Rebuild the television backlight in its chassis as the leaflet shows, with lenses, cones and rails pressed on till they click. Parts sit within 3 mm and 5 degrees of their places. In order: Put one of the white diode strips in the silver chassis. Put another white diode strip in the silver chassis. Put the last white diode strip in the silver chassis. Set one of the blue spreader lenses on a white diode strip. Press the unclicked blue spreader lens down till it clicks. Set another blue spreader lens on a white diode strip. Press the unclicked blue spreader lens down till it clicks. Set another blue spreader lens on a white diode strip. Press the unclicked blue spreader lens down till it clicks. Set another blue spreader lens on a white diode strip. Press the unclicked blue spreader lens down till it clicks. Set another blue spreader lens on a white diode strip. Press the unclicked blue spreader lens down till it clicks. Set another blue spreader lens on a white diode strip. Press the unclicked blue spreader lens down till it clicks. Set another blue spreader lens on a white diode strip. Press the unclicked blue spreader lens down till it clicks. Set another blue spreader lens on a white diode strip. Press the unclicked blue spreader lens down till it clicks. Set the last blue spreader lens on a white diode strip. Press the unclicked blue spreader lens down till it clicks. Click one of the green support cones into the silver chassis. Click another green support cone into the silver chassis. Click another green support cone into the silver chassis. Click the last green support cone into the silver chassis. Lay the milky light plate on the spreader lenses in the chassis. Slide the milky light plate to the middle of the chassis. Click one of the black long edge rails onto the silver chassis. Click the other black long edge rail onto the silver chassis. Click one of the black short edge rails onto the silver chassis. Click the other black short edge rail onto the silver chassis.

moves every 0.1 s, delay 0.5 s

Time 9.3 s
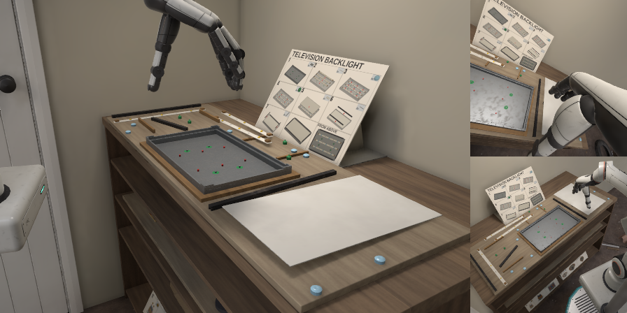C522 R477546460499600500597501523136t521485675i530648677m506649678r482650673l460647646e344471440

hold
Ri499500500m500498500
Ri497500500m500473498r500485502l500497502
Ri494500500m501437479r501441491l502469509
Ri493500499m502423446r502417458l509424494
Rm503446439r503430425l510414454
Rm502478457r502469435l506446436
R500500500m501495484l501487452
Rm500499491r501500491l499502479
Ri500501500m500500494r501500497l501502491
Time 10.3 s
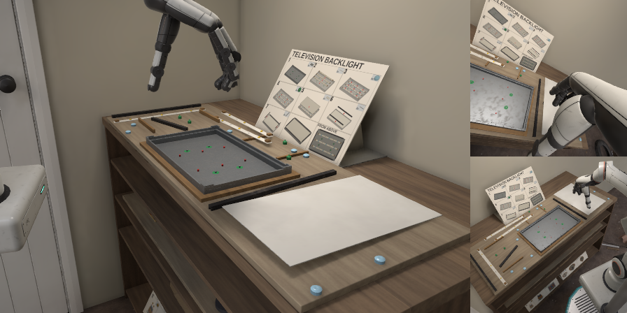C522 R477546460499600500597501523110t521484675i524647677m507584654r483588660l464608655e344471440

R500499504t500506501i500496500
R501499512t500511501i500490500
R501499519t500513501i500488500
R502498523t500513500i500489499
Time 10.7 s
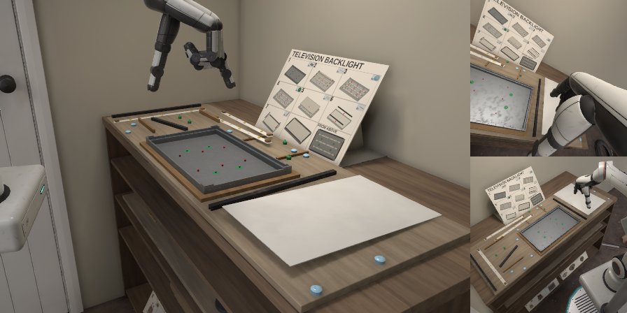C522 R477546460499600500597501523097t521484675i522643678m509562610r485557595l469555589e344471440

R502498521t500512500i500488500
R502499517t500512500i500488500
R501499510t500513500i500486499
Rt500512500i500488493
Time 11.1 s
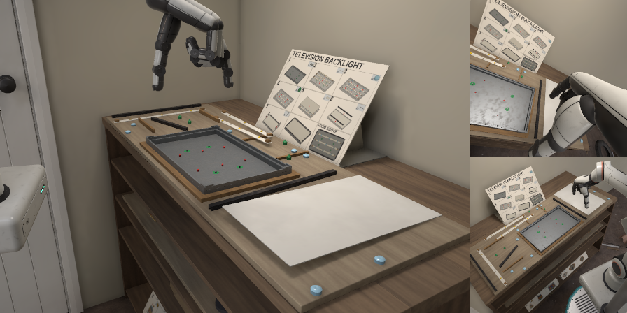C522 R478546464499600500597501523081t522495677i522633678m509562606r486557594l470556584e345471440

R499499500t500510499i500488486
Rt500509494i501488481
Rt500510486i502490486
Rt501509483i502490493
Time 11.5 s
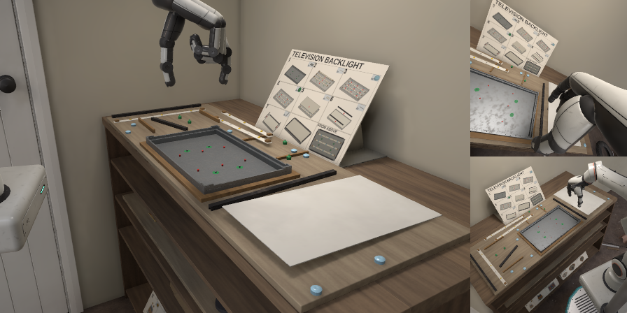C522 R479545472499600499597501523058t522511677i522617678m509562606r486557594l470556584e347471439

Rt500503491i502491499
R499500498t501506491i501488500
Rt501510495i500495500
R500499499t502511495i500495499
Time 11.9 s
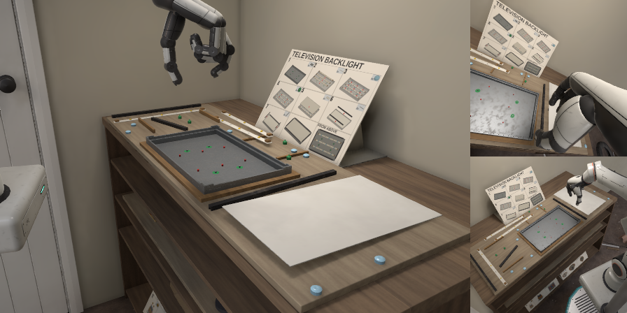C522 R479545472499600500597501523034t522525670i523600658m509562606r486557594l470556584e347471439

Rt501508499i500498500
Rt501507500
Rt500498499i500499499
Rt501505497i502491496m500500497r500501497l500500498 B503501506
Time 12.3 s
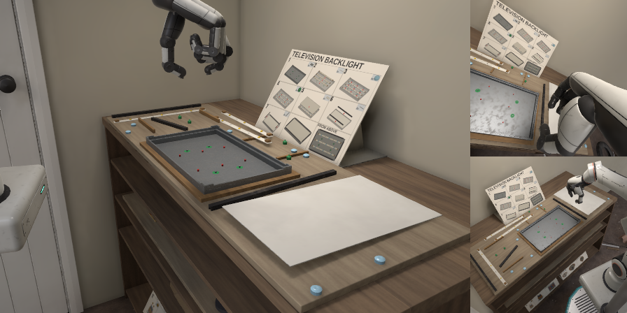C522 R479545472499600500597501523020t523534656i525588657m509562606r486557594l470556584e347471439

Rt500503500i500499500m500501500r499500500l500499500 B509505519
Rt500505501m500500501r500500501 B518511537
Rt500503500i499500500m500500501r500500501l501500501 B525516552
Rt501508497i501492496m500500496r500501497l501501497 B529518559
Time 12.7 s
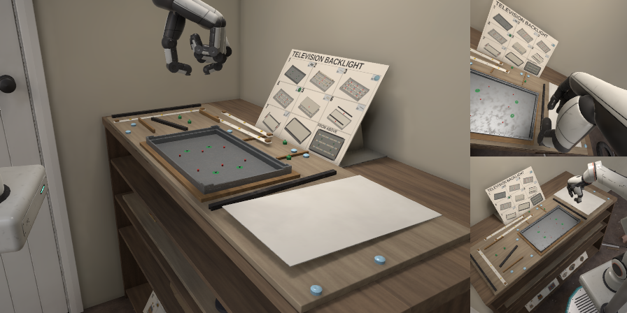C522 R479545472499600500597501523010t524543655i525587657m509562605r486557594l470556584e347471439

Rt500501500i500499500m499500500r499500500l500501500 B529517560
Ri499504502m500500502r500500501l500500501 B526515554
B520512543
B512507526
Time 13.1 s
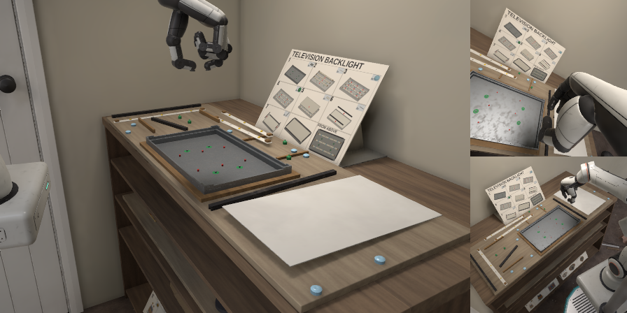C522 R480545491500600500595500532005t524547654i525585656m509562605r486557594l470555584e352471445

hold
hold
hold
hold
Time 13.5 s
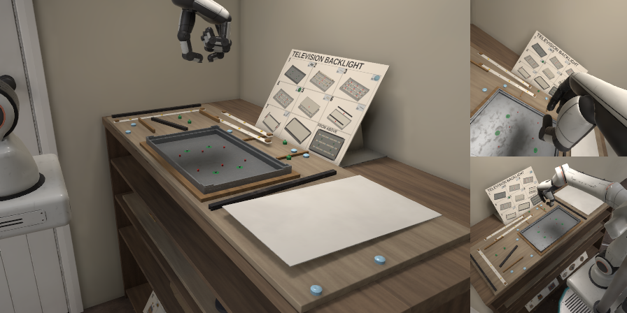C522 R479545522499600499588501547004t525548654i525585657m509562605r486557593l470556584e360471456

hold
R500501499
R500506499e500507500
R500514500e500515500
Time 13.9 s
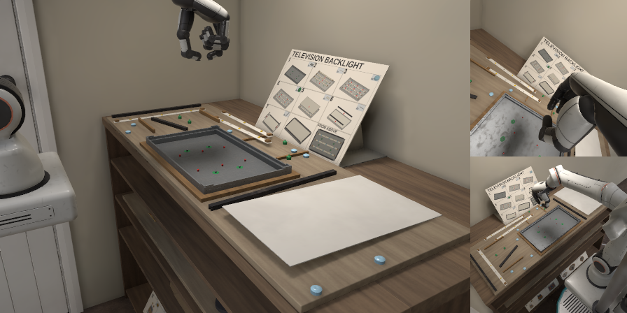C522 R478545525500600499587501549005t525548654i525586657m509562606r486557594l470556585e361471457

R499521500e500520500
R499525499e500521500
R500525499e500521500
R500521499e500521500
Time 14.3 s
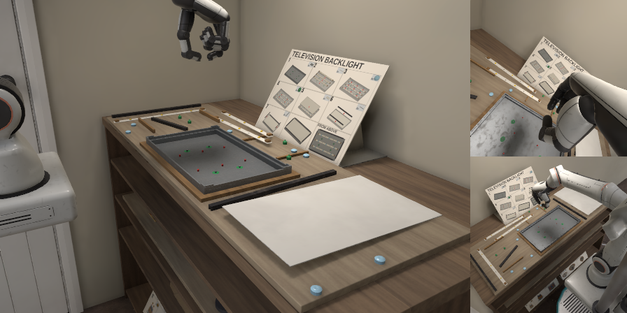C522 R479546525499600500587501548005t525548654i525586657m509562606r486557594l470556585e361471457

R500519500e500521500
R500519500e500521500
R500520500e500521500
R499520499e499521500
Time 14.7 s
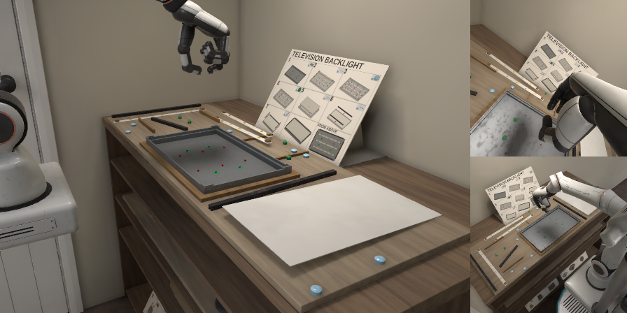C522 R479557525499600499587501548005t525548654i525586657m509562606r486557594l470556585e361480457

R499516499e499521499
R500508499e499516500
hold
hold
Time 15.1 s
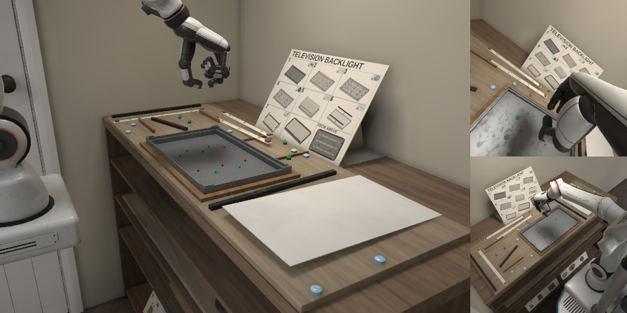C522 R479566525499600500587501548005t525548654i525586657m509562606r486557594l470556585e361489457

hold
hold
hold
R504505509500495500500
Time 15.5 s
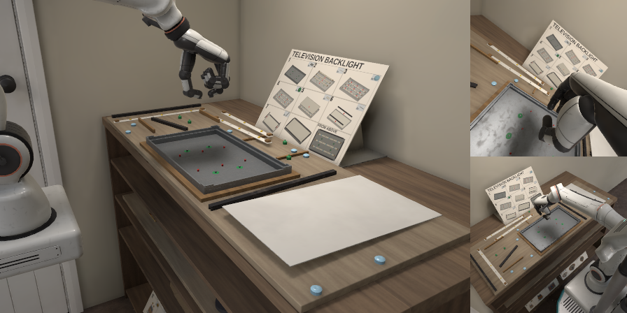C522 R479570525500600500588501548005t525548654i525586657m509562606r486557594l470556585e361496457

R510509520500490500500
R515514530500483500500
R517515535500477500500
R518516536501473500500
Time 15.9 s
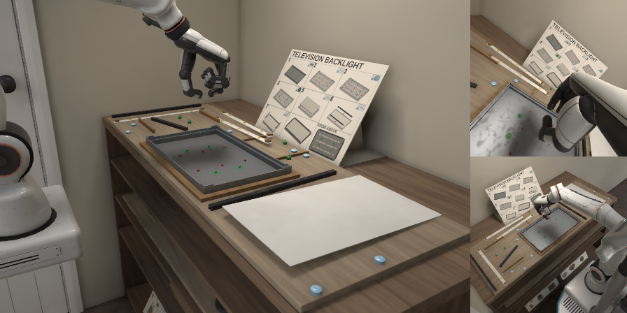C522 R479570525499600500587501548005t525548654i525586657m509562606r486557594l470556585e361496457

R517515535502471500500
R517515533502470500500
R516514532502470500500
R516513532502470500500
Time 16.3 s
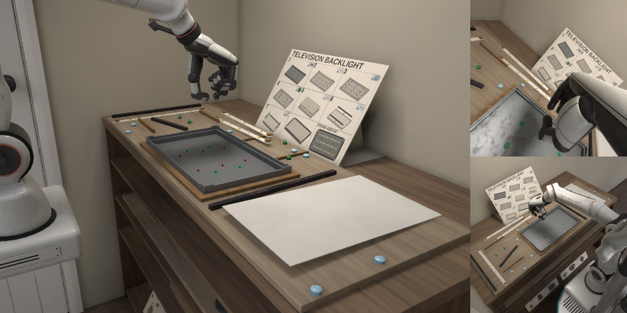C522 R484575536499600498573502568005t524548654i525586657m509562606r486557594l470556585e373495463

R515513532502469500500
R515514532502469501500
R515515532501471501500
R515515530501474501500
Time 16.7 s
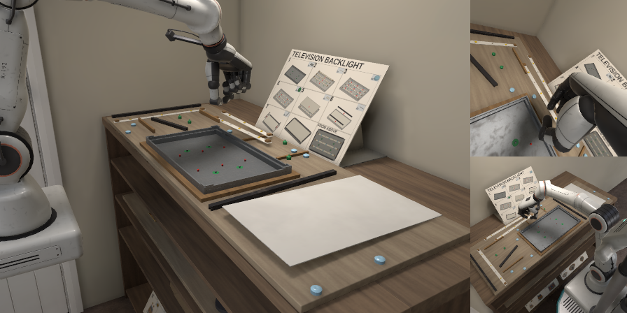C522 R492582551500600498537502593005t524548654i525586657m509562606r486557594l470556585e393499474

R514513528501477501500
R512516525501479500500
R510522522501481500500
R508526517501484500500
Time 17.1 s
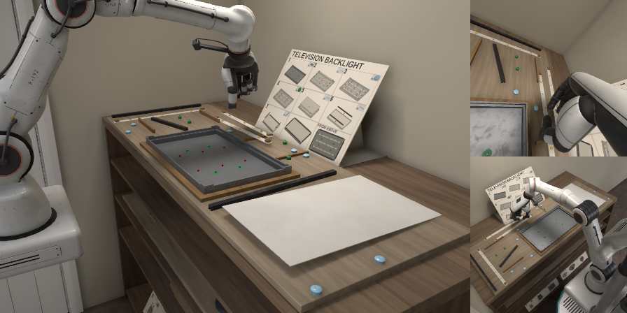C522 R498588565500600498492502600005t524548654i525586657m509562606r486557594l470556585e415511486

R505524509501490501500
R502517504501495501500
hold
hold
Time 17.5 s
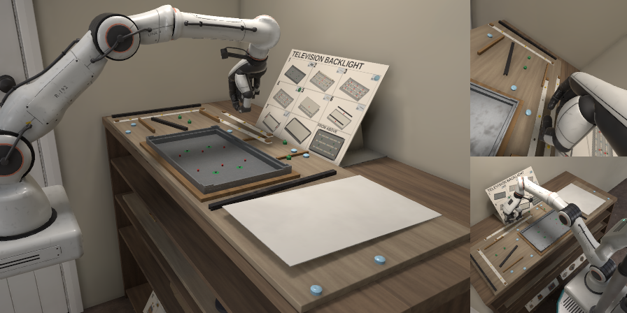C522 R504596576500600499460501592005t524548654i525586657m509562606r486557594l470556585e432531497

R499499499500500499500
hold
hold
hold
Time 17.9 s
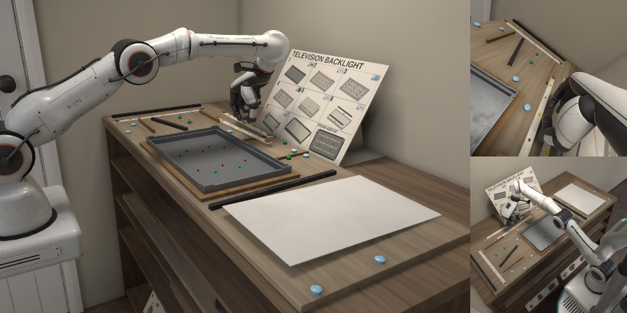C522 R505603579499600499451500587005t524548654i525586657m509562606r486557594l470556585e437541501

hold
R499498499
hold
hold
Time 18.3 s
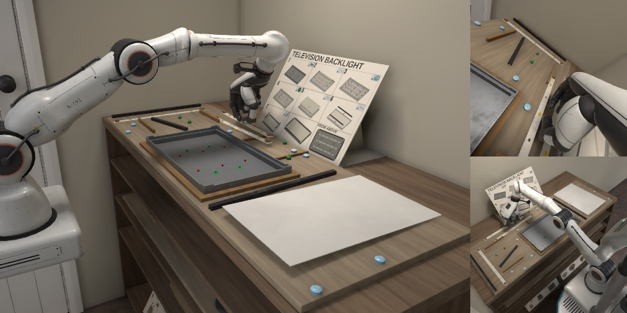C522 R505603579500600499451501587005t524548654i525586657m509562606r486557594l470556585e437540501

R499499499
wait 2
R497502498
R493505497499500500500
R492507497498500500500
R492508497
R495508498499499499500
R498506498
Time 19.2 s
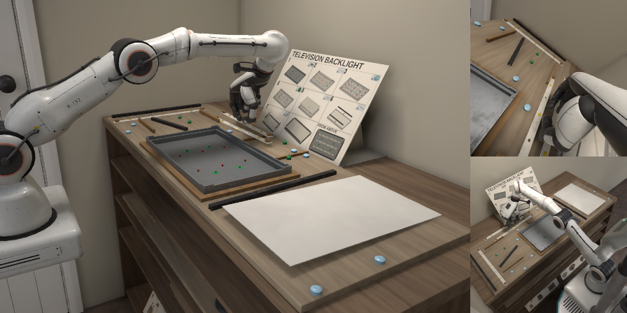C522 R505603579500600499451501587005t524548654i525586657m509562606r486557594l470556585e436540501

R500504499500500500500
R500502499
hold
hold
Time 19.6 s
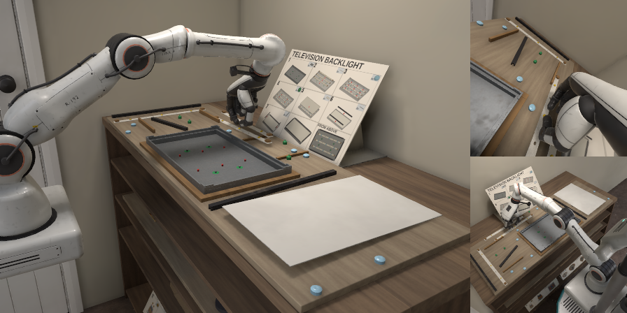C522 R502607578500600497451502587005t524548654i525586657m509562606r486557594l470556585e434536501

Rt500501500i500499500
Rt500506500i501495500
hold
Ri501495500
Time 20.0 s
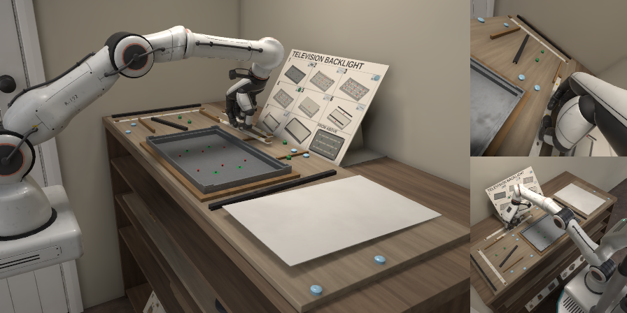C522 R502609578500600497451503587005t524548654i525586656m509562606r486557594l470556585e434537501

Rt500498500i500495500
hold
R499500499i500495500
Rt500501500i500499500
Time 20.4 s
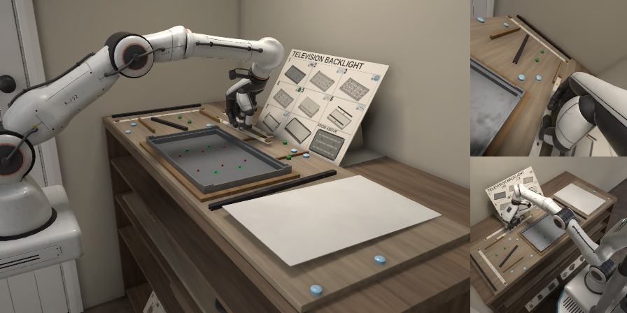C522 R502609578500600497451503587000t524551654i526583656m509562606r486557594l470556585e434537501

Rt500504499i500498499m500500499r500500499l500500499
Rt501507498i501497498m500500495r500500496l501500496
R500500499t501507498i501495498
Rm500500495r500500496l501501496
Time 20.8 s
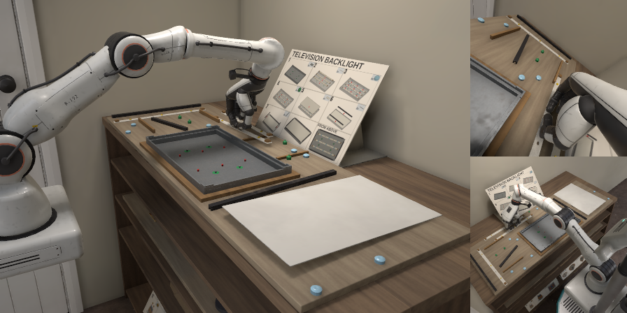C522 R502609578500600497451503587000t524551654i526578656m509562605r486557594l470556585e434536501

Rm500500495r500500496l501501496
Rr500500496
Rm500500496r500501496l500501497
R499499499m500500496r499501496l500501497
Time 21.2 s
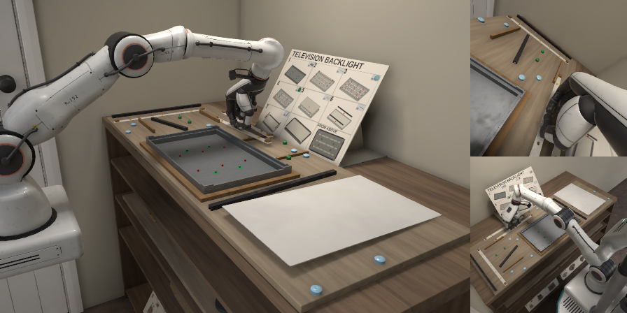C522 R502609578500600497451503587000t525553654i527576656m509562602r486557591l470556582e434537501

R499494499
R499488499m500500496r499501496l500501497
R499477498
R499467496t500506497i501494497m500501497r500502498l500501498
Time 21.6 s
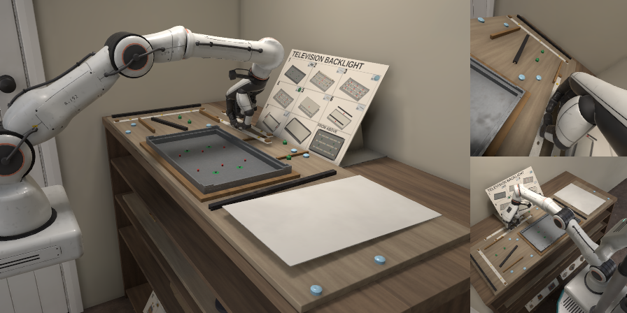C522 R502609578500600497451503587000t525553655i527576656m509562597r486557586l470557578e434537501

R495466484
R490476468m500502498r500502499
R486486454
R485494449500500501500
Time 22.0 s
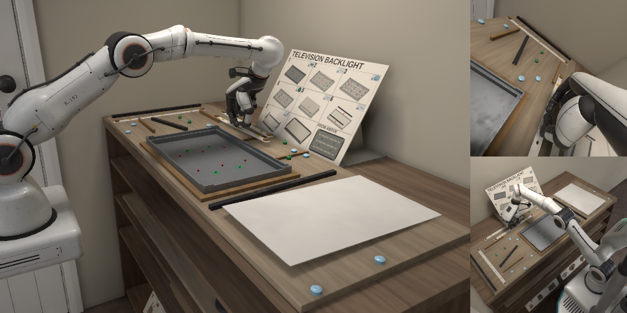C522 R502606578500600497451503587000t525553655i527576656m509562592r486558582l469558574e434536501

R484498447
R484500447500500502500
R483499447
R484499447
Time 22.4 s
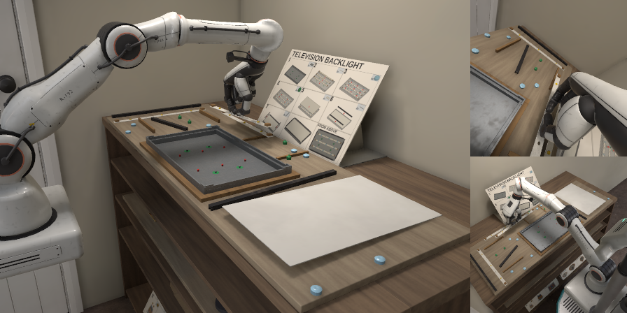C522 R499594569501600497451503587000t524553655i526576657m509564589r486560580l469559573e427524493

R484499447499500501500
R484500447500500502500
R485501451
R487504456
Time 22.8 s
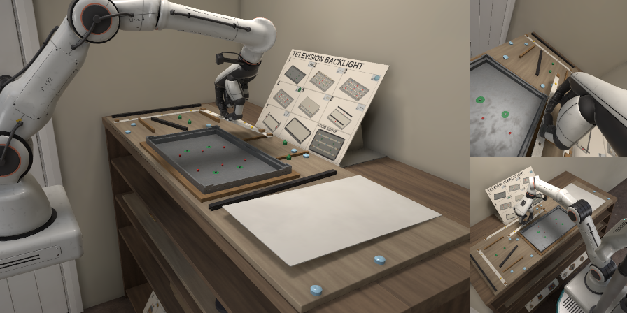C522 R493593547500600499451501587000t524553655i526576657m509564589r486560580l469559573e417511481

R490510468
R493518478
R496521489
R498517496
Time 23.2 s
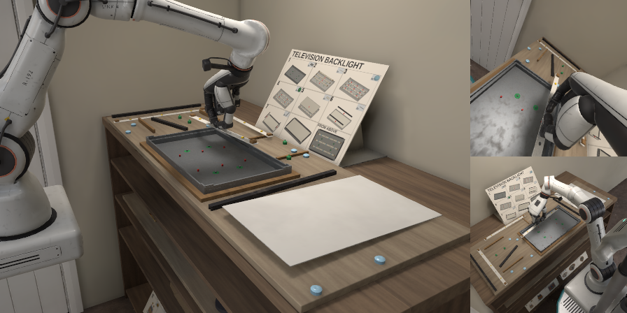C522 R486593525500600501451499587000t524553655i526576657m509564589r486560580l469559573e408504471

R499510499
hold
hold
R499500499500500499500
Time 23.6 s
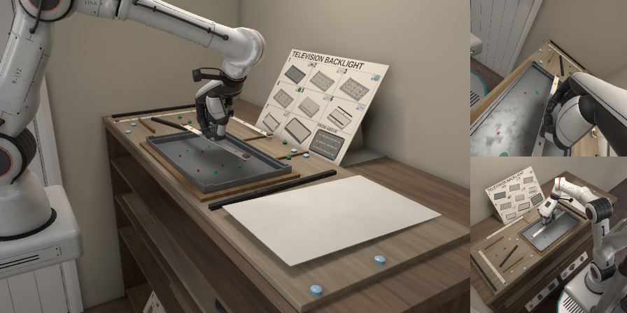C522 R482598513499600501451499587000t524553655i526576657m509564589r486560580l469559573e407503469

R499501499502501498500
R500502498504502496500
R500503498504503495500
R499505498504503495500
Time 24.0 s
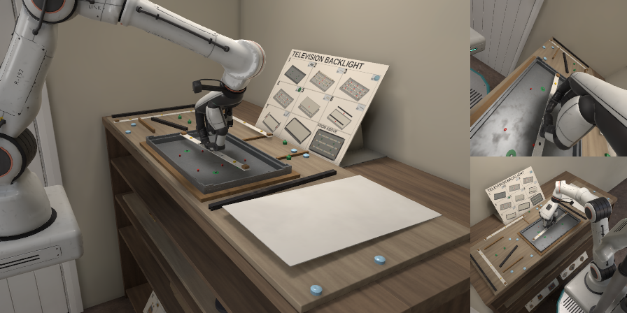C522 R482602513499600500451500587000t524553655i526576657m509564589r486560580l469559573e408504469

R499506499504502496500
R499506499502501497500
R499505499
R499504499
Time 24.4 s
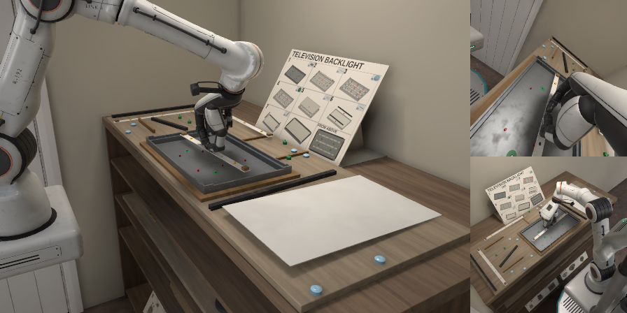C522 R482603512503600503453498588000t524553655i526576657m509564589r486560580l469559573e405503468

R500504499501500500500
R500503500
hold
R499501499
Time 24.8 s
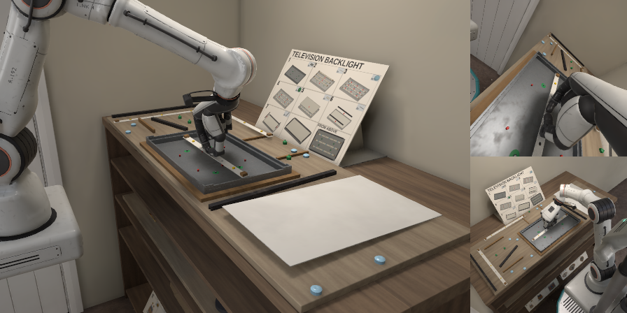C522 R483606512508599507455498589000t524553655i526576657m509564589r486560580l469559573e403502467

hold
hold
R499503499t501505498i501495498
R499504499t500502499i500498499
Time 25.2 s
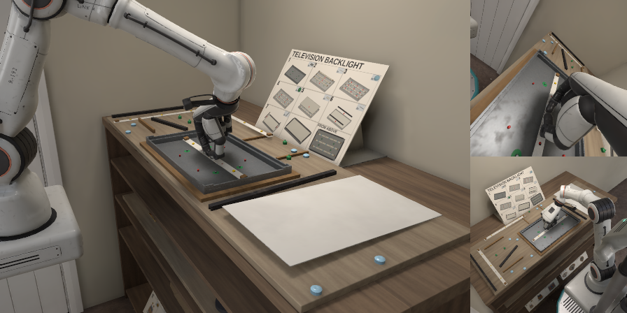C522 R483608512508599507455497589000t524554655i526576657m509564589r486560580l469559573e404502467

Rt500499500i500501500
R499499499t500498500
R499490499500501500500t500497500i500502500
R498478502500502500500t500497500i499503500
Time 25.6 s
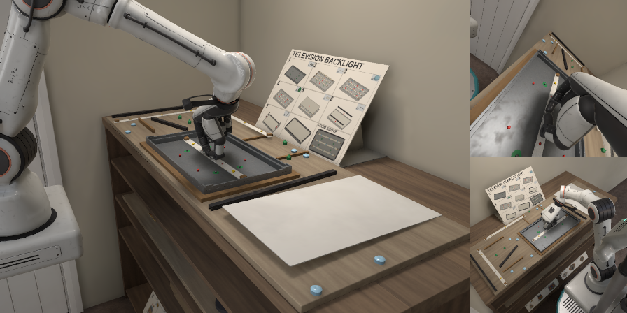C522 R483608512508599507455497589000t524554655i526576657m509564589r486560580l469559573e404502467

R493469513499506500500t501494500i499508500m500499505r500498503l500499502
R487468527499511501500t501496500m500499508r500499505l500499505
R480478542499515501500t500498500m500499508r500499505l500498504
R475492552500518501500m499500509r500498509l501498507
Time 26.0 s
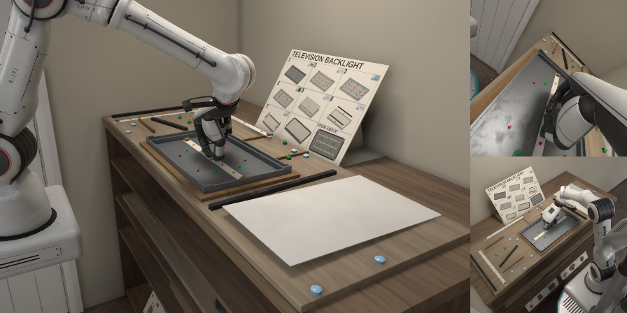C522 R483608512507599507455497589000t524552654i526577657m509564589r486560580l469559573e403502467

R472499557500520501500i500501500m499499507r500498507l501498506
R472500556500521500500m500498506r500499507l501499505
R473499555501522500500m500500503r500500503
R474499552502522500500m500500503l501500502
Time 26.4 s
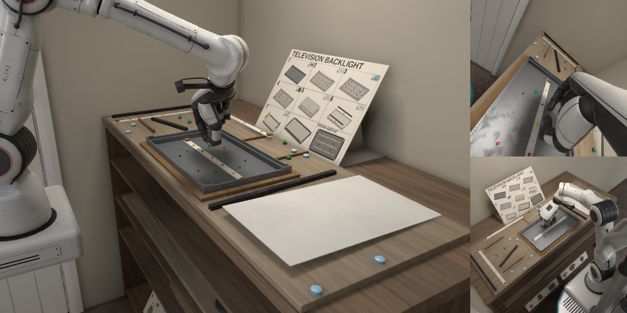C522 R479596520507600505466498594005t525547654i525585657m509563595r486559584l469558576e393498467

R477499545502520500500m500501502
R480499540502518500500
R482499536502517500500
R483500534502516500500
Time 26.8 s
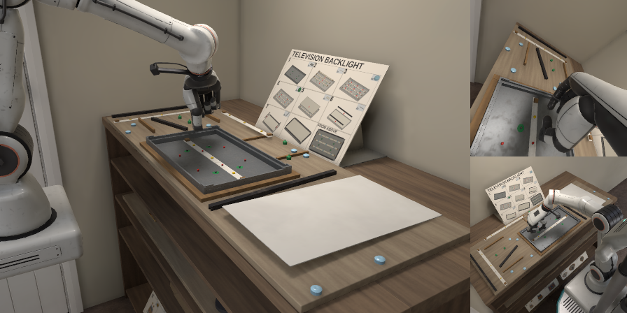C522 R468596544506600500496501600005t524547655i525586657m509561603r486557593l469556583e382496468

R484499533501515499500
R485499532501514500500
R485499532502513500500
R485500532502513500500
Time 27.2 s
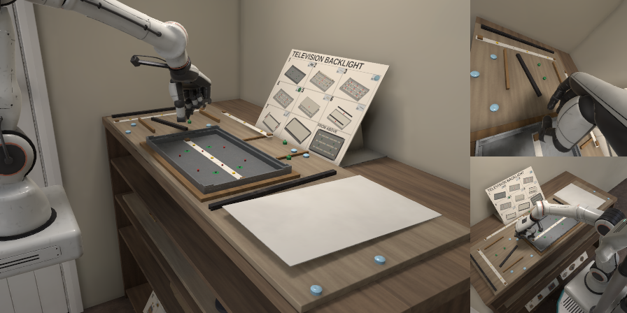C522 R459596563504600498526501597005t524547655i525586657m509562605r486557593l470556584e378496469

R485499532501514500500
R484499532501514500500
R482499537501515500500
R479500543501517500500
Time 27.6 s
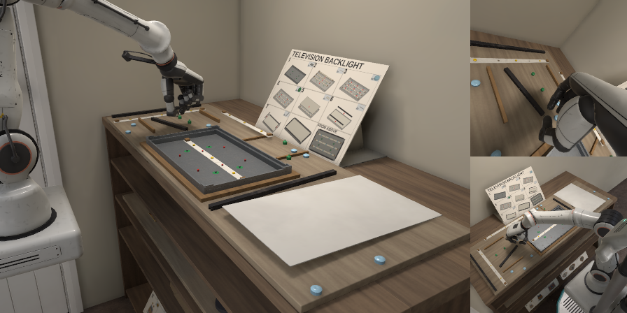C522 R452596577502600497547501588006t524547655i525586657m509562606r486557593l470556584e378496472

R477500548501517501500
R476500551501517501500
R478505546501515500500
R481512538501511500500
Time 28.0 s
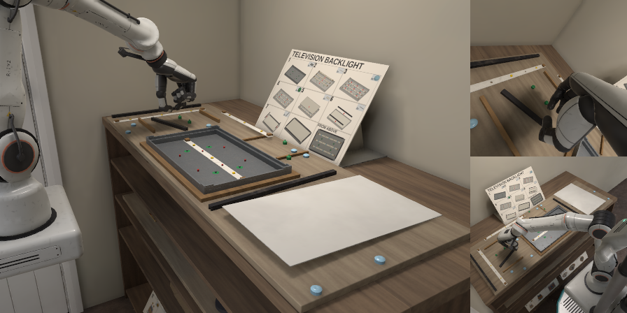C522 R446596592501600498564501576006t524547655i525586657m509562606r486557593l470556584e380498481

R489516523501507500500
R495518510501504500500
R498513502
hold
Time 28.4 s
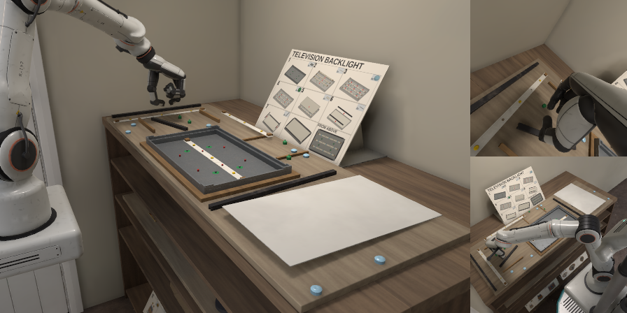C522 R436597613499600498582502557006t524547655i525586657m509562606r486557593l470556584e381504499

hold
hold
hold
hold
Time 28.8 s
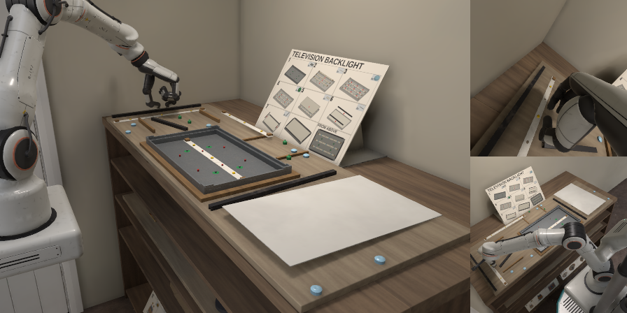C522 R432604622499600498587502549006t524547655i525586657m509562606r486557593l470556584e381508507

R500499498
R501499498
hold
hold
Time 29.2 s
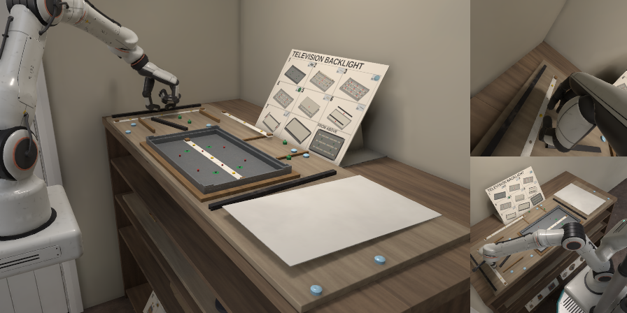C522 R432605622499600499587501549006t524547655i525586657m509562606r486557593l470556584e381508506

hold
R498502501
R497505502
R496507503
R497506503
R498507501
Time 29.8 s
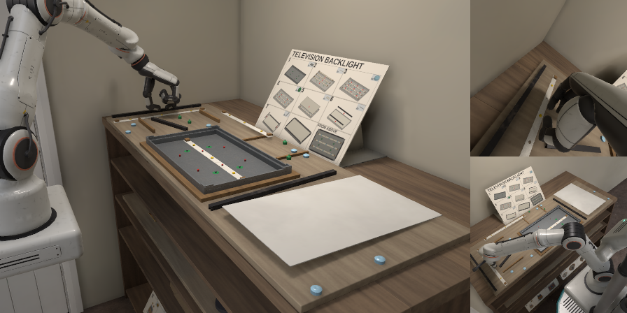C522 R432605622499600499587501549006t524547655i525586657m509562606r486557593l470556584e381508506

R499507499
R500505499
hold
hold
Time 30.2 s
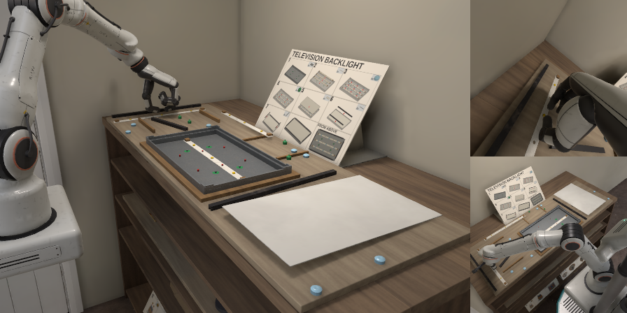C522 R431608624499600499587501549006t524547655i525586657m509562606r486557593l470556584e381509508

hold
hold
R500501499i499500500
hold
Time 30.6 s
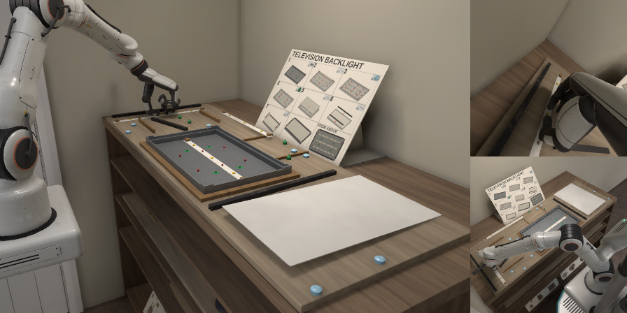C522 R431610624499600499587501549005t524547655i526586656m509562606r486557593l470556584e381510509

R500502498i499500501
R500499498
hold
R499499499i499501501
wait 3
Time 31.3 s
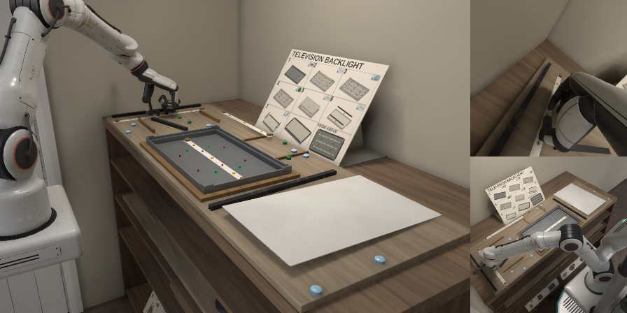C522 R431610624499600499587501549005t524547655i525585656m509562606r486557593l470556584e381510509

Rt500505500i500495500
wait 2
Rt500499500i500495500
hold
Ri500495500
R500500498i500495500
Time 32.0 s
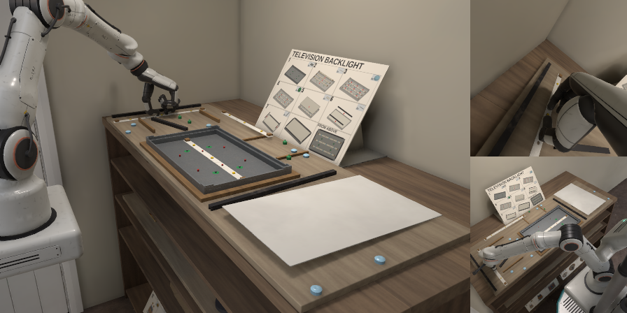C522 R431610624499600499587501549002t524550655i525584657m509562606r486557593l470556584e381510509

Rt500502499i500499499m500500499
Rt501506498i501498498m500500497r500501497l500500498
Rt501508498i501496498m500499495r500500496l501500496
Rt501506498m500500495r500500496l501501496
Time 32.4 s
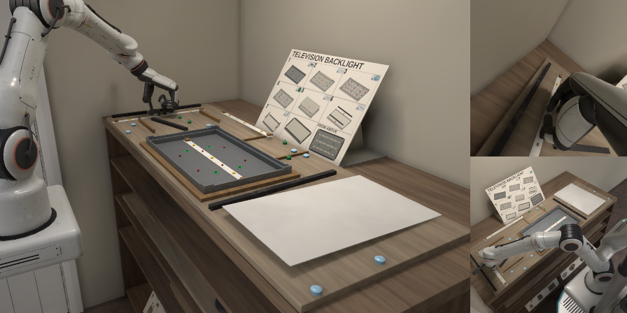C522 R430610624499600499587501549000t524550655i526578656m509562605r486557593l470556584e381510509

R500499499m500500495r500500496l501501496
R500500499t500504499i500497499m500500495r500500496l501501496
Rt500502499i500499499m500500496r500501496l500501497
Ri500498499m500500496r500501496l500501497
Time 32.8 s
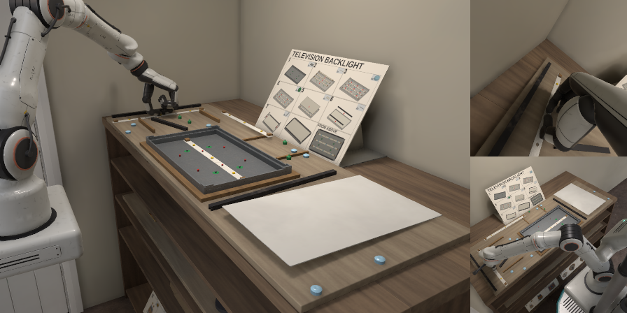C522 R431610624499600499587501549000t524552654i527575655m509562603r486557592l470556583e381510509

R500501499t501503499m500501497l500501497
Rt501504498i501497499m500501497r499501497
Rt501505498m500501497r499501497l500501498
Ri501496498m500501497r499501497l500501498
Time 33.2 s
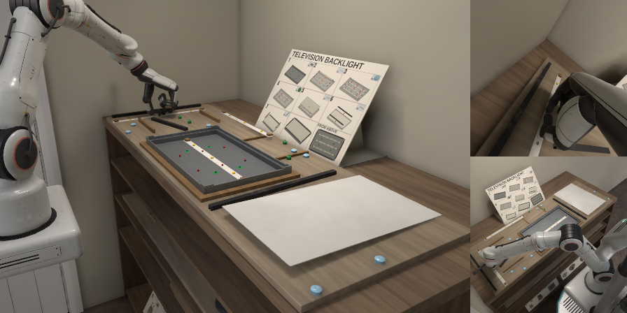C522 R431610624499600499587501549000t524553654i527575656m509562597r486557586l470557578e381510509

Rt501506497m500501497r500502498
Ri500495498
R500495499r500502499
R500488499
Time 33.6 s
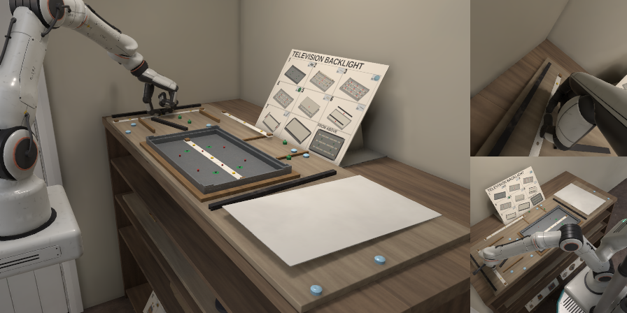C522 R431610624499600499587501549000t524553654i527575656m509563593r486558582l470558575e381510509

R500477499501501500500t501505498i501496498
R500467498501503500500t500503499i500498499
R502464489500506500500m500500502r500500501l501500501
R507471474499510500500m500499503r500499502l501499502
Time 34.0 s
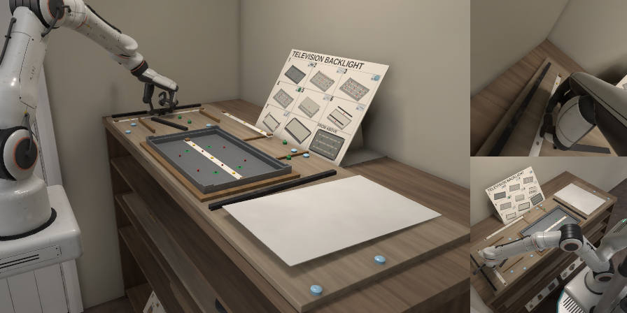C522 R431610624499600499587501549000t524553654i527575656m509564589r486560580l469559573e381510509

R512481462499513500500t500504498
R514491456500514500500i501497498
R514498454500515500500t501505498i501496498m500501499r499501499l500501499
R514500454499516500500i501495497m500501498r499501498
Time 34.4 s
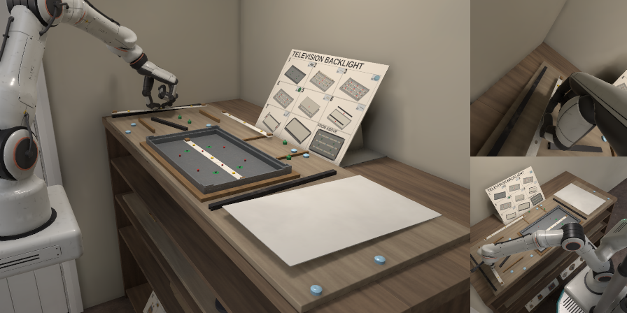C522 R431600623499600500589501546000t524553655i526575656m509564589r486561580l469559573e380507505

R513499454498517500500t501505498l500501498
R513499455498517500500r500501498
R513500457498518500500t500506497i501494497m500500499
R513500458498518500500
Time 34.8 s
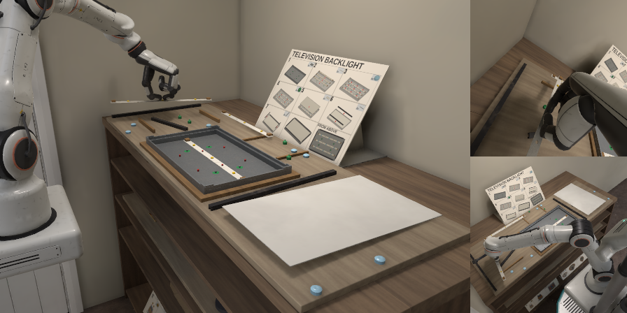C522 R436593608499600501596501529000t524553654i527575656m510563592r486560582l470558575e379502494

R512500458498518499500
R513500458498518499500
R513500458499518500500
R513500458499518500500
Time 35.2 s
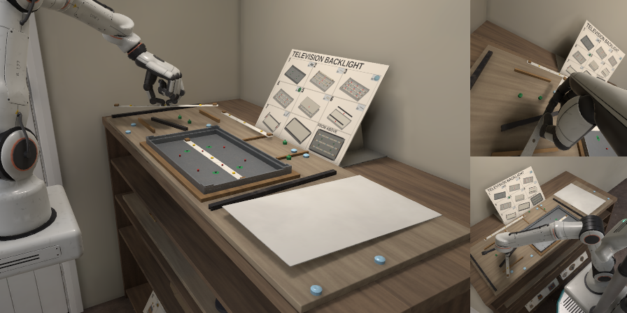C522 R441593588499600501600501504000t525553655i526575656m510564590r486561580l469559573e378499486

R513499458498518500500
R513500458498518500500
R513500458499518500500
R513500457499518500500
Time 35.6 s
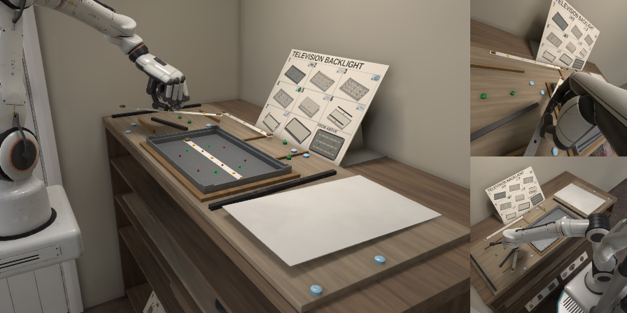C522 R447593571499600500597501477000t524553655i526575656m510564589r486561580l469559572e377497480

R513499456498518500500
R513500455498517500500
R514500454498517500500
R515500453499516500500
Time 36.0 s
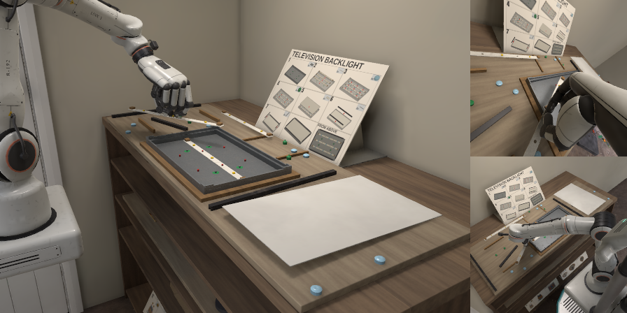C522 R452593553499600501588501452000t524553655i526575656m510564589r486561580l469559572e377496475

R515500452499515500500
R515500452498514499500
R514501453498513499500
R513504458498510500500
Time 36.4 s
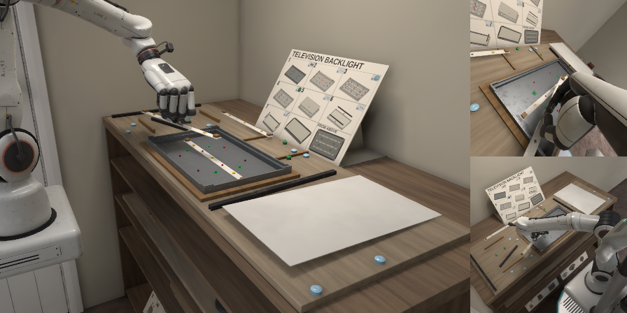C522 R458593535499600501573501431000t524553655i526575656m510564589r486561580l469559572e376496470

R510510466499507500500
R507518478
R503521488
R501518496
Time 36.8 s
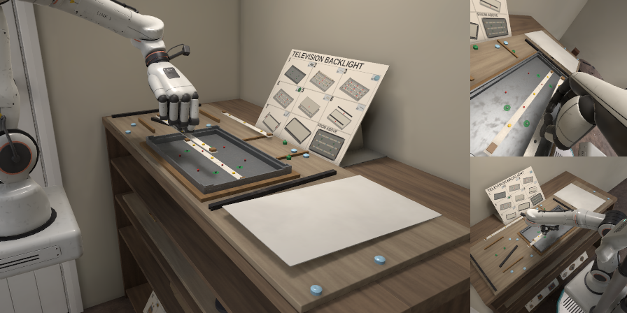C522 R464593515499600501556501417000t524553655i526575656m510564589r486561580l469559572e374495466

R500511499
hold
Rt500504498i501495497
Rt500502499i501497498m500500501r500500501l501499501
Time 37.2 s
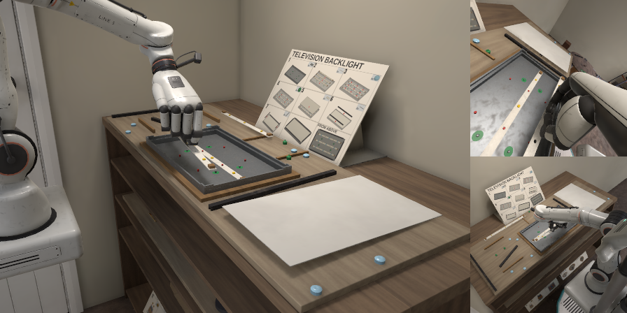C522 R468598502499600501549501413000t524553655i526575656m510564589r486561580l469559572e375495466

R500500499m500499503r500499502l501499502
R500501499500499499500m500499504r500499503l501499503
R499502500500497499500t500503499r500499503
R498503500501495498500
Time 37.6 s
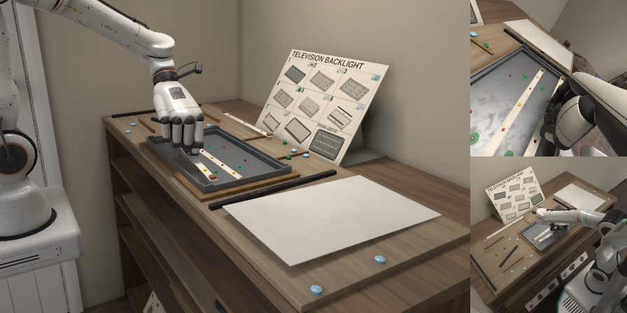C522 R468602502499600500549500413000t524553655i526575656m510564589r486561580l469559572e376495467

R498505500501494498500m500500502l501499501
R498506500501495498500
R499506500t500504498i500496498m499500500
R500506499500499499500t500503499i500497499
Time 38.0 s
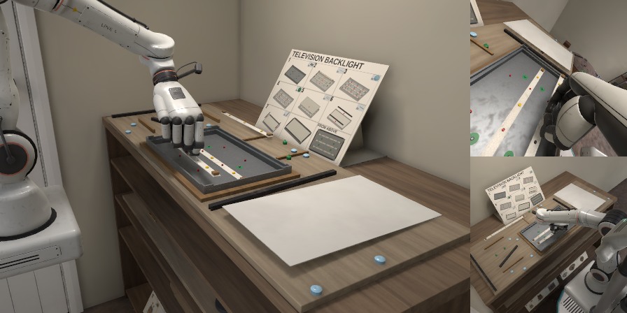C522 R468603502500600500550500414000t524553655i527575656m510563593r486560582l469558575e375495466

R500506499
R500504499m500500501
R500503499
R500503499
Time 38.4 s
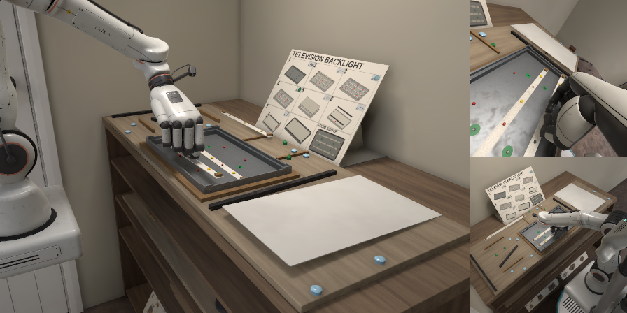C522 R467605502502600501557499418000t524553655i527575656m510563595r486559584l470557576e373495465

hold
Ri501497498
Rm500500499l500501500
hold
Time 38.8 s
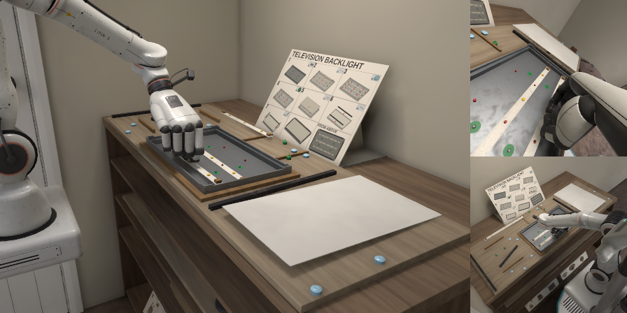C522 R467608502503600501557499418000t524553655i526575657m509562594r486559584l470557576e374495465

Rt500501499i500499499m500501500l501500500
R500501500t500501500i499500500m500500501l500499500
Rt500499500i500501500
Rt500498500i500502500
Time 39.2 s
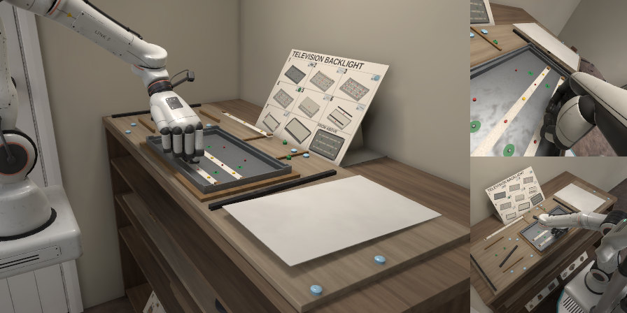C522 R467608502503600501557499418000t524553655i527575656m509562595r486559584l470557576e374495465

R500492499501499500500t500497500i500503500
R500482499501497500500t501493500i499510500m500500503r500498504l501499503
R502474506500492500500t501496500m500501505r500497505l501499506
R507470517499484501500i499506500m500502505r500497505
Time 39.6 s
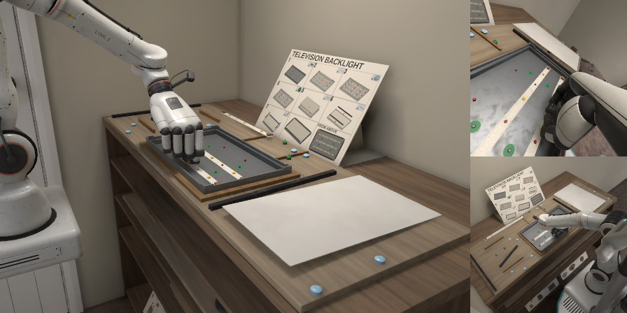C522 R467609502503600501557499418000t524553655i526575656m509563594r486559584l469557576e374495466

R513475529499477501500m500500503r500499504l501500505
R517487537500472500500m500500503r500500503
R518497541500470500500m500500503r500500503
R518500540501470500500m500500503r500501502
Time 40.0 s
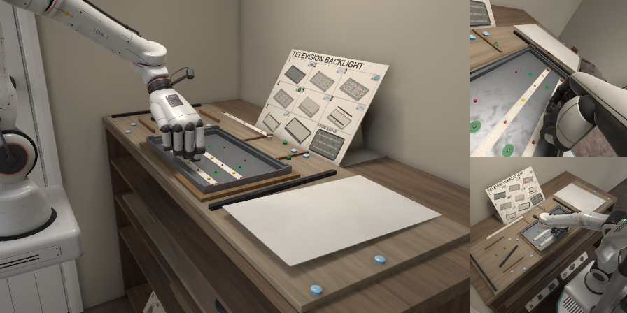C522 R467604502503600502560500420003t524548655i526582656m509562596r486558586l469556578e371495463

R517500538501469500500r500501502
R516500536501469500500m500499502
R515499535502469500500
R516499534502468499500m500499502
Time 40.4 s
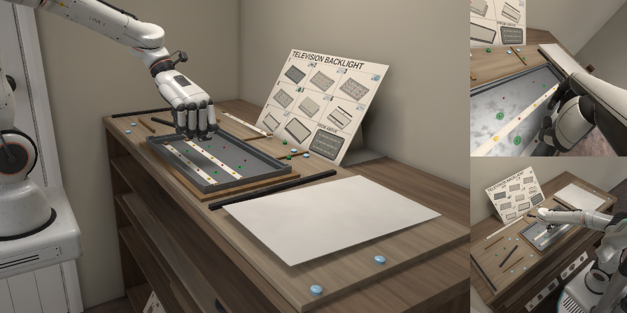C522 R473596516501600501584500446006t524547655i525586656m509563601r486556591l470556584e372495463

R515499532502469499500
R513500529502472500500
R512499527502474500500
R512499526502475499500
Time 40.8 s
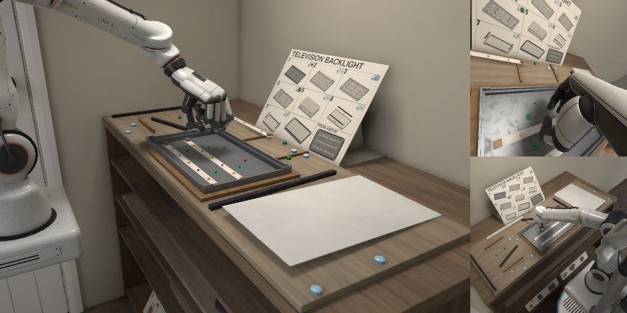C522 R481596532499600499599501489006t524547655i525586656m509562604r486557594l470556584e376495467

R512499525503476499500
R512500524503477500500
R512500524502477500500
R512500526502476500500
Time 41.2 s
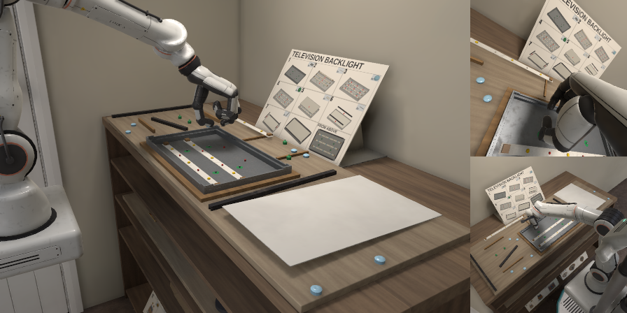C522 R487596546498600499594503533005t524547655i525586656m509561605r486557594l470556584e382496471

R512500529502475500500
R514500532502473500500
R515500535502471501500
R517500537502470501500
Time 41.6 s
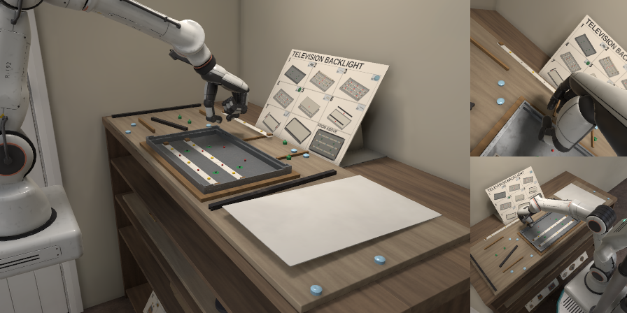C522 R492596557498600499576502565005t524547655i525586656m509561605r486557594l470556584e391499477

R516500535502473501500
R514500532502477501500
R513500529502480501500
R512503526501483500500
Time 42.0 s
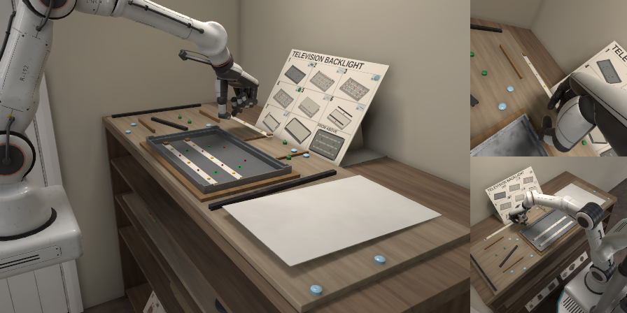C522 R498596570499600498545502589005t524547655i525586656m509561605r486557594l470556584e406507486

R510507522501487500500
R508508520501489501500
R507510516501491501500
R504516510501493500500
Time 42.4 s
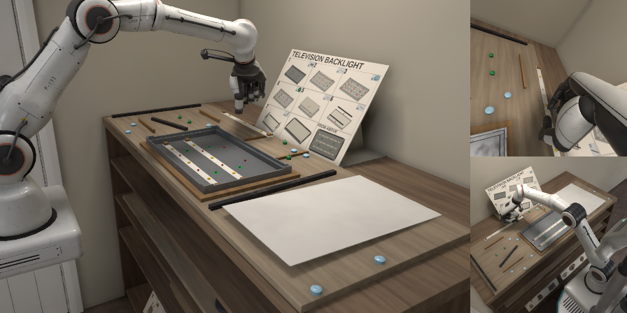C522 R505596585499600498508502600005t524547655i525586656m509561606r486557594l470556584e423523497

R501515504501496500500
R500508501
hold
hold
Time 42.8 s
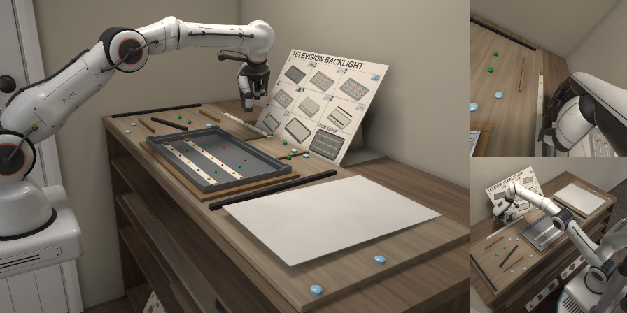C522 R509598595499600498487502599005t524547655i525586656m509561606r486557594l470556584e434542506

R497503498500500500500
R494506497499500500500
R493507497499500499500
R493507497499500499500
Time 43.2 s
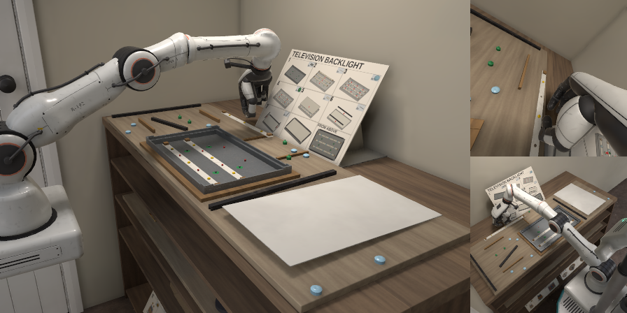C522 R510604597500600499482501598005t524547655i525586656m509561606r486557594l470556584e436546508

R496508498
R498508499
R499505499
hold
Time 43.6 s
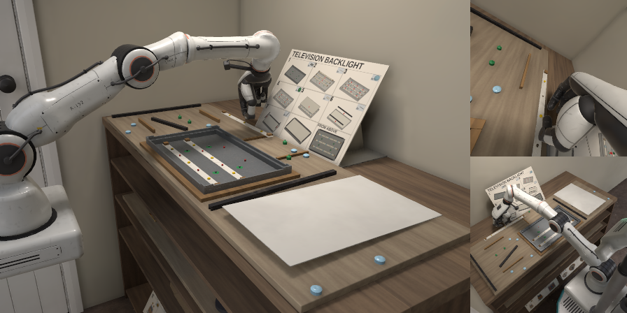C522 R509606597499600498482502598005t524547655i525586656m509561606r486557594l470556584e434542507

R500500498
Rt500501500
Rt500503500i500498501
Rt500505500i500496501
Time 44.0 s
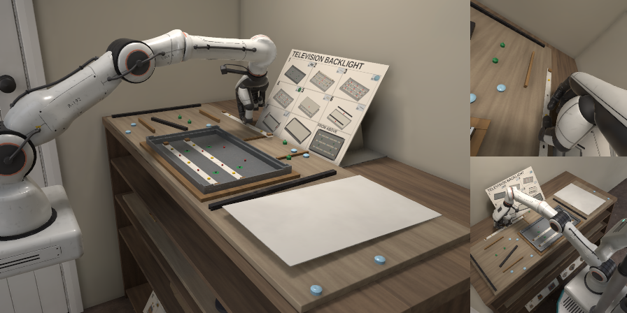C522 R507609596500600497482503598005t524547655i526585656m509561606r486557594l470556584e433541507

Ri500496501
Rt500499500i500496501
Ri500495500
Ri501495500
Ri501495500
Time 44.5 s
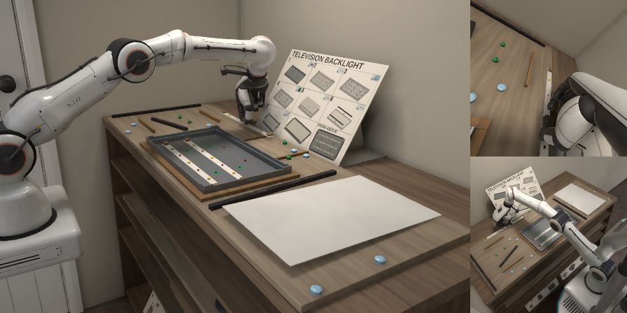C522 R507609596500600497482503598002t524549655i526584656m509561606r486557594l470556584e433541507

Rt500501499i500501500
Rt500505498i500499499m500500499r500500499
Rt500507498i500497498m500500496r500500496l500500496
Rt501507498i501495498m500499495l501500496
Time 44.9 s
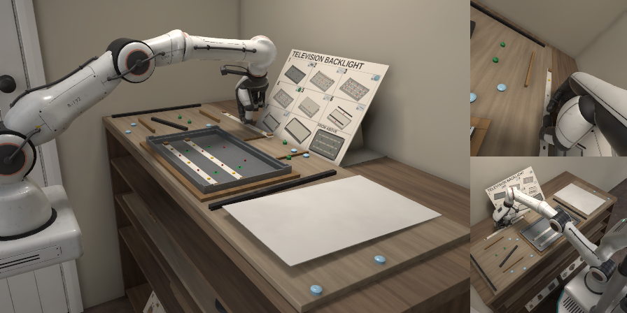C522 R507609596500600497482503598000t524549655i526578656m509561605r486557594l470556584e433541507

Rm500500495r500500496
Rt501505498m500500495r500500496l501501496
Rt500503499i500497499m500500495r500500496
Rt500502499i500499500m500500496r500501496l500501497
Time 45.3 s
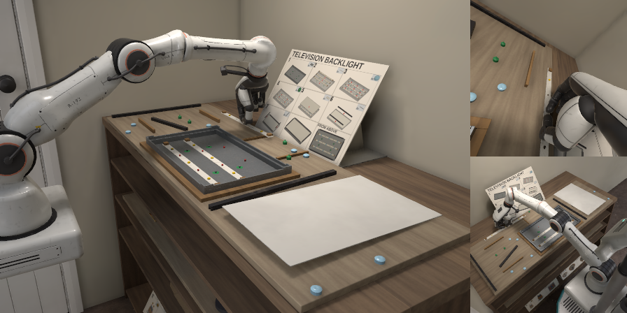C522 R507609596500600497482503598000t524552654i527575655m509562604r486557592l470556583e433541507

R499498499m500501496r499501497l500501497
R499492499r499502498l500501499
R499484499i500498500m500501499
R500473498m500500501
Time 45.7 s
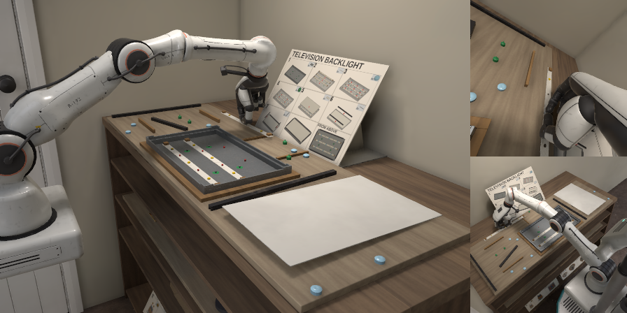C522 R507609596500600497482503598000t524552654i527575655m509561597r486557587l470557578e433541507

R499467494
R497470480t500503499i500497498
R495477464500499500500
R494487453
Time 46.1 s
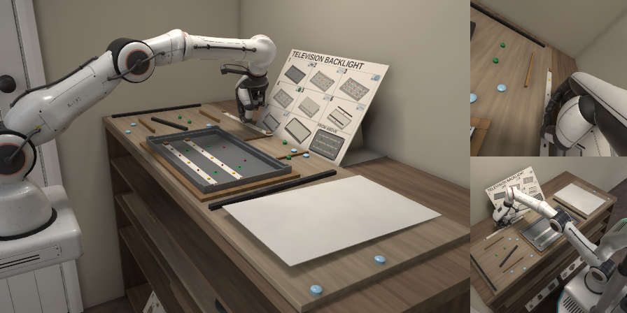C522 R507606596500600497482503598000t524553654i527575656m510563594r486558584l470558576e433540507

R493494448500498501500t501504499i501496498m500501499r500501499l500500499
R493499447m500501497r500501497l500500498
R494499447500499502500t501505498i501495497m500501496l500501497
R494499447500498501500t500506498i501494497r500501497
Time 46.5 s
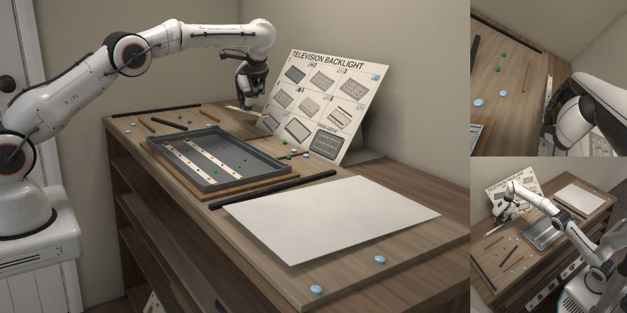C522 R506595589501600498482502598000t524553654i526575657m510562594r486559584l470558576e430532502

R494500446500498501500m500500498r500502498
R493500448
R494500447499499502500
R494499448499498502500
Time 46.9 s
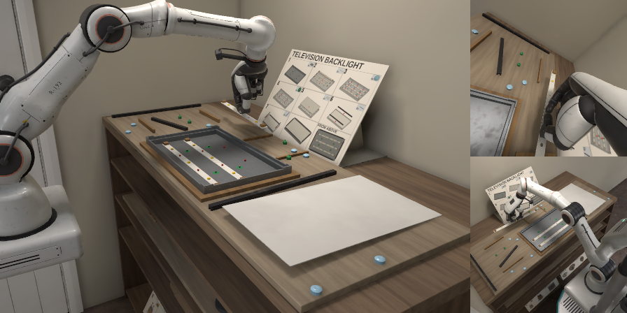C522 R504593567501600499480501598000t525553655i527575656m510563592r486559582l469559574e423518489

R494500449
R494503455
R495507463
R496514474
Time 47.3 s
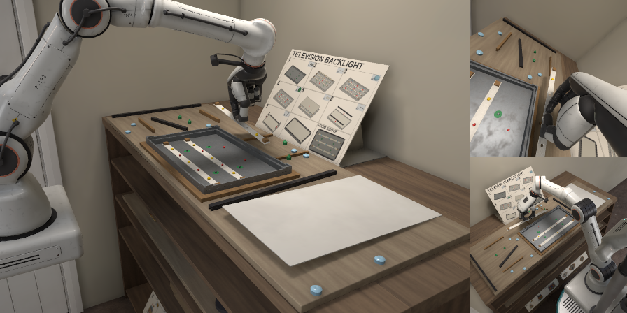C522 R501593544500600501478499598000t524553655i527575657m510563590r486561580l469559573e417510479

R498519485
R499519494
R499514498
R499507499
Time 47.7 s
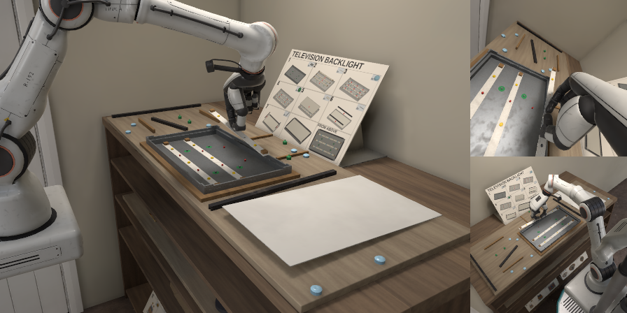C522 R499595525500600501477499597000t524553655i527575657m510563590r486561580l469559573e413507472

hold
hold
hold
hold
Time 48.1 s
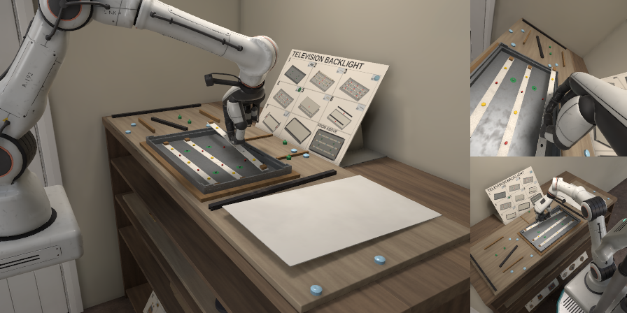C522 R498602521499600500477500597000t524553655i527575657m510563590r486561580l469559573e414508471

R499499500
R499499501
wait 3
R500501500497498502500
R500503500494496504500
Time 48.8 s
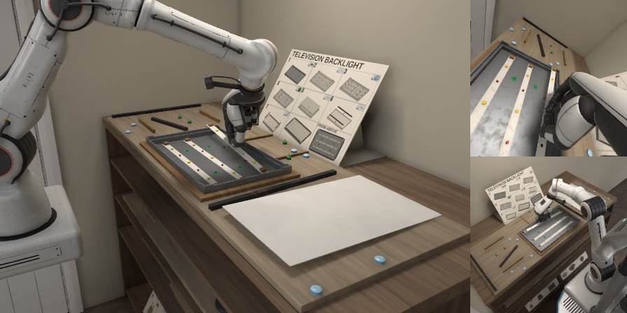C522 R498603521499600500477500597000t524553655i527575657m510563590r486561580l469559573e415508471

R501505501492495505500
R500505501493496505500
R500505500495497504500
R500505499497498502500
R499505500
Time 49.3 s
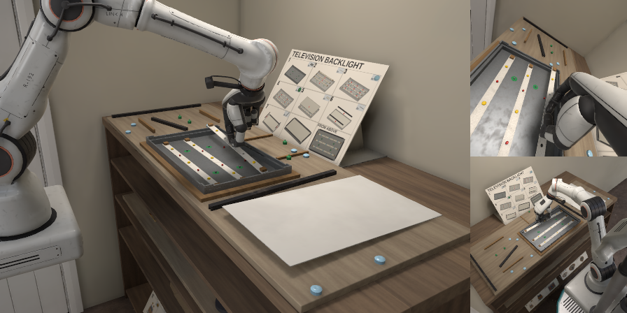C522 R498603521497600497475502597000t524553655i527575657m510563590r486561580l469559573e417509472

R499505500
R499504500
R499503499
R499501499
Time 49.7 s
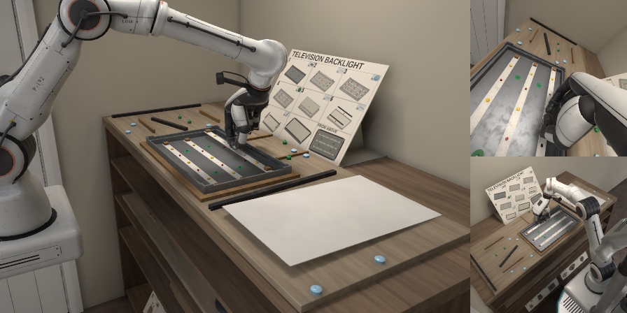C522 R498606521491599488469509595000t524553655i527575657m510563590r486561580l469559573e422513475

hold
hold
R499501500t500503498i500497498
R499502500t500499500i500499500
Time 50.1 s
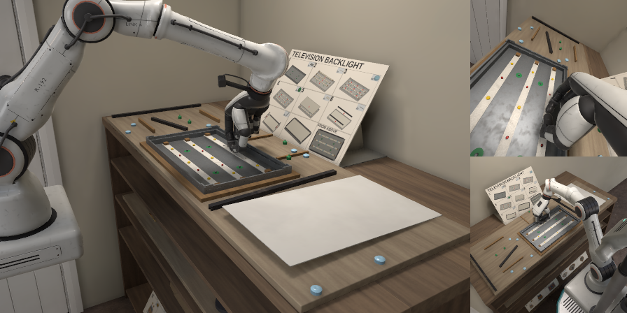C522 R498608521491599487469510595000t524553655i527575657m510563590r486561580l469559573e423514475

Ri500501500
R500497499t500498500i500502500
R500489499500501500500t500497500i500503500
R498479501500503500500t500494500i499509500m500498504r500498503l500499502
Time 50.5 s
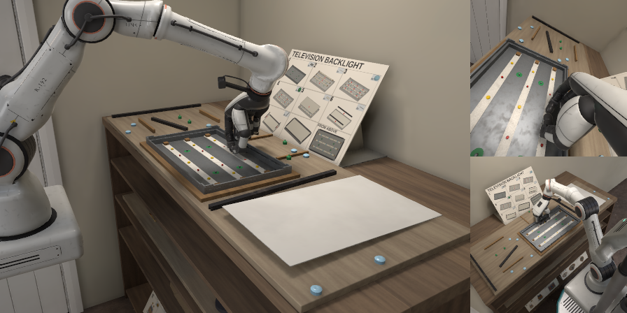C522 R498608521491599487469509595000t524553655i527575657m510563590r486561580l469559573e423514475

R494470510501507499500t500494500i498510500m499499508r500499505l501497507
R490468521502512498500t501497500i499508500m499500508r500498504l500498505
R483477534502518498500t500500499m499500509r500498509l501497505
R479491543502521497500m500500508l501498504
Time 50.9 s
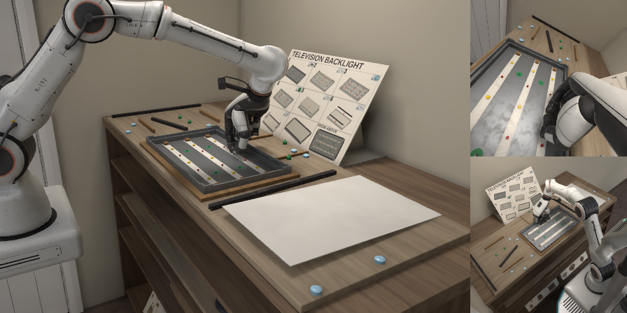C522 R498608521491599487469510595000t524551655i526576657m510563590r486561580l469559573e422514475

R477498548503523497500t500501500m500499505r500499507l501498504
R476499547504525496500m500500503l501500503
R477499546503525495500
R476499547503525494500l500501502
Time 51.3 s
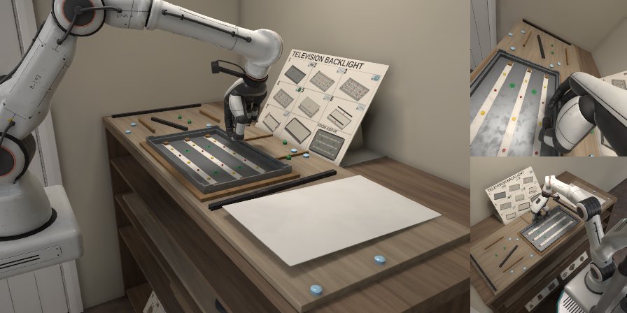C522 R496597528491599490483509598008t524546655i525587657m509562598r486559585l469557578e413507475

R478499545503522495500
R479499542502519495500
R482505537502516495500
R484513531502512496500
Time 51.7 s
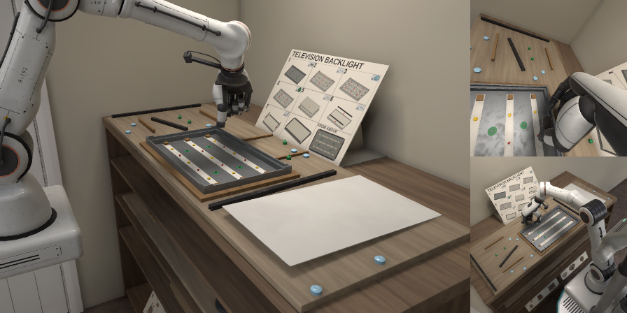C522 R486596548491599495518507598006t524547655i525587657m509561604r486557593l470555583e399501476

R489518520502508498500
R495518509501505498500
R498512502
R499504500
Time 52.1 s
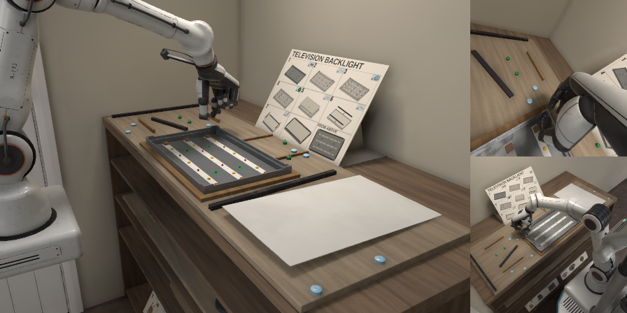C522 R478596568496600498548504588006t524547655i525587657m509561605r486557593l469555585e390499478

hold
hold
hold
hold
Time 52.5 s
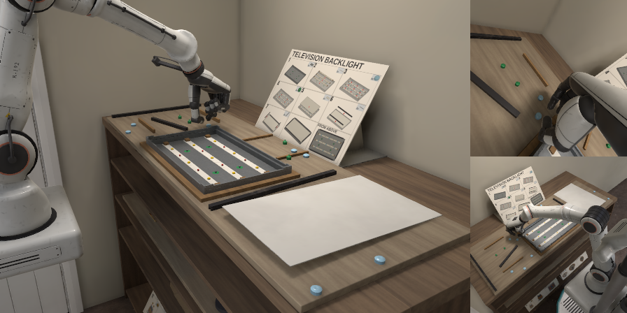C522 R474604575499600499558501582006t524547655i525587657m509561605r486557593l469555585e390499480

R500500498
hold
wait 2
R498502500
R496506501
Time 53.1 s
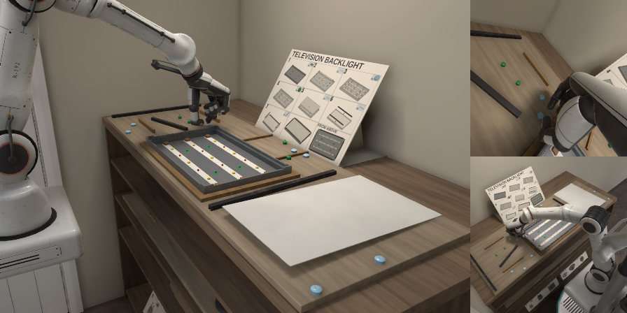C522 R474604575499600499558501582006t524547655i525587657m509561605r486557593l469555585e390499480

R496508501
R497507501
R498507500
R498507500
R499504499
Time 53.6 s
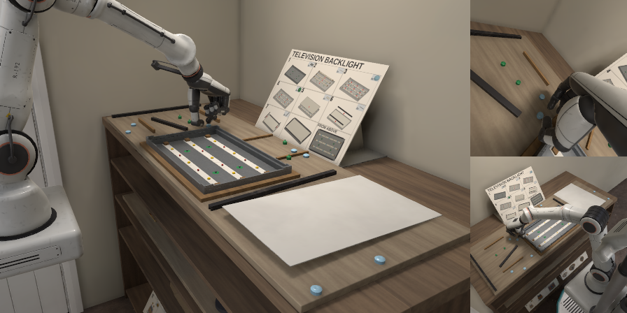C522 R474605575499600499558501582006t524547655i525587657m509561605r486557593l469555585e390499481

hold
hold
hold
Rt500505500i500495500
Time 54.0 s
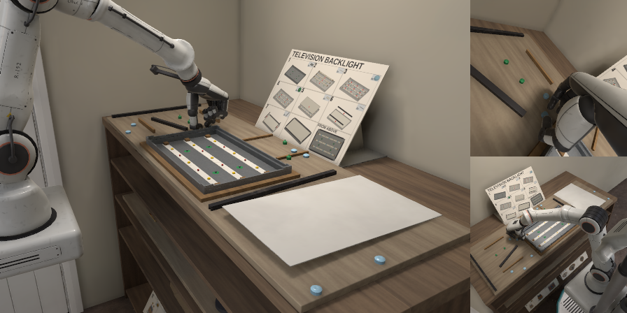C522 R473609576499600499558501582006t524547655i525587657m509561605r486557593l469555585e391500482

hold
Ri500495500
Rt500503500i501495500
Rt500499499i500499499
Rt500501498i500498498m500500498r500500498l501500498
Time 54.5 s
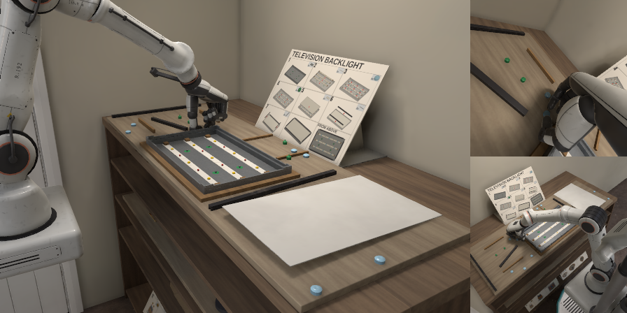C522 R473610576499600499558501582006t524547655i525587657m509561605r486557593l469555585e391500482

Ri500498498m500500496r500500496l501501496
Rt500503499i500497499m500500495
Rm500500495r500500496l501501496
Rm500500496r499501496l500501497
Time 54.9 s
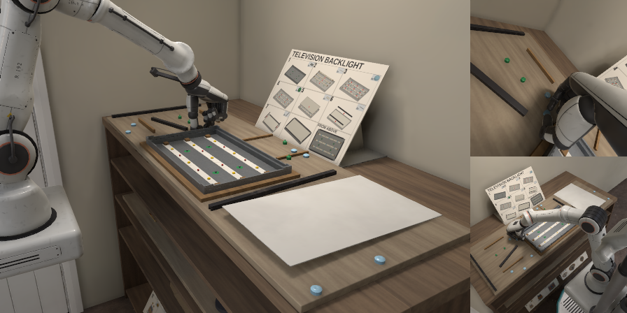C522 R473610576499600499558501582000t524551655i526583658m509561605r486557593l469555585e391500482

Rt501503499m500501496l500501497
R500493499500501500500r499501497
R500483499
R499471492
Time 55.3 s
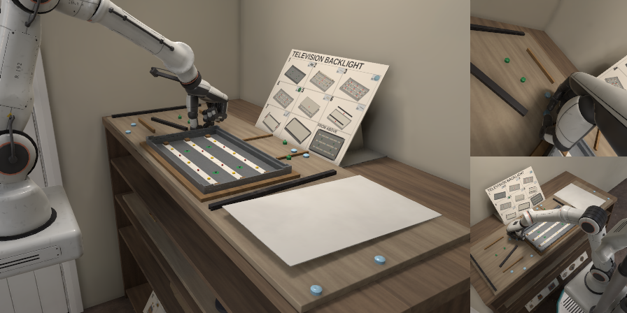C522 R473610576499600499558501582000t524550654i526582656m509561600r486557590l470556581e391500482

R498465480500501500500
R498470464500503500500
R497485448500503500500
R497496440500503501500
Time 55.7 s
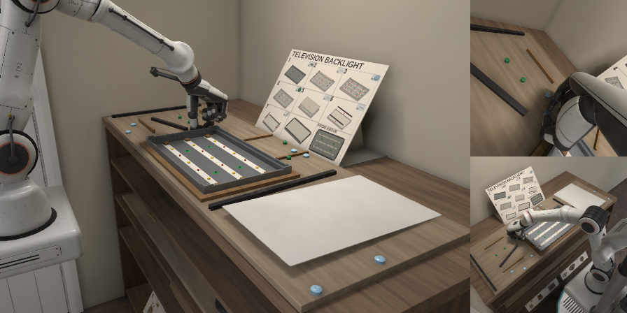C522 R473608576499600499558501581000t524550655i526582656m509562596r486558585l469558578e390499481

R497500440499503501500
R497503447499503501500
R497509457
R499515470498501501500
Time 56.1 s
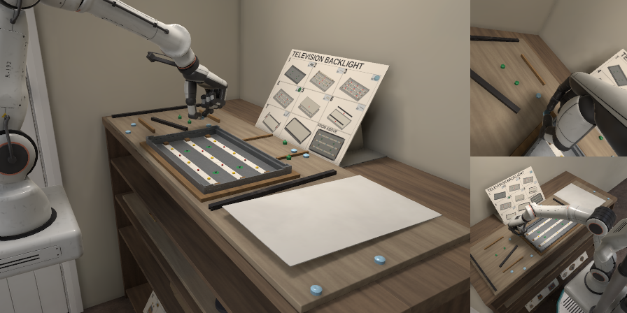C522 R472596565500600500561500580000t525551655i526582656m509563596r486558585l469558577e380496470

R500518484498501500500
R500514494
R499507497
hold
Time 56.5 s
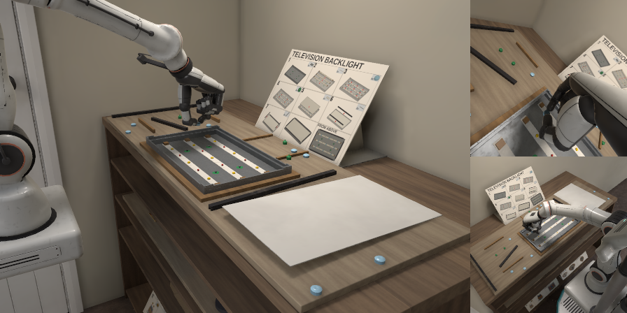C522 R471596542500600502564499577000t525551655i526582656m509563596r486558585l469557577e370495462

hold
hold
R498503502
R497506503
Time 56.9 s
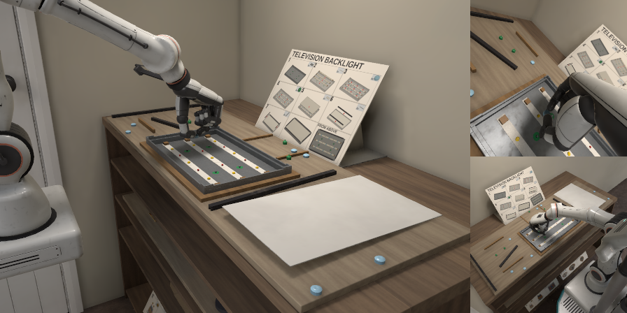C522 R471602536500600500565500576000t525551655i526582656m509563596r486558585l469557577e370495462

R496508503
R496508502500500500500
R497508501
R499508500
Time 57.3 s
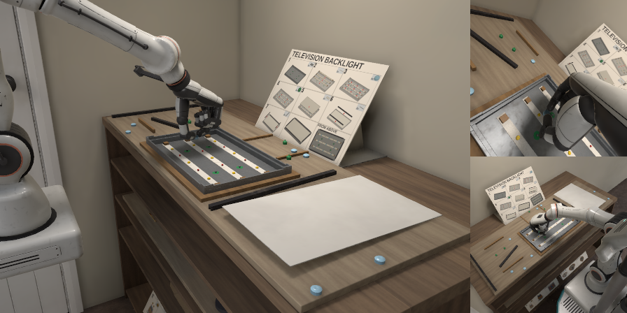C522 R470603536500600500565500576000t525551655i526582656m509563596r486558585l469557577e371495462

R500505499
hold
hold
hold
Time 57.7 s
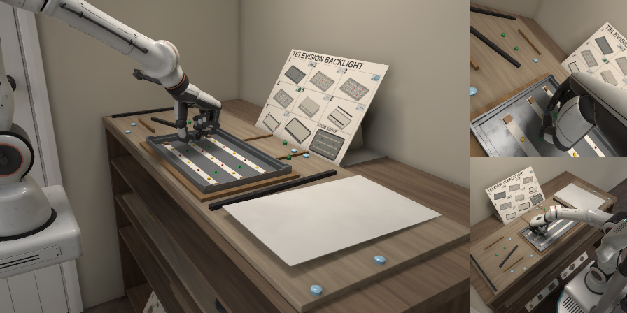C522 R469606537499600499565501576000t525551655i526582656m509563596r486558585l469557577e372495463

hold
hold
R500500500
hold
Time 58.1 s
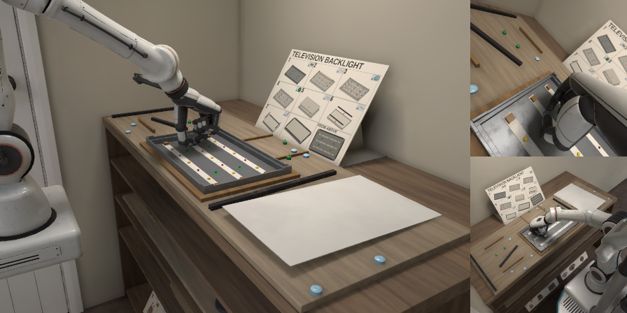C522 R469608537499600500565501576000t525551655i526582656m509563596r486558585l469557577e372495463

hold
hold
Rt500501500i500499500
R500499499t500499500i500499500
R500498499i500501500
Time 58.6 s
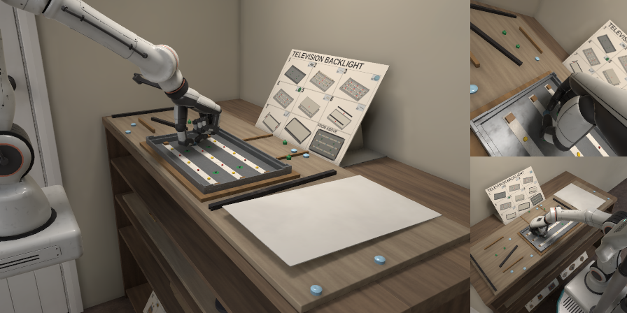C522 R469608537499600500565501576000t525551655i526582656m509563596r486558585l469557577e372495463

R500497499t500498500i500502500
R500495500t500497500i499503500
R499494499i499504500m500500503r500500502l500499502
R496494496r500498504
R494496492m500501505r500499506l500500502
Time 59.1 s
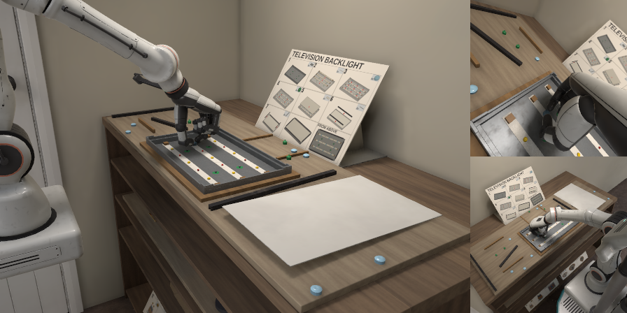C522 R469608537499600500565501576001t525550655i526581656m509562596r486558585l469557577e372495463

R495499491m500500503r500500506l501500502
R497502492m500500503r500500503l501500502
R499505496m500500503r500500503l500500502
R499508498m500500503l500500502
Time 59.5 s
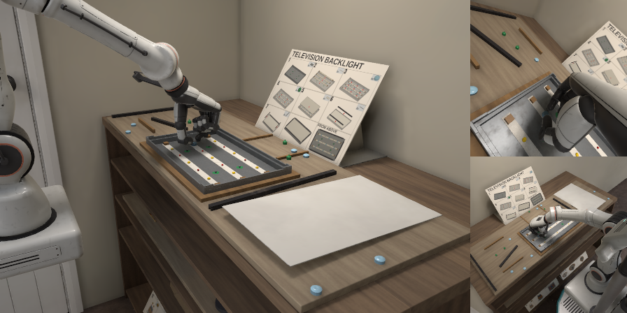C522 R469606537499600500565501576005t524547655i525585656m509562597r486558586l469557578e371495462

R499509499m500500503l500500502
R499511499
R498511499i500501503m500500502l501499501
R498511498i499502504l501499501
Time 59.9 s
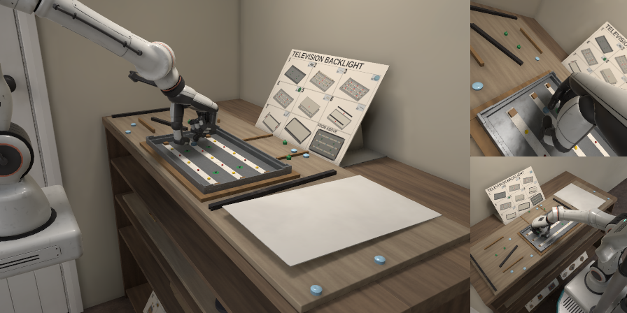C522 R467606534500600500565500576006t524547655i525587657m509562601r486557592l469557581e369495461

R497510498i499503505l501499501
hold
Ri499504506
Ri498505507
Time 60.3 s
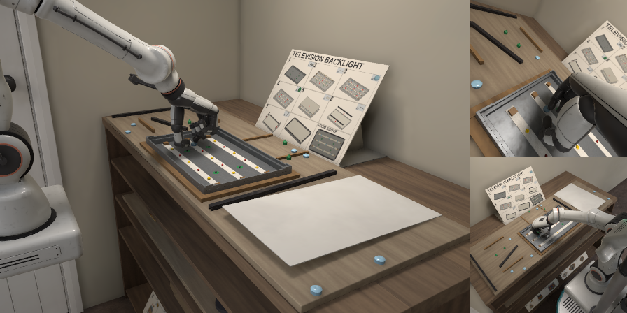C522 R467608534500600500565499576005t524547655i526585653m509562604r486557594l469557583e370495462

R497509498
R497505498i498507507
R497501498
R498498498i498508506
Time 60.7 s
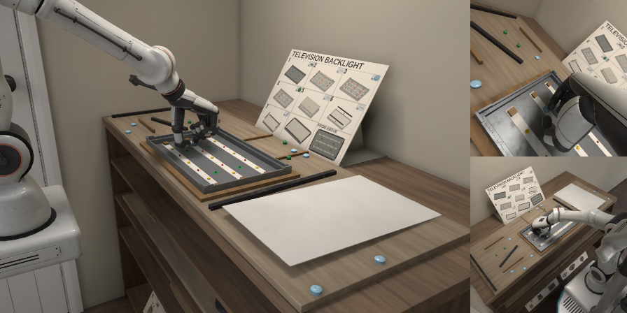C522 R467608534500600501565499576005t524547655i526584654m509562605r486557594l470555584e370495462

R499494499499500501500
R499488500
R497482502
R486476508500501500500i500498499
R474476515500502500500i501497498
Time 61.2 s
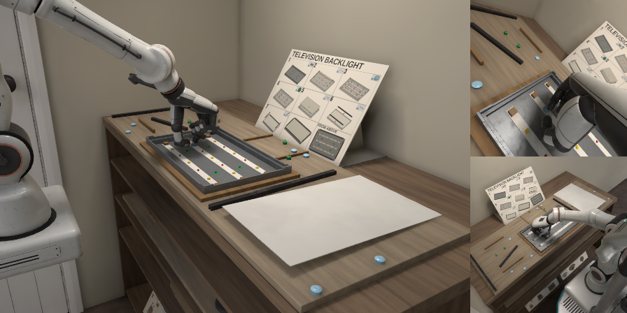C522 R467607534500600501565500576006t524547655i525586657m509562605r486557594l470555584e368495461

R461485523499503500500
R453495529499503500500i501497498
R452500530500503500500i500498498
R454502527501503501500i500498498
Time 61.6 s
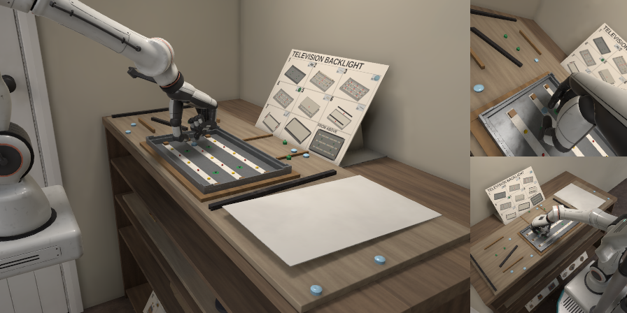C522 R466601535499600500565500576009t524547655i524592661m509562605r486557594l470555584e364495458

R463509522501503501500i500499498
R474516516i500499499
R486519508500501502500
R494517503
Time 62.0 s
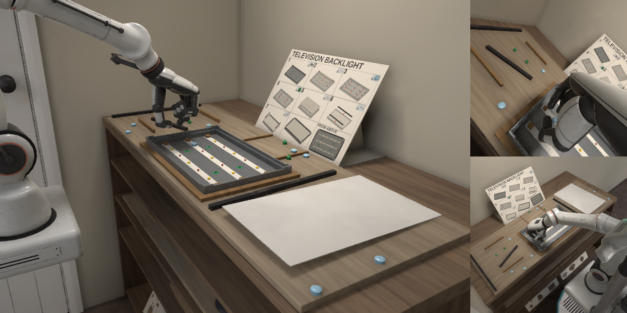C522 R449596545500600499568501573007t524547655i525589659m509562605r486557594l470555584e359497450

R498510500
R500504499
hold
hold
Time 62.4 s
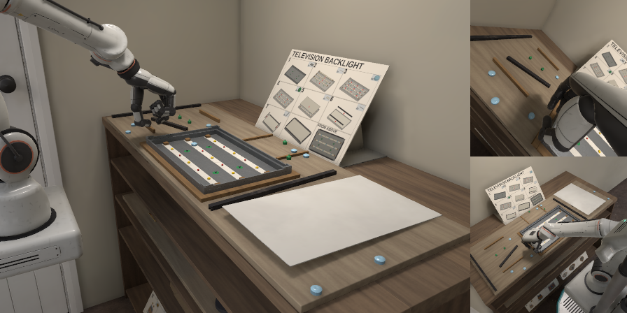C522 R435600554501600499571500570006t525547655i525587657m509562605r486557594l470555584e361497448

hold
hold
R498503501
R497507503
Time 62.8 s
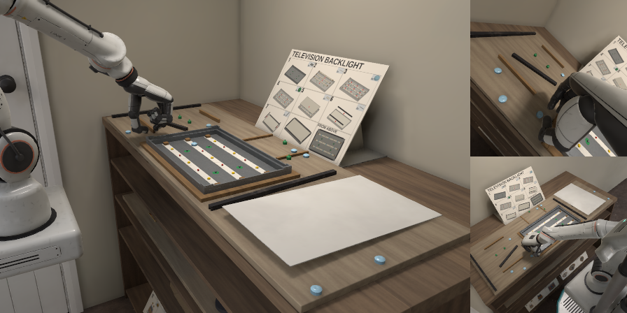C522 R434604554499600499571501570006t525547655i525587657m509562605r486557594l470555584e362496450

R497509504
R498508504501500500500
R499508502
R499508500
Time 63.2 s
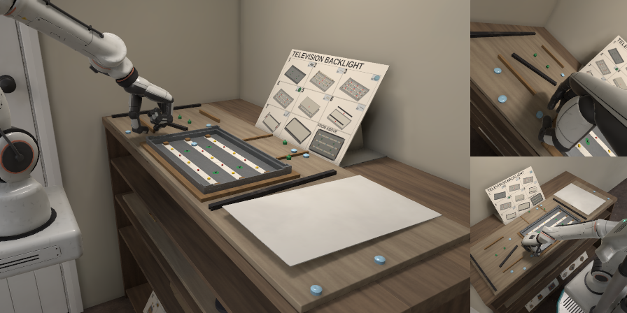C522 R433605555499600499571501570006t525547655i525587657m509562605r486557594l470555584e362496450

hold
R500501499
hold
hold
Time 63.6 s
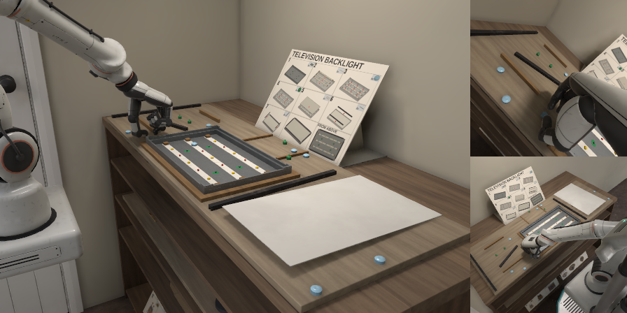C522 R433608556499600499571501570006t525547655i525587657m509562605r486557594l470555584e364496452

R500500499t500502500i501497500
Rt500504500i501495500
Rt500504500i501494500
Rt500504500i500494500
Rt500499499i500499499
Rt500501499i500498498m500500498r500501498l500500499
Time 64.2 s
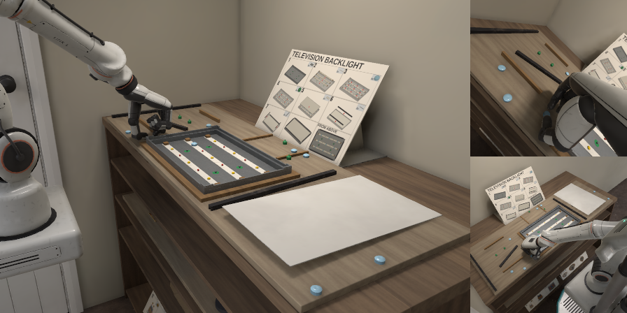C522 R432610556499600500571501570006t525547655i525587657m509562605r486557594l470555584e364496453

Rm500499495r500500496l501501496
Rt500503499i500497499r500500496
Ri500498500m500500495r500500496l501501496
Rm500500496r500500496l500501497
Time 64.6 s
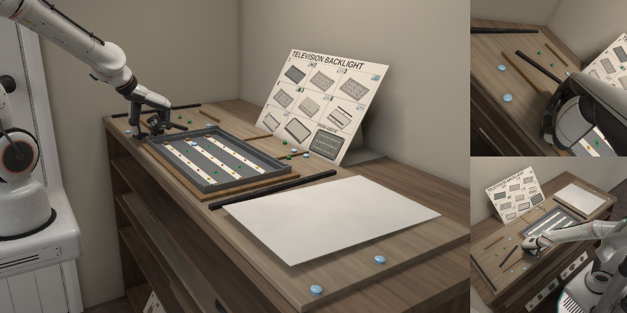C522 R432610556499600500571501570001t524550655i526582658m509562605r486557594l470555584e364496452

Rm500500496r500501496l500501497
R500498499m500501497
R500488499r500502498
R502477498500501500500
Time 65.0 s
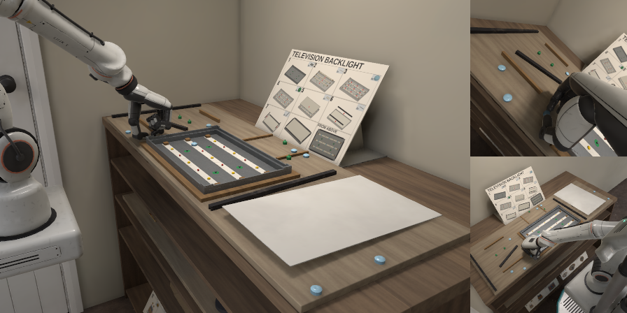C522 R432610556499600500571501570000t524550655i526581656m509561601r486557590l470556581e364496452

R511468490500502500500
R522466480500502500500
R535477469500503500500
R544492461499504500500
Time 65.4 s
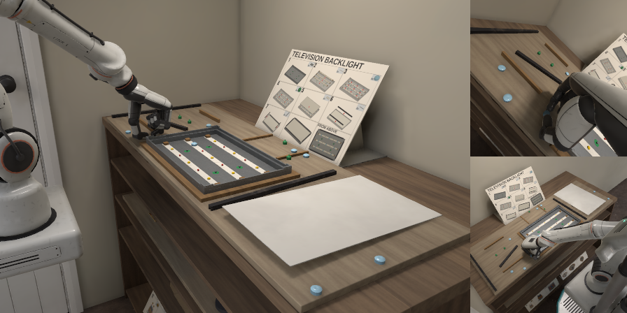C522 R432609556499600500571501570001t524550655i526581657m510562596r486558586l470558577e364496451

R548500457499505500500
R549500457499505500500
R549500457499505499500
R549500456499505499500
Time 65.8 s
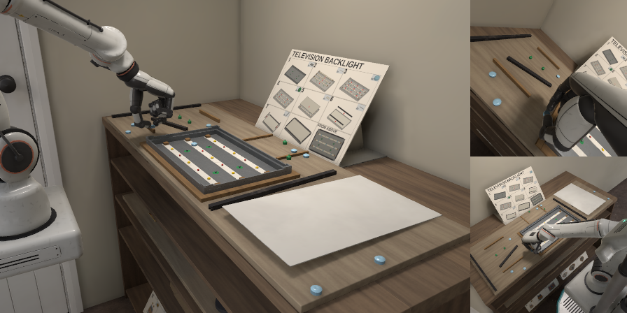C522 R439596551500600500573500568001t524550655i526581657m510563595r486559585l470558577e358497447

R547500457499505499500
R545501459499505499500
R537507466
R529512473498502499500
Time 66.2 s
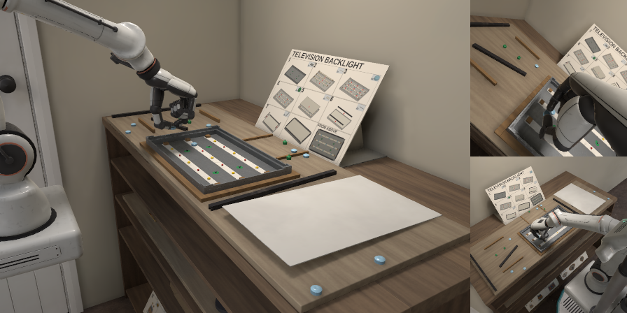C522 R459595533498600501577501563001t524550654i526581657m510563595r486559585l470558577e357496454

R518516483499502499500
R508516492
R502511497499501498500
hold
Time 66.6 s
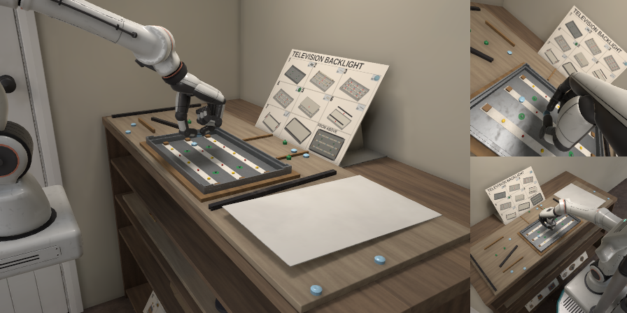C522 R478596516498600501581501558001t524550654i526581657m510563595r486559585l470558577e365495460

R499500500
hold
hold
R498503501
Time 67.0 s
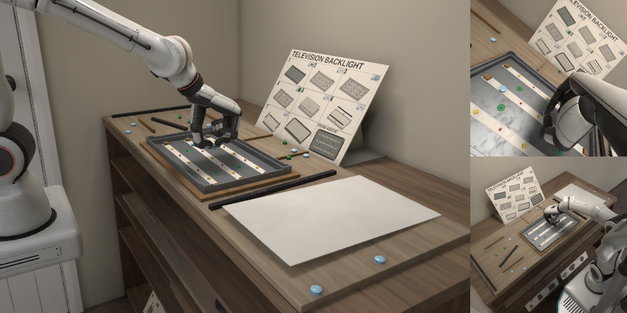C522 R485602509498600501582501557001t524550654i526581657m510563596r486559585l470558577e370495462

R497506503
R497508504
R497508504
R498508502
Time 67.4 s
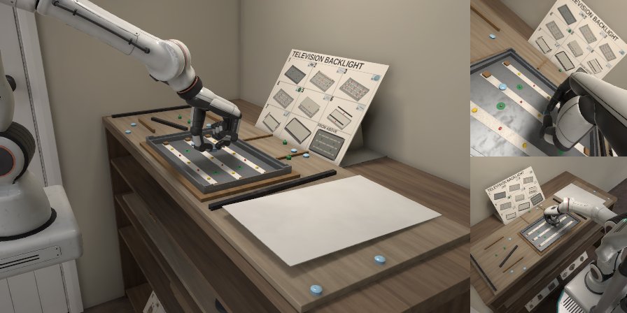C522 R485603510499600500582501557001t524550654i526581657m510563595r486559585l470558577e370495462

R499507500
R499505499
hold
hold
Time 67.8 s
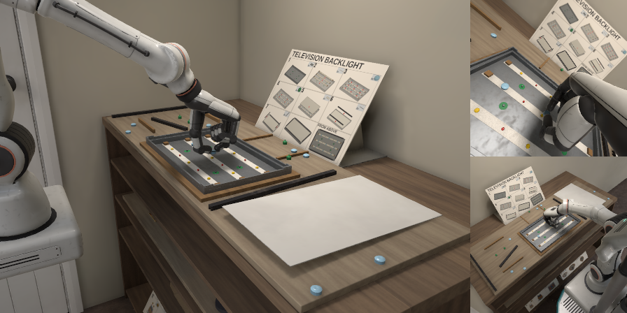C522 R484606511499600500582501557001t524550654i526581657m510563595r486559585l470558577e371495462

R500499500t500502499
Rt500499500i500499500
R500498500i500501500
R500497499t500498500i500502500
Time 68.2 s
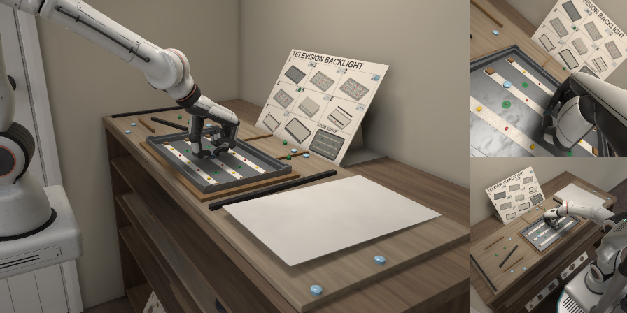C522 R483608511500600500582500557001t524550654i526581657m510563595r486559585l470558577e372495462

R500495499t500497500i499505500m500500501r500500501l500500501
R499494499t500498500m500500503r500500503l500498503
R495494497m499501505r499500504l501498504
R492496494m499501505r499500504l501498504
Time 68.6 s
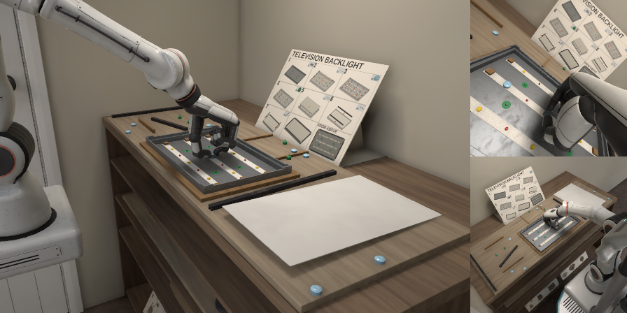C522 R483608511499600500582501557001t524549655i526581657m510563595r486559585l470558577e372495462

R492500492m500500503r500500503l501500502
R495502493m500500503r500500503l500500503
R497505496m500500503
R499508498r500499502
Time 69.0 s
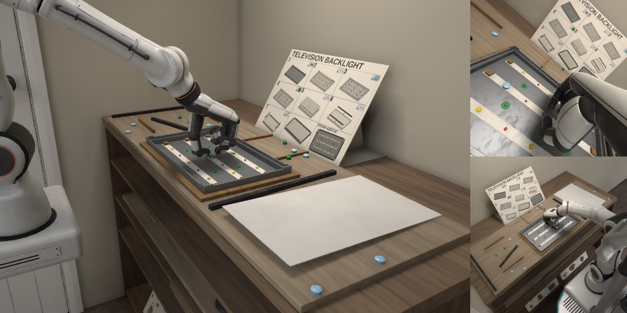C522 R483606511500600500582500557006t524547655i525586657m510563598r486559587l469556579e370495462

R500510499m500500502
R499511499m500499502r500499501
R498511499
R497511499i499502503
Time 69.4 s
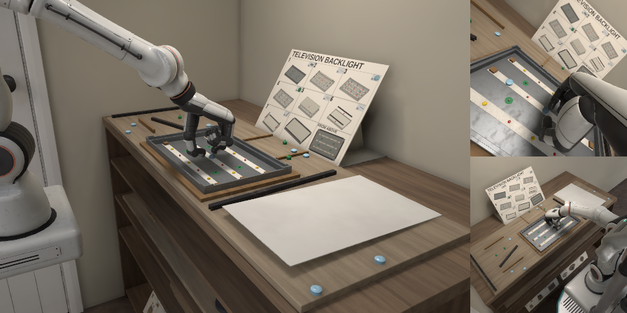C522 R480606508500600500582500557007t524547655i525587657m509563602r486559592l470555583e367495461

Ri499503504
Ri499503505
Ri499504506
hold
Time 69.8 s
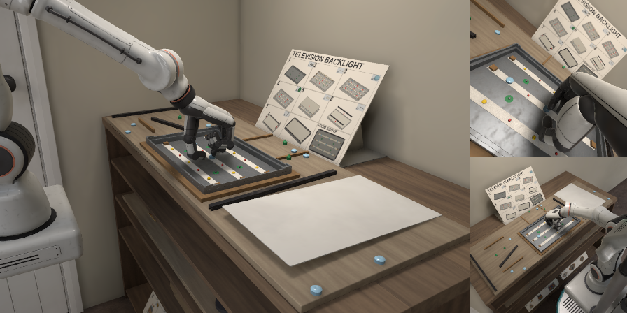C522 R481608509500600501583499556005t524547655i526585654m509562605r486557593l469555584e368495461

R497509499
R497505499i498505506
R497501499i498506507
R497497499i498506506
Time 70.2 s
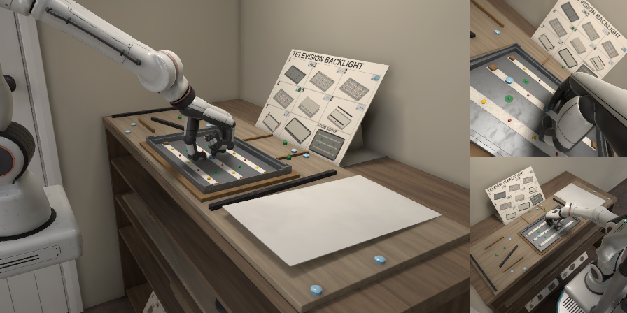C522 R481608509501600501583499556005t524547655i526584654m509562605r486557593l469555584e368495461

R499494499i498506505
R500487501499499501500
R500480505500498501500i499502500
R499476519500495500500i501497496
R499477535500491500500i501496496
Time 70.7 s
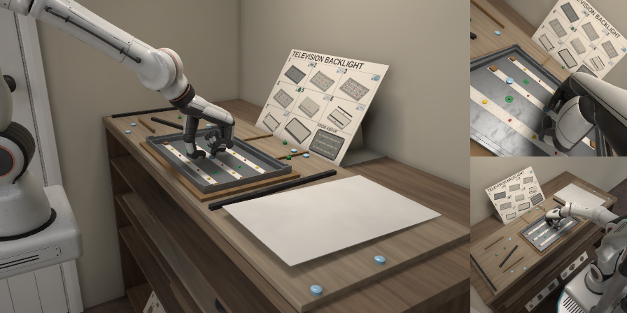C522 R480606508500600501583500556006t524547655i525587658m509562605r486557593l469555584e367495461

R499487549499486501500
R499496557500483501500i500498499
R499500561501482500500
R498500560502481500500
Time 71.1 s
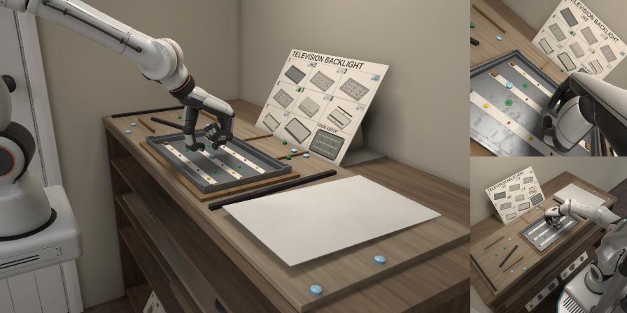C522 R480599512500600500580500560008t524547655i524590660m509562605r486557593l469555584e365495460

R498500560502479500500
R498500560502479500500
R498500560502479500500
R498500559503480500500
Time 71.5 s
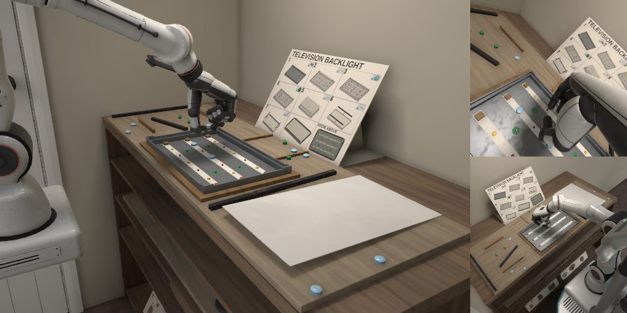C522 R480596535499600498564502576006t524547655i525588657m509562605r486557593l469555584e376495465

R498500560503482501500
R499501557502484501500
R499508546502488500500
R499515534503491500500
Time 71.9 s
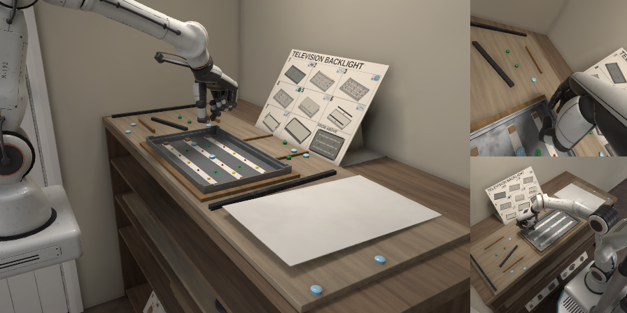C522 R479596561499600497538503592006t524547655i525588657m509562605r486557593l469555584e390498475

R499518519503495500500
R500517507502498500500
R500510501
hold
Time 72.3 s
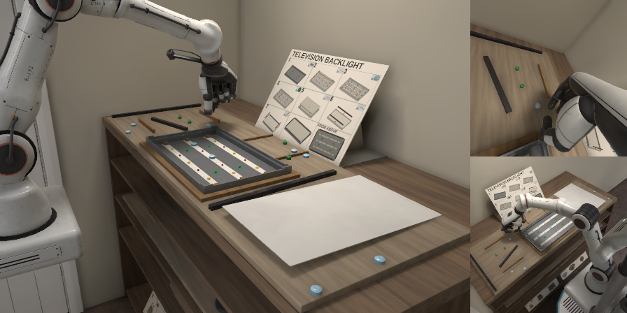C522 R479598585499600497515503599006t524547655i525588657m509562605r486557593l469555584e403506489

hold
hold
hold
hold
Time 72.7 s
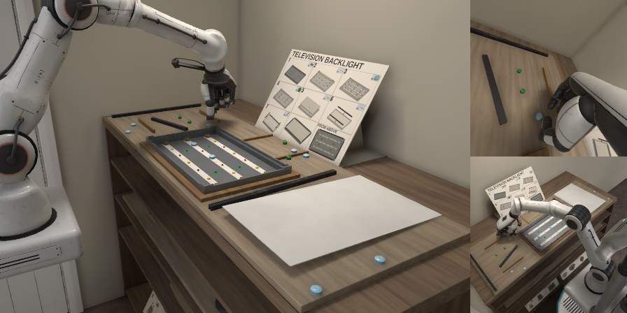C522 R479604590499600499510502600006t524547655i525588657m509562605r486557593l469555584e406509493

R500499498
hold
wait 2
R497502499
R495506499
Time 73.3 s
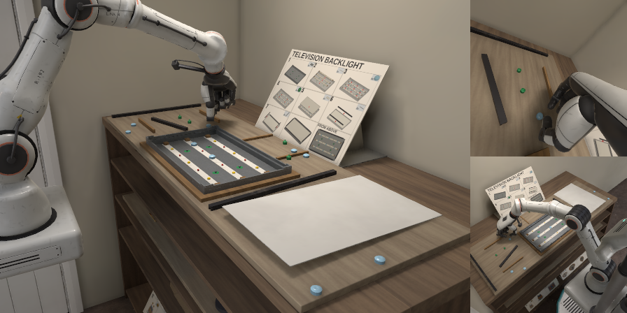C522 R479604590499600499510501599006t524547655i525588657m509562605r486557593l469555584e406509493

R495508499
R496508498
R497508498
R499507499
R500504499
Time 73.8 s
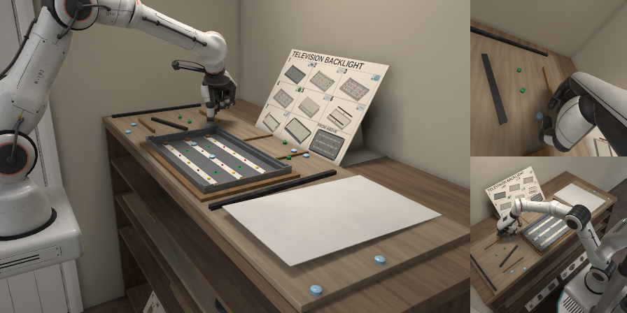C522 R478605590499600499510501599006t524547655i525588657m509562605r486557593l469555584e406509493

hold
hold
hold
hold
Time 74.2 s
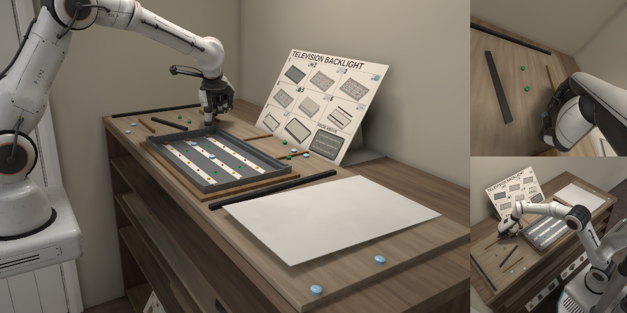C522 R477609590499600499510501599006t524547655i525588657m509562605r486557593l469555584e406509493

Rt500502500i500496499
Rt501504500i501494499
R499499499
Rt500503500i500495500
Rt500499500i501495500
Rt500500499i500499499m500500499
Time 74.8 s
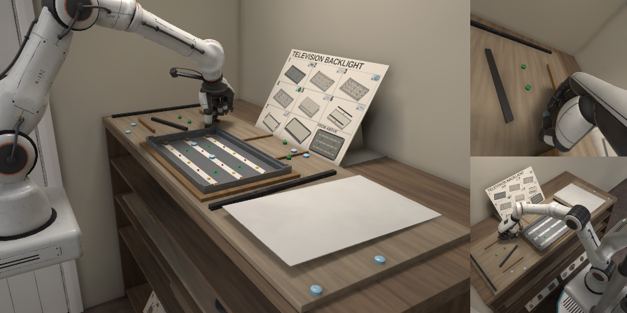C522 R477610590499600499510501599006t524547655i525587657m509562605r486557593l469555584e406509493

Rt500501498i500499498m500500496r500500496l501501497
Rt500505499i500498499m500500495l501501496
Rt500504499m500500495r500500496
Rm500500496r500500496l500501497
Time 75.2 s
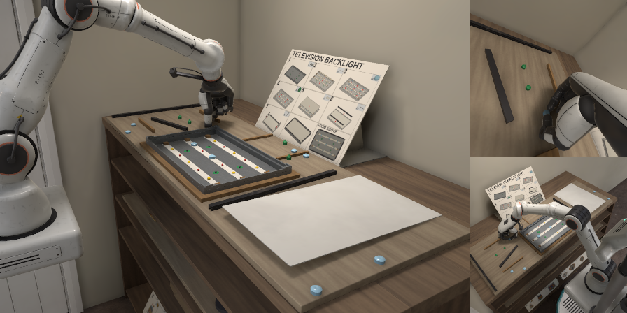C522 R477610590499600499510501599000t524550655i526581657m509562605r486557593l469555584e406509493

Rm500500496r500501496l500501497
R500498499
R500488499500499500500r500501498
R500476497500498500500
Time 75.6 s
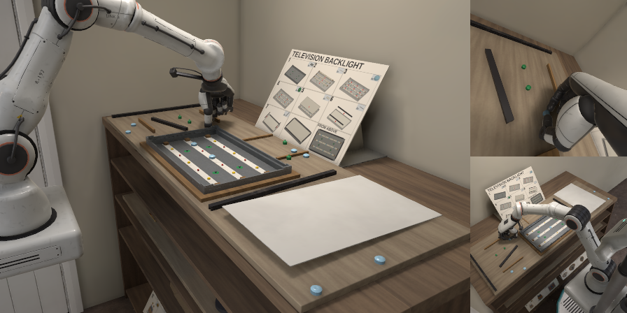C522 R477610590499600499510501599000t524550655i526581656m509562600r486557589l470556581e406509493

R503466484500496499500
R506466469500494500500
R510477453500491500500
R513492442500490501500
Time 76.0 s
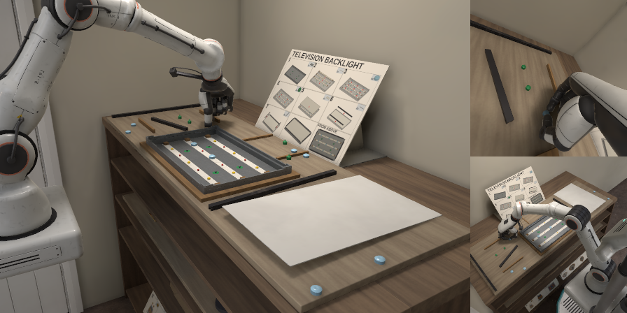C522 R477608590499600499509501600000t524550655i526581657m509562596r486558586l469557578e406509493

R514499437500490501500
R512501441499490501500
R509505450498492501500
R508511460498494502500
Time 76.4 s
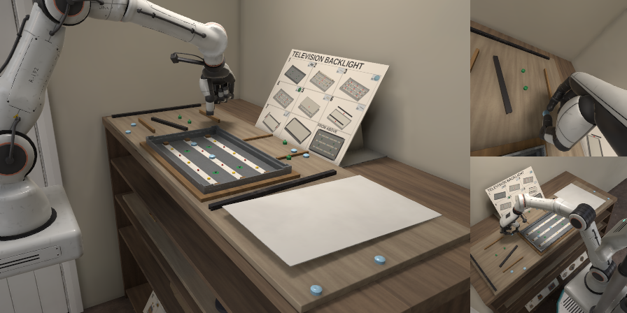C522 R480596578500600500501500600000t524550655i526581657m509562596r486558585l469557578e403505486

R505516475
R502517488499498501500
R499511496
hold
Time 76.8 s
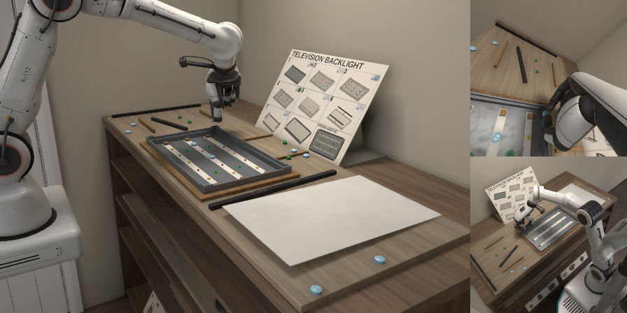C522 R485596554500600501487499599000t524550655i526581657m509562596r486558585l469557578e404504478

hold
hold
R498503499
R496506498
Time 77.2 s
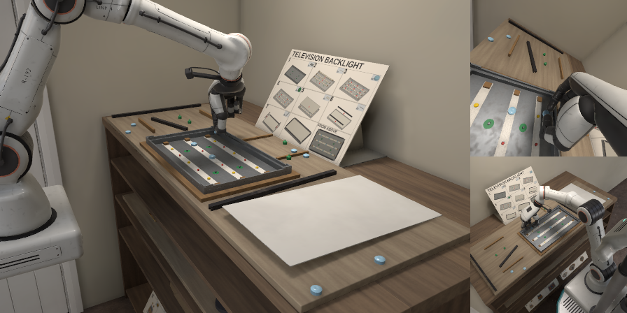C522 R486603548499600501483499599000t524550655i526581657m509562596r486558585l469557578e407505477

R495507498
R495506498
R497507499
R499507499
R499504499
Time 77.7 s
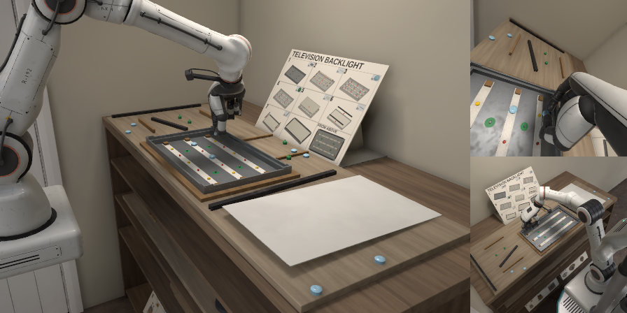C522 R486604547499600500483500599000t524550655i526581657m509562596r486558585l469557578e407505478

R499501499
hold
hold
Rt500501499i500498499
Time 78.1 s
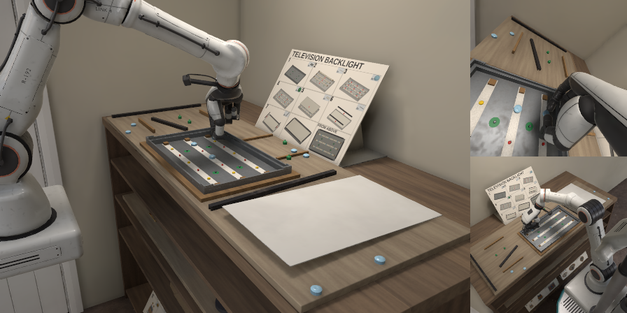C522 R484607547499600500483500599000t524550655i526581657m509562596r486558585l469557578e407505478

R499498499t500501500i500499500
R499497499t500499500i500501500
R500496500t500498500i500502500
R500495500t500497500i500503500
R499494498i499505500m500500503r500500503l500500502
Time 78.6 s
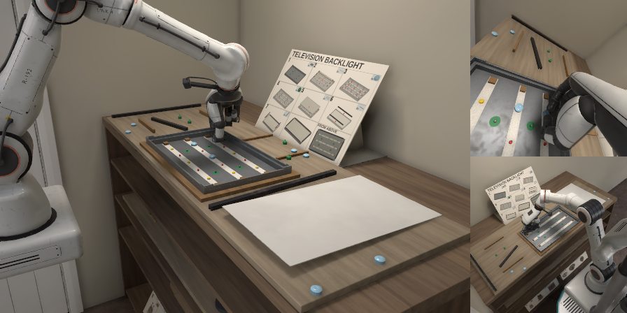C522 R484608547499600500483500599000t524550655i526581657m509562596r486558585l469557578e407505478

R499494494m500500506
R500496490m500500507l500500504
R502499490m500499504r500500503
R503502492i500499499m499500503
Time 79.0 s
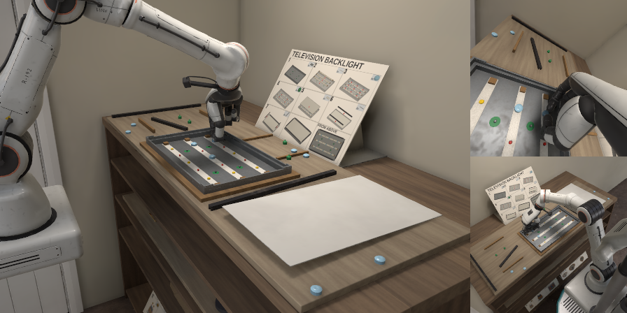C522 R484607547499600500483500599002t524549655i526583657m509562596r486558585l469557578e407505478

R502505496m499501502r500500503l501499502
R500507498r500500503
R499508499
R499510499i500500501m500500501r500499502l500499501
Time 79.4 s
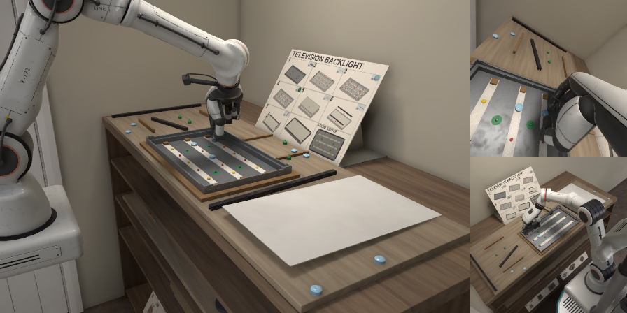C522 R485606544499600500483500599006t524547655i525587657m509561602r486558588l469557581e406504476

R499511498
Ri499501504
R499509497i499502505l501500501
hold
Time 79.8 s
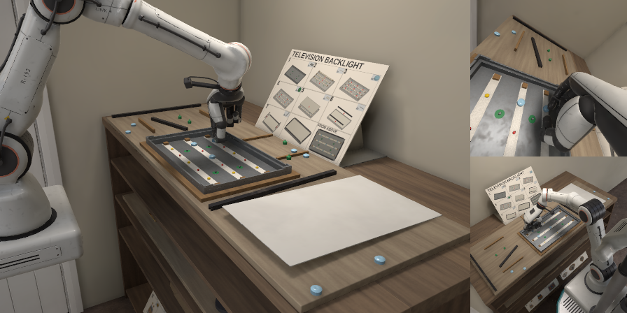C522 R485607543499600500483499599006t524547655i525586655m509562604r486558592l470556583e407505476

Ri499503506
hold
R499509497t500499500i498504506
R499505497i498505506
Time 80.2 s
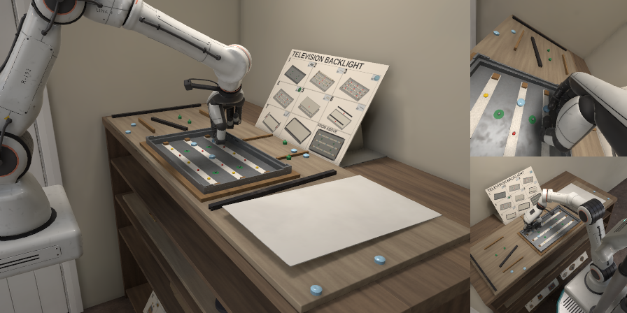C522 R485608544499600501484499599004t524547655i526584654m509561605r486557594l470555585e408505477

R499500496i498506507
R499497497i498506506
R499494499i498506504
R498486500
R494478502i499503502
R479475508499502499500i500499499
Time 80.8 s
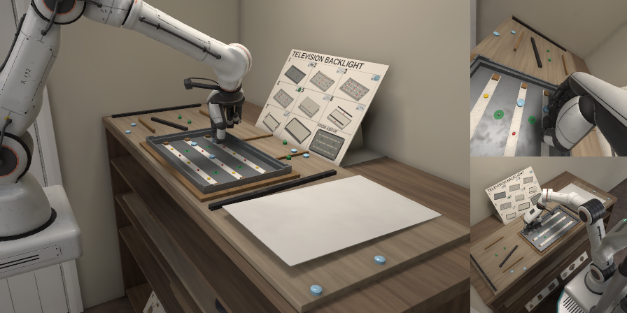C522 R485607543498600501484499599006t524546655i525586657m509561605r486557594l470555585e407505476

R461479515499503500500i500497498
R447487520500503500500i501497498
R440495523500503500500i500498498
R437499524500504500500i500498498
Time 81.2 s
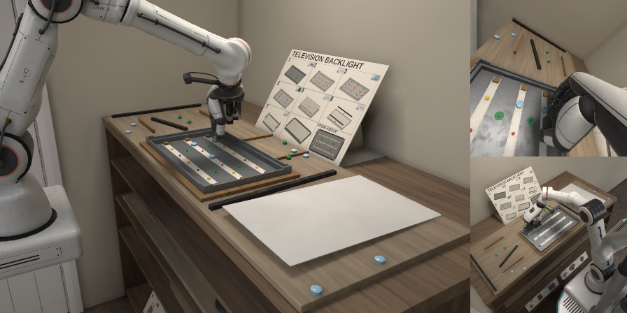C522 R485601543499600500483500599009t524546655i524592662m509562605r486557594l470555585e405503476

R437499524501505500500i500498498
R437499524501505500500i500498498
R438499524501504501500
R439499524501504501500i500499499
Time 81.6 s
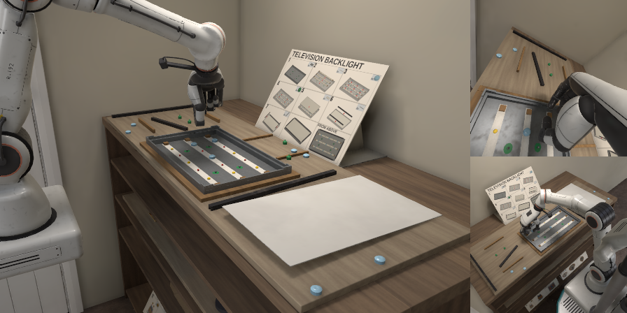C522 R464596552499600499488501599008t524546655i524589660m509561605r486557594l470555585e388498472

R443500522501504501500
R451506518501503501500
R462514514
R479519508501501501500
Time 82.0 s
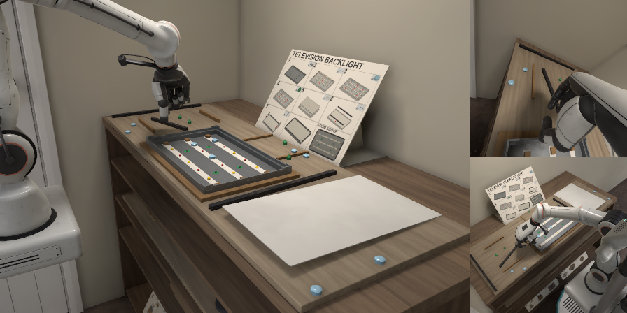C522 R437596563500600499496501600007t524546655i525588657m509561605r486557594l470555585e373495465

R491518503
R498511500
hold
R501499499501500500500
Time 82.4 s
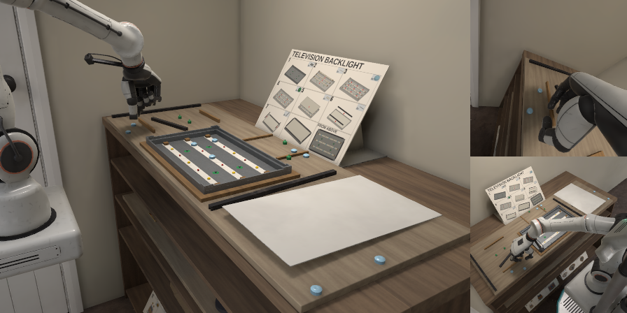C522 R416599571500600498500502600007t524546655i525588657m509561605r486557594l470555585e368495459

hold
R500500499
R498504499
R496507498
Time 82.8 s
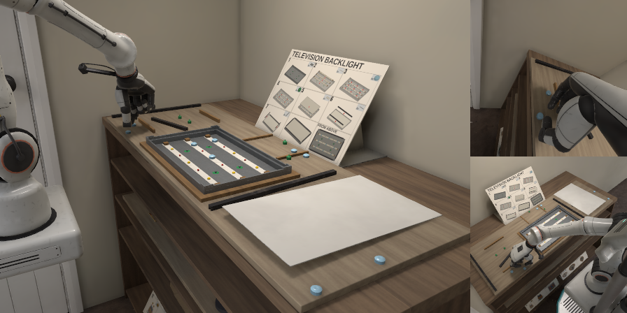C522 R414604572499600499501501600007t524546655i525588657m509561605r486557594l470555585e369495460

R496508498
R497508498
R498508499
R499508499
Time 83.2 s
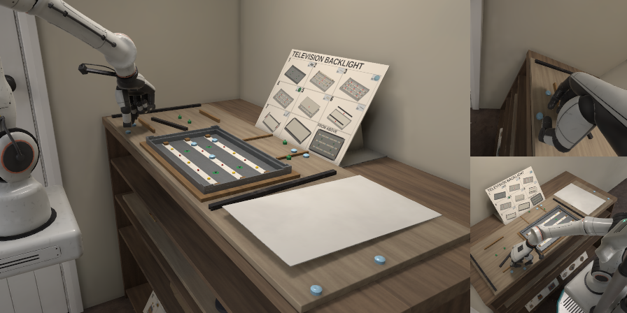C522 R414605572499600499501501600007t524546655i525588657m509561605r486557594l470555585e369495460

hold
hold
hold
Rt500504500i501494500
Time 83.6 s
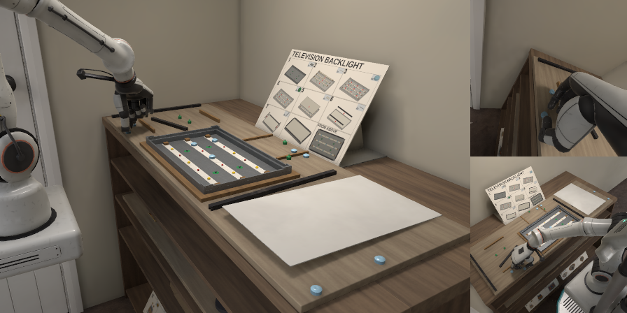C522 R412608572499600499501501600007t524546655i525588657m509561605r486557594l470555585e370495461

hold
R500500499t500504500i501494500
Rt500503500i500494499
Rt500499500i500497499
Rt500500499i500497498m500500499r500500499l500500499
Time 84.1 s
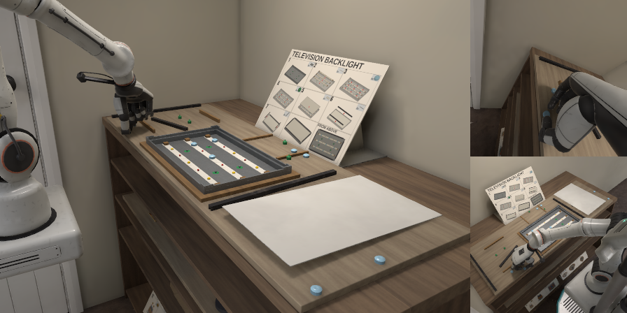C522 R412610572499600499501501600007t524546655i525588657m509561605r486557594l470555585e370495462

Rt501501498m500500496r500500496l500500496
Rt501503499i501497499m500500495
Rm500500495r500500496l501501496
Rm500500496r500500496l501501497
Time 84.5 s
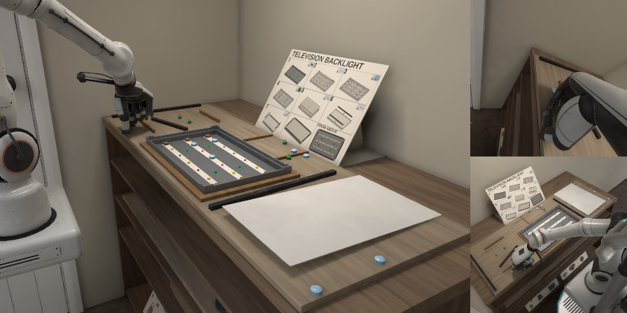C522 R412610572499600499501501600000t524550655i526582658m509561605r486557594l470555585e370495462

Rm500501496r499501496l500501497
hold
hold
hold
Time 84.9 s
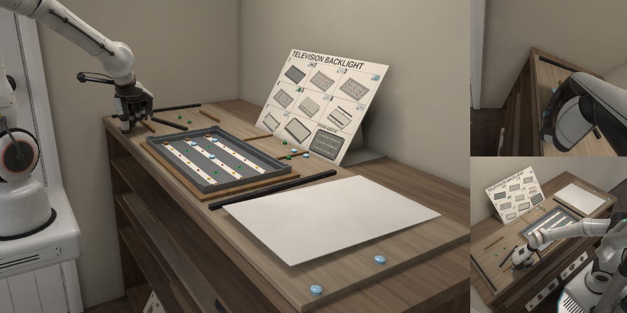C522 R412610572499600499501501600001t525549655i526580657m509561601r486557590l470556581e370495462

R500487499
R502474497
R513466488501498500500
R525468477500496500500
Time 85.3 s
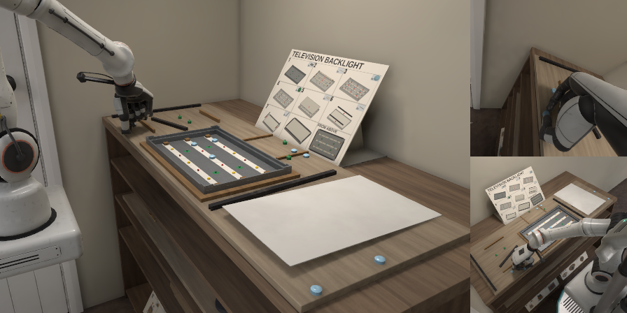C522 R412610572499600499501501600001t525549655i526580657m509562596r486558586l469557578e370495462

R538478465500495500500
R545492457499495500500t500503498r500501499l501500499
R549500454499495500500
R549501454498494500500
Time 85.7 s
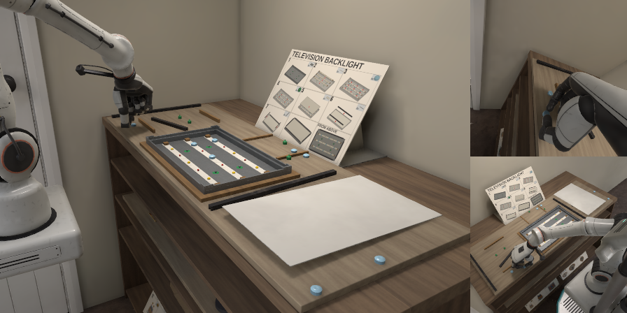C522 R414601570499600500500500600001t525549655i526580657m509562596r486558586l469557578e367495458

R549501454498494500500
R546501457498495500500
R539506463498497500500
R531511471498498500500
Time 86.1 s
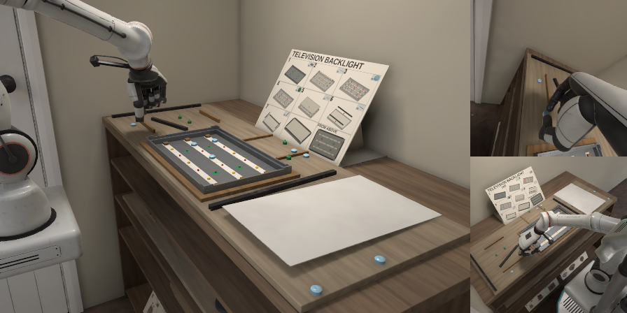C522 R432595553500600501492499600001t525549655i526581657m509562596r486558585l470557577e365495458

R519516481498498500500
R509517491
R502512497
R500504499
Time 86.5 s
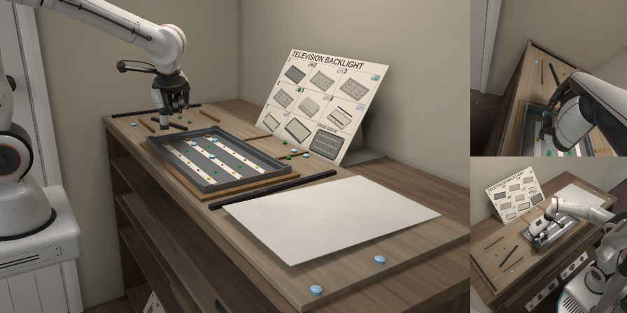C522 R450596535499600502485498599001t524549654i526581657m509562596r486558585l470557577e373495463

hold
hold
R498502499
R496506499
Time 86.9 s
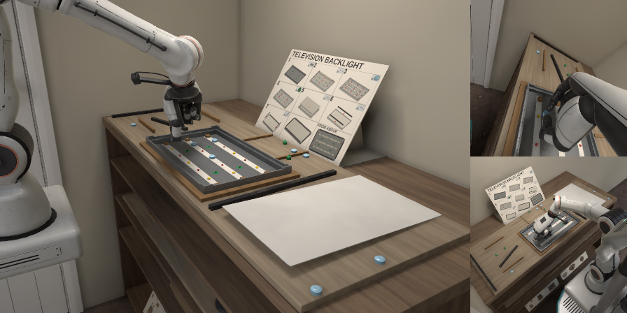C522 R456603530499600500484499599001t524549654i526581657m509562596r486558585l470557577e379496465

R495508499
R495508498
R497508498
R499507499
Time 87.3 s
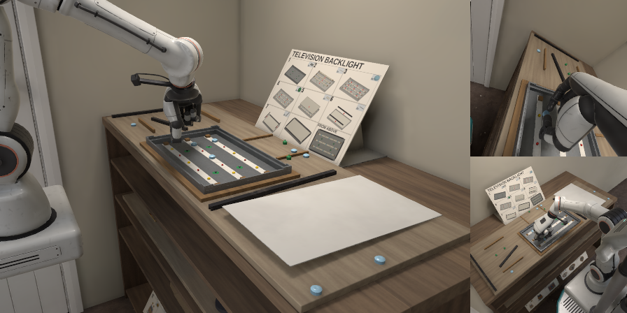C522 R456603530499600500484500599001t524549654i526581657m509562596r486558585l470557577e379496465

R500505500
hold
hold
hold
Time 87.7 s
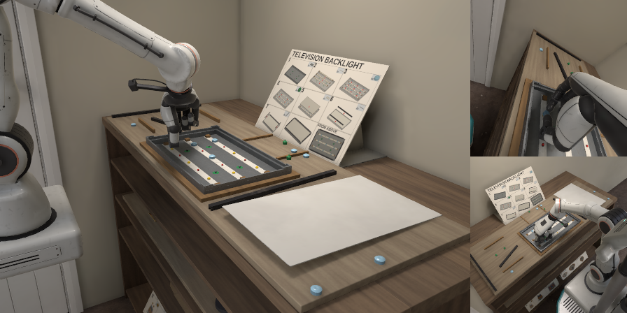C522 R454607530499600500484500599001t524549654i526581657m509562596r486558585l470557577e379496465

hold
hold
hold
hold
Rt500501500i500499500
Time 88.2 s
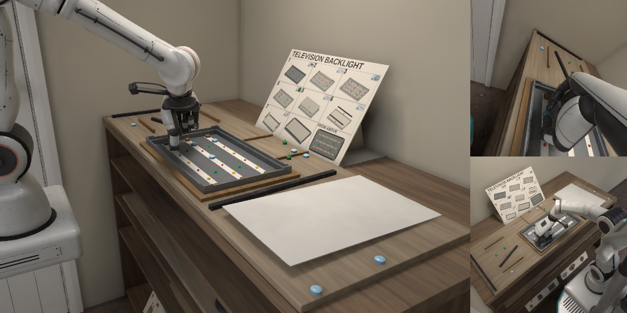C522 R454608530499600500484500599001t524549654i526580657m509562596r486558585l470557577e379496465

R499499500t500499500i500499500
R499498500i500501500
R500497500t500498500i500502500
R500495499t500496500i499506500m500500502r500500502l500500502
R500494498t500498500m500500503r500498504
R500494494t501500500m500501505r500498504l500500504
R501496490t500501500m500500503r500498504
R503500490m500500503r500500503
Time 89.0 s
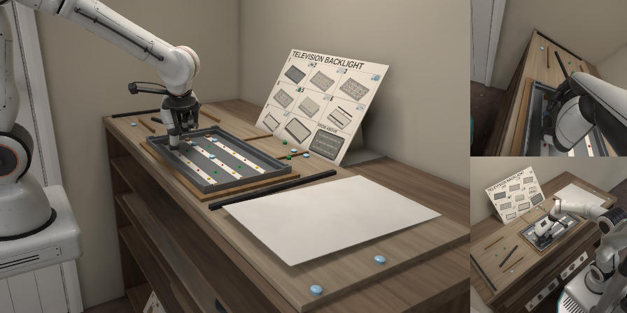C522 R454607530499600500484500599002t524548654i526581657m509562596r486558585l470557577e379496465

R503503493m500500503r500500503l500500502
R502506496m500500503l500500502
R500508498m500500503r500501502
R500509499l501499501
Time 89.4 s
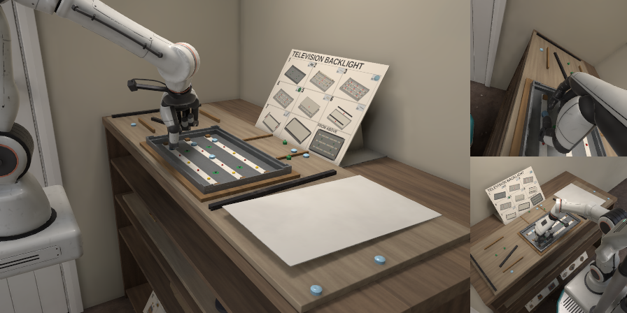C522 R454605528500600500484500599007t525546654i525586657m509563600r486556590l469557581e378495464

R500511498m500500502l501499501
R500511498
R499510497i499502503l501499501
Ri498503505
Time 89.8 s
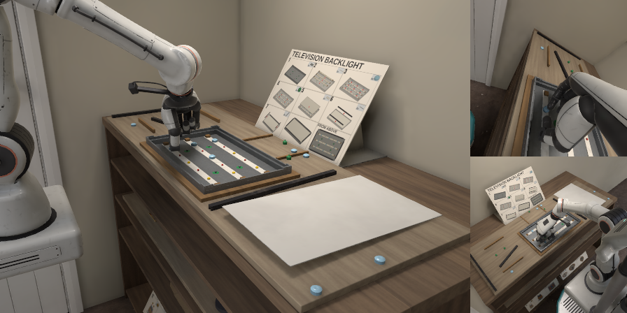C522 R455607526499600500484499599006t524547654i526586656m509562604r486556593l469557583e379496465

hold
Ri498504506
Ri498504507
R500509497i498504506
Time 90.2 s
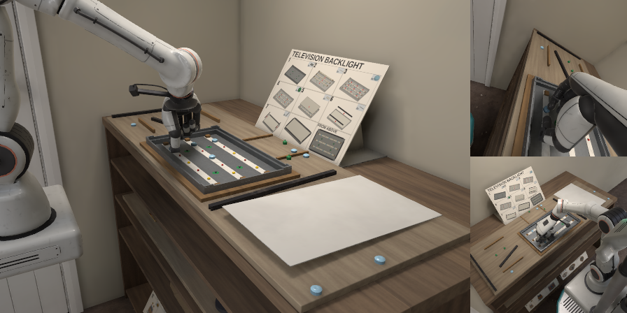C522 R455608527499600501484499599005t524547655i526585653m509562605r486557594l470556584e380496465

R500505497
R500500497i498506506
R500497497i498506506
R500493498i498505505
R499487500
R497481504
R491476515500499500500i500499499
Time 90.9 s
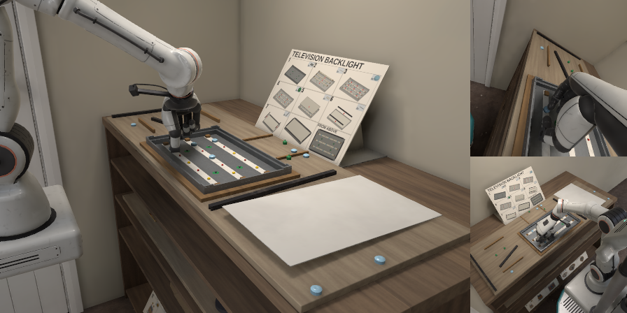C522 R455607526499600501484499599006t524547654i525585655m509562605r486557594l470555585e379496465

R484476527500498500500i500498498
R475486539499497500500
R470495547500496500500i500498498
R467499551501496500500i500498498
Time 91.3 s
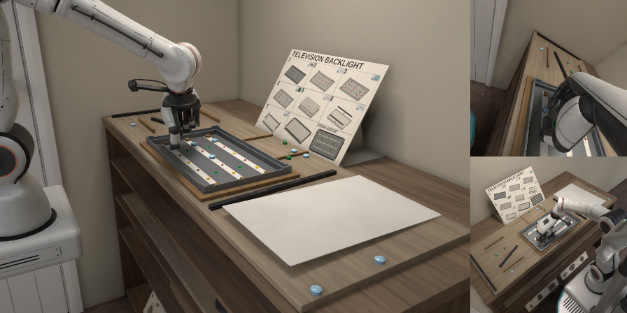C522 R455603526499600500484500599008t524547654i524591661m509562606r486557594l470555585e376495464

R467500551501496500500
R467500551502496501500i500498498
R468500550502496501500i500499499
R468500550502496500500
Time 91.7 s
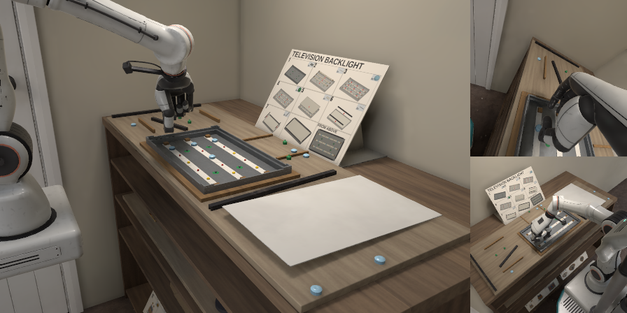C522 R447596539499600499480501598008t524547654i524589659m509562606r486557594l470555585e373495463

R468499550503496500500
R469500549503496500500
R472502544502497501500
R477508536502498501500
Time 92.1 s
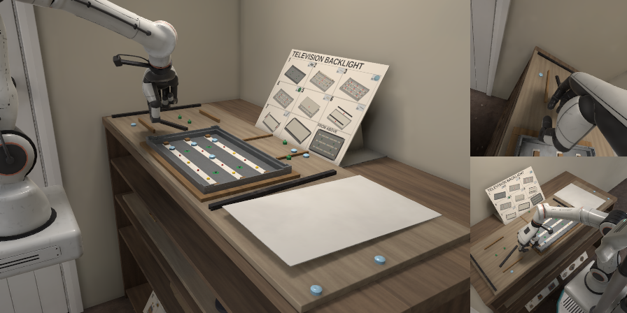C522 R433596562499600498474502597007t524547654i525587657m509562606r486557594l470555585e376496468

R483515526
R491518513
R497517505502499500500
R500510500
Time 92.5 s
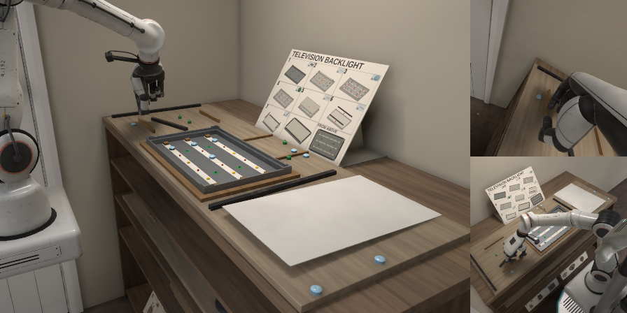C522 R420596583500600497468502595007t524547654i525587657m509562606r486557594l470555585e380497476

hold
hold
hold
R500500499
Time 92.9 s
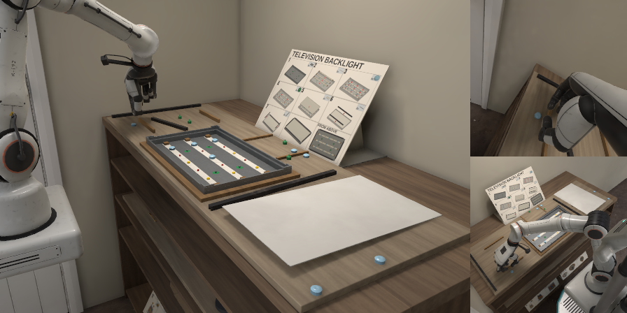C522 R413602593499600498467502594007t524547654i525587657m509562606r486557594l470555585e382498482

hold
R499501499
R497504498
R495507497
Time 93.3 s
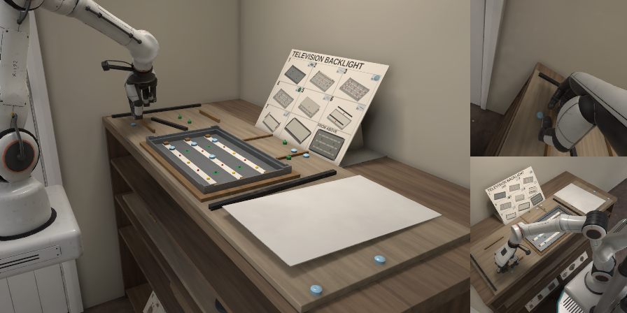C522 R413604594499600499466501594007t524547654i525587657m509562606r486557594l470555585e382498482

R495508497
R497508498
R499508499
R499506499
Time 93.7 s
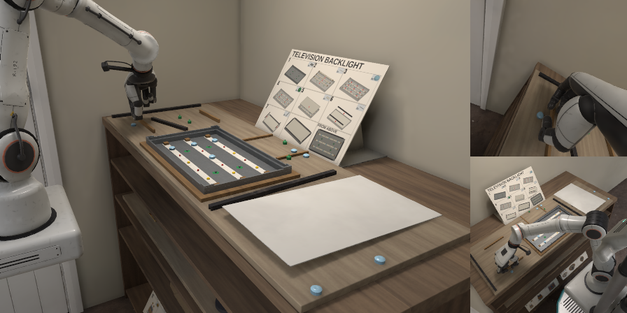C522 R413605593499600499466501594007t524547654i525587657m509562606r486557594l470555585e382498483

hold
hold
hold
hold
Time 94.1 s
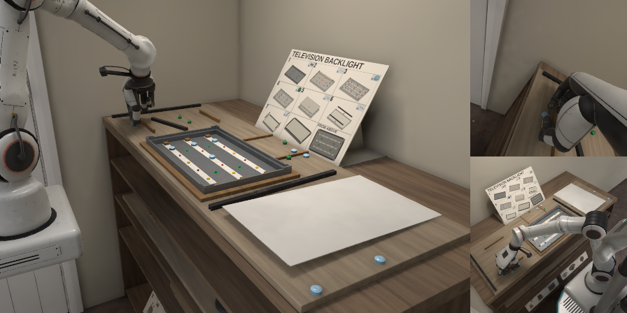C522 R412609593500600499466501594007t524547654i525587657m509562606r486557594l470555585e382499483

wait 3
Rt500504500i501494500
hold
Rt500504500i501494499
Rt500503500i500494499
Rt500499499i500498499m500500499
Rt500501499i500498499m500500496r500500497l500501497
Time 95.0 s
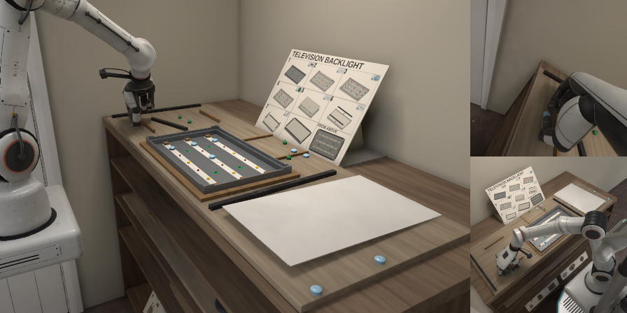C522 R411610593499600499466501594005t524547655i525586657m509562606r486557594l470555585e382499483

Rm500499495r500500496l500500496
Rt501504499i501497499m500500495r500500496l501500496
Rm500500495r500500496l501501496
Rm500500496r500501496
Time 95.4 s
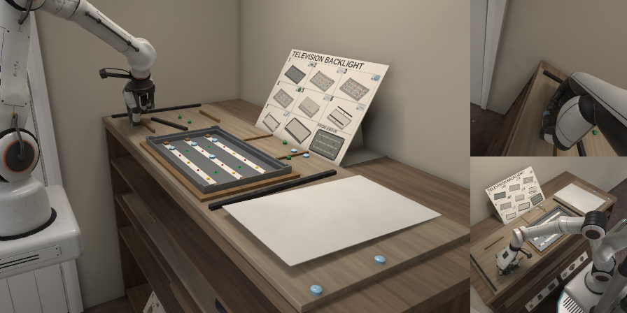C522 R411610593499600499466501594000t524550655i526581657m509562605r486557594l470555585e382499483

Rt500503499i500497499m500500497l500501498
R500492498
R501480498500501500500r499501498l500500499
R506469491
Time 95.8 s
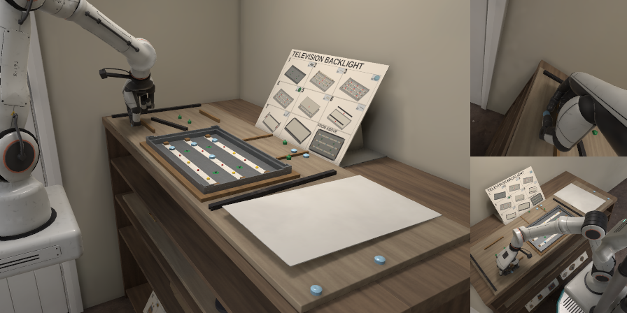C522 R411610593499600499466501594000t524550655i526580657m509562599r486557589l470556580e382499483

R515466477500501500500
R525472462500502500500
R533486451500503500500
R537497444499503501500
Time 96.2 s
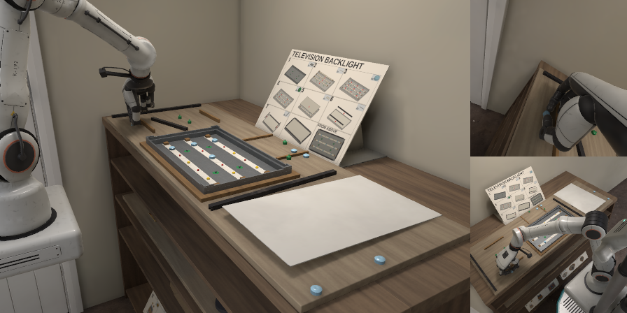C522 R411606593499600499467501594000t524550655i526580657m509562596r486558586l470557578e381498482

R538501443499503501500
R538501442498503500500
R538500442498503500500
R538500443498503500500
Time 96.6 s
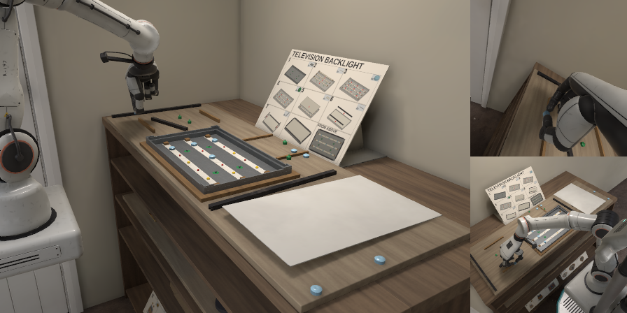C522 R421595579500600501470499595000t524550655i526580657m509562596r486558585l469557577e377496471

R539500443498504500500
R539500442497504500500
R538500443497503500500
R538501442497502500500
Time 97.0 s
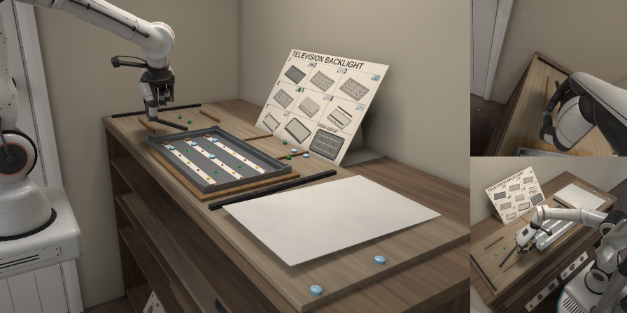C522 R437595554499600502474498597000t524550655i526580657m509562596r486558585l469557577e374495465

R538501444498502500500
R534503449498502500500
R528508457498502500500
R520514470
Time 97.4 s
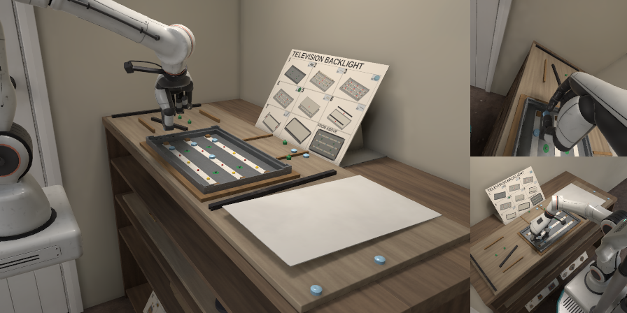C522 R453595530499600502480498598000t524550655i526580657m509562596r486558585l469557577e375495464

R511518484
R504515494498500499500
R501507498
hold
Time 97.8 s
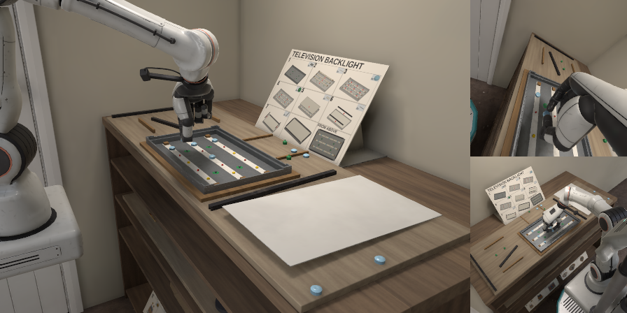C522 R467597509499600502483498598000t524550655i526580657m509562596r486558585l469557577e383496463

hold
hold
hold
hold
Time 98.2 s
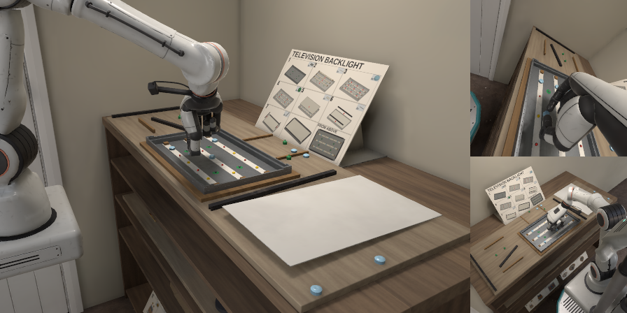C522 R471602504499600501483499599000t524549655i526580657m509562596r486558585l469557577e388497463

R499500500
Rt501504498i500498499r500501500
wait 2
R497503500
R494506499
R493508499
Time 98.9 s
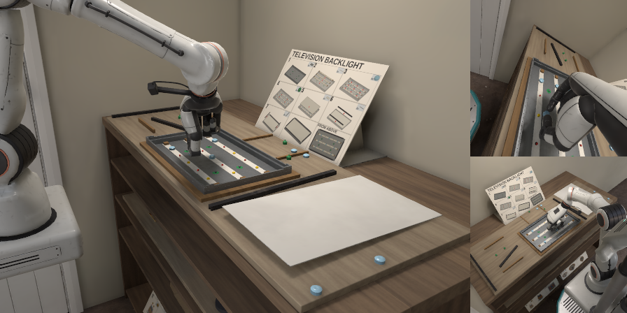C522 R471602504499600500483500599000t524550655i526580657m509562596r486558585l469557577e387497463

R495508499
R497509499
R499508500
R499505500
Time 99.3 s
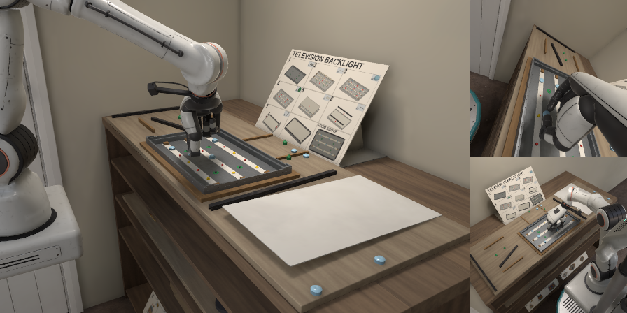C522 R470603504499600500483500599000t524550655i526581657m509562596r486559585l469557577e387497463

R499501500
hold
hold
R499499500t500502499i500499500
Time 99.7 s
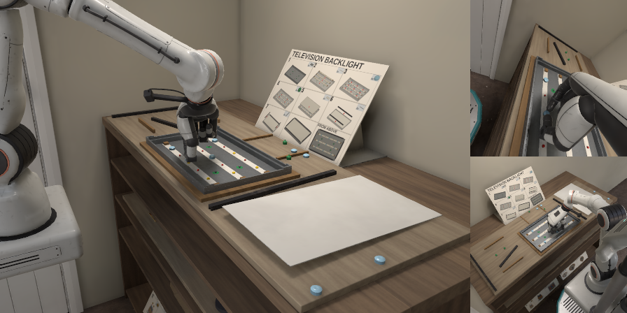C522 R468607504499600500483500599000t524550655i526581657m509562596r486559585l469557577e388497463

Rt499500500i500499500
R500498500t500499500i500501500
R500497500t501498500i500502500
R500495500t501497500i500503500
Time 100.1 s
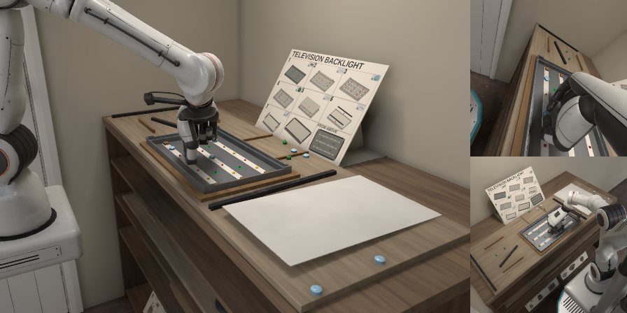C522 R468608504499600500483500599000t524550655i526580657m509562596r486559585l469557577e388497463

R500494499t500497500i499504500
R501494494t500499500i499504500m500500503r500500503l500499502
R501496489m500498505r500498505
R502499489m500498505r500497505l500500502
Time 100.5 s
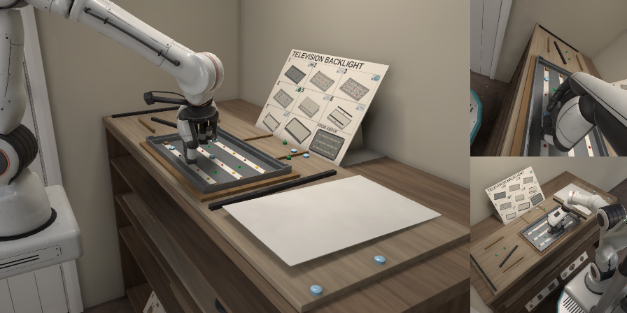C522 R468607504499600500483500599002t524549655i526581657m509562596r486559585l469557577e387497463

R503502492m500499504r500498504l501500502
R502506496m499500503r500500503l501500502
R500508499l501500502
R500509499m500501502r500501502l500500502
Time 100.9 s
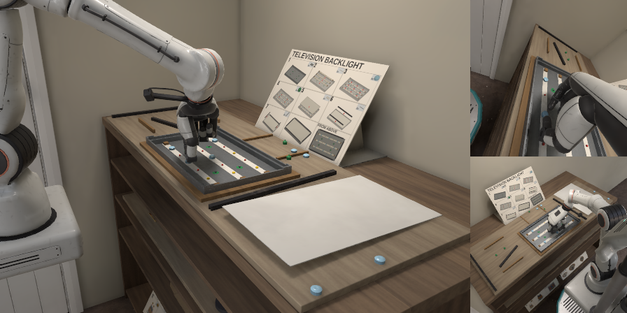C522 R469605502499600500483500599006t524546655i525586657m509561599r486558588l469556579e387497463

R500511499l500500503
R499511498m500501502
R499510497i499502503m500501502
Ri499503505l501499501
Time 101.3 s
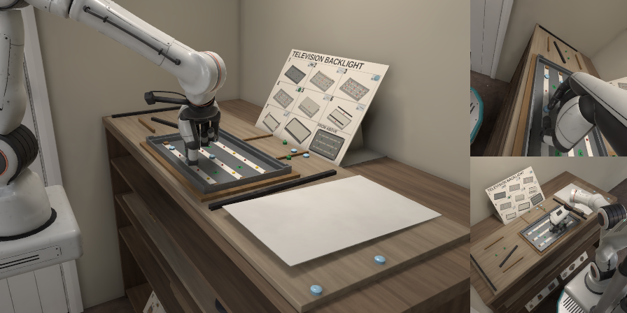C522 R470607500499600501483499599005t524546655i525586656m509560603r486557592l470556581e388497463

hold
Ri499504506
hold
R499509497
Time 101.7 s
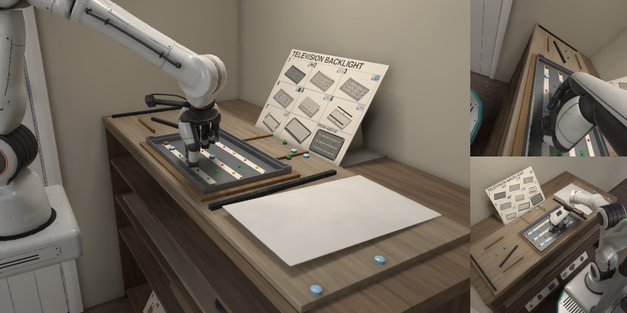C522 R470608501499600501484498599005t525547655i526585653m509561605r486557593l469556584e389497463

R499505497
R499500497i498505506
R499496498i498505506
R499493499
R500485499499501500500
R503478496499502500500
R513476484500505500500i500499499
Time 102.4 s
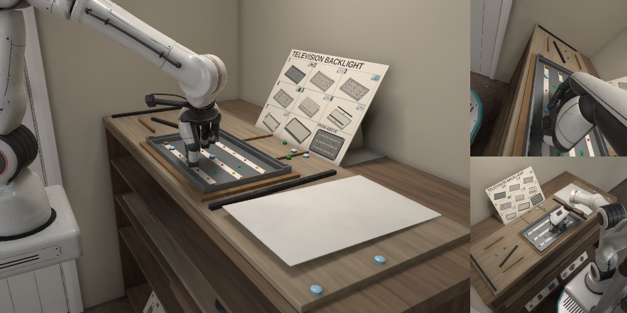C522 R470607500499600501484499599006t525547655i526586655m509561605r486557594l470555585e389497463

R525479471500508500500i501498498
R535488459500511500500
R540496454500513500500i501498498
R541500451500515500500i500498498
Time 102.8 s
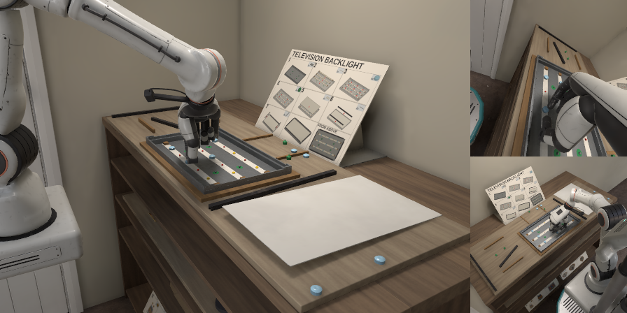C522 R470602500499600500484500599008t525547655i524590661m509562606r486557594l470555585e386497463

R542500450499517500500
R541500451499518499500
R542500451498518499500
R541501451498519499500
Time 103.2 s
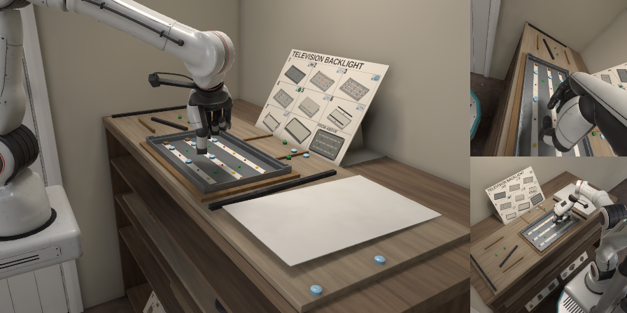C522 R481595486499600501497499600007t525546655i525589659m509562606r486557594l470555585e392498460

R541501452499520499500
R541500451499520498500
R540499452499519498500
R540499452498520498500
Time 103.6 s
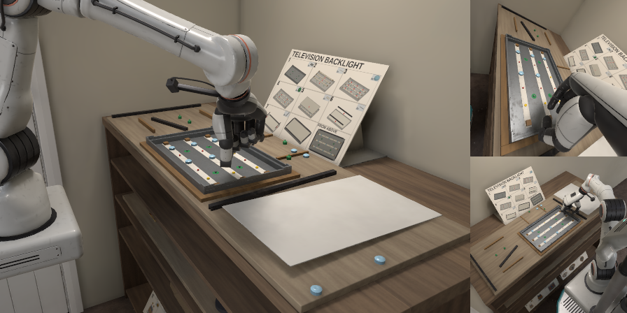C522 R499595465498600501522499598006t525547655i525587657m509562606r486557594l470555585e403502453

R541500452498520498500
R541500451499519498500
R541500451499519498500
R541500452499518498500
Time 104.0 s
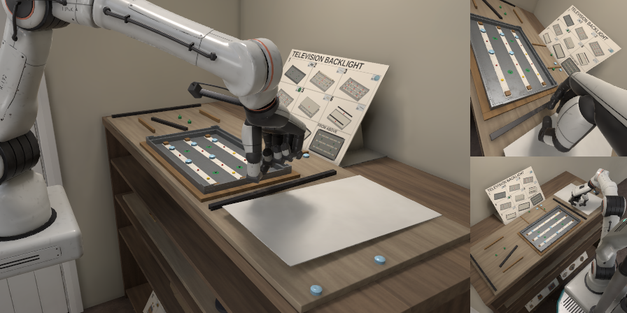C522 R517595445498600501549500587006t525547655i525587657m509562606r486557594l470555585e413508446

R540500453498516498500
R534500460498513498500
R528499467499510498500
R524499471499508498500
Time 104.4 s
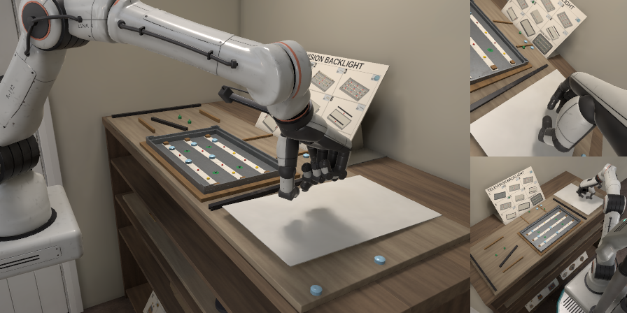C522 R535596424497600502571501570006t525547655i525587657m509562606r486557594l470555585e424518437

R520503476498507498500
R516507483499505498500
R513508486499504498500
R511509486499503499500
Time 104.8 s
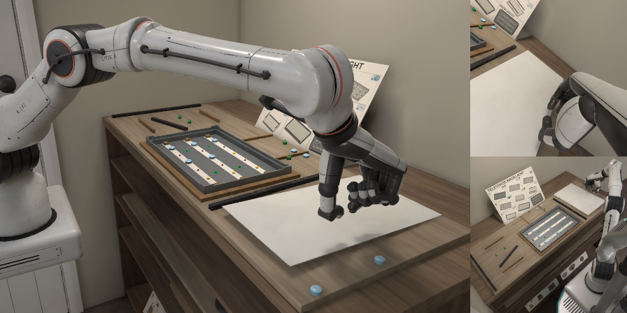C522 R550596405497600502585502553006t525547655i525587657m509562606r486557594l470555585e435534429

R507512491499503499500
R503517495
R501510499500501499500
hold
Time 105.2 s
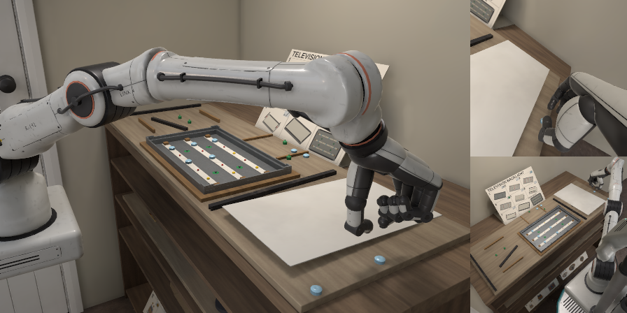C522 R558598396498600501589501545006t525547655i525587657m509562606r486557594l470555585e442549424

hold
R499498500
hold
R498502501
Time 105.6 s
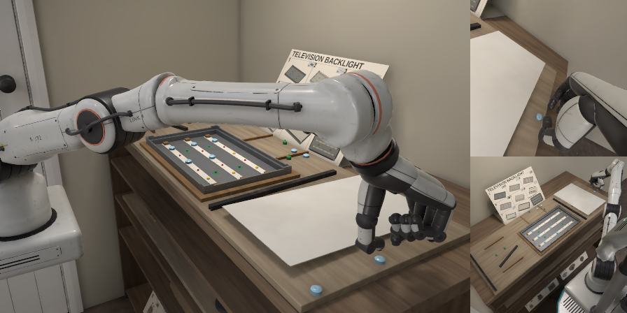C522 R561604392499600500591501542006t525547655i525587657m509562606r486557594l470555585e444554422

R496505503
R496507504
R496506504
R497507503
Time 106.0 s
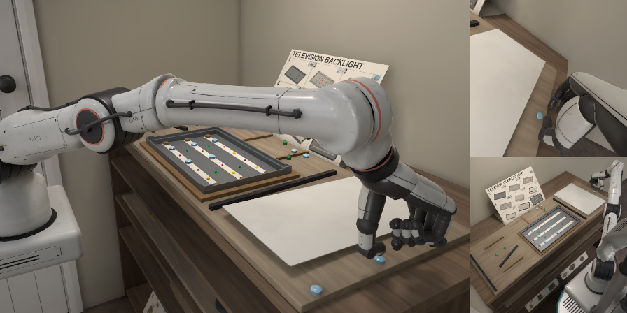C522 R562604392499600501591500542006t525547655i525587657m509562606r486557594l470555585e444554422

R498506501
R498504500
R498501500
hold
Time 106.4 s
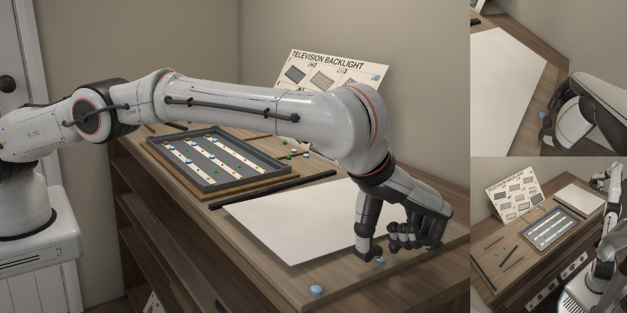C522 R561607393499600501591501542006t525547655i525587657m509562606r486557594l470555585e442548424

hold
hold
hold
R498498501
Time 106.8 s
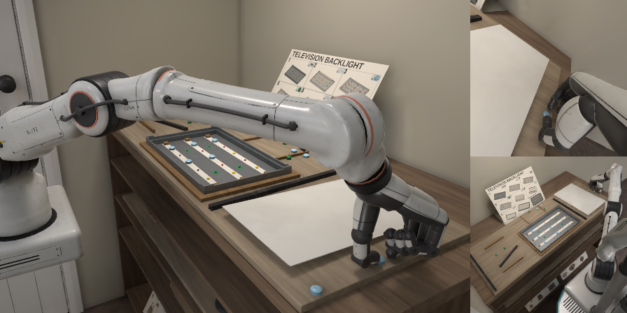C522 R560610394499600501591500542006t525547655i525587657m509562606r486557594l470555585e441547424

hold
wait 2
Rt500501500i500498500
Rt500504500i501494500
hold
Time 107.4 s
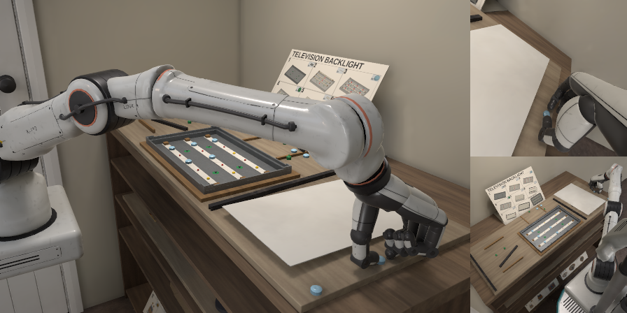C522 R560610394499600500591500542006t525547655i525587657m509562606r486557594l470555585e441546424

Rt500504500i501494500
Rt500503500i501494500
Rt500500499i500498498m500500499
Rt500501498i500497497m500500496r500500497l500501497
Rt500502498m500499495r500500496l501500496
Rt500504498i500497499m500500495r500500496l501501496
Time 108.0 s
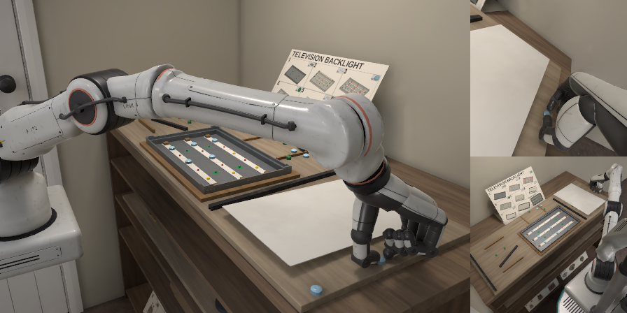C522 R560610394499600500591500542001t525550655i526582657m509561606r486557594l470555585e441546424

Rm500500496r500500496l501501496
R499498501
R499497501t501504499m500501497r500501497l500501498
R499489500
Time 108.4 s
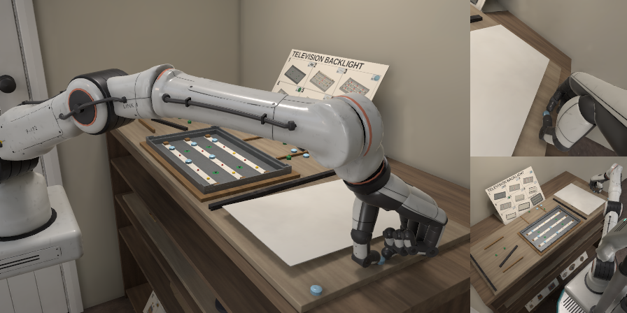C522 R560610394499600500591500542001t524549655i526580656m509562603r486557592l470556583e441546424

R498478501m500501498r499502498l500500499
R492469509500501500500
R485465520
R480473528
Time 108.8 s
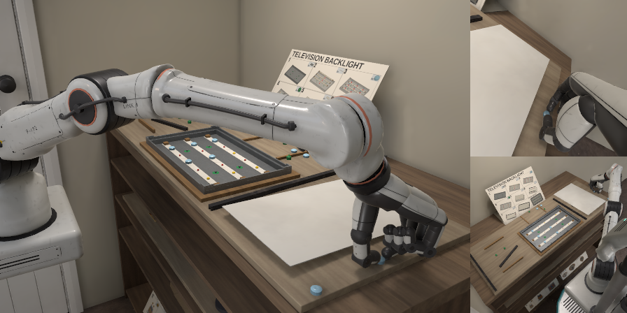C522 R560610394499600500591500542000t524549654i526580657m509561598r486557587l470557578e441546424

R478487532
R476498533500501500500
R473499537
R469498543500501501500
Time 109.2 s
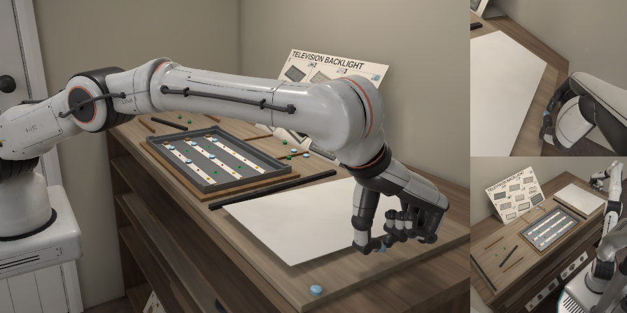C522 R558600396499600501591500541001t524549655i526581657m509563596r486559585l470557577e438538427

R466498549500501501500
R464499551500501501500
R462499551500501501500
R463499552500501501500
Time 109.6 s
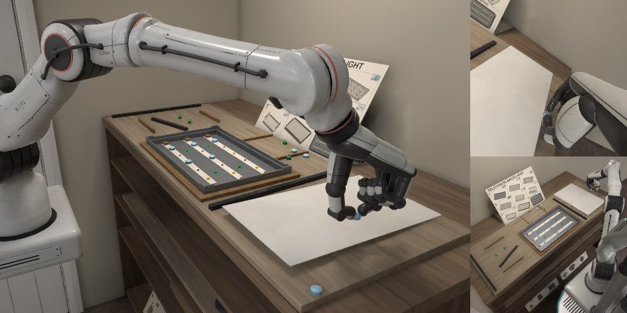C522 R549596410500600500592500540001t524549655i526581657m510563596r486559585l469557577e425519437

R463499552500501501500
R464499551501501501500
R464499551501502501500
R464499551
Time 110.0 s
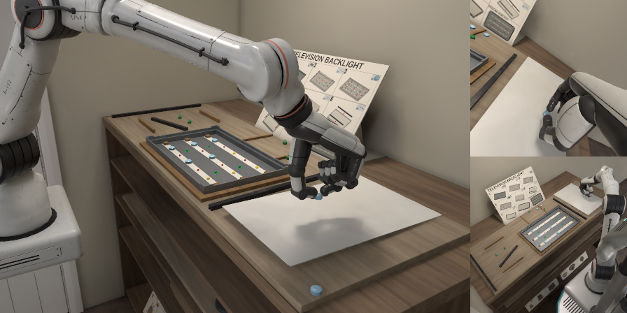C522 R535596431500600500593500538001t524549655i526581657m510563596r486559585l469557577e409505449

R464500550
R466500548500500501500
R470503543501501501500
R476508535
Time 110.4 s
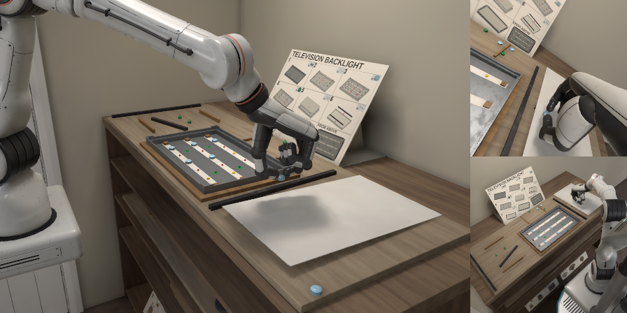C522 R520595453500600500593500536001t524549655i526581657m510563596r486559585l469557577e392498458

R483513523
R491516512
R497513504
hold
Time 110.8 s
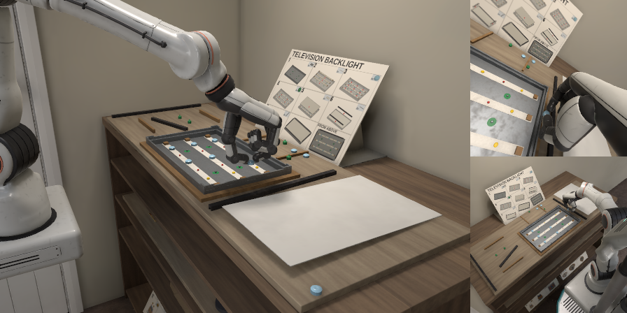C522 R505596475500600499594500534001t524549655i526581657m510563596r486559585l469557577e377495462

R500501500
hold
hold
hold
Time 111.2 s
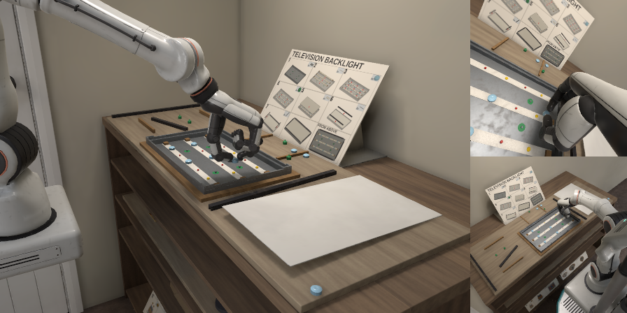C522 R499602483499600500594501533001t524549655i526581657m510563596r486559585l469557577e375495462

hold
R500500499
hold
R500500499
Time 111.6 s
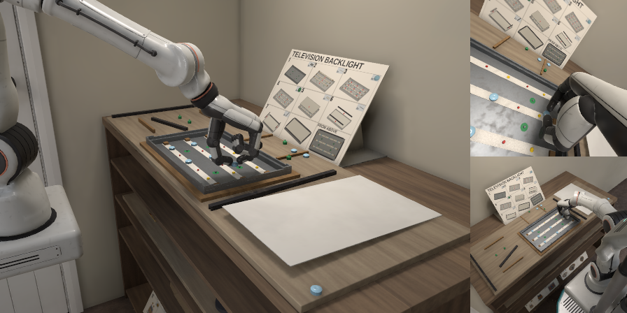C522 R499602483499600500594501534001t524549655i526581657m510563596r486559585l469557577e375495462

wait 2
R499503502
R498506504
R498508505
R499507504
R499508502
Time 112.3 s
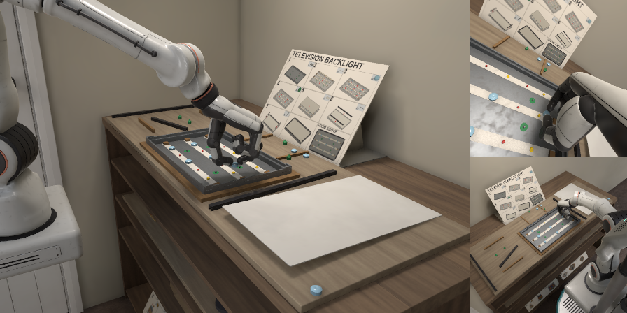C522 R499603483499600500594501534001t524549655i526581657m510563596r486559585l469557577e376495462

R499508501
hold
hold
hold
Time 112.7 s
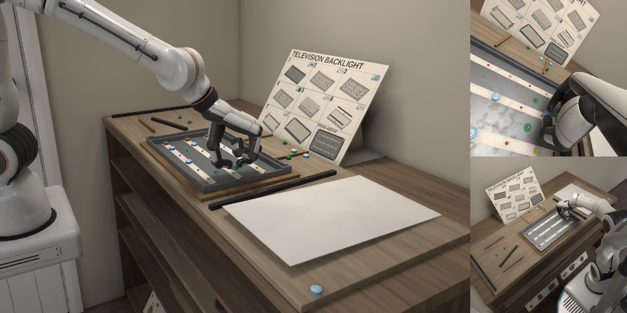C522 R498606485499600500594501534001t524549655i526581657m510563596r486559585l469557577e377495462

Ri500498500
R500499500t500501500i500499500
R500498500t500499500i500501500
R500497500t500498500
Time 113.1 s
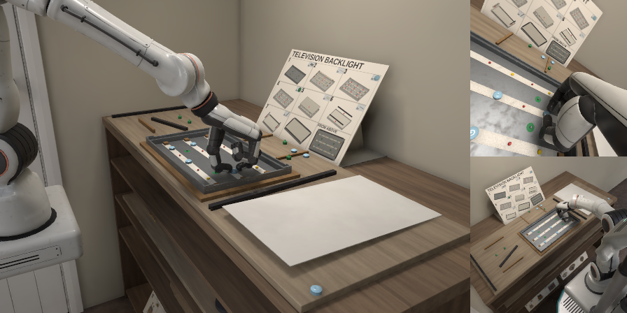C522 R498608485499600500594501534001t524549655i526580657m510563596r486559585l469557577e378495462

R500495499t500497500i500503500
R498494499t500496500i499506500m500500502r500500501l500500501
R494494498t500499500m500500503r500498504l500499503
R490496496r500497505l501499505
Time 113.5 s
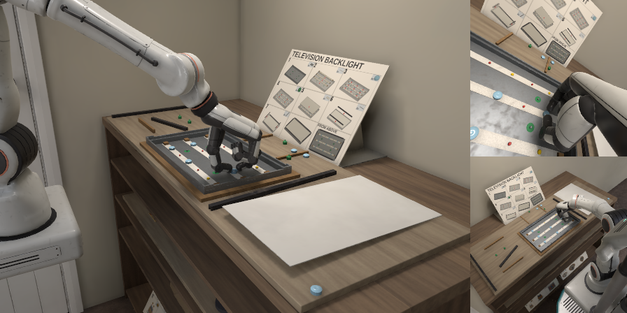C522 R498608485499600500594501534001t524549655i526580657m510563596r486559585l469557577e378495462

R490499495m499500503r500498504l501499505
R492502495m499500503r500500503l501500502
R496505497m500500503r500500503l500500502
R499509499i500499499m500500503r500501502
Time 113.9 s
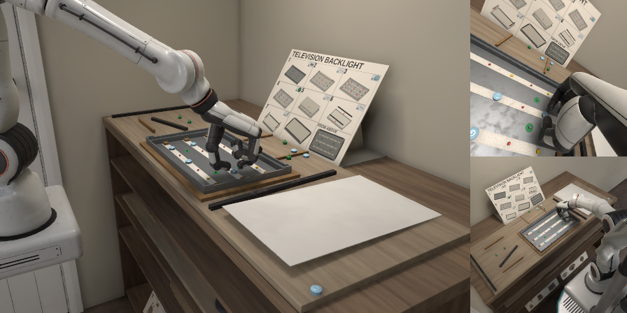C522 R497606485499600500594501534007t524546655i525586657m510563598r486558587l469557578e376495462

R500510500m500500503r500501502
R499510500i500500501m500500503l501500501
R498510500r500500501
R497510499499500501500m500500502
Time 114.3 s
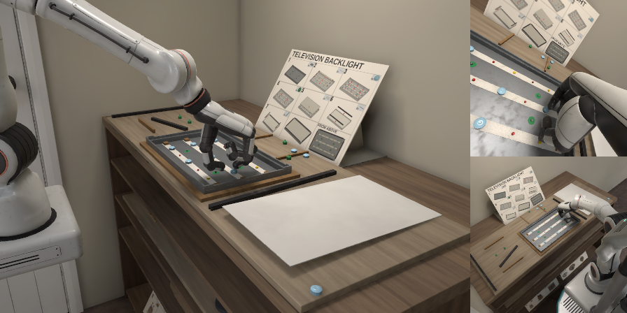C522 R494606483500600500594500534007t524546655i525587657m509562601r486556592l470556583e373495462

Ri499502504
R497509500i499503505
hold
Ri498504506
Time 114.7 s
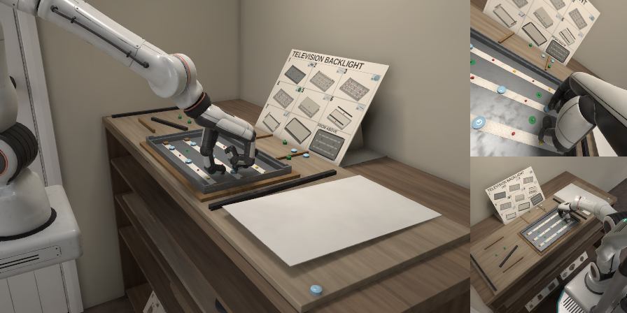C522 R495608483500600501594499534006t524546655i526585654m509562604r486557594l470556585e374495462

R496508500i498505506
R496504500i498506506
R497500499i498506507
R498497500i498506506
R499493500
R500486499i499505503
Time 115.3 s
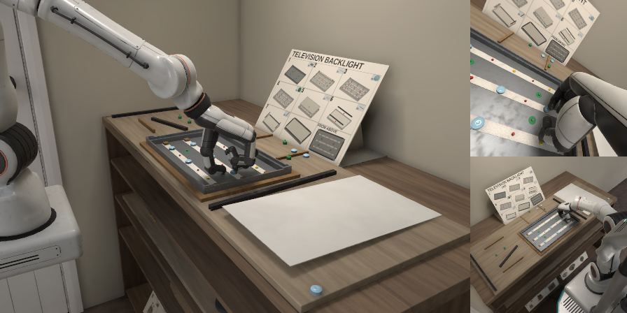C522 R495608483501600501594499533005t524547655i526584654m509562605r486557594l470556585e374495462

R502479495500501500500i500500499
R506476480500503500500i501497496
R511478463500505501500i501496496
R516487449500507501500
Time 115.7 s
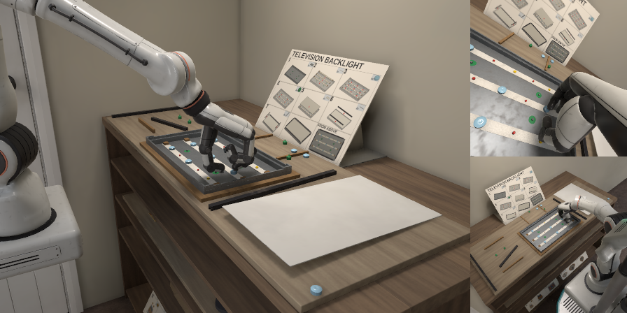C522 R494606483500600500594500533007t524547655i524588660m509562605r486557594l470556585e372495462

R519496441500508500500i500499499
R519500437499509500500i500499499
R519500437499510500500
R519500438499511500500
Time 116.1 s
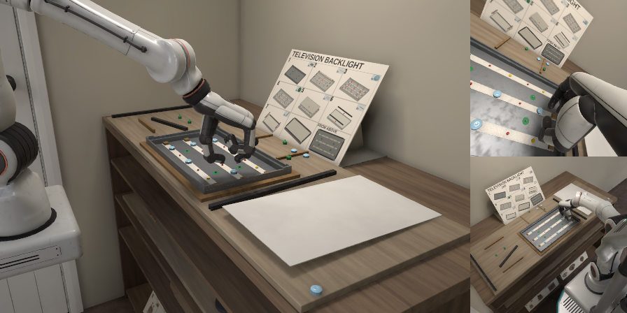C522 R496597478500600500595500531008t524546655i525589659m509562605r486557594l470556585e370495462

R520500437499511500500
R519499437498512499500
R519499437498512499500
R519500437498512499500
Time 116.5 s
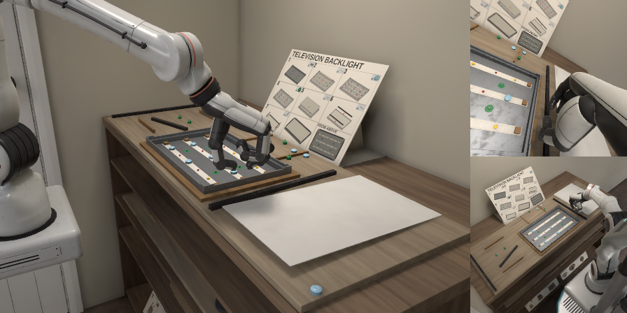C522 R504595453499600501598501519007t524547655i525587657m509562605r486557594l470556585e379496460

R520500437499512500500
R519499438499511500500
R519499437498510499500
R518500440498509499500
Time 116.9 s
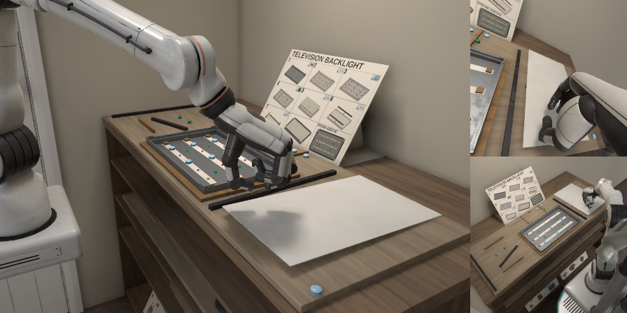C522 R512595426499600501600501502007t524547655i525587657m509562605r486557594l470556585e390498454

R518501443498508499500
R515507453498507499500
R511514464498505499500
R506518479
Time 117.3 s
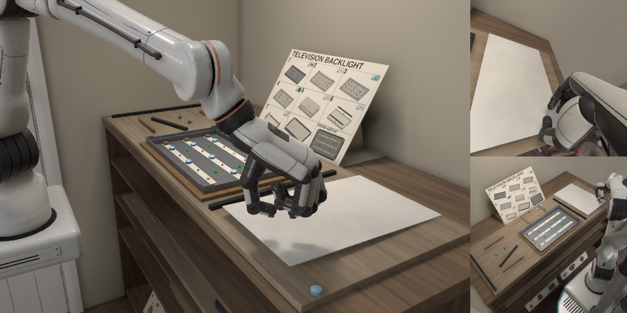C522 R520595399498600502599502486007t524547655i525587657m509562605r486557594l470556585e402503444

R502517492499502498500
R501511499
hold
R500499501499500500500
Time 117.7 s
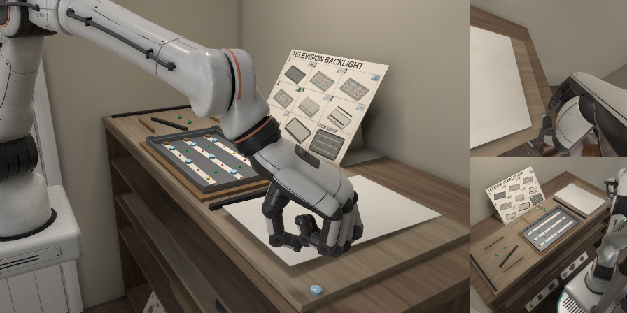C522 R527598376498600501597502475007t524547655i525587657m509562605r486557594l470556585e412511434

hold
R499499501
hold
hold
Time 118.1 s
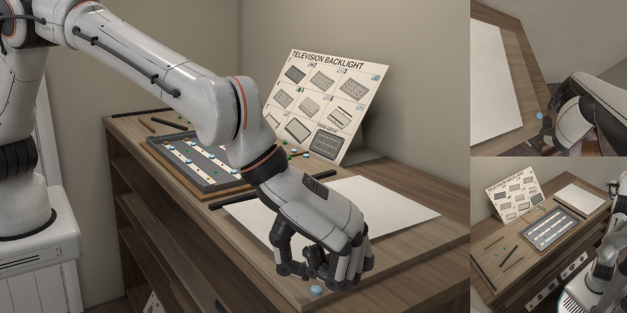C522 R529604372499600501596501473007t524547655i525587657m509562605r486557594l470556585e413512432

R499499501
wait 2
R499503503
R500506505
R500508506
R500508505
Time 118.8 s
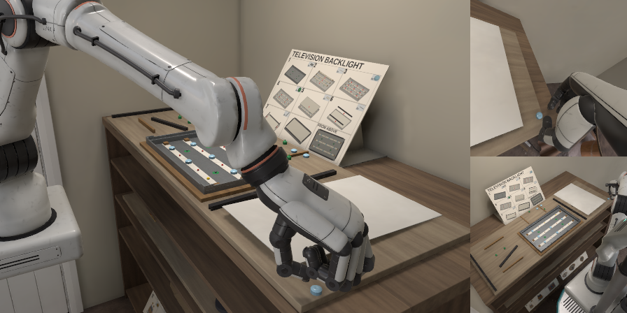C522 R528604372499600500596501473007t524547655i525587657m509562605r486557594l470556585e413512433

R499508503
R499508501
hold
hold
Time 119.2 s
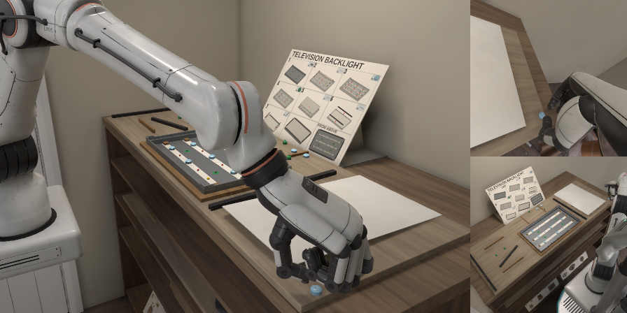C522 R529606374499600501596501473007t524547655i525587657m509562605r486557594l470556585e413512433

hold
R499499501
Rt500502500i500497500
Rt500505500i501495500
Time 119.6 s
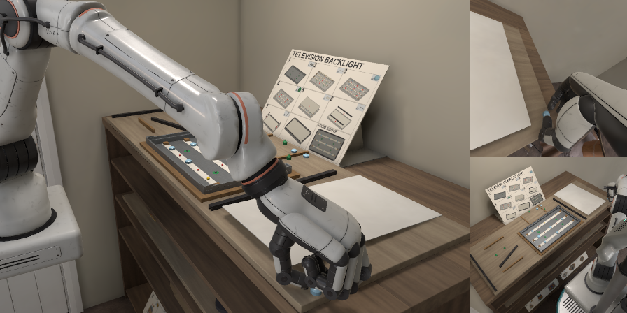C522 R529610374499600501596501473007t524547655i525587657m509562605r486557594l470556585e414512433

Ri501495500
Rt500504500i501495500
Rt500503500i500495500
Rt500500499i500499499
Rt500501498i500498498m500500496r500501497l500500497
Rm500499495r500500496
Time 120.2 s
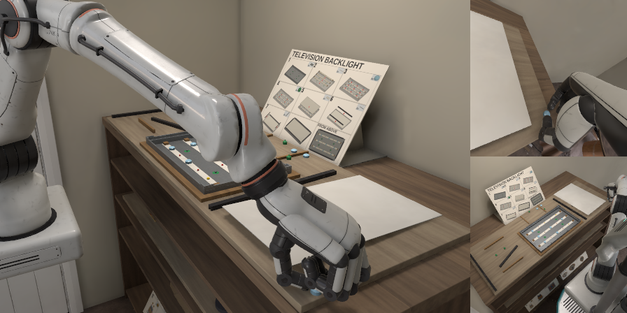C522 R529610375499600500596501473002t524550655i526584657m509562605r486557594l470556585e414512433

Rt501504499i501496499r500500496l501500496
Rt501504499m500500495r500500496l501501496
Rr500501496
R499497501m500501496l500501497
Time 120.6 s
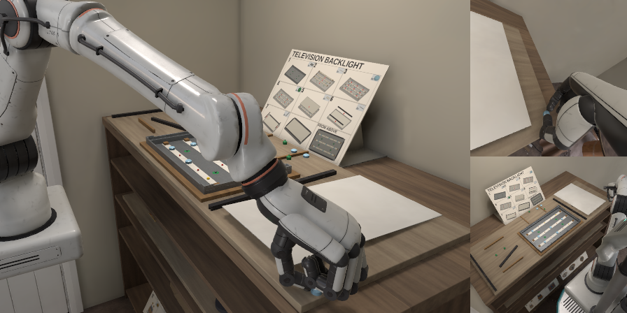C522 R529610375499600500596501473000t524550655i526582657m509562605r486557594l470556585e414512433

R499488501r500501497
R498476503
R493467513500502500500
R487466527500504500500
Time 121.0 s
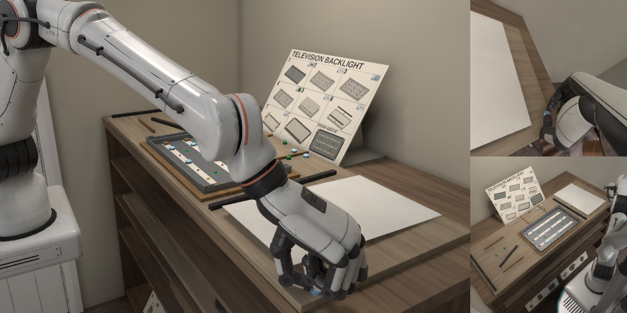C522 R529610375499600500596501473000t524550655i526581657m509562599r486557588l470556579e414512433

R479477543500505500500
R474492553500506500500
R471499558500507501500
R471500558500507501500
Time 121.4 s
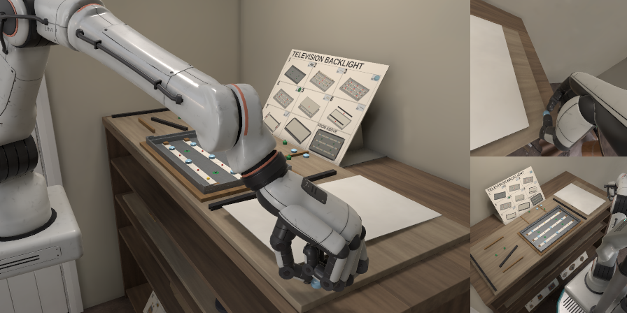C522 R528603375499600500596501473000t524550655i526581657m509562596r486558585l470557577e411509435

R472500558500507501500
R472500559500507501500
R471500559501507502500
R471501558501508502500
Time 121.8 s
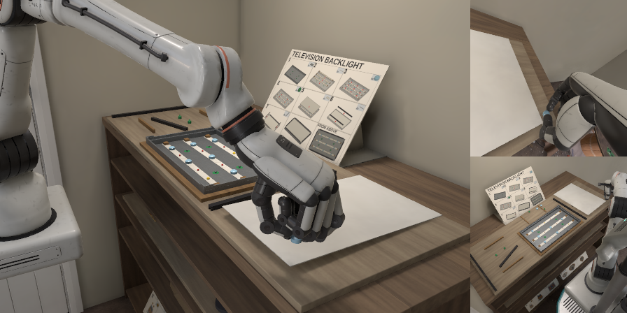C522 R519595394501600500593500464000t524550655i526581657m509562596r486558585l470557577e396500449

R471501559501508502500
R472500559501507501500
R472500557501507501500
R472501557501507502500
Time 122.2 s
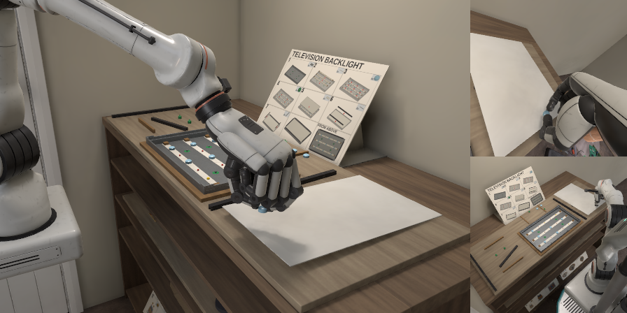C522 R507595419501600499589499454000t524550655i526581657m509562596r486558585l470557577e380496459

R473501556501506502500
R474502554501505502500
R478507545502504502500
R483513535502502502500
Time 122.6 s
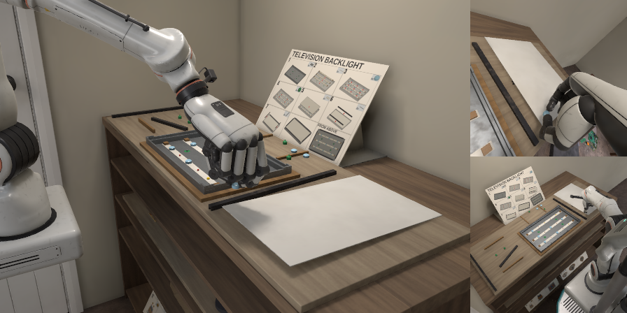C522 R495595444501600499583498444000t524550655i526581657m509562596r486558585l470557577e366495462

R490517521
R495517510501500502500
R498512503
hold
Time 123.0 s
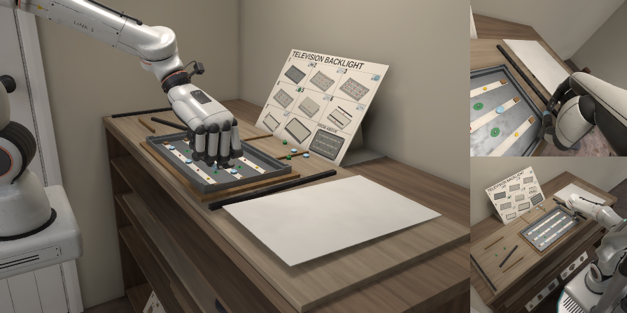C522 R484595467502600498577498436000t524550655i526581657m509562596r486558585l470557577e361496459

hold
hold
hold
hold
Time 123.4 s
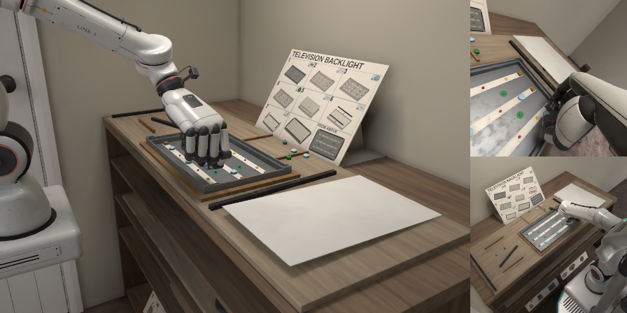C522 R480602474500600499576499435000t524550655i526581657m509562596r486558585l470557577e364495459

R500500499
R501500499
hold
R500500500
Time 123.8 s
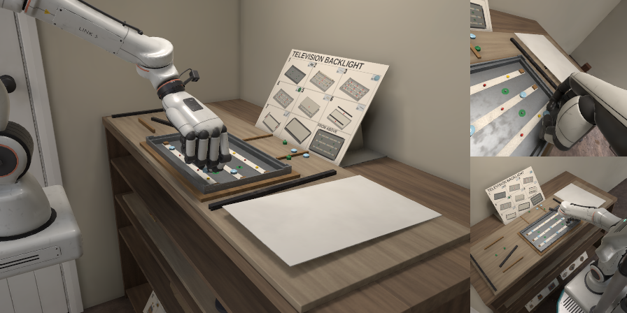C522 R480602475499600499576500435000t524550655i526581657m509562596r486558585l470557577e364495459

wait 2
R500503501
R501506503
R502508504
R502508503
R501508502
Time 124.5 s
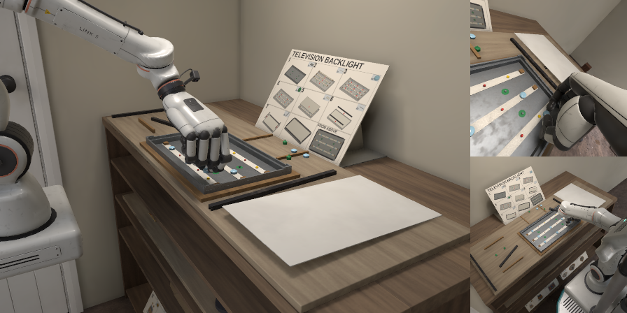C522 R481603475499600499576500435000t524550655i526581657m509562596r486558585l470557577e364495459

R500508501
R500505500
hold
hold
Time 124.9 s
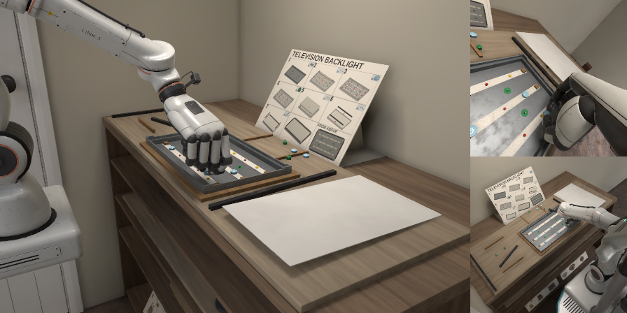C522 R481605476499600499576500435000t524550655i526581657m509562596r486558585l470557577e367495460

Rt501502499i500498499
R499499499t500500501i500499500
Rt500499500i500501500
R500498500t500498500i500502500
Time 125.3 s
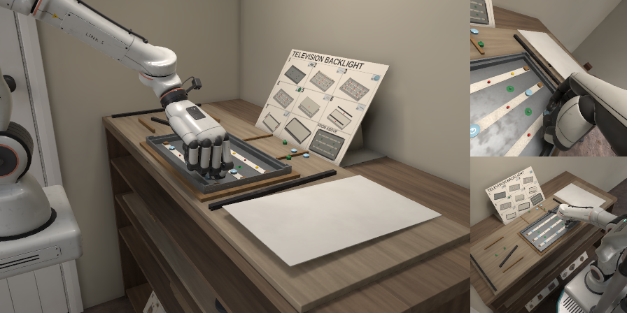C522 R482608476500600499576500435000t524550655i526581657m509562596r486558585l470557577e368495461

R500496500t500497500i500504500m500500501r500500501
R499494500t500497500i499505500m500500505r500500503l500499502
R496494503t500499499m500499507r500498504l501498504
R493496506m500500507r500498504l501498504
R492499506m500500503r500499504l501499503
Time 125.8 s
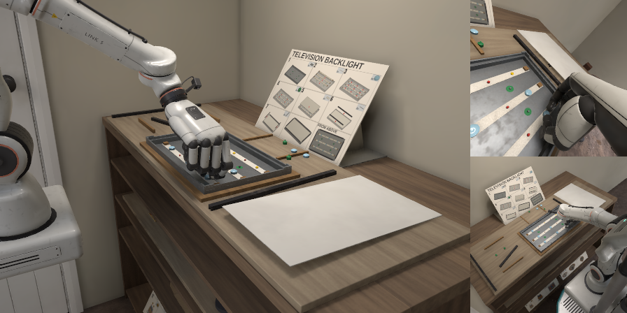C522 R481608476499600499576500435001t524550656i526581657m509562596r486558585l470557577e367495461

R493502503i500499499m499500502l500500503
R496506501m499500502r499500503
R498508500r499501502l500500502
R499509500r500501502
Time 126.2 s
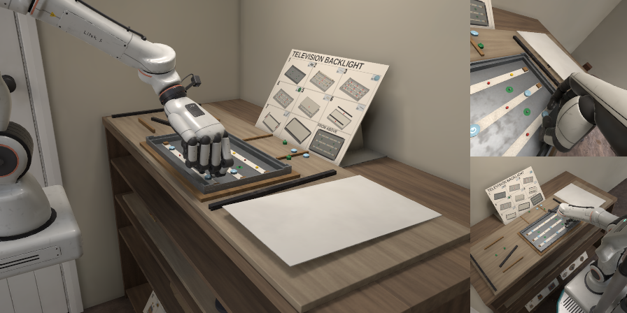C522 R480606477500600499576500435006t524547655i525587657m509561602r486557588l470555580e366495460

R499510500
R499510500i499501502
R498510500i499501503
Ri499502504
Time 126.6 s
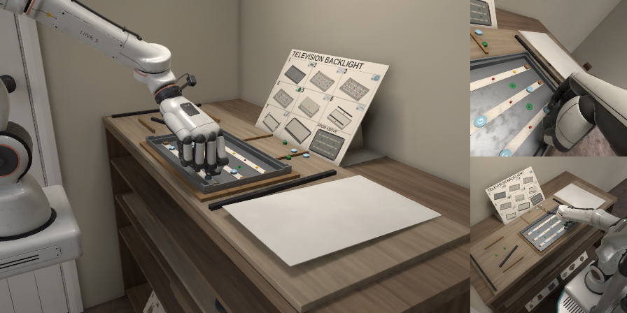C522 R478607478500600499576500435005t524547655i525586656m509561605r486556592l470555584e365495460

Ri499502505
Ri498502506
Ri498503507
R498509500t500499500i499505507
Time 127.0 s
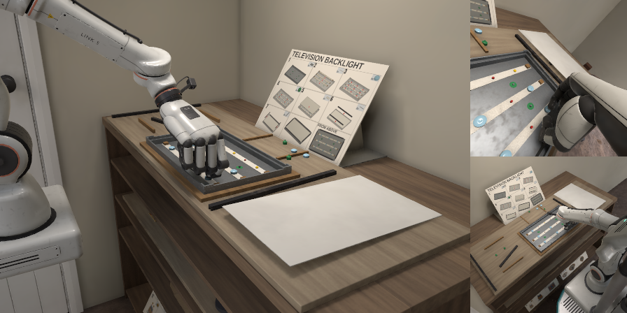C522 R479608478501600499576499435005t524547655i526585653m508561605r486557594l470555584e366495460

R498505500
R498501501i499506506
R498497500i498506506
R499495500i498506504
R500495499
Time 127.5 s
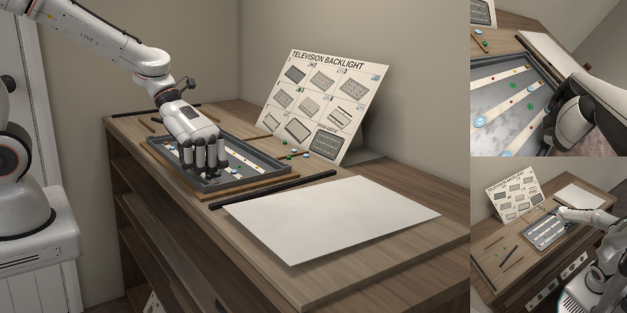C522 R479608478501600499576499435005t524547655i526585655m508561605r486557594l470555584e366495460

R500494499i499502500
R500491499i501497497
R500488500i501496496
R500486500
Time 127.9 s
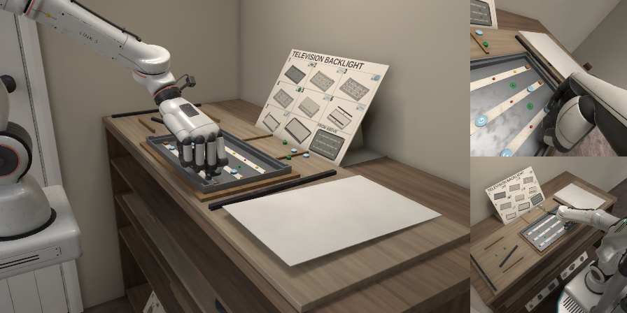C522 R478606479500600499576499435007t524546655i525588660m508562605r486557594l470555584e364495459

R500486500
R500492499i500499499
R500497500
R500500500
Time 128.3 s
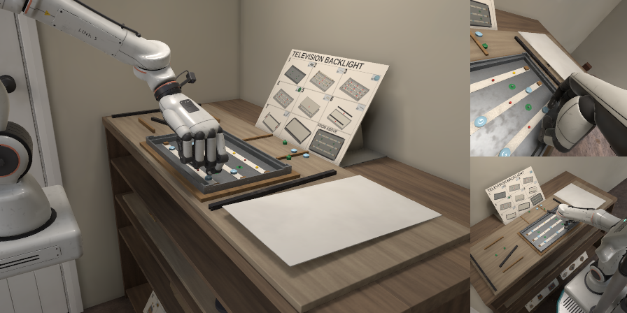C522 R478603478500600499576500435008t524546655i525590659m508562605r486557594l470555584e363495459

hold
hold
hold
R508494505500499500500t500504500i500495500
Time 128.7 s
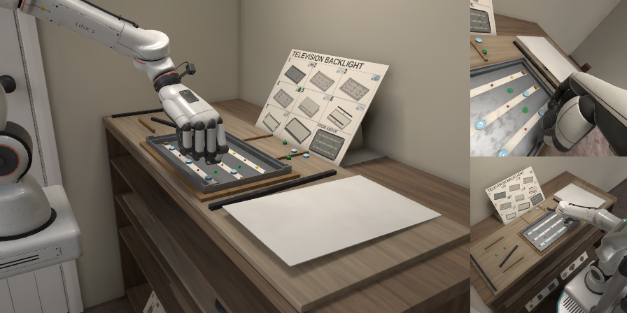C522 R478599478500600499576500435007t524546655i525588657m508562605r486557594l470555584e362496458

R517490513500497500500t500501499i500498499m500500499r500500499l500501500
R530492523500491500500t500501500i500498500m501500500r499500500
R540497530500484500500i500499500
R546499534501479500500t501503499i501496499m500500499r500500498l501500499
R546499534501476500500t500499500i500499500m499500501r500500501l501500500
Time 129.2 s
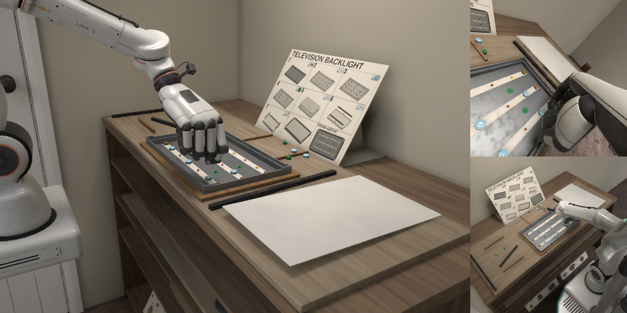C522 R479598479500600499577500436006t524547655i525587657m508562605r486557594l470555584e362496458

R546499534501474499500t500502499i500497499m499500499r500500499l501500499
R545499534502473498500t500501501i500500501m500500501r500500501l500500501
R544499532502473498500t500501500i500498499
R545498532502473498500t501504499i501496498m500501497r500500497l500500498
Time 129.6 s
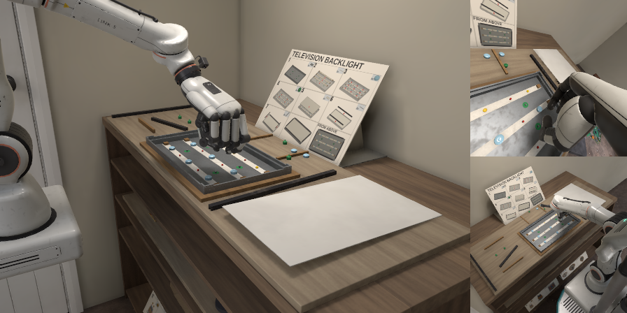C522 R495596491498600499588501453003t524548654i525585657m509561605r486557593l470556584e375495464

R545498533502475498500t500501500i500499500m500501501r500500501l501500500
R545499532502477498500t500500501i500501501r500500501
R539504528502481498500l500500502
R531509523502486498500
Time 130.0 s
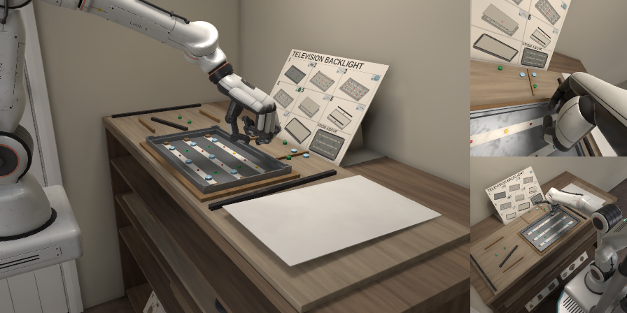C522 R515596506497600498600503491001t524550654i526583657m509561605r486557593l470556584e391498470

R519513514503492498500
R509514507502496498500
R503509501
hold
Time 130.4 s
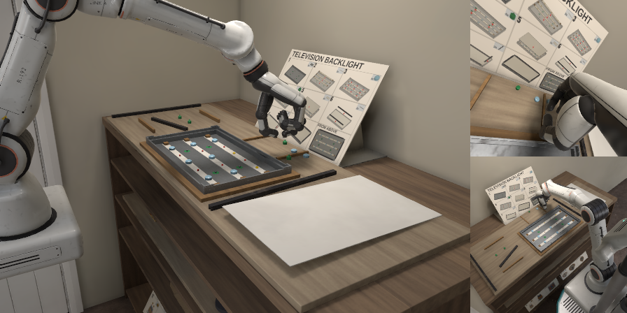C522 R533597520497600498597503525000t525551655i526583657m509562605r486557594l470556584e409505475

hold
R499499499501500499500
hold
hold
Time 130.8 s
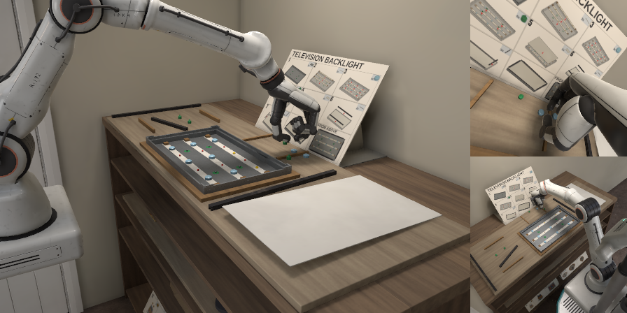C522 R539603524498600498594502533001t525551655i526583657m509562606r486557594l469556585e416509477

R499502500
R499505500
R499507501
R499507501
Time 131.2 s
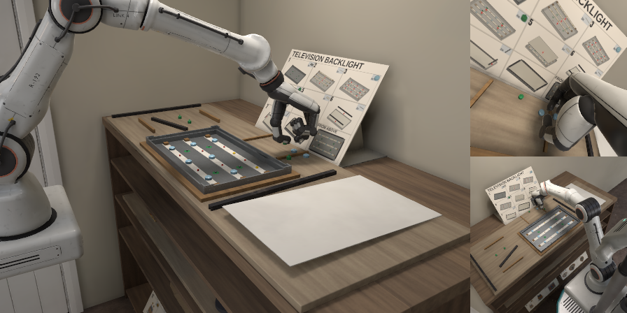C522 R539603524499600499594501533001t525551655i526583657m509562606r486557594l469556585e415509477

R498507500
R499507499
R499506499
R499506500
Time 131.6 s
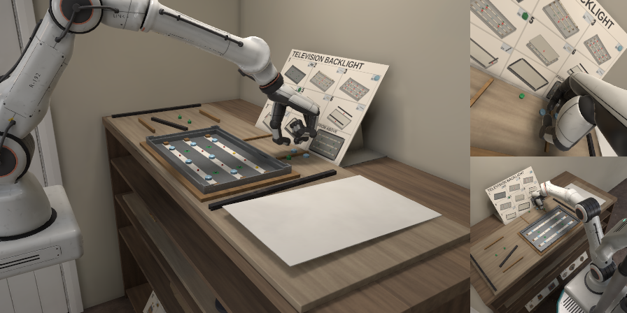C522 R539605524499600500594501533001t525551655i526583657m509562606r486557594l469556585e416509477

R496504502
R492503505i499500501
R490503506
R491502506i499501502
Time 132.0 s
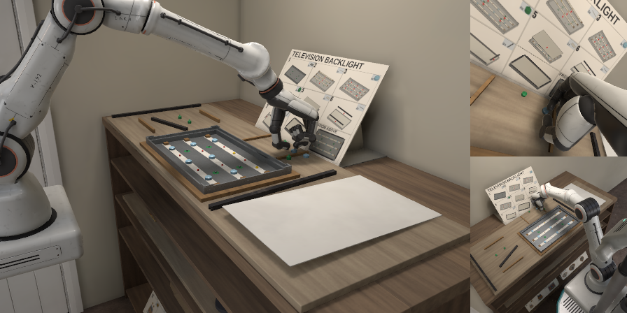C522 R539608525499600499594501533001t525551655i526583657m509562606r486557594l469556585e417510478

R493502504
R496501502
R498497500
R498492499i499502502
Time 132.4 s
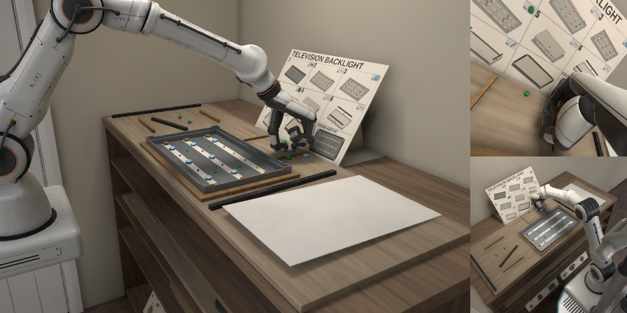C522 R537609526500600500594500533000t525550655i526582656m509562606r486557594l469556585e415509478

R499485499
R499482500i500500499
R499488500i500499499
hold
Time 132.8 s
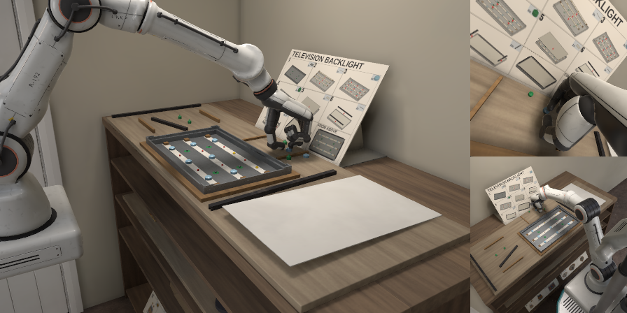C522 R536608527500600500594501533001t525550655i525583657m509562606r486557594l469556585e414509478

hold
R500489499500504500500t500497500i500502500
R501481499500510500500t500496500i500503500
R502484499500517500500
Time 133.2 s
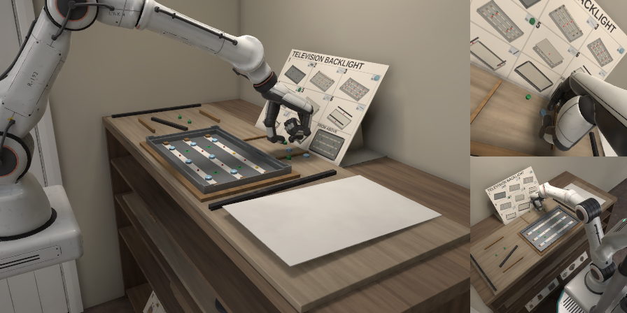C522 R535603527500600500594501533001t525550655i525584657m509562606r486557594l469556585e413508478

R503495498500524500500
R504503499499528500500
R502510499499528500500
R501516500499523500500
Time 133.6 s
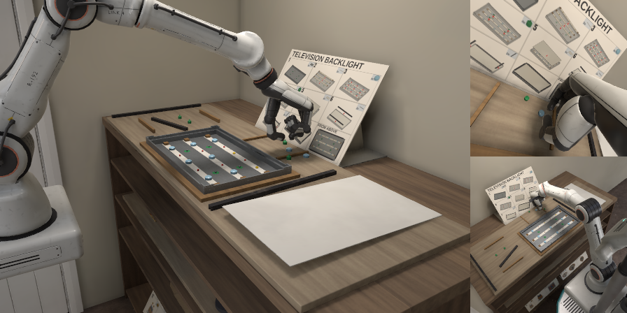C522 R536599527499600500596501527004t524548655i525585657m509562606r486557594l469556585e412507478

R500516500499516499500
R499511499498509499500
hold
hold
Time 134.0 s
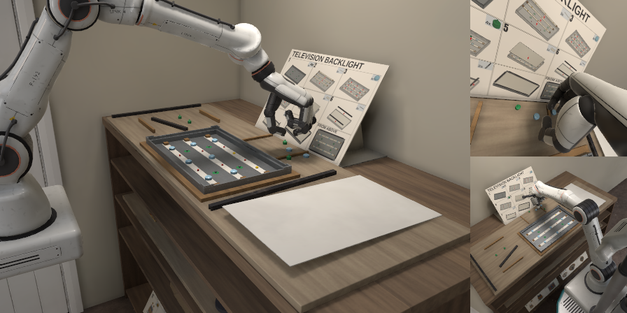C522 R537600527499600501599501488006t524546655i525586657m509562606r486557594l469556585e413509482

R500499500
hold
hold
R499499499
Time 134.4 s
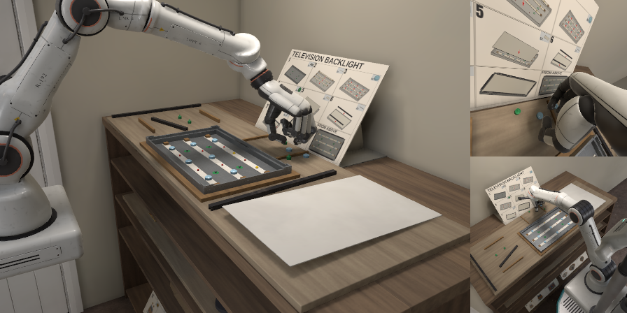C522 R537605527500600500596500473006t524546655i525586657m509562606r486557594l469556585e415511485

hold
hold
hold
hold
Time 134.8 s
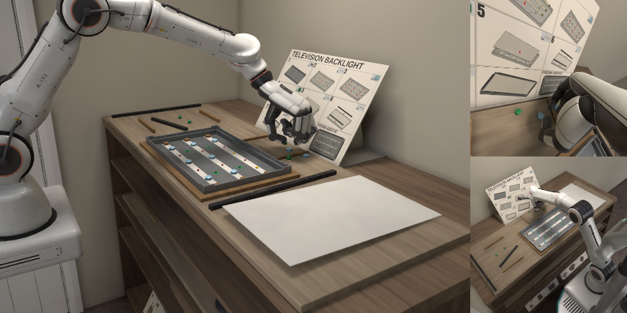C522 R537605527500600499596500473006t524546655i525586657m509562606r486557594l469556585e416511486

hold
R499499499
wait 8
R499502501
R500506503
R501509504
R501508503501500500500
R500508501
R499507499
R499504499500500500500
hold
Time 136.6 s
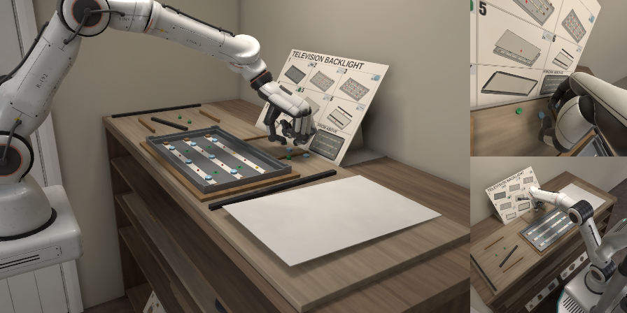C522 R538607528500600499596500473006t524546655i525586657m509562606r486557594l469556585e416512486

hold
Rt500505500i500497500
Rt500507500i500495500
Ri500494500
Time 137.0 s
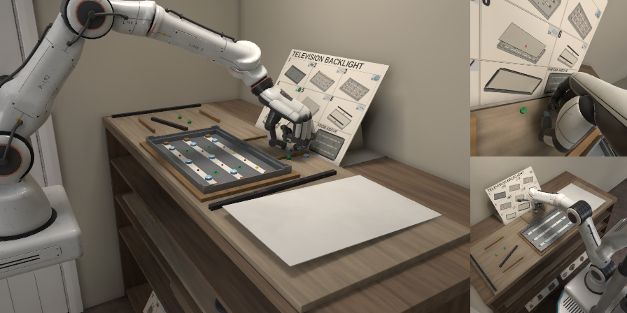C522 R538610528499600500596501473006t524546655i525586657m509562606r486557594l469556585e417513487

Rt500500499i500498500
Rt500500498i500497498m500500499r500500499l501500499
Rt501501498i501497497m500500495r500500496l501500496
Rt501503499i501497498
Rt500503499m500500495r500500496l501500496
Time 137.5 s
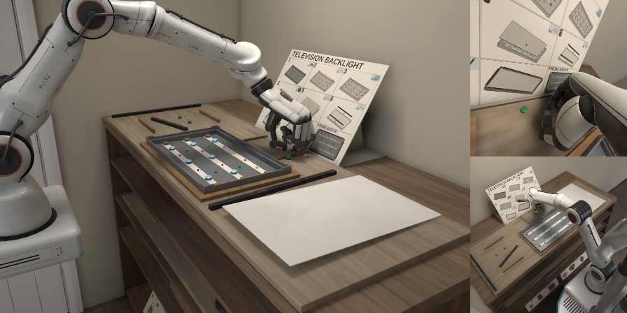C522 R538610528499600500596501473001t524551655i525583657m509562606r486557594l469556585e417513487

Rm500500496r500500496l500501497
Rm500500496r500501496l500501497
Rm500500497
R500497499
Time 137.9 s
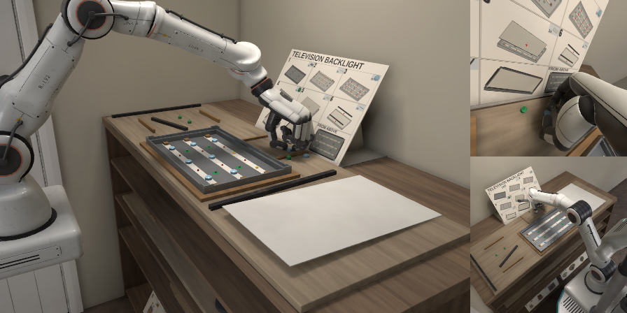C522 R538610528499600500596501473001t525550654i526582656m509562602r486557591l470556582e417513487

R500487499500501500500m500500499r499501499l500501499
R498475497500503500500
R489466487500506500500
R479467473500510500500
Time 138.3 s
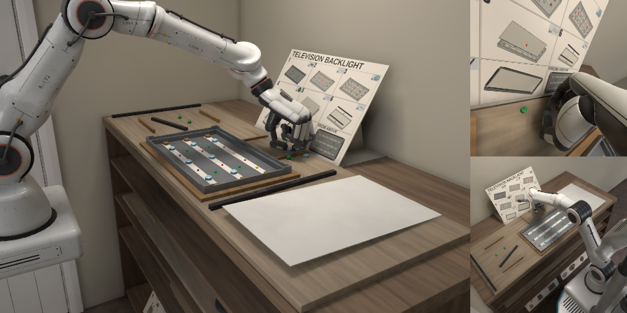C522 R538610528499600500596501473001t524550654i526582656m509562597r486557587l470557578e417513487

R470478458500514500500
R464493450500517501500
R462500448499517501500
R463501450499516501500
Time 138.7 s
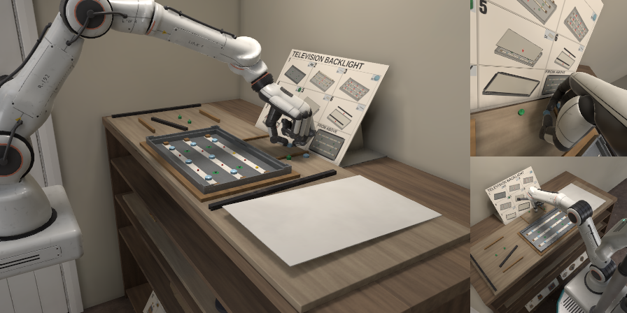C522 R537603527500600500595500470001t524550654i526582656m509562596r486558585l469558577e414511485

R468505456499513502500
R474511465499510502500
R484516478498506501500
R492517489498503501500
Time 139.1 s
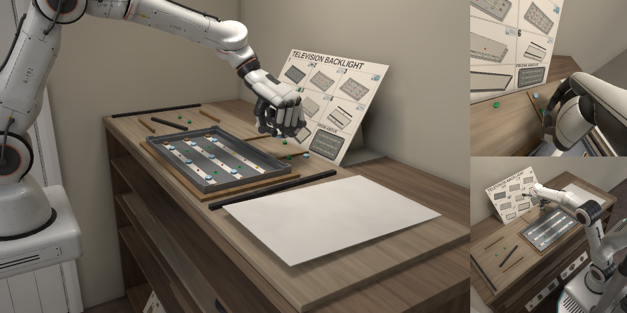C522 R524596510500600501587500450000t524550654i526582656m509562596r485558585l469558577e401502477

R497512497
hold
Rt502503499i500498500r500501499
hold
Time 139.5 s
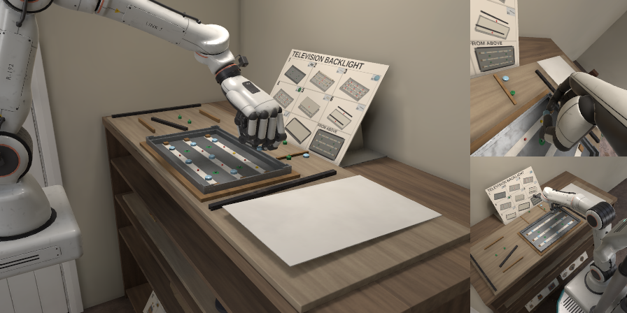C522 R512599493500600501577500436000t524550654i526582656m509562596r485558585l469558577e393499472

hold
R501502501
R503506503
R503508504
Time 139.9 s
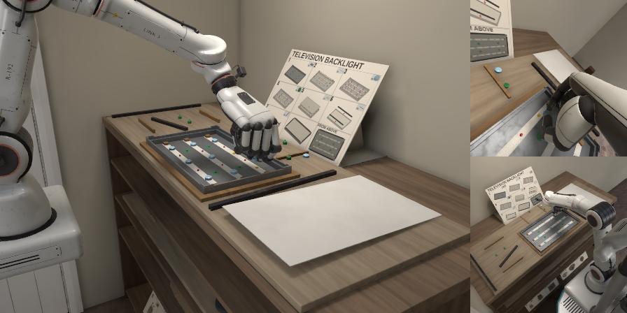C522 R511603492499600499576500435000t524550654i526582656m509562596r485558585l469558577e394499472

R502508504
R501507502
R500507500
R499504499
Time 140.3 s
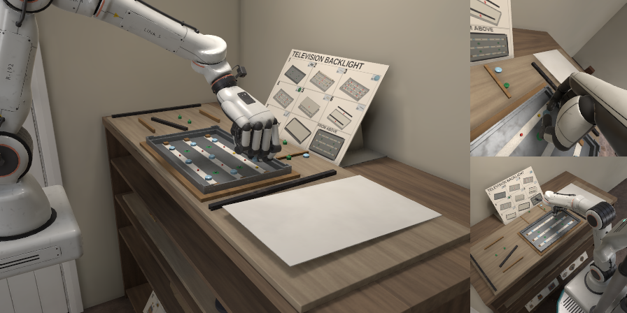C522 R511604492499600499576500435000t525550655i526582657m509562596r486559585l469558577e395499473

R499501499
hold
hold
R499500499t500501499i500499499
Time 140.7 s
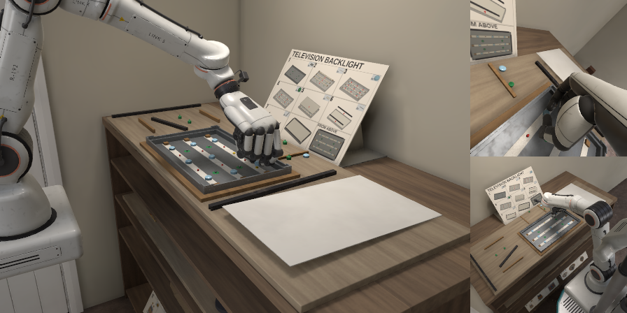C522 R512607493499600499576500435000t526550655i526582657m509562596r486559585l469558577e397500474

R499499499t500501500i500499500
R499498499t500499500i500501500
R499497499t500498500i500502500
R500495500t500497500i500503500
R499494500i499504500m500500503r500500503l501499503
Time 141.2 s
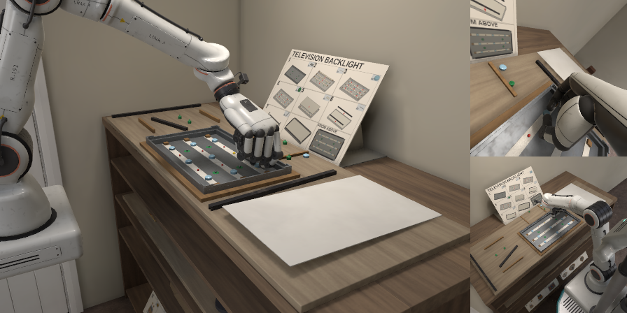C522 R512608493499600499576500435000t526550654i526582657m509562596r486559585l469558577e397500474

R495494503t499499500m500500507r500498506l501498504
R492496505m500500508r500498507l501498505
R491499505m500499505l501499504
R492502503i500499499m499500503r500500503
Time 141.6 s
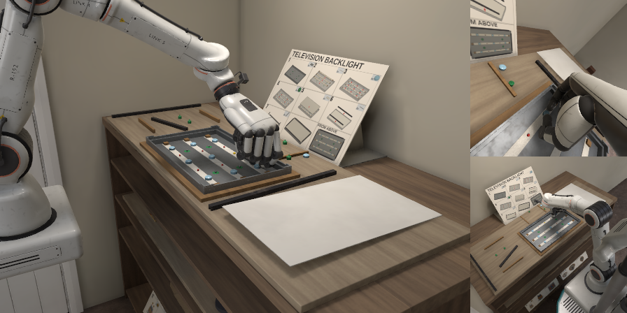C522 R512607493499600499576500435003t525549654i526584657m509562596r486559585l469558577e397500474

R495505501r500500502l500500502
R498508500
R499509499
R499510500
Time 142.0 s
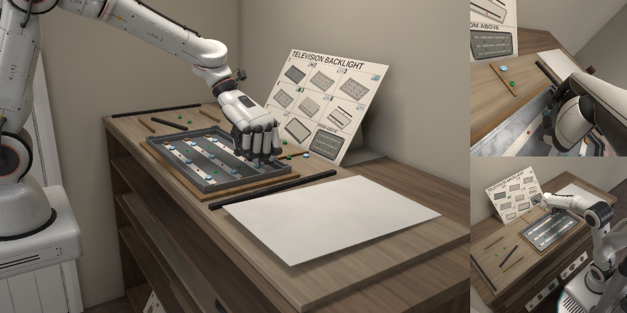C522 R510606495499600499576500435006t525547655i525587657m509562603r486557591l470556582e395500473

R498511500i500501503
R498510500i499501504
Ri499502505
hold
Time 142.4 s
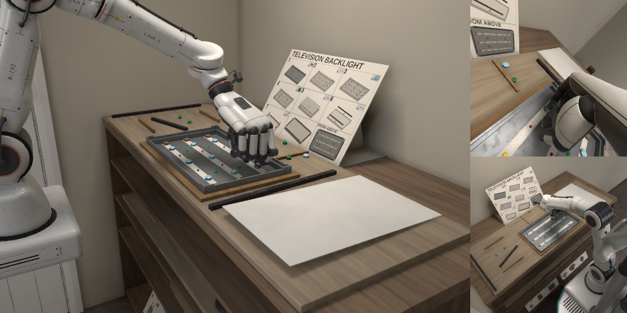C522 R509607495500600499576500435005t525547655i525586655m509561604r486557594l469555584e395499474

Ri499503506
Ri499504506
Rt500498500i499505506
R498505501i499506506
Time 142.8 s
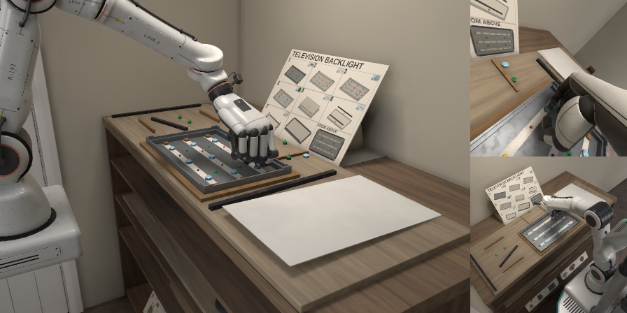C522 R509608495501600499576499435004t525548655i526584654m508561604r486557594l469555584e395500474

R498501501i498507506
R498497500
R499495500i498506504m500500501
R499494499
R499494499
R500491499i500497497
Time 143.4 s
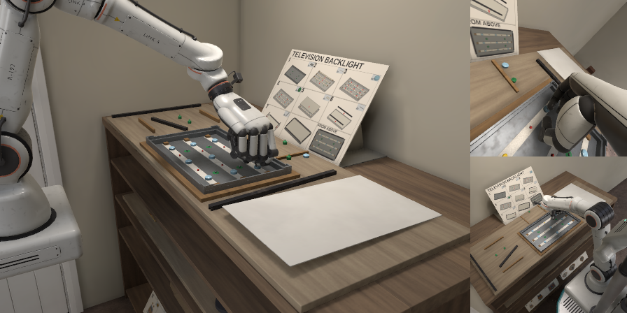C522 R509607495501600499576499435007t524546655i526586657m508562605r486557594l469555584e395499474

R500487500i501496496
R500485500
R499486500
R499491499
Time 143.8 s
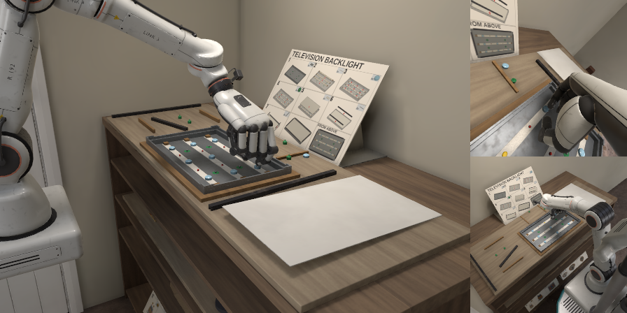C522 R508605496499600499576500435010t524545655i524592661m509562606r486557594l469555584e394499473

hold
hold
hold
hold
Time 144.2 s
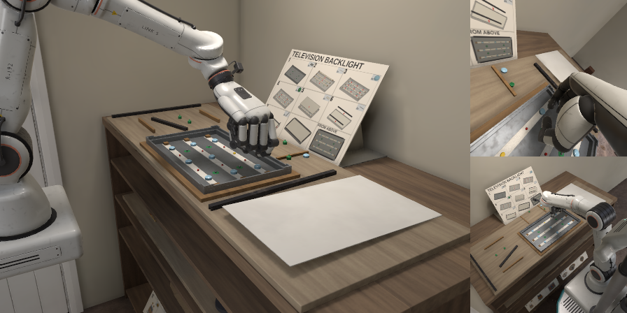C522 R509600496499600499576500435008t524545655i525588657m509561605r486557594l469555584e392499472

R507494503500497500500t500501500i500496499
R516490507500493500500t500504500i501495499
R524492511500485500500
R528496513501476500500t500504500i500497500
R528498512501472500500t500500499i500498499m500500499
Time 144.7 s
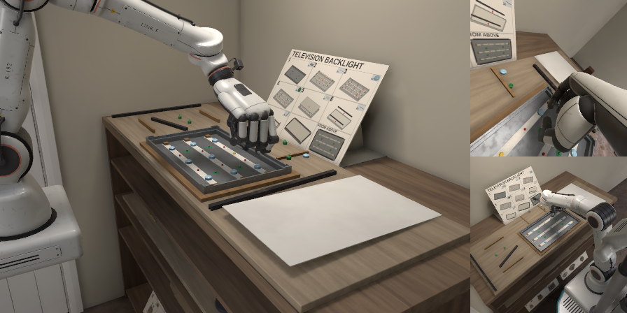C522 R509599496499600499576500435008t524545655i525588657m509561605r486557594l469555584e392499472

R526498511501470499500t500499500i500499500m500501500
R523499510501471499500t500499500i500498500
R522499509502472499500i500500501m500500501
R520498509502475498500t500502499i500499499
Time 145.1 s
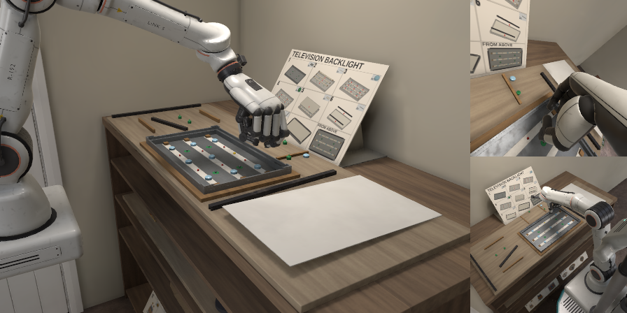C522 R518596500498600499588501453002t525549655i526584656m509561605r486557594l469555584e396500473

R519498508502476498500t500502500i499500500
R518498507502477499500
R519499508502476499500
R520499509502476499500
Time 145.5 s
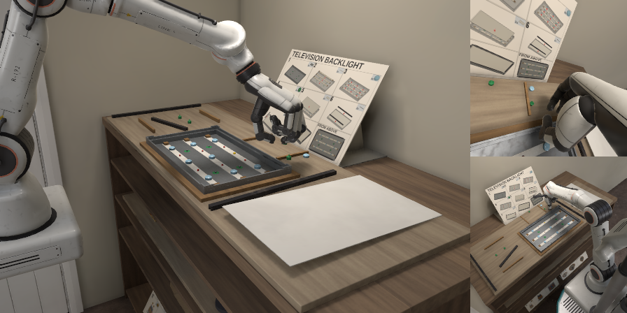C522 R529596505497600498600503495002t524549654i526583657m509562605r486557594l469555584e402502472

R521503509502477499500
R522508510502477499500
R518513508502481500500
R510516504502488500500i501500499
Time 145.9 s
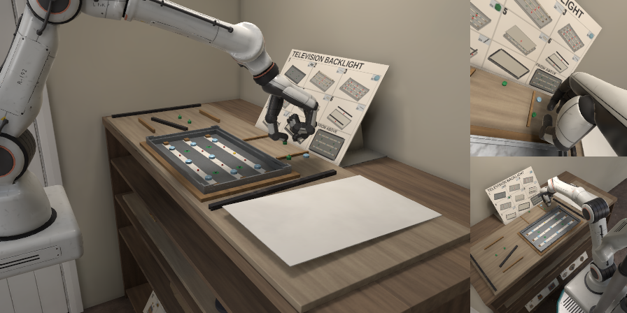C522 R537596509498600498595502531001t525551654i525583657m509561605r486557594l469555584e411506472

R503512501m499500500
R500504500501499499500i501500500
hold
hold
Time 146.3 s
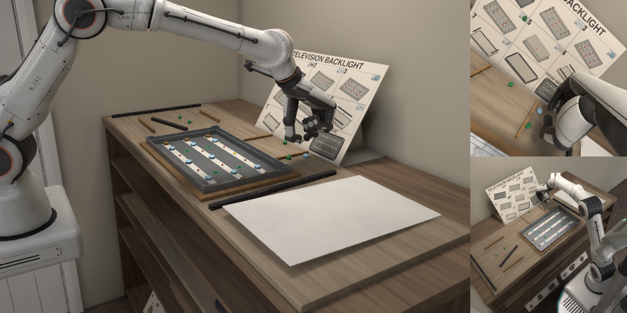C522 R546599513499600498580502560000t525551654i525583657m509561605r486557594l469555584e424514472

R498503500
R498506500i499500500m501500500
R498507501
R498507501
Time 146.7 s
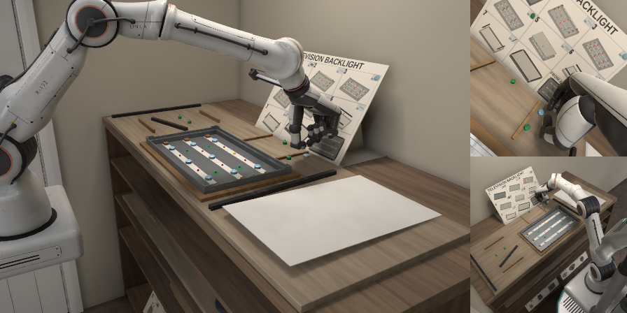C522 R548603514499600499577501564000t525551654i527583657m508561605r486557594l469555584e426516472

R498507500
R499507500
R499507500
R499506499
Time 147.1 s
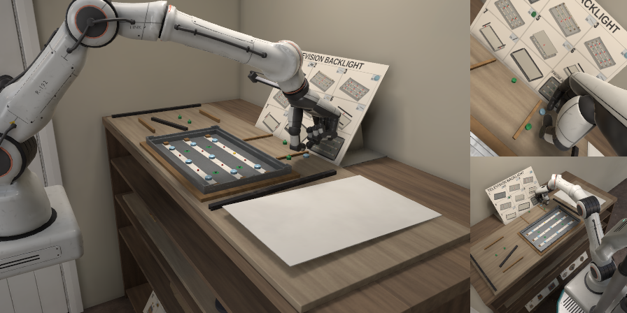C522 R547605514499600499577501564000t525551654i526583657m509561605r486557594l469555584e426516472

R502503494
R505503489
R507502486
R506502487i499501502
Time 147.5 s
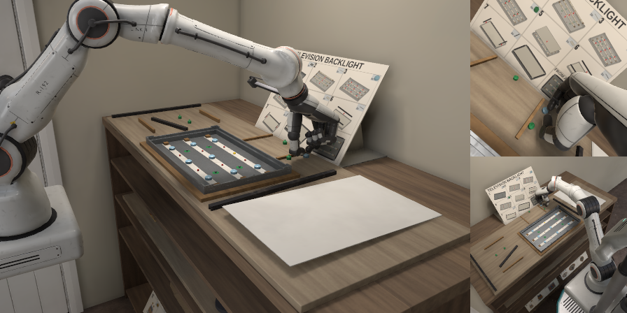C522 R547608514499600499577501564000t525551654i526583657m509561605r486557594l469555584e427516472

R503501492
R501500496
R500496498i499502502
R499491499i499503502
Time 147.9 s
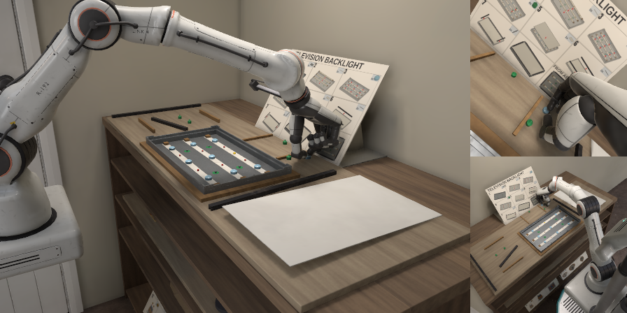C522 R549609511500600500577501564000t525551654i526582655m509561605r486557594l469555584e428517471

R499485499
R499482499500500500500i500500499
R499488500i500499499
R499495500
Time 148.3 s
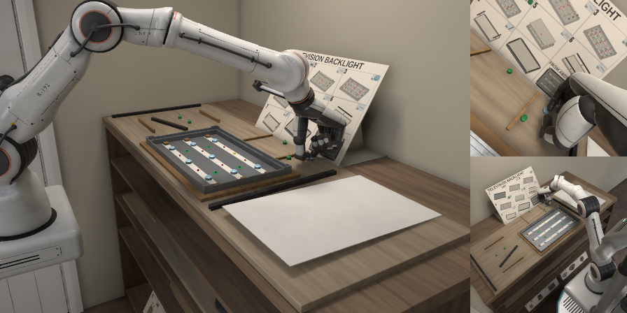C522 R550608509499600500577501564000t525551654i525582657m509561605r486557594l469555584e429518470

hold
hold
R499492500500504500500t500496500i500503500
R499484500500510500500
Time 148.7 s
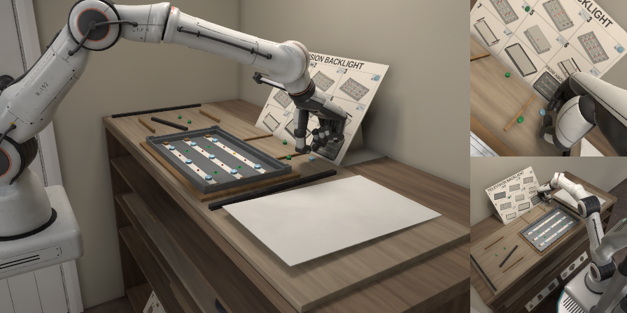C522 R550603508499600500577501564000t525551654i525584657m509561605r486557594l469555584e428517470

R499483500500517500500
R499489500500523500500
R499494501499525499500
R498497501499525499500
R498499501499525499500
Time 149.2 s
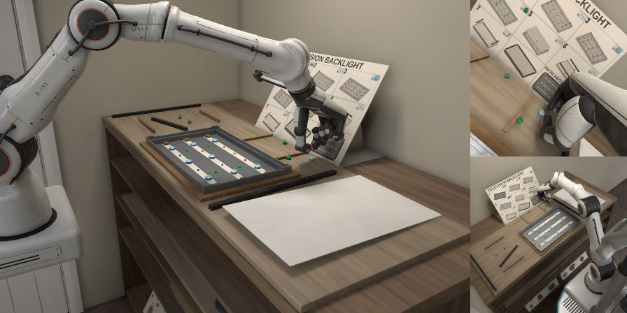C522 R550601508499600500580501560003t524549654i525585657m509561605r486557594l469555584e426515470

R499503501499525500500
R499504501499526500500
R499506501498527500500
R499506500498529500500
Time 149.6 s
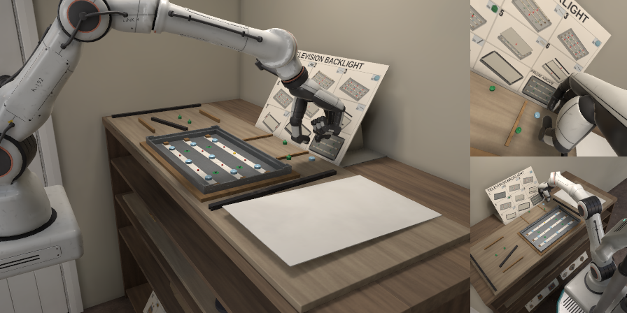C522 R550597508499600501595501530006t524547655i525586657m509561605r486557594l469555584e420512473

R499508500498530500500
R500508500498529500500
R499510500498523500500
R499511500498516500500
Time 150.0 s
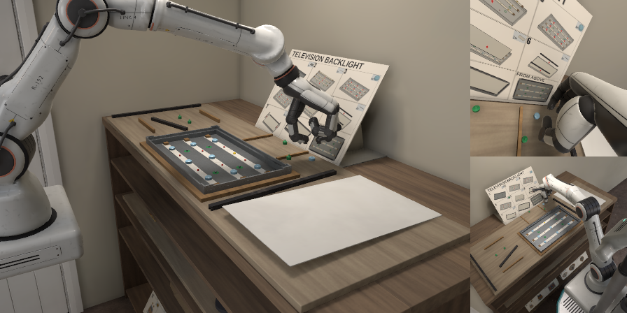C522 R550598509499600501600501492006t524547655i525586657m509561605r486557594l469555584e420512477

R499507500499508500500
R499503500
hold
hold
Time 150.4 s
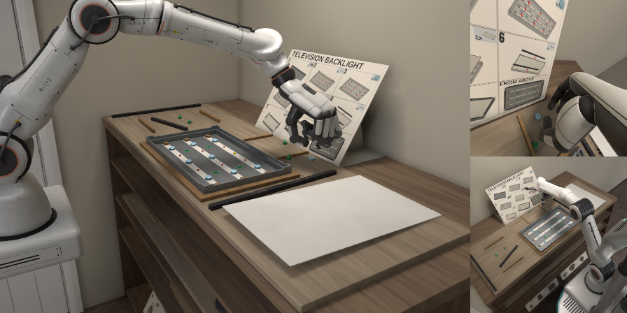C522 R550602509499600501587501451006t524547655i525586657m509561605r486557594l469555584e424517484

R500503501
R501507503
R501509504
R501508503
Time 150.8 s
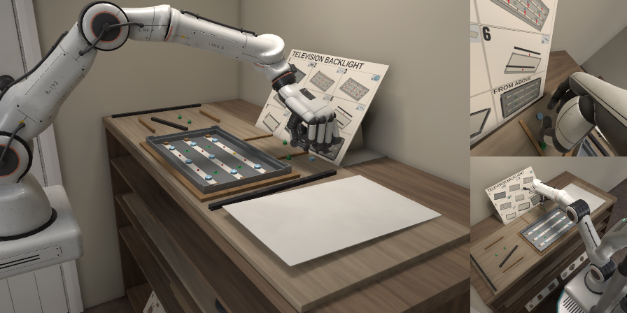C522 R550604509500600500581500442006t524547655i525586657m509561605r486557594l469555584e426519485

R500507501500500500500
R500507500
R499505500
hold
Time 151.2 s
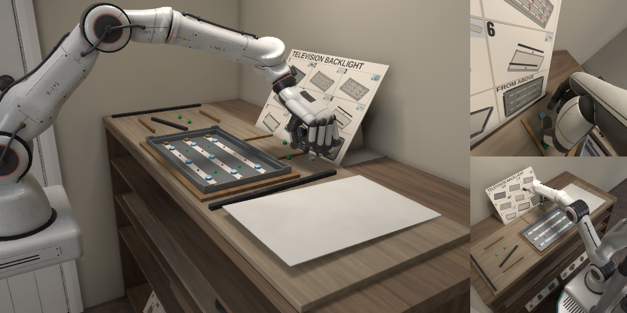C522 R550607510499600500582500442006t524547655i525586657m509561605r486557594l469555584e427520486

hold
Rt500504500i500497500
Rt500507500i500495500
Rt500506500i500495500
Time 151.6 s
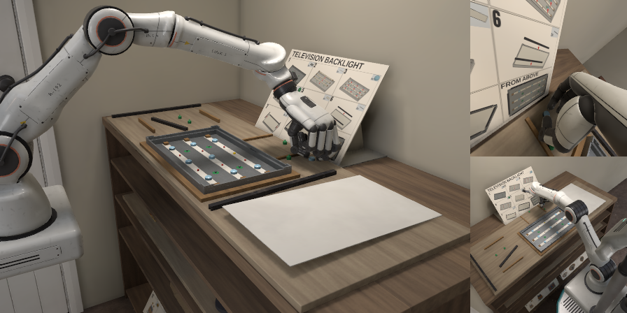C522 R551611510499600499581501442006t524547655i525586657m509561605r486557594l469555584e428521487

Rt500499500i500498500
Rt500500499i500498499m500501499r500500499l501500499
Ri500497498m500500496r500500496l501501496
Rt501503499i501497498m500500495
Rm500500495r500500496l501501496
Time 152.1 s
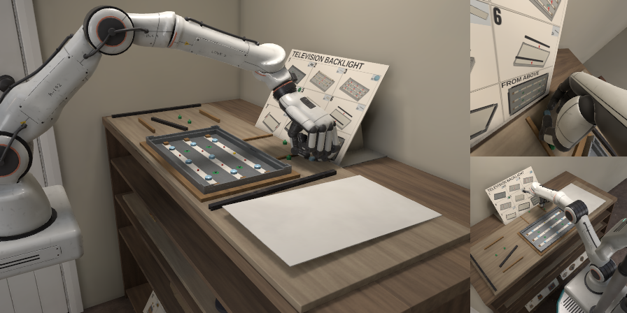C522 R551610510499600500581500442000t524551655i525584657m509561605r486557594l469555584e428521487

Rm500500496r500501496l500501497
Rm500500496l500501497
Rm500501497r500501497
R500497499i500498500r500501498
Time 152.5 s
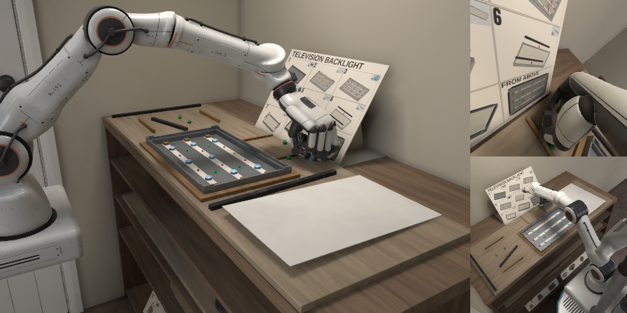C522 R551610510499600500581500442001t524550654i526582657m509562603r486557591l470556582e428521487

R500488499
R497476500
R486466502500501500500
R471465503500502500500
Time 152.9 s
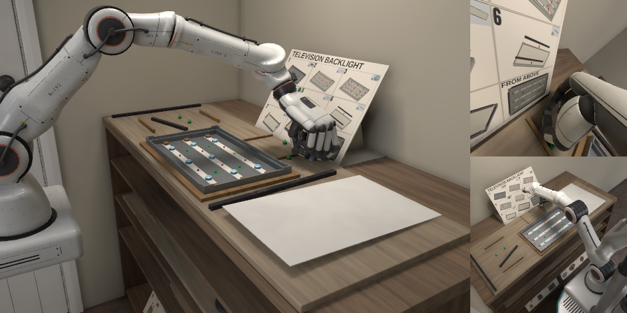C522 R551610510499600500581500442000t525550655i526582656m509562597r486558587l469557578e428521487

R455477505500502500500
R442491507500503501500
R436499508500503501500
R437500507499503501500
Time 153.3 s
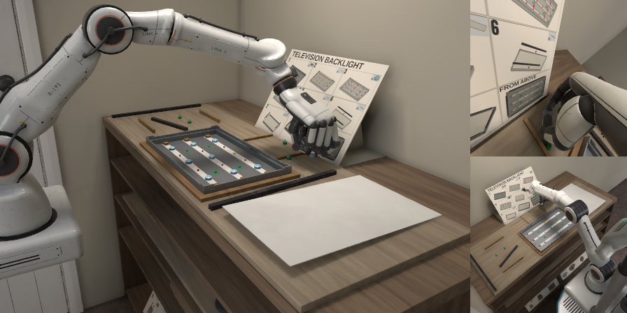C522 R550604510499600500581500442000t525551654i526582657m509563596r486558585l469557577e425518486

R439500507499503501500
R442501507
R452506505500502502500
R463512503
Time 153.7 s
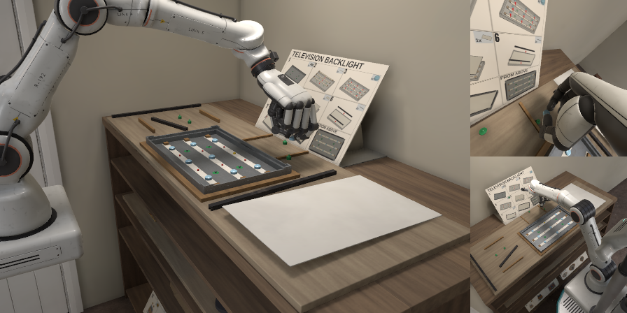C522 R529596513500600500579500439000t525551654i526582657m509563596r486558585l469557577e408506482

R477516502
R489516501
R497510499
R499503499
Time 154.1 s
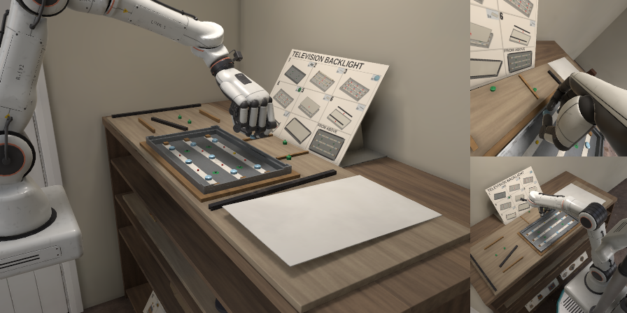C522 R504596517501600500577499436000t525551654i526582657m509563596r486558585l469557577e392499478

R499499499500501501500
hold
hold
R501503501
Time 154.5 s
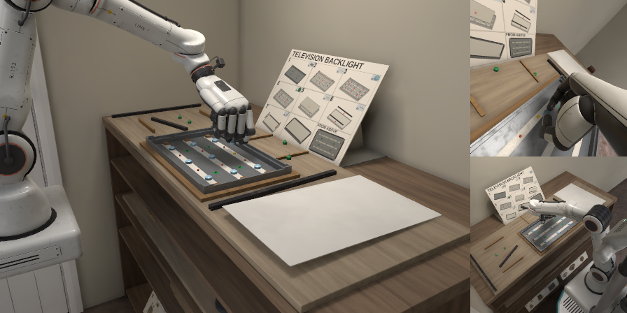C522 R496603518500600500576500435000t525551654i526582657m509563596r486558585l469557577e391499478

R503506503
R503508504
R503508503
R501508501
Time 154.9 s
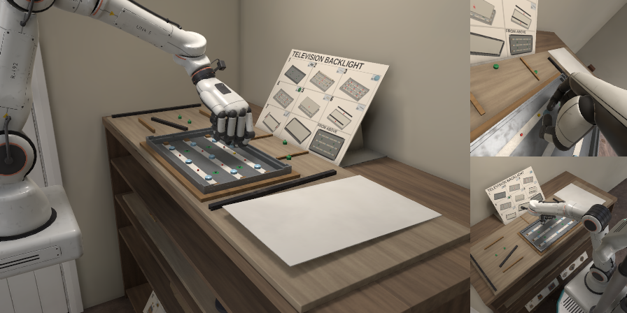C522 R496603518499600499576500435000t525551654i526582657m509563596r486558585l469557577e391499478

R500508500
hold
hold
R500500499
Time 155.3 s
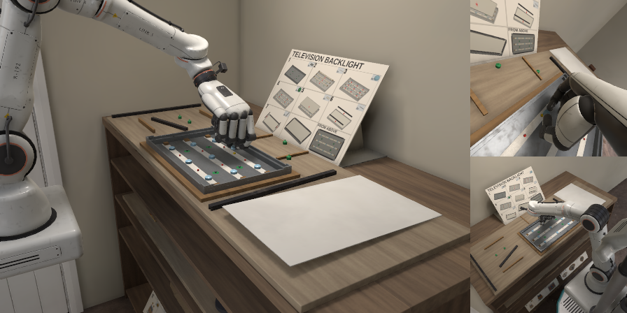C522 R497606519499600499576501435000t525551654i526582657m509563596r486558585l469557577e394500480

hold
hold
R500499499t500501500i500499500
Rt500499500i500501500
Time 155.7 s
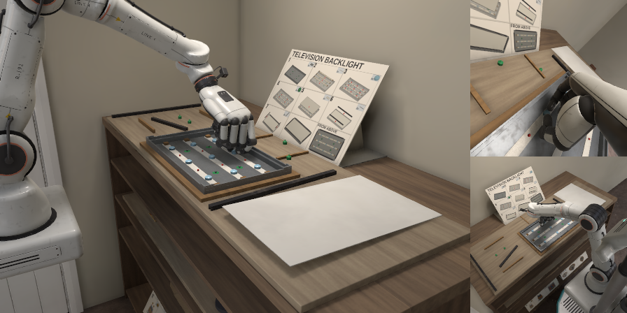C522 R497608519499600499576500435000t525551655i526582657m509563596r486558585l469557577e394501480

R500498499t500498500i500502500
R499497499t500498500i500503500
R499495499t500497500i499504500m500500502r500500501l500500501
R499493500t500498500m500500503r500500503l500499502
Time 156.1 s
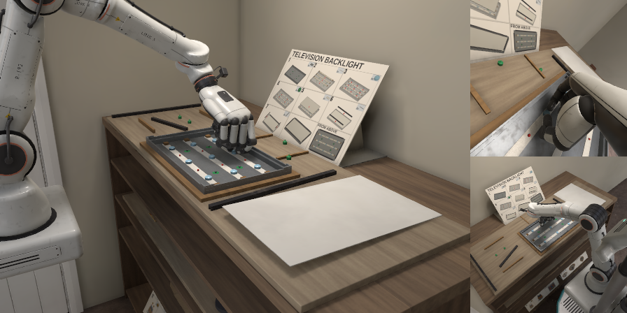C522 R497608519499600499576500435000t525550655i526582656m509563596r486558585l469557577e394501480

R496494503m500500503r499501504
R492496505m500500503r499501504l500500502
R491499505m500500503r500500503l500500502
R493501503m500500503r500500503l501500502
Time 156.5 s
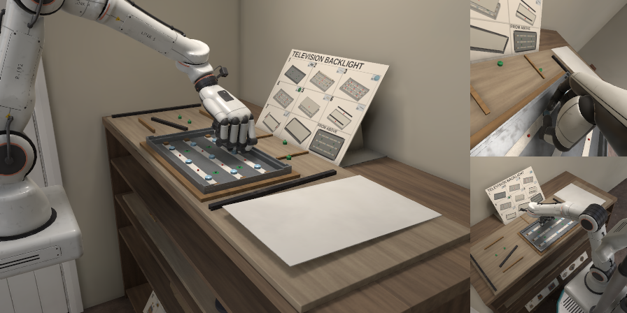C522 R497608519499600499576500435003t524549655i526584657m509563596r486558585l469557577e394500480

R496505500m500500503r500499502l501500502
R498508499m499500503r500499502l501500502
R499509499m499500503l500500502
R498510499r500499502l500499502
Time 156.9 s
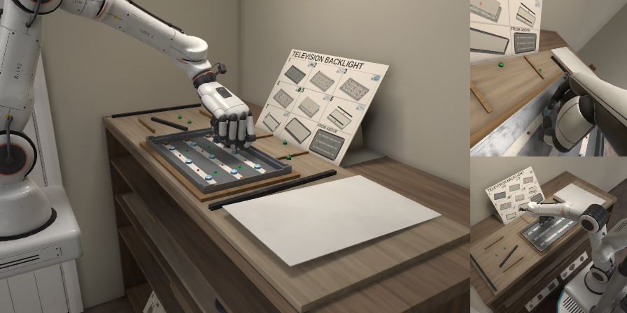C522 R495606521499600499576500435007t524547655i525587657m509562600r485559590l469557580e392500480

R498511500m500500502r500499501
R498510500i499501504l501499501
Ri499502505
hold
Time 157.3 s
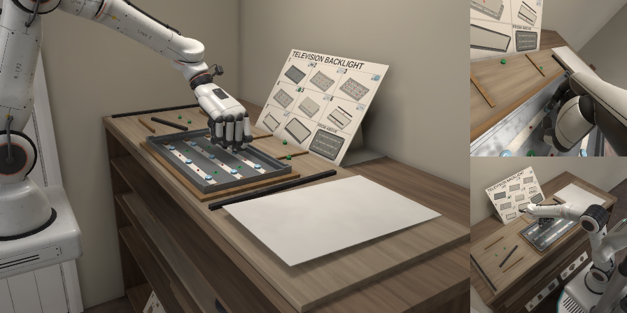C522 R494607521500600499576500435006t524547655i525586655m509562603r486558593l469557583e393500480

Ri499503506
Ri499504506
Rt500501500i499502505
R498505501t500503499i499501502m500500499r500500499l500500499
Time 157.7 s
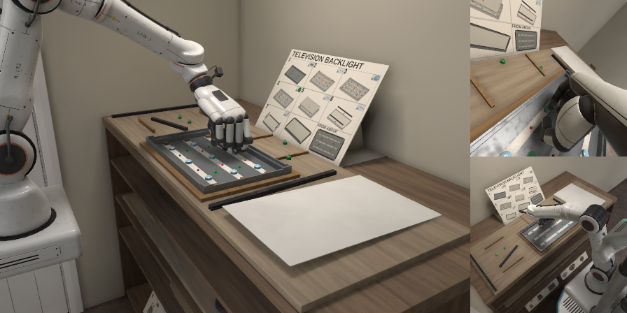C522 R494608521501600500576499435005t524547655i526585654m509562605r486557594l470555585e393500480

R498500501m500500496r500500496l501501497
R498497500t500503499i500500501m500500495l501501496
R499492500t500499500i500500501m499500502r500500501l500500501
R500484500i500500501m500500503
R504478501t500498501
R517476508500502500500m500501501
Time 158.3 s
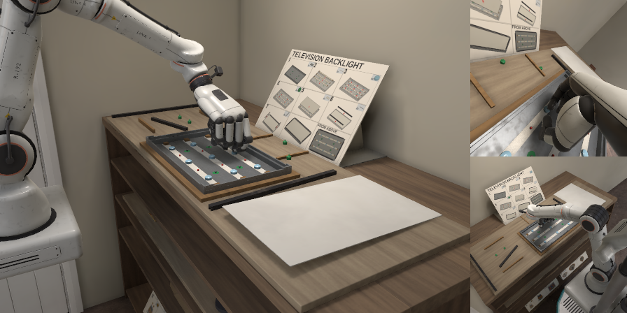C522 R494607521500600499576500435003t524549654i525585655m509562604r486557593l470556583e392500480

R533478517500504500500
R545488524500506500500m500500501
R552496527500507500500
R551501526500506500500
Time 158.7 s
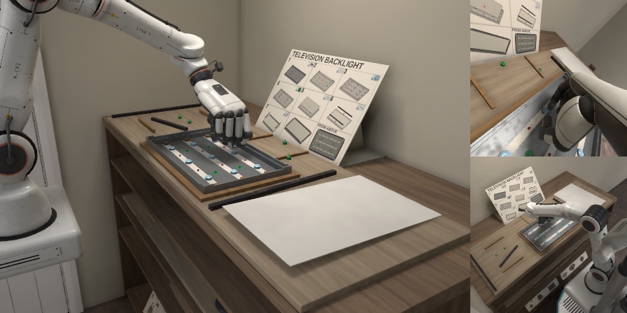C522 R495602522499600500576500435004t524548654i525586657m509561604r486557593l469556584e391500479

R547501524500505500500
R541504521500505499500
R536511518501504498500
R526517512501502498500
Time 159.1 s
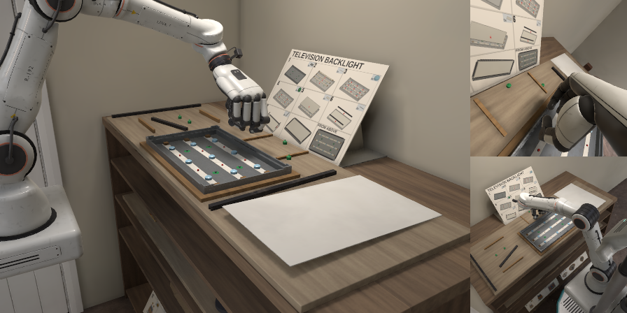C522 R512596531499600499570500429005t524548655i525586657m509562605r486557594l469556584e406508490

R514519506501501499500
R505514502
R501506500
hold
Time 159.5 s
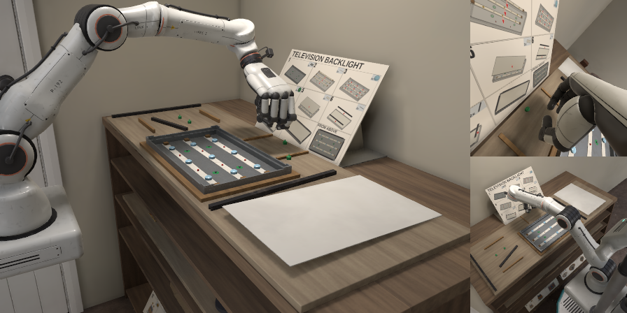C522 R530598541498600499565500424005t524548655i525586657m509562605r486557594l469556584e423525502

hold
R501503500
R503507500
R504509500
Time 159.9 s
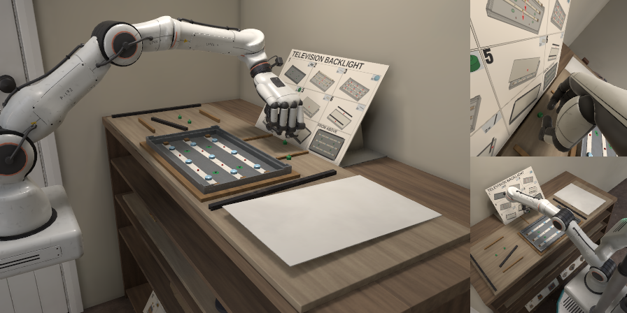C522 R534604543498600499564500423005t524548655i525586657m509562605r486557594l469556584e427530504

R503507500
R501508500
R500508499
R500504499
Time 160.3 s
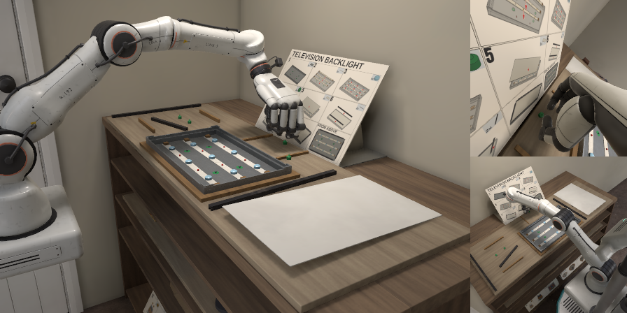C522 R535606543499600499564500423005t524548655i525586657m509562605r486557594l469556584e427531504

R500500499
hold
hold
Rt500505500i501494500
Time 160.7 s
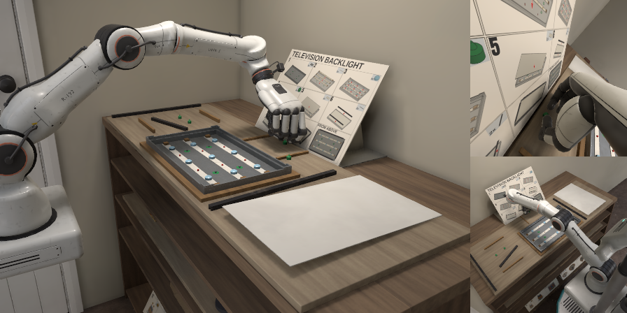C522 R536610543498600499564500423005t524548655i525586657m509562605r486557594l469556584e428533505

hold
Rt500505500i500494500
Rt500499500
Rt500500499i500497498m500500499r500500499l501500499
Rt500501498m500500496r500500496l501501497
Rt500503498i500497498m500500495l501501496
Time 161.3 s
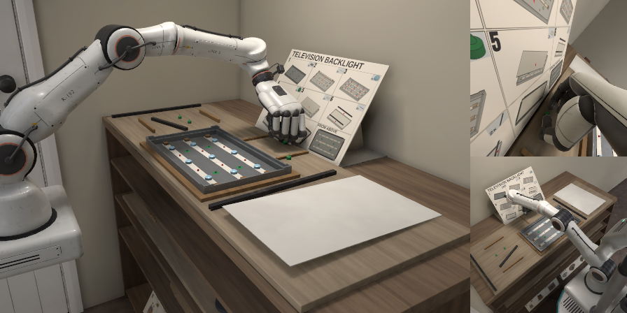C522 R536610543499600499564500423000t524551655i526581657m509562605r486557594l469556584e428533505

Rm500500495r500500496
Rm500500496r500501496l500501497
Rm500501496
Rr500501497l500500498
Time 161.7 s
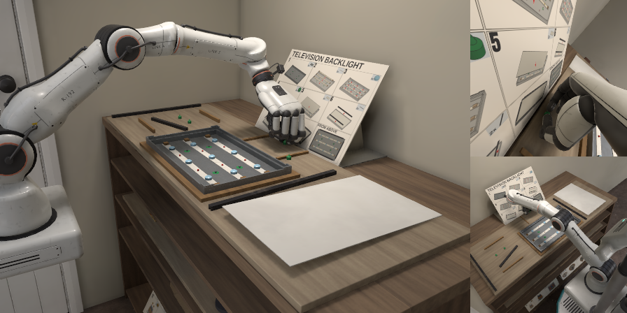C522 R536610543499600499564500423000t524551654i526579657m509561604r486557592l470556583e428533505

R499493499r500501498
R499481499500499500500
R495470492500496500500
R485468479500493500500
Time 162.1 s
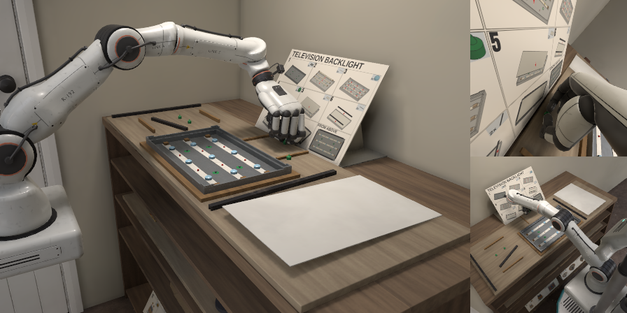C522 R536610543499600499564500423000t524551654i526579656m509562598r486558587l470557579e428533505

R478473469500491500500
R474485464500490500500
R473496461500489500500
R470499457500488500500
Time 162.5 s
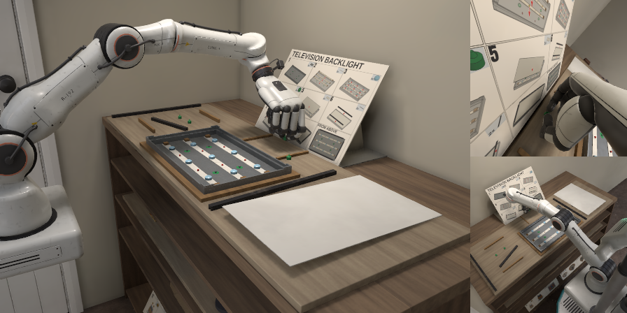C522 R535603542499600499566500425000t524551654i526579656m509563596r486558585l469557578e426529503

R467498454500486500500
R465498451500485501500
R464499449500486501500
R465501450500488500500
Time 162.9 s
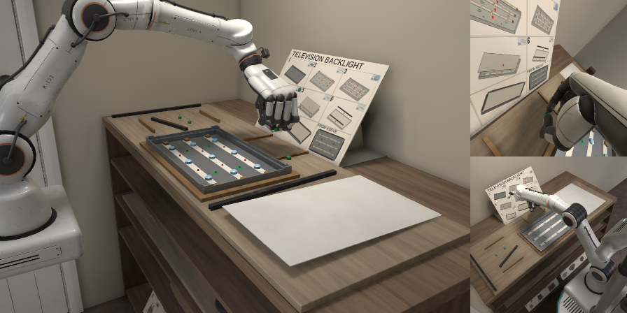C522 R525596528499600499577500436000t524551654i526579656m509563596r486558585l469557578e412511490

R470506458500491500500
R478512469499493501500
R487516482499496501500
R495515493
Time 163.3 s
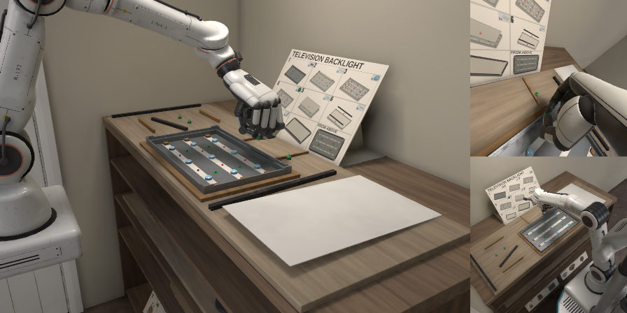C522 R511596507499600500589500454000t524552654i526579656m509563596r486558585l469557578e391498473

R498509498
hold
hold
hold
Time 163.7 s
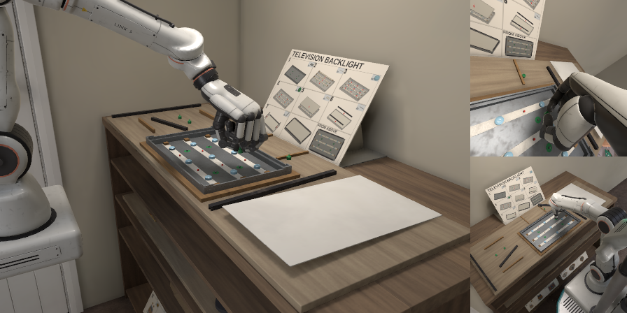C522 R501600494500600500594500465000t524552654i526579656m509563596r486558585l469557578e379496465

R501503502
R502506504
R502508505
R502507504
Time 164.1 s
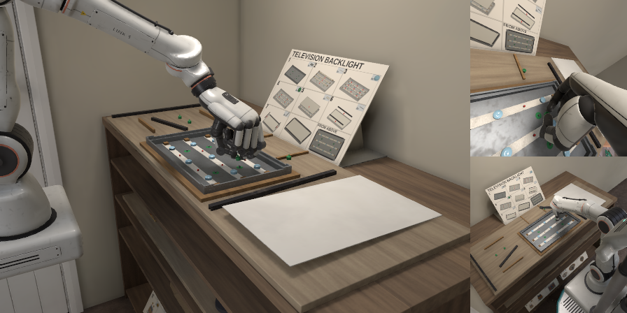C522 R500603493499600500593501464000t524552654i526579656m509563596r486558585l469557578e380496466

R501507502
R500508501
hold
hold
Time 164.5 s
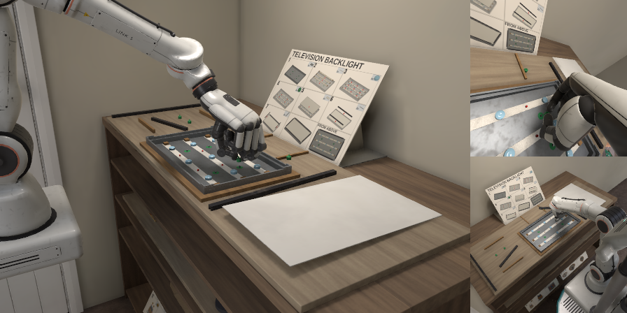C522 R501605495499600499593501464000t524552654i526579656m509563596r486558585l469557578e382496467

hold
R500502499t502505499i501496499
R500503499t502509497i501492497m500500498r499501499l501501499
R499505499t502511496i502491495m500500496r499501497l501501497
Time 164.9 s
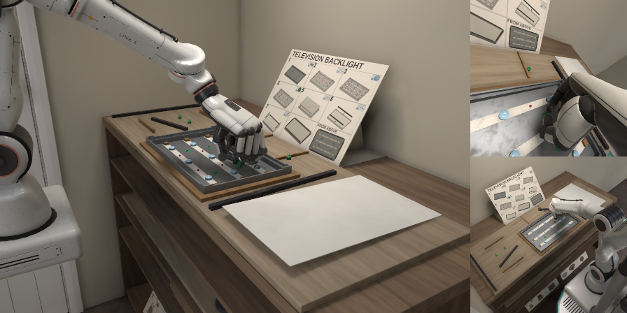C522 R501608496499600499593501464000t524552654i526579656m509563596r486558585l469557578e384496468

R499507499m500500496r500501496
R499510499t502510497i502490495m500501496r500501496l500501497
R499512499m500501497l500501498
Rr499502498l500501498
hold
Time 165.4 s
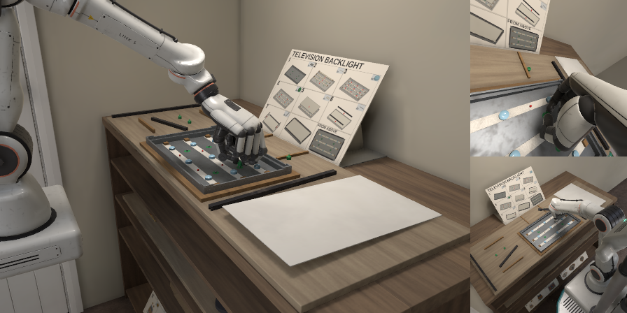C522 R502608496499600500594500465000t524552653i526579657m509563595r486559585l470558577e384496467

hold
R499506499
R499502499
R499502499
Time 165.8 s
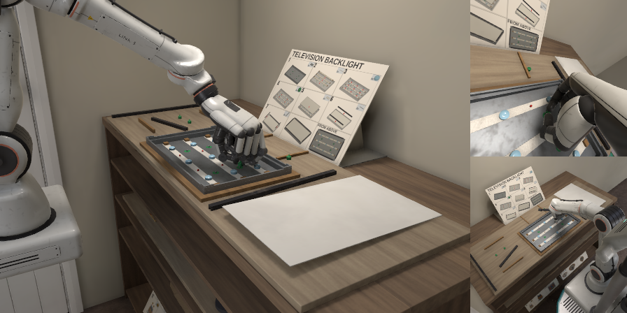C522 R502608496500600500594500465000t524552652i526580657m509564590r486560581l469559573e384496468

R499502499
hold
hold
R499502499t501505498i501495497
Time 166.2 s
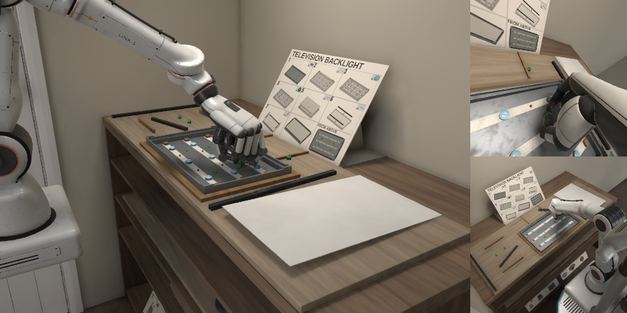C522 R502608496500600500593500465000t524552653i526580657m509564590r485561580l469559573e384496467

R499501499t500500499i500499500
Rt500499500i500501500
R500499499t500498500i500502500
R499496499
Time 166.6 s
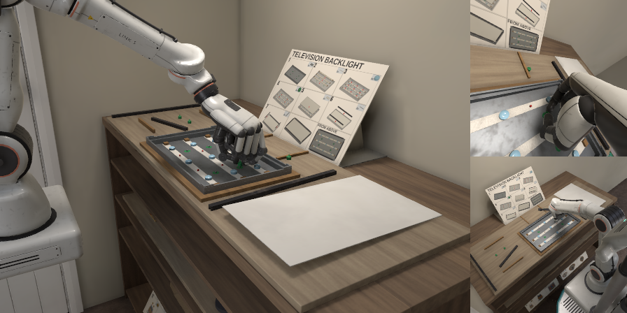C522 R501608496499600500593500465000t524552654i526579657m509564590r485561580l469559573e384496467

R498494499500499500500
Rt500501501i499502500m500499507r500497504l501497504
R499498499m500498510r501496506l501496505
Rt501501501i500501500m500498511r500497510l501498507
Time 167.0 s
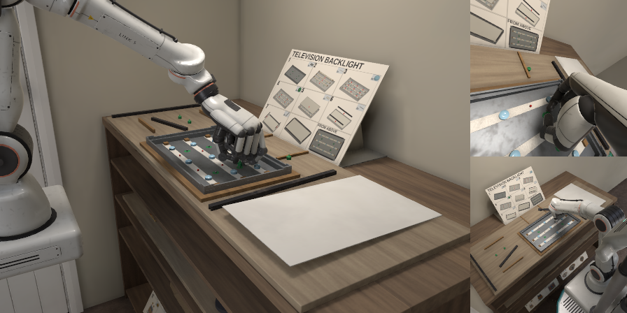C522 R502608496499600500593501464000t524551653i526580657m509564590r485561580l469559573e384496467

Rm500498506r500499507l501499504
Rt500502500i500497499m499501506r500500507l501500507
R500500500l501500505
R500502500t501505498i501495497m500501500r500501500l500501501
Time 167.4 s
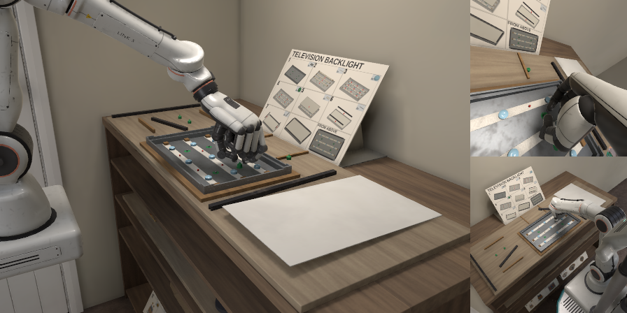C522 R501606496499600499594501465000t524551654i525583657m509562596r486558584l469556576e383496467

R499505500t501500500i500499500m500500501r500500501l500500501
R499508499t501503499i501496499m500500499r500500499l500500499
R499509499t500499501i500500501m500500502r500500502l500499501
R499510499t500501500i500499499m500501501r499500500
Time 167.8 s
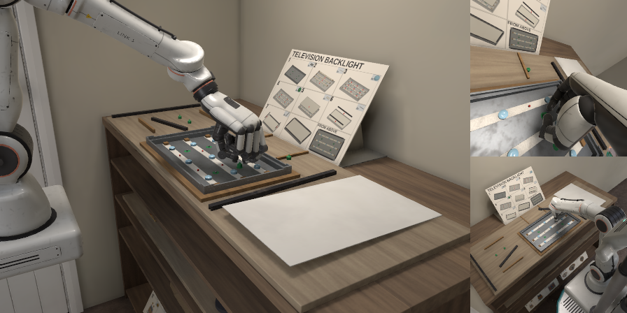C522 R501606496499600499594501465000t524553654i526582657m509561604r486557593l470555584e383496467

R499512499t500502500i500498499m500500498r500500498l501500498
Rm500500496r500500496l501501497
R499510499m500500496l501501497
Rm500500497r500501497l500501498
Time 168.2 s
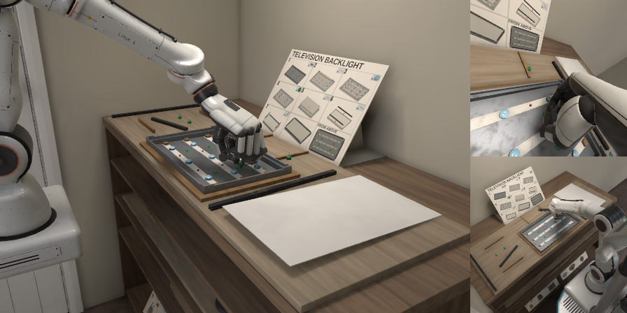C522 R501608496500600500594500465000t525555653i526580656m509561604r486557593l469556584e383496467

hold
hold
R499505499t500501501
R499500499t500498502i500501501m500500502r500500502l501499502
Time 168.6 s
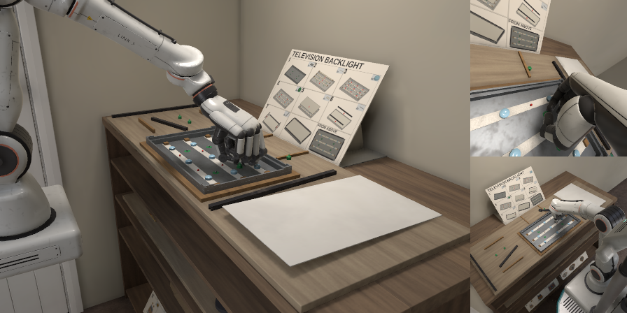C522 R501608496500600500594500465000t525554652i526580655m509562601r486557590l470556581e384496467

R499496499t500495502i499504501m500500503r500500503l501499504
R499491499t500494502i499505501r500499504l501499504
R500483500i499504501m499500503r500500503l500500503
R498478503500499500500m499500503r500500502l500500501
R493475516500497500500r500500501
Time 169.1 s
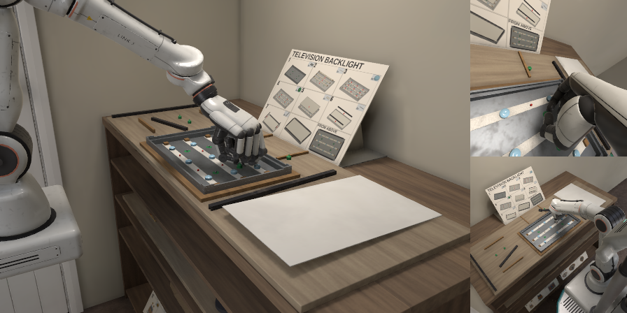C522 R501608496500600500594500465000t525554652i526580655m509562599r486558588l470557580e383496467

R487476531500494500500
R481485546500491500500
R477495554500489501500
R476500557500488501500
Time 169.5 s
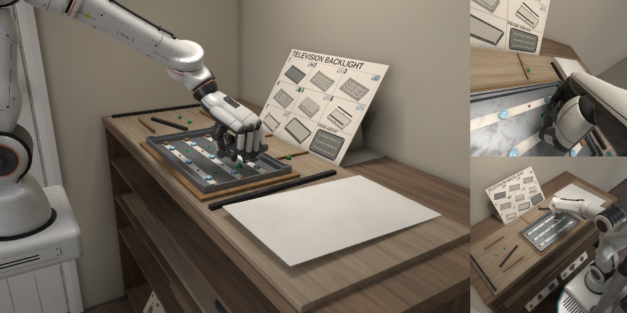C522 R501604496499600500594501465003t525549654i525585656m509562603r486557593l470556585e381496466

R476501558501487501500
R476500558501486501500
R476500557501485501500i501500500
R475500559502485501500
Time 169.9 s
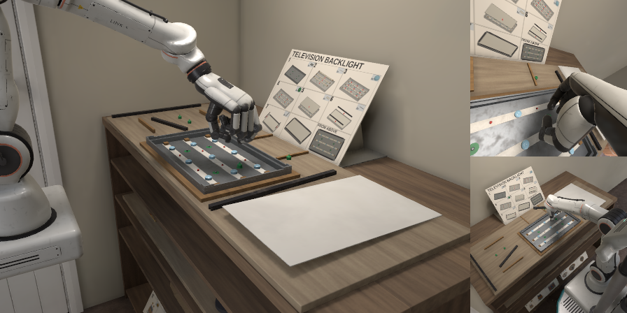C522 R495596511500600499597500475004t525548654i525585657m509562605r486557594l470556585e377496466

R475501558502485501500
R476500558502485501500i499500500
R476500557501485501500
R476500558502486501500
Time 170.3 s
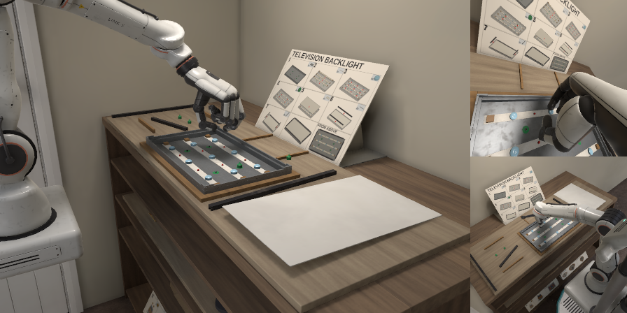C522 R485596536500600498600500494004t525548654i525585657m509562605r486557594l470556585e379496470

R476500558502487500500
R477500555502488500500
R478501552502489501500
R481507544501492501500
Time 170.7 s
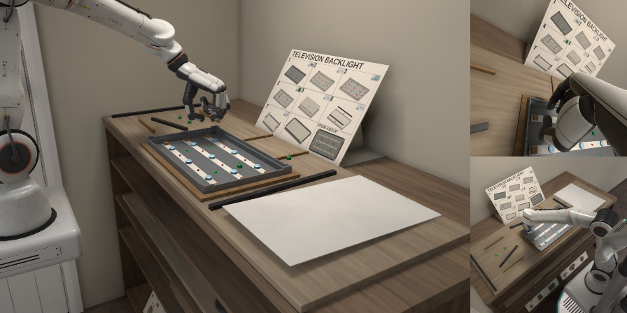C522 R475596561500600498599501516004t525548654i526585657m508562605r486557594l470556585e382497477

R486514533501494500500
R492518519502496500500
R497516507
R499510501i501500500
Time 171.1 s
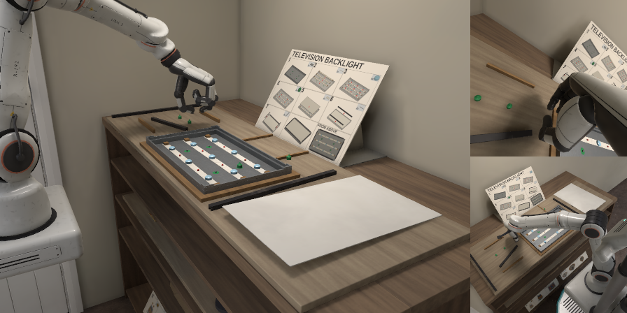C522 R465596585500600498594501534004t525548654i525585657m508562605r486557594l470556585e385500487

hold
hold
Ri499500500
hold
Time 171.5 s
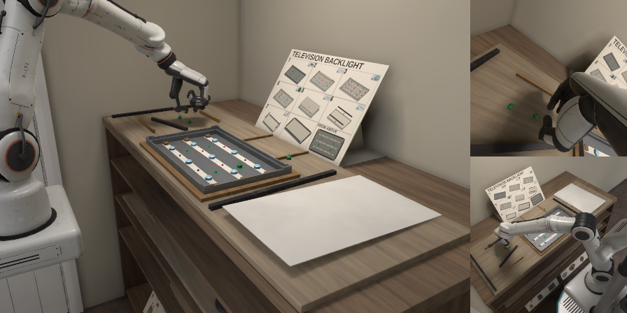C522 R460602598500600498591501541004t525548654i525585657m508562605r486557594l470556585e387503494

R500499499500499500500
R499501500
R498505501
R498507502
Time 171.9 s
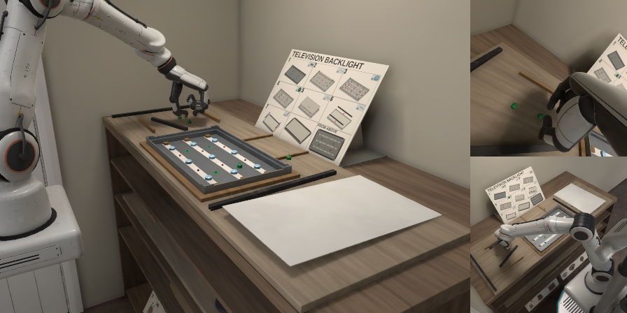C522 R460604598500600499591501541004t525548654i526586657m508562605r486557594l470556585e387503494

R498508502
R498508501
R499508500
R500505499
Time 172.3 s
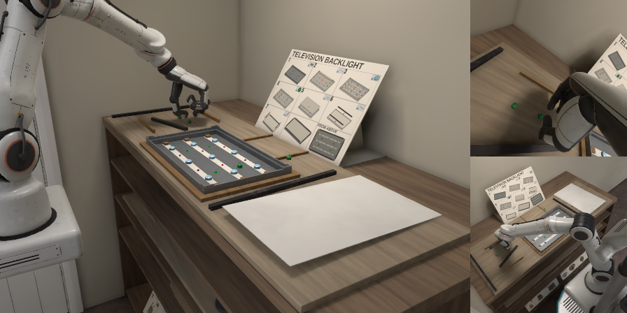C522 R460605598499600499591501542004t525548654i525586657m508562605r486557594l470556585e387503495

R500502499
hold
hold
hold
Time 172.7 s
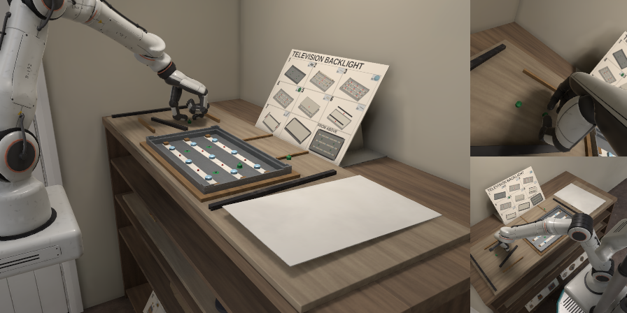C522 R459609599499600499591501542004t525548654i525586657m508562605r486557594l470556585e388504496

hold
hold
R500498498
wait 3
Rt500505500i501495500
hold
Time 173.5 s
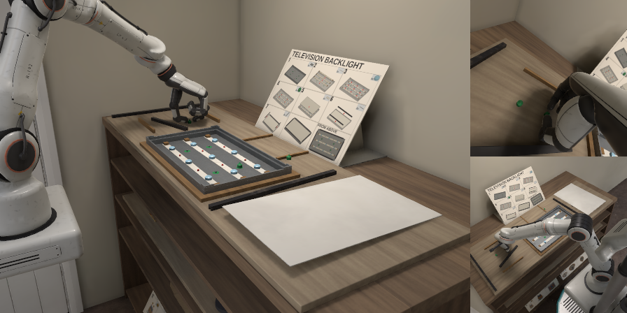C522 R459610599500600499591501542004t525548654i525586657m508562605r486557594l470556585e388504497

Ri501494500
Rt500503500i500495500
Rt500498500i500499499
Rt500500499i500498498m500500498r500500498l500500498
Rt500501499m501500496r500500496l500500496
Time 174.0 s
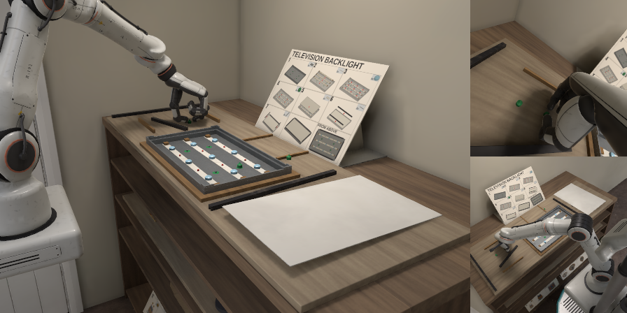C522 R459610599500600499591501542000t525552654i526582657m508562605r486557594l470556585e388504496

Rt500502499i500497499m501500495r500500496
Rm500500495r500500496l501501496
Rm500500496r500501496
Rm500501497l500501497
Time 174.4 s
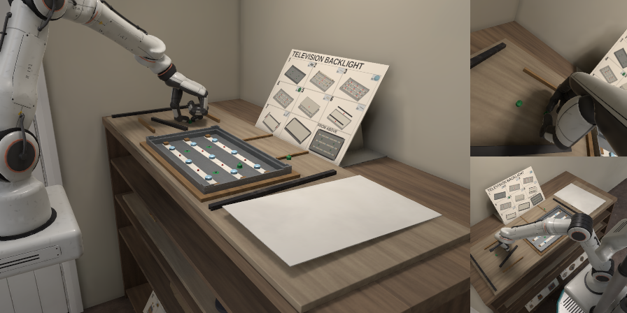C522 R459610599499600499591501542000t524552654i526580656m508562604r486557593l470556584e388504496

R500493499
R499482499r499501499
R502471491
R507466477500499500500
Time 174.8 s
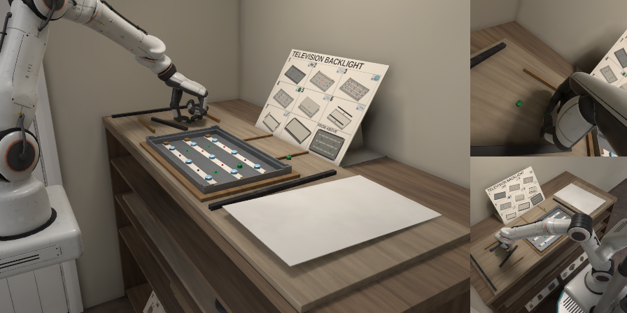C522 R459610599500600499591501542000t524552654i526579656m509562598r486557588l470557579e388504496

R513472462500498500500
R517486449500498501500
R519497441500498501500
R520499438500498500500
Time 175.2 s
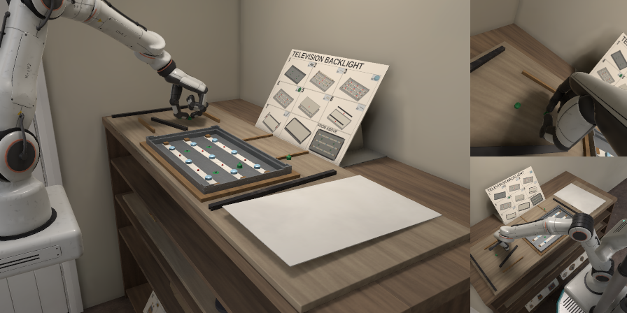C522 R460603598500600499591501542000t524552654i526579656m509563597r486558586l469557577e386503494

R519499439500498500500
R519499439499498500500
R519499441499498500500
R519499442
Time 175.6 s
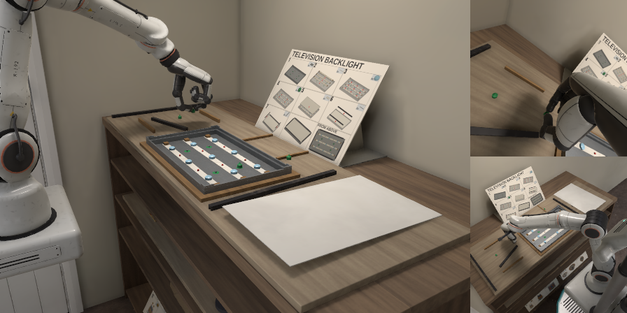C522 R466596578499600500589501545000t524552654i526579656m509563597r486559586l469557577e382498479

R517503448499499500500
R514508459
R509514472
R505516484499499500500
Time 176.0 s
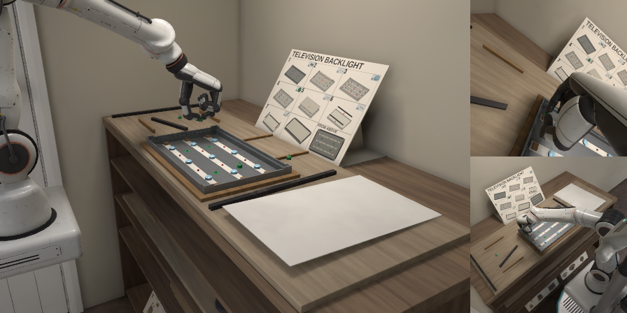C522 R475596553499600500588500548000t524552654i526579656m509563597r486559586l469557577e376495467

R502514493
R500506498
hold
hold
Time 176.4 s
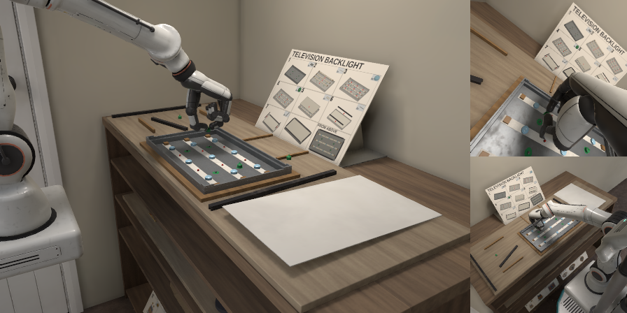C522 R481599535499600501587501549000t524552654i526579656m509563597r486559586l469557577e373495463

hold
hold
R500500500
hold
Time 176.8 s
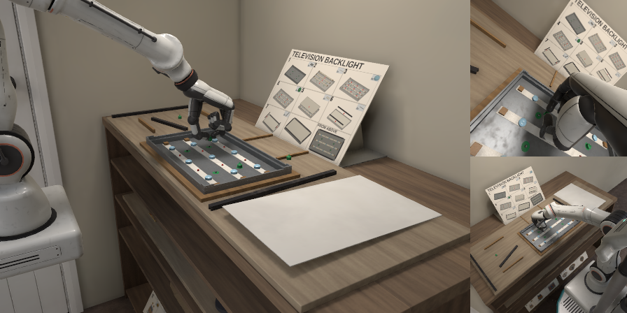C522 R481603533499600500587501550000t524552654i526579656m509563597r486559586l469557577e374495464

hold
hold
R498503502
R497507504
R497509504
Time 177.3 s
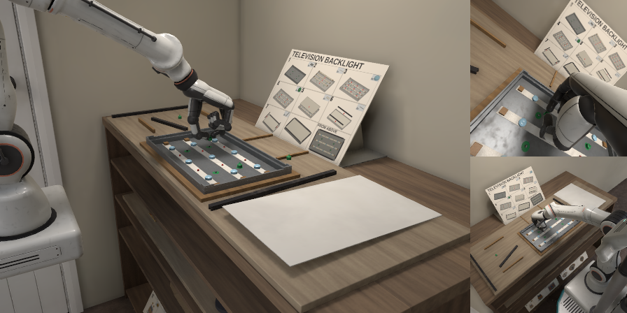C522 R481603533499600500587501550000t524552654i526579656m509563597r486559586l469557577e374495464

R498508503
R498507502
R499507500
R500505499
hold
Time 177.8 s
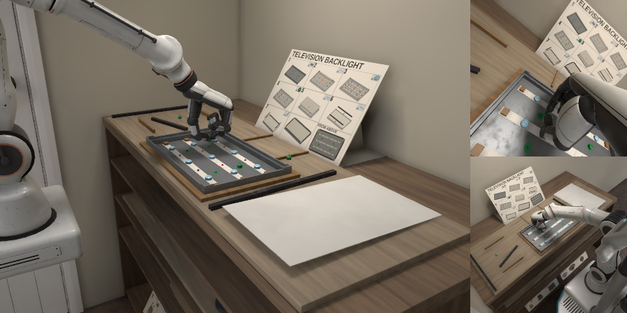C522 R480605534499600500587501550000t524552654i526579656m509563597r486559586l469557577e375495465

hold
Rt500504499l501500500
R499501499t501507497i501495497m500500499r500500499
R499503499t502511496i502491496m500500497r500501497l501501498
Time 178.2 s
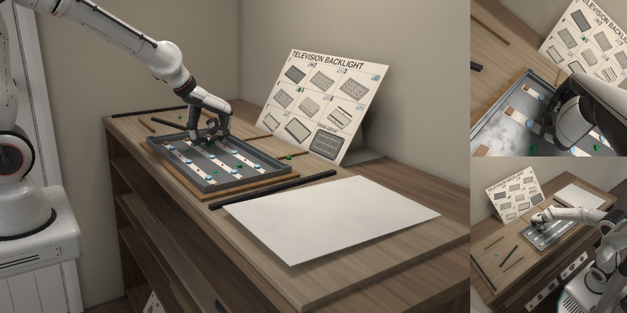C522 R480608535499600500587501550000t524552654i526579656m509563597r486559586l469557577e376495466

R499505500m500500496r500501496l501501497
R499508500t501511495m500500496r500501496l500501497
R499510500m500501496r500501497l500501497
R499510499r500502498
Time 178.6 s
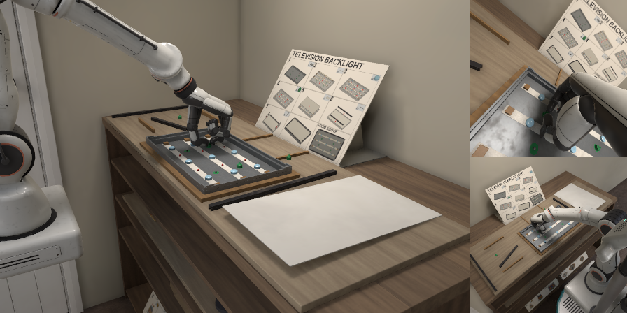C522 R480608535499600500587501550000t524552654i526579656m509563596r486559586l469557577e376495466

hold
R499509500
hold
R499508500t501508497i501493497m500500499r500500499
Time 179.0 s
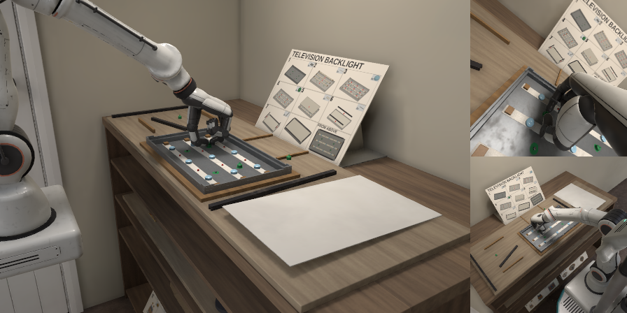C522 R480609535500600500587500550000t524552654i527579656m509563591r486560581l469559574e377495466

R499504500t500503499i500497499m500500499
R499500500t500499500i500501500m500500501r500500501
R499499500m500500501r500500501
R499497499t500497500i500503500
R499488499t500497500i500503500
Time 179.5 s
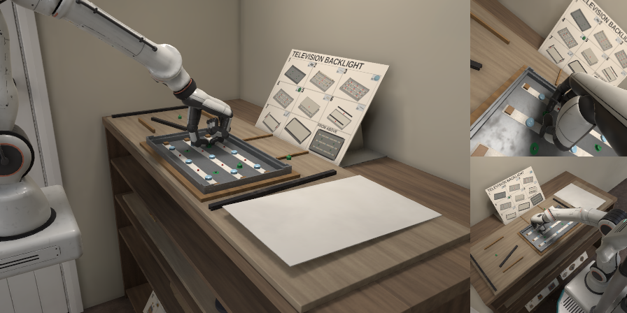C522 R480609535500600500587500550000t524552654i527579656m509564590r486561580l469559573e377495466

R499478502t500498500i499504500m500499504r500499502l500499502
R495470513500498500500i499504501m500499508r499500505l501496504
R490470527500497500500m500498510r499500506l501498507
R484480543499496500500t500500501m499500508r500500506l501499504
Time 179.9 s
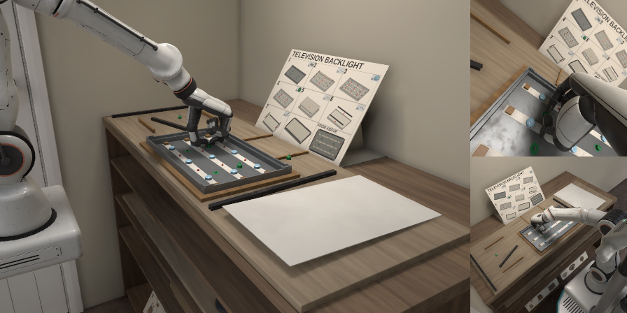C522 R480609535499600500587501550000t524550654i527580656m509564590r486561581l469559573e376496466

R479493554500495500500m499500507r500499503l501500503
R477500559500494500500m500500503r500500503l500500502
R477500559501494500500m500500503r500500503l500500502
R476499559501494501500r500500503l500500502
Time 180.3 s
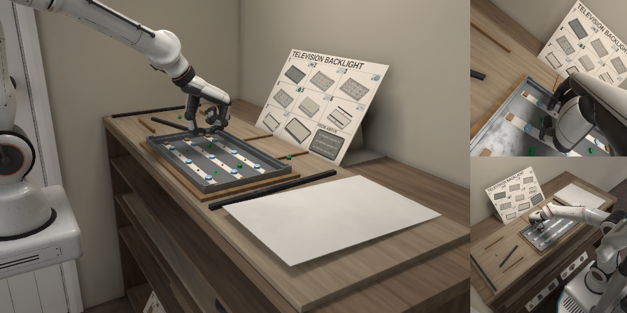C522 R478598541499600500586500552004t524548654i526585656m509562598r486560585l469556577e373495464

R476500559501493501500i499500500r500499502l501500502
R477500559501494500500l501500502
R478500559502494500500r500499501l501500502
R478500558502494501500r500499501l500500502
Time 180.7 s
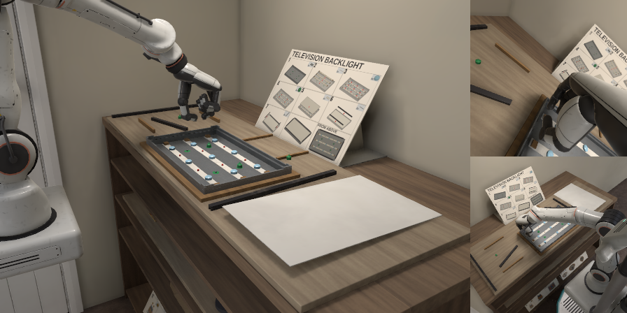C522 R469596566500600498581501558004t524548655i526585657m509562604r486560590l469556581e379496471

R479501554502495501500r500499501
R482507544502496500500r500499501
R487513532r500499501
R493517518502498500500
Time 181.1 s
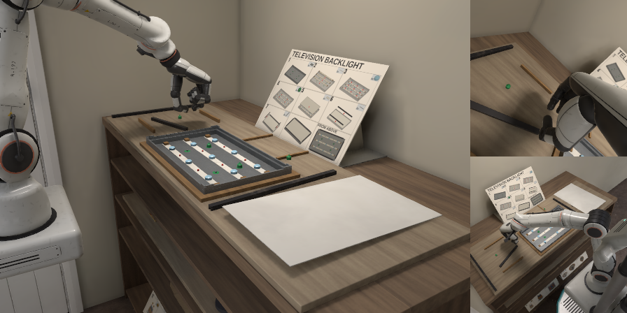C522 R459596592500600498576502565004t524548655i525585657m509562605r486559592l470556583e384499484

R497516508
R499510500
R500503498
hold
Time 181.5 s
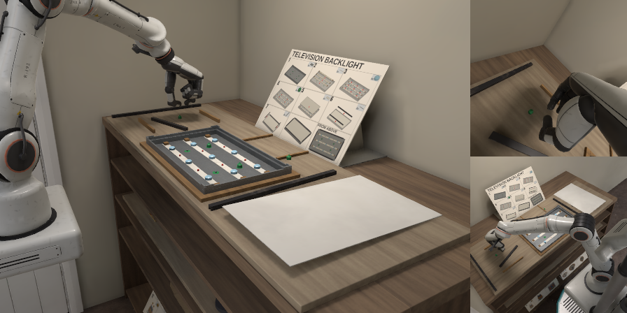C522 R451599611499600498572502569004t524548655i525585657m509562605r486558593l469556584e387504497

hold
hold
hold
hold
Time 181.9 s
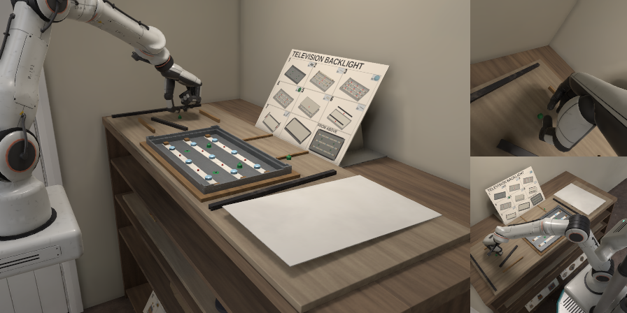C522 R450604614500600499571501570004t524548655i525585657m509562605r486557594l469556584e388505499

R500498498
Ri501500500
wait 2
R498503500i499500500
R496507501
R496508502
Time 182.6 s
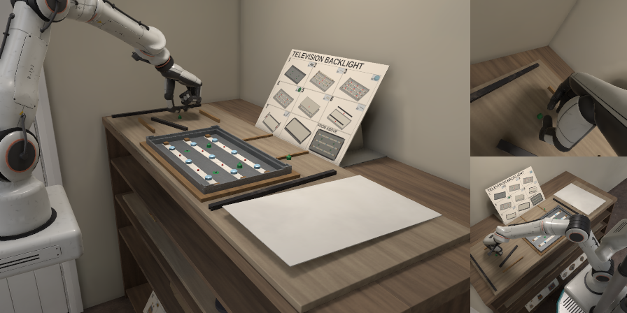C522 R451604614500600499571501570004t524548655i525586657m509562605r486557594l469556584e388505499

R497507501500500500500
R498508500
R498508499
R499504499
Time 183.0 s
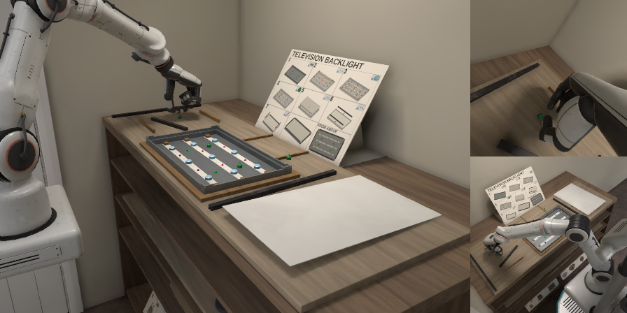C522 R450606614499600499571501570004t524548655i525586657m509562605r486557594l469556584e388505499

hold
hold
hold
Rt501505500i501495500
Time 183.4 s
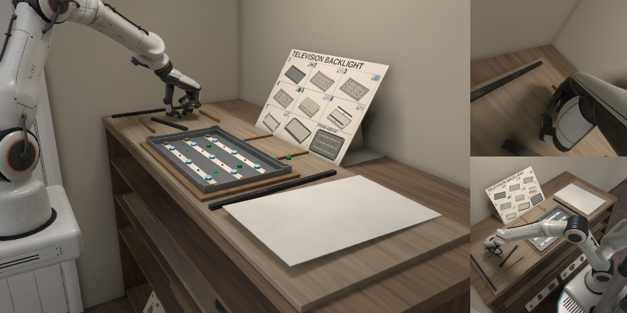C522 R449610615499600499571501570004t524548655i525586657m509562605r486557594l469556584e388506501

hold
Ri500494500
Rt500503500i500494500
Rt500499499i500499499
Rt500501499i501498498m500500498r500500498l501500498
Rt500501498m500500496r500500496l501501496
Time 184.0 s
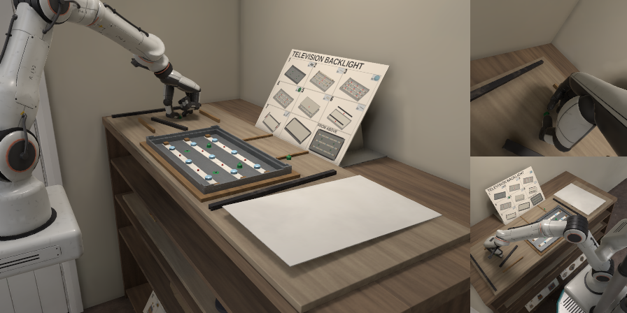C522 R449610615499600499571501570001t524551655i526583657m509562605r486557594l469556584e388506501

Rt500503499i500497499m500500495r500500496
Rm500500495r500500496l500500496
Rm500500496r500501496l500500497
Rm500500497
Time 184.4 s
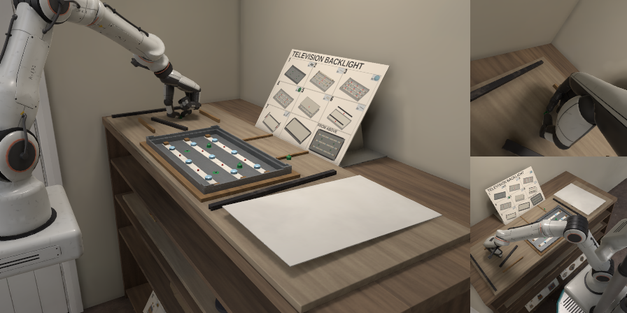C522 R449610615499600499571501570000t525552655i526580657m509562605r486557594l469556584e388506501

R500493499m500500498r500501498
R500481498
R502470489500501500500
R505466472
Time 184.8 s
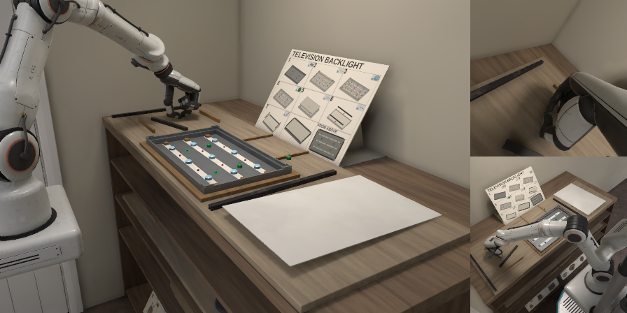C522 R449610615499600499571501570000t524552655i526579657m509562599r486557589l470556580e388506501

R508473454500501500500
R511486441500501500500
R513497434500502501500
R513500432499502501500
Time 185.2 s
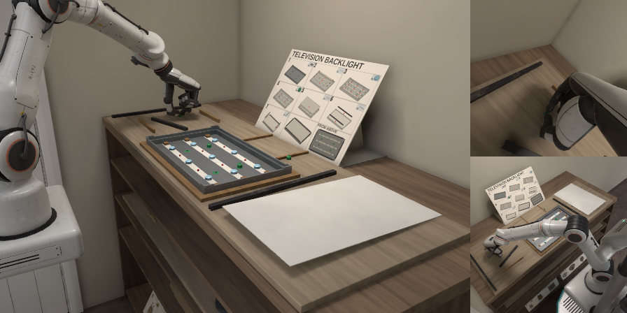C522 R449605614499600499571501570000t524552655i526579656m509562597r486558586l469557578e387505498

R513500432499502500500
R513499432499502500500
R513500431498502500500
R513500432498502500500
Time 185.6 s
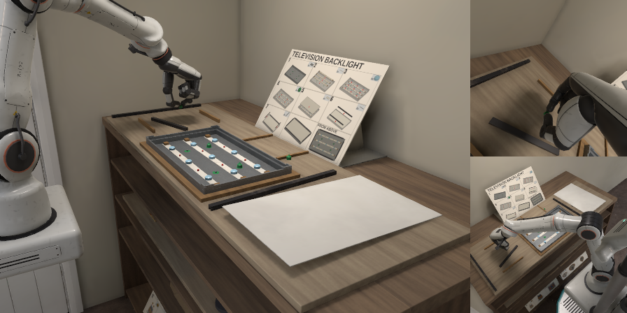C522 R453596594500600500572500569000t524552655i526579656m509562596r486558586l469557578e381498480

R513500433498502501500
R513499434498502501500
R512503441498502500500
R510508451
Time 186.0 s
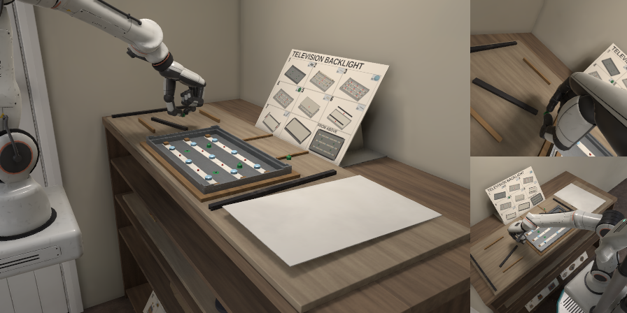C522 R459596565500600501574499567000t524552655i526579656m509562596r486558586l469557578e372495464

R507514465
R504518481
R502515492
R501508497499501500500
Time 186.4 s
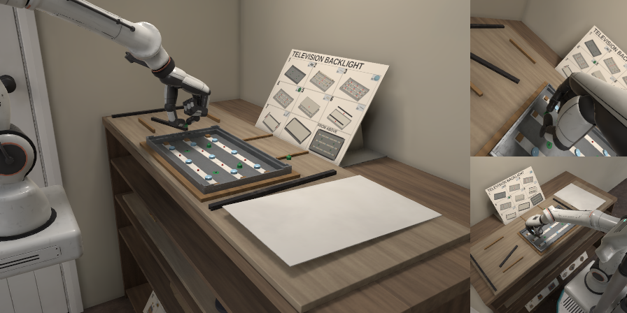C522 R464595537500600501576500565000t524552655i526579656m509562596r486558586l469557578e361496456

hold
hold
hold
hold
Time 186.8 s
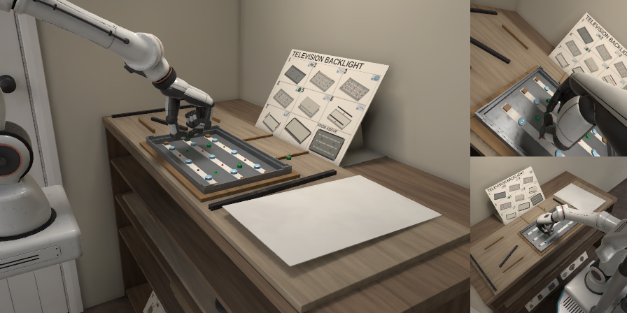C522 R466602525499600500577500564000t524552655i526579656m509562596r486558586l469557578e360496457

R500500500
hold
hold
Ri500499500l501501499
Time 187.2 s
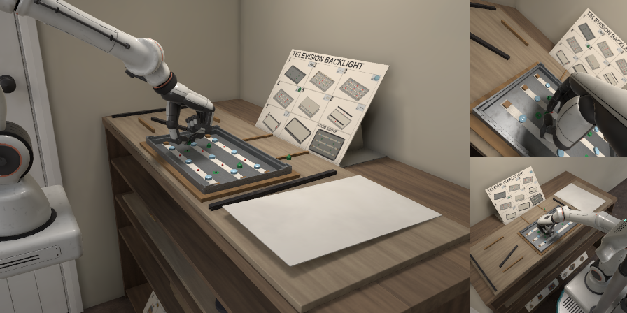C522 R466603525499600500577501563000t524552655i526579656m509562596r486558586l469557578e360496457

hold
hold
R498503502
R497506504
R496508504t501504498i500498499
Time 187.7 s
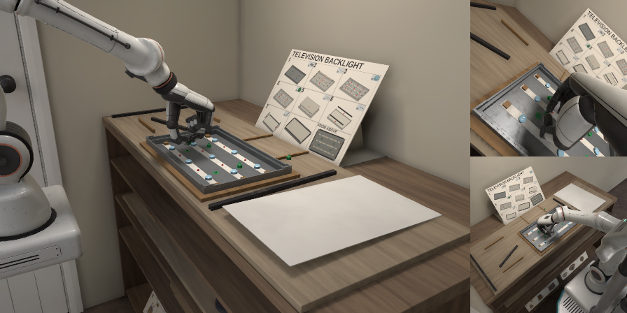C522 R466603525499600500577501563000t524552655i526579657m509562596r486558586l470557578e360496457

R497508503
R498508501
R499508500
R500505500
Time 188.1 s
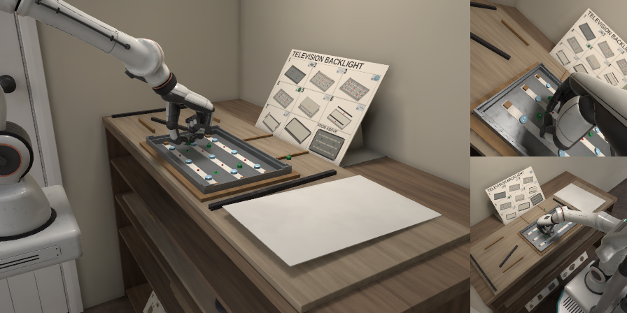C522 R466604526499600499577501563000t524552655i526580657m509562596r486558586l470557577e361496457

hold
hold
Rt502506498i501495498
R500503500t502509497i502492496m500500498r499501498l500500499
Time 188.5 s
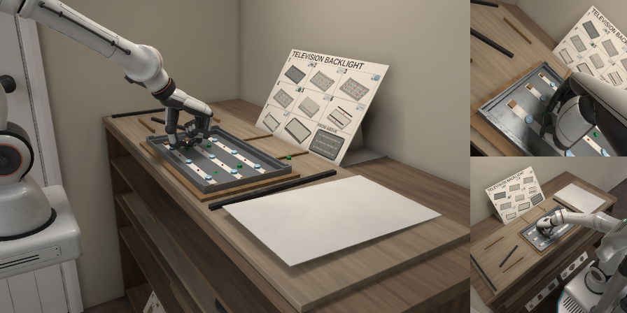C522 R465607527500600499577501563000t524552654i526580657m509562596r486558586l470557577e362496457

R500505500t502511496i502490495m500501496r499501497l500501497
R500508500m500500496r500501496
R499510500m500501496r500501496l500501497
R500511500m500501497r500501497
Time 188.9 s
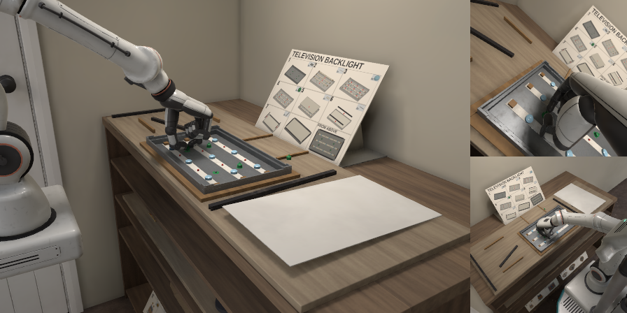C522 R465608527500600500577501563000t524553654i526580657m509562596r486558586l470557577e362496457

Rt502510496i501492497r499502498
Rt501507498i501494498r500501500
Rt501504499i501497499m500499502r500500502l501499502
Rm500499505r500498504l501499503
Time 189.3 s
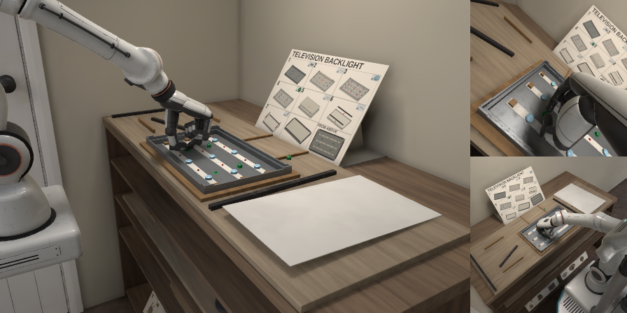C522 R465609527500600500577500563000t524553654i526579656m509563592r486560582l469559574e363495458

Rt500503500i500498500m500500503r500499502
R499504500t500501500i500499500m500501499r500500499l500500499
R499500500t500500501i499500500m500500497
R499498499t500499500i500502500m500500497r500501498l500501498
R499498499t500497500i500503500l500501499
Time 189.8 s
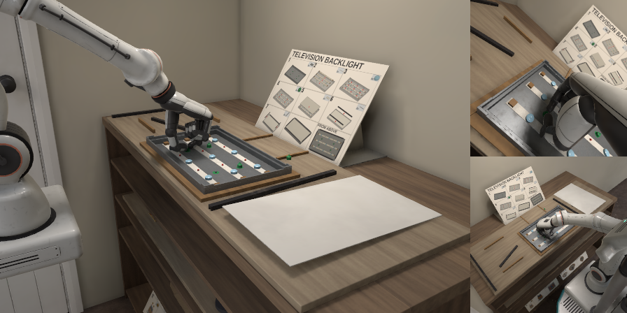C522 R465609527500600500577500563000t524552653i527578655m509563591r486560582l469558574e363495458

R499496500t500496500i500503500r500501499
R499494500t500496500i499503500
R499489499t500495500
R499485499i500501500
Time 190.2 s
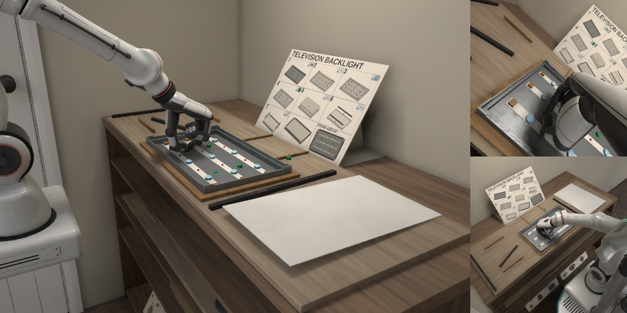C522 R465609527500600500577501563000t524552653i526579656m509563591r486560582l469558574e363496458

R500482499t501498500i500502500m500500503r500499502l500499502
R500485500t501501501i500502501m500499508r500498506l501497504
R500491500m500498510l501499503
Rm500499510l502497505
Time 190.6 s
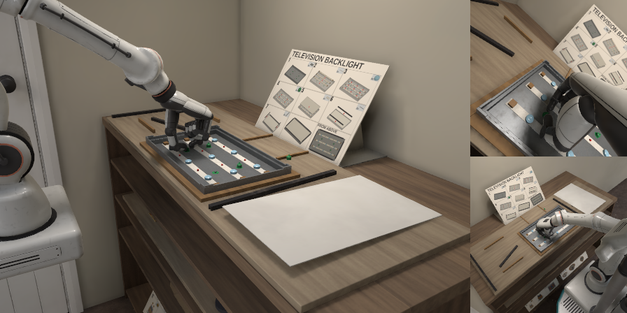C522 R465608527499600499577501563001t524550654i526582655m509563590r486561581l469559573e362496457

Ri500501500m500500503r500500503l502497504
R500500499m500500503r500500503l501498504
R500498499m500500503r500500503
R501490499r499500503l500500502
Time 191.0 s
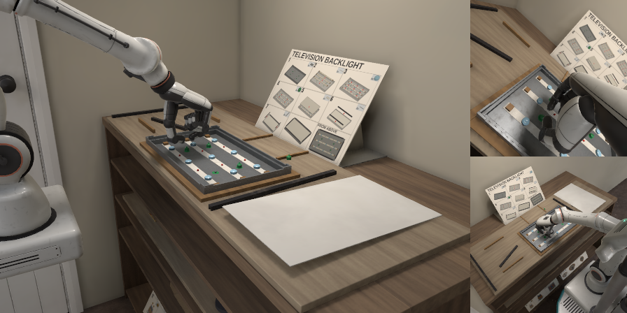C522 R465601527500600500577500563005t524547654i526585656m509562596r486559585l469557576e359496456

R504480497499502501500r499500503l500500502
R514475491497505504500
R526475485495508507500r500499502l500501502
R538482478494511509500
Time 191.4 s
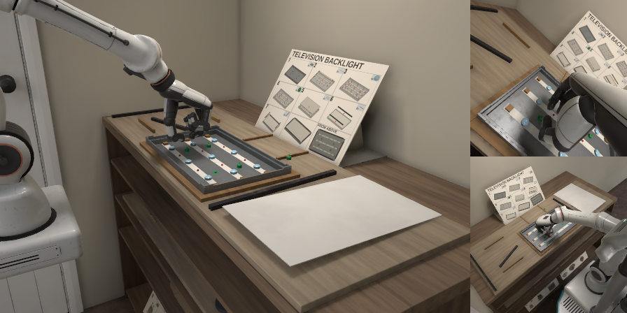C522 R465601527499600500577501563004t525548655i526586656m509561602r486558589l470554581e359496456

R544490473493514511500
R545495472493514511500
R543496474494513510500
R538496476495510508500
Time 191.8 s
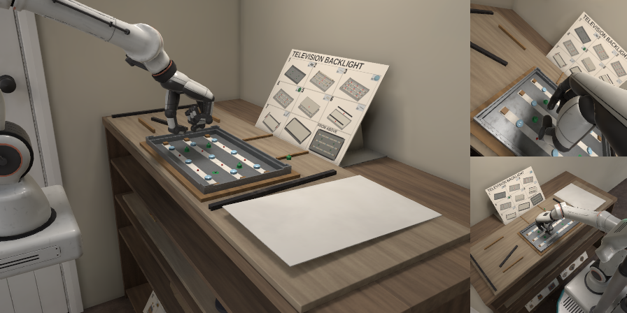C522 R469593524496600497580505559005t525548655i526586656m509561605r485558592l470554583e362496457

R530497480496507506500
R522497484497504503500
R515498489498502501500
R508498494
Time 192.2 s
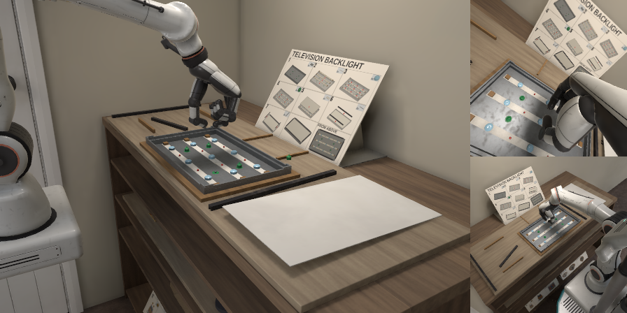C522 R486588513479597491588523542005t525548655i526586656m509561605r486557593l469555585e380496465

hold
hold
hold
hold
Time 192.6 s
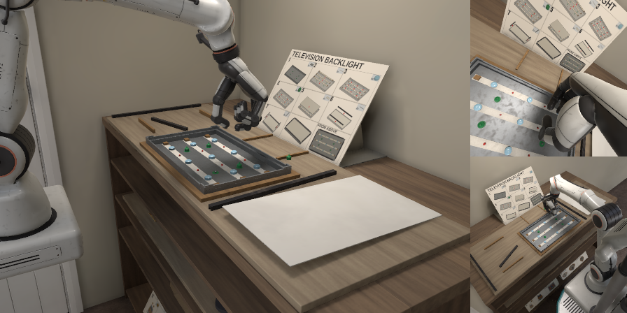C522 R497587505470595490589532532005t525548655i526586656m509561605r486557593l469555585e391498468

hold
hold
R498499500
hold
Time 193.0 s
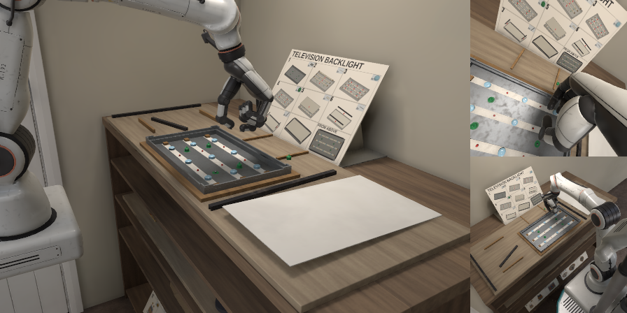C522 R499587504470595489589532532005t525548655i526586656m509561605r486557593l469555585e392498468

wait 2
Rt505502501i499504502m499500502
Rt534518502i497529512m499500520r500498510l501500502
Rt558541491i498575508m496541565r498510546l500500519
Rt559563472i508595490m495616562r492567575l489532557
Rt530572456i511579472m498644519r490631546l475591552
Rt492562458i512537478m501605478r490627500l473609517
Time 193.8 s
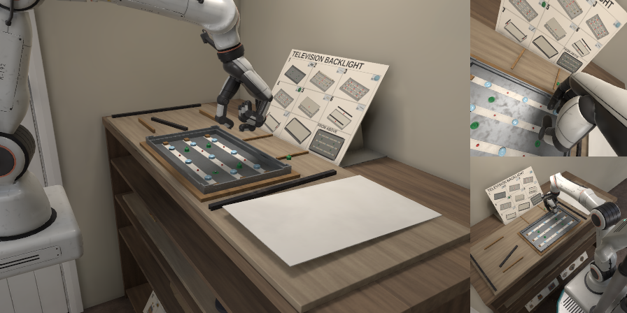C522 R498587505470595489589532532005t525548655i526586656m509561605r486557593l469555585e391498468

Rt485536473i507513488r498574473l482579482
R499499499t489513491i505507492m501514487r501521485l497529482
Rt496503498m501508492r501511490l501511489
R499503499t497501501m500506494r500508492l501507493
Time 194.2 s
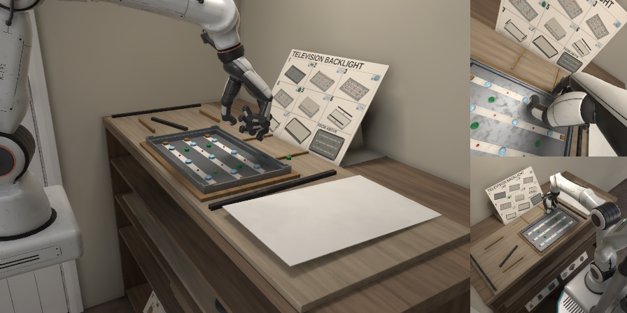C522 R498587505470595489589532532038t592599640i528676660m504640680r480594664l466569630e392498468

R499508499t498500502m500503497
R499512499t499500500
R500513499t500501499
R499512499
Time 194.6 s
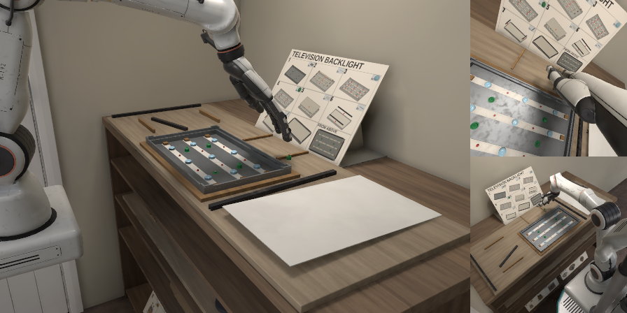C522 R499587505470595489589532532040t581646606i538701640m506713649r476698646l443667628e391498468

R499512499
R499512499
R499513499
R501510498t501500500
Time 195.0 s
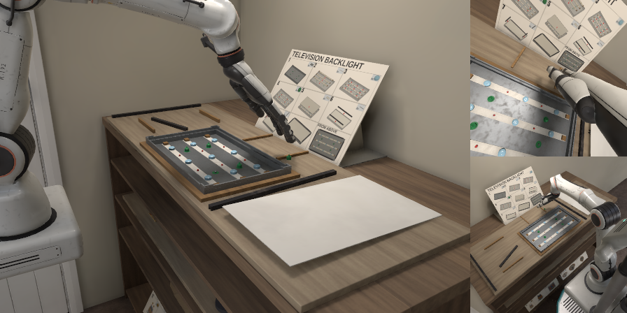C522 R498591504470595489589532532042t578647606i538703637m506718644r475705639l443674621e392498468

R505504496
R505501495t501499500
R503500496t497501500m500499501
R500497498500500500500t495502500
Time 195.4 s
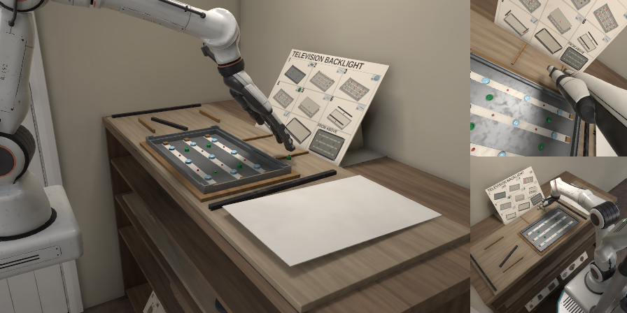C522 R498596504470595489589532532042t579648605i538703637m506718644r475705639l443674621e394499468

R499493499t495502500m499499502
R499488500t501500500
R500483500
R499480500m500500499
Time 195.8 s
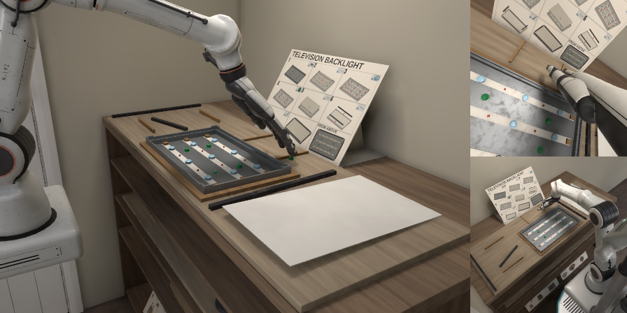C522 R500598503470595489589531532043t582647605i538703637m507719644r475705639l443674621e395499468

R499477500t502499500m500500499
R499480500t501499500
R499490499t499500500
hold
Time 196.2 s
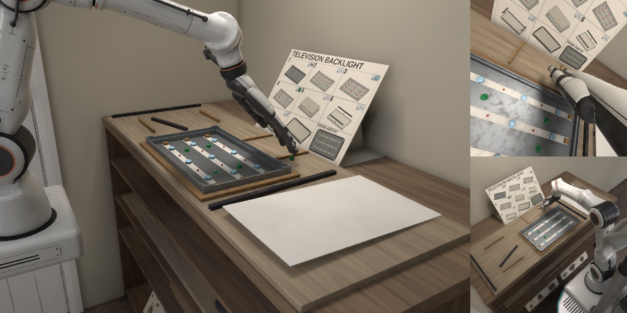C522 R500595503471595489589531532041t578648605i538703637m506718645r475705639l443674621e394499468

hold
hold
Rt505497502i499498503m500498502
Rt526474516i494487515m499467525r500488512l500498502
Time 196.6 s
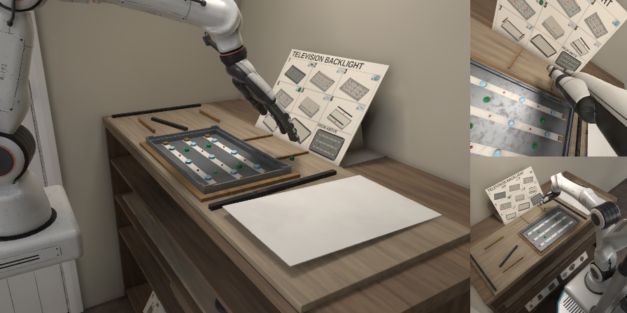C522 R500587503471595489590531532042t580647605i538703637m506718644r475705639l443674621e392498468

Rt530434542i488474525m499401531r503432533l503474520
Rt500396561i486453532m502359485r508371506l516413520
Rt439376556i490464522m504389440r510374449l525389477
Rt421403529i495473513m505449433r507428424l519419445
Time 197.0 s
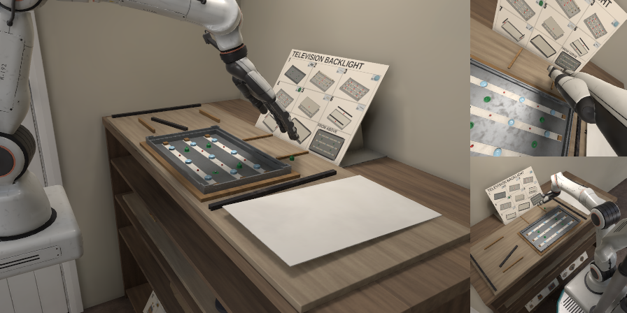C522 R500587503470595489589532532042t580647606i538703638m506717645r475705639l443674621e393498468

Rt443446506l514473447
R500499500t477476496l506497481
Rt488491497r500500496l502499493
R500499500t491506500i500495502
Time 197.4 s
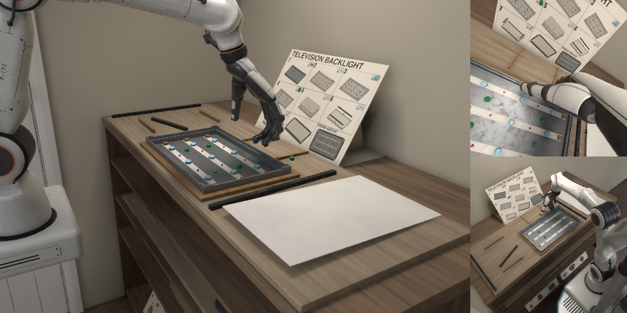C522 R500587503470595489589532532053t587542670i523660672m507572640r483575645l455583639e393498468

R502500500t493515501i500490502
R504500500t498516501i500490502
R506500500500500499500t499512500i500489500
R507500501t500511500i500490500
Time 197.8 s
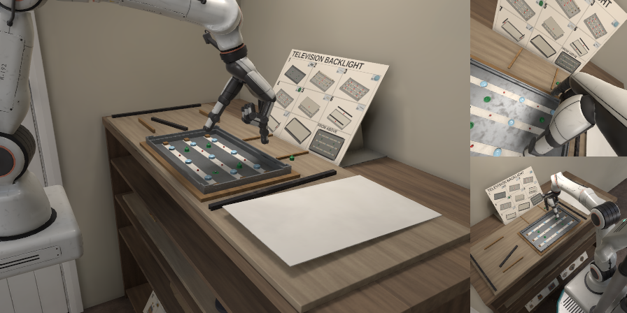C522 R500587503470595489589532532099t528485676i521648676m508562606r486557595l470555588e393498468

R508500501501500499500t500512500i500491500
R508500501501500498500t500512500i500489500
R510500501t500510500i500490500
R511501501501500498500t500509496i500491500
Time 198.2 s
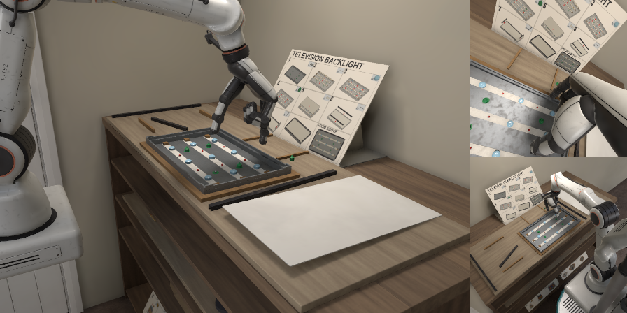C522 R502587503471595489589531532075t522503677i521635679m508562606r486557594l470555585e394499468

R512501501501500497500t500508491i500490496
R513501501501500496500t501509484i500489491
R514500502501500496500t501506486i501489484
R514501502502500497500i502489482
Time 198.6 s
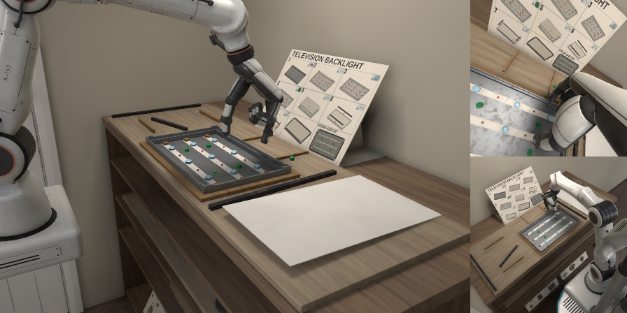C522 R506587504472596490590529532053t521517677i522621678m508562606r486557594l470555585e397500469

R515501502502500496500t501507493i502490488
R516501502501500495500t502512495i502490495
R516501502501501495500i501490499
R515501502502501496500i501489500
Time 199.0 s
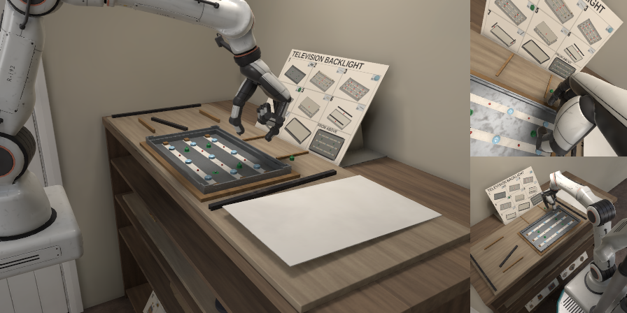C522 R513588505476597491591525533034t523529662i522606668m508562606r486557594l470555585e400501470

R515501502502500496500t500502500i500495500
R516501502502500495500t500505500i501495500
R516501502502500495500t499498500i500498499l500500499
R515501501502500495500t500505497i501490496m500500497r500500497l500501497
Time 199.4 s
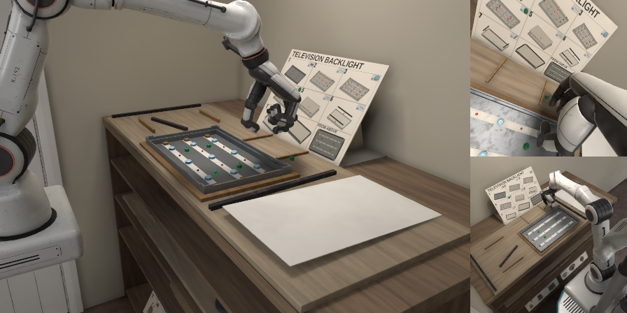C522 R520589506481598493592520533017t524540655i525593657m508562606r486557594l470555585e404502470

R514502501501500496500t500502500i500498500m501500500r501500500l500500499
R513502502501500496500t500505501i500500501m500500501r500500501
R512504502501500496500t500501501i500500501m500500502
R511506501502500496500t501508497i501492496m500500497r500500497l501501498
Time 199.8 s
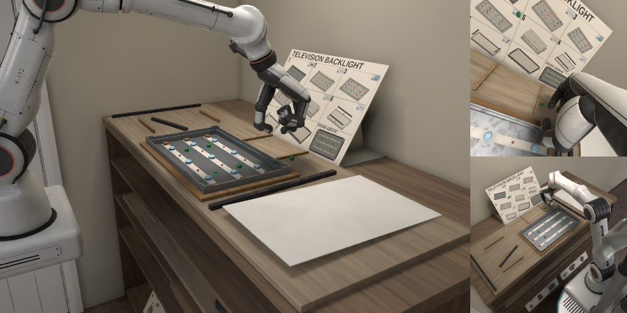C522 R528590507487599496593514533009t524544655i525587657m508562606r486557594l470555585e407504471

R509507501t500501499i500499499m500501500r500499500l501500500
R506508501501501497500t500500501i499503501r500500501
R505510501501501497500m500500502
R503510500501500498500m500500501l500500501
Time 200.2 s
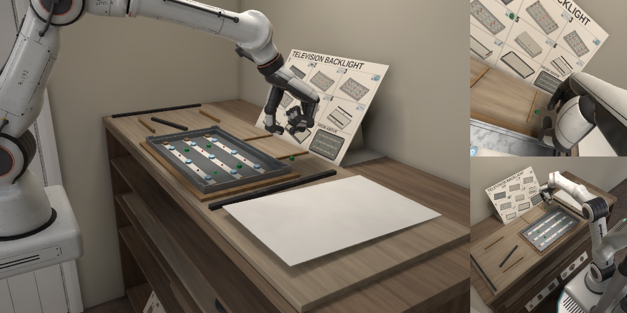C522 R534592508492600497594508534005t524547655i526584657m509561605r486557594l469555584e410505471

R501509499501500498500
R500508500
R499507500500500498500
R499507500
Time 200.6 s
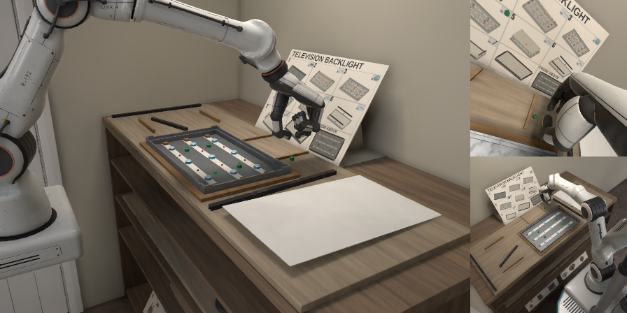C522 R538596509496600499594504533003t525549654i525584656m509562605r486557594l470555584e412506472

R499506500
R499505499501500499500
R499505499
R499503499
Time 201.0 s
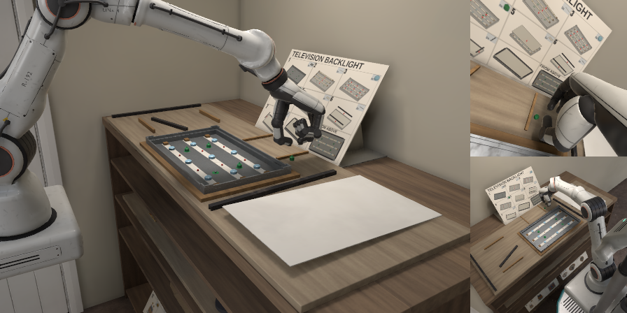C522 R539600509498600499594502533004t525548655i525585656m509562605r486557594l470555585e413507472

R499503500
R500502500
hold
hold
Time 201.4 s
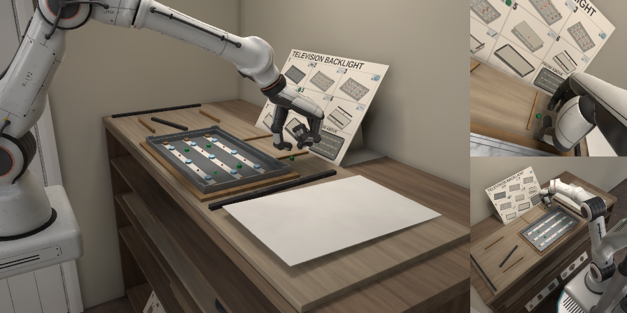C522 R539603509499600500594501533004t525548655i525585656m509562605r486557594l470555585e413507471

hold
R498503502
R497506504
R497508505
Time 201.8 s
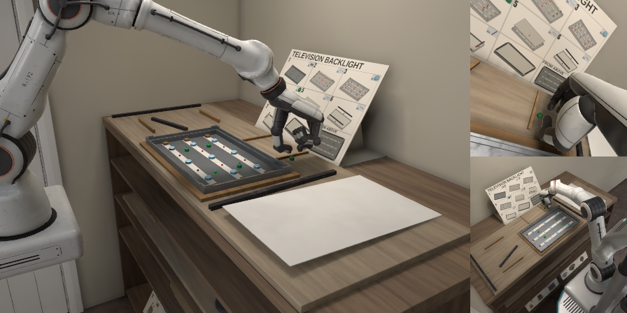C522 R539604509499600500594501533004t525548655i525585656m509562605r486557594l470555585e413507472

R498508504
R498508501
R499507500
R499504499
hold
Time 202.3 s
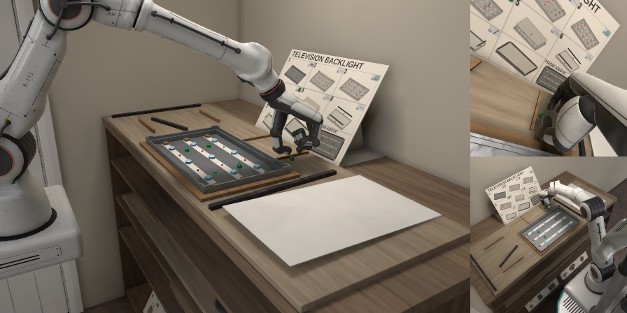C522 R538606510499600500594501533004t525548655i525585656m509562605r486557594l470555585e414507472

hold
hold
Rt500504500i500498500
Rt500506500i501495500
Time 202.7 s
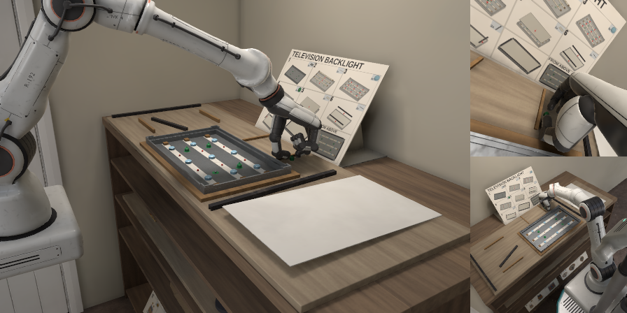C522 R538610511499600500594501533004t525548655i525585656m509562605r486557594l470555585e415508473

hold
Rt500504500i501495500
Rt500499499i500499499
Rt500501498i500498498m500500497r500500497l501500498
Rm500499495r500500496l501500496
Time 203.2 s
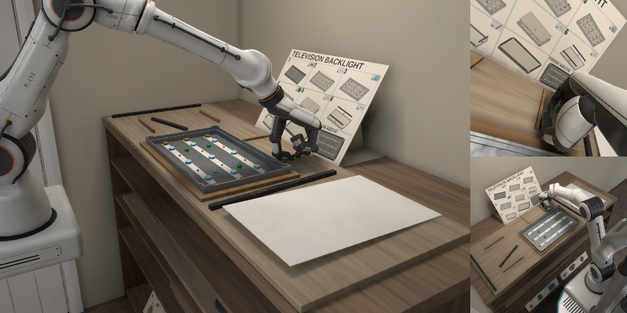C522 R538610511499600500594501533000t525551655i526583657m509562605r486557594l470555585e415508473

Rt500502499i500498500r500500496
Rm500500495r500500496l500501496
Rr500501496
Rm500501497l500501497
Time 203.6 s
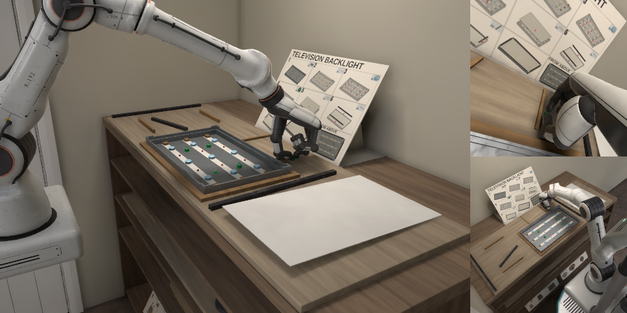C522 R538610511499600500594501533000t524553654i526580656m509562605r486557593l470555584e415508473

R499498500m500500498r500502498
R499488500
R497476499
R486467492
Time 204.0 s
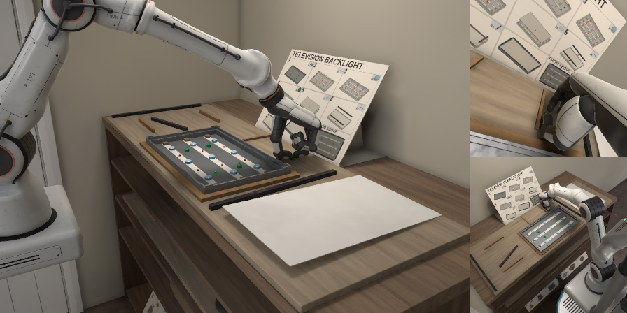C522 R538609511499600500594501533000t524553654i526580656m509562598r486557588l470556579e414508473

R472468485
R457478478
R447492473
R442499470499499501500
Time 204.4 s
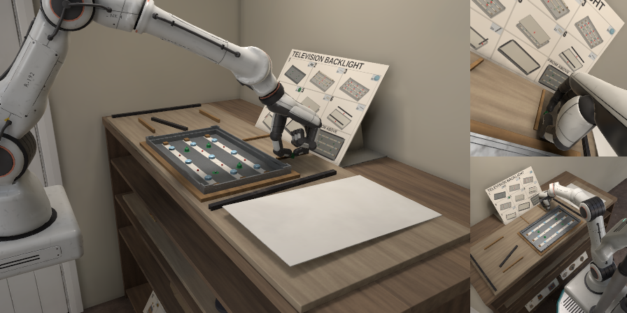C522 R538605511499600500594500533000t524553654i526580657m509562596r486559586l469557577e413507472

R442500470
R444500472
R446502472
R455506477
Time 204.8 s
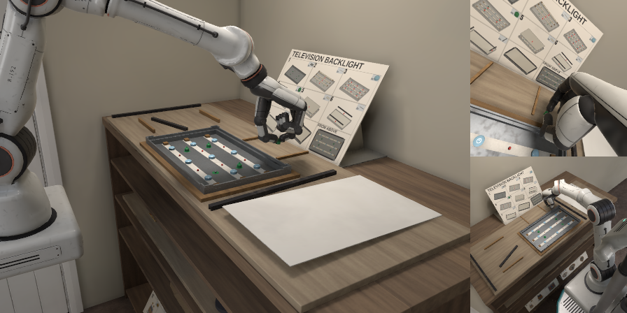C522 R521596503501600500594499533000t524553654i526580657m509562596r486559586l469557577e395499467

R466512482
R479516489
R490517495
R497512498
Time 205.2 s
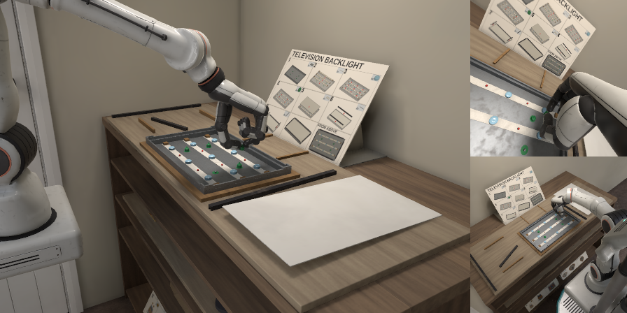C522 R498596490502600500594499534000t524553654i526580657m509562596r486559586l469557577e371495462

hold
hold
hold
R499503502
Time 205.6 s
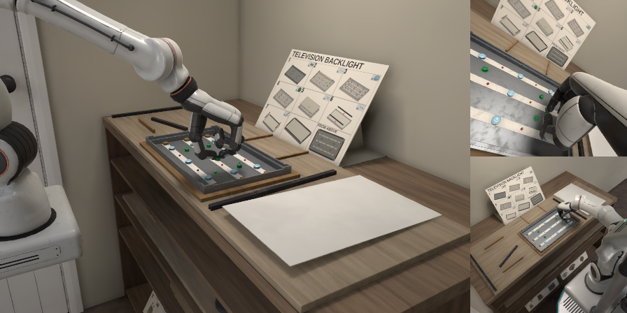C522 R487601485500600500594500534000t524553654i526580657m509562596r486559586l469557577e363495461

R498506504
R497508505
R497508504
R499508502
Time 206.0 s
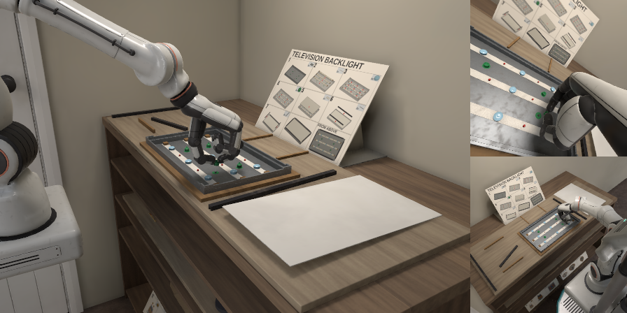C522 R487602485500600499594501534000t524553654i526580657m509562596r486559586l469557577e364495461

R500508501
R499505500
hold
hold
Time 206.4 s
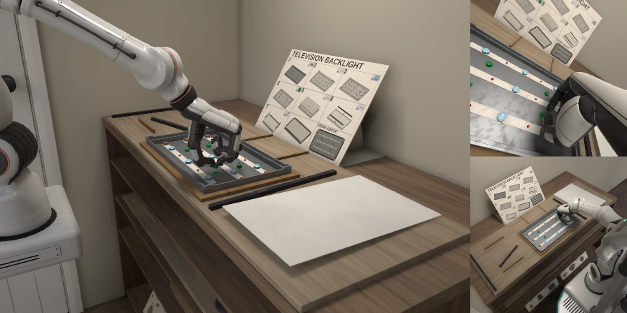C522 R486606487499600499594501534000t524553654i526580657m509562596r486559586l469557577e365495461

R500500500t501503499i501496498r499500499
R500501500t501504499m500501497r499501497l500501498
R500503500m500500496r500501496l501501497
R499505500t501505498i500495498m500500496r500501496l501501497
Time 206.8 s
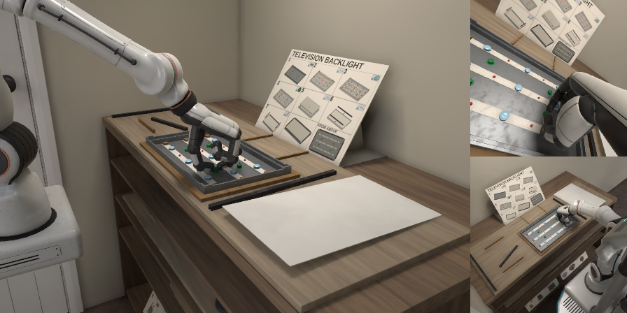C522 R486608487499600499594501534000t524553654i526580657m509562596r486559586l469557577e366495461

R499507500t501507497i500495497m500501496r500501497l500501497
R499509500i501495498
R499509499t501504499i500497499m500501500r500501500l500500501
R499508500m500499504r500499503l501499503
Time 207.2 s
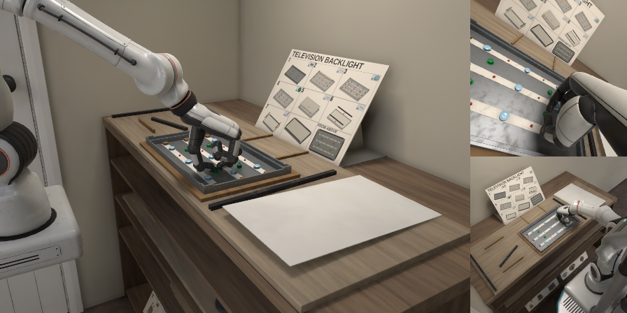C522 R486608487500600500594501534000t524552655i526579656m509563594r486559583l469558576e366495461

Rm500499506r500499504l501499504
Rr500499504l501499503
R499507500t501503500i500498500
R499504500t500501500i500499500m500500499r500500499l500500499
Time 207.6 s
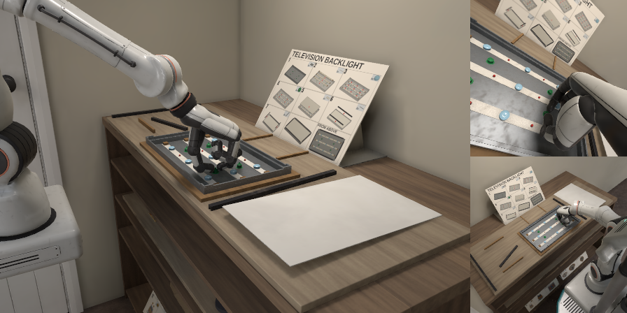C522 R487609487500600500594500534000t524552654i526579655m509563590r486560581l469559573e367495461

R499500500t500499500i500501500m500500497r500500497
R499499500t500498500
R499497500t500497500i500502500
R500488500t500497500i500503500
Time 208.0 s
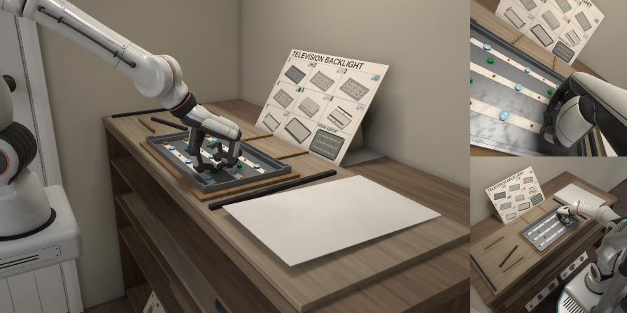C522 R487609487500600500594500534000t524552654i526579655m509562596r486559586l470557577e367495461

R501478499500501501500i499504500m500500502r500500502l500500501
R503465496499504503500i499504501m500499507r500498504l501498503
R508458489498506505500t500499500m499500509r500497505l501497504
R520467474498508507500t500499501i500502501m500500503r500497505l501498504
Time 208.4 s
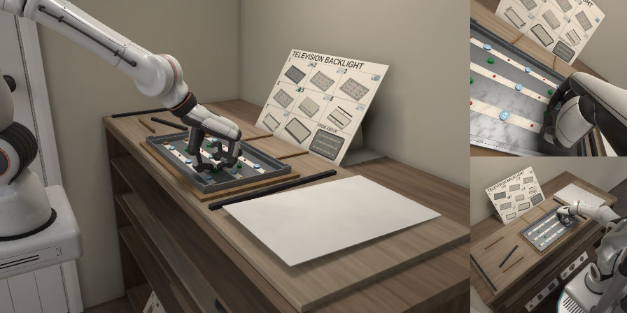C522 R486608487499600500594501534000t524550654i526580655m509562593r486559583l469557576e366495461

R531482458498510510500m500500503r500500503
R537493449498512512500m500500503r500500503l501500503
R538496448497512511500r500500503
R537497449497511510500m500500503r500500503l501500502
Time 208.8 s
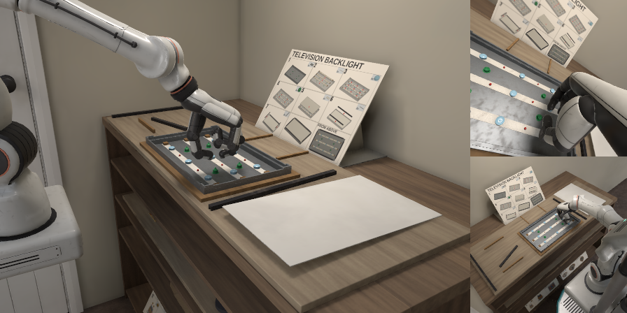C522 R488595485496600499596504529004t524548654i525585656m509561599r486557587l469555579e363495461

R534498451498510509500m500500503l500501502
R529498457498508507500r499501502
R524498465499506504500
R518498474499503502500
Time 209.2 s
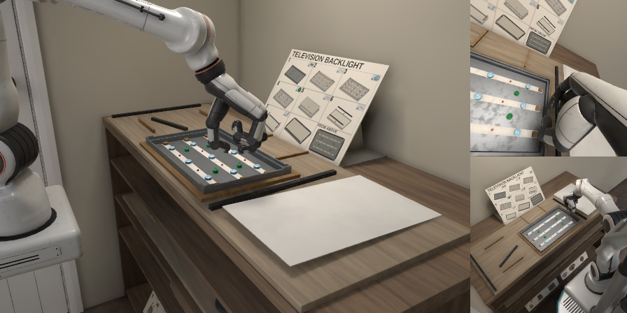C522 R501590466480598499597520513005t524547655i525586656m509561603r486556591l470554582e382496461

R512499481499502501500
R506499490
hold
hold
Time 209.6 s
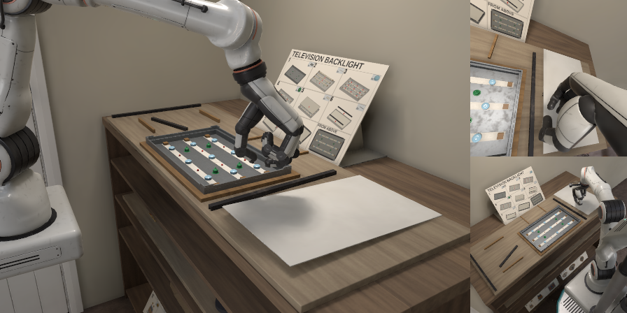C522 R513589448469595501595531501005t524547655i525586656m509561606r486557594l470555584e400501457

hold
Rt505502501i499504502m500500501
Rt534518502i497529512m499501520r500499507l500500502
Rt559541491i497573508m496542565r498513549l500499519
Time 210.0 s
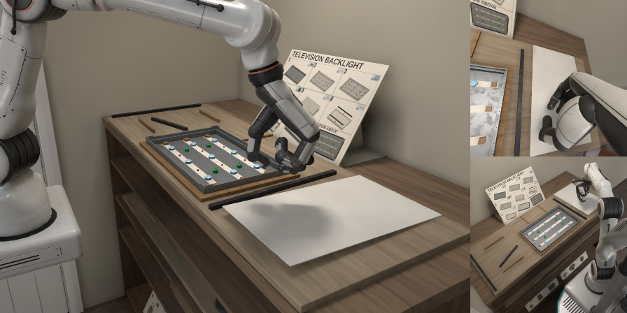C522 R517589442468595501595532499005t524547655i525586656m509561606r485557594l470555584e405502455

Rt560563472i507597487m493616562r492573576l489530557
Rt530572456i511580471m498643518r490636542l476591552
Rt492563457i513542474m502604478r493624499l473609518
R499499500t484537473i509515487r498567474l483584479
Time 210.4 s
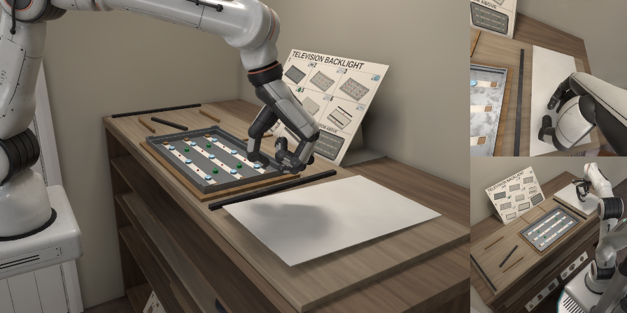C522 R517589442468595501595532499005t535551657i524595662m509561611r486556596l470555585e404502456

Rt489514490i505505495m501513488
Rt496503499m500509491r499512488l500511489
R499502500t497500502l501504496
R499507500i500500499
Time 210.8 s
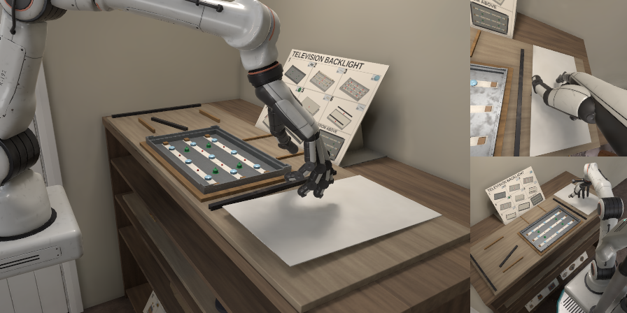C522 R517589442468595501595532499046t593633616i533699643m505701660r476681660l447638646e405502456

R499511501t501500500l500501499
R500512501499499500500t501501499
R500512500
R499512500t502500499
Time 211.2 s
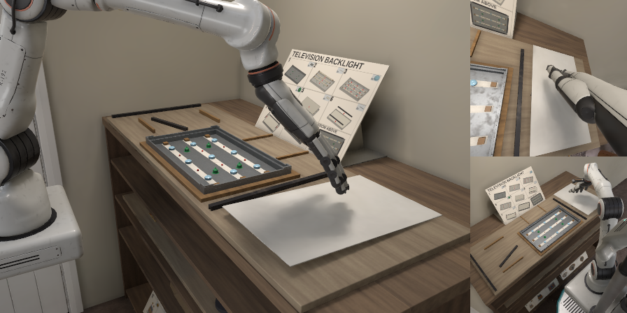C522 R517589442468595501595532499042t579647606i538704638m506717645r475704640l443674622e405502456

R499512500t502499500
R499512500
R499511500t497501500
R499510500
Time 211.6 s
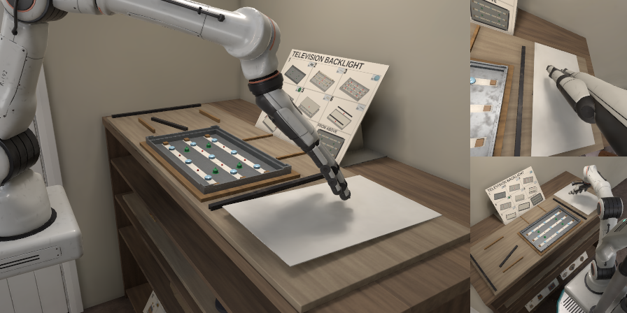C522 R517595442468595500595532500042t579647606i538703637m506718645r475706638l443675621e406503456

R494509498
R488507494m500498502
R480504489m499497504
R474502486
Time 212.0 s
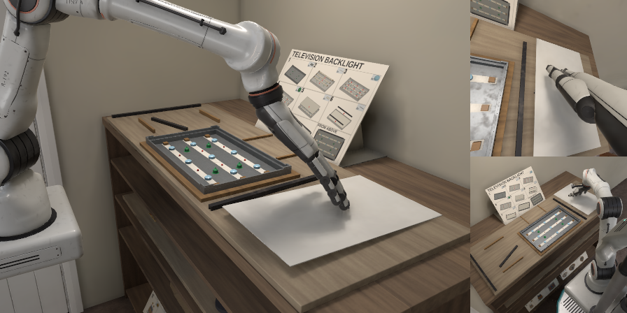C522 R517600442468595499595532500043t581647606i538703637m506718644r475706638l443675621e407503455

R469502484
R469502484m499493509
R469502484m500492509
R469502484m500492509
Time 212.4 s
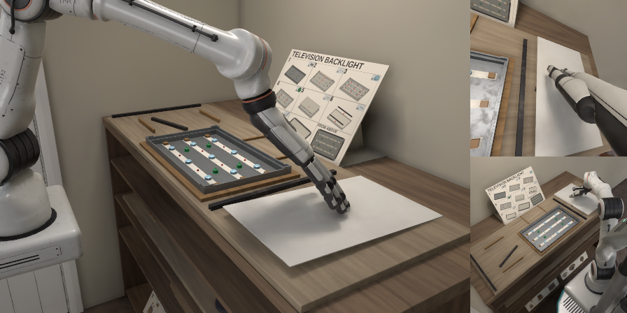C522 R514602440471596499596529500044t579648605i538703637m507722639r475706638l443675621e403502455

R469502484m500492509
R472502486m500492509
R477503488
R482503492
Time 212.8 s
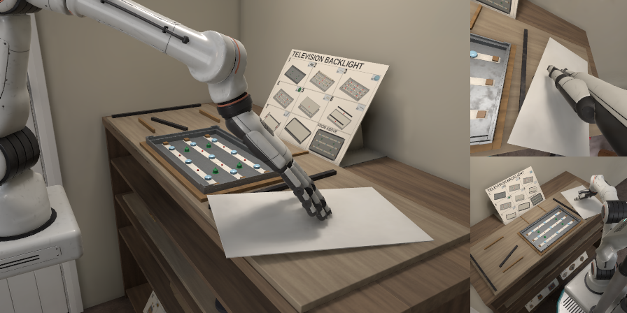C522 R501601433472596499596528500043t579648605i538703637m505721641r475706638l443675621e393498455

R487501495
R492497498m500493508
R496493499
R499488500
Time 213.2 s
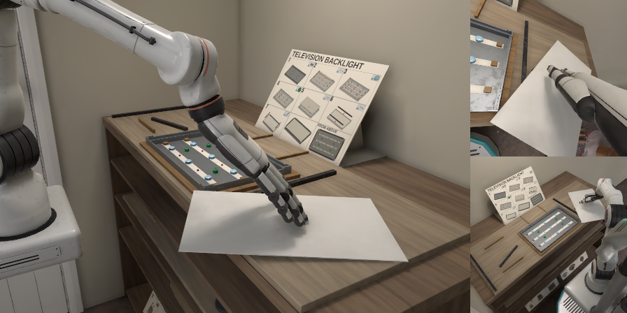C522 R491601427472596499596528499042t579648605i538703637m506718645r475706638l443675621e385496456

R499479501m500497503
R499466501m500503497
R500467501m500506494
R500481500m500505494
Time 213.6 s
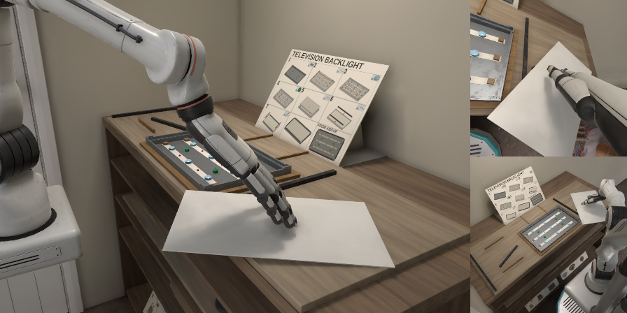C522 R487599426471596499596529500040t579648605i538703637m506715649r475706638l443675621e383496457

hold
Rm500501498
Rm500501499
hold
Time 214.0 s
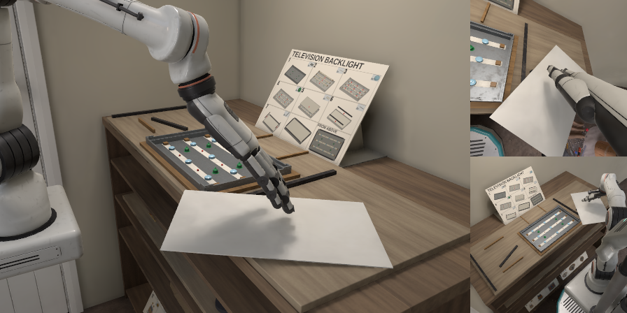C522 R487588426469595499595531500040t579648605i538703637m506715648r475706638l443675621e381496458

hold
R500500501
hold
hold
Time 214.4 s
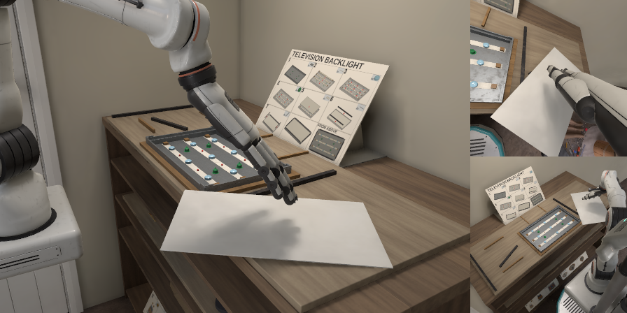C522 R487587426468595500595532500042t579648605i538703637m506718645r475706638l443675621e381496457

hold
Rt504497502i500498503m500499501
Rt526474516i497486515m500490509r501497504
Rt530434541i495474525m500469523r503484515l503495506
Rt500395562i493454533m499448529r505470524l507489512
Rt439376555i495465522m499454519r505462525l512481519
Rt421403529m500466510r504463519l513480517
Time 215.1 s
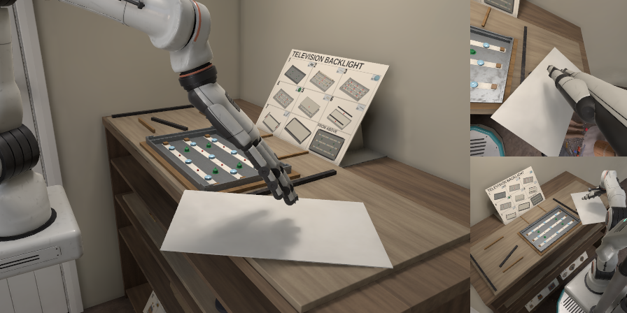C522 R487587426468595500595532500042t580647606i538703638m506718645r475706638l443675621e381496457

Rt443447506i499489504m500482503r502476509l508487511
Rt478476496r501487504l504492506
Rt490491497i500495502r501495501l502496503
Rt497503499i500493501m500490500r500493501l502494504
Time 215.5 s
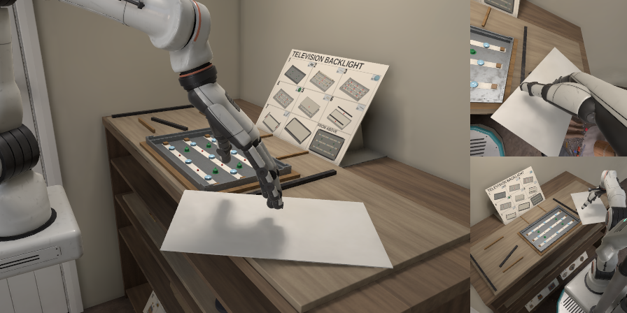C522 R487587426468595499595532500100t587542671i531660672m505667675r480676662l451664633e381496457

Rt490514502i501489503m500484502r500485503l499488506
Rt493521502i502485504m499484501r497484503l496487507
Rt495522501i504484503m497490502r494484502l496487506
Rt500517499i504484502m499485499r495484501l497486505
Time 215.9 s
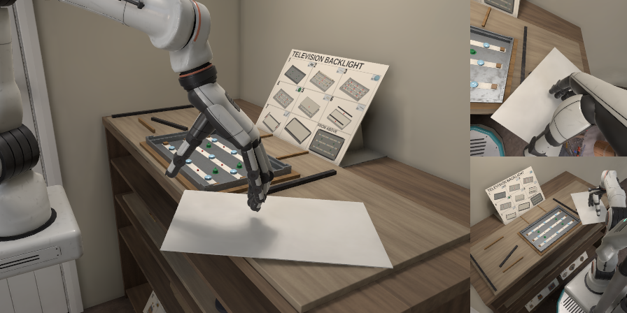C522 R487587426468595500595532500136t529485676i530649676m505649678r482651672l459648645e381496457

Rt502513499i502484502m500485499r498484501l498486504
Ri500484500m501485498r501485500l498486504
Ri499484500m501485498r502485499l499486503
Ri499484499m501485497r502485498l499486502
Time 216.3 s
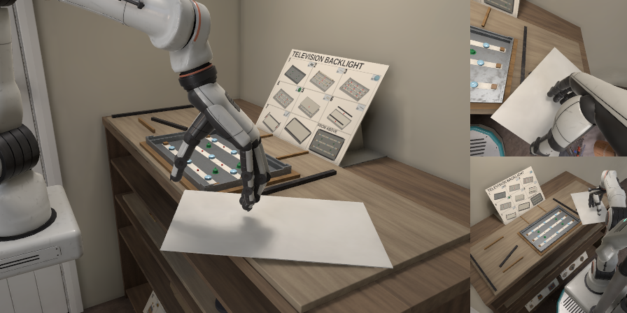C522 R487587426468595500595532500104t520507678i532632681m504632679r479633675l456632653e381496457

Ri498485498m501486496r502485498l500486502
Ri498485498m501486496r502486497l502486501
Ri498485497m501486495r502486496l504487500
Ri499485496m500487494r502486496l505489500
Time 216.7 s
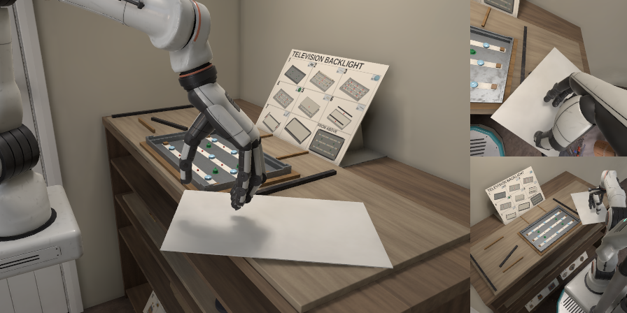C522 R487587426468595500595532500071t522519677i534611681m504612677r478612676l454614659e381496457

Ri499485496m500487494r502486495l503494499
Ri499486495m500488493r502487494l502495499 B495500500
Ri498486494m501488493r502487494l501498500 B485500500
Ri498486494m501488493r502488493l502494499 B473500500
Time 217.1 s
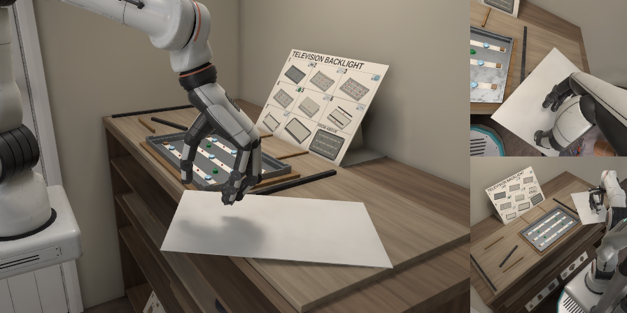C522 R487587426468595500595532500051t522520677i532591679m506593672r480593672l455595661e381496457

Ri499487493m501490494r501488493l502496499 B463501500
Ri499491494m500490494r501488492l500500499 B455501500
Ri500495496m500491495r501489492l501499499 B448501500
Ri500496496m501491495r502489491l502496499 B441501500
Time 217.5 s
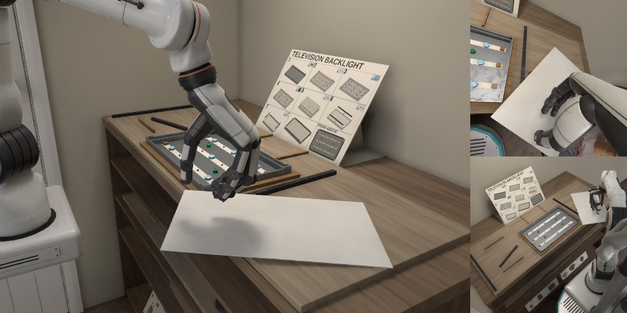C522 R486587425468595499595532500033t522520677i530572673m506577663r483575665l459587660e379496456

Ri500496496m502492495r501492492l503494498 B436501500
Rt500499500i499497496m500493495r500495494l502495498 B432501500
Ri499497496r501498495 B432501500
Ri499498496l501496498 B434501500
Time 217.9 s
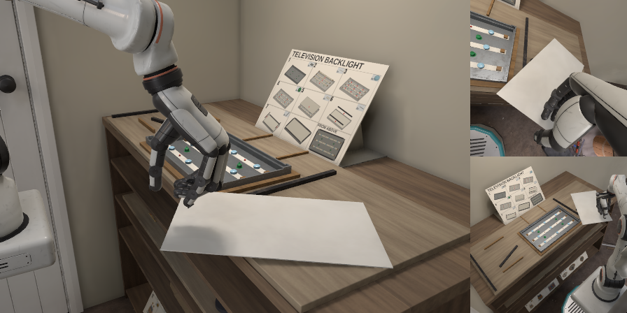C522 R469587416468595499595532500020t522520677i528559665m507563655r485560655l460584659e362496447

Ri499498496m500499500l502496498 B437501500
Ri500498496l502496498 B439501500
Ri500498496l502497498 B445501500
Ri500498497l501497498 B452500500
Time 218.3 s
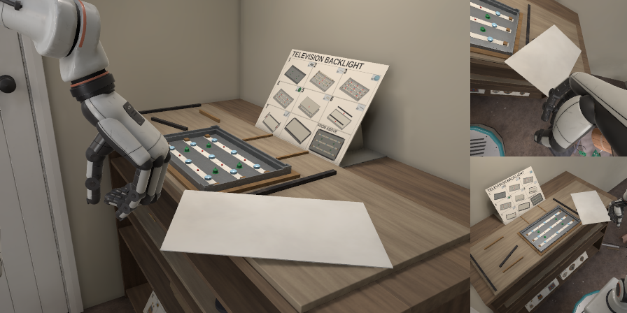C522 R443587402468595500595532500014t522519677i528554660m507554650r486551646l463577656e337496434

Ri500499498l501497498 B462500500
R501500501500500500500i501499499l502497498 B472500500
Rl502497498 B483501500
Rl502497498 B493500500
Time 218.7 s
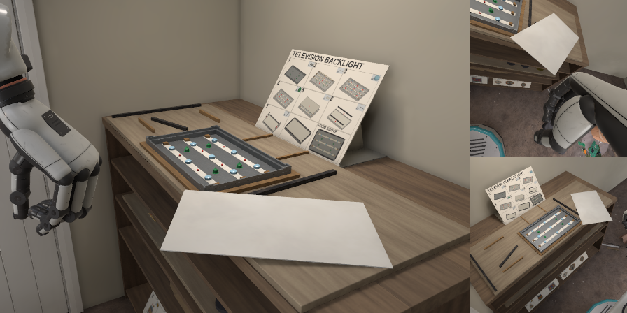C522 R420587390468595500595532500012t522519677i527551654m507553650r486551644l465572654e314496421

Rl501497498
Rl501498498
Rl502498498
Rl502498498
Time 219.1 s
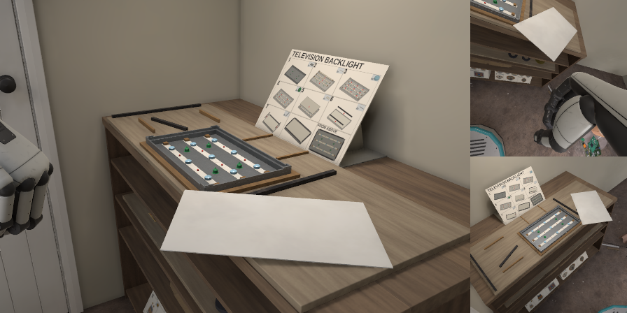C522 R409587383469595500595531500011t522519677i528550652m507553649r486551644l466569651e302496415

Rl502498497
hold
Rl502498497
Rl502497497
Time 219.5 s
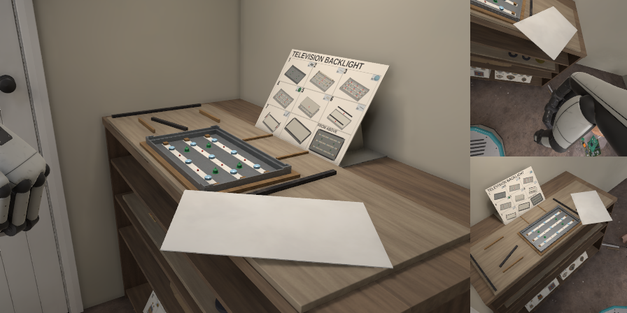C522 R409587383469595500595531500011t522519677i528550652m507553649r486551644l468564647e302496415

Rl502497497
R500500501499500499500l502497497
R505500502496501495500l502498497
R510501504492502490500l502498497
R512501505491502487500l502498497
R512501505491502485500l502498497
R513502505492502483500l502498497
R514503505493502482500l502499497
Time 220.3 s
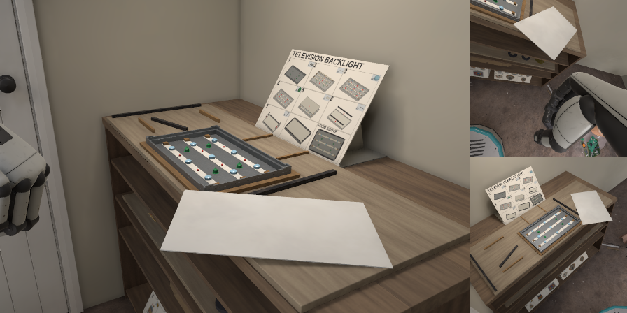C522 R410587384471596498596529498011t522519677i528550652m507553649r487551644l469560642e301496416

R516503505495502481500l502499497
R516503505496501481500l502499497
R516503505495497482500l502498496
R516504506493493483500
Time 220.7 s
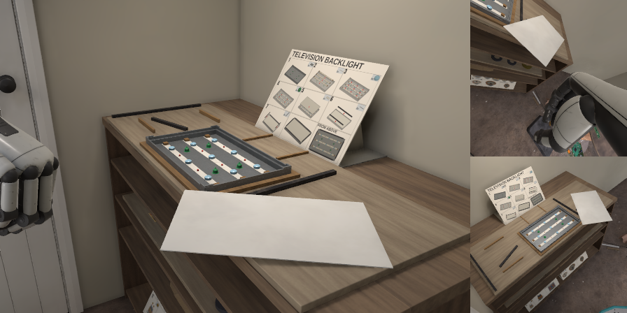C522 R417588385491599486599508492011t522519677i528550652m507553649r487551644l470557639e293495419

R516505505490490484500
R518506505490488484500
R519506505493489483500
R519506505498491483500
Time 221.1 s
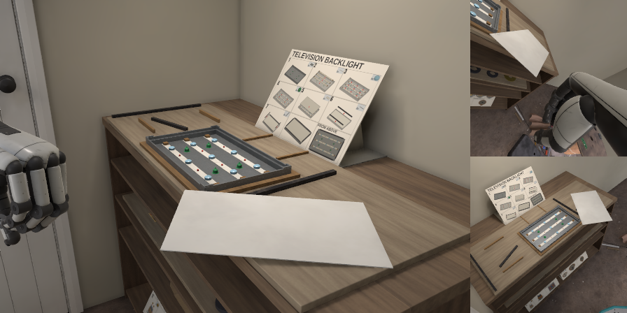C522 R425590386516596478598482493011t522519677i528550652m507553649r487551644l471556635e288495420

R518505503504494484500
R518505501508495485500
R519505500511494485500
R519505501512492485500
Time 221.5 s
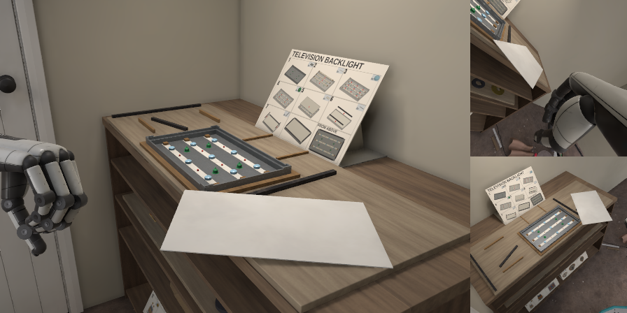C522 R434591388541586471591460511011t522519677i528550652m507553649r487551644l471555633e291495419

R519506500512491486500
R519506500512491487500
R519506499512489487500
R518506499512488487500
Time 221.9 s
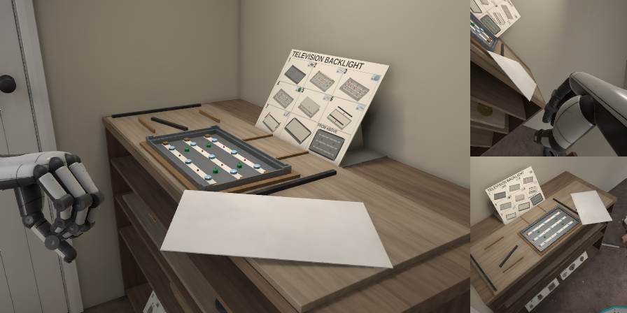C522 R443593389562577483579440513011t522519677i528550652m507553649r487551644l471555633e303496416

R518506499511487487500
R518506499510486488500
R518506499509484488500
R517505499508483487500
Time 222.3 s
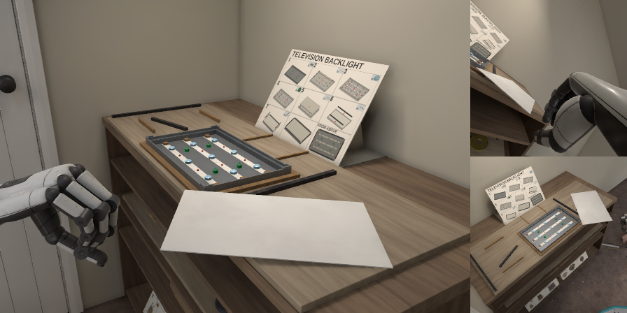C522 R453594390576564505563424512011t522519677i528550652m507553649r487551644l471555633e320501406

R515506499505483487500
R513505499503485489500
R507503499502491493500
hold
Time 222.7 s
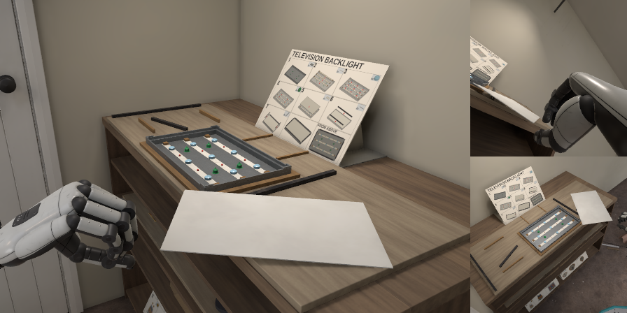C522 R461596392582548530547412511011t522519677i528550652m507553649r487551644l471555633e338513394

R499499501
hold
R501499501
R506499505
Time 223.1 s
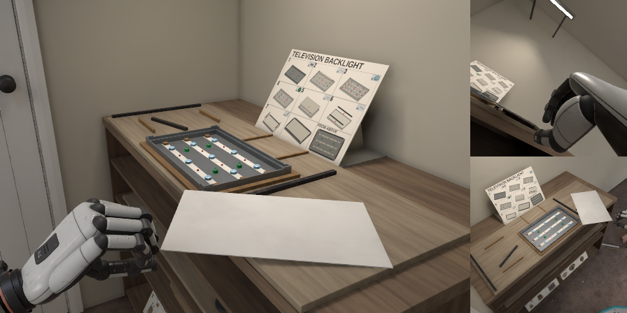C522 R466598392580534549531406515011t522519677i528550652m507553649r487551644l471555633e350527385

R513499509
R517499512
R518499513
R519499513
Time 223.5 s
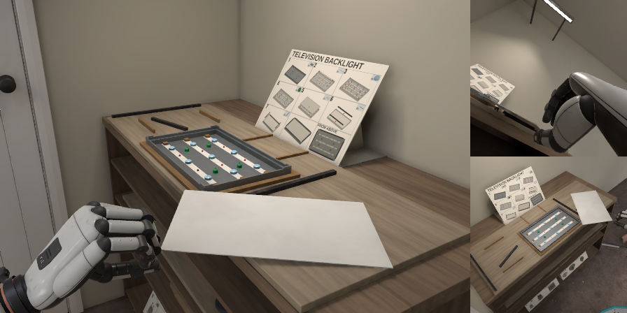C522 R467597392580533549530406514011t522519677i528550652m507553649r487551644l471555633e351528385

R519499512
R518499512
R517501512
R514502510500501499500t499498501
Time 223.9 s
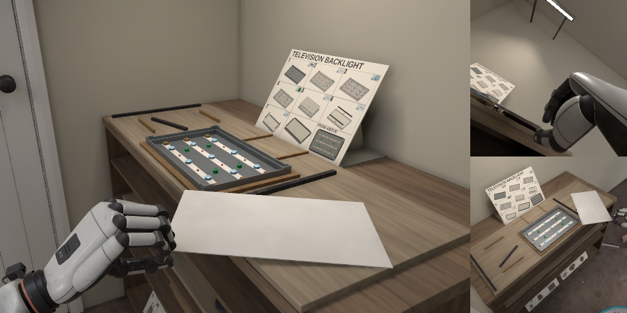C522 R474598397580533550530406514011t522519677i528550652m507553649r487551644l471555633e354530387

R509503506t499501501
R504502503t499504501
R500500501t499499501
Rt500498500
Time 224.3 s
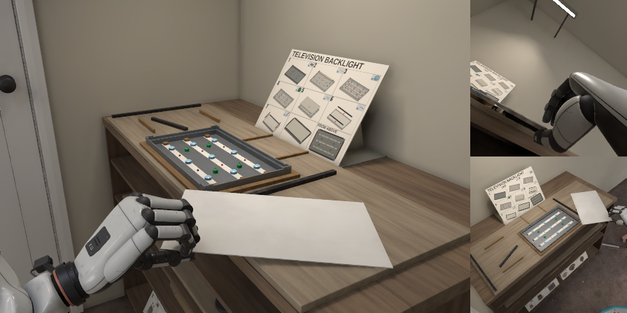C522 R482598402580533550530406514012t522519677i528550652m507553649r487551644l471555633e358533390

Rt500492500
Rt500496499
Rt500500499
hold
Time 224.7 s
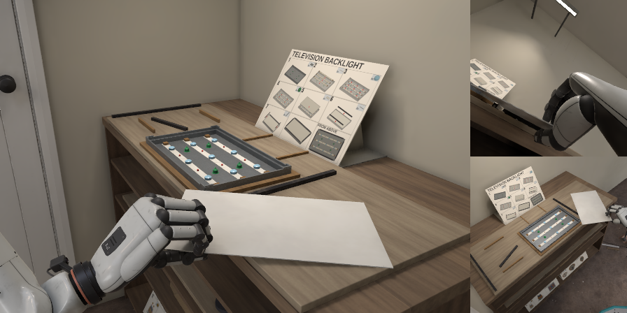C522 R485600403581533549530406514011t520520678i528550652m507553649r487551644l471555633e360535391

R499498500t501503500
hold
R498498500t500502500
Rt500501500
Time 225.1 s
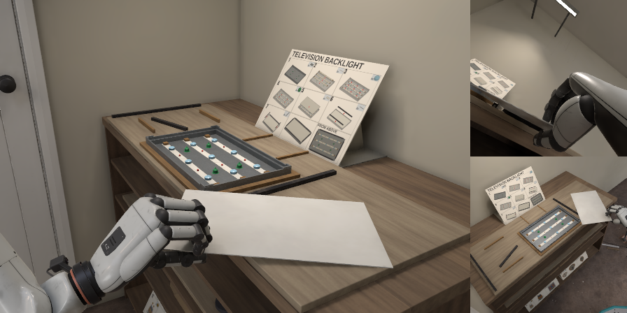C522 R485600403581533549530406514015t520516677i528550652m507553649r487551644l471555633e360535391

hold
Rt498519501
Rt499528497
R499498501t500532495
Rt502536490
R499499501t501534489i499497499
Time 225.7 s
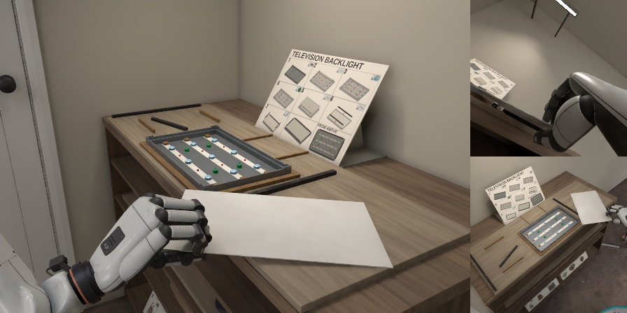C522 R485599403581533549530406514013t521518677i528550652m507553649r487551644l471555633e360535391

Rt501534488i499494497
Ri498492495m501497498
Rm501495498
Ri499491493m501493497
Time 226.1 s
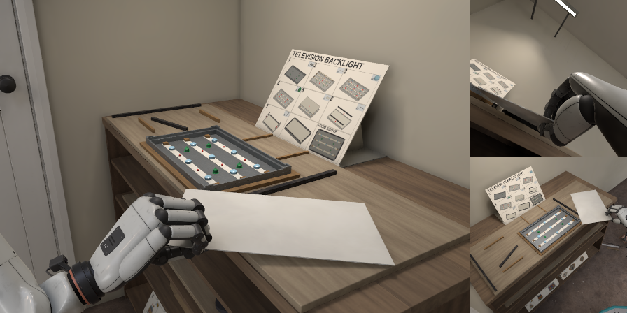C522 R485599403581532549530405514000t519538676i528553654m507554650r487551644l471555633e360535391

R499499501499501500500
hold
Rt505532489i500493495m499497498
Ri500491493m499496497
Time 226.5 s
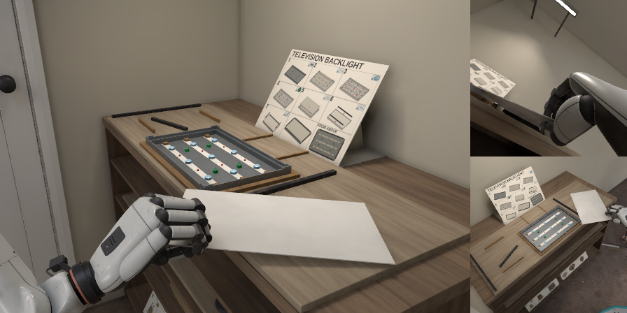C522 R485599403581533549530406514000t518540676i528554656m508556650r487551644l471555633e360535391

R498494500500500499500m499494496
R497487500500500496500m500493494
R497482500500500494500i499491492m501492494
R497480500501501492500i498491492
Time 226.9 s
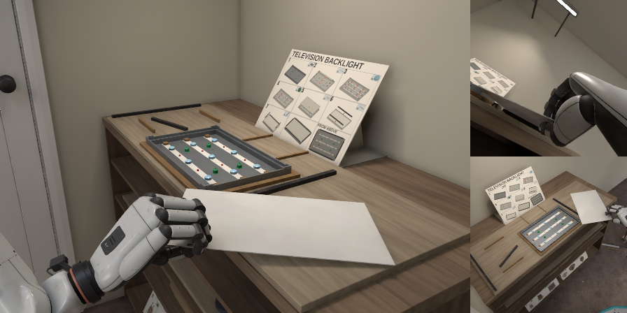C522 R485599403581533549530406514000t519540675i528554655m508555651r487551644l471555633e360535391

R496479501501501491500
R496481501501500492500
R498485500501499494500
R499493500
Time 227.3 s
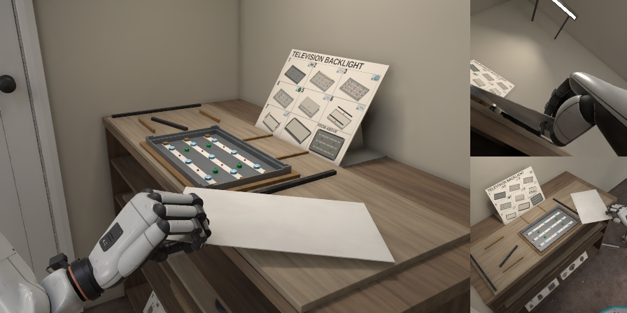C522 R485595403582529549526404514000t519539676i528554655m507555650r487551644l471555633e359534391

hold
hold
hold
R495498508501501499500
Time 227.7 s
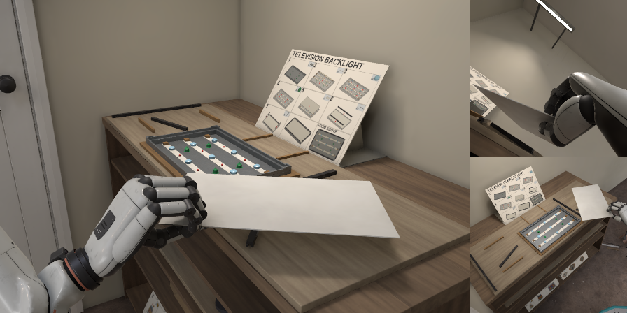C522 R484588403585521548516402514000t520539676i528554655m507555651r487551644l471555633e359533392

R492498516501502499500
R488498526500504499500
R485499532500505499500
R482499538500506499500
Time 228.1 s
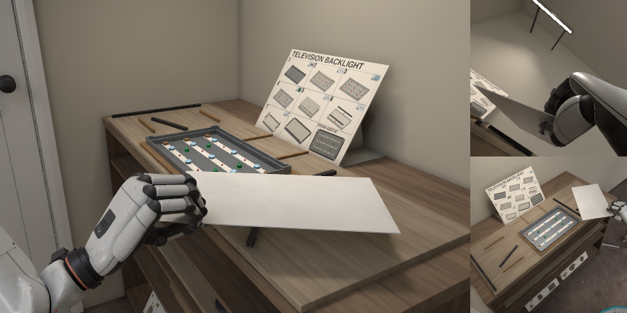C522 R484587403585521549516402514000t520539676i528554655m507555651r487551644l471555633e359533392

R481499542500507499500
R481498544500508499500
R480499545500509499500
R480499545500510499500
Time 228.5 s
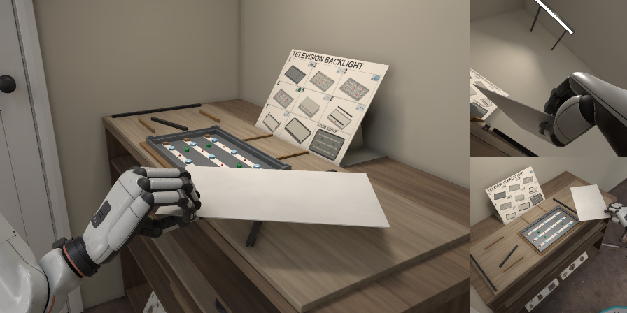C522 R480587413587521544517402513000t520539676i528554655m507555651r487551644l471555633e357528398

R480499545500510499500
R481499544500510499500
R482499543500511499500
R482499544500511499500
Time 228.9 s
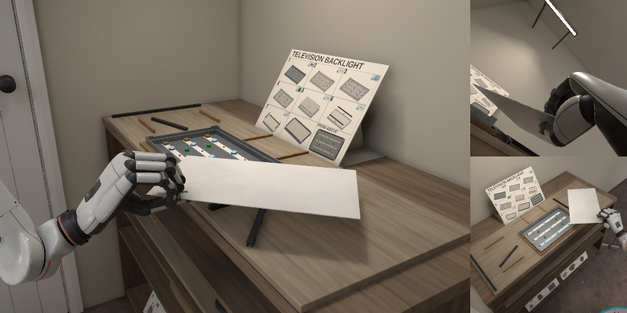C522 R472588430592521532519402511000t520539676i528554655m507555651r487551644l471555633e352520410

R481499544500511499500
R481499544500511499500
R482499543500512499500
R483499544500512500500
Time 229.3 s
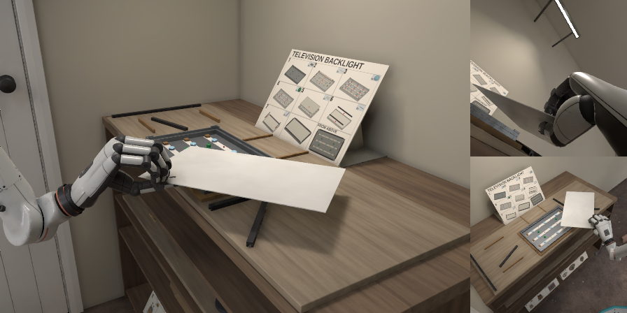C522 R465588448596522516521402508000t520539676i528554655m507555651r487551644l471555633e347515425

R483499545499512500500
R482499545499511499500
R482499544499511499500
R483499544500511499500
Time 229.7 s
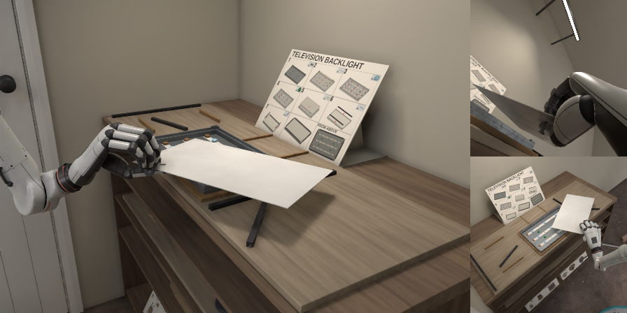C522 R457588466597522499522403505000t520539676i528554655m507555651r487551644l471555633e342514441

R483499544500510499500
R483500543499509499500
R482500543499509500500
R483500541500508500500
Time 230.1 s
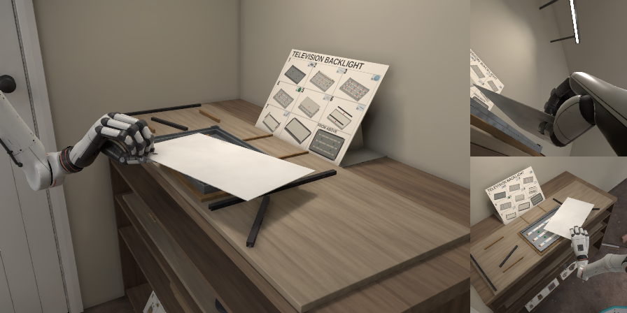C522 R449589484595523481524403502000t520539676i528554655m507555651r487551644l471555633e337517456

R484499537500506499500
R487499532499505499500
R489499527499504499500
R491499520500502499500
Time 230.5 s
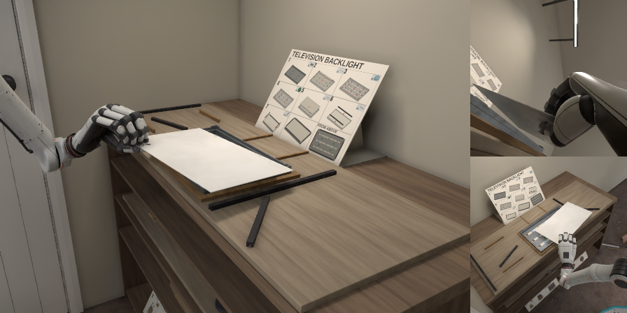C522 R442589502591523467524403499000t520539676i528554655m507555651r487551644l471555633e333524470

R494498514500501499500
R497498507
hold
hold
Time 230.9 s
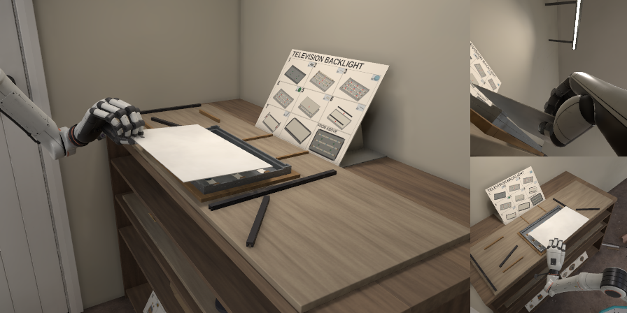C522 R435589517588523458524403497000t520539676i528554655m507555651r487551644l471555633e330531479

hold
hold
R500498499499500499500
R500498498
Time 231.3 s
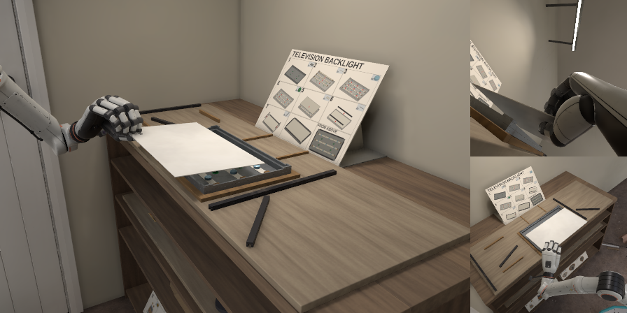C522 R434589521587523457524403497000t520539676i528554655m507555651r487551644l471555633e329533482

hold
hold
R500499498
hold
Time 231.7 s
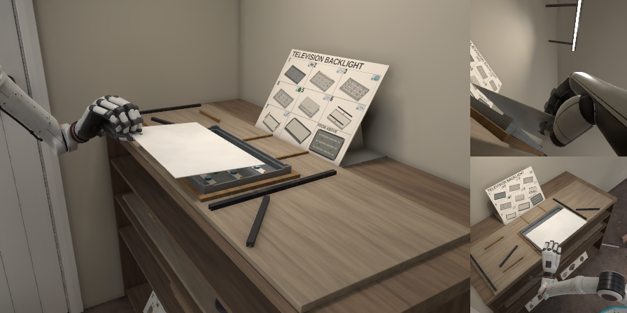C522 R434589521587523457524403497000t520539676i528554655m507555651r487551644l471555633e329533482

hold
R499502499
R498505498
R498507498
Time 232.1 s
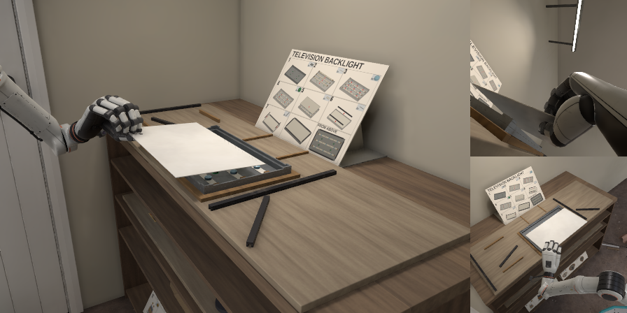C522 R434589521587523457524403497000t520539676i528554655m507555651r487551644l471555633e329533482

R498507498499500499500
R498507498
R498507498
R499506499
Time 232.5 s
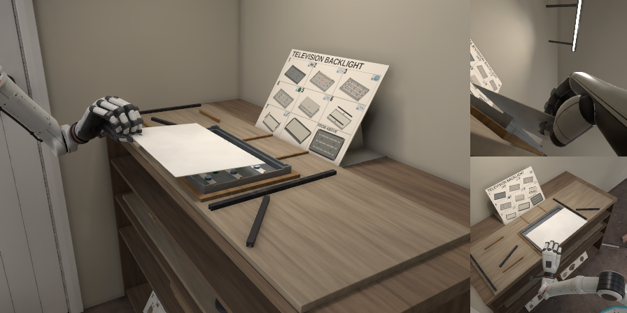C522 R434591520587523457524403497000t520539676i528554655m507555651r487551644l471555633e329534482

R500506499
R500504499
R500501499499500500500
R500499499
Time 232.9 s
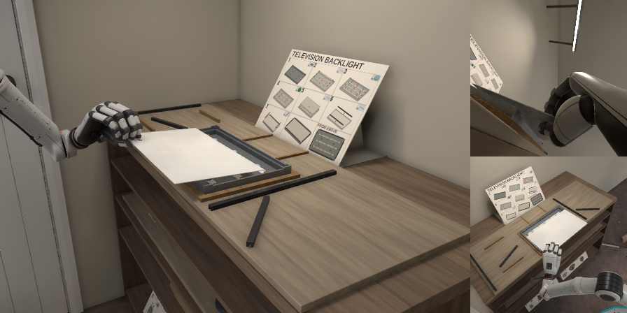C522 R433594520587523457524403498000t520539676i528554655m507555651r487551644l471555633e330535483

R500499499499500500500
hold
hold
Rt501497500i501504504m500507507r498507508l498508507
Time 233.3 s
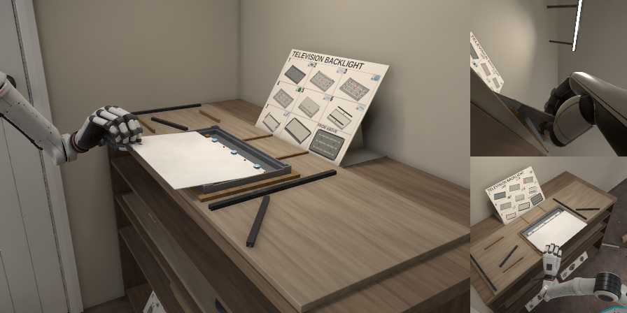C522 R433597520587523457524403498000t520539676i528554655m507555651r487551644l471555633e330537484

Rt502495500i501505505m499510509r498510509l497509507
Rt503494500i501506505m500510509r497508508l497508506
R499499498500500500500i501504504m501508507r498505505l499505504
Rt500500501i500500502m500502504r500503504l500503503
Rt499503501i499498501m500500503r500502504l500502503
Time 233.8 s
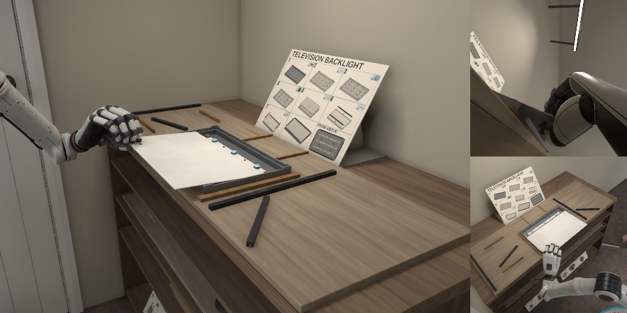C522 R433597520587523457525403499000t520539676i528555655m507555651r487551644l471555633e330537484

R500499499i499498501m499499503r500502504l499502503
Rm500501503r500502504l499502503
Ri500500502m500502504r500503504l499503503
Ri500501503m500502504r500503504l499503503
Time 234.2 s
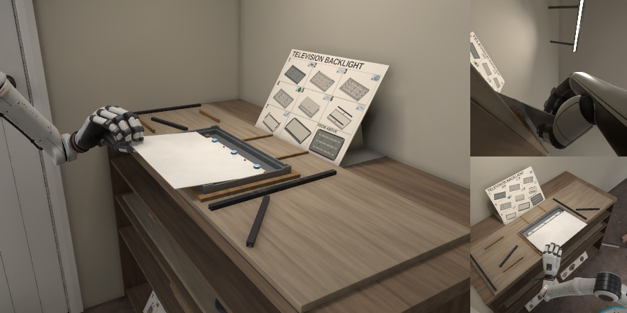C522 R433597520587523457525403499010t522533676i529561661m507566662r483562655l468565642e330537484

Rm500502504r500503504l499503503
Ri500503503m500503504r500503504l499503503
R498499498i500503503r500503504l499503503
R489499492i500503503l499503502
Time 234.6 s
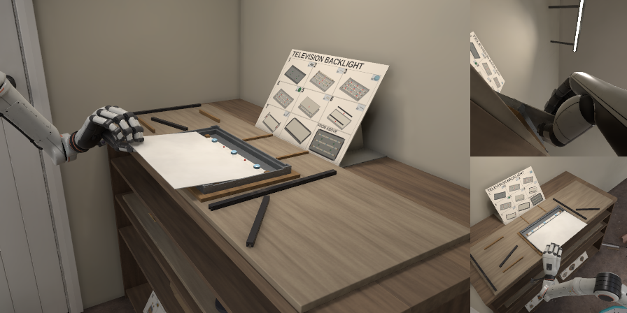C522 R433597520587523457525403499005t521536677i528559663m507566666r484565661l467568646e330537484

R478499486i501503503l499502502
R469499482i501503503l499501501
R468498481501500501500i500503503
R480496483504496503500i500504503
R494494486507492506500i500504503
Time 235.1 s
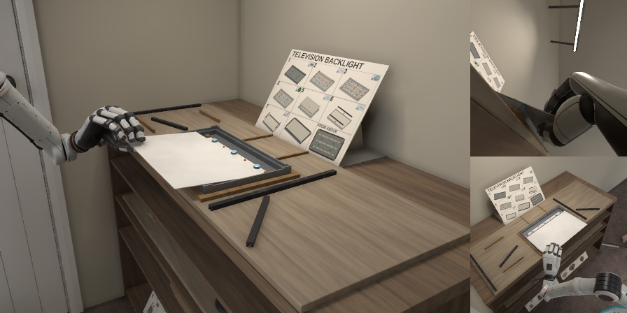C522 R433597520587523457525403499009t521536677i528563668m507571672r484570667l465573651e329536483

R501494487508490509500
R500493488508489510500
R499493488508488510500
R500493488508488511500
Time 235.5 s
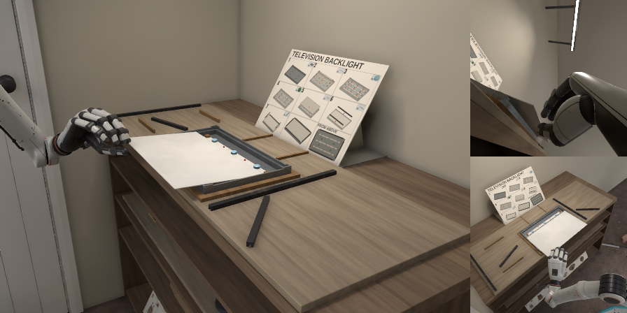C522 R420596513588524460526403498011t521536677i529567672m507571672r484571668l464574652e323527480

R500492486508487513500
R500491485508486514500
R499492484507486513500
R499492484506487513500
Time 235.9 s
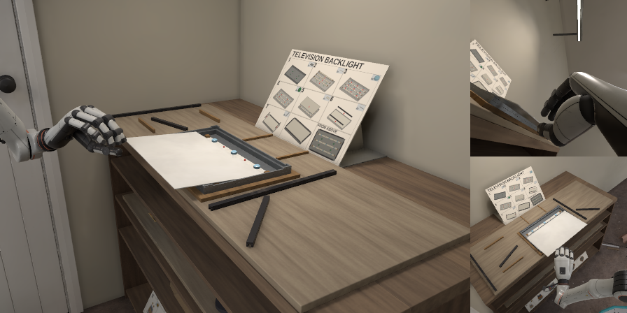C522 R420595509589539477538408493013t521536677i529570675m507571672r484571668l464574652e319514467

R498492484505487512500
R498492485504487512500
R498493485502488512500
R497493485499488511500
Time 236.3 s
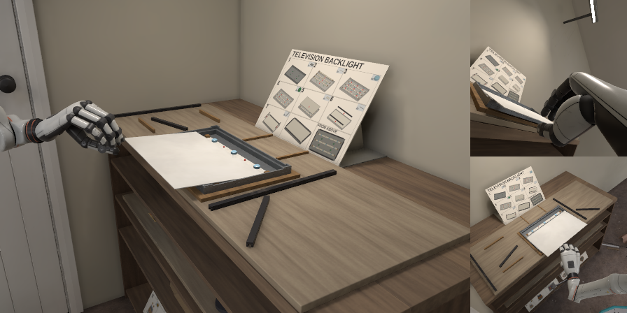C522 R420593505583556500556418492013t521536677i529570675m507571672r484571668l464574652e311502447

R496492484497488510500
R496492484496488510500
R496492484494488511500
R496492483492488511500
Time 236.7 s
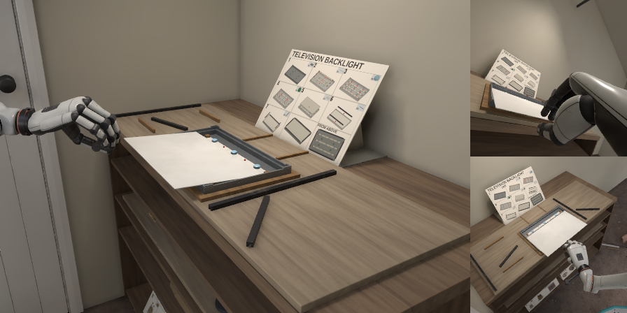C522 R419592500569570518571430499013t521536677i529570675m507571672r484571668l464574652e301496429

R495492483495492513500
R495494483500498516500
R496494484505502518500
R496494484507503519500
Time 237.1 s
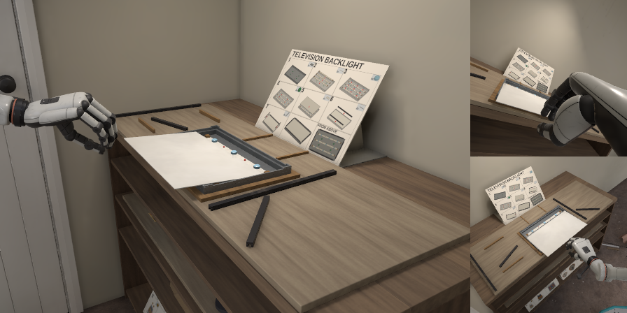C522 R417590495553581525580442516013t521536677i529570675m507571672r484571668l464574652e290495418

R496495484503501519500
R495495484498498517500
R494495484491493514500
R493495486487489512500
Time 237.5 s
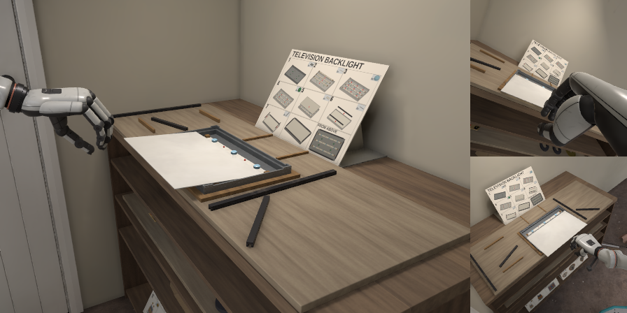C522 R414588488533591526588461526013t521536677i529570675m507571672r484571668l464574652e283496415

R493496488485489512500
R493496488484489512500
R494497489484490511500
R494497490485492511500
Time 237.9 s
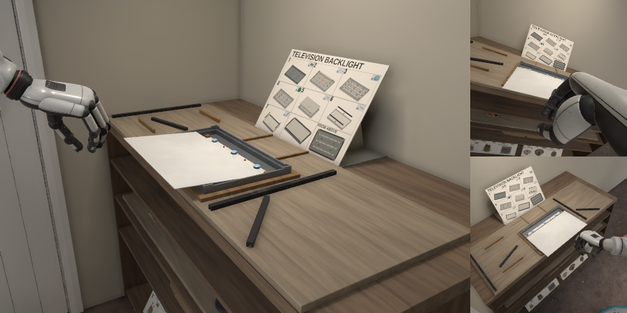C522 R410586482508596529595485526013t521536677i529570675m507571672r484571668l464574652e284495416

R493497491485493511500
R493498492486493510500
R496499495491495507500
hold
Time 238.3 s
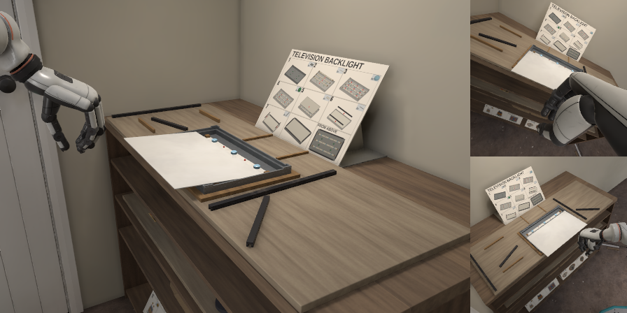C522 R406584475488599507591508542013t521536677i529570675m507571672r484571668l464574652e291495419

hold
R499500500
hold
hold
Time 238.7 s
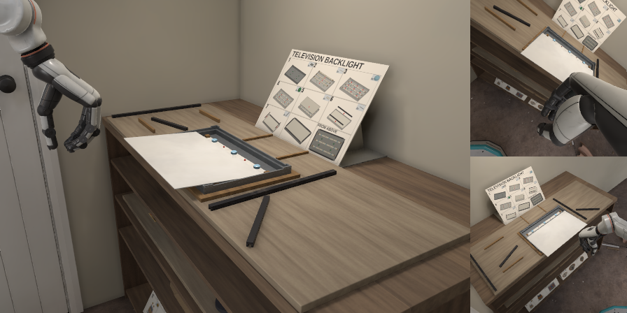C522 R402583470474596486583530546013t521536677i529570675m507571672r484571668l464574652e299495422

R499501500
hold
hold
hold
Rt506502501i501507502m499502501
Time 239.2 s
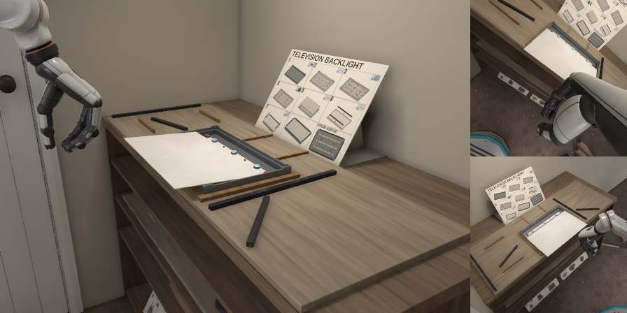C522 R402583470473595485583531547013t521536677i529570675m507571672r484571668l464574652e299496422

R500500500t540522496i503539507m498523510r499509504l499502500
Rt567548479i506591494m498573513r496534510l492519504
Rt564573455i506606474m499615492r492593500l481551500
Rt527582439i504582464m502608470r493607480l481579482
R499499499t493566446i502539473m502564467r496591460l487570472
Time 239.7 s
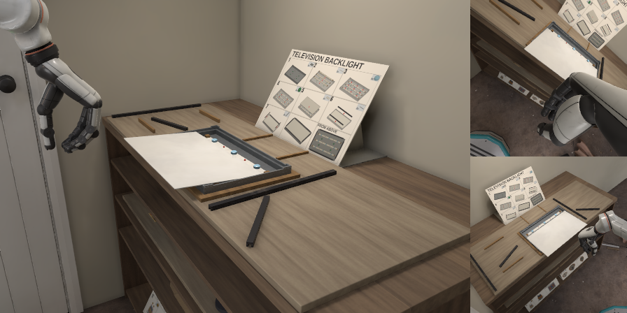C522 R402583470473595485583531547013t522536677i529570675m507571672r484571668l464574652e299496422

Rt479537472i501514488m501525481r499542470l497542475
Rt486512493i501509490m500513487r500516485l501519483
Rt492503501i501507492m500509491r500505494l501509490
R499504499t497501500l501505494
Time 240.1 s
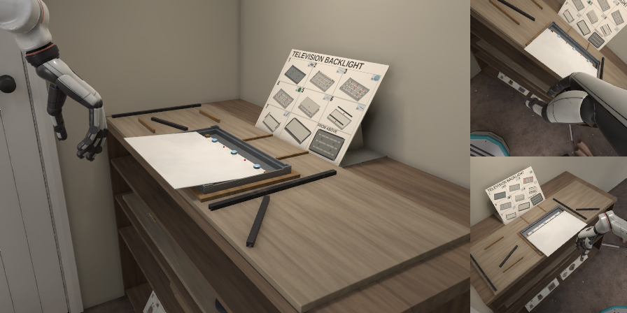C522 R402583471473595485583531547054t598596646i536674663m504669680r477639678l449611655e299496422

R499513499r500502498
R502521500
R507524503
R513519507
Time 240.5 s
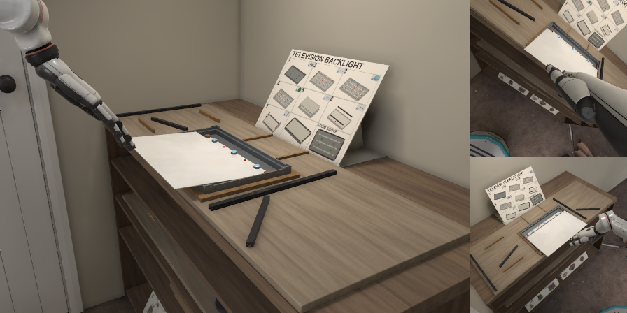C522 R402583470473595485583531547040t581646606i538701641m506714649r475703641l443671625e299496422

R520509511
R524502513
R526500513m500501498
R525500513m500502497
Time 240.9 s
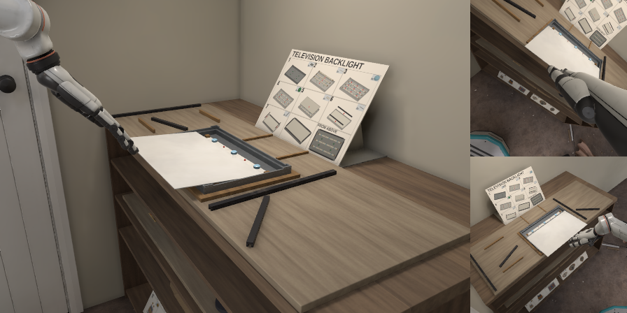C522 R402590471472595485583532547042t579647606i538704637m506718645r475706638l444674621e302496424

R522500512m500501498
R518500510
R513499507
R508498504
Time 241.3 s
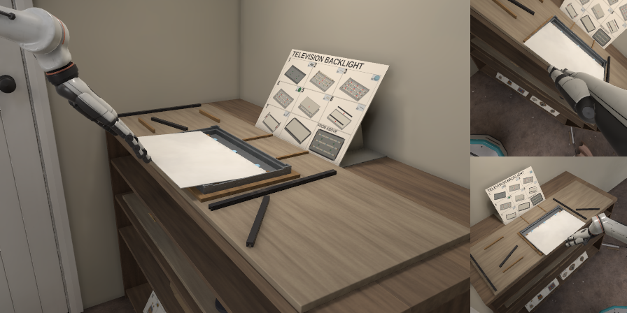C522 R411594476472595484582532547042t579647606i538704637m506717646r475706638l444674621e313498428

R503496501500500499500
R500492500m500500501
R499486500
R499480499
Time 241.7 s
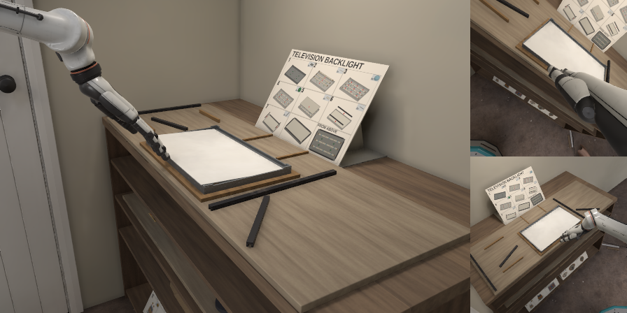C522 R421594481472595484582532547042t579647606i538704637m506718644r475706638l444674621e321501432

R499478499
R499482499
R500490500
hold
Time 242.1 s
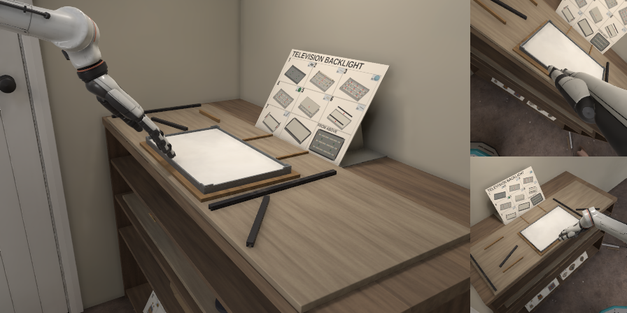C522 R422592481472595484583532547042t579647606i538704637m506719644r475706638l444674621e321501432

hold
R499499499
hold
hold
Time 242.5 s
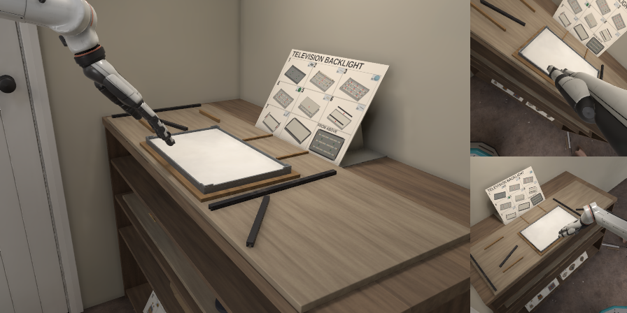C522 R422585481473595484583531547042t579647606i538704637m506718645r475706638l444674621e320501431

R499498498
hold
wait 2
Rt504498501i499498503m500498502
Rt526474516i494486515m499467524r501487512l500498502
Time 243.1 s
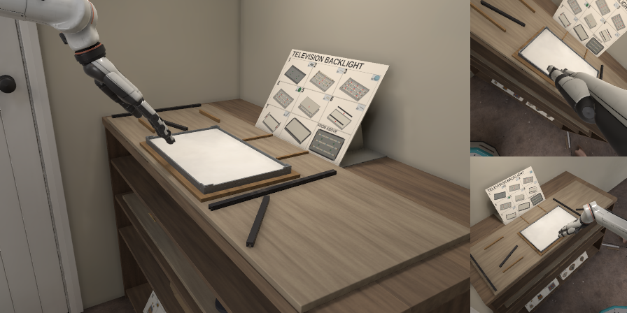C522 R422584481472595484583532547042t579647606i538704637m506718645r475706638l444674621e320501431

Rt530434542i489473525m499400530r503437533l503471522
Rt499395562i486454532m502358483r508374509l516412520
Rt439376556i490464522m504387440r510372446l524389478
Rt419402529i495473513m505449439r507423429l519420444
Rt443451507r503480453l514472447
Rt478476496m500497490l505498477
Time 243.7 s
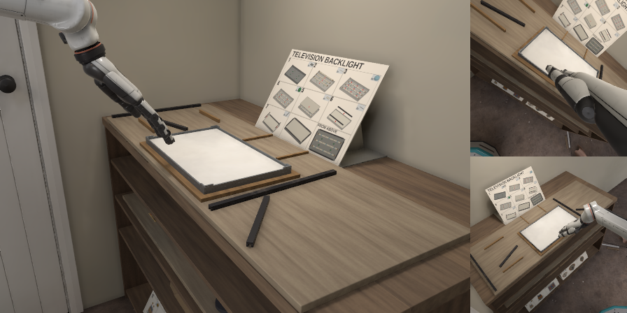C522 R422584481472595484583532547041t596634614i534695647m505697663r476697647l444672623e320501431

Rt489491497m500500493r500500492l502500493
R501499496t492503499i500495502r500501494l501501497
R506498490t493513501i499489502
R510498484t498514501i500488502
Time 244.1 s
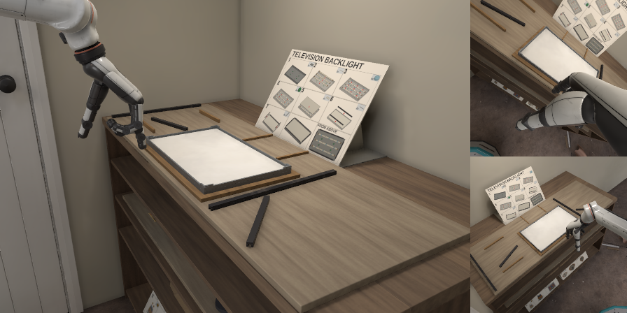C522 R422584481473595484583532547088t539498679i522652675m509562614r486557604l468556598e320501431

R513498480i500491500
R512499481i500497498
R510499485
R506499490t500501498i500496499
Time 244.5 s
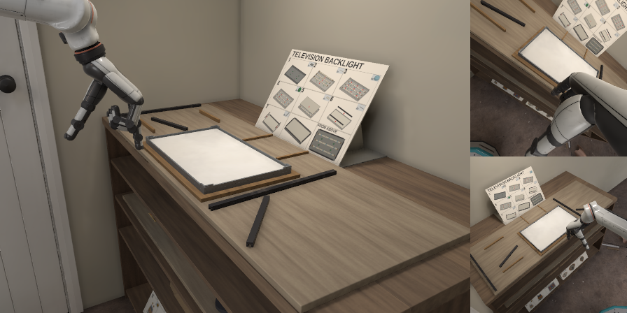C522 R423584480473595484582532547094t522488676i522645677m509562606r486557595l470556585e321501431

Rt500508499i500490499
Rt500511500i500489500
Rt500512500i500489500
Rt500512500i500488494
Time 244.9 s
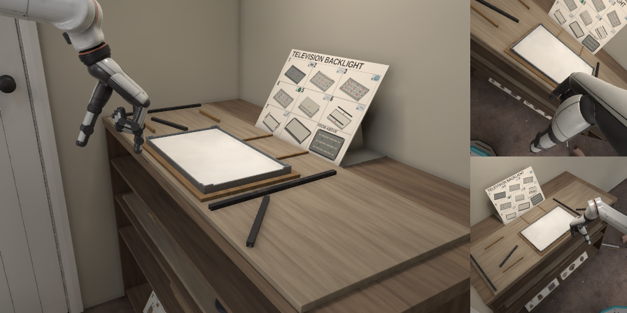C522 R428584473472595484582532547073t522501678i521631679m509562606r486557594l470556584e323502430

Rt500510497i500488489
Rt500509493i502489481 B506501500
Rt500509486i502489484 B517503500
Rt501508485i502490491 B529505500
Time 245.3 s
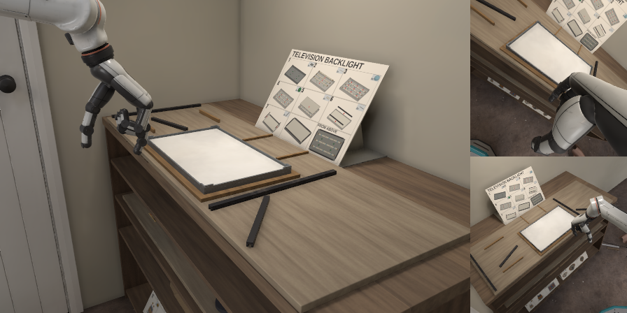C522 R430584471472595484583532547060t522510677i521620678m509562606r486557594l470556584e324502430

Rt500504491i501490497 B540507500
Rt501506492i501489500 B549508500
Rt502511495i501495500 B556509500
Ri501495500 B561510500
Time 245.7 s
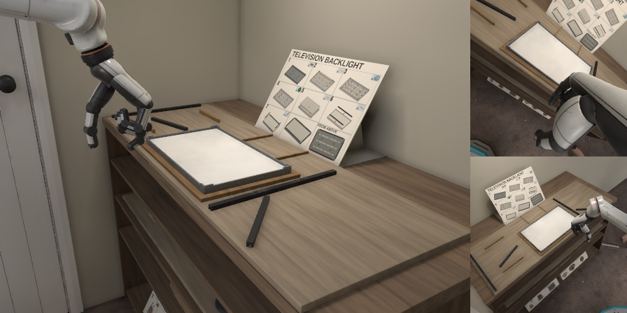C522 R430583472473595484583531547037t522524672i523603662m509562606r486557594l470556584e326502432

Rt501508498i500496500 B564511500
Rt500506499 B565511500
Rt500498499i500499499 B562510500
Rt500503498i501494497m500500498r500500498l501500499 B557509500
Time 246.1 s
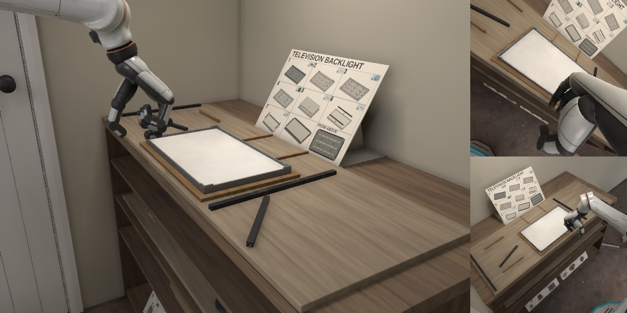C522 R445584483473595484583531547022t523532657i525590657m509561605r486557594l470556584e342502444

Rt500500501i500499500m500501500r500500499l501500500 B550508500
Rt500505501m500500501 B542507500
Rt500503500i500499500m500500501 B532505500
Rt501509497i502493497m500500497r500501497l500500498 B520503500
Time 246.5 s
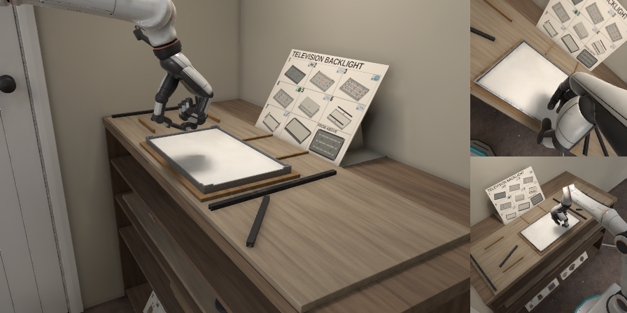C522 R467584501472595484583532547010t524543654i525586657m509561605r486557594l470556584e364502462

Rt500501500i500500499m500501500r500501500l500500501 B508501500
Rt500500501i499503501m500500501r500500501
hold
hold
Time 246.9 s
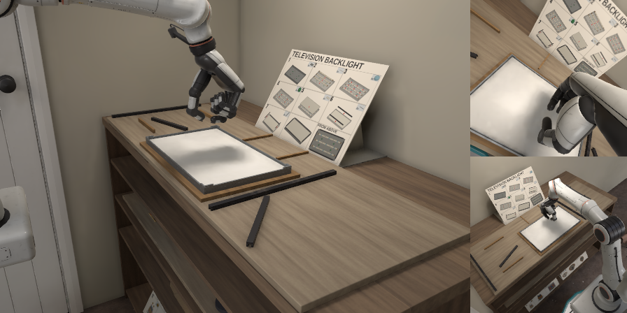C522 R483584514472595484582532547007t524545655i525585657m509562605r486557593l470556584e379502473

hold
hold
hold
R494500510500498500500
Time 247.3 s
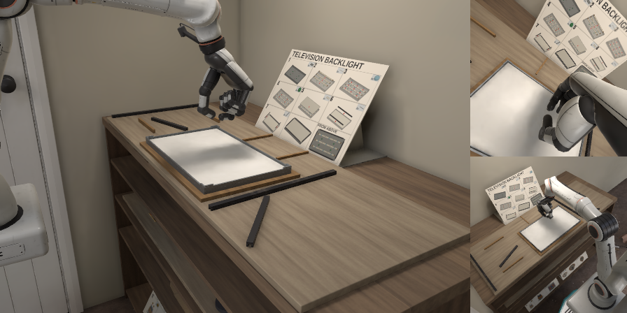C522 R486583516472595484583532547004t525548654i525584656m509562605r486557594l470556585e380502475

R488501522501495499500
R481502536501492498500
R477502544501489498500
R474503551502485498500
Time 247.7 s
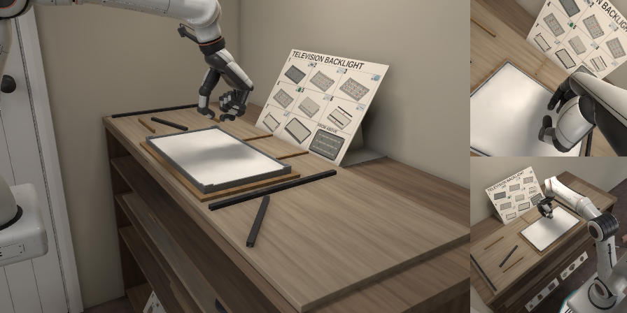C522 R486584516472595484583532547005t525547655i525585656m509562605r486557594l470556585e380502475

R472504554503483497500
R471504554503482497500
R472503553504481498500
R473503552505479498500
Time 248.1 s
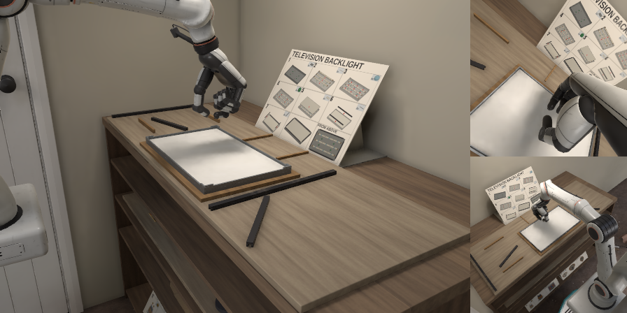C522 R479585530476595482577530556005t525547655i525585656m509562605r486557594l470556585e378501477

R473503552505478498500
R474503551505478499500
R474504551506478499500
R474504550506478499500
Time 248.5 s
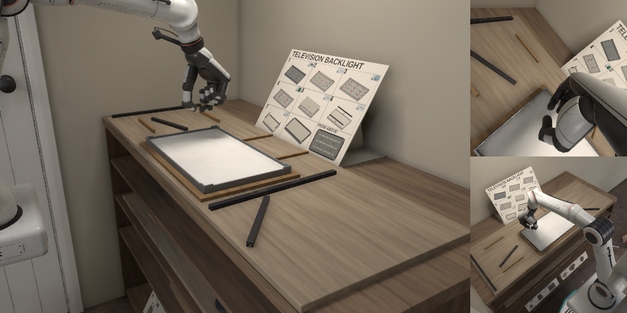C522 R468587554485597480560525576005t525547655i525585656m509562605r486557594l470556585e376502482

R474503549506478500500
R474503550506478500500
R475503551507478501500
R475503551507478501500
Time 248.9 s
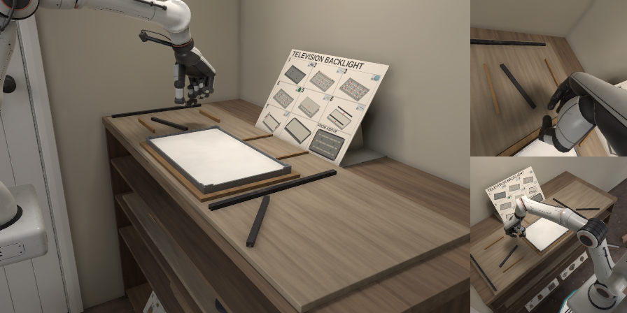C522 R458589577494598482532519593005t525547655i525585656m509562605r486557594l470556585e377504489

R475504551506479501500
R474504551505480502500
R475504552505481502500
R477504548505484502500
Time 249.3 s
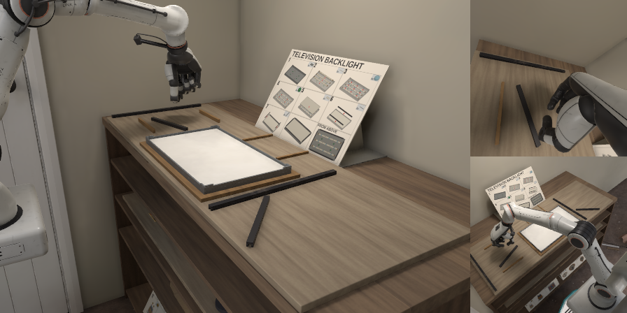C522 R447591599500599487500513599005t525547655i525585656m509562605r486557594l470556585e381509499

R478505546504487502500
R483512537504489501500
R486521528503491501500
R492523517503494502500
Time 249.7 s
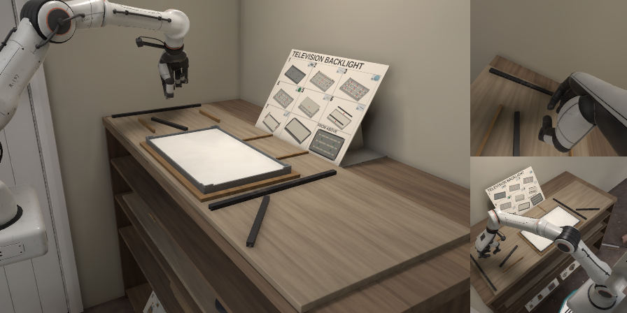C522 R436593622501600493470507595005t525547655i525585656m509562605r486557594l470556585e387522514

R496520508502497501500
R501512501502499500500
hold
hold
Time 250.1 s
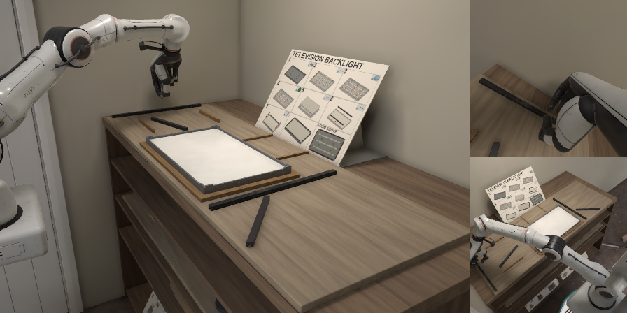C522 R428598639501600497453503588005t525547655i525585656m509562605r486557594l470556585e390538528

hold
hold
hold
hold
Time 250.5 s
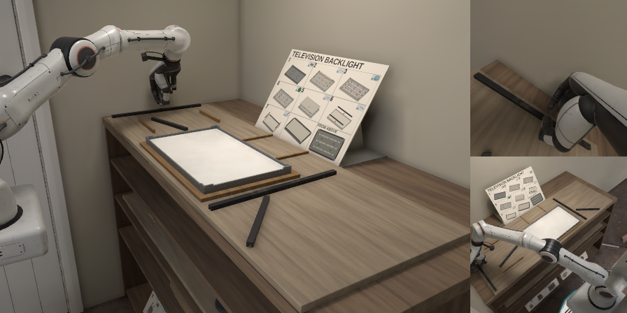C522 R427604642500600499450501587005t525547655i525585656m509562605r486557594l470556585e391542530

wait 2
R498502497
R495506496
R494507495
R494506495
R497507496
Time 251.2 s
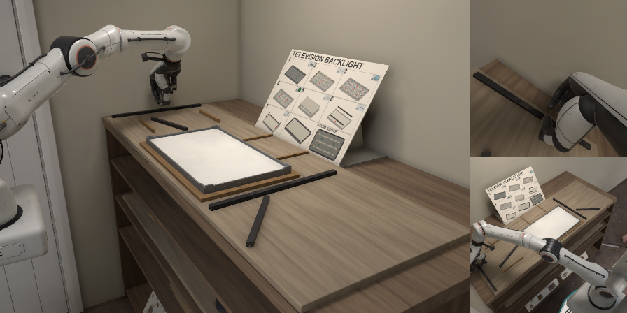C522 R427604642500600499451501587005t525547655i525585656m509562605r486557594l470556585e391541529

R499506498500500501500
R500503499
hold
hold
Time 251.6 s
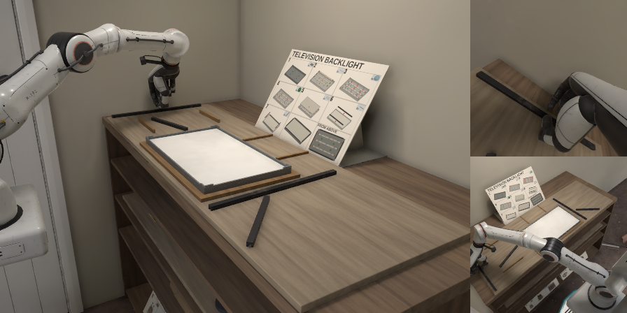C522 R425608640500600499451501587005t525547655i525585656m509562605r486557594l470556585e389538528

Rt500503500i500498500
Rt500506500i501496500
Ri501495500
Ri501495500
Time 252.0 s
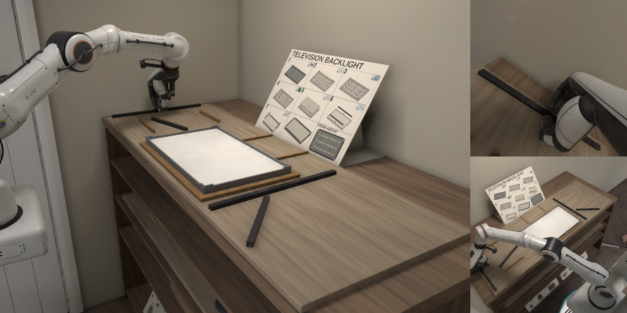C522 R425610640499600499451500587005t525547655i525585656m509562605r486557594l470556585e390538528

Rt500500499i500499499
Rt500504497i500496497m500500497r500500497l500500497
Rt501508495i501492495m500499495r500500496l501500496
Rt501509496r500500496
Rt501509496i502491496m500500495r500500496l501501496
Rm500500495r500500496
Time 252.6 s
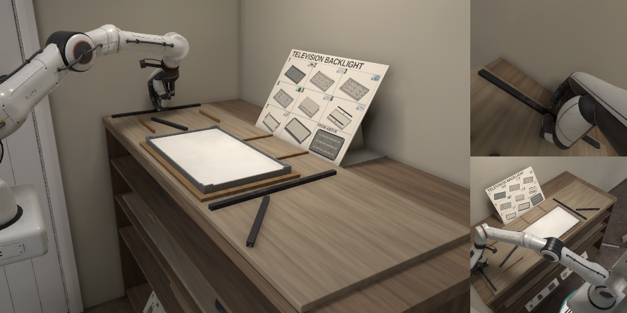C522 R425610640499600499451500587000t525551655i526582657m509561605r486557594l470556585e390538528

Rt501510496r500500496l501501497
Ri501491496m500500496r500501496l500501497
Rm500500496r500501496l500501497
R499498499
R500491499i502490495m500501497r499501497l500501497
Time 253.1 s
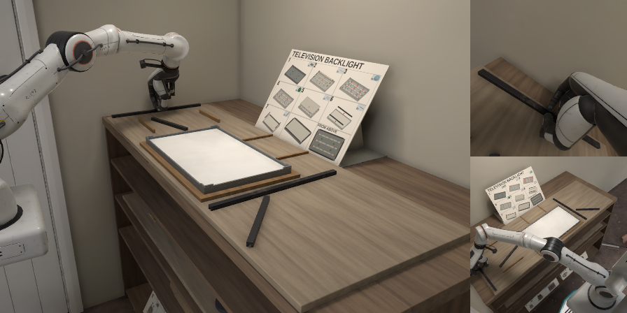C522 R425610640499600499451500587000t525552654i526581656m509561598r486557588l470557580e390538528

R500481499
R501469497500503499500
R503464493500506500500m500502498r500502498l500501498
R513469480500509500500
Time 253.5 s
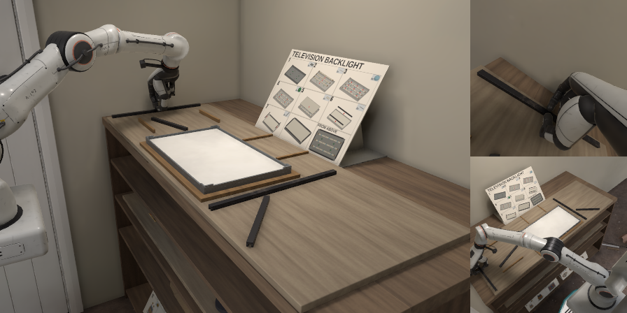C522 R425610640499600499451500587000t524552654i526581656m509561593r487558584l470558576e389538528

R524480466500511500500
R529490459500513500500r499502499
R529496459500514500500
R529499459500516499500
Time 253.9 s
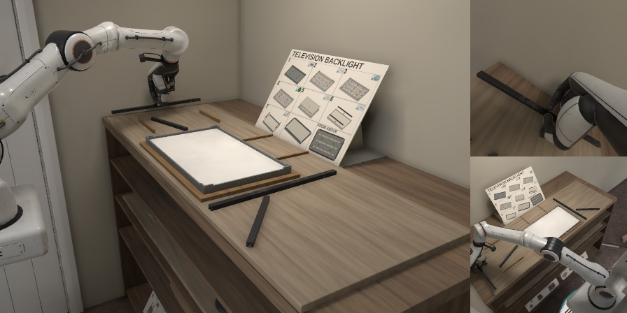C522 R425601640499600499453501588000t524552655i526581656m509562591r486558581l469559573e389535526

R528499459500516499500
R528498460499517499500
R528498461499517499500
R527498462499517499500
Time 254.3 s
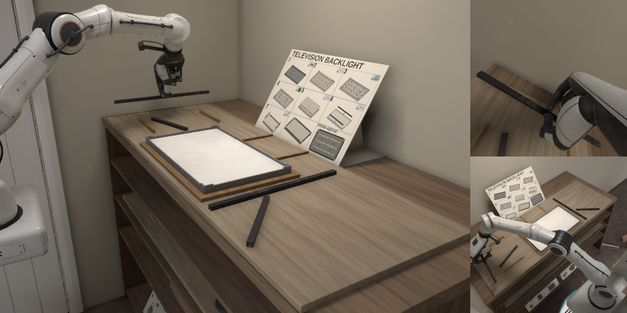C522 R436594626499600500470500595000t524552655i526581656m509564589r486561579l469560572e387521513

R526499463499517499500
R526499463499518499500
R526498463499518499500
R527498463499517499500
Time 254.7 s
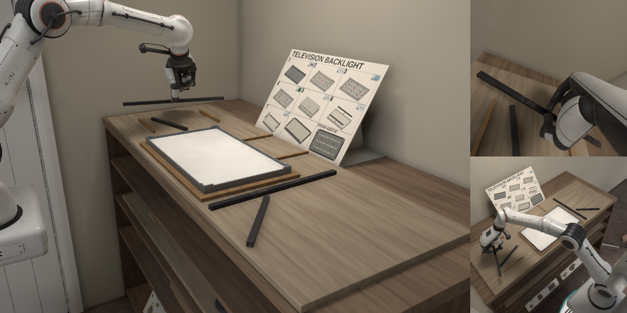C522 R448594609499600500494500600000t524552655i526581656m509564589r485561579l469560572e384511501

R527499463499517499500
R527499463499518499500
R527498463498518498500
R527498462498518498500
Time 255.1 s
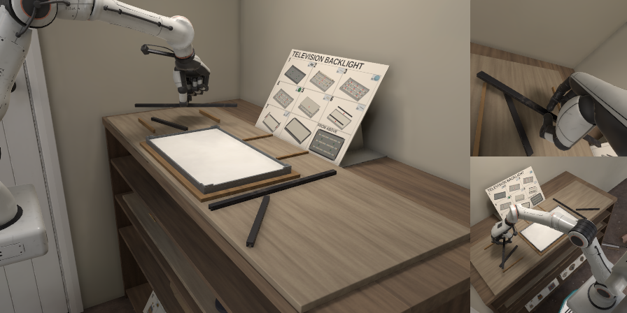C522 R460594593500600500521500598000t524552655i526581656m509564589r485561579l469560572e381506492

R527499462499517499500
R528499461499517499500
R529499461499517499500
R530498461498516499500
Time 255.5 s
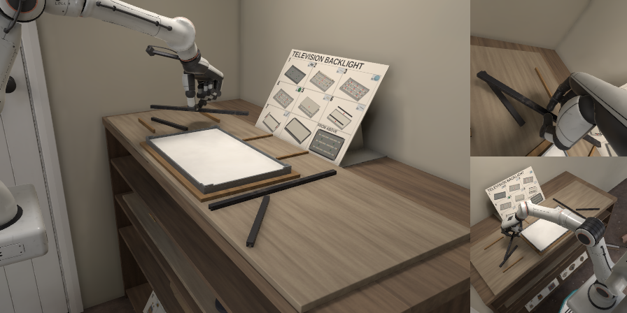C522 R471594577500600500546501589000t524552655i526581656m509564589r485561579l469560572e379504486

R530498459498515499500
R531499458498514499500
R530499459499513499500
R529499461499511499500
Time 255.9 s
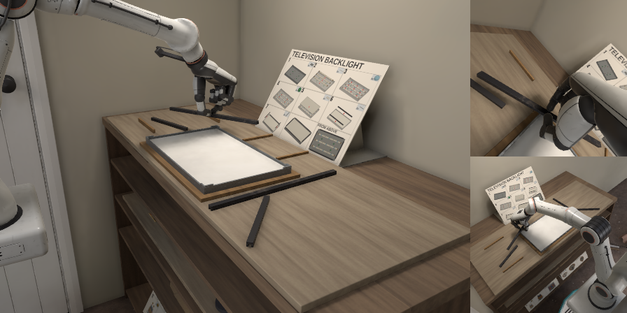C522 R483594561500600499568501574000t524552655i526581656m509564589r485561579l469560572e378502482

R527499464499508499500
R522502471499504499500
R518505476
R511509485499501499500
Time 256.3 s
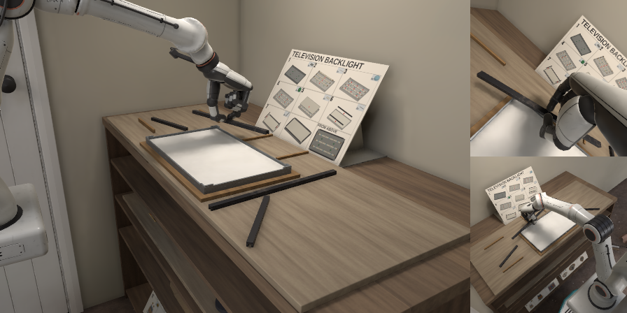C522 R496594543500600498582502557000t524552655i526581656m509564589r485561579l469560572e381503479

R505509492
R501507498
hold
hold
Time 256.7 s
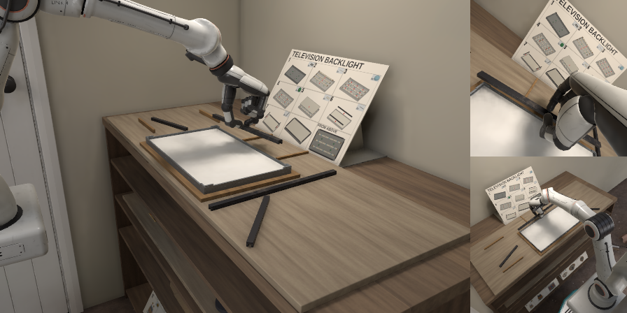C522 R507595529499600498587502548000t524552655i526581656m509564589r485561579l469560572e386505477

hold
hold
hold
R498499500
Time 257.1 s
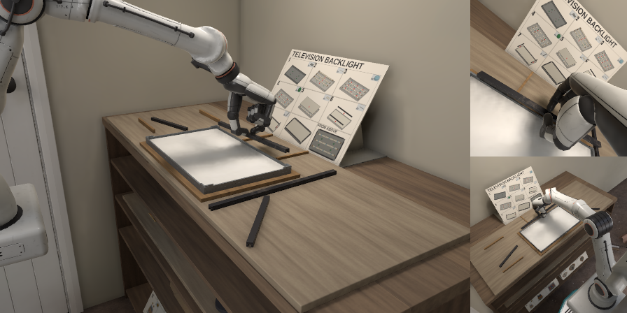C522 R509598526500600497588501548000t524552655i526581656m509564589r485561579l469560572e387505477

hold
R499499500
hold
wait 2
R499501499
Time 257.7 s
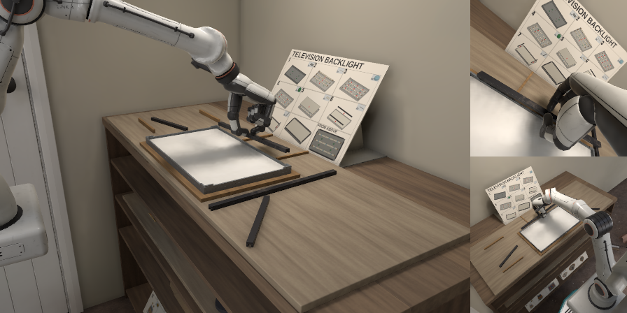C522 R509598526500600497588501548000t524552655i526581656m509564589r485561579l469560572e387505477

R499503498501501500500
R499505498502502501500
R498505498502502501500
R498505498
R499503499
R500501500
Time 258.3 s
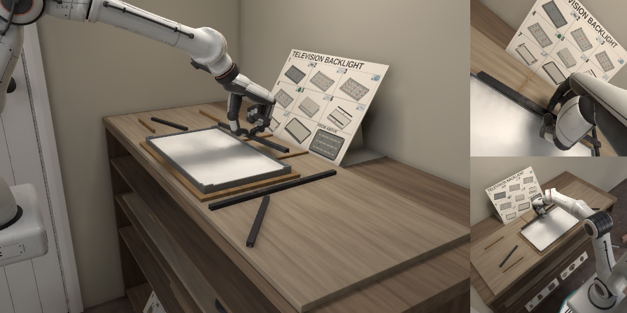C522 R509599526500600498588501547000t524552655i526581656m509564589r485561579l469560572e387505477

R499501500500499500500
R499501499501498500500
hold
R500500499500498500500
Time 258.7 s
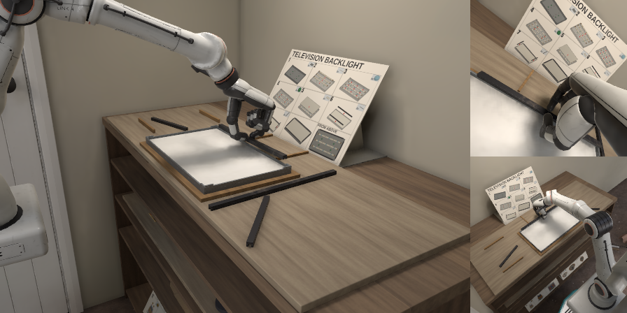C522 R509601525499600499589501546000t524552655i526581656m509564589r485561579l469560572e387505477

R499501500
hold
R499501499501501500500
R500501499502501500500
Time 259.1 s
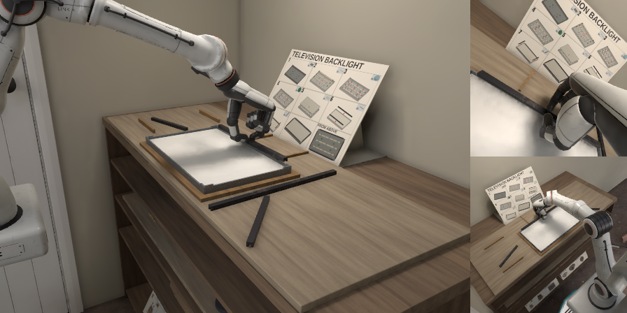C522 R509602525499600500588501547000t524552655i526581656m509564589r485561579l469560572e388505476

R500502499502501501500
R499502499
R499502499501500501500
R499501500
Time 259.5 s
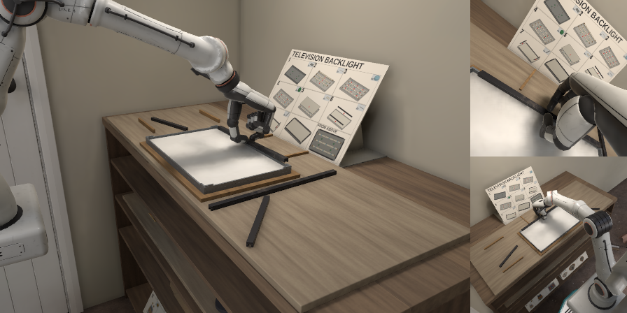C522 R509603526499600500588501548000t524552655i526581656m509564589r485561579l469560572e388506477

hold
R499500500
hold
hold
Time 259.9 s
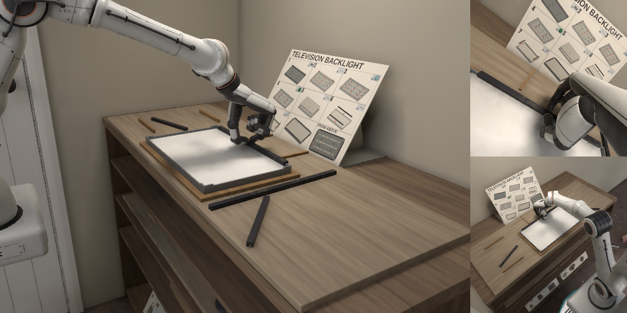C522 R509604525498600502588501548000t524552655i526581656m509564589r485561579l469560572e389506476

R499502499
R499504499
R499507499
R499510499
R499512499
R499514499
R498514499
R498513499500500501500
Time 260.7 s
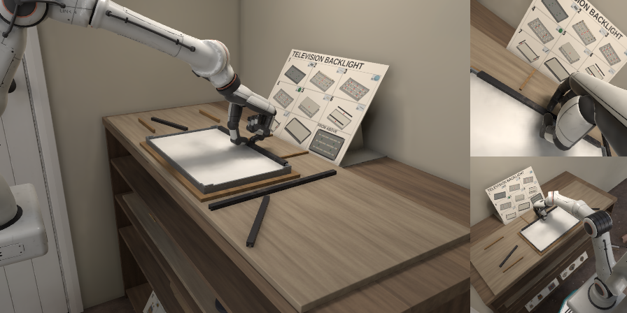C522 R509604526498600503588501548000t525552654i526581656m509564589r485561579l469560572e389506476

hold
hold
R498506500t501508498i501493498
R498501500t500502499i500498499
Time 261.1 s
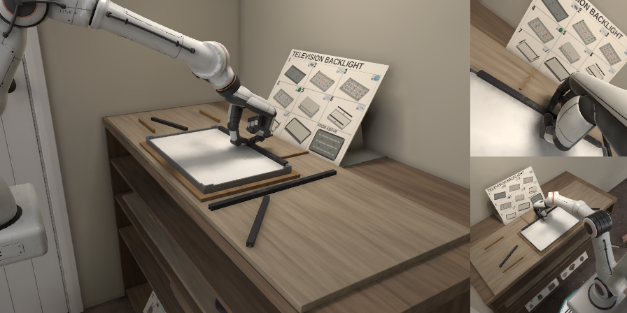C522 R509605526499600503588500548000t525551654i526580655m509564589r485561579l469560572e390506476

R498500500t500499500i500501500
R499499500t500498500
R499498499t500497500i500502500
R499496499i500502500
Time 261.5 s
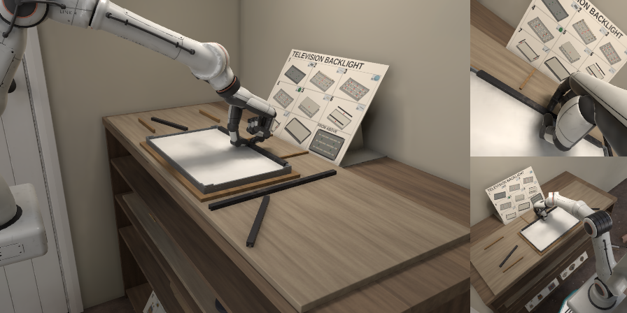C522 R509605525498600503588500547000t525551653i526581655m509564589r485561579l469560572e389506476

R499491499
R499487500i499502500m500499502r500499502l500499502
R499485500t500499501i499502501m500499508l501496504
R499485500m500497510r501497508l500498506
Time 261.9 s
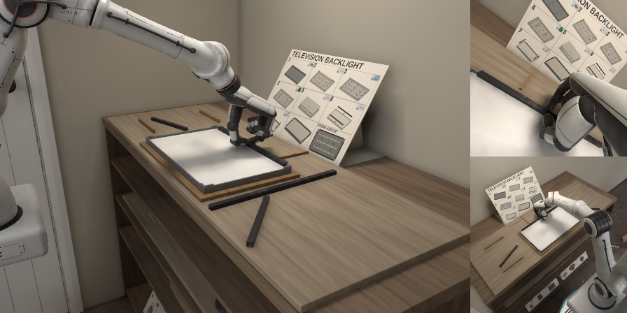C522 R509605526498600503588501548001t524550653i526582655m509564589r485561579l469560572e389506476

R499490499t500499501i500502501m500498510r501498505l501497505
R500496499m499500507r500496506l501499507
Rm499502505r500497505l501499506
Rm500501503l501500505
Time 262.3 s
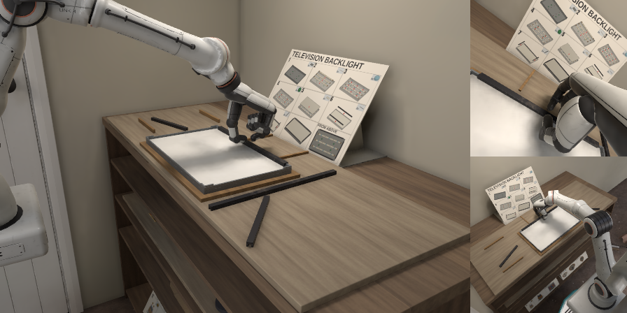C522 R509601526498600503588501547004t524548653i525584655m509563590r486560580l468559573e388506476

R499499498t500503500i500497500m500500503r500501505
R501495490500501500500t500502499i500498499m500500501
R503491479500502500500t500504498i500496498m500500498r499502500l500500498
R506492464500504500500t500499500i500499500m500500501r500501501l500500501
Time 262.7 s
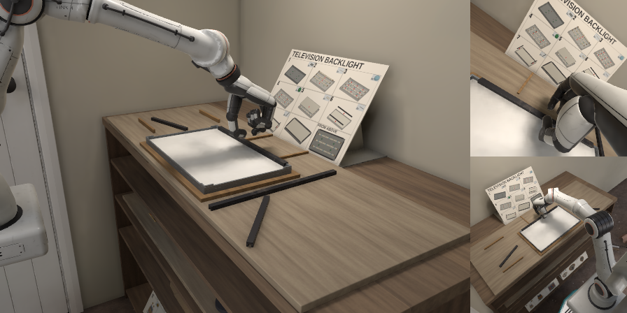C522 R509598526498600503588501548006t524547654i525587657m509561602r486556588l469555581e388505476

R509497451499507500500t500501500i500497500m500500499r500501499l500500499
R510500443499509500500t501503499i501496498m500500496r500501496l501501497
R511499441499509499500t500500501i500499500m500500501r500500501l501500501
R511499438498510499500t500502500i500498500m500500501r500500501l501500501
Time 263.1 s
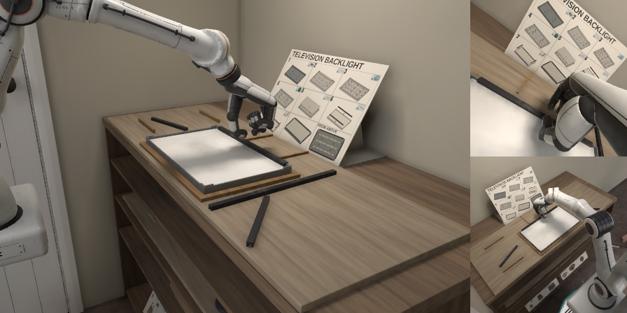C522 R509597523498600502588501547003t524549654i526585656m509562605r486556593l470555584e387505475

R511499439498511500500t499498502i499502502m500500504r500500503l500499503
R511499441498510500500t500499501l500500501
R510499443498508499500
R508503452498507499500
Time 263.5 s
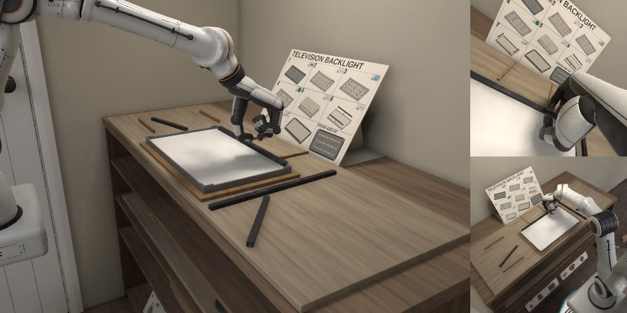C522 R513596502498600502593501537000t525551653i526581655m509562601r486558591l470556582e386504469

R507508462498505500500
R504513477499503500500
R501514489
R499509497
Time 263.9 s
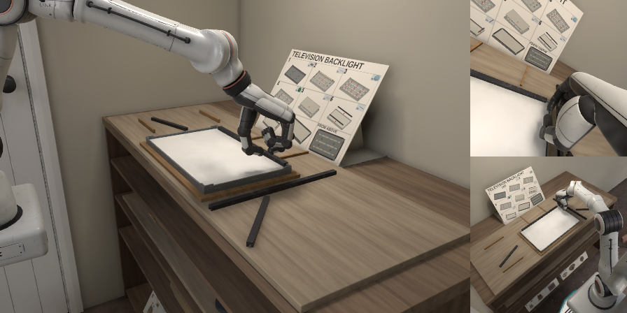C522 R518596476499600501597501523001t524550655i525583657m509561605r486557594l470555585e388505463

hold
hold
hold
hold
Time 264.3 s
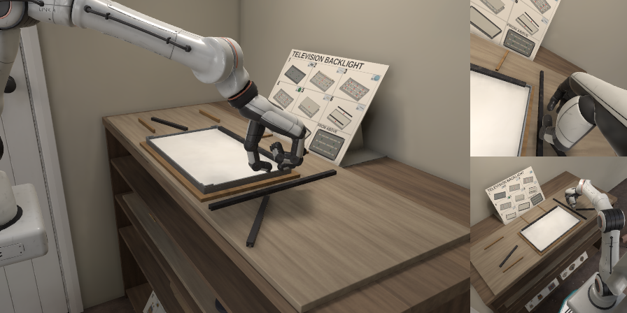C522 R521600461499600501599501517001t524550655i525583657m509561605r486557594l470555585e391506460

R499502501
R499506501
R498508501
R498507502
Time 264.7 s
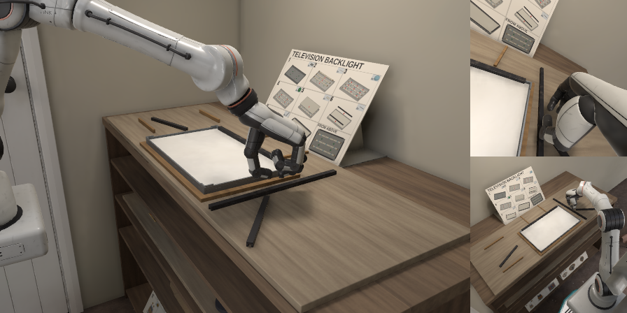C522 R521602461499600500599501517001t524550655i525583657m509561605r486557594l470555585e391506460

R498506501
R499506501
R499507500
R498506499
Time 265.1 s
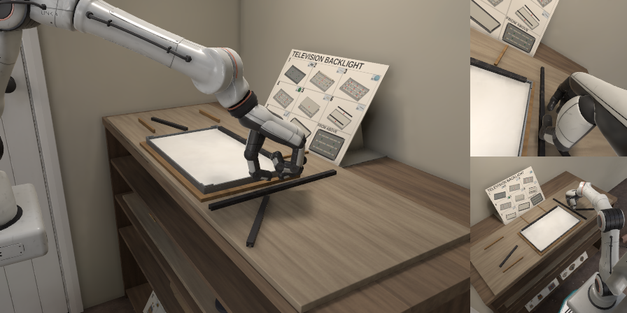C522 R521604461499600500599501517001t524550655i525583657m509561605r486557594l470555585e392507460

R496504495
R493502491
R491502489
R490502489
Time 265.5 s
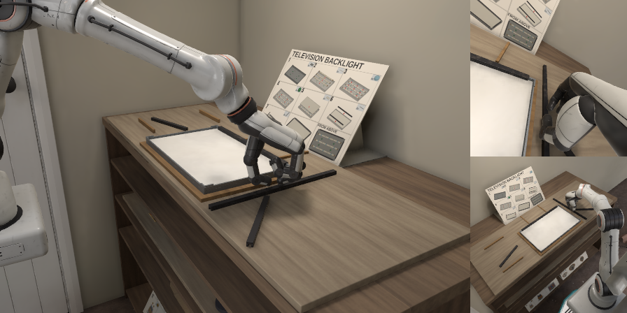C522 R521607462499600500599501517001t524550655i525583657m509561605r486557594l470555585e392507460

R490502488
R491502489
R494501493
R497500497i500500502
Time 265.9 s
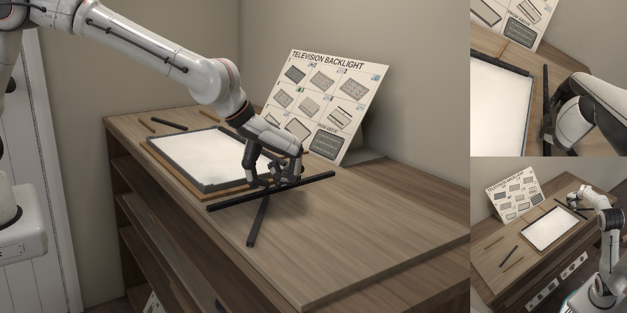C522 R519608459500600500599500517001t524550655i526583656m509561605r486557594l470555585e391506459

R498496499
R498490499
R499485499
R499482500i500500499
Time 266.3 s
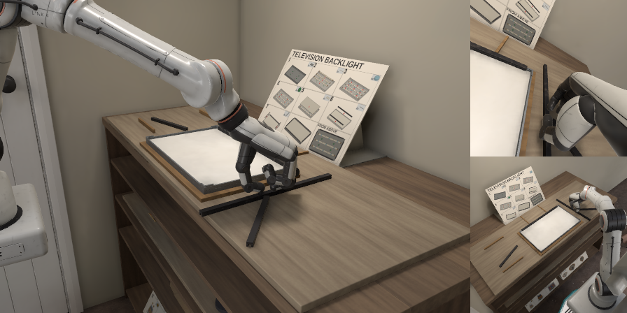C522 R516608455500600500599500517001t524550655i526583656m509561605r486557594l470555585e389505458

R499488500
hold
hold
R498500500500509500500
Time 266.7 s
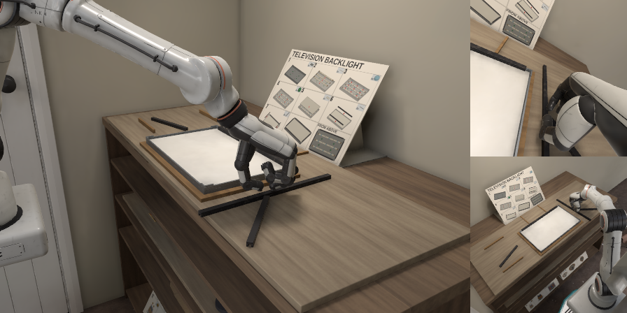C522 R516605455499600500599501517001t524550655i526583658m509561605r486557594l470555585e388505459

R498499499499518500500
R498498500499514500500
hold
hold
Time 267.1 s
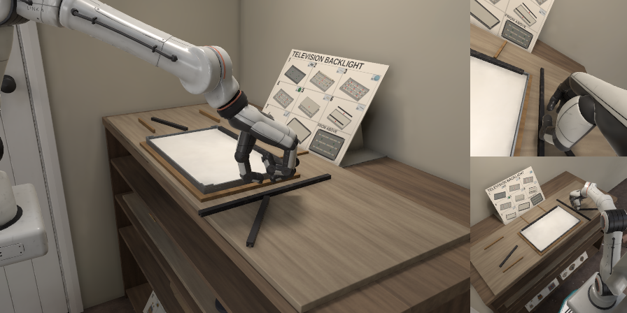C522 R516602455499600500599501517001t524550655i526583657m509561606r486557594l470555585e387504459

hold
R499503501
R499506501
R499508502
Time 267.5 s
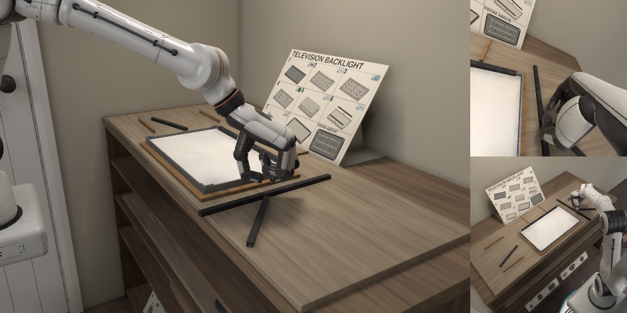C522 R515602455499600500600501499001t524550655i526583657m509561606r486557594l470555585e385503460

R499507502
R499507501500500499500
R499506501
R499506501
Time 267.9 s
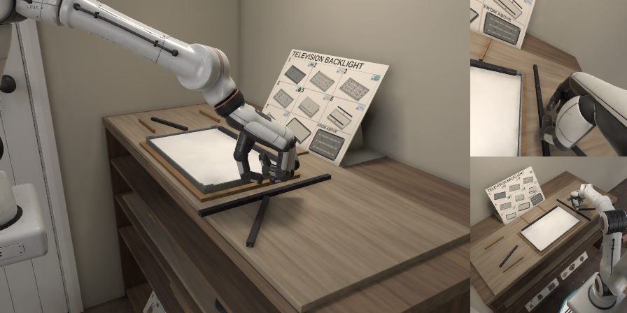C522 R515603455499600500600501499001t524550655i526583657m509561606r486557594l470555585e386504460

R500506501
R504504503
R508503506
R511502508
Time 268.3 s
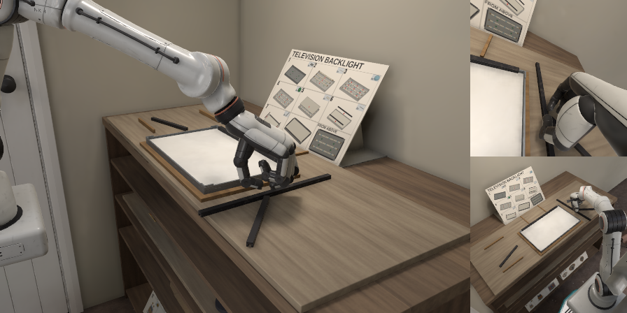C522 R515607456499600500600501499001t524550655i526583657m509561606r486557594l470555585e387504461

R511502508t500501500
R512502508
R512502508i499502502
R511502508
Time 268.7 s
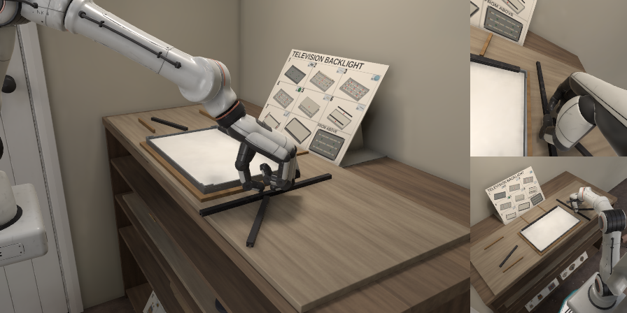C522 R518608457500600500600500499000t524550655i526582656m509561606r486557594l470555585e389505461

R511502508i499503502
R511502508
R512502508
R512502508i499504503
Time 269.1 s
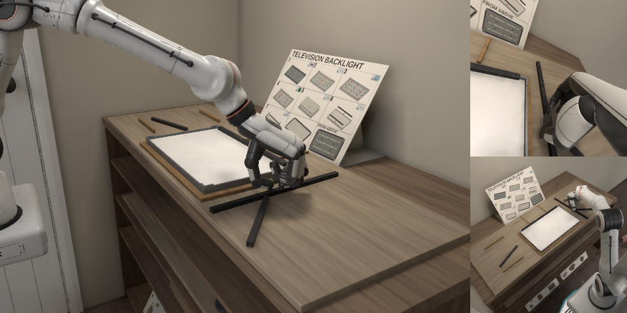C522 R523608460499600500600501499000t524550655i526582656m509561606r486557594l470555585e393507462

R512502509
R511502509
R511502508i499505503
R511503508
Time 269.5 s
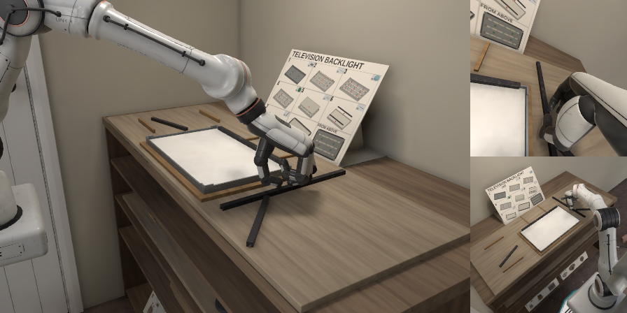C522 R528608463499600500600501499000t524551655i526582656m509561606r486557594l470555585e397510463

R511503508
R511503508i498505503
R511503508
R507502505
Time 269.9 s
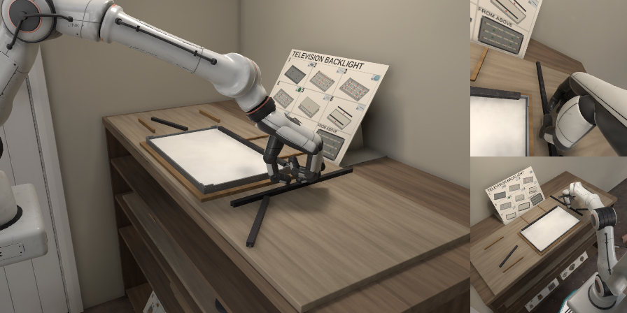C522 R534608467499600500600501499000t524551655i526582656m509561606r486557594l470555585e402513464

R502501502
R499497500
R498492500
R499486499i499503502
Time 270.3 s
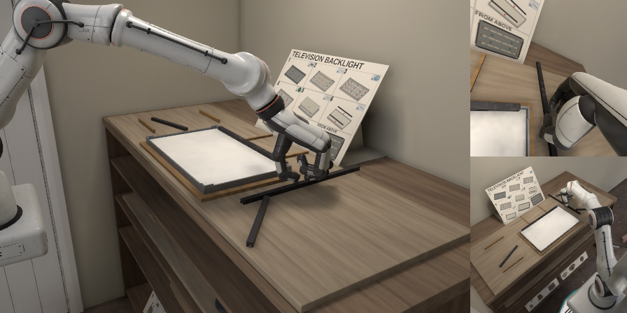C522 R539608470499600500600501499000t524551655i526582656m509561606r486557594l470555585e406516465

R499482499i500498499
R499487499i501496498
R499495500
hold
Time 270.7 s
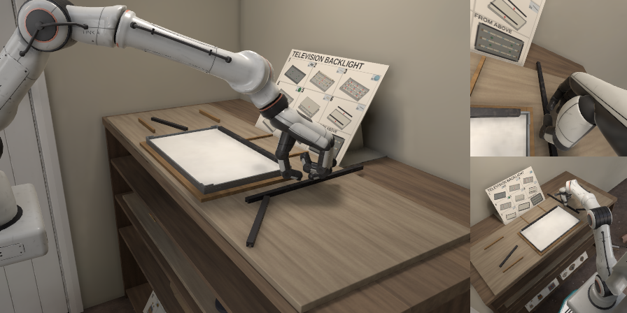C522 R539607471499600500600501499002t524551655i525587659m509561606r486557594l470555585e406517465

Ri500499499
hold
R500498498
R501499497
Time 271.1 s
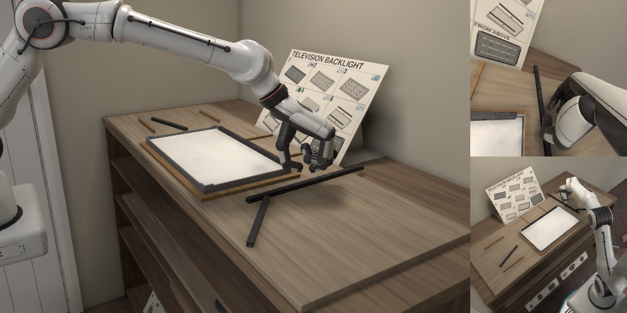C522 R539602471499600500600501499001t524551655i525584658m509561606r486557594l470555585e405516465

Rt500499500
R499499499
hold
hold
R499502501
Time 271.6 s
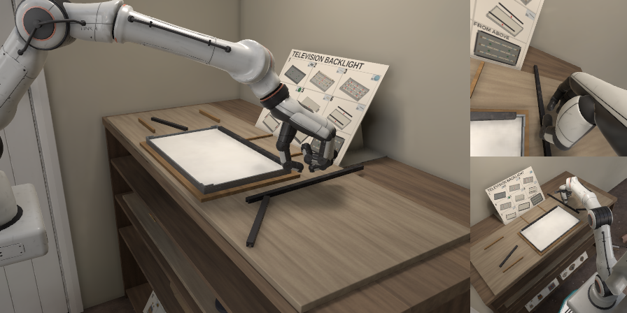C522 R540602470499600500600501499000t524551655i526583657m509561606r486557594l470555585e405516465

R499505502
R499507502
R499507502
R499507501
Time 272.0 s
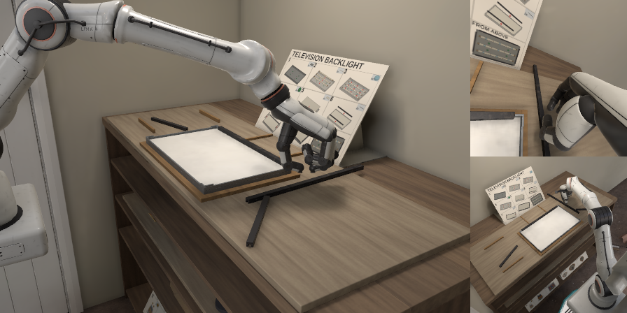C522 R540602470499600500600501499001t524550655i526583657m509561606r486557594l470555585e405516465

R499507500
R499506500
R500506501
R503504503
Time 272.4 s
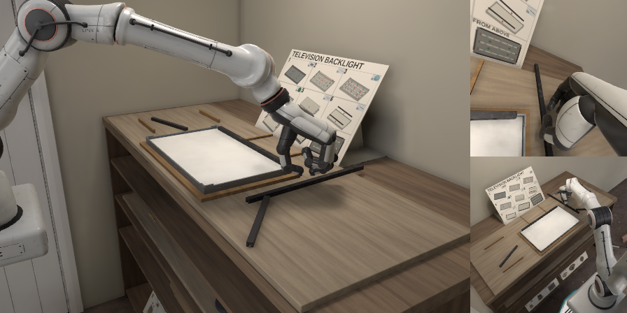C522 R540605470499600500600501499001t524550655i526583657m509561606r486557594l470555585e406517465

R507502506
R510502507
R510502507
R505501504i499502502
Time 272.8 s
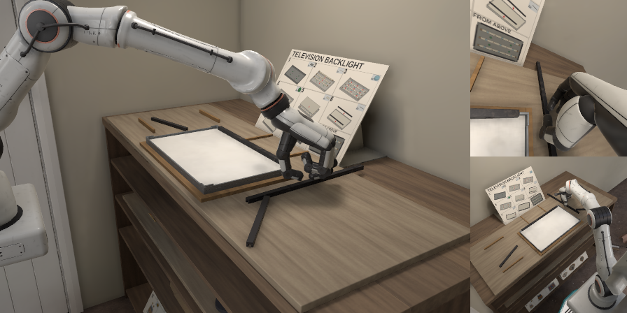C522 R540608471499600500600501499001t524550655i526583656m509561606r486557594l470555585e407517465

R501500502t500501500
R499496501
R499491501
R499485500
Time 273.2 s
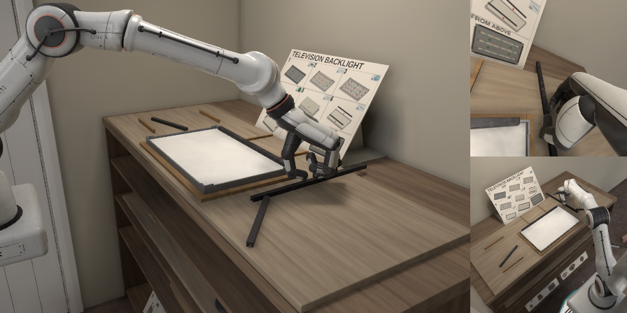C522 R544608473499600500600501499000t524550654i526582655m509561606r486557594l470555585e410521466

R499481500
R499487500i500499499
hold
hold
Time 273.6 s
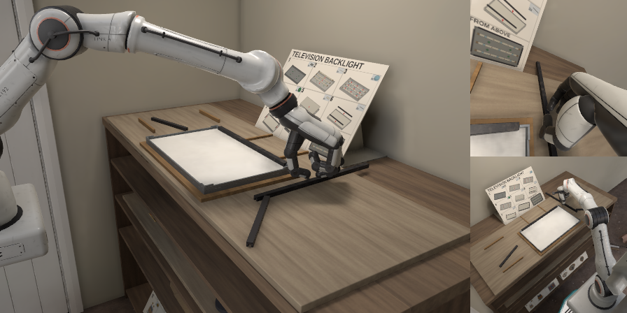C522 R545607474499600500600501499000t524551654i525584657m509561606r486557594l470555585e410521466

Rt500499500
R499497500500501500500t500497500i500503500
R499490500500504500500
R499484500500508500500
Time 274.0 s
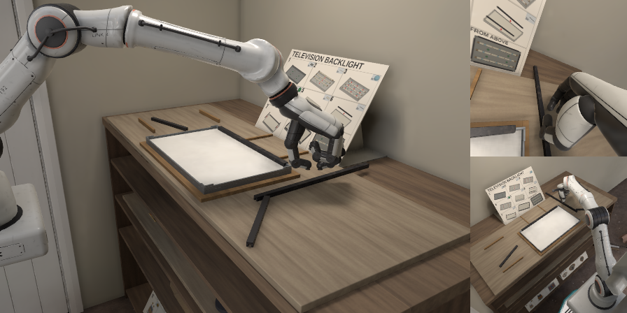C522 R545602473499600499600501499000t524551654i525583657m509561606r486557594l470555585e410520466

R499484500500516500500t500499500
R499490499500524500500
R499498499499528500500
R499504500499528500500
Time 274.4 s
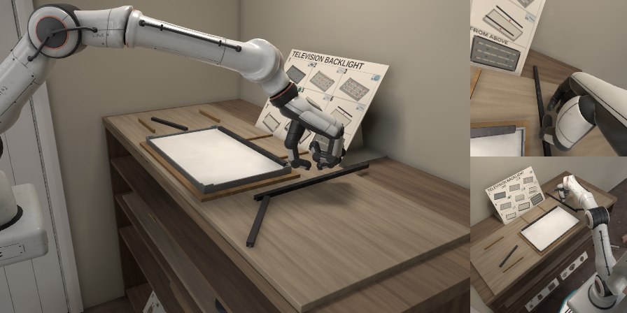C522 R545601473499600500600501497003t524549654i526585657m509561606r486557594l470555585e409520466

R500506500499527500500
R500506499499528501500
R499507500498528501500
R499509500498527501500
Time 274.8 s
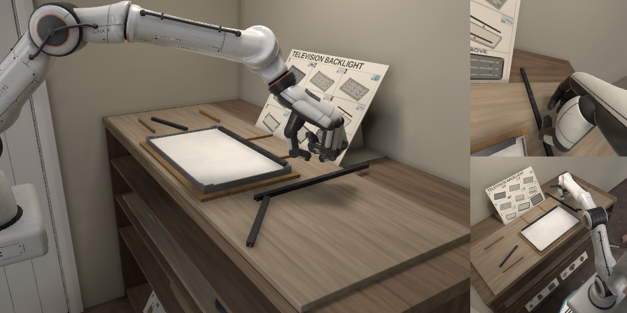C522 R545597473499600501594501465005t524548654i526586657m509561606r486557594l470555585e410520470

R499511501499521501500
R499512500499514501500
R498508500499507501500
hold
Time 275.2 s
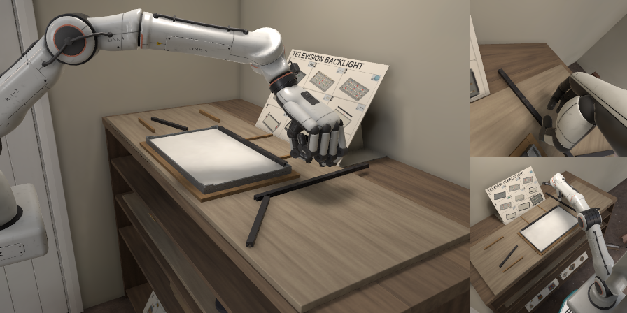C522 R545599473500600501572501430005t524548654i526586657m509561606r486557594l470555585e416527476

R499499499
hold
hold
hold
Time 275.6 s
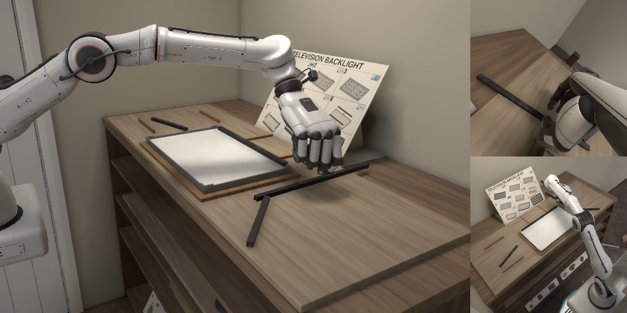C522 R545604473499600500554501416005t524548654i526586657m509561606r486557594l470555585e421536479

R501503501
R504507503
R505509504
R504507503
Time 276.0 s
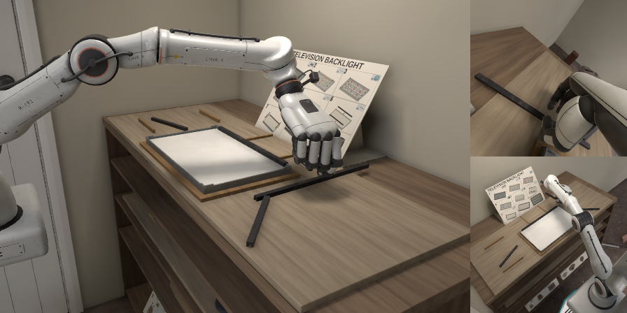C522 R545604473499600500554501416005t524548654i526586657m509561606r486557594l470555585e422536479

R501507501
R500507500
R499504500
R499501500
hold
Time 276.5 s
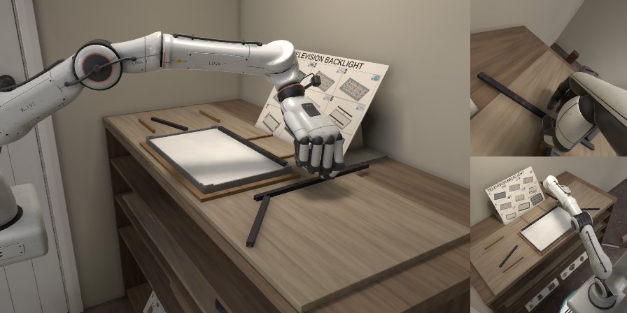C522 R547607474498600500554501416005t524548654i526586657m509561606r486557594l470555585e424540480

hold
R499498500500501500500t500505500i500495500
hold
Rt500505500i500495500
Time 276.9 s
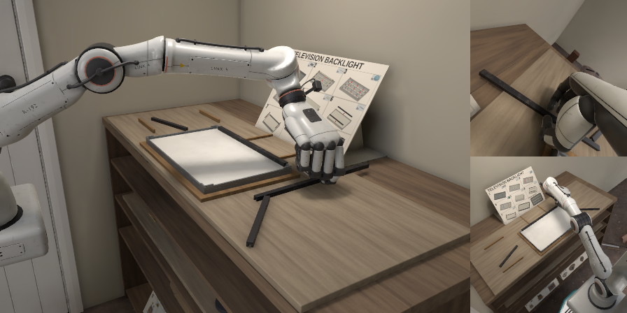C522 R547610474499600500554501416005t524548654i526586657m509561606r486557594l470555585e424541480

Rt500503500i501495500
R499500499t500500499i500498499
Rt501502498i501497498m500501497r500500497l500500498
Rt501504498i501495498m500500496r500500496l500500497
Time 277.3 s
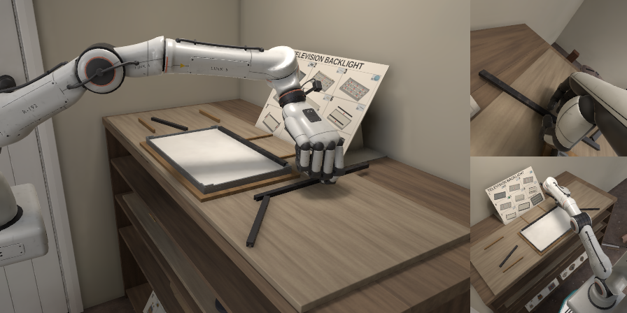C522 R547609474499600500553501415000t524551655i526582657m509561606r486557594l470555585e424541480

Rm500500496r500500496l501500496
Rm500500496r500501497l501501497
Rt500505498i500496498m500500496r500501497l500501497
Rt500506497i500495497m500500496r499501497
Rr499501497l500501498
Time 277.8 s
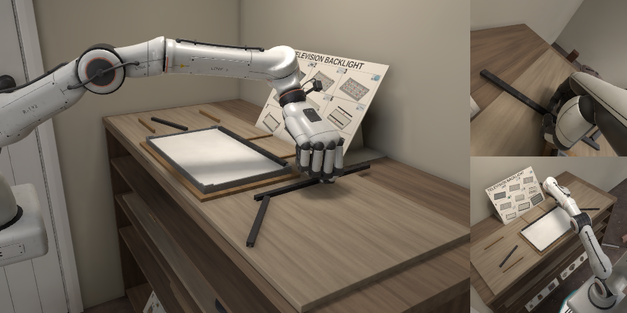C522 R547610474499600500553501415000t525551654i526580656m509562604r486557592l470556584e424541480

Rt501507497i501494497m500501497r500501497l501501498
hold
Rt501508497i501493497m500501497r500501498l500500498
R498495500t501509496i501492496r499501498l500500498
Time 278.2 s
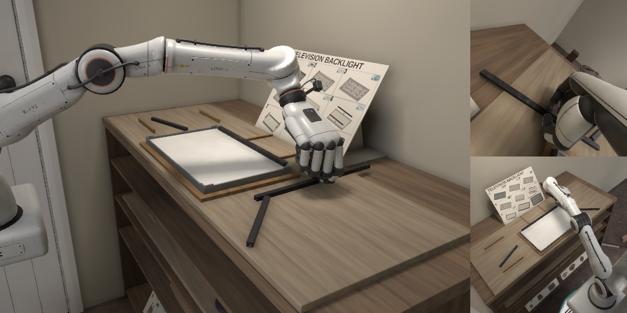C522 R547610474499600500553501415000t524551655i526580657m509562599r486558588l470557579e424541480

R498488500
R499477500500498499500t501510495i502490495m500500498r500501497l500501498
R498467500500495500500
R491467502500492500500t502511495m500501497r500501497l500501498
R481475504500489500500
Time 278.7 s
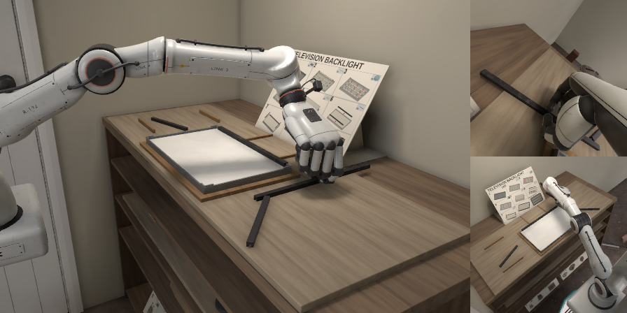C522 R547610474498600500553501415000t524552654i526580657m509563594r486559584l469558576e424541480

R473483506500487500500
R468490508500485500500
R465495509500483500500
R464498509500483500500
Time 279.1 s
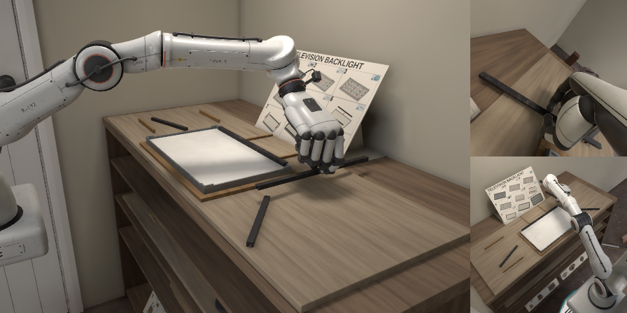C522 R547599474499600500557501418000t524552655i526580657m509563592r486560581l469559574e421536479

R464498508500482500500
R465499508500481501500
R466499507500481501500
R468499507501482501500
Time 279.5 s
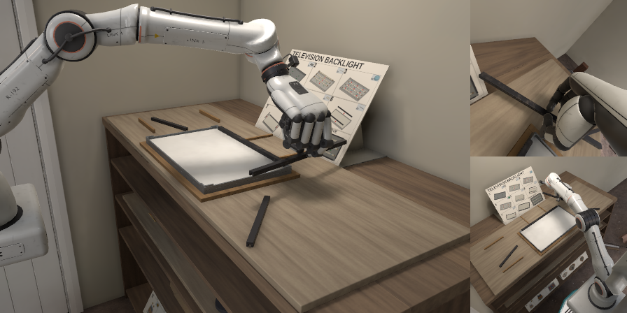C522 R535594478498600499573500432000t524552655i526580657m509564590r486561580l469559573e405517476

R468498507501481501500
R468498507500481501500
R468498507500481501500
R468498507501481501500
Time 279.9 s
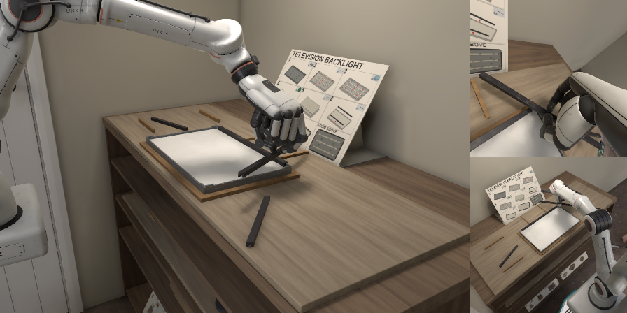C522 R520594481499600498589500455000t524552655i526580657m509564590r486561580l469559573e388505473

R468499507501481501500
R467499508501481501500
R467499508500481501500
R465498508500481501500
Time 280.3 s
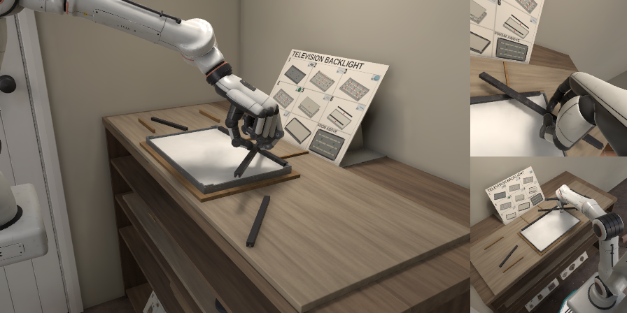C522 R507594485499600497598500482000t524552655i526580657m509564590r486561580l469559573e374499469

R464499509501481501500
R462499509501482501500
R460499510501483502500
R460498510501485502500
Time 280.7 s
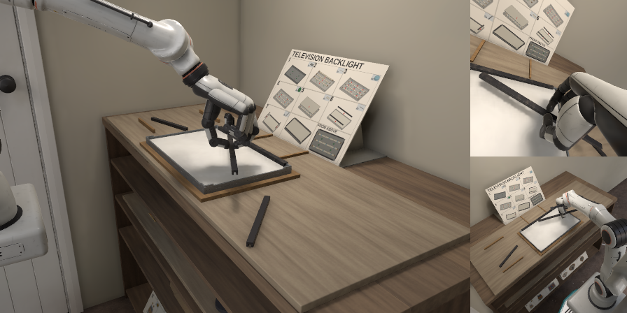C522 R493593488500600496599500511000t524552655i526580657m509564590r486561580l469559573e361496466

R462499510501488502500
R467501508501493501500
R472505507
R481508505
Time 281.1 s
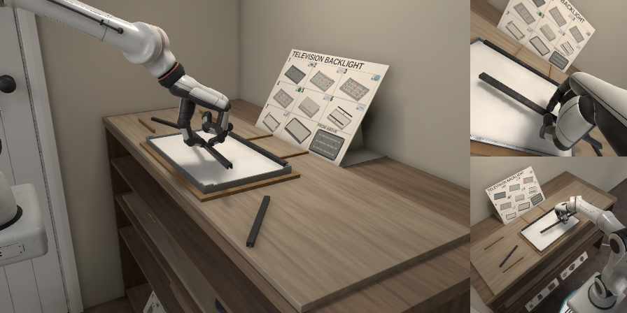C522 R477593492502600496593500537000t524552655i526580657m509564590r486561580l469559573e348495464

R490510503
R497507501
R499502500500500502500
hold
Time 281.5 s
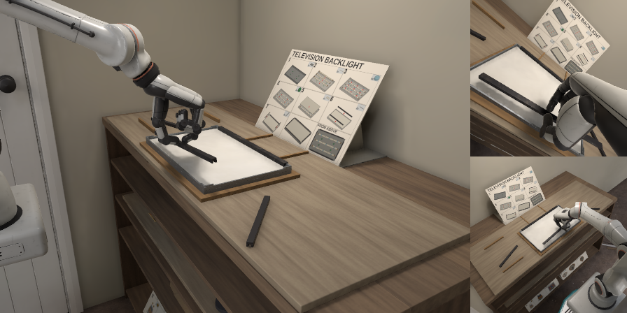C522 R461594496503600496586499550000t524552655i526580657m509564590r486561580l469559573e336496462

hold
hold
hold
R501500500
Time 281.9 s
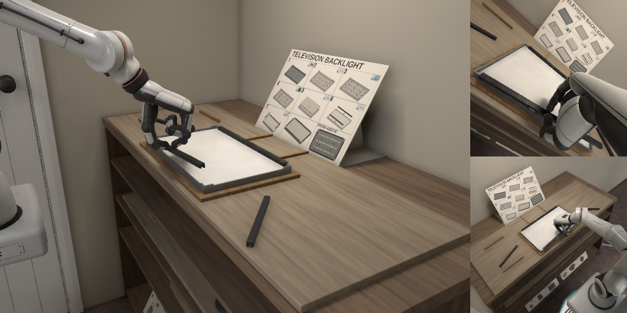C522 R457597497502600496586500550000t524552655i526580657m509564590r486561580l469559573e335496462

hold
hold
hold
R500500499
R499503499502500500500
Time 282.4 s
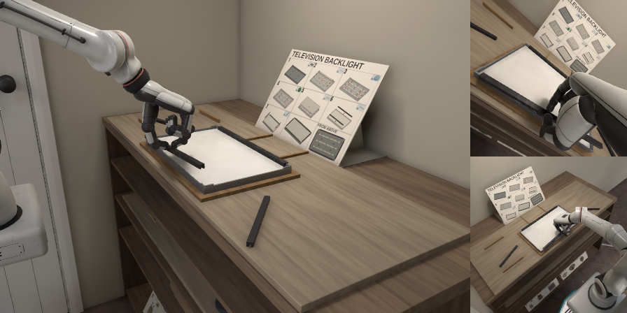C522 R457597497501600496586501550000t524552655i526580657m509564590r486561580l469559573e335496462

R499505499503500501500
R500505499503500502500
R500505499503500502500
R500505499
R499504499
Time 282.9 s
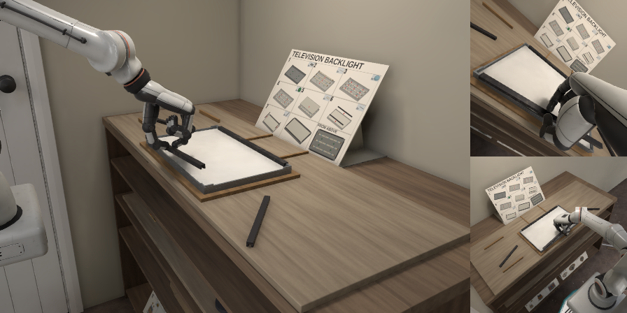C522 R458597497501600497586501550000t524552655i526580657m509564590r486561580l469559573e336496462

R499502499500501500500
R500501500
R500501500500502500500
R500502500
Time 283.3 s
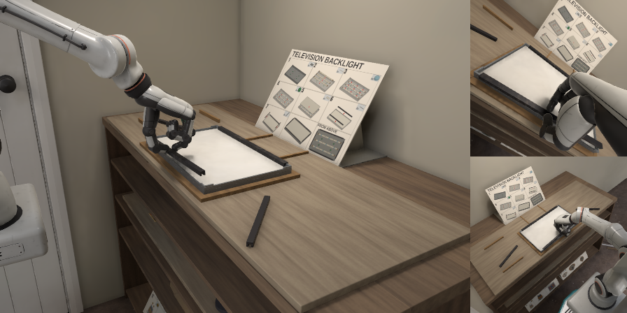C522 R457600497498600501586501550000t524552655i526580657m509564590r486561580l469559573e338496463

R499501500500502500500
R500501499
R500501499
R500502499501499500500
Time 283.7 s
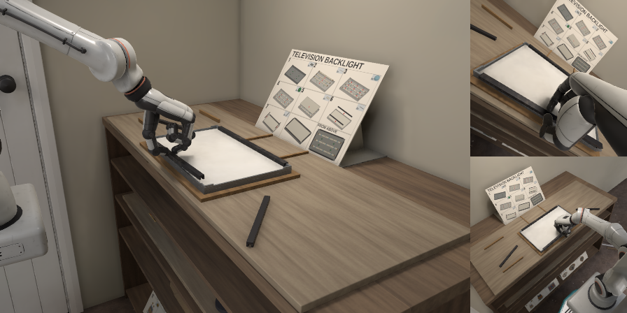C522 R457601497498600501587501549000t524552655i526580657m509564590r486561580l469559573e338496463

R500502500502499500500
R500503500502499501500
R500503499
R500503499501500501500
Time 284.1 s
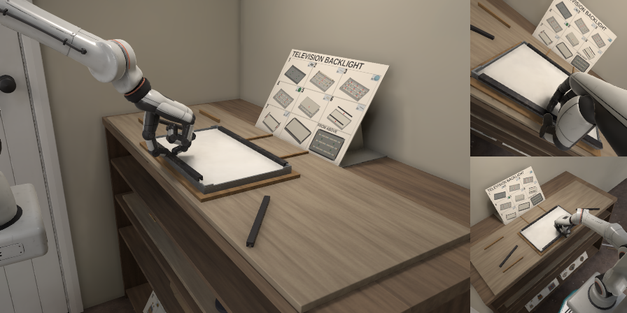C522 R457602497498600501588501547000t524552655i526580657m509564590r486561580l469559573e338496463

hold
hold
R499500500
R499496500
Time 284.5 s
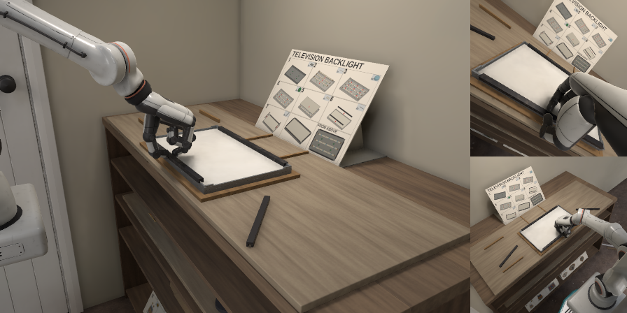C522 R457603497497600504587501548000t525552655i526580657m509564590r486561580l469559573e339496463

R500492500
R500489499
R499489500500499500500
R500489500499498500500
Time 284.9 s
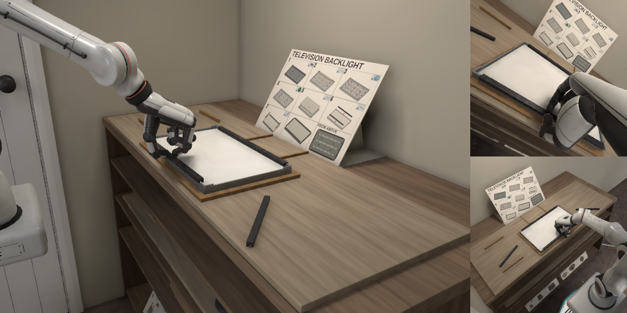C522 R457603497497600504587501548000t525552654i526580657m509564590r486561580l469559573e339496463

R500493500499498500500
hold
hold
hold
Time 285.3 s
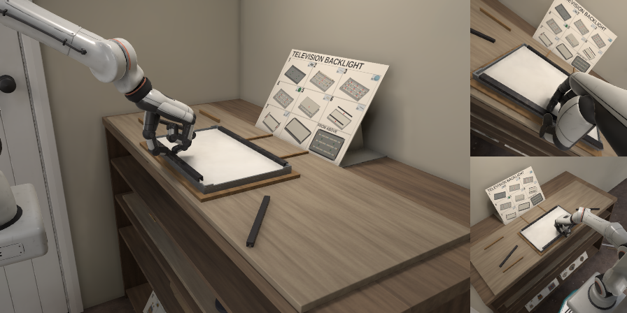C522 R457600497497600504587501549000t525552655i526580657m509564590r486561580l469559573e337496463

R500502500500501500500
R500505500500502500500
R500506500499502500500
R499505500499502499500
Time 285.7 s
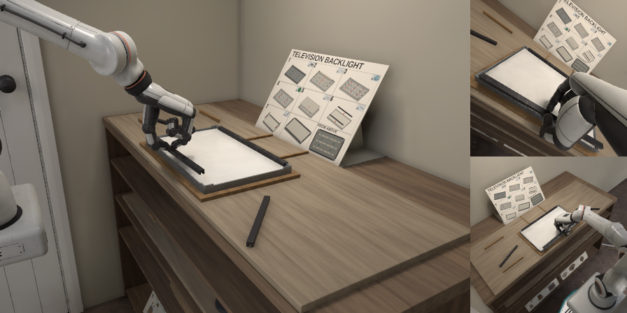C522 R457597497497600503586501550000t525552655i526580657m509564590r486561580l469559573e337496463

R499504500
R500503500
R500503499
R500502499500499500500
R500501500
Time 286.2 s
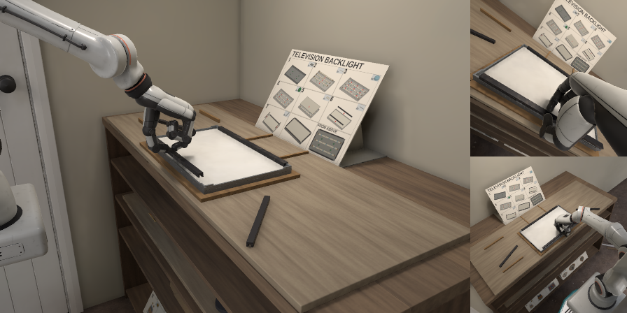C522 R457599497497600502588502548000t525552655i526580657m509564590r486561580l469559573e337496463

R500501500500499500500
R499501500500498500500
R500501500
R500502499
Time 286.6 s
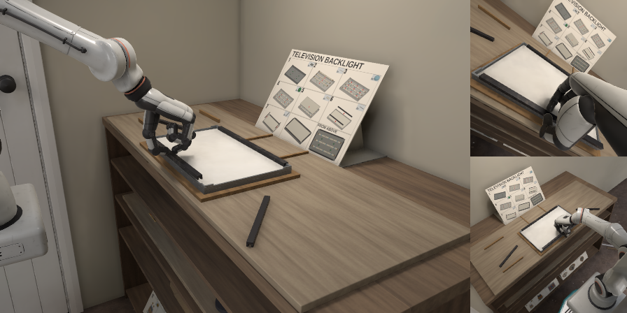C522 R457601497497600502588501548000t525552655i526580657m509564590r486561580l469559573e338496463

R500502499501501501500
R500502499502501501500
R500502500
R499503499501500501500
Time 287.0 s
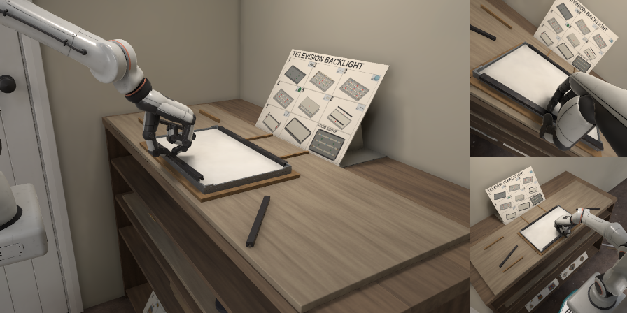C522 R457602497497600502587501550000t525552655i526580657m509564590r486561580l469559573e339496463

R500502499502501501500
R500501499
R500500500500500500500
R500500500
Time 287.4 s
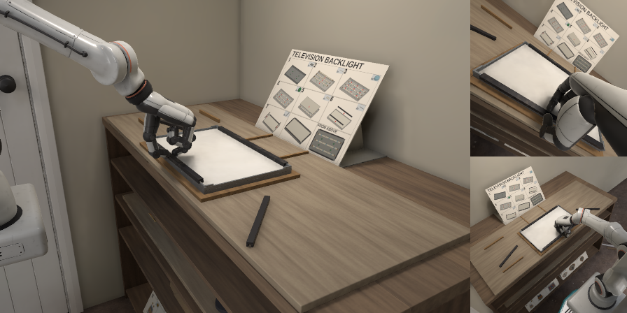C522 R457603497497600504587501549000t525552655i526580657m509564590r486561580l469559573e340496463

hold
hold
R499503499
R499505499
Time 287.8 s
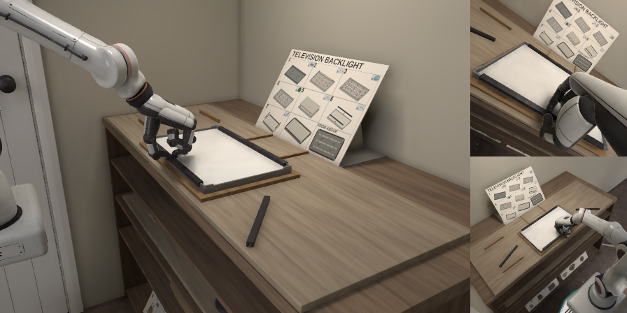C522 R457604497496600506588501548000t525552655i526580657m509564590r486561580l469559573e340495463

R500508499
R500511500
R499513500
R499515499
R499515499
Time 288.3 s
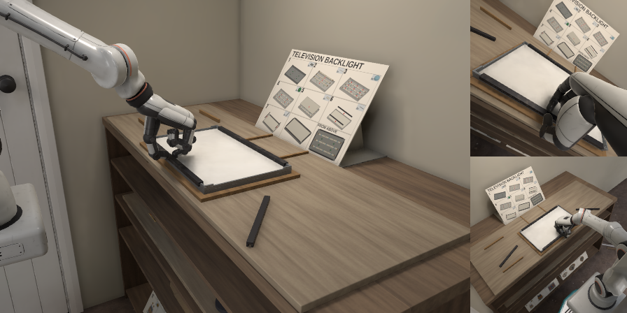C522 R457604497496600505587501549000t525552654i526580657m509564590r486561580l469559573e340495463

hold
hold
R499505499t500507498i501494498m500500499
R499498499t500501500i500499500m500500499
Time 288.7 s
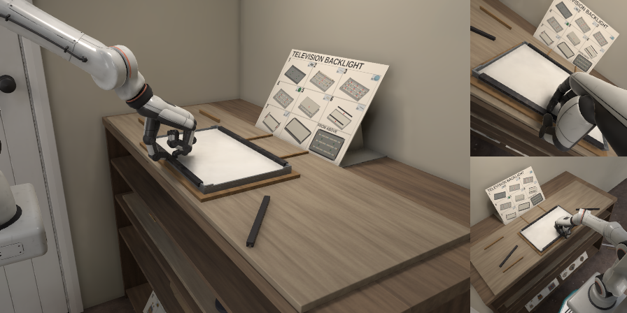C522 R457604497497600506588500548000t525550653i526580655m509564590r486561580l469559573e341495463

R499497499t500499500i500500499m500500501
R500495499t500497499i500501499m500500501
R501488497i500501499
R505481493500501500500t500499500i500501500
R515481480500505500500t500500501i499504501m500498506r500498505l501498505
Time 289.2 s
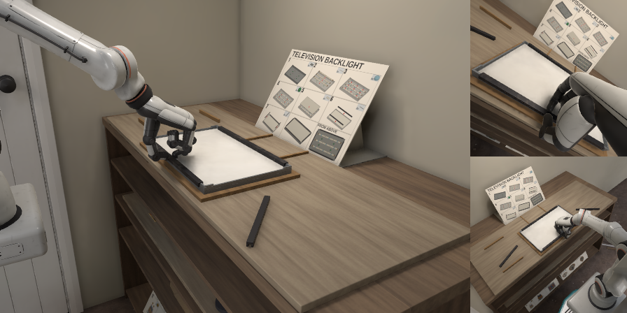C522 R457604497496600505587501549000t525551653i526580656m509564590r486561580l469559573e340496463

R526485466500508500500m499499508r500499506l500499505
R533493456499511500500t499499501i499503501m499500509r500499504l500499504
R537498450498514499500m500500507r500496505l501497505
R538500448498516499500t500499501m500498506r500497505l502497505
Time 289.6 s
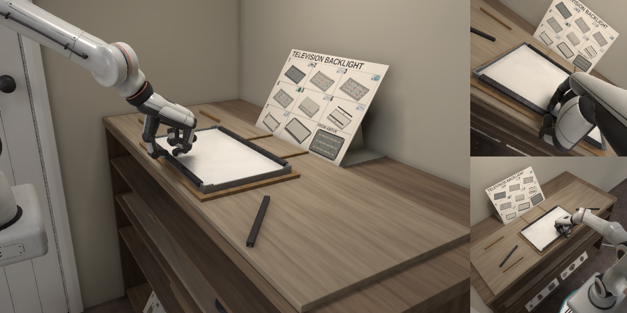C522 R458601496496600505588501548003t525548653i526581655m509564590r486561580l469559573e339496463

R538500448498517499500m500499505r500498505l501499505
R538500449497518499500r500500503l501500502
R537500450496518499500r500500503l500501502
R538499449496518498500r500501502
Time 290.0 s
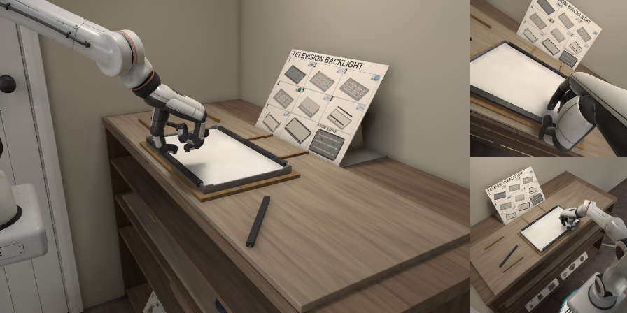C522 R469596481496600506593501536005t525548654i525585656m509563599r486559586l468557578e347495464

R538499450497518498500r500501502
R537499451497516499500
R535501453497514499500
R531506460497511498500
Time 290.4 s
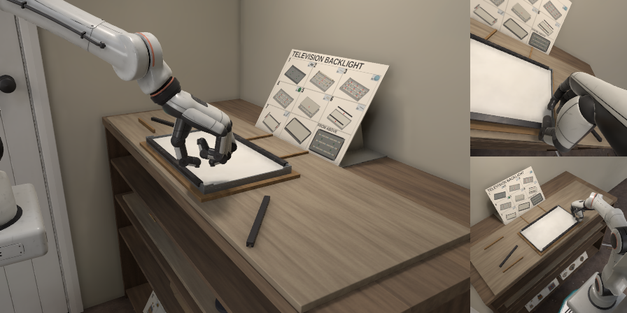C522 R485596459497600505599502512005t525547655i525586656m509561605r486556592l470555583e360496462

R523512470497508498500
R513517483498505499500
R505517492
R501510498498501498500
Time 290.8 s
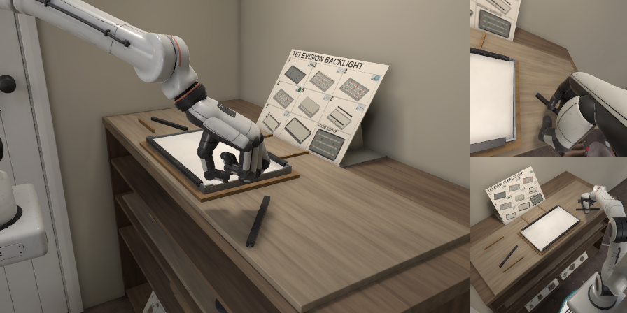C522 R501596437498600503599503487005t525547655i525586656m509561605r486557594l470556585e375500457

hold
hold
R499499501500500500500
hold
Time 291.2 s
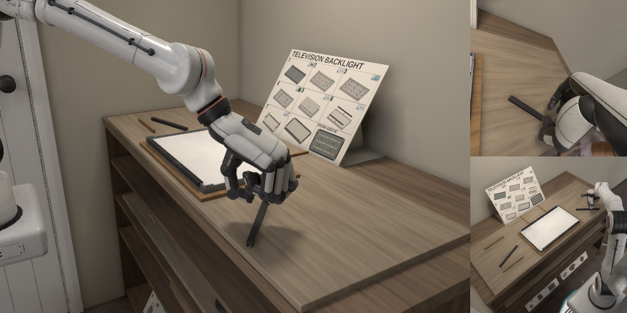C522 R510602426498600502597503477005t525547655i525586656m509561605r486557594l470556585e384503454

hold
hold
hold
hold
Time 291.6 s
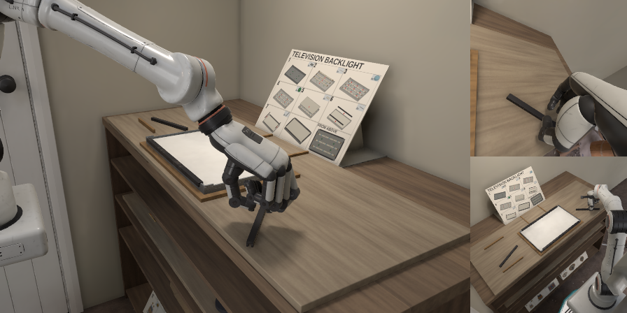C522 R510604426499600500597501476005t525547655i525586656m509561605r486557594l470556585e383503454

R498499501
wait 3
R500503502
R500506505
R500508506
R501508505
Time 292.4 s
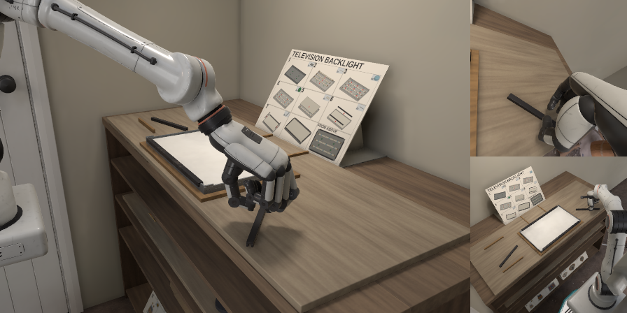C522 R510604426499600500597501476005t525547655i525586656m509561605r486557594l470556585e383503455

R500508504
R499507502
R499504500
hold
hold
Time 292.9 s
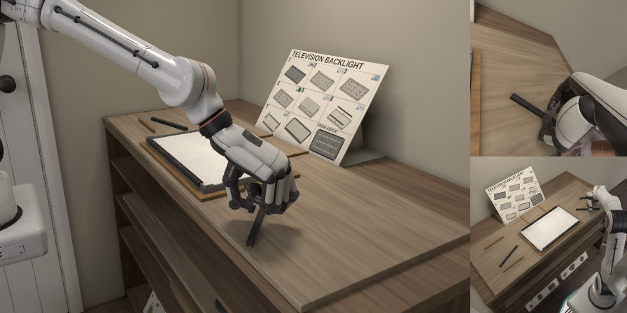C522 R510607427499600500597501476005t525547655i525586656m509561605r486557594l470556585e384504455

hold
Rt500505500i501495500
hold
hold
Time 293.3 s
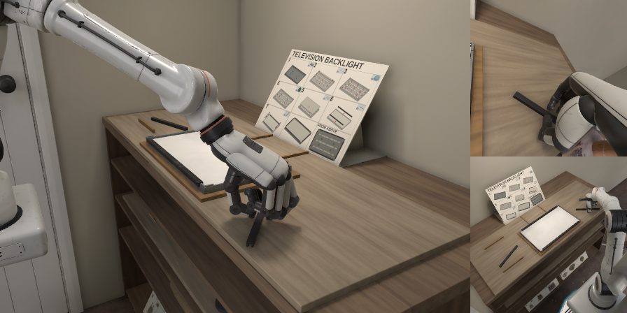C522 R511609428499600500597501476005t525547655i525586656m509561605r486557594l470556585e385504455

Rt499503500i500495500
Rt500500499i500498499
Rt500502498i500497498m500500498r500501497l501500498
Rt501504498i501496498m500500496r500500496l501501496
Rm500500496r500500496
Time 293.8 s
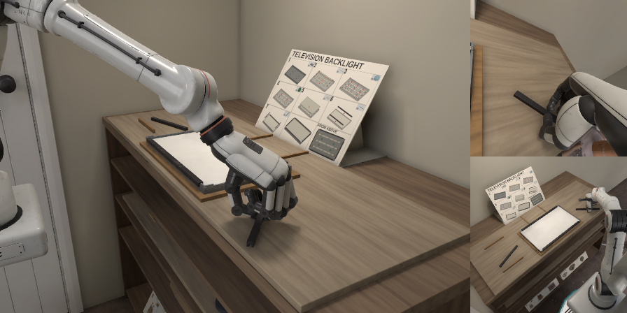C522 R511609428499600500597501476000t525552655i526581657m509561605r486557594l470556585e385504455

Rm500500496r500501497l500501497
Rt500505498i500495498m500501496r500501497l500500498
Rr500501497l500500497
Rt501506497i501494497m500500497r500501497
hold
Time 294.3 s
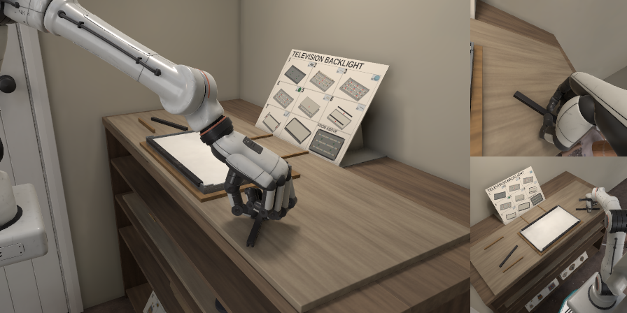C522 R511609428499600500597501476000t525552654i526580657m509562601r486557590l470556581e385504455

Rt501508497i501493497m500500497r499501497l500501498
hold
R499495501t501509496i501492496m500501497r499501497l500501498
R499487500
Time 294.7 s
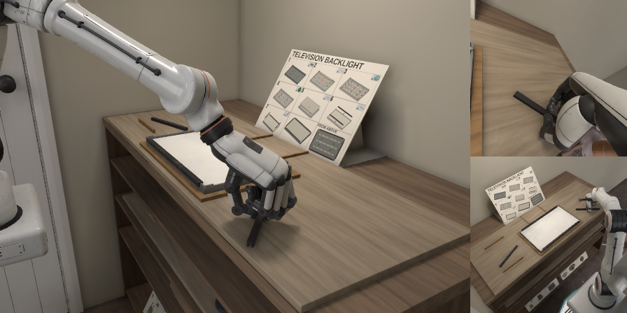C522 R511609428499600500597501476000t524552654i526580657m509562597r486559586l470557578e385504455

R500477501500502500500t501510495i502490495m500501497r500501498l501501498
R499469502499507500500
R498468509499512500500t502511495i502489494m500501497r500501497l500501498
R497474518499516501500
R498484526498518501500
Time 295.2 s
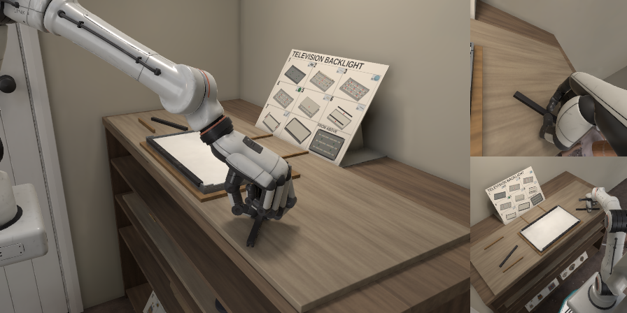C522 R510608428499600500597501476000t524552655i526580657m509563594r485559583l469558576e384503455

R498493528497519501500
R497498529498520502500
R497499529498521502500
R497500531498520502500
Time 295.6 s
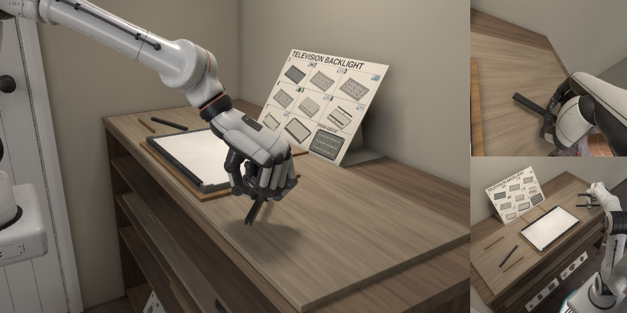C522 R510596431499600500593501464000t524552655i526580657m509564590r486560581l469559573e380501458

R497500532498520502500
R496500534498518502500
R496500536499516502500
R496502534500511502500
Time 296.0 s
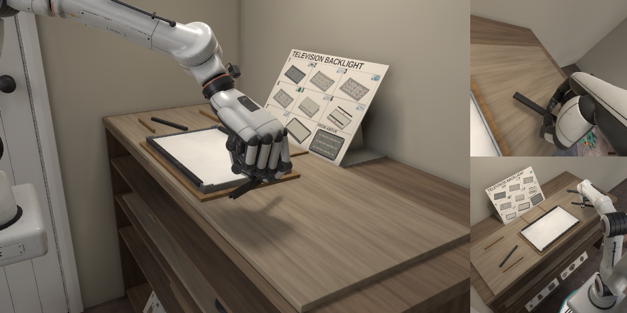C522 R509593442497600498579501438000t524552655i526580657m509564590r486560580l469559573e382502464

R496505531500505502500
R497509523
R498511513
R498509505
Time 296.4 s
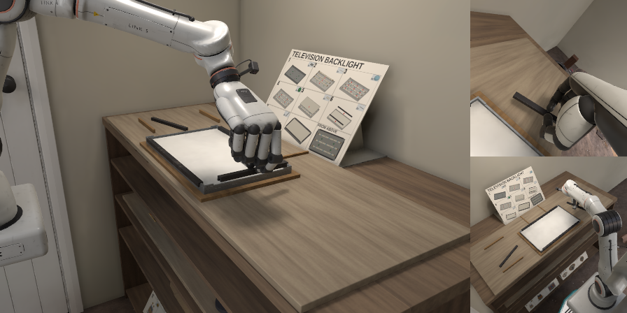C522 R508593456495600496558500419000t524552655i526580657m509564590r486560580l469559573e388505470

hold
R499500500
hold
hold
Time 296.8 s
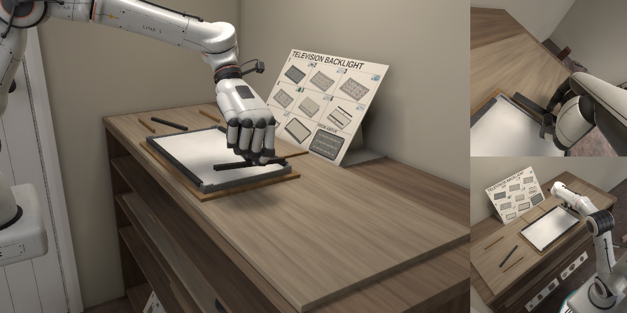C522 R507596468494600496552500415000t524552655i526580657m509564590r486560580l469559573e391507474

R499500499
R499502499501500498500
R499504500502500497500
R498505500502501497500
R499504500
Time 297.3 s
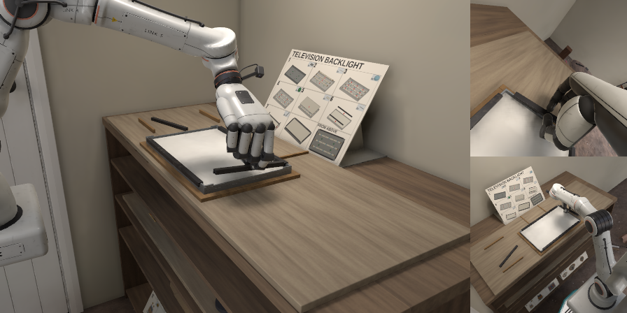C522 R507598468493600497552501415000t524552655i526580657m509564590r486560580l469559573e391507474

R499504500
R499503500
R499502500500502499500
R499501500500503499500
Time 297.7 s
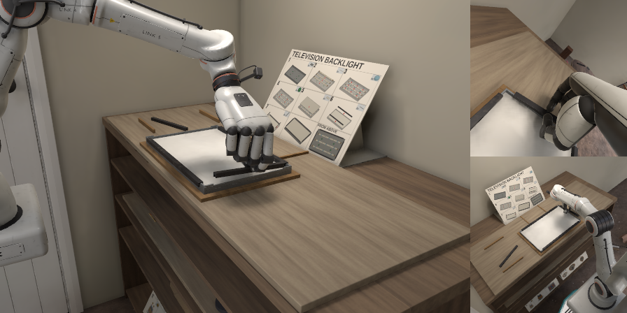C522 R507600468496600499552501415000t524552655i526580657m509564590r486560580l469559573e390506474

R499500500500503500500
R499500499500503500500
R499501499500503500500
hold
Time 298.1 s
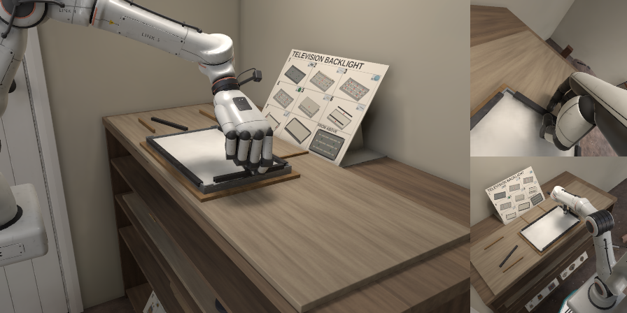C522 R507602468497600499551500414000t524552655i526580657m509564590r486560580l469559573e390506474

R499501500501499499500
R499502500501498498500
R498502499501498497500
R498502499502499497500
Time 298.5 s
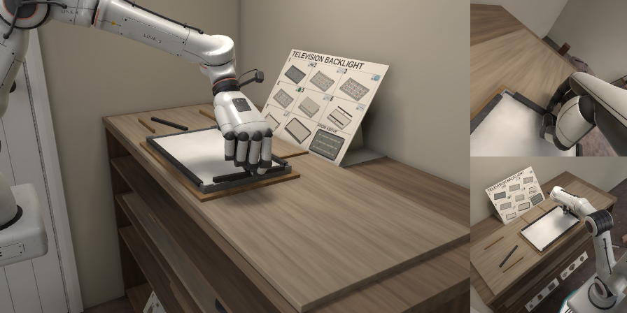C522 R507602468497600499547500412000t524552655i526580657m509564590r486560580l469559573e391507474

R498501499502500497500
R499501500501500498500
R499501500
hold
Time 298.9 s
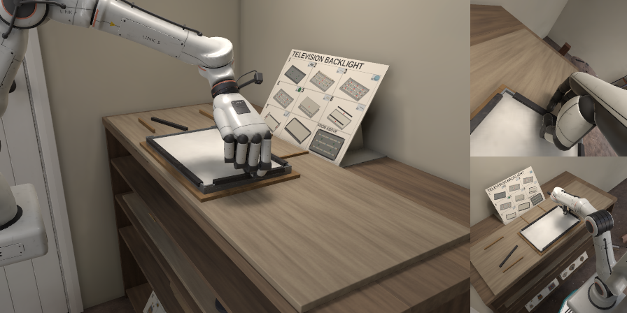C522 R507604468500600500548500412000t524552655i526580657m509564590r486560580l469559573e390506474

hold
R499503500
R499505500
R499506500
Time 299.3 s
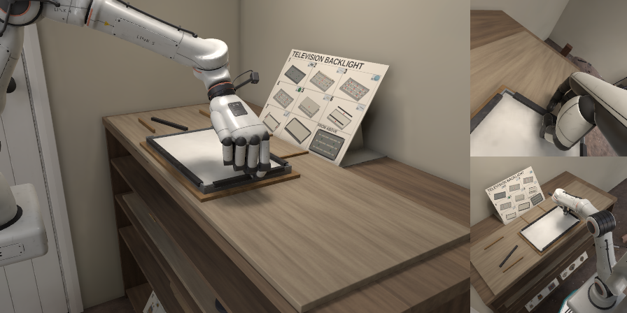C522 R507604468503600502549500413000t524552655i526580657m509564590r486560580l469559573e388505473

R499507500
R499509500
R499510500
hold
R499509500
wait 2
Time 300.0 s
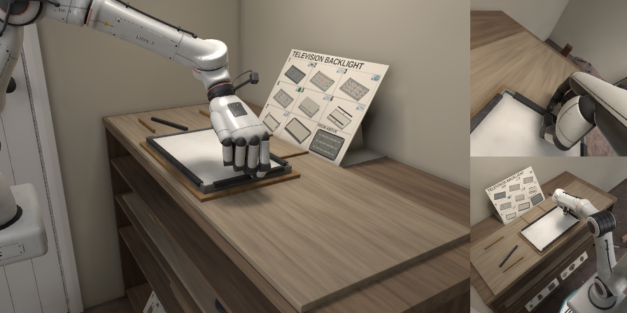C522 R507604468503600502549500413000t524551654i526580656m509564590r486560580l469559573e388505473

R499504500t501506498i501494498
R499499500t500500501i500499500
R499498500t500499500i500501500
R499496500t500498500i500502500
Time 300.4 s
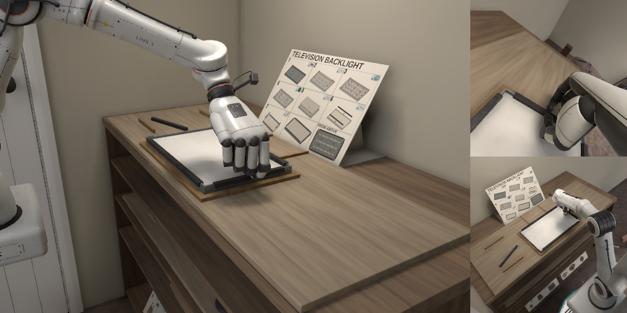C522 R507604468504600502549500413000t524551654i526580656m509564590r486560580l469559573e388505473

R498488503500499500500t500497500i500503500
R495480508500497500500i499504500m500499502r500499501l500499501
R487480523500493500500m500499507r500499502l501497504
R478485539500488500500t500499500m500499508r500498509l502496505
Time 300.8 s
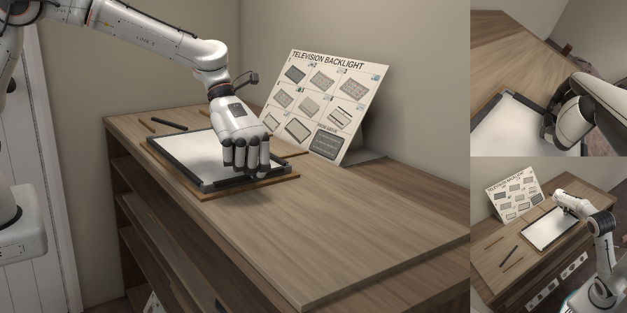C522 R507604468503600502549501413000t524551654i526580657m509564590r486560580l469559573e388505473

R473492550500483500500i500501500m500500509r500500507l501498507
R470497554500480500500m499502505r500499504
R471500554500478501500m500500503r500500503l501500505
R471499554500477501500m500500503r500500503l501500502
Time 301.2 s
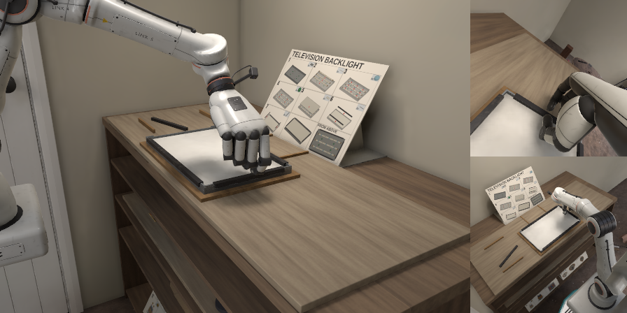C522 R505599471502600502551501414004t524549654i525584657m509564591r486560581l468559573e384503473

R472499552501476501500r500500503l501500503
R472499552501474501500m500500503r500500503
R473500551501474501500
R473500551501473501500m500499502r500499502
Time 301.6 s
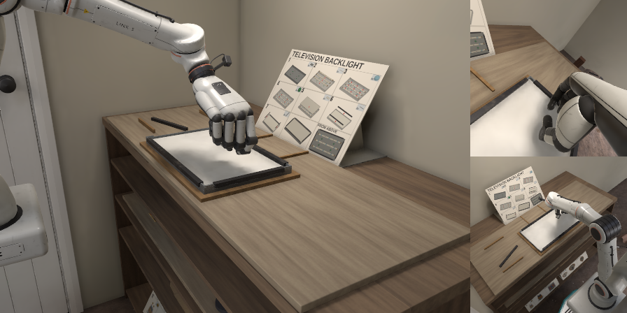C522 R494596493502600502572500431006t524548654i525586657m509564600r486558588l469556581e372499475

R474500550501473501500
R474499550501473501500
R473499551501473501500
R473499552502473501500
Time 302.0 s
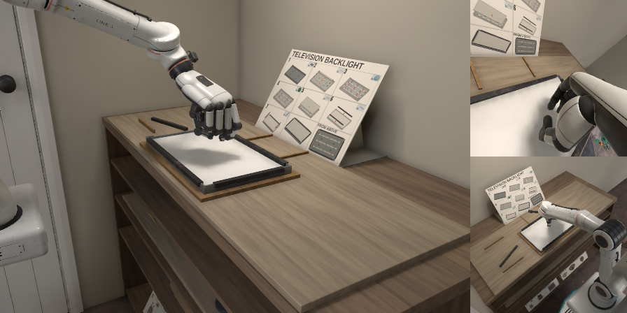C522 R482596516501600501592500462005t524548654i525586657m509563604r486558592l470555584e364497474

R473499552502474501500
R473499552501475500500
R472499553501475500500
R471499554501476501500
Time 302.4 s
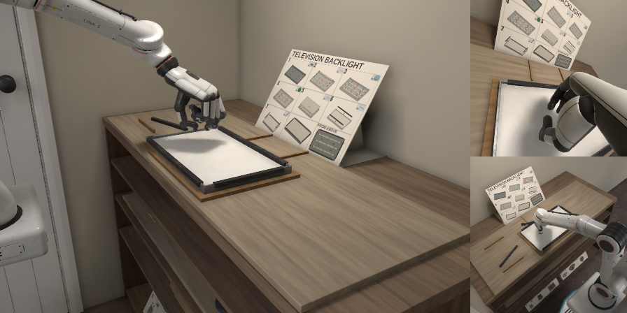C522 R471596538500600500600500501005t524548654i525586657m509562605r486557594l470556584e360496474

R473499554502478501500
R473500553502480501500
R476506545502484501500
R481512535502488501500
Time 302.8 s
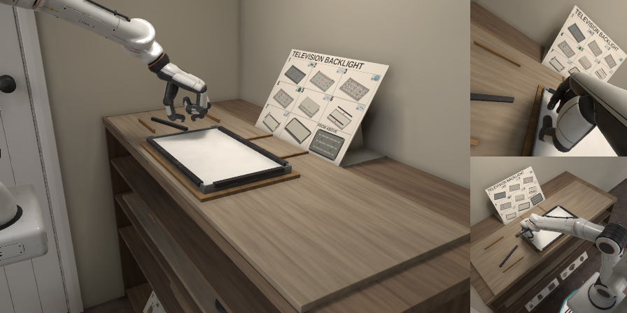C522 R459596561500600499592501538005t524548654i525586657m509562605r486557594l470556584e361497477

R489516521502493501500
R496517509502496500500
R500511501
R500504499
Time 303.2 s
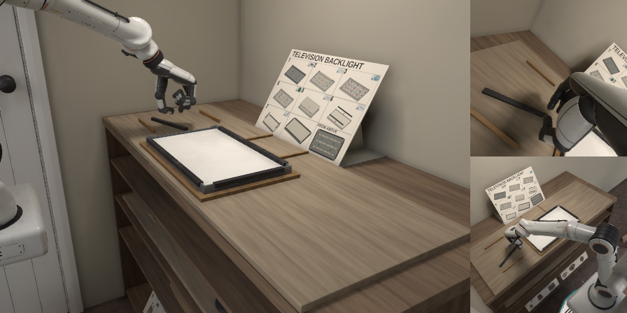C522 R448596584500600498576501565005t524548654i525586657m509562605r486557594l470556584e364499484

hold
hold
hold
hold
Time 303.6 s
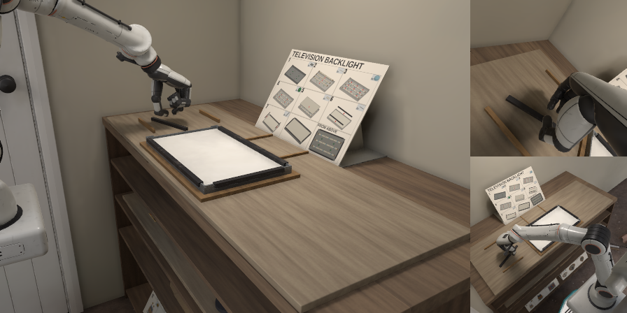C522 R443603592500600498569501573005t524548654i525586657m509562605r486557594l470556584e366500489

R500499498
R501499497
hold
hold
hold
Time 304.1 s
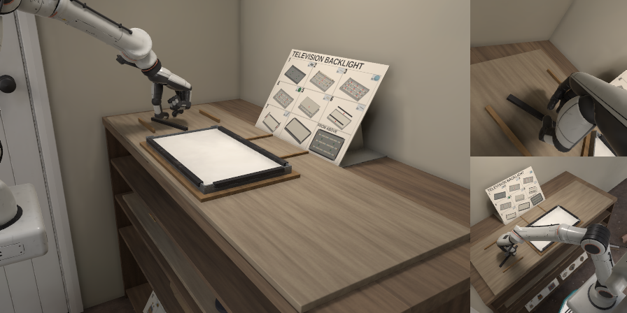C522 R443604593500600499569501572005t524548654i525586657m509562605r486557594l470556584e366500488

R497502501
R495506503500499500500
R494509503
R496508503
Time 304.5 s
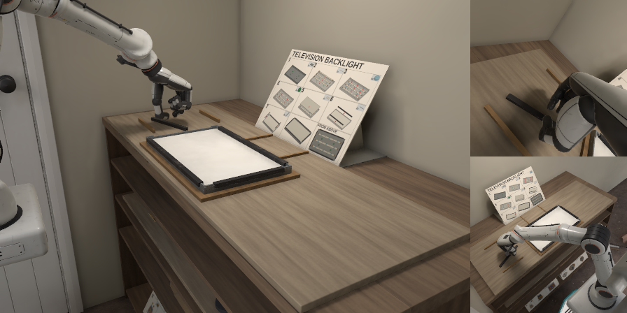C522 R444604592500600499569501572005t524548654i525586657m509562605r486557594l470556584e366500488

R498507501
R499507499
R499504499
hold
hold
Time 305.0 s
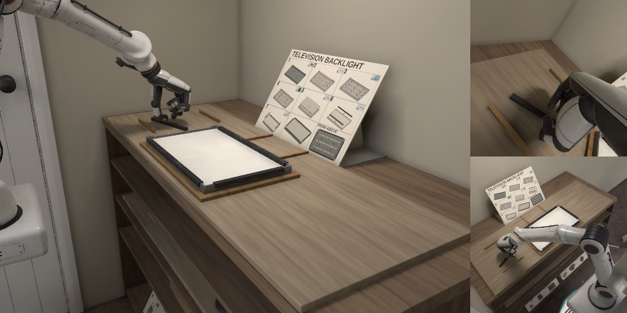C522 R442607594500600499568501573005t524548654i525586657m509562605r486557594l470556584e367501490

hold
Rt500505500i500495500
hold
Ri500495500
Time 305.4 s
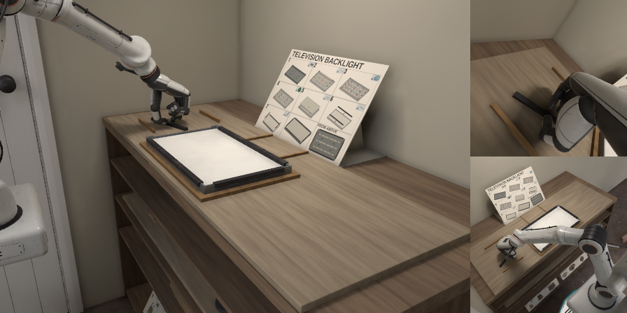C522 R442609594500600499568501573005t524548654i525586657m509562605r486557594l470556584e367501491

Rt500503500i501495500
Rt500500499i500498499
Rt501502498i501497497m500500498r500500498l500500498
Rt501504498i501495497m500500496r500500496l500501497
Rm500500496r500500496l501500496
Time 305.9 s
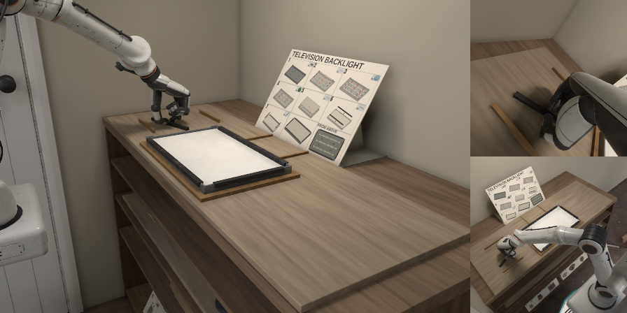C522 R442609594500600499568501573000t524552655i525582657m509562605r486557594l470556584e367501491

Rm500500496r500501497l501501497
Rm500500497r500501497l500501497
Rt501505498i501495498m500500496r500501497
hold
Rt501507497i501493497m500500497r499501497l501500498
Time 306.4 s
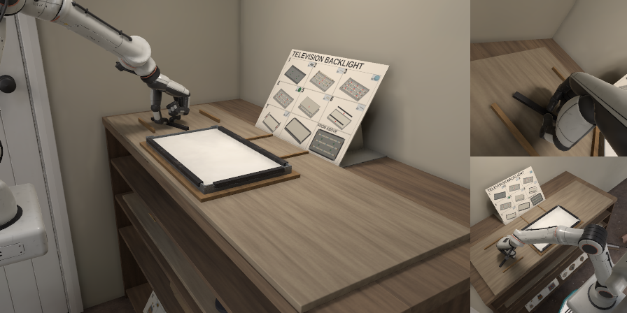C522 R442609594500600499568501573000t524552654i526581656m509562602r486557591l469556582e367501491

hold
Rt501508497i501492496m500501497r500501497l501501497
R500495498
R500488498t501509496i501491495m500501497r500501497l500501498
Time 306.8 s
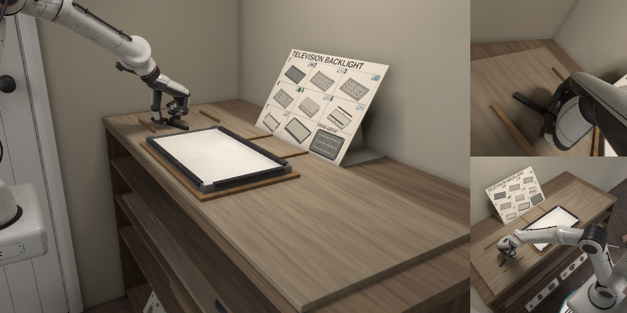C522 R442609594500600499568501573000t525552654i526580657m509562597r486558587l469557579e367501491

R500478499500497500500
R500471498500491500500t501511495i502490495m500500498r499501498l500501498
R501470495500487500500
R503476490500484500500m500501498r500501498
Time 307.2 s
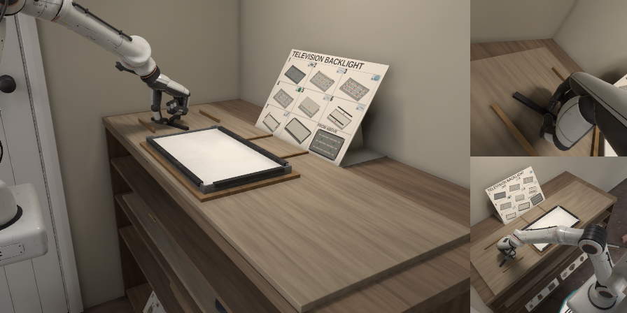C522 R442609594500600499568501573000t524552654i526580657m509563594r486559584l470558576e367501490

R506482487500481500500
R507489483500480500500
R508495482500479500500
R508497481500479499500
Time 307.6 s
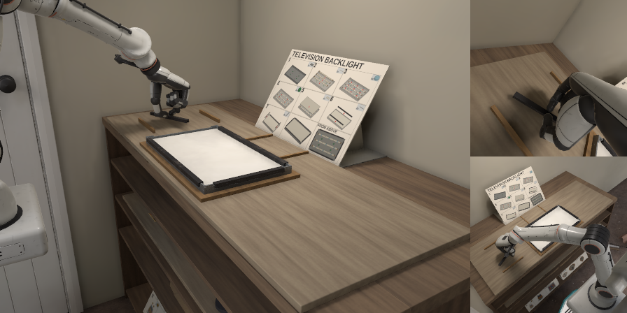C522 R442600594500600499562501579000t524552655i526580657m510563592r486560581l469559574e366500487

R508499482500480500500
R507499481500480500500
R507500481500480500500
R507499482500479500500
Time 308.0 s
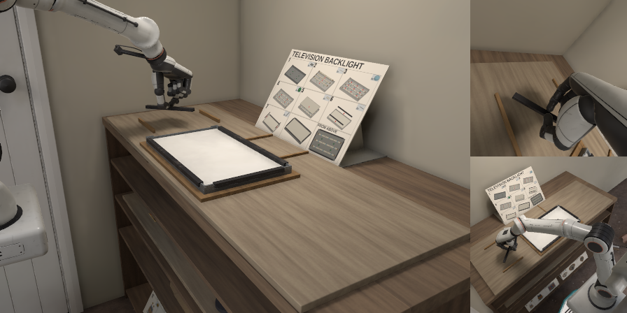C522 R444594588502600499537501593000t524552655i526580657m510564590r486560580l469559573e367500484

R508500481500479500500
R509500480500480500500
R508500479500480500500
R508500478499480500500
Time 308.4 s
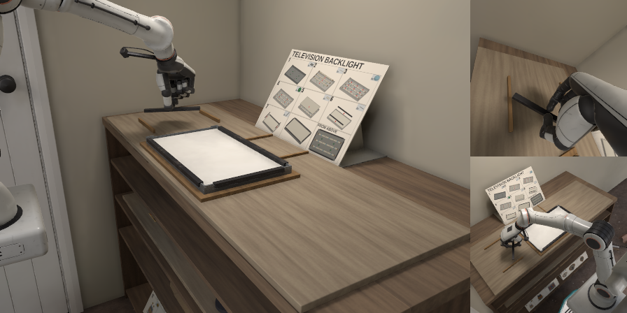C522 R447593581504600500507500600000t524552655i526580657m510564590r486560580l469559573e371500484

R510500476499481500500
R511500474499482501500
R512501472499486501500
R511504473
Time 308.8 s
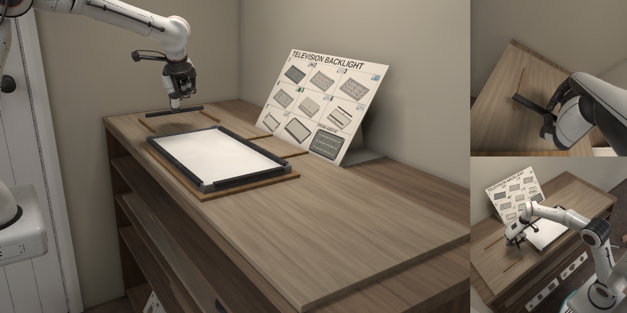C522 R451593573506600502477499597000t524552655i526580657m510564590r486560580l469559573e378503484

R509507477499499501500
R506510484
R502510493
R500505497
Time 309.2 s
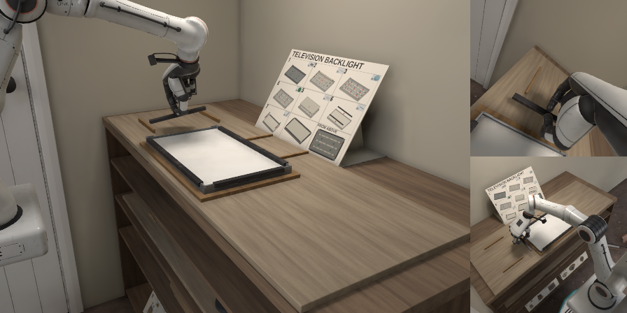C522 R455593563506600504451499587000t524552655i526580657m510564590r486560580l469559573e385506485

hold
hold
hold
R500500500
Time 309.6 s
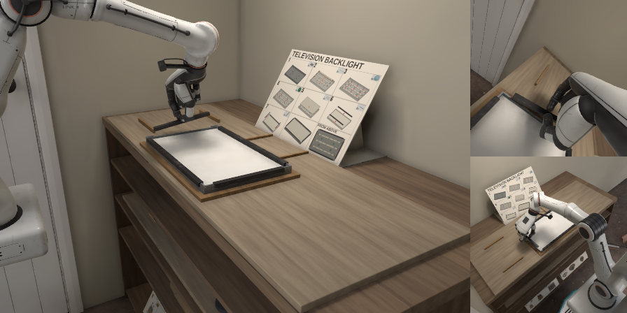C522 R459597555505600504448499586000t524552655i526580657m510564590r486560580l469559573e387506483

R500502499500501501500
R500504499499502502500
R500505499499503502500
R499505499
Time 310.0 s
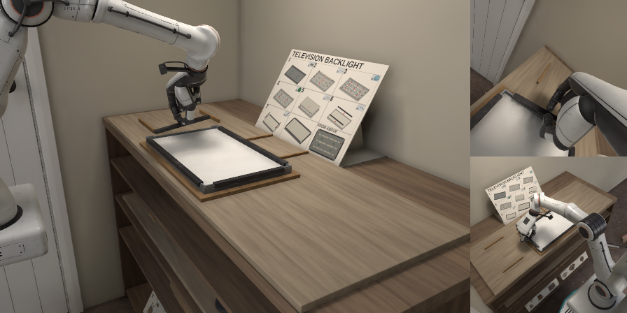C522 R459597555505600504448499586000t524552655i526580657m510564590r486560580l469559573e387506483

R499504499500501500500
R499503499500501500500
R500502499500502500500
R500501499500503500500
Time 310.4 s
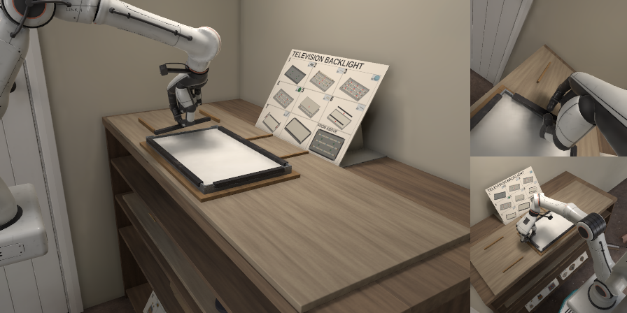C522 R459599555503600502451499587000t524552655i526580657m510564590r486560580l469559573e388507484

R500500499500503500500
R499500499501503500500
R499501499501503499500
R499501499500502500500
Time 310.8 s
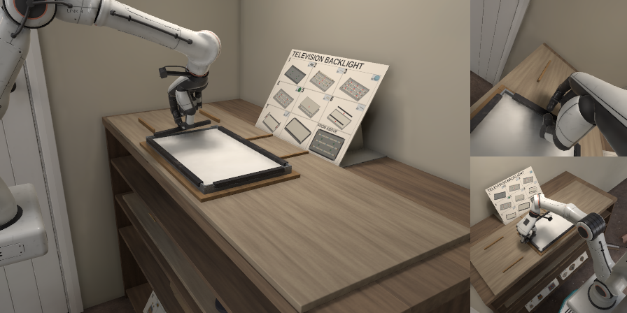C522 R459601555502600502452499588000t524552655i526580657m510564590r486560580l469559573e388507484

R500501500499500501500
R500502500499498502500
R500502499499498502500
R500502499499498503500
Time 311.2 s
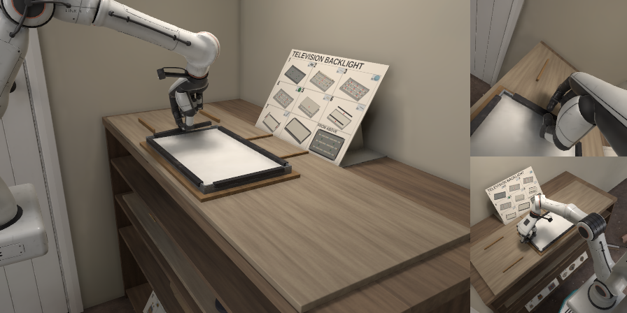C522 R459602555502600502457499590000t524552655i526581657m510564590r486560580l469559573e387507483

R500501499498499503500
R500501499
R500501499499500501500
hold
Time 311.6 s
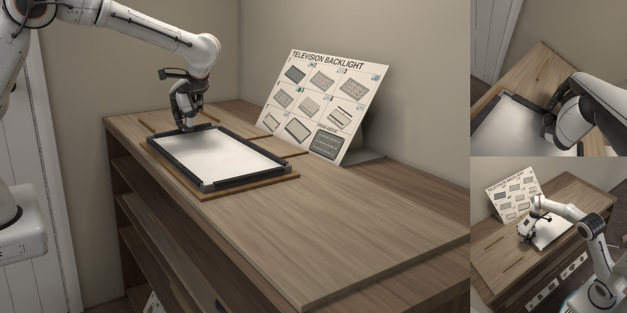C522 R459603555500600501455499590000t524552655i526581657m510564590r486560580l469559573e389508484

hold
R500502499
R500504499
R500505499
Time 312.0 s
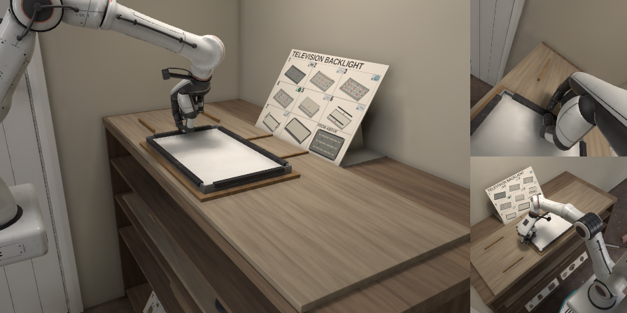C522 R459604555497600499455500589000t524552655i526581657m510564590r486560580l469559573e391509485

R500507499
R500508499
R500509499500500500500
R500509499
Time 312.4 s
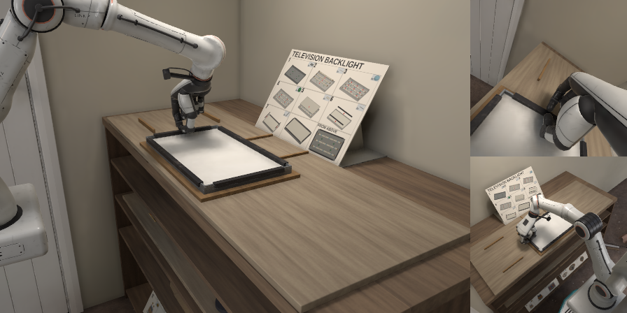C522 R459604555496600499455500589000t524552654i526581657m510564590r486560580l469559573e392510486

hold
hold
R500503499t501505498i501494497
R500498499t500500501i500499500
R500497499t500499500i500501500
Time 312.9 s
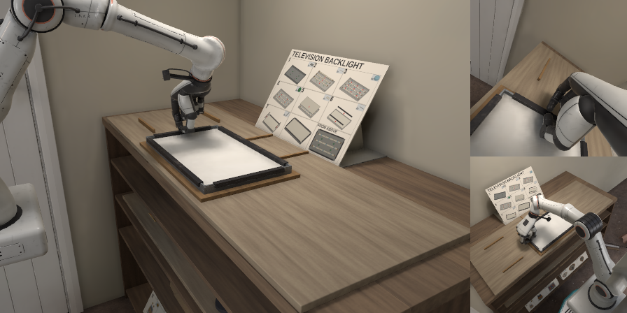C522 R459604555497600499455499589000t524552654i526581657m510564590r486560580l469559573e392510486

R500496499t500498500i500502500
R500494499t500497500i500503500
R499490499t500496500i500504500m500500501r500500501l500500501
R499483499500501500500t500491501i499509500m500498507r500498506l501497504
R499476498500503500500t499486501i498513500m500497510r500498505l500498504
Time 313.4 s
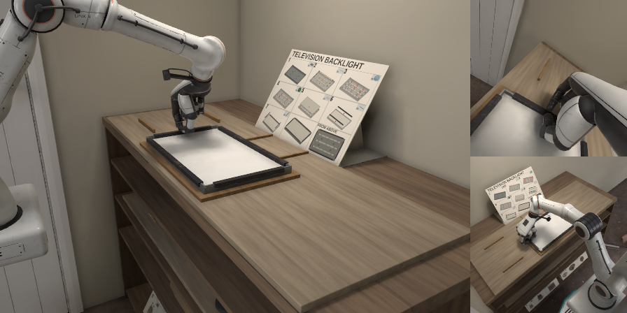C522 R459604555496600499455500589000t524552654i526581657m510564590r486560580l469559573e392510486

R497465496500507500500t498483505i497516502m499498511r500496506l501498507
R494456493500513499500t495483514i496517513m499500508r500499507l501499505
R484459483500518499500t498485519i498515520l501499506
R475467472500520499500t501485515i500511515m500500503r500501505l501499503
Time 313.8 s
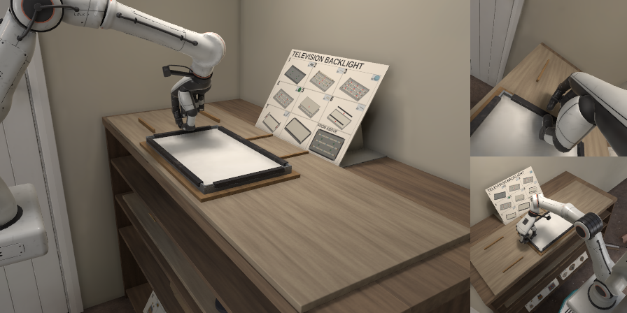C522 R459600555496600499455499589007t524547654i526587657m510564592r486560582l469558575e390509485

R471475466501521499500t502482508i500514507l500500502
R469479464500522499500t501482503i500518502m500500501l500500501
R468481464499522500500t500481501i499520501
R467481463499521500500t501482500i500518500
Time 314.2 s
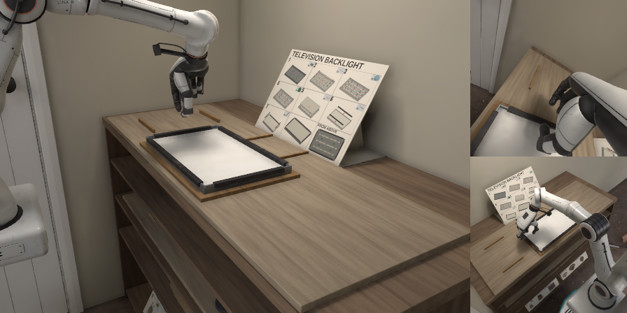C522 R456584552497600499472500596039t520525669i521609671m509562604r486557591l470556582e379502479

R469481465499518499500t499483499i500515499
R472483469499514499500t499488498i501512498
R478487475499509500500
R485491481498505501500
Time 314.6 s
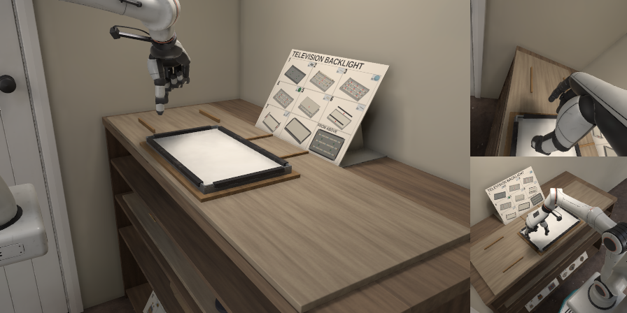C522 R443574537498600501505500600072t522502677i521631678m509562606r486557593l470556584e352495466

R492495490
R497498496
hold
hold
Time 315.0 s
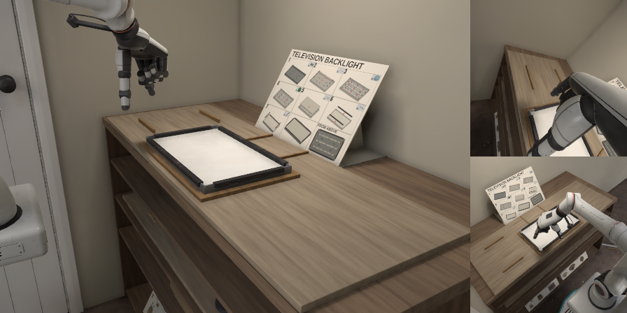C522 R431567524501600502527498596099t522484675i522648676m509562606r486557593l470556584e328498458

hold
hold
hold
hold
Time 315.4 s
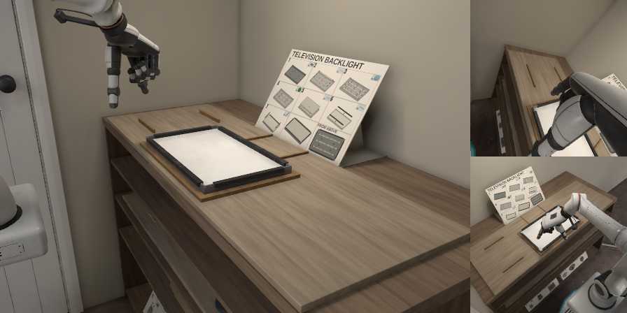C522 R429566521500600500529500596100t521484675i522648676m509562606r486557593l470556584e325498457

hold
hold
hold
hold
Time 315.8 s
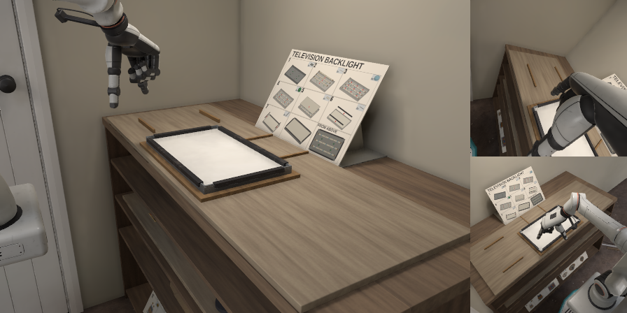C522 R429566521499600500528501596100t521484675i522648676m509562606r486557593l470556584e326498457

hold
hold
R500500500
hold
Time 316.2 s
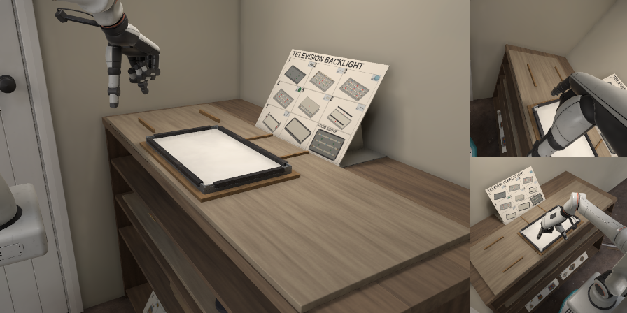C522 R429566521499600500528501596100t521484675i522648676m509562606r486557593l470556584e326498457

hold
hold
hold
hold
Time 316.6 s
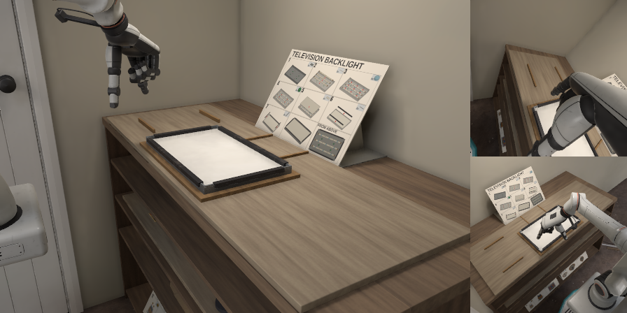C522 R429566521499600500528501596100t521484675i522648676m509562606r486557593l470556584e326498457

done
